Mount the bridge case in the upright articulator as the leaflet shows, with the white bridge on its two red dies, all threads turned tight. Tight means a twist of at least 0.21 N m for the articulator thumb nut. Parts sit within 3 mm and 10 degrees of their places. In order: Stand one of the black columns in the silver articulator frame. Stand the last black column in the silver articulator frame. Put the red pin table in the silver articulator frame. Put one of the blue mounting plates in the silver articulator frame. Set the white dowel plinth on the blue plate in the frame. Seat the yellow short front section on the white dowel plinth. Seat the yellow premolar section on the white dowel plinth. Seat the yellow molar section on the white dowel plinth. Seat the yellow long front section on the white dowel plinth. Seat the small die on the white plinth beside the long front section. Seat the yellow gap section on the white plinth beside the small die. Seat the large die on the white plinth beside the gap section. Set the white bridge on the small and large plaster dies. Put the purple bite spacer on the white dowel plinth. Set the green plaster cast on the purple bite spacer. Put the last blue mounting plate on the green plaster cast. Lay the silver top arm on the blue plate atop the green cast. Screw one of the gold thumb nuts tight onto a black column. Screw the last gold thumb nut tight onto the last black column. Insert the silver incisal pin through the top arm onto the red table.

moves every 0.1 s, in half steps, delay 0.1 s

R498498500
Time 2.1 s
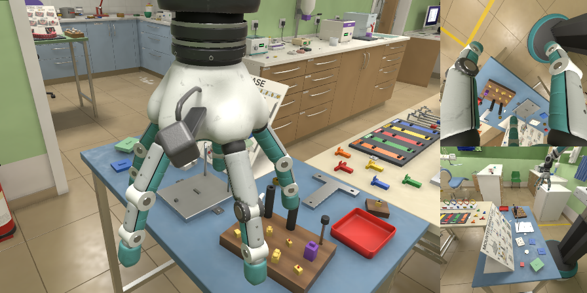C527 R502552315500600500453500588158t500410647i585472647m553573647r447573647l415472647e423426324

R498504500
R498518500e500518500
R498534500e500536500
R498546500e502544500
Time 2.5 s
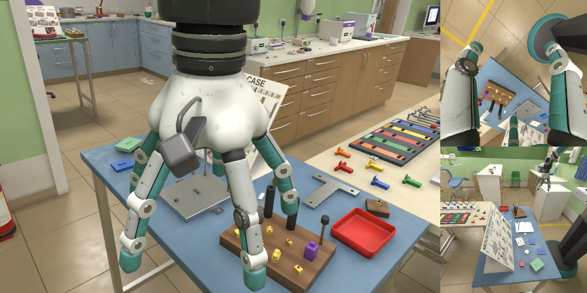C527 R502555315500600500453500588158t500410647i585472647m553573647r447573647l415472647e423427323

R498548500e504544499
R499546498e502544499
R499542498e500542500
R498534500e496540501
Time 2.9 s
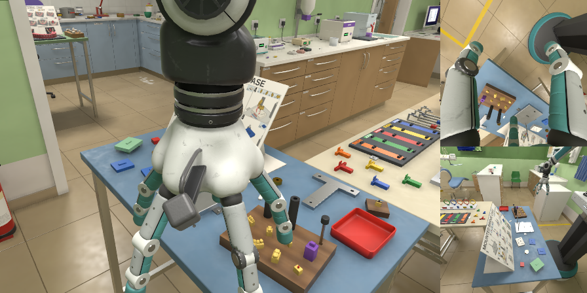C527 R502566315500600500453500588158t500410647i585472647m553573647r447573647l415472647e424437323

R498522500e489534502
hold
hold
hold
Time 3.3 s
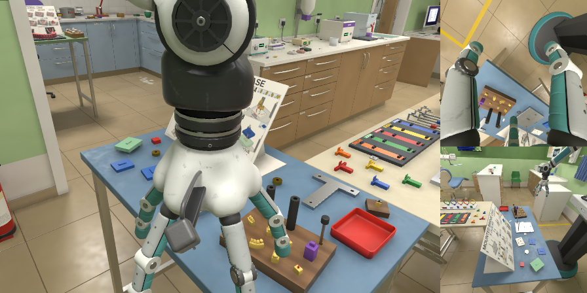C527 R502570315500600500453500588158t500410647i585472647m553573647r447573647l415472647e422444324

hold
hold
R502500509t500503500i497501500m498498500r502498500l503501500
R510500519t500506500i494502500m496495500r504495500l506502500
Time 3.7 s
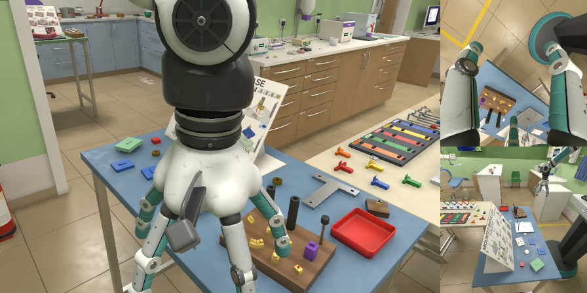C527 R502570315500600500453500588158t500410647i585472647m553573647r447573647l415472647e423443324

R522500536500498500500t500509500i492503500m495493500r505493500l508503500
R534498555t500510500i491503500m495492500r505492500l509503500
R546498575500496500500t500509500i491503500m494492500r506492500l509503500
R553498587t500507500i490503500m494492500r506492500l510503500
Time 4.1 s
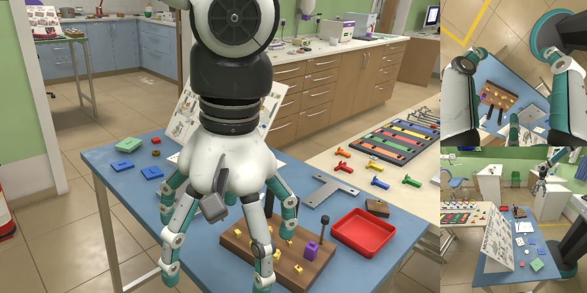C527 R508570325500600500452500588141t500422647i575476647m546564647r454564647l425476647e426445326

R558500594500496498500t500505500i490503500m494491500r506491500l510503500
R559500596502494499500t500505500i490503500m494491500r506491500l510503500
R559498596t500506500i490503500m494491500r506491500l510503500
R559500596502496500500t500507500i490504500m493491500r507491500l510504500
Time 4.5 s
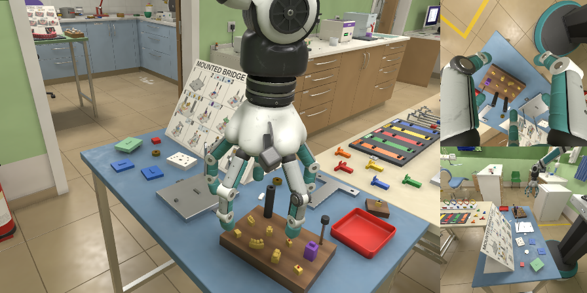C527 R521570346500600500448500586119t500430647i563480647m539553647r461553647l437480647e436450333

R559506596500496498500t500508500i489504500m493491500r507491500l511504500
R559518596500496498500t500508500i489504500m493491500r507491500l511504500
R558538594502496499500t500509500i489503500m493491500r507491500l511503500
R555556589502496499500t500509500i489503500m493491500r507491500l511503500
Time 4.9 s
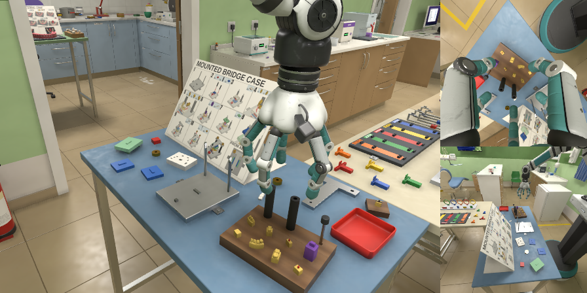C527 R534573367500600499446500584094t500439647i550484647m531542647r469542647l450484647e447459342

R549558578500496498500t500509500i489503500m493491500r507491500l511503500
R538548563t500509500i489504500m493490500r507490500l511504500
R525532541502498499500t500510500i489504500m493490500r507490500l511504500
R515518522t500511500i489504500m493490500r507490500l511504500
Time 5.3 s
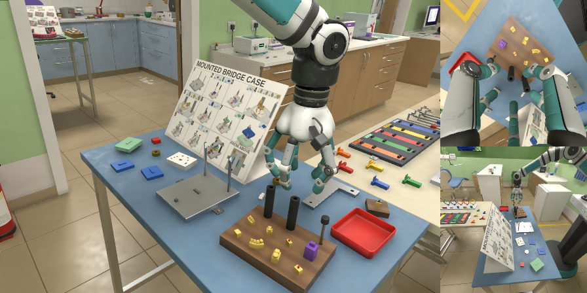C527 R544585384499600499444500583068t500451647i537488647m522531647r478531647l463488647e458475351

R506508508t500511499i494502499m496495499r504495499l506502499
Rt500511499i494502499m496495499r504495499l506502499
Rt500511500i495502500m498496500r502496500l505502500
Rt500511500i496501500m498497500r502497500l504501500
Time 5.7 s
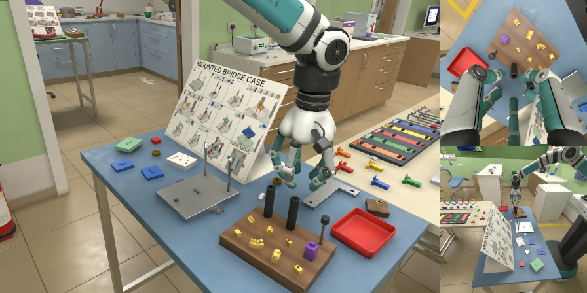C527 R546587386500600500444500583045t500465646i528491646m517523647r483523647l472491646e460478353

Rt500506498i489503496m493490496r507490496l511503496
Rt500501500i499500500m500499500r500499500l501500500
Rt500500501i500500501m500501500r500501500l500500501
Rt500509497i491503495m494492495r506492495l510503495
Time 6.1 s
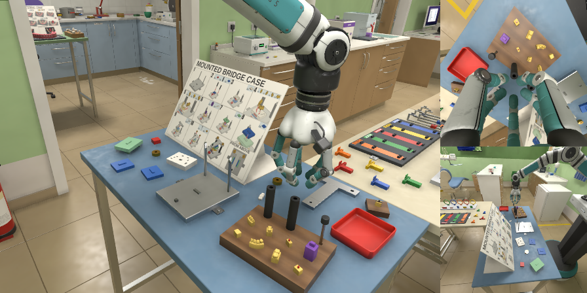C527 R546587386500600500444500583032t500472646i522493645m513518645r487518645l478493646e460478353

Rt500502500i502499501m501502501r499502501l498499501
hold
Ri507498503l493498503
R497496497
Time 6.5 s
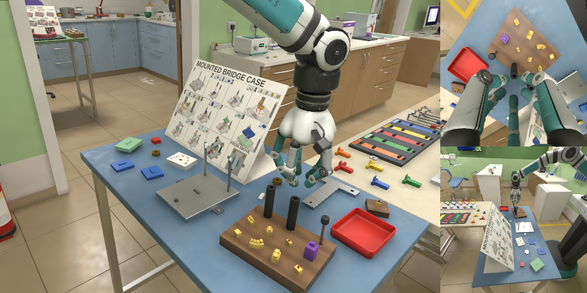C527 R546587386500600500444500583032t500475646i523492646m514519646r486519646l477492646e460478353

hold
Rm501501500r499501500
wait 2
R499506498
R497514495500498500500
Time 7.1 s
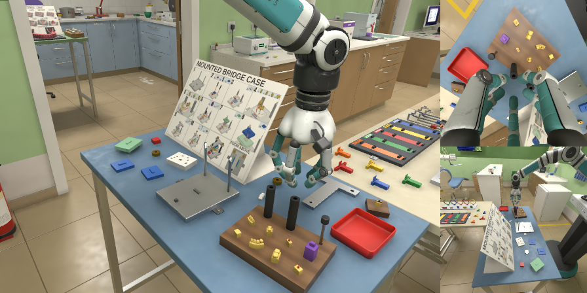C527 R546587385500600500444500583036t500474646i525492647m515521647r485521647l476492647e460478353

R497528495
R499540498
R498548500
R498546500
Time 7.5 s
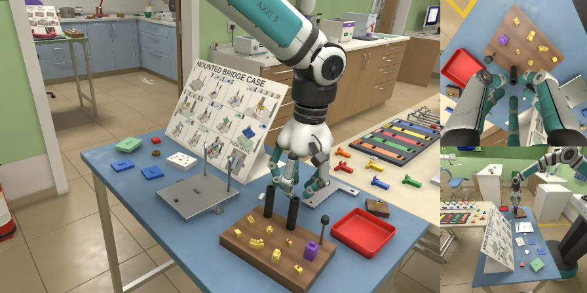C527 R546594385500600500443500582036t500474646i525492647m515521647r485521647l476492647e461481354

R499538498
R499528498
R499518498
R499510498
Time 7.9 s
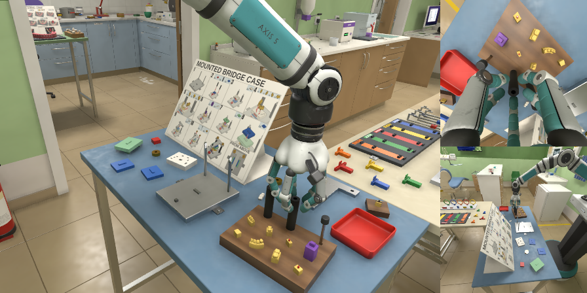C527 R545602385500600500443500582036t500474646i525492647m515521647r485521647l476492647e464485354

hold
hold
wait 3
Rt500503500i496501500m498497500r502497500l504501500
Rt500505500i495502500m497496500r503496500l505502500
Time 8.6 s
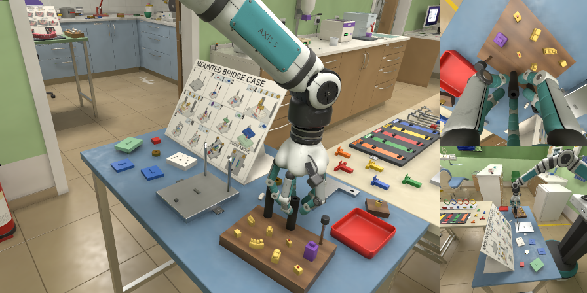C527 R545603385500600500443500582036t500474646i525492647m515521647r485521647l476492647e464486354

Ri495502500m497496500r503496500l505502500
Rt500505500i495502500m497496500r503496500l505502500
Rt500505500i495502500m497496500r503496500l505502500
Rt500505500i494502500m497496500r503496500l506502500
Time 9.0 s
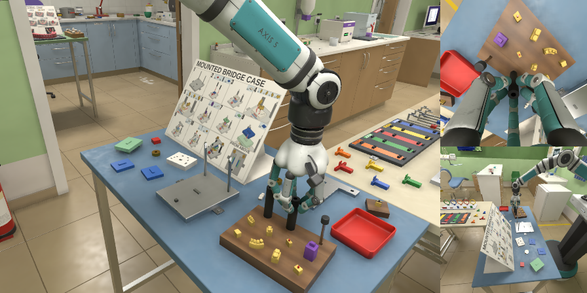C527 R545603385500600500443500582024t500481647i519494647m512517647r488517647l482494647e464486354

Rt500505500i494502500m497495500r503495500l506502500
Rt500505500i494502499m497495499r503495499l506502499
Rt500501500i497501499m499498499r501498499l503501499
Rt500504497i491503495m495494496r505494496l509503495
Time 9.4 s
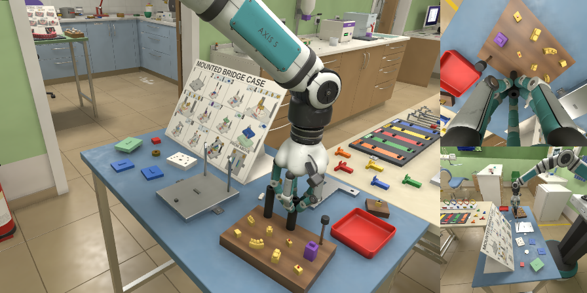C527 R545603385500600500443500582016t500485647i515495648m510513648r490513648l485495648e464486354

Rt500508494i486504491m492489492r509489492l514504491
Rt500511493i483505489m490487490r510486490l517505489
Rt500510495
Rt500509495i484506490r510488491
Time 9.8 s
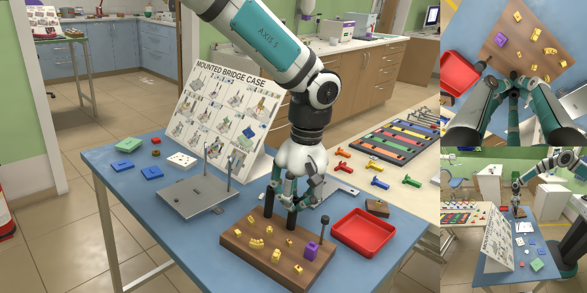C527 R545603385500600500443500582014t500486646i514495647m509512646r490512647l486496647e464486355

hold
hold
R498484500
R498468500
R493440504
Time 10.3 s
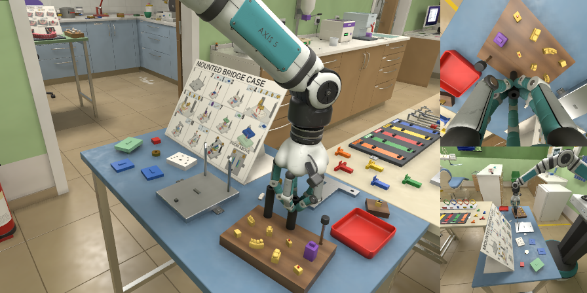C527 R545602385500600500443500582014t500486646i514495647m509512646r490512646l486496647e464485354

R487414511
R473396528500498500500
R454394545
R437404565500496502500i485507490r511488491l517504490
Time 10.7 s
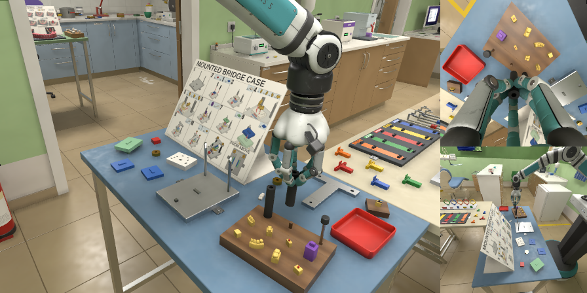C527 R542586388500600500442500582014t500486646i514495647m509512646r490512646l486496647e458476354

R425422581500494502500
R419450588
R417474589500496500500
R417490589500494500500
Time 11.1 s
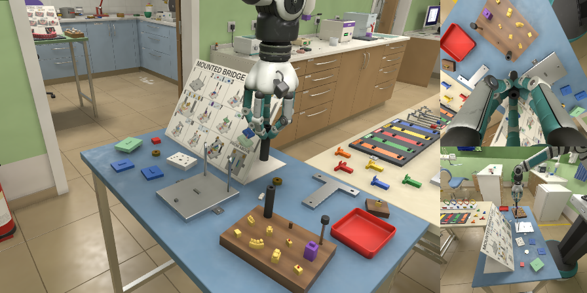C527 R527569405500600500440500580014t500486646i514495647m509512646r490512647l486496647e446465359

R417494589501494502500
R417498587501494502500
R420498584
R429498573500496500500
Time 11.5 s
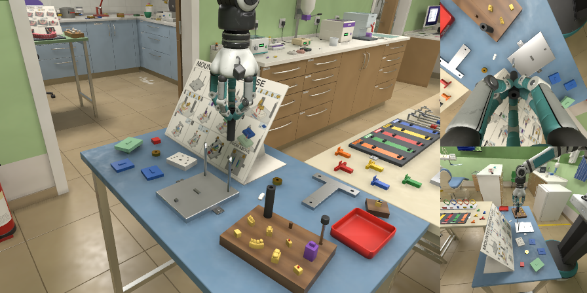C527 R510568425500600500437500577014t500486646i514495647m509512646r490512647l486496647e438462366

R442498560502496500500
R460508540502496500500
R476516523
R489518510
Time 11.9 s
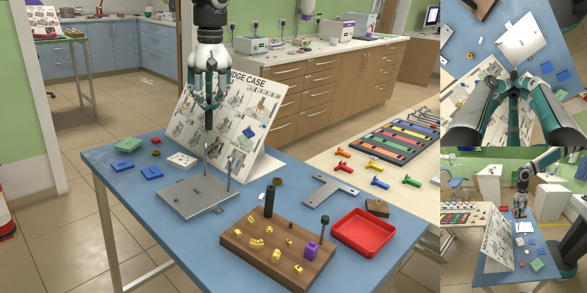C527 R497569439500600500435500576014t500486646i514495647m509513646r490512647l486496647e433463372

R498516500
R499508496
hold
Ri485508491r512489491l517503490
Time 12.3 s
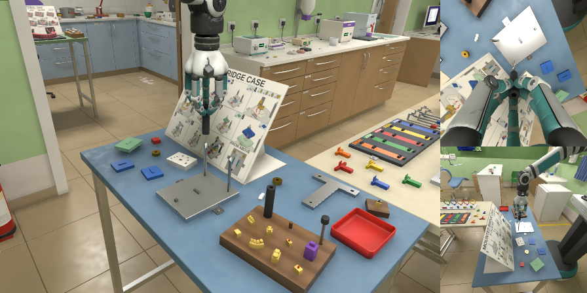C527 R496572441500600500434500576014t500486646i514495647m509513646r490512647l486496647e433464373

hold
hold
R499506496502500500500
R499512494
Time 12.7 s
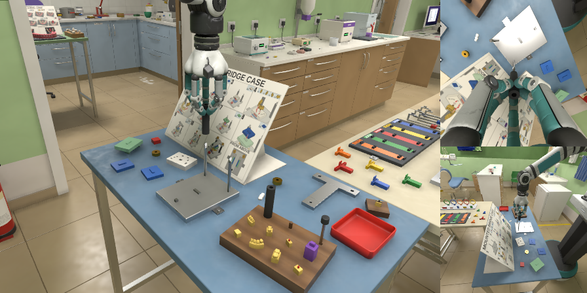C527 R496572441500600500434500575014t500486646i514496647m509513646r491513647l486496647e433464373

R499518494502500500500
R499522496
R499518498
R499510498
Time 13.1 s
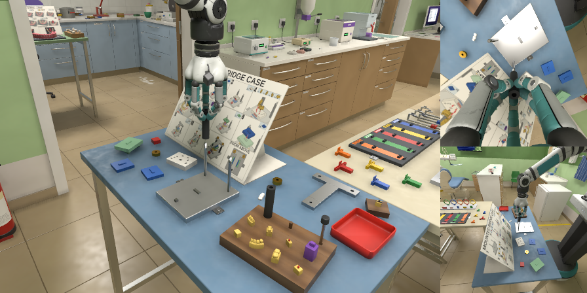C527 R496576440500600501434499576014t500486646i514496647m509513646r491513647l486496647e434465374

R499504498
hold
hold
hold
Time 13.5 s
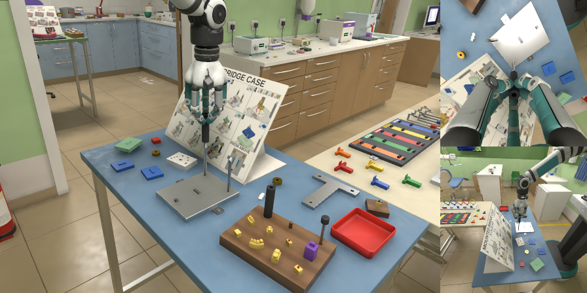C527 R496578441500600501434499576014t500486646i514496647m509513646r491513647l486496647e435466374

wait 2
R499498496
R499500496
R501504496
R501506496
hold
R499500498
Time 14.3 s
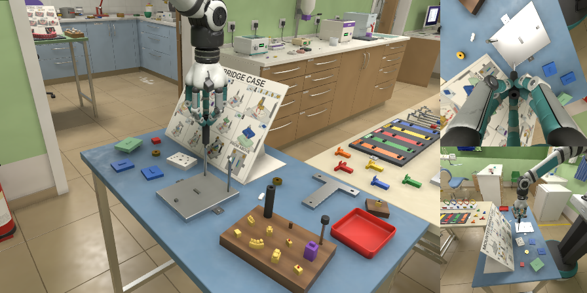C527 R496580440500600501434499575014t500486646i514496647m509513646r491513647l486496647e435466375

hold
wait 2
Rm492487491
hold
hold
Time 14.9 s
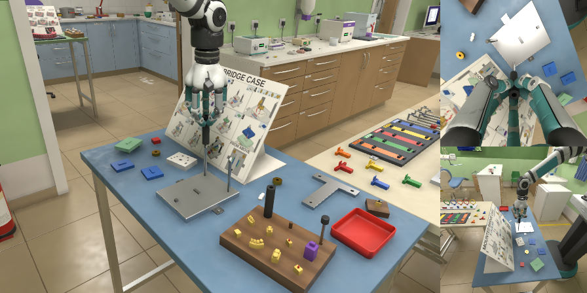C527 R496580440500600501434499576014t500486646i514496647m509512646r491513646l487496647e435466375

R499508496
R499520496
R499538498
R499552498
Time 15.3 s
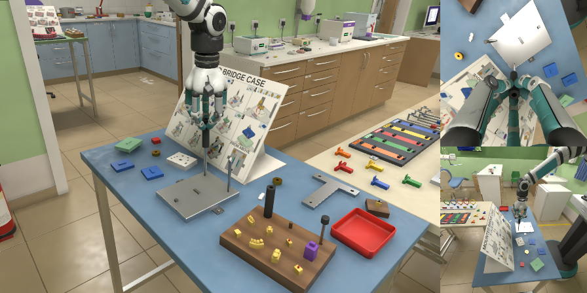C527 R496583440500600501434499575014t500486646i514495647m509512646r491513646l487496647e436467375

R499560498
R499560498
R499554498
R499546496
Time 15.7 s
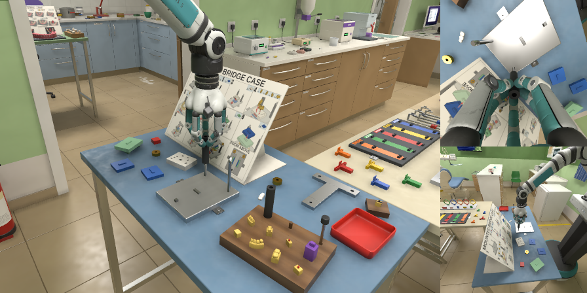C527 R496596440499600501434499575014t500486646i514495647m510512646r491513646l487496647e439473379

R499536496
R499528496
R499520496
R499510498
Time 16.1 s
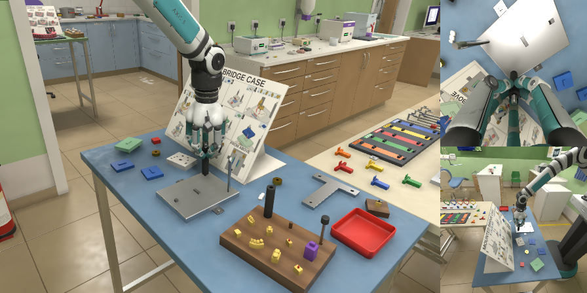C527 R496604440500600501434499575014t500486646i514496647m510512646r491513646l487496647e441477381

hold
R499500496t500508496i484508490m490488491
hold
hold
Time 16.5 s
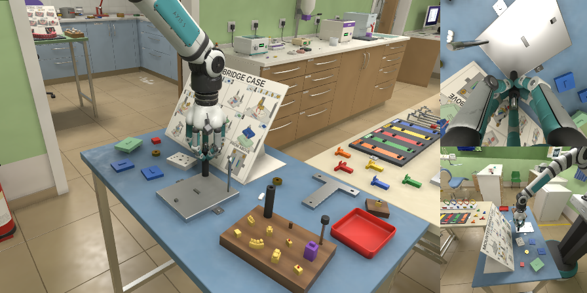C527 R496605440500600501434499575014t500486646i514496647m509513646r491513647l487496647e441478381

hold
Rt500504498i492504496m495493496r506494496l509501496
Rt500499500i499500500m500499500r500499500l501500500
Ri501500500m500501500r500501500l499500500
hold
Rt500499499i501500499m500500499r500501499l500500499
Rm501501499l500499499
Rt500495500i505498499m503504499r498504499l496498499
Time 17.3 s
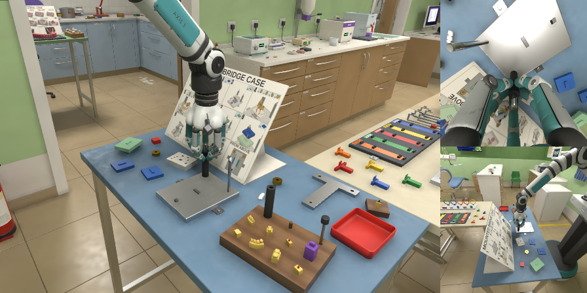C527 R496605440500600501434499576018t500484646i516495647m510515647r489514647l484496647e441478381

Rt500494501i506498500m505505500r497505499l492497499
Rt500495501m503504501r497504500l494498500
Rm501501500
Rr500500501
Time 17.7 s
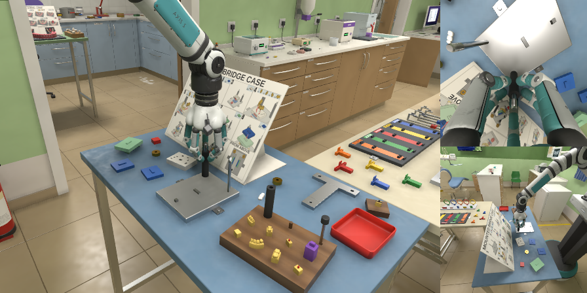C527 R496606440500600501434499576029t500479646i521493647m514519646r487519646l479493646e441478381

Rt500499500
hold
Rm500500501
hold
R500490498
R500478498
R501454496
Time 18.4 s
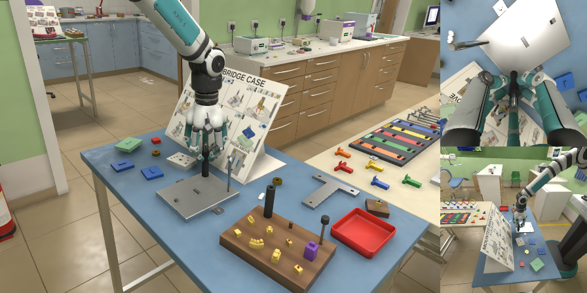C527 R496604440500600501434499575030t500477646i522493647m513519647r487519647l478493647e441478381

R504428491
R513418479498502500500
R527428463
R544452445500504500500
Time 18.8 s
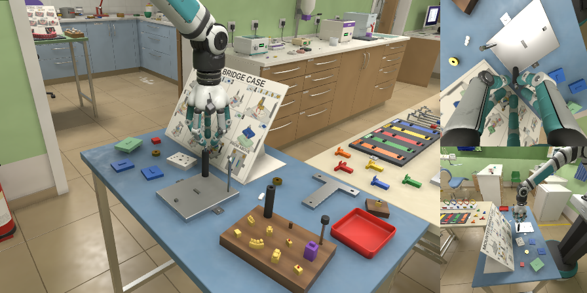C527 R498590437500600501435500576030t500477646i522493647m513519647r487519647l478493647e439471377

R563476425500506500500
R573490411500506500500
R578496406500506500500
R577498403500506500500
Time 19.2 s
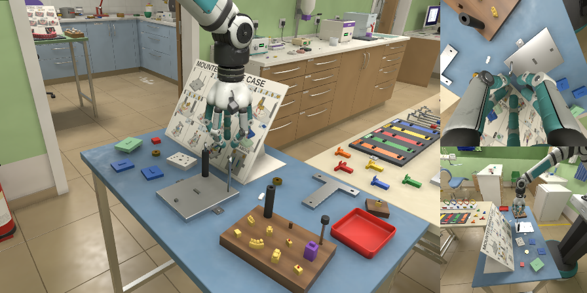C527 R512585421500600501438499579030t500477646i522493647m513519647r487519647l478493647e442468369

R576498405498506500500
R572498412499506498500
R561498424500506498500
R547498441500504500500
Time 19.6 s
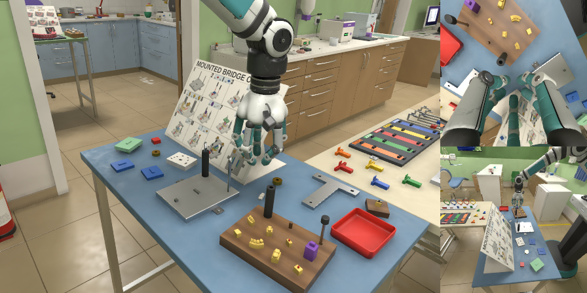C527 R528586402500600501442500581030t500477646i522493647m513519647r487519647l478493647e450470360

R530498462
R515498479
hold
hold
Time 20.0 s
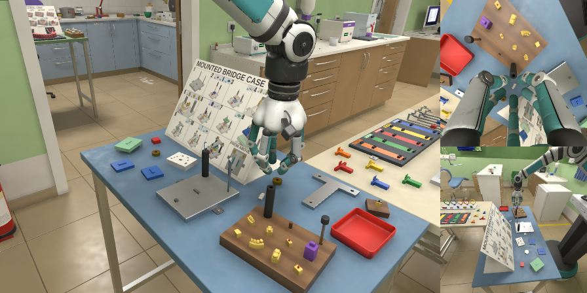C527 R534585395500600500443499582030t500477646i522493647m513519647r487519647l478493647e454472357

hold
hold
hold
R498506500500502500500t500497500i503499500m502502500r498502500l497499500
R498516500
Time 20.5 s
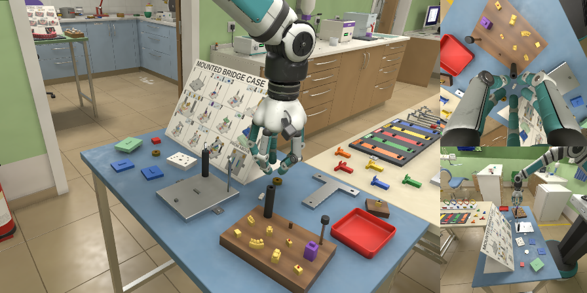C527 R534585395500600500443500582030t500477646i522493647m513519647r487519647l478493647e454472357

R500532500l498499500
R500544500m501501500r499501500
R499550498
R499546498
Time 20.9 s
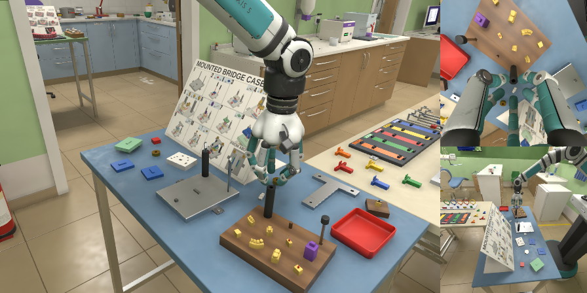C527 R534594395500600500443500582035t500474646i525492647m515521647r485521647l475492647e456475358

R499540498
R499530498
R499520498
R499510498
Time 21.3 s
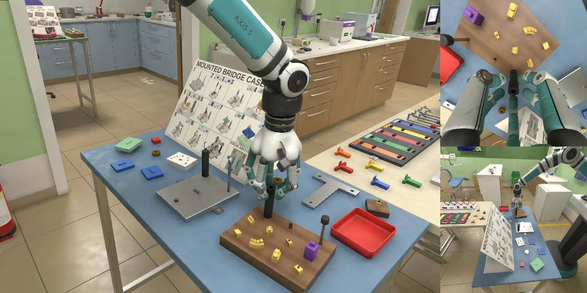C527 R534602395500600500443500582036t500474646i525492647m515521647r485521647l475492647e458480359

R499504498
hold
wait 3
Rt500503500i496501500m497497500r503497500l503501500
Rt500505500i494502500m496495500r504496500l505501500
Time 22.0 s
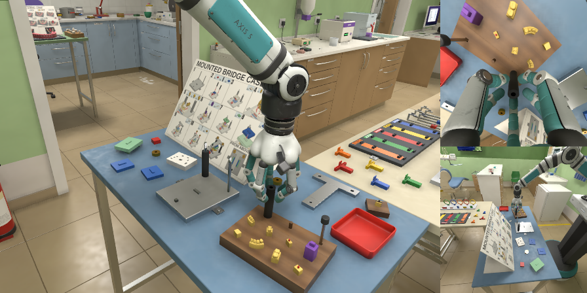C527 R534603395500600500443500582036t500474646i525492647m515521647r485521647l475492647e459480359

Rr504495500l505502500
Rt500505500i494502499m496495499r503495499l505502500
Rt500505500i494502499m496495499r503495499l505502500
Rt500505500i495502500m497495500r503495500l505502500
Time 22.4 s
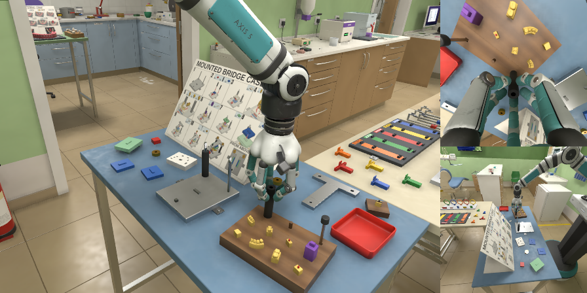C527 R534603395500600500443500582024t500480646i519494647m511516647r489516647l480494647e459480359

Rt500505500i495501500m497496500r503496500l505502500
Rt500501500i499500500m497496500r500500499l506502500
Rt500503498i495502497m497496497r503496497l505501497
Rt500507495i489504493m494492493r507491493l510503493
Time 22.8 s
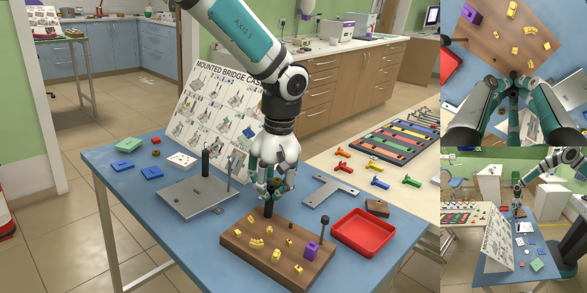C527 R534603395500600500443500582016t500483647i516495648m509512648r490513647l484495648e459480359

Rt500511494i484505490m491487490r510487491l515504490
hold
Rm491488492
Rm491489492
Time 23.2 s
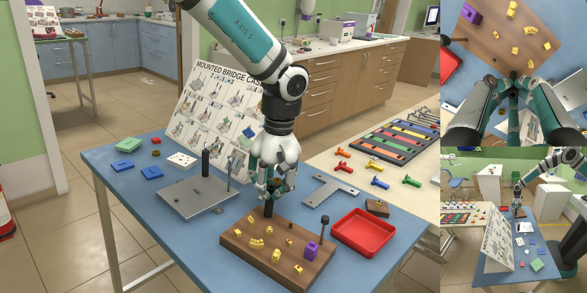C527 R534603395500600500443500582014t500484646i514496646m508511646r491512646l485496646e459480359

hold
hold
R499484498
R499466498
R495438503
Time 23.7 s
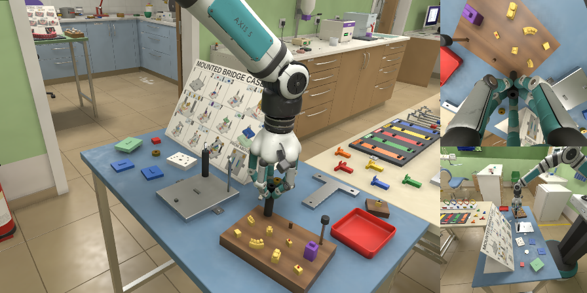C527 R534601395500600500443500582013t500484646i514495646m508511646r491512646l485496646e459480359

R487414511
R472398530498496500500
R455394549498492500500
R440400570500490500500
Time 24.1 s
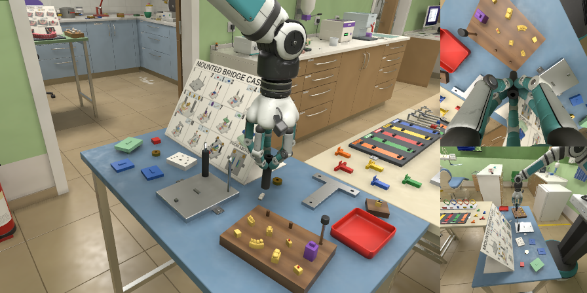C527 R530583400501600500442501581013t500484646i514495646m508511646r491512646l485496646e452471358

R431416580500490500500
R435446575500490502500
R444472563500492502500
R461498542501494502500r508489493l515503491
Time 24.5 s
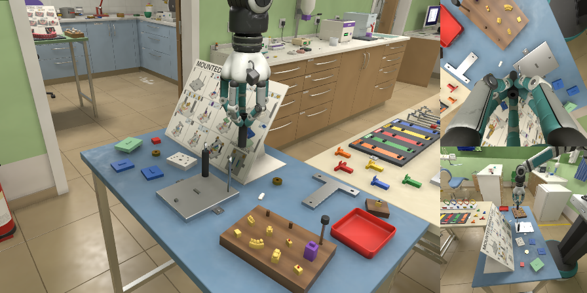C527 R516568416501600499436501577013t500484646i514495646m508511646r491512646l485496646e441462362

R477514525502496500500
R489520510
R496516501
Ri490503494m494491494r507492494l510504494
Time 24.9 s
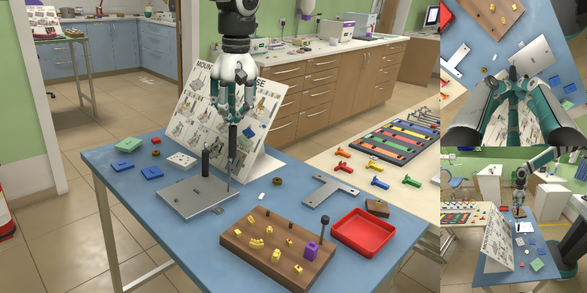C527 R512570422501600500434501575004t500489644i509497643m505508644r494507644l491496643e439463365

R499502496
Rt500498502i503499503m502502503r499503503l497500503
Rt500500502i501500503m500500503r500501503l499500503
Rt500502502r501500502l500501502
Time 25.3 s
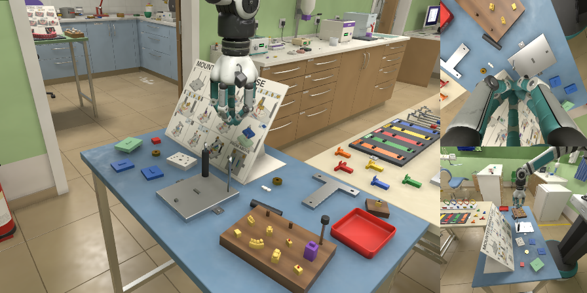C527 R512571422500600500434500575008t500487646i511496645m506509646r493509646l489496645e439463365

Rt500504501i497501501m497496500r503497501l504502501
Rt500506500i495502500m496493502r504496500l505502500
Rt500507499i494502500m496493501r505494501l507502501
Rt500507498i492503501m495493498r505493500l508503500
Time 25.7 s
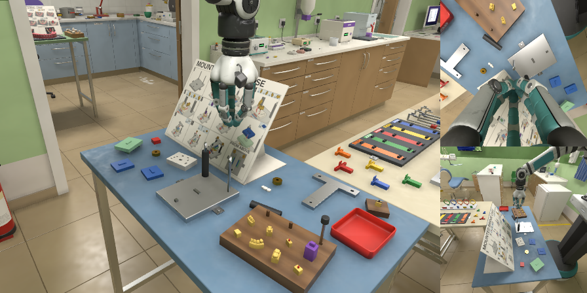C527 R512571422500600500434500575007t500489649i510497648m507509652r493509649l489497648e439463365

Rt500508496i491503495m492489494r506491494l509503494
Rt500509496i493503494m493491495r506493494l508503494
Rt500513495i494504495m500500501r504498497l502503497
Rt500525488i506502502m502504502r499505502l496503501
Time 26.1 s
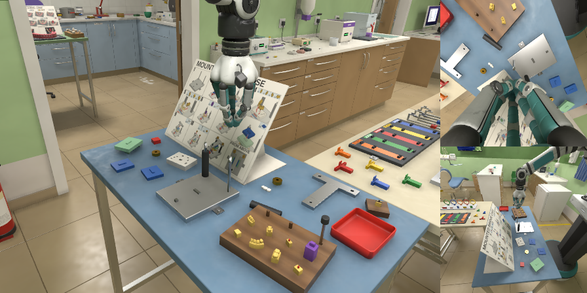C527 R512571422500600500434500575003t500490649i510497649m504506651r493508650l490497649e439463365

Rt500530485i511500504m508512504r495511504l486500506
Rt500525486i514497505r496508503l487499505
Rt500514491i511498504m504504501l490500503
Rm503504501r498504502l495500501
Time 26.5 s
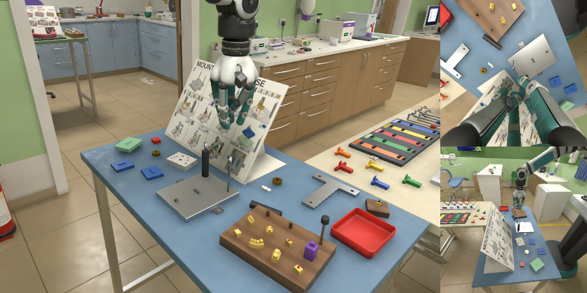C527 R512571422500600500434500575025t500518636i522497654m511518655r489518654l477498654e439463365

Rt500501499i501500500m502503500r499502500l499500500
Rt500495504i493501492m499498493r504494492l506500493
Rt500491507i495498476m499497476r501497476l505497476
Rt500488508i498496461m501499461r496503461l502495461
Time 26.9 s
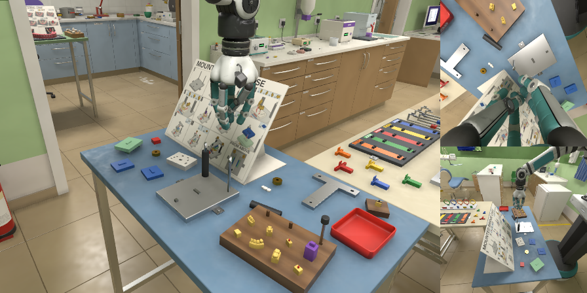C527 R512571422500600500434500575021t500519636i519498650m510516650r491515650l480499650e439463365

Rt500481511i509494464m505507463r495507466l493493463
Rt500482511l490495479
Rt500490506m501504489r498504493
Rt500497502i503499497m502503497r498503497l496498498
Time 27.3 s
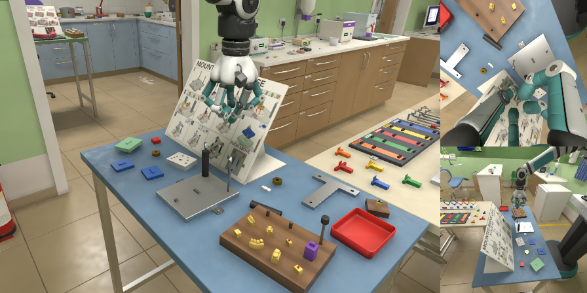C527 R512571422500600500434500575018t500502646i524492610m514520610r486520613l477493610e439463365

Rr499502496
Rt500495502m498498501
Rt500495502m498498501l500500499
Rt500495502
Rt500495502m499498501
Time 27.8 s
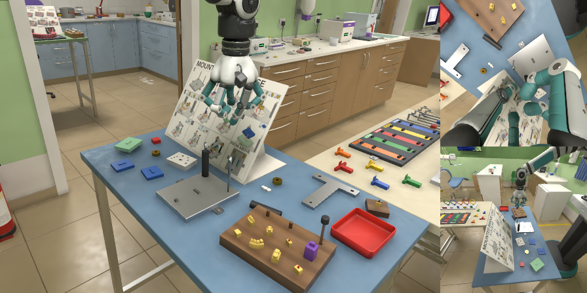C527 R512571422500600500434500575020t500497648i526492608m514520609r484522608l474491609e439463365

Rt500495502m499498501
Rt500495502m499498501
Rt500495502m498498501
Rt500495502m498498501
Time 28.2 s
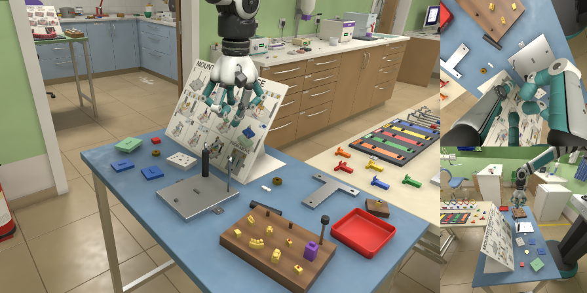C527 R512571422500600500434500575023t500491651i526492608m513518610r484522608l474491608e439463365

Rt500495501m498498501
Rt500495501m499498501
Rt500495501m499498501
Rt500495501m499498501
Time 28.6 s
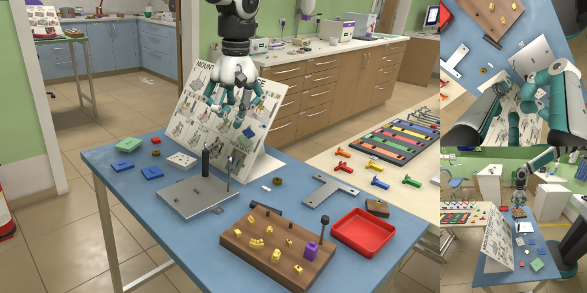C527 R512571422500600500434500575025t500485652i526492608m511515612r484522608l474491608e439463365

Rt500495501m498498501
Rt500495501i498501501m498498501
Rt500495501m498498501
Rt500495501i498501501m499498501
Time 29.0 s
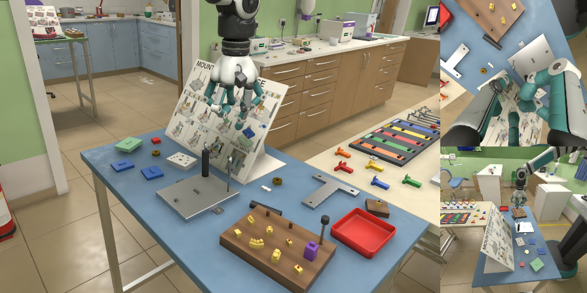C527 R512571422500600500434500575027t500478654i525492608m509513613r484522608l474491608e439463365

Rt500495501i497501501m499497500
Rt500495501m499497500
Rt500495501i497501501m498498500
Rt500495500m498498500
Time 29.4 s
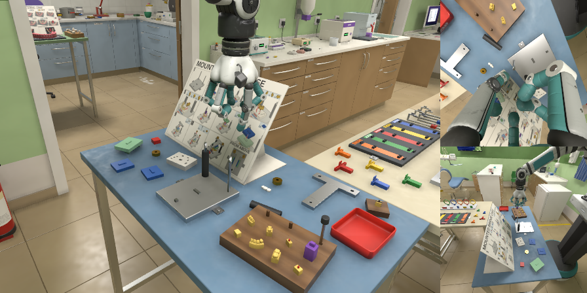C527 R512571422500600500434500575029t500472655i522493610m508510614r484522608l474491608e439463365

Rt500495500i497501501m498498500
Rt500495500m498498500
Rt500495500i497501501m498498500
Rt500495500m499498500
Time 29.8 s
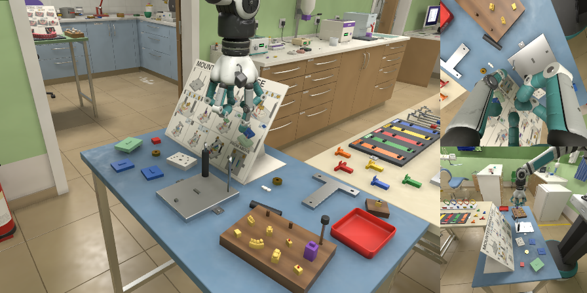C527 R512571422500600500434500575031t500466655i519494611m505508614r484522608l474491608e439463365

Rt500495500i497501501m499498501
Rt500495500
R501498496500504500500t500495500i498500501m500499502
R504498493500512500500t500495500i499500501m500500502
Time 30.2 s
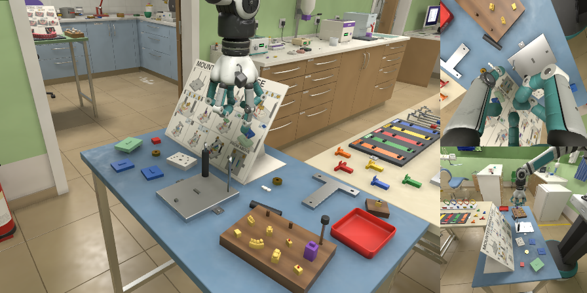C527 R512571422500600500434500575034t500459655i517495612m504506615r484522608l474491608e439463365

R511498488500528500500i499500502m500500502
R518500484500548500500m501500502
R526510479500564500500i500500502m501500502
R530526476502574500500i500500502m501500502
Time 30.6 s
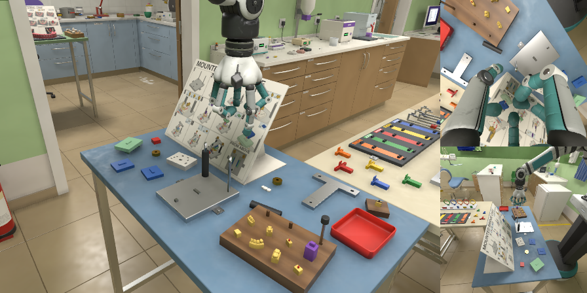C527 R514572420500600499452501588037t500455655i516495615m504506617r484522608l474491608e441464365

R533548473502582500500i500500502m501500502
R531574473500584500500i500500502m501501502
R531584473500584500500i500500502m500501502
R533582473500584498500i500500502m500501502
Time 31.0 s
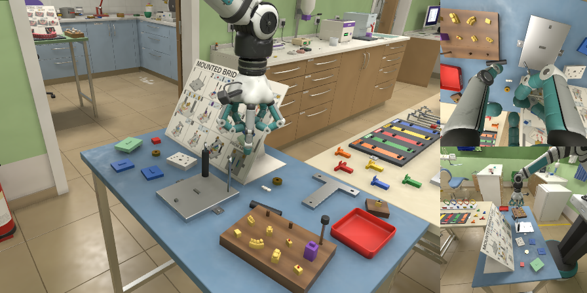C527 R521582415500600500509500600038t500455655i516494617m505506620r484522608l474491608e447470365

R531570474500578498500i500500502m500500502
R526556475500570498500i501500502m500500502
R521540480500554498500i501500502m501500502
R513526487500536500500i501500502m501501502
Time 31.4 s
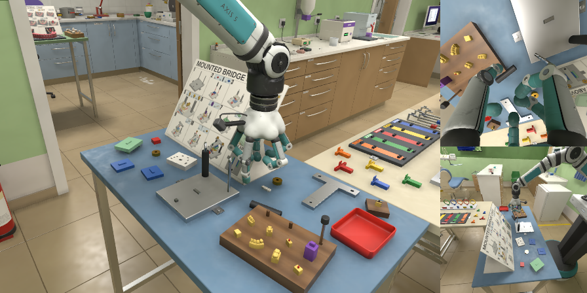C527 R528598410500600500563500578038t500455655i517494620m505507622r484522608l474491608e455479366

R506512493500520500500m501501502
R501502496i501500502m500501502
hold
Ri501500502m500500502
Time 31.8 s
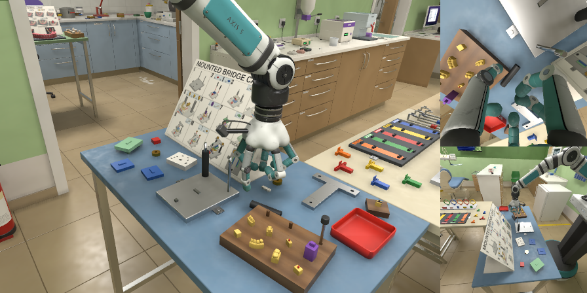C527 R530602409500600499576500565039t500455655i518494622m506508625r484522608l474491608e457482366

Ri501500502m501500502
Rm501501502
Ri501499502m501501502
hold
Ri501499502m500501502
Rt500495499i497501501m498498500
Ri501500502m500501502
Rt500502500i501500502m501501502
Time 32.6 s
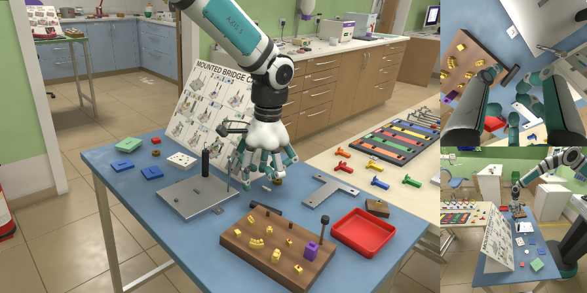C527 R530602409500600499576500565041t500453655i519494626m506509629r484522608l474491608e457482366

Rt500506500i503499502m502502503
Ri502499502
Ri501500502m501501502
Ri501500502m501501502
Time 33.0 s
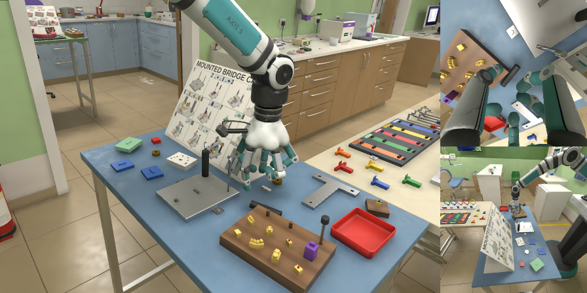C527 R530602409500600499576500565040t500456655i521493629m508510632r484522608l474491608e457482366

Ri501500502m501501502
Rt500501499m501501502
Ri501499502m501501502
Rt500501499m501501502
Rt500503499i501500502m501501502
Rt500503499i501500502m501501502
Rt500504499i501500502m501502502
Rt500503499i502499502
Rt500503499m501502502
Rt500503499i502499502
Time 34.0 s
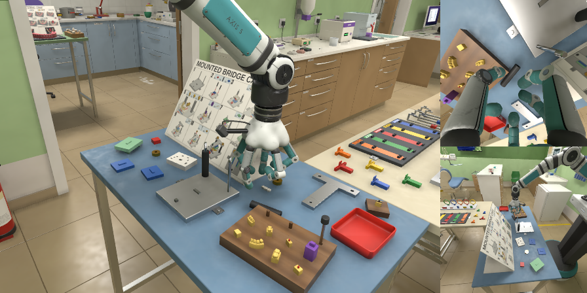C527 R530602409500600499576500565038t500463652i524492635m510514637r484522608l474491608e457482366

Rt500503499
Rt500503499i501500502m501501502
Ri501500502
Rt500502499i501500502
Rt500502499i502500502m501501502
Rt500502499i502499502
Rt500502499i502499502m501501502
Rt500502499i502499502m501502502
Rt500502499
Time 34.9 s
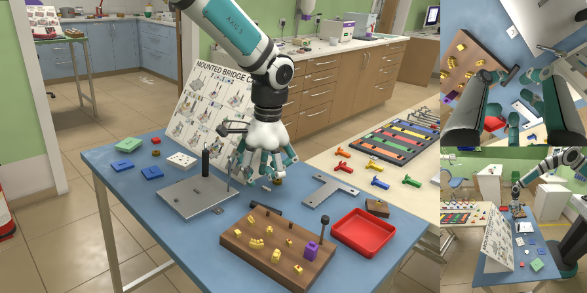C527 R530602409500600499576500565037t500469650i528491640m513517642r484522608l474491608e457482366

Rt500502499i502499502m501502502
Rt500502499
Rt500503498i502499502m501502502
Ri502500502
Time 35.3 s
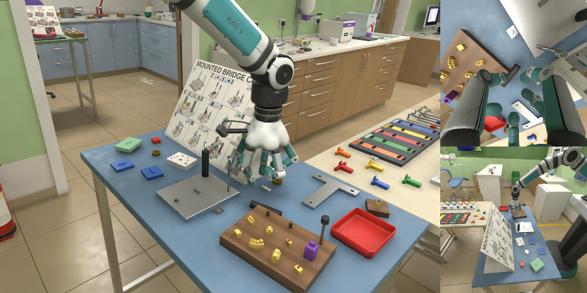C527 R530602409500600499576500565037t500472648i531490642m514519644r484522608l474491608e457482366

Rt500501499i502500501m501502502
Ri502500501
Ri502499501m501501501
R500504498502498500500i501500500
R500512498502492500500i501500500
R500528498502492499500
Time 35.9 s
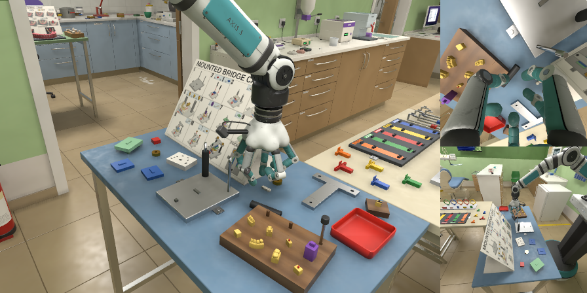C527 R530603409500600500575500566037t500474647i534489644m515521647r484522608l474491608e457483366

R499546498
R499558498500498500500
R499560498
R499554498
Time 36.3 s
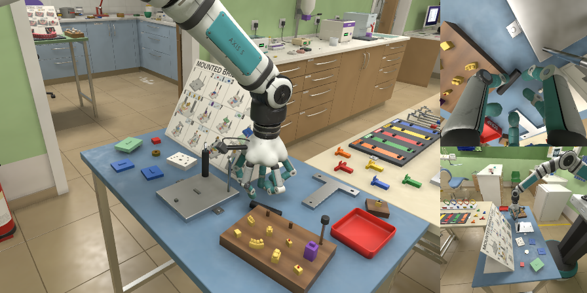C527 R530614409500600500572500569037t500474647i534489644m515521647r484522608l474491608e459488367

R499544498
R499530498
R499518498
R500508498
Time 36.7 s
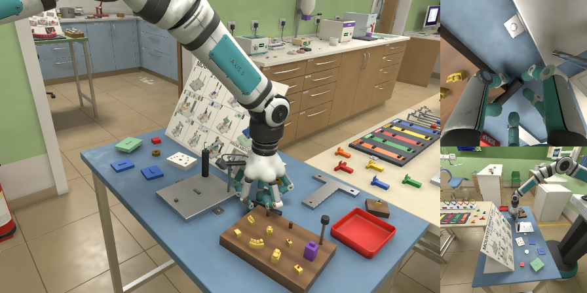C527 R530623409500600500572500569037t500474647i534489644m515521647r484522608l474491608e462494368

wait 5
Rt500501500m500499500
hold
Rt500501500
Rt500501500
Rt500501500m499500500
Rt500501500
Rt500501500
Rt500501500m500499500
Rt500501500m500499500
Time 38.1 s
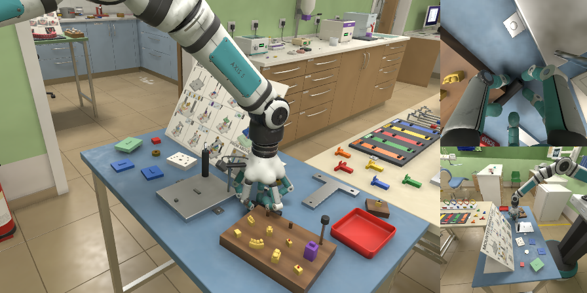C527 R530623409500600500572500569035t500476647i534489644m515520647r484522608l475492608e462495369

Rt500501500
Rt500501500
Rt500501500
Rt500501500
Rt500501500
Rt500501500
Rt500501500
Rt500501500
Rt500501500
Rt500501500
Rt500501500
Rt500501500
Rt500501500
Rt500501500
Rt500501500
Rt500501500
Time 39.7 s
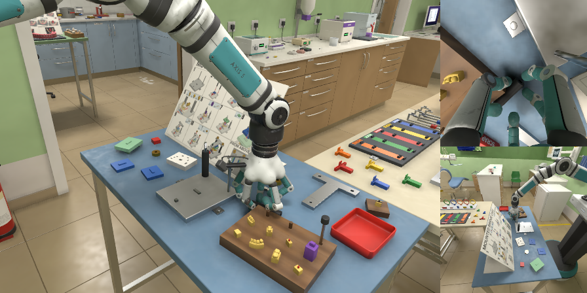C527 R530623409500600500572500569031t500481647i534489644m515520647r484522608l475492608e462495369

Rt500501500
Rt500501500
Rt500502500m499499500
hold
Rt500502500
Rm499499500
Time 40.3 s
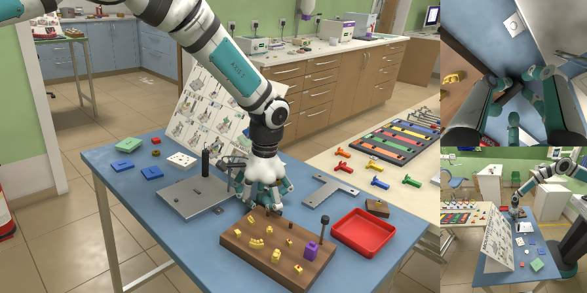C527 R530623409500600500572500569029t500483647i534489644m514519647r484522608l475492608e462495369

Rt500501500
hold
Rm499499500
Rt500501500
hold
Rt500502500m499499500
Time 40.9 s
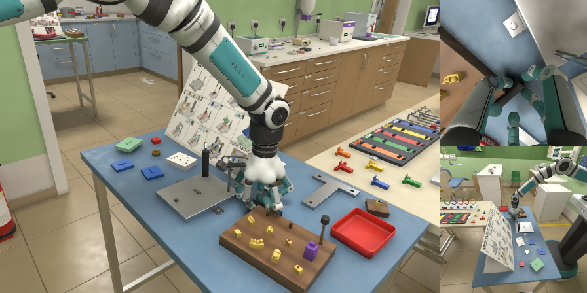C527 R530623409500600500572500569027t500484647i534489644m513518647r484522608l475492608e462495369

Rt500503499
Rt500503499
Rt500503499
Rt500503498
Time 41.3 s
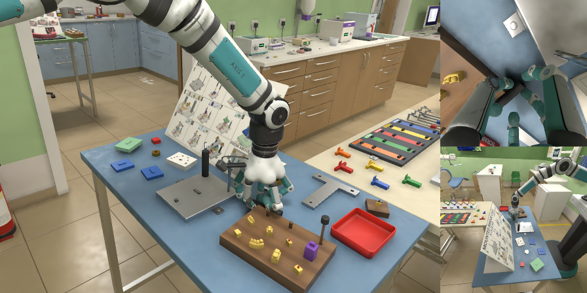C527 R530623409500600500572500569025t500487646i534489644m512518647r484522608l475492608e462495369

Rt500503498
Rt500503498m500498500
Rt500503498
Rt500503498
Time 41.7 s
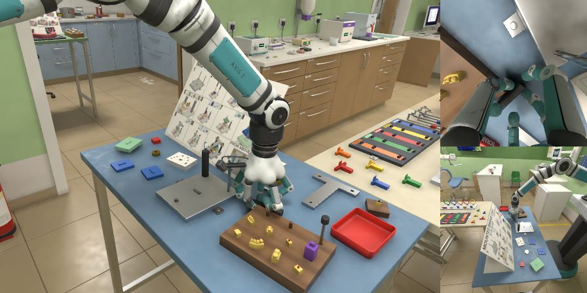C527 R530623409500600500572500569025t500489645i534489644m513518647r484522608l475492608e462495369

Rt500503498
hold
hold
R499492498
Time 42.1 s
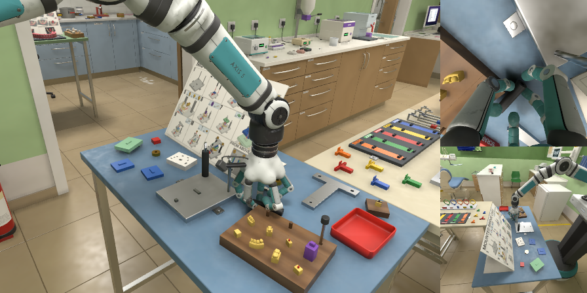C527 R530623409500600500572500569024t500490644i534489644m514519648r484522608l475492608e462495369

R501488496
R503484497t500502500
R502482499t500501500
R502482499
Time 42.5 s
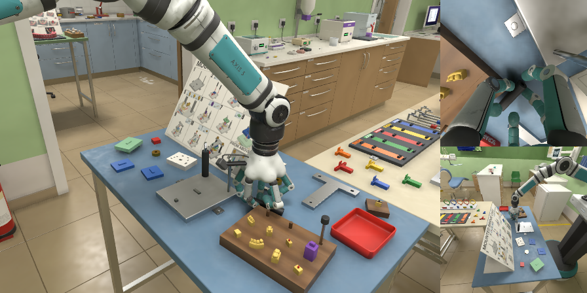C527 R531622409500600500572500569024t500490644i534489644m514519648r484522608l475492608e462494368

R502484499t500503499
R502486499t500503498
R502488499
R500492498
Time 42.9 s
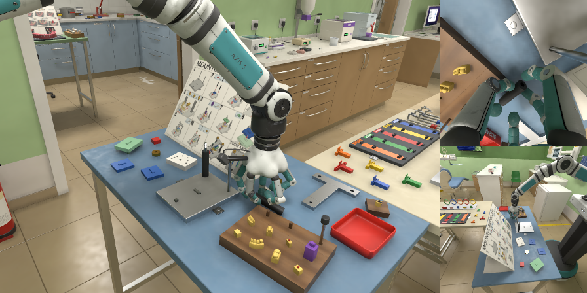C527 R531619409500600501572499569024t500490645i534489644m514519648r484522608l475492608e461493368

hold
hold
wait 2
R501494496
R503490495
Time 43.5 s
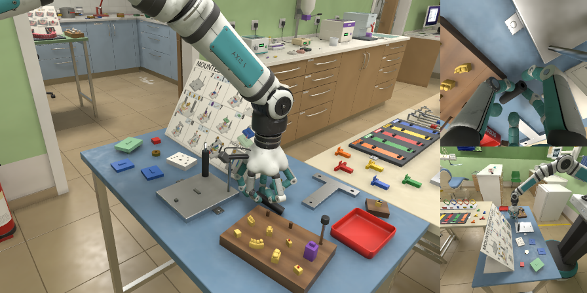C527 R532618409500600501572500569024t500491644i534489644m514519648r484522608l475492608e461493368

R506486493
R506486493
R508486494
R510486494
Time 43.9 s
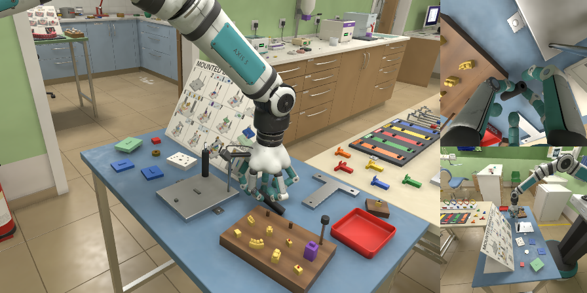C527 R533616408500600501572500569024t500491644i534489644m514519648r484522608l475492608e461492367

R510486492
R510486492
R510486492
R510488492
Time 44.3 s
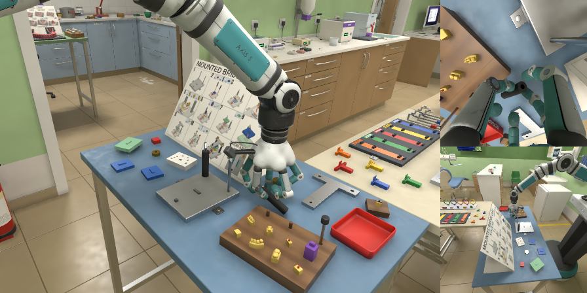C527 R535613407500600501572500569024t500491644i534489644m514519648r484522608l475492608e462491366

R511490490
R510490492
R508492494
R508494494
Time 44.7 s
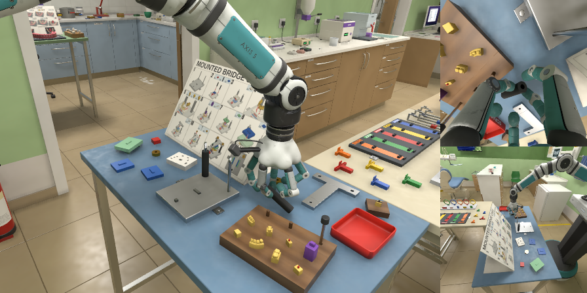C527 R538611406500600501572500569024t500491644i534489644m514519648r484522608l475492608e462492365

hold
R500496498
hold
hold
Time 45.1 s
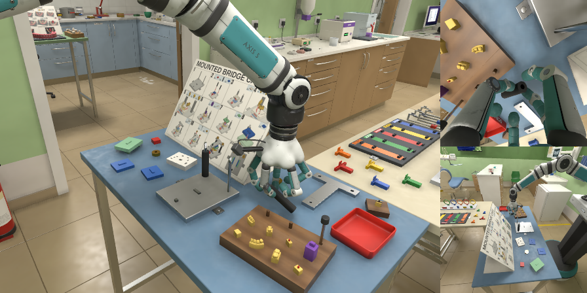C527 R539611405500600501572500569024t500491644i534489644m514519648r484522608l475492608e463492365

hold
R499496498499500498500
R499492498499500496500
R497486497498500491500
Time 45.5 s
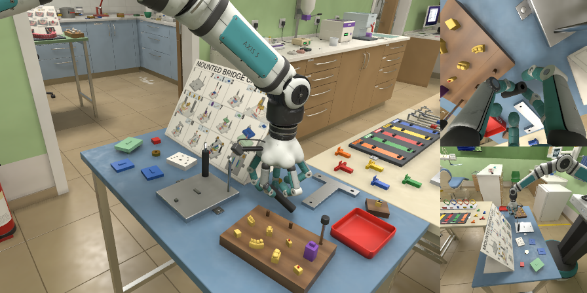C527 R539611405501600500572500569024t500491644i534489644m514519648r484522608l475492608e462492365

R497480497497500487500
R496474499494500480500
R496470499493502478500
R496470499492502475500
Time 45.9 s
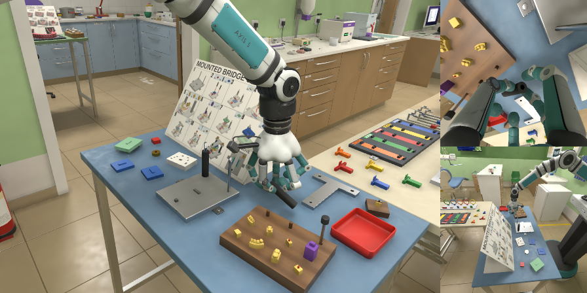C527 R539607405510599497572494569024t500491644i534489644m514519648r484522608l475492608e459486366

R497470497492502473500
R495470497492500471500
R495472497492500471500
R497476497490502473500
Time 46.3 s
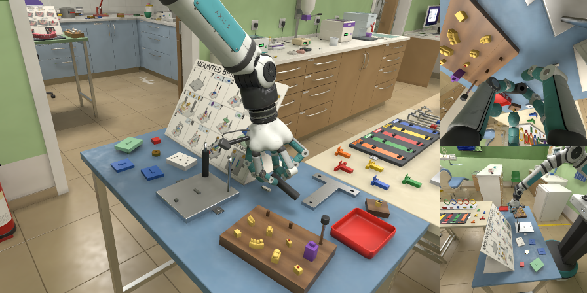C527 R538601405530595492571484569024t500491644i534489644m514519648r484522608l475492608e452477367

R497478497490502473500
R497478497492500471500
R497480497492500471500
R497482495492502471500
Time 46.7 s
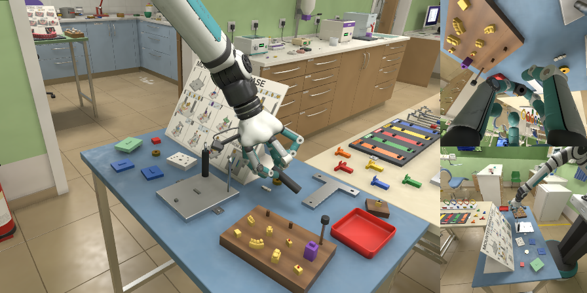C527 R538596405548586486567474570024t500491644i534489644m514519648r484522608l475492608e447473369

R499484496492502471500
R499488496492500471500
R499490498490500473500
R499492496492502473500
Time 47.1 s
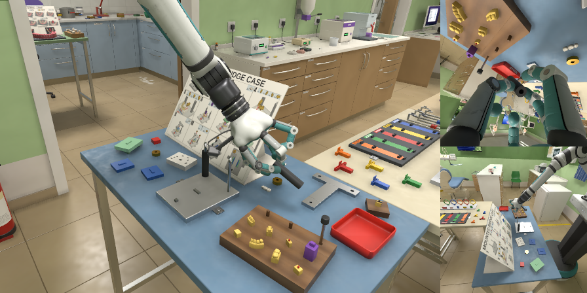C527 R539592405565573481561465571024t500491644i534489644m514519648r484522608l475492608e444472372

R499492496494502474500
R499494496495500478500
R499496496495500485500
R499496496496500489500
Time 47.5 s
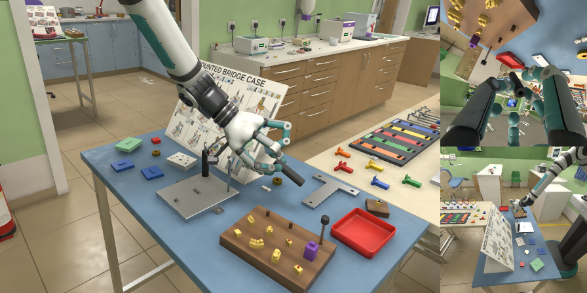C527 R539591404577560477554459573024t500491644i534489644m514519648r484522608l475492608e443474375

R499496498498500493500
R499498498
hold
hold
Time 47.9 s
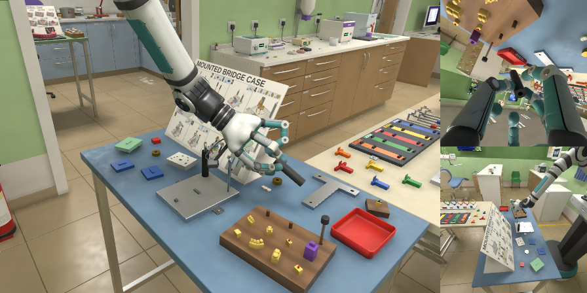C527 R539590404580555476552457574024t500491644i534489644m514519648r484522608l475492608e443475377

hold
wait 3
R499494498502500500500
R499490498503500505500
R499482496506500510500
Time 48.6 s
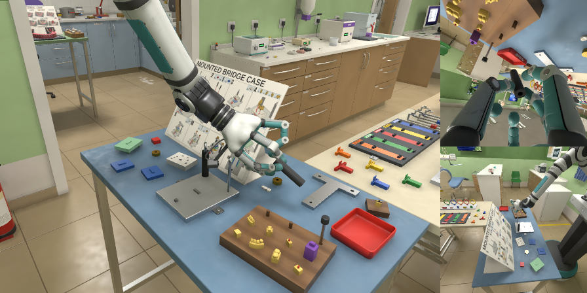C527 R539590404580555476552457574024t500491644i534489644m514519648r484522608l475492608e443475376

R499476498509500514500
R497472497509500521500
R494468499512500526500
R493466502514500528500
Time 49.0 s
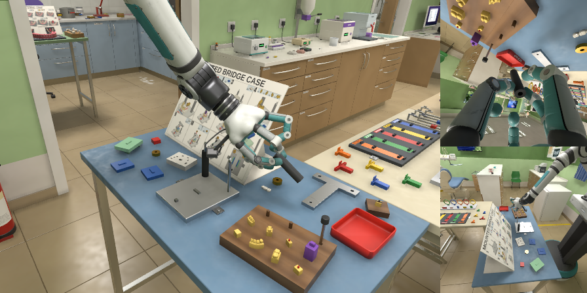C527 R538586404573565479557459571024t500491644i534489644m514519648r484522608l475492608e441469372

R488466505515500530500
R484468506515500530500
R482470508516500528500
R477474509514500528500
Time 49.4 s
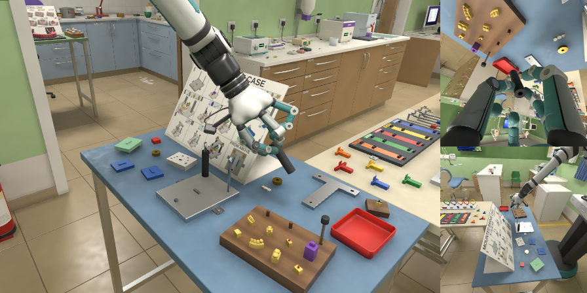C527 R536580406558581487565464567024t500491644i534489644m514519648r484522608l475492608e439463366

R475476510513500530500
R470480515515500530500
R465482516515500530500
R463486518515500530500
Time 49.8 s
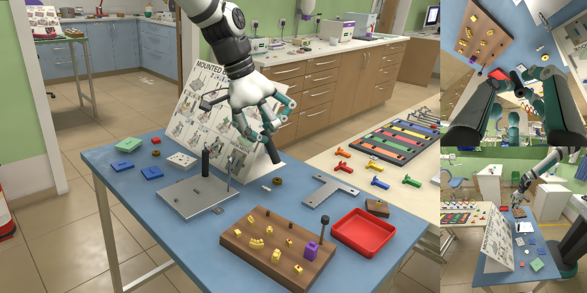C527 R530575409539592496572472564024t500491644i534489644m514519648r484522608l475492608e437460362

R460488519515500530500
R456492520515500530500
R456494522514500528500
R460496519513500524500
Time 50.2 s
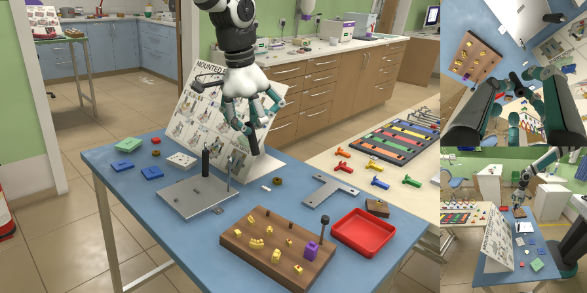C527 R521573415519598507577481561024t500491644i534489644m514519648r484522608l475492608e437459360

R468496515510500519500
R475498508507500514500
R485500505504500509500
hold
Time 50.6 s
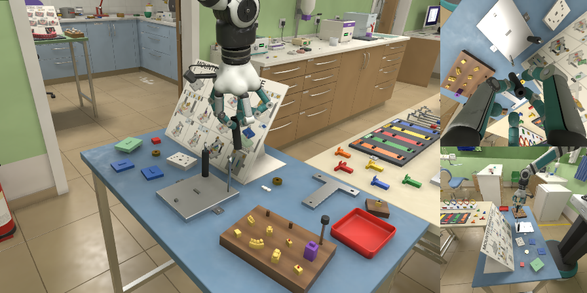C527 R513573419505599514579488560024t500491644i534489644m514519648r484522608l475492608e438459360

R497498497
hold
hold
hold
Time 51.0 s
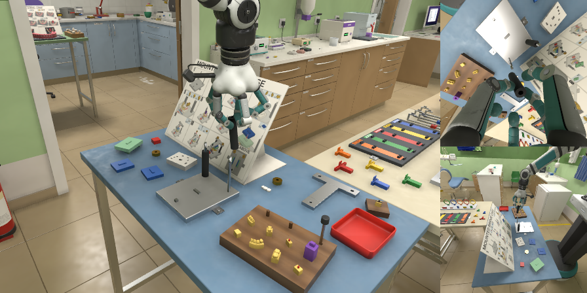C527 R513573419503599515579489560024t500491644i534489644m514519648r484522608l475492608e438459360

hold
hold
R500504498503500505500
R501512496506498510500
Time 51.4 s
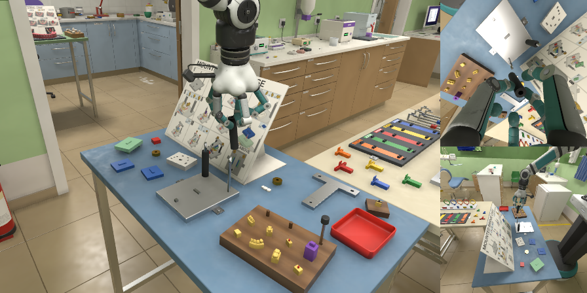C527 R513573419503599515579489560024t500491644i534489644m514519648r484522608l475492608e438459360

R501520494507498512500
R501520496507500514500
R500516498505500512500
R501510496504500509500
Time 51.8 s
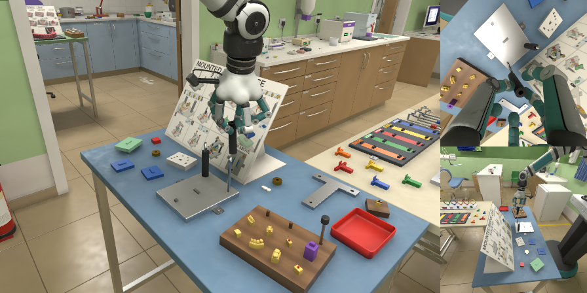C527 R513577419494598519580493560024t500491644i534489644m514519648r484522608l475492608e442462360

R499504496
hold
hold
hold
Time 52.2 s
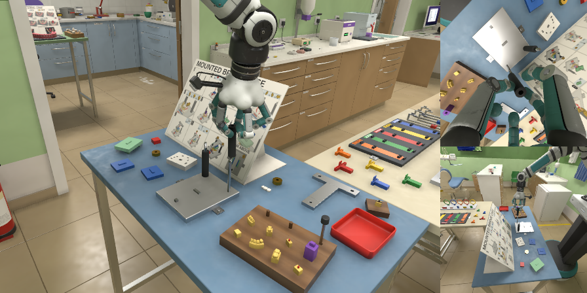C527 R513579419490597520580495560024t500491644i534489644m514519648r484522608l475492608e444464360

hold
hold
hold
R499500498501500502500
R499500498503500505500
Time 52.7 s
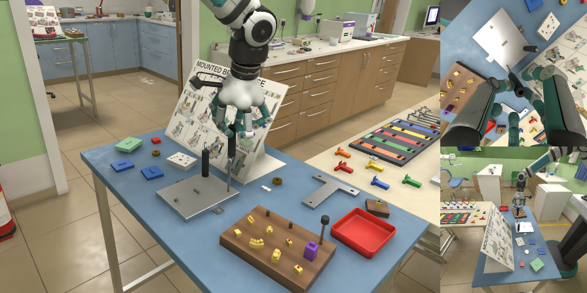C527 R513579419490597520580495560024t500491644i534489644m514519648r484522608l475492608e444464360

R499500496503500505500
hold
hold
hold
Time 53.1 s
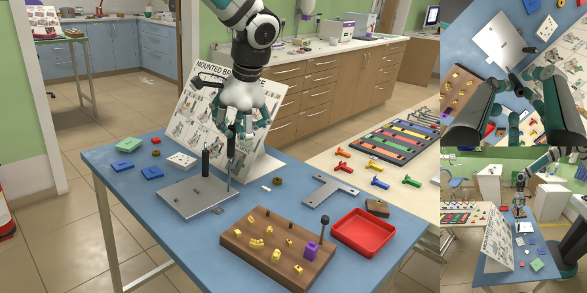C527 R513579419488597522580497560024t500491644i534489644m514519648r484522608l475492608e445465360

hold
hold
hold
R500498498
hold
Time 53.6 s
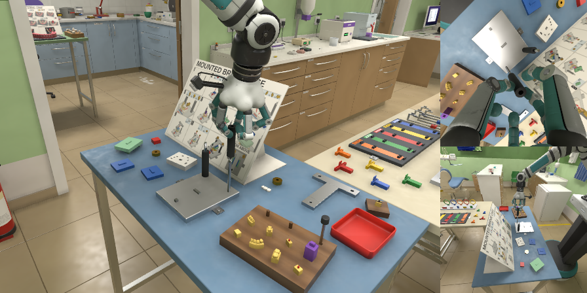C527 R513579419488597522580497560024t500491644i534489644m514519648r484522608l475492608e445465360

R499502498
R499506498
R499508498
R499508498
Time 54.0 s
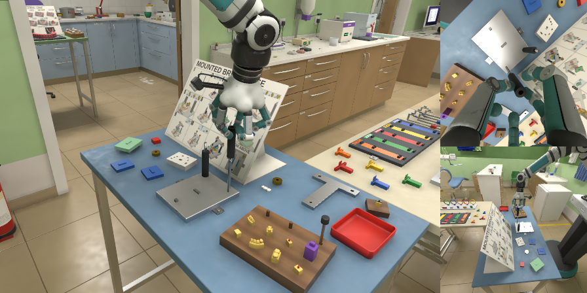C527 R513580419488597522580497560024t500491644i534489644m514519648r484522608l475492608e446466360

R499504496
hold
hold
hold
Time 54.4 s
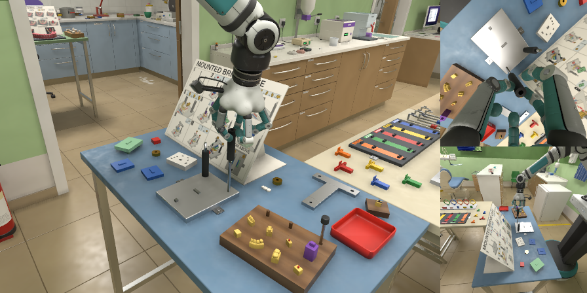C527 R513581419488597522580497560024t500491644i534489644m514519648r484522608l475492608e446466361

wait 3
R500508498
R499518498
R499530498
R499538498
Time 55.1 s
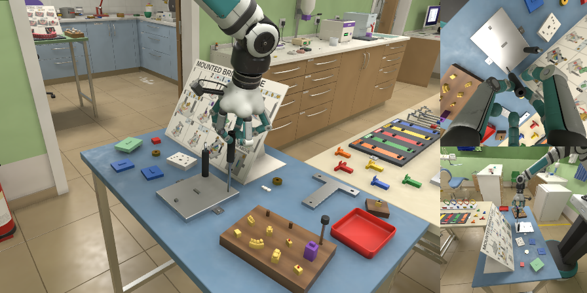C527 R513583419488597522580497560024t500491644i534489644m514519648r484522608l475492608e447467361

R499542498
R500540498
R499540496
R499540496
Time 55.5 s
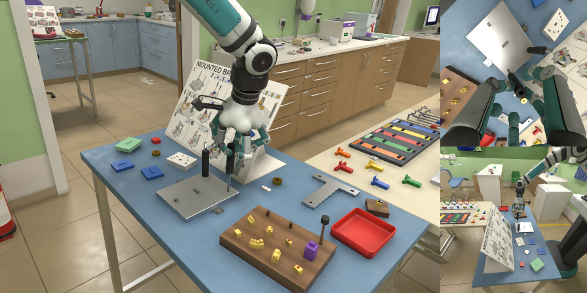C527 R513592420487597522580497560024t500491644i534489644m514519648r484522608l475492608e450471363

R500540498
R500536498
R499532498
R499526498
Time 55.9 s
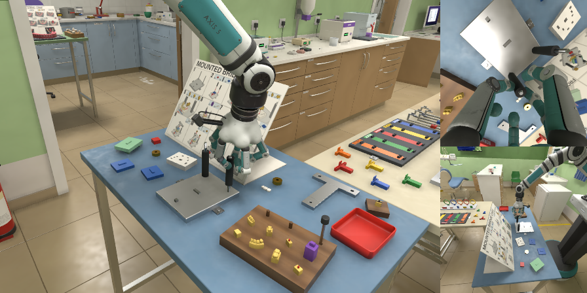C527 R513601419487597522580497560024t500491644i534489644m514518648r484522608l475492608e453476365

R499518498
R500508498
hold
R499500498
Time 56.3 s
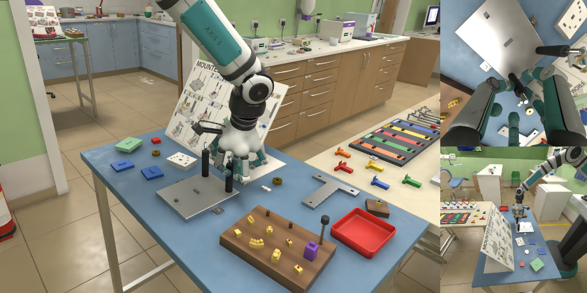C527 R513606419488597522580497560024t500491644i534489644m514518648r484522608l475492608e454478365

hold
hold
hold
Rt500498500m501501500
hold
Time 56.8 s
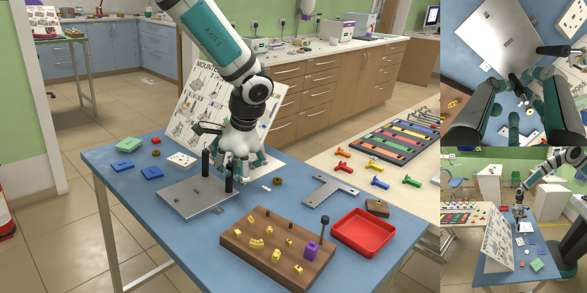C527 R513606419488597522580497560024t500491644i534489644m514518648r484522608l475492608e454478366

hold
Rt500498500m500501500
Rm500501500
hold
Rt500498500
Rm501501500
Rt500498500
Rt500498500
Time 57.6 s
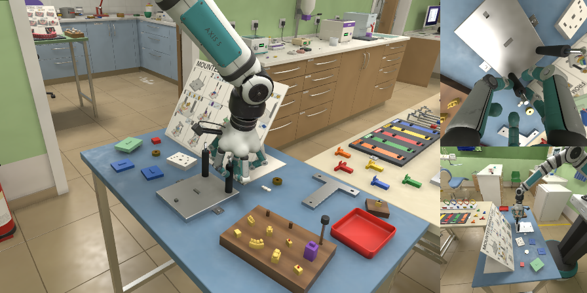C527 R513606419488597522580497560029t500486644i534489644m515521648r484522608l475492608e454478366

Rm500501500
Rt500498500m500501500
Rt500488502i503499503m504506499
R501490496t500488503
R501480496t500491502i502499502m504506499
R499466498m504505499
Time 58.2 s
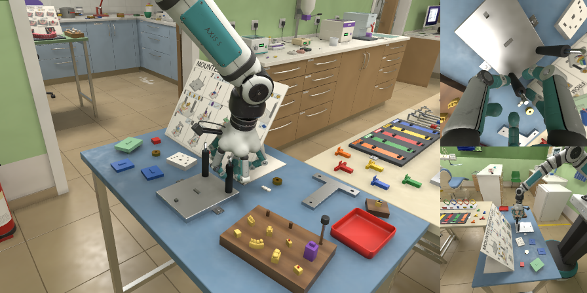C527 R513606419488597522580497560039t500475646i537488646m518525647r484522608l475492608e454478365

R499456498
R499450498499500498500
R499448498495500497500
R495448497487500493500
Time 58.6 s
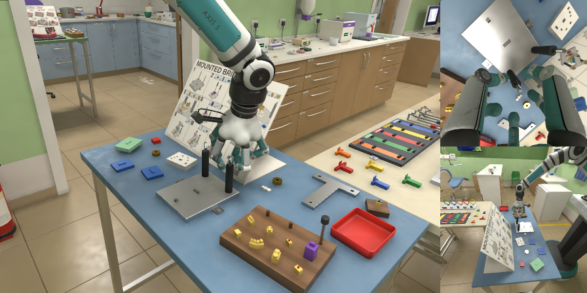C527 R513597419488597521580496560045t500472647i537488647m522529647r484522608l475492608e451473364

R489452493482500490500
R484460490480502489500
R482468488480502489500
R484478488483500492500
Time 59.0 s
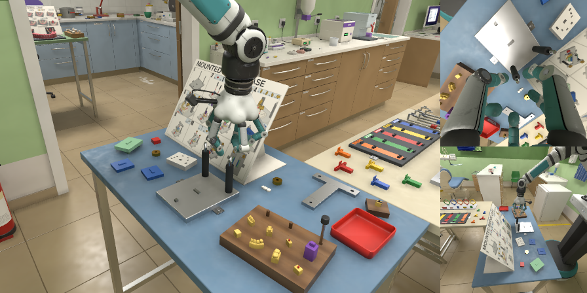C527 R511587418495599510580498559046t500472647i537488647m522530647r484522608l475492608e445467364

R490486491487500493500
R495492495493500496500
hold
hold
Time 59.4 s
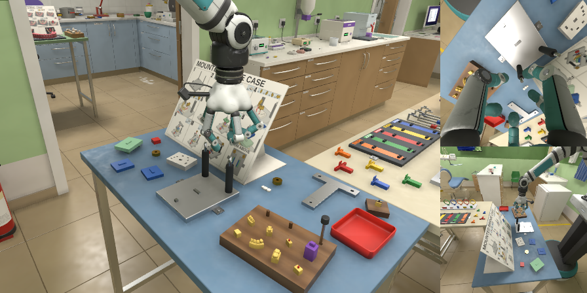C527 R509584416500600501580499559046t500472647i537488647m522530647r484522608l475492608e441464365

hold
Rt500497501i502499501m501502501r499501504l499500504
Rt500482505i514495503m509512504r494508521l491497521
Rt500460506i529491504m520528504r480527537l468490537
Rt500454501i541487499m524533500r471540532l453485532
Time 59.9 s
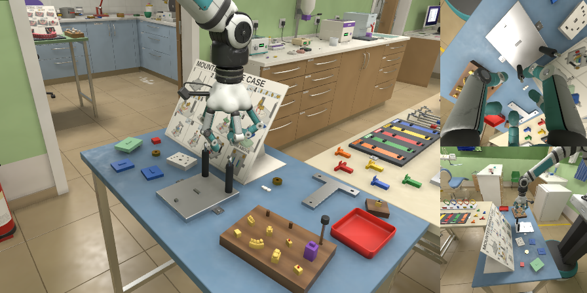C527 R509584416500600500580500560054t500466649i541487648m524533648r483524616l473491616e441464365

R499498496t500463496m522530496r470541515l451484516
Rt500477494i521493495m513519495
Rt500487496
R499498498i505498499l496499499
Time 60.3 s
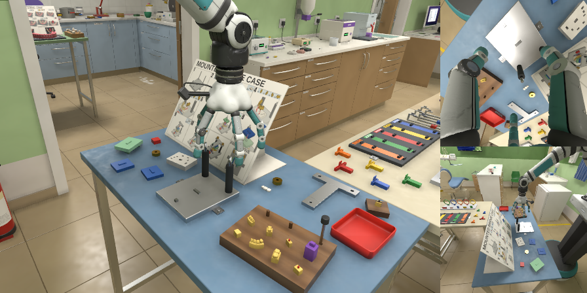C527 R509584416500600500580500560154t500416649i581474648m551569648r450569647l418473648e441464365

hold
Rt500498499r499501500
Rt500499500
R499486498t500501500
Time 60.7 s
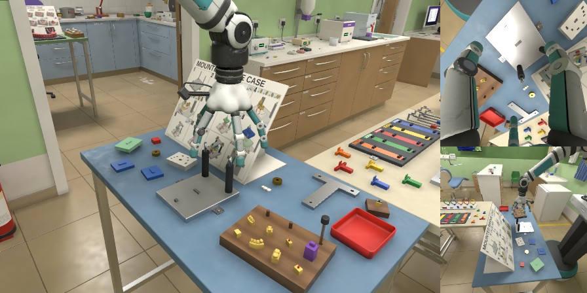C527 R509584416500600500580500560158t500410646i586472647m552573646r448573647l415472647e441464365

R499472498t500501500
R499446498
R499424496
R499406496
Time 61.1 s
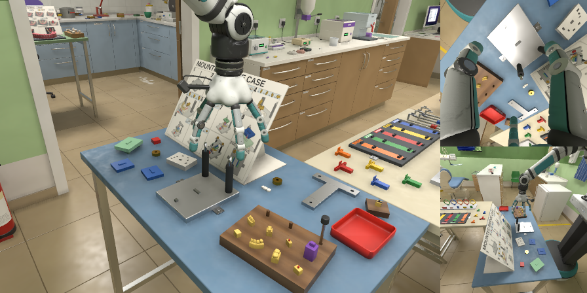C527 R509579416500600500580500560158t500410646i586472647m552573646r447573647l415472647e439462364

R499398496
R500404498
R500420498
R500444498
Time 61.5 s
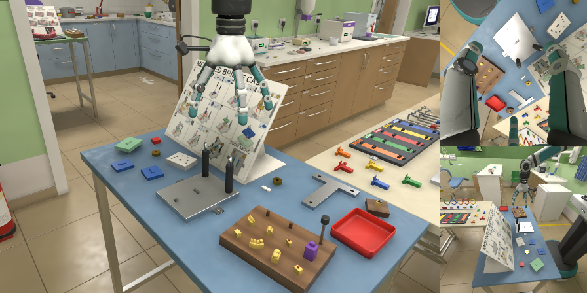C527 R509558416501600501580499560158t500410646i586472647m552573646r447573647l415472647e433455359

R499464498
R499482498
hold
R499498496
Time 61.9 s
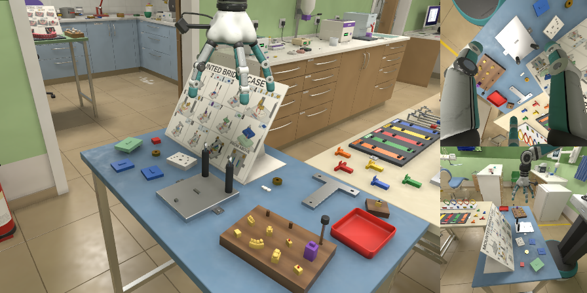C527 R509549416500600500580500559158t500410646i586472647m552573646r447573647l415472647e431454358

hold
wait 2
B502500500
B509499500
B519498500
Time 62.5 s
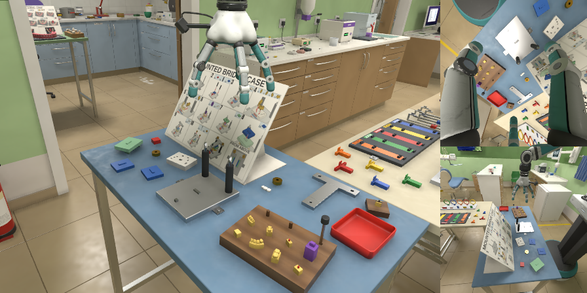C527 R509549416500600500580500560158t500410646i586472647m552573646r447573647l415472647e431454358

B529498500
B536497500
B541496500
B543496500
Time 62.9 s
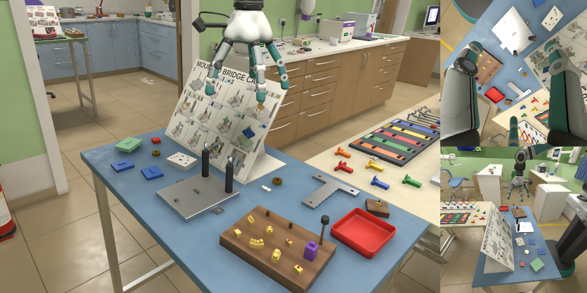C527 R519549421500600500580499559158t500410646i586472647m552573646r447573647l415472647e442454362

B543497500
B539497500
B533497500
B524498500
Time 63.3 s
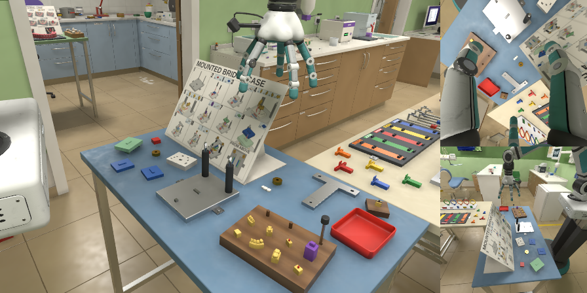C527 R537550428500600500580500559158t500410646i586472647m552573646r447573647l415472647e459454370

B514499500
hold
hold
hold
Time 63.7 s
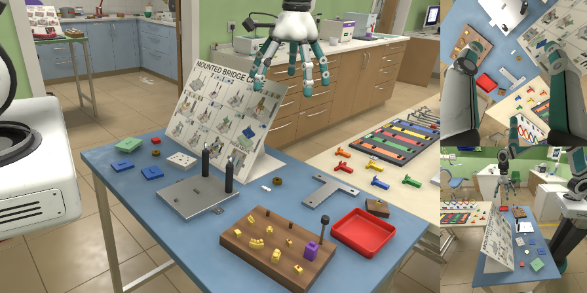C527 R543549431500600500580500560158t500410646i586472647m552573646r447573647l415472647e465453372

hold
hold
hold
hold
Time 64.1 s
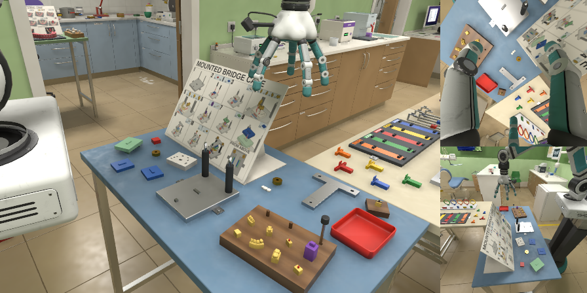C527 R543549431500600500580500560158t500410646i586472647m552573646r447573647l415472647e465454372

hold
R488498499500496500500t500503500i497501500m498497500r502497500l503501500
R472498504500490500500t500507500i494502500m496494500r504495500l506502500
R448498510500480500500t500510500i491503500m495492500r505493500l508502500
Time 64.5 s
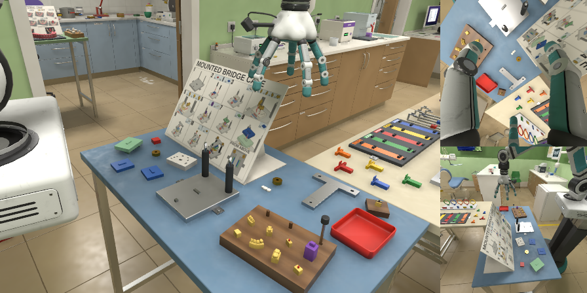C527 R542549431500600500580500560158t500411646i585472647m552572646r448572647l416473647e464453372

R424498515500470500500t500510500i491503500m494492500r506492500l509503500
R403498520500460500500t500509500i491503500m494492500r506492500l510503500
R390496523500452500500t500507500i490503499m494492500r506491499l510503499
R387496524500450500500t500505500i490503499m494491500r506491499l510503499
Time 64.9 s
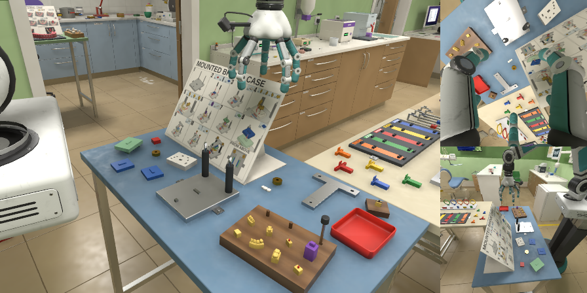C527 R527550435500600500565500576137t500424647i573476647m544562647r455562647l427476647e456449371

R391498527501450502500t500505500i490503500m494491500r506491500l510503500
R398502531500448502500t500506500i491503500m493491500r506492500l510503500
R405506535500448502500t500507500i490504500m493491500r507491500l511504500
R410524540500450502500t500508500i489504500m493491500r507491500l511504500
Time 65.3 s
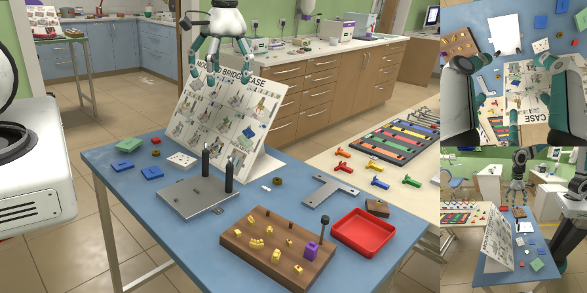C527 R503550442501600500531500595114t500431647i561480647m537551647r462551646l439480647e445444369

R415544545502450500500t500509500i489504500m493490500r507491500l511504500
R421572553502448500500t500509500i489503500m493490500r507491500l511503500
R426592560500448502500t500508500i489503500m493490500r507490500l511503500
R430602570500450502500t500509500i489504500m493490500r507490500l511503500
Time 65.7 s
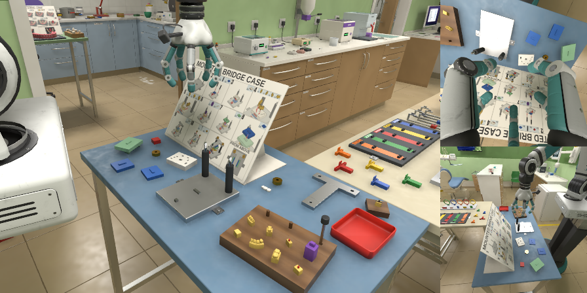C527 R484559452500600500493500600089t500442647i548484647m529540647r471541646l453485647e442446375

R432604578502450500500t500510500i489504500m493491500r507490500l511504500
R430604586502448500500t500511500i489504500m497496500r506492500l510504500
R431602592502448500500t500511500i495501500m497496500r503496500l505502500
R431594599502450500500t500511500i496501500m498497500r502497500l504501500
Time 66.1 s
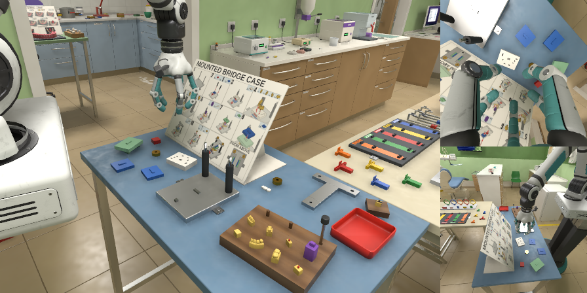C527 R469582470500600499455501589063t500454647i535489647m521529647r479529647l465489647e442457394

R431584601502452500500t500505500i499500500m500499500r500499500l501500500
R437570590504458501500t500507498i487504496m493490496r507490496l512504496
R449554574504466501500t500501500i499500500m499499500r501499500l501500500
R465534551504476501500t500502500i500500501l500500501
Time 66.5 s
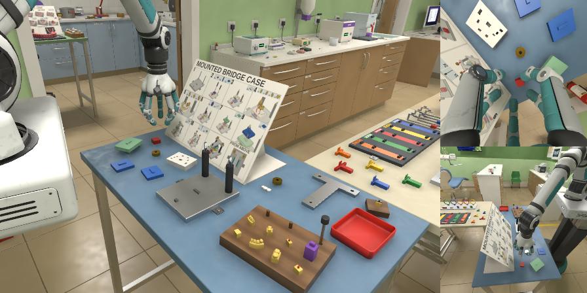C527 R454601491500600499426501568050t500464646i530490646m519526646r482525646l471490646e438475413

R478518532502486500500t500509497i491503496m494492496r506492496l509503496
R490506514502494500500t500500501i502499501m501502501r498502501l497499501
Rt500499501i504499501
hold
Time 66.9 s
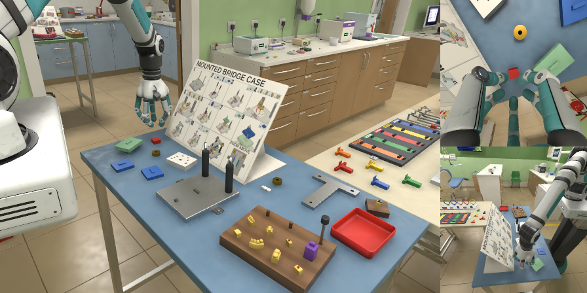C527 R449607499500600499418500558037t500470645i524492644m515521644r485520644l476492644e436483418

Rr498503501
Rm501501500l499500500
hold
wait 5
R501492496500492500500
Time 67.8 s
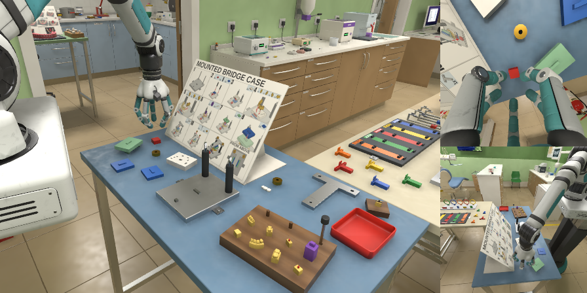C527 R449607499500600500419500558049t500467647i530490646m519526647r481526647l469490647e436483418

R501490496500482500500
R499492496500466498500
R497496495500448498500
R497496495500434500500
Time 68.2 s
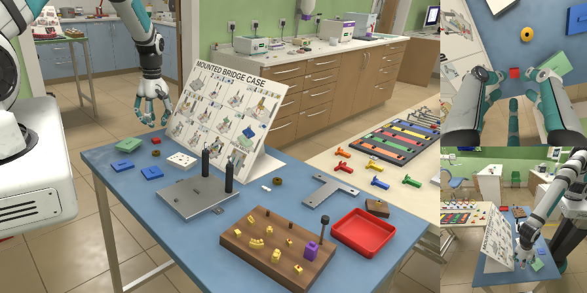C527 R449606499500600500409500541049t500467647i530490646m519526647r481526647l469490647e436482418

R497496495500426500500
R497498495500422500500
R497498495500422500500
R497498495502430500500
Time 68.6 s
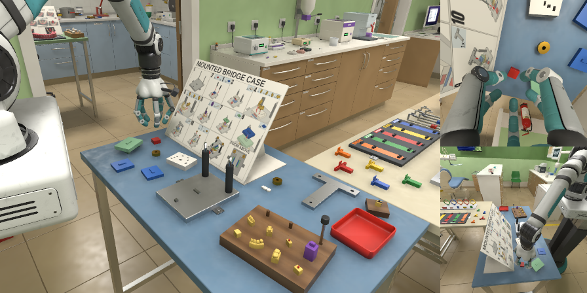C527 R449606498500600499401500486049t500467647i530490646m519526647r481526647l469490647e436482418

R497496495502440500500
R499496496500458500500
R499498496500476500500
R499500498500488500500
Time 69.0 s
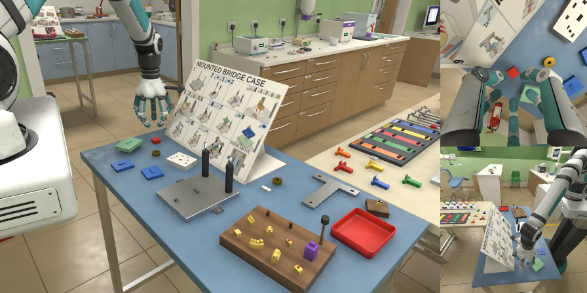C527 R448606498500600500414500450049t500467647i530490646m519526647r481526647l469490647e436481417

hold
hold
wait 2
R499504498t500501500i499500500m499498500r501499500l502500500
R499514498t500505499i493502498m496494498r504494498l507502498
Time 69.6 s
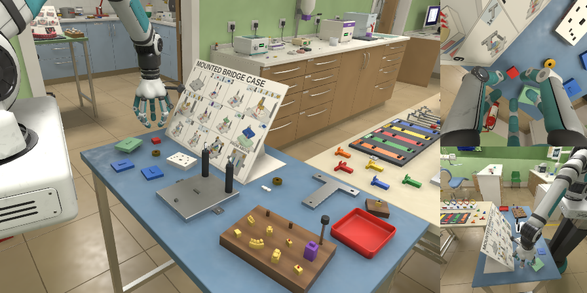C527 R448606498500600500415500447049t500467647i530490646m519526647r481526647l469490647e436481417

R499530498t500501500i499500500m499499500r501499500l501500500
R499542498t500500501
R499548496t500499501
R500546498502500499500m501501500
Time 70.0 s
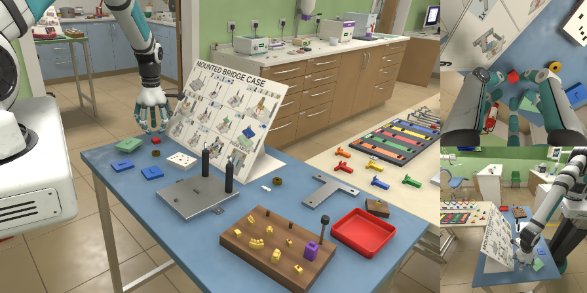C527 R448614498500600500415500447045t500469647i528491646m517524646r482524646l471491646e436485419

R500540498
R499530498
R499518498
R499510496
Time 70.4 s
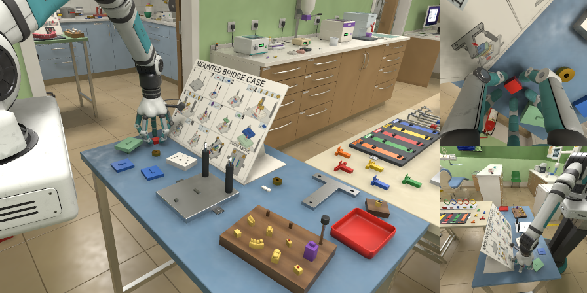C527 R448622498501600500415501447046t500469647i529490646m518525646r482525647l471490647e436491422

R499504496
hold
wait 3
Rt500505499i497501500m498498500r502497500l503501500
Rt500506499i496502500m498496500r503496500l505502500
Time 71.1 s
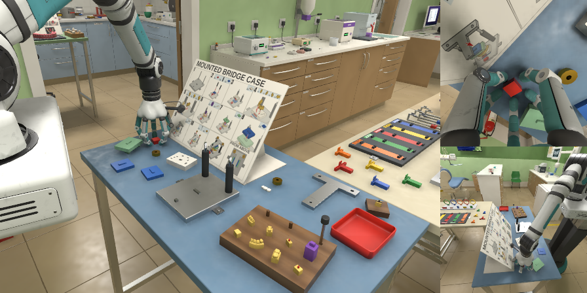C527 R448624498501600500415501447046t500469647i529490646m518525646r482525647l471490647e436492423

Rt500506500i496502500m498496500r503496500
Rt500504500i496502500m497496500r503496500l505502500
Rt500504500i495501500m497496500r503496500l505502500
Rt500505500i495501500m497496500r503496500l505502500
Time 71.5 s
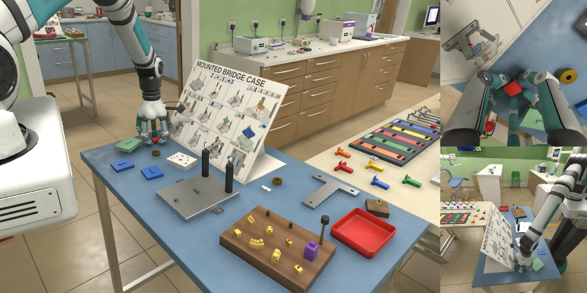C527 R448624498501600500415501447035t500476647i525492647m516521646r485521647l476492647e436492422

Ri495501500m497496500r503496500l505502500
Rt500499500i495502500m497496500r501499500l505501500
R500498498t500499500i495502500m500500499l501500500
Rt500504498i497501498m497496498r503495497l505501497
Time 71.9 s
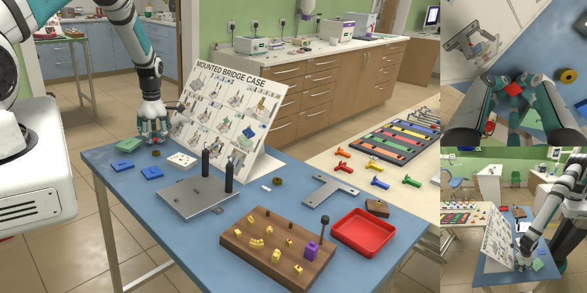C527 R448623498501600501415501447028t500478647i520493647m513518647r487518648l480494647e436492422

Rt500509496i491503494m494492495r507490494l511503494
Rt500512494i486505491m491487492r510486491l516505491
Rt500512494i485505491m491487492
Ri486504492m493488493r507487493
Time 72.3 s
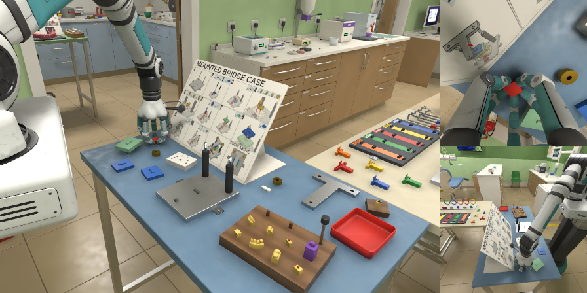C527 R448624498501600500415501447024t500479646i519494646m511516646r489516646l481494646e436492423

hold
Rm494488494l515504492
Rm495488494
R499490496
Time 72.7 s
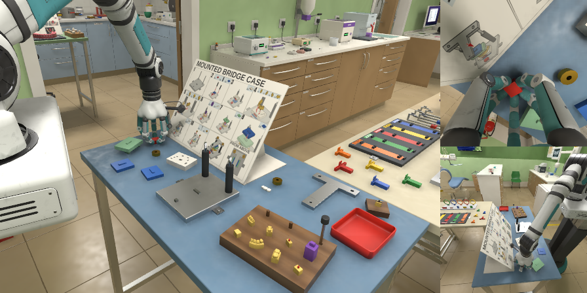C527 R448624498501600500415501447023t500479646i518494646m510516646r490516646l482495646e436492423

R499478496
R503456486500506500500
R510430467500514500500
R518418443500524500500
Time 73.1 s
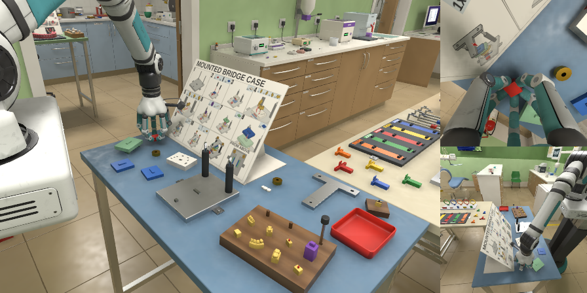C527 R449619497501600500414501448023t500479646i518494646m511516646r490516646l482495646e436488421

R525426420500534500500
R532448403500544502500t500512494i486503493m495487493r505487493l515503492
R536472391500550502500
R538490384498552500500
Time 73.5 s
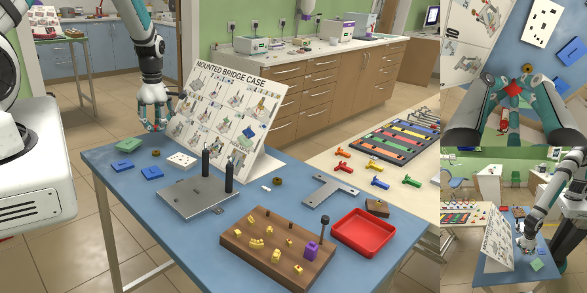C527 R454604482500600501404501471023t500479646i518494646m511516646r490516646l482494646e438470409

R539498382498552500500
R538498384498552500500
R538498384500552500500
R538498384500552500500
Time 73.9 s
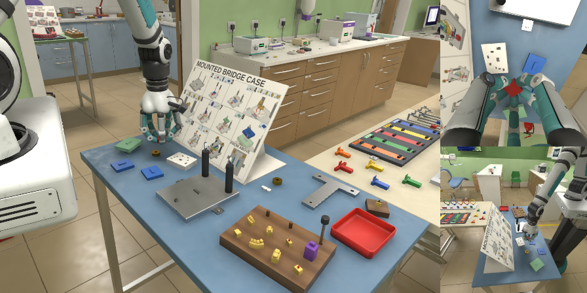C527 R462603457500600501400500510023t500479646i518494646m511516646r490516646l482494646e443459397

R539498382498554501500
R538498384498552501500
R538498386500552500500t500513494m496487493r504487493
R535498395500548500500
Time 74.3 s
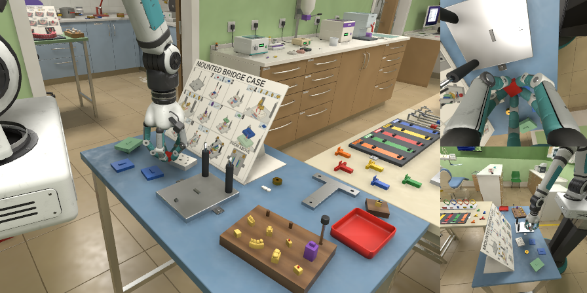C527 R471603432500600501412499548023t500479646i518494646m511516646r490516646l482494646e447452385

R530498410498540500500
R522504433498528500500
R513514456499518498500
R506520475499510498500
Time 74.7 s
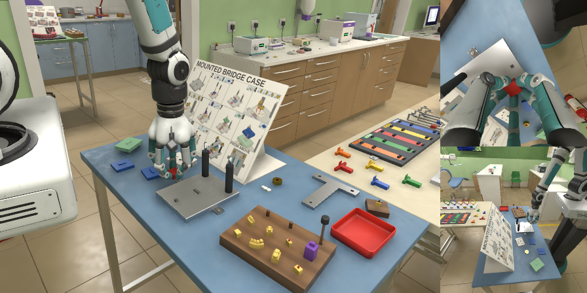C527 R477603413500600501431499572023t500479647i519493646m511515645r489516646l482494646e451449377

R502518490
R501512496
R500504498500500500500
Rt500514493m497487494r503488494l515503492
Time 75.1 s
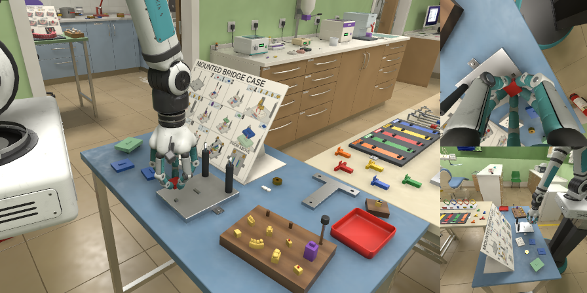C527 R479607410501600500434500575023t500479647i519493646m511515645r489516646l482494646e453451378

hold
hold
hold
R496510499496502499500
R496522499492502498500
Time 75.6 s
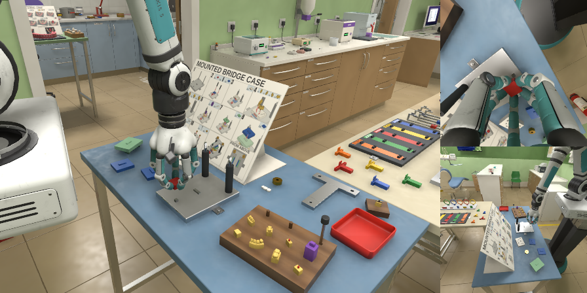C527 R479608410501600500434500575023t500479647i519493646m511515646r489516646l482494646e453451378

R498534500494502499500
R499538498
R499530496
R500516498
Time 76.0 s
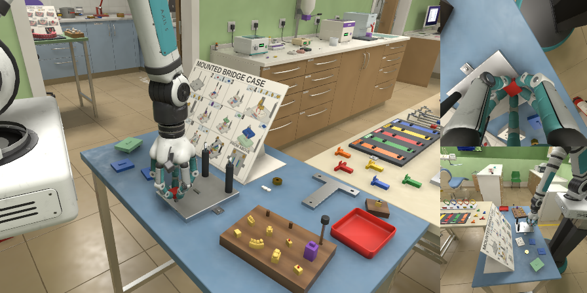C527 R478615410501600496435504576023t500479647i519493646m511515646r489516646l482494646e457456385

R500506498r502488495
hold
hold
hold
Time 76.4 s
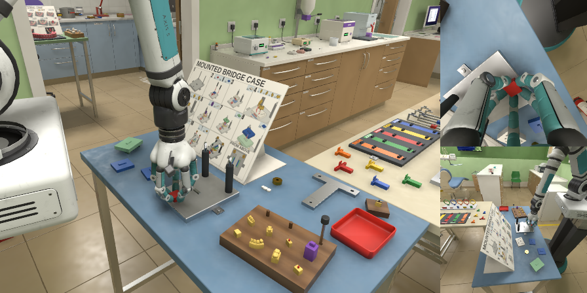C527 R478617410501600496435503576024t500479647i519493646m511515646r489516646l482494646e458457386

hold
R499500498
R498500500t500515492m497487494
R500502500
R500506498
R499506498
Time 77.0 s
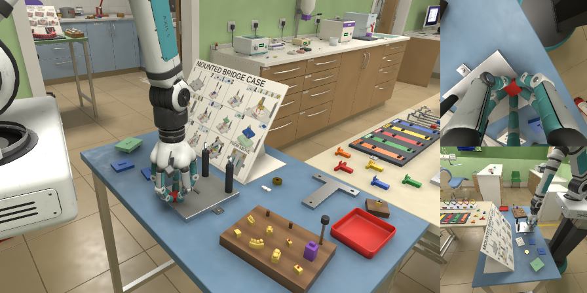C527 R478618410501600496435503576024t500479647i519493646m511515646r489516646l482494646e458458387

R499504498
hold
hold
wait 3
R499502498
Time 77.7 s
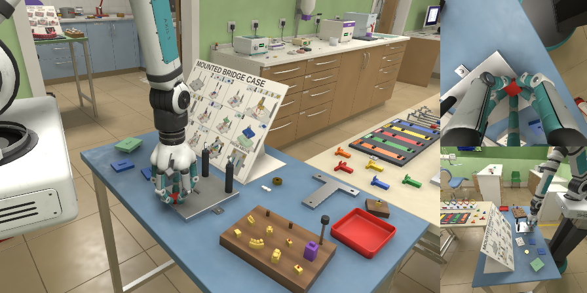C527 R478619410501600496435503576024t500479647i519493646m511515646r489516646l482494646e459459388

R499504498
hold
hold
R499500496
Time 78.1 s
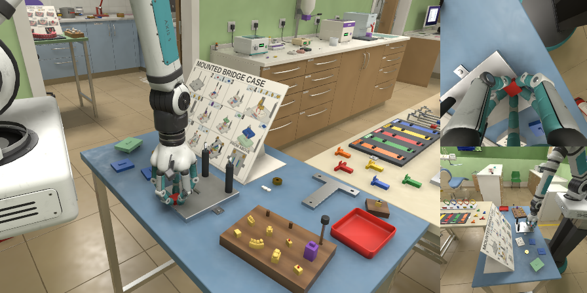C527 R478619410501600496435503576024t500479647i519493646m511515646r489516646l482494646e459459388

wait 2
Rt500511494i489503495m497491495r502492496l512501494
R499498498t500504499i496501499m499497499r500497499l504501499
Rt500499500i501500500m501500500r499500500l499500500
Rm501500500
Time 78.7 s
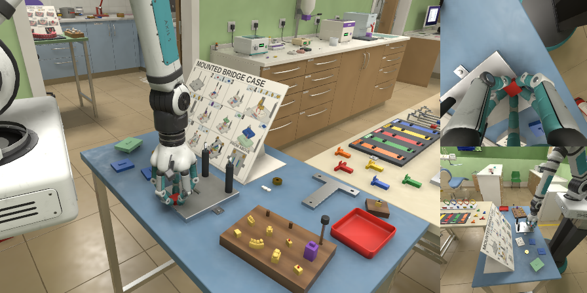C527 R478620410501600497435503576025t500479647i519493647m511516646r489516646l481494647e459459388

Rt500499499m501500499r500500499
Ri501500500m501501500r499501500l500500499
Rt500498500i503499500m502502500r498503500l498499500
Rt500495500i506498500m504505500r495505500l494498500
Rr496505500l493498500
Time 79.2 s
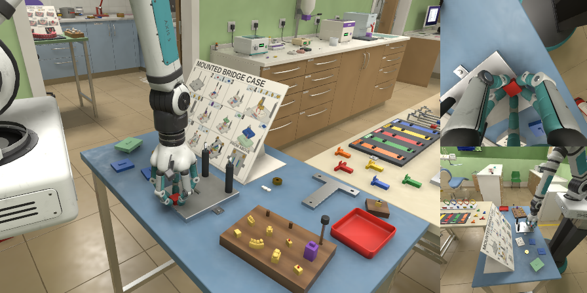C527 R478620410501600496435503576030t500475647i522493647m513518646r487519646l479493647e459459388

Rt500498500i503499500l496499500
Rm501501501r499501501
R500496498
hold
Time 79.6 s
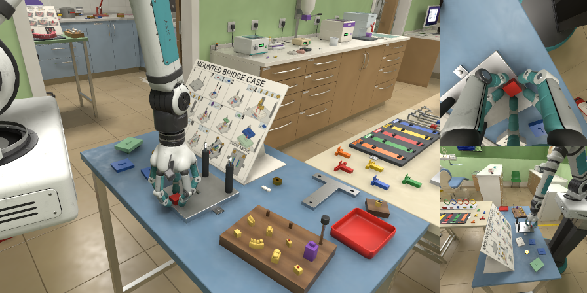C527 R478619410501600496435503576039t500472647i526491647m516522646r484522646l474492647e459459388

R499496498
R499496498
hold
hold
hold
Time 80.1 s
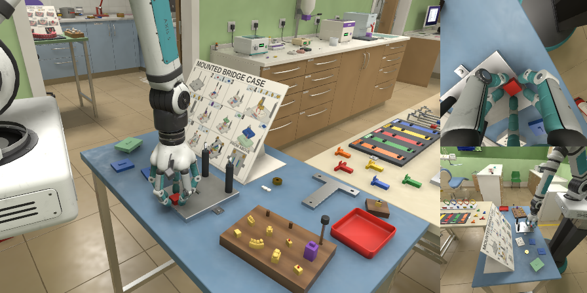C527 R478619410501600496435503576039t500472647i526491647m516522647r484522647l474492647e459459388

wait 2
R499486498t500497500i504499500m502503500r498503500l497499500
R499472498t500493500i507498500m504506500r496505500l494498500
R498458501t500490500i509497500m506508500r494508500l491497500
R494456507t500490500i511497500m507509500r494509500l489497500
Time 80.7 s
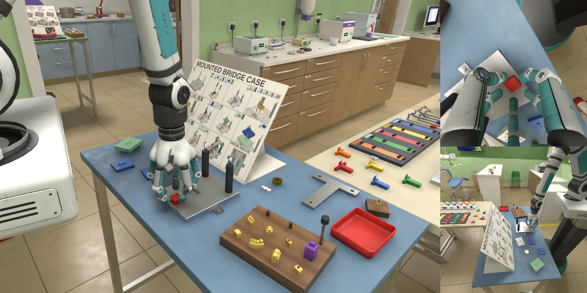C527 R478615410501600496435503576048t500468647i530490647m518526647r481525647l470490646e457457386

R484468525500502500500t500490500i511497500m507509500r493509500l489496500
R471486542500504502500t500492500i509497500m506508500r495508500l491497500
R457496566501508502500
R447498582504510501500
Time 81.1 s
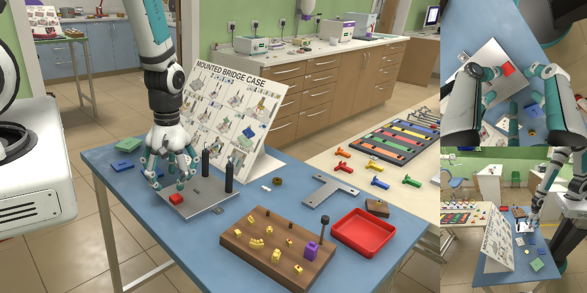C527 R473610418501600496437503578072t500456647i542486647m526536647r474536647l458486647e452453384

R441498591504510501500t500499500
R441498593504510501500
R447500582504508501500
R457504566504506501500
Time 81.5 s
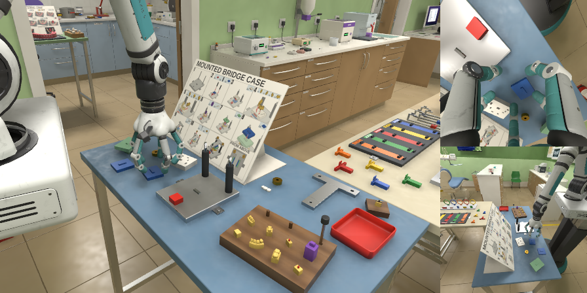C527 R461610438501600498443502582076t500454647i543486647m527537647r473537647l456486647e445456393

R471510544503506503500
R482512524
R491508510
hold
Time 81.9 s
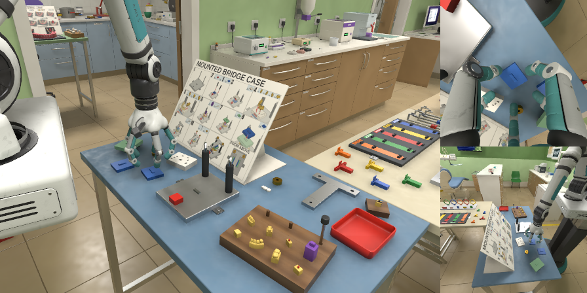C527 R456612447500600499446500584076t500454647i543486647m527537647r473537647l456486647e441460398

hold
hold
hold
R500504498502500499500
R500514498
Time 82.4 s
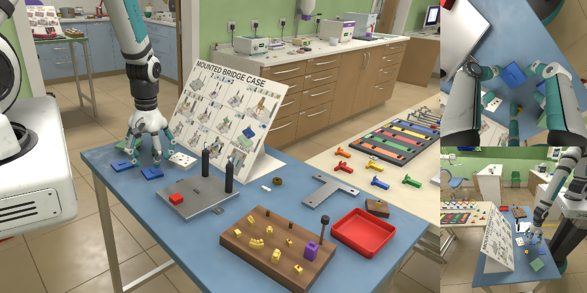C527 R455612447500600500446500584076t500454647i543486647m527537647r473537647l456486647e441461399

R499528498
R499538498
R499536498
R499530496
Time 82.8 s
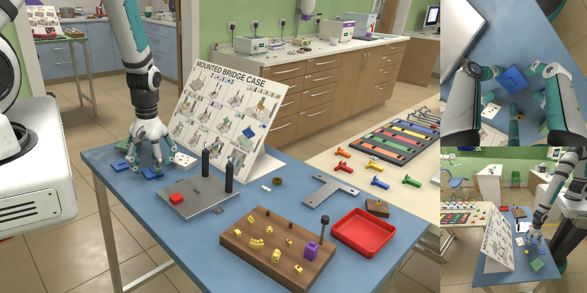C527 R455619447500600500446500584076t500454647i543486647m527537647r473537647l456486647e442464403

R499520496
R500510498
R500504498
hold
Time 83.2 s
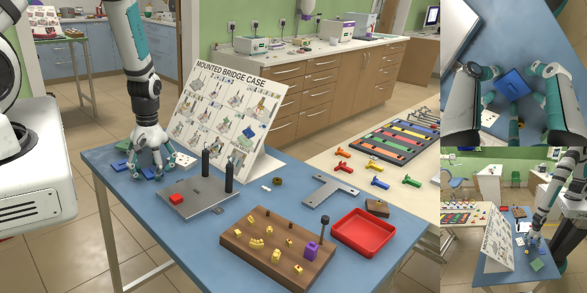C527 R455624447500600501446500584076t500454647i543486647m527537647r473537647l456486647e443468406

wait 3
Rt500504500i497501500m498497500r502496500l503501500
Rt500505500i495502500m497496500r503495500l505502500
Rt500505500m497496500
Rt500505500i496502500m497496500r503495500l505501500
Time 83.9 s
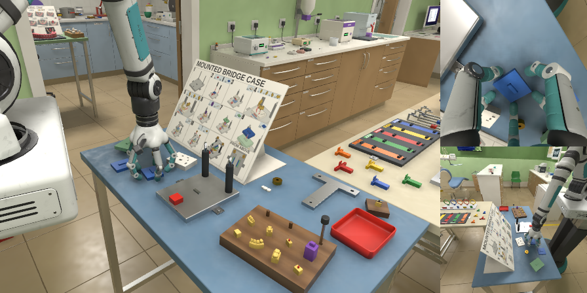C527 R456624447500600501446499584070t500457647i541486646m526535647r475535647l459487647e443468406

Rt500505500i496501500m497496500r503495500l505501500
Rt500505500i496501500m497496500r503495500l505501500
Rt500501500i496501500m497496500r501499500l505502500
Ri496501500m500500499r500500499l505502500
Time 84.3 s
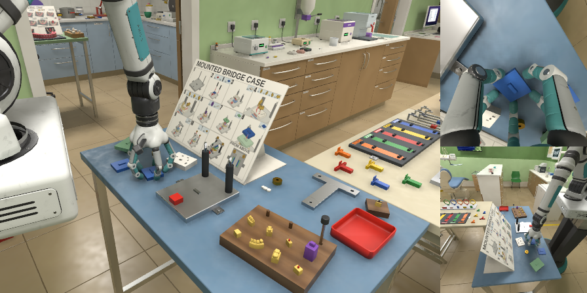C527 R456624447500600501446499584061t500462647i536488646m523532647r478531647l465488647e443468406

Rt500500499i496501500m500500499l505502500
Ri496501500l505502500
Ri496502500l501500500
Rt500505499i496501499m497496499r503495499l505501498
Rt500510497i489503495m493490496r508489496l511503495
Rt500514495i483505492m489484493r511484493l518506492
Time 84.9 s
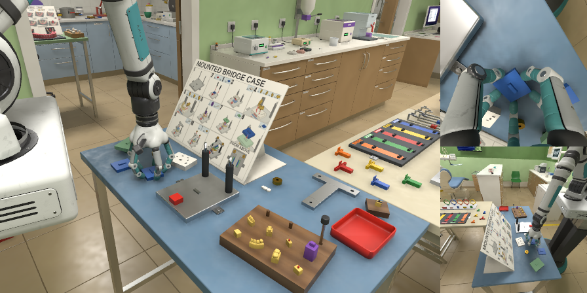C527 R455624447500600501446500584061t500462647i532490647m523532646r478531647l469490647e443468406

Rt500514495i483505492l518506492
Rl518505492
Rm492486495
Rr508485494
Rm493486495
R500490498
R501476496
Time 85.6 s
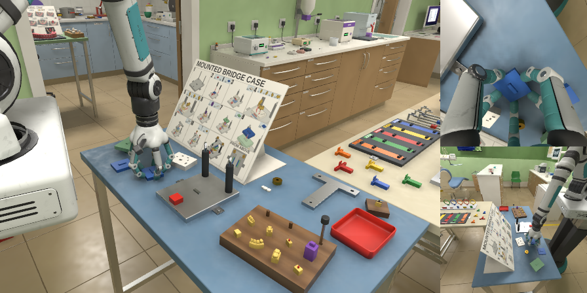C527 R456624447500600501446499584056t500463646i531490646m520529646r480529646l470491646e443468406

R511452488
R526426475500498500500i483504493r507485494l518504492
R549410460500494500500
R569406445498490500500
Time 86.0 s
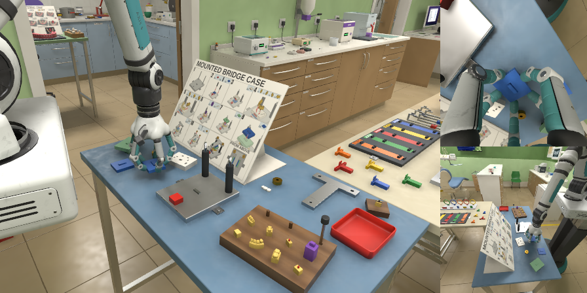C527 R458614445500600501445499584056t500463646i531490646m520529646r480529646l470491646e443461399

R584420434498490500500
R593448428500488500500m494486495r506485494
R591474429498488500500
R581490437498490500500
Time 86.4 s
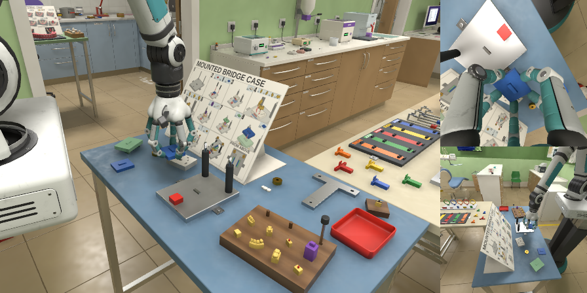C527 R476598432500600501439499579056t500463646i531490646m520529646r480529646l470491646e447450382

R561502453499492498500
R538514468
R519520480498498500500
R508518492500498500500i483503493m495485495r506485494
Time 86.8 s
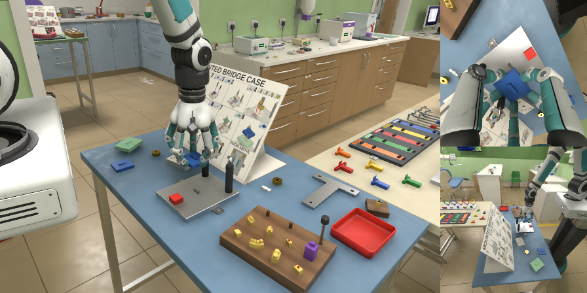C527 R489598422500600501434500576056t500463646i531490646m520529646r480529646l470490646e453450377

R501512496
R499506498
hold
hold
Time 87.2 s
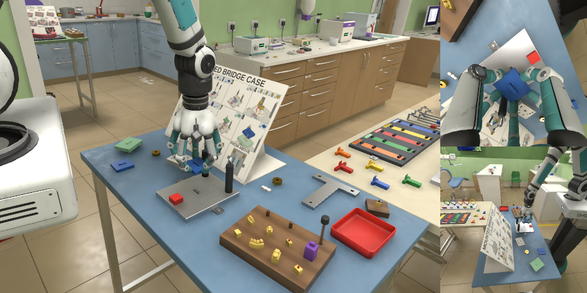C527 R490601421500600501434499575056t500462646i531490646m521529646r480529646l470490646e455452379

hold
Ri483504493m495486495r505485495l518504492
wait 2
R499508498496502499500
R499522498494502501500
R500542500
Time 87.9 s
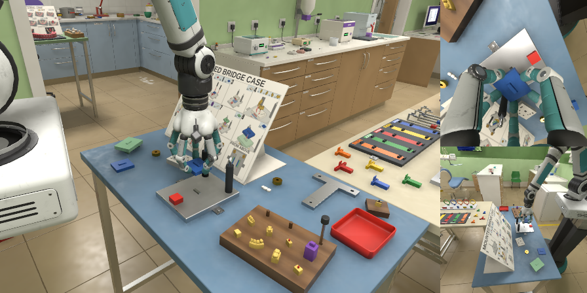C527 R490602421500600499434501575056t500462646i531490646m521529646r480529646l470490646e456452380

R500556498
R499556496
R499544496
R500528498m496486496r504485495l519503492
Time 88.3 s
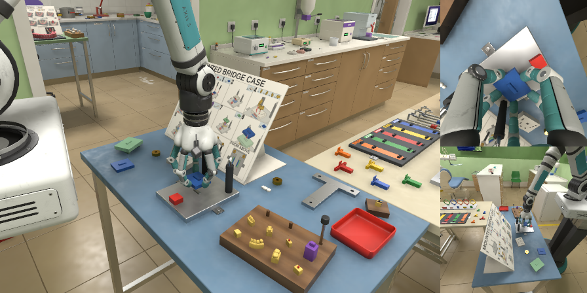C527 R490613421499600497434502575056t500462646i531490646m521529646r480529646l470490646e461459387

R500516498
R499508498
hold
hold
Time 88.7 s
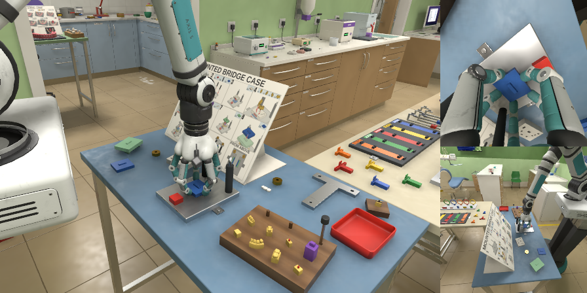C527 R490618421500600498434502576057t500462646i531490646m521529646r479528646l471490646e463462389

hold
hold
R499498498502498499500
R499500498
R499504498502498499500
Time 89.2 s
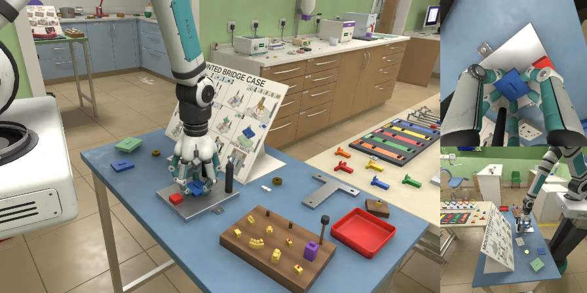C527 R490618421500600499434501575057t500462646i531490646m521529646r479528646l471490646e463462389

R499506498
R499506498i482503492m497486495r503485495
R499504498
hold
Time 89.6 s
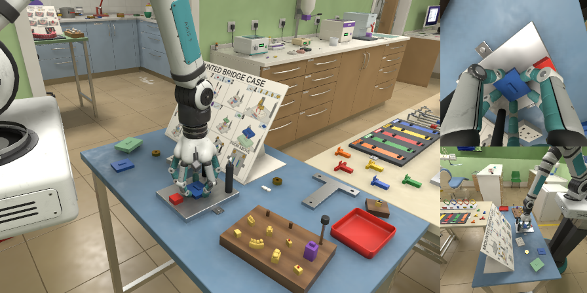C527 R490619421501600499433501575057t500462646i531489646m521529646r479528646l470490646e464463390

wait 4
Rt500508498i491502497m499493498r502493498l510502497
Rt500499500i499500500m500499500r500499500l501500500
Ri501500500m500501500r499500500l499500500
Rr499500500
R500498498t500500499m501500500r499501500
Rt500499500i501500500m501501500l500500499
Rt500495500i505498500m504504500r497504500l496498500
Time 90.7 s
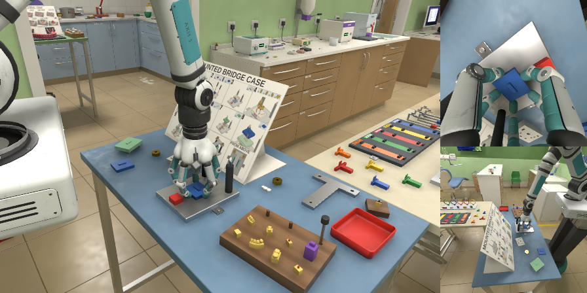C527 R490620421501600499433501575061t500459646i533489646m521530646r478530646l468489647e464463390

Rt500495500i509497500m505505500r496506500l490497500
Rt500497500m503504500r497505500
Rt500501500i504499500m501502500r499502500
Ri502500500l498500500
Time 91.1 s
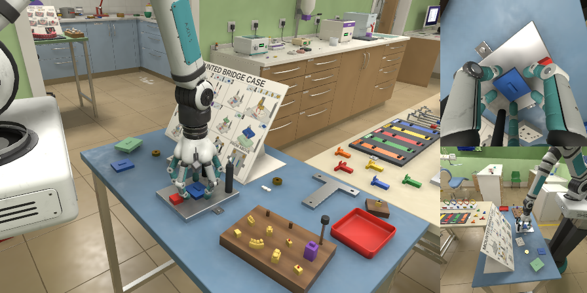C527 R490620421501600499433501575072t500455647i540486646m525535646r474535646l460486647e464463390

R499496498i502500500
R499494498
hold
hold
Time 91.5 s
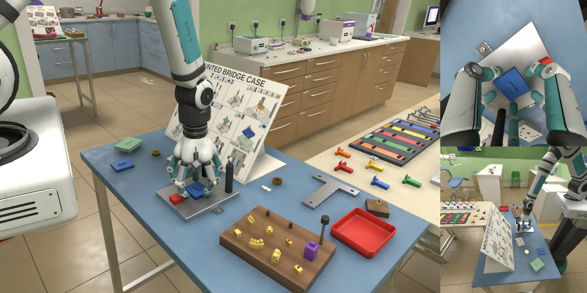C527 R490619421501600499433501575071t500457647i541486646m525535646r474535646l459487647e464463390

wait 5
R499484498t500496500i503499500m502503500r498503500l497499500
R499466498t500493500i507498500m504506500r496506500l493498500
R499442498t500490500i509497500m506508500r494508500l490497500
R495428497t500491500i509498500m506507500r495507500l491497500
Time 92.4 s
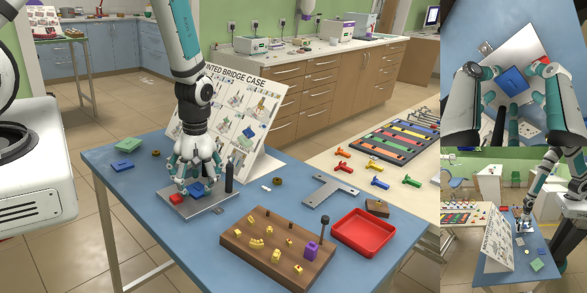C527 R490616421501600499433501575077t500453647i544485646m527538646r473537646l456486647e462461388

R482438496500498500500
R467458498500496500500t500498500
R448480502500492502500
R438494510500490502500r499501500
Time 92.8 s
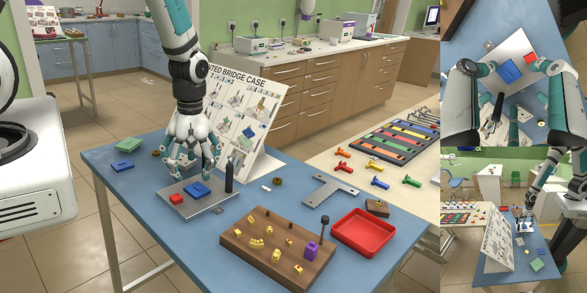C527 R486603421501600499432501574094t500445647i552483646m532544646r468544646l448483647e454452381

R440498527500488500500
R452498552502486500500
R472504590501484502500
R491510623500486502500
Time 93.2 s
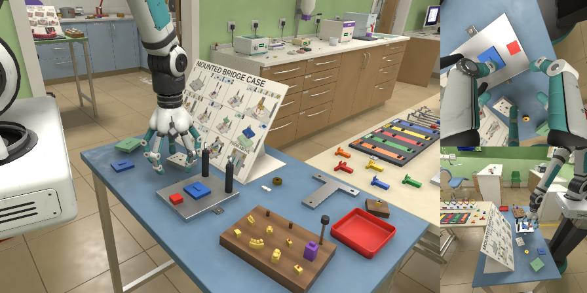C527 R474603428501600500426501567094t500445647i553483646m533544646r468545646l447483647e448452384

R504526637500488500500
R508538629502490500500
R506536594502492500500
R504522559
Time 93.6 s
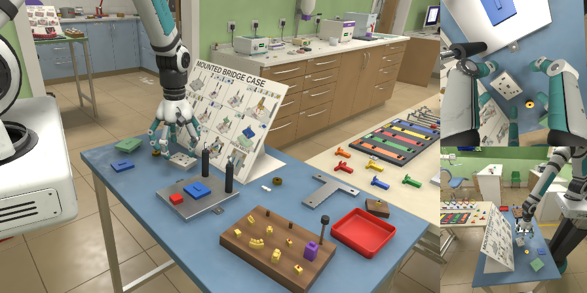C527 R474608456500600499420501560095t500445647i553483646m533544646r467545646l447483647e449464400

R502508525
hold
hold
hold
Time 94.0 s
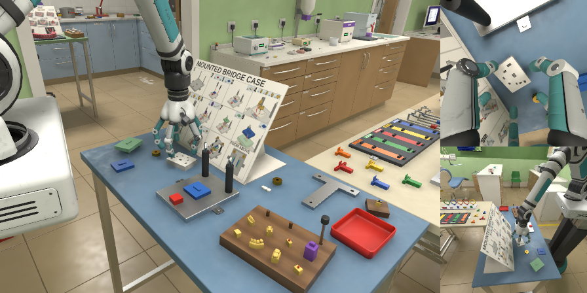C527 R475612464500600499419501559095t500445647i553483646m533544646r467545646l447483647e450469405

hold
R500506498502498500500
R500516498
R499528498
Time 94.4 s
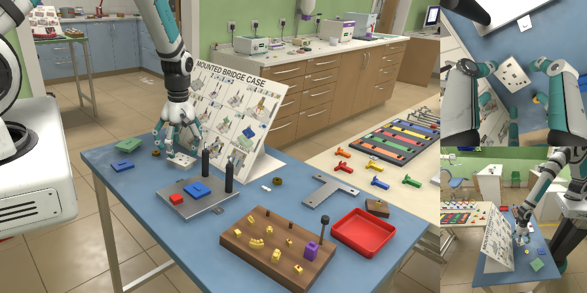C527 R475613464500600500418500558095t500445647i553483646m533544646r467545646l447483647e450470405

R499536498
R499536498
R500530498
R499520496
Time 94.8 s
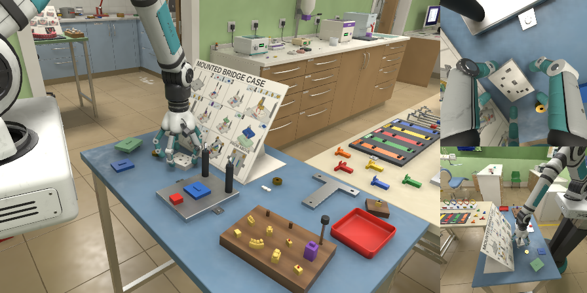C527 R475620464500600500418500558095t500445647i553483646m533544646r467545646l447483647e452474408

R499510498
R499504498
hold
hold
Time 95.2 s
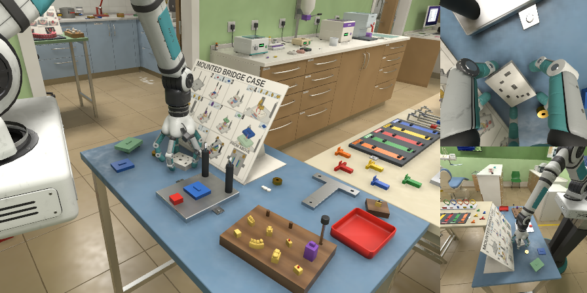C527 R475623464500600500418500558095t500445647i553483646m533544646r467545646l447483647e452476410

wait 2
Rt500504500i497501500m498497500r502497500l503501500
Rt500505500i495501500m497496500r503496500l505502500
Rt500505500r503496500
Rt500505500i495501500m497496500r503496500l505502500
Rt500501500i496501500m497496500r503496500l505501500
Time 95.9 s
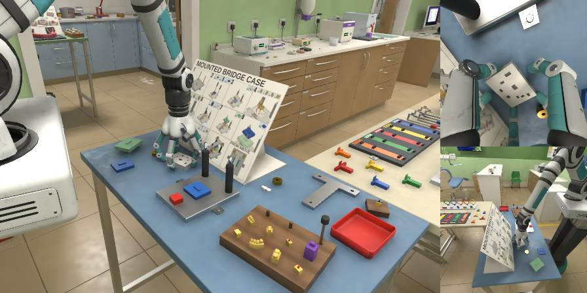C527 R475623464500600500418500558087t500449647i549484646m531542646r470542646l451484647e452476410

Ri496501500m500501500r500501500l505501500
Ri496501500r500501500l505501500
Ri496502500r499501500l505502500
Ri496502500l505502500
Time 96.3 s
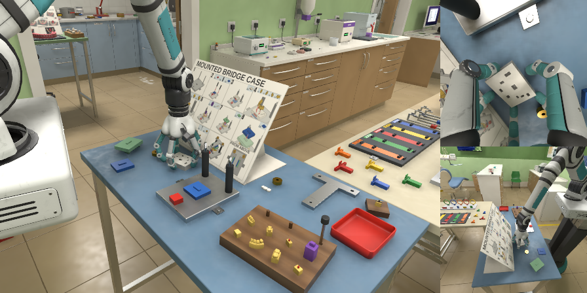C527 R475623464500600500418500558086t500449647i545485646m530542646r470541647l457486647e452476410

Ri496502500l505502500
Ri496501500l505502500
Ri496501500l505502500
Ri496501500l505502500
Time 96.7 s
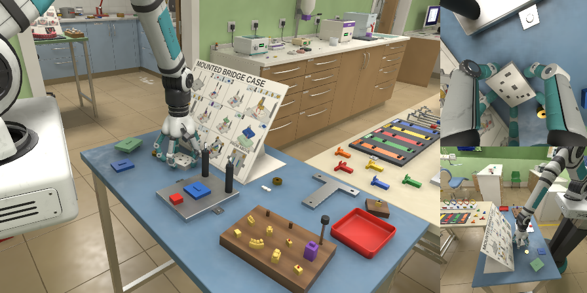C527 R475623464500600500418500558087t500449647i540487646m530542646r470542647l462488647e452476410

Ri496501500l501500500
Ri496501500
Rt500501500i499500500m499499500r501498500l503501499
Rt500507499i493502498m495492499r505492499l510503497
Rt500512498i486504495m491486497r510486497l517505494
Rt500515497i482506493m488483496r512484495l520506492
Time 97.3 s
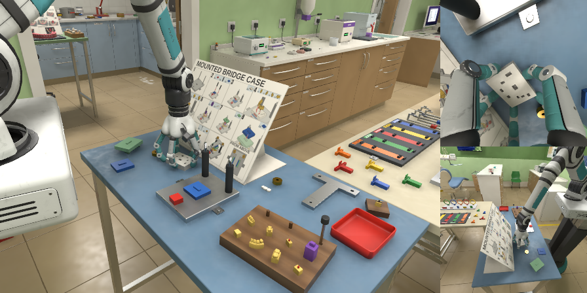C527 R475623464500600500418500558084t500450647i536489646m529541646r471540647l466489647e452476410

Rm490485496r510485495
Rr508485496
Rt500514496i482505493m492486496r507485496l518505493
Rm493485496
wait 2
R499484496r506484496
R498468489500504500500
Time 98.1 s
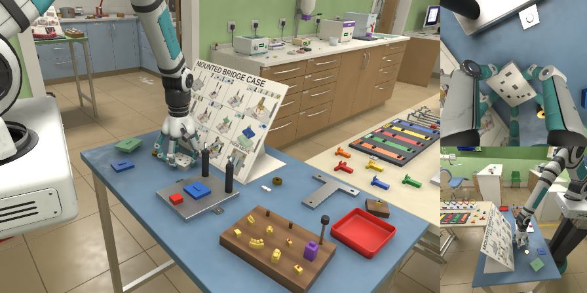C527 R475623464500600500418500558080t500451646i535489646m527540646r474539646l467490646e452476410

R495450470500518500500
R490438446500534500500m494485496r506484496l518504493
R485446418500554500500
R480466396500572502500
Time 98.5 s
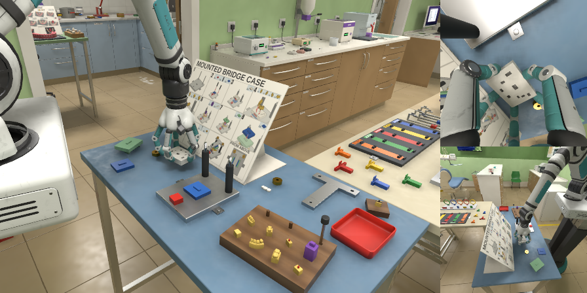C527 R474614458500600500427500568080t500451646i535489646m527539646r473539646l467489646e450468403

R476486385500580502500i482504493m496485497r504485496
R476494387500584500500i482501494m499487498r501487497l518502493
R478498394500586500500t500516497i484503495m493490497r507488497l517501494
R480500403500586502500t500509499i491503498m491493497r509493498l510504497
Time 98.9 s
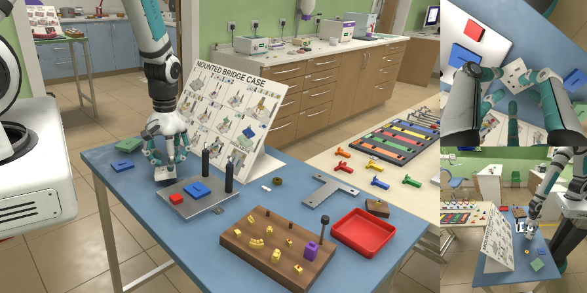C527 R469609435500600501476499597057t500462644i522492641m524527644r477527643l480492641e448457391

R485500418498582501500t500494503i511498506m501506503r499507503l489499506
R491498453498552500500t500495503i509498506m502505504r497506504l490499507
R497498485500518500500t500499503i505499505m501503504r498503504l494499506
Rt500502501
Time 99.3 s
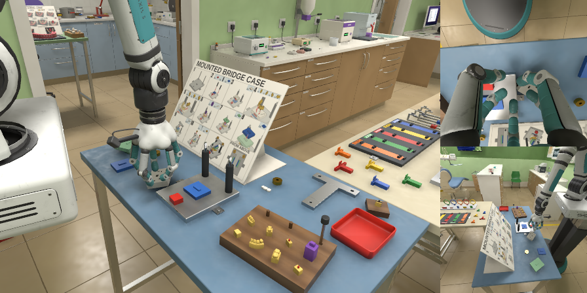C527 R466609419500600501531499595056t500462645i524492645m521528645r479528645l478493645e447452385

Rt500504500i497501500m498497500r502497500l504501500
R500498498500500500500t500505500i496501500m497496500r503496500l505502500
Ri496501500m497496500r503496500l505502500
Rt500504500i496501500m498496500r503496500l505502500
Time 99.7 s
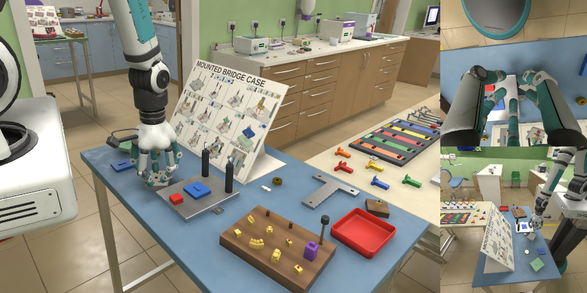C527 R466610419500600501532499595049t500467646i522493646m519526646r481526646l480493647e448452385

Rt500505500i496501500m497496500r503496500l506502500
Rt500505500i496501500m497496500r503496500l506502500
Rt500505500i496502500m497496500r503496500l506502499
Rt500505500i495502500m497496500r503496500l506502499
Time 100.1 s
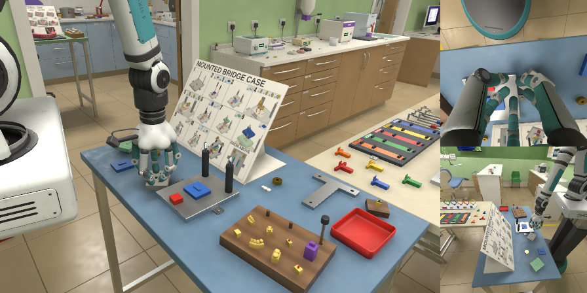C527 R466610419500600501532499595037t500473646i518494647m515521647r484521647l486496647e448452385

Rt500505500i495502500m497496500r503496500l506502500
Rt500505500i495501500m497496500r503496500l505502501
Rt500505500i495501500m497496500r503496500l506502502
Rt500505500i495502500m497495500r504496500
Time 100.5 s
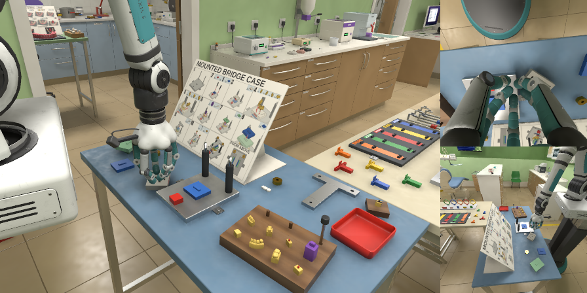C527 R466610419500600501532499595026t500479646i513496647m512517647r488517647l492498648e448452385

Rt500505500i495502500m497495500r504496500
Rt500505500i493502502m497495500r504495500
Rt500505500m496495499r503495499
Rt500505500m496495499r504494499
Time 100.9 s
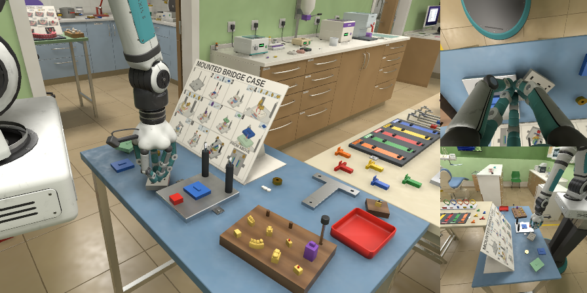C527 R466610419500600501532499595014t500485647i509497649m509512647r491512647l495499650e448452385

Rt500506499m496495499r504494499
R498498500500498500500t500500499i501500497m501500499r500499499l496498499
R494498507500494500500t500496499i509497497m503503499r498503498l489496498
R491498522500486500500t500493499i511497496m505506499r496505498l487495497
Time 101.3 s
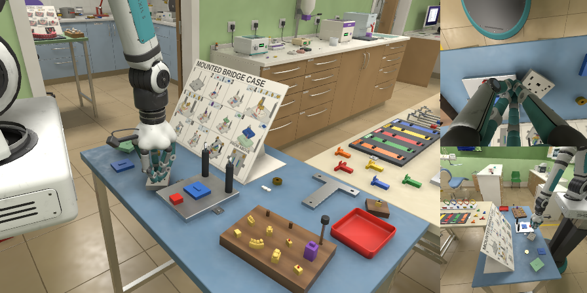C527 R466610419500600501531500595010t500487648i508497651m507510648r492511649l494498650e447452385

R484498541500474500500t500491499i515495499m506508500r494507499l482494500
R479500555500466500500t500490500i513496499m507510500r493509500l486496500
R477502560500464500500t500489500i512496500m507510500r493510500l487496500
R481504555500468500500t500489500i511496499m507510500r493510500l489497499
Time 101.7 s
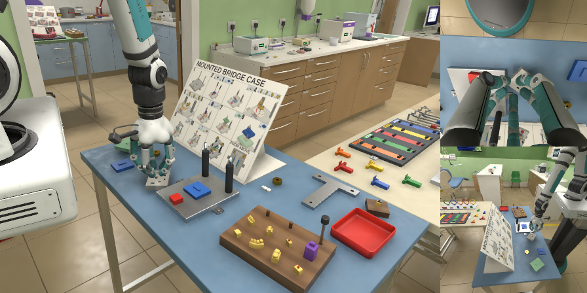C527 R463610428500600500514500599029t500477647i521493647m513518647r487518647l479493648e445454389

R487508536502478500500t500489500i511496500m507510500r493510500l489496499
R491508519502486500500t500489500i512496500m507510500r493510500l489496500
R496504507t500489500i512497500m507510500r493510500l488496500
Rt500489500i511497500m507509500r493509500l488496500
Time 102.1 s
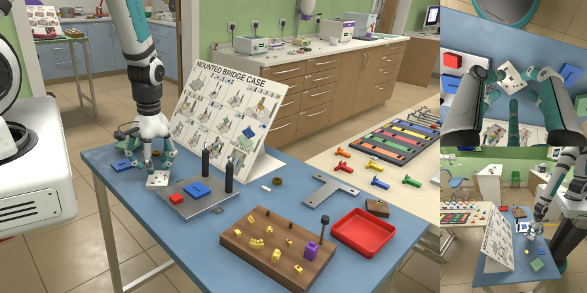C527 R460611437500600500496500600057t500463647i534489647m521530647r479529646l466489646e444457394

Rt500489500i511497500m507509500r493509500l489496500
Rt500489500i511496500m507509500r493509500l489497500
Rm505507500r495507500l492498500
Ri505498500
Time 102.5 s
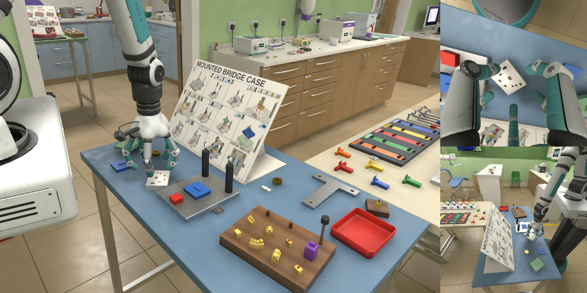C527 R459612437500600500496500600085t500448647i548485647m529541647r470541647l452484647e444457394

Rl498499500
hold
R501500496
R501508496
R500518498
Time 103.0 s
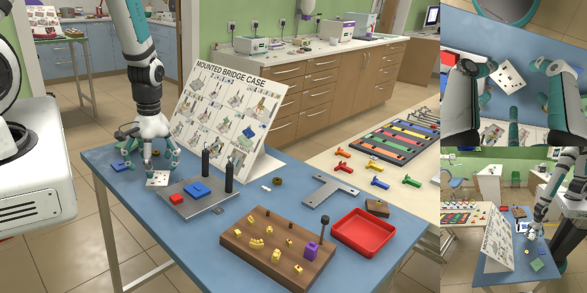C527 R460612437500600500496500600094t500445647i552483647m532544647r468544647l448483647e444457394

R499530498
R499536498
R500534498
R500526498
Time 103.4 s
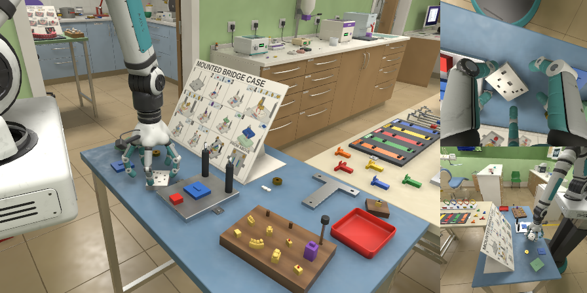C527 R460618437500600500496500600094t500445647i552483647m532545647r468544647l448483647e445462399

R499516498
R499508498
hold
hold
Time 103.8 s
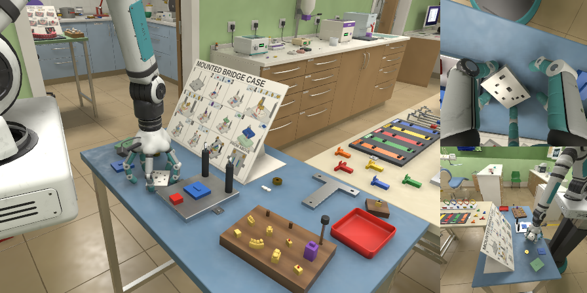C527 R460623437500600500496500600094t500445647i552483647m532545647r468544647l448483647e447465402

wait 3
Rt500503500i497501500m498498500r502498500l503501500
Rt500505500i495502500m497496500r503496500l505502500
Rt500505500m497496500
Rt500505500i495502500m497496500r503496500l505502500
Rt500505500i495502500m497496500r503496500l505502500
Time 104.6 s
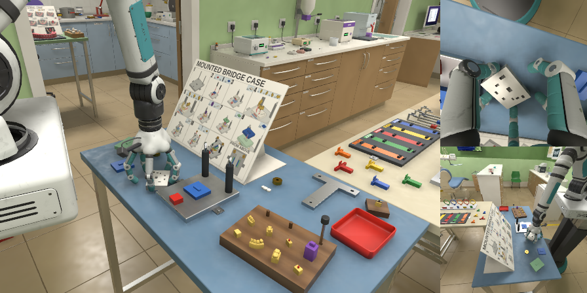C527 R460623437500600500496500600087t500449647i549484647m530542647r470542647l451484647e447465402

Rt500500499i495501500m497496500r500499500l505501500
Rt500499500i495501500m497496500r499500500l499500500
Ri495502500m497496500
Ri495502500m497496500
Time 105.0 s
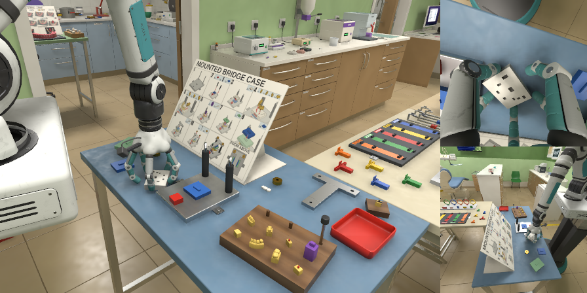C527 R460623437500600500496500600082t500450647i543486647m527537647r471541647l455485647e447465402

Ri495502500m497496500
Ri495502500m497496500
Ri495502500m497496500
Ri495501500m497495500
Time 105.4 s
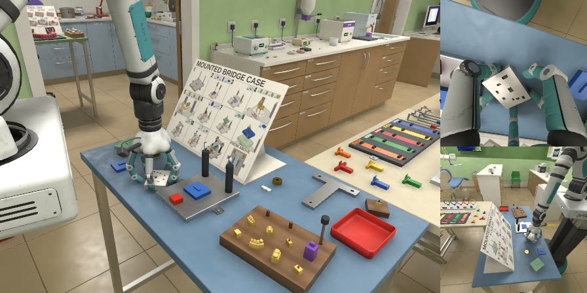C527 R460623437500600500496500600079t500449647i537488647m523533647r470541647l453485647e447465402

Ri495501500m497495500
Ri495501500m497495500
Ri495502500m496495500
Ri495502500m499500500
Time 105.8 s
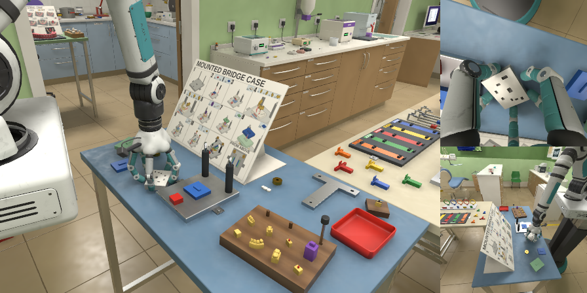C527 R460623437500600500496500600075t500449647i532490647m521528647r470541647l453485647e447465402

Ri495502500
Ri495502500
Ri494502500
Ri494502500
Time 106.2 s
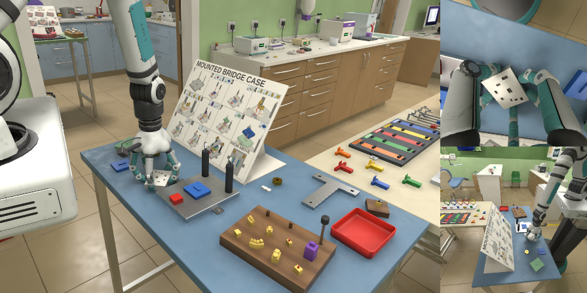C527 R460623437500600500496500600074t500449647i526492647m520527647r470541647l452485647e447465402

Rt500501500i498500500m499498500r501499500l501500500
Rt500506499i493502496m495493497r505494499l508502499
Rt500511498i487504493m491487494r509488497l516504497
Rt500514497i482505490m489485492r512484495l521506495
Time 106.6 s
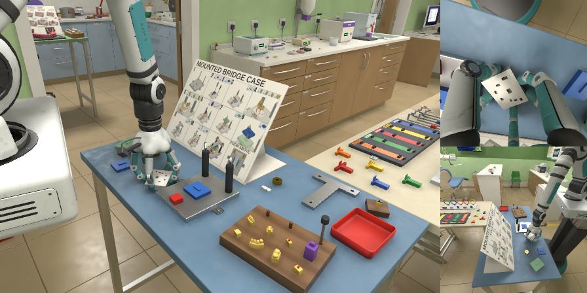C527 R460623437500600500496500600071t500451647i523493647m518525647r471540647l452485647e447465402

Rt500512497m491489494r511484495l521506494
Rm492493495
Ri484502492m492495496
Ri484501492r509483495l520506495
hold
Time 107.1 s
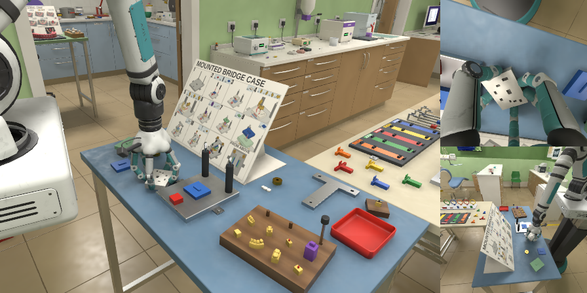C527 R460623437500600500496500600063t500454646i521495646m516520644r473539646l453485647e447465402

hold
Rt500507499i490500496m495497498r506490498l512504498
Rt500501500i498500500m499499500r501498500l502501500
Rt500499500i501500500m500501500r500501500l499500500
Rm500501500
Rt500499500r500501500
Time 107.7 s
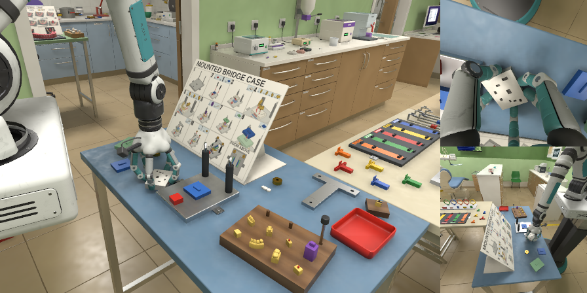C527 R460623437500600500496500600067t500452647i522495646m517521645r471541647l451485647e447465402

Ri501499500m500501500l500499500
Rt500496500i504498500m502504500r498503500l497499500
Rt500493500i511495500m508512501r495505500l493497500
Rt500490500i516493500m511517501r493508500l490497499
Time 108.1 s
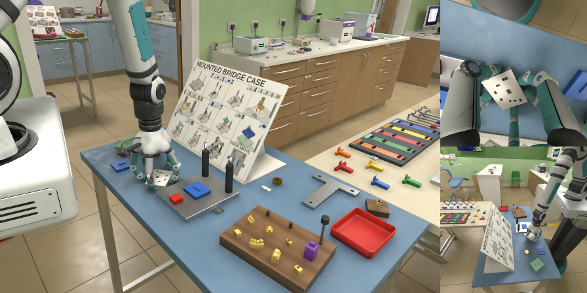C527 R460623437500600500496500600072t500450647i525494646m519523645r471542647l449484647e447465402

Ri518493500m512518501r495506500l493498499
Rt500497500i516494501m509513501r498503500l497499500
Ri514495500m505508500r499500500l501500500
Rt500502500i510496500m502504500r501498500l502500500
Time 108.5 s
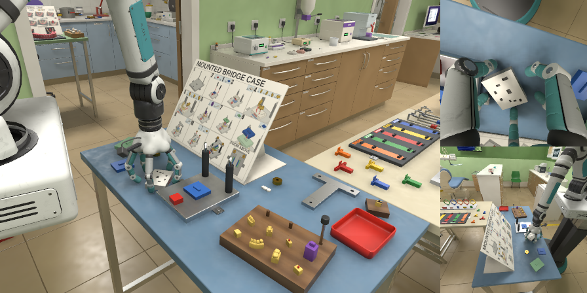C527 R460623437500600500496500600098t500442647i544486647m531542647r465549647l442481647e447465402

Rl503501500
Rt500502500r502498500l503501500
Rr502498500l503501500
Rl503501500
R499496498i501500500
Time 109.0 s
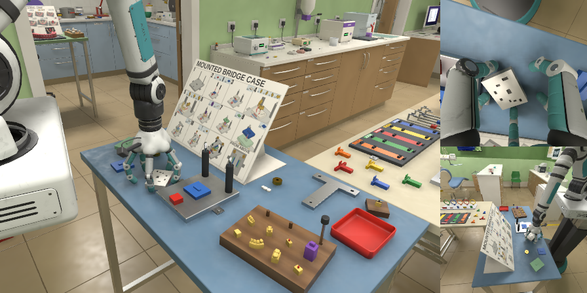C527 R460623437500600500496500600096t500444647i552483646m532544646r467546647l445482646e447465402

R499486498
R499472498r500499500
R499456498
R497452497
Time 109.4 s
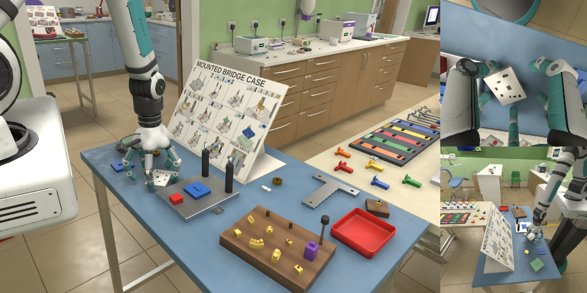C527 R459619437500600500496500600095t500444647i552483646m532544646r467545647l447483647e446463400

R499460498
R499474498
R499488498498500500500
hold
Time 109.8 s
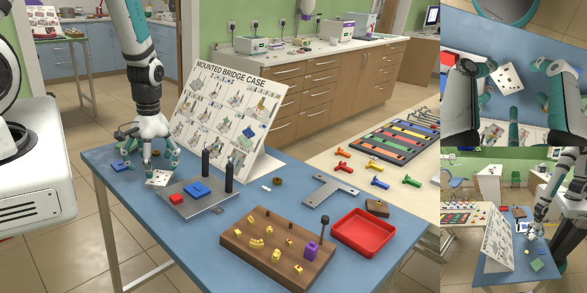C527 R459611437500600500496500600095t500444647i553483646m532544646r467545647l447483647e444457394

hold
hold
hold
R502498499502506500500
R504500501502514500500
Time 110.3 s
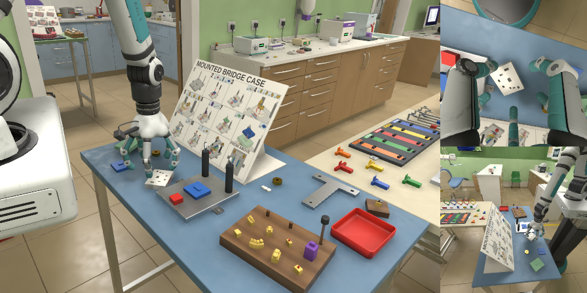C527 R459612437500600500496500600095t500444647i553483646m532544646r467545647l447483647e443457394

R506504501500522500500
R505512503500526500500
R503526503500520500500
R502538500500510500500
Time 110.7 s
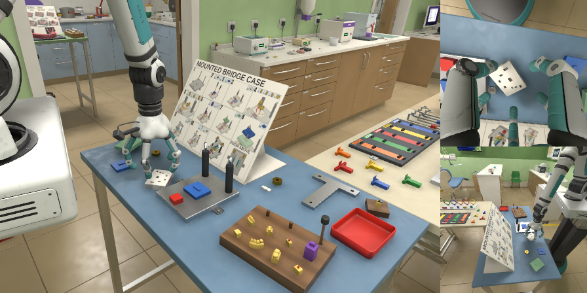C527 R460613438500600500510500599095t500444647i553483646m532544646r467545647l447483647e444459396

R500538498500504500500
R500532498
R500520498502500499500
R499512496
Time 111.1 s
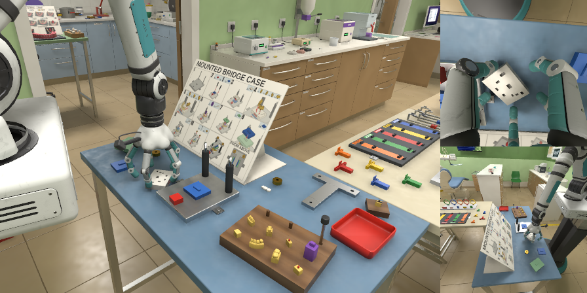C527 R461621439500600500515500599095t500444647i553483646m532544646r467545647l447483647e447464401

hold
hold
hold
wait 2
Rt500504500i497501500m498497500r502497500l503501500
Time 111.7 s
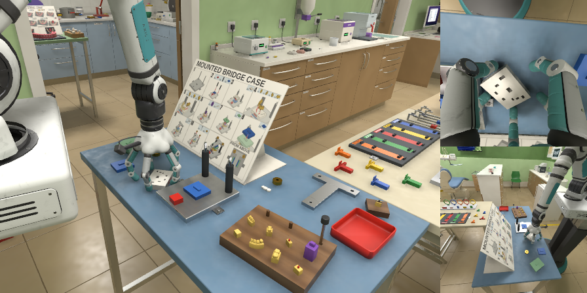C527 R461623438500600500515500599095t500444647i553483646m532544646r467545647l447483647e447465402

Rt500505500i495501500m497496500r503496500l505502500
Rt500505500m497496500r503496500
Rt500505500i495501500m497496500r503496500l505501500
Rt500505500i495502500m497496500r503496500l505501500
Rt500500499m497496500r500499500l505501500
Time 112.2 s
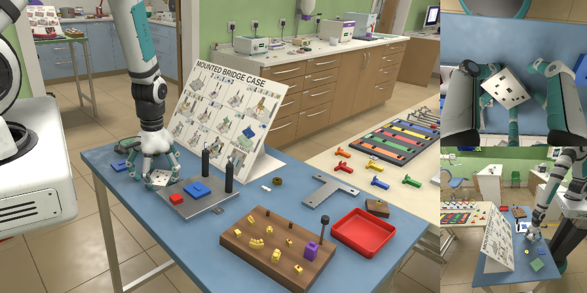C527 R461623438500600500515500599085t500449647i548484646m529540647r470541647l452484647e447465402

Rt500499500i495502500m497496500l500501500
Ri495502500m497496500l499500500
Ri495501500m497496500
Ri495501500m497496500
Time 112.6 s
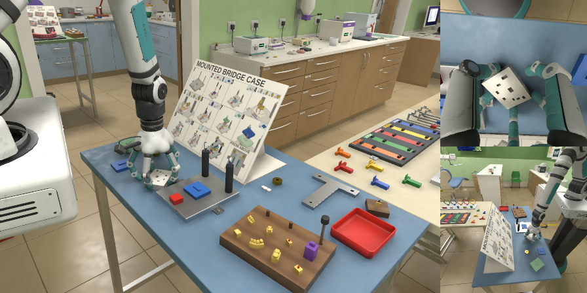C527 R461623438500600500515499599081t500449647i542486646m526536647r470541647l454485647e447465402

Ri496501500m497496500
Ri496502500m497496500
Ri496502500m497496500
Ri496502500m497496500r500501500
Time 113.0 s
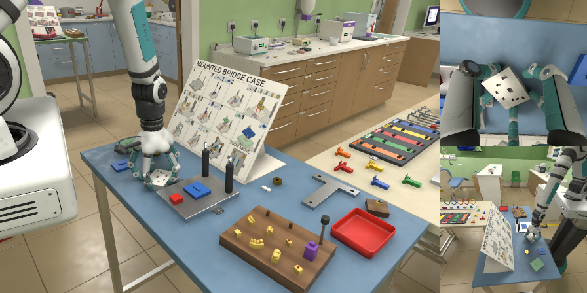C527 R461623438500600500515500599078t500449647i537488646m523531647r470541647l453485647e447465402

Ri496501500m497496500
Ri495501500m500501500
Rm501501500
Ri495501500
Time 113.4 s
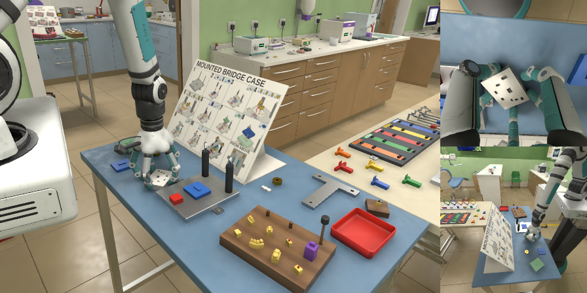C527 R461623438500600500515500599076t500449647i532490646m521528647r470541647l453485647e447465402

Ri496502500
Ri496502500
Ri495502500
Ri495501500
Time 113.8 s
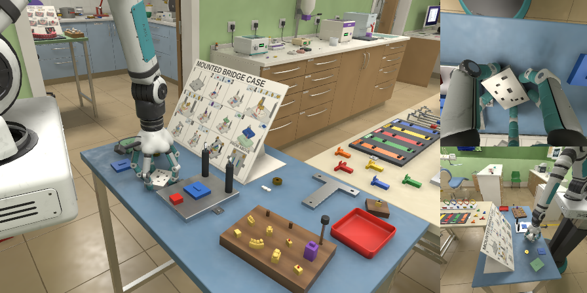C527 R461623438500600500515500599076t500449647i527491647m522530647r470541647l453485647e447465402

Ri495501500
Rt500503499i497501498m497496498r502497499l504501499
Rt500508498i491503495m493490496r507490498l511504498
Rt500513497i485505491m489486493r511485496l518506495
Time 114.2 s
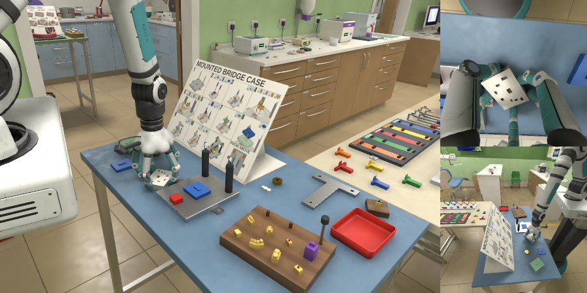C527 R461623438500600500515500599075t500450647i524493647m521529647r470541647l452485647e447465402

Rt500513497i483505491m490487494r511484495l520506495
Ri484503492m492492496
Ri485501493m493494497l520506495
Rm493495497
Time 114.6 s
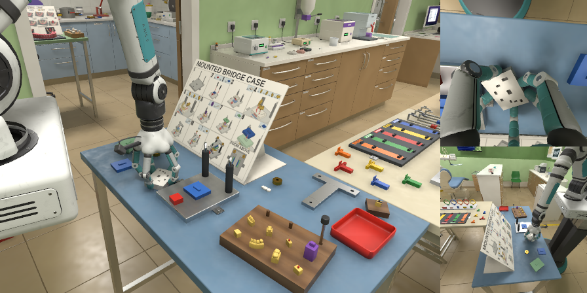C527 R461623438500600500515500599065t500454646i522495645m517521644r473539646l454485646e447465402

Ri485500493r509483496
hold
Rm492496497
Rt500505499i492500497m496498499r504491498l510503498
Rt500501500i500501500m500499500r500500499l500501500
Rt500499500i501500500m501500500r500501500l499500500
Rm500501500
Rt500499500i501499500m500501500r501500500
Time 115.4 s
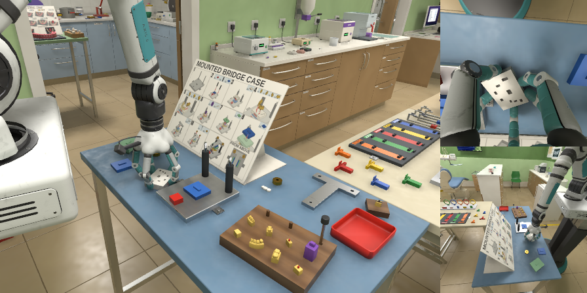C527 R461623438500600500515500599068t500452646i523495645m518522645r472541646l452485647e447465402

Rt500499500m500501500r499500500l499500500
Rt500495500i505498500m503505500r497503500l496498500
Rt500491500i512495500m508514501r494507500l491497500
Rt500490500i517493501m511518501r494507500
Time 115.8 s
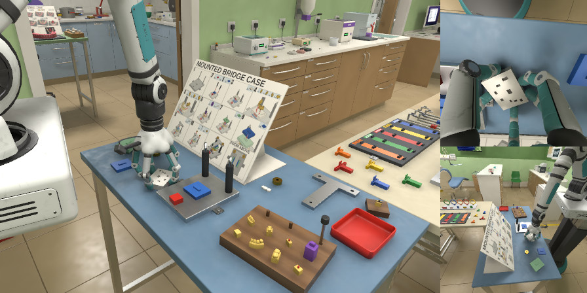C527 R461623438500600500515500599071t500450646i525494645m519524645r471542646l451484647e447465402

Rt500494500i518492501m511517501r496504500l495498500
Rt500499501i515494501r499501500l498499500
Ri513495500r501499500
Rt500502500r501498500
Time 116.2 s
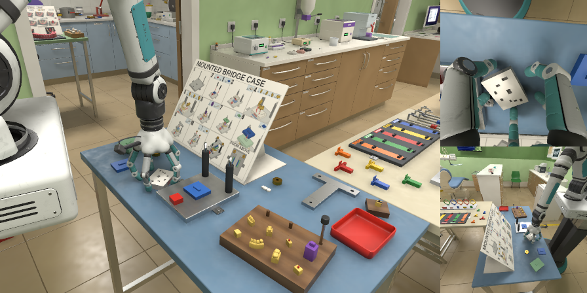C527 R461623438500600500515500599097t500441646i544486647m531542646r466548646l445482647e447465402

Rt500503500r501497500l498499500
Rt500502500r501498500
hold
Rl497498500
R498500500
R494500501
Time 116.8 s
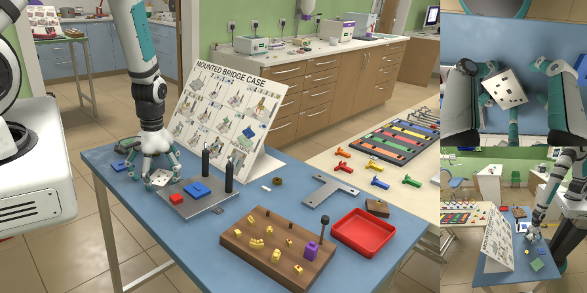C527 R461623438500600500515500599095t500444647i552483646m533544646r467545646l445482647e447465402

R487500501
R485498505
R485498505l502501500
R485498505l503502500
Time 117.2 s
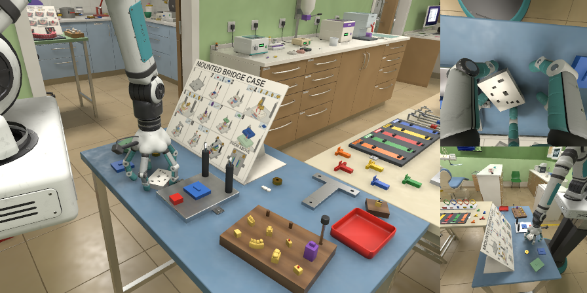C527 R459623439500600500515500599095t500444647i552483646m533544646r467545646l442481647e446466403

R486498505
R489498504
R494498501
Rl501500500
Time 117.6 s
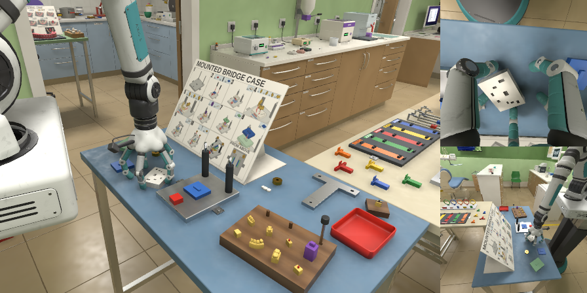C527 R456623441500600500515500599095t500444647i552483646m533544646r467545646l444482647e444466404

R499498498
hold
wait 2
R505498497500506500500
R509498496500510500500
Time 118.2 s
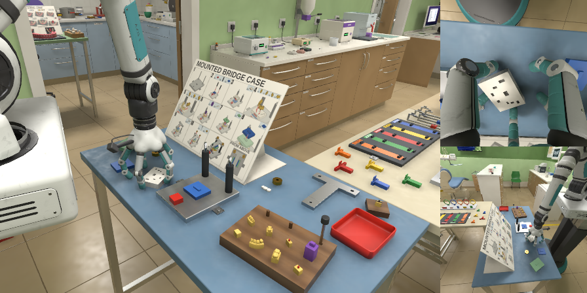C527 R455623441500600500515500599095t500444647i552483646m533544646r467545646l445482647e444466404

R513498497500512500500
R515498497500514500500l502500500
R515496495500516500500l502501500
R514496495500514500500
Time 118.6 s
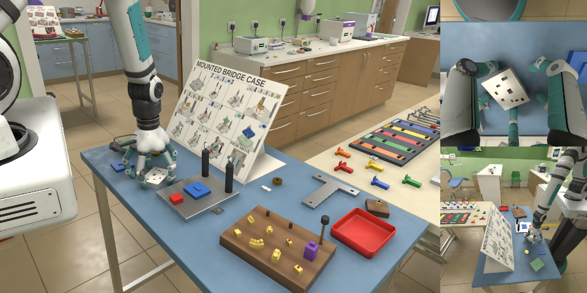C527 R458623441500600500524500597095t500444647i552483646m533544646r467545646l445482647e445466403

R511498496502512500500
R509498498502508500500
R505498497500504500500
hold
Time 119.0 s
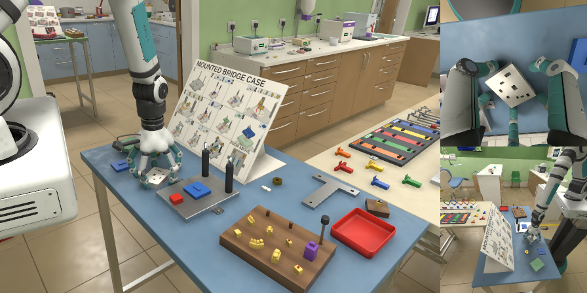C527 R461623440500600501533500594095t500444647i552483646m533544646r467545646l447483647e447466403

hold
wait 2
Rt500504500i497501500m498498500r502497500l503501500
Rt500505500i495501500m497496500r503496500l505501500
Rt500505500r503496500l505501500
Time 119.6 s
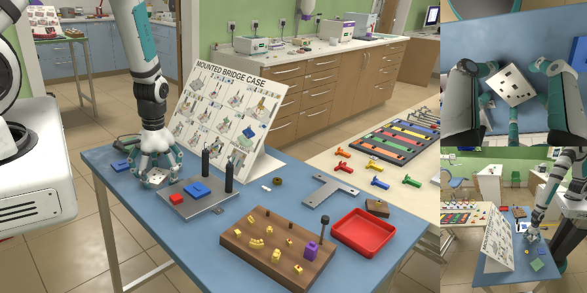C527 R461623440500600500533500594092t500446647i551484646m532543646r468544646l448483647e447466403

Rt500505500i495501500m497496500r503496500l505501500
Rt500501500i496501500r503496500l505502500
Ri496502500m500501500r501500500l505502500
Ri496502500l505502500
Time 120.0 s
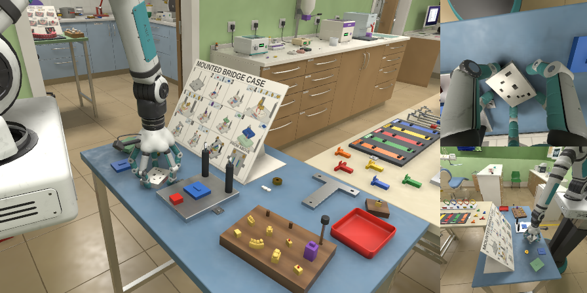C527 R461623440500600500533500594085t500449647i546485646m530541646r471540647l454485647e447466403

Ri496502500r499501500l505502500
Ri495501500l505502500
Ri496501500l505502500
Ri496501500l505501500
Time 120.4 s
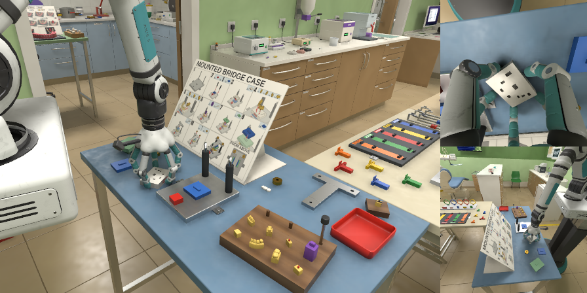C527 R461623440500600500533500594087t500449647i541487646m530542646r470542647l460487647e447466403

Ri496501500l505501500
Ri496501500l505501500
Ri496501500l505502500
Ri501500500l502501500
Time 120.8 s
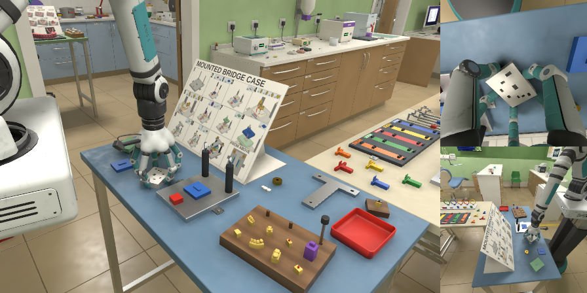C527 R461623440500600500533500594087t500449647i537488647m530542646r470542647l465489647e447466403

Rt500506499i494502498m496494499r504494499l507502497
Rt500511497i486504495m492488497r509487497l514504494
Rt500515497i481506493m488483496r512483495l518506492
Rm490485496
Rr509485496
Rm492486497
Rr508484496l517505493
hold
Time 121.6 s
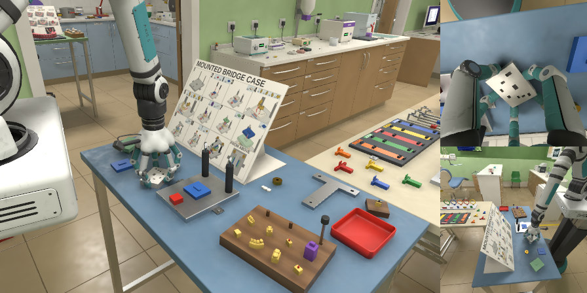C527 R461623440500600500533500594081t500451646i536489646m527540646r473540646l467490646e447466403

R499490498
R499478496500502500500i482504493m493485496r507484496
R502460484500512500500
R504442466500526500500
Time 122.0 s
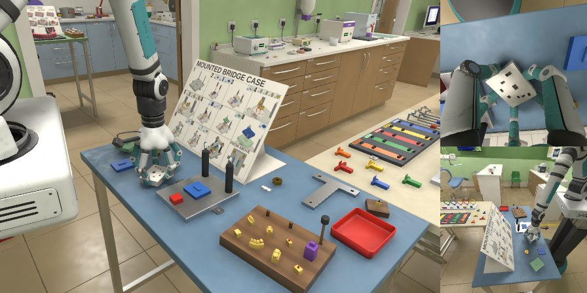C527 R461620440500600500535500594081t500451647i536489646m527539646r473539646l467489646e447465402

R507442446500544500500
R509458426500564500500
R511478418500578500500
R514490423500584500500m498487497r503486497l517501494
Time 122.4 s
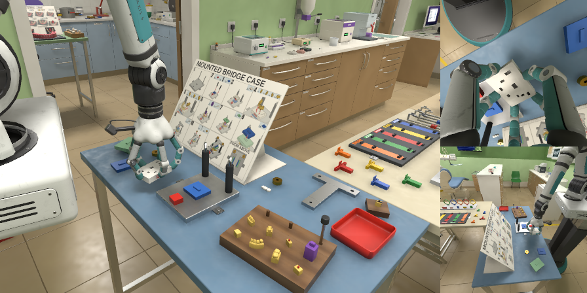C527 R463610427500600501568499573078t500449647i535490646m524538645r476537645l467492646e445455390

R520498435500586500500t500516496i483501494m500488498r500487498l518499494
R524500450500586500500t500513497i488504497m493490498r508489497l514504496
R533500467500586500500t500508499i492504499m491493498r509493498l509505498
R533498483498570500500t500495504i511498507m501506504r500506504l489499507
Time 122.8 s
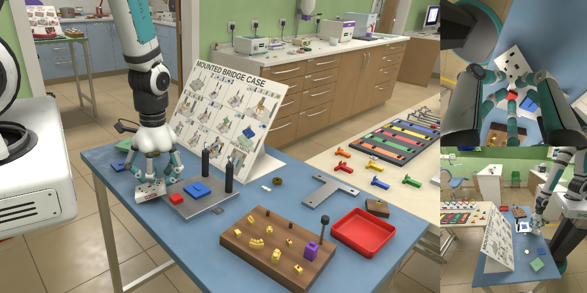C527 R467610415500600501598500518047t500467643i517494640m520524643r481523643l486494640e448452383

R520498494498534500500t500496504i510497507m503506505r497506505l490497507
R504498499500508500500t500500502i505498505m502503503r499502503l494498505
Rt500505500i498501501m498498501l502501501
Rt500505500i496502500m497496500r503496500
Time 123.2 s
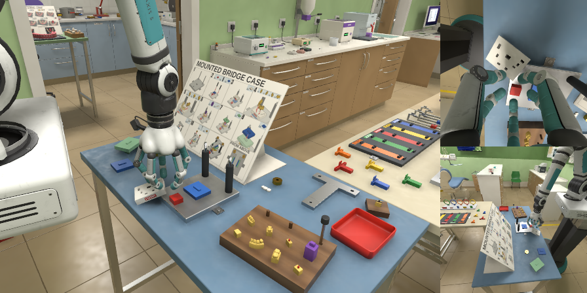C527 R471610414500600500600500494051t500466647i524492647m520527646r481526646l478493646e451452382

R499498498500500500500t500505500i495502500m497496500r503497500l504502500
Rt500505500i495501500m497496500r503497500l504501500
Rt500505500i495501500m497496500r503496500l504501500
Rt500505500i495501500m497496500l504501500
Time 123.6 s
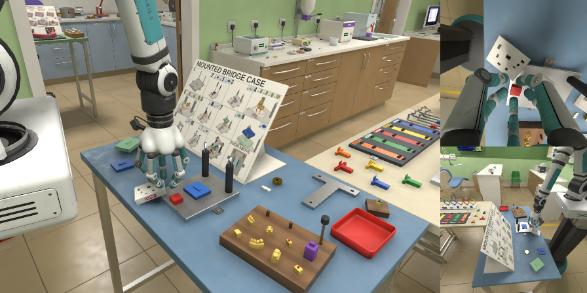C527 R471610414500600500600500494040t500472646i519494647m517523647r484523646l483494646e451452382

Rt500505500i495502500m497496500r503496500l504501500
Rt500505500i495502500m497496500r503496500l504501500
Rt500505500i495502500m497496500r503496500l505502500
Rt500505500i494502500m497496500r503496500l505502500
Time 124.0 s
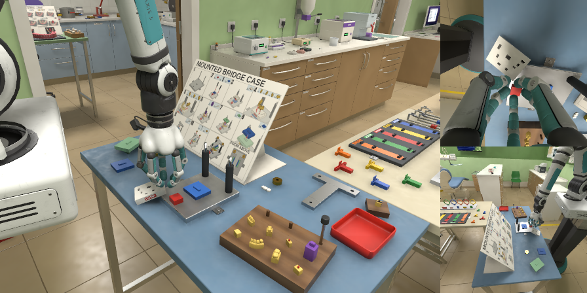C527 R471610414500600500600500494028t500479647i513496647m513518647r487518647l487496647e451452382

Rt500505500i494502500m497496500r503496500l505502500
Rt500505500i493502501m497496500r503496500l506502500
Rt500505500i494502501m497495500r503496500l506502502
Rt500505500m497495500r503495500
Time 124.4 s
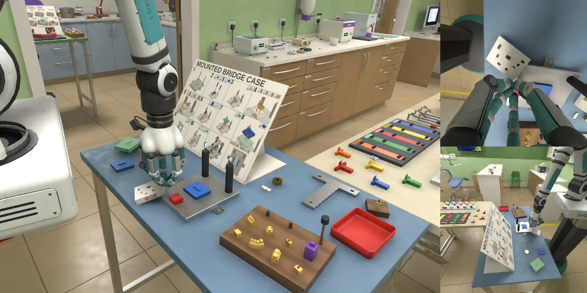C527 R471610414500600500600500494017t500485647i507498649m510514647r490514647l492498648e451452382

Rt500506500m496495500r503495500l505501500
Rt500507499i496501499m496494499r504495499
Rt500501499i501499499m499499499r501499499l499499499
R499498498500498498500t500496498i512496499m502502498r498502498l488496498
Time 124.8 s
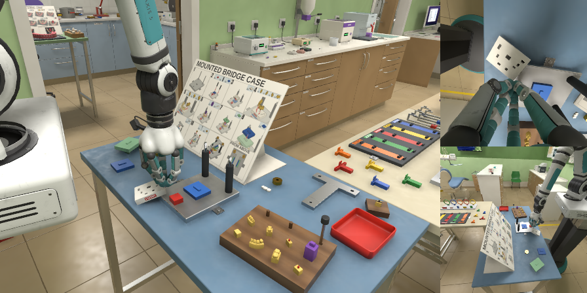C527 R471610414500600500600500494010t500488649i507498650m507511648r493511648l493498651e451452382

R496500499t500493498i514495498m504505498r496505498l486495498
R492500500501496496500t500491499i514495498m506507499r494507499l486495497
R490500500502494492500t500490500i512496498m507509500r493509500l488496498
R488500499500492490500t500489500i511496499m507510500r493509501l489496499
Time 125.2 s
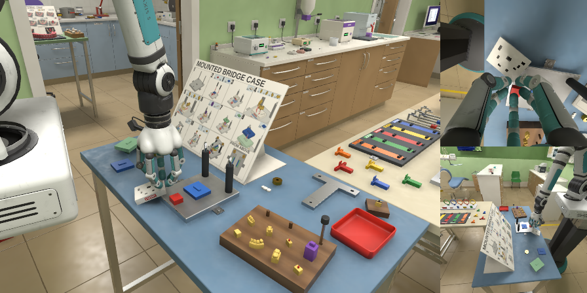C527 R470610414502600500600498495021t500481647i518494648m511515646r490515646l482494648e450452383

R485500503500490490500t500489500i511496500m507510500r493510501l488496500
R485500503500490490500t500489500i512496500m507510500r493510500l488496500
R485502501502490490500t500489500i511496500m507510500r493510500l489496500
R485502501502490490500t500489500i511497500m507509500r493510500l489496500
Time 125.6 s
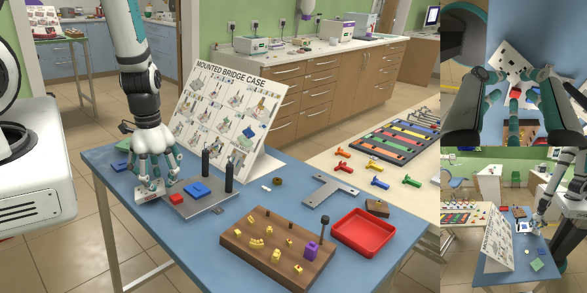C527 R467610415510599501599490503053t500465647i532489647m520528646r480528646l467489646e446452384

R485500503500490490500t500489500i511497500m507509500r493509500l489496500
R485500503500490490500t500489500i511497500m507509500r493509500l489497500
R485502503502490492500t500489500i511496500m507510500r493509500l489497500
R485502501502492492500t500492500i509497500r494508500l491497500
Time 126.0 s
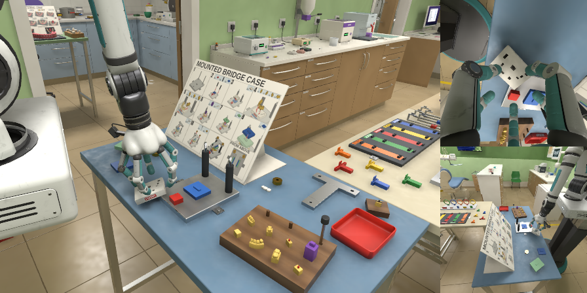C527 R464611416517598503598482511081t500451647i545485647m528539646r472539647l454485646e443452386

R487502501500492490500t500495500i506498500m503505500l494498500
R487500501500490490500
R485500503502490490500
R485502503502490490500m501501500
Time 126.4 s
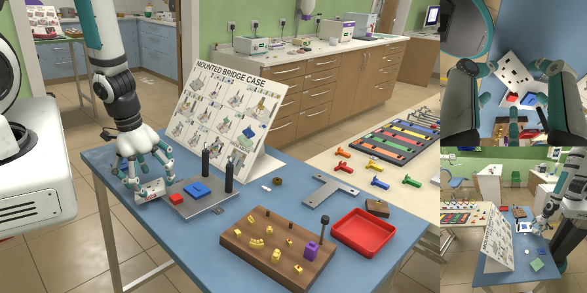C527 R462611417524597505595476518095t500444647i552483647m532545646r467545647l447483646e439452388

R487502503500492492500
R489500502501494494500
R492500500501494494500
hold
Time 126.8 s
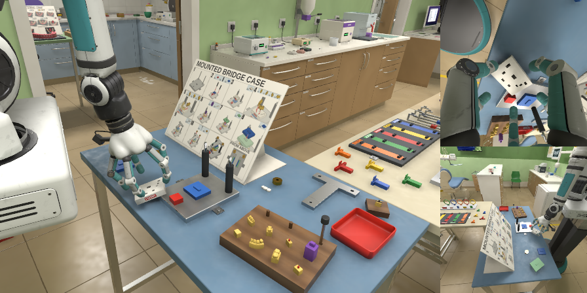C527 R459612418529595507593470523096t500444647i553483647m533545646r467545647l447483646e436453390

R497500497500498498500
hold
hold
R500498498
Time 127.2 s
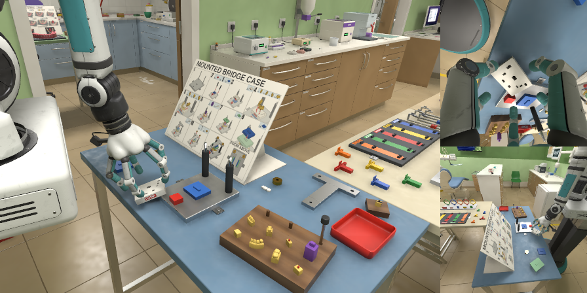C527 R458612418530595508592469524096t500444647i553483647m533545646r467545647l447483646e435453391

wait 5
R500500498
hold
hold
R500504498
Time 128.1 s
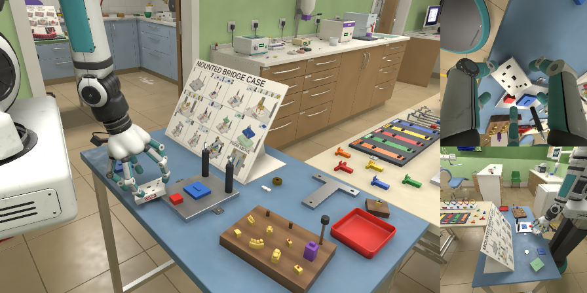C527 R459612418530595508592469524096t500444647i553483647m533545646r467545647l447483646e435453391

R502508499
R504514499
R506520499
R506520499
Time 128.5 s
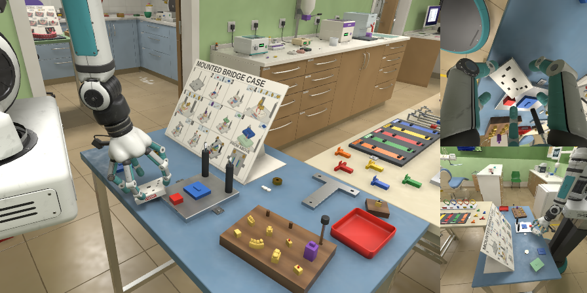C527 R459615418530595507592469524096t500444647i553483647m533545646r467545647l447483646e436455393

R506518499
R504516499
R505512497
R502506499
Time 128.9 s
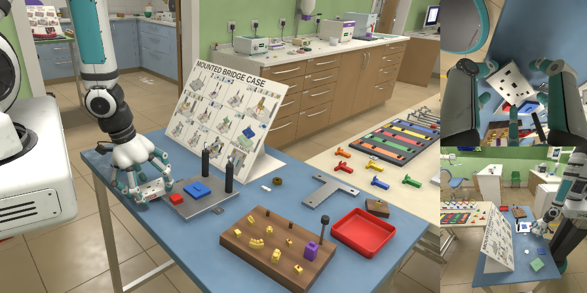C527 R460619419530595507592469524096t500444647i553483647m533545646r467545647l447483646e438458397

R502502499
R500502498
hold
hold
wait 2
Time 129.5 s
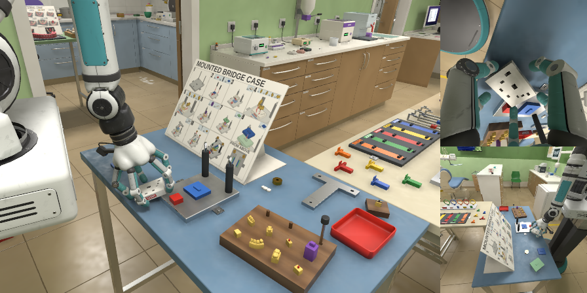C527 R461620419530595508592469524095t500445646i553483647m533545646r467545647l447483646e438459398

Rt500503500i497501500m498497500r502497500l503501500
Rt500505500i495502500m497496500r503496500l505502500
Rr503496500
Rt500505500i495502500m497496500r503496500l505502500
Rt500499500i495501500m497496500r503496500l505501500
Rt500499500i495501500m497496500r503496500l505501500
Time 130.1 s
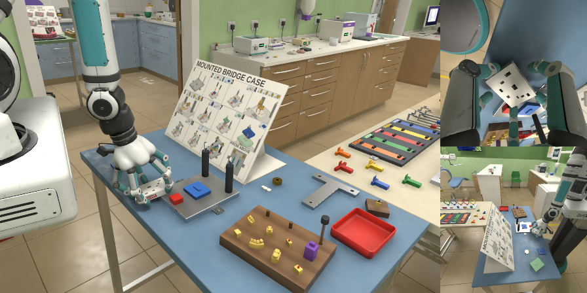C527 R461620419530595508592469524086t500449647i548485647m530542646r470541647l452485647e438459398

Ri495501500m501500500r499500500l505501500
Ri495502500m501501500r499501500l505502500
Ri495502500l505502500
Ri495502500l505502500
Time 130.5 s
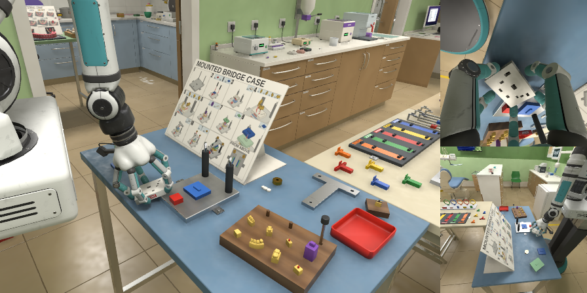C527 R461620419530595508592469524086t500448647i542486647m530541646r471540647l458486647e438459398

Ri495502500l505502500
Ri495502500l505502500
Ri495502500l505502500
Ri495502500l501500500
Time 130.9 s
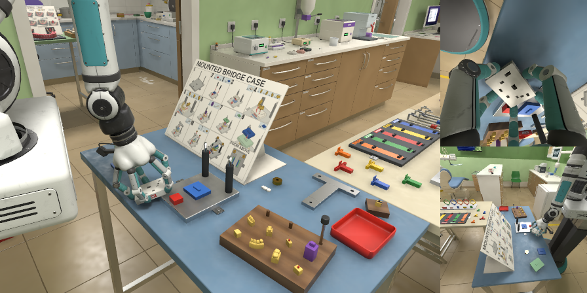C527 R461620419530595508592469524086t500448646i536488647m530541646r470541647l463488647e438459398

Rt500504499i494502498m496495499r504495499l506502498
Rt500512498i484505493m490486496r511485496l516505494
Rt500520495i475508487m484477492r516477491l526508488
Rt500521495i474508487m484476492r515477491l528509487
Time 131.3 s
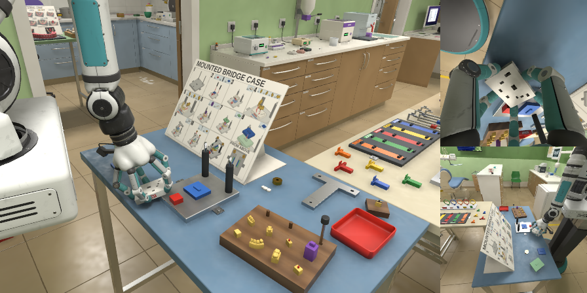C527 R461620419530595508592469524081t500450646i533490646m528540646r473539646l465489646e438459398

Rm487478492r513478492l527508487
Rm492478494r508479494
Rm494478494r506478494
hold
Rt500521494m495477493r505477493
R500494498
R500490498m496476493r504476493l527507487
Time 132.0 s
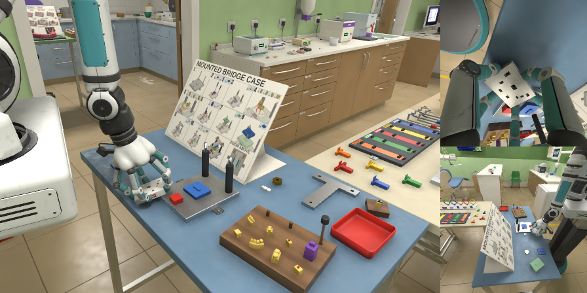C527 R461620419530595508592469524076t500450646i533490646m523538645r477538645l465489646e438459399

R499482496499502504500
R501472496498504508500
R501470496497506512500m497476493r503476493
R501480496497506514500
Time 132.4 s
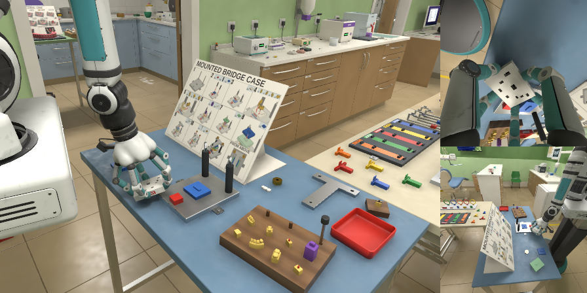C527 R461616419528596506593472523077t500450646i533490646m523538645r477537645l465489646e438456394

R500488498497506512500i474508487m498475493r502476493l527508487
R500490498497506512500
R500490498497506514500m499475493r501476493
R500494498497506514500
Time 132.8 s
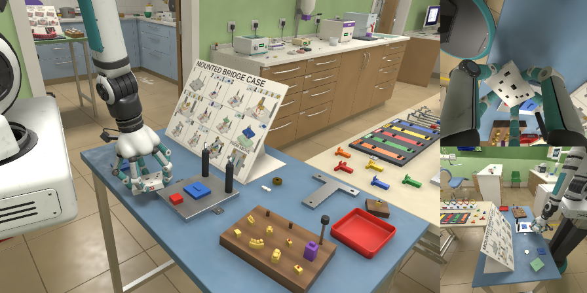C527 R461613419519598503596481519077t500450646i533489646m524538645r476537645l465488646e440453390

R500498498499506514500m500475493r500476493
R500498498499506514500
R502498499499506514500
R500498498499504514500m501475494r499476494l528509487
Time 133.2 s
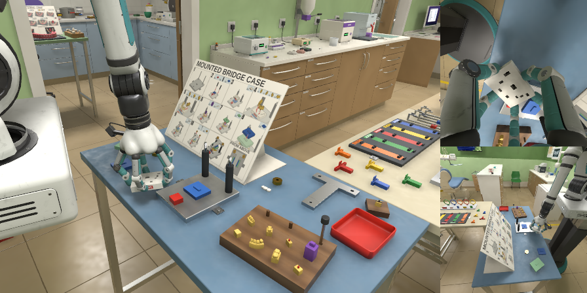C527 R461612419509600501599491515077t500449646i533489646m524537645r476537645l465488646e443453388

R500498498499504512500
Rm502475494r498475494
R499498498
R499498498500500502500
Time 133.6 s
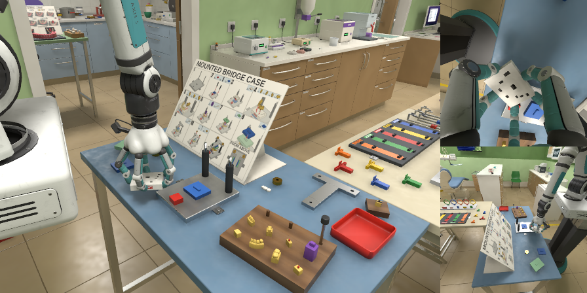C527 R461613419501600500599499512077t500449646i533489646m525537646r476537645l465488646e446454388

hold
hold
hold
R509484498500510500500
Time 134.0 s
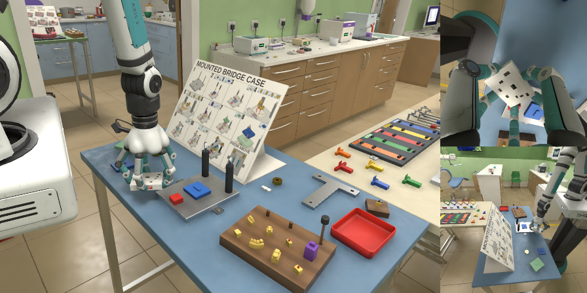C527 R461613419500600500599500512077t500449646i533489646m525537646r476536646l465488646e446454388

R521470497500522500500
R533462498502530499500
R538462497500534500500
R542462498500536500500r498476494l528508487
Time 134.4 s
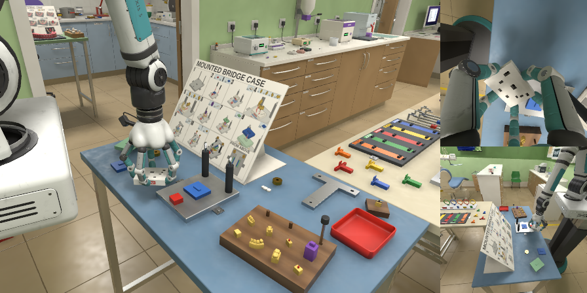C527 R465608419500600500600500498077t500449646i533489646m525537646r476536646l465488646e446451383

R541466500500536500500
R542476498500536500500
R542486498500538500500
R542492498500538498500
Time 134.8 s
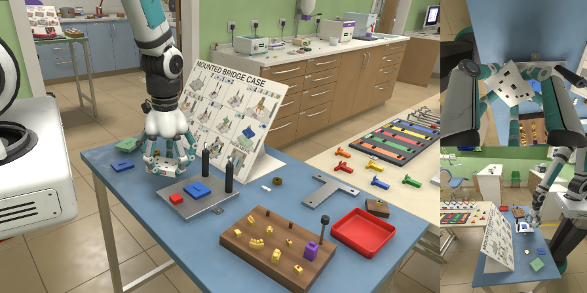C527 R474601419500600500596500471077t500449646i533489646m525537646r476536646l465488646e448449378

R542496498500536498500
R541504500500536500500
R540514497500536500500
R540524497500536500500
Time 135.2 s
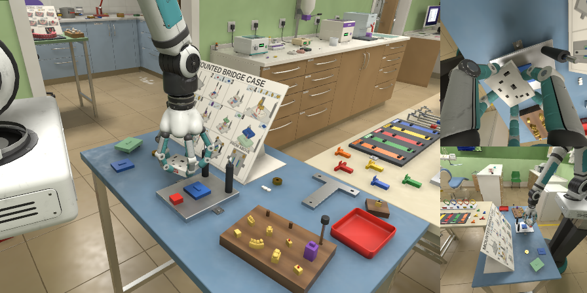C527 R484601419500600500584500445077t500449646i533489646m525537646r476536646l465488646e452450378

R536532496500534500500i474508488m502476494l528507487
R525540498500524498500
R515544499500512498500
R505534497
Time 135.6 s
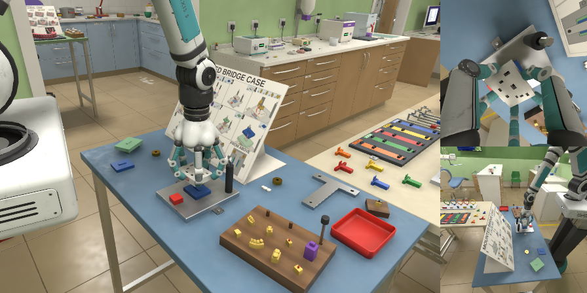C527 R491608419500600500568500427077t500449646i533489646m525537646r476536646l465488646e459456382

R501520496
R499508496
hold
hold
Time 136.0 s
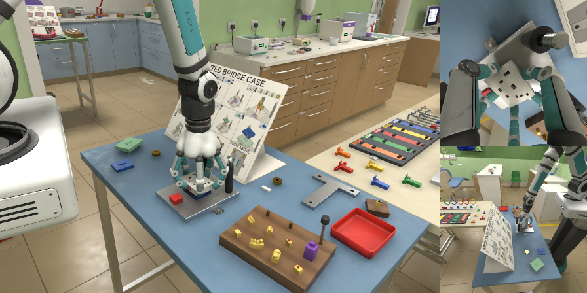C527 R492614419500600500567500426077t500449646i533488646m525537646r476536646l465488646e463459385

Ri473508487m502477494r497477494l528507487
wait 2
R499502498502502500500
R500506498
R500506498
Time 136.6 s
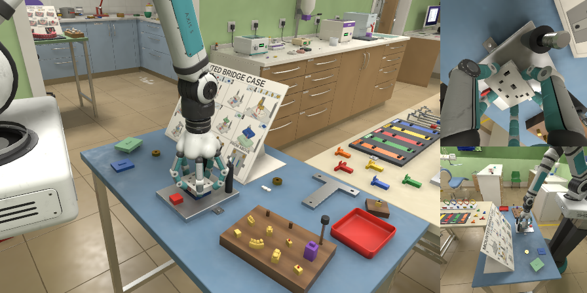C527 R492615419500600501566500425077t500449646i533488646m525537646r476536646l465488646e463460386

R500504498
R499504498
R499504498
hold
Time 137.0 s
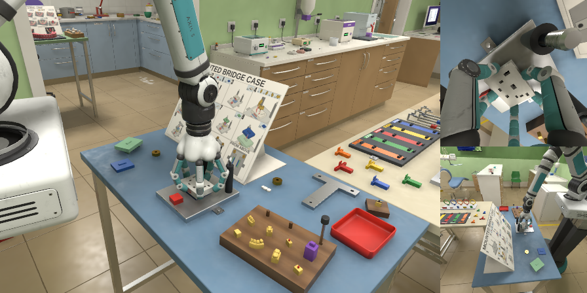C527 R492616419500600501567500425077t500449646i533488646m525537646r476536646l465488646e464461386

hold
Ri473507488r497478495l528506488
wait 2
Rt500512498i486504495m499490498r501490498l515503495
Rt500501500i499500500m500500501r501500500l501500500
Rt500499500i501500500m501500500r499500500l499500500
Rm501500500r498500500
Rt500499500m502500500r498500500
Ri500500499m502500500r498500500l500500499
Rt500496500i504499500m504503500r496503500l496498500
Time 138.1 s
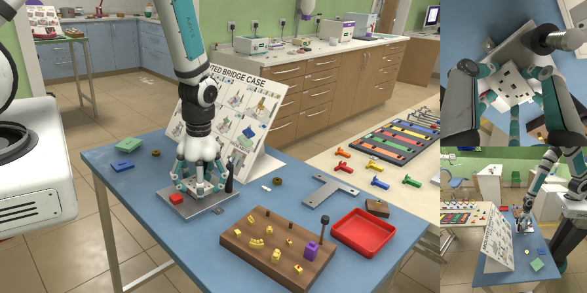C527 R492617419500600501567500425082t500446646i535488647m525539646r475538646l463487647e464461387

Rt500495500i510497500m506504500r494505500l490497500
Rt500497500i512497500r494505500l488497500
Ri512497500r497502500l490498500
Rt500502500i507498500
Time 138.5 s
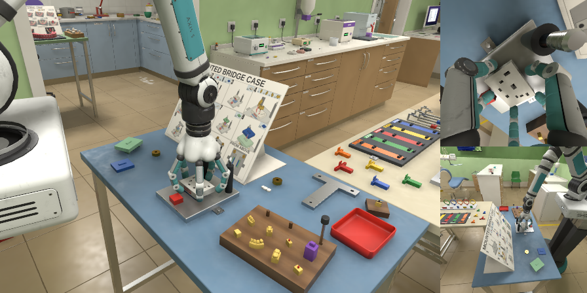C527 R492617419500600501567500425093t500442646i545485647m531543646r469543646l453484647e464461387

R499496498
R499494498t500503500
Rt500503500
Rt500503500r500500501
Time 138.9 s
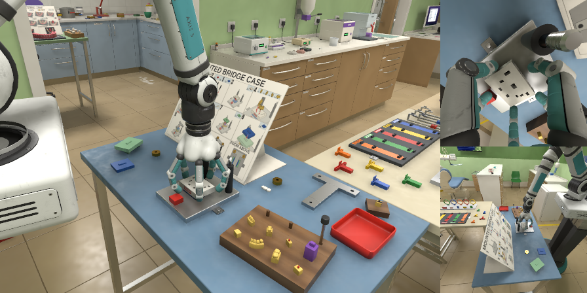C527 R492616419500600501567500425092t500445646i550484647m531543646r469543646l450484646e464461386

hold
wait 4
R500486498
R500474498
R499470498
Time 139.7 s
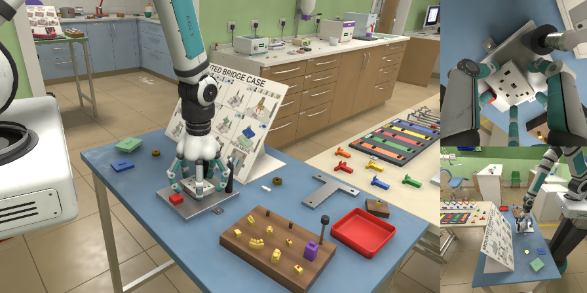C527 R492615419500600501567500425091t500447647i550484647m531543646r469543647l450484646e463460386

R499474498
R500484498
hold
hold
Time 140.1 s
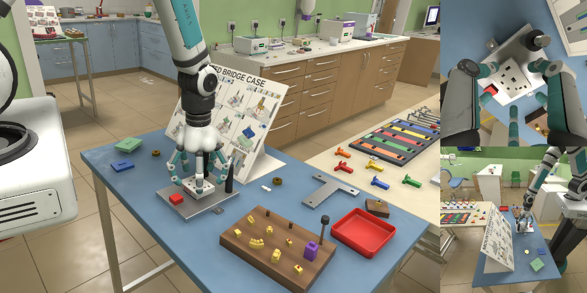C527 R492610419500600501567500425090t500447647i550484647m531543646r469543647l450484646e461457383

R499498498
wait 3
R499498498
hold
hold
Rt500498501i504499501m501501501r499501500l496499501
Rt500489503i515495501m506509503r494509502l485495501
Rt500476503i542486495m512517503r486519502l458486496
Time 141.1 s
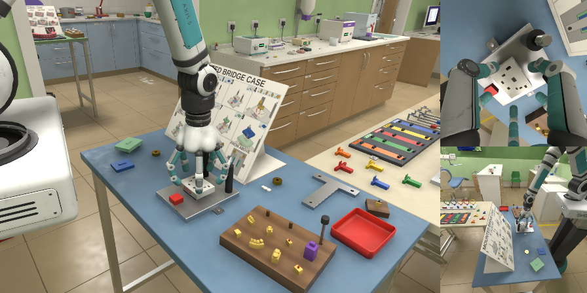C527 R492610419500600501567500425091t500446647i551483647m532543646r469543647l449483647e461457383

Rt500472500i549484488m518525500r482524500l451484489
Rt500477497i538488487m514519498r485521497l462488487
Rt500487497i520494489m509513497r491512497l481494489
Rt500493498i511497492l490497492
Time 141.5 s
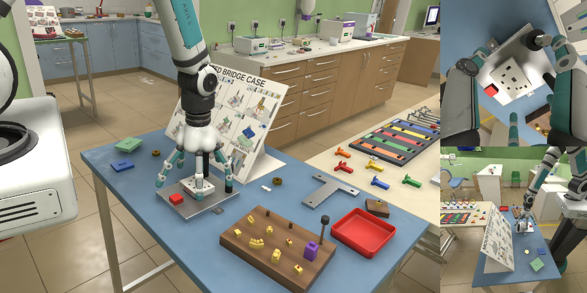C527 R492610419500600501567500425151t500416648i600467639m549567649r451567648l400467639e461457383

Ri508497493l493498494
Rt500499500l494498494
hold
R498492491500496500500t500507500m498497500r502497500
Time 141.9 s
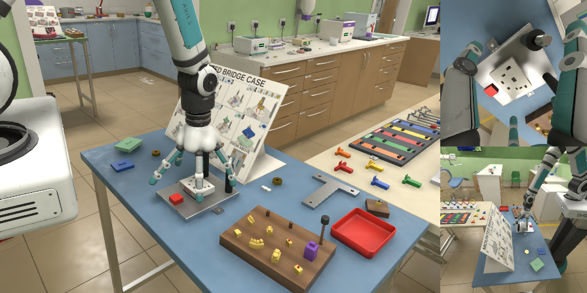C527 R492610419500600501567500425158t500410646i611464630m552573647r447572646l389464631e461457383

R499482479500492500500t500510500m496494500r504494500
R498476458500482500500t500511500m495492500r506492500
R493480435500468500500t500509500m495492500r506492500
R495488417500456500500t500507500m494492500r506492500
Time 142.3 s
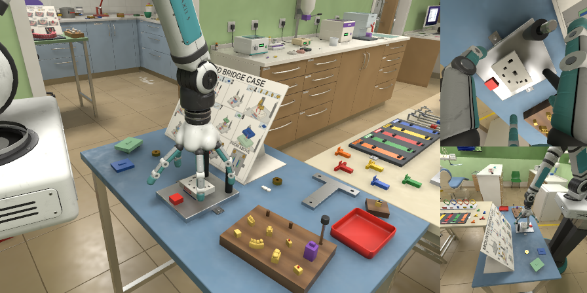C527 R492607415500600500572500430147t500420647i612463629m548567647r452566647l388464629e459454380

R500494407500444500500t500505500m494492500r506492500
R517498413500436500500t500505500m494492500r507491500
R537498431500432500500t500505500m494492500r507491500
R565498452499432498500t500506500m494492500r507491500
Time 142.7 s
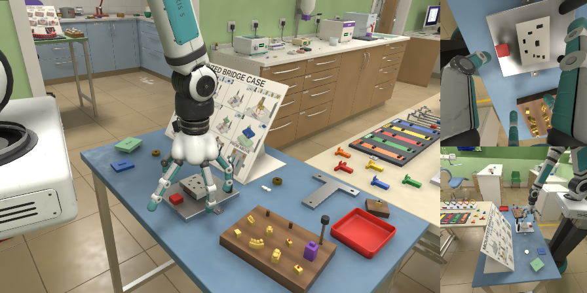C527 R492606397499600501593501464125t500428647i612463629m541557647r459556647l388463629e460450370

R592498469499434498500t500507500m494491500r507491500
R604500480498440500500t500508500m494491500r507491500
R602500487498450500500t500508500m493491500r507490500
R582498491500462498500t500508500m493491500r507490500
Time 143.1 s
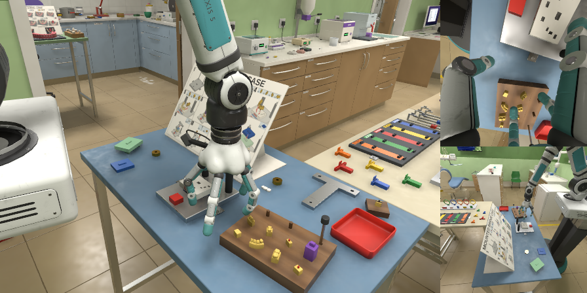C527 R510606389499600501599500512101t500437647i612463629m534546647r468545647l388463629e468453366

R555498493500476498500t500508500m493491500r507490500
R528498494500488498500t500508500m493491500r507491500
Rt500509500m493490500r506491500
Rt500510500m493490500r506491500
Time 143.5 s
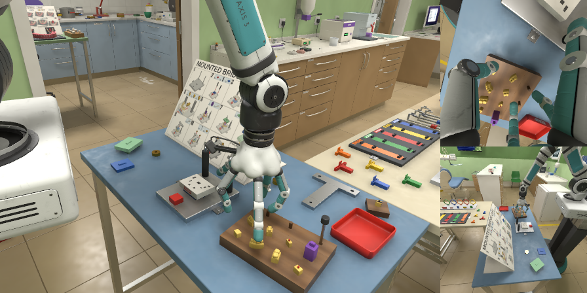C527 R524606388500600501595500532076t500447647i612463629m526536647r476533647l388463629e474457364

R498498500t500511500m493490500r507490500
Rt500511499m493491499r505494499
Rt500511499m496494499r503495499
Rt500511500m497495500r502496500
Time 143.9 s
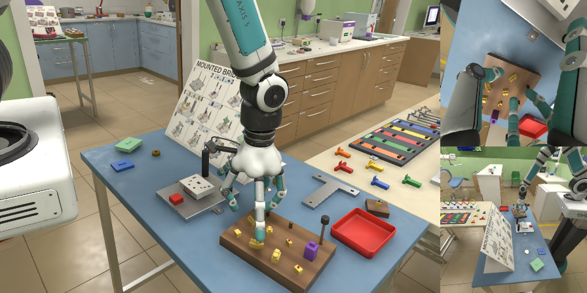C527 R524606388500600501595500532049t500460647i612463629m517524647r484523647l388463629e474457364

Rt500511500m498497500
R499498498500498500500t500502499m497497499r502497499
Rt500511495i496501503m493490495r508490495l501500502
R500498498500500500500t500503500i501500500m500500499r501500500l499500500
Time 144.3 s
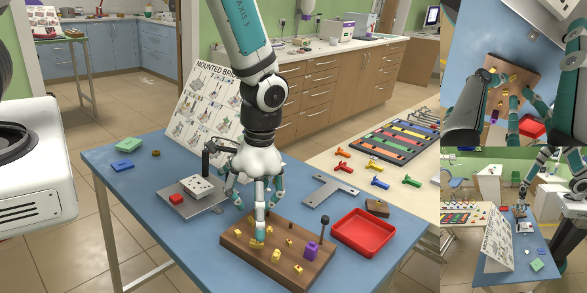C527 R524606388500600501595500533035t500472646i612463629m514519647r486519647l388463629e474457364

R500502498t500501502m502502501r498503501
R501510496498498500500t500497501m502503501r498503501l501500500
R501522496t500508496i497501503m496494497r504494497l503501503
R500536498t500501501i501500500m501501501r499501501l500500499
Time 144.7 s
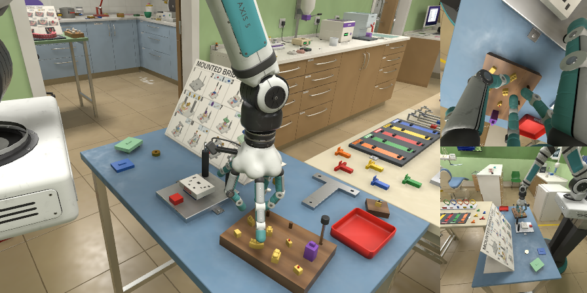C527 R524607388500600500594500533031t500475646i612463629m513518646r487518646l387463629e475457365

R500540498t500499502m502503502l499500499
R499534498
R499524498l497499497
R499516498
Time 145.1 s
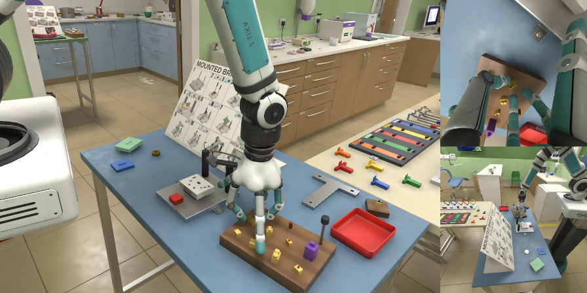C527 R524615388500600500594500534030t500476646i612464630m514519646r487519646l390464632e480462367

R499508498
hold
hold
hold
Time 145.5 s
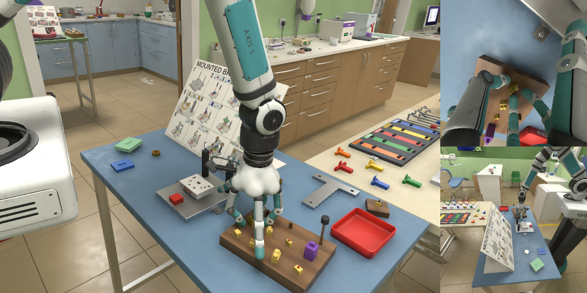C527 R524617388500600500594500534031t500476647i612464630m514519647r486519647l388464630e481464368

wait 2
Rt500503500m498497500r502497500l499499499
Rt500505500m497496500r503496500
Rt500505500m497496500r503496500
Rt500505500m497496500r503496500l499500499
Rt500505500m497496500r503496500
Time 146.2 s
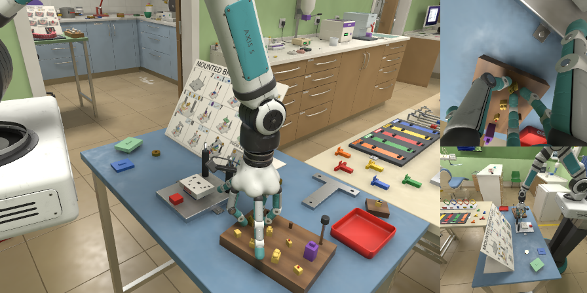C527 R524617388500600500594500534022t500481647i612464630m511516647r489515647l388463630e481464368

Rt500505500m497496500r503496500
Rt500505500m497495500r503495500
Rt500505500m497495500r504495500
Rt500500499m499499499r504494499
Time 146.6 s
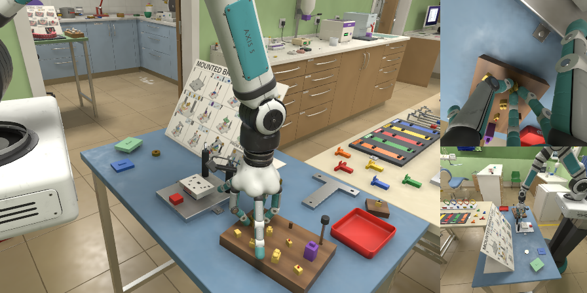C527 R524617388500600500594500534013t500486647i612464630m509512648r492512648l389464631e481464368

Rt500503498m498497498r502498498
Rt500507496i499500500m496495496r503496496l500500499
Rt500509496i496501503l503501503
Ri495502505r502495497l505502504
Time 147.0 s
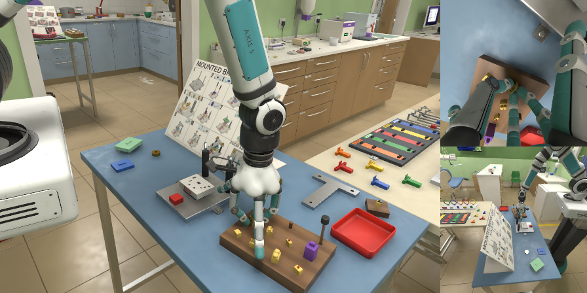C527 R524617388500600500594500534010t500486647i610464632m507511647r493511647l391464632e481464368

Rt500506497i496501503m498495498r502495498l504502504
Rm499496498
Rl504501503
Ri497501502m499495498l502500502
R498494500i496502503m498494497r502495497l502500502
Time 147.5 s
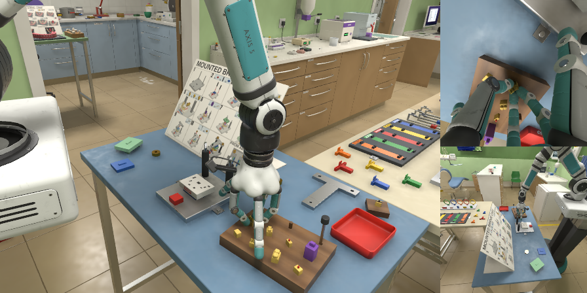C527 R524617388500600500594500534010t500487647i604466637m507511647r493510647l396466637e481464368

R498482500t500507496i495502503
R496464501t500505497m499496498r501496498l500500499
R488448505
R475444517500502500500l500501500
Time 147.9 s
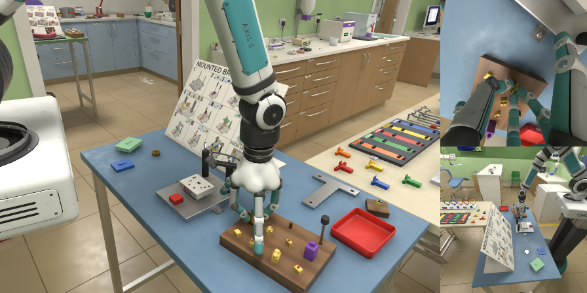C527 R524613388500600500594500534010t500486647i599468640m508510647r493510647l398467639e479461367

R462452530500506500500l503501502
R449466541500508502500
R439480549500508502500
R429490555500508500500i501499499r500496498
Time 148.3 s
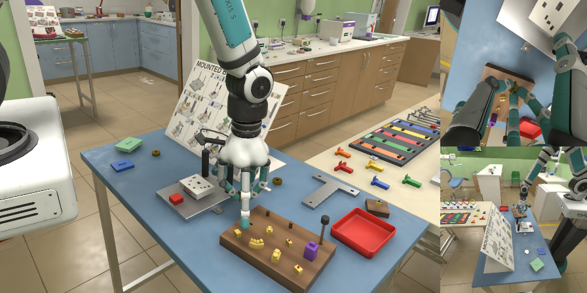C527 R516603394500600500595500530010t500486647i598468640m508510647r493510647l400468639e469454367

R422496559502510500500
R424498560502510500500
R426500558502510500500t500506497i500500501m498496498r502496498l501500501
R434500552502508500500i498501502l502501501
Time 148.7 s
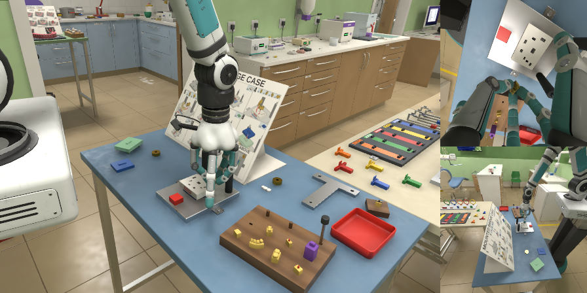C527 R500602407500600499597500523009t500487646i599468639m508510647r492509646l401468640e461452373

R445502542501508502500i496502502m498495498r503496498l504501502
R460506531501506502500i498501501
R473512518i498501501m498496498r502497498
R486516509500502500500t500504498i501500500m498497498r502498499l499500500
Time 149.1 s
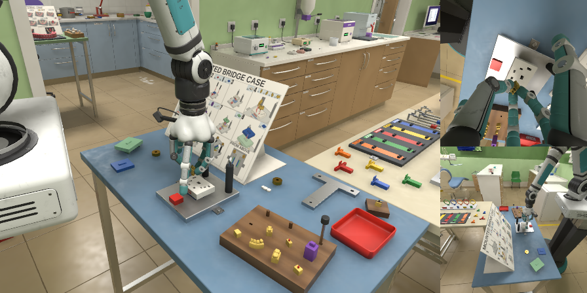C527 R488603418500600500598500518009t500488646i596469642m508510647r492509646l404469642e456452379

R493516502i501499499l498500499
R499512498i502499498l497499499
Rl498499499
hold
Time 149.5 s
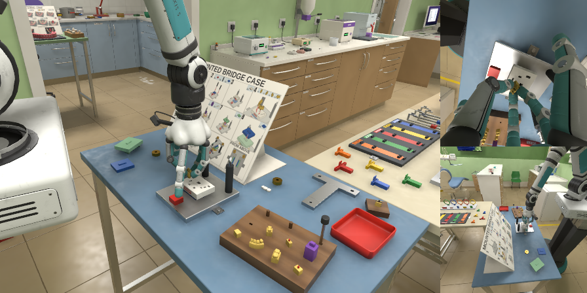C527 R486607419500600499599500517009t500487646i597468641m508510647r493509647l402468641e456454382

R499498498i502500499l498500499
hold
hold
Rl498499498
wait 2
R499498498500506498500l501500501
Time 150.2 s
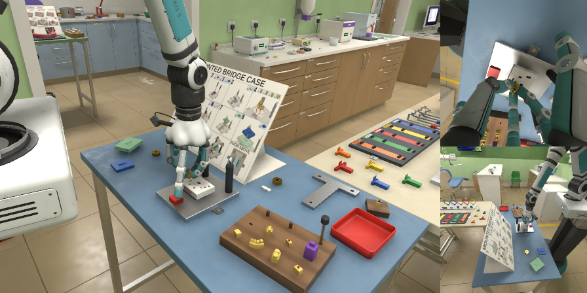C527 R486607419500600499599500517009t500487646i600468639m508510647r493509647l398467638e456454382

R499498496501514496500
R497498495501524494500
R495498495501532494500l499500499
R497506495501530494500
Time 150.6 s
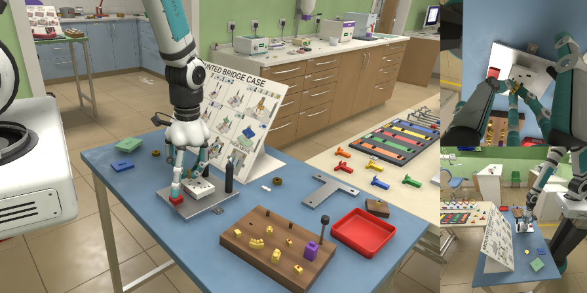C527 R486607419502600500600498506009t500487646i600468639m508510647r493509647l399467639e456454382

R499512496499524494500t500505498i499500501m497496498r503497498l499500499
R499514496499514496500i498500501m497497498r503498498l502501501
R499510498t500504498i499500501
R499504498l503501501
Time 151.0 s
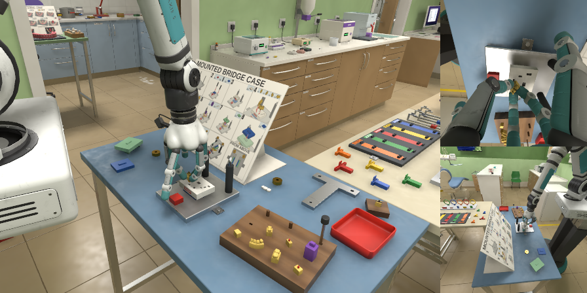C527 R486609418506600499599494489009t500488647i599468640m508510647r493510647l399467638e456455384

Ri501500500l501500501
hold
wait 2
R499500498502502500500
R499502496i500500499l499500499
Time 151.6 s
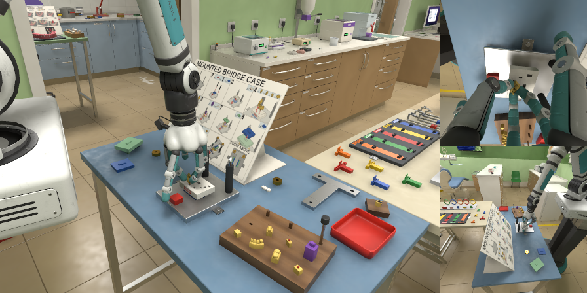C527 R486610418506600499599493489009t500488646i599468640m508510647r493510647l401468640e456455384

R499504496502500500500
R500504498502500500500
R500504498
R499504498
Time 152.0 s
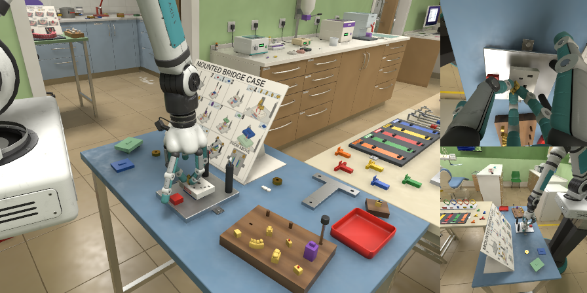C527 R486611418506600500599494488009t500488646i599468639m508510647r493510647l400468639e457456384

hold
hold
hold
hold
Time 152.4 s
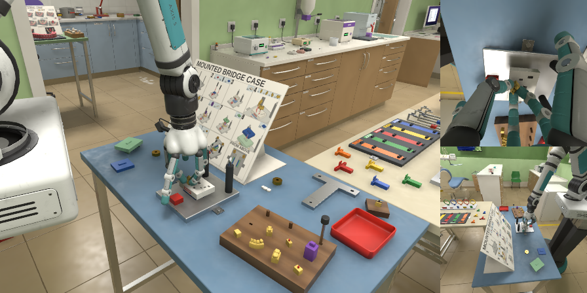C527 R486612418506600500599494488009t500488646i599468639m508510647r493510647l400468639e457456385

hold
R501502496
R501504496
R499504498
R499502498
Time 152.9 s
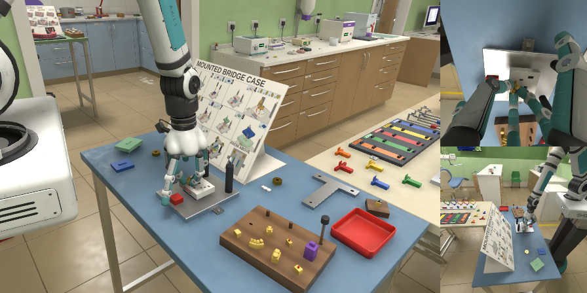C527 R486613418506600500599494488009t500488646i599468639m508510647r493510647l400468639e457456385

hold
hold
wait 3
Rt500502499m498498499r501499499
Rt500500499m500499500r500499500
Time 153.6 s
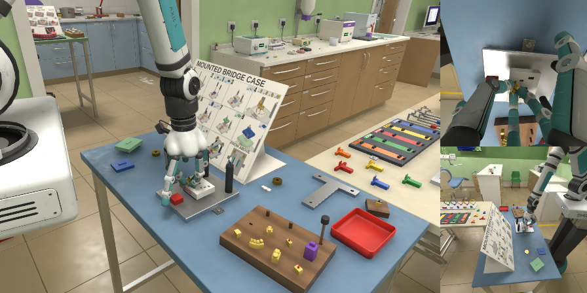C527 R486613418506600500599494488009t500488646i599468639m508510647r493510647l400468639e458457386

Rt500499500m500501500r500501500
Rt500499500m501501500r500501500
Rt500499500r499501499
Rt500498500m501501499r499501499
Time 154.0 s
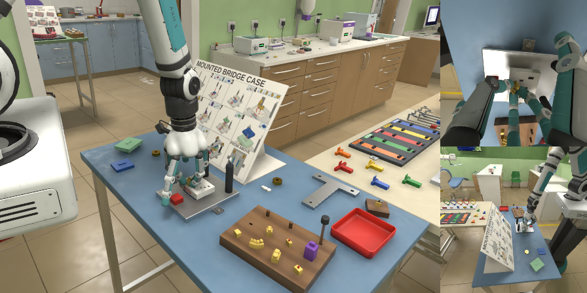C527 R486613418506600500599494488012t500487646i599468639m509512647r492511647l400468639e458457386

Rt500494500i501500499m503504499r497504500l499500499
Rt500493501i507498495r497505501l494498495
Ri510497493l491497493
Rt500496500i509497494l491497493
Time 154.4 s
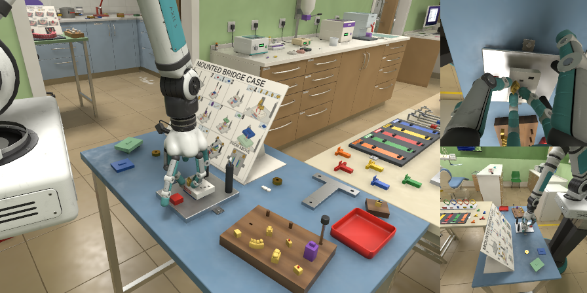C527 R486613418506600500599494488021t500481646i603467636m511515646r490515647l397467637e458457386

Rt500497501i507497495l493497495
Rt500500501
Rt500502500i502499498l498499498
Rl499500499
hold
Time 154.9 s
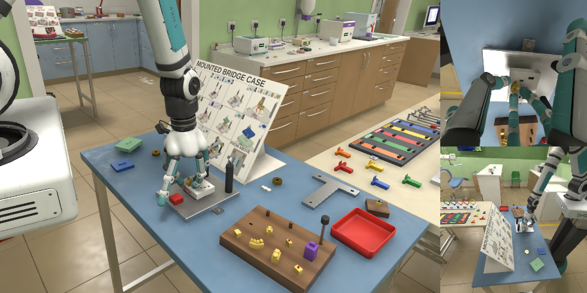C527 R486613418506600500599494488024t500479647i612463630m512516646r489516647l388463630e458457386

R500492498i502499498
R500480498i503499497
R501466496500498500500
R501454494500494500500
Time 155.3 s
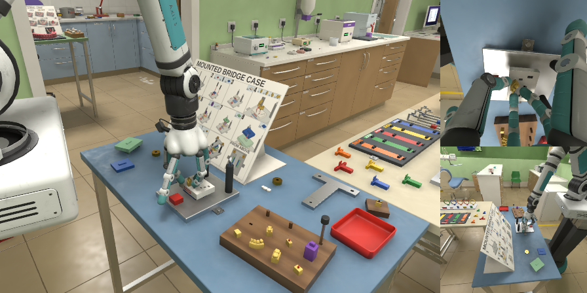C527 R486611418506600500599494488023t500480647i612463630m512516646r489516647l388464629e457456384

R509458490500482500500
R521476480500464500500
R531492473500448502500
R537498468500436502500
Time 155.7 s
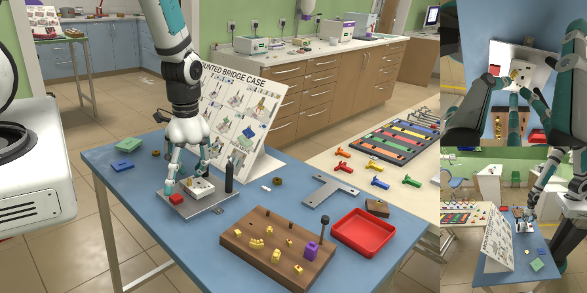C527 R488604416506600501600494502023t500480647i612463630m512516646r489516647l388464629e454451378

R539498466500430502500
R539498464500428500500
R539498464500426500500
R542498463498424500500
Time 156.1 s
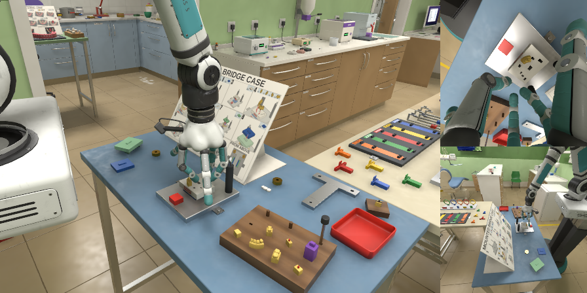C527 R497604409503600503586495550023t500480647i612463630m512516646r489516647l388464629e459451374

R544498461498422500500
R544498461498420500500
R546498462498418500500
R547498460498416500500
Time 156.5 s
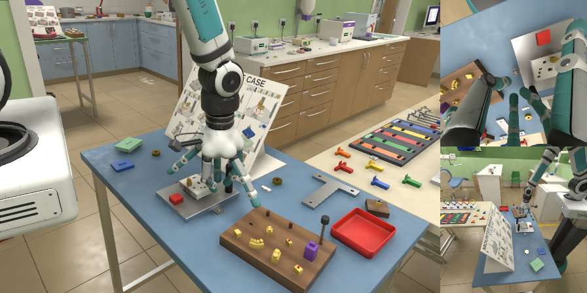C527 R506604402501600504544496590023t500480647i612464630m512516646r489516647l388464629e464452370

R547498458498414500500
R547498458498414500500
R547498458499412498500
R547500458499412498500
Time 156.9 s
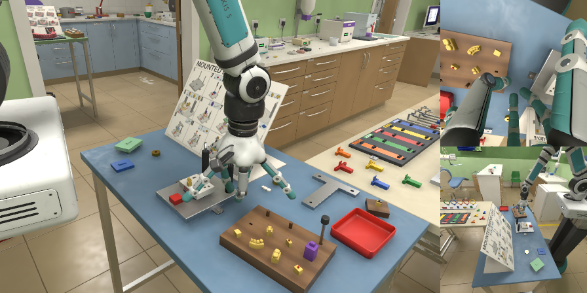C527 R517603393498600503482497598023t500480647i612464630m512516646r489516647l388464629e470454366

R549500458499412498500
R547500460499416498500
R540502462499424498500
R532504471499440498500
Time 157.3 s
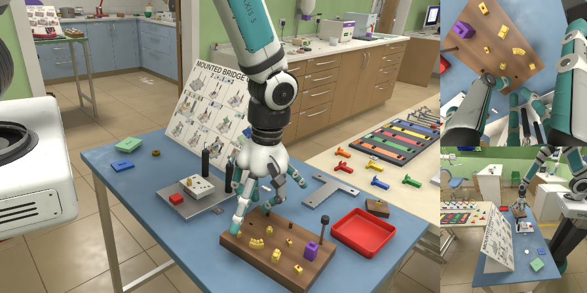C527 R527604384498600501426498567023t500480647i612464630m512516646r489516647l388464629e475457362

R521510480499460498500
R511512488500478498500
R506506493500490498500
hold
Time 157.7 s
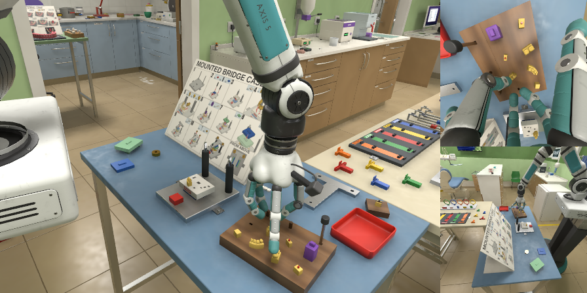C527 R532606380499600500408499539023t500480647i612464630m512516646r489516647l388464629e479459361

hold
hold
R498498500
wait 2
R499506498t500499500m500501500r499501499
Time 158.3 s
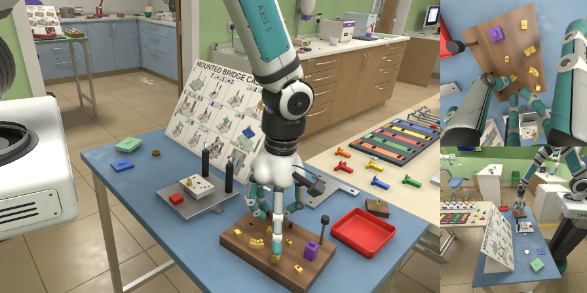C527 R533606380500600500407500538023t500480647i612464630m512516646r489516647l388464629e479459361

R497514497500502500500t500496500m502504500r497503499
R498528500
R498536500t500497500
R499536498
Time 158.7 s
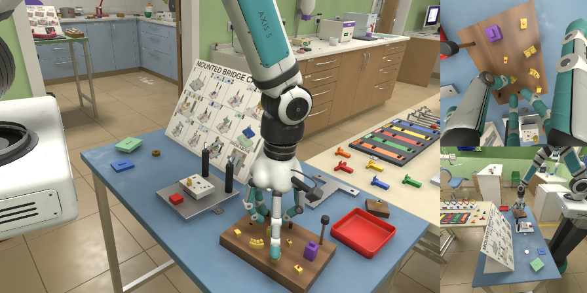C527 R532610380499600500408500539029t500477647i612464630m513518646r487518646l388464629e481461361

R499530498
R499520498
R499512498
hold
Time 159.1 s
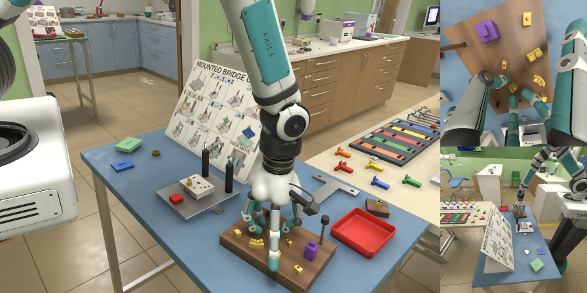C527 R533616380499600500408500539031t500476647i612464630m514519646r486519646l388464629e485465363

hold
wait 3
Rt500503500i501500499m498497500r502498500
Rt500505500m497496500r502497500
Rr502497500
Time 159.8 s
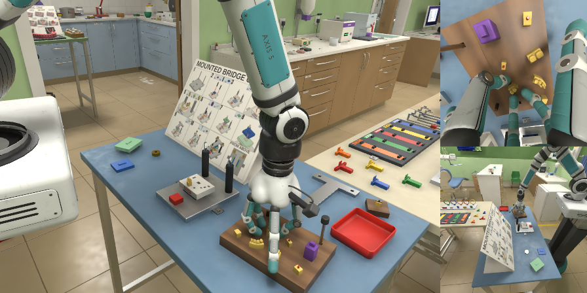C527 R533617380500600500408500539029t500478647i611464631m513518647r487518646l388464629e485466363

Rt500505500m497496500r503497500
Rt500505500m497496500r503497500
Rt500505500m497496500r503496500
Rt500505500m497496500r502496500
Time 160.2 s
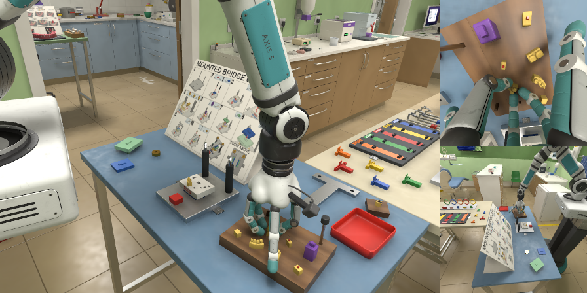C527 R532617380500600500408500539017t500484647i611464631m510514647r490515646l388464629e485466363

Rt500505500m497496500r502496500
Rt500499500m497495500r499500500
Rt500503498m499498498r501498498
Rt500506496i500500499m498496497r504495497l504501503
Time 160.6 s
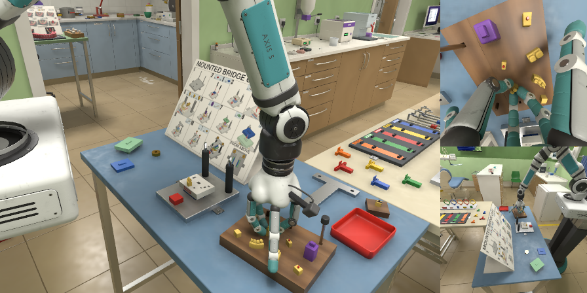C527 R532617380500600500408500539013t500485647i611464631m507511648r490513647l388464629e485465363

Rt500508496i497501503l506502505
Ri495502504r503496498l506502505
Rt500506497i496501503r502496498l506502505
Ri496501503l506502505
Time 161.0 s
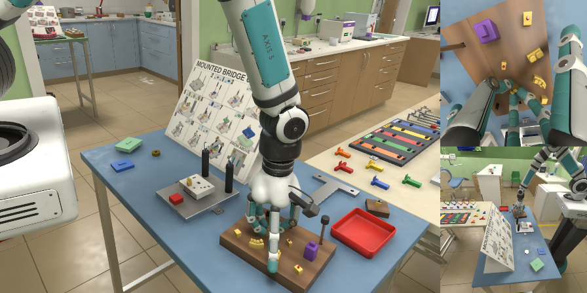C527 R533617380500600500408500539011t500487647i606466636m507511647r491512647l393465634e485466363

Ri494502504l506502504
Rl506502504
R498492500i496501503l507502504
R498480500i496501503l506502504
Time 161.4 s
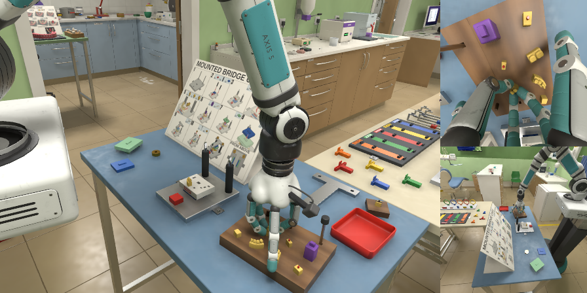C527 R532617380500600500408500539011t500487647i600468640m507511647r491512647l401468639e485466363

R495462503
R488442507i499500500r501495498l503501502
R474434521500502500500
R461442534500504500500
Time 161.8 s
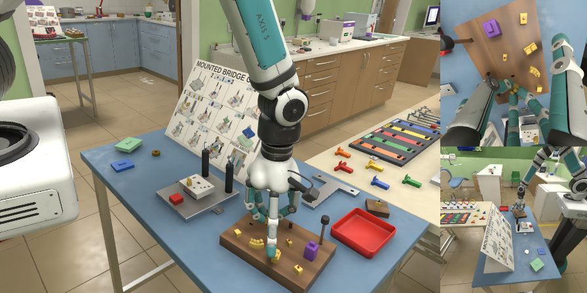C527 R531608381500600500408500539011t500487647i597468642m507511647r491512647l406469643e480461362

R447460549500506500500i498501501m498496497
R435476558500508500500
R429488565500508500500i496502502
R426494569501508502500
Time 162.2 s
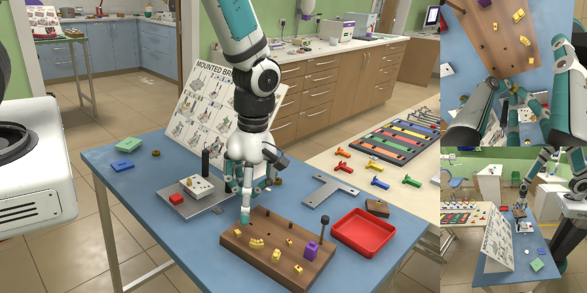C527 R519600393501600500410501543011t500487647i596469642m507511646r491512647l406470643e469453365

R424498568501508502500
R424500568502508500500m499496498r503496497
R426498569502508500500
R426498567502508500500
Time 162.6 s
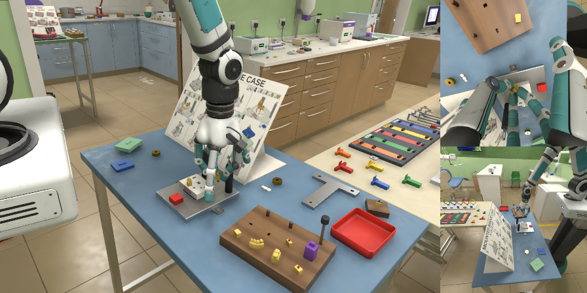C527 R503600409500600500413501549011t500487647i593470643m507511646r491512646l406470643e461451372

R433502558501506502500
R443506550501506502500
R458514537
R472524524500502500500
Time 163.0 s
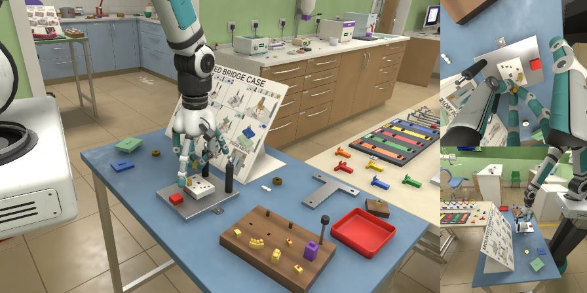C527 R489601421500600500415500553011t500487647i593470643m507511646r491512646l406470643e455452379

R485528513500502500500
R493522502
R499512498m499496498r501496498
R501504496502500500500
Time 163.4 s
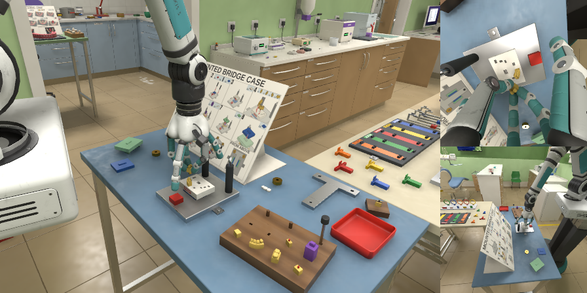C527 R486607424500600499416500554011t500487647i593470643m507511646r491512646l406470643e456455384

hold
R499498498
hold
hold
hold
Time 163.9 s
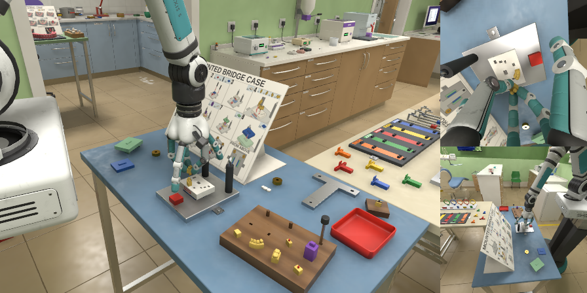C527 R486607424500600500416500554011t500487647i593470643m507511646r491512646l406470643e456455384

R501498496501494504500
R503500497502488507500
R503508497504488507500
R500514498503492505500
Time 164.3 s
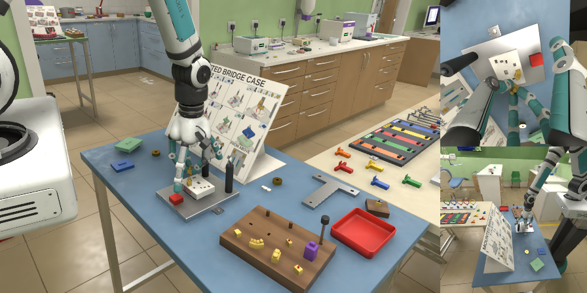C527 R487607424497600501413496549011t500487647i593470643m507511646r491512646l406470643e457455384

R500514498501496502500
R499510498
R499506494
R498500491
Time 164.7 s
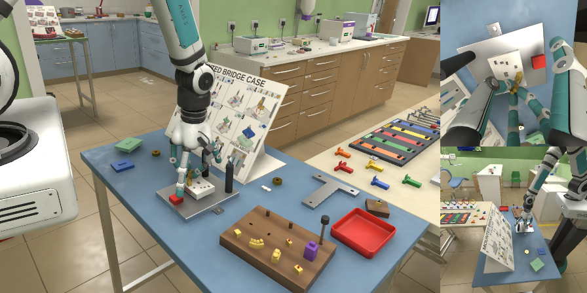C527 R487610424495600502412494547011t500487647i593470643m507511646r491512646l406470643e460458385

hold
R499498496
hold
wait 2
R499498496500498502500m500496499
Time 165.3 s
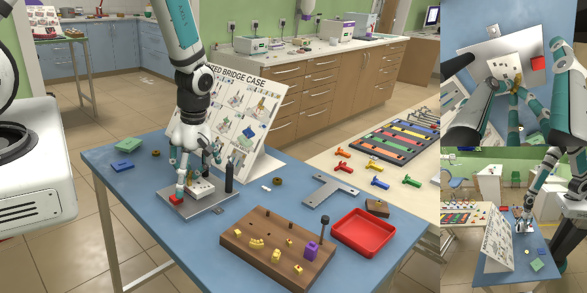C527 R487611423495600502412494547011t500487647i593470643m507511646r491512646l406470643e460458385

hold
R499502496
R499504498
R499504498
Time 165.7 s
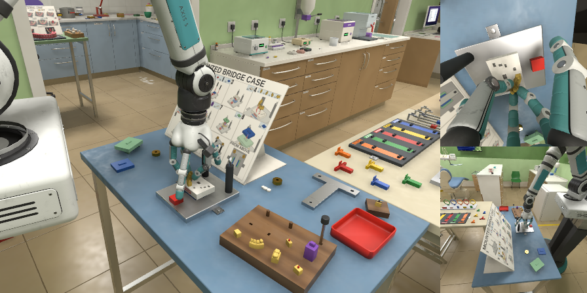C527 R486611423494600501411494546012t500487647i593470643m508511647r491512646l406470643e460458385

R500502498
hold
R499502498
hold
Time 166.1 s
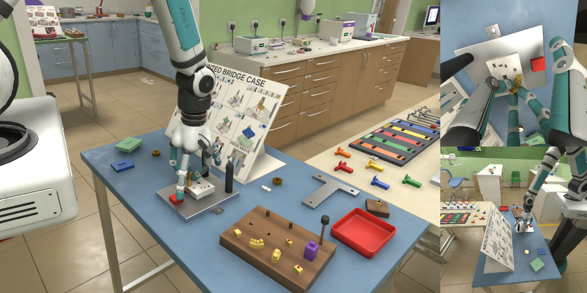C527 R487611423494600502411494546011t500487646i593470643m508510647r491512646l406470643e460458386

hold
hold
R499498496
R499496498
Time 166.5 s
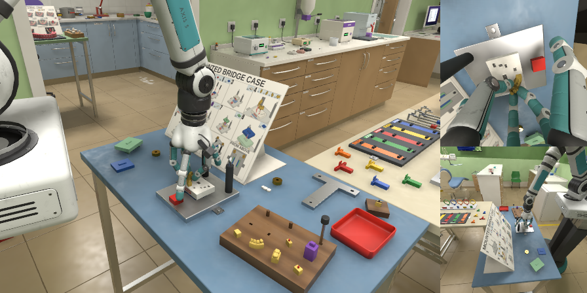C527 R486611423494600502411494546011t500487646i593470643m508510647r491512646l406470643e460458386

R497496497
R496496499
R498498500t500506497m498496498
R499500498
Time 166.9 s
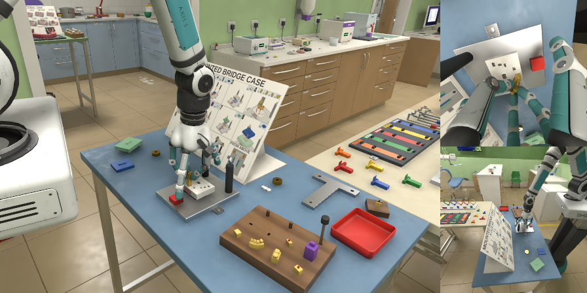C527 R486611423494600502411494546012t500487646i593470643m508511647r491512646l406470643e460458385

R499502498
R499504498
hold
hold
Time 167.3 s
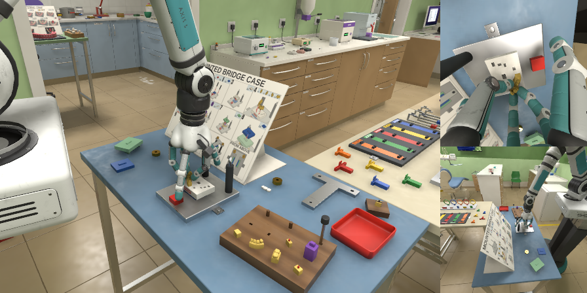C527 R486612423494600502411494546011t500487646i593470643m508511647r491512646l406470643e460458386

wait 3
R499498498
R501496496
R503496495
R505496495
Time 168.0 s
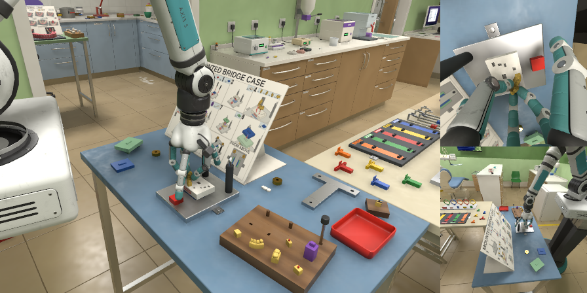C527 R486611423494600501411494546012t500487646i593470643m508511647r491512646l406470643e460458386

R503498495
R501500496
R499502498
R499504498
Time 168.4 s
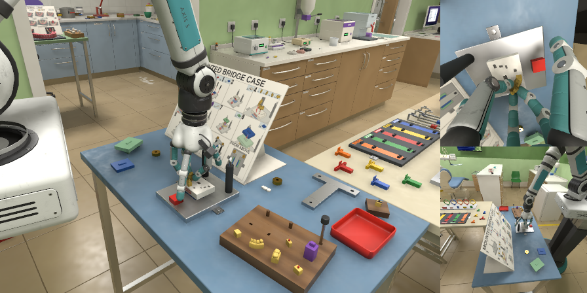C527 R487611423494600502411494546012t500487646i593470643m508511647r491512646l406470643e461458385

Rm498495497r501497499
hold
hold
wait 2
R499498498
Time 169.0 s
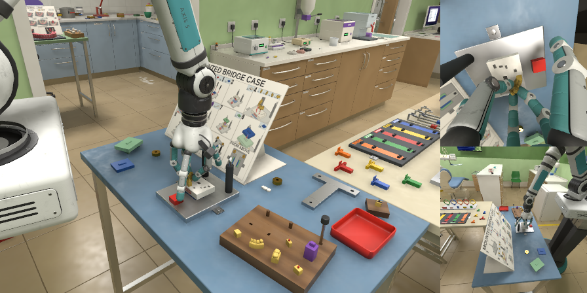C527 R487612423494600502411494546012t500488646i593470643m508511646r490512646l406470643e461458386

R499494498
R497496497
R493496496
R495498497r503496498
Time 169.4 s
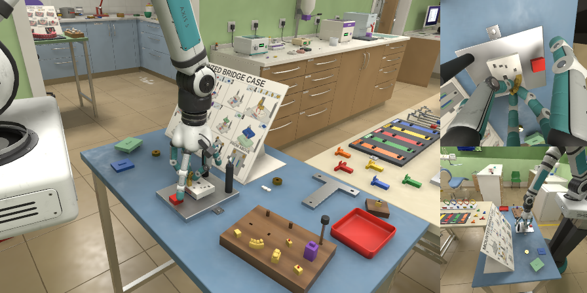C527 R487611423494600502411494546012t500487646i593470643m508511646r490512647l406470643e460458385

R497500497
R499504498
R499504498
hold
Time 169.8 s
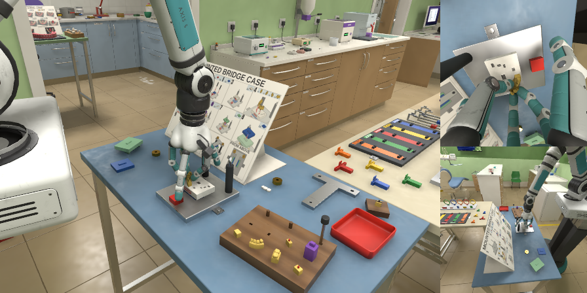C527 R486612423494600502411494546012t500487646i593470643m508511646r491512647l406470643e460458386

hold
hold
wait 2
R499498496
R500494498
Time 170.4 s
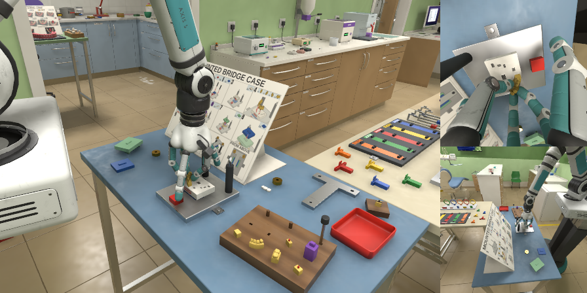C527 R486612423494600502411494546011t500487646i593470643m508511646r491512647l406470643e460458386

R502496500
R501496502
R500498500
R500500500
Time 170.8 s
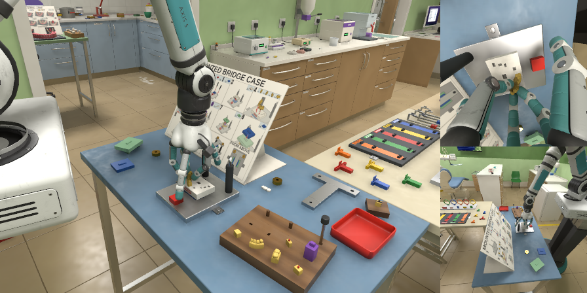C527 R486611423494600501411494546012t500487646i593470643m508511646r491512647l406470643e460458386

R500502498
R500504498
hold
Rm497496498r502496498
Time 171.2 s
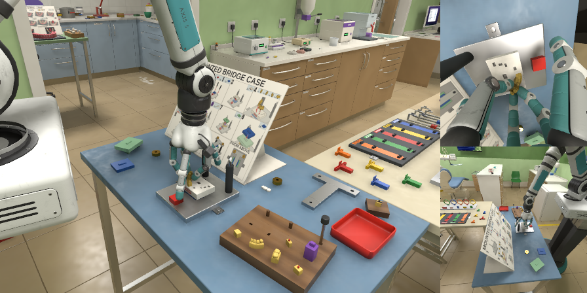C527 R486612424494600502411494546011t500487646i593470643m508511646r491512647l406470643e460458386

hold
hold
hold
R499498498
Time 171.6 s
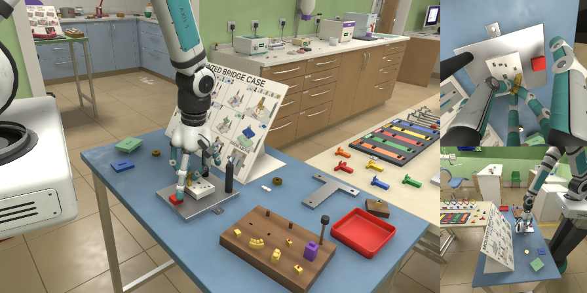C527 R486612424494600502411494546011t500488646i593470643m508511647r491512647l406470643e461459386

R499494498
R497494497
R495496497
R495500497
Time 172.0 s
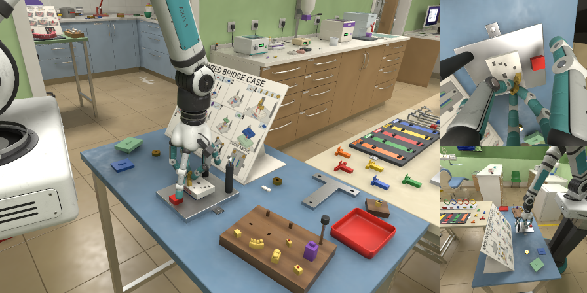C527 R486611424494600502411494546012t500487646i593470643m508511647r491512647l406470643e460458386

hold
R499502498
R499504498
hold
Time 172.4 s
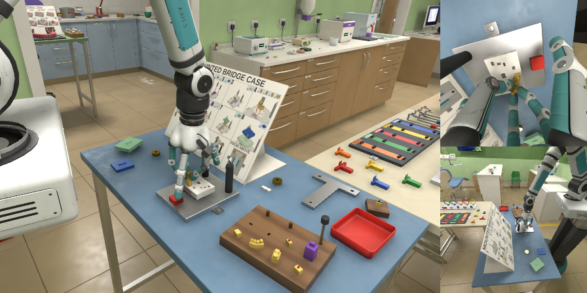C527 R486612424494600502411494546012t500488646i593470643m508511647r491512647l406470643e460458386

hold
hold
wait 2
R498496500
R500492500
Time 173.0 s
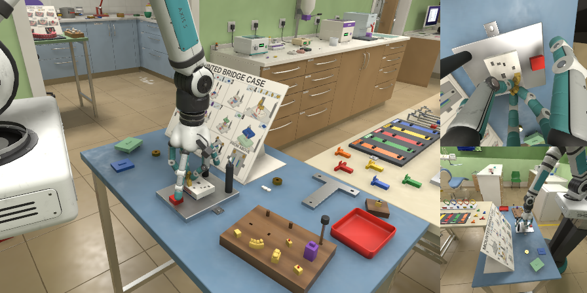C527 R486612424494600502411494546011t500488646i593470643m508511647r491512647l406470643e460458386

R500490500
R500490500
hold
R499496498
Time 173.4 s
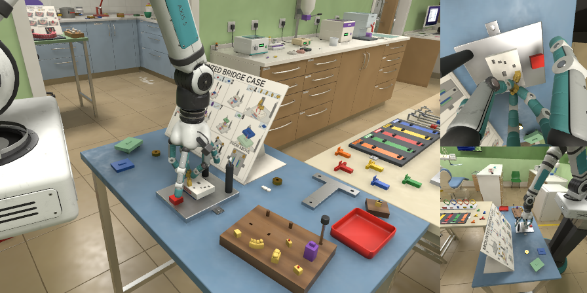C527 R486610424494600502411494546012t500488646i593470643m508511647r491512647l406470643e459457385

hold
Rt500505498m497495497
hold
hold
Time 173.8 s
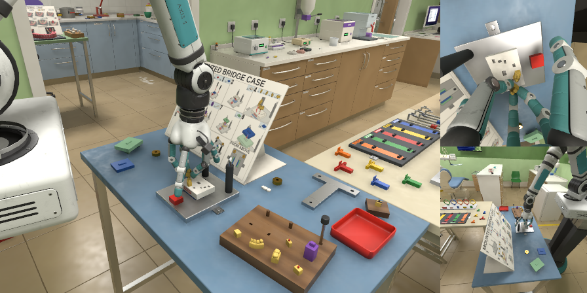C527 R486610424494600502411494546012t500487647i593470643m507511647r491512647l406470643e459457385

R502500499498502501500
R505500497496506501500
R505500497495508503500
R503500497495506503500
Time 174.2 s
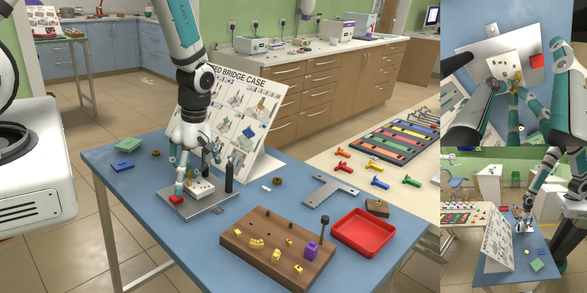C527 R486610424493600499413494549012t500487647i593470643m507511647r491512647l406470643e460458386

R501502496
R500502498
hold
hold
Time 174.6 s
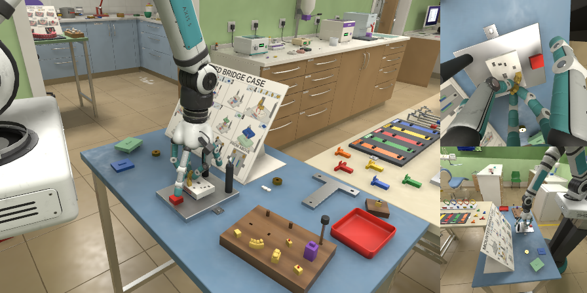C527 R487611424492600498414494550012t500487647i593470643m507511647r491512647l406470643e461459387

R499498496
R500498492500502500500
hold
R499500496500500500500
R499502498
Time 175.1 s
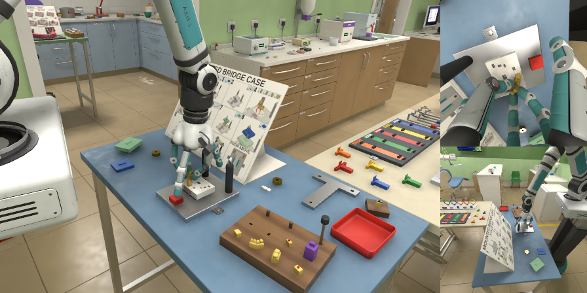C527 R487611423492600498414494551012t500487647i593470643m507511647r491512647l406470643e461459386

R499504498
R499504498
R499504498
hold
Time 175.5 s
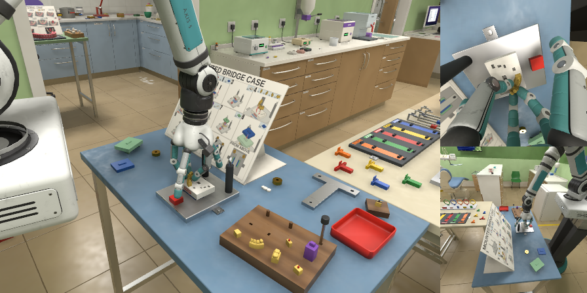C527 R487612423492600498414494551011t500487647i593470643m507511646r491512647l406470643e461459387

hold
hold
hold
hold
R499498496
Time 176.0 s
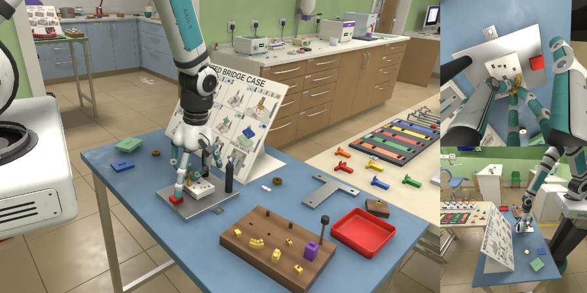C527 R487612424492600498414494551011t500487647i593470643m507511646r491512647l406470643e461460387

R499496496
R497496497
R496498499
hold
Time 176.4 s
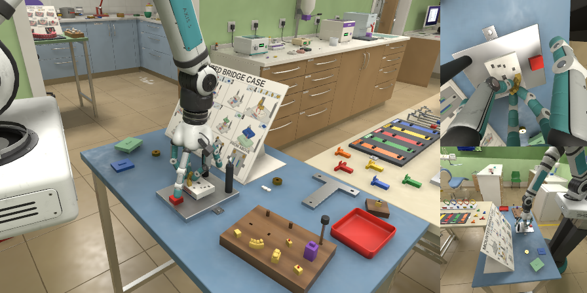C527 R486611423492600498414494551011t500487647i593470643m507511646r491512647l406470643e461459387

R499500498t500506497m499495498r503496498
R499502498
R499504498
R499504498
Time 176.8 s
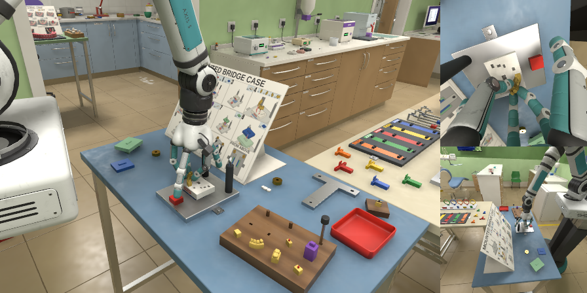C527 R486612424492600498414494551011t500487647i593470643m508510646r491512647l406470643e461459387

hold
hold
hold
hold
R497498497
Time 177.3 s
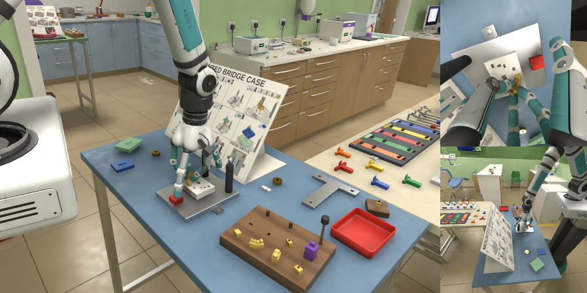C527 R486612424492600498414494551011t500487647i593470643m508510646r491512647l406470643e461460387

R499496498
R501496494
R504496493
R503498495
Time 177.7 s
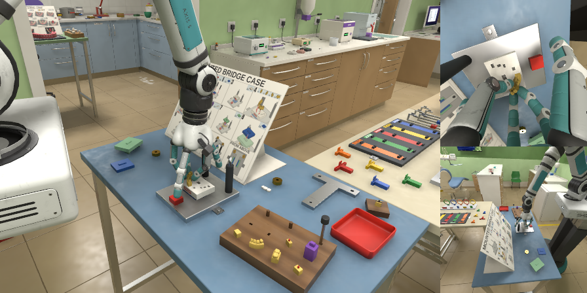C527 R486612423492600498414494551011t500487647i593470643m508511647r491512647l406470643e461459387

R501500496m497496498
R500502498
R500504498
hold
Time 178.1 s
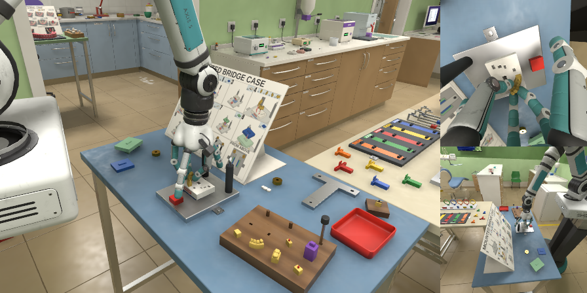C527 R487612423492600498414494551011t500487647i593470643m508511647r491512647l406470643e461459387

hold
hold
hold
Rm497495497
hold
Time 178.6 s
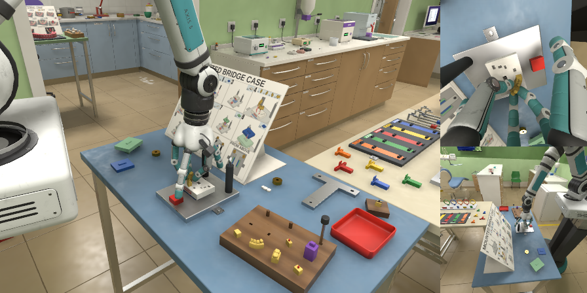C527 R487612423492600498414494551011t500488647i593470643m508511647r491512647l406470643e461460387

hold
hold
R499498498
R499496498
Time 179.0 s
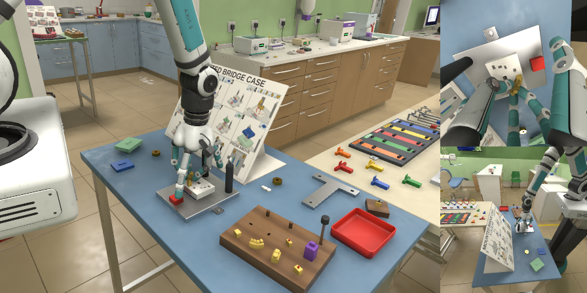C527 R487612423492600498414494551011t500488647i593470643m508511647r491512647l406470643e461460387

R495496497
R493496496
R495498497
R497500497
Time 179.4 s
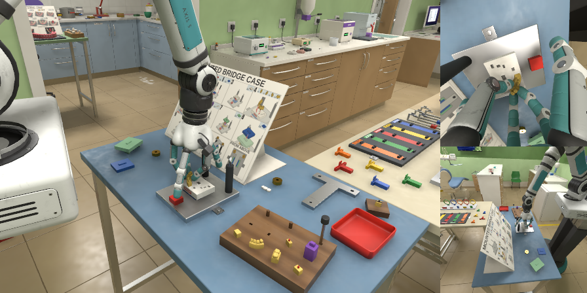C527 R486611423492600498414494551011t500488647i593470643m508511647r491512647l406470643e461459387

R499504498
hold
R499502496
hold
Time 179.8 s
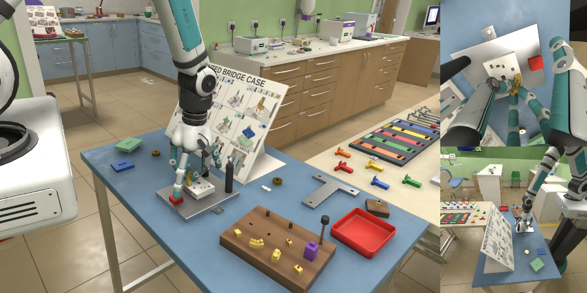C527 R486612423492600498414494551011t500488647i593470643m508511647r491512647l406470643e461459387

hold
hold
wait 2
R499498498
R500496498
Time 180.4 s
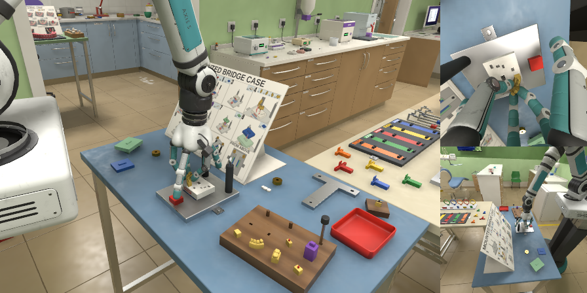C527 R486612423492600498414494551011t500488647i593470643m508511647r491512647l406470643e461459387

R502496500
R501496502
R502498500
R500500498
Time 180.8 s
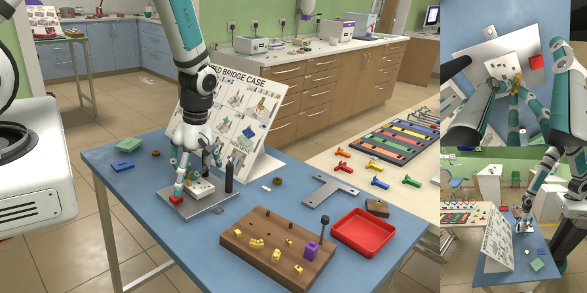C527 R486612424492600498414494551011t500488647i593470643m508511647r491512647l406470643e461459387

R500502498
R499504498
hold
hold
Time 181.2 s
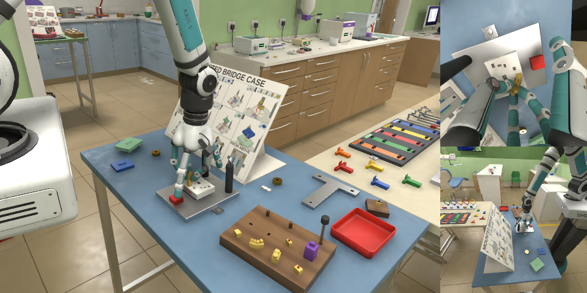C527 R487612424492600498414494551011t500488647i593470643m508511647r491512647l406470643e461460387

hold
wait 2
R499498498
R499494498
R497496497
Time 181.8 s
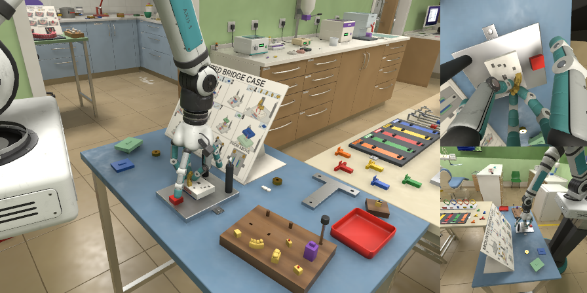C527 R487612424492600498414494551011t500488647i593470643m508511647r491512647l406470643e461460387

R494496499t501505497m496496497r502497498
R494498499
R497500497
R499502496
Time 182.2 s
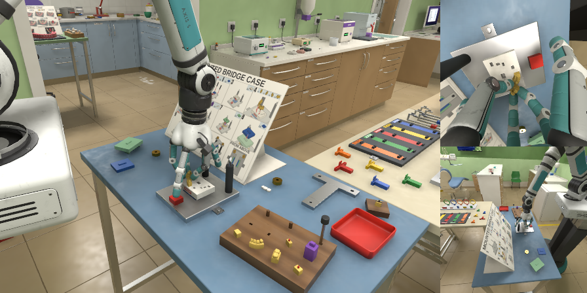C527 R486612424492600498414494551011t500488647i593470643m507511647r491512647l406470643e460459387

R499504498
hold
hold
hold
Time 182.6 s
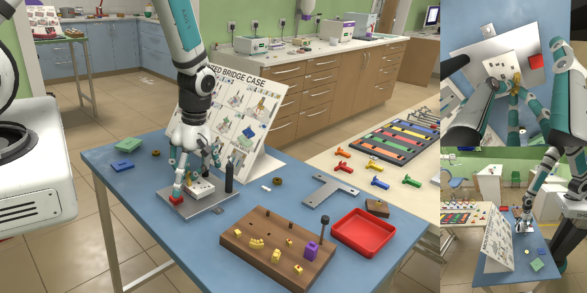C527 R486612424492600498414494551011t500488646i593470643m507511647r491512647l406470643e461460387

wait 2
R500496498
R500490500
R500488502
R500490500
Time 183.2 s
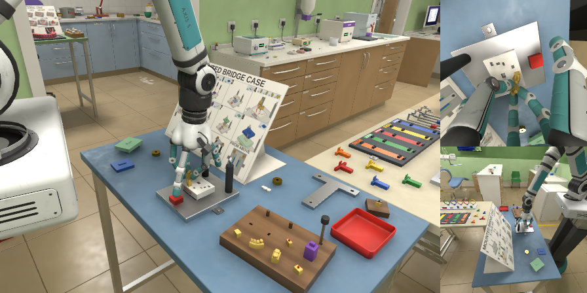C527 R486611424492600498414494551011t500488646i593470643m507511647r491512647l406470643e460459387

hold
Rt501505498m496494497r503497498
hold
R499498498
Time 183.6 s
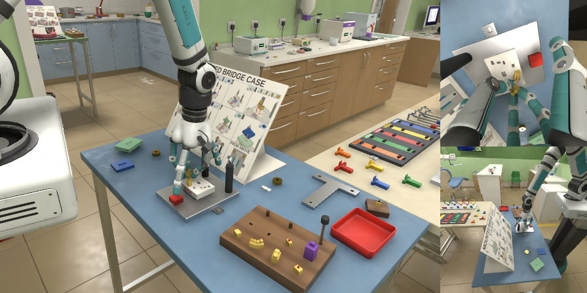C527 R486610424492600498414494551011t500487647i593470643m507511647r491512647l406470643e460459387

hold
hold
R503498497501500496500
R505498495504500493500
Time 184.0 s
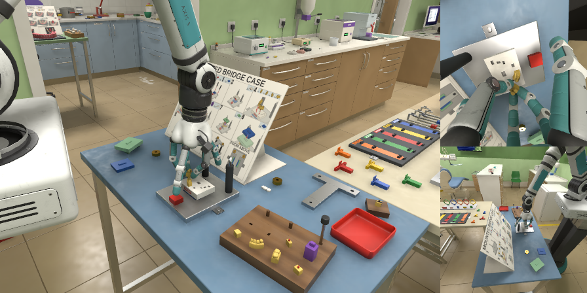C527 R486610424492600498414494551011t500487647i593470643m507511647r491512647l406470643e460459387

R501500494
R499502494
hold
hold
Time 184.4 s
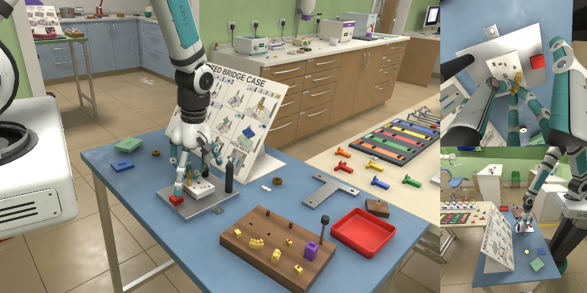C527 R487611424495600499414496551011t500487647i593470643m507511647r491512647l406470643e460458386

R499498496
R499498494
R499498494
hold
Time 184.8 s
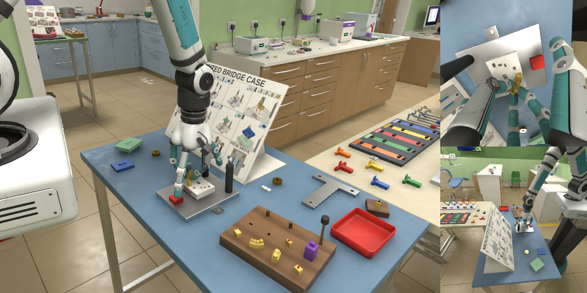C527 R487611423495600499414496551011t500487647i593470643m507511647r491512647l406470643e460458386

R499502498
R499504498
R499504498
R500502498
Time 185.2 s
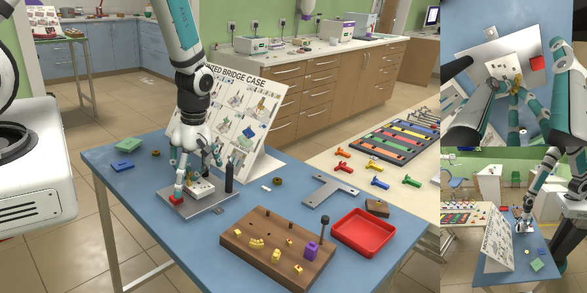C527 R487612423495600499414496551011t500487647i593470643m507511647r491512647l406470643e460459386

hold
R499500496
hold
hold
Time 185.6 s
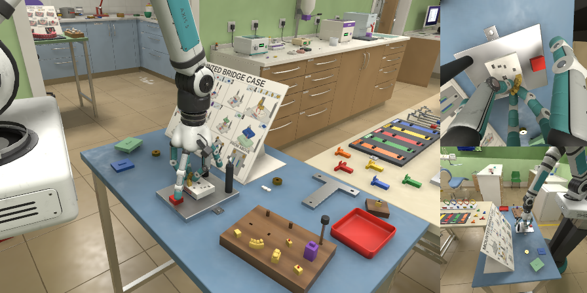C527 R487612423495600499414496551011t500487647i593470643m507511647r491512647l406470643e460459387

hold
R499502498
R499504498
R499504498
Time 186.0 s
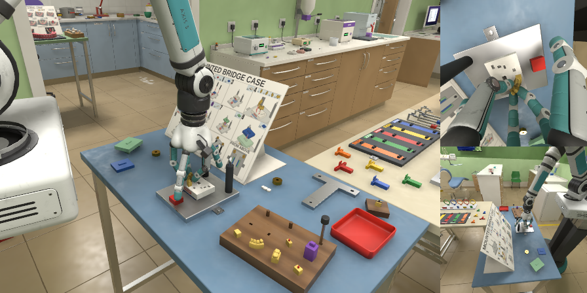C527 R487613423495600499414496551011t500487647i593470643m507511647r491512647l406470643e460459387

R499504498
Rt501505497m497494496r502498499
hold
hold
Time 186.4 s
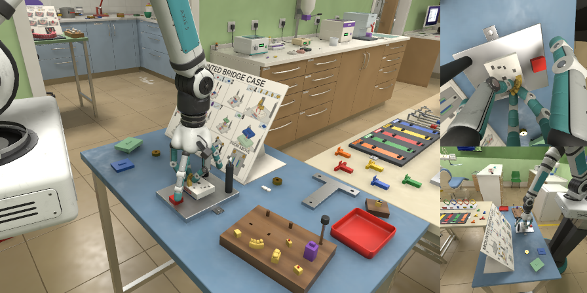C527 R487613423495600499414496551011t500488647i593470643m507511647r491512647l406470643e461459387

hold
R499500498500500500500
hold
hold
R499500498500500500500t500502499m498497498r501499499
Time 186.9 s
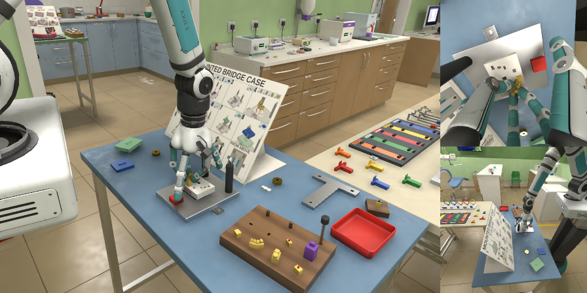C527 R487613423495600499414496551011t500488646i593470643m508511647r491512647l406470643e461460387

Rt500501500m499500500r500500501
Rt500499500m500501500r500501500
Rm501500500r499501500
Rt500498500m501500500
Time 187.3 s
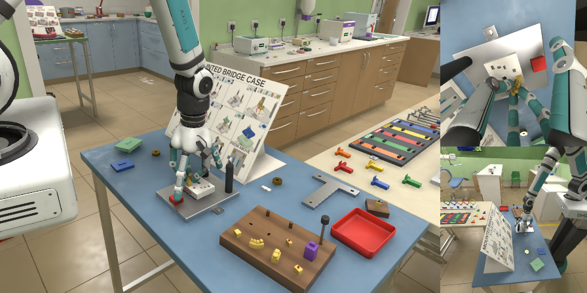C527 R487613423495600499414497551013t500487647i593470643m508512647r491512647l406470643e461459387

Rt500498500m501501499r499502500
Rt500494500m503504499r497505500
Rt500494500r496505500
Rt500494500m502502500r496505500
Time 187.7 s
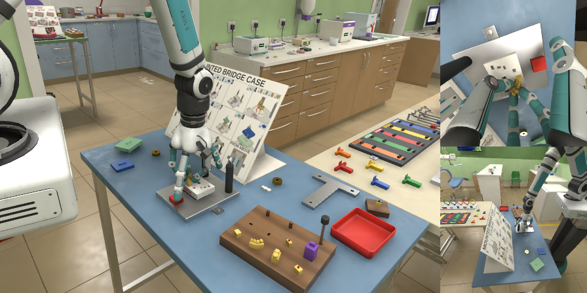C527 R486613423495600499414496551016t500485646i593470643m509513646r490514646l406470643e461460388

Rt500496501
Rt500497501i520493486r500500501l481494486
R501498496t500501500i519494486m499498499r502498499
Rt500507497i511496492m496494497r505493497l489496492
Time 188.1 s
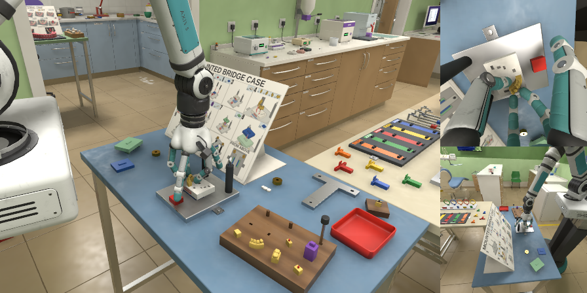C527 R486613423495600499414496551025t500481646i598468641m511516646r486518647l402468641e461460388

R499496498t500512494i496501503m493490494r507490494l504501503
R499496498i494502505m494493495r506492495l506502505
Rt500504498i494502505m497496498r503497498l506502505
Rt500500501i494502504m500500501r500501501l506502504
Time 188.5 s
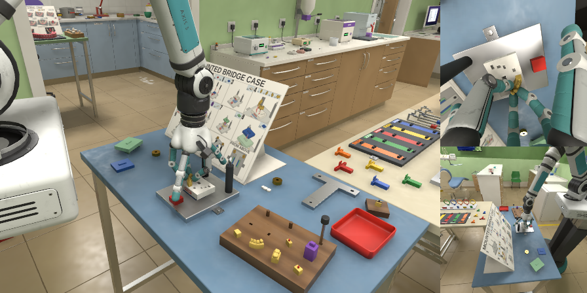C527 R487613423495600499414496551011t500487643i606466635m508511643r491512643l395466635e461459387

Ri494502504l506502504
Ri494502504l506502504
Rt500500501i493502504l507502504
Rt500499501i496501502m500499500r499500501l504501502
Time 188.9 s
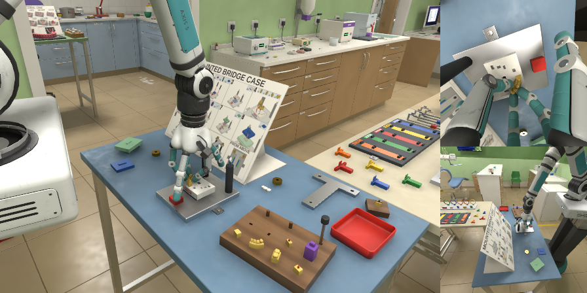C527 R487613423495600499414496551014t500486644i599468640m508512645r491513645l401468640e461459387

Ri501500499m500500501r499501501l499500499
Ri506498497l494498496
Rt500499501i508498495m500501501l492498495
Rt500497501i507498495m502503500l492497495
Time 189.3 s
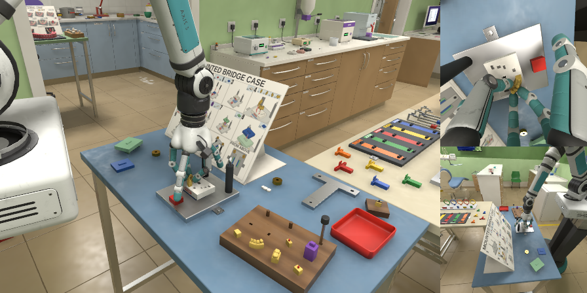C527 R487613423495600499414496551015t500485645i598468641m509512646r490514645l403468641e461459387

R499496498i506498495l493498495
Rt500496500i510496491m502503500r499502501l490497492
Ri508497493
Rt500499501m501501501
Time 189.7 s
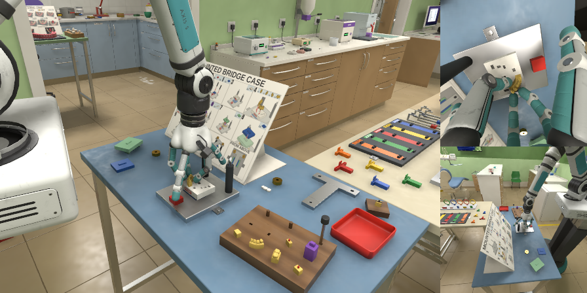C527 R487613423495600499414496551020t500482646i607465634m510514646r489514646l393465634e460459387

hold
Ri501500499
hold
R500490498
R500478498
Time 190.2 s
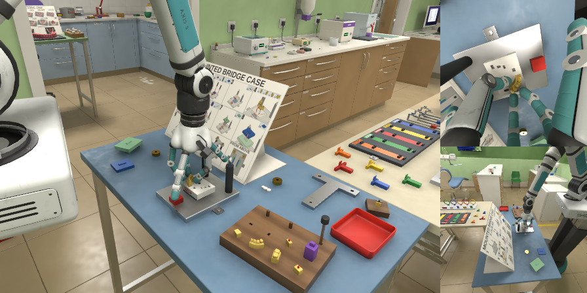C527 R487613423495600499414496551023t500481647i612463629m511516647r489516646l388464630e460459387

R501454494
R505428489
R516420475
R531434456
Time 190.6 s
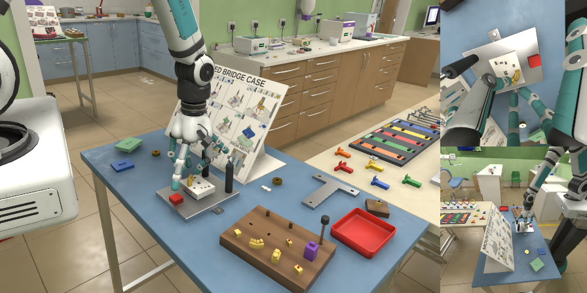C527 R487603423495600499414497551023t500481647i612464629m511516647r489516646l388464630e456454381

R548458437500498498500
R563480418
R572494404
R576498399499498498500
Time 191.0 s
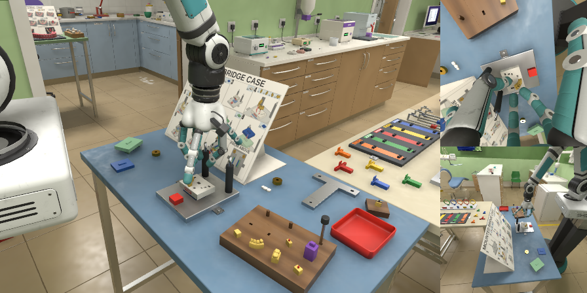C527 R497593410496600500414497550023t500481647i612464629m511516647r489516646l388464630e455448370

R576498397499498496500
R576500399499498496500
R578508399499498496500
R578524399
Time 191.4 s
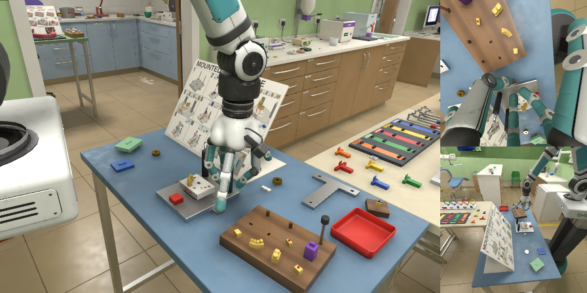C527 R514593388498600500413498549023t500481647i612464629m511516647r489516646l388464630e462448361

R572540404500498498500
R563550418501498496500
R546546437
R530532460
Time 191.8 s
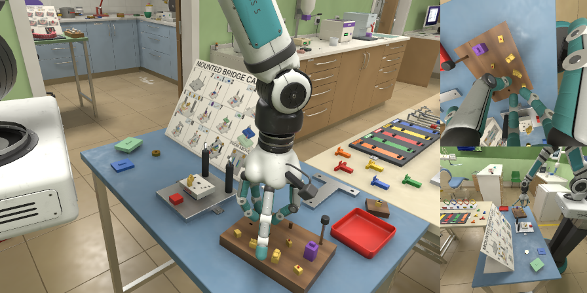C527 R529601369499600501412498548023t500481647i612464629m511516647r489516646l388464630e474454354

R515518479
R506506491
hold
hold
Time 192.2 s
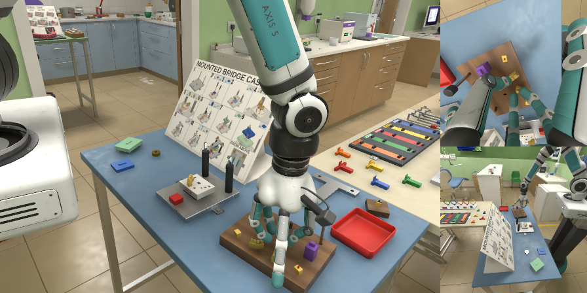C527 R534606363500600501412499548023t500481647i612464629m511516647r489516646l388464630e479458352

hold
hold
hold
R496506499498498500500t500499500m501501500
R496516499t500495500m503504500r497504501
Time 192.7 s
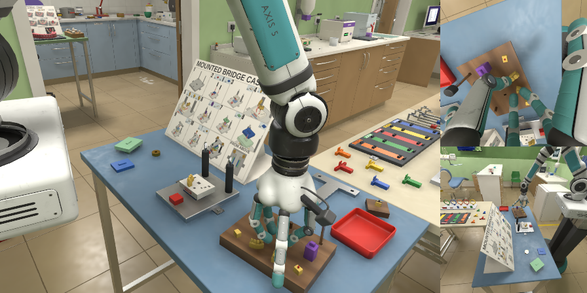C527 R534606363500600500412500548023t500481647i612464629m511516647r489516646l388464630e479457352

R498530500
R500538500r498503500
R498538500
R499530498
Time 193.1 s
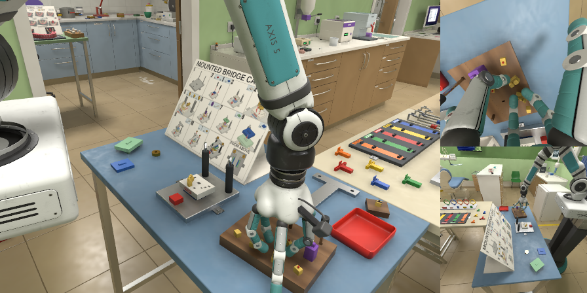C527 R534613363500600499412500547032t500476647i612464629m514519647r486519647l388464630e483461353

R499520498
R499512498
hold
hold
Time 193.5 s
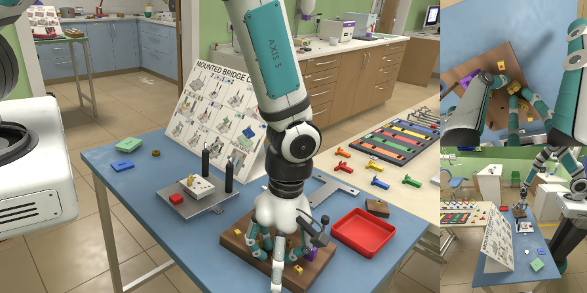C527 R534617363500600500412500547032t500476647i612464629m514520647r486519647l388464630e486464354

hold
hold
Rt500499500
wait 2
Rt500504500m498497500r502497500
Rt500505500m497496500r503496500
Rt500505500m497496500
Rt500505500m497496500r503496500
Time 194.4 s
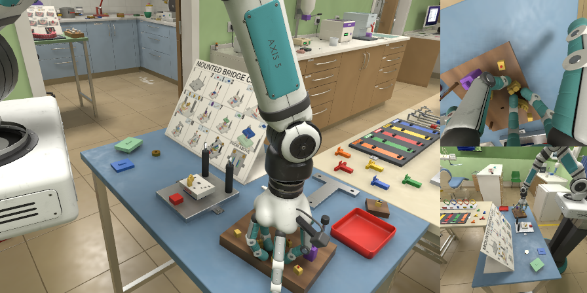C527 R534617363500600500412500547025t500480647i612464629m512517647r488516647l388464630e486464354

Rt500505500m497496500r503496500
Rt500505500m497496500r503496500
Rt500505500m497496500r503496500
Rt500501500m497496500r500499500
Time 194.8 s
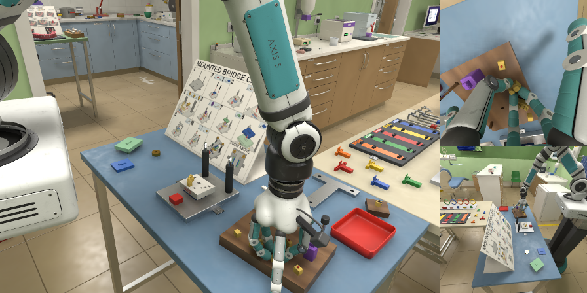C527 R534617363500600500412500547015t500485647i612464629m509513647r491513647l388464630e486464354

Rt500500499
Rt500505497i500500501m498497497r503496497l501500501
Rt500509496i498501502m498496497r504495497l505501504
Ri494502505l506502505
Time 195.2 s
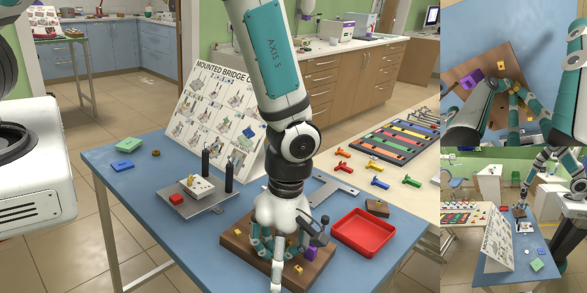C527 R534617363500600500412500547013t500485647i613463629m508511647r491512647l388464630e486464354

Rt500507497i494502505l506502505
Ri494502505l506502505
Ri494502505l506502505
Ri494502504r502494497l506502504
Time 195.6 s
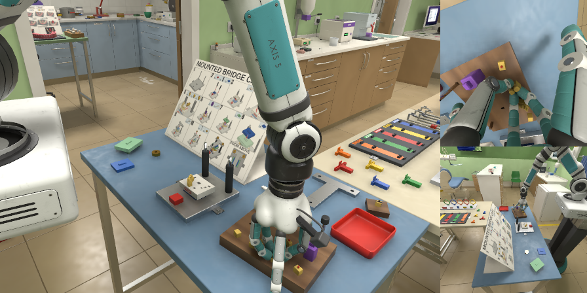C527 R534617363500600500412500547013t500486647i606466635m508512647r492513647l396466636e486464354

Ri494502504l505502503
R498494500i494502504l504501502
R498482500i494502504l505501503
R493460504i494502503l505502503
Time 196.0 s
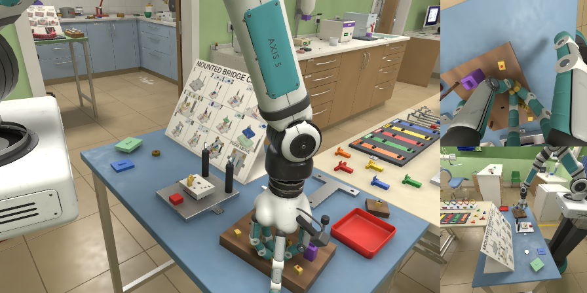C527 R534616363500600499412500547013t500486647i598468640m508512647r492512647l402468640e486464354

R487436513
R479430528500502500500
R466442547500504500500
R454462563500504500500
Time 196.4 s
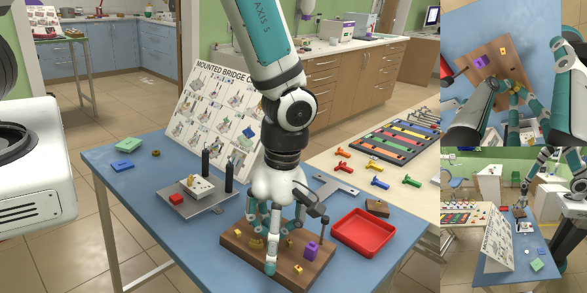C527 R530604368501600499412501548013t500486647i593470643m508512647r491512647l406470643e478457354

R447480576500504500500
R441492583502504500500
R438496586501504502500
R438498586501506502500
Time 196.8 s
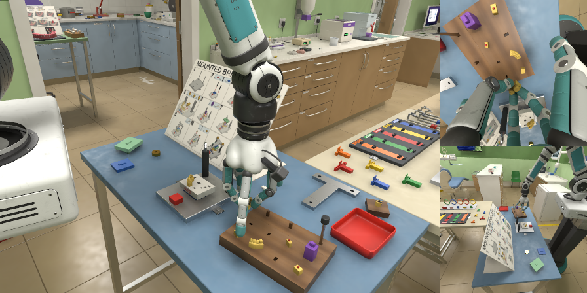C527 R519600385501600499414501551013t500486647i593470642m508512647r491512647l406470643e469452361

R439498584502506500500
R439500584502504500500
R439500584500504500500
R439498584500504500500
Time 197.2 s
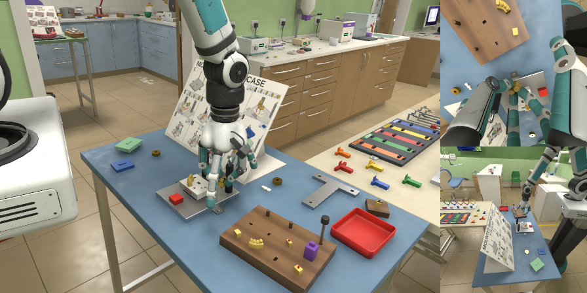C527 R506600404501600499416501554013t500486647i593470642m508512647r491512647l406470643e462451370

R439498584502506500500
R444500577
R453504567501504502500
R463512551
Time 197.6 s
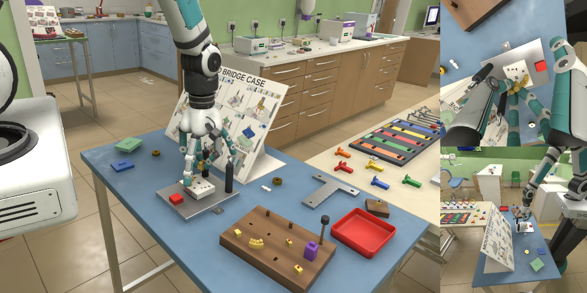C527 R493600422501600499418502557013t500486647i593470642m508512647r491512647l406470643e457452378

R476526533502502500500
R488530516i500500501m499495498r502495498
R495524503
R498512500
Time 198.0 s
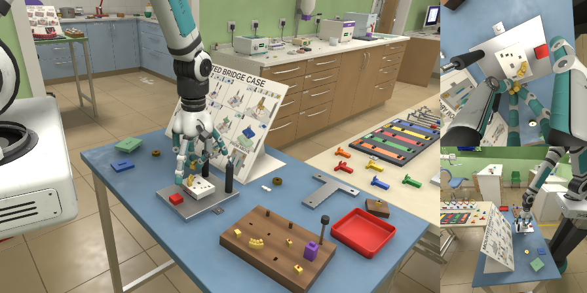C527 R489606429501600499419501558013t500486647i594470643m508512647r491512647l406470643e456456385

R499504498502500500500
hold
hold
hold
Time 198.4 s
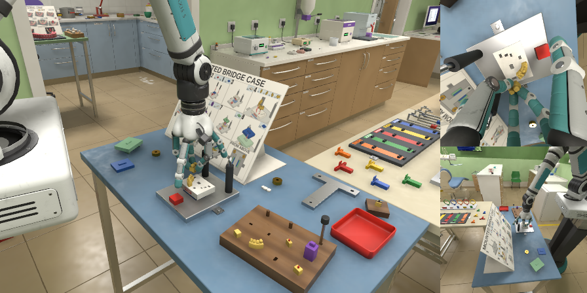C527 R488607429500600500419501558013t500486647i593470643m508511647r491512647l406470643e457457386

hold
R503504497503500503500
R503510497505498505500
R503512497
R501512496
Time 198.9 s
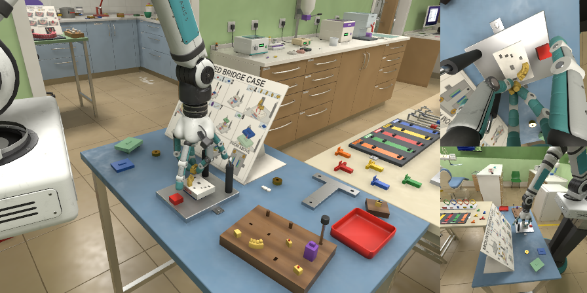C527 R489609429498600502418497557013t500486647i593470643m508511647r491512647l406470643e458458386

R497508495
R496502493
R498498493
hold
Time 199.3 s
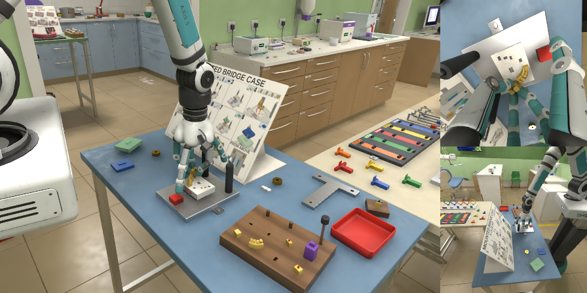C527 R489611428498600502418497557013t500486647i593470643m508511647r491512647l406470643e459459387

hold
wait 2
R499500498
R499504498
R499504498
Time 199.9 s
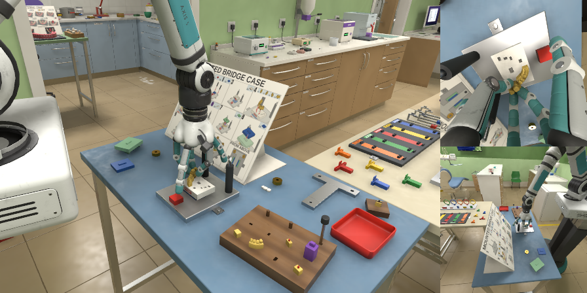C527 R489611428498600502418497557013t500486647i593470643m508511647r491512647l406470643e459459387

R499504498
hold
hold
hold
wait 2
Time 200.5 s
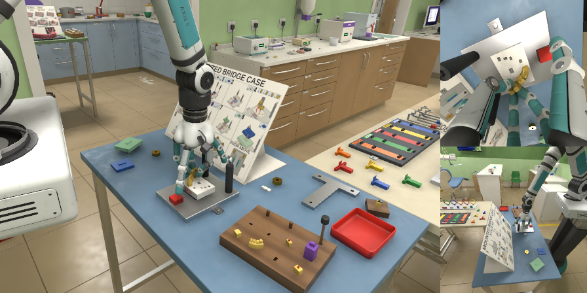C527 R489611428498600502418497557012t500486647i593470643m508511647r492512647l406470643e460459388

R500498498
R500494500
R502492500
R500490500
hold
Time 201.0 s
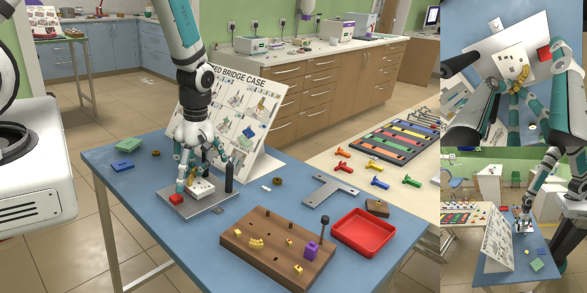C527 R489611428498600502418497557013t500486647i593470643m508511647r492512647l406470643e459459387

hold
hold
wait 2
R501498496498502500500
R502498499496504499500
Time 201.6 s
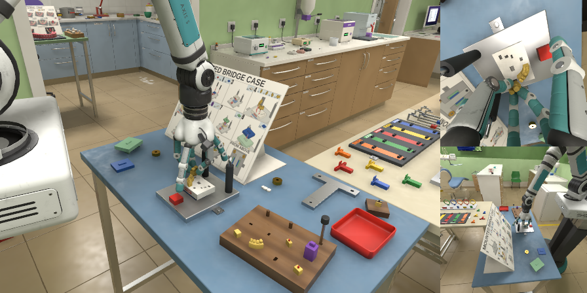C527 R489610429498600502418497557013t500486647i593470643m508511647r492512647l406470643e459459387

R500500498
R499504498
hold
hold
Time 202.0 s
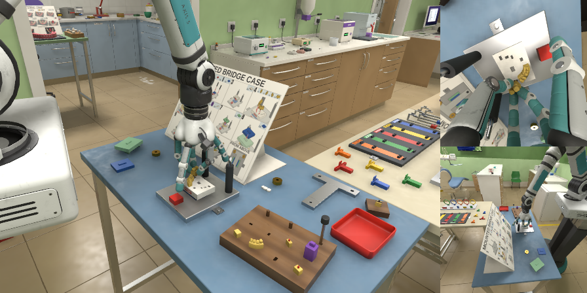C527 R489610429498600500419499559013t500486647i593470643m508511647r492512647l406470643e459459388

R498498493
R496498491
hold
hold
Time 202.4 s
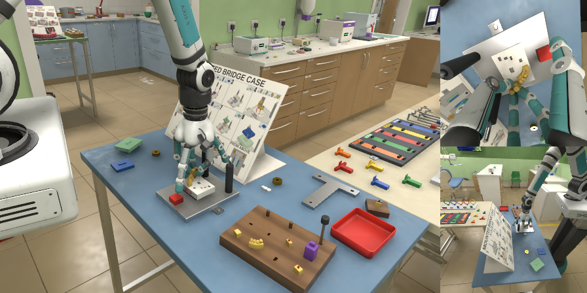C527 R489611428498600500419499559013t500486647i593470643m508511647r492512647l406470643e459459388

R500500498
R500504498
R499504498
R499504498
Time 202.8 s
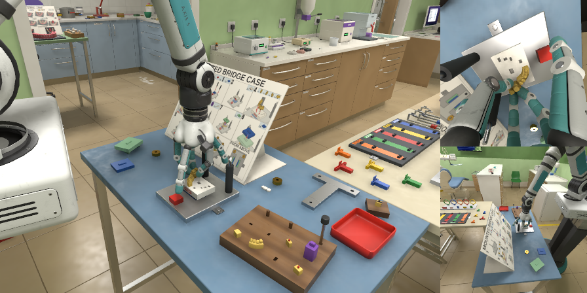C527 R489611428498600500419499559013t500486647i593470643m508511647r492512647l406470643e460459388

Rm500495497r501494497
hold
hold
hold
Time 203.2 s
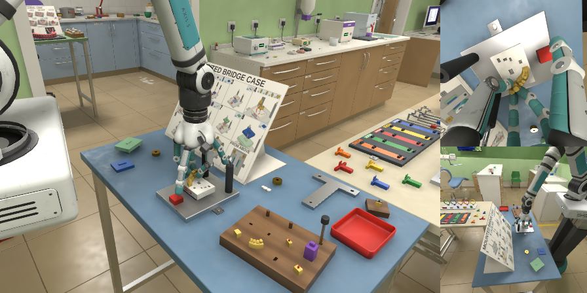C527 R489612428498600500419499559012t500486647i593470643m509511646r492512647l406470643e460460388

hold
R499500498
R499504498
R499504498
R500502498
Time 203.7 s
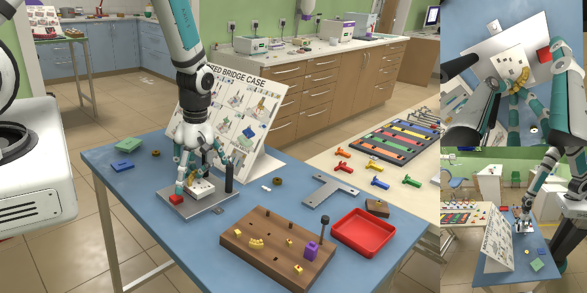C527 R489612428498600500419499559012t500486647i593470643m509511646r492512647l406470643e460460389

hold
hold
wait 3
Rt500504498m500498499r500497499
R499500498t500499500m500499500r500499500
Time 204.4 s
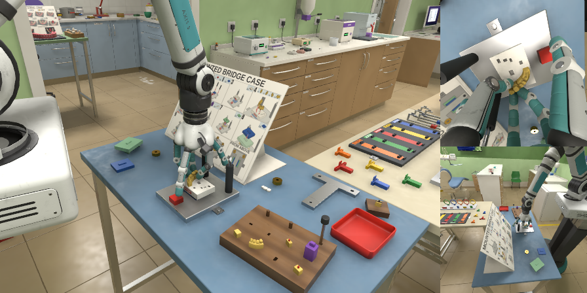C527 R489613428498600500419499559012t500486647i593470643m509511646r492512647l406470643e460460389

Rm500501500r500501500
Rt500499500m501501500r499501500
Rt500499500
Rt500498500r499501499
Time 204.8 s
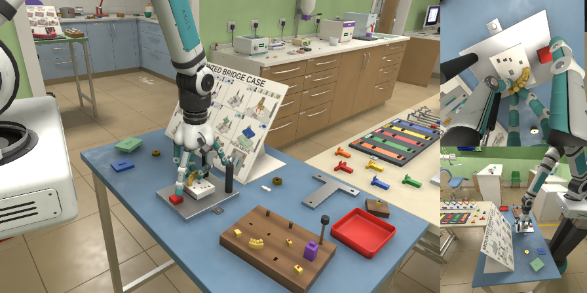C527 R489613428498600500419499559015t500485647i593470643m509513646r491513647l406470643e460461389

Rt500493500i501500499m503503499r497504499l499500499
R499498496t500492500i510497494m503504500l490497494
Rt500493500i513496492r498502500l486495491
Rt500496500i513496491m501502501l486495490
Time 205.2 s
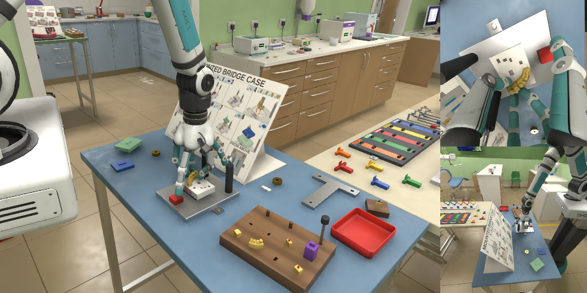C527 R489613428498600500419499559023t500480647i596469642m511515646r489516646l404469642e460461389

Rt500501500i509497493l491497492
Rl494498495
Rt500503500
Ri504499496l498499498
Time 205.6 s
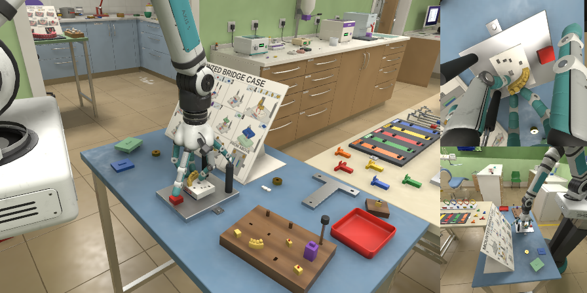C527 R489613428498600500419499559026t500478647i609465633m512517647r488517646l390464631e460460389

Ri503499497
R499492498i503499497
R499478498
R501456496500504500500
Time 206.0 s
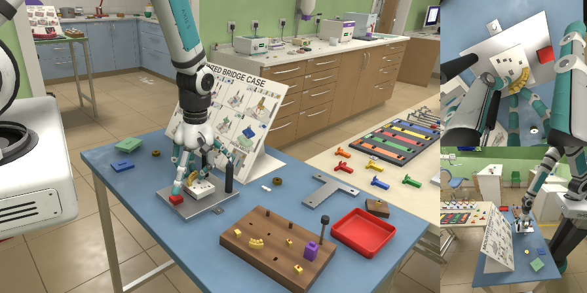C527 R489612428498600500419499559025t500480647i611464631m512517647r488517646l388463630e460460389

R501432494500508500500
R505422489500520500500
R511430480500538500500
R518452469500558500500
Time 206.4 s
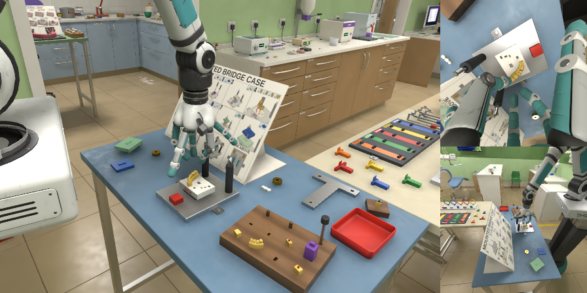C527 R490598426499600500427499568025t500480647i611464631m512517647r488517646l388463629e455453381

R521476462500574500500
R524492459500584500500
R525498457500588500500
R525498457500588500500
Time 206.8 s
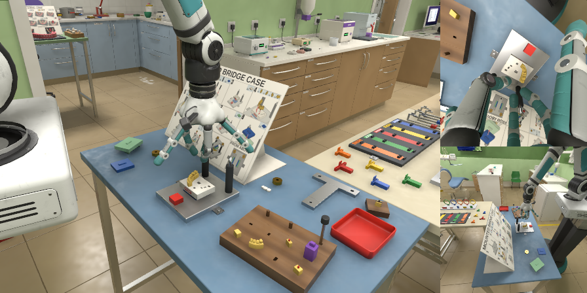C527 R495594419499600501475499597025t500480647i611464631m512517647r488517646l388463629e454449374

R525498457500588500500
R525498457500588500500
R525498457500588500500
R525498455500588500500
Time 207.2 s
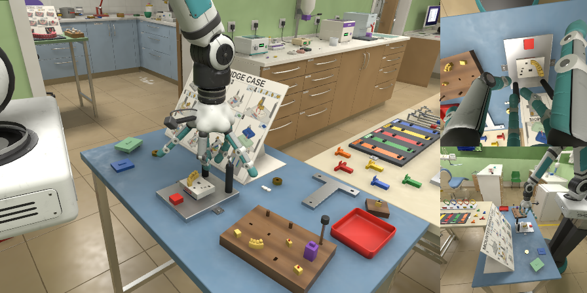C527 R500593410500600502540499591025t500480647i611464631m512517647r488517646l388463629e455448370

R525498455500588500500
R525498457500588500500
R525498457500588502500
R523498456500588502500
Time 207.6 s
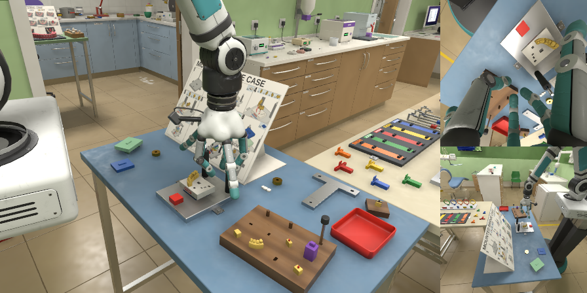C527 R506593400500600502588499547025t500480647i611464631m512517647r488517646l388463629e457447366

R525498457498588500500
R525498457498588500500
R525498457500588500500
R525500457500588500500
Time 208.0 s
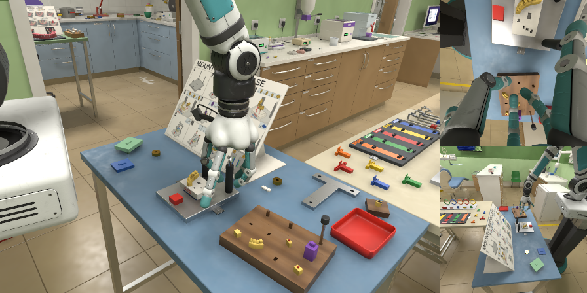C527 R511593391500600501598500482025t500480647i611464631m512517647r488517646l388463629e460447362

R525498457500588500500
R523498456500588500500
R523500454500588500500
R525510457500588500500
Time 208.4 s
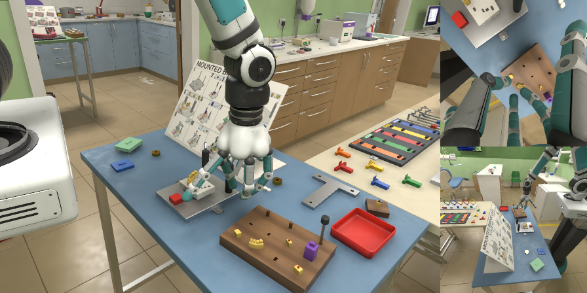C527 R517593382500600501566500425025t500480647i611464631m512517647r488517646l388463629e462448359

R525526457500588500500
R522540458500582500500
R521548462500574500500
R515542471500560500500
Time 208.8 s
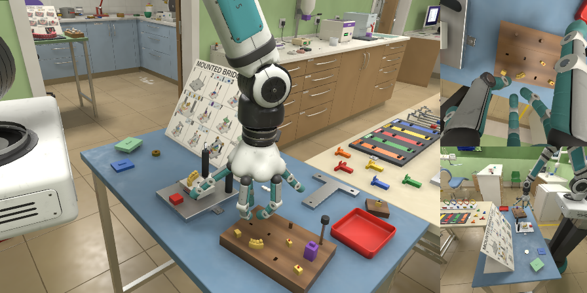C527 R522600374500600501508501400025t500480647i611464631m512517647r488517646l388463629e469451356

R509528480500540500500
R505514489498522500500
hold
hold
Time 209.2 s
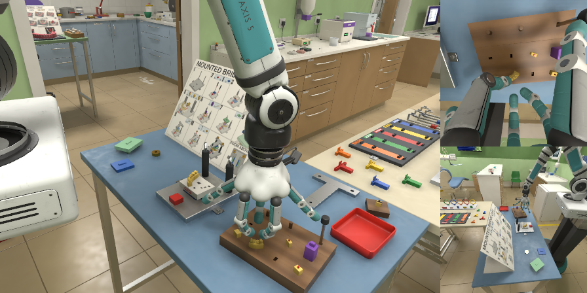C527 R525606370500600500481500402025t500480647i611464631m512517647r488517646l388463629e475455356

hold
R499498498
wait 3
R498506500t500497500m502502500r498502500
R498516500
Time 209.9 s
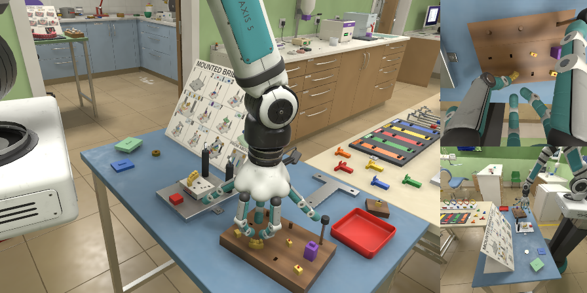C527 R525606370500600500482500402025t500480647i611464631m512517647r488517646l388463629e475455356

R498528500
R499538498
R499536498
R499530498
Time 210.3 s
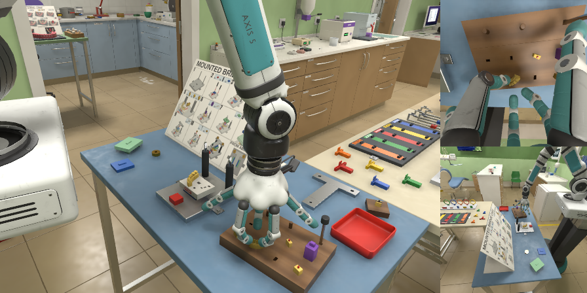C527 R524612370500600500482500402030t500477647i611464631m514519647r486519646l388463629e479459357

R498520500
R500512500
hold
R499500498
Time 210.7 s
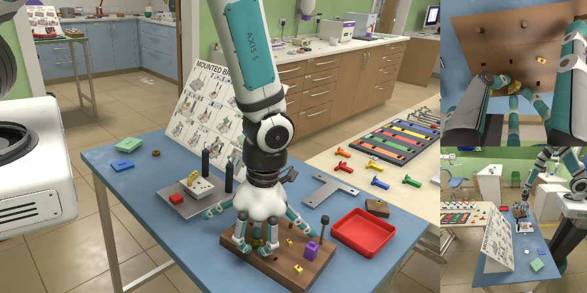C527 R524617370500600500482500402031t500477647i611464631m514519647r486519646l388463629e483462358

hold
hold
Rm500501500
Rt500499500
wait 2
Rt500503500m498498500r502498500
Rt500504500m497497500r502497500
Rt500504500m497496500r502497500
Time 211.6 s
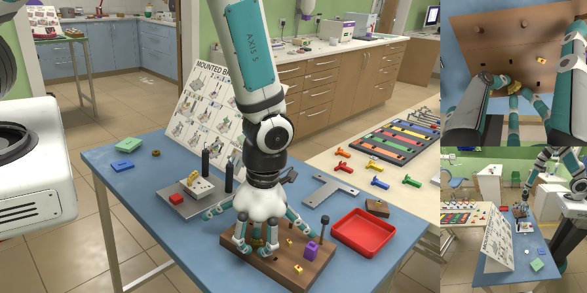C527 R524617370500600500482500402029t500478646i611464631m513518646r487518646l388463629e483462358

Rt500504500m497496500r503496500
Rt500504500m497496500
Rt500504500m497496500r503496500
Rt500504500m497496500r503496500
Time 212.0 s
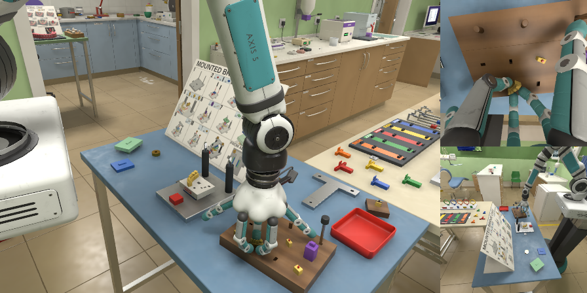C527 R524617370500600500482500402018t500483646i611464631m510514647r490514646l388463629e483462358

R498500500502500500500t500504500m497495500r503496500
Rt500505500m497495499r503496500
Rt500505500m497494499r503496500
Rt500499500m496493499r500500499
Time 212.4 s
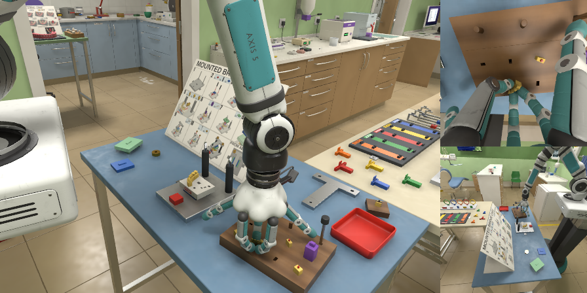C527 R524617370500600500481500402011t500487647i611464631m507512648r492511647l388463629e483462358

Rt500503498i501499499m498497498r502497498
Rt500507495i498500501m497495496r504495496l505502504
Rt500508496i495501504l506502505
Ri494502505l506502505
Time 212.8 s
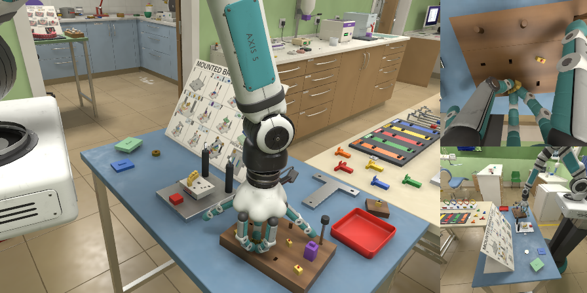C527 R524617370500600500482500402009t500487647i610464632m507511647r493510647l390464631e483462358

Ri494502505l506502505
Ri494502505l506502505
Ri494502504r502495497l506502504
Rl506502504
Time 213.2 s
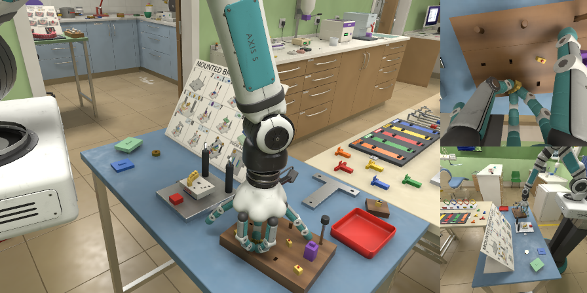C527 R524617370500600500482500402009t500488647i603466638m507511647r493510647l397467637e483462358

R499496498i497501502l506502504
R499484498i496502503l506502504
R496468501
R492450508
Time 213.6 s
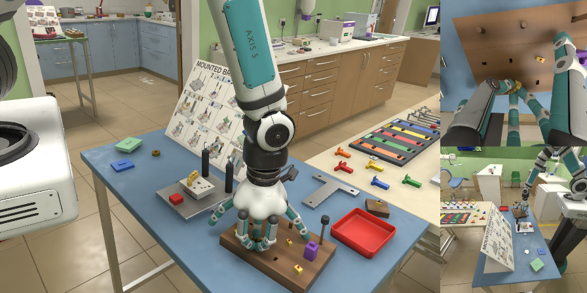C527 R524615370500600501482501402009t500488647i598468641m507511647r493510646l404469642e482461358

R483444519500502500500i499500500
R472450530500504500500
R463464545500504500500
R453478559500506500500i498501501l501500500
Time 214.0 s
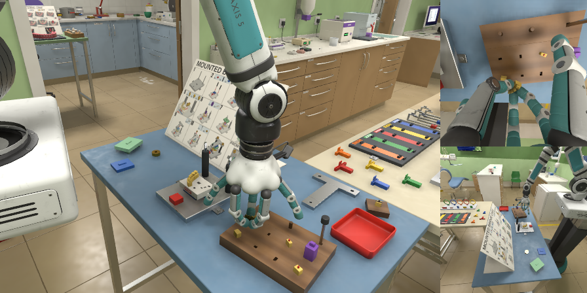C527 R520604376500600501480501402009t500488647i596469642m507511647r493510646l406469643e473454358

R446488569500506500500
R441496576500506500500
R438498578502508500500
R439498576501508502500
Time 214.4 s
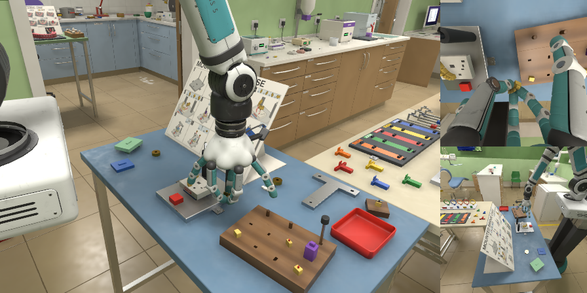C527 R508602391501600500475500403009t500488647i594470643m507511647r493510646l407469643e465451365

R439498574501506502500
R444500571502506500500
R451500560502506500500
R460502548502504500500
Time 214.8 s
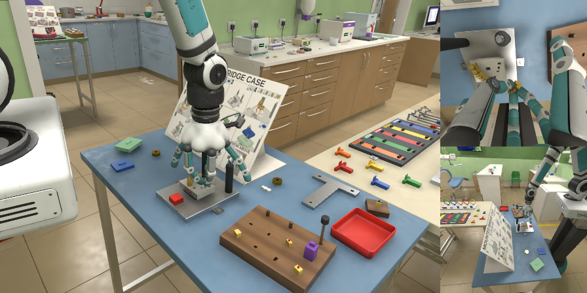C527 R496602408501600500470500404009t500488647i594470643m507511647r493510646l407469643e459451373

R471506534502504500500
R483514521
R489518510r502494498
R496516501
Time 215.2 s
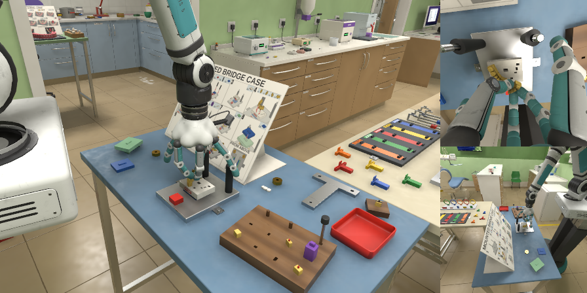C527 R490605415501600500468500405009t500488647i594470643m507511647r493510646l407469643e457452378

R499510498
R500502498
hold
hold
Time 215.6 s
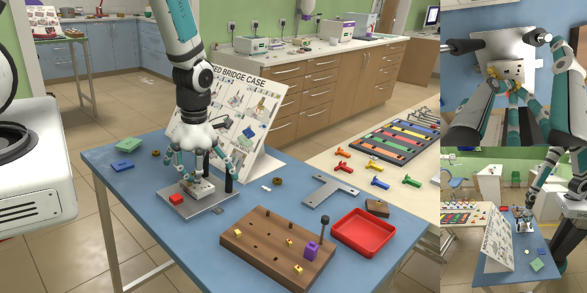C527 R490607415500600501468501405009t500488647i594470643m507511647r492509647l407469643e458454380

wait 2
R499498496500494502500
R499500496501486506500m498495498
R501506496501484506500
R501512496501488504500
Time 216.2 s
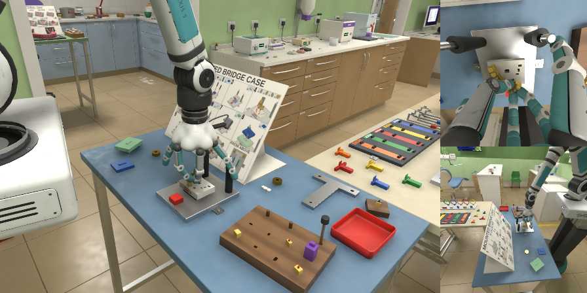C527 R490607415498600501473500404009t500488647i594470643m507511647r492509647l407469643e459454379

R499514496
R499512498500498500500
R498506500
R496502501
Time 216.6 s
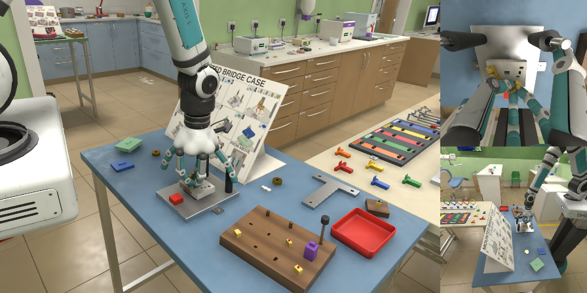C527 R490610415496600500478500402009t500488647i594470643m507511647r492509647l407469643e461456381

hold
hold
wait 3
R500496498500502500500
R500496498500504498500
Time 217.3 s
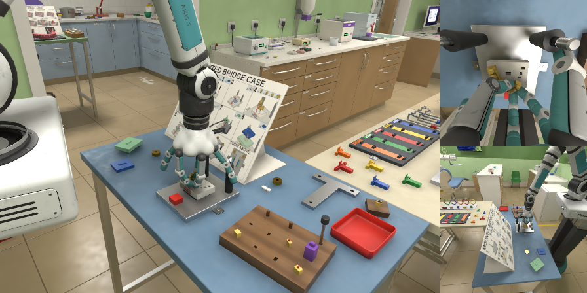C527 R490610415496600500478500402009t500488647i594470643m507511647r492509647l407469643e461456382

R499500498
R499504498
R499506498
R499504498
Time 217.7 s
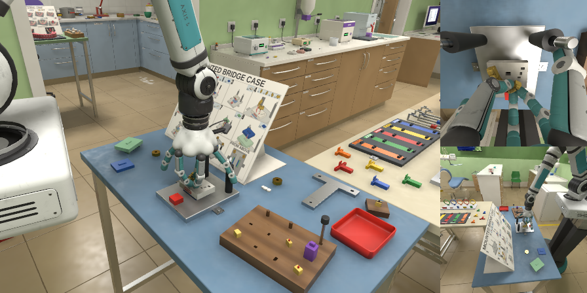C527 R490611415497600500477500403009t500488647i594470643m507511647r492509647l407469643e461456382

hold
Rm499496498r503494496
hold
hold
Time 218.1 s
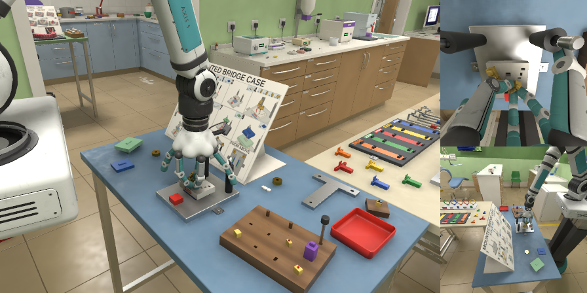C527 R490612415497600500477500403009t500488647i594470643m507511647r493509647l407469643e462457382

hold
R500502498
R500504498
R499504498
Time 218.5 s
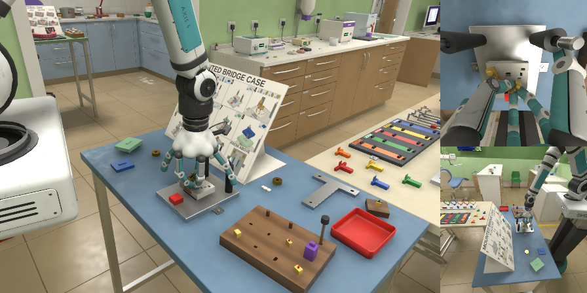C527 R490612415497600500477500403009t500487647i594470643m507511647r493509647l407469643e462457382

R499502498
hold
hold
hold
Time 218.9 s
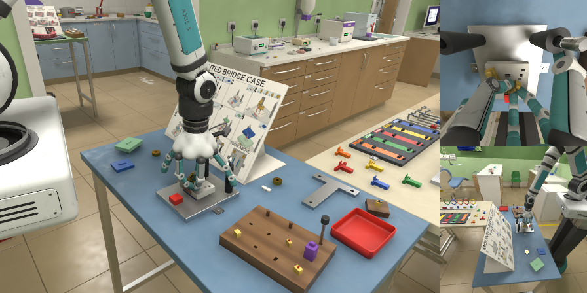C527 R490613415497600500477500403009t500487647i594470643m507511647r493509647l407469643e462457383

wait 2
Rt500504498m499498499r501497498
Rt500499500m500499500r500499500
Rm500501500r500501500
Rm501501500r500501500
Rt500500499r499501500
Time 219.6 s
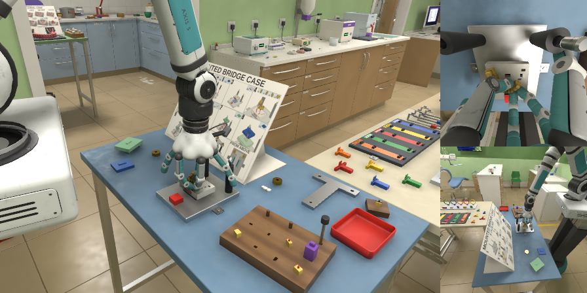C527 R490613415497600500477500403011t500486647i594470643m507511648r492510647l407469643e462457383

Rt500499500m501501500r499501500
Rt500495500i501500499m503504500r497504500l499500499
Rt500495500i510497494r497504500l490497494
Ri513496492m503503500l485495491
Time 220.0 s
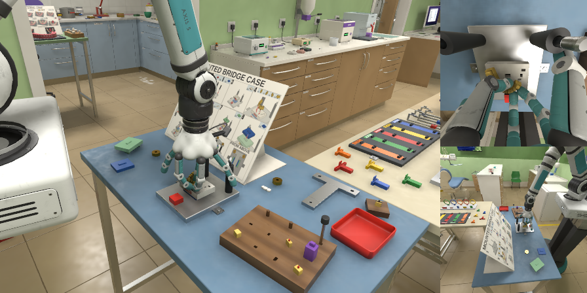C527 R490613415497600500477500403015t500484647i594470643m509513648r491512647l407469643e462457383

Rt500499500i512495491m501501499l486496491
Ri509497492l490497492
Ri507498494
Ri505498496l497499497
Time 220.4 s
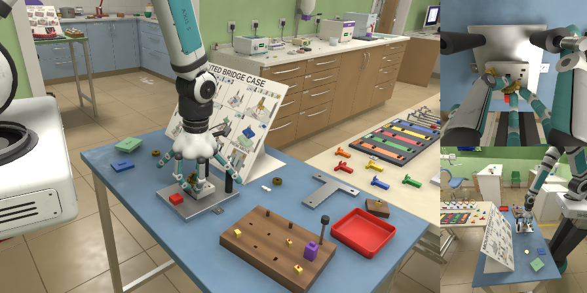C527 R490613415497600500477500403022t500481647i607465634m511515647r489515647l390464632e462457383

Rl496499496
hold
hold
R500486498
R501468496
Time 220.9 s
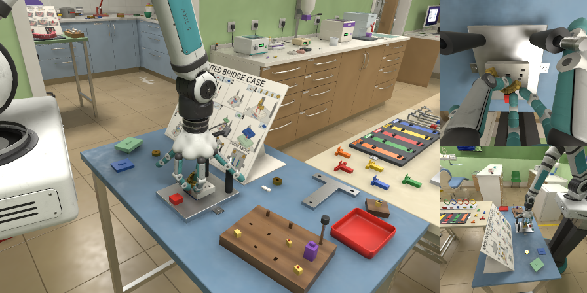C527 R490612415497600500477500403022t500481647i612463630m511515646r489515647l390465632e462457383

R501440494500494500500
R504420491500488500500
R514412483500470500500
R527420474500450500500
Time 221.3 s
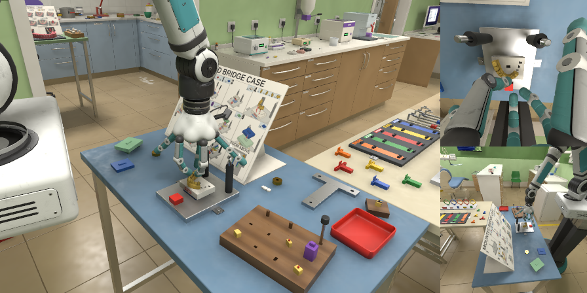C527 R491599414497600501484500401022t500481647i612463630m511515646r489515647l390465632e456451376

R539444466500432500500
R546470462498418500500
R549488458499412498500
R548496456500412498500
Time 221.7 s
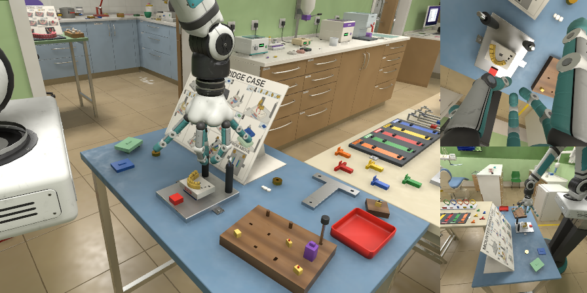C527 R500588407498600499537500407022t500481647i612463630m511515646r489515647l390465632e452446367

R546498455500412500500
R548498456500410500500
R549498458500410498500
R548500456500410498500
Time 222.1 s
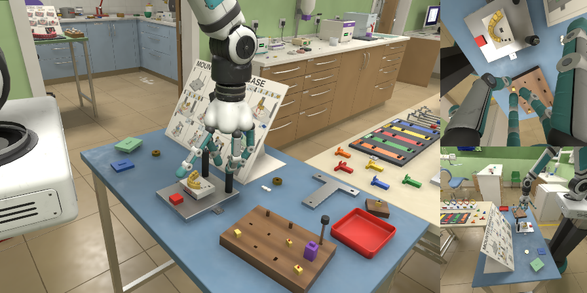C527 R510588398499600499587500450022t500481647i612463630m511515646r489515647l390465632e456446364

R548500456500410498500
R548498456500412500500
R548498456500412500500
R548498456502410500500
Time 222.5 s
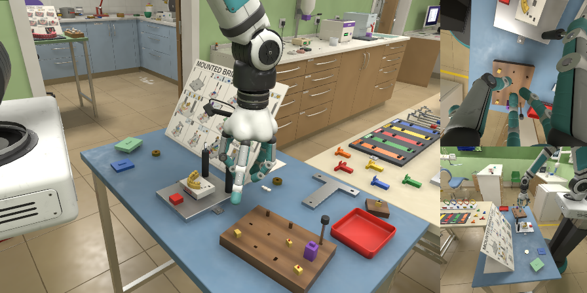C527 R521588389500600499599500515022t500481647i612463630m511515646r489515647l390465632e461448361

R547506458500410500500
R547516458500410498500
R547538458500410498500
R547558458500412500500
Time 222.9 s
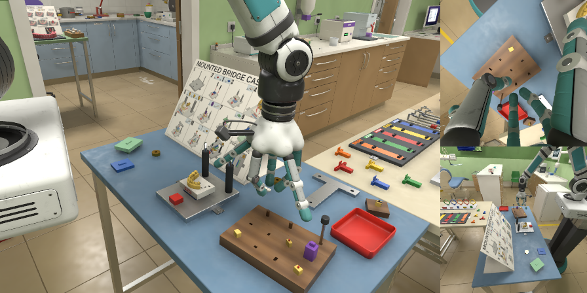C527 R531591380500600500568500574022t500481647i612463630m511515646r489515647l390465632e468450358

R544562461500420500500
R537554466500430500500
R525536473500448498500
R514520483500468498500
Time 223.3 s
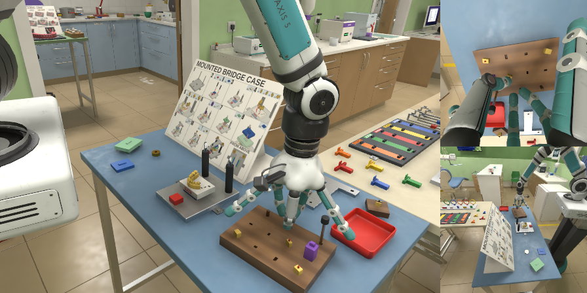C527 R540604372499600500518500598022t500481647i612463630m511515646r489515647l390465632e480459357

R506508491500486498500
R500502498
hold
hold
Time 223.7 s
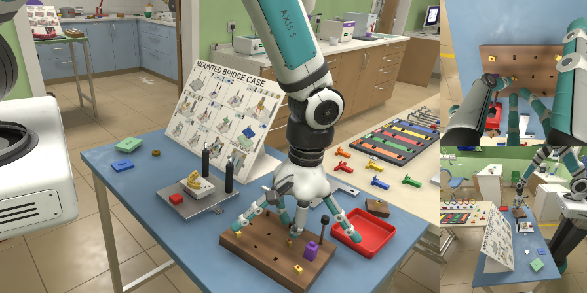C527 R542606371499600501508499600022t500481647i612463630m511515646r489515647l390465632e483461356

hold
R498506500498500500500t500497499m502502500r498503499
R498516501t500496499m503503500
R500528502t500497500r498503500
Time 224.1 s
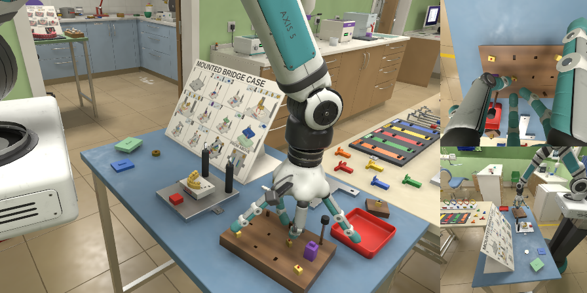C527 R542607371500600500508500600024t500479646i612463630m512516646r488516646l390465632e483462356

R500536500500500498500
R499538498
R499530498
R499520498
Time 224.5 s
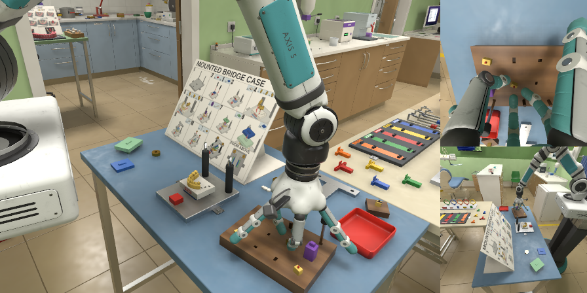C527 R542615371500600500508500600029t500477647i612463630m514518646r487518647l390465632e487466358

R498512500
hold
hold
R499500498
hold
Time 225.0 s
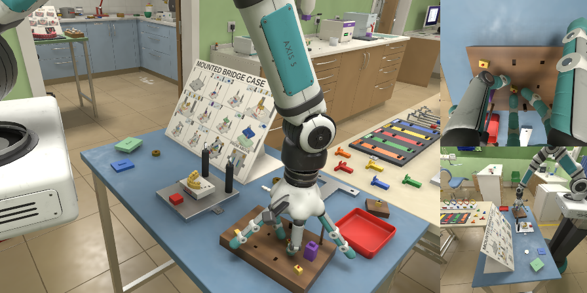C527 R542617372500600500508500600029t500477647i612463630m514518646r487518647l390465632e489468358

hold
Rt500503500m498498500r502497500l497499497
Rt500505500m497496500r503496500
Rt500505500r503496500
Rt500505500m497496500r503496500
Rt500505500m497496500r503496500
Rt500505500m497496500r503496500
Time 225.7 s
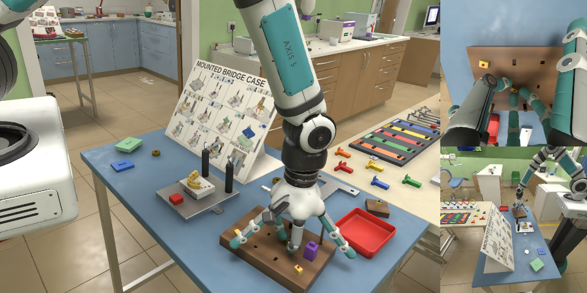C527 R542617371500600500508500600019t500483647i612463630m511515647r490514647l390464631e489468358

Rt500505500m497496500r503496500
Rt500505500m497496500r503496500
Rt500500499m500500499r503495500
Rt500502499m499498499r501498499
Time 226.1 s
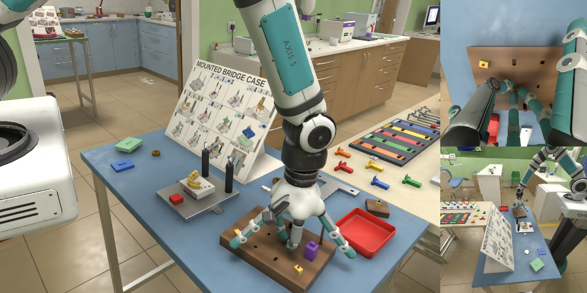C527 R542617372500600500508500600010t500488648i612463630m508512647r493510647l389464631e489468358

Rt500506497m497496497r502497497l499499499
Rt500509496i496501503m495494497r502497497l502500502
Ri494502506r503496497l505501504
Ri494502505l506502505
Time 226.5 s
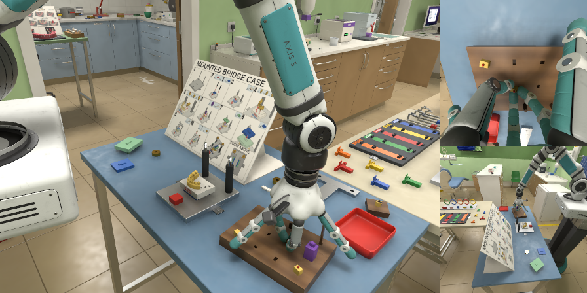C527 R542617371500600500508500600009t500489647i611464631m508511647r493509647l390464632e489468358

Rt500506497i494502505l505502504
Ri494502505l506502504
Ri494502505l505502504
R499494498i496502503l505502504
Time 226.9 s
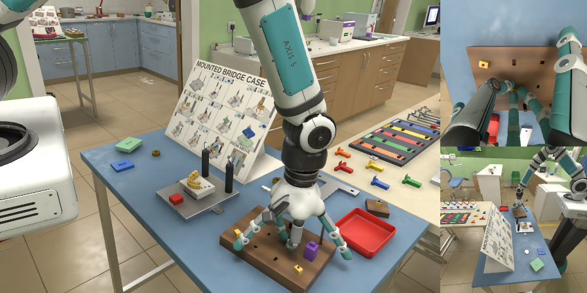C527 R542617371500600500508500600008t500489647i604466637m508511647r493509647l397466637e489468358

R499482498i500501500l504501503
R495460503i501500499l501500500
R487440509l498499498
R474432523500502500500l499500499
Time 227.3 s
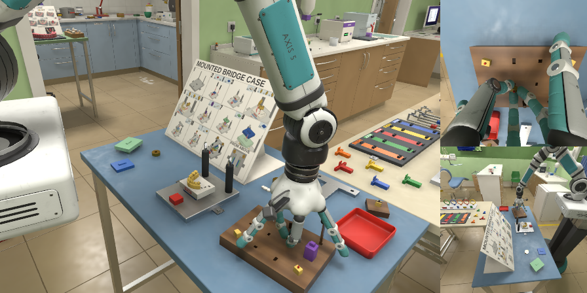C527 R542613372500600500508500600008t500489647i599468641m508511647r493509647l402468641e487465358

R457442535500504500500l503501502
R445460549500506500500
R435476558500506502500
R429488565500506502500
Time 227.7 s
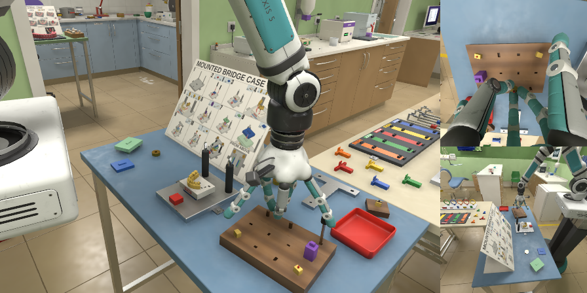C527 R533601379501600500511500599008t500489647i598468641m508511647r493509647l403468641e476456359

R424496568500506500500
R422498568502506500500
R422498568502506500500
R424498566502508500500
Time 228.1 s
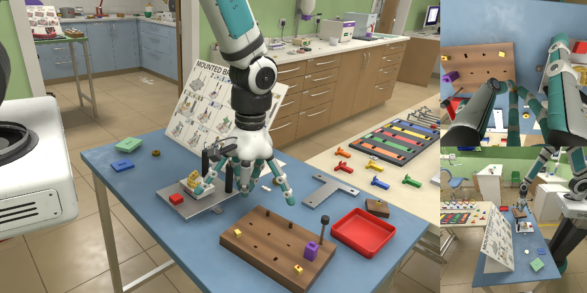C527 R517600394501600499515501599008t500489647i598468641m508511647r493509647l404469642e467453366

R427500565502506500500
R432502560501506502500
R440504552501506502500
R456514537
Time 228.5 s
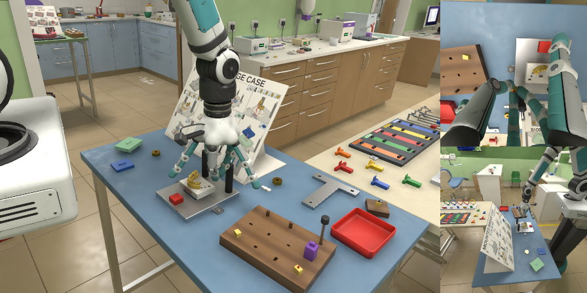C527 R502600409501600499520501598008t500489647i598468641m508511647r493509647l404469642e460451373

R472526524502502500500
R485528513
R493522502
R499512498
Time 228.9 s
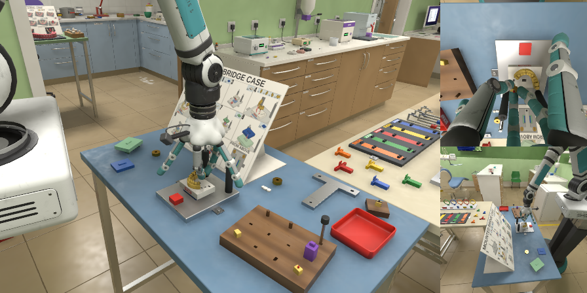C527 R495605415500600499522500597008t500489647i598468641m508511647r493509647l404469642e459454379

hold
hold
R499498498
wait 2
R499498496500508500500
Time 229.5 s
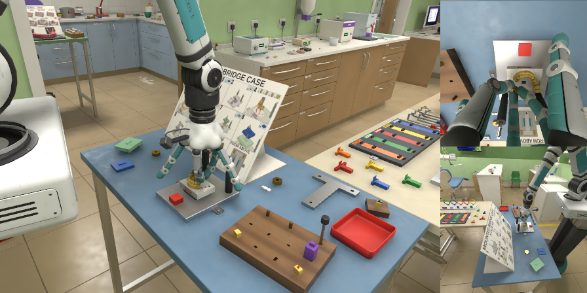C527 R495607415500600500522500597008t500489647i598468641m508511647r493509647l404469642e460455380

R499500496500516498500
R499506496502518499500
R499514498502516499500
R500516498
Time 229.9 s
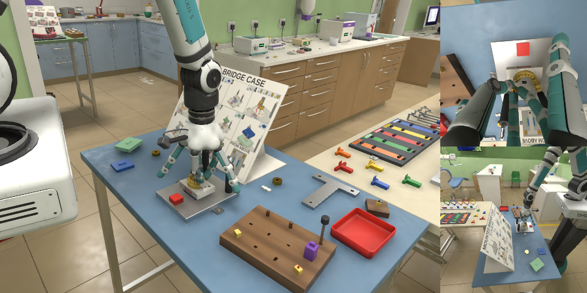C527 R494608415501600500531499595008t500489647i598468641m508511647r493509647l404469642e461455380

R499512498500502500500
R497506497
R495502497
R495498497
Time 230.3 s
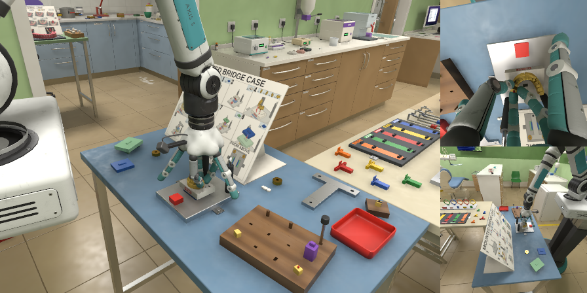C527 R494611415501600500535499594008t500489647i598468641m508511647r493509647l404469642e462457381

hold
hold
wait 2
R500498498500502500500m495494496r504497498
hold
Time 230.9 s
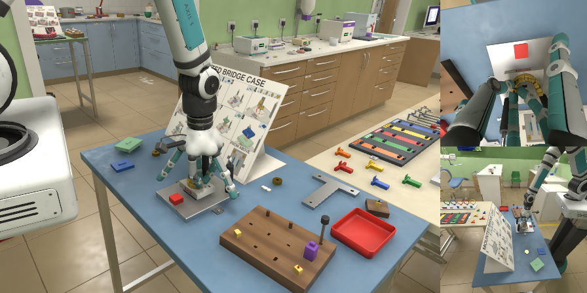C527 R494610415501600501535499594008t500489647i598468641m508511647r493509647l404469642e462456381

R500502498
R499504498t500505498r503497498
R499504498t500504498i506498496m496495497r502498498l499500499
R499504498l498499498
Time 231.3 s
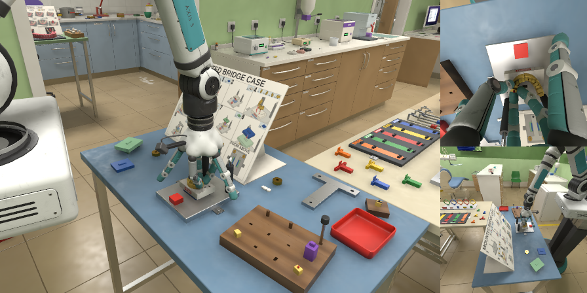C527 R494611415501600500536499593008t500489647i598468641m508511647r494509647l404469642e462457382

Ri506498495
hold
Rt500505497r503497498
Rt500506497i503499498m496494496
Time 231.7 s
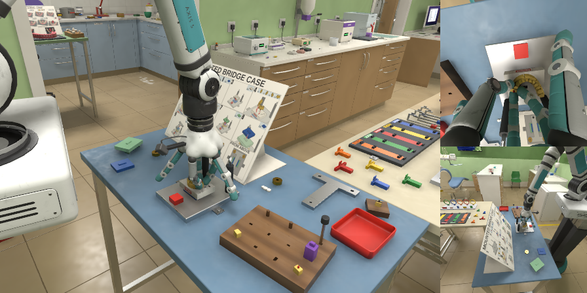C527 R494612415501600500535499593008t500488647i601467639m508511647r494510647l402468640e462457382

Ri503499498m495494496r503496498l502501501
Ri502499498l503501502
Rl503501502
hold
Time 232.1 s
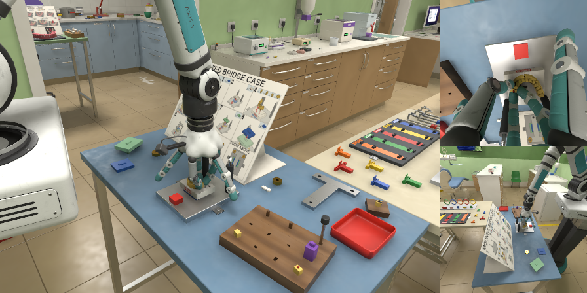C527 R494612415501600500535499593008t500488647i602467638m508511647r494509647l404469641e462457382

Ri496501502l502501501
R499502498i495502503
R499506498i494502504
R499506498i494502503
R499506498
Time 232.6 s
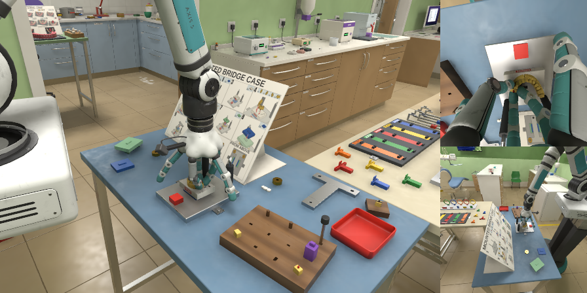C527 R494612415501600500535499593008t500488647i598468641m508511647r494509647l406470643e463457382

hold
hold
hold
hold
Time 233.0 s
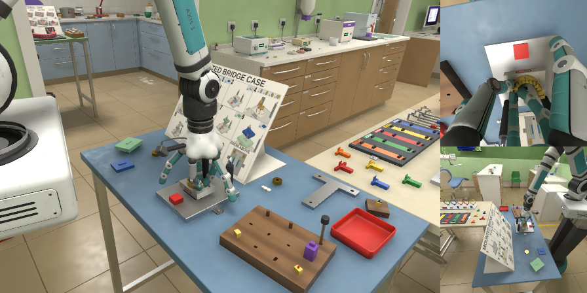C527 R494613415501600500535499593008t500488647i593470643m507511647r493509647l406470643e463458383

hold
Rm497494497r503497498
Rt500503498m499497498r502499499
Rt500499500m499500500r500499500
Rm500501500r500501500
R499500496r499501500
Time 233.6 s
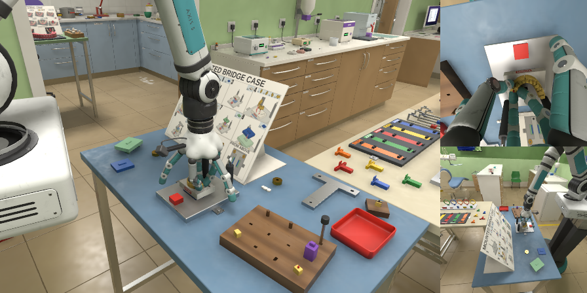C527 R494613415501600500536499593009t500487647i593470643m508512647r493509647l406470643e463458383

Rt500499500m501501500
Rr499501500
Rt500494500i501500499m503504500r497504500l499500499
Rt500493499i510497494m504504499r497505499l490497494
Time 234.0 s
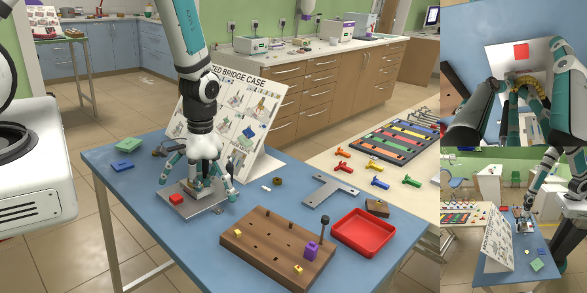C527 R494613415501600500535499593012t500486647i593470643m508513647r492510647l406470643e463458383

Rt500493499i512496493m503502499l486495491
Rt500498500i515495490m501500500r498502500l486495491
Rt500501500i511496492l490497492
Rt500502500
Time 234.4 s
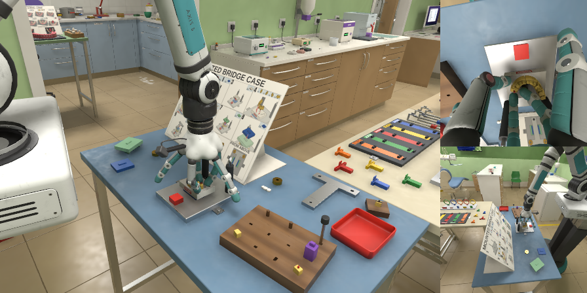C527 R494613415501600500536499593023t500479646i605466636m512516646r490514646l393465635e463458383

Ri503499497l496499497
Rl498499498
Ri501500499l497499497
R500492498
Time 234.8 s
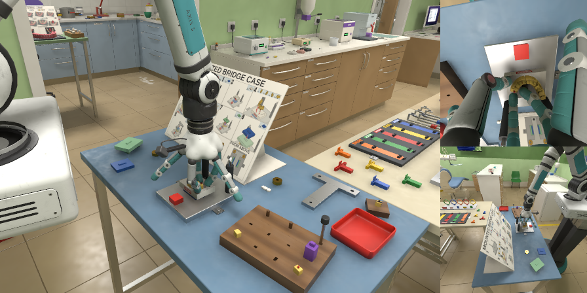C527 R494613415501600500536499593022t500481646i611464630m511515647r489514646l389464631e463458383

R499480498
R497466495502504500500
R496454489500506500500
R495458476500518500500
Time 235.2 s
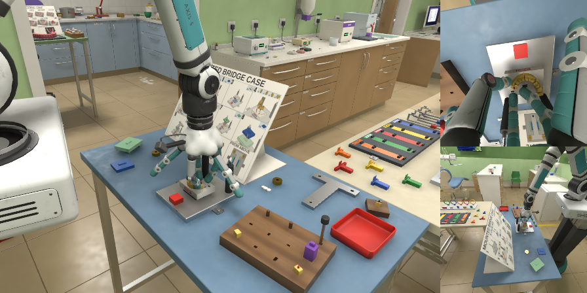C527 R494609415501600501537499593022t500481646i612464629m511515647r489515646l388464629e461455381

R490478456500536500500
R487492435500554500500
R482498420500572500500
R485498418500582500500
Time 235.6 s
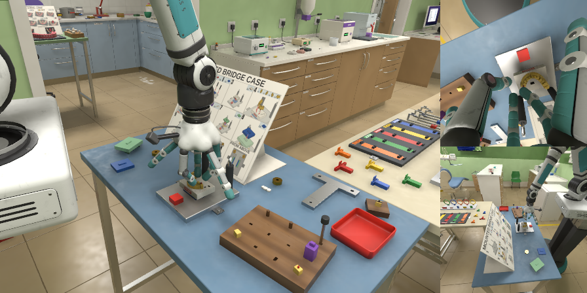C527 R492604407501600500559499581022t500481646i612464629m511515647r489514646l387464629e457450374

R492498424500586500500
R505498437500586502500
R516500448500586502500
R527500455500586500500
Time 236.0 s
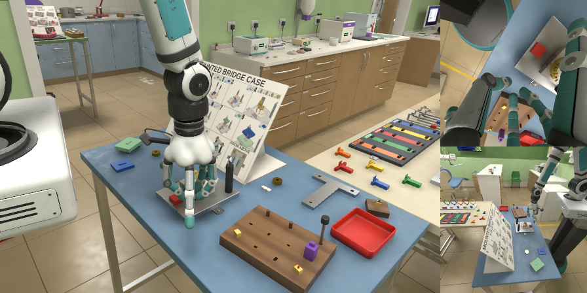C527 R490604391501600500595499530022t500481646i612464629m511515647r489514646l387464629e457447366

R531498458500586500500
R543498465500586500500
R562498472500586500500
R573500478500582500500
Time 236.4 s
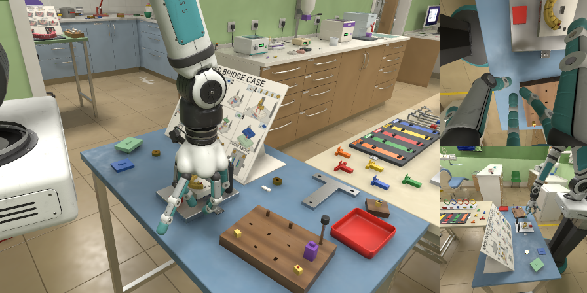C527 R498604382500600500594500466022t500481646i612464629m511515647r489514646l387464629e461448362

R573502480500574500500
R561508484500558498500
R542512489500538498500
R522510495500520500500
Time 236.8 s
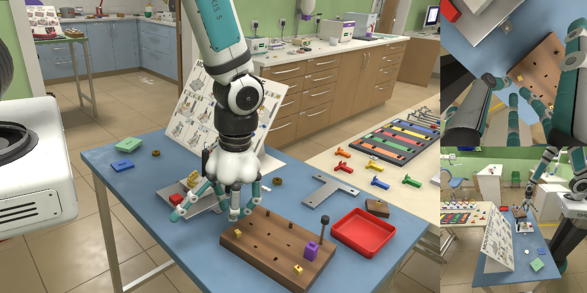C527 R513605378500600500562500422022t500481646i612464629m511515647r489514646l387464629e469452360

R507504496
hold
hold
hold
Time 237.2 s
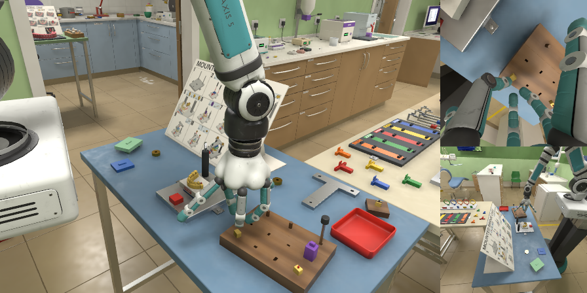C527 R516606378500600500555500416022t500481646i612464629m511515647r489514646l387464629e471453360

hold
R496506499500498498500t500496500m502503500r498504500
R496514499500496498500t500495500m503504500r497505500
R497528497
R499538498
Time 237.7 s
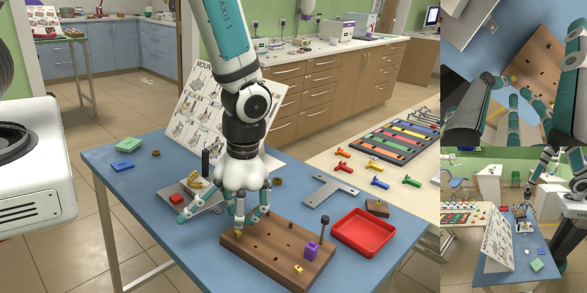C527 R515608378501600500556500417027t500478646i612464629m513517647r487517646l387464629e472454361

R500536498
R499530498
R497520497
R499510498
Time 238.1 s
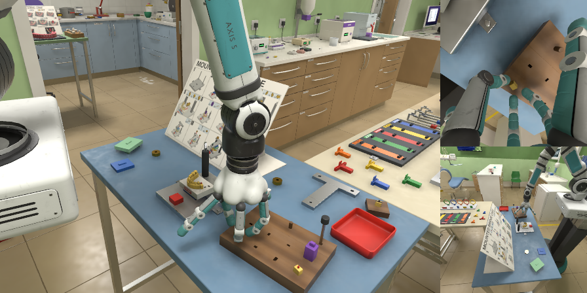C527 R516616378500600500556500417032t500476646i612464629m514519647r486519646l387464629e478459363

R499504498
hold
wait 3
Rt500503500m498497500r502498500
Rt500505500m497496500r503496500
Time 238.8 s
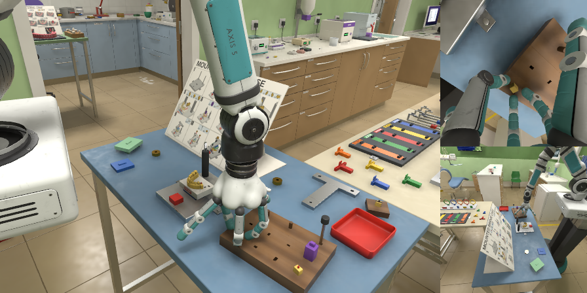C527 R515617378501600500556500417032t500476646i612464629m514519647r486519646l387464629e479460363

Rm497496500
Rt500505500m497496500r503496500
Rt500505500m497496500r503496500
Rt500505500m497496500r503496500
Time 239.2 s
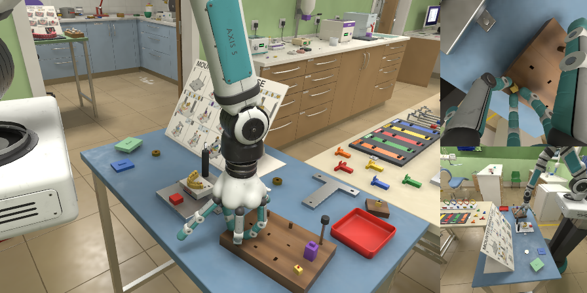C527 R515617378501600500556500417022t500482646i612464629m511515647r489516647l387464629e479460363

Rt500505500m497496500r503496500
Rt500505500m497496500r503496500
Rt500499500m500500499
Rt500504497i499500501m498496497r502497497l501500501
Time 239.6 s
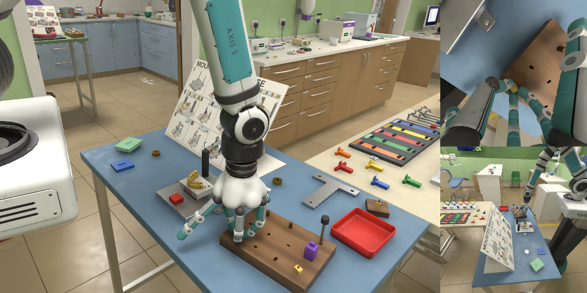C527 R515617378501600500556500417013t500486648i612464629m509512648r491512647l387464629e479460363

Rt500506496i494502505m496494496r503496496l506502505
Rm496495497r502497497
Ri494502505l506502505
Ri494502505r502496498l506502505
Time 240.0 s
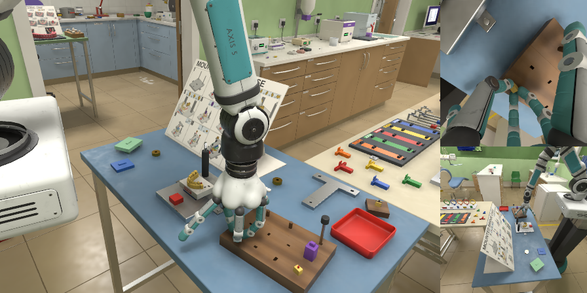C527 R515617378501600500556500417012t500486646i608465633m509512647r492511646l392465633e479460363

Ri494502505l506502505
Ri494502504l506502504
Ri495502503l505502503
R500494500i496501503m497495498l504501503
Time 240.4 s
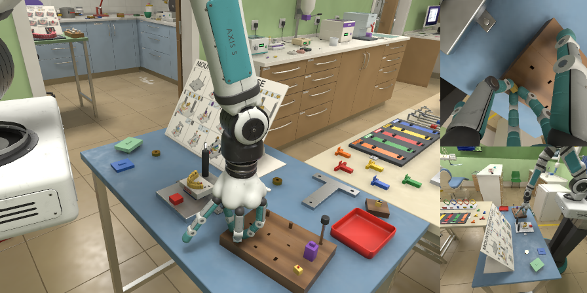C527 R515617378501600500556500417012t500486646i601467639m508512647r492511646l399467639e479460363

R500482500i495501503l505502503
R497460503
R491436510i499500500l501500500
R484424525500504500500i499501500l502500501
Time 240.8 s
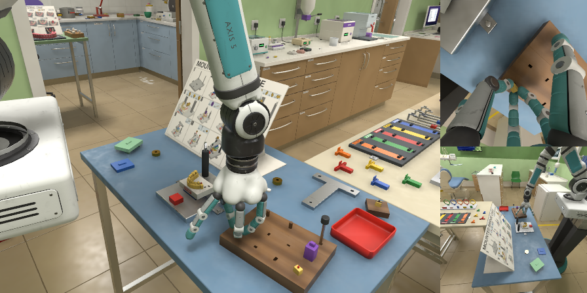C527 R515613378501600500556500417012t500486647i595469642m508512647r492511646l405469642e476457362

R477426544500508500500
R468442566500510502500i498501501m497495497r501499500
R457464584500512502500
R453484594500512500500
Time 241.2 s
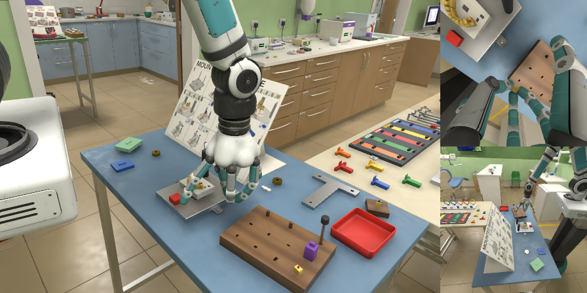C527 R511598388501600500552500415010t500487646i594470642m508512647r492509646l406469643e463449362

R452494596502512500500
R456506588502512500500
R464522572502510500500m497494496r502500499
R473534551502508500500
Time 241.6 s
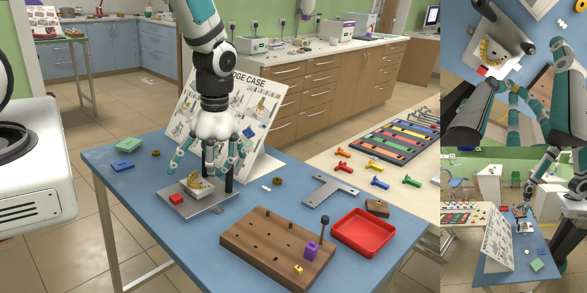C527 R501597408501600499544499410010t500487646i593470643m508512647r492509646l407469643e457449371

R484542531502506500500
R490538514t500504498m497495497r501501500
R497526503t500503498i503499499r500501500l497499498
R499512498i504499498l496499497
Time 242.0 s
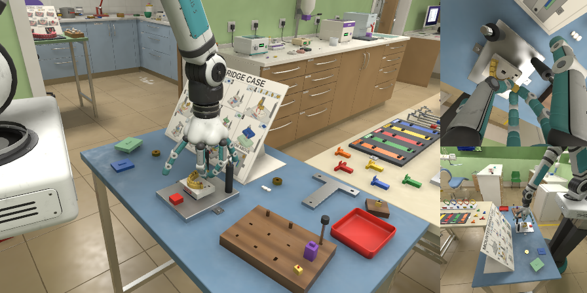C527 R497605417501600499540499408010t500487646i593470643m509512647r493510646l407469643e460454379

Ri504499498l496499497
Rt500503499i503499498l497499498
hold
hold
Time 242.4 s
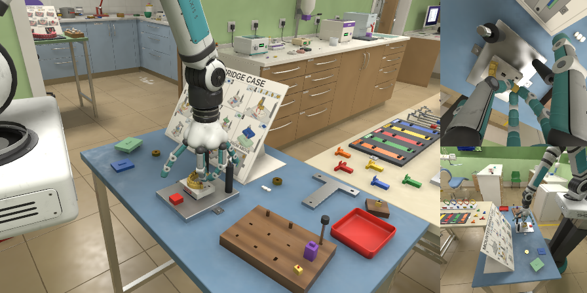C527 R497607417501600500540500408011t500487646i598469641m509512647r493510646l403468640e461455380

hold
R499500498502506500500
R499500498502514500500
R499498496502524499500
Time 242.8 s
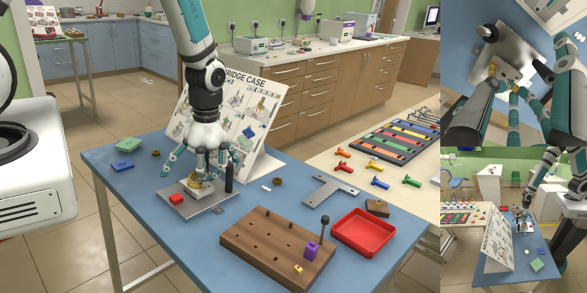C527 R497607417501600500539500408011t500487646i599468640m509512647r493511646l402468640e461455380

R499498496505532497500
R499498498505534497500
R499500498505530497500t500504498m497494497
R499508498502520499500t500505497i498500501m496494496l501501501
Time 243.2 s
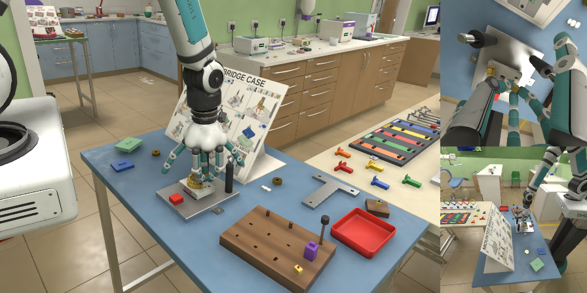C527 R497607417502600503518502402011t500487646i599468640m509512647r493511646l402468640e461455380

R499516498502510499500i497501502m496493496l503501502
R499516498i496501502
R497510495l503501502
R495504495i497501502
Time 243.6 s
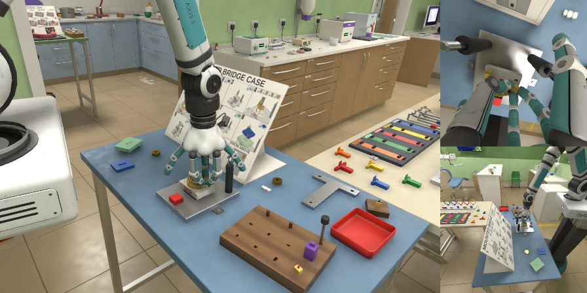C527 R497610417504600504508504400011t500488646i597468641m509512647r493511646l404469641e462456381

R493502494
hold
hold
hold
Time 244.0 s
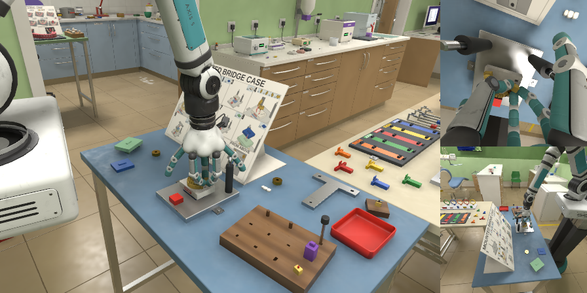C527 R497610417504600504508504400011t500488646i598468641m509512647r493511646l406469643e462456381

hold
hold
R492504492500502502500
R490504491500504502500
R490504491
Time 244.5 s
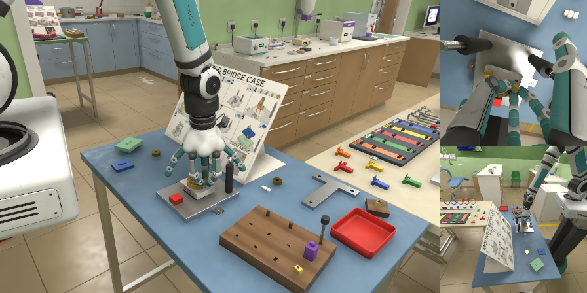C527 R496610417504600504508504400011t500488646i598468640m509512647r493511645l406469643e462456381

hold
R490508489
R492510492
R492512492
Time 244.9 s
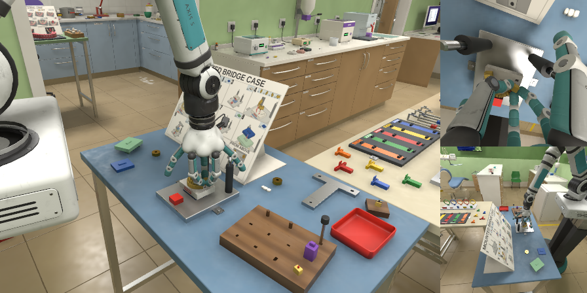C527 R496610417504600504507504400010t500488646i599466640m509511647r494510645l406469643e462456381

R492512492500502502500t501505498m495494496r498500502l501500500
R492512490
Rm496496498r500497500
hold
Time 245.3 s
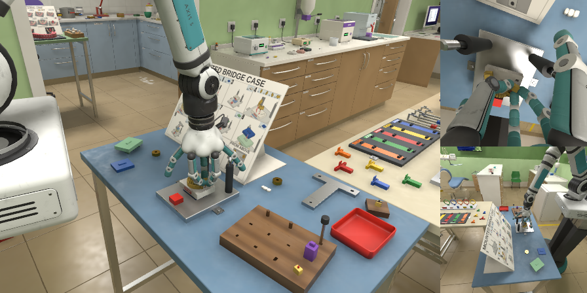C527 R496611417505600504508503400010t500487646i599466639m510511647r495510645l407470643e462456382

hold
hold
R492506492
R492500492
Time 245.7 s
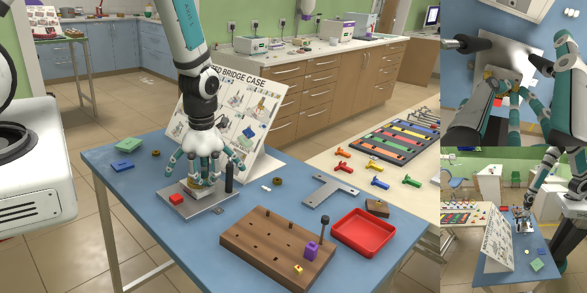C527 R496611417505600503508503400010t500488646i599465639m510512647r495509645l407469643e462456382

R492500490
R493502488
hold
Rt500504498r502498498
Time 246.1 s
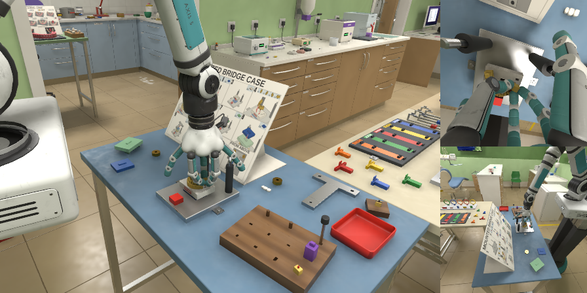C527 R496610417504600503507503400010t500488646i598466640m509512647r494509646l407469643e461456381

R494508490
R496510491
hold
hold
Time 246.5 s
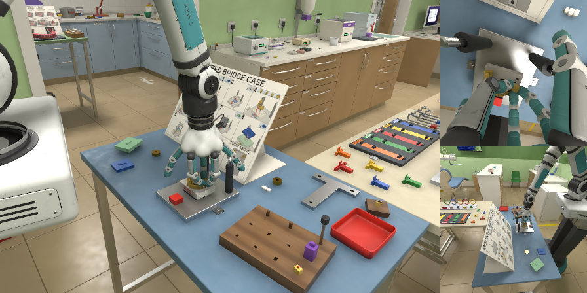C527 R496610417505600504508503400010t500488646i598465640m509512647r494509645l407469643e462456381

hold
hold
hold
hold
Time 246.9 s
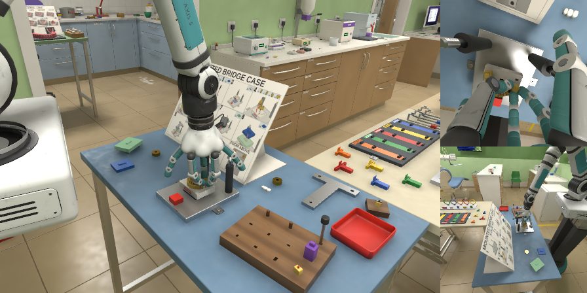C527 R496610417505600504508503400010t500488646i599465639m509512647r494509645l407469643e462456381

R492504490
R492500490
R493502494
R493504496
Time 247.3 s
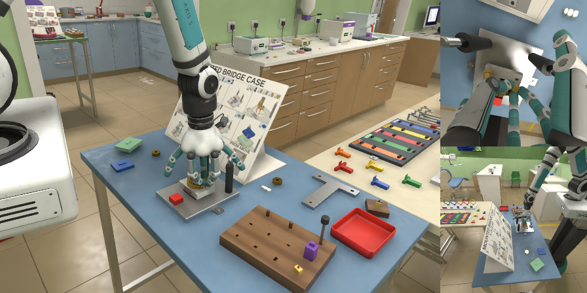C527 R496610417505600504508503400010t500488646i599465639m509512647r494509645l407469643e461456381

R493504496r503499499
hold
R496508493
R496510493
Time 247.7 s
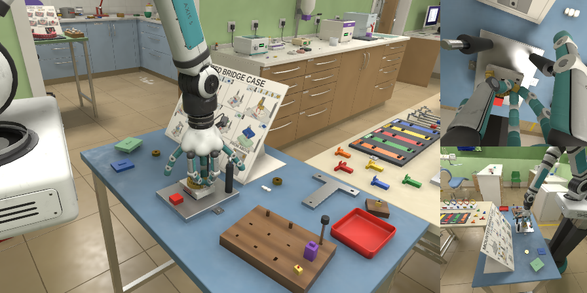C527 R496610417504600504507503400010t500488646i599467640m510512647r494510645l407469643e461456381

hold
hold
hold
hold
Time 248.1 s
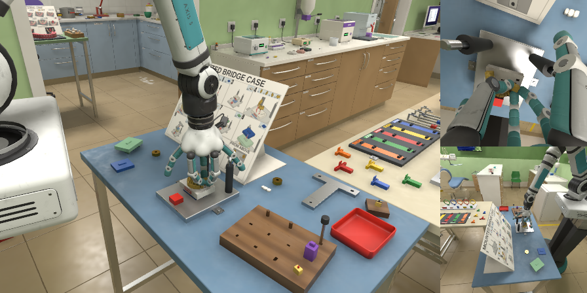C527 R496610417505600504507503400010t500488646i599467640m510512647r494510645l407469643e462456381

hold
R494504492
R494502492
R496502491
R499502487
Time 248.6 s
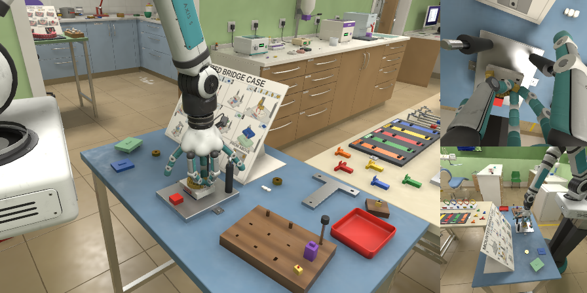C527 R496610417505600504507503400010t500488646i599467640m510512647r494510645l407469643e461456381

hold
R496506491
R496508491
R496508491
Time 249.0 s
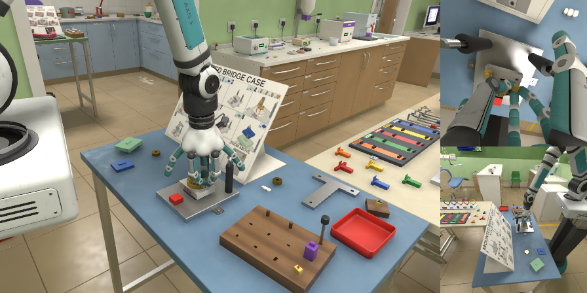C527 R496610417505600503508503400010t500488646i598466640m510512647r494510645l407469643e462456381

hold
hold
hold
hold
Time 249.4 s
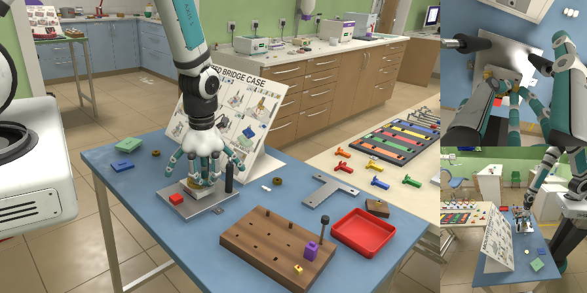C527 R496610417505600504508503400010t500488646i598465640m510512647r494510645l407469643e462456381

R494508490
hold
hold
hold
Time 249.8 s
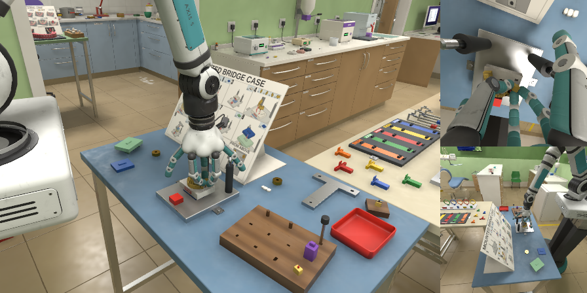C527 R496610417505600503508503400010t500488646i598465640m510512647r494509645l407469643e462456381

R494504490t499504498m497495497r503499498
R494500490
R490500491
R488502491
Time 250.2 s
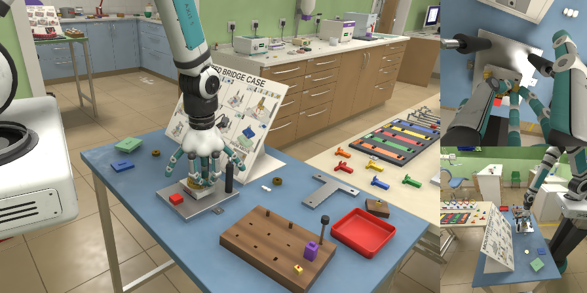C527 R496610417505600503508503400010t500488646i598465640m510512647r495510645l407469643e462456381

hold
R490504491
R492508492
R494510490
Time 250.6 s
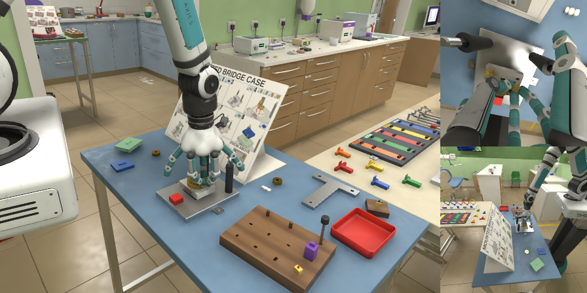C527 R495610417504600504507503400010t500488646i598466640m510512647r495510645l407469643e461456381

hold
hold
Rm495495497
R492508490
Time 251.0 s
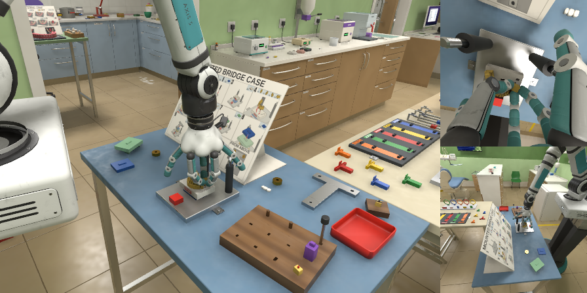C527 R496610417505600504508503400010t500488646i600466639m510512647r495510645l407469643e461456381

hold
hold
R492504490
R492502490
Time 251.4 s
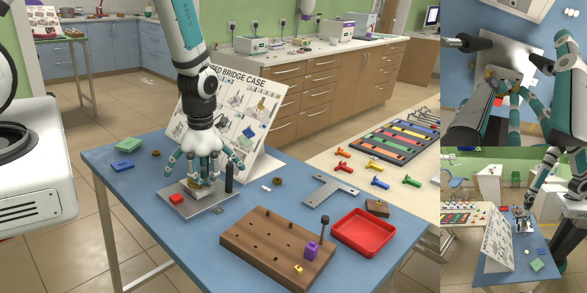C527 R496610417505600504508504400010t500488646i600466639m510512647r495510645l407469643e461456381

R495502486
R495502485
R495504486
R495506488
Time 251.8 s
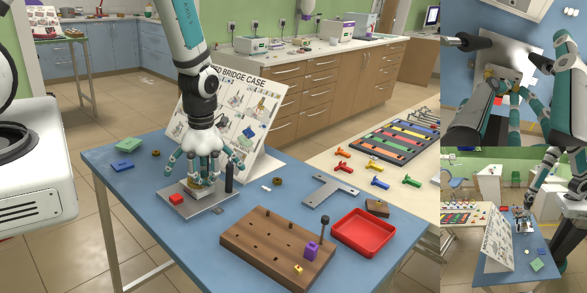C527 R496610416505600503508503400010t500488646i599464639m510512647r495510645l407469643e461456381

R495508488
R495510488
R493510488
hold
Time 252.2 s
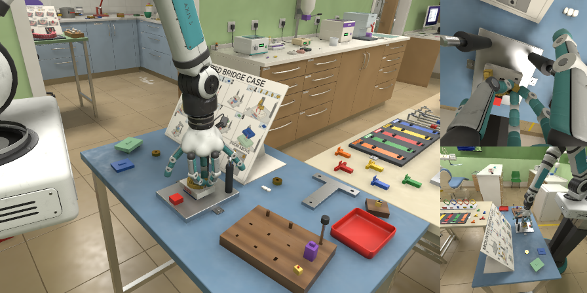C527 R496610416505600503508503400010t500488646i599464639m510512647r495510645l407469643e462456381

hold
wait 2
R496504489
R498500489
hold
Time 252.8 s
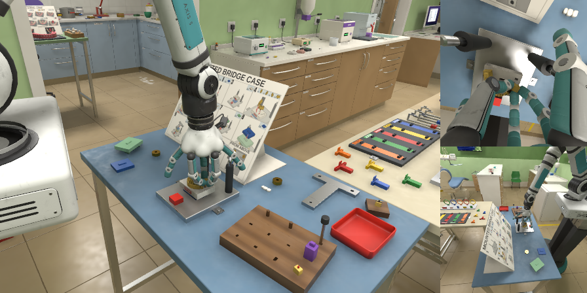C527 R496610416506600503508503400010t500488646i599464639m510512647r495510645l407469643e462456381

hold
hold
hold
hold
R496504493500512498500
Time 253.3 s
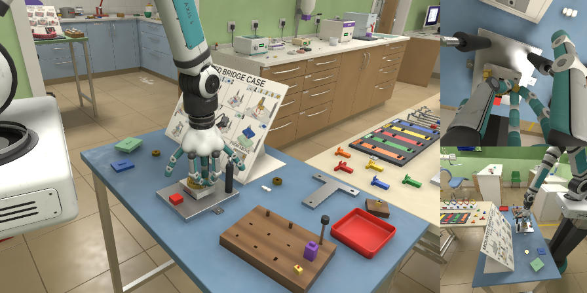C527 R496610416505600503508503400010t500488646i597464640m510512647r495510645l407469643e462456381

R493504494501518494500
R491504496501520494500
R491504494501520494500
R494506492501514496500
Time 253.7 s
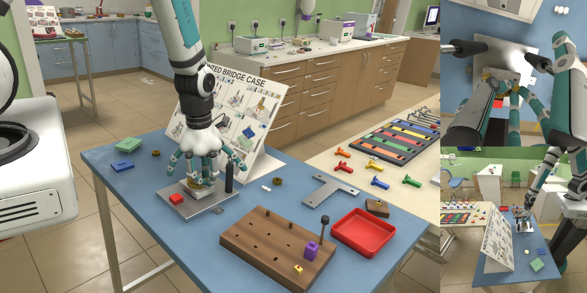C527 R496610417510599503498503400010t500488646i598466640m510512647r495510645l407469643e460456381

R493508494m494495496r502499499
hold
hold
R493504494
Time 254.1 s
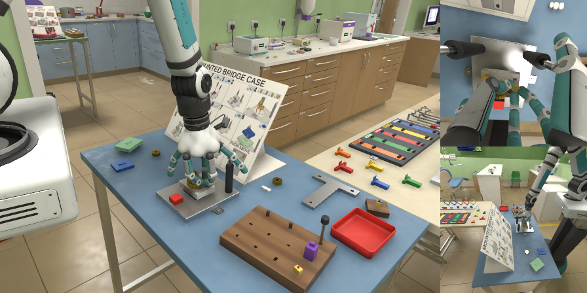C527 R496610416512599503493504400010t500488646i599469640m510512647r495510644l407469643e460456382

R491504494
hold
hold
R495506497m495495497r501500501
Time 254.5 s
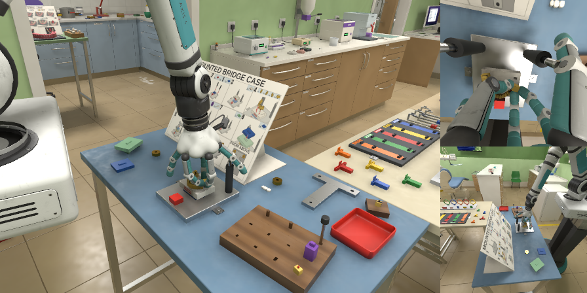C527 R495611416511599503492504400009t500488646i599470640m510512647r495509644l407469643e460456382

R495510497
R495512497
Rm496494496r497502502
R498510500
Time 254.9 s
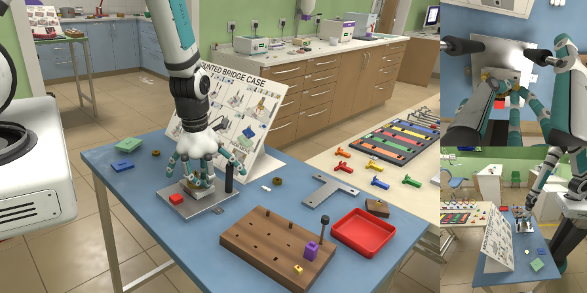C527 R495611416512599503492504400007t500487646i599470641m509511647r498507643l407469643e460456382

hold
Rt500505497m496495497r496504504
hold
hold
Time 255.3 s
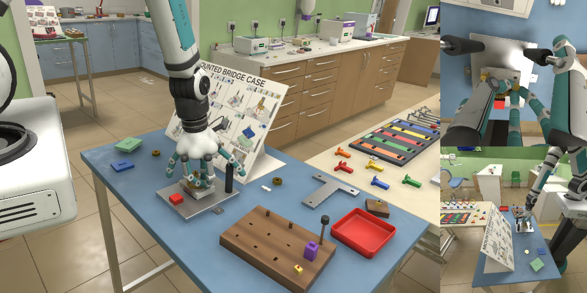C527 R495611415512599504492504400007t500487646i597471642m510511647r498507642l407469643e460456382

R498504501t500506497m497494497r495504504
R498500501
R498500500
R497502497
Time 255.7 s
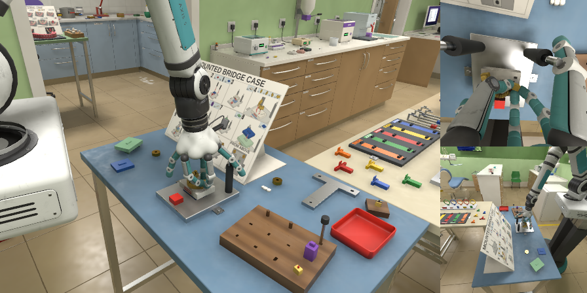C527 R495611416511599503492504400008t500488646i596472642m510511647r497508643l407469643e460456382

hold
R499504498
R499506498
R499508498m497493496r495504504
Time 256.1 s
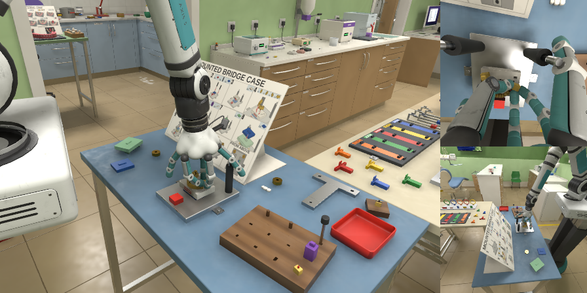C527 R495611415511599503492504400007t500488646i596471642m510511647r497507643l407469643e460456382

hold
hold
hold
hold
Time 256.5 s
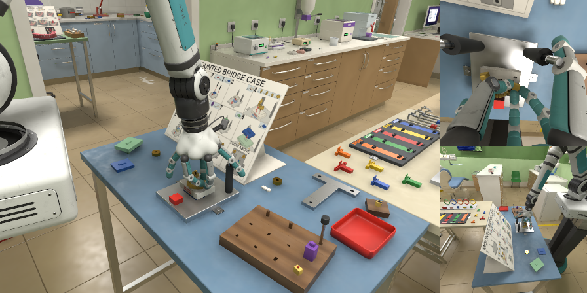C527 R495611415511599503492504400007t500487646i596471642m511511647r497506642l407469643e460456382

R498506500498498500500
hold
hold
R498504500
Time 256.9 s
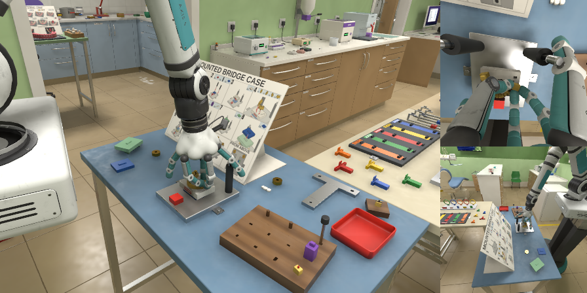C527 R495611415512599503492504400007t500487646i596471642m511511647r498506642l407469643e460456382

R498500500
R498500501
R499500506t501506496m495493496r494505504
R499502506
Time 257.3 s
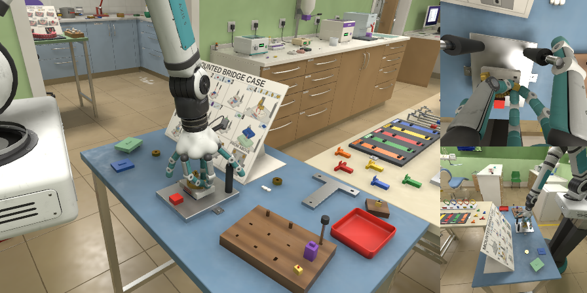C527 R495611415511599503492504400008t500488646i595472643m511511647r497507643l407469643e460456382

R499504504
R499506504
R499508504
hold
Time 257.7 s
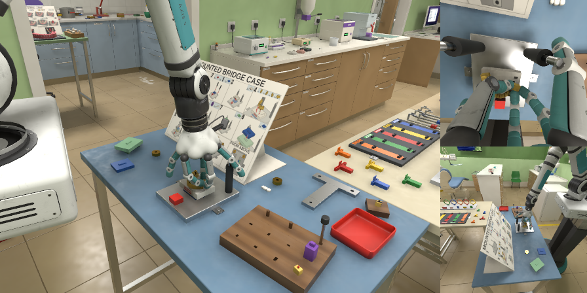C527 R495611416512599503491504400008t500488645i595473643m510512647r497508643l407469643e460456382

hold
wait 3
R499504504
R500500502
R500500500
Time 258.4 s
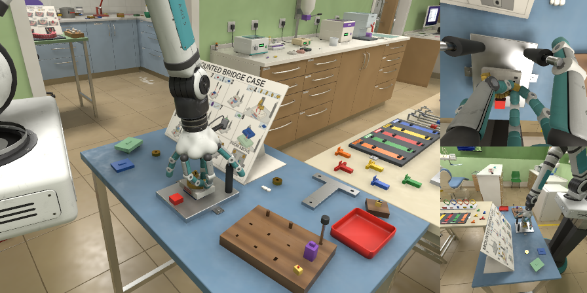C527 R495611416512599503491504400008t500488645i595473643m510512647r497508643l407469643e460456382

R500502498
R500502498
R500504498
R500506498t501505498r495503504
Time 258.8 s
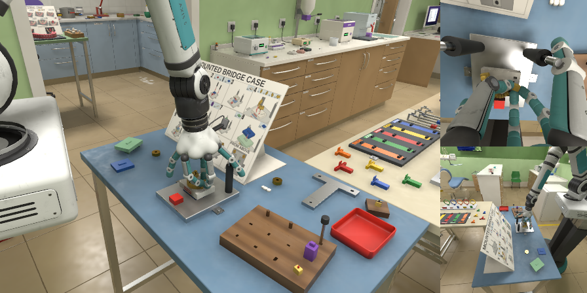C527 R495611415512599503492504400008t500488645i595472643m510512647r496507643l407469643e460456382

R500508500
hold
hold
hold
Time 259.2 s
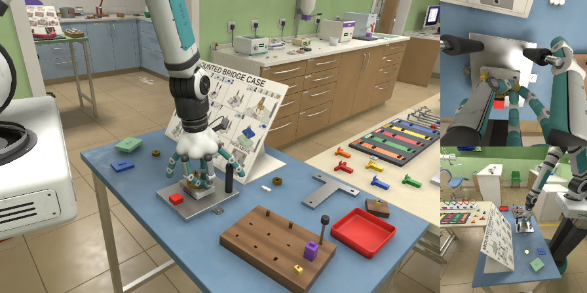C527 R495611415512599503492504400007t500488646i595471643m510511647r496506643l407469643e460456382

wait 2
R500504500
R500500500r495506504
R496500501
R494502501
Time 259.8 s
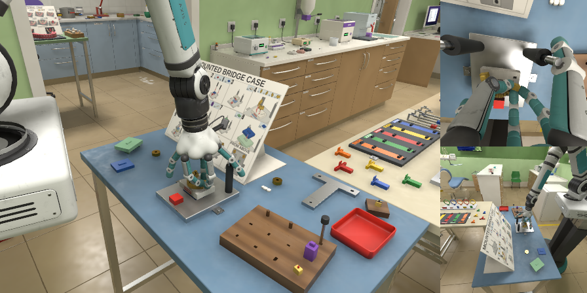C527 R495611415512599503492504400007t500488646i594471643m510511647r496506643l407469643e460456382

hold
R496504499
R496506499
R496508499
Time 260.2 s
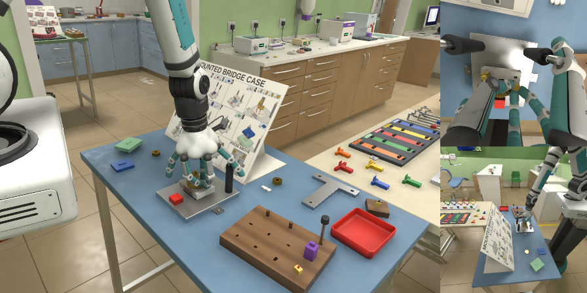C527 R495611415512599503492504400007t500488646i595472643m510511647r497507643l407469643e460456382

hold
hold
hold
hold
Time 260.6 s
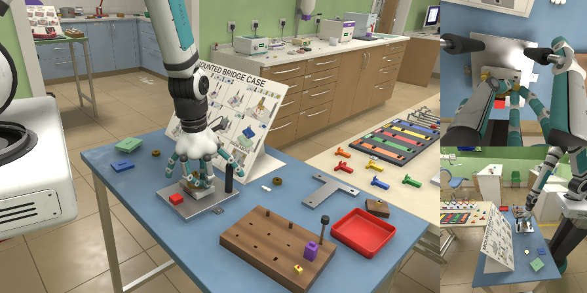C527 R495611415512599503492504400007t500488646i595472643m510511647r498507642l407469643e460456382

hold
R498502500
R498500500
R499500498
R501500494
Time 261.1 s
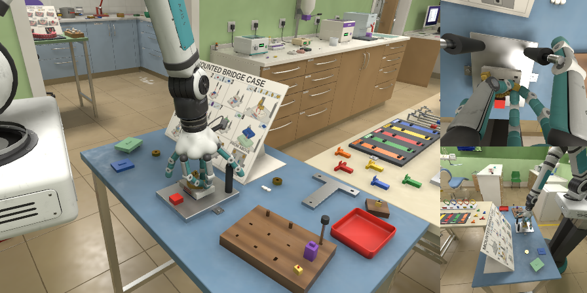C527 R495611415512599503492504400008t500488646i595472643m510511647r497507642l407469643e460456382

hold
R499502496
R499506498
R499508498
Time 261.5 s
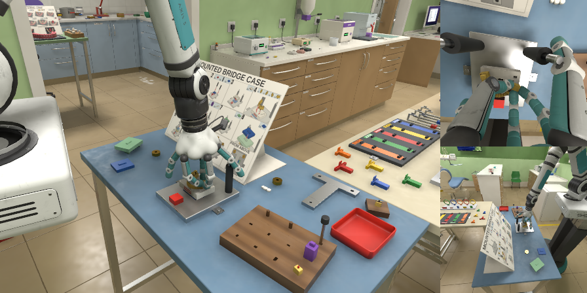C527 R495611415512599503492504400007t500488646i594471643m510512647r496506642l407469643e460456382

hold
hold
hold
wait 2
R500502498
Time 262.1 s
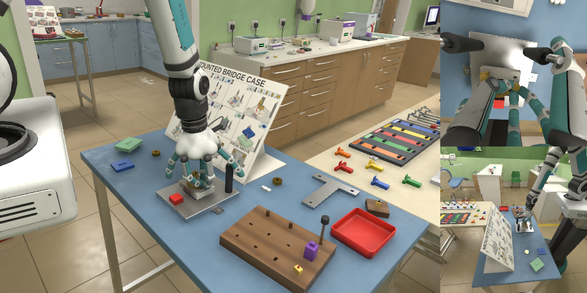C527 R495611415512599503492504400007t500488646i594471643m510511647r496506642l407469643e460456382

R502498499
R502496499
R502494499
hold
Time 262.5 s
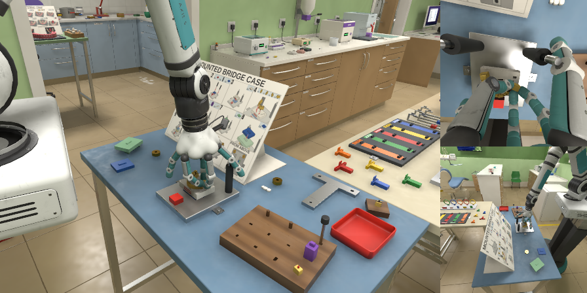C527 R495611415512599503492504400008t500488646i594471644m510512647r494507644l407469643e460456382

Rr499503503
hold
hold
hold
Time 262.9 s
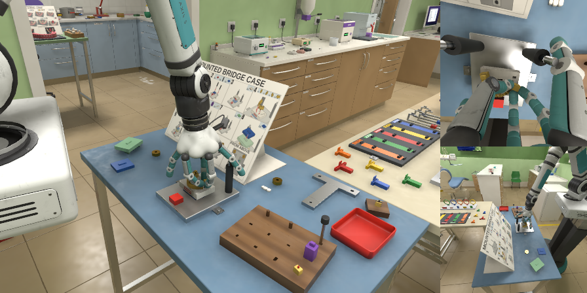C527 R495610415512599503493504400009t500488646i594471643m510512647r494508645l407469643e460455381

hold
R500500502499496498500
R501500504499494494500
R501498506501492494500m496493496r500504501
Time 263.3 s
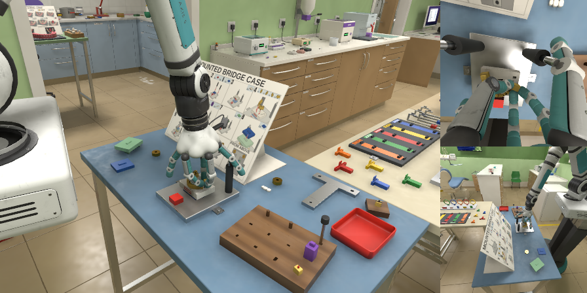C527 R495610415512599502493503400009t500488646i594471643m510512647r494508645l407469643e460455382

R500498508501492494500
R501502506
R501502506
R501502504
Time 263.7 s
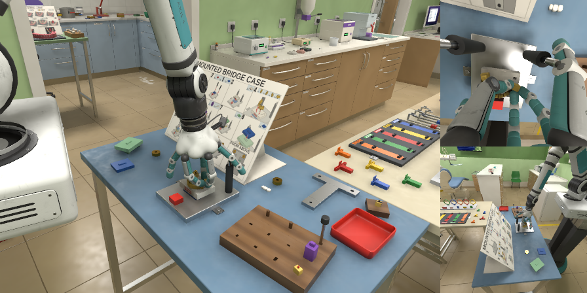C527 R496611416515599504495505400009t500488646i596475643m509512647r495509644l407469643e459455382

hold
R497502503
R495502503
hold
Rm497492496r496503503
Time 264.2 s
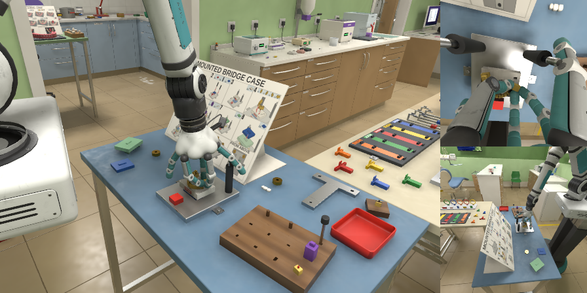C527 R495611416515599504495505400008t500488646i597474642m509512647r496509644l407469643e459455382

R497502503
R497506503
R497508503
R499508506
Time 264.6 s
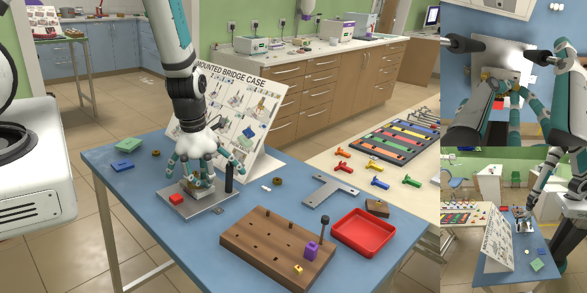C527 R495611416515599504495505400008t500488646i598474642m510511647r497508643l407469643e459455382

R499508506t500504498m495496497r497500502
hold
hold
hold
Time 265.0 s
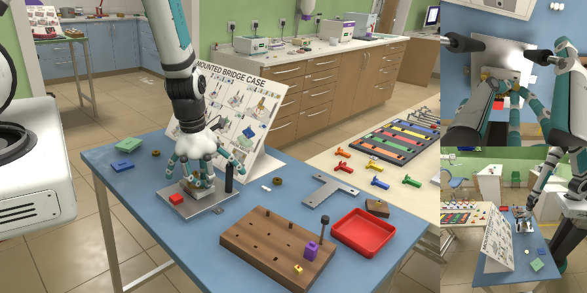C527 R495611416515599505495505400007t500488646i598474641m510512647r497507642l407469643e459456382

hold
hold
R499502504
R499498504
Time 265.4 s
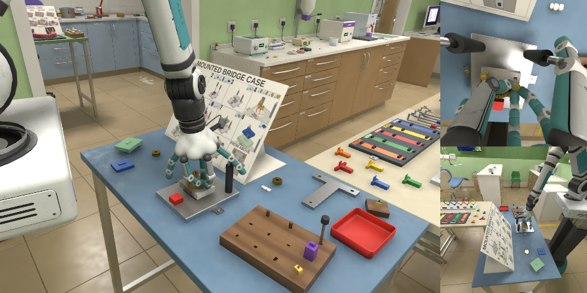C527 R495611416515599505495506400007t500488646i598474641m510512647r497507642l407469643e459456382

R497498503
R498498501
R498500501m497495497r499501501
R498502501
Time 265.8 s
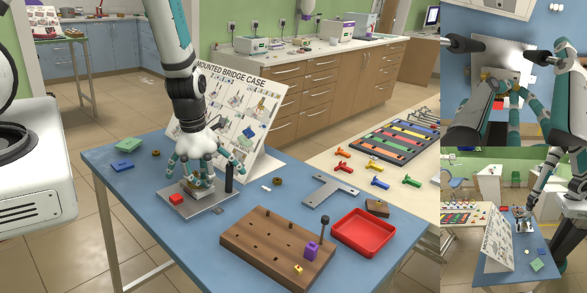C527 R495611416515599505495505400008t500488646i597474642m509512647r496507643l407469643e459455382

R498504501
R498506501
hold
hold
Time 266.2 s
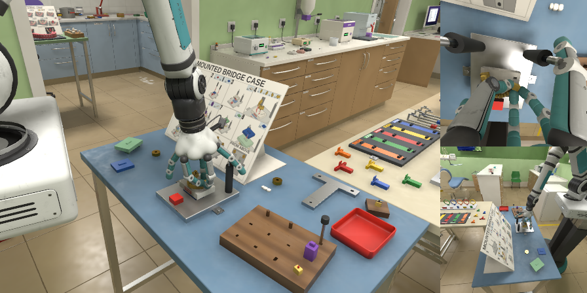C527 R495611415515599505495505400007t500488646i598473642m509512647r497506642l407469643e459456382

hold
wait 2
R498500501
R497498503
R497498505r500502501
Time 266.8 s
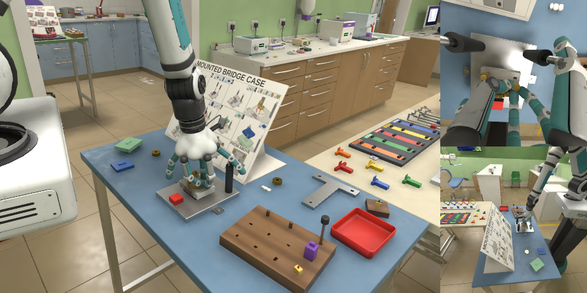C527 R495611415515599505496505400007t500488646i598473642m509512647r496506643l407469643e459455382

R498498510
hold
R498500508
R498504508
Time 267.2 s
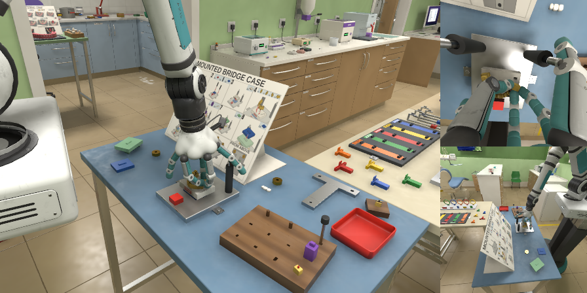C527 R495611416515599505495505400008t500488646i598475642m509512647r496507643l407469643e459455382

R499506506
hold
hold
hold
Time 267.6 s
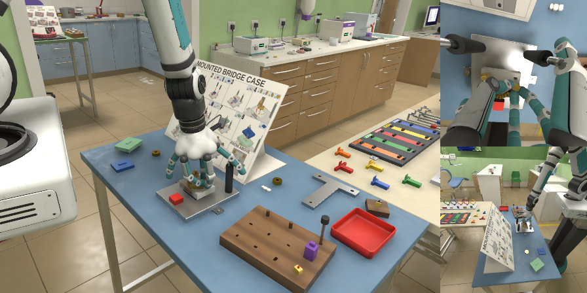C527 R495611416515599505495506400008t500488646i598475642m510512647r497507642l407469643e459456382

hold
hold
R498500508
R499498506
R499498504
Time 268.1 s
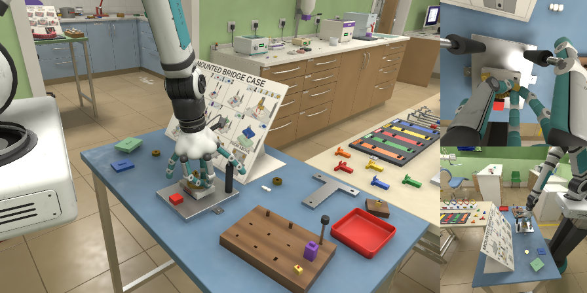C527 R495611416515599505495506400008t500488646i598475642m509512647r497507643l407469643e459456382

R500498502
R500500500i496495501r501500500
R500502502
R500504502
R499504504
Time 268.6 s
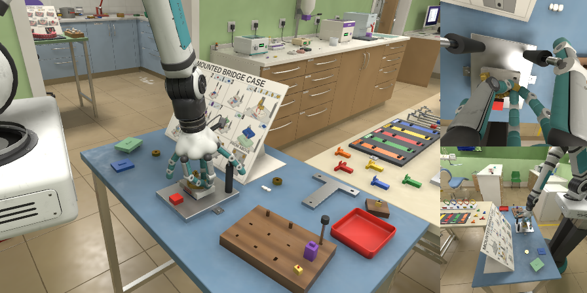C527 R495611416515599505495505400007t500488646i596474642m509512647r497507643l407469643e459455382

R499504504
hold
Rt499504498r501502501
hold
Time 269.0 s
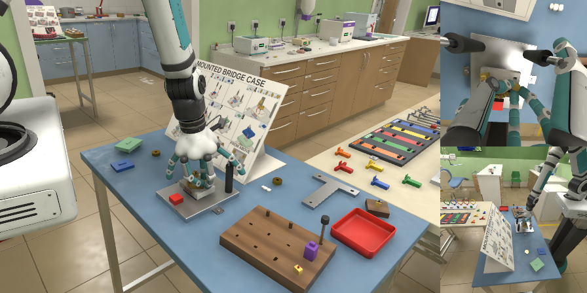C527 R495611416515599505495505400007t500488646i596474642m510512647r497506642l407469643e459456382

hold
R501500504
R499498504
R497496503
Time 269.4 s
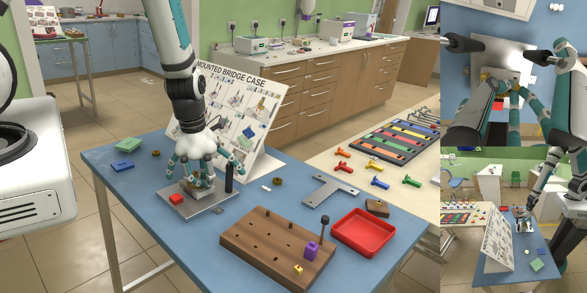C527 R495611416515599505495505400007t500488646i596474642m510512647r497506642l407469643e459456382

R495498503
R495500503
R495500503
R495502503
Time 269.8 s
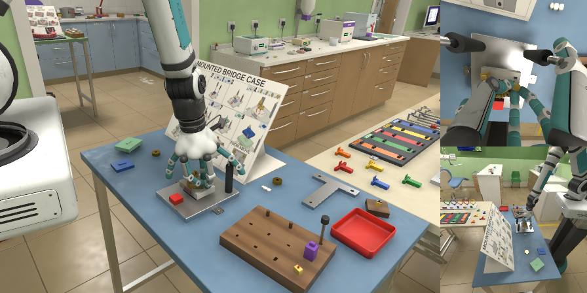C527 R495611416515599505495505400008t500488646i597474642m510512647r497507643l407469643e459455382

R495504503
R497504503
hold
Rm494496497
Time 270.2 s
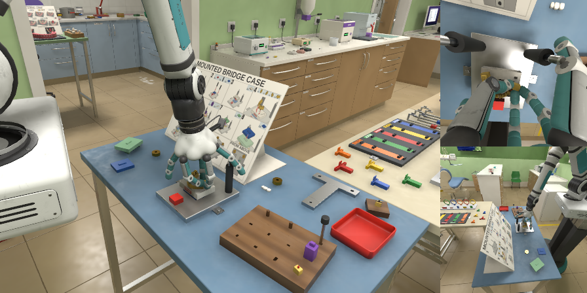C527 R495611415515599505495506400007t500488646i598474641m510512647r498507642l407469643e459456382

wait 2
R497500503
R497496503
R498496500
R500498498
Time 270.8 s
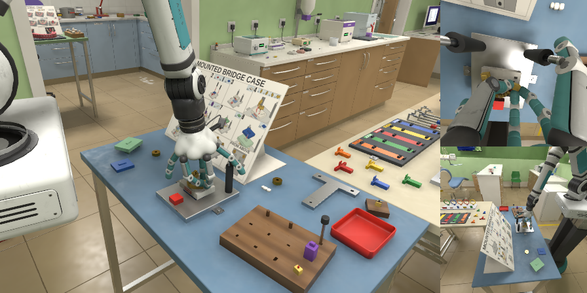C527 R495611415515599505495505400008t500488646i597474641m510512647r497507642l407469643e459455382

hold
R498500500
R498502500
R498504500
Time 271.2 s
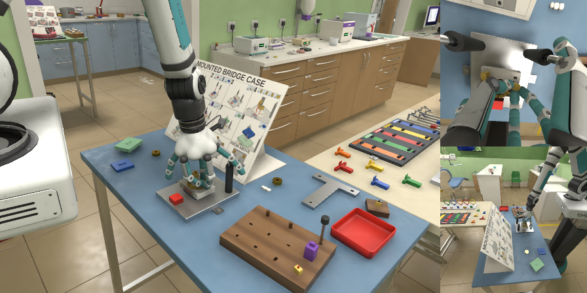C527 R495611415515599504496505400007t500488646i597473642m509512647r497507642l407469643e459455382

hold
hold
hold
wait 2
R498498501
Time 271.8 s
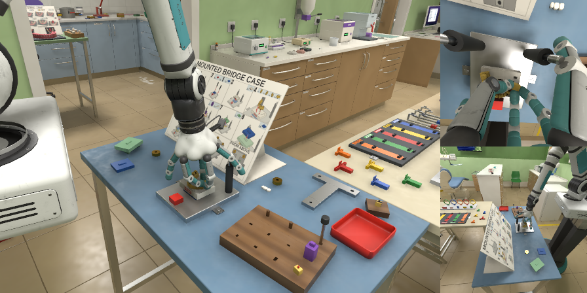C527 R495611415515599504496505400007t500488646i597473642m509512647r497506642l407469643e459456382

R498490501m496495497r500503502
R498476500
R500462500t500503498r501501500
R500464500
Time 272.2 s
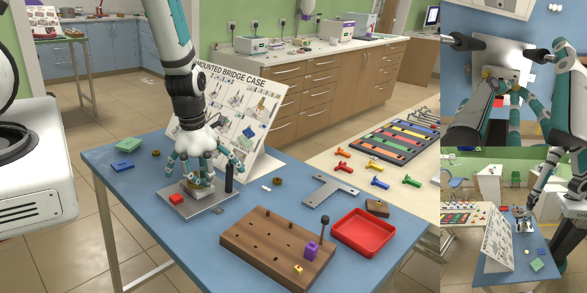C527 R495608415515599504496505400008t500488646i595472642m509513647r497509644l407469643e458454381

R499476498m497494497r502499499
R499488498t499502499m498495497r501499500
R500494498t499501499i502499499r499500500l497499499
Ri503499498l496499498
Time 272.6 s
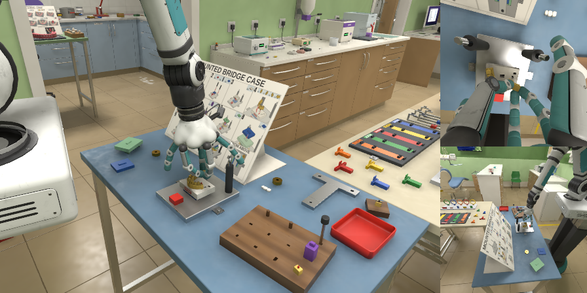C527 R495604416515599504498504400008t500487646i594470643m509512647r497508643l407469643e455451378

Ri504499498m498497498l496499498
Ri503499498
Rt500503499r498501502l498499499
hold
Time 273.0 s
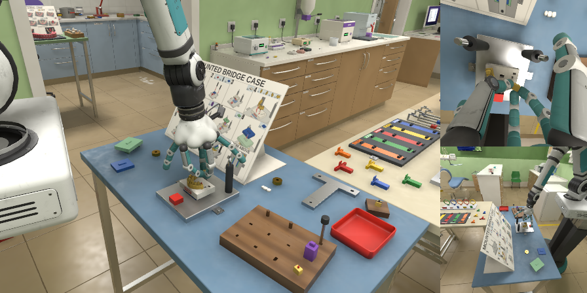C527 R495604416516599504498504400009t500487646i598468640m509512647r496508643l402468641e455451378

hold
R503498488t499503498m499496498
R509498478500498502500r500499499
R520498460499496506500t499503498
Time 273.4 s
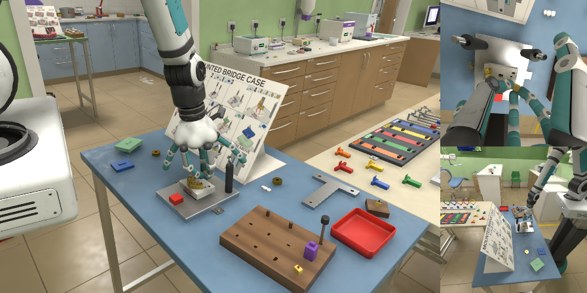C527 R495604414515599504498504400010t500487646i598468640m509512647r494509645l401467640e455451377

R530498441498494508500t499503499i499500501m498495498l501501500
R539498421498492508500t499503499
R547498408498490510500t499504499i498500501l502501501
R548498403495488511500t499504498i497501501l502501501
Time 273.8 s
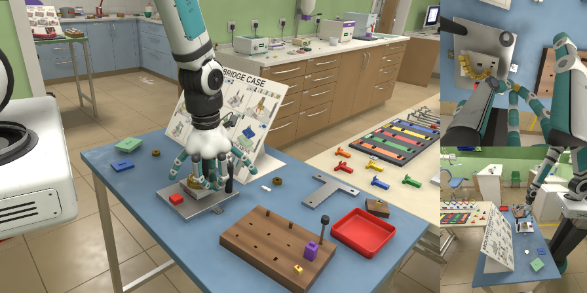C527 R503604401509600503503503400009t500487646i598468641m509512647r494508644l402468640e460450371

R548500404495488511500t499504498i497501502r501499500l503501502
R540502419496490507500t499504498m498494497
R532508436497492505500t499504498i498501501l502501501
R520522458497494503500
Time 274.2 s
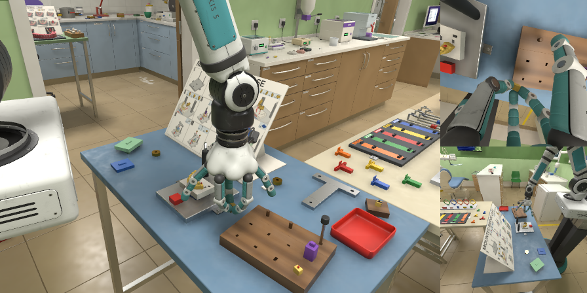C527 R512604382502600501510501401008t500488646i595469642m509512647r495507644l405469642e467451362

R512532476
R503528488498498501500
R499518494
R499508498
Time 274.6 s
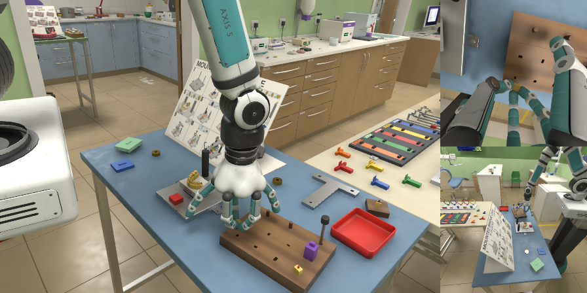C527 R514610377499600500513500401008t500488646i593470643m509512647r495507644l406470642e474455361

hold
hold
hold
hold
R499498498504502493500
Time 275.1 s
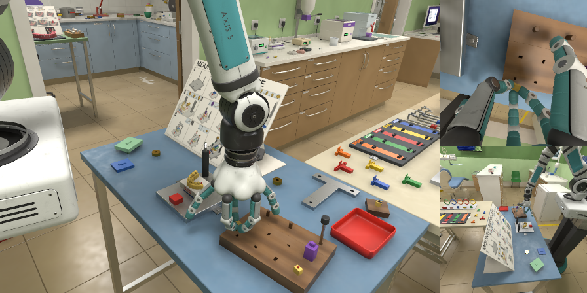C527 R514611377500600500513500401008t500488646i593470643m509512647r495507644l406470642e475456362

R498500500506504485500
R496504499507504481500
R496510499509504480500
R497512497506504485500
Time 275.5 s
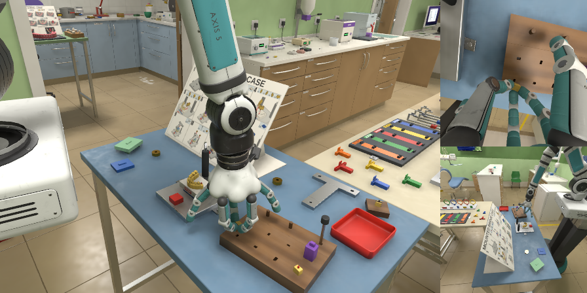C527 R514612378511599504510503401008t500488646i593470643m509512647r495507644l406470642e473455361

R499512498
R498508500500500498500
hold
hold
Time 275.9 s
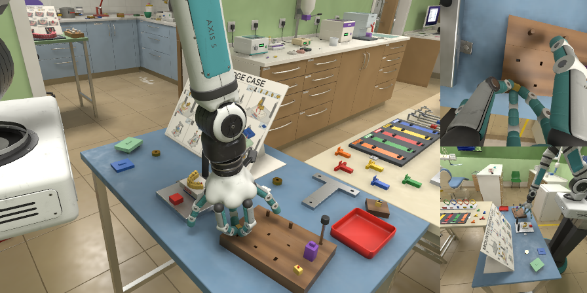C527 R514614378516599505509504400008t500488646i593470643m509512647r495507644l406470642e474456362

hold
hold
R499500498
R499502496
R499504496501500502500
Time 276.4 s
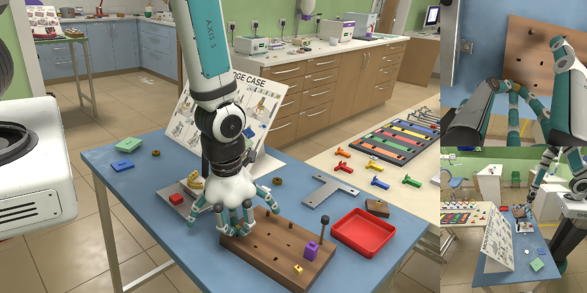C527 R514615378516599505509504401008t500488646i593470643m509512647r495507644l406470642e474456362

R499504498
R499504498500500500500
hold
R498500500
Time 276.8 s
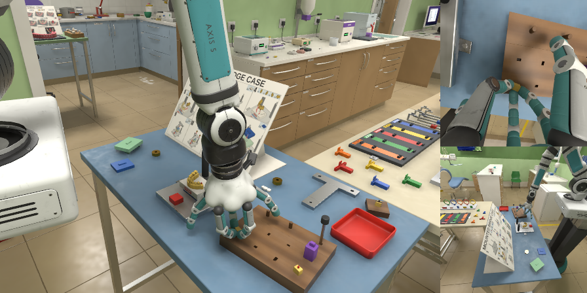C527 R514616378515599505509504401008t500488646i593470643m509512647r495507644l406470642e475457362

hold
R500500498
hold
hold
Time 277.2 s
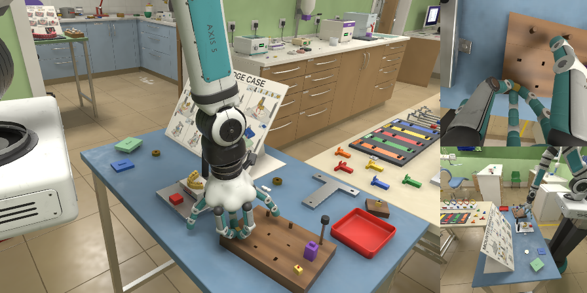C527 R514616378515599505509504401008t500488646i593470643m509512647r495507644l406470642e476457362

R499498498
hold
hold
R499502498
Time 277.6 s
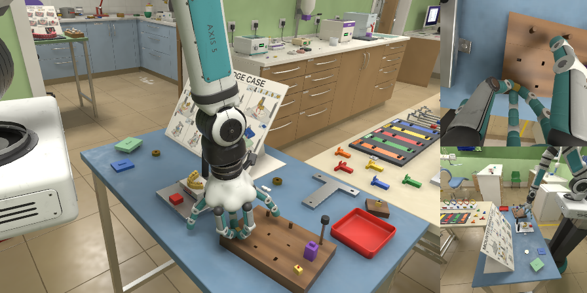C527 R514616378515599505509504401008t500488646i593470643m509512647r495507644l406470642e476457362

R499504498
R499504498
R499504498
hold
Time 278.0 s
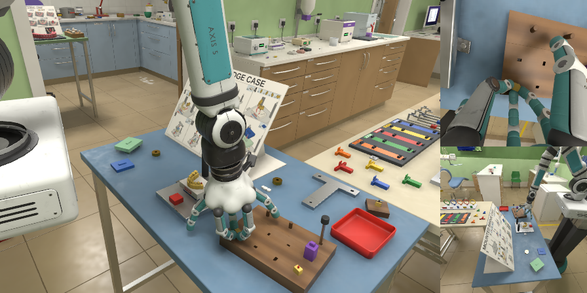C527 R514617378515599505509504400008t500488646i593470643m509512647r495507644l406470642e476458363

hold
hold
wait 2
Rt500502499m499497499
Rt500501500m500499500
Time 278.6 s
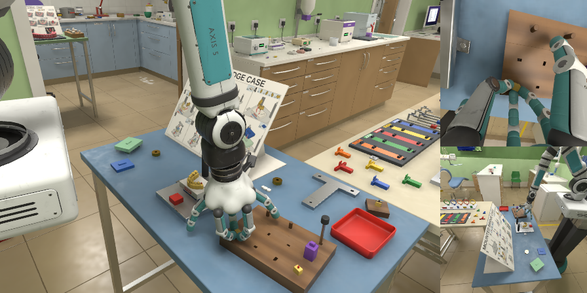C527 R514617377515599505509504401008t500488646i593470643m509512647r495507644l406470642e477458363

Rt500499500m500501500r500501500
Rm501501500r499501500
Rt500499500m501501500r499502500
Rt500499500m501502500r498502500
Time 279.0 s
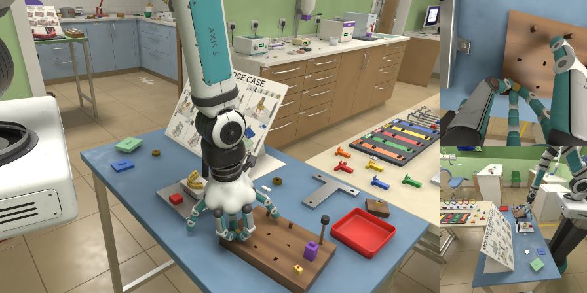C527 R514617378515599505509504401010t500486647i593470643m510512647r494508644l406470642e477458363

Rt500494500i501500499m504505500r497504501l499500499
Rt500489500i510497494m506508500r494508502l491497494
Rt500488500i511496493m505507500r494508502l486495491
Ri514495490m501503500r494508502l487495491
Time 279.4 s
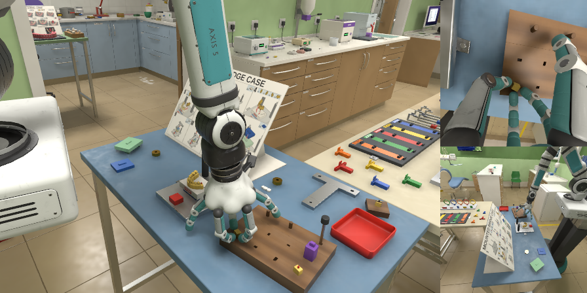C527 R514617378515599505509504401024t500479646i599468640m514518647r491512645l401468639e477458363

Rt500499500i511496492m499500500r495507502
Rt500503500r495507503l494498495
Ri504499497m499499500r495507503
R499498498r495507503l497499497
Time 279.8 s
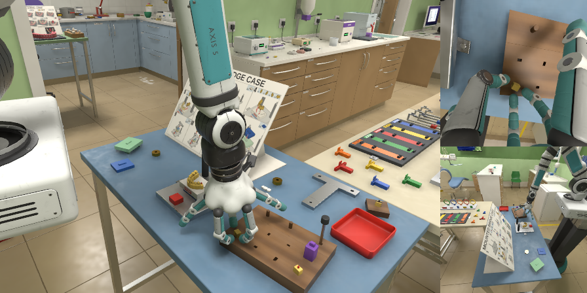C527 R514617378515599505509504401029t500476646i612464630m514519647r488516645l390464631e477458363

hold
Rr495506503l499500499
R499500498r496506503
hold
Rr496505503
hold
Rr496505504
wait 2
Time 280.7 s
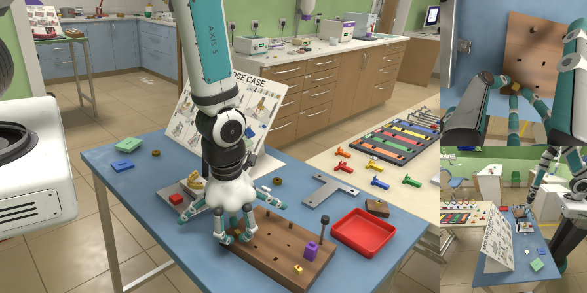C527 R514617378515599505509504400030t500477646i613464630m514519647r486519646l387464629e476457363

hold
R499492498
R499480498
R498472500502496500500r500501500
R500472500500488502500r503497498
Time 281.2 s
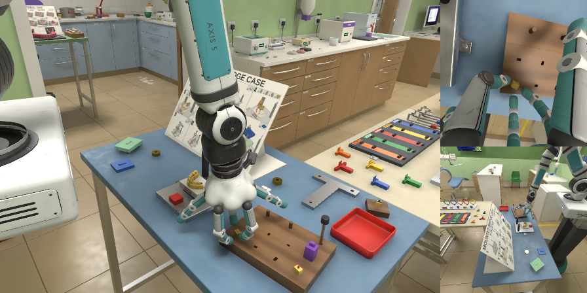C527 R514615378515599505509504400034t500477646i613464630m514519647r483523649l387464629e474456362

R502482499497474505500r503496497
R504492499496458507500
R506498499496442509500r501498499
R508498502491430510500
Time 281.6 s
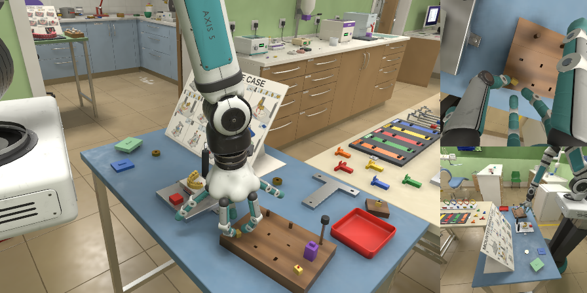C527 R514611378510599506528503404031t500477646i613464630m514519647r486520647l387464629e472454360

R506498501489432510500
R504498501490442508500
R502498500495460505500
R500500498497476503500
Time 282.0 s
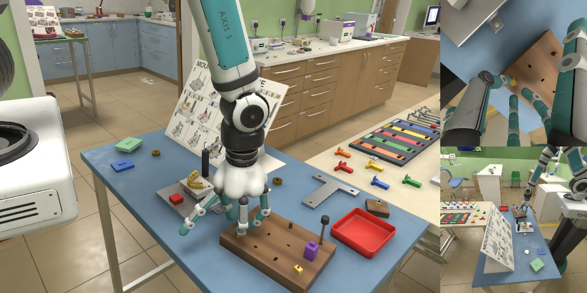C527 R516611378501600502569501428030t500477646i613464630m514519647r487519647l387464629e474456361

R499500498498488501500
hold
hold
hold
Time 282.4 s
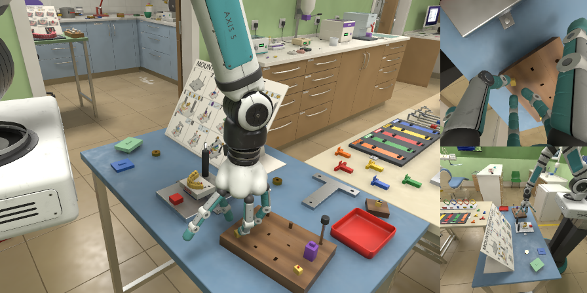C527 R516611378499600500578500437030t500477646i613464630m514519647r487519647l387464629e475456362

hold
R500506498500502498500
R500514500500504498500
R500522500
R500524500
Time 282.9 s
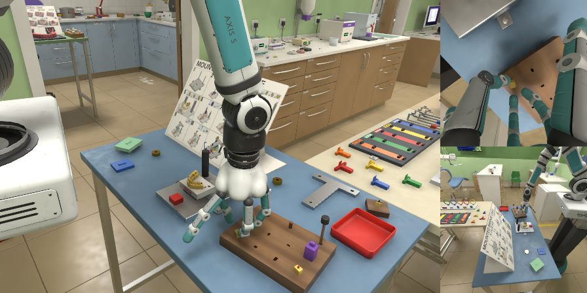C527 R516613379500600500576500435030t500477646i613464630m514519647r487519647l387464629e476457362

R499518498
R499510498
R499504498
hold
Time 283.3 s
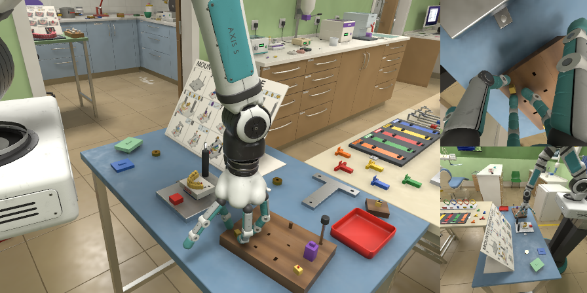C527 R516617379500600500576500435030t500477646i613464630m514519647r487519647l387464629e479460364

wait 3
Rt500503500m498497500r502497500
Rt500504500m497496500r503496500
Rt500504500m497496500r503496500
Rt500504500m497496500r503496500
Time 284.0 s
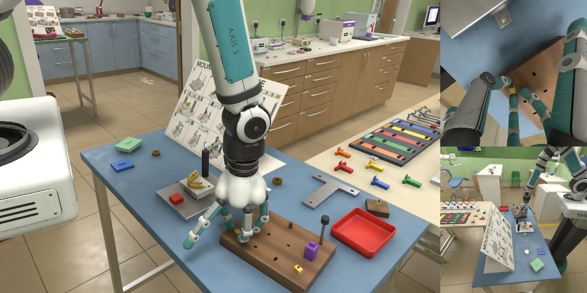C527 R516617379500600500576500435024t500480646i613464630m512516647r488516647l387464629e479460364

Rt500504500m497496500r503496500
Rt500504501m497495500r503495500
Rt500504500m497495499r503495499
Rt500505500m496495499r501499499
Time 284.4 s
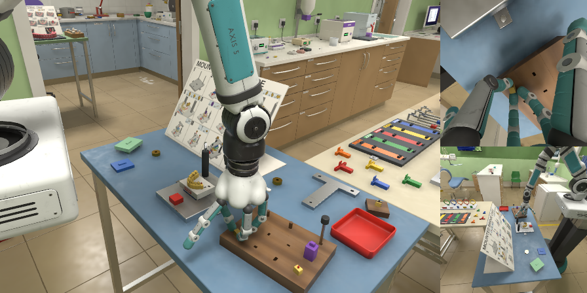C527 R516617379500600500576500435014t500485647i613464630m508511647r491512647l387464629e479460364

Rt500502500m496496500
Rt500500499m498498500
Rt500504498m499498498r504495498l501500501
R499500498t500507496i496501503m498497496r505493496l503501503
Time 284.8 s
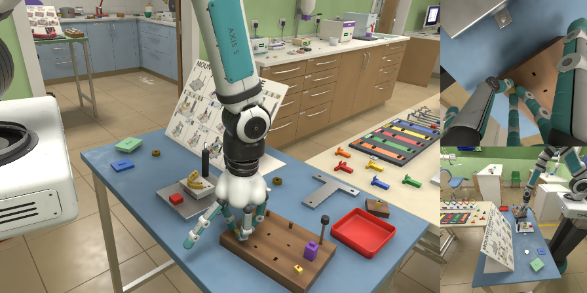C527 R516617379500600500576500435010t500486647i613464630m506508647r491513647l387464629e479460364

Rt500506497i494502505m498498497r504494497l505501505
Ri494502505l506502505
Ri494502505l506502505
Ri494502505m497499499l506502505
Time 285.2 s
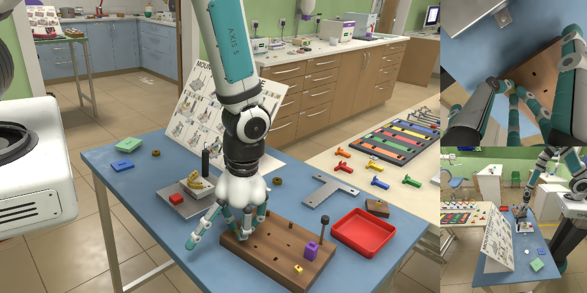C527 R516617379500600500576500435009t500488646i607466635m506508646r492512647l393465634e479460364

Ri494502504l506502504
R499494498l506502504
R499484498i497501502r503494497
R498466501i495501503r504493496l505502503
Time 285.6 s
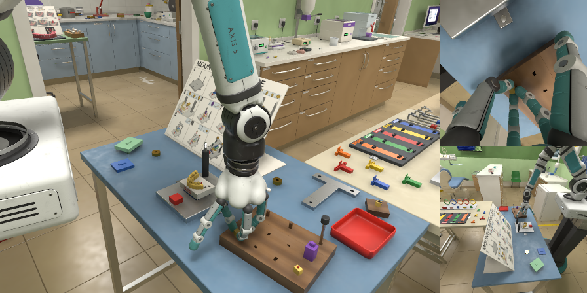C527 R516616379500600500576500435009t500488646i600468639m506508646r492512647l400468639e479460364

R494448509l505502503
R489434520500502500500
R482426533500504500500
R474430547500506500500i498501501l502500501
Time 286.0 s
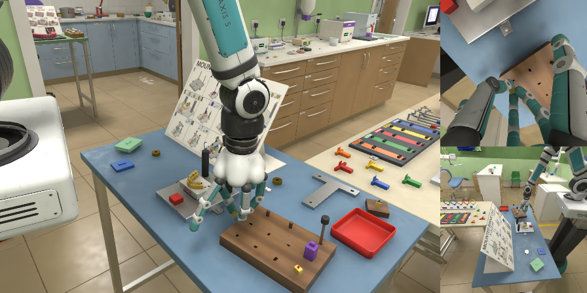C527 R514605382501600500576500435009t500488646i596469642m506508646r492512647l405469642e471454362

R469444562500508502500
R464462574500510502500
R461476579502510500500
R459494579502510500500
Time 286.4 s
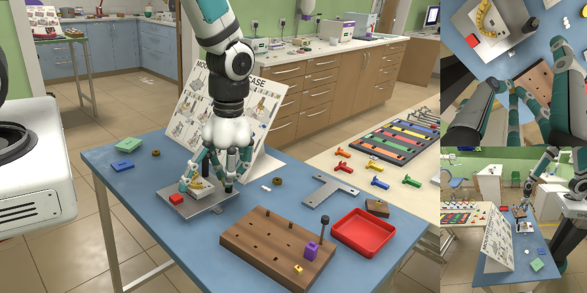C527 R508594397501600500571499430009t500488646i594469643m506508646r492512647l406469643e459448364

R461512575502510500500
R468528566502508500500
R475540554502508500500
R481544537
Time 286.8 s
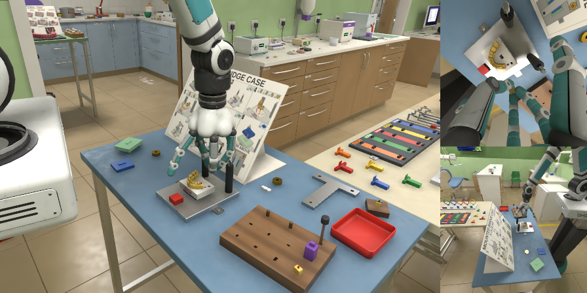C527 R500598413501600500566499425009t500488646i594469643m506508646r492512647l406469643e457450372

R487540520502502500500
R492530508502502500500
R498520501m497500499r505492496
R499512498
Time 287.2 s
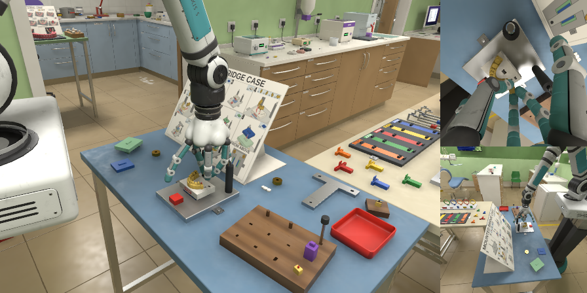C527 R498606417500600500564500423009t500488646i594469643m506508646r492512647l406469643e461455379

hold
hold
hold
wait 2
R500500498501496504500
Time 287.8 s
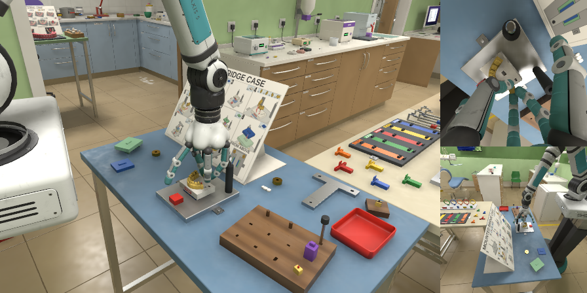C527 R498607417500600500564500424009t500488646i594469643m506508646r492512648l406469643e462456380

R500502498502492507500
R503508497503494505500
R501514496
R499514498
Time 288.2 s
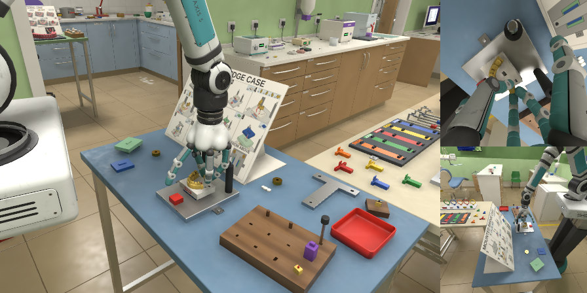C527 R498608417497600502567503426009t500488646i594469643m506508646r492512648l406469643e464457380

R499508498
R497502497
R495498495
R495498497
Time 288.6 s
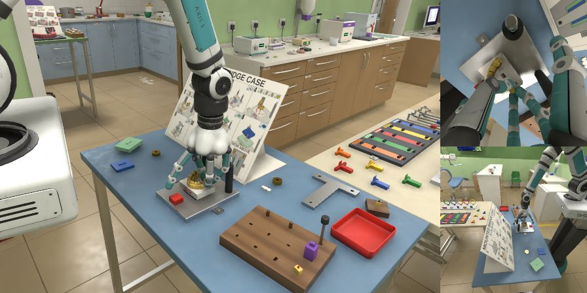C527 R498611417497600502567503426009t500488646i594469643m506508646r492512648l406469643e465458382

hold
R499502498
R499504496m498501500r505492495
R500504498
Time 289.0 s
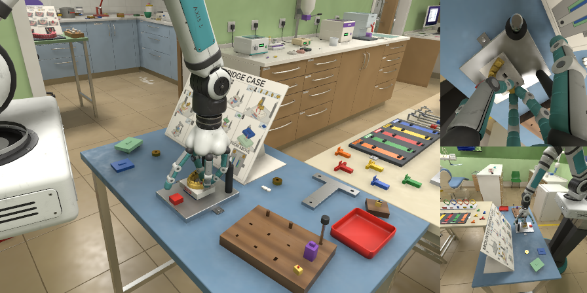C527 R497611417497600502567503426009t500488646i594469643m506508646r492512648l406469643e465458382

R499504498
hold
hold
hold
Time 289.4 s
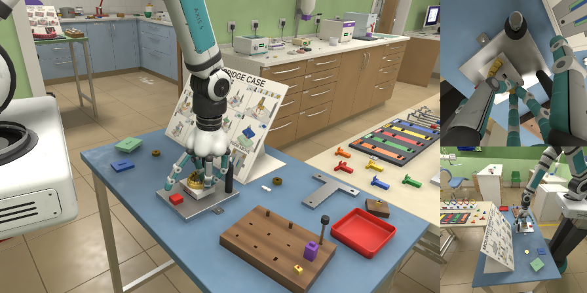C527 R497611417497600502567503426009t500488646i594469643m506509646r492512647l406469643e465459382

hold
hold
R499498498t499503498m498500499
R499494498
hold
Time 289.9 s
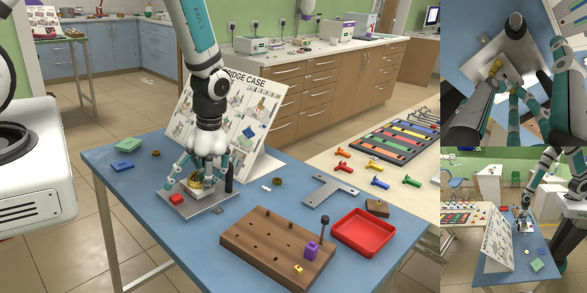C527 R497611417497600502567503426009t500487646i594469643m506509646r492511647l406469643e465458382

R500496498
R502498499t500504499i501500499r505493496l499500499
R500500498
R499502498
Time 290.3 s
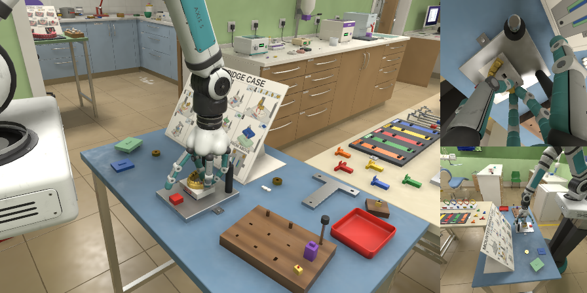C527 R497611417497600502567503426009t500487647i594470643m506509646r492511647l406469642e465458382

R499504498i502499499m499500500l498500499
hold
Rt499505497i500500501m498499499r505493495l499500500
Rt499505497m499497498r504493496l501500501
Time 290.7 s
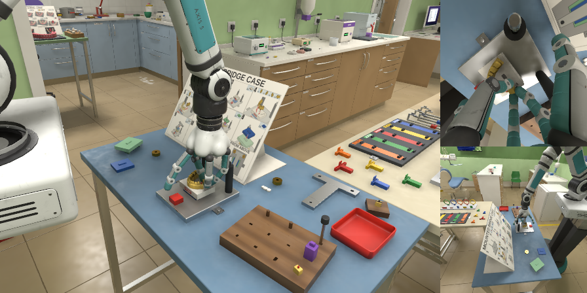C527 R497611417497600502567503426009t500487647i596469641m506509646r492511647l404469641e465459382

hold
hold
R499496496t499505497i501500499m498499499l502500501
R499492496
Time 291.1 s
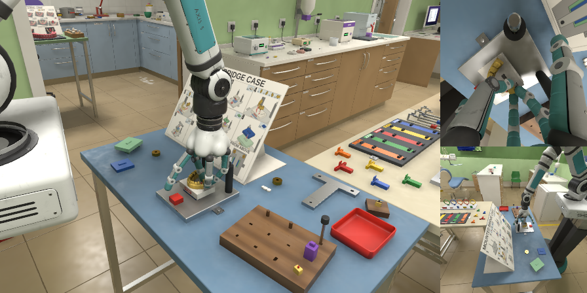C527 R497611417497600502567503426008t500487647i595469643m506507645r492511647l405469642e465459382

R500492498
R500492498i498500501r504493496
hold
R499496498
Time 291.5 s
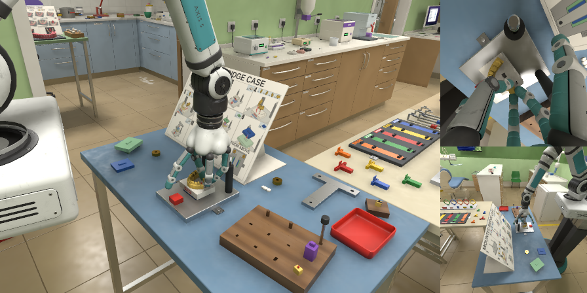C527 R498610417497600502567503426008t500487647i595469642m506507645r492511647l406469643e465458381

hold
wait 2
R500500498499500504500
R500500498498500508500
R500502498498500510500i499501500m497500500
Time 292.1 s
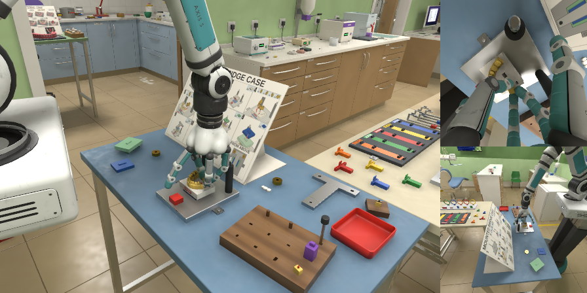C527 R497610417496600501567504426008t500487647i594469643m506507645r492511647l406469643e465458381

R500502498498500508500
R499500498499500506500
hold
hold
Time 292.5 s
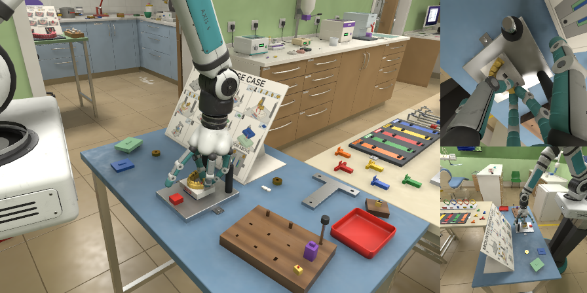C527 R497611417490600500567507426008t500487647i593470643m506508646r492511647l406469643e467460382

R499498496
R499500496
R499504498
R499506498
R500504498
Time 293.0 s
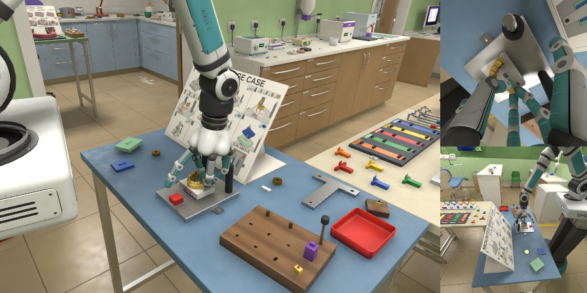C527 R497611417490599500567507426008t500487647i593470643m506507646r492511647l406469643e467460382

hold
hold
hold
hold
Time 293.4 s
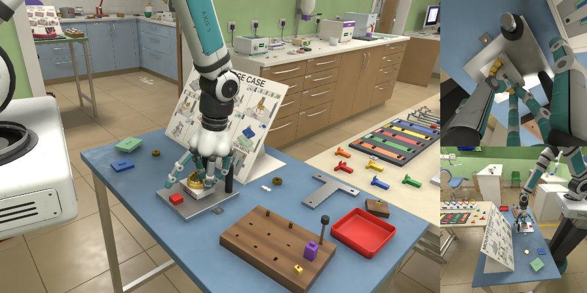C527 R497612417490599500567507426008t500487646i593470643m505508646r492511647l406469643e467460383

hold
R499500498
hold
R501500496
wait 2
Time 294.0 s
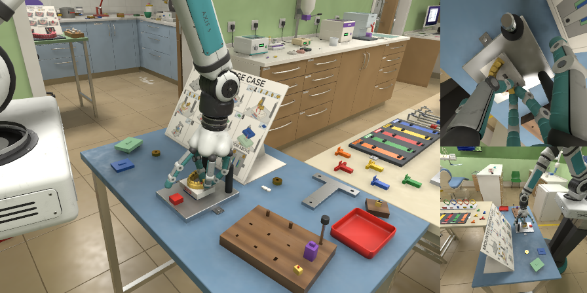C527 R497612417490599500567507426008t500487646i593470643m506508646r492511647l406469643e467460382

hold
R499502498
hold
hold
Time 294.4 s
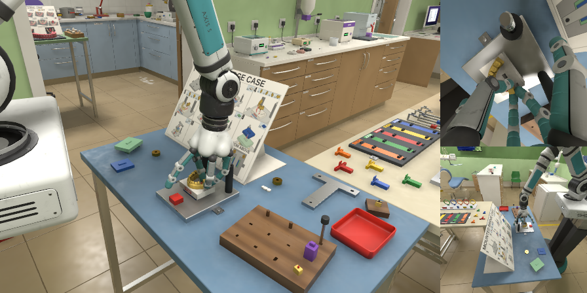C527 R497612417490599500567507426008t500487646i593470643m505508646r492511647l406469643e467460382

hold
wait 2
Rt500504498m497499498r503493496
hold
hold
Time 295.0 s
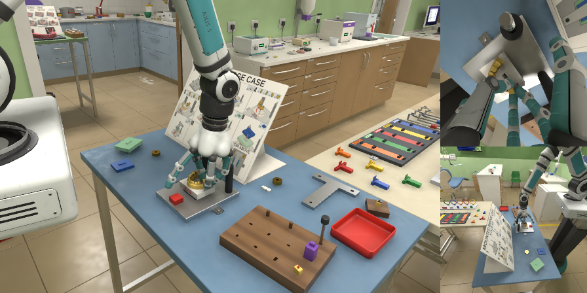C527 R497612417490599500567507426008t500487646i593470643m505507645r492510647l406469643e467460383

R500498498
R500494498
R499492498
hold
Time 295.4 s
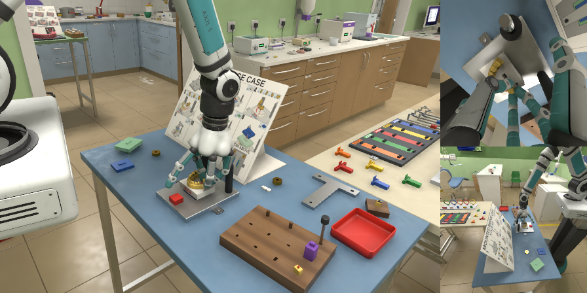C527 R498611417490599500567507426008t500486647i593470643m505507645r491510647l406469643e467460382

R499496496
hold
hold
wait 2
R500498500499494498500
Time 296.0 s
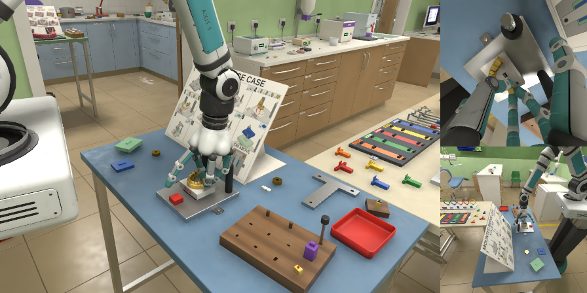C527 R498611417490599500567507426008t500486647i593470643m505507645r491510647l406469643e467460382

R500496500499488496500
R500498500499490498500
hold
hold
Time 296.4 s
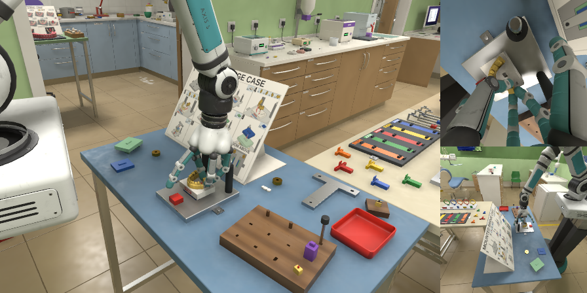C527 R498611417492600498571505430008t500486647i593470643m505507645r491510647l406469643e466460383

hold
Rt499506498m499500500
hold
hold
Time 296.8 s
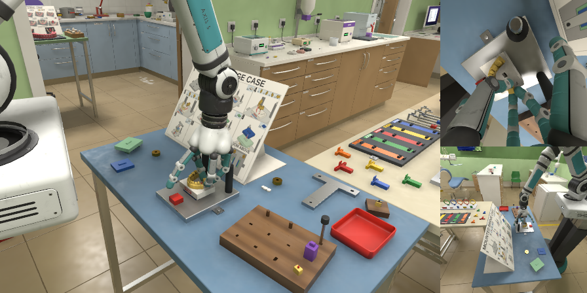C527 R498611417492600498571505430008t500486647i593470643m505507645r491510647l406469643e466460383

Rt500505497i501500500r504495497
Rt500504498i503499499m499500500r504496498l498500499
Ri504498498l496499498
Ri504499498r504494496l496499497
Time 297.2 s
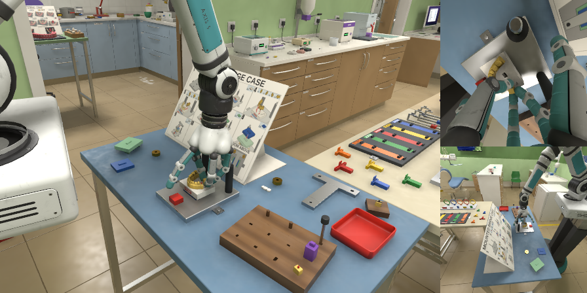C527 R498611417492600498571505430009t500487647i595469642m505508646r491511647l406469643e466460383

Ri503499498r504493496l496499498
hold
R499500496
hold
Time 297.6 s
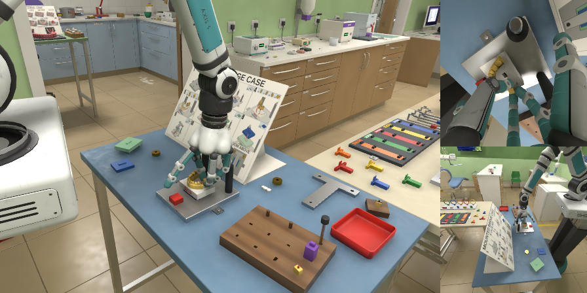C527 R498611417492600498571505430009t500487647i598468640m506508646r492511647l401468640e466460383

R499500498i501500499r504494497l499500499
R499502498
hold
R499500498
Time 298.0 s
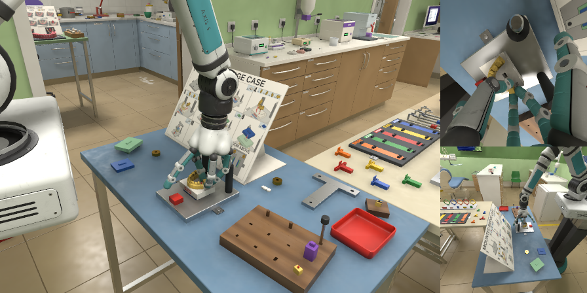C527 R498611417491600498571505430009t500487647i599468640m506508646r492511647l400468639e467460383

R499500498
hold
R500500498
hold
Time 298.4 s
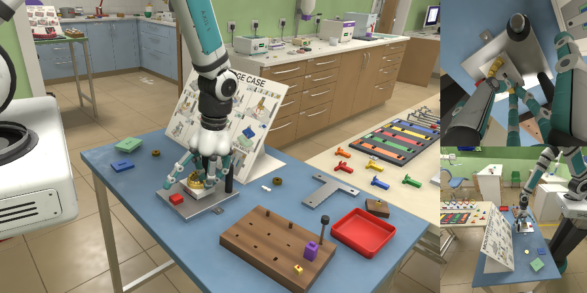C527 R498612417492600498571505430009t500487647i599468639m506508646r492511647l400468639e467460383

hold
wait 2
R499502498
R499504498
R500504498
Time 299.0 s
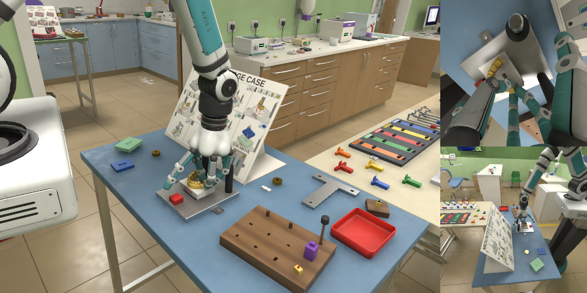C527 R498612417492600498571505430009t500487647i599468639m506508646r492511647l400468639e467461383

R500504498
hold
R499500498m498500499r503495497l501500501
Rt500505497i499500501m498499498l502500501
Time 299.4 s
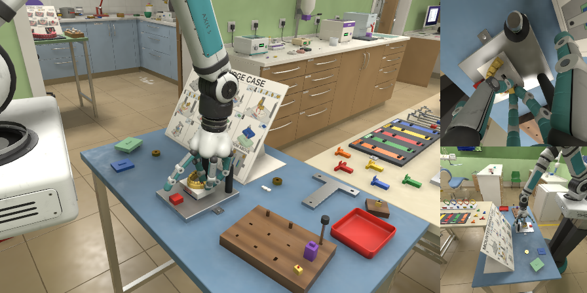C527 R498613417492600498571505430009t500486647i599468639m506508646r492511647l400468639e468461384

Rt500506497i498500502l503501502
Ri496501502r504494497l503501502
Ri496501502m498499499r504494496l504501502
hold
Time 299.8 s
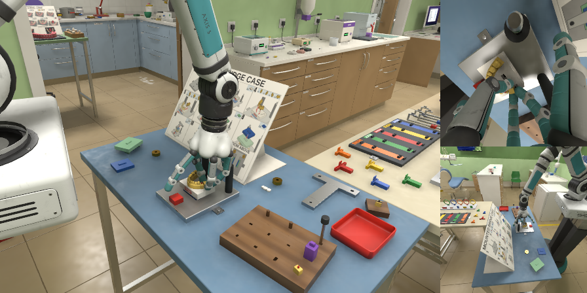C527 R498613417492600498571504430008t500487647i598468641m505508645r492511647l402468641e467461384

Ri498501501l503501501
Rt500504498i499500501m499500500r502496498l501500500
Rt500501499i501500500r501499499l499500500
Rt500499500i501500499m500501500r500500501
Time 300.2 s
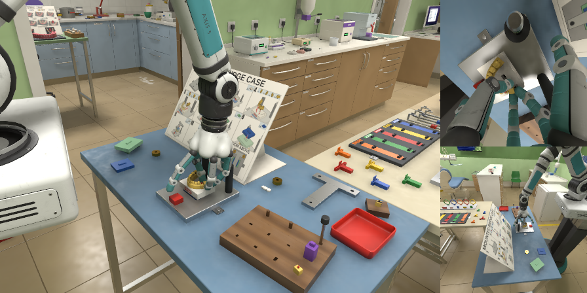C527 R498613417492600498571504430009t500487647i595469642m505508645r492511647l406469642e467461384

Rr500501500
Rt500499500m501501500r499501500
Rm501501500r499502500
Rt500497500m502503500r498503500
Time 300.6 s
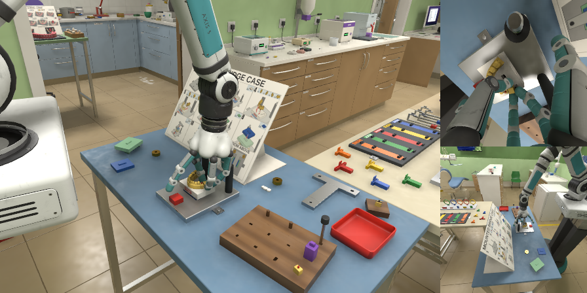C527 R498613417492600498571505430011t500485647i595469642m506509645r491512647l405469642e467461384

Rt500494499i506498497m504506500r496506500l494498496
Rt500494499i509497495m504506501l489496492
Ri510496493r499502500l488496491
Rt500500501i511496492m503503501l489496492
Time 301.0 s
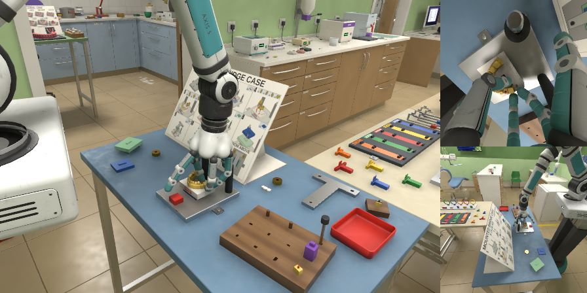C527 R498613417491600498571505430021t500480646i601468639m509513645r488516647l400467639e468461384

Rt500501501m503503502r501499500l493498494
Rt500502500i506498495m503503502l495499496
hold
Rm503503502
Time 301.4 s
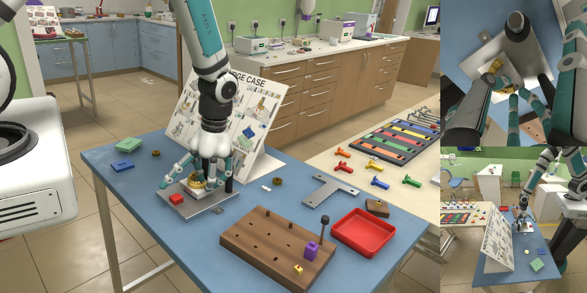C527 R498613417492600498571505430022t500480647i611464631m510514646r488516647l389464631e467461384

R499498498m503504502
R499488498
R500474498
R501458494500496500500m500501500
R505452489500490500500m499498499
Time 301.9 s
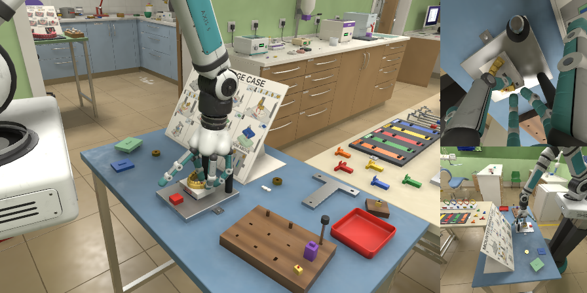C527 R498611417492600498571505430025t500481647i612463630m513518647r488516647l387464629e466460383

R514464477500474498500
R523482464500456498500
R535494449500438498500m499499500
R544498438500424498500
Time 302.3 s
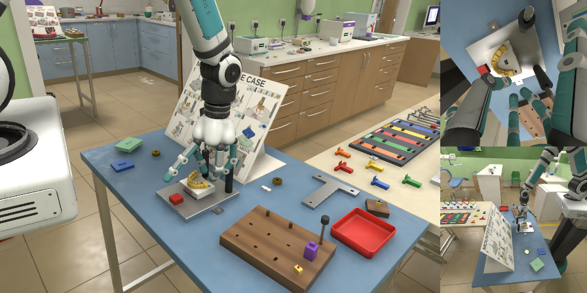C527 R501603413493600497584504445024t500481647i612463630m512516647r488516647l387464629e464455377

R547498433502418499500
R545498433502416499500
R545498431500414498500
R545498431500414498500
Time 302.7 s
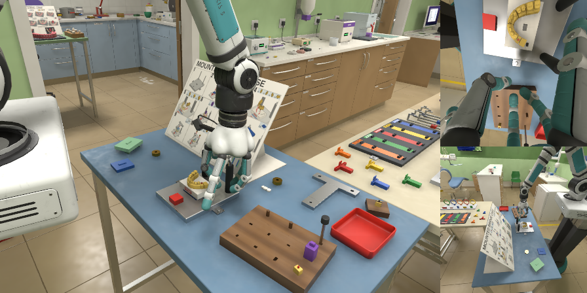C527 R511603399496600495600504502023t500481647i612463630m512516647r489516647l387464629e467455371

R545500433502416499500
R544500435502418499500
R544498437502420499500
R544498437502422499500
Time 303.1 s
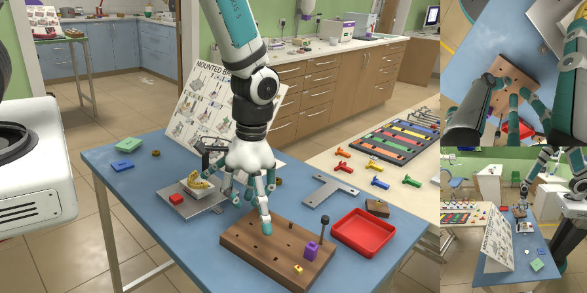C527 R521604385500600496579502561023t500481647i612463630m511516647r489516647l387464629e471455364

R542498438500422500500
R542498438500422500500
R544498438502422500500
R542498438502422500500
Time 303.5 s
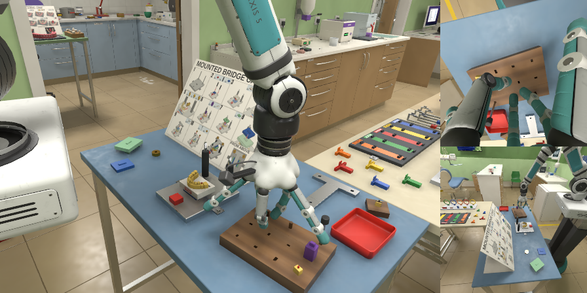C527 R530603372501600499532501595023t500481647i612463630m511516647r489516647l387464629e476455357

R541500440500424500500
R538502443500430502500
R532506452500440502500
R521510466500458500500
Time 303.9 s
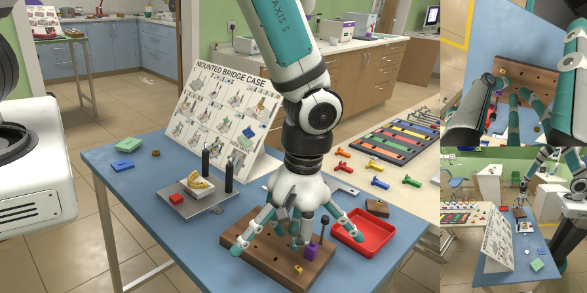C527 R540604359500600500477500597023t500481647i612463630m511516647r489516647l387464629e480458350

R511510480498476500500
R504506493
hold
R498498500500500498500
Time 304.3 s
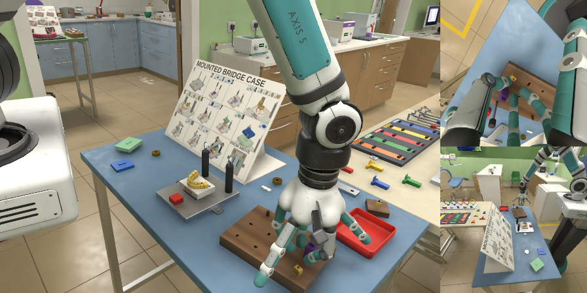C527 R543606354499600500457500590023t500481647i612463630m511516647r489516647l387464629e483461348

hold
hold
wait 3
R498498501
hold
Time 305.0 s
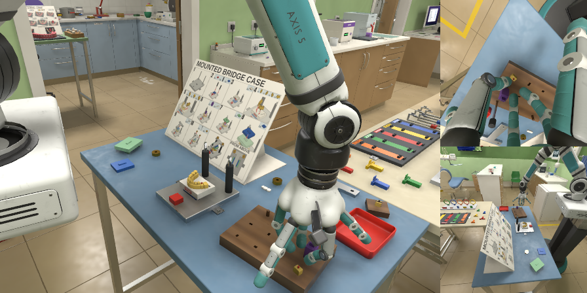C527 R543606354500600500457500590023t500481647i612463630m511516647r489516647l387464629e483460348

hold
hold
R498506500500502500500t500497500m502502500r498502500
R498516500500504500500t500495500m503504500r497503500
R498530500t500496500
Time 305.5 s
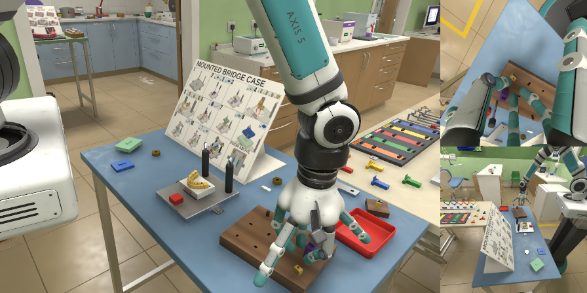C527 R543606355500600500457500590024t500480647i612463630m512516647r488516647l387464629e484461348

R498538500r499502500
R500536500
R500530500
R499520498
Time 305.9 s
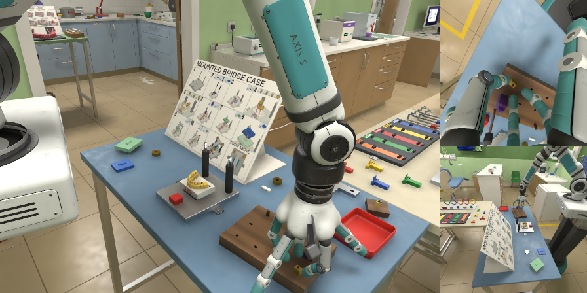C527 R543614355500600500458500591032t500476647i612463630m514519647r486519647l387464629e488465349

R497512497
hold
R498500500
hold
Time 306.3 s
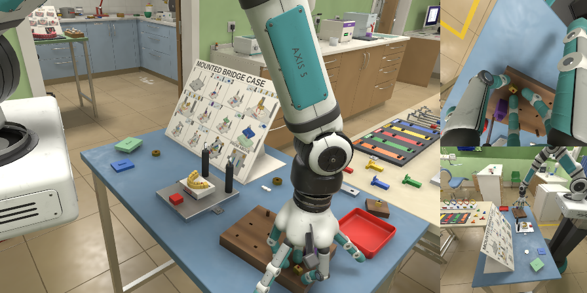C527 R543617355500600500458500591032t500476647i612463630m514519647r486519647l387464629e490467349

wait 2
Rt500503500m498497500r502497500
Rt500505500m497496500r503496500
Rt500505500m497496500r503496500
Rt500505500m497496500r503496500
Rt500505500m497496500r503496500
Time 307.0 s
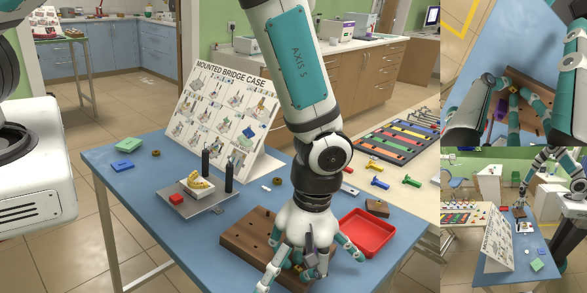C527 R543617355500600500458500591022t500481647i612463630m512516647r489515647l387464629e490467349

Rt500505500m497496500r503496500
Rt500505500m496496500r503495500
Rt500505500m496496500r503495500
Rt500502499m499499499r501498499
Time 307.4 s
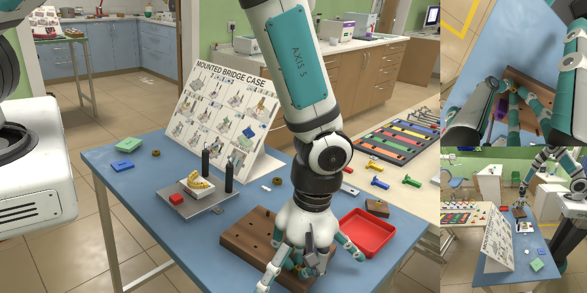C527 R543617355500600500458500591013t500486647i612463630m509512647r492512648l387464629e490467349

Rt500505497i499501501m497497497r503496497l502500502
Rt500506495i495502504m497496496r503495496l506501505
Rt500507496i494502505m496495497r504495497
Ri494502505l506502505
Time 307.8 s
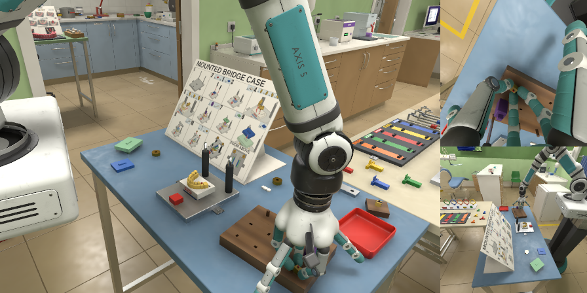C527 R543617355500600500458500591012t500487647i609465632m509511647r492511647l391464632e490467349

Ri494502505l506502505
Ri494502505l506502505
Ri494502504l505502504
Rl502501501
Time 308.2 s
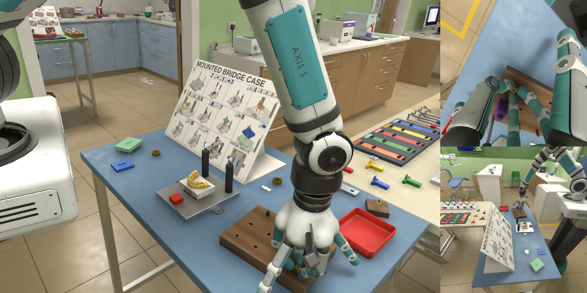C527 R543617355500600500458500591012t500487647i602467638m509511647r492511647l397466638e490467349

R498494500
R498482500i496501502l501500500
R495458503i495501503l504501502
R489434512t500505498i497501502m497496498r503496498
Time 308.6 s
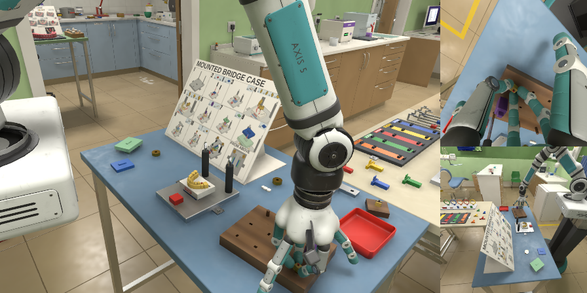C527 R543615355500600500458500591012t500487647i597468641m509511647r492511647l400467639e489466349

R481426526500502500500i501500500
R469430544i503499498l500501500
R458446562500504502500t500506497r503495497
R447466574500504502500t500507497i500500499m496495497l501500500
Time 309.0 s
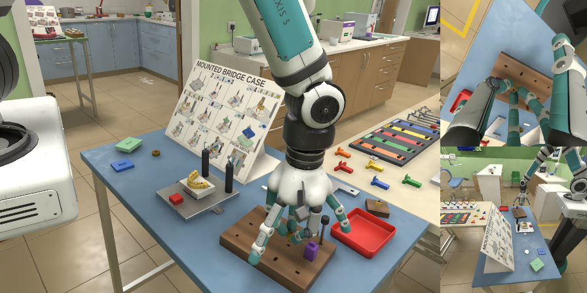C527 R538600362500600500459500591012t500486647i597468641m509511647r492511647l403469641e478457351

R444482581502504500500i498501501l502500501
R441492584502506500500i497501502r503495497l503500502
R441496584
R441498584500504500500i498501501l502501501
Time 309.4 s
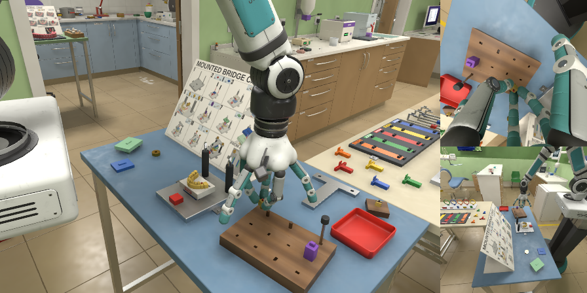C527 R525597380500600500463500593011t500487647i595469642m509511647r492511647l405469642e470452358

R441498584502506500500
R440498586502506500500
R441500584502504500500
R442502581501504502500
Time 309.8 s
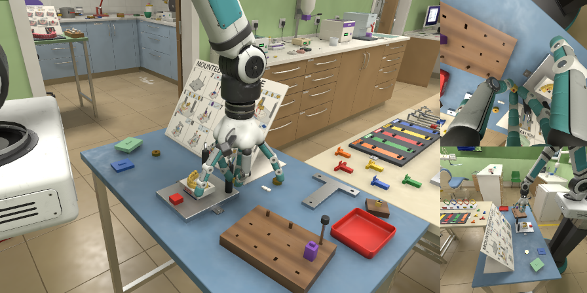C527 R513596400501600499467501594011t500487647i594470643m509511647r492511647l407470643e464451366

R447510574501504502500
R456520563502504500500
R466530547502504500500
R478538530
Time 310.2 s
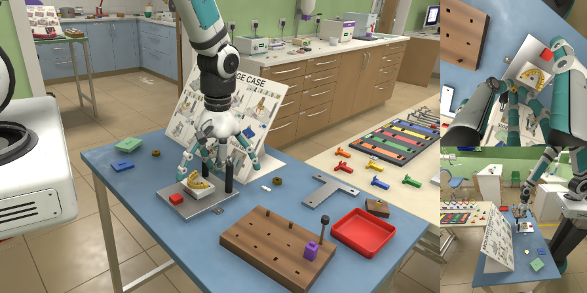C527 R502600415500600499470501595011t500487647i594470643m509511647r492511647l406470643e460452375

R488536514m497495497
R495526503t500505497i502499499m498496498r502496498l498499499
R498514500i504498498l496499498
Ri504498498l496498498
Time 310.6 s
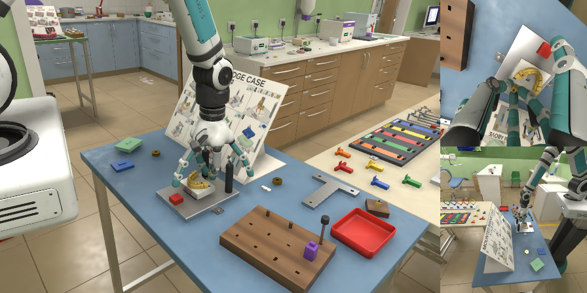C527 R500607419500600500470500595012t500487647i595469642m509511647r492511647l406469642e463457381

Ri503499498l496499498
hold
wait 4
R501498494
hold
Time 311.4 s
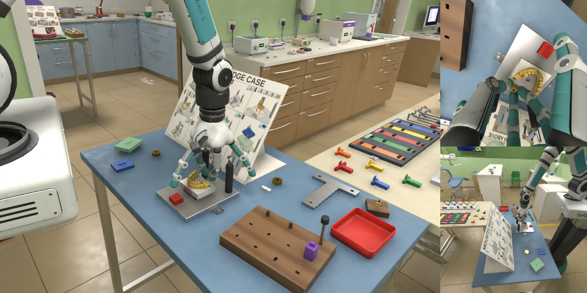C527 R500607419500600500470500595012t500486647i598468640m509511647r492511647l401468640e463457381

hold
hold
R499498498504500501500
R501502496508500502500
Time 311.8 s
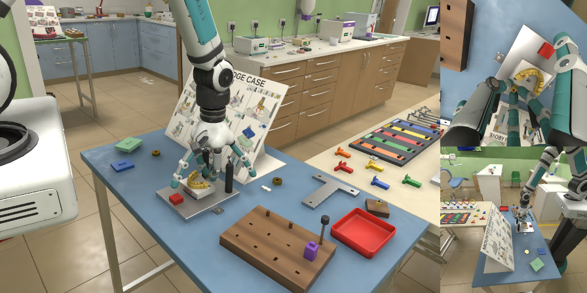C527 R500607418500600500470500595012t500486647i598468640m509511647r492511647l401468640e463457381

R501508496
R501514496504500499500
R499512498
R497508495
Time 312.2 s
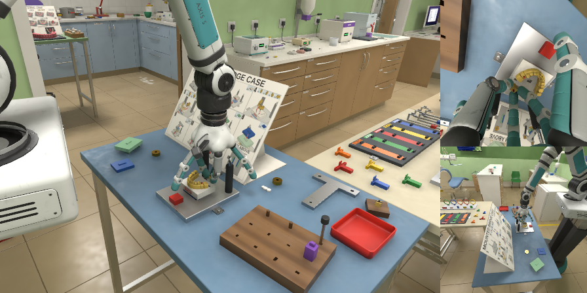C527 R501609418499600504470496595012t500486647i598468640m509511647r492511647l401468640e465458381

R495504495
R493500494
R493498496
hold
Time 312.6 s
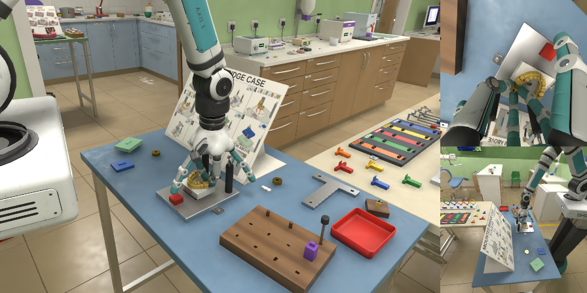C527 R500611418499600504470496595012t500486647i598468640m509511647r492511647l401468640e465458381

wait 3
R499498498
R498498500
R498500500
Ri501500500m496497498
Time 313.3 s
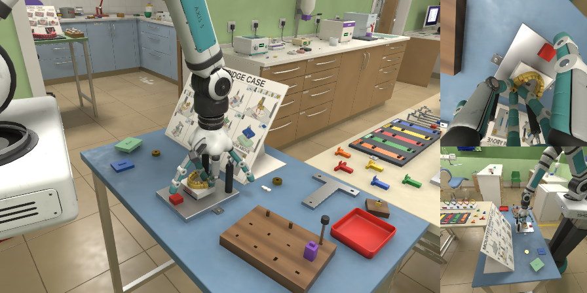C527 R499611418500600504470496595012t500486647i598468640m509511647r492511647l401468640e465458381

R499502498
hold
R499502498
Rm497495497r503496497
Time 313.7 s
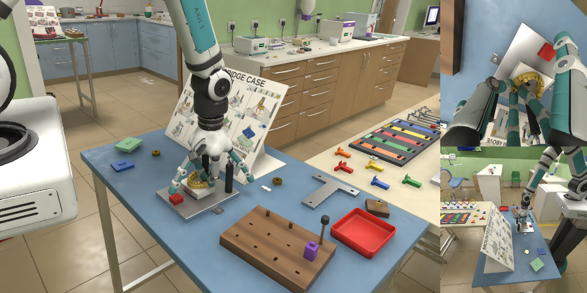C527 R499611418500600504470496595012t500487647i600468640m508512647r492511647l401468640e465458382

R499502498
R499504498t500506497i499500500l501500500
Ri498500501r503496498l502500501
R500500498i497501502m496494497r503498499l503501502
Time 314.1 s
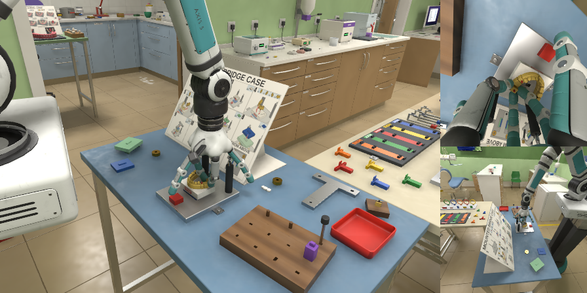C527 R499612418500600504470496595010t500487647i599468640m509511647r493509646l401468640e465459382

Ri496501502m496494496l503501502
Rm496493496l503501502
Rr502499499
hold
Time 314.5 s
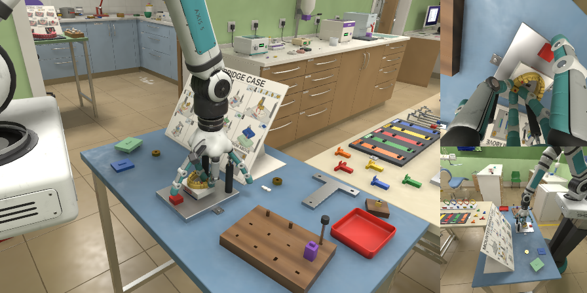C527 R499612418499600504470496595010t500487647i595469642m509512647r493509646l405469642e465459382

hold
Ri499501501r502500499l501500500
R500500498
R502500499
hold
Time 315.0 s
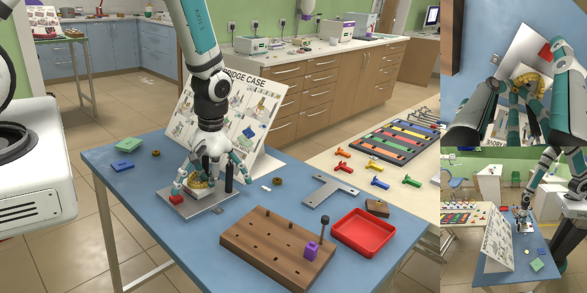C527 R499612418500600504470496595010t500487647i594470643m509511647r493509646l407470643e465459382

hold
R500500498
hold
hold
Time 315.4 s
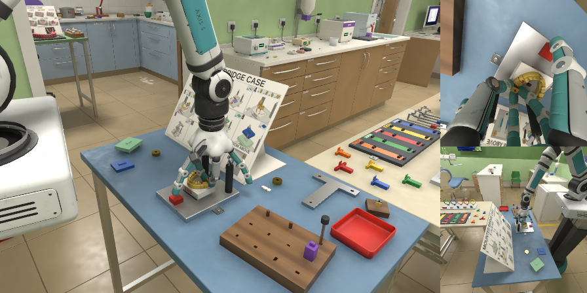C527 R500612418499600504470496595010t500487647i593470643m509511647r493509646l407469643e466459382

hold
R500496498
R500494498r501500500
R499492498
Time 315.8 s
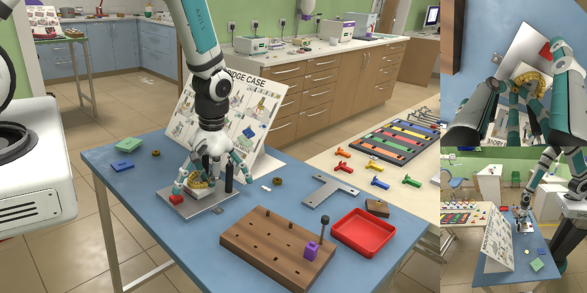C527 R500611418499600504470496595010t500487647i593470643m509511647r493509646l407469643e465459382

R499490496
R499492496
hold
hold
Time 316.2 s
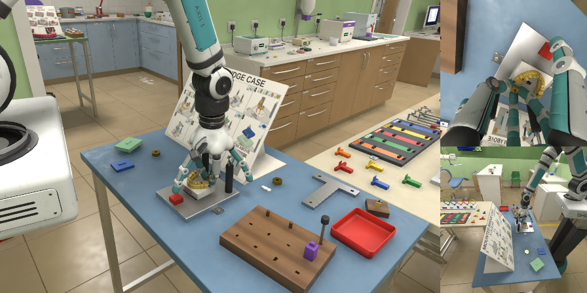C527 R500610418500600504470496595010t500487647i593470643m509511647r493510646l407469643e465458381

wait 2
R500498498499504506500
R502498499498508510500t501506497m496492495r501501500
R506500499494512515500
R506500499493516519500
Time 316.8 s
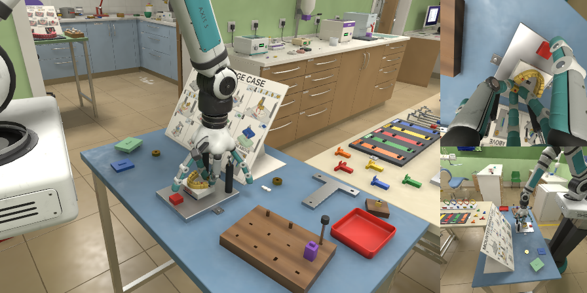C527 R500610418495600503474496597010t500488647i593470643m509511647r493510646l407469643e466459381

R504500499496514518500
R504498499497510512500
R499500496
R495502495
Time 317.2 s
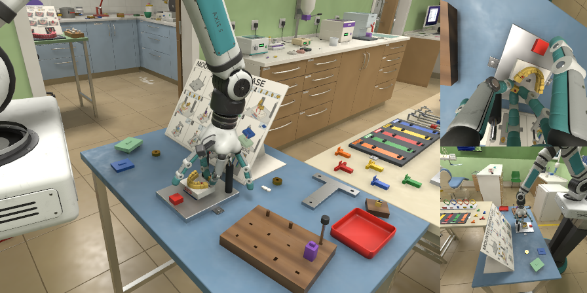C527 R501610419484599500484497599010t500488647i593470643m509511647r493510646l407469643e470462382

hold
R497500497
R497500497
hold
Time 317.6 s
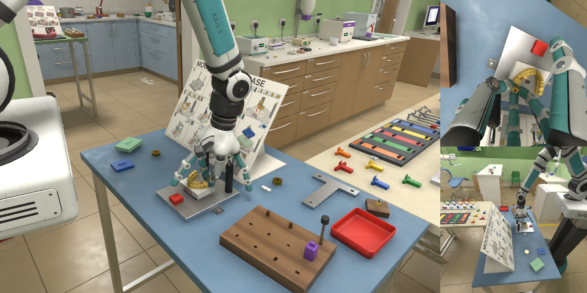C527 R500611418484599500484497599010t500488647i593470643m509511647r493510646l407469643e470462382

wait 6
R499498496
hold
hold
R499500498
hold
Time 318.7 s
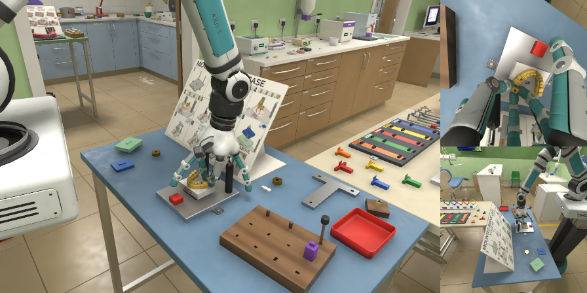C527 R500611418484599500484497599010t500488647i593470643m509511647r493510646l407469643e470462382

R499500498
R499500498
R499502498
hold
hold
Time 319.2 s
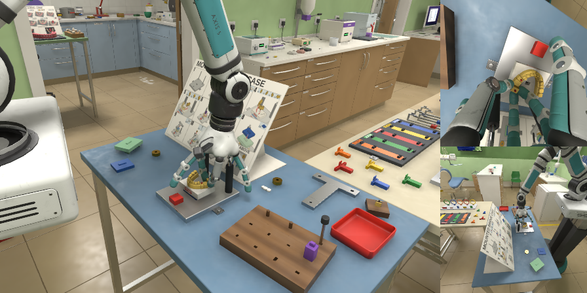C527 R500612418484599500484497599010t500488646i593470643m509511647r493510646l407469643e470462383

R499502498
hold
hold
hold
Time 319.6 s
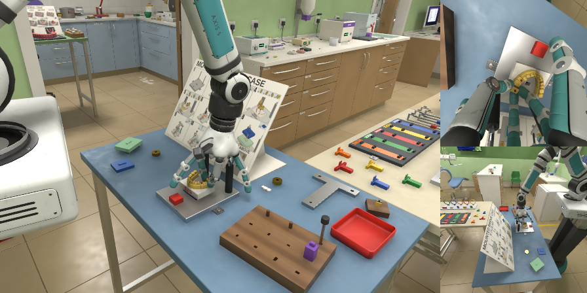C527 R500612418484599500484497599010t500488647i593470643m509511647r493510646l407469643e470463383

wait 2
R500498498
R501496496
R499494496
R499494496
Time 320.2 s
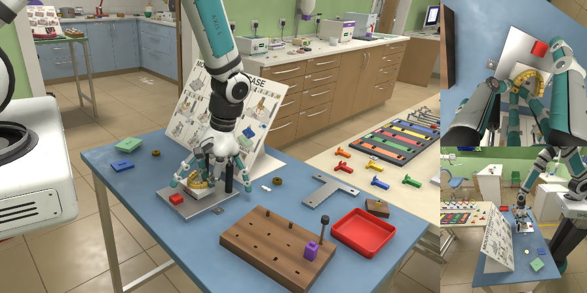C527 R500612418484599500484497599010t500488647i593470643m509511647r493511647l407469643e470462382

hold
hold
hold
R501500496
hold
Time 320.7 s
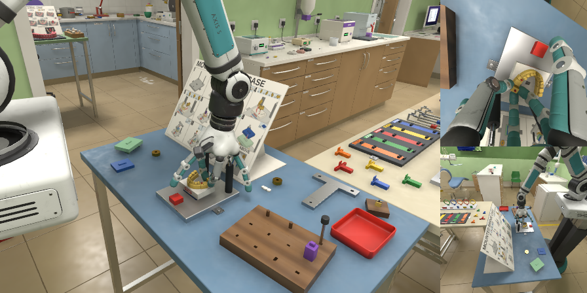C527 R500611418484599500484497599010t500488647i593470643m509511647r493511647l407469643e470462382

R499502498
R499502498
R499502498t501506497m495493496r500499500
hold
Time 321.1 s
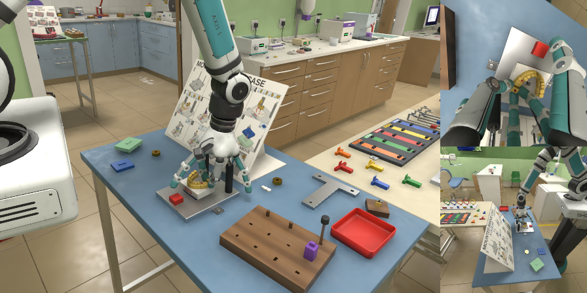C527 R500612418484599500484497599010t500488647i593470643m509511647r493511647l407469643e470462382

hold
hold
hold
hold
R500500498
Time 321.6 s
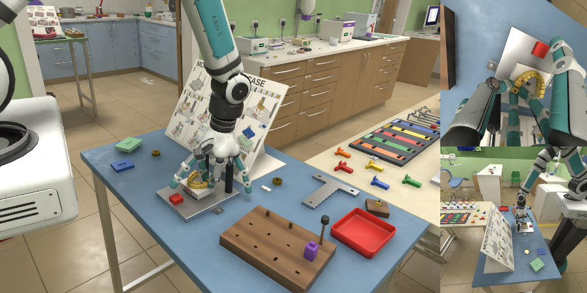C527 R500612418484599500484497599011t500488646i593470643m509512647r493510647l407469643e470463382

R500502498
hold
R499502498
R499502498500500498500
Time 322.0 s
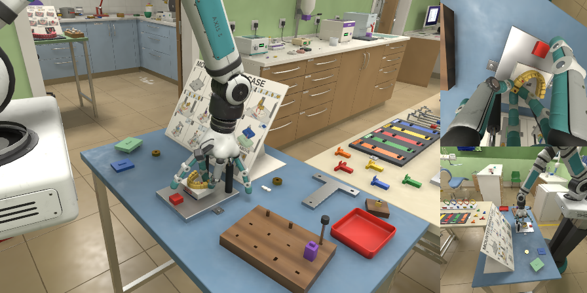C527 R500613418484599500484497599011t500488646i593470643m509512647r493510647l407469643e471463383

R499502498501500496500
R499502498499500496500
R499502498499500496500
R499504498501500496500
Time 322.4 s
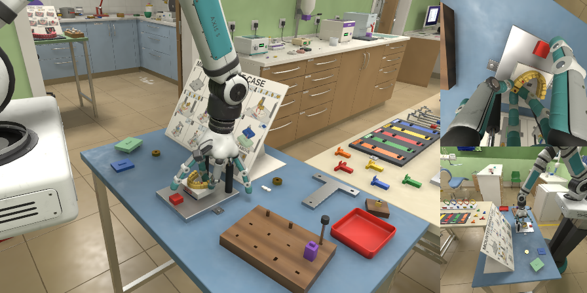C527 R500613418486599500484498599010t500488646i593470643m509512647r493510647l407469643e470463383

hold
hold
hold
hold
hold
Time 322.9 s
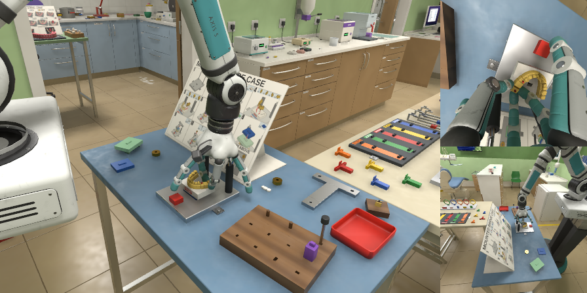C527 R500613418488599501483497599010t500488647i593470643m509512647r494510646l407469643e470463383

hold
Rt500503499m497496498
Rt500500499m500499500
Rt500499500m500501500r500501500
Rm500501500r499501500
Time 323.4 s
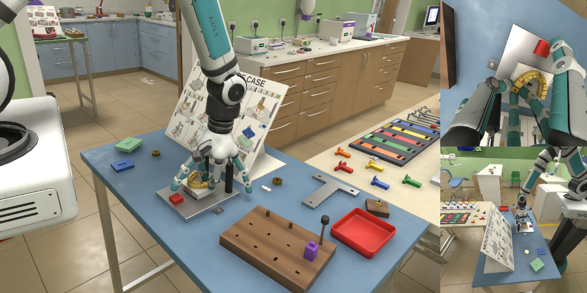C527 R500613418488599501483497599011t500486647i593470643m510512647r494510646l407469643e470463383

Rt500499500m501501500r498502501
Rm501502500r498502501
Rt500495500i501500499m503505500r495506501l499500499
Ri510497494m503506500r494507501l490497494
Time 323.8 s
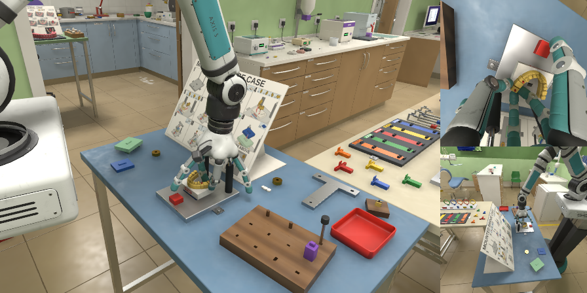C527 R500613418488599501483497599013t500485647i593470643m510513647r494510646l407469643e470463383

Ri514495491r493508502l486495491
Ri514495490m502504500r496504501l486496491
R499498498i510496492m502504500r499500500l490497493
R499496498i506498494r501498500l494498495
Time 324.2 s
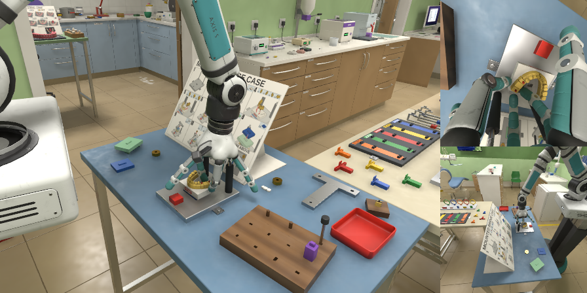C527 R500614418488599501484497599026t500481647i607465634m512517646r487517647l392465633e470463383

Rm500500501
R499496498i501500499m498497501l498499498
hold
Ri502499498
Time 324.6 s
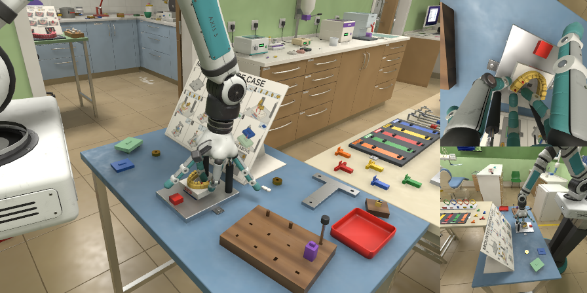C527 R500613418488599500484497599025t500481647i609465633m513518647r488516647l388463630e470463383

Ri504499496
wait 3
R499484498t500497500m502502500r499502500
R499466498t500494500m504505500r497505500
R499438496500506500500t500493500m504505500r496506500
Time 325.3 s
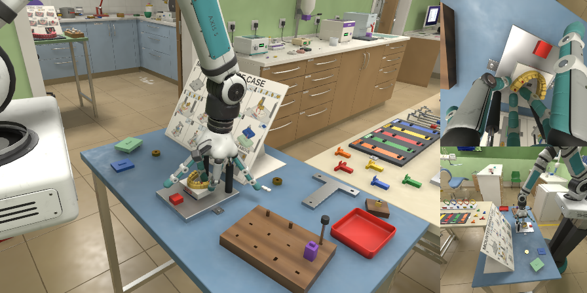C527 R500612418488599500484497599024t500480647i610465632m512517647r488516647l388463630e469462383

R500416492500514500500
R499412487500532500500
R498426483498552500500
R499452479498572500500
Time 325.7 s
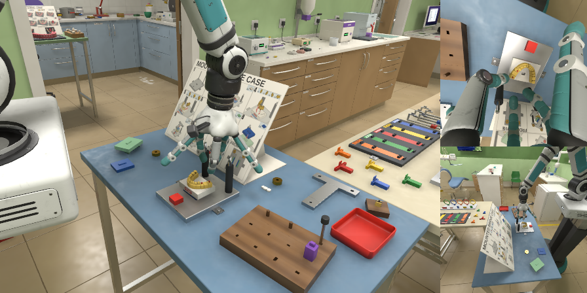C527 R500596417488599502496497600037t500473647i610465632m515521647r484521647l388463630e461453375

R501476478499586498500
R503492478499590498500
R503496480499590498500
R506498485498590500500
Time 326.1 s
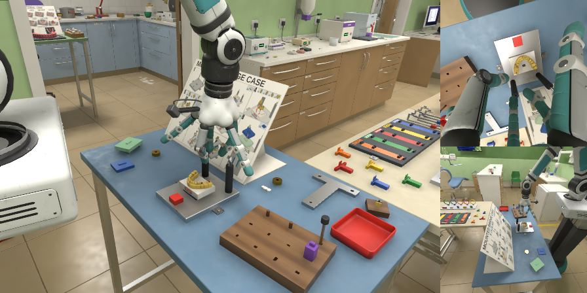C527 R500590413493600507553498584038t500473647i610465632m516521647r484522647l388463630e456448368

R511498488498592500500
R516500494496592499500
R519498498496590499500
R524498504498590501500
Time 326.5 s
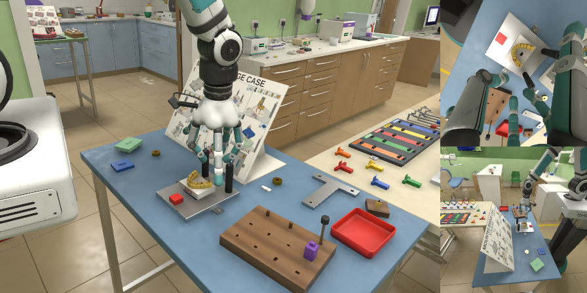C527 R503590411499600508595499531038t500473647i610465632m516521647r484522647l388463630e455447367

R529498507498592501500
R535498510498592501500
R541498516498590501500
R547498519498590501500
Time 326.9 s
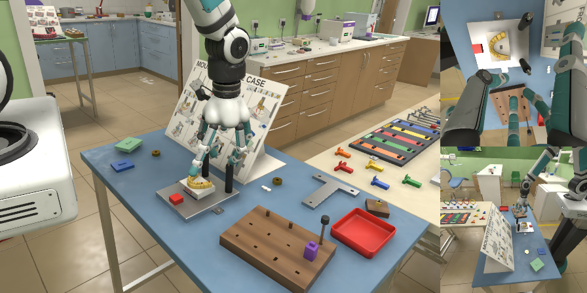C527 R509590413502600505593500464038t500473647i610465632m516521647r484522647l388463630e457448369

R550498522498592501500
R556498526498592501500
R561498529500592502500
R564498532501590502500
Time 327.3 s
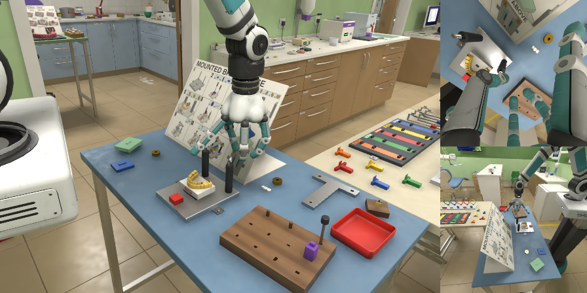C527 R520590418502600501549500413038t500473647i610465632m516521647r484522647l388463630e464453373

R564502532501588502500
R557516528500576502500
R546534521500562502500
R528558513502540500500
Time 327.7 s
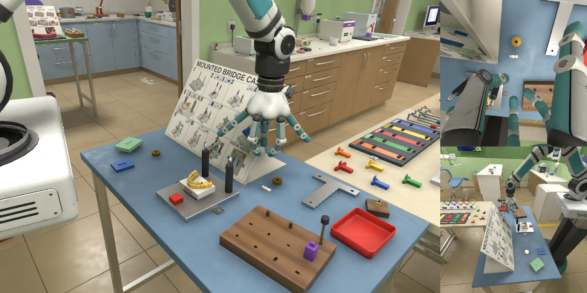C527 R534592425500600500487500401038t500473647i610465632m516521647r484522647l388463630e473462379

R513572505502520499500
R504570499
R500558498
R499540498
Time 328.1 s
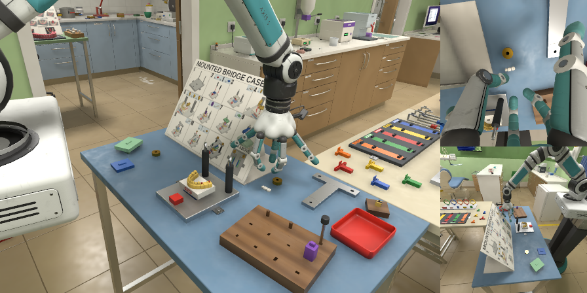C527 R538606428499600500468500405038t500473647i610465632m516521647r484522647l388463630e480472383

R499522498
R499508498
hold
hold
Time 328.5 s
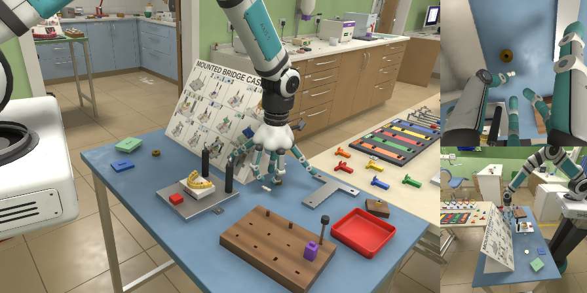C527 R538612428500600500468500405038t500473647i610465632m516521647r484522647l388463630e482475385

hold
hold
R496500499500494500500
R496506501500486500500
R494522501500482500500
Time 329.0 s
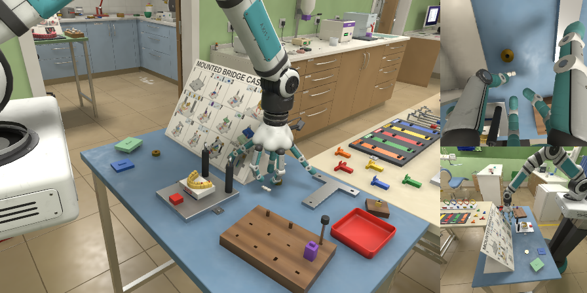C527 R538613428500600500471500404038t500473647i610465632m516521647r484522647l388463630e482475385

R494536501500482500500
R496540499
R499536498500496500500
R499526498
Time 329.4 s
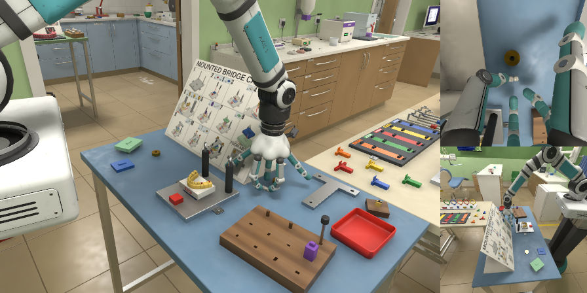C527 R537620428500600500481500402038t500473647i610465632m516521647r484522647l388463630e484479387

R499514498
hold
hold
R500498498
hold
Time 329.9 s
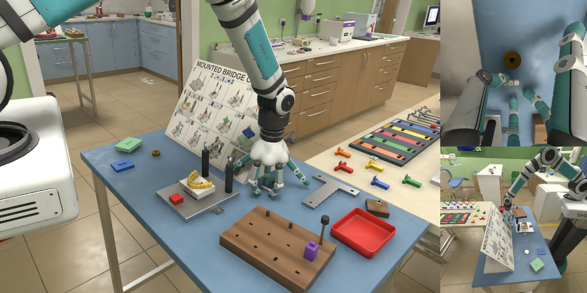C527 R537623428500600500481500402038t500473647i610465632m516521647r484522647l388463630e485482388

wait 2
Rt500504501m498498500r502498500
hold
Rt500504500m498498500r502498500
Rt500504500m498497500r502497500
Rt500504500
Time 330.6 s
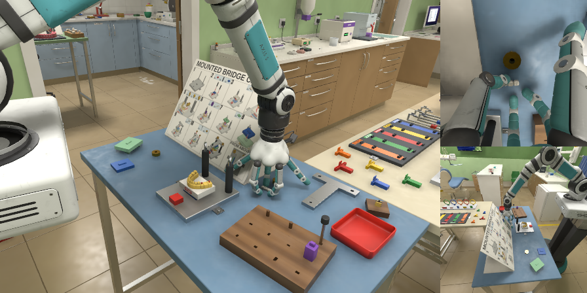C527 R537623428500600500481500402032t500477648i610465632m514520647r486520647l388463630e485482388

Rt500504500m499497500r502497500
Rt500504500m498497500
Rt500504500r502497500
Rt500504500m498498500
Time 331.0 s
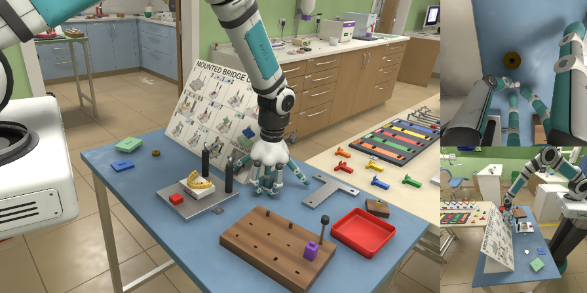C527 R537623428500600500481500402024t500482648i610465632m512517647r488517647l388463630e485482388

Rt500505500m498498500r502497500
Rt500506499m498498500
Rt500504499m498498500r502497500
Rm498497500
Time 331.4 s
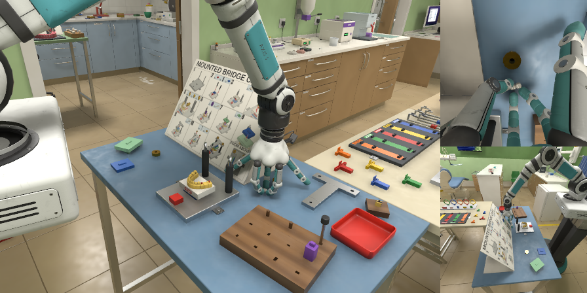C527 R537623428500600500481500402016t500488648i610465632m510514647r490514647l388463630e485482388

Rr502497500
Rm499497500
Rm499497500r502498500
Rr502497500
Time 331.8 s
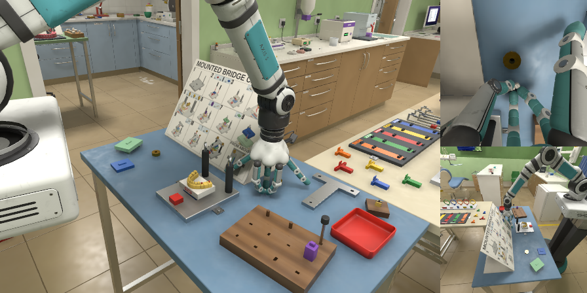C527 R537623428500600500481500402010t500490647i610465632m509512648r492511647l388463630e485482388

R499498494500498500500t500501499m499497500r502497499
R500498492500494500500m498497499
R503498486500488500500m497496498r502497498
R505498481500482500500t500502499m495496497
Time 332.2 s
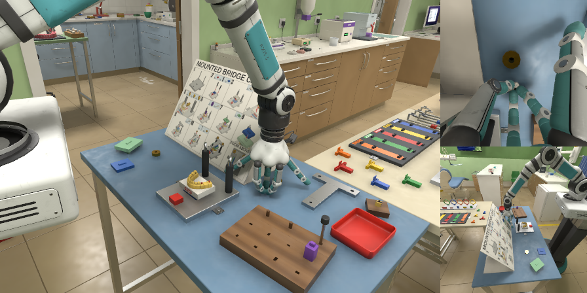C527 R537623428500600500483500401007t500490647i610465632m508510648r493509647l388463630e485482388

R503500480500482500500m497498498r501499500
R502500484500488500500m498499499r501500500
R500498490500494500500t500501500m499500499
hold
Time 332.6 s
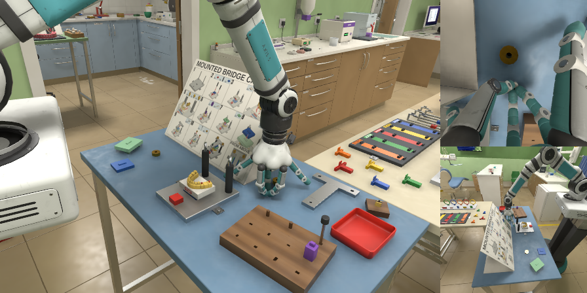C527 R538623425500600500495500400005t500490646i610465632m507508647r493508647l388463630e486481387

Rt500500501
hold
Rt500497500m501503500r499503500
hold
Rt500497500m501503500
Rt500496500m502503500r499503500
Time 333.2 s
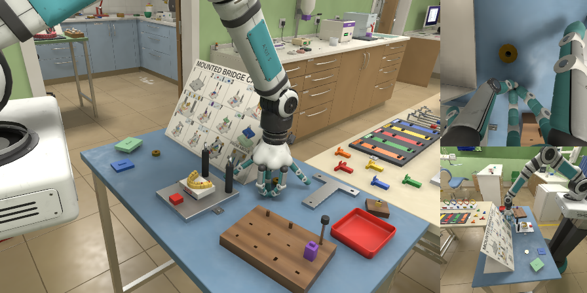C527 R538623424500600499496499400009t500488647i610465632m508510647r492510647l388463630e486481386

Rt500496500r498503500
Rt500496500m502502500
Rt500496500m502502500r498502500
Rt500496500m502502500r498502500
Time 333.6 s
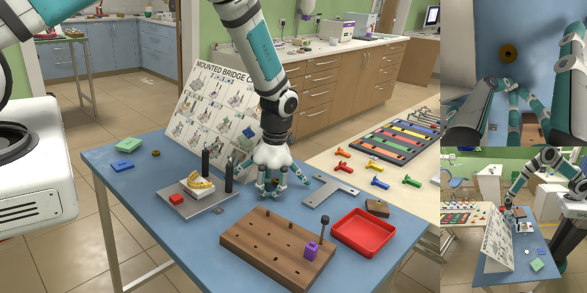C527 R538623424500600499496499400016t500484647i610465632m510513647r491513647l388463630e486481386

Rt500496500m502502500r498502500
Rt500497500m502503500r498502500
Rt500498500r498503500
Rm501503500
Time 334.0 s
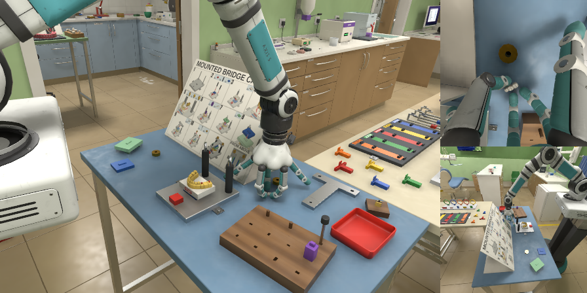C527 R538623424500600499496499400024t500479647i610465632m512516647r489515647l388463630e486481386

Rr499503500
hold
R500492498r499501500
R500484498
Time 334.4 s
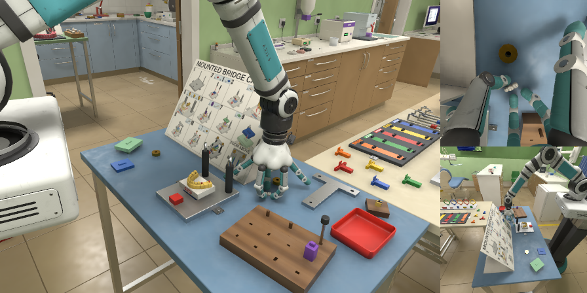C527 R538623424500600499496499400028t500478647i610465632m513518647r487518647l388463630e486481386

R501472494
R502458492
R510456486
R516464477
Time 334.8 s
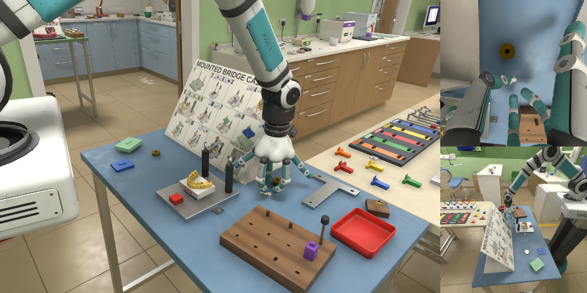C527 R539616424500600500496500400029t500478647i610465632m513518647r487518647l388463630e484478385

R518478476
R515490481
R509498490
hold
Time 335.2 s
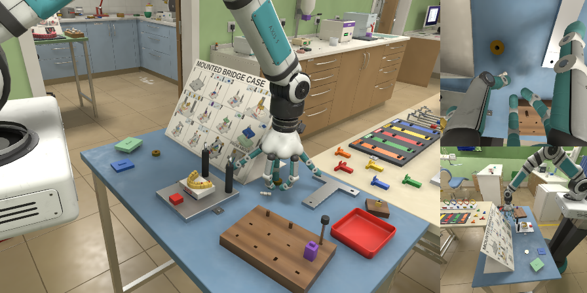C527 R543613419500600500496500400029t500478647i610465632m513518647r487518647l388463630e484475381

R499498498
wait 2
Rt500494502m504504502r497504502
Rt500476506m515519506r486519506
Rt500456505m528537505r473538505
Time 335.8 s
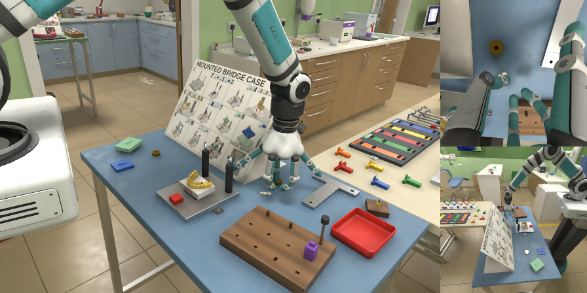C527 R543613419500600499496499400031t500477647i610465632m513519647r486519647l388463630e485475381

Rt500447499m532544499r470541500
Rt500457494m526537494r473537494
Rt500475494
Ri504498496
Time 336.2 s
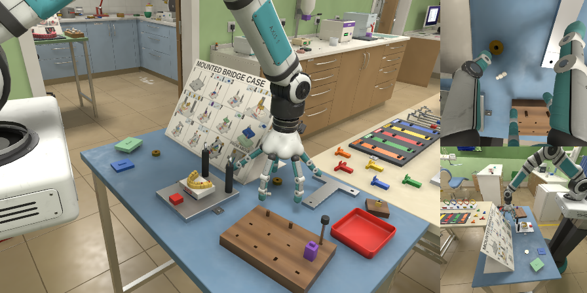C527 R543613419500600499496499400141t500420650i610465632m546563650r455562651l388463630e485475381

hold
Ri503499497
Rt500502500i500500499m500500499r500500499
Rt500506500m498497500r503497500
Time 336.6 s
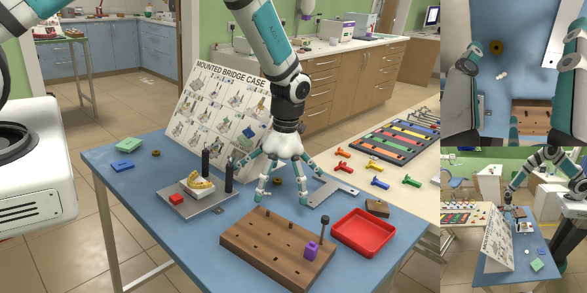C527 R543613419500600499496499400158t500410647i613463629m553573647r447573647l388463630e485475381

Rt500509500m496494500r505494500
Rt500510500m495492500r506492500
Rt500509500m494492500r506492500
Rt500507499m494492499r506492499
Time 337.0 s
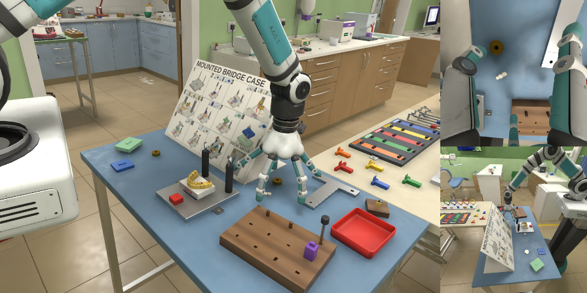C527 R543613419500600499496499400147t500419647i609465633m548566647r452566647l388463630e485475381

Rt500505499m494492499r506492499
Rt500505500m494491500r506491500
Rt500506500m494491500r506491500
Rt500507500m493491500r506491500
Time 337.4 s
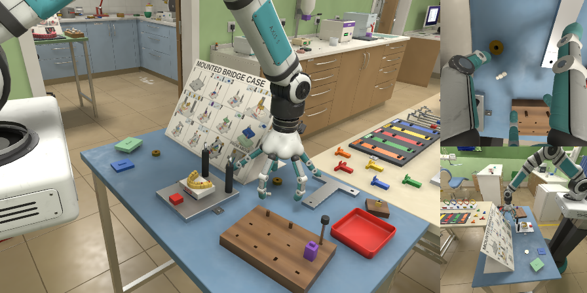C527 R543613419500600499496499400124t500428647i609465633m541556646r460556646l388463630e485475381

Rt500508500m493491500r506491500
Rt500508500m493491500r507491500
Rt500508500m493491500r507491500
Rt500508500m493490500r507490500
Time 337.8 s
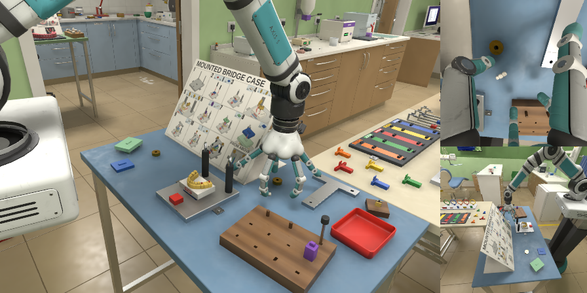C527 R543613419500600499496499400100t500437647i609465633m533545646r467545647l388463630e485475381

Rt500508500m493490496r507490496
Rt500509500m493490492r507490492
Rt500510500m494491489r506491489
Rt500511497m494492490r506492490
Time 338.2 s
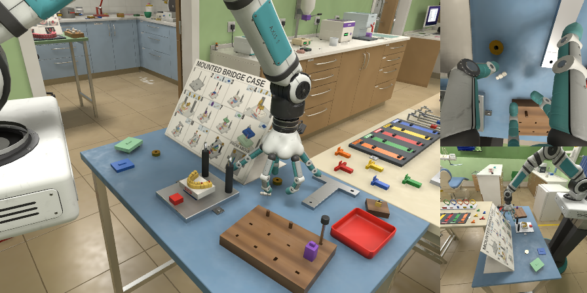C527 R543613419500600499496499400072t500448647i609465633m523532643r476532643l388463630e485475381

Rt500511493m494492494r506492494
Rt500511490m494492497r506492497
Rt500510489m496495499r504495499
Rt500510493m497495500r503495500
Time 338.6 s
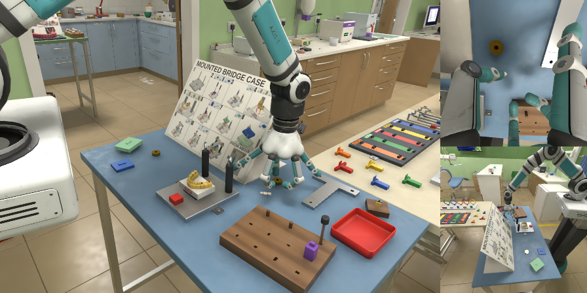C527 R543613419500600499496499400046t500463640i609465633m516522633r484522633l388463630e485475381

Rt500509497m497496500r503496500
Rt500507499
Rt500506500
Rt500505500
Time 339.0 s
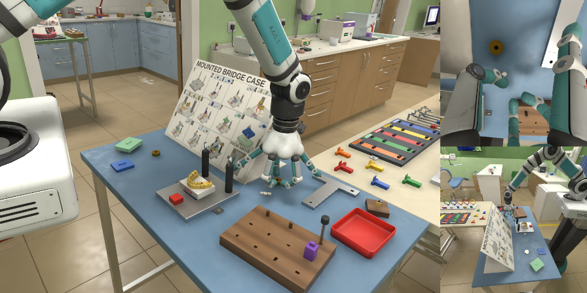C527 R543613419500600499496499400030t500474633i609465633m512517633r487517633l388463630e485475381

Rt500502499i504499496m499499499r501498499
Rt500501500m500499500r500499500
Rt500501500m501500500r500501500
Rt500502500m500500501r500501500
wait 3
Rm500500499
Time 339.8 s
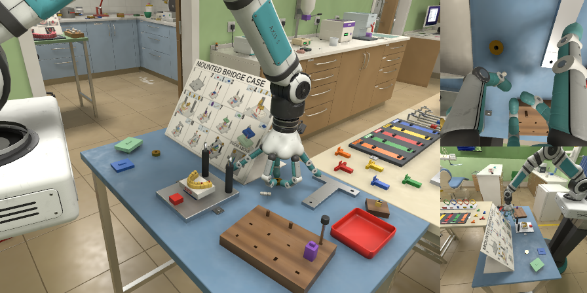C527 R543613419500600499496499400024t500480632i609465633m512516632r488516632l388463630e485475381

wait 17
R499498498
R496500499
R496500501
R494500501
R493500502502502499500
R493502502
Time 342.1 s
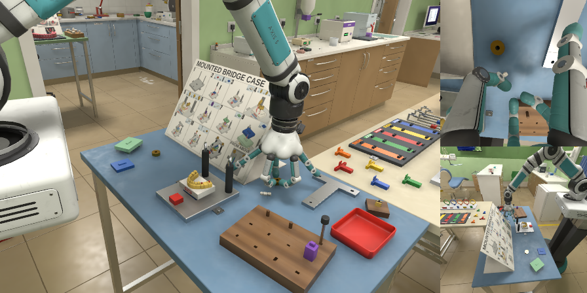C527 R542613420500600499496499400024t500480632i609465633m512516632r488516632l388463630e484475382

R493502502500502500500
R495502503
R495500503500502500500
R494500501
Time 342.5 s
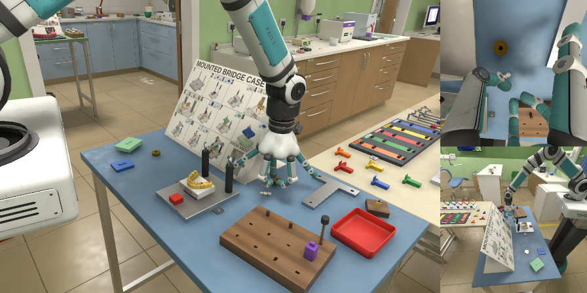C527 R541614421500600500494500400024t500480632i609465633m512516632r488516632l388463630e484475382

R493500502
R493502502502502500500
R493502502
R493502502500502500500
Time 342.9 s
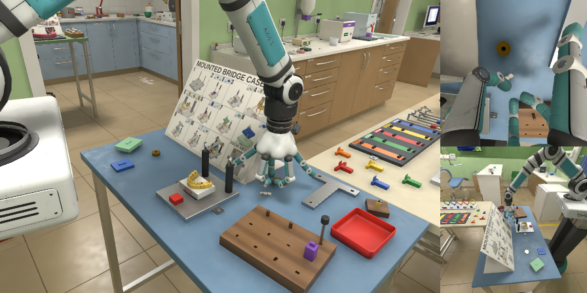C527 R539615422500600500493500400024t500480632i609465633m512516632r488516632l388463630e484475383

R493500502
R493500502500502498500
R493502502
R493502502500502500500
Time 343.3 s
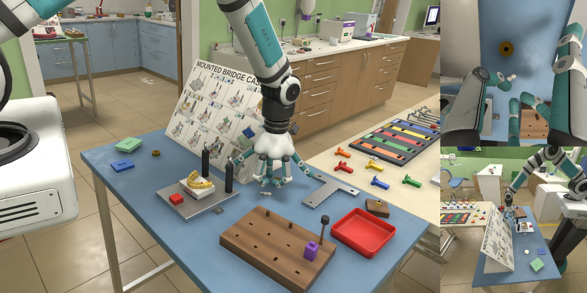C527 R538615423500600500492500400024t500480632i609465633m512516632r488516632l388463630e483475384

R494502501
R496500501
R496500499
hold
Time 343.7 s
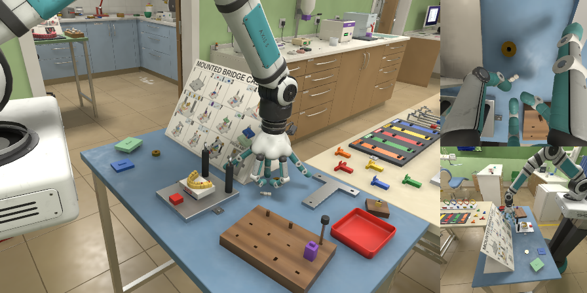C527 R537616424500600500491500400024t500480632i609465633m512516632r488516632l388463630e483476385

R499498498
R499498498
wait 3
R500498500
R500500502
hold
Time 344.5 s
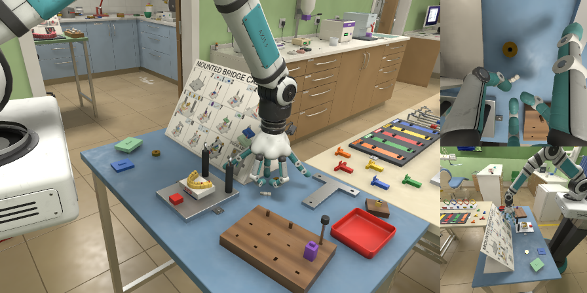C527 R537616425500600500491500400024t500480632i609465633m512516632r488516632l388463630e483476385

hold
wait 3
R502504499
R505514497501498502500
R503528497
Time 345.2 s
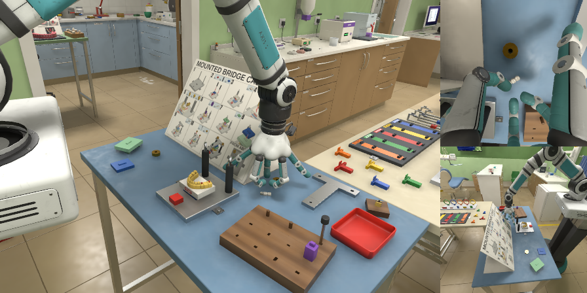C527 R537617425500600500491500400024t500480632i609465633m512516632r488516632l388463630e483476385

R500536498500498500500
R499536498
R500530498
R501520496
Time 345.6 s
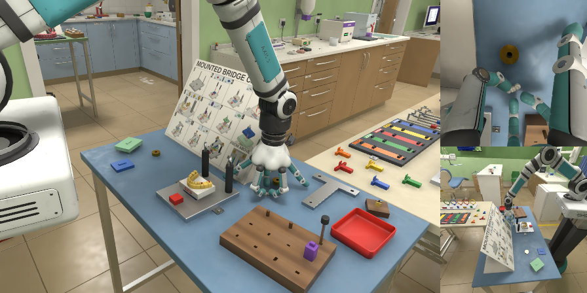C527 R537625425499600500492500400024t500480632i609465633m512516632r488516632l388463630e486482387

R499510498
R499504498
R499500498
Ri503499498
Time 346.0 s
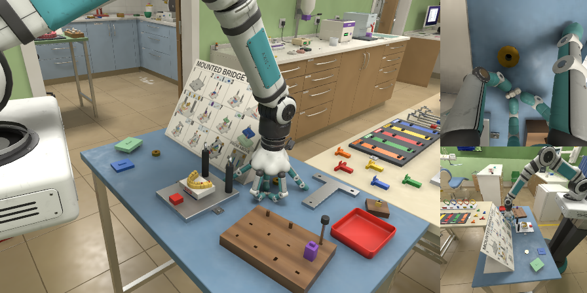C527 R538628425500600500492500400024t500480632i609465633m512516632r488516632l388463630e487484387

Ri503499497
Ri504498496
Ri503499497
hold
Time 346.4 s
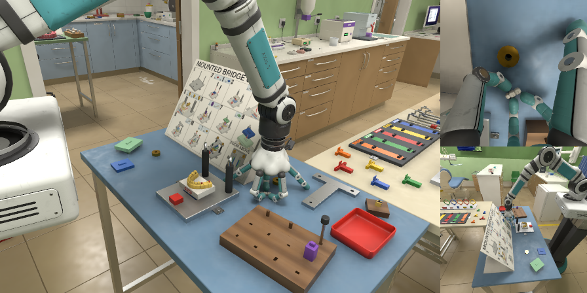C527 R538628425500600500492500400024t500480632i612463630m512516632r488516632l388463630e487484387

hold
Rt500503500m498498500r502497500
Rt500505500m497496500r503496500
Rt500505500r503496500
Rt500505500m497496500r503496500
Rt500505500m497496500r503496500
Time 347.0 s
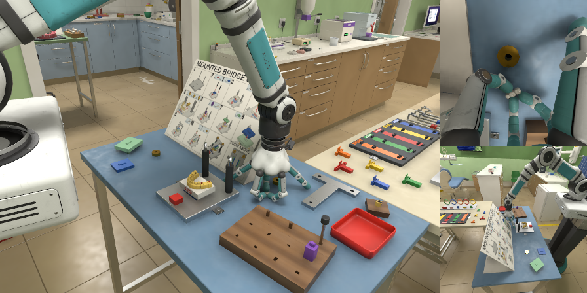C527 R538628425500600500492500400016t500485633i613463629m509513632r491513633l388463630e487484387

Rt500505500m497496500r503496500
Rt500503500m497496500r503496500
Rt500502498i499500501m499499498r501498498
Rt500504496i494502505m498497496r502497496l503501502
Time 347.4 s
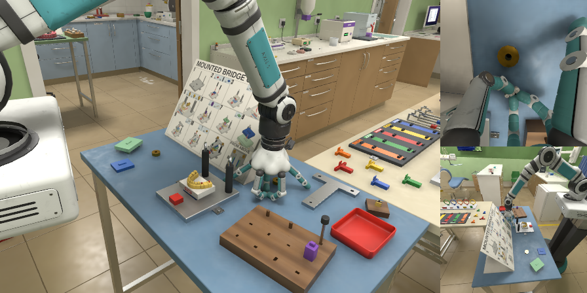C527 R538627425500600500492500400009t500488634i613463629m507510634r493510634l388463630e487484387

Rl506502505
Ri494502505m498497498l506502505
Rt500503497i494502505l506502505
Ri494502505l506502505
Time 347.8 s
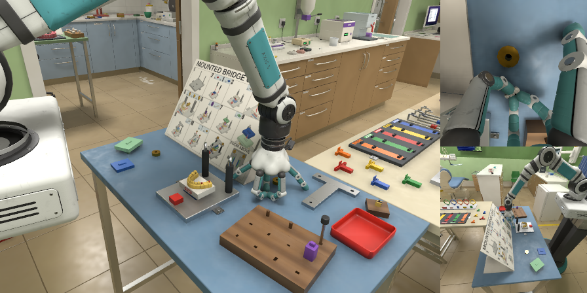C527 R538627425500600500492500400009t500488633i608465633m507511633r493511633l393465634e487484387

hold
Ri494502505l506502505
R499494498
R499484496i494502505l504501503
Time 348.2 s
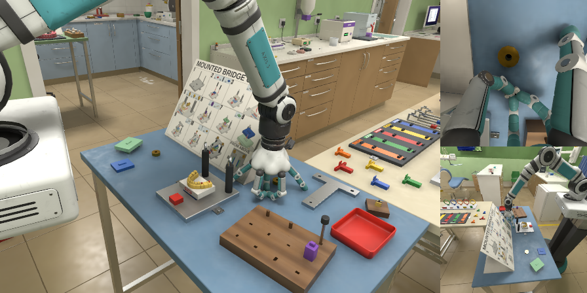C527 R538627425500600501492500400009t500488632i606466635m507510633r493511633l395466636e487484387

R499464496i497501502l502501501
R499440498
R498420500
R497410497
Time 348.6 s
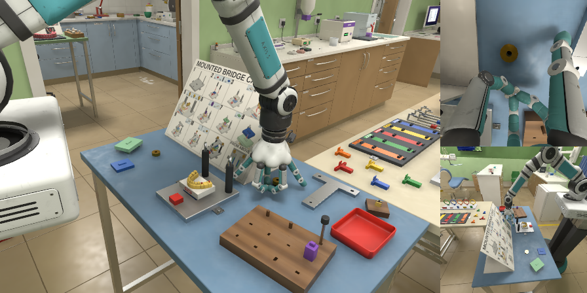C527 R538620425500600500492500400009t500488632i599468641m507510633r493511633l401468641e485479386

R491408496500496500500
R477410492500492500500
R459422490500488500500
R442438486500482502500
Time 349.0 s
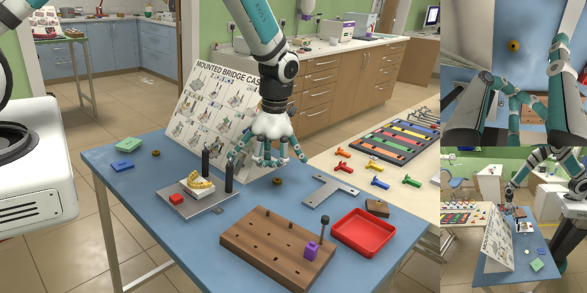C527 R535601424500600501495501400009t500488632i598468642m507510633r493511633l403469642e476466380

R426460482500476502500
R414482481500472500500
R410504480500470500500
R411524479500470502500
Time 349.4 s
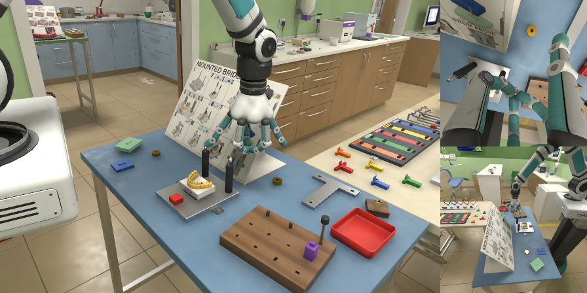C527 R520592421500600501512501401009t500488632i598468642m507510633r493511633l403469642e465455376

R418542480500472502500
R432554484500476500500
R447556487500482500500
R465550490502490500500
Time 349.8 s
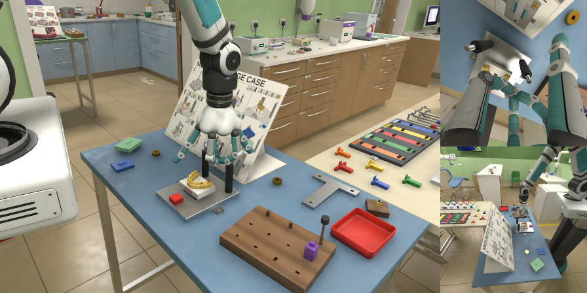C527 R502600418500600500533500405009t500488632i598468642m507510633r493511633l403469642e461453377

R481538493501494502500
R493524496
R499512498500500500500
hold
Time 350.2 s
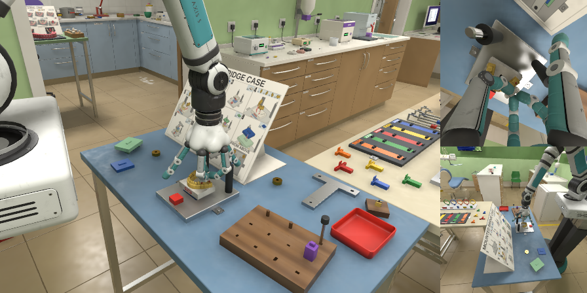C527 R497609417499600500538501407009t500488632i598468642m507510633r493511633l403469642e463457381

hold
hold
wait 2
R499500498497500497500
R497500497491500494500
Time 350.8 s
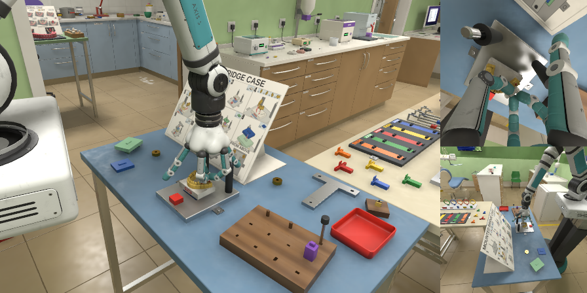C527 R498610417499600500538501407009t500488632i598468642m507510633r493511633l403469642e463457382

R497504497489502493500t500503498m498497497r501497498
R499508498490502491500
R500508498493500494500
R499508498497500497500
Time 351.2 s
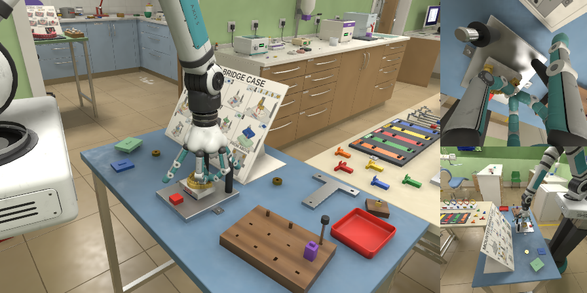C527 R497611417504600493537492407009t500488633i598468642m507510633r492510633l403469642e462459384

hold
hold
hold
hold
hold
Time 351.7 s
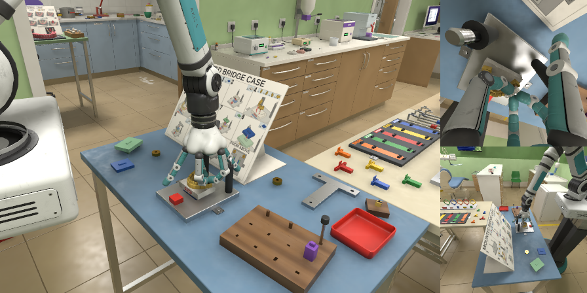C527 R497612417506599492536490407009t500488633i598468642m507510633r492510633l403469642e462459386

R500500498500498500500
R500500498500496500500
R500502498
R500506498
R501506496
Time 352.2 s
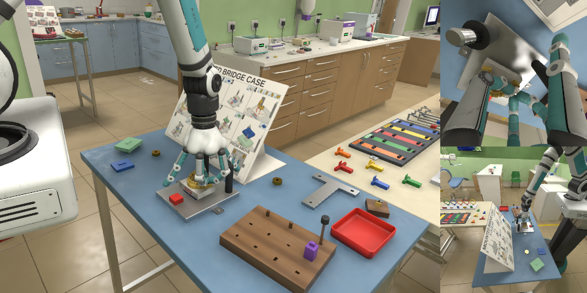C527 R498613417506599491538490408009t500488633i598468642m507510633r492510633l403469642e463460386

R500504498
R499502498
hold
hold
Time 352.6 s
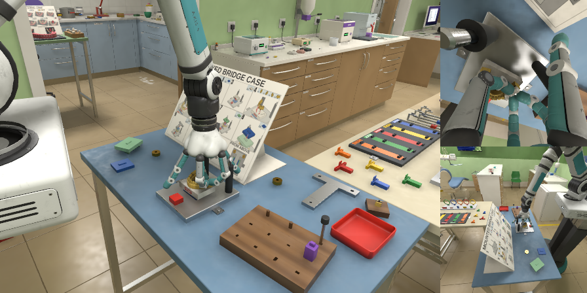C527 R498614417506599491538490408009t500488632i598468642m507511633r492510633l403469642e463461387

hold
hold
Rt500501499i502499498m499498498r501498499l497499498
Rt500500501i501500500m500499500r500499500l499500500
Rt500499500m500501500r500501500
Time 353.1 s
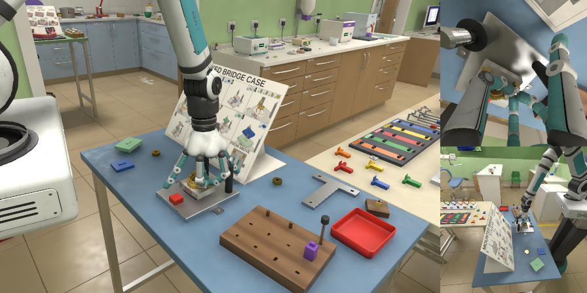C527 R498614417506599492538490408009t500488632i597469642m507511632r492510633l403468642e463461387

Rm501501500r499501500
Rt500498500m501501500r499501500
Rt500497500m501502500r499501500
Rt500493501i502499499m503504500r497504500l498499498
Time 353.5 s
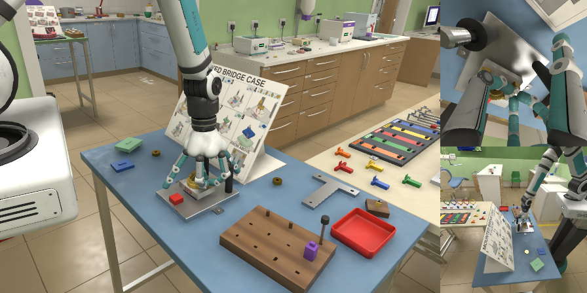C527 R498614417506599491538490408012t500487632i598469641m508512633r492512633l402469641e463461387

Rt500493501i508497494l491497494
Rt500493501i511496492l490496492
Rt500499500l489496491
Ri505498496l492497493
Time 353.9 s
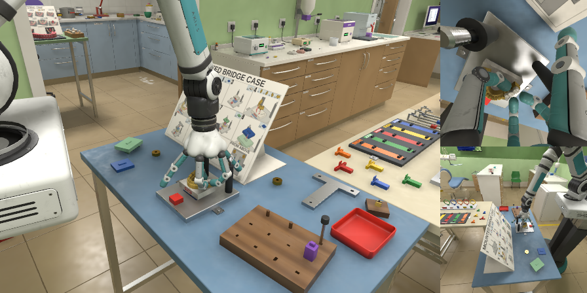C527 R498614417506599491538490408023t500479633i606466636m511515633r489515633l394466635e464461387

Rt500502500i506498495
hold
Rl498500499
Rl499500499
R500490498
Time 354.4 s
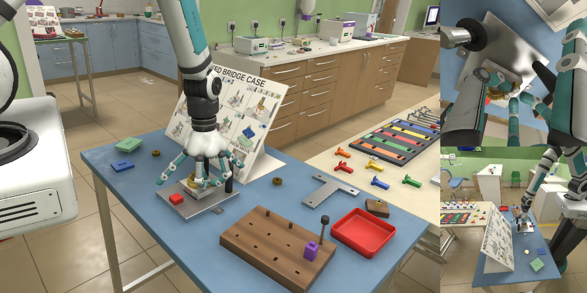C527 R498614417506599491538490408022t500481633i612464630m511515633r489515633l388463629e464461387

R500478498l499500499
R499460498l498499498
R499440496
R499438496l497499497
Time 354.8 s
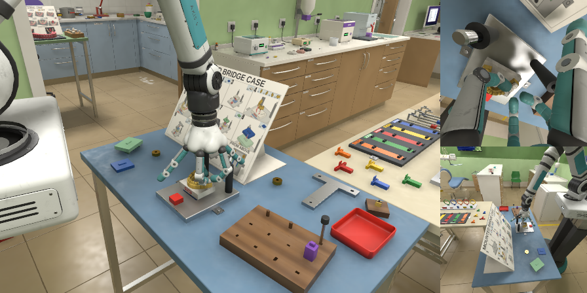C527 R498610417506599492538490408022t500481633i612464630m511515633r489515633l389464631e461458384

R499454498
R499474498
hold
hold
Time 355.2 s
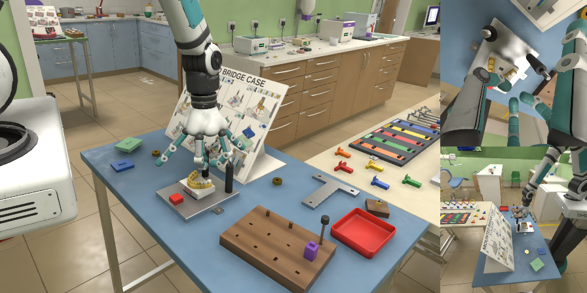C527 R498600417506599492538490408022t500481633i612464630m511515633r489515633l389464631e457452379

R500498498
hold
Rt500497502i499500500m502502502r498502502l499500499
Rt500482511i493502505m511514511r490514511l505502504
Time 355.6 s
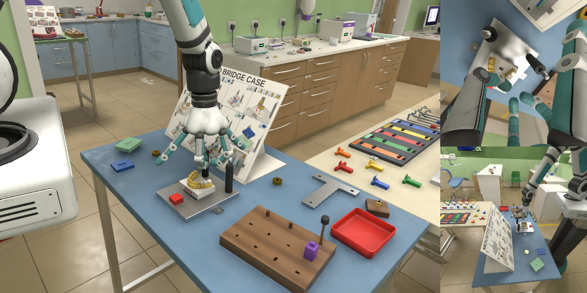C527 R498599417506599491538490408022t500481633i612464630m511515633r489515633l389464631e457452379

Rt500459517i484505511m526535518r474535517l515505511
Rt500444512i480507512m534547512r466547512l521507513
Rt500453503i484505508m530542502r470542502l517505509
Rt500469497m519526496r481526496
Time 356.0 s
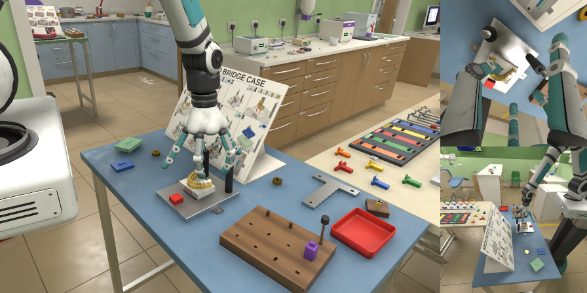C527 R498600417506599491538490408101t500441650i594469644m534547651r466547651l406470644e457452379

Rt500486497
hold
hold
R499484498t500504500i497501500m498498500r502498500l503501500
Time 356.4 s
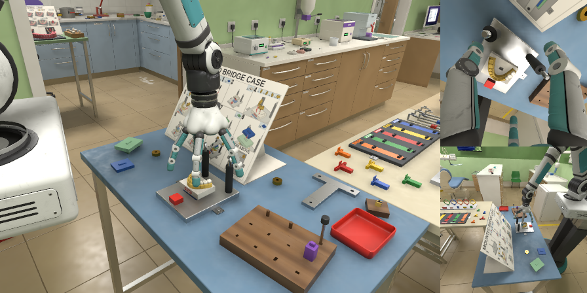C527 R498600417506599491538490408158t500410647i585472647m553572647r447572647l415472647e457452379

R499470496500498500500t500508500i494502500m496495500r504495500l507502500
R504456491502492500500t500510500i491503500m494492500r506492500l509503500
R514452483501484502500t500509499i490503499m494492499r506492499l509503499
R533464465501464502500t500508499i490503499m494492499r506492499l509503499
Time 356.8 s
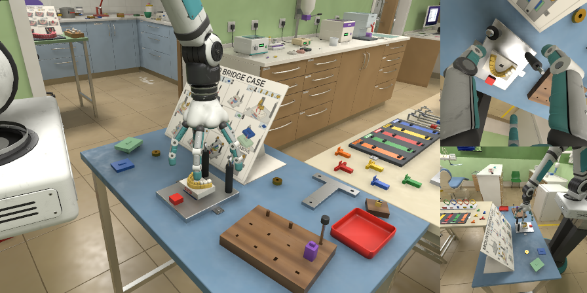C527 R498594416506600492541490409149t500418647i579474647m549567647r451567647l422474647e454450375

R551484449501446502500t500506500i490503500m494492500r506492500l510503500
R558496440501436502500t500505500i491503500m494492500r506492500l510503500
R560498438501434502500t500506500i490504500m494491500r506491500l510504500
R560498438501432502500t500507500i489504500m494491500r507491500l511504500
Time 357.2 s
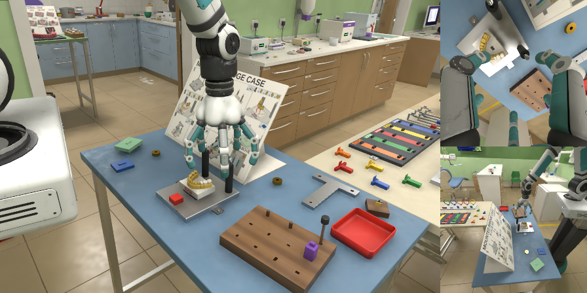C527 R508590407506600496570493429126t500427647i566478647m541557647r459557647l434478647e455447368

R562498437501432502500t500508500i489504500m493491500r507491500l511504500
R562498437501432502500t500508500i489504500m493491500r507491500l511503500
R561498436500432502500t500508500i489504500m493491500r507490500l511503500
R561498436500430502500t500508500i489503500m493490500r507490500l511503500
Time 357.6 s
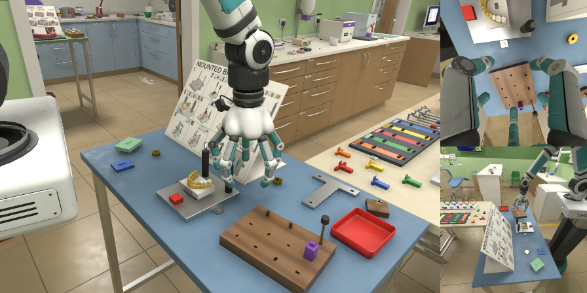C527 R521589394504600500596496472101t500437647i553483647m533546647r467546647l447483647e461448362

R562498437500430502500t500508500i489503500m493490500r507490500l511504500
R567500434500426502500t500509500i489503500m493490500r507491500l511504500
R571500428498422501500t500510500i489504500m493491500r507491500l511504500
R571506428498422501500t500511500i489504500m493491500r506491500l511504500
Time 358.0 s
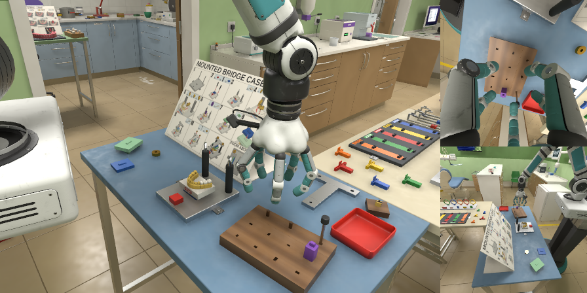C527 R535590380502600502597498525075t500447647i540487647m525534647r476534647l460487647e469451357

R565516433498426501500t500511500i489504500m493491500r507490500l511504500
R551522449496442501500t500511500i495502500m497495500r503495500l506502500
R533520467496462499500t500511500i495501500m497496500r503496500l505501500
R514512483498480500500t500511500
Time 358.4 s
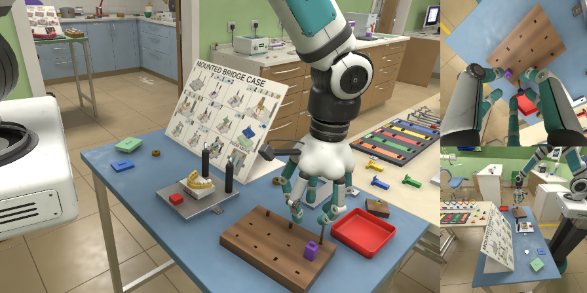C527 R549593366499600501571500570049t500461647i528491647m517524647r483524647l472491647e479457352

Rt500506500
R499498498t500501499i498501499m499498499r501498499l502501499
R498498500t500502500i500501500m500500499r500499500l500500499
hold
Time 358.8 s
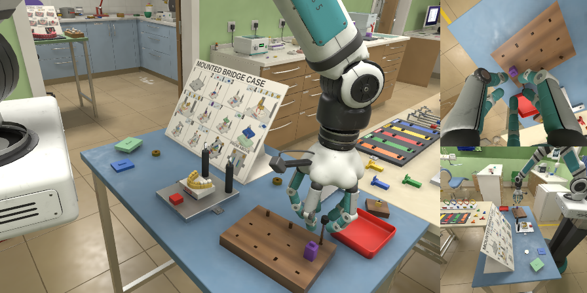C527 R551594364499600500565501576040t500471647i526491647m516522647r484522647l474491647e481459352

hold
Rt500501500
Rm500500501
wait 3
R498498500
hold
hold
R498506500500498498500
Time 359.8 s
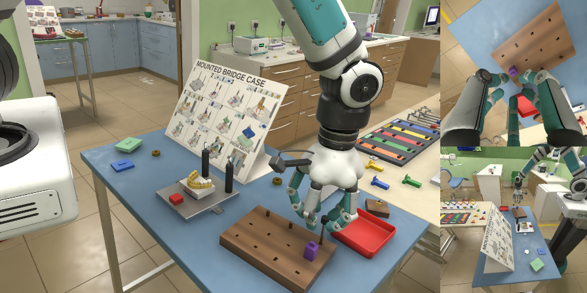C527 R551595364499600500565501576039t500473647i526492647m516522647r484522647l474491646e481459352

R498516500
R496532499
R498544500
R498550500
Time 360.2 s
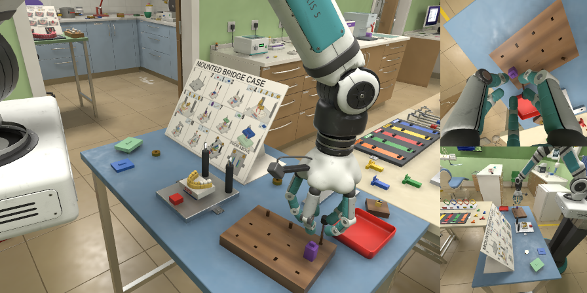C527 R551598365500600500564500577039t500473647i526492647m516522647r484522647l474491646e483461352

R499548498
R499540498
R499530498
R498520500
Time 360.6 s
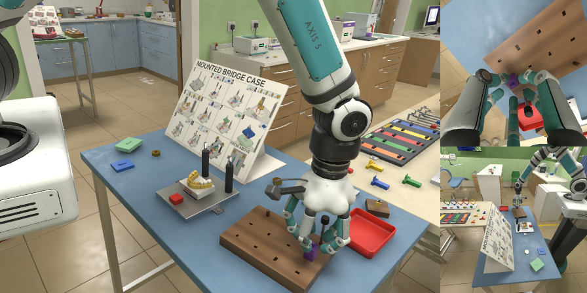C527 R551609364500600500564500577039t500473647i526492647m516522647r484522647l474491646e488466353

R498510500
R498504500
hold
hold
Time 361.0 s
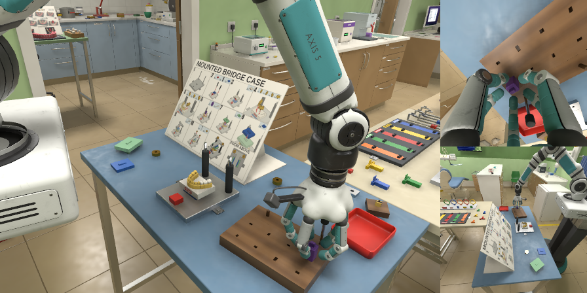C527 R551612365500600500564500577039t500473647i526492647m516522647r484522647l474491646e490468353

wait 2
Rt500504500i496501500m497496500r503497500l502501501
Rt500505500i495501500m497495500r504496500l504501501
Rt500505500i494501500m496495500r504495500
Rt500506500i494502500m496495500r503495500l506502500
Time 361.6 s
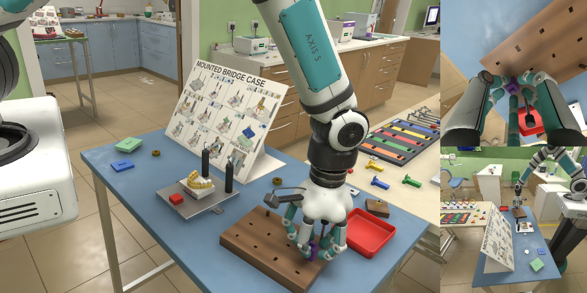C527 R551612365500600500564500577031t500477647i523493647m514519647r487519647l476492647e490468353

Rt500505500i494502500m496495500r503495500l506502500
Rt500506499i494502499m496494499r504495499l506502499
Ri494502499m496494499r504495499l506502499
Rt500500499i494502499m499498499r501499499l504501499
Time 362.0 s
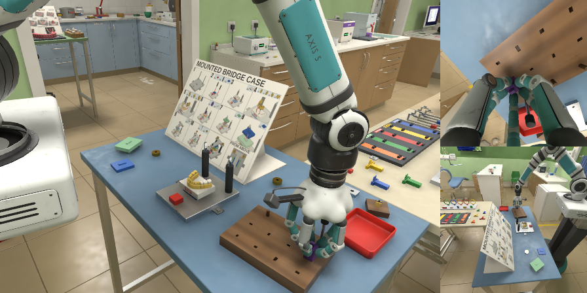C527 R551612365500600500564500577020t500482647i516495647m510514648r490514647l482494647e490468353

Rt500503498i497501498m497495497r502496497l504501498
Rt500507496i493502495m494491494r505492495l508503495
Rt500511495i489504493m492488492r507489493l513504493
hold
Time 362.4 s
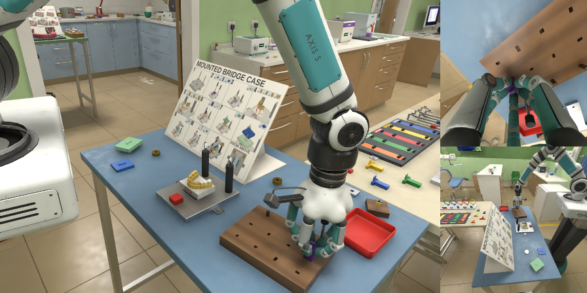C527 R551612365500600500564500577018t500482646i515495646m509513647r491513646l483494647e490468353

Rl512504493
Ri489503494
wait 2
R499484498
R498468500
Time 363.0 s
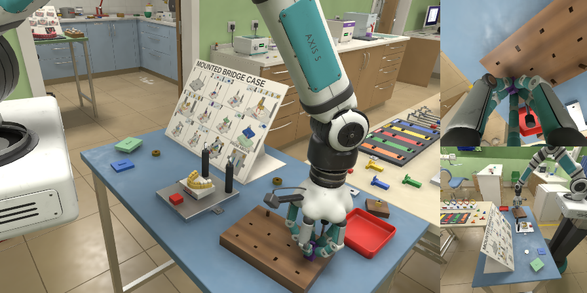C527 R551612365500600500564500577017t500482647i515495646m509513647r491513646l483495646e490468353

R490448508
R477438519500502500500
R461446536500504500500m494488493r505489495
R444466552500504500500
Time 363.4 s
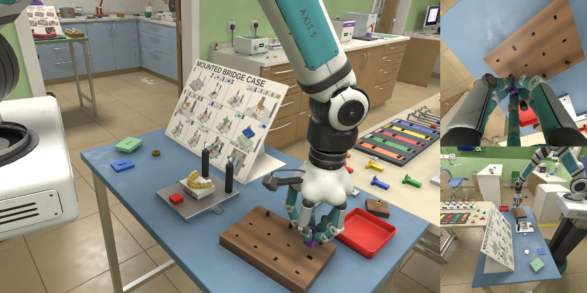C527 R549602367500600500565500576017t500482647i515495646m509513647r491513646l483495646e484462354

R433482564500504500500
R426492569500506500500
R422496570502506500500
R421498572502506500500
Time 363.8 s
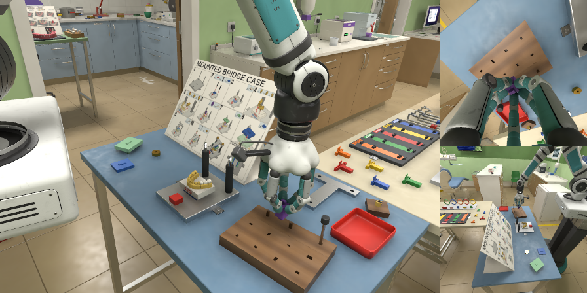C527 R536598380501600499568500574017t500482647i515495646m509513647r492513647l483494646e475455359

R423498572501506502500
R423500572501506502500
R421500572502506500500r504489494l512503493
R421498572500506500500
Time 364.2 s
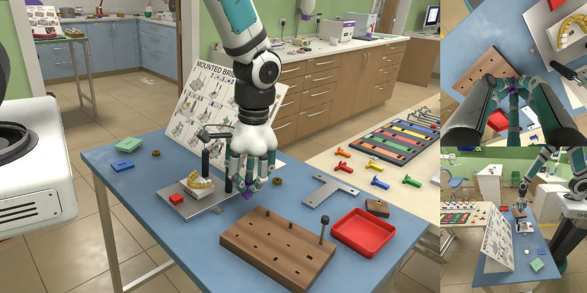C527 R519598396500600500571500571017t500482647i515495646m509513647r492513647l483494646e467452366

R423498572502506500500
R425498571502506500500
R432500562501506502500
R442500552501504502500
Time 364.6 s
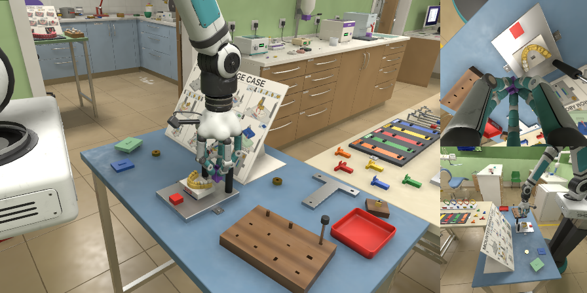C527 R502598412501600500574499567017t500482647i514495646m509513647r491513647l483494646e459451373

R459508535
R474516523502502500500
R487518509
R498516501
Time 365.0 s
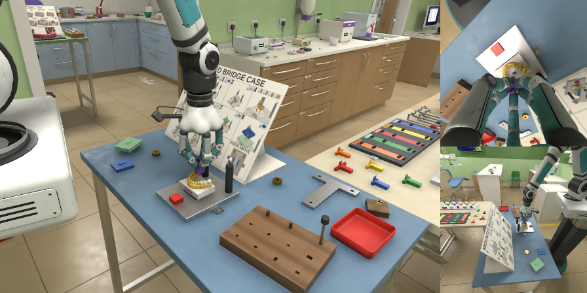C527 R492600421500600500576500565017t500482647i514495646m509513647r491513647l483494646e456452379

Ri489502494m495488493r503489494
hold
hold
hold
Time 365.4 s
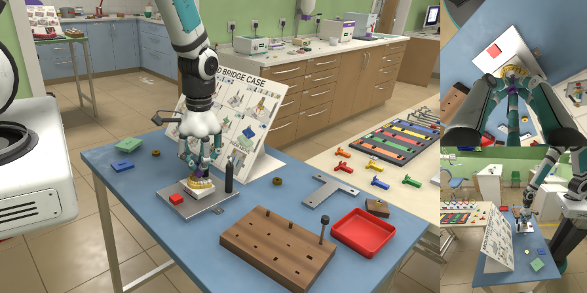C527 R492602422500600500576500565017t500482647i514495646m509513647r491512646l483494646e457453380

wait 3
R499498496
hold
Rm496489494r503490495l513504493
hold
hold
R500506498
R501514496500500502500
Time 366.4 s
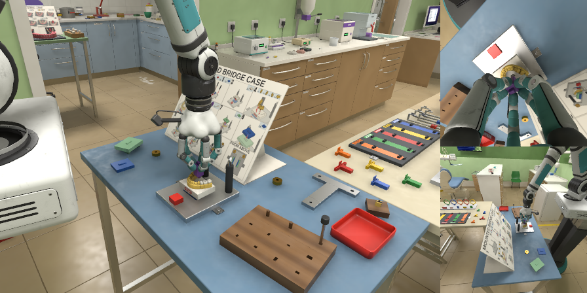C527 R492602422500600500576499565017t500482647i514495646m509513647r491512646l483494646e457453380

R501514496
R500510498
R499506498
hold
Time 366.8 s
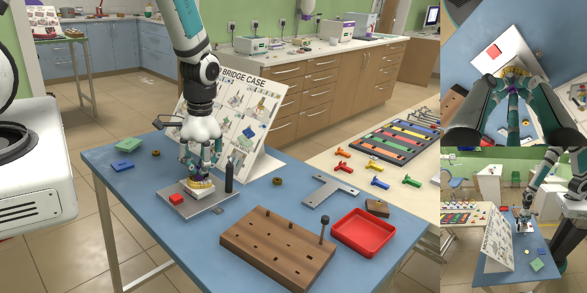C527 R493605422499600500576501565017t500482647i514495646m509513647r491512646l483494646e459455382

hold
hold
Rt500511494
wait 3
R498498500
R498502500
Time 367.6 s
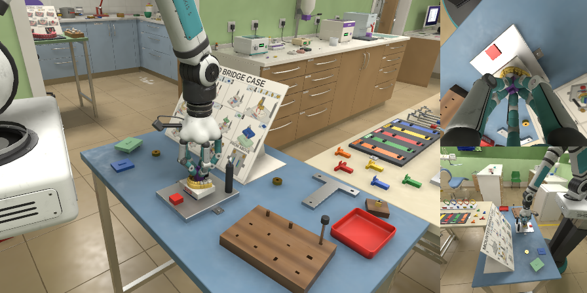C527 R492606422499600500576500565017t500482647i514495646m509513647r491512646l483494646e459455382

R499504498
R499504498
R499502498
R499502498502500499500
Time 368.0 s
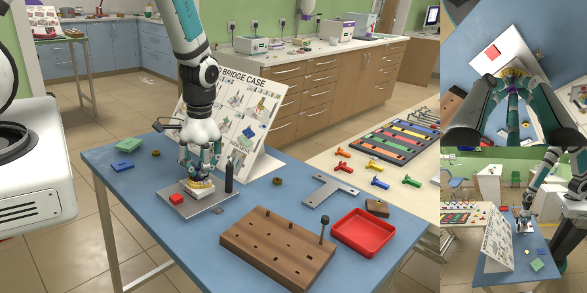C527 R492607422499600500576500565017t500482647i514495646m509513647r491512646l483494646e459456383

Rm497489495r502490495l513503493
hold
hold
hold
R501500496
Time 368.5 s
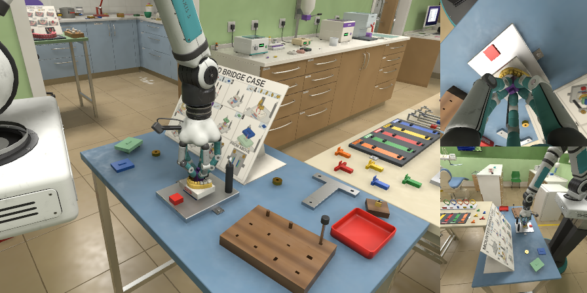C527 R492607422500600501576499565017t500482647i514495646m510513647r491512646l483494646e459456383

R501504496
R499504498
R499504498
hold
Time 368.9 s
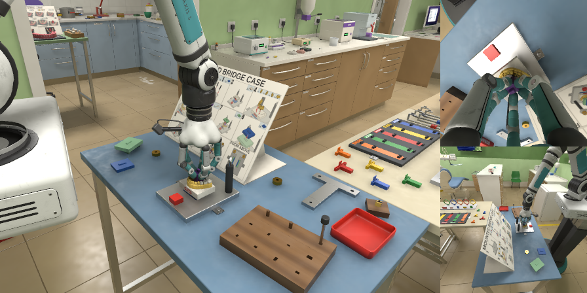C527 R492608422500600501576499565017t500482647i514495646m510513647r491512646l483494646e460456383

hold
hold
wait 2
Rt500506497i494501497m498495498r501495498l507502497
Rt500501500i499500500m500499500r500499500l501500500
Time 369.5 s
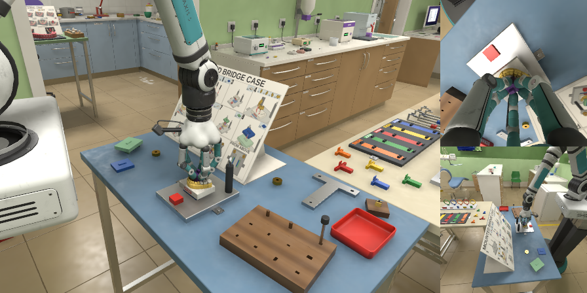C527 R492608422500600501576499565017t500482647i514495646m510513647r491512646l483494646e460456383

Rt500499500i501500500m501500500r500501500l499500500
Rm501500500r499500500
Rt500499499i501500499m501501499r499500499l499500499
Rr499501499
Rt500496500i504498500m503504500r497504500l496498500
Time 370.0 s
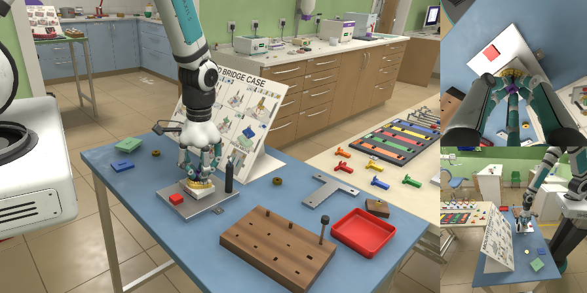C527 R492608422500600501576499565021t500480647i516495646m510514647r490514647l481494647e460456383

Rt500496500m502503500r496504500
Rt500498500i504499500m502503500l498499500
Rm502502500
Rt500501500i502500500l500501500
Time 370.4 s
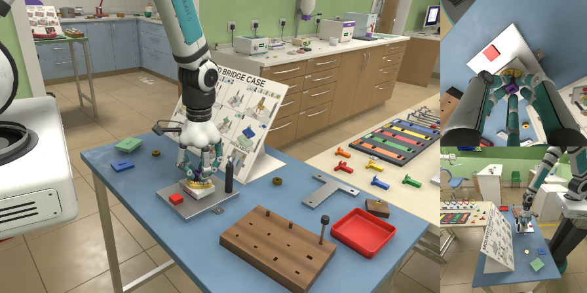C527 R492608422500600501576499565029t500476647i520493646m513517647r487517646l478492647e460456383

Rm501501500
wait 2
R499486498t500496500i504499500m502503499r498503500l497499500
R499472498t500493500i507498500m504506500r496506500l493498500
R496462499t500490500i510497500m506508500r494509500l490497500
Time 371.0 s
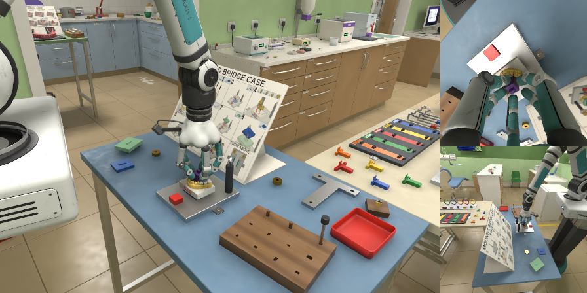C527 R492607422500600501576499565031t500476647i522493646m514519647r486519646l478493647e459456383

R489460502500498500500t500490500i511496500m506509500r493510500l489496500
R473472508500492500500t500489500i511496500m506509500r493510500l489496500
R455488518500484500500t500489500i511496500m507509500r493509500l489496500
R431496529500478500500t500489500i511496500m507510500r493509500l489497500
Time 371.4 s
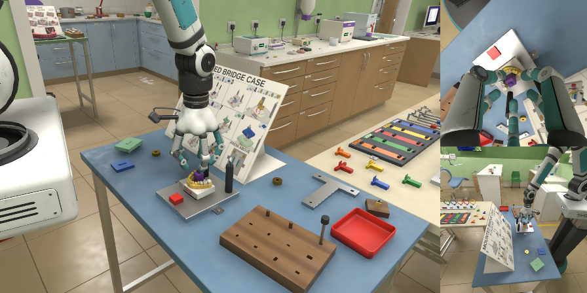C527 R489600423500600501574499567056t500463647i534489646m521529646r479529646l466489646e454452379

R411498536500472500500t500489500i511496500m507510500r493509500l489497500
R400498542500468502500t500489500i511497500m507510500r493510500l489497500
R395498543500466502500t500490500i510497500m506508500r494509500l490497500
R393498544500464500500
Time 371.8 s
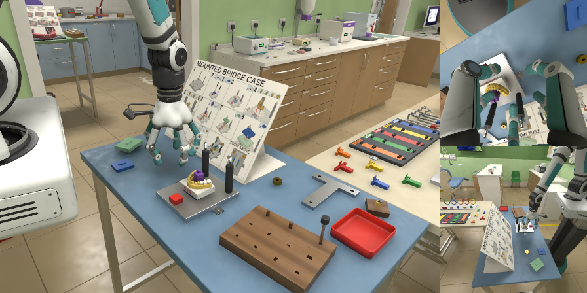C527 R472600431500600500559500581085t500449647i547484646m529541647r470540646l453485647e446451383

R391500544500464500500
R390508546501464502500l498499500
R390522546501464502500m501501500
R393542544500464502500
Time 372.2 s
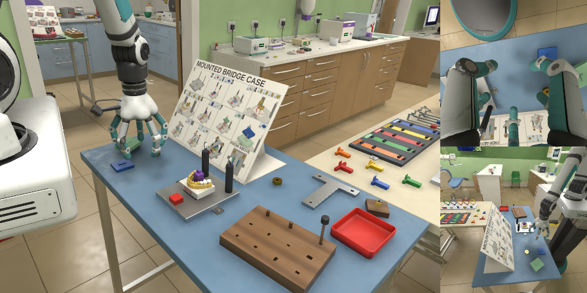C527 R448601441501600500535500594097t500443647i554483646m533545647r467546646l446483647e435451388

R397558543500466502500
R411560538502472500500
R427552530502476500500
R452536519501484502500
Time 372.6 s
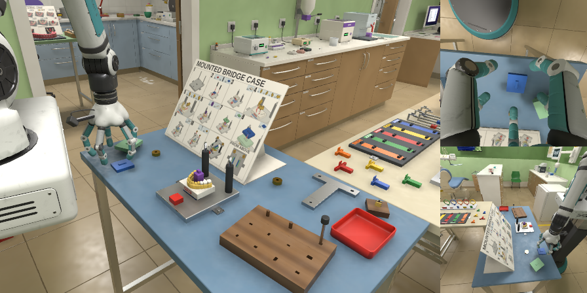C527 R426612451501600499511500599098t500443647i554483646m533546647r467546646l446482647e425460401

R472520512501490502500
R486508505
R496502499
hold
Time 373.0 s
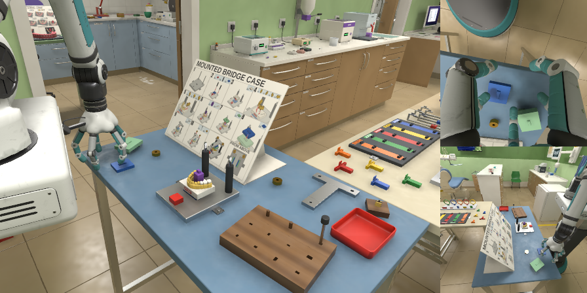C527 R419617454500600500502500600098t500443647i554483646m533546647r467546646l446482647e421465406

hold
hold
R504486507500502500500
R507474520500508500500
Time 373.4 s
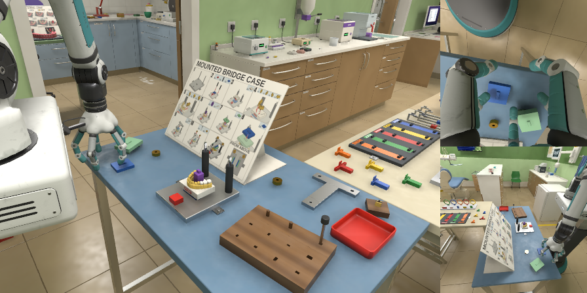C527 R419618454500600500503500600098t500443647i554482646m533546647r467546646l446482647e421465406

R515464541500514500500
R520462560500520500500
R528474581500526500500
R531490594500530500500
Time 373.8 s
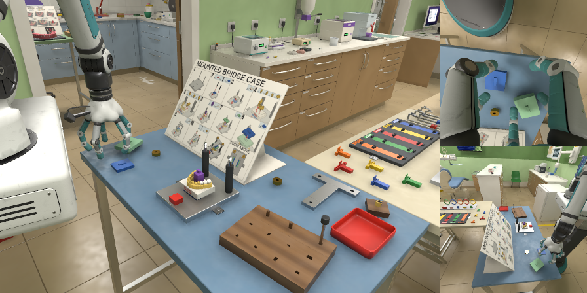C527 R422611463500600500512500599098t500443647i554482646m533546647r467546646l446482647e423464405

R530498588500530500500
R524500570502524500500
R516498545502516500500
R510498527502510500500
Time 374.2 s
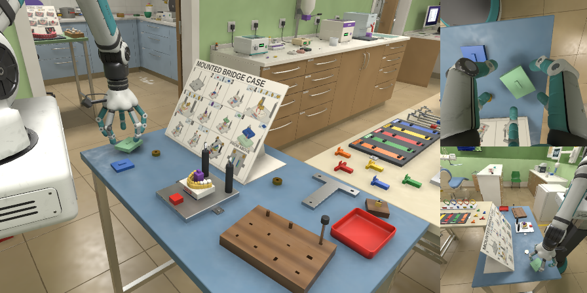C527 R428610482500600500533501594098t500443647i554483646m533546647r467546646l446482647e426472412

hold
R500498500
hold
hold
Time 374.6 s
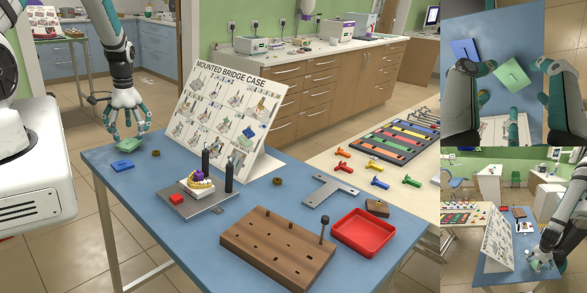C527 R429610486499600500537500593098t500443647i554482646m533546647r467546646l446482647e427474414

hold
R500506500500500498500
R501514502
R500528500
R500536498
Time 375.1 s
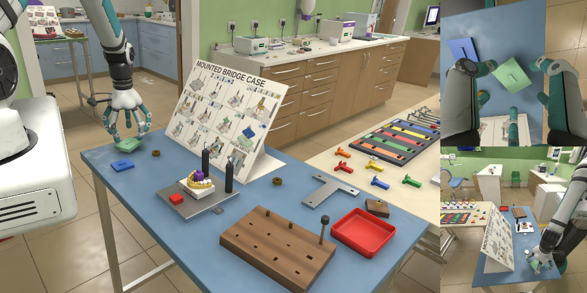C527 R430612486500600500537500593098t500443647i554482646m533546647r467546646l446482647e427475414

R499536496
R499528498500500500500
R499520498
R500510498
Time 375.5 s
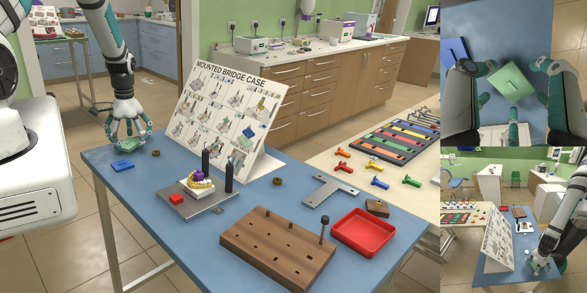C527 R430620486500600500537500593098t500443647i554482646m533546647r467546646l446482647e427480418

R500504498
hold
hold
hold
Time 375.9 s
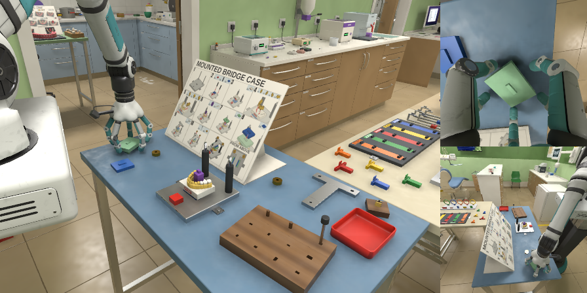C527 R430621486500600500537500593098t500443647i554482646m533546647r467546646l446482647e427482418

hold
Rt500504500i497501500m498497500r502497500l503501500
Rt500505500i495502500m497496500r503496500l505502500
Rt500505500m497496500r503496500
Rt500505500i495502500m497496500r503496500l505502500
Rt500505500i495501500m497496500r503496500l505501500
Rt500505500i496501500m497496500r503496500l505501500
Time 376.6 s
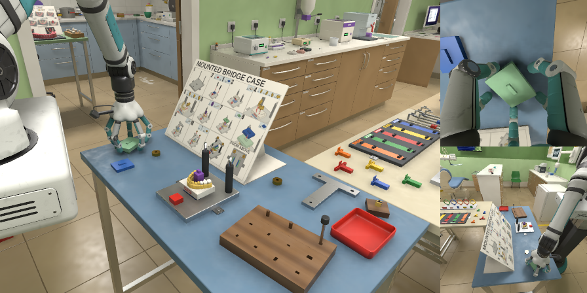C527 R430621486500600500537500593088t500448647i549484646m531542647r470542646l451484647e427482418

Rt500500499i496501500m500500499r499500500l505501500
Ri496501500m500501500r499500500l505502500
Ri496501500l505502500
Ri496501500l505502500
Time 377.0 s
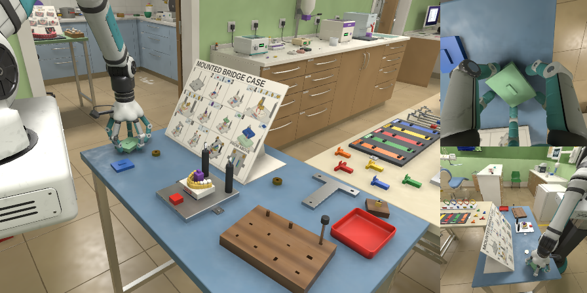C527 R430621486500600500537500593086t500449646i544486646m530541646r470541647l456486647e427482418

Rt500500501i496502500l505502500
Ri496502500l505502500
Ri496501500l505502500
Ri496501500l505501500
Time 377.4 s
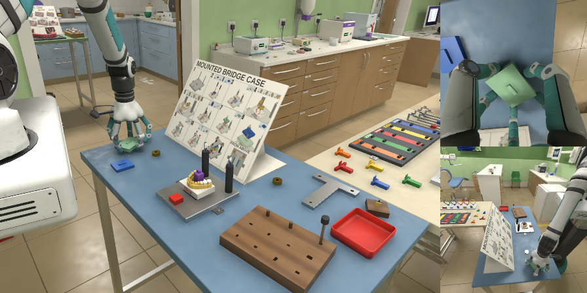C527 R430621486500600500537500593087t500448647i539487646m530542647r470541647l462488647e427482418

Ri496501500l505501500
Ri496501500l501500500
Rt500505499i495502499m497494499r504495499l506502498
Rt500513497i485505494m490485496r511486496l517505493
Rt500520494i476508489m484477492r516478492l526508487
Rt500521494i473508488m484477492r516477492l527508487
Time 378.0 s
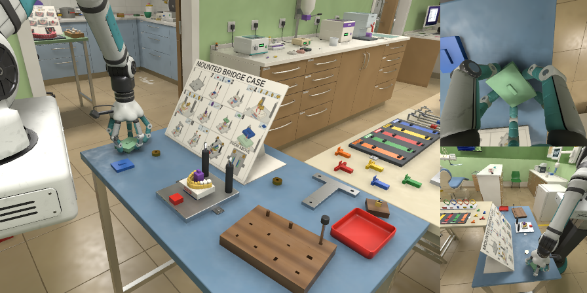C527 R430621486500600500537500593082t500450647i536489646m528540646r472540646l466489647e427482418

Ri474508488m486478492r513477492
Rm488478492
Rr511477492
Ri474507488
hold
R499490496m489477492
R501480496m490477493r510477493l526506488
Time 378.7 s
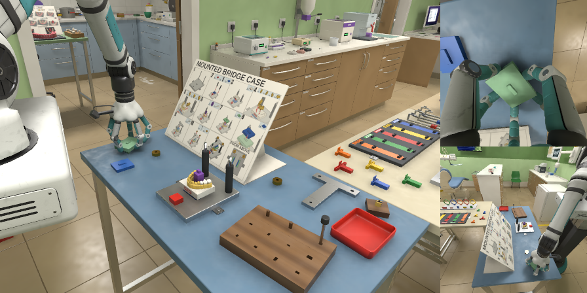C527 R430621486500600500537500593079t500451646i535489646m526539646r474539646l467490646e427482418

R507460489500496500500
R518436478500490500500
R531420466500484500500
R542420453500478500500i474507488m491477492r509476492
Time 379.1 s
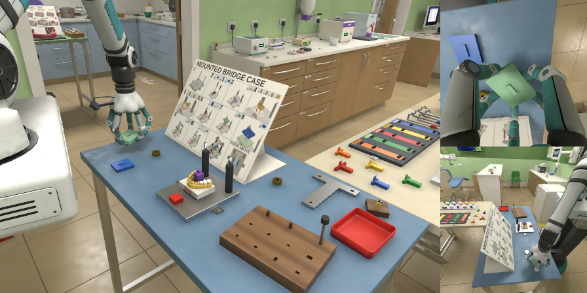C527 R432611483500600500532500595079t500451646i535489646m526539646r474538646l467490646e428475414

R551430440498474500500
R559444434498470500500
R566460430498466500500
R570476424500464500500
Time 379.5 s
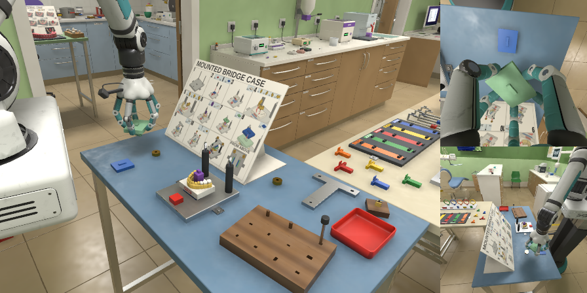C527 R444598471500600500512500599079t500450646i535489646m526538646r474538645l467489646e432462402

R570488422500464500500m492477493r508476493
R570494422499464498500
R570496422499462498500
R570498422498462500500
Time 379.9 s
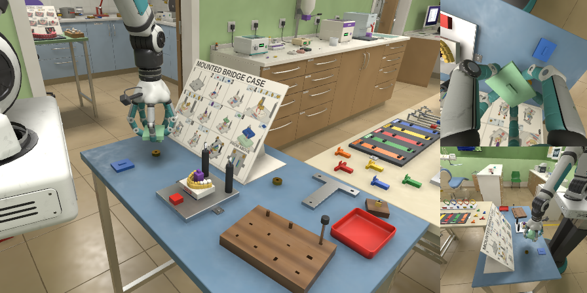C527 R460596454500600500484500599079t500450646i535489646m526538646r473538646l467489646e439455392

R571498420498464500500m493477493r507477493
R572498423500464498500
R570498422500464498500
R568498424498464500500
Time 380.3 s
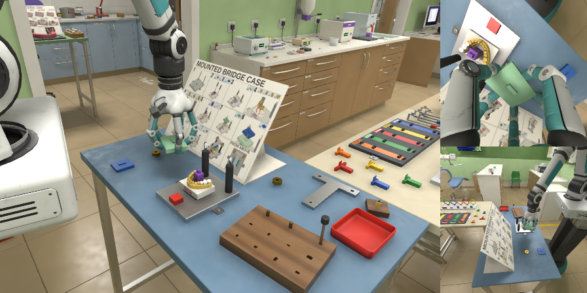C527 R475596438500600500457500590079t500450646i535488646m526538646r473538646l467489646e446451384

R562500431498466500500
R553502443499472498500i473507487m494477493r506476493
R537512457499480498500
R523526473500488500500
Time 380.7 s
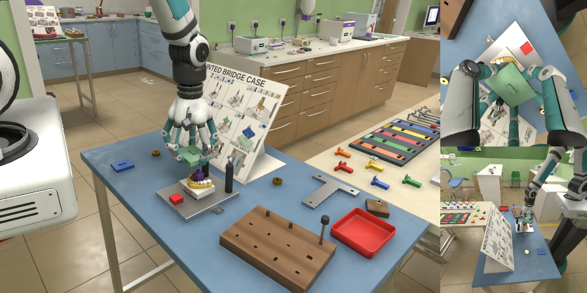C527 R488596424500600500438500578079t500450646i535488646m526538646r473538646l467489646e451450378

R512530484500494500500
R504522493
R500510498m495477493r506477493
R499502498
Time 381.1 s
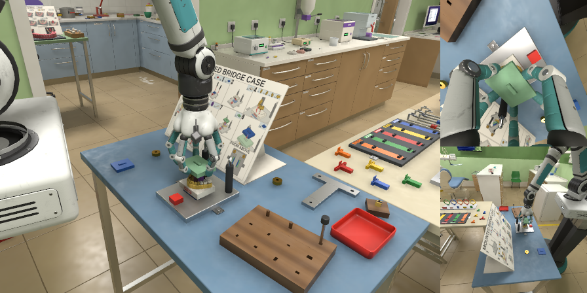C527 R490602421500600500435500576079t500450646i535488646m526538646r473537646l467489646e456452380

hold
hold
Rm496477493r505477493l527507487
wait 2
R499502498500498498500
R497508497m496477494r504477494
R497508497
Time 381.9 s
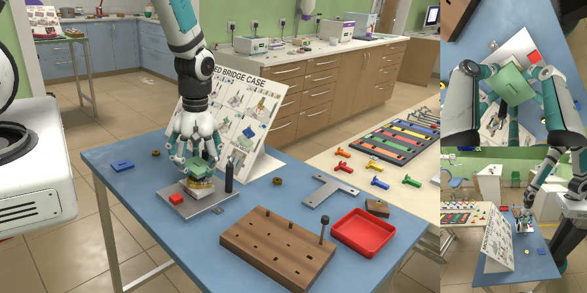C527 R490603422501600500434501575079t500450646i535488646m527537646r473537645l467489646e456453380

R499506498
R500504498
R500502498
R499500498
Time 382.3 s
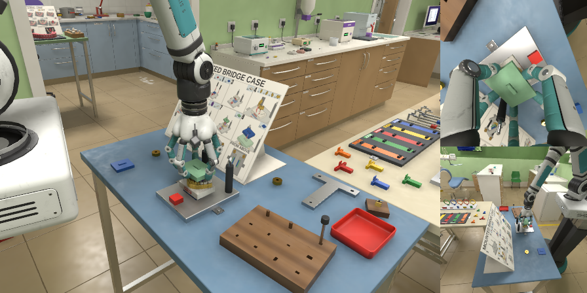C527 R490605422501600500434501575079t500450646i535488646m527538646r473537646l467489646e457454382

Rm497477494r503477494
R499498496
hold
hold
hold
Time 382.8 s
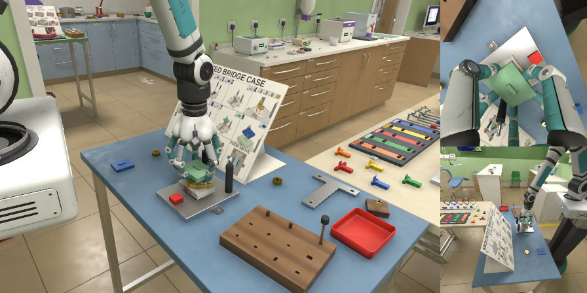C527 R490605421501600500434501575079t500450646i535488646m527537646r473537646l467489646e457454382

R500502498
R500504498
R499504498i473507487m498477494r502477494l527506487
hold
hold
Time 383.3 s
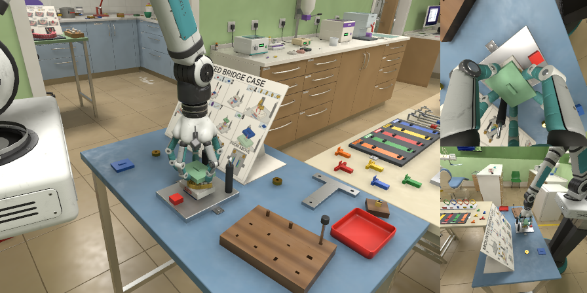C527 R490606422501600500434501575079t500450646i535488646m527537646r473537646l467489646e457455382

Rt500522494r502477494l526506488
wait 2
Rt500511498i486503495m497490498r503490498l514503495
Rt500501500i499500500m500500501r501500500l501500500
Rt500499500i501500500m501500500r499500500l499500500
Rm501500500r499500500
Rt500499500m501500500r499500500
Ri501500500m501500500r499500500l500500499
Rt500496500i505498500m504504500r496504500l496498500
Rt500494500i511497500m506506500r495506500l489497500
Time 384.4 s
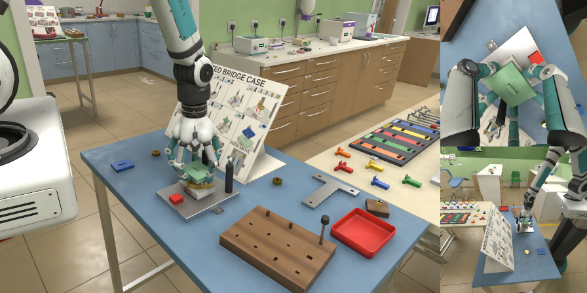C527 R490606422501600500434501575084t500446646i538487646m528539646r472539646l464488646e457455382

Rt500496500i512496500m504505500r496505501l487496500
Rt500499500i510497500m501502500r499502501l488497500
Rt500502500
Rt500503500
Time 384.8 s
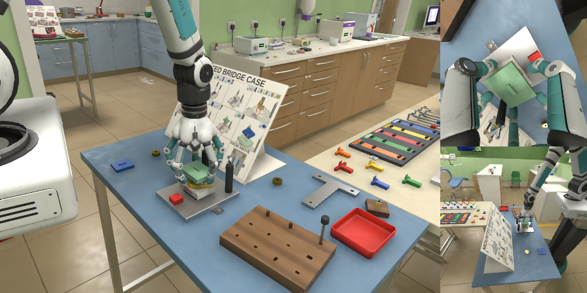C527 R490606421501600500434501575096t500442646i550483646m532544646r468544647l451484646e457455382

Rt500503500i501500500
Rt500503500
hold
R500492498t500501500
R500480498
R497464497500498500500
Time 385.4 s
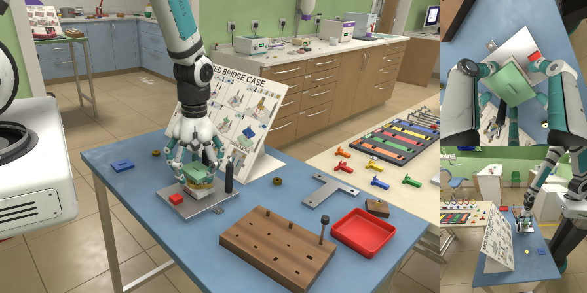C527 R490606422501600500434501575093t500446647i551483646m532544646r468544647l449483646e457454382

R492450498500496500500
R480452507500486500500
R463470518500474502500
R444488530500458502500
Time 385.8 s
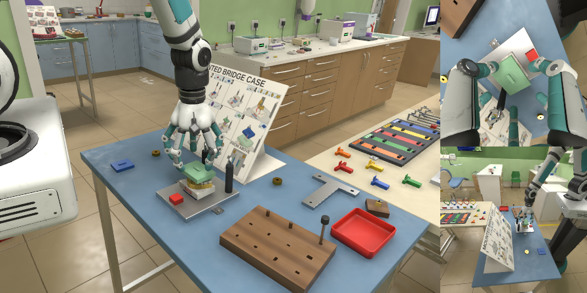C527 R488597422501600500430501572093t500446647i551483646m532544646r468544647l449483646e452450377

R424496541500442500500
R408498550500432500500
R399498552500428500500
R397502553500426500500
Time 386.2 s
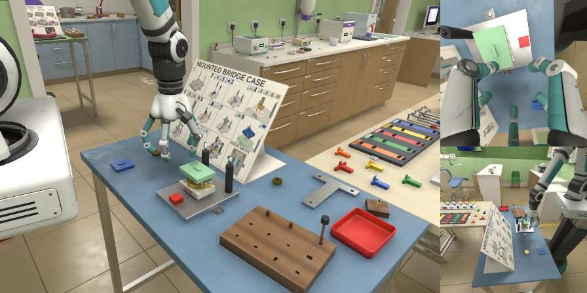C527 R473596431501600500408501539093t500446647i551483646m532544646r468544647l449483646e445449380

R396510555500424502500
R398528556501424502500
R399550554501426502500
R408560550500432502500
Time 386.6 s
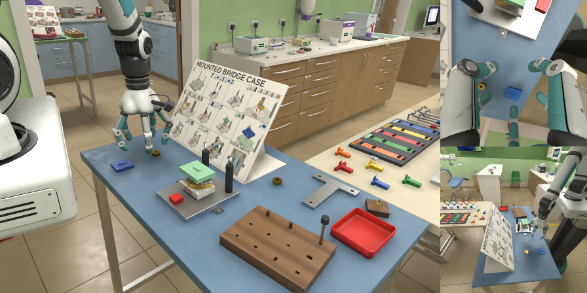C527 R450599444502600500402501483093t500446647i551483646m532544646r468544647l449483646e436451388

R422556543500442502500
R442542529501456502500
R463528518501472502500
R482514508502486500500
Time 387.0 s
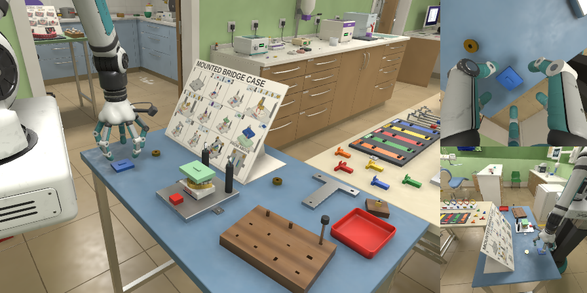C527 R433610454501600499418500442093t500446647i551483646m532544646r468544647l449483646e429460401

R493504502
hold
hold
hold
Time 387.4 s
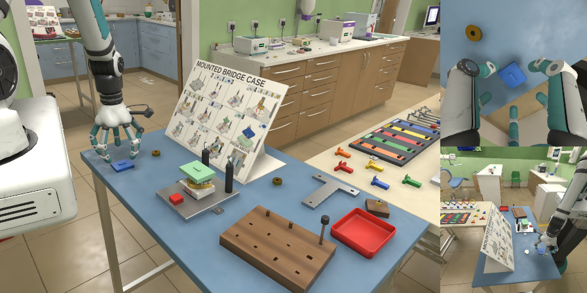C527 R431612455501600500422501437093t500446647i551483646m532544646r468544647l449483646e427462403

hold
R500506498501500502500t500503500i497501500m498497500r502497500l503501500
R500516498t500505500i495502500m498496500r503496500l504502500
R500528498t500505500m498496500r503496500l504502500
R500536498t500505500i496502500m497496500r503496500l504501500
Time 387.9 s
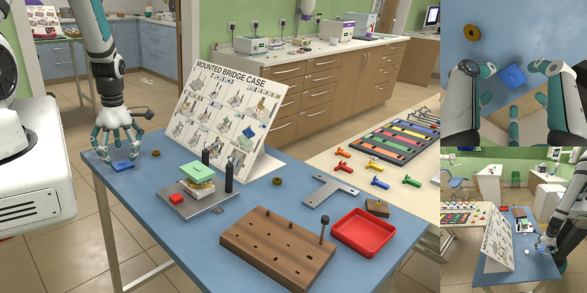C527 R431614455500600500422500437088t500449647i549484646m530542646r470542647l451484646e428463404

R500538498t500504500i496501500m497496500r503496500l504501500
R500530498t500504499i494502499m497495499r504495499l506502499
R500520498t500512497i483505496m490486496r510486495l517505496
R499512498t500501500i499500500m499499500r501498500l501500500
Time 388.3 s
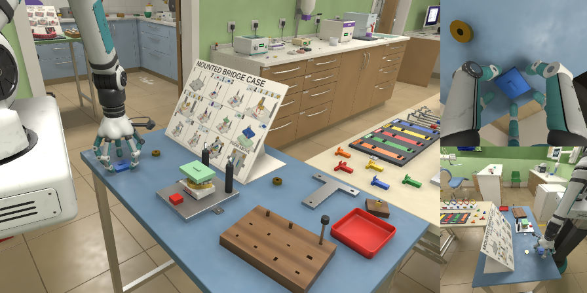C527 R431622455500600500422500437076t500454646i544486646m527538646r473537647l456486646e428468409

Rt500497501i504499501m502503501r497504501
Rt500493502l492498502
Rt500497501i504499501m502503501l496499501
Rt500499500
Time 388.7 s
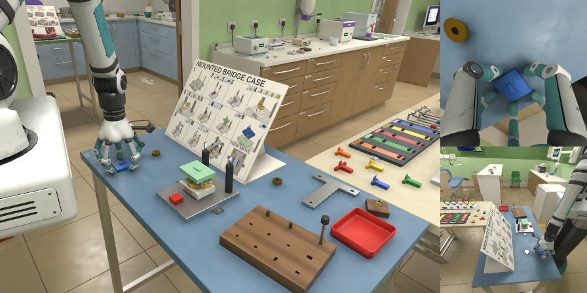C527 R431624455500600500422500437073t500455646i542486646m526536646r474536646l458486646e428469410

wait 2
Rt500504500i497501500m498498500r502498500l503501500
Rt500505500i496501500m497496500r503496500l504501500
Rt500505500i496501500l504501500
Rt500505500i496501500m498496500r502496500l504501500
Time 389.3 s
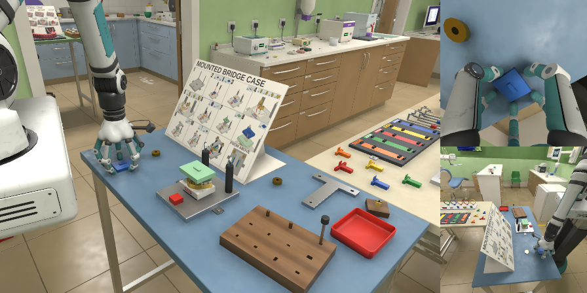C527 R431624455500600500422500437069t500458647i540487646m525534646r475535646l459487646e428469410

Rt500505500i496501500m498496500r502496500l504501500
Rt500505500i496501500m498497500r502497500l504501500
Rt500501500i496501500m499499500r503497500l504501500
Ri496502500m500501500r500501500l504502500
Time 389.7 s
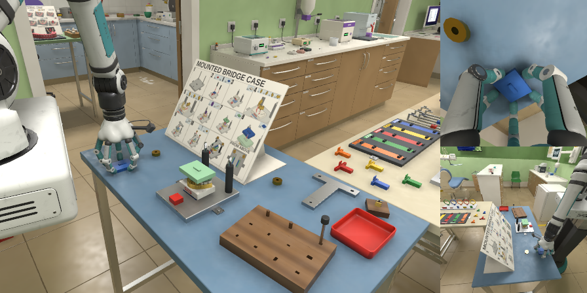C527 R431624455500600500422500437062t500462647i536488646m523532646r477532646l464488646e428469410

Rt500499499i496502500l504502500
Ri496502500l504502500
Ri496501500l504501500
Ri500499500l504501500
Rt500503500i496501499m498496499r503496499l504501499
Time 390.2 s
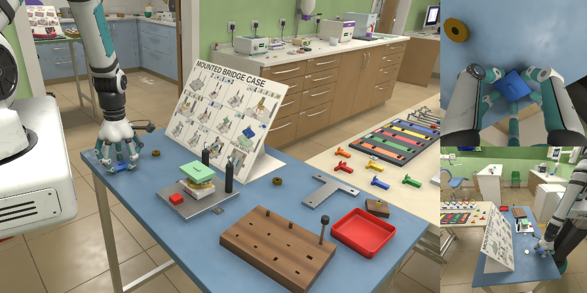C527 R431624455500600500422500437063t500461646i532490647m523532646r477533646l468490647e428469410

Rt500508498i489503496m493490497r507490497l511503496
Rt500512496i482506492m489485494r511485494l517505492
Rt500512496i482506492m490486494r510485494l518505492
Rm492487494r508487494l517505492
Ri483505493m493487495r507487495
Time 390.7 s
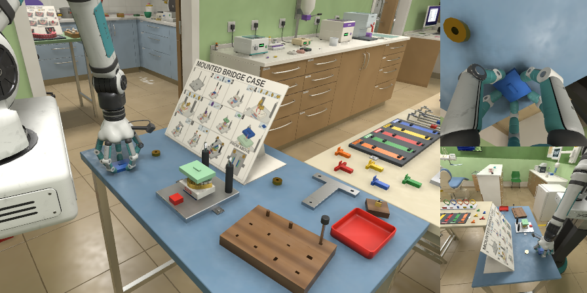C527 R431624455500600500422500437056t500463646i531491646m520530646r480530646l470491646e428469410

Ri483504493
R500498498m494487495r506487495
hold
R501492496
R503480497500502500500
R510458492500508500500
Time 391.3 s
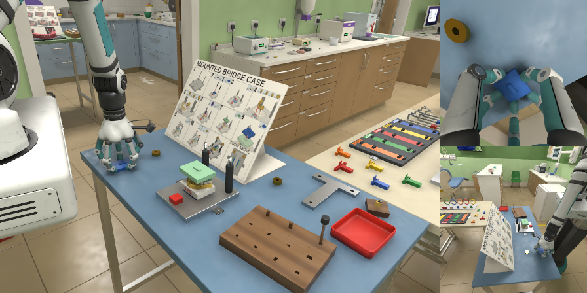C527 R431623455500600500422500437056t500463646i531490646m520529645r480529646l470491646e428469409

R525434483500518500500
R537424476500528500500
R543430473500532500500m495487495r505486495l517504493
R546440470500534502500
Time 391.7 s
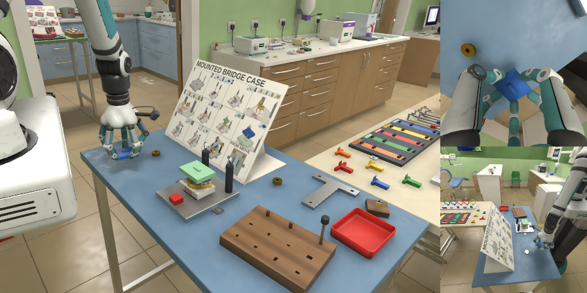C527 R437609451500600501413500450056t500463646i531490646m520529645r480529646l470491646e430460401

R548446470498536501500
R550456471498536500500
R548470470499536498500t500513495i482503493l517504493
R548478470500536500500
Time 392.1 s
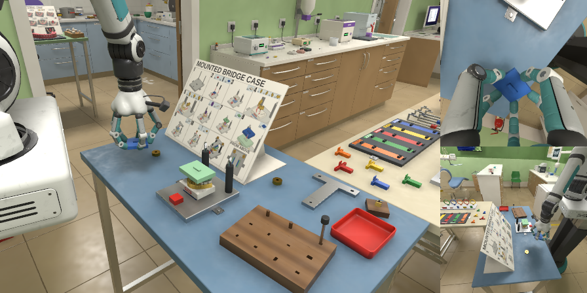C527 R448599445499600500403499475056t500462646i531490646m520529645r480529646l470490646e435452390

R548480470500536500500
R549484468500536500500
R548490470498536500500
R548496470498536500500m496487495r504486495
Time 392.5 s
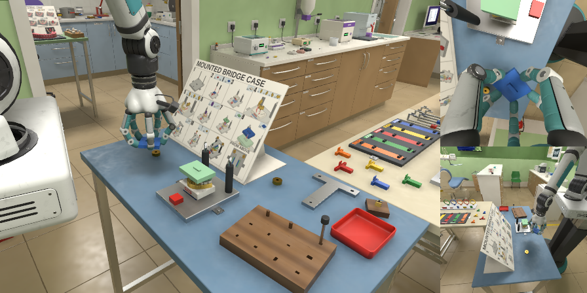C527 R458596439499600501400499503056t500462646i531490646m520529645r480529646l470490646e438449384

R548498470500536498500
R549498468500536498500
R548498470500536500500
R548498470500536500500
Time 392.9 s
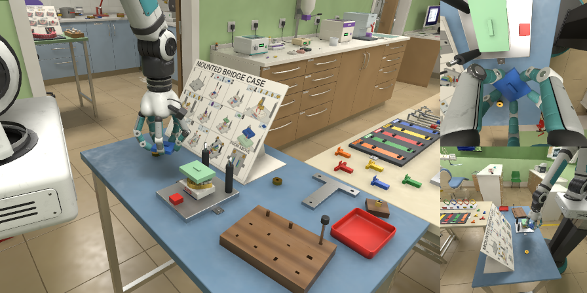C527 R469595433499600500405499530056t500462646i531489646m521529645r479529646l470490646e443449381

R548498470498536500500
R549498468498536500500
R548498470500536498500
R548498470500534498500
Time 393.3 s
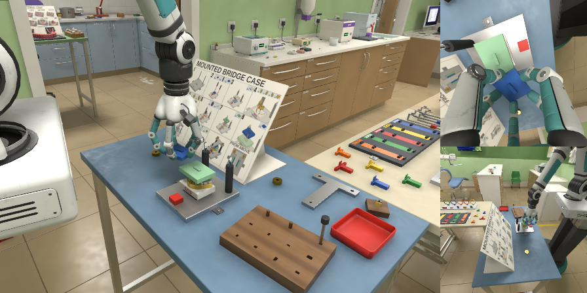C527 R480596427499600500416499555056t500462646i531489646m521529645r479529646l470490646e448449379

R546500470500534500500
R539506474500530500500m497488496r503487495l518503492
R529514482500522500500
R515518487498512500500
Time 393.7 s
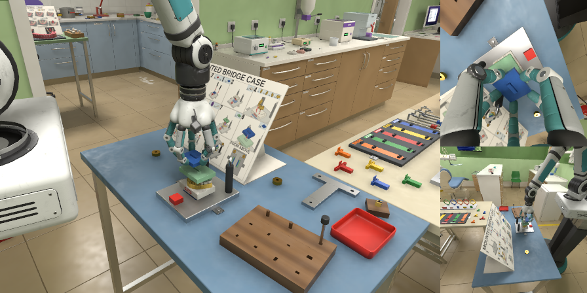C527 R489597422499600501431499573056t500462646i531489646m521529645r479528645l470490646e452450377

R506516493
R500510498500500498500
R499504498
hold
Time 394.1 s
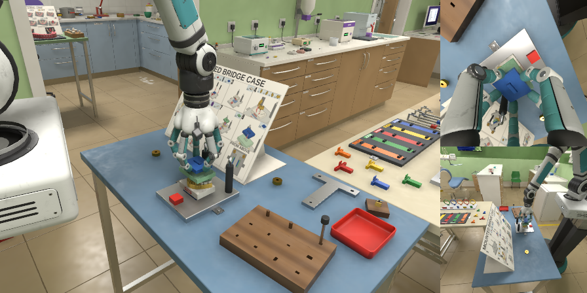C527 R491600421499600500434500575057t500462646i531489646m521529645r479528645l470489646e455452378

hold
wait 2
R499500498496502499500
R498504500494502499500i481503492m498488496r503488496
R498506500496500499500
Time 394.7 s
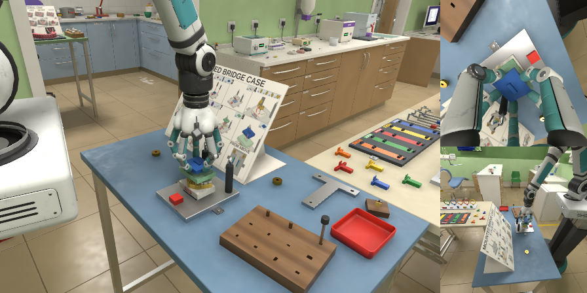C527 R490600421500600499434501575057t500462646i531489646m521529645r479528645l470489646e455452379

R499506498
R499506496
R499504498
R499502498
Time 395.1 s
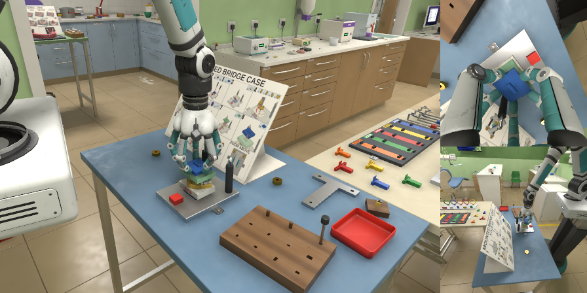C527 R490602421500600497434502575057t500462646i531489646m521528645r479528645l470489646e456453381

hold
Rm498489497r502488497l517503493
hold
hold
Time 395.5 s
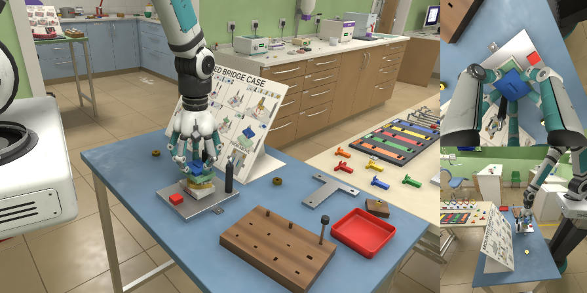C527 R490602421500600497434502575057t500462646i531489646m521528645r479529645l470489646e456453381

Rt500507498i490502497m499494499r501494499l509502497
Rt500499500i499500500m500499500r500500499l501500500
Ri501500500m500500499r500500499l499500500
Rr499500500
Rt500500499m501501500r499500501l499500500
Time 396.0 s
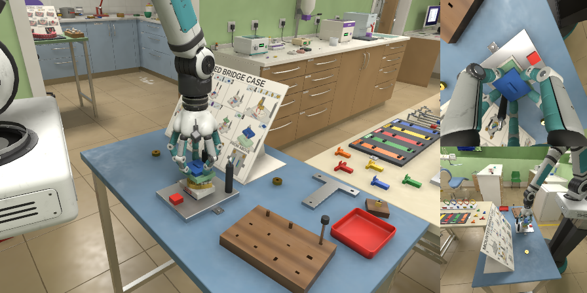C527 R490602421500600497434502575059t500460646i532488647m522529646r479530645l469489646e456453381

R500498498t500499500i501500500r499501500
Rt500496500i504498499m503504500r497504500l496498500
Rt500496500i504498499m503503500r496504500l495498500
Rt500498500i503499500m502502500r496504500l497499500
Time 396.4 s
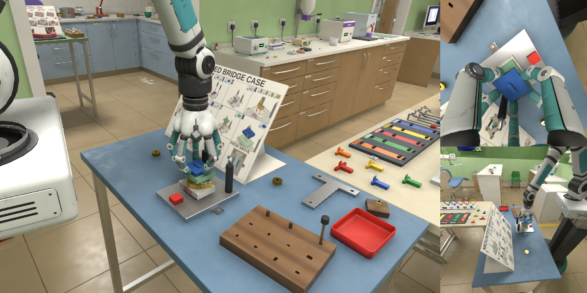C527 R490602421500600497434502575063t500458646i534488646m523531646r478531645l467489646e456453381

Rt500501500i501500500r497503500
Rt500502500
R499496498
R499494498
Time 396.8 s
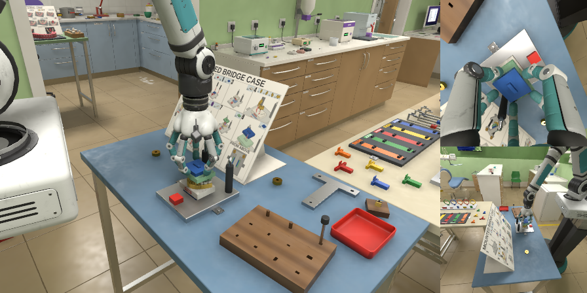C527 R490602421500600497434502575069t500457646i536487646m524533646r474535645l464487646e456453381

Ri501500500r501499500l499500500
Rt500499501i505499501m501501501r501499501l495499500
Rm501502501r501500501
Rt500499500l496499500
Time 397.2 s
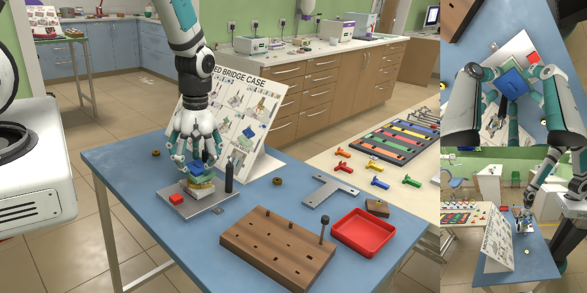C527 R490602421500600497434502575069t500457647i539487646m525534646r475534646l462487647e456453380

Rr500501500
hold
hold
R499486496
R499474496
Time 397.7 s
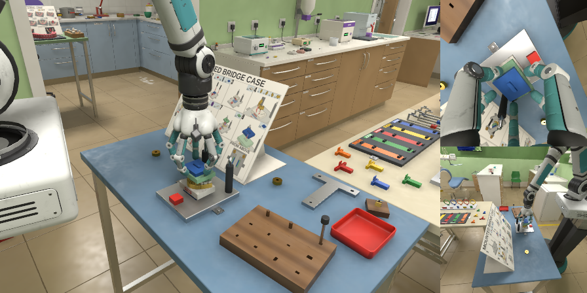C527 R490602421500600497434502575071t500457646i541486647m525535646r475535646l459486647e456453380

R499470498
R500474498
R500484498
hold
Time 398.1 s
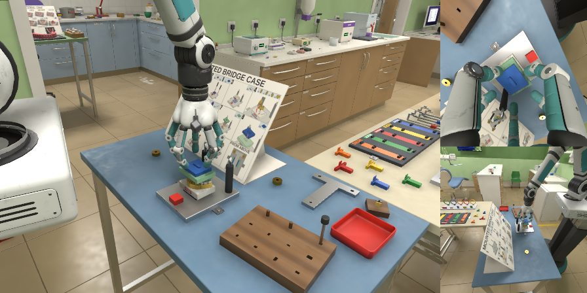C527 R490596421500600497434502575071t500457646i541486647m525535646r475535646l459486647e453450377

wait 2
Ri501500500l499500500
Rt500493502i511497502m504506502r496505502l490497502
Rt500481504i531490503m513518504r487517504l470491503
Rt500467503i557482491m520528502r481526503l443482491
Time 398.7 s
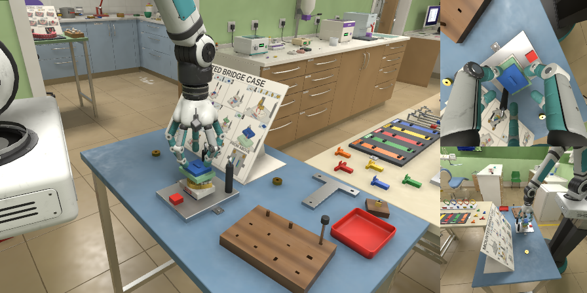C527 R490596421500600497434502575074t500455647i544486647m526536647r474536647l457486647e453450377

Rt500465499i552483486m520528499r478531498l447483486
Ri534489485m516522496r484522496l465489485
Rt500485496l485495491
Ri511497491l490497492
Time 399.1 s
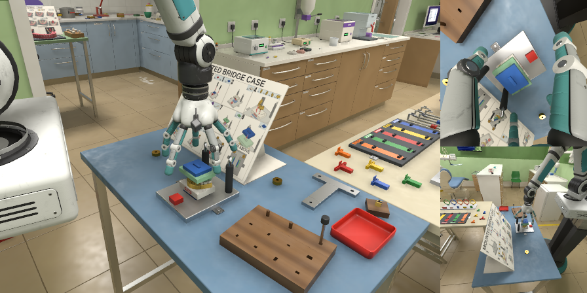C527 R490596421500600497434502575152t500416649i602467638m549568649r450569648l398467638e453450377

Rl492497493
R499496498t500506500i506498495m499499500r501499500
R499486498t500511500m497496500r503496500
R499470496t500513500m495493500r505493500
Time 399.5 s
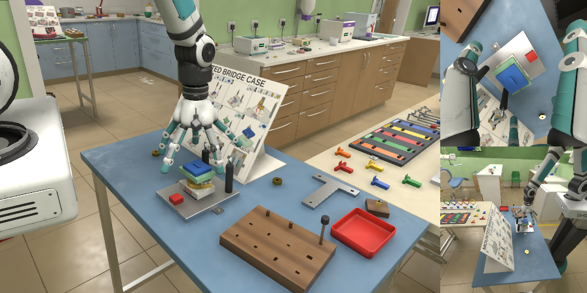C527 R490596421500600497434502575158t500411647i612464630m553573647r448572647l388464630e453450377

R501452494t500510500m494492500r506492500
R506440493t500507500m494492500r506492500
R517454488t500505500m494492500r506492500
R529474480t500504500m494492500r506491500
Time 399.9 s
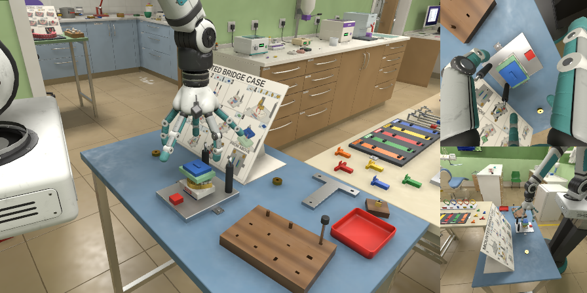C527 R491587421500600497434502575137t500426647i613463629m546563647r455563647l387463629e449446371

R543490475500498500500t500504500m494492500r506491500
R554496474t500505500m494492500r506491500
R563500476502498500500t500507500m494492500r507491500
R570498482t500508500m494491500r507491500
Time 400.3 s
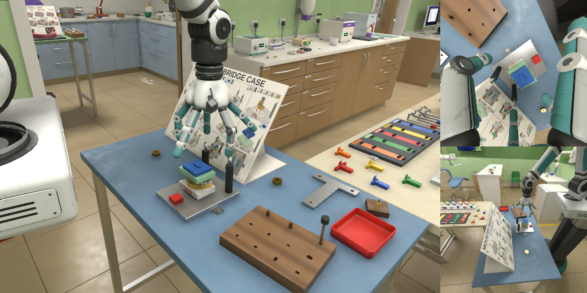C527 R500583416500600497433502575116t500431647i613463629m538553647r462552647l387463629e451446369

R578498492500498500500t500508500m494491500r507491500
R586500500t500507500m494491500r507491500
R599512509500498498500t500507500m493491500r507490498
R609528516502498499500t500508500m493491496r507490494
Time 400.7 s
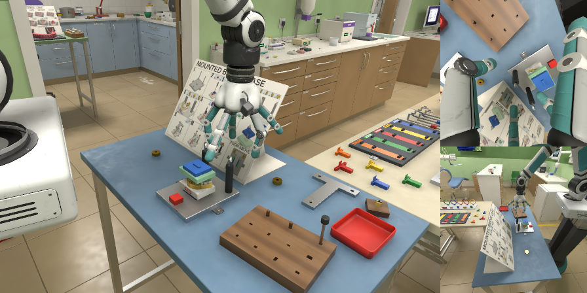C527 R517584415499600498433501574092t500441647i613463629m531543647r470541647l387463629e460450370

R620554525502498499500t500509500m493490492r507491490
R624576530t500510500m493491489r506491489
R624580532502498499500t500511495m494492489r502496494
R620574531t500511491m498497494r502497495
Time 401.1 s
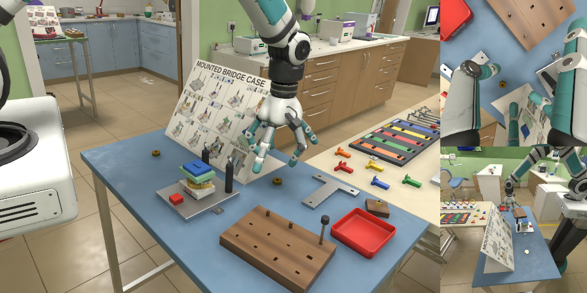C527 R543595420499600499431500573064t500452647i613463629m522530639r480529637l387463629e478466378

R612564529t500511489m498498497
R599554526501498496500t500510492r501499499
R589544523t500509497i498501502m496494496r504495497l503501503
R570532519t500498501i499500500m500499500r500499500l500501500
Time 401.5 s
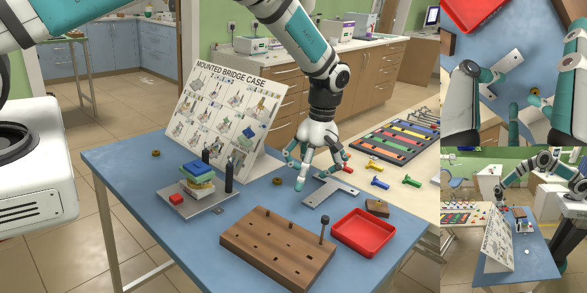C527 R567609427499600499430500572049t500467636i613463629m518526633r481526633l387463629e494491383

R547522511502500499500t500499498i500500499l499500500
R523510506t500501498i500500499m499498500r501498500l500500501
R508502502t500499499i502500499m501501500r499501500l499499499
Rt500500499i501500500
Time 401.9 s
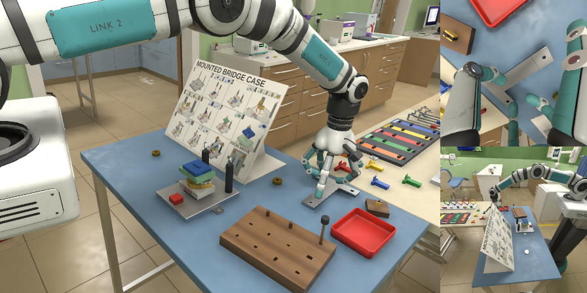C527 R578615430499600500430500571044t500469634i612464630m518524632r482524632l387464629e499507384

Rt500500499r499502501
Rl498499498
hold
hold
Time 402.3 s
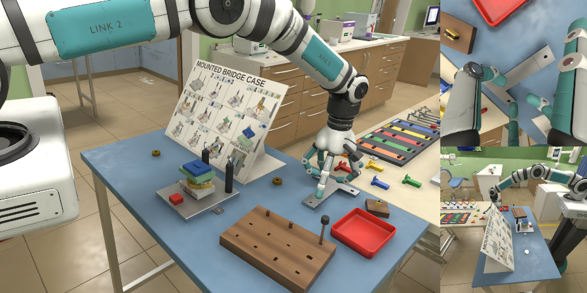C527 R579615430500600500430500572046t500469633i613464629m518525632r482525633l389464631e499507384

R499506498l499500499
R500516500500498498500
R500528500
R499536498
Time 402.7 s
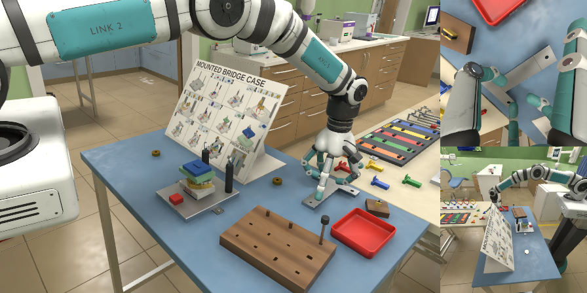C527 R579617430500600500430500571046t500469633i613464629m518525632r482525633l388463630e499508385

R497538495
R499530498
R500520498
R499510498
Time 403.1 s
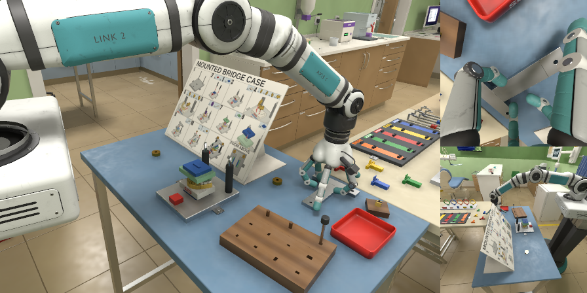C527 R579625430500600500430500571046t500469633i613464629m518525632r482525633l389464631e500514385

R499504498
hold
R499498498
hold
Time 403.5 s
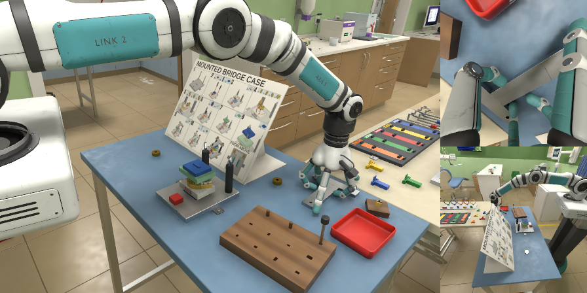C527 R579627430501600500430500571046t500469633i613464629m518525632r482525633l389464631e500516385

hold
Rt500502500m498498500r502497500
Rt500503500m497496500r503496500
Rt500503500r503496500
Rt500498500m497496500r503496500
Rt500497500m497496500r503496500
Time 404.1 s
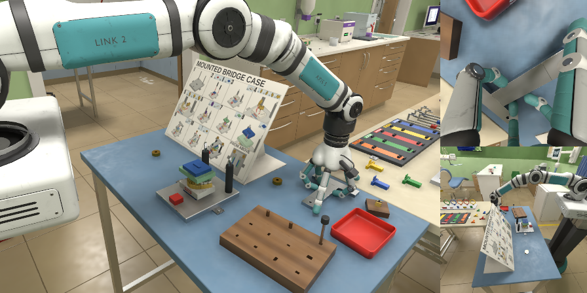C527 R579627430501600500430501571039t500471633i613464629m516522632r484521633l389464631e500515385

Rm497496500r500500499
Rm497496500
Rt500502499m499499499r502498499
Rt500507497i498500502m497495496r505493497l501500501
Rt500512494i495501505m494492493r508490494l504501503
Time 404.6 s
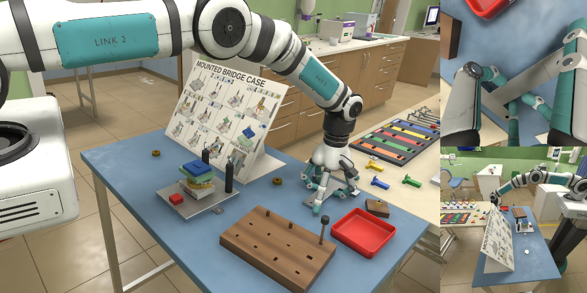C527 R579627430501600500430501571037t500468633i613464629m513518633r485520632l389464631e500515385

Rt500512493i493502506m493490492r507490493l507502506
Rt500512493i492503507r506489493l506502505
Ri494502505m494489492r504489493l506502505
Ri496501503m495489492l505502504
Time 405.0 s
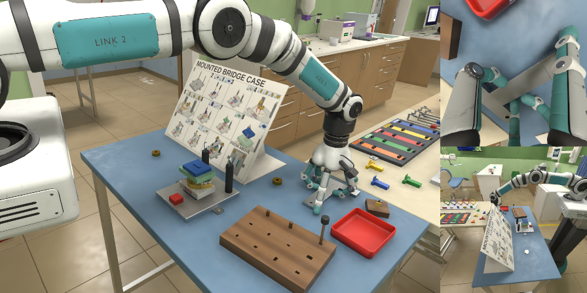C527 R579627430501600500429501571032t500471632i605466636m511518632r489518632l394465636e500515385

Rl504502503
R497490497
R495478497
R481458493t500512492i498501502m496489492l503501502
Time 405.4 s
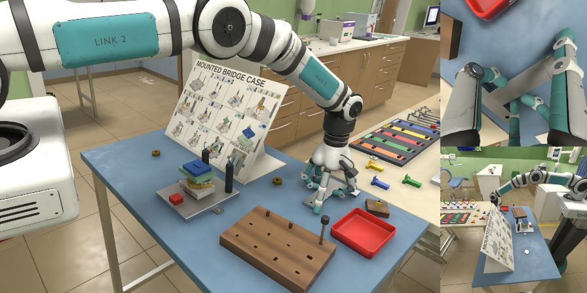C527 R579626430501600500430501571032t500470633i602467638m511518632r489518632l399467639e500515385

R460432488
R439418481502502500500
R425420478
R420428475i498501501m497489493r502489493l502500501
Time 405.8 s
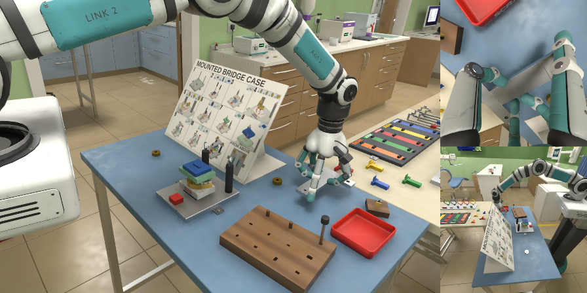C527 R571614428501600501430500571031t500470633i600467640m511518632r490518632l401468641e496496384

R417432476
R415436476i498501502m498489493
R411440475498502501500t500513491i496502502l502501501
R410446474
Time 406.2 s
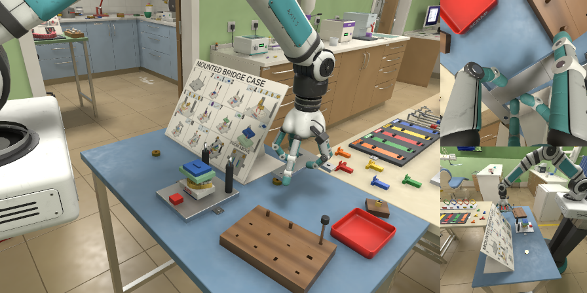C527 R553600424501600501430500572031t500470633i599467640m511518632r490517631l403468642e484474380

R405454475500502502500
R403466477i496502502m499489494l502501501
R401476476500502502500i495502503l502501501
R402484481
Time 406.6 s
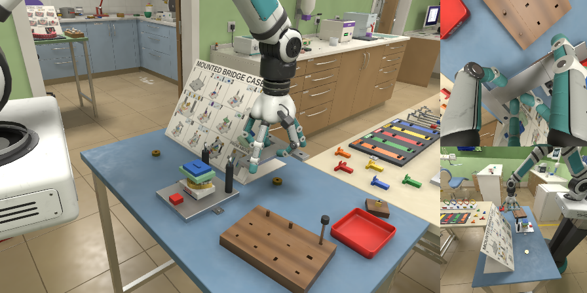C527 R533590419501600501431500573031t500470633i595468642m511518632r490517631l406469643e471458375

R406492488500502502500i495503503r501489494l502501501
R415496496
R423498504500502502500i497502501m500488494l502500501
R431498512500502500500
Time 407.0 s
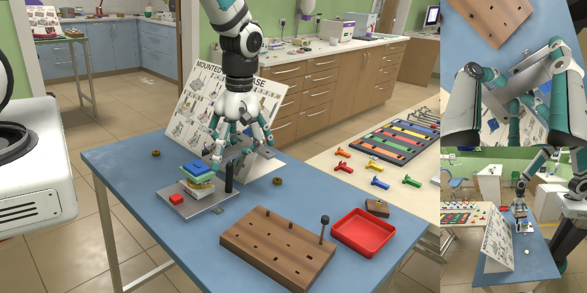C527 R512589417501600500432500574031t500470633i592469644m510518632r489517631l408470644e459451372

R438498518500502500500
R445496522
R456498522501502502500
R467504517
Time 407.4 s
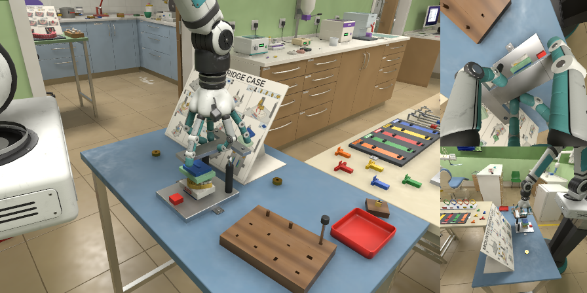C527 R499589421501600500433501575031t500470633i591469644m510517632r489517631l409470645e453448372

R479512509t500514490i498502501m502488494r500489494l501501500
R488516505500500500500
R496516501
R500510500
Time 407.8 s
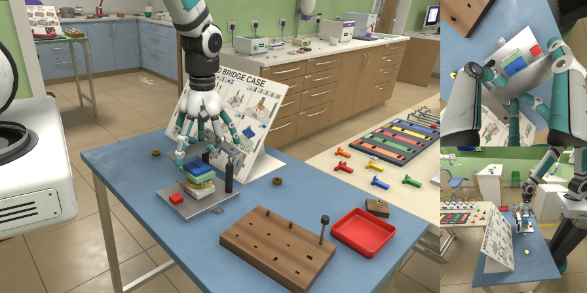C527 R494591424500600500434500575031t500470633i590469644m510517632r489517631l410471645e452449375

hold
R499498496
hold
Rt500515489m503488494r499489495l501500500
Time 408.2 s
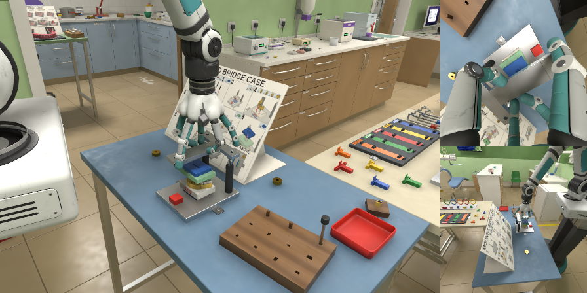C527 R494593424500600500434500575031t500470633i590469644m510517632r489517631l410471645e453450376

hold
hold
R499496498497500497500
R496498499494498492500
R494500501492496490500
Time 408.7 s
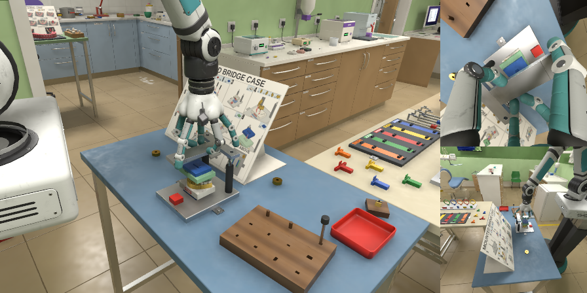C527 R494593424502600499434502575031t500470633i590469644m511517632r489517631l411471645e453450376

R494504499492498490500
R496506499495498495500t500514489m504487494r498489495
R499506498
hold
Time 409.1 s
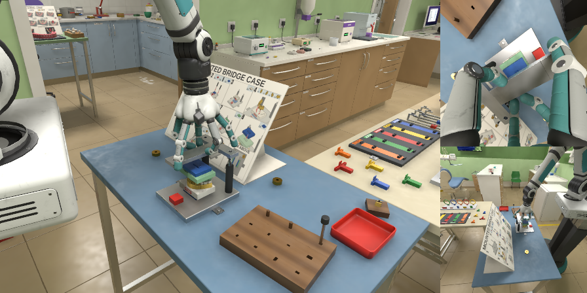C527 R493595425507600494433509573031t500470633i590469644m511517632r489517631l411471645e452450379

hold
hold
Rm505487494r497489495
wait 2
R500500498
R500502498
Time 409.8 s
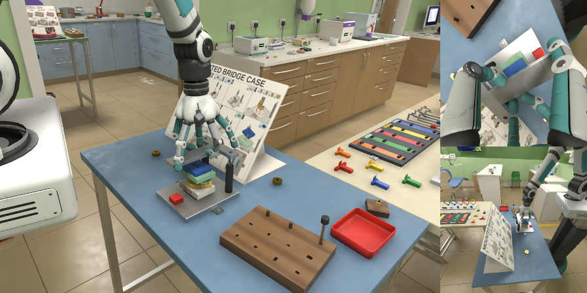C527 R493595425507600494433509573032t500469633i590469644m512517632r488516631l411471645e452451379

R499502498502502499500
R499504498
R499504496500500500500
R501502496
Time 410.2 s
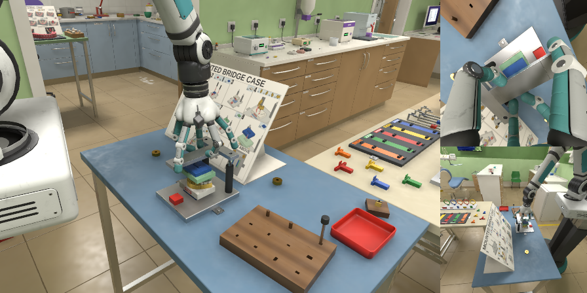C527 R493596425507600495433509574032t500469633i590469644m513517633r488516631l411471645e452451380

R500500498
hold
hold
hold
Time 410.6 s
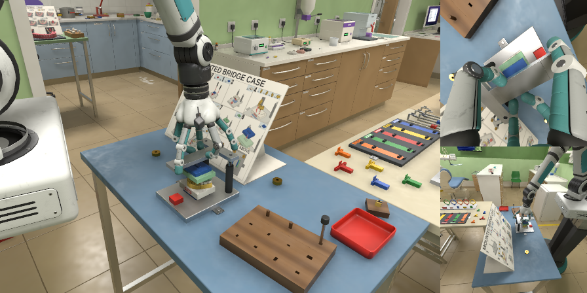C527 R493597425507600495433509574032t500469633i590468644m513517633r488516631l411471645e453452380

hold
R500498498497500503500
R500500498494500507500
R500504498494500507500
R500506498495502505500
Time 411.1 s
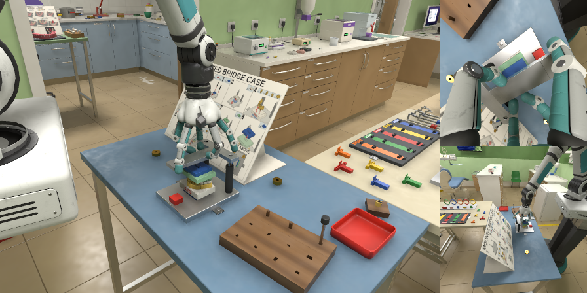C527 R493598425504600492433509573032t500469633i590468644m513517633r488516631l411471645e454452381

R500508498
R500510498
R501512496
R499512496m502488494r497490497
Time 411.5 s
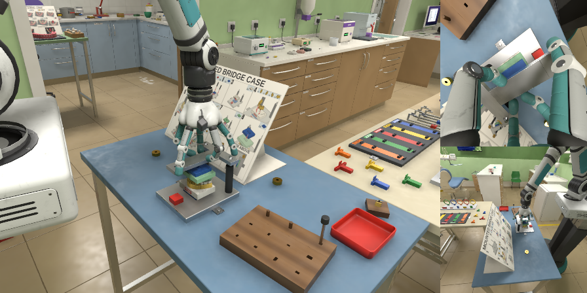C527 R493600425502599490433509574033t500469633i590468644m513517633r488517631l411471645e456454383

R499510496502500499500
R499506496505500495500
R499502498506500493500
R499502498506500493500
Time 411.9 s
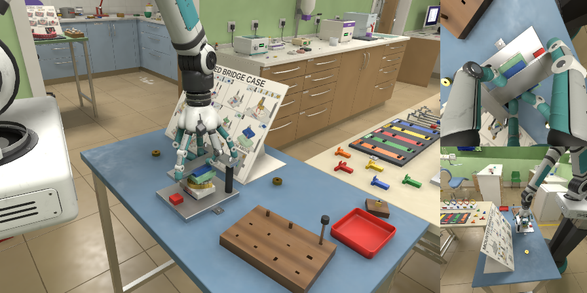C527 R493602425505600492433509574033t500469633i590469644m514517633r488517632l411471645e456455384

hold
hold
hold
Rm499488494r499490495
hold
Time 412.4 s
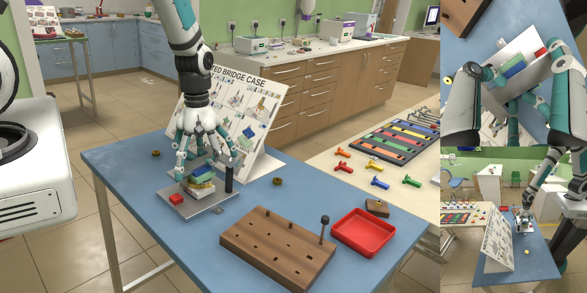C527 R493602425507600494433509574033t500469633i590469644m514517632r487516632l411471645e455454383

hold
R499502496t500508495i500501501m499494497r500495498
Rt500499500i500500501m500499500r500499500
Rt500499501i499500500m501500500r500501500
Ri499501500m501501500r499501500
Rt500499502
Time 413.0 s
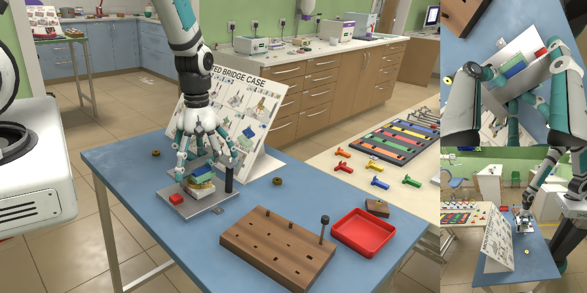C527 R493602425507600494433509574034t500468633i591467644m514517633r487517632l411471645e455454383

Rt500498502i502501499m502502500r498502500l498499499
Rt500493507i503500499m504505500r496505500l497499499
Rt500490510i512498493m508511505r493510504l489496494
R500498498t500493508i513498492m507511507r493511507l487496492
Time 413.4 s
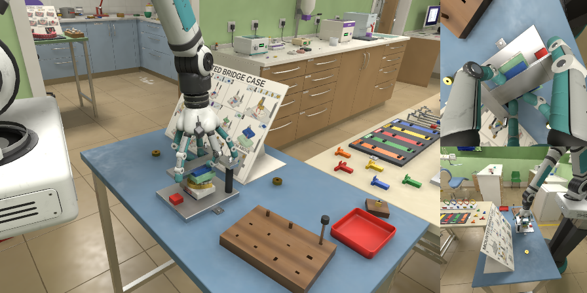C527 R493602424507600494433509574040t500465636i591468643m516520632r485519632l410471644e455454383

Rt500497503i513498492m504508505r494509506l487496492
Rt500501500i509498494m502505504r494507505l489497493
Rt500501499i506498495m502505504r494506504l492497494
Rt500502497i506498495r493505503l494498495
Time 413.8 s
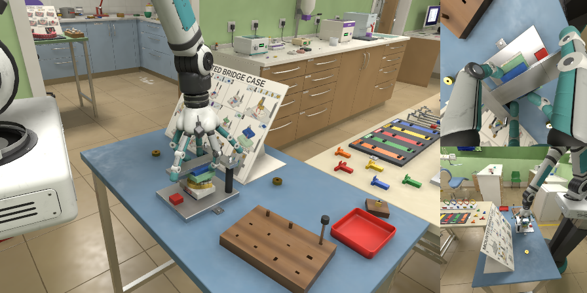C527 R493602424507600494433509574057t500459644i606465635m520528637r482528638l394466635e455454383

R500502500t500503496m503505503r493505502l497499497
R500502500m503506503l496499496
R500500500i502500499m504506503r493504501
Ri501500499m504506503
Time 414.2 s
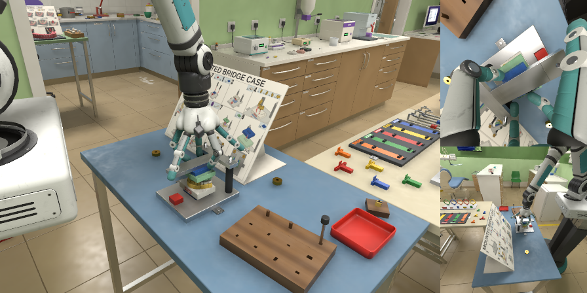C527 R493602424507600495433508574057t500462640i612464630m521528638r480531639l390464632e455454383

R502500499m502503501r493502501
Rm499499499l498499497
Rm498497499
Rl498499498
Rm499498499r494501501l498499498
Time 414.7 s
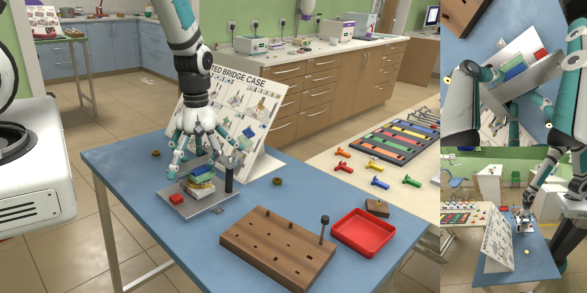C527 R493602424507600495433508574061t500462639i613464629m523532640r478532639l391465633e455454383

R502500500
Rr494500501l496499496
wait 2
R502490500r494500501
R502480500
R500466498r497500501
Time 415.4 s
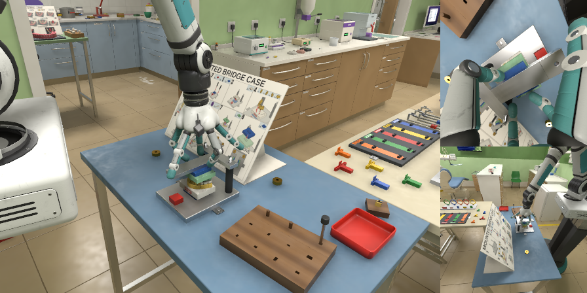C527 R493600425507600495433509574061t500462639i613464629m522530639r474531640l391465633e455453382

R500458498500500500500r502500500
R499462496r505499499
R499476496
R499488498
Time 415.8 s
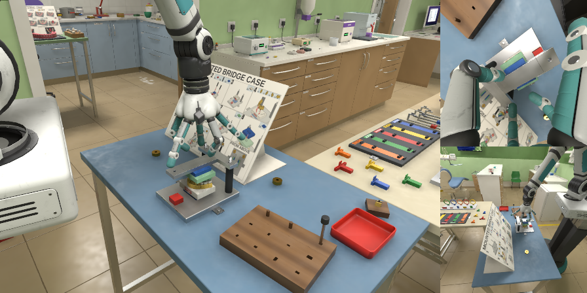C527 R493593424507600495433509574060t500462639i613464629m522530639r476531640l391465633e452450378

hold
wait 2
Rm500501500l498499498
Rt500493504i496501504m504506504r497506504l501500501
R500498498t500476509i488504510m513518509r487519509l509503507
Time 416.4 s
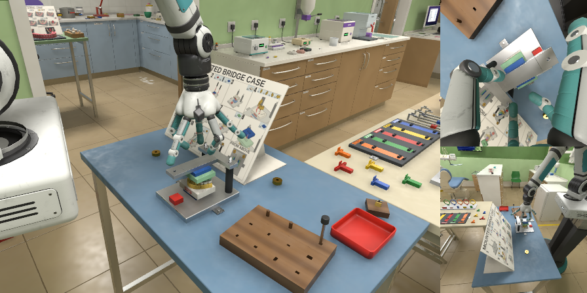C527 R493592425507600495433509574060t500462640i613464629m522531639r477530640l391465633e451449377

Rt500463509i479507515m521529509r478531509l517506511
Rt500461503i477507514m525534503r477531503l520507511
Rm519525499r482524498l515505507
Rt500487498
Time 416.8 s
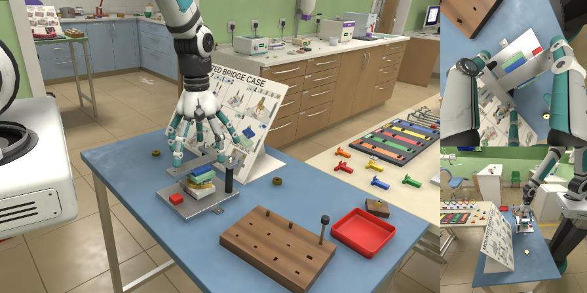C527 R493592425507600495433509574142t500420649i591470644m546564649r454563649l410471645e451450378

Rt500493498i497501501
hold
hold
R492488506t500504500i498501500m499499500r501499500l503501501
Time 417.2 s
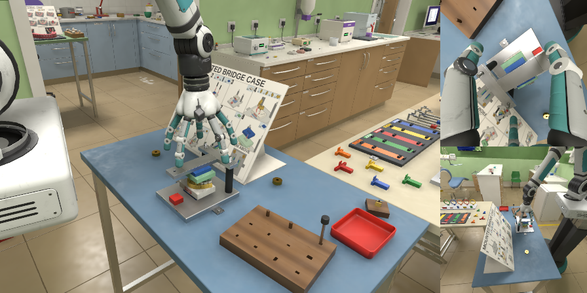C527 R493592425507600495433509574158t500410647i586472647m553572647r447572647l414472646e451450378

R481482518t500508500i495502500m497496500r503496500l506502500
R466484537502500500500t500511500i492503500m495494500r505494500l509503500
R452492554501500502500t500510500i491503500m494492500r506493500l509503500
R439498574503498505500t500508500i491503500m494492500r506492500l509503500
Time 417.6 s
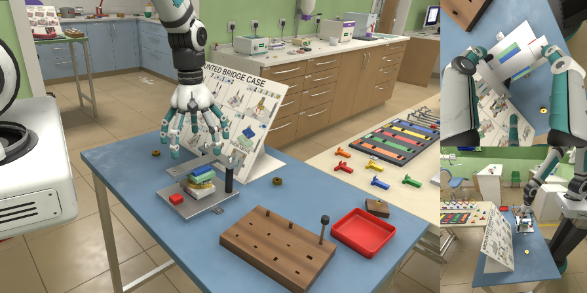C527 R488590431507600495433508574147t500420647i578475647m549567647r452567647l422475647e449449378

R430500588t500505500i490503500m494492500r506492500l510503500
R424502593503500503500t500504500i490503500m494492500r506492500l510503500
R422510592505500505500t500505500i490503500m494492500r506492500l511503500
R423530590505500505500t500506500i489503500m494492500r506492500l511503500
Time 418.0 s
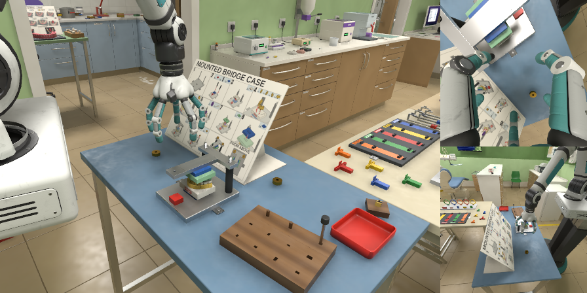C527 R473591451505600497433506574125t500428647i566478647m541557647r459557647l434479647e444452387

R425550589505498505500t500507500i489504500m494492500r506491500l511503500
R433558581t500507500i489504500m494492500r506491500l511504500
R447554566503500503500t500508500i489504500m494492500r506491500l511504500
R463538543503500503500t500508500i489503500m494491500r506491500l511504500
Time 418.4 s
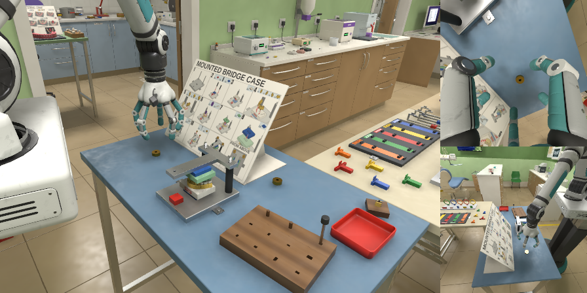C527 R458601470502600498432503573103t500437647i553483647m534547647r466546647l448483647e440462401

R478522523t500508500i489503500m493491500r507491500l511503500
R491508510t500508500i489503500m493490500r507491500l511503500
R498502501t500509500i489504500m493490500r507490500l511504500
R500498498502500500500t500510500i489504500m493490500r507490500l511504500
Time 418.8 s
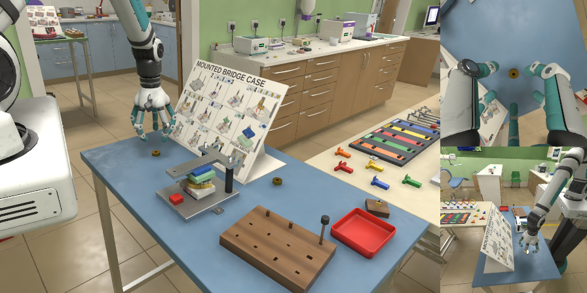C527 R453606475501600499432501573078t500447647i540487647m526536647r474536647l461487647e438468407

Rt500511499i489504499m493491499r507490499l510504499
Rt500511499i494502499m496494499r504495499l506502499
Rt500511500i496501500m496495500r503495500l504501500
Rt500511500i498501500m498497500r502497500
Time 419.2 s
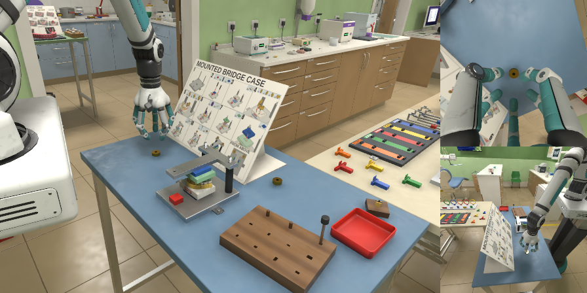C527 R453606475501600500432501573053t500461646i530490646m519526647r481526647l471491646e438468407

Rt500502499i494502498m496495498r504495498l506502498
Rt500511495i481506491m488483491r512484491l519506491
Rt500502500i500500501m500499500r500501500l499500500
R499504498t500501502i506498503m503504503r497505503
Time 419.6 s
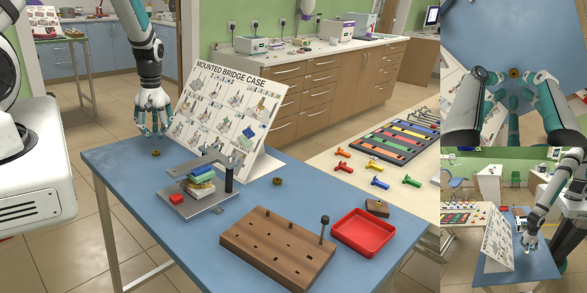C527 R454606475501600500432501573029t500472644i518494642m512516643r489516642l482494642e438468407

R499514496501500502500t500497502i505498503m503505503r497504503l494498503
R499530496t500500501i504499501m503504501r497503501l496498502
R499544498
R499550498
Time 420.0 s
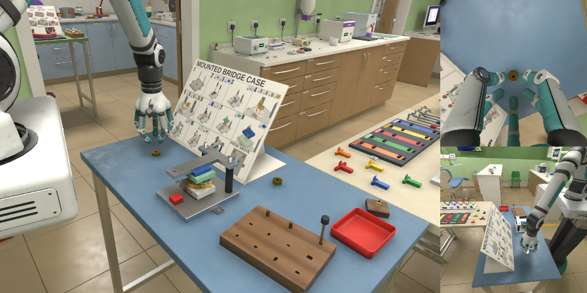C527 R453611475499600500432500573040t500470646i526492646m516522646r484522646l474491646e439470409

R499546498t500501500
R501538496l499500500
R500530498
R499520498
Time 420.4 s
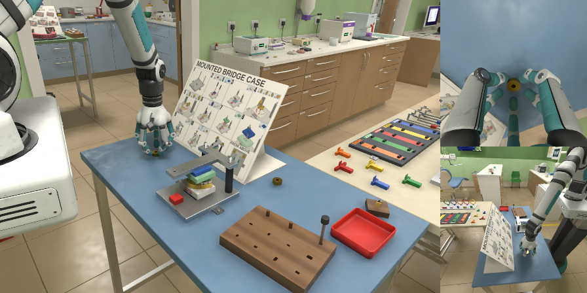C527 R454621475499600500432500573042t500471647i527491646m517523646r483523646l473491647e440476413

R499510498
hold
hold
hold
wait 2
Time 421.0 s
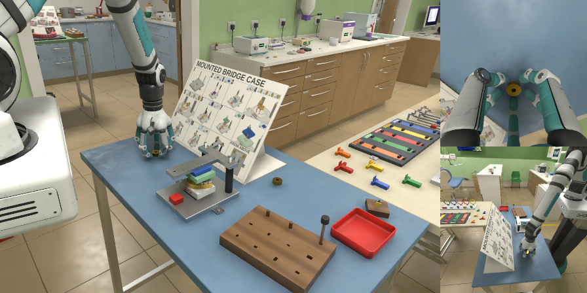C527 R453623475499600500432500573042t500471646i527491646m517523646r483523646l472491647e440478415

Rt500503500i497501500m498498500r502498500l503501500
Rt500505500i496501500m497497500r503497500l505502500
Rt500505500i496501500m497497500
Rt500505500i496501500m497496500r502497500l505502500
Rt500505500i496501500m497496500r502497500l505502500
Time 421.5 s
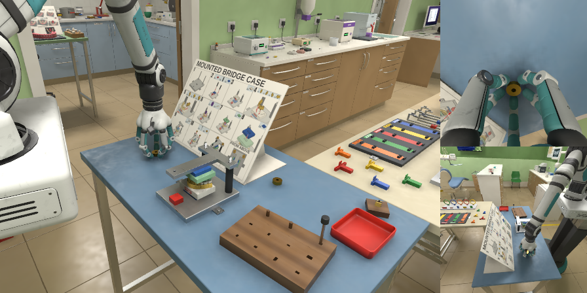C527 R453623475499600500432500573034t500476647i524492646m515521646r485521646l477492647e440478415

Rt500505500i496501500m497496500r502497500l505502500
Rt500505500i495502500m497496500r502496500l505502500
Rt500505500i495502500m497496500r502496500l505502500
Rt500500499i495502500m500500499r500501500l501500500
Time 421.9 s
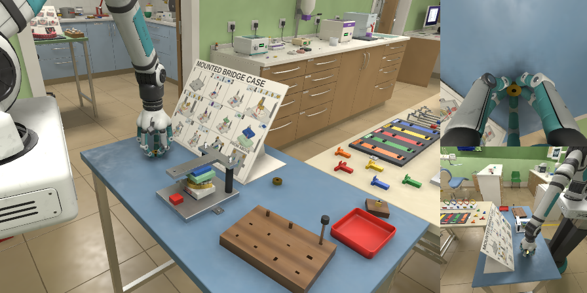C527 R453623475499600500432500573025t500481647i519494647m512517647r487518647l481494647e440478415

Rt500503498i497501498m498496497r502497498l505501497
R499500498t500507496i493502495m495492495r505493495l509503494
Rt500510496i489504493m492489494r508489494l514504493
Rt500509496m492489494l513504493
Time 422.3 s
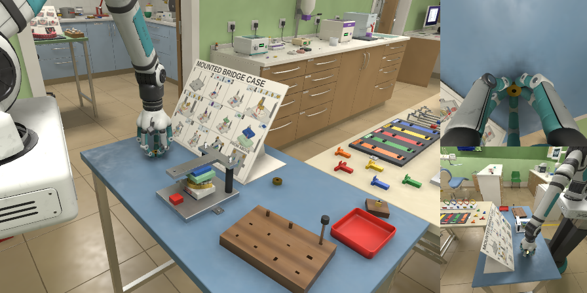C527 R453623475499600500432500573024t500482646i518494646m512516646r488517646l482495647e440479415

Ri489504494
hold
hold
R501486496500498500500l513503493
R504470493500496500500
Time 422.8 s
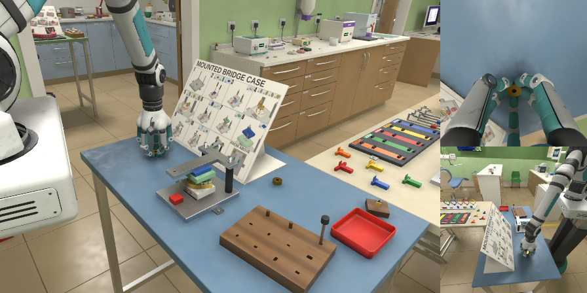C527 R453623475499600500432500573023t500482647i517494646m512516646r488517646l483495647e440479415

R516444485500486500500
R526426475500476500500
R535424467500470500500
R539432464500466498500
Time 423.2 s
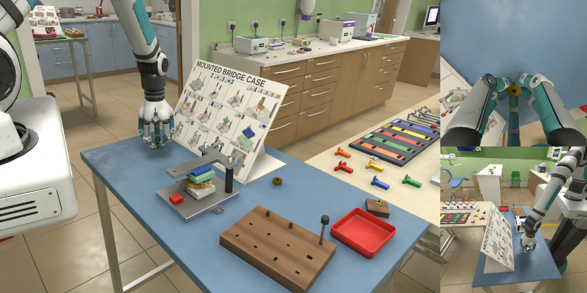C527 R457613472499600500425499566023t500482647i517494646m512516646r488517646l483495647e441471409

R541438465500464500500
R541440465500464500500
R541444465500462500500
R541450465500462498500
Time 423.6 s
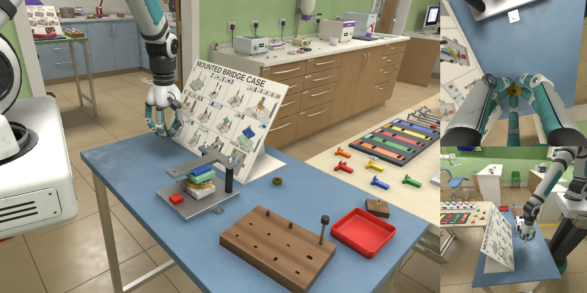C527 R466599465499600501410499544023t500482647i517494646m512516646r488517646l483495647e444461399

R541452465498464500500
R539452464498464500500i490505494m492490494
R539458464500464500500
R542466463500464498500
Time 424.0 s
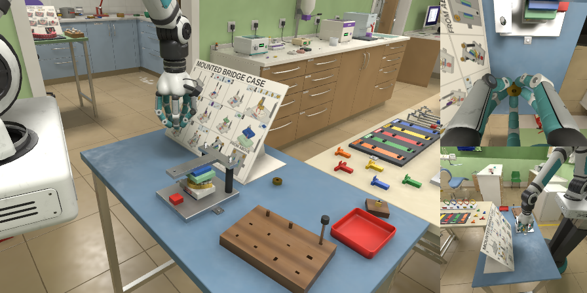C527 R475589458499600500401499517023t500482647i517494646m512516646r488517646l483495647e445455390

R542472463500464498500
R539474464500464500500
R539478464498464500500
R542484463498464500500
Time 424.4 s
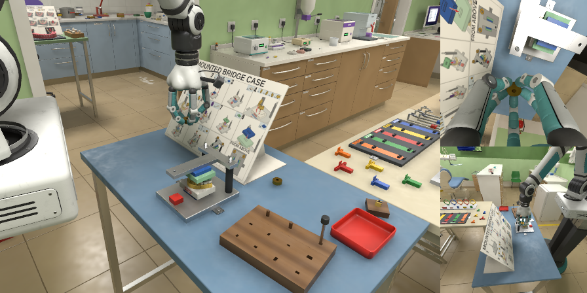C527 R484583450500600501401500490023t500482647i517494646m511516646r488517646l483495647e447451383

R539492464500464500500m492490494r506489494l513502494
R537498468500466500500
R529506474500474498500
R521514480500482498500
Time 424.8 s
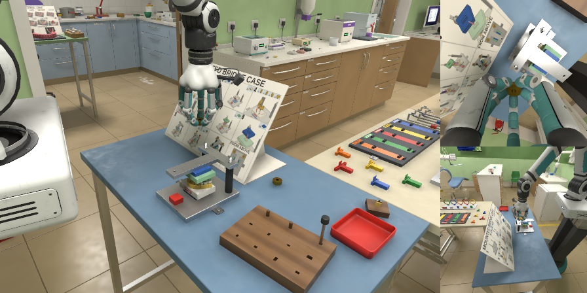C527 R492581443499600500407499464023t500482647i517494646m511516646r487516646l483494647e450450380

R509518488
R501516494
Rt500509495i490505495r508490494l513504493
hold
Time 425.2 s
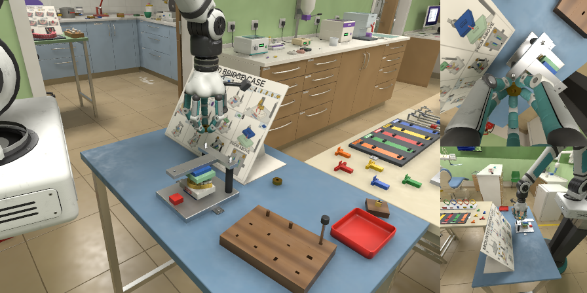C527 R495585441500600500410500456023t500482647i517494646m511516646r487516646l483494647e452451380

hold
R500498498
hold
hold
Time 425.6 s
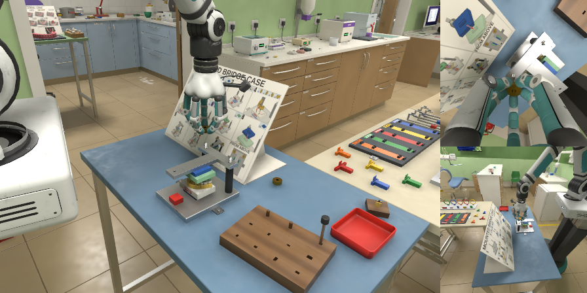C527 R495585441500600500410500456023t500482646i517495646m511516646r488517646l483495647e452451381

hold
R501504496500500502500
R503514497501500504500
R502522499
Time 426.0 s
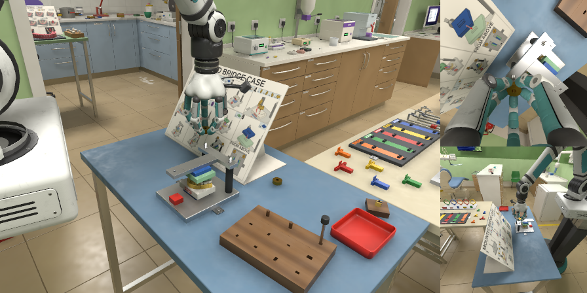C527 R496586441499600500410499456023t500482646i517495646m511516646r488517646l483495647e453452381

R500526498
R499520498
R499512498
hold
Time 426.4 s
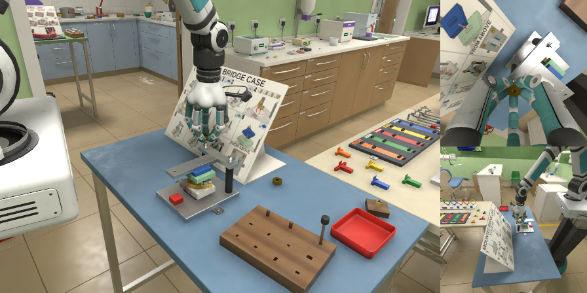C527 R496591441498600500410498456023t500482646i517495646m511516646r488517646l483495647e455454383

hold
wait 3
R499500496
R499502496499500498500
R499504498
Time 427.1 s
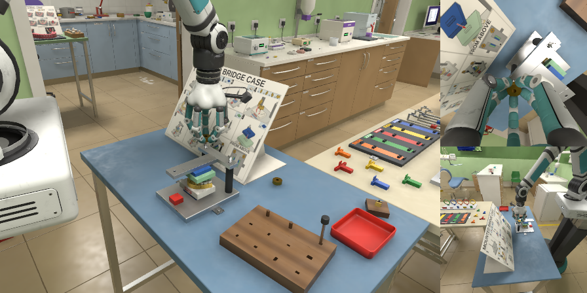C527 R496592441498600501410499456023t500482646i517495646m511516646r488517646l483495647e455455384

R499504498
R499504496
R499502496
hold
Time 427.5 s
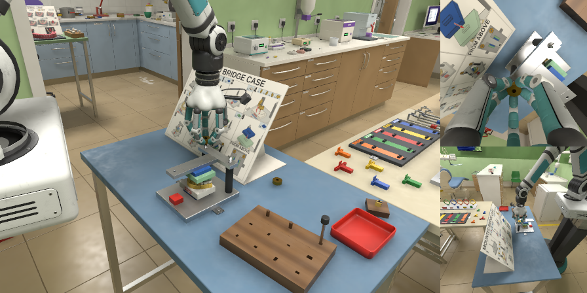C527 R496593441499600500410499456023t500482646i517495646m511516646r488517646l483495647e456455385

hold
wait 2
Rt500508496i490504495m493489494r508489493l513504493
hold
hold
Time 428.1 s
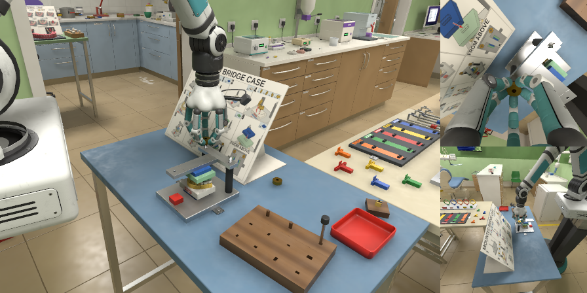C527 R496593441499600500410499456023t500482646i517494646m511516647r488517646l483495647e456455385

R500504498
R500508498
R499508498
R499504496
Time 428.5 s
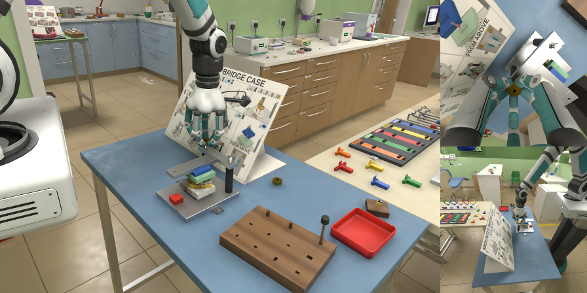C527 R496595441499600500410499456023t500482646i517494646m512516647r488517646l483495647e456456385

R499502496
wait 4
R501498496t500504498i495502497m496495497r504495497l507502497
Rt500501500i499500500m500499500r500499500l501500500
R501498496500524500500t500499500i501500500m501500500r500501500l499500500
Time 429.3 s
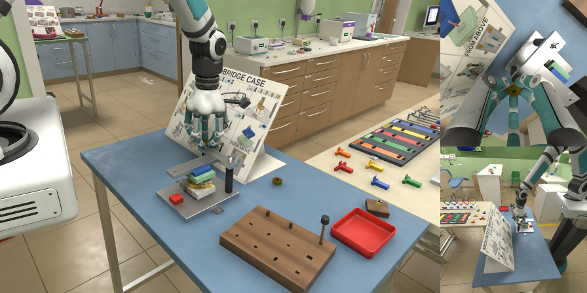C527 R496596441499600500410499456024t500482646i517494646m511517647r487517646l482495647e456456386

R500498498500566500500r500500499
R500498498500594500500r500499499l501500499
R499498498500604500500
R499498498498606500500m498500499l502499499
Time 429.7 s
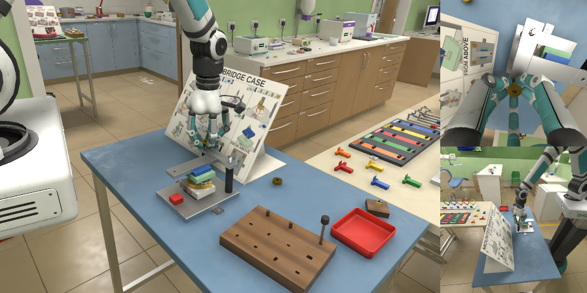C527 R496596441499600500400499506026t500481646i519493647m514517647r487518646l480495647e456456386

R499498498498606500500m496500499
R500498498500606500500t500501500i499500500r501498500l502500500
R500498498500606500500l501500500
R499498498500606502500i498501499m497498499
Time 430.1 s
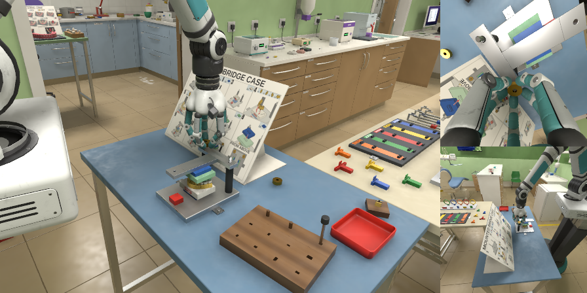C527 R496596440499600500435499576026t500481647i519493647m513518647r487517646l482495647e456456386

R498498500500604500500i498502499m496498499r500499500
R500498498498604500500i498503499m497498499r500501500
R500498500500606500500r500501500
R500498500500606500500t500501499i497504498m497497498
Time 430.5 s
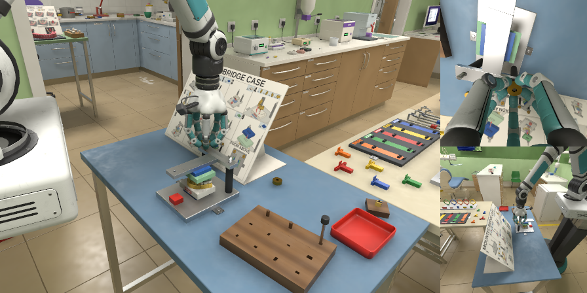C527 R496596440499600500508501600025t500481647i519492647m512518647r488517646l482494647e456456386

R500498498500606500500i497505498r500499500l500501500
R502498499500606500500t500502499r501498500
R502496499500606500500i497505498l501501499
R502496499500606500500t500503499i497506498
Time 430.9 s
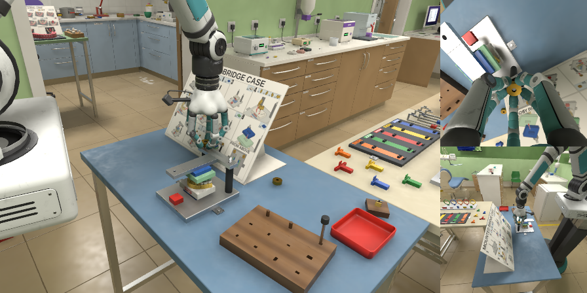C527 R496596440499600500577501564024t500480647i519492647m511517647r488516647l481495647e456456386

R502498499500606500500
R502498499500604500500i496506497r502499499
R502496499500604500500t500504498r502498499
R502496499500606500500i496506497m499497499
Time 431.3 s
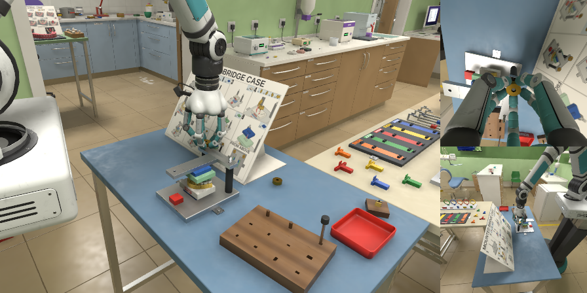C527 R495596441499600500600501491024t500480647i519493647m510517646r488516647l481495647e456456386

R502496499498606500500l502501499
R502496499498606500500t500504498m500498499r503498499
R501498496500606500500t500505498i495504498m500498499l503501499
R501498496500606500500l504500498
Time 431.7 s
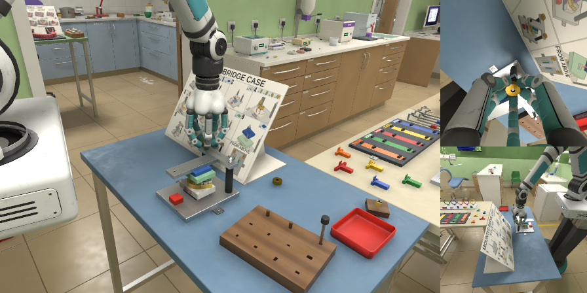C527 R496596441499600500563501422023t500481647i519497646m511516646r488516647l480496647e457456386

R500496498500606500500i495501498r504497498
R500498498498606500500i495500498l505500498
R500498498498606500500m500499500l506500499
R500496498500582500500i496499499r504496498
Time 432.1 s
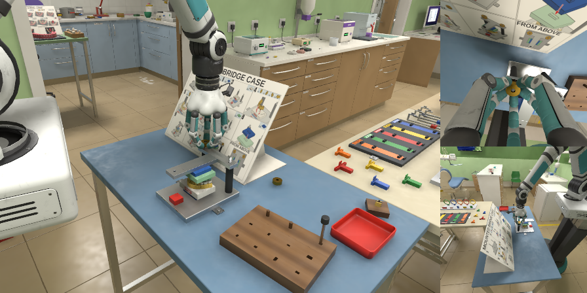C527 R496596441499600500489500401023t500481647i518497646m511516646r488517647l480496647e456456386

R500496498500540500500t500505497i495498498l506499498
Ri495498498m500499499r504495497l507498497
Ri495498498r504494497
Ri495497498
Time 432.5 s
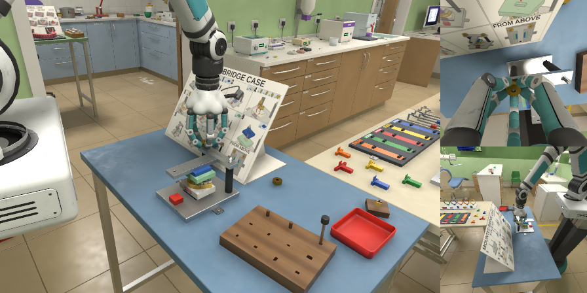C527 R496596441499600500462499408023t500481646i518496646m512516646r489517647l480496647e456456386

R501498496t500501498i498496499m501502500r501496497l504496498
R499500496500498498500t500497498i502495499m503506500r499499497l499494498
R497500495500494498500t500496498i503494499r498501497l499494497
R499500498500490500500t500496499i504496499m502503500r498502498l498495497
R499498498500468500500t500497501i504498500r498503500l498497499
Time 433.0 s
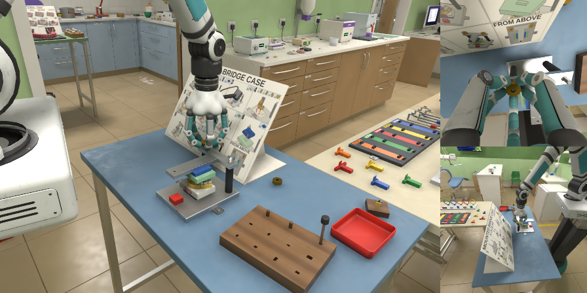C527 R495596440499600500464500407030t500478644i520491645m515521646r488517644l480491645e456456386

R499498496502430500500t500498502i503501501r498503502l497501501
R499498496502406500500l497502502
R499498498502398500500t500499501i501502501r499502502
R499498498502396500500l499501501
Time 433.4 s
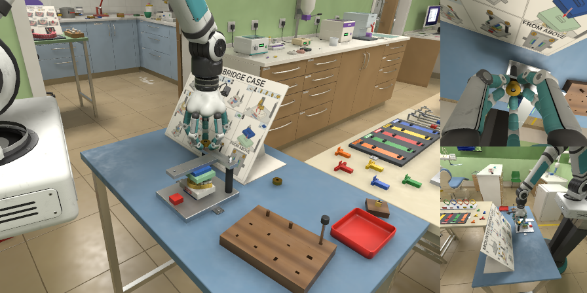C527 R495596440499600500517500401034t500475646i524491646m515521646r485520646l476491646e456456386

R499498498502398499500
R501498496502398499500
R500498498500398500500
R500498498500398500500
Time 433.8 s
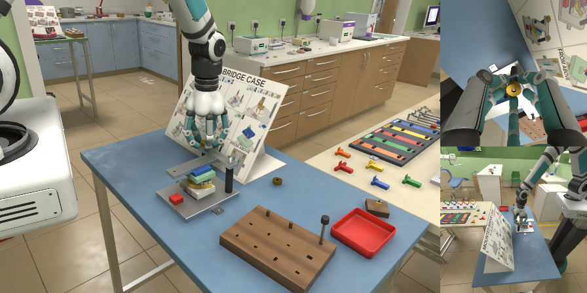C527 R495596440499600501581501441035t500475646i524492646m515521646r485521647l475492646e456456386

R499498498502398500500
R499498496502398500500
R499498496502396500500
R499498498502396500500
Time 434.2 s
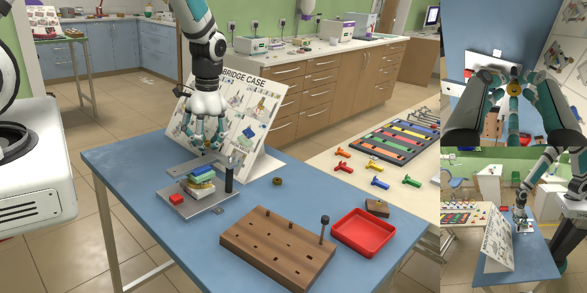C527 R495596440498600500599501514035t500475646i524492646m515521646r485521647l475492646e456456386

R499498498502398499500
R499498498502398499500
R499498498500398500500
R500498498500398500500
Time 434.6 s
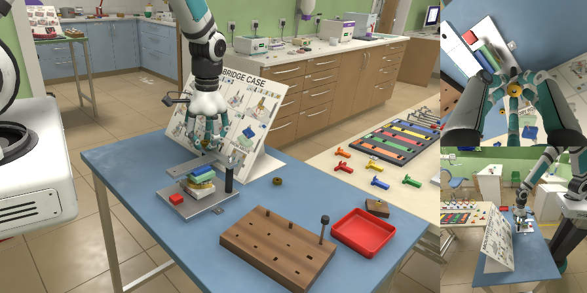C527 R495596440498600500561501579035t500475646i524492646m515521646r485521647l475492646e456456386

R500498498502398499500
R499498498502398499500
R499498498500398500500
R499498498500396500500
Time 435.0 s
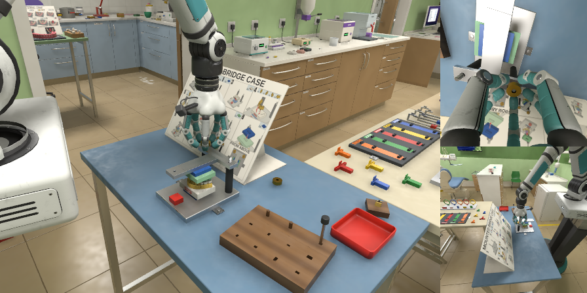C527 R495596440499600500488500599035t500475646i524492646m515521646r485521647l475492646e456456386

R499498498502396500500
R499498496502398499500
R501498496502398499500
R499498498502398500500
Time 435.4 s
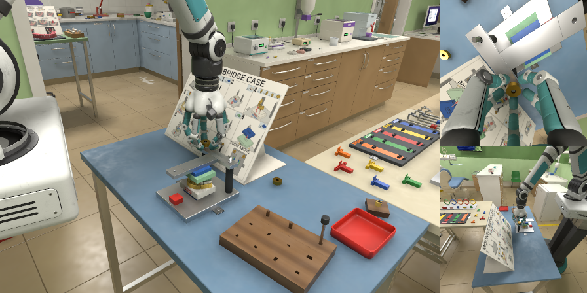C527 R495596440499600500422499563035t500475646i524492646m515521646r485521647l475492646e456456386

R499498498500398500500
R499498498500398498500
R499496498502398499500
R499496496502398500500
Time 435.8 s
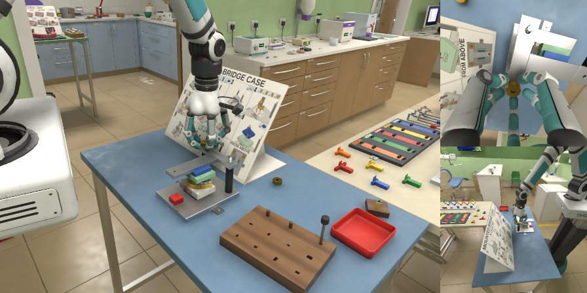C527 R495596440499600500400499491035t500475646i524492646m515521646r485521647l475492646e456456386

R501498496502406500500
R500500498500444500500
R499498498500482500500
hold
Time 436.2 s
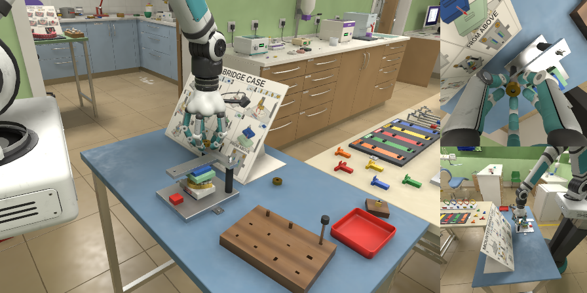C527 R495596440499600500419499441035t500475646i524492646m515521646r485521647l475492646e456456386

hold
Rt500502500i498500500m499499500r501498500l501501500
Rt500505500i496501500m498497500r503496500l504502500
Ri496501500r503496500
Rt500504500i496502500m498497500r503496500l504501500
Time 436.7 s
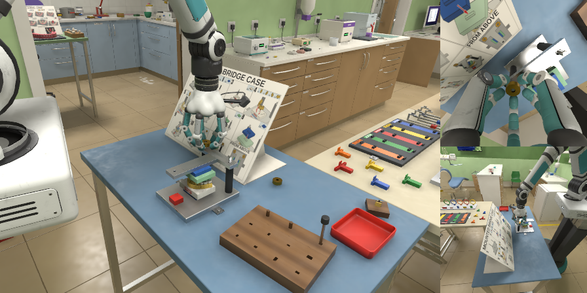C527 R495596440499600500419499441032t500477646i523492647m514520646r486519647l477492646e456456386

Rt500501500i499500500m500499500r501499499l501500500
Rt500507496i491503495m495493495r506492494l509503495
Rt500513492i482506489m489485490r511484488l518506489
Rt500516491i479507487m488483488r513481487l521507487
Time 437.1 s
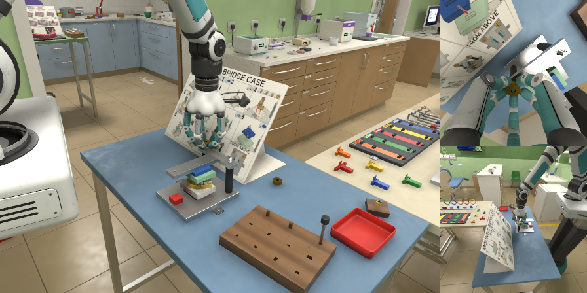C527 R495596440499600500419499441023t500480646i519494645m511515644r489516646l481494645e456456386

R499496496500510500500t500517490i478508485m488483488r514480485l522507486
R499496498500546500500t500520488i475509483m486481485r516477482l525508483
R500496498500584500500
R500496498500602500500r514477482l525507483
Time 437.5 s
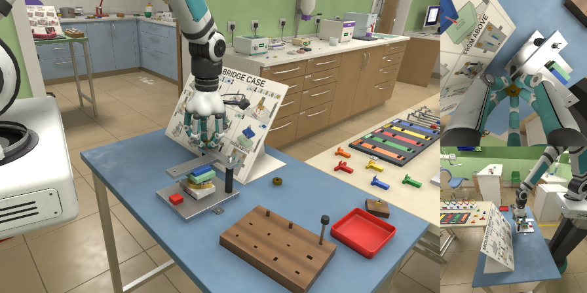C527 R495596440499600500408499462020t500481645i517494645m510514643r491516645l482495645e456456386

R499496498498604500500t500518488i477509483m487482485l525506483
R499496498498604500500t500518489i477509484m487482486r513477483l525506484
R501496496500604500500
R501496496500604500500
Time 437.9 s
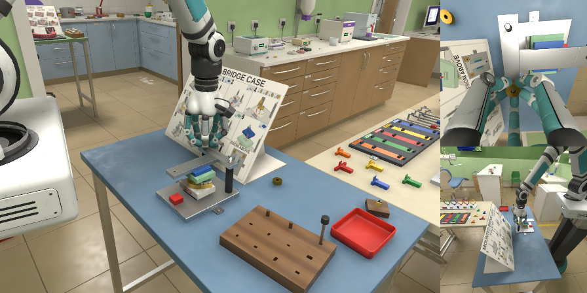C527 R495596440499600500407499538020t500481645i517494645m510514643r490516645l482495645e456456386

R501496496498604501500m487481485r512476482l525506483
R501496496498602501500
R501496496500602500500
R501494496500604500500
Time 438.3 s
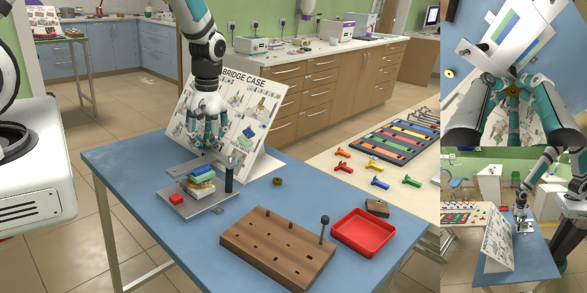C527 R495596441499600500460500592020t500481645i517494645m510514644r490516645l482495645e457457386

R501494496498604501500
R499496496498604501500
R499494494500604500500
R499494494500604500500i477509484m488481485r511476483
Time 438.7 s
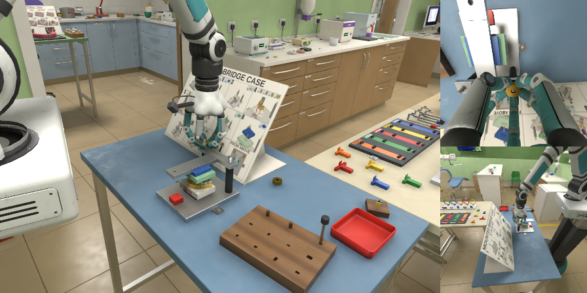C527 R495597441499600500537501593020t500481645i517494645m510514644r490516645l482494645e457457386

R499494494498604501500
R499494494498604501500
R499494494500604500500
R499494494500604500500
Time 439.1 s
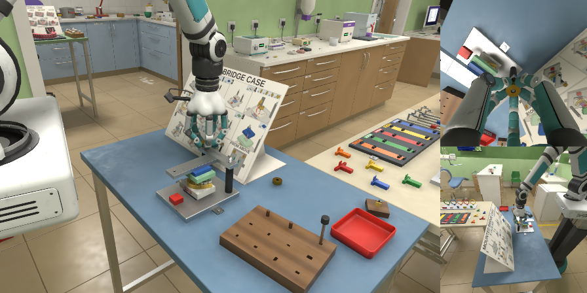C527 R495597441499600500591501540020t500481645i517494645m510514643r490515645l482494645e457457386

R498494493500604502500
R497494495498604501500
R497494495498604500500
R497494495500604500500i477510484r511476484l524506484
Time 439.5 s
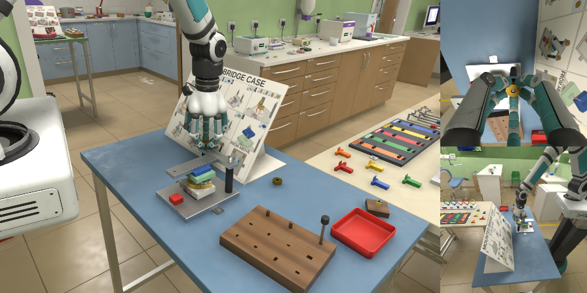C527 R496597441499600500593501464020t500481645i517494645m510514643r490515645l482494645e457456386

R497494495500604500500
R497494495500604502500
R497494495500602502500
R497494495498602500500
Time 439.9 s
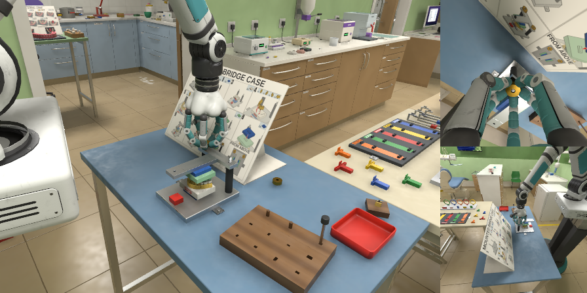C527 R496597440499600501541501409020t500481645i517494645m510514643r489515645l482494645e456456386

R497494497498604500500
R499494498500604500500
R499494498500574500500
R499494498500530500500i478509485m489482486r511477484l523506485
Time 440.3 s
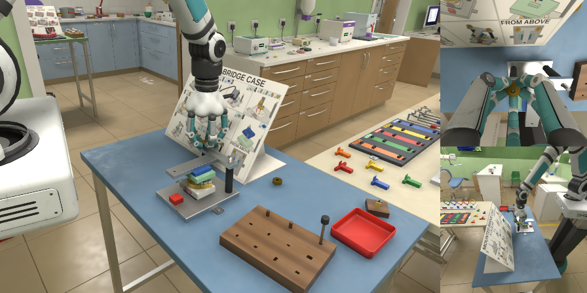C527 R495597440499600500468500405020t500481645i517494645m510514643r489515645l482494645e456456386

R499494498500506500500
hold
Rt500517490i480509487m490483488r511480486l521506487
Rt500508496i491504495m495492495r505490495l510503495
R499496498500498500500t500499500i499500500m500499500r500499500l501500500
R499496498500494500500i501500500m500501500r499500500l499500500
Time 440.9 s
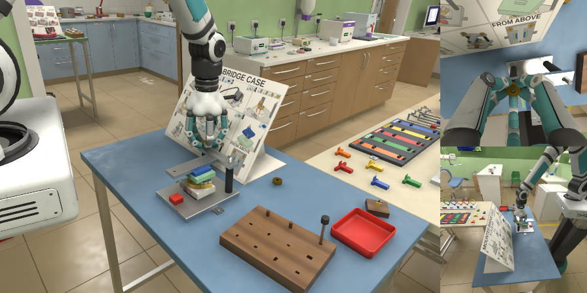C527 R495597440499600500462500408021t500481646i517494645m510514644r489515645l482494645e456456386

R499498498500490500500r499500499
R499498498500462500500t500500499i500500499m500500499r499500499l500500499
R499498498502424500500t500499499i501499499m501501499r499501499l499500499
R499498498502402500500t500499499m502500499
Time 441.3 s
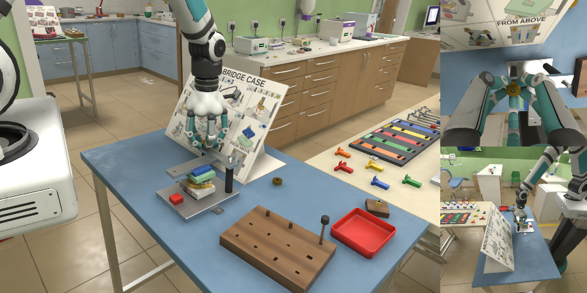C527 R495596440499600500475500403025t500478646i519494645m510516644r487516646l480493645e456456386

R501498496502398500500t500499500
R500498498502398500500
R499498498502398500500
R499498498502398499500t500499501i501500501m500501502r499502501l499500501
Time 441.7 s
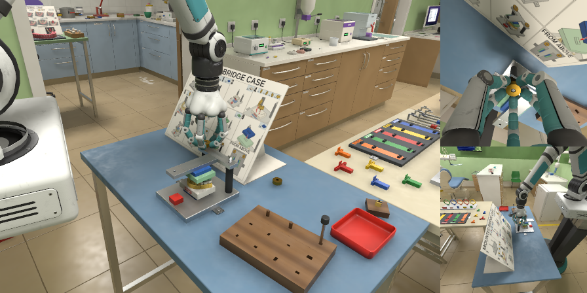C527 R495596441499600500548501412027t500477645i520493645m512516643r487517645l479493645e457456386

R499498496502396499500
R499498496500396500500
R500498498500398500500t500499501i502500501m501501501l499499501
R500498498502398500500t500499500m502502501r499501501l498499501
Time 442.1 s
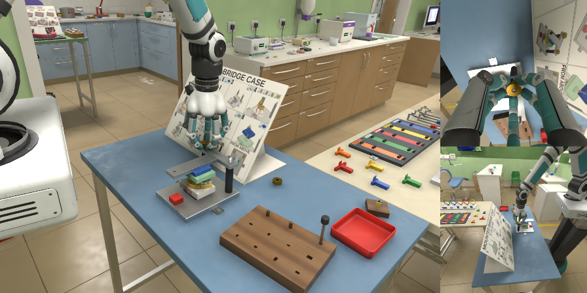C527 R495596440499600500596501471030t500476646i521493646m512518645r486519646l478493646e457456386

R499498498502398500500t500499500
R499498498502398499500t500499500m501502501r499501501
R499498498502398499500i501499500r500501500l499500500
R499496496500398500500m501501500
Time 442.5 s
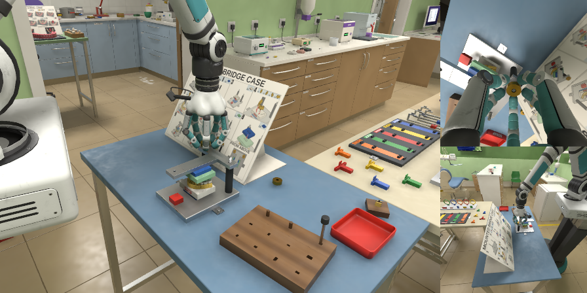C527 R495596441499600501589501545033t500475646i523493646m514519646r485520647l477492646e457457386

R499496498500398500500m501501500
R499498498502396500500i501500500
R499500498502396500500
R501498496502398499500
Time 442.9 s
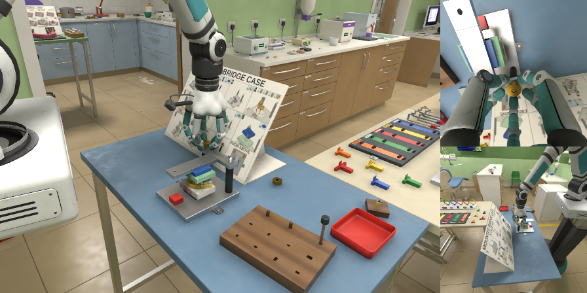C527 R495596441498600500532500595034t500475647i524492646m515520646r485520646l476492646e457456386

R500498498502398499500
R499498498500398500500
R499498498500398500500
R499498498502398499500
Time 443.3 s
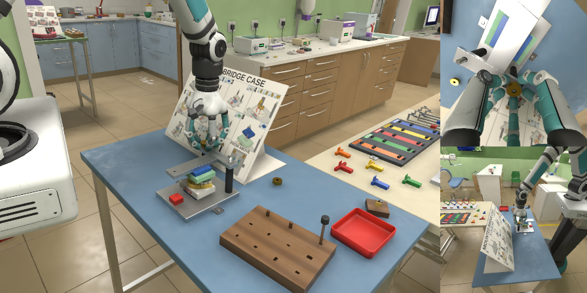C527 R495596440498600500457499590034t500475647i524492646m515521646r485520646l476492646e457457386

R499498496502398499500
R499498496500398500500
R499498498500396500500
R500498498502396500500
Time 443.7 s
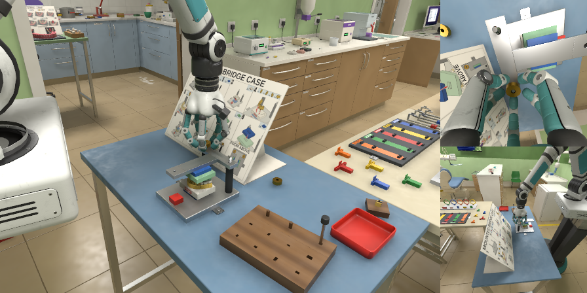C527 R495596440499600500406499535034t500475647i524492646m515521646r485520646l476492646e457457386

R500496498502398499500
R499496496502398499500
R497498497502414500500
R499498498502454500500
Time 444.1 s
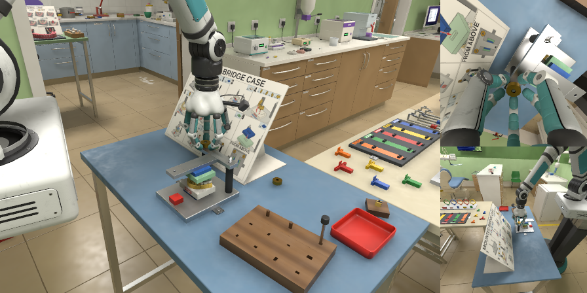C527 R495596440499600500409499459034t500475647i524492646m515521646r485520646l476492646e456456386

R500498498500486500500
hold
hold
Rt500503500i498501500m499498500r501498500l502501500
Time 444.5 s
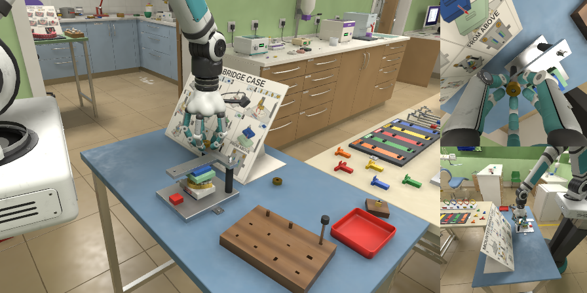C527 R495596441499600500419499441034t500475647i524492646m515521646r485520646l476492646e456456386

Rt500505500i496502500m497496500r503496500l504501500
Rt500505500i496501500l504501500
Rt500501499i498500499m499499499r501498499l502500499
Rt500508496i489503494m493491494r507490494l511504494
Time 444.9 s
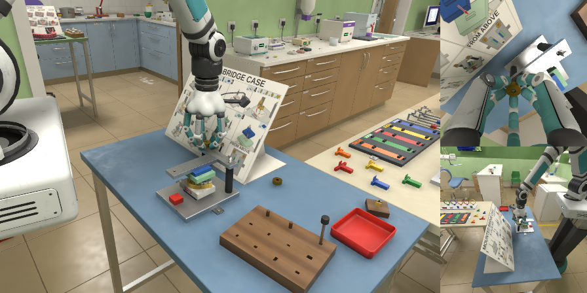C527 R495596441499600500419499441027t500479647i521493647m513517647r488517647l480493646e456456386

Rt500513493i483506490m489486490r511485490l517506490
R499498496500516500500t500513493i484506491m489485490r511486490l517506490
R499496496500556500500t500514492i483506490m489484489r511484489l518506489
R499496496500590500500i483506490
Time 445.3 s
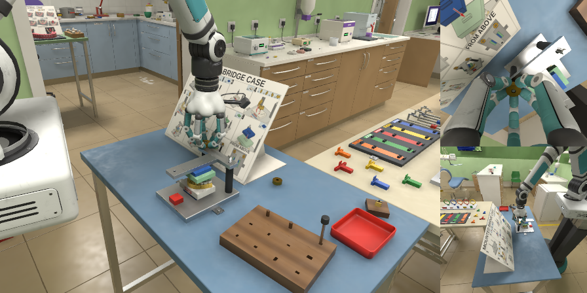C527 R495597441499600500414499450022t500481645i517494644m511515645r490515645l482494645e456457386

R499496496500602500500t500516491i480507488m488482487r512481486l521507487
R499496496498604500500t500519489i477508485m486480484r514479483l524508484
R501496496498604500500t500519488i477508484m486479483r514478482l525508483
R499496496500604500500t500519489m487479484r514478483l524508484
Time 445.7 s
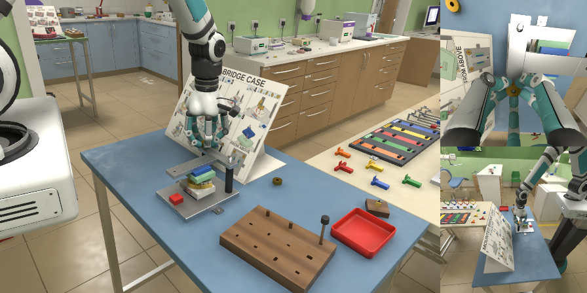C527 R495597441499600500403499523021t500481645i517494644m510516645r490515645l483494645e456456386

R499496496500604502500t500518489
R499496496500604502500
R499496496498602500500i478507485r513479484l523508485
R499496496498602500500
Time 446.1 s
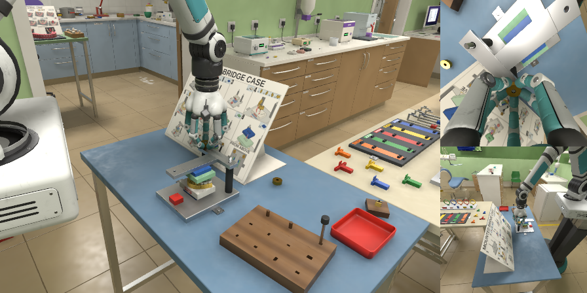C527 R495597441499600500447499585021t500481645i517494644m510516645r490515645l483494644e457456386

R499496496500604502500
R499496496500604502500
R499496496498604500500
R499496496498604500500
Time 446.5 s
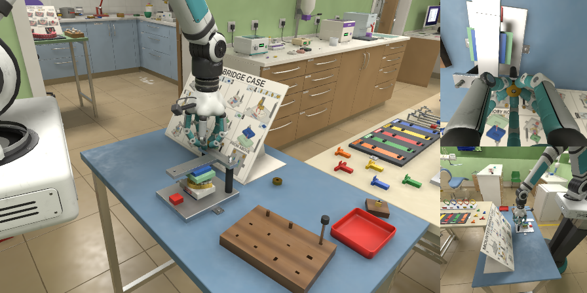C527 R495597441499600500522500598021t500481645i517494644m511516645r490515645l483495644e457457386

R499496496500604502500
R501496496500604502500
R499496496498604500500i477508484r512478484
R499494496498604500500
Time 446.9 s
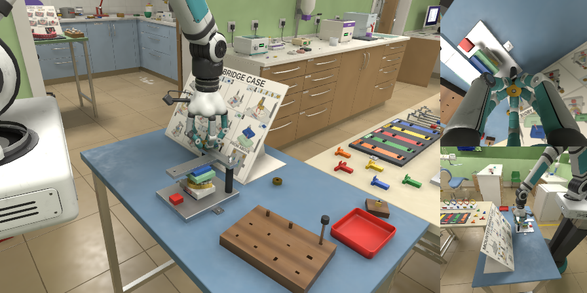C527 R495597440499600500584501554021t500481645i517494644m511515645r490515645l483494644e457457386

R499494496500604500500
R499496496500604500500
R499494496500602500500
R499494498500602502500
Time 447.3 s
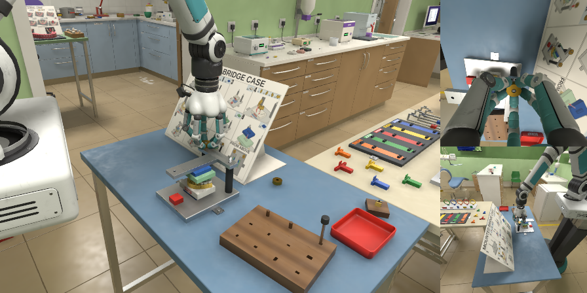C527 R495597440499600500598501479021t500481645i517494644m511515645r490515645l483494644e457456386

R500494498500604502500
R501494496498604500500m488479485r511478485l522508485
R499494496498604500500
R499494498500604500500
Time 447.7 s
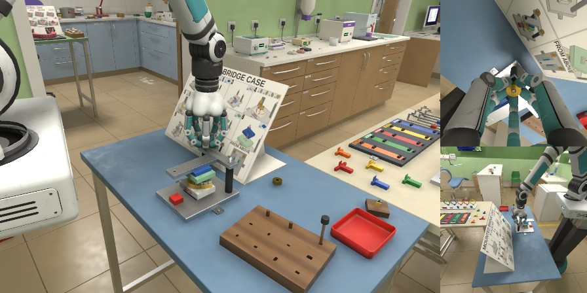C527 R495597440499600500555501417021t500481645i517494644m511515645r490514645l483494645e457457386

R501494496500604500500
R501494496498604500500
R500494498498598500500
R501494496500564500500
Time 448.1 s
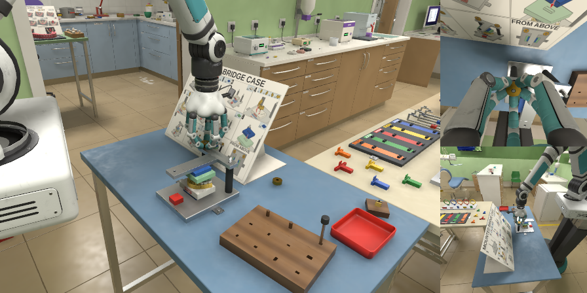C527 R495597441499600500481500402021t500481645i517494644m511515644r489514645l483493645e457457386

R501494496500526500500
Rt500518490m489479486r511480485l522510485
hold
Rt500514492i481506488m491483489r509483489l518508489
R499496496t500506497i492502496m496493496r504493496l507503496
R499498498500496500500t500500499i501500500m500500499r500501500l501500500
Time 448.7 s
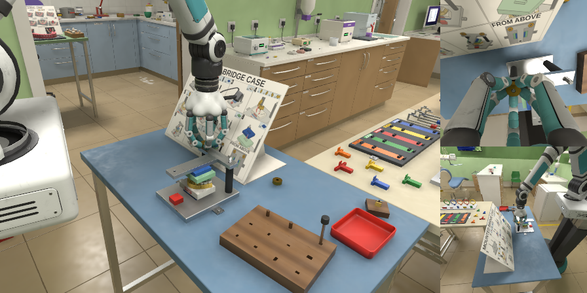C527 R495597440499600500461500408021t500481646i517494644m511515645r489514645l483493645e457457386

R499498498500492500500t500500499m500501500l500500499
R500498498500484500500t500500499m501500500r500500499
R501498496502452500500t500499500i500500499m501500500r500500499l500500499
R499498496502418500500t500498500i501499500m501501500r499501500l499500500
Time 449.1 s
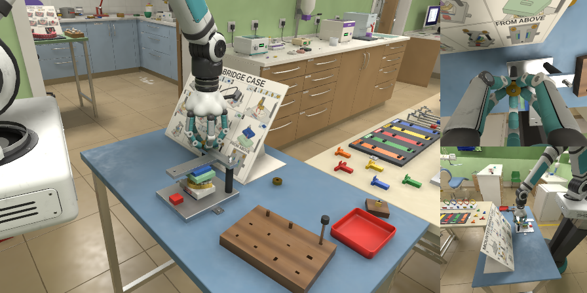C527 R495597441499600500471500404025t500479645i519494645m512517645r488516645l481492645e457457386

R499498496502402499500i502499500m501501499l499501500
R499498498502398499500
R499498498502398500500
R499498498500398500500i499500500
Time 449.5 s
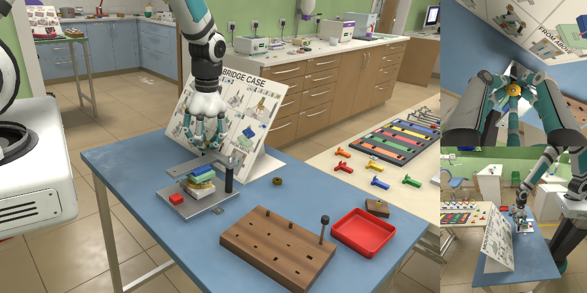C527 R495597440499600501542501409028t500477646i521493645m513518644r487517645l480492645e457456386

R500498498500398498500t500499500i501499500m501501501r499502500l498500500
R500498498502396500500i501499501
R499498498502396500500
R499498498502398500500t500499501i502500501m501501501r499502501l498500501
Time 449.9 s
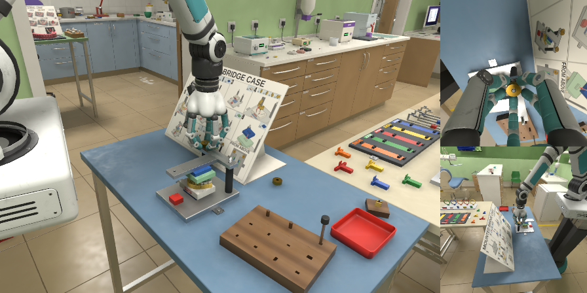C527 R496597440499600500594501465030t500476646i522493645m513519645r486518645l478492645e457457386

R499498498502398500500t500499501m501501501
R500498498502398500500i502500501m501501501r499502501l498500501
R499498496500398498500m501501501
R499498496500398498500
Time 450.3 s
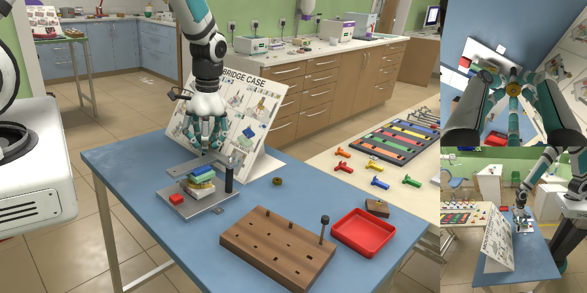C527 R496597441498600500592501540033t500475646i523493646m514520646r486520646l477493646e457457386

R499496498502398500500t500499500
R500496498502398500500
R500498498502396500500
R499498498500396500500
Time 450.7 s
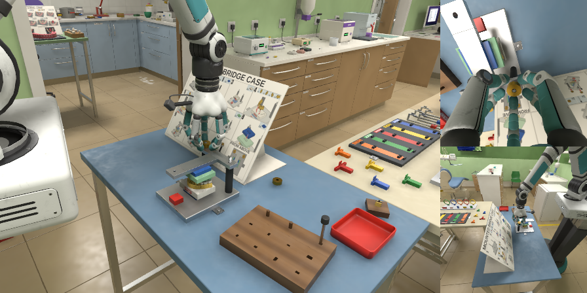C527 R496597440498600500538500593034t500474646i524493646m515520647r485520646l476493646e457457386

R499498498500398498500
R499498498502398499500
R499498496502398500500
R499498496502398500500
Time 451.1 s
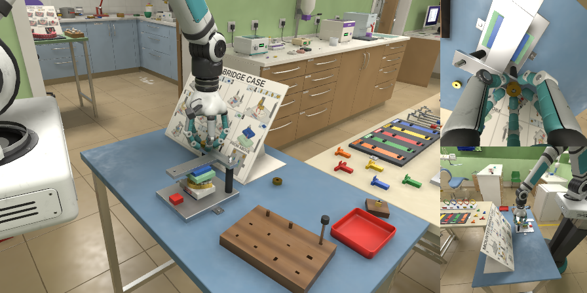C527 R495597441499600500462499593034t500474646i524493647m515520647r485520646l476493646e457457386

R499498498502398500500
R499498498500398498500
R499498498500398498500
R499498498502396500500
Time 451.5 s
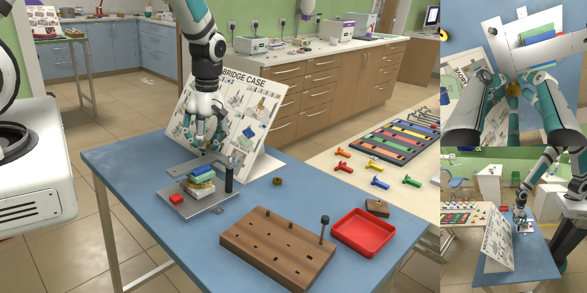C527 R495597440499600500409499540034t500474646i524493647m515520647r485520646l476493646e457457386

R500498498502396500500
R501498496502398499500
R499498498502398499500
R499498498500420500500
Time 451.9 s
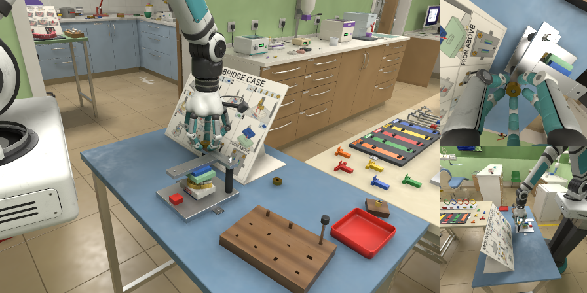C527 R495597440499600500406499465034t500474646i524493647m515520647r485520646l476493646e457457386

R499498498500462500500
hold
hold
hold
Rt500503500i497501500m498497500r502498500l503501500
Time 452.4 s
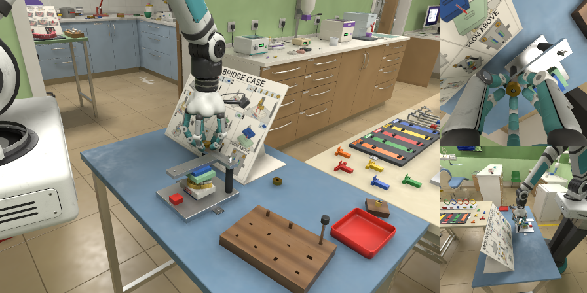C527 R495597440499600500419499441034t500474646i524493647m515520647r485520646l476493646e457457386

Rt500505500i495501500m497496500r502496500l504501500
Rr503496500l504501500
Rt500503499i496501498m497496498r502497498l504501498
Rt500511495i485505492m490487492r509487492l516505492
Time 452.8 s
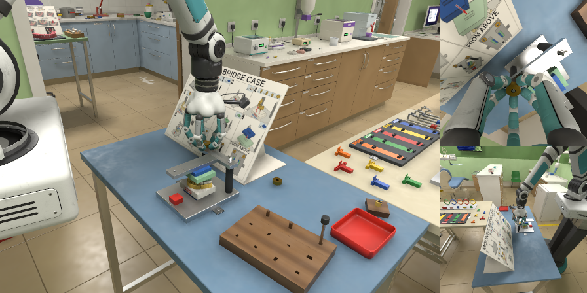C527 R495597440499600500419499442025t500479646i519494646m512516647r488516646l480493646e456457386

Rt500514492i480506488m488483488r512484489l520506488
R500496498500522500500t500514492i479507488m487482487r512484489l522507487
R500496498500564500500i480506488
R501496496500594500500m486483487
R501496496500602500500t500514492i479506486m485482486r512483487l522507486
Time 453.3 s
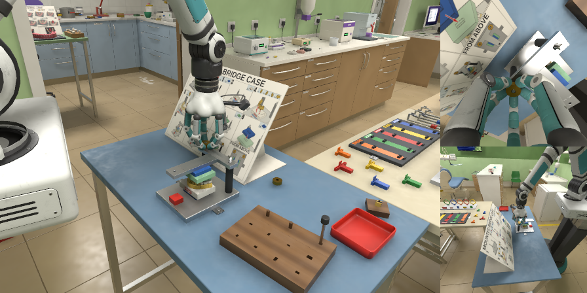C527 R495597441499600500408499461021t500481645i517495645m511514646r490515645l482494645e457457386

R501496496498604500500
R501496496498604500500
R499496496500604500500
R499494496500604500500
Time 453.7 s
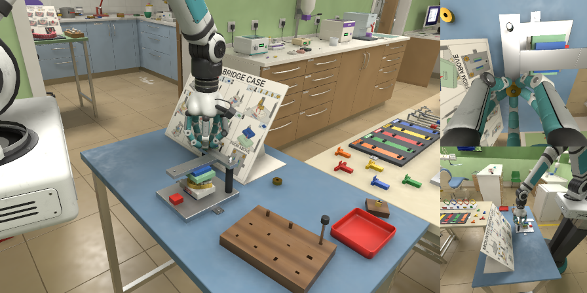C527 R495597441499600500407499536021t500482645i517495645m511514646r490515645l482494645e457457386

R501494496498604501500
R501496496498602501500
R501494496500604500500
R499494496500604500500
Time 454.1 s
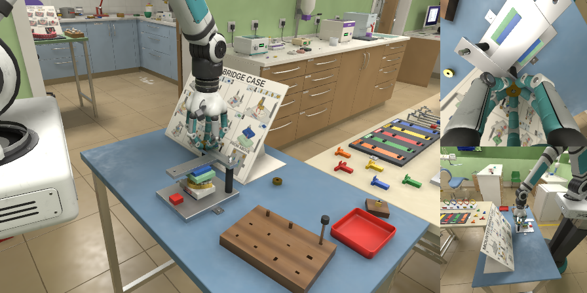C527 R495597441498600500459500591021t500482645i517495645m511514646r490515645l482494645e457457386

R499494496498604500500
R499494496498604501500
R499494496500604502500i479505487m484483486r511483488
R499494496500604500500
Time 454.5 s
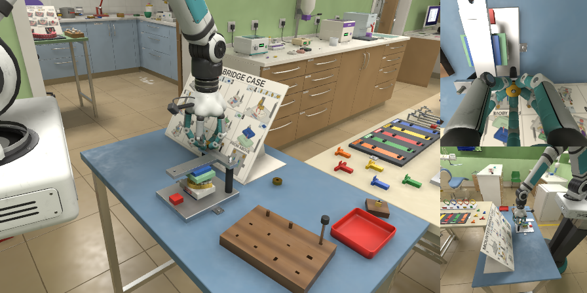C527 R495597441499600500535500594021t500482645i517495645m511514646r490515645l482494645e457457386

R499494496498604500500
R499494496498602501500
R499494496500602502500
R499494496500604500500
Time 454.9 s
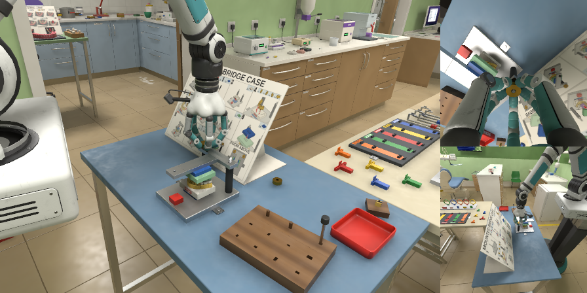C527 R495597441499600500591501542021t500481645i517495645m511515646r489514645l482494645e457457386

R499494496498604500500
R499494496498604500500
R499494496500604500500
R499494496500604500500
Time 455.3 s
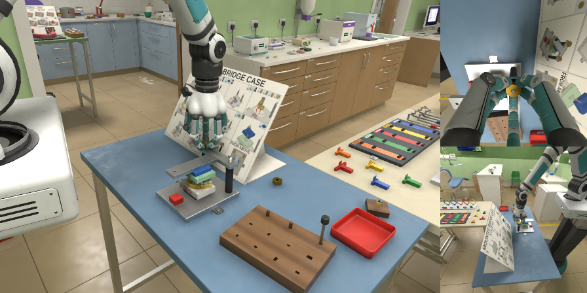C527 R495597441499600500594501466020t500481645i517495645m511514646r489514645l482494645e457457386

R499494496500604502500
R499494498500604502500i479505487m485484486r512485489
R499494498500604500500
R499494498498604500500
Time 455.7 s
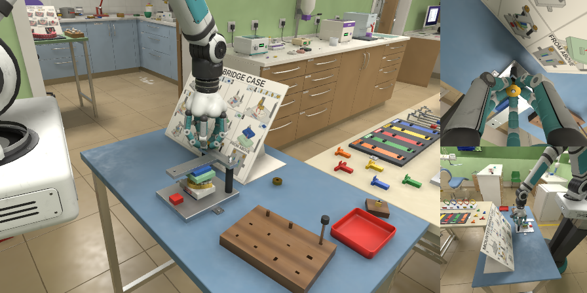C527 R495597440499600500543501410020t500481645i517495645m511514645r489514645l482494645e457457386

R499494498498604500500
R499494498500594500500
R499494496500556500500
hold
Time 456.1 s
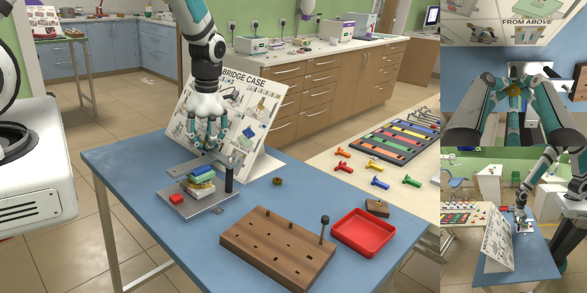C527 R495597440499600500469500405021t500481645i517495645m511514645r490514645l482494645e457457386

hold
hold
hold
R499492498t500510495i485503492m489489491r508489493l516505491
R500490498t500503499i495501498m497497498r503497498l505502498
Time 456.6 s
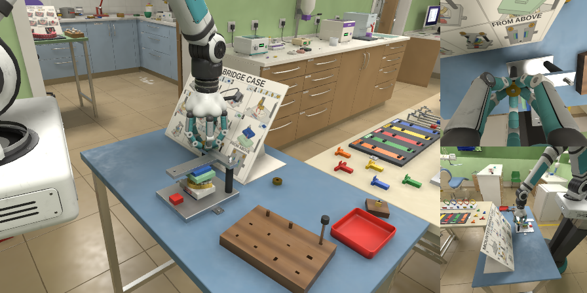C527 R495597440499600500462500407021t500481645i517494645m511514645r489514645l482494645e457457386

R500490498500494500500t500499500i501500500m500501500r500501500l499500500
R500492498502482500500
R499494496502450500500t500499499m500500499r500500499l500500499
R499496496502416499500i500499499m500500499r500500499l500500499
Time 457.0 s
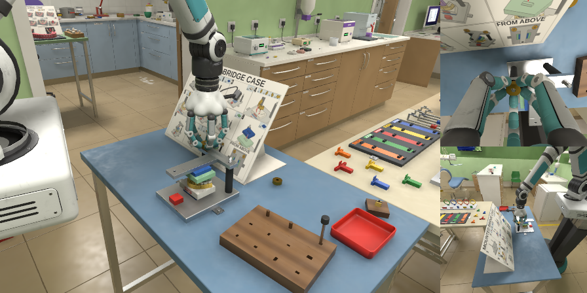C527 R496596441499600500472500404025t500480646i519494646m512516646r488516646l479493646e457456386

R499498498500400498500t500498499i502499499m502501499r499501499l498499499
R499498498500398500500t500498500m502502500
R499500498502398500500r500501500l499500500
R499498496502398500500
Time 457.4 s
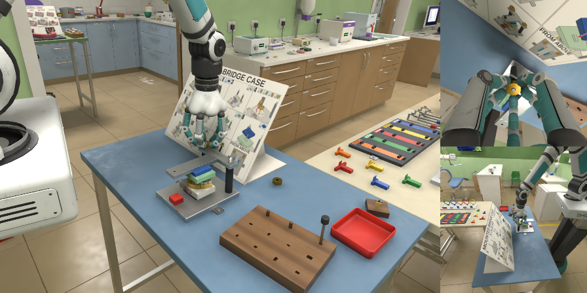C527 R495596441499600500544501410028t500477645i521494645m513517645r487517645l478493645e456456386

R499498496500398500500t500499501i502499501m501502501r499502501l499500501
R500498498502396500500
R500498498502396500500t500499501i502499501m501502501r498502501l499499501
R499498498502398500500l499499501
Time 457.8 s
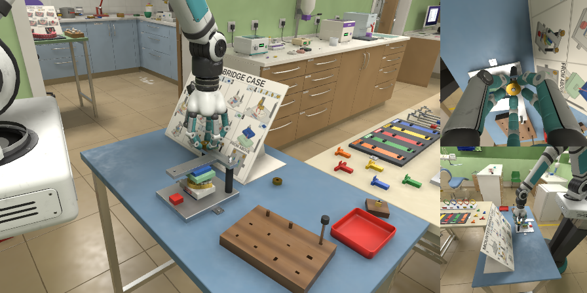C527 R496596440499600500594502467031t500476646i523493646m514519646r487519645l477493646e457456386

R499498498502398499500t500499500
R499498498502398499500m501501500r499501501l499500500
R499498498500398500500
R499498498500398500500
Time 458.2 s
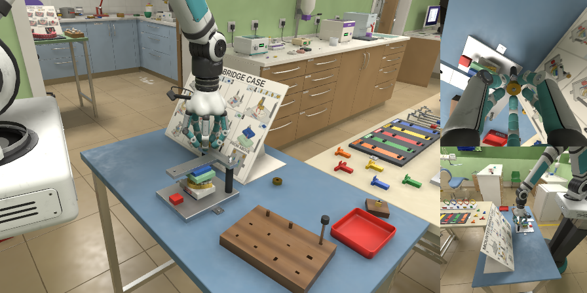C527 R495596440499600501591501542034t500475646i523493646m515520646r485520646l476492647e457456386

R499498498502398500500
R499498496502398500500
R501498496502396499500
R500498498502396499500
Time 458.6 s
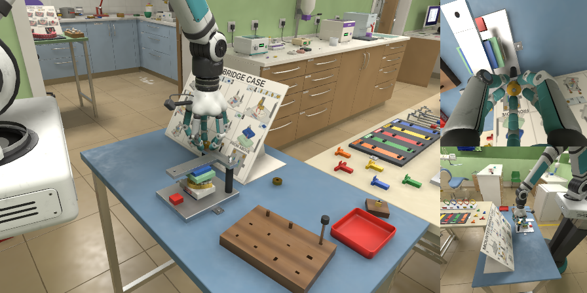C527 R495596440498600500536500593035t500475646i523493646m515520646r485520647l476492647e457457386

R499496498500398500500
R499498498500398500500
R499498498502398499500
R499498498502398499500
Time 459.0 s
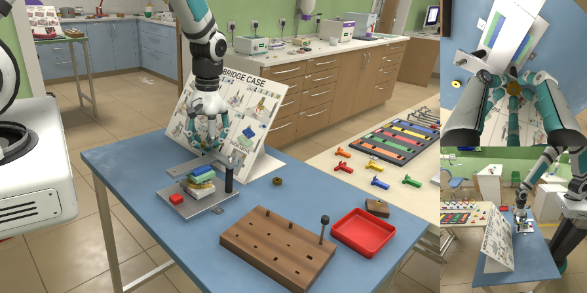C527 R495596441498600500461500592035t500475646i523493646m515520646r485520647l476492647e457457386

R499498496500398500500
R501498496500398500500
R500498498502398499500
R499498498502396499500
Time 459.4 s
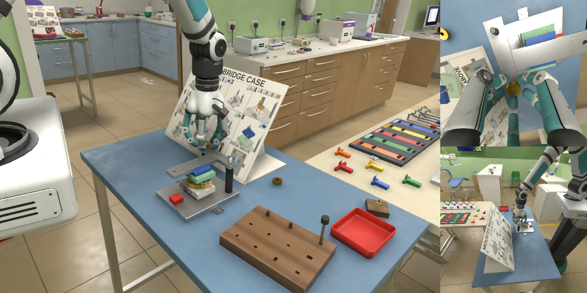C527 R496596440499600500408499539035t500475646i523493646m515520646r485520647l476492647e457457386

R499498498502396500500
R499498498502398500500
R499498496502398500500
R499498496500424500500
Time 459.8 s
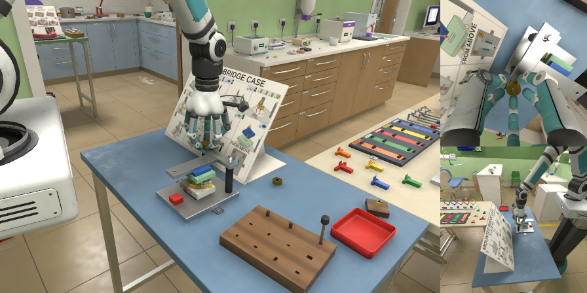C527 R495596440499600500407499463035t500475646i523493646m515520646r485520647l476492647e457457386

R500500498500466498500
R499502498
hold
hold
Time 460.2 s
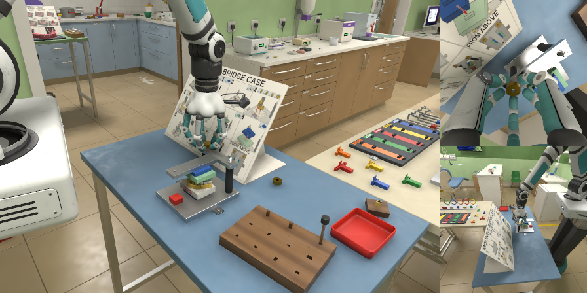C527 R495597440499600500419499441035t500475646i523493646m515520646r485520647l476492647e456457386

R500498498
Rt500503500i498501500m498498500r503497500l503501500
Rt500504500i497501500m497497500r503496500l505501500
Rt500504500i496501500m497497500r503496500
Rt500504500i496501500m497496500r503496500l505502500
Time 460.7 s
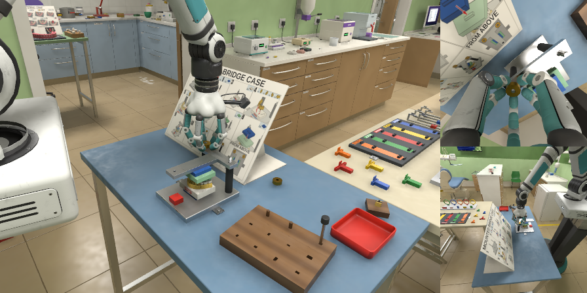C527 R496597440499600500419500441029t500478646i521493646m513518646r487518647l479493647e457457386

Rt500499500i500499500m500499500r501499499l501501499
Rt500507497i490503495m494491495r507490494l511504494
Rt500513492i482506488m489484488r513482487l520507487
Rt500512493i483506490m490486490r512484488l519506489
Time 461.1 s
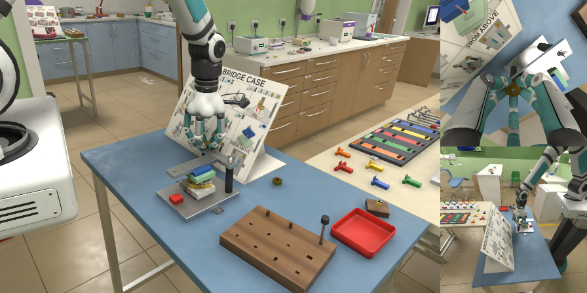C527 R495597440499600500419500442022t500481646i518494645m511515645r488516646l481494646e457457386

R500496498500526500500t500513492i481506488m489485488r514482486l521507487
R500496498500568500500t500515491i479507486m487483486r516480483l524507484
R501496496500596500500t500517489i475509483m484480483r517477481l527507481
R501494496500604500500t500518489r517477480
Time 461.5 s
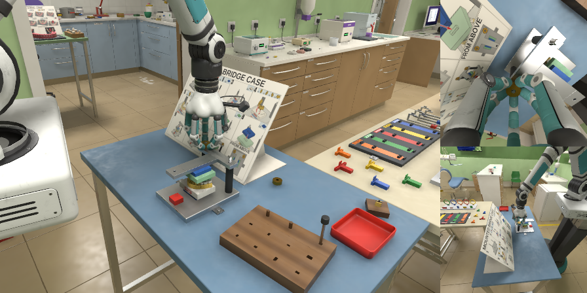C527 R495597441499600500404499471020t500482645i518494645m511514645r489515646l482495645e457457386

R501494496500604502500t500520487i471510479m481477479r519474476l531508477
R501494496498604501500t500523485i468511475m479474475r521471472l534508473
R500494498498604500500t500524484i467512473m479473473r522470470l536509471
R499494498498604500500
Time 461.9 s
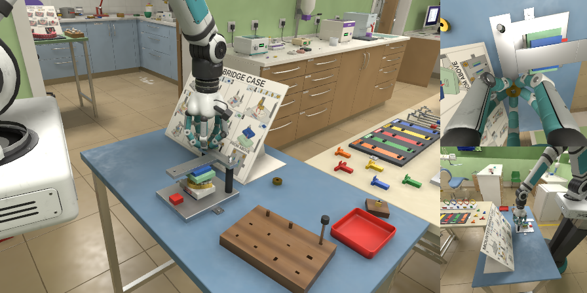C527 R495597441499600500412499547020t500483644i517494644m511514645r489515645l482496645e457457386

R499494496500604500500m478473473l535508472
R501494496500604500500
R501494496498604500500
R501494496498604501500
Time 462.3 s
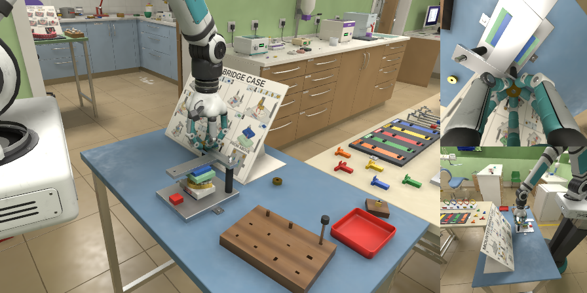C527 R495597441499600500470499596020t500483644i517494644m511514645r489515645l483496645e457457386

R501494496500604502500t500523484m478474473r522471471l535507472
R501494496500604500500
R501494496498604500500
R501494496498604500500
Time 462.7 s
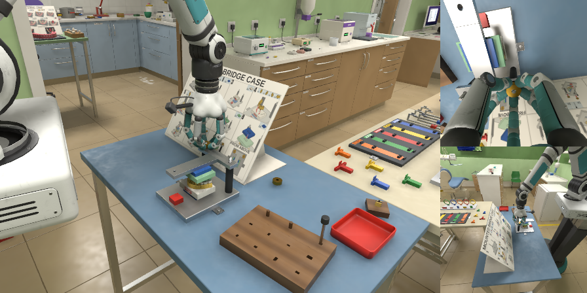C527 R495597441499600500546500589020t500483644i517494645m511514645r490515645l483495645e457457386

R501494496500604500500
R501494496500604500500
R501492496500604502500
R501492496500604502500
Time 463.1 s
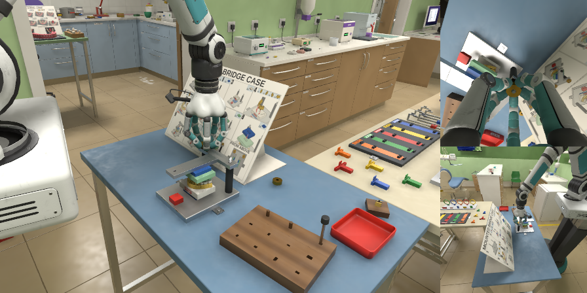C527 R495597441499600500595501530020t500482644i518494645m511514644r490515645l483495645e457457386

R501494496498604500500i467513472m477474473l535506472
R499492496498604500500
R499492496500604500500
R499492496500604500500
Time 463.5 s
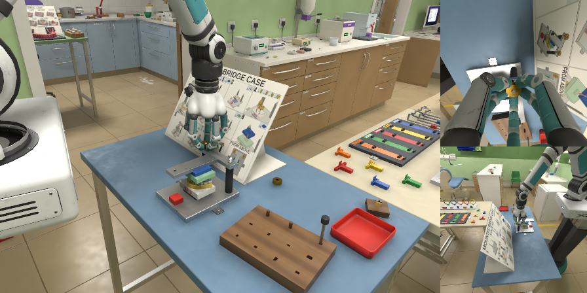C527 R495598441499600500589501455019t500482645i518496644m511513644r490515645l483495645e457457386

R499492496500578500500i467508474
R500492498500536500500
Rt500525483i466508473m475477473r520471472l536505472
hold
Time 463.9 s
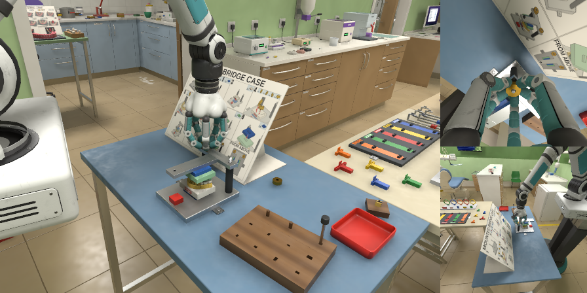C527 R495598440499600500561501420019t500482645i518496644m512512644r491515645l483496645e457457386

hold
R499492498500514500500
R499492498500536500500
R500492498500536500500i466507473m474478474l536504472
R500492498500520500500
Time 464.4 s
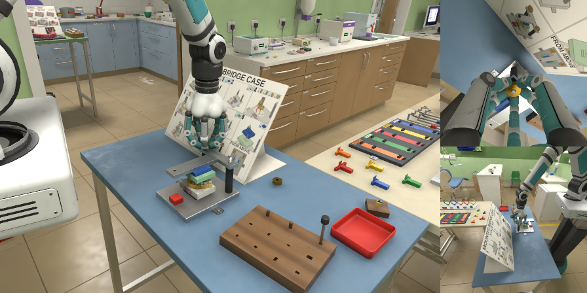C527 R495598440499600500551501414019t500482645i518496644m512512644r491515645l483496645e457457386

hold
Rm473478474r519470473l537503472
hold
R499492498500514500500
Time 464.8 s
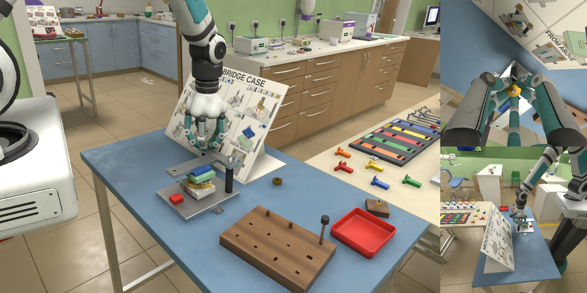C527 R495598440499600500544501410019t500482645i518496644m512512644r491515645l483496645e457457386

R499492498500536500500t501525483m473479474l537502471
R500492498500536500500
R500492498500520500500
Rm472480474r518470472
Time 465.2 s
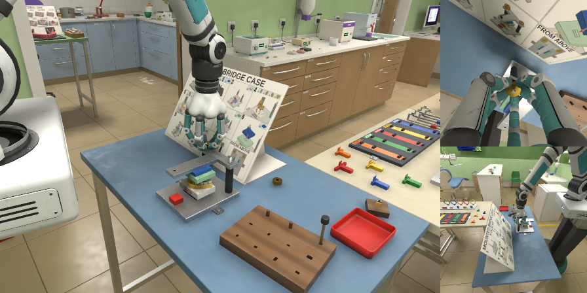C527 R495598440499600500528501404019t500482645i517495644m512512644r491515645l482496645e457457386

hold
Rt501525483i466507474l538501471
R500492498500516498500
R500492498500536500500t501525482m471481474l538500470
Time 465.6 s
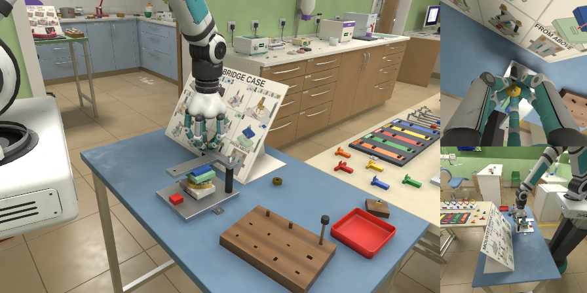C527 R495598440499600500524501403019t500481645i517495644m512512644r491515645l482496645e457457386

R500492498500536500500
R500492498500520500500
hold
hold
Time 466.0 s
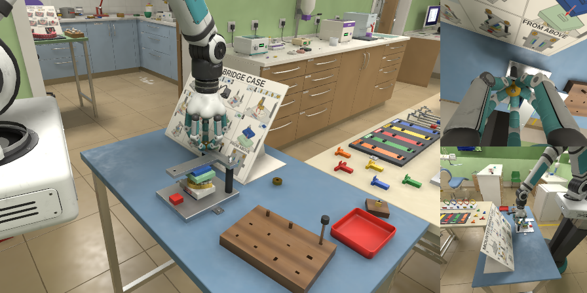C527 R495598440499600500506500400019t500481645i517494644m512512644r492515645l482496645e457457386

R500492498500518500500t501526482m470482474r517470472l538498470
R500492498500530500500
R500492498500522500500t501526482i467509473m470482475r516470473l539498470
R500492498500510498500t501526483m469483475r516469473
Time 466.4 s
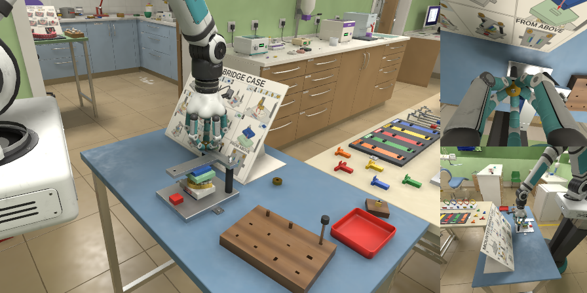C527 R495597440499600500495500400019t500481645i517494644m512512644r492515645l482495645e457457386

Rt501526482i467510474r515469473
Rt501526482i469509475m470482474r516467471l531516473
Rt501520487i476506483m478482480r515474479l522514482
Rt500507497i493502496m493494496r507489494l507506496
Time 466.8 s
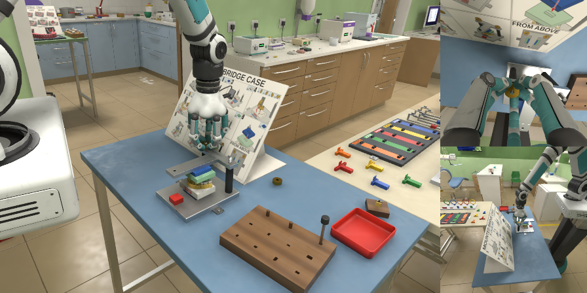C527 R496597441499600501493501400020t500482644i513495643m509513644r489517646l490484643e457457386

Rt500499500i503499501m503500500r503499499l499500500
Rt500499500i503499500m502500500r502499499l499500500
Rt500499499i502499500m501500499r501499499l499500500
Ri501500500m500501500r500499499l499501500
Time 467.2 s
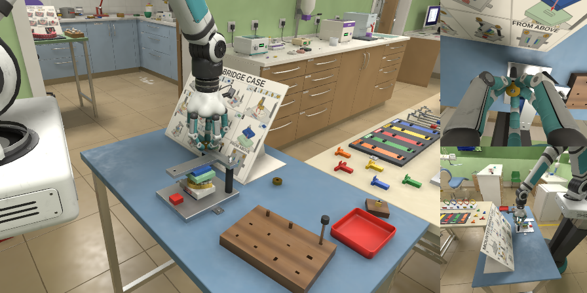C527 R496597441500600501492501400025t500479645i517494645m513514645r490518646l487483644e457457386

Rt500498499i502499499m500502499r499501499l498500499
Rt500498500i504499499m501504499r498502499l497500500
hold
Ri502500500m501502500r498502500l498500500
Rt500497501i503500502m501503502r497503501l494504502
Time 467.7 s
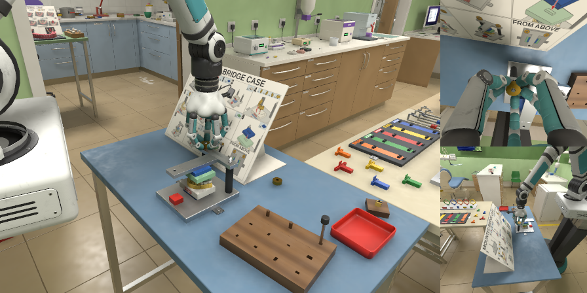C527 R495597440499600500492500400029t500477645i521492644m514517644r489520645l484483644e456456386

R499496498i503499502m501503502r496502501l492506502
Rt500497501i503499502m501503502l493506502
Rt500498501m501503501l495504501
R499496496t500498501i502500501l497503501
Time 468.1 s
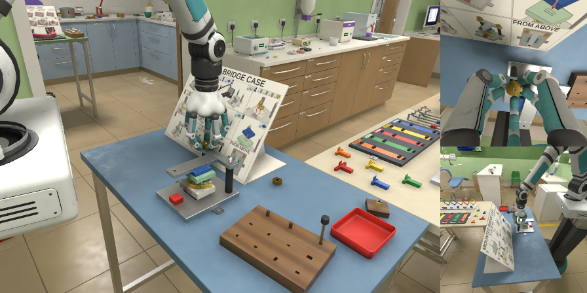C527 R495597441499600500492500400035t500474646i524492646m515520646r485522646l477488646e456456386

hold
hold
R500498498
Rr499500501
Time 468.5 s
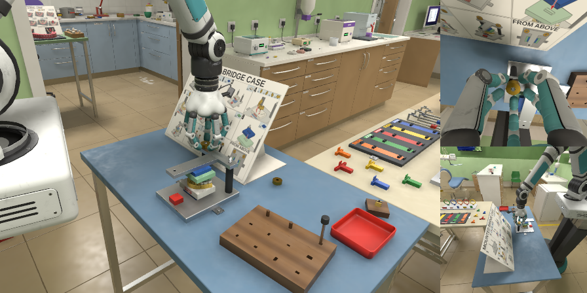C527 R495596440499600500492500400038t500473647i526492646m516522646r485522646l474491646e456456386

hold
hold
R499484498t500496500i504499500m502503500r498503500l497499500
R499468496t500493500i507498500m504506500r496506500l493498500
R500452492500494500500t500490500i509497500m506508500r494508500l490497500
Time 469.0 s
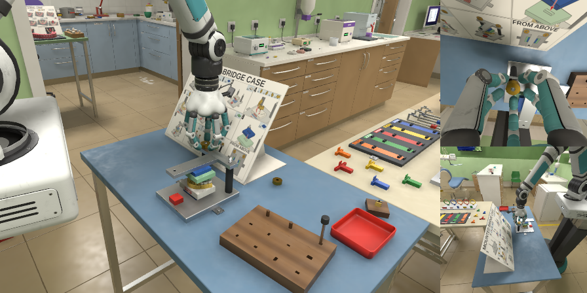C527 R496595441499600500492500400040t500472647i527492646m517523646r484523647l474491646e456456385

R505444489500484500500t500493500i507497500
R509456480500464500500
R516474469500444500500
R520490458500428500500
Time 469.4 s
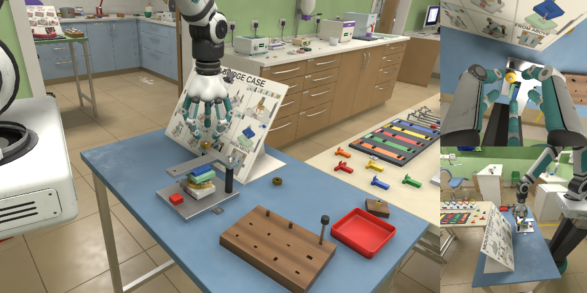C527 R497585438500600501506501400059t500462647i535488646m522530646r478530647l464488647e453451380

R524496452500418500500
R524498450500412500500
R525498448500410500500
R525498448500410500500
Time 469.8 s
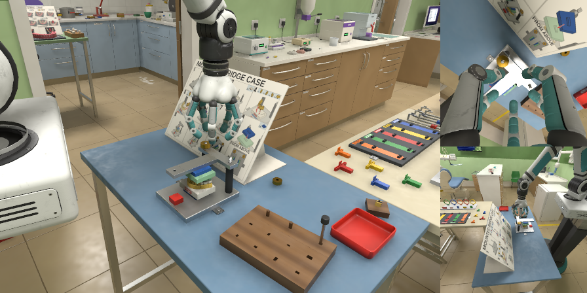C527 R502584429499600500561501421060t500462647i536488646m522531647r478530647l464488647e454449375

R524498450500412500500
R524498450500412500500
R524498450500412498500
R523498454500418498500
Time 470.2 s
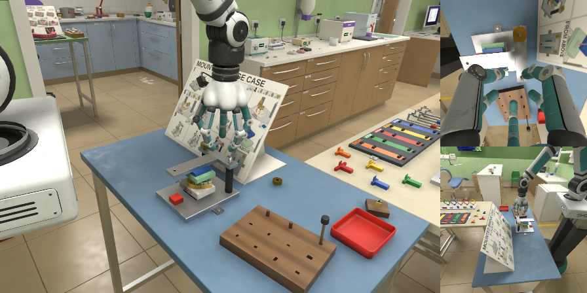C527 R507584419499600500597501476060t500462647i536488646m522531647r478530647l464488647e455448370

R520498460500430500500
R513498472500450500500
R508496483500468500500
R510486494500476500500
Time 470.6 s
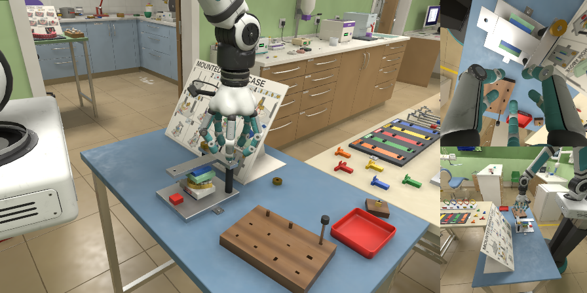C527 R511584411499600500596501527060t500462647i536488646m522531647r478530647l464488647e456447367

R515472506500474500500
R527456517500458500500
R539452526500440500500
R550470533500424500500
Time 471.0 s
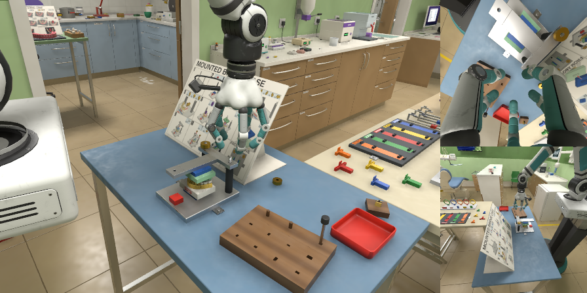C527 R515579412499600500587501549060t500462647i536488646m522531647r478530647l464488647e456447366

R555496536500416500500
R559530537500412500500
R559556537502410499500
R557582538502410499500
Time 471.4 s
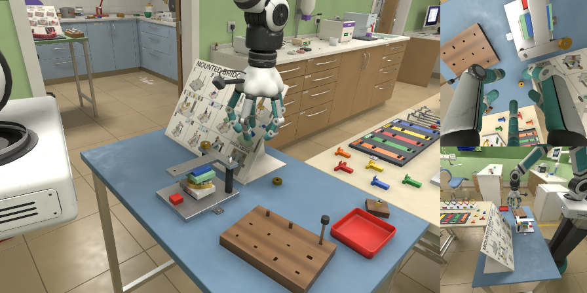C527 R527578420499600499543501590060t500462647i536488646m522531647r478530647l464488647e464453372

R555596538502412499500
R555598538502412499500
R557590536502414499500
R550574531500422498500
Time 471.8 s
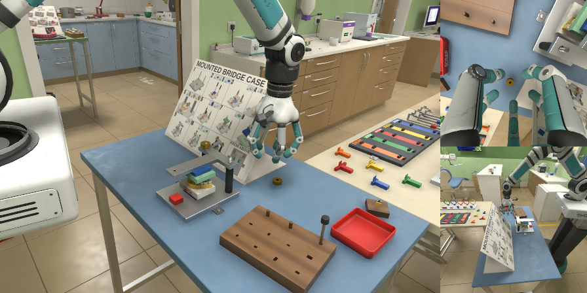C527 R540597429499600499478500597060t500462647i536488646m522531647r478530647l464488647e478469382

R541558526500436498500
R526536519502458499500
R513520507502476499500
R504508501
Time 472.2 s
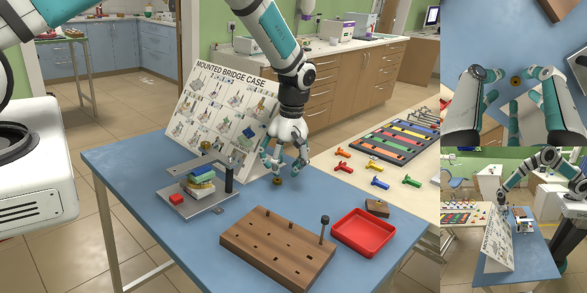C527 R549611435499600499435500576060t500462647i536488646m522531647r478530647l464488647e486483388

R500502498
hold
hold
hold
R502504499502498499500
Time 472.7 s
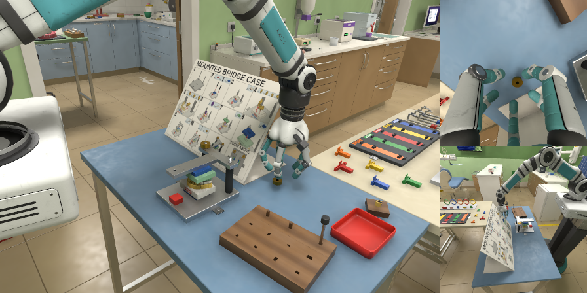C527 R550612435499600499432500573060t500462647i536488646m522531647r478530647l464488647e487484388

R504514499
R502528499
R500538498
R499536498
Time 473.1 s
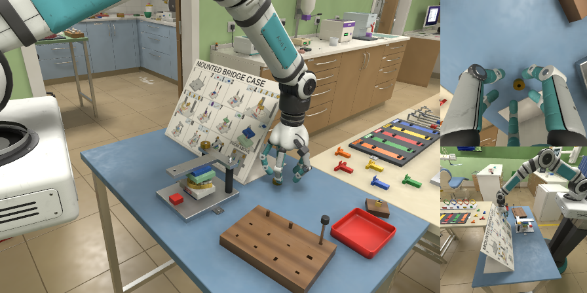C527 R550617436500600500431500573060t500462647i536488646m522531647r478530647l464488647e488487389

R499530498
R499518498
R499510498
R499504498
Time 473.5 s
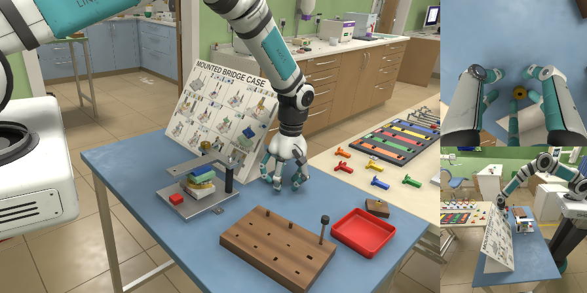C527 R550623436500600500431500573060t500462647i536488646m522531647r478530647l464488647e489491390

hold
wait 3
Rt500504500i497501500m498497500r503497500l503501500
Rt500505500i496502500m497496500r504495500l505502500
Rt500505500i496502500
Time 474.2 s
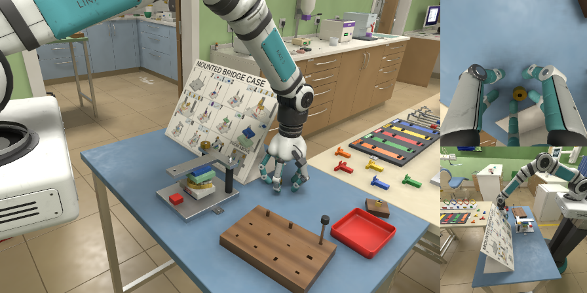C527 R550623436500600500431500573058t500463647i535488646m522530647r478530647l464488647e490492390

Rt500505500i496502500m497496500r504495500l505502500
Rt500505500i495501500m497496500r503495500l505502500
Rt500505500i495501500m497496500r503495500l505501500
Rt500505500i495501500m497496500r504495499l505501500
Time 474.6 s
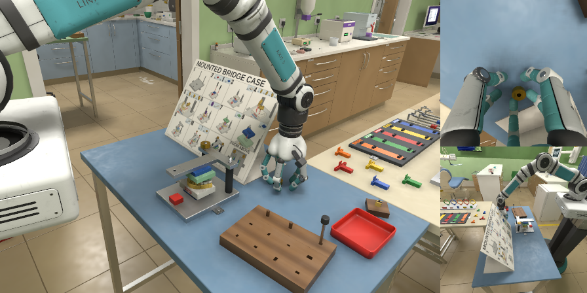C527 R550623436500600500431500573045t500470647i530490647m519526647r482524647l470490647e489492390

Rt500505500i495502500m500500499r501500499l505501500
Rt500505500i495502500m501501500l505502500
Rt500505500i495502500l505502500
Rt500505500i495502500l505502500
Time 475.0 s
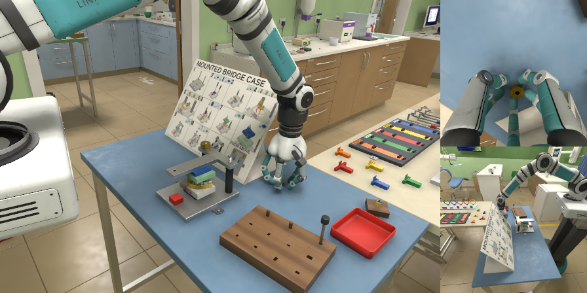C527 R550623436500600500431500573037t500476647i524492647m518524646r484522646l476492647e490492390

Rt500505500i495502500l505502500
Rt500505500i495502500l505502500
Rt500505500i495501500l505502500
Rt500505500i495501500l506502500
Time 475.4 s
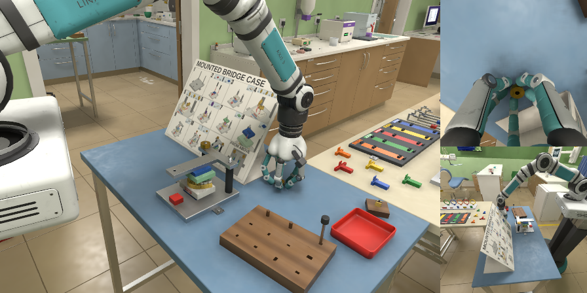C527 R550623436500600500431500573034t500482647i519494647m518524647r484522646l482494647e490492390

Rt500506500i494502500l506502500
Rt500506500i494502500l506502500
Rt500506499i496501499l506502499
Rt500506499i499500499l502500499
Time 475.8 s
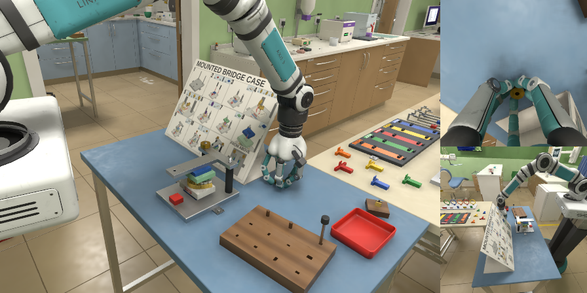C527 R550623436500600500431500573030t500489647i514496648m518524647r484523646l487496648e490492390

Rt500503498i495501497m498498499r501498499l505501497
Rt500503497i492502496m496495498r503496498l507501496
Rt500506496i488503494m494492496r505492496l512502494
Rt500509495i485504492m492490495r507489495l515503492
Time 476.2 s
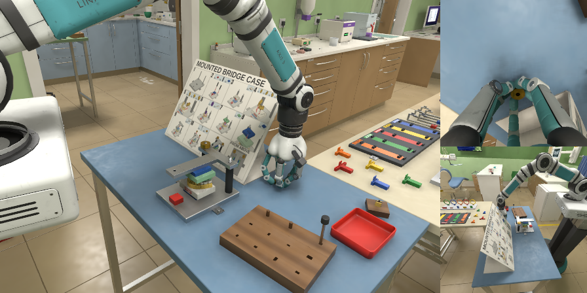C527 R550623436500600500431500573028t500492646i513496647m517524646r484523646l488497647e490492390

Rt500506497i489503494m495494497r505493497l511502494
Rm495493497l509504495
Rl508505495
hold
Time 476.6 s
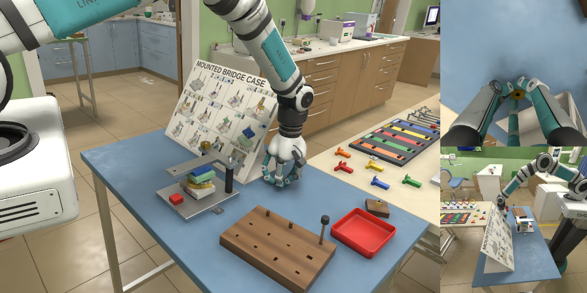C527 R550623436500600500431500573026t500493646i512497647m517523646r484522646l490496647e489492390

hold
R499486496500498500500
R498470491500496500500
R492446475500486500500l508505495
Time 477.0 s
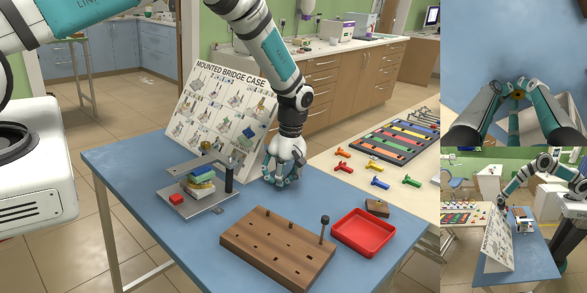C527 R550623436500600500431500572026t500493646i512497647m517523646r484522646l490497647e489491390

R484430457500474500500r506494497
R479428450500468500500i488502494l508506495
R477438449500466500500i489502494m495493497
R477444451500464500500i488503493m494492496r506492496l509506494
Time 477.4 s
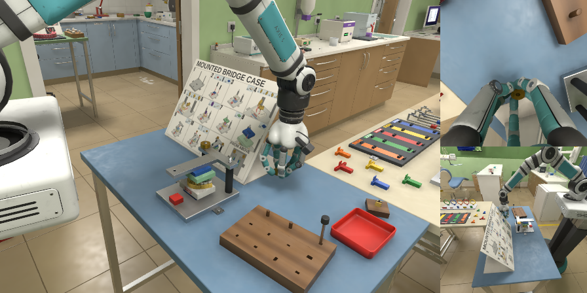C527 R547610428500600500420500560026t500493646i512497647m517523646r485523646l490497647e485478384

R474446453500462500500t500506496i487503492m493491495r506491495l510506493
R470450462500462502500t500504497i489502494m495493496r505493496l508505495
R467454474498464501500t500505497i488503493m494492496r506492496l509505494
R466458479498464500500t500504498i489502495m495493497r505493497l507505496
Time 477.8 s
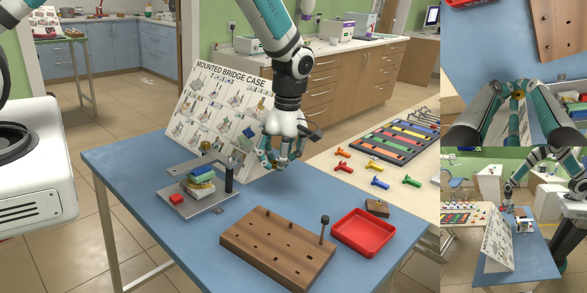C527 R542598419500600501407500536026t500493645i512497647m517523646r485523646l490498647e479466377

R463460481500462500500l507505495
R463462485500462500500
R461466493500464500500t500505497i488503493r505492496l508506494
R456472504500464502500i489503494r505493497l507505496
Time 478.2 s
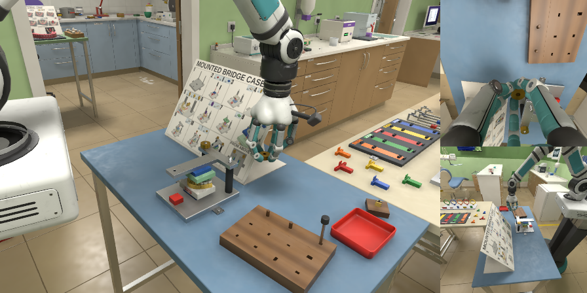C527 R534590416501600500400501508026t500493646i512497647m518523646r485523646l490498647e471458373

R454474510500464502500
R454478514500462500500t500504498
R453482517500462500500m494494497l508505495
R452488521500464500500
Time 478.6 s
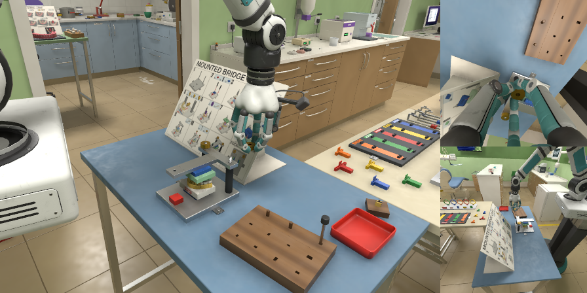C527 R525585418501600500402501480026t500493645i512497647m518523646r485523646l489498647e464453372

R454494522500468500500
R467498517500478500500r505492496
R482502508500488502500
R494506501
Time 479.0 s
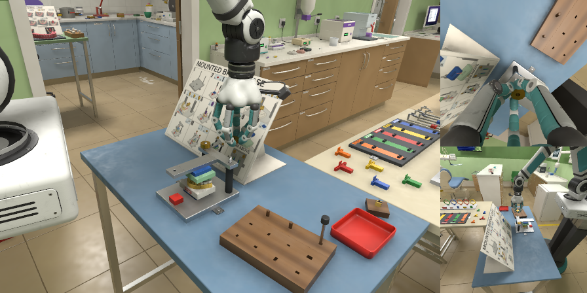C527 R515583423501600500409501458026t500493646i512497647m517523646r484523646l489498647e459451373

R499508498m495493497
R499506498
hold
hold
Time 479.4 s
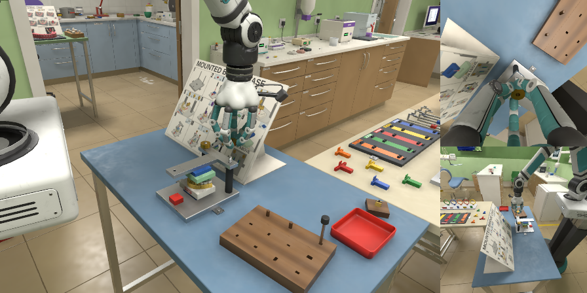C527 R515585423500600500410500456026t500493646i512497647m517523646r484522646l490498647e460452374

hold
hold
R501506496502498500500
R501514496
R499524496501500502500
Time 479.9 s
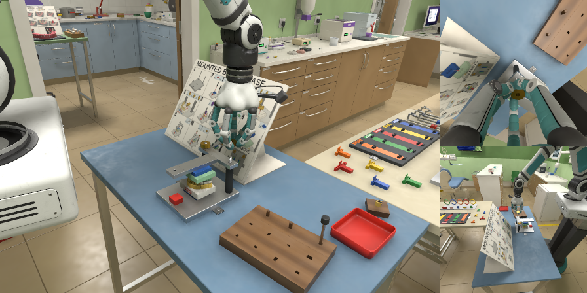C527 R515586423500600501410500456026t500493646i512497647m517523646r484522646l490498647e460452374

R499526496
R499522496l507506496
R499512498
R499504498l507506495
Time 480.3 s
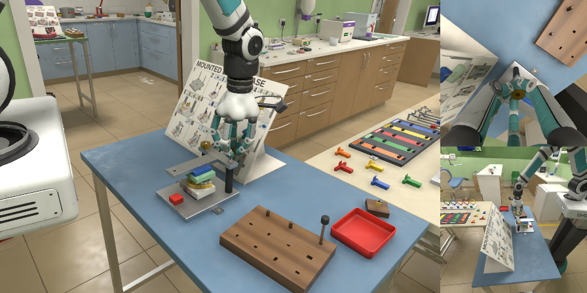C527 R515592423499600501410499456026t500493646i512497647m517523646r484522646l489498647e463454376

hold
hold
hold
Rr506492496
hold
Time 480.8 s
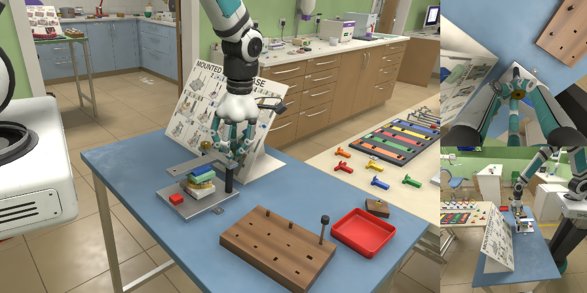C527 R515592423499600501410500456026t500493646i512497647m517523646r484522646l489498647e463454376

hold
R499500496
hold
R499502498
R499504498
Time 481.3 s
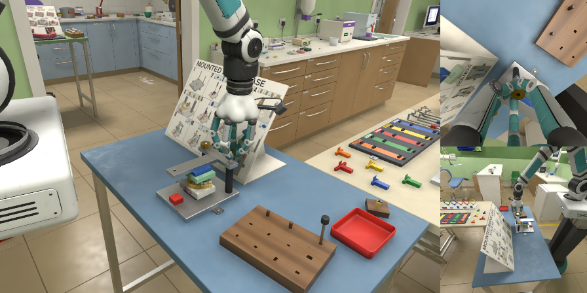C527 R515592423499600501410499456026t500493646i512497647m517523646r485523646l489498647e463454376

R499506498i489503493
R499504498
Rm494493497
Ri489503494
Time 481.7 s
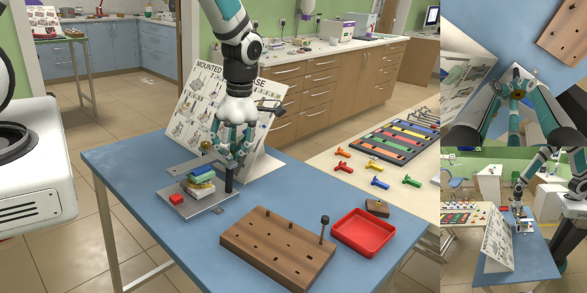C527 R514594423499600501410499456026t500493646i512497647m517523646r485523646l489498647e464455377

hold
hold
hold
R499504496l507505496
R499508496
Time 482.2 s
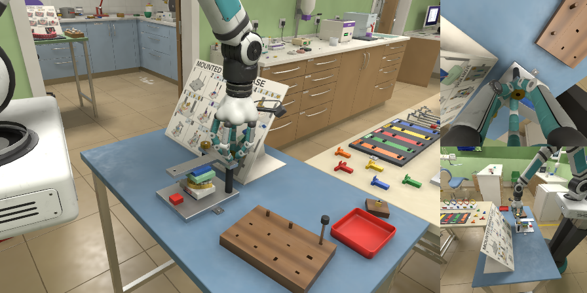C527 R514594423499600501410500456026t500493646i512497647m517523646r485523646l489498647e464455377

R499508498
R499504498t500505497i488503493m494493496l508506495
R499502496
Ri489503494l507506495
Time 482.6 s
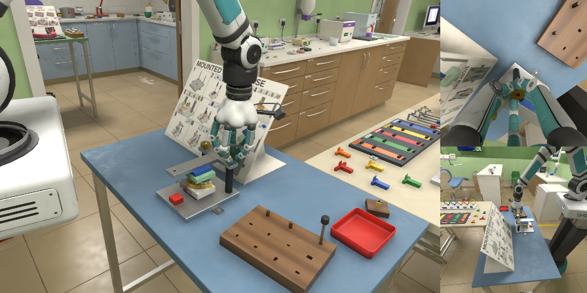C527 R514596423499600501410500456026t500493646i512497647m517523646r484522646l489497647e465456378

R499498496i488503494l508506495
Ri487504493m494492496r507491495l509507494
Rt500506496i486504491m493491495r508490494l510507493
Rt500507496i485504491l511508493
hold
Rr508490495
Rt500505498i489503494m494493497r506493497l508506495
Rt500502499i496501498m498498499r502497499l503502498
Rt500499500i501500500m501500500r500500499l499500500
Rr500500499
Rm500501500r500501500
Rt500499499i500500499m500501500r500501500l499500499
Rt500497499i502499499m502503500r499502500l497500499
Rt500491500i507497499m504505500r496506500l492497499
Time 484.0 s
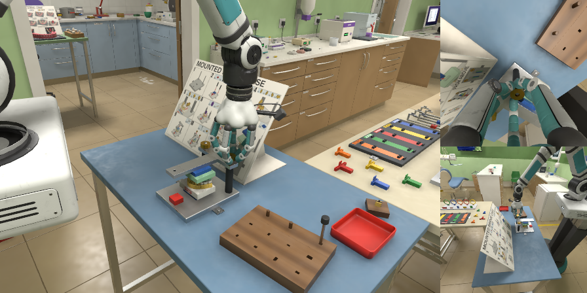C527 R515596423499600501410500456030t500491645i514497647m518524646r483524646l487496647e465456378

Rt500484501i511496500m506508500r494508500l488496499
Rt500486501i510496500l490496500
Rt500491501m502503500r498503500
hold
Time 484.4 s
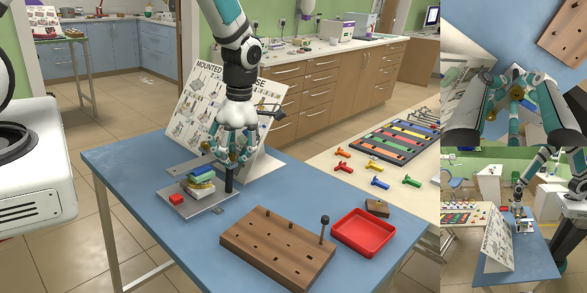C527 R514596423499600501410499456052t500476646i523493646m523532646r477531646l476493646e465456378

Rm499499500r501499500
Rm499498500r501498500
Rm498498500r502497500
Rm498498500
Rm498498500r502497500
Rm498497500
Rr502498500
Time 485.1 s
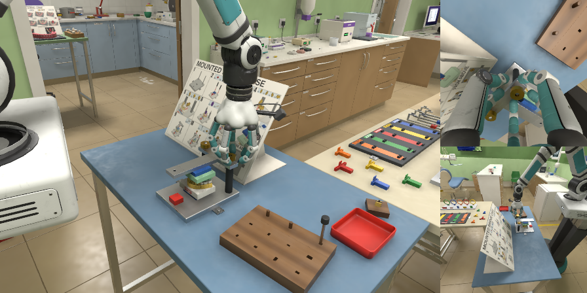C527 R515596423499600501410500456048t500474647i525492646m521529646r480528646l475492647e465456378

Rm498497500r502498500
Rr502497500
Rm498497500
Rr502497500
Rm498497500
Rr502497500
Rm498497500
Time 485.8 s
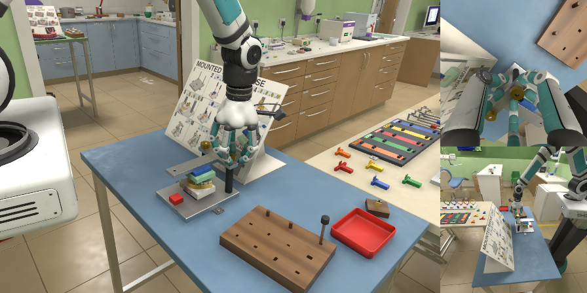C527 R514596423499600501410499456041t500474647i525492646m517524646r483524646l475492647e465456378

hold
R499498498
R493498494500500498500r502498500
R488500491m498498500
R486500490
R488498491499500498500m499500500
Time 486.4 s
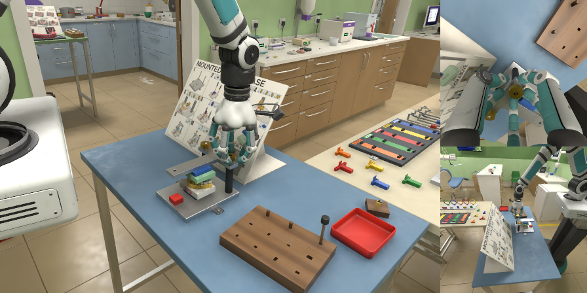C527 R513596422500600501410500456037t500474647i525492646m516521647r485521647l475492647e464455377

Rm501500500r499500500
R497498497500500500500
hold
hold
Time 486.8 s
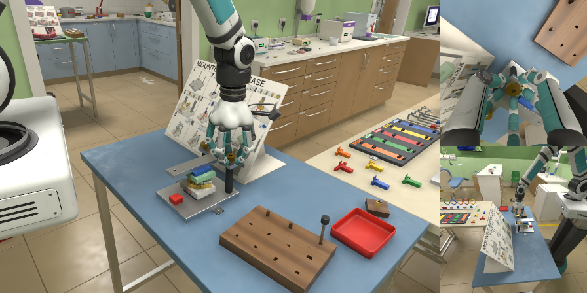C527 R512596422501600500410501456036t500474647i525492646m516521647r484521647l475492647e463455377

hold
Rt500503500i497501500m497497500r503497500l504501500
Rt500505500i496501500m496496500r503496500l505501500
Rt500505500i496501500m496496500r503496500l505501500
Rt500504500i495501500m497497500r503497500l504501500
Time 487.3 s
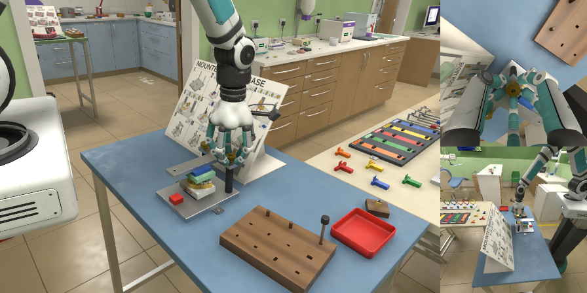C527 R512596422500600500410501456031t500476647i523492646m514519647r486519647l477493647e463455377

Rt500503498i495502498m497495497r504496497l506502497
Rt500509495i488504494m492488493r508489493l514504493
Rt500509495i488504493r508489493l514504492
Rt500510496i487504493m491489493r508489493l514505492
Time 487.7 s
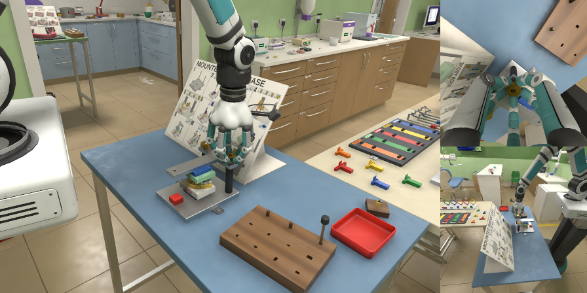C527 R512596422500600500410500456022t500480646i519494646m511515646r489515645l481494646e463455377

R501496496500524500500t500511495i486504492m491488492r509488492l516505491
R501496496500564500500
R499496496500594500500l516503492
R499496496500604500500t500511494i486504492m490487491r509487492l517503491
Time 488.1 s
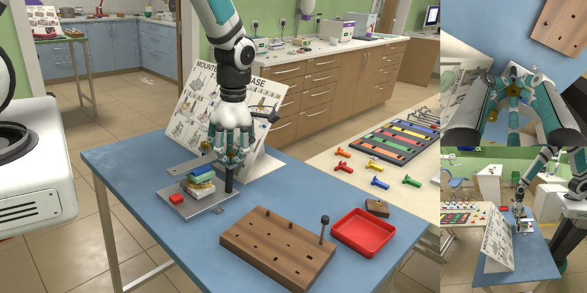C527 R512596422500600500403500476021t500481646i518494645m511514646r489515645l481495646e463455377

R499496496502604500500t500512494i484504491m488486490r510486491l519504490
R499496496502604500500m489487490l518504490
R499496496500604502500t500511494i485504492m489488491r509487491
R501496496500604502500t500510495i487503493m490488492r509488492l517503491
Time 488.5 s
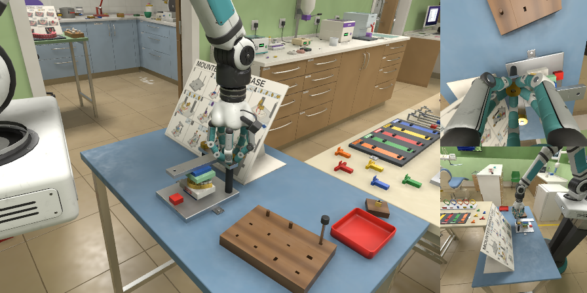C527 R512596422500600501414500551021t500481646i518494645m510514646r489515646l481495646e463455377

R499496496500606500500m491489492l516503491
R499496496500606500500t500509495r508489493l515502492
R499496496500604502500i488502494m491489492
R499496494500604502500m491490493
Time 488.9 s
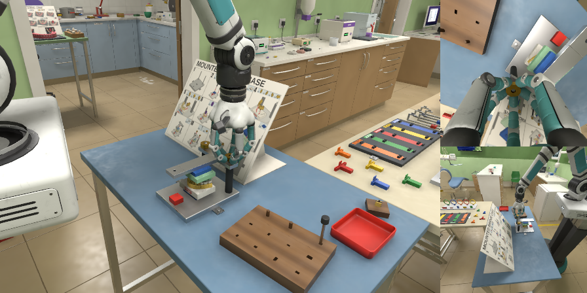C527 R512596422500600500475500597021t500481646i518494645m511515646r489515646l481495646e463455377

R499496494500604500500
R499496496500604500500
R499496496502606500500
R499496496502606500500
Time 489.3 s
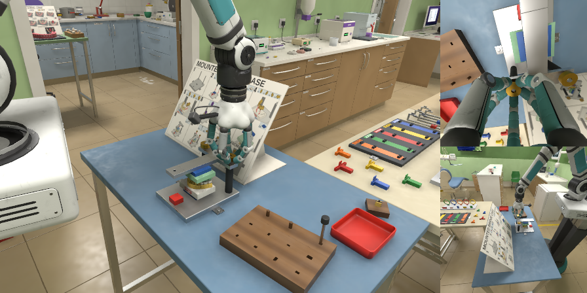C527 R512596422500600500550500587021t500481646i518494645m511515646r489515646l482495646e463455377

R499496496500604500500i487502493m490489492l515501492
R499496496500604502500
R497496495501604502500
R497496495502604500500
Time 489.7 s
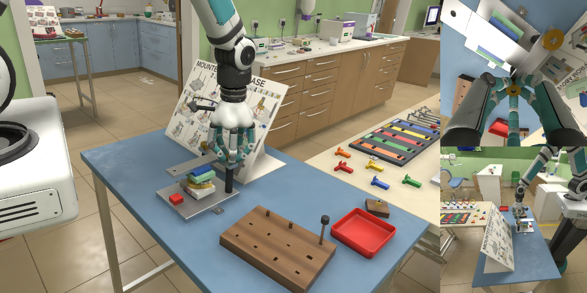C527 R512596422500600500596500526021t500481646i518494645m511515646r489515646l482494646e463455377

R497496495500604500500
R497496495500606500500
R499496496500606502500
R499496496500604502500
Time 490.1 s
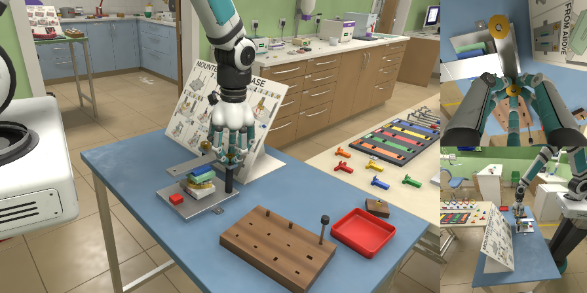C527 R512596422501600501587500451021t500481646i519494646m511515646r490515645l482494646e463455377

R499496496500604500500
R497496497500604500500t500511495i486503492m489489492r508489493l516502492
R499494498502604500500
R499496498502604500500
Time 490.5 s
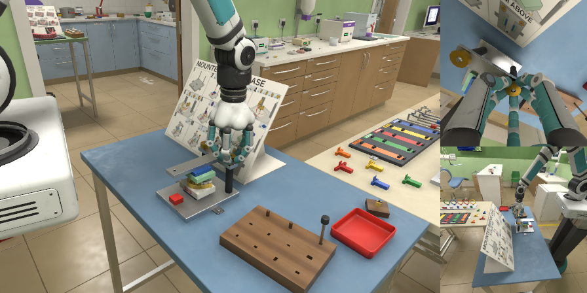C527 R512596422500600500527500404021t500481646i519494646m511514646r490515645l482494646e463455377

R499496498500604500500t500510495i487503493m489490492r507490493l515502492
R499496498500594500500t500509495i488502494m490492493r507491494l514501493
R499496498500556500500i489502494m491492494r506492495l513501493
Rt500508496m492493494l513501494
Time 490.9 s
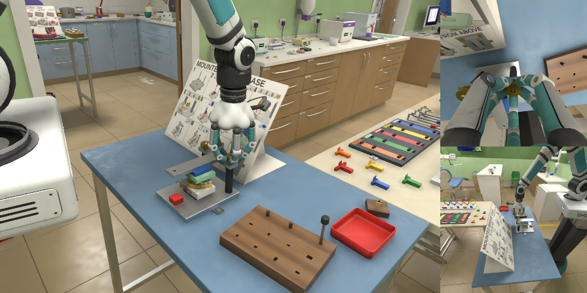C527 R512596422500600501454501411021t500481646i518494645m510514646r489514645l482494646e463455377

R499496498500502500500t500507497i491501496m493494496r505494497l511501495
Rt500506497i493500497m494496497r504495497l509500496
Rt500504498i495500498m495497498r503496498l507500497
Rt500501499i498500499m499499499r501499499l502500499
R500498498500498500500t500500499i500500499m500500499r500500499l500500499
R500498498500492500500t500499500l499500500
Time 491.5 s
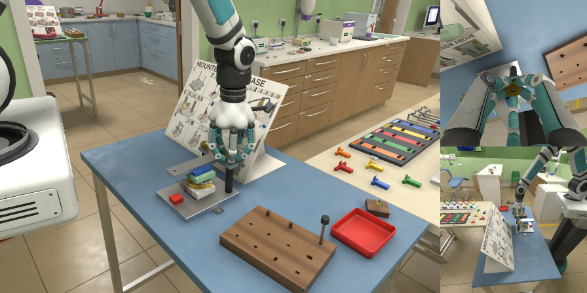C527 R512596422500600500447501415023t500480646i519493646m511515646r489515646l481493647e463455377

R499498498500480500500i501500500m500501500r500501500
R499498496500446500500t500499500r500501500l499499500
R499498496500414498500t500497500i503499500m502503500r498503500l497499500
R499498498500400498500t500497500m502502500
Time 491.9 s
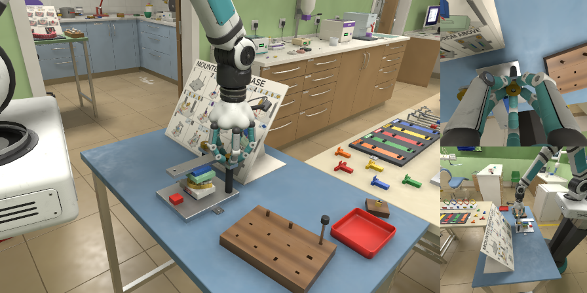C527 R512596422500600500465500406025t500478646i521493646m511516646r488516646l480493647e463455377

R499498498500398500500i501499500
R500498498500398500500i501500500m502502500r499502500
R501498496500398500500l499500500
R499498496500398500500i501500501r499501501l499500500
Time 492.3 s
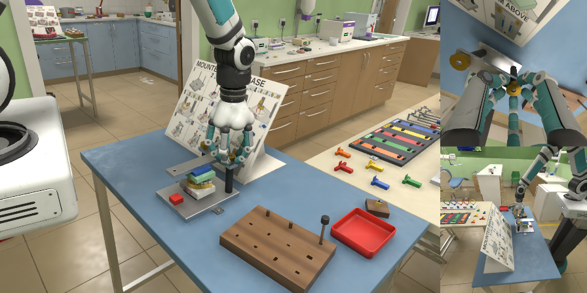C527 R512596422500600501539500408031t500475646i523493646m513518646r486519646l477492647e463455377

R499498498500398500500t500499500m501501501r499501501
R499498498500396500500
R499498498500396500500
R499498498500398498500
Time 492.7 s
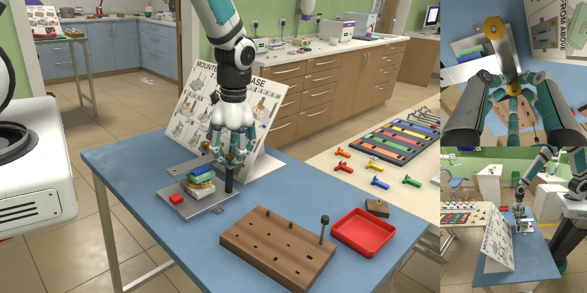C527 R512596422500600501592500462034t500475646i524493647m515520647r485520647l476492647e463455377

R500498498500398498500
R500498498500398500500
R499498496500398500500
R499498496500398500500
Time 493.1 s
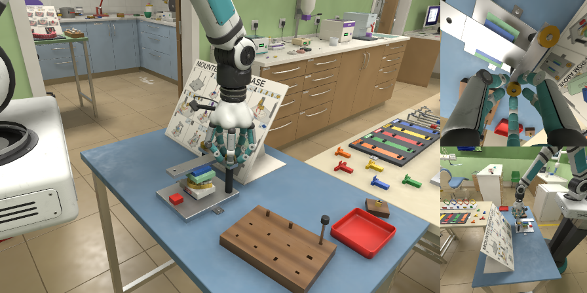C527 R512596422500600501593500537035t500474646i524493647m515520647r485520647l476492647e463455377

R499498498500398500500
R500498498500398498500
R500498498500396498500
R499498498500396500500
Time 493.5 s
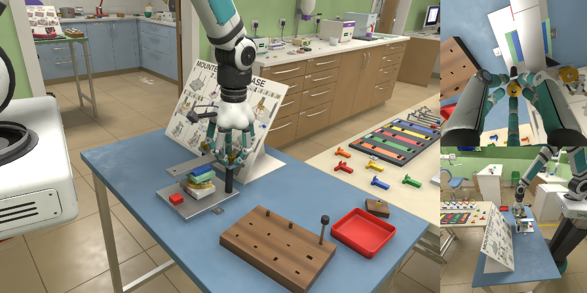C527 R512596422500600501541499591035t500474646i524493647m515520647r485520647l476492647e463455377

R499498498500398500500
R499498498500398498500
R499498496500398498500
R499498496500398498500
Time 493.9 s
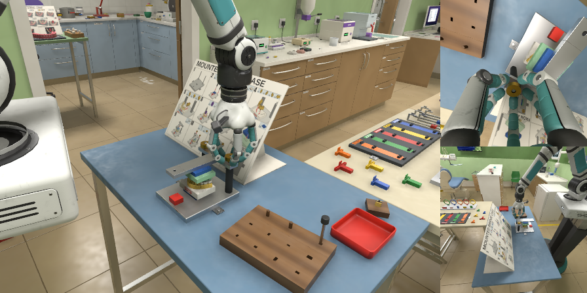C527 R512596422500600501466499594035t500474646i524493647m515520647r485520647l476492647e463455377

R499498498500398500500
R499498498498398500500
R500498498500398498500
R500498498500396498500
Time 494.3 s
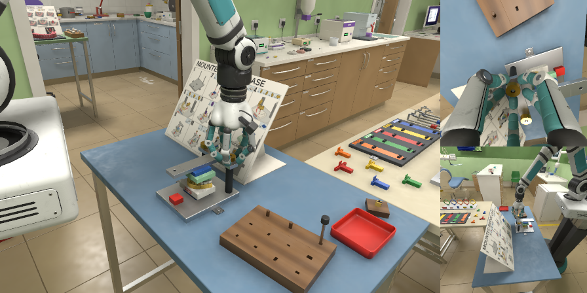C527 R512596421500600500410500544035t500474646i524493647m515520647r485520647l476492647e463455377

R499498498500396500500
R499498498500400500500
R499498498500430500500
R499498496500470498500
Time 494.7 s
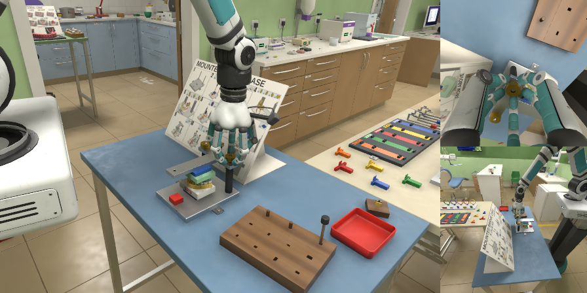C527 R512596422500600500405500469035t500474646i524493647m515520647r485520647l476492647e463455377

hold
R499498498500500500500
hold
Ri499500500m499499500r501500500l501500500
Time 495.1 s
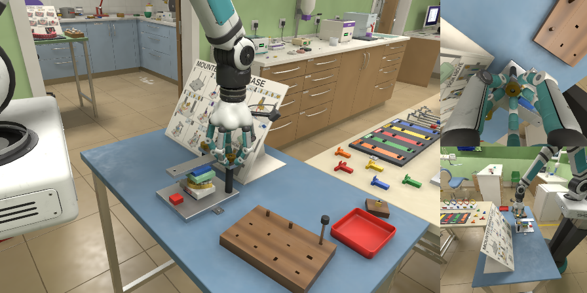C527 R512596421501600500410501456035t500474646i524493647m515520647r485520647l476492647e463455377

Rt500504500i496501500m497496500r503497500l504501500
Ri495501500m497496500r503496500l505502500
Rt500505500i496501500r503496500
Rt500504498i493502497m495494496r504494497l506502497
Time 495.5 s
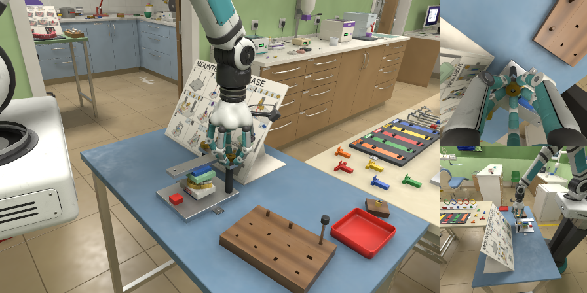C527 R512596422500600500410500456027t500478646i520493647m513517647r487518647l480493647e463455377

Rt500510495i485505492m490486492r509487492l515505492
Rt500511494i484505491m490487491r510487491l516505491
R500496498502530500500t500510495i486505492m492489493r509488492
R500496498502572500500r508488492l514505492
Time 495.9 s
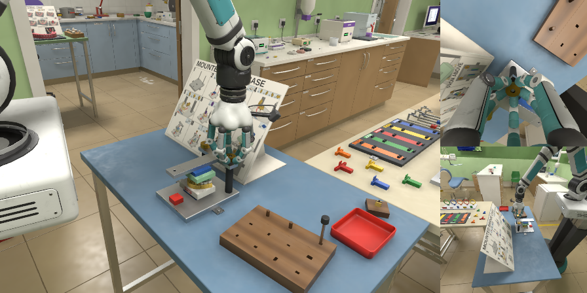C527 R512596422500600500409500459021t500480645i517494646m510514645r490516646l482494646e463455377

R500496498500598500500r507488492l514504492
R500496498500604500500t500510495i485506491m491488492r508486491l516504491
R501496496500604500500t500512494i483507489m490485490r509484489l519505489
R501496496500604500500i482507489m489485489r510483489
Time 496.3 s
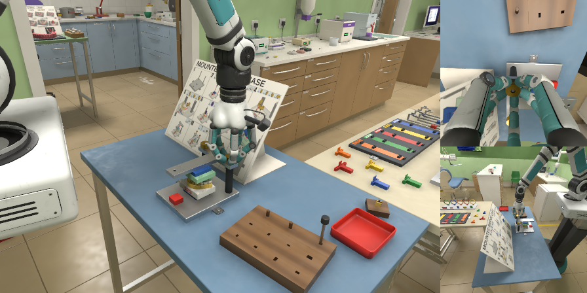C527 R512596422500600500404500529021t500481645i517494646m510514646r490516646l482494646e463455377

R501496496502604500500
R501496496502604500500i483506490m490485490r509483489
R501496496500604500500
R501496496500602502500
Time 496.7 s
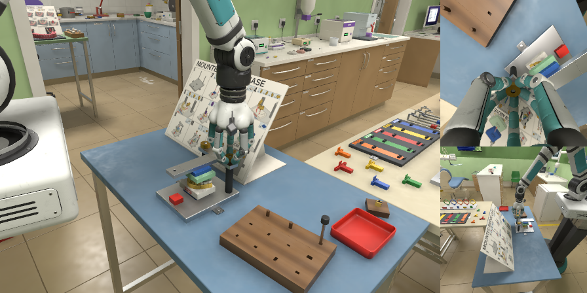C527 R512596422500600501452500588021t500481645i517494645m510514646r490516646l482494646e463455377

R501496496500602500500t500510494i485506491m491486490r508484490l517504490
R501496494500604500500
R499494494500604500500
R499494494502604500500
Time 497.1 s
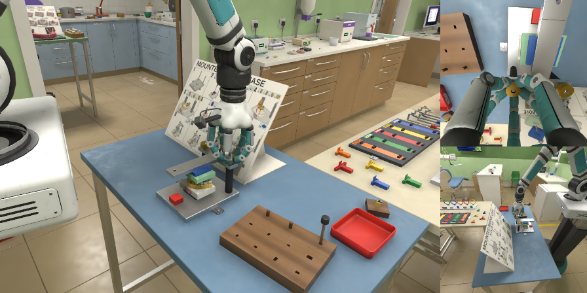C527 R512597422500600500527500596021t500481645i517494646m510514646r490516646l482494646e463455377

R499496494502604500500t500512493i482507488m489483488r509482488l519505488
R499494494500604502500
R499494494500604502500i481507488r509481488l520505488
R499494494500604500500t500513493m488483487r510481487
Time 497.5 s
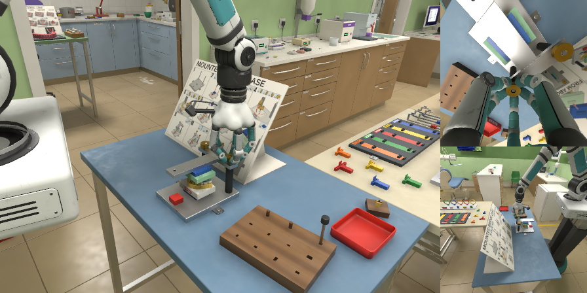C527 R512597422500600501587500549021t500481645i517494646m510514645r490516646l482494645e463455377

R498494493500604500500
R498494493500604500500
R498494493501604502500
R497494495501604502500
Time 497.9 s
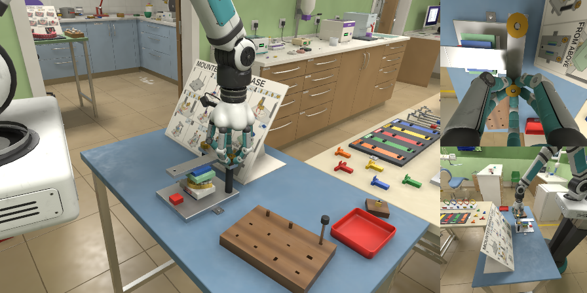C527 R512597422500600501596500474021t500481645i517494646m510514645r490516646l482494645e463455377

R497494495500604500500i481508488m489483488r509481488
R497494495500602500500
R497494495500602500500
R497494495500604502500
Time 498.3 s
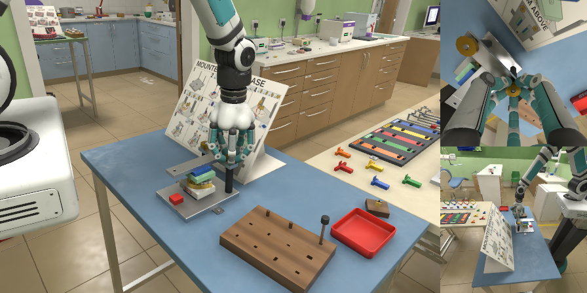C527 R512597422501600501550501414021t500481645i517494646m510514645r489515645l482494645e463455377

R497494495500604502500
R497494497500604500500
R497494497500604500500t500513493i482508489m489484489r508482489l519506489
R499494498502588500500
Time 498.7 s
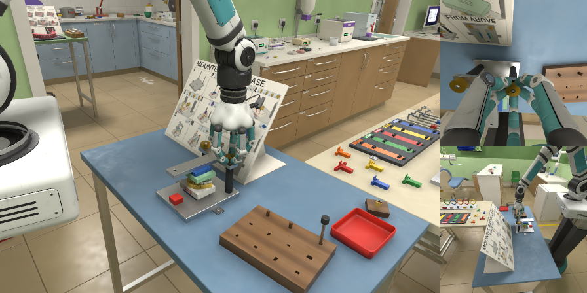C527 R512597421500600500475500403021t500481645i517494646m510514645r489515645l482494646e463455377

R499494498500548500500
R499494498500514500500i483508489m490485489
Rt500509496i488506493m493489493r505487493l515504492
Rt500509495r505486492
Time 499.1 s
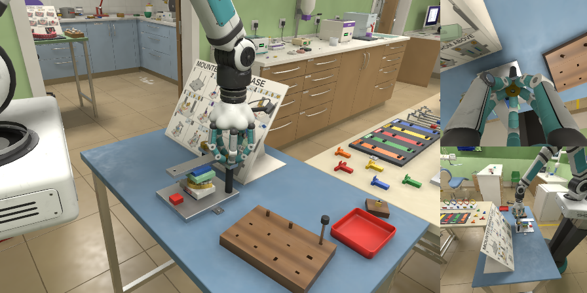C527 R512597421500600500446501416021t500480645i517494646m510514645r489515646l482494646e463455377

Rt500506497i492504496m496493496r503492496l509503496
Rt500501499i498501499m499499499r501499499l502501499
R498496500500496500500t500500499i500500499m500500499r500501500l500500499
R498498500500492500500m500500499l500500499
R499498498500474500500t500499500i500500499l499500500
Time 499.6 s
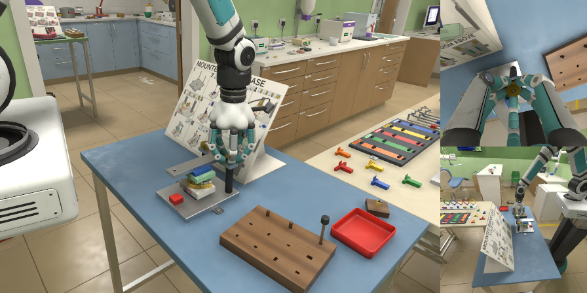C527 R512596422500600500448501414025t500479646i519494646m511516646r488517646l481493646e463455377

R499498498500438500500i500499500m500500499r499500500
R499498498500410500500t500497500i502499500m502501500r498502499l497499500
R500498498500400500500i502499500
R500498498500398498500t500499500i502499500
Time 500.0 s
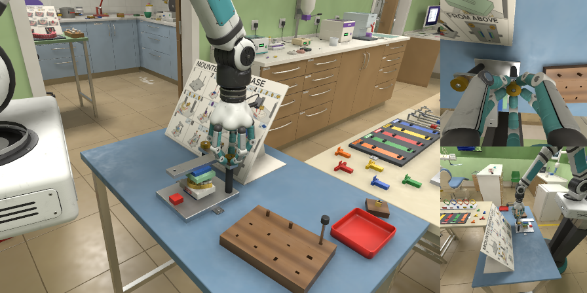C527 R512596422500600500496500400028t500477646i521493646m512518646r487517646l479493646e463455377

R499498496500398498500m501501500
R499498496500398500500t500500501i502499500m502502500r499501501l499500500
R499498496500398500500i502500500m502502500r499501501
R499498498500396500500t500499501m501502501r499501501l499500501
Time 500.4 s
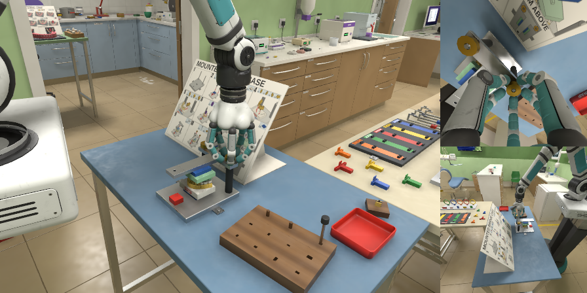C527 R512596422500600501566500425031t500476646i523492646m514518646r486519646l477492646e463455377

R499498498500396500500t500499500m501502501r500501501
R500498498500398500500
R501498496500398500500r500501500l499500500
R499498496500398500500
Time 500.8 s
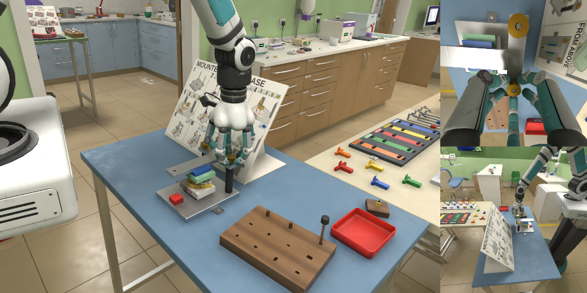C527 R512596422500600501600500493034t500475646i524492646m515520647r485520647l476492647e463455377

R499498498500398498500
R499498498500398498500
R499498498500398500500
R499498498500398500500
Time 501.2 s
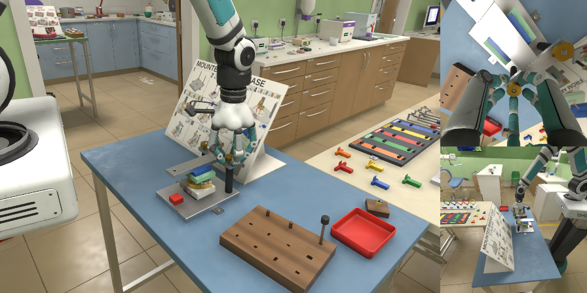C527 R512596422500600501576499565034t500475646i524492646m515520647r485521646l476492647e463455377

R500498498500396500500
R500498498500396498500
R499498498500398498500
R499498496499398498500
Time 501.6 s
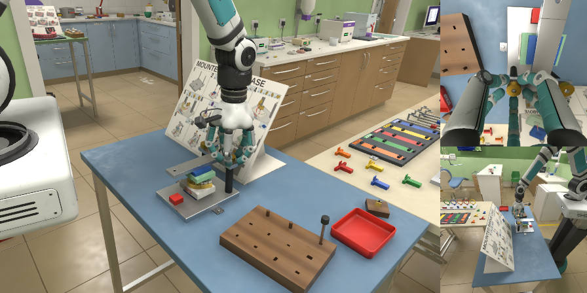C527 R512596422500600501509499600034t500475646i524492646m515520647r485521647l476492647e464455377

R499498496498398500500
R499498498500398500500
R499498498500398500500
R499498498500398500500
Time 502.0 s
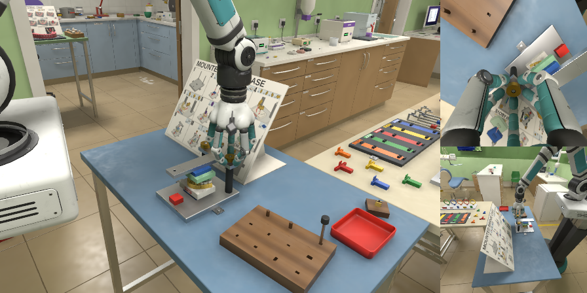C527 R512596422500600500437500578034t500475646i524492646m515520647r485521646l476492647e463455377

R499498498500398500500
R500498498500398498500
R500498498500396498500
R499498498500396500500
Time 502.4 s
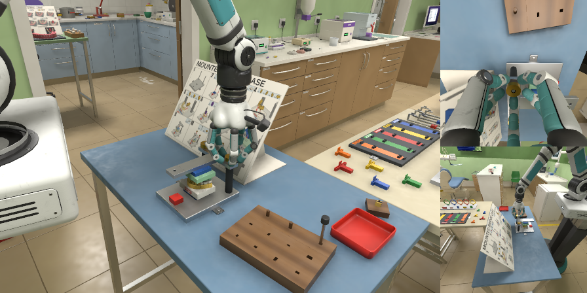C527 R512596422500600500401500512034t500475646i524492646m515520647r485521646l476492647e463455377

R499498498500402500500
R499498498500438500500
R499498496500476500500
hold
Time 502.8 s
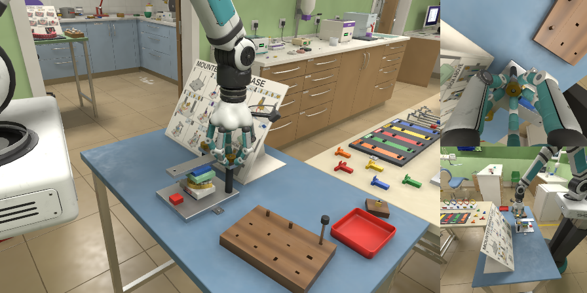C527 R512596422500600500410500457034t500475646i524492646m515520647r485521646l476492647e463455378

hold
Rt500501500m499499500r501499500l502500500
Rt500504500i496501501m497496500r503496500l505501500
Rt500504500l505502500
Rt500504500i496501500m498496500r503496500l504502500
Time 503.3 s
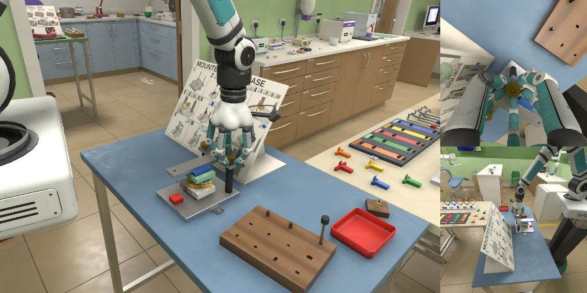C527 R512596422500600500410500456030t500477646i522493647m513519647r487519647l478493647e463455377

Rt500505498i492503496m495493496r505493496l508503496
R499498498t500511494i485505491m491487491r509487491l516505491
R499498498502504500500r508488492
R499496498502540500500t500509495i489503494m492490493r507490493l513505492
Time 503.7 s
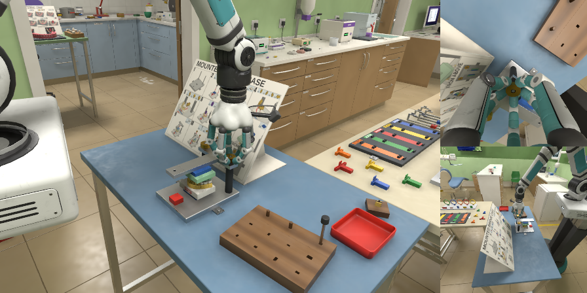C527 R512597422500600500410500456022t500480646i517494645m511515645r489515645l482494646e463455378

R499494498500580500500t500510495i488504493m491488492r508488493l515505492
R499496498500598500500t500511494i486505492m490487491r508487491l516505490
R500496498500602500500t500514492i483506490m488485489r510484489l519506488
R501494496500604500500t500516491i481507488m487482487r511482487l522507486
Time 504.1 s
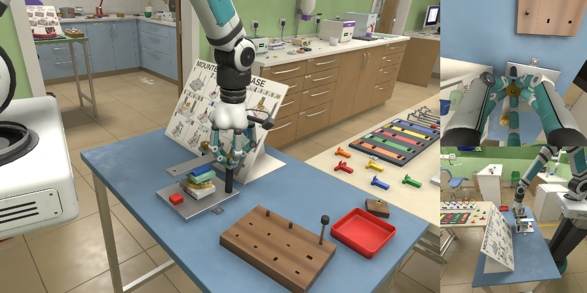C527 R512597422500600500401500513022t500480646i517494645m511515645r490515645l482494646e463455377

R499494498500604500500m486482486
R499494498502604500500r511481487
R499494496502604500500i481506487
R501494496500604500500i481506488m487481486
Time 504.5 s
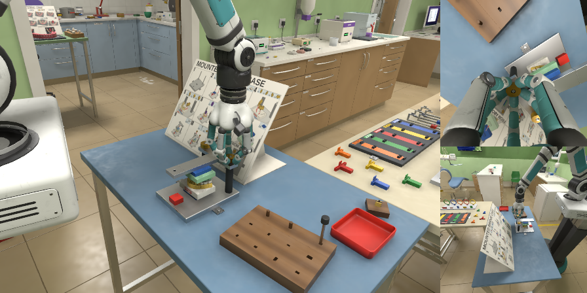C527 R512597422500600501439500579021t500481645i517495645m510515645r490515645l482494645e463455377

R501494496500604502500
R499494496502604500500
R499494496500604500500
R499494496500604500500
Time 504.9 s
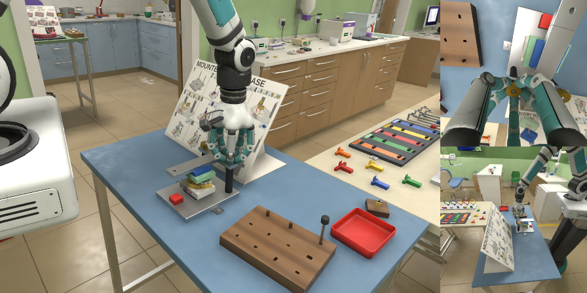C527 R512597422500600501512499599021t500481645i517495645m511515645r490515645l482494645e463455377

R499494496500604500500
R499494496502604500500
R499494496501604502500m488481487l521507487
R499494496501604502500
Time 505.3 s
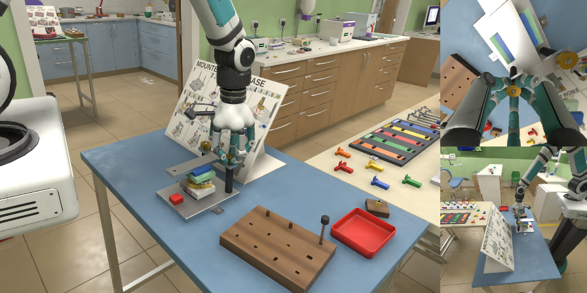C527 R512597422500600501579499562021t500481645i517495645m511515645r490515645l482494645e463455377

R499494496500602500500
R499494496500602500500i482506488r509482487l520506487
R499494496500604500500
R499494496500604500500
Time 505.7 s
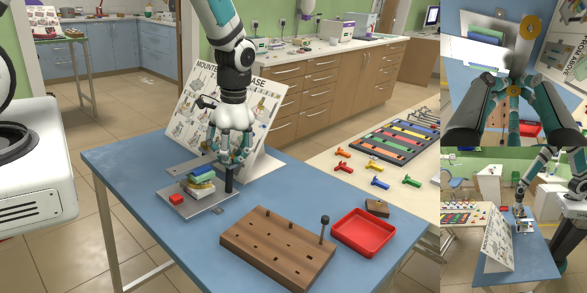C527 R512597422500600501599500489021t500481645i517494645m511515646r490515645l483494645e463455377

R499494498500604500500
R499494498502604500500
R499494496502604500500
R499494496500604500500
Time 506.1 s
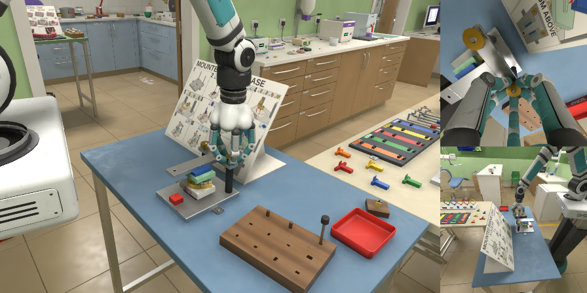C527 R512597422500600501563500422021t500481645i517495645m511515645r490515645l483494645e463455377

R499494498500604500500i480506488m487482486r509482488l520508487
R499494498502604500500
R499492498502604500500
R499492498500602502500
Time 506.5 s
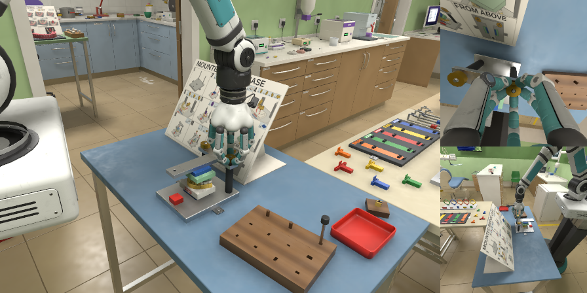C527 R512597422501600501490501401021t500481645i517494645m511515645r490515645l483494645e463455377

R499494498500580502500
R499494498500540500500
Rt500513492i484506490m490484489r507485491l517507489
Rt500511494i488504493m492487492r504488494l513505492
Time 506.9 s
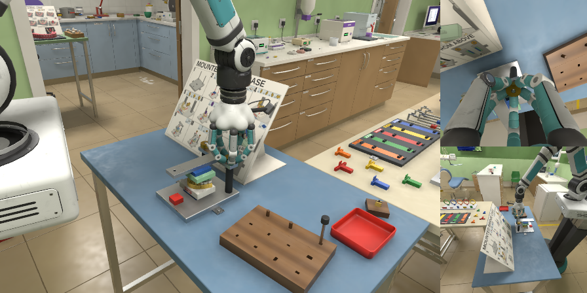C527 R512597422500600500446500416021t500481645i517494645m511515645r490515645l483494645e463455377

hold
Rr505488493l514506492
Rt500509496i490503495m493490494r504490495l511504494
Rt500503498i497501498m498496498r502497498l504502498
R499494498500498500500t500499500i501500500m501500500r500501500l499500500
R499496498500494500500
R500496498500482500500m500500499r499500500
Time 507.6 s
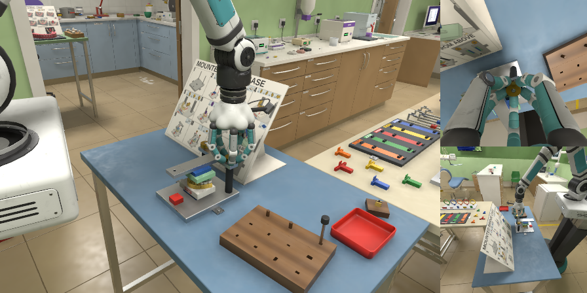C527 R512597422500600500447500415025t500479646i519494646m512516646r489516646l481493646e463455378

R500496498500450500500t500499499i500500499m500500499r499500499l499500499
R499498496500416500500t500498499i502499499m501501499r498502499l498499499
R499498496500400500500t500498500m501502500
R499498498500398500500
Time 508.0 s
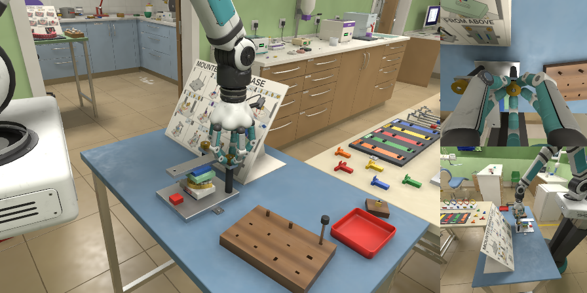C527 R512597422500600500490500400028t500477645i521494645m513517645r487517645l479493645e463455377

R499498498502398500500i501499501r499501501l498500501
R499498498502398500500t500499501i502499501m501502501r499502501l498500501
R501498496500398498500t500498501i502499501r499502501
R501498496500396498500l498500501
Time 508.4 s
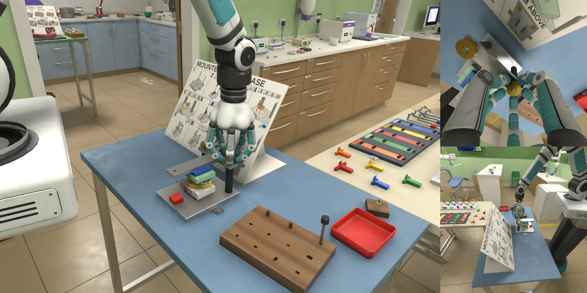C527 R512596422500600501562501422031t500476646i522493645m514519646r486519646l477493646e463455377

R499498498500396500500i501500501m501501500r499501501
R499498498500398500500i501500501
R499498498500398500500
R499498496500398498500
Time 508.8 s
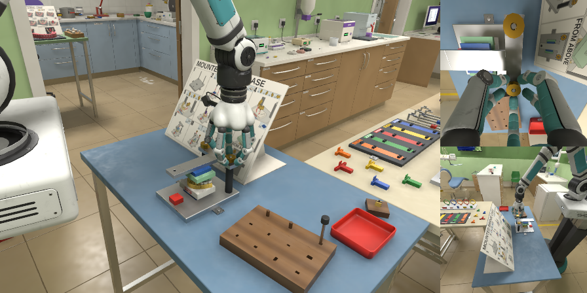C527 R512596422500600501599500487034t500475646i524492646m515520646r485521647l476493647e463455377

R499498496500398498500
R499498498500398500500
R500498498500398500500
R500498498500398500500
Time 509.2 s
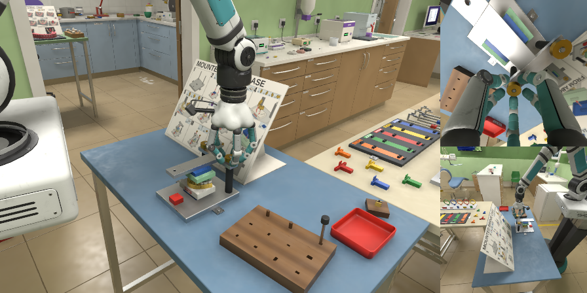C527 R512596422500600501580500560035t500475646i524492647m515520646r485521647l476493647e463455377

R499498498500398498500
R499498498500396498500
R499498498499396498500
R499498498498398500500
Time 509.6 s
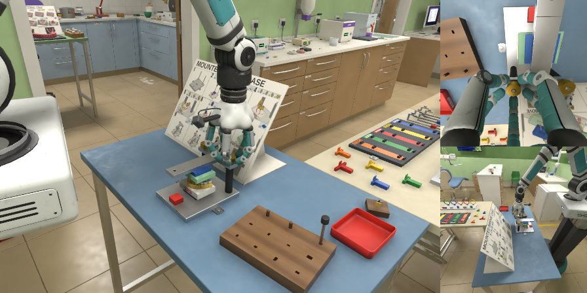C527 R512596422500600501515499599035t500475646i524492647m515520646r485521647l476493647e463455377

R499498498500398500500
R500498498500398500500
R501498496500398498500
R499498498500398498500
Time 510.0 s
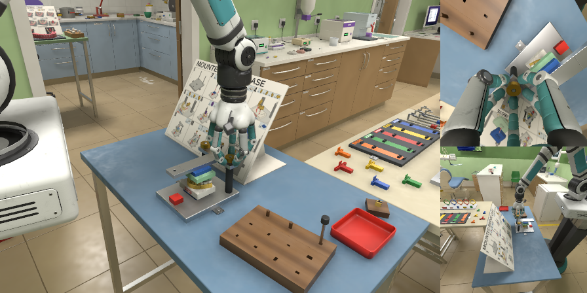C527 R512596422500600500442500582035t500475646i524492647m515520646r485521647l476493647e463455377

R499498498500398500500
R499498498500398500500
R499498496500398500500
R499498496500396498500
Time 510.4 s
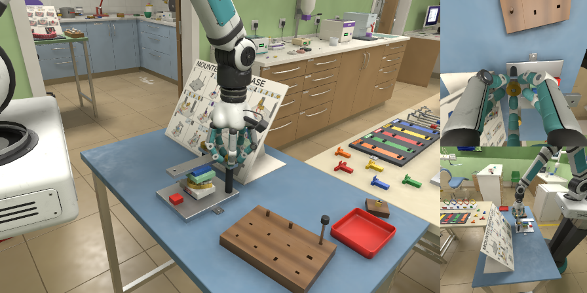C527 R512597422500600500402500518035t500475646i524492647m515520646r485521647l476493647e463455377

R499498498500398498500
R499498498500424500500
R500498498500466500500
R500498498500492500500
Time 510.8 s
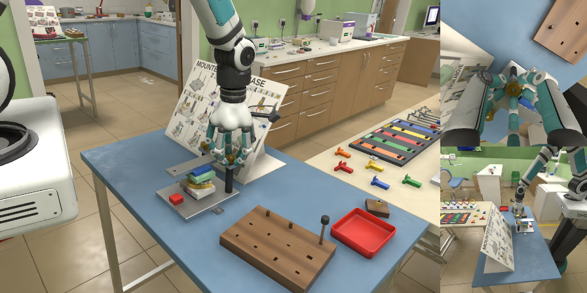C527 R512597422500600500410500457035t500475646i524492647m515520646r485521647l476493647e463455377

R499498498
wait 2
Rt500502500i498501500m499499500r501498500l502500500
Rt500505500i495501500m497497500r503496500l505501500
Ri495501500r503496500
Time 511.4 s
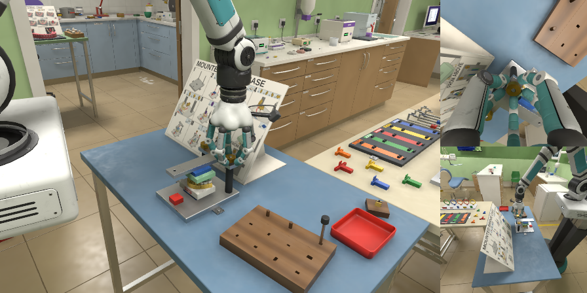C527 R512597422500600500410500456033t500476647i523493647m515520646r485520647l477493647e463455377

Ri496501500m497496500l504501500
Rt500507497i490503495m494492496r506491495l510503495
Rt500511494i485505491m491487492r510487491l516505491
R499498496500510500500t500509495i487504492m493490493r508490493l513504492
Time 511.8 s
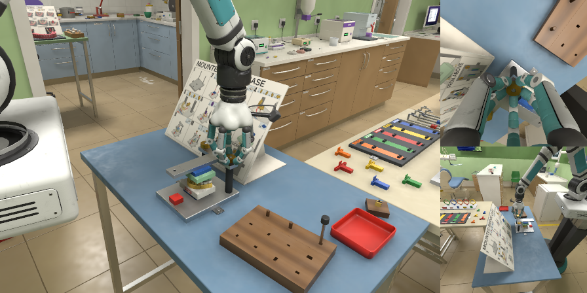C527 R512597422500600500410500456022t500481646i518494646m511516646r489515646l481494646e463455377

R499496496500548500500t500507497i489503495m494492495r506492495l512504494
R499496496502584500500t500507496i489503494
R499496498502600500500t500509495i487504493m492490493r508489493l515504492
R499496498500604500500t500510494i485505491m491489492r509488492l516505491
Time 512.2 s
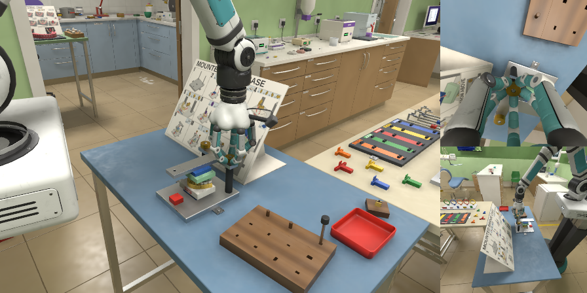C527 R512597422500600501400500498022t500481646i518494646m511515645r489515646l481494646e463455377

R499496498500604500500
R499496496500604500500t500511494i484505491m490488491r509487491l517505490
R499496496500604502500i483505490r510486490l518505489
R499496498501604502500t500512494m489487490l519505489
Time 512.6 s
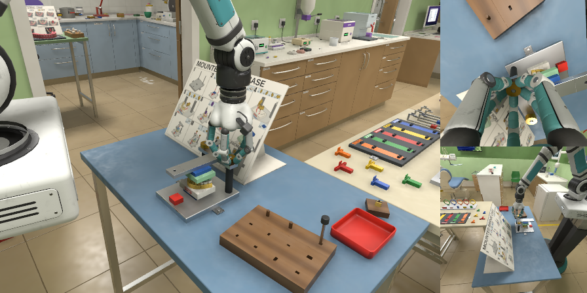C527 R512597422501600500427500569021t500482645i518494645m511515645r489515645l481494646e463455377

R499496496502604500500
R499496496500604500500i482505490
R499496498500604502500
R499496498500604502500t500511494i483505490
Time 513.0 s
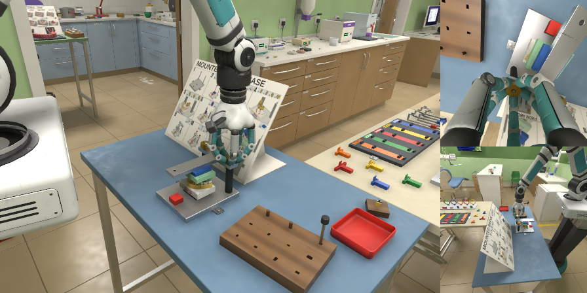C527 R512597422500600500497500600021t500482645i518494646m511515645r489515645l482494646e463455377

R499496496500604500500t500510494i484504491m490488491r509487491l517504490
R499496496500602500500
R499496496502602500500t500510495i485504492m490489492r509488492l516504491
R499496496502604500500i484504491m489488491r509487491l517504490
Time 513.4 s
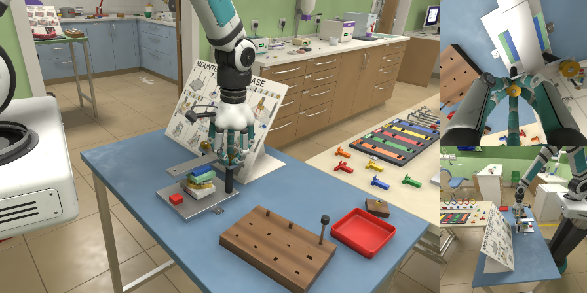C527 R512597422500600500568500574021t500482645i518494646m511515645r489515645l482494646e464455378

R499496498500604500500t500511494i483504490m489487490r510486490l518504489
R499496498500604500500m489488491r509486491l517504490
R499494496502604500500t500510495i484504491r509487492l517504491
R499494496502604500500
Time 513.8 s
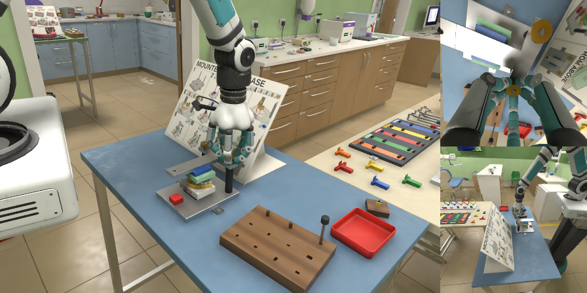C527 R512597422500600500600500505021t500482645i518494646m511515645r489515645l482494646e463455378

R499496496500604500500
R499496498500604500500i485504491m490489492r508488492l516504491
R499494498502604500500t500509495i486503492m490490493r508489493l515504492
R499494498502604500500l514504492
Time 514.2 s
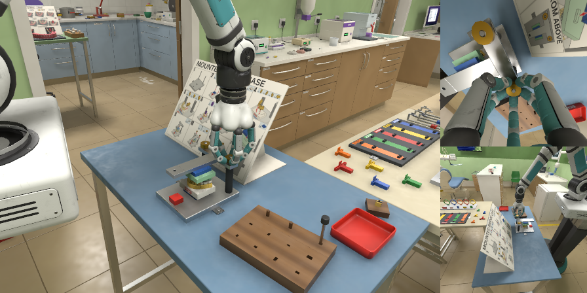C527 R512597422500600500574500433021t500482646i518494646m511515645r489515646l482494646e463455377

R499496498500604500500m491491493r507490493
R499496498500604500500
R499494496502604500500
R499494496502602500500r507489493
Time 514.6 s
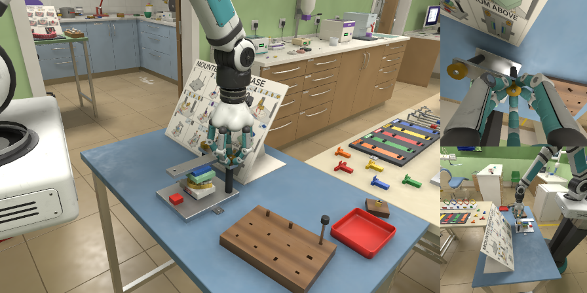C527 R512597422501600500505500400021t500481646i518494646m511515645r489515645l482494646e463455378

R499494498500602500500t500510495i485504492m490490493r508489493l515504492
R499494498500572500500
R499494498500532500500
hold
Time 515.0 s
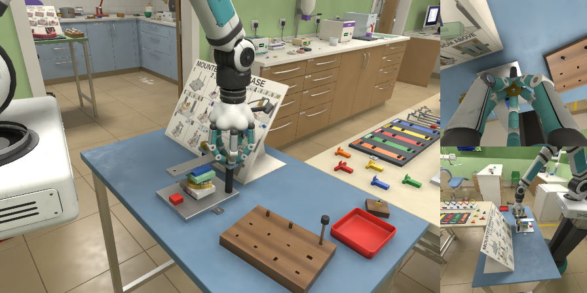C527 R512597422501600500447501415021t500481646i518494646m511515645r489515645l482494646e463455377

hold
hold
Rt500509495i486503492m490491493r507490493
hold
R499492496
hold
R499492498
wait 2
R499490498t500506497i490502495m494494495r505493496l510502495
R499490496500498500500t500502499i498501499m498498499r501498499l502501499
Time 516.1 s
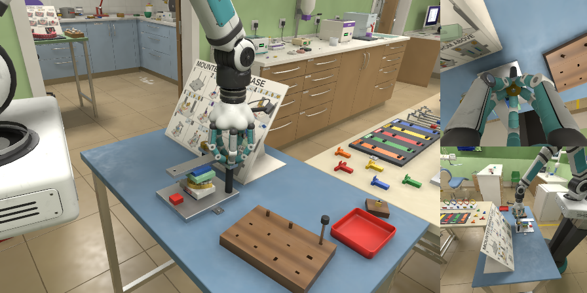C527 R512597422501600500446500416021t500481646i518494646m511515646r489515645l481494646e463455377

R499490496500494500500t500499500i501500500m500501500r500501500l499500500
R499490496500482500500m500501500r500501500
R499494498500450500500t500500499m501501499r500501499l500500499
R499498498500416500500t500499499i501499499l500500499
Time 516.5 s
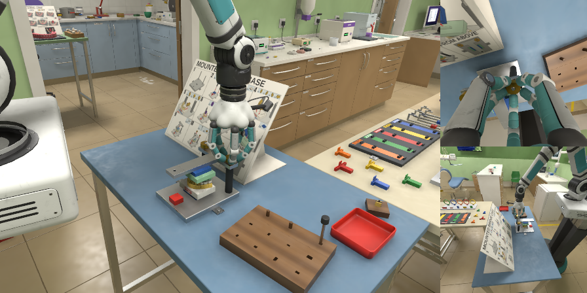C527 R512596422501600500456500410025t500479646i520494646m511516646r488516646l480493647e463455377

R499500498500400500500t500497500i503498500m502502500r498502500l497499500
R499500496500398500500t500497500i503498500r498503500
R499500496500398500500i502499500r499502500
R499498498500398500500t500499500i501500500m501502500r499502500
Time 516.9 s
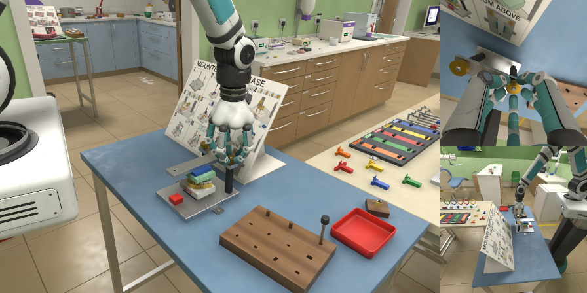C527 R512596422500600500528500404030t500476646i522492646m513518645r486518645l478493646e463455377

R499498498500398500500t500499501i501500500m501502501r499501501l499500500
R499498498500398500500m501502501r499501501
R499498496500398500500m501501501r499501501l499500500
R500498498500398500500
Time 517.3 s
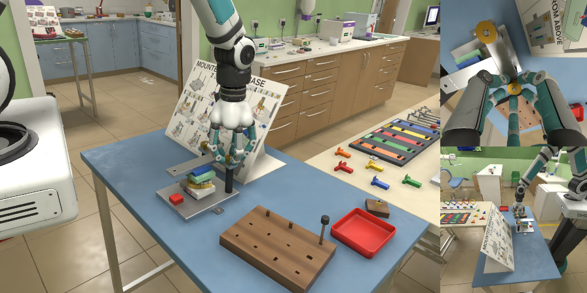C527 R512596422500600500587500450033t500475647i523492646m514520646r485520646l477492646e463455377

R500498498500398500500
R499498498500398500500t500499500
R499498498500398498500
R499498498500398498500
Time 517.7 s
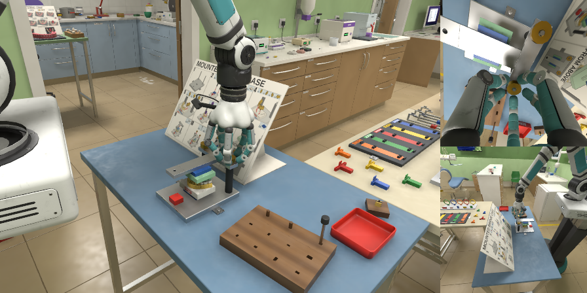C527 R512596422500600500597500525034t500475647i523492646m515520646r485520647l476492646e463455377

R499498496500398500500
R501498496500398500500
R500498498500398500500
R499498498500396500500
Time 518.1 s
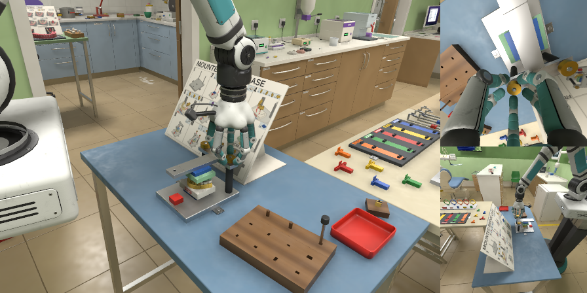C527 R512596422500600501552499585034t500474647i523492646m515520646r485520647l476492646e463455377

R499498498500392500500
R499498498500392498500
R499498498500392498500
R499498498500392500500
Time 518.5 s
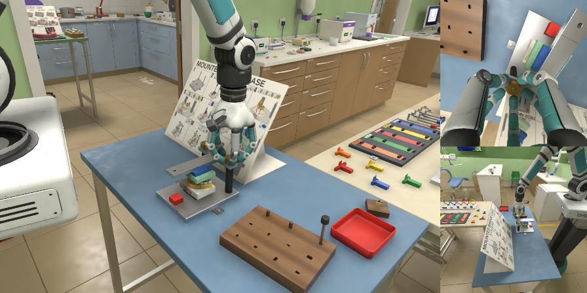C527 R512596422500600501475499597034t500474647i523492646m515520646r485520647l476492646e463455377

R500498498500394500500
R501498496500394498500
R499498496500394498500
R499498498500394498500
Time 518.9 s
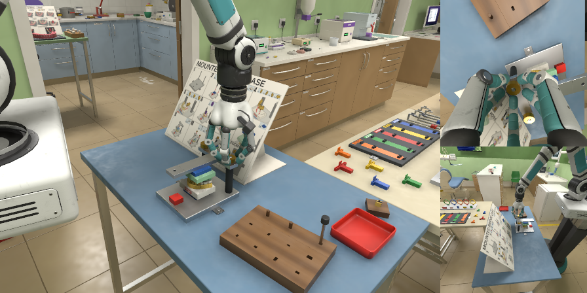C527 R512596422500600501413500549034t500474647i523492646m515520646r485520647l476492646e463455377

R499498498500396500500
R499498498500398500500
R499498498500406498500
R499500498500440498500
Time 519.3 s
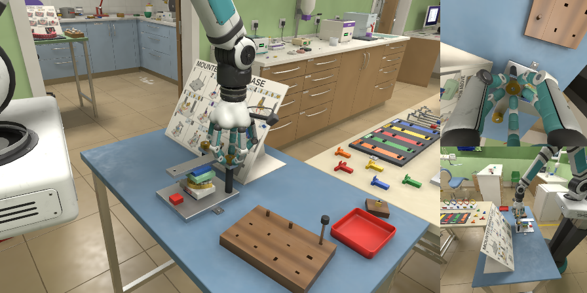C527 R512596422500600500403500475034t500474647i523492646m515520646r485520647l476492646e463455377

R499502496
hold
hold
R500498498500500500500
hold
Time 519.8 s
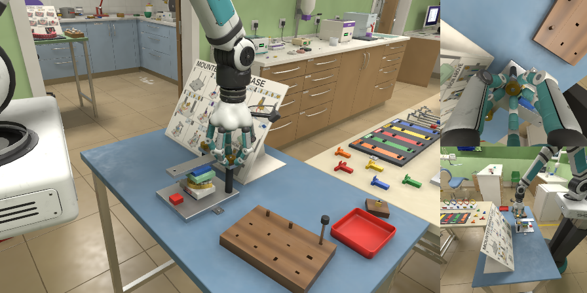C527 R512596421500600500409501458034t500474647i523492646m515520646r485520647l476492646e463455377

R499498498t500502500m499499500r501499500l501500500
Rt500505500i496502500m497496500r503496500l504501500
Rt500505500
Rt500505500m497496500r503496500l505501500
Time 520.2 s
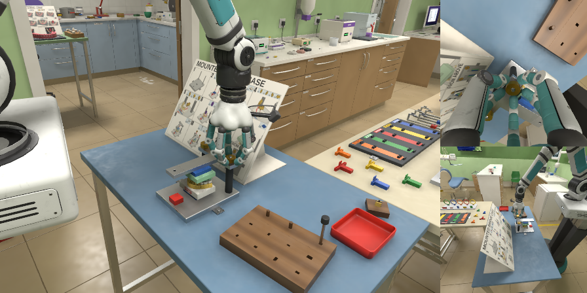C527 R512596422500600500409500458031t500476647i523492646m514519647r486519647l477493646e463455377

Rt500501500i499500500m499499500r501499500l501500500
Rt500510494i487504493m492488492r509488492l514505492
R499498498500508500500t500519488i475508484m485479483r516478482l525508483
R499498498500544500500t500521487i473509481m483477480r518475479l528509480
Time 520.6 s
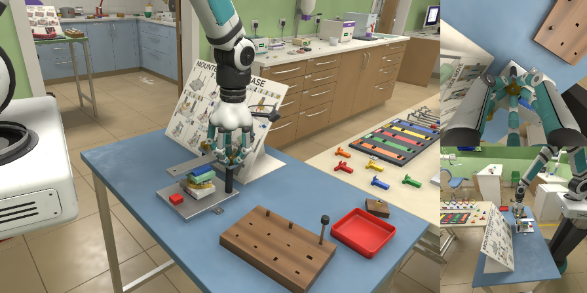C527 R512596422500600500409501458023t500480646i519494646m511515646r488516646l481494646e463455377

R499496498500582500500t500515492i480506488m488484488r513482487l520506488
R499496496502600500500t500517491i478507486m485483486r514480485l523505486
R501496496502604500500t500521487i473509481m482479481r517477480l527506481
R501496496500604502500t500523485i471510478m481477478r518474477l530506478
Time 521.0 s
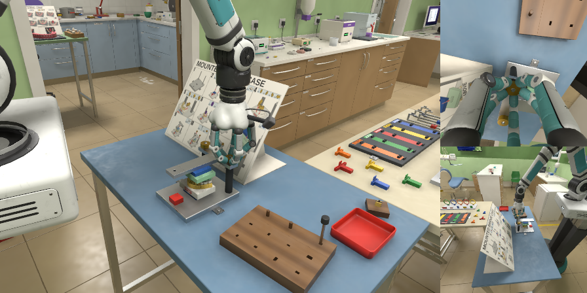C527 R512597422500600500400500508020t500481646i518494645m511513645r489515645l482495645e463455377

R499496496500604502500t500522486i472509480m482478480r518475478l529506479
R499496496500604500500t500521486
R499494496500604500500i472507480l529505480
R499494496500604500500
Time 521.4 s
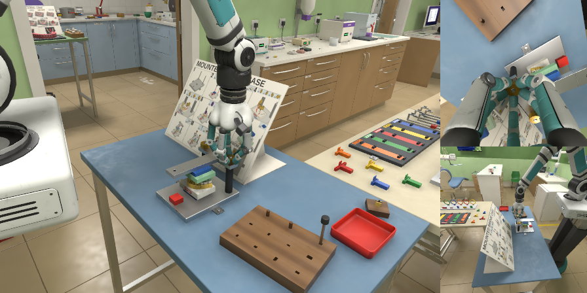C527 R512597422500600500435500576020t500482645i518496645m511513645r489515645l482496645e463455377

R499494496502604500500
R499494496502604500500t500521486i471507479m481477479r519475477l530505479
R499494496500604502500
R499494496500604502500
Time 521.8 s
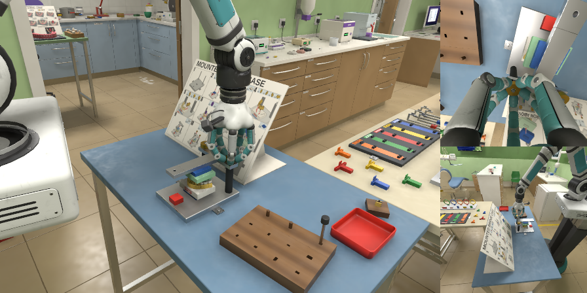C527 R512597422500600501507499600020t500482645i518495645m511513645r489515645l482496645e463455377

R499494496500604500500
R498494493500604500500t500522486m480478479r519474477
R497494495502604500500
R497494495502604500500l530504479
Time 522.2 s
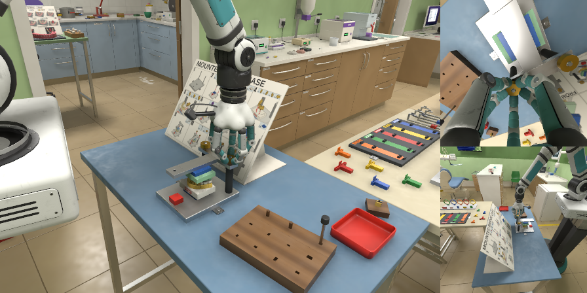C527 R512597422500600500575500566020t500482645i518495645m511513645r490515645l482496645e463455377

R497494495500604502500
R497494495500604502500
R497494495500604500500t500521486m478479479r516473477l530501479
R497494495500604500500i472510479m476481479r514473478l530499480
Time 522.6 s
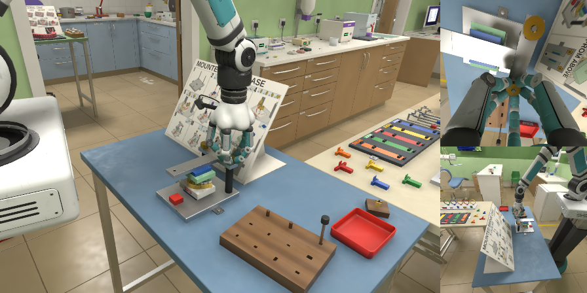C527 R512597422500600500600500494020t500482645i517493645m513512645r492516645l482498645e464455377

R497494497502606500500i472512479m474482479l530496480
R499494498502602500500i473514479m473483479r511472479l530495480
R499494498500566500500m472484479r510471479l531492480
R499494498500526500500i474517479m470485479r508470479l531490480
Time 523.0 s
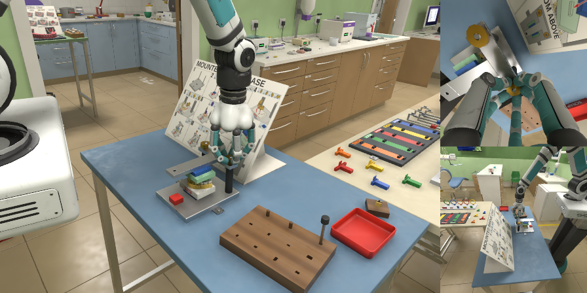C527 R512597422500600501568501427020t500481645i516490645m516510645r496517644l482500644e463455377

R499494498500508500500t501523485i475518479m469486479r506469479l532490479
R499494496t501522486i476518480m468486478r506467477l528506480
Rt501522486i477518480r506466476l525513481
Rt501516490i484510487m479486483r510471480l516514488
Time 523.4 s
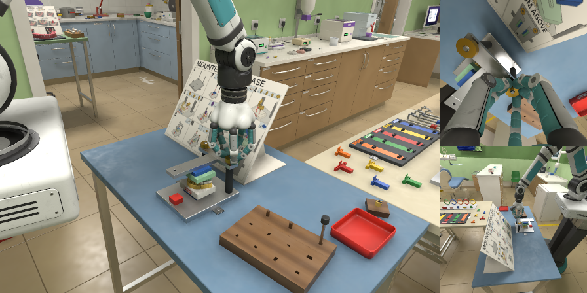C527 R512597423501600501559500420018t500484644i512493642m512510644r493519646l492484641e463455378

Rt500506497i494504496m492494495r505488494l506506496
R495496488500500500500t500499500i501499501m501500500r501499500l500499500
R494496490500494500500t500499500r500499500
R496496491500486500500t500499499i500500499m499501499r499500499l499500499
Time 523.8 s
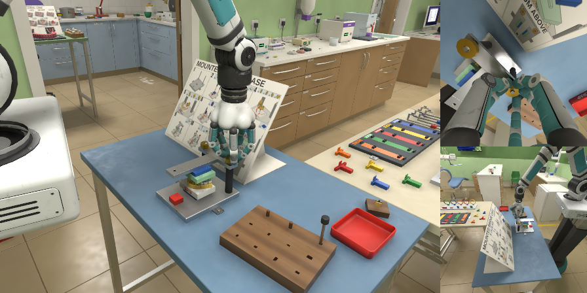C527 R512597422501600501559501420021t500483645i513492643m514510645r493520646l491483642e463455377

R496498493498454501500t500500499i500500499r499500499l499500499
R498500493498420500500t500499499i501500499m499502499r498502500l498500500
R497500495500404500500i500500498
R497500495500400500500m500501499l499500500
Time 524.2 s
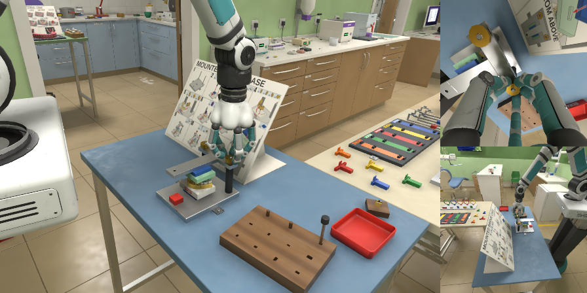C527 R512596422501600501582500443025t500480645i517492644m514513645r492520646l488482642e463455377

R497500495498400500500i497499498
R499498496498402500500l501500499
R499498498500402500500
R499498496500402500500t500501500i497499499m500498499
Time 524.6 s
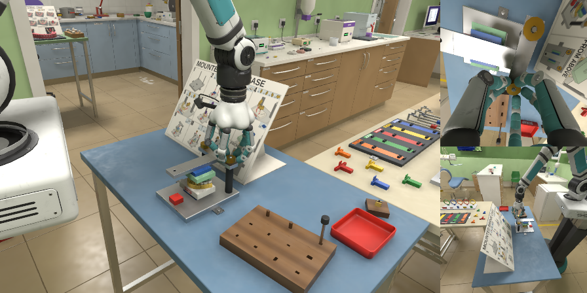C527 R512596422500600500599500513028t500479644i518492643m515515645r491522646l487482642e463455377

R499498496500402500500m500499500
R499498498500406500500i497500499
R499502498500438500500m500498500
R501504496
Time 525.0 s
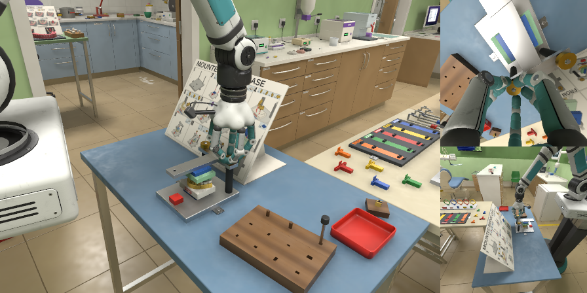C527 R512596422500600500565500576027t500479645i516491642m515514645r491522646l487482642e463455377

hold
R501500496500500498500i497500500
Ri497501500
Rm499500500
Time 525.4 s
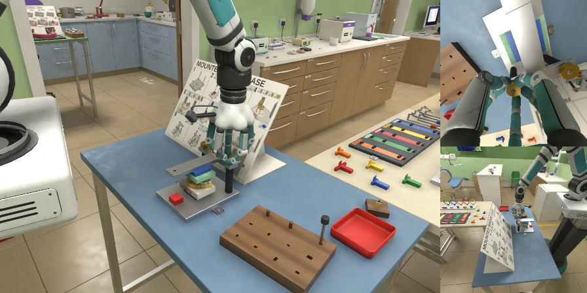C527 R511597422500600500557500582027t500480645i517490643m515513645r491522646l487482642e464455378

Rt500497502i506502503m498506502r496496500l493508504
Rt500501502i507502503m499506502r498493501l493512505
Rr499494500l495510503
Rt500503500r501496500l501505501
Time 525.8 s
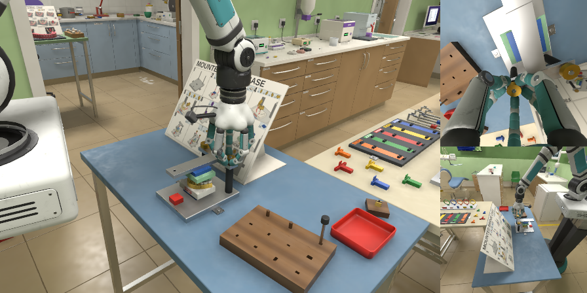C527 R512597422500600500557500582028t500478646i521492646m514518646r488519647l481489645e464455377

Rt500505497i492503496m494493496r505493495l507504496
Rt500512493i480507490m488483490r511484489l517506490
R499498498500504500500t500513492i479507488m487483488r512482487l518506488
R499496498500536500500t500516491i479507487m486481486r515479484l521508486
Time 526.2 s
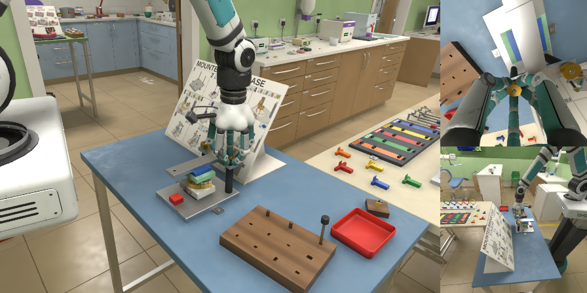C527 R512597422500600500557499582022t500482645i518494645m512516645r489515646l483494645e464455378

R499496498502572500500t500516491i479507487m485481486l522508486
R499496498502590500500t500519489i476509484m481479482r516475480l525507483
R498496500500590500500t500521486i474513481m477478479r514471477l527505481
R498496500500558500500i477516482m477480480r510470478l527500482
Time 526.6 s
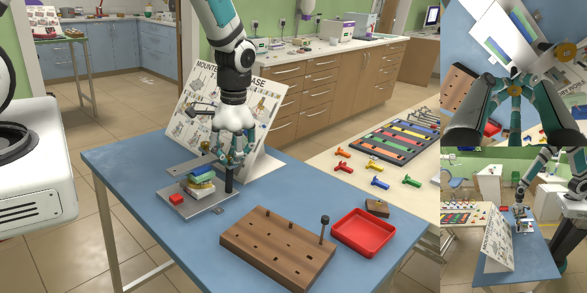C527 R512597421500600501587499550021t500482645i515490644m515513645r495518645l483499644e464455377

R500494498502522500500t500516490i486517488m479488486r503472484l524493487
Rt500517489i486520487m476488484r503469481l527491484
R501494496500502500500t500519488i483522485m474487482r503467479l530490482
Rt500521487i482524483m473486481r504465477l532490480
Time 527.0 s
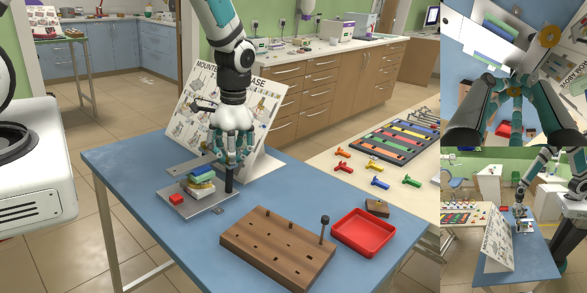C527 R512597422500600501596500527020t500483645i512488643m515510644r497518645l482501644e464455378

R499494498i483525483r503465478l532489480
R499494498500504500500i483526482m473487481r502464477l531488480
R499494498500522500500i484527483m473487481r500464478l531488480
R499494498502542500500t500520487i485528483m473488482r499464478
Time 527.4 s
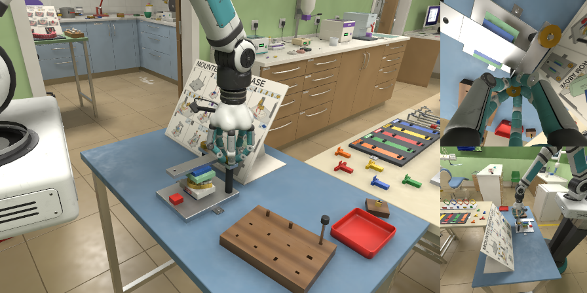C527 R512597422500600500596500527020t500483645i513488643m514511644r497518645l483498644e464455378

R499494496502534500500
R499496496500516500500i485529483r499463478
Rm474487482r499463477l532490479
hold
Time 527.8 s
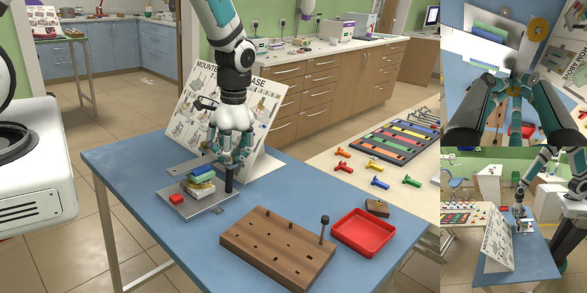C527 R512597422500600500600500508020t500482645i514489644m513512644r496518645l482496645e464455378

Rt500517490i483520485m479487486r505468480l528494483
Rt500507496i493507495m492495495r502487494l511499495
R499494496t500500499i499500500m501500500r500501500l500501500
Rt500499500i501500500
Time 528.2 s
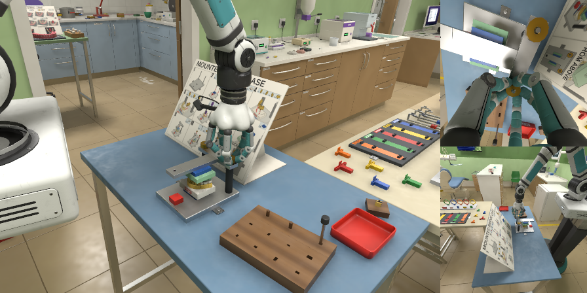C527 R512597422500600500600500508020t500482645i514489644m512513645r496518645l482496645e464455378

Rr499500500l500499500
Rt500500499i501501499m499501499r498500499l500498499
Rt500498499i502501499m500502499r497501499l498498499
Rt500494500i506501500m502506500r493504500l495496500
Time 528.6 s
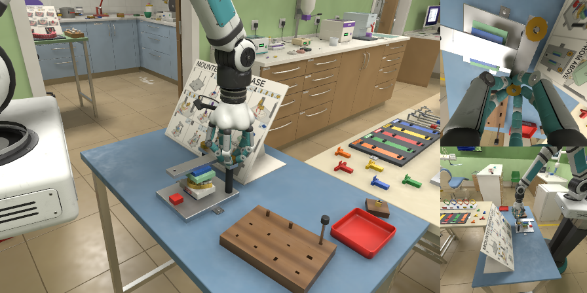C527 R512597422500600500600500507025t500480645i516487644m515514645r496520645l480496645e464455377

R499498498t500493501i509502501m502508501r491505501l494496501
Rt500495501i508503502m502506501r492502501
Rt500498501m500503501r495499501l498499501
Rm500501501r497498501
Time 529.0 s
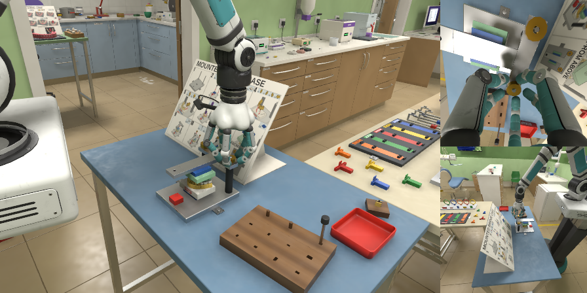C527 R512597422500600500600500506038t500473646i524490645m516521645r487524646l475492646e464455377

R499496498i501501501
R499494498
hold
hold
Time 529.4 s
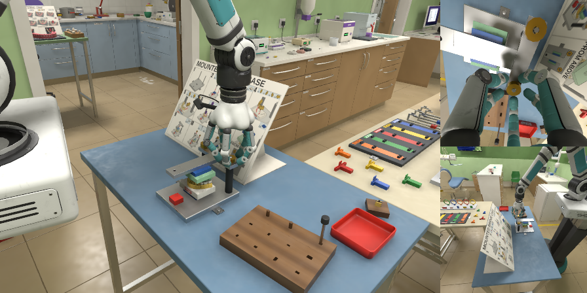C527 R512596422500600500600500506039t500473646i526491646m516522646r484522647l474492646e463455377

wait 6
R501500496
R501502496
hold
hold
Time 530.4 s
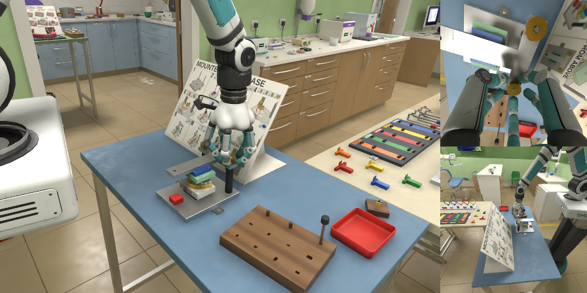C527 R512597422500600500600500506039t500473646i526491647m516522646r484522647l474492646e464455377

hold
R499486498
R499472498
R504456493
R510448486
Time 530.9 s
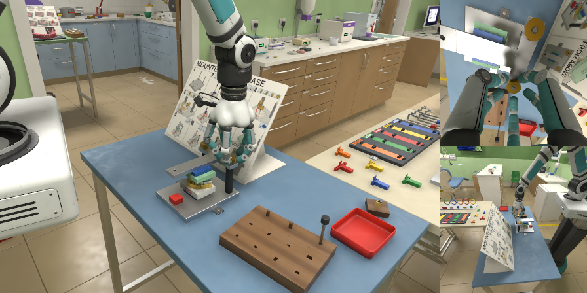C527 R512594422500600500600500506039t500473646i526491647m516522646r484522647l474492646e462454376

R523456473
R539476458
R555490441
R569496428
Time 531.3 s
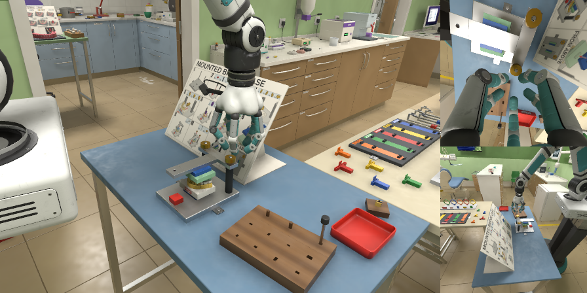C527 R517586416500600501600500506039t500473646i526491647m516522646r484522647l474492646e461451371

R577498420
R578498416
R580498416
R578498416
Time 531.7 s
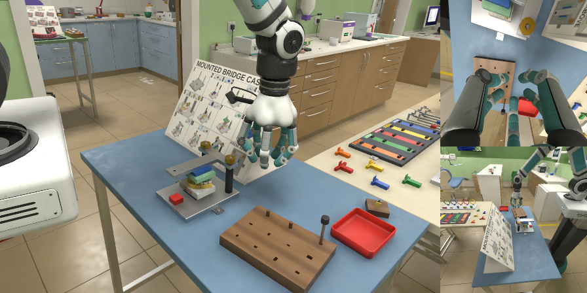C527 R533585400500600501600500506039t500473646i526491647m516522646r484522647l474492646e468452365

R577498418
R577498420498498500500
R566500431
R550500444
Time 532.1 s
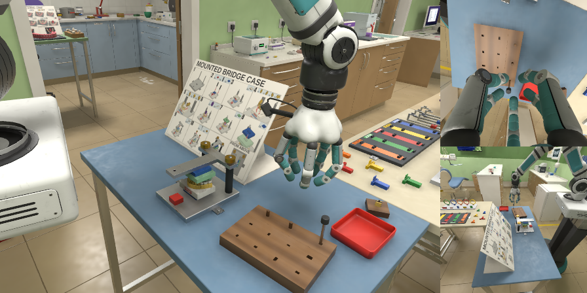C527 R550585383499600501600501507039t500473646i526491647m516522646r484522647l474492646e476457358

R534498461
R520496476
R507498489
hold
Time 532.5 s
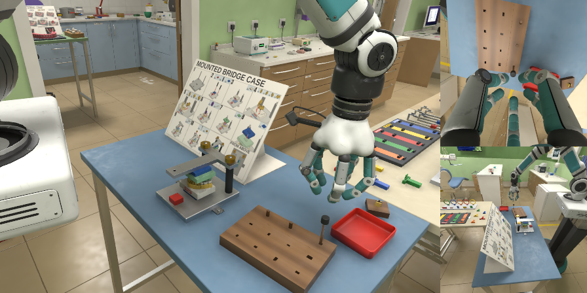C527 R559586374499600500600501507039t500473646i526491647m516522646r484522647l474492646e481459355

hold
hold
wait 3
R498498501
hold
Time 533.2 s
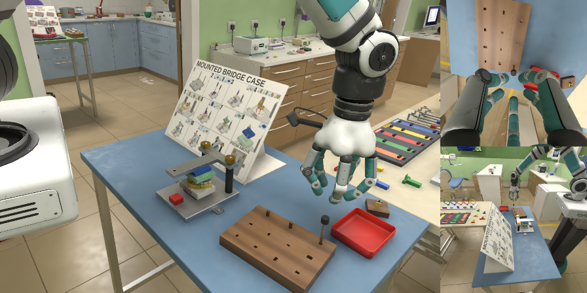C527 R559586373500600500600500507039t500473646i526491647m516522646r484522647l474492646e481459355

hold
hold
R498506500t500502500i497501500m498498500r501498500l502500500
R496516499500500498500t500506498i492503497m495493497r505493497l507502497
R496532499t500501500i499500500m499499500r501499500l500500501
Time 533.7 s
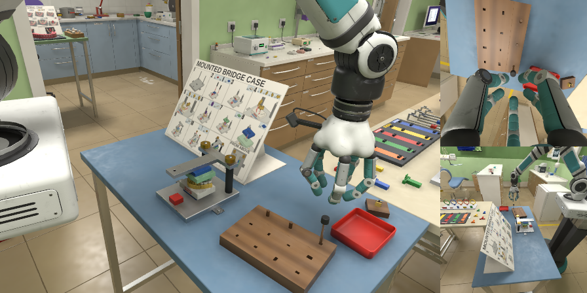C527 R559587374500600500600500507036t500474646i525492647m515521646r485521647l475492646e481460355

R498544500t500503499i496501498m497496498r503496498l504501499
R498550500t500509496i488504494m493490494r507490494l512504494
R499548498t500499501i502500501m501502501r499502501l499500501
R499540498
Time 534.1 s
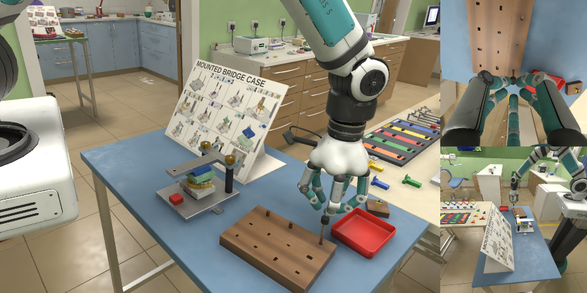C527 R559597374500600500600500507019t500481644i516495643m510514642r490513643l484495643e485463356

R499530498
R498520500
R498510500
hold
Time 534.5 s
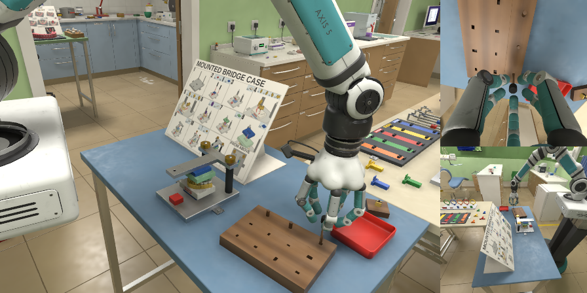C527 R559603374500600500600500507033t500475647i524493646m514520646r486520646l477493647e488467357

R499500498
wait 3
Rt500503500i497501500m499498500r501497500l504501500
Rt500505500i496501500m498496500r502496500l505501500
Rt500505500i496501500r503496500l505501500
Rt500505500i495501500m497496500r503496500l505502500
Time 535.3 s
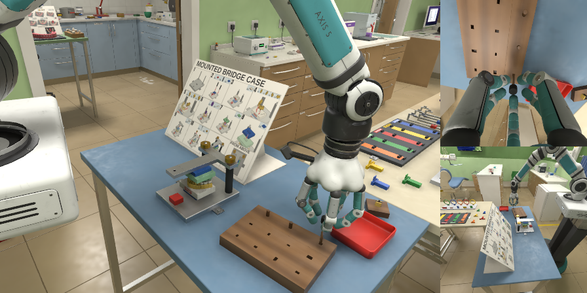C527 R559603374500600500600500507030t500478647i522493646m514519646r486518647l479493647e489467357

Rt500505500i495501500m497497500r503496500l505502500
Rt500505500i495501500m497496500r503496500l505502500
Rt500505500i495502500m497496500r503496500l506502499
Rt500505500i495502500m497496500r503496500l506502499
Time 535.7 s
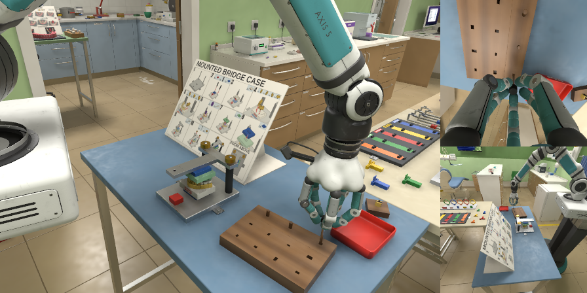C527 R559603374500600500600500507018t500484647i517494647m511515647r490514647l485495647e489467357

Rt500505500i495502500m497496500r503496500l506502500
Rt500502498i497501498m498497498r502497498l503501498
Rt500506496i492503494m495492494r506492494l509502494
Rt500510494i486504491m491488491r509488491l514504491
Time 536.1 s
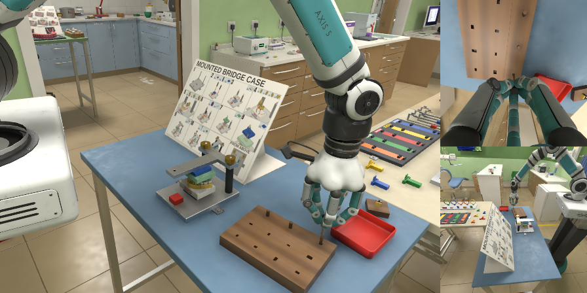C527 R559603374501600500600499507013t500487648i514496648m509513648r491512648l488496648e489467357

Rt500511494i485505491m491487491r509487490l515505490
hold
hold
R498484500m491488491r508488491
R498466500
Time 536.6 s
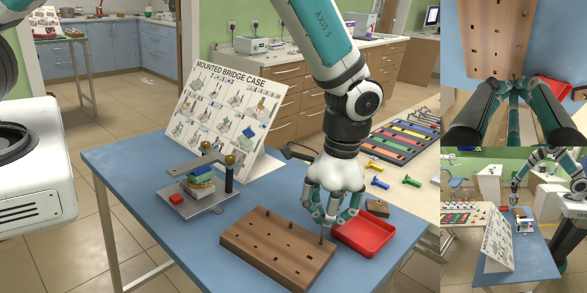C527 R559603374500600500600500507011t500488646i513496646m509511646r492511646l489496646e489467357

R494440501
R487418503
R473406510500498500500
R457406518
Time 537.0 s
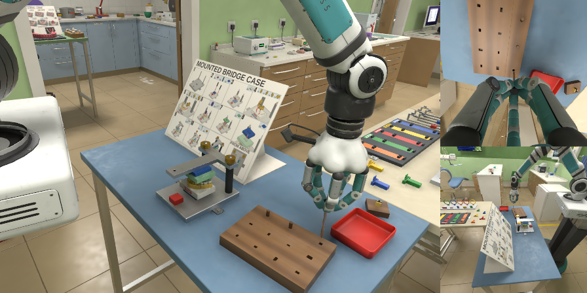C527 R557592374501600500600499507011t500488646i513496646m509511646r492511646l489496646e482461356

R436418526500498502500
R423434531500496502500
R411454536
R404472541502496500500
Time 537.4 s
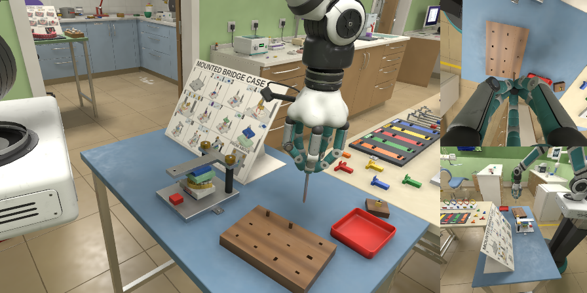C527 R545574380501600500600499510011t500488646i513496646m509511646r492511646l489496646e467450355

R401486542501496502500
R400492542500496502500
R400496542500496502500
R400498542502496500500
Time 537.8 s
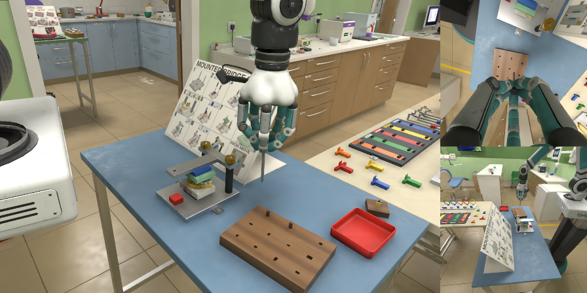C527 R524570389501600500599499512011t500488646i513496646m509511646r492511646l489496646e452443355

R400500542502496500500
R400500542501496502500
R400498542501496502500
R402498540500496502500
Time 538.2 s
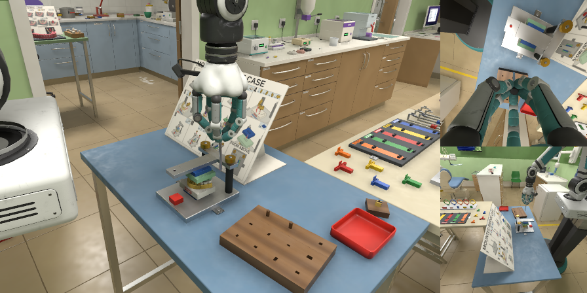C527 R502570399501600500599499515011t500488646i513496646m509511646r492511646l489496646e440440354

R411500536
R425502529501498502500
R448508520
R469516511502498500500
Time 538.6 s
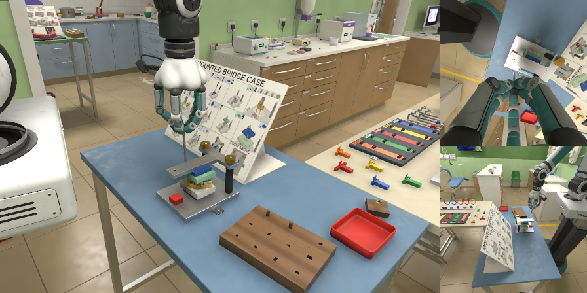C527 R483570408501600500598499518011t500488646i513496646m509511646r492511646l489496646e433438352

R486518505
R496516501
R500510498
hold
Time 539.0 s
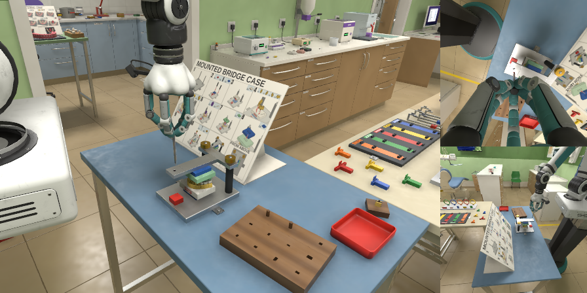C527 R478574409501600500598499518011t500488646i513496646m509511646r492511646l489496646e433438353

Rt500511493i486504491m491489492r508488492
hold
hold
hold
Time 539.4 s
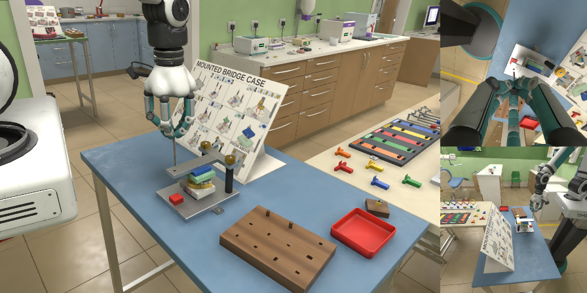C527 R478575409501600500598499518011t500488646i513496646m508512646r492511646l489496646e434439354

hold
hold
R501498496
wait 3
R499504498501500504500
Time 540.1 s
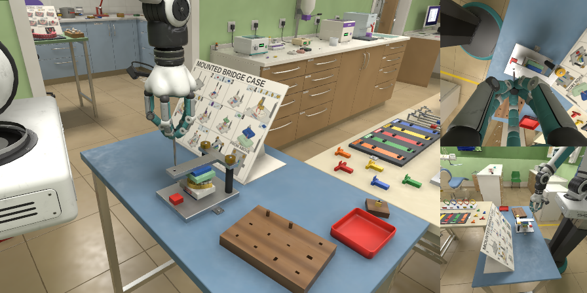C527 R479574409501600500598499518011t500488646i513496646m508512646r492511646l489496646e434439354

R499510498
R499512496501500504500
R499508496
R499504498
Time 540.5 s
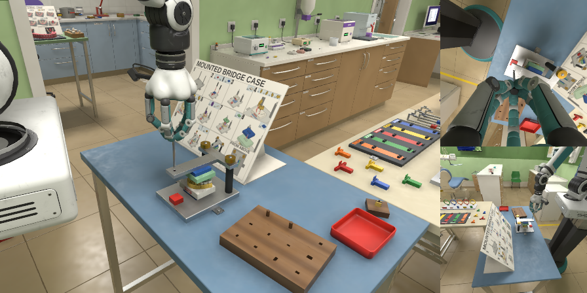C527 R478576409498600501598502518011t500488646i513496646m508512646r492511646l489496646e435439355

hold
hold
R501498496
hold
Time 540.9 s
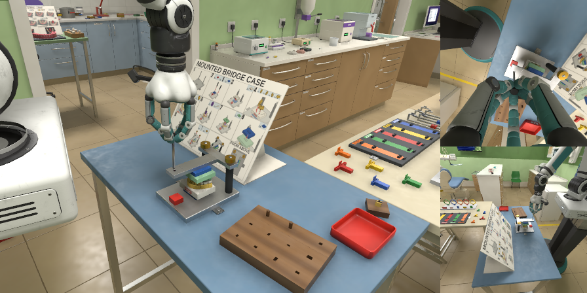C527 R478577409497600501598502518011t500488646i513496646m508512646r492511646l489496646e436439356

hold
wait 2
R499500498500500498500
R499504498
R500506498
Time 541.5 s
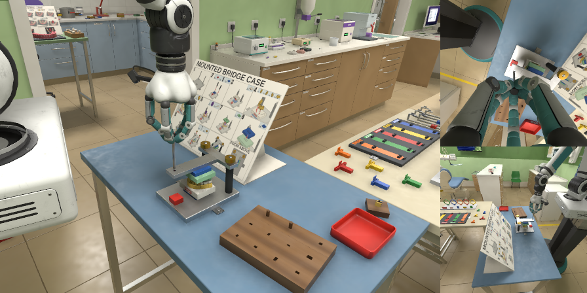C527 R478577409498600501598502518011t500488646i513496646m508512646r492511646l489496646e436439356

R500508498
R500506498
hold
hold
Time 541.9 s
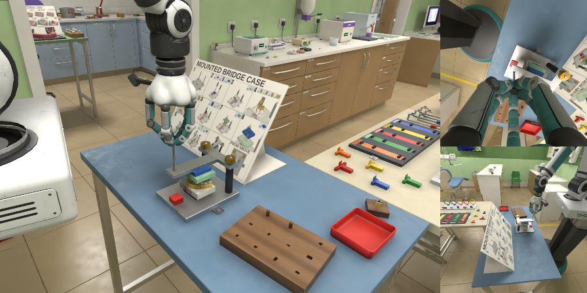C527 R478579409498600501598502518011t500488646i513496646m508512646r492511646l489496646e437439357

hold
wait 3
R499510498i487504493
R499522498
R500536498
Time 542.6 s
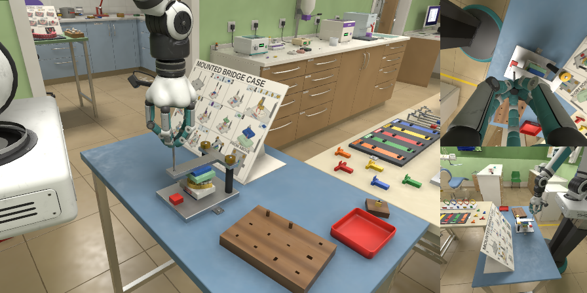C527 R478581409498600501598502518011t500488646i513496646m508512646r492511646l489496646e437440358

R500548498
R500550498
R500546498
R501536496
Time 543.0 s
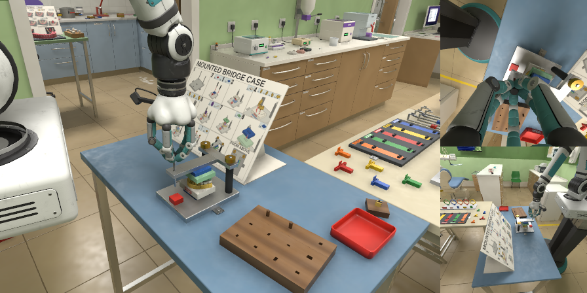C527 R478591409498600501598502518011t500488646i513496646m508512646r492511646l489496646e443442365

R499528496
R499518498
R499510498
hold
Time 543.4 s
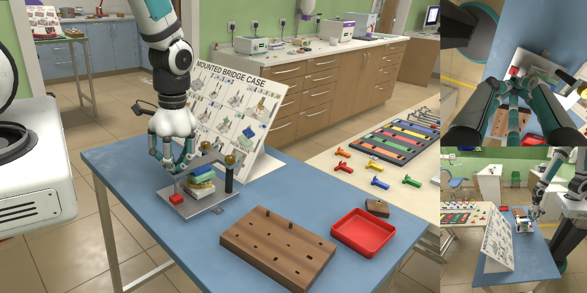C527 R478597409498600501598502518011t500488646i513496646m508512646r492511646l489496646e447445370

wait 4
Rt500505497i493502496m495494496r504494496l508503495
Rt500501500i499500500m500499500r500499500l501500500
Rt500499500i501500500m500501500r500501500l499500500
Rm500501500r500501500
Rt500499499i501500499m500501499r500501499l499500499
Rm501501499r499501499
Rt500495500i505498500m503504500r497504500l495498500
Rt500493500i506498500m504505500r496505500l493497500
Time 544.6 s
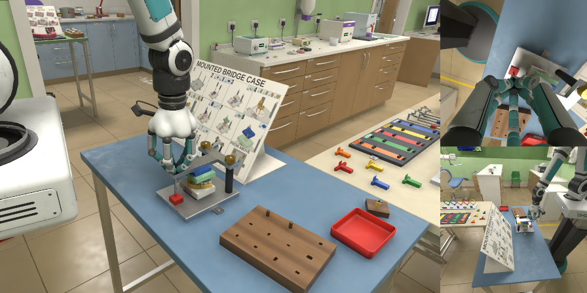C527 R478597409498600501598502518015t500486646i515495646m510514646r491513646l486496646e447445370

hold
Rm501501500
Rt500498501
hold
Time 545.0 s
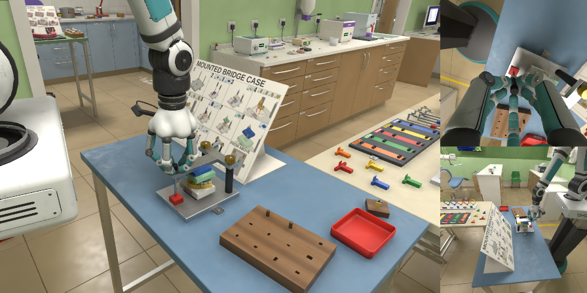C527 R478597409498600501598502518028t500478647i521493646m513518646r487518646l480493646e447445370

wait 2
R501490496t500497499i504499500m503503500r498503500l496499500
R500476498t500493499i507498500m505506500r496506500l493498500
R504452501t500490500i510497501m506509501r494508501l490497501
R509432506t500489501i511496501m507509501r493509501l489497501
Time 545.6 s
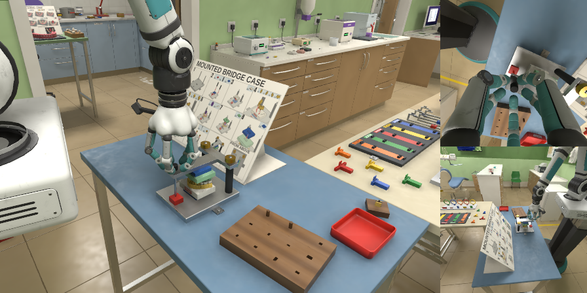C527 R479595409498600501598501518034t500475646i524492646m515520646r485520646l476492646e446444368

R521416515t500489500i511496500m507510500r493509500l489497500
R529408523t500490500i511496500m507509500r493509500l489497500
R527412523t500493500
R519424515
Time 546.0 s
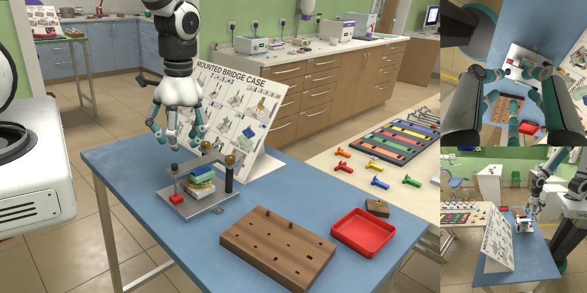C527 R483578413498600501598501518062t500461647i537488647m523531647r477531647l464488647e439440359

R509446506l498499500
R502468500
R499486498
hold
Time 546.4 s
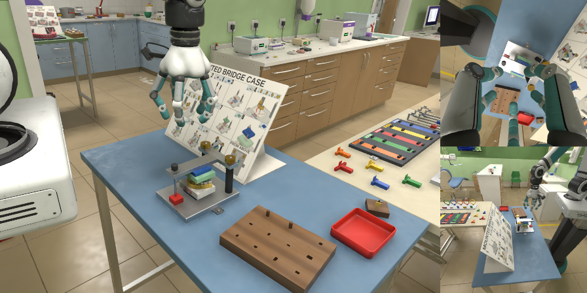C527 R485565415498600501598501518070t500457647i541486647m525534647r475534647l459487647e435439354

hold
hold
R501498496
hold
hold
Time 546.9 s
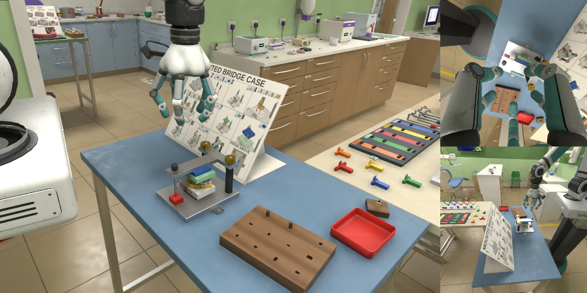C527 R485565415498600501598502518070t500457647i541486647m525534647r475535647l459487647e434439354

R499498498
hold
hold
hold
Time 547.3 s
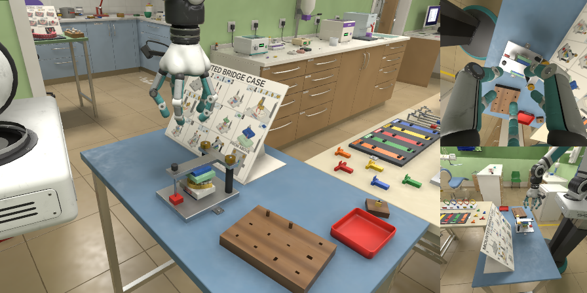C527 R485565415498600501598502518070t500457647i541486647m525534647r475535647l459487647e434439354

hold
hold
hold
hold
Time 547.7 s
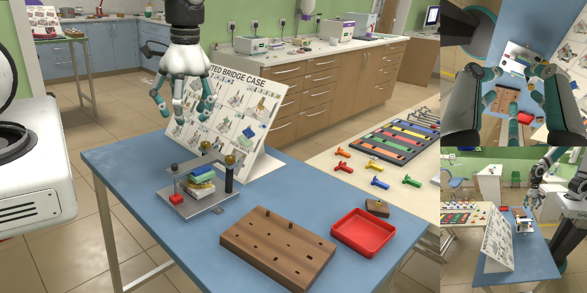C527 R485565415498600501598502518070t500457647i541486647m525534647r475535647l459487647e434439354

done
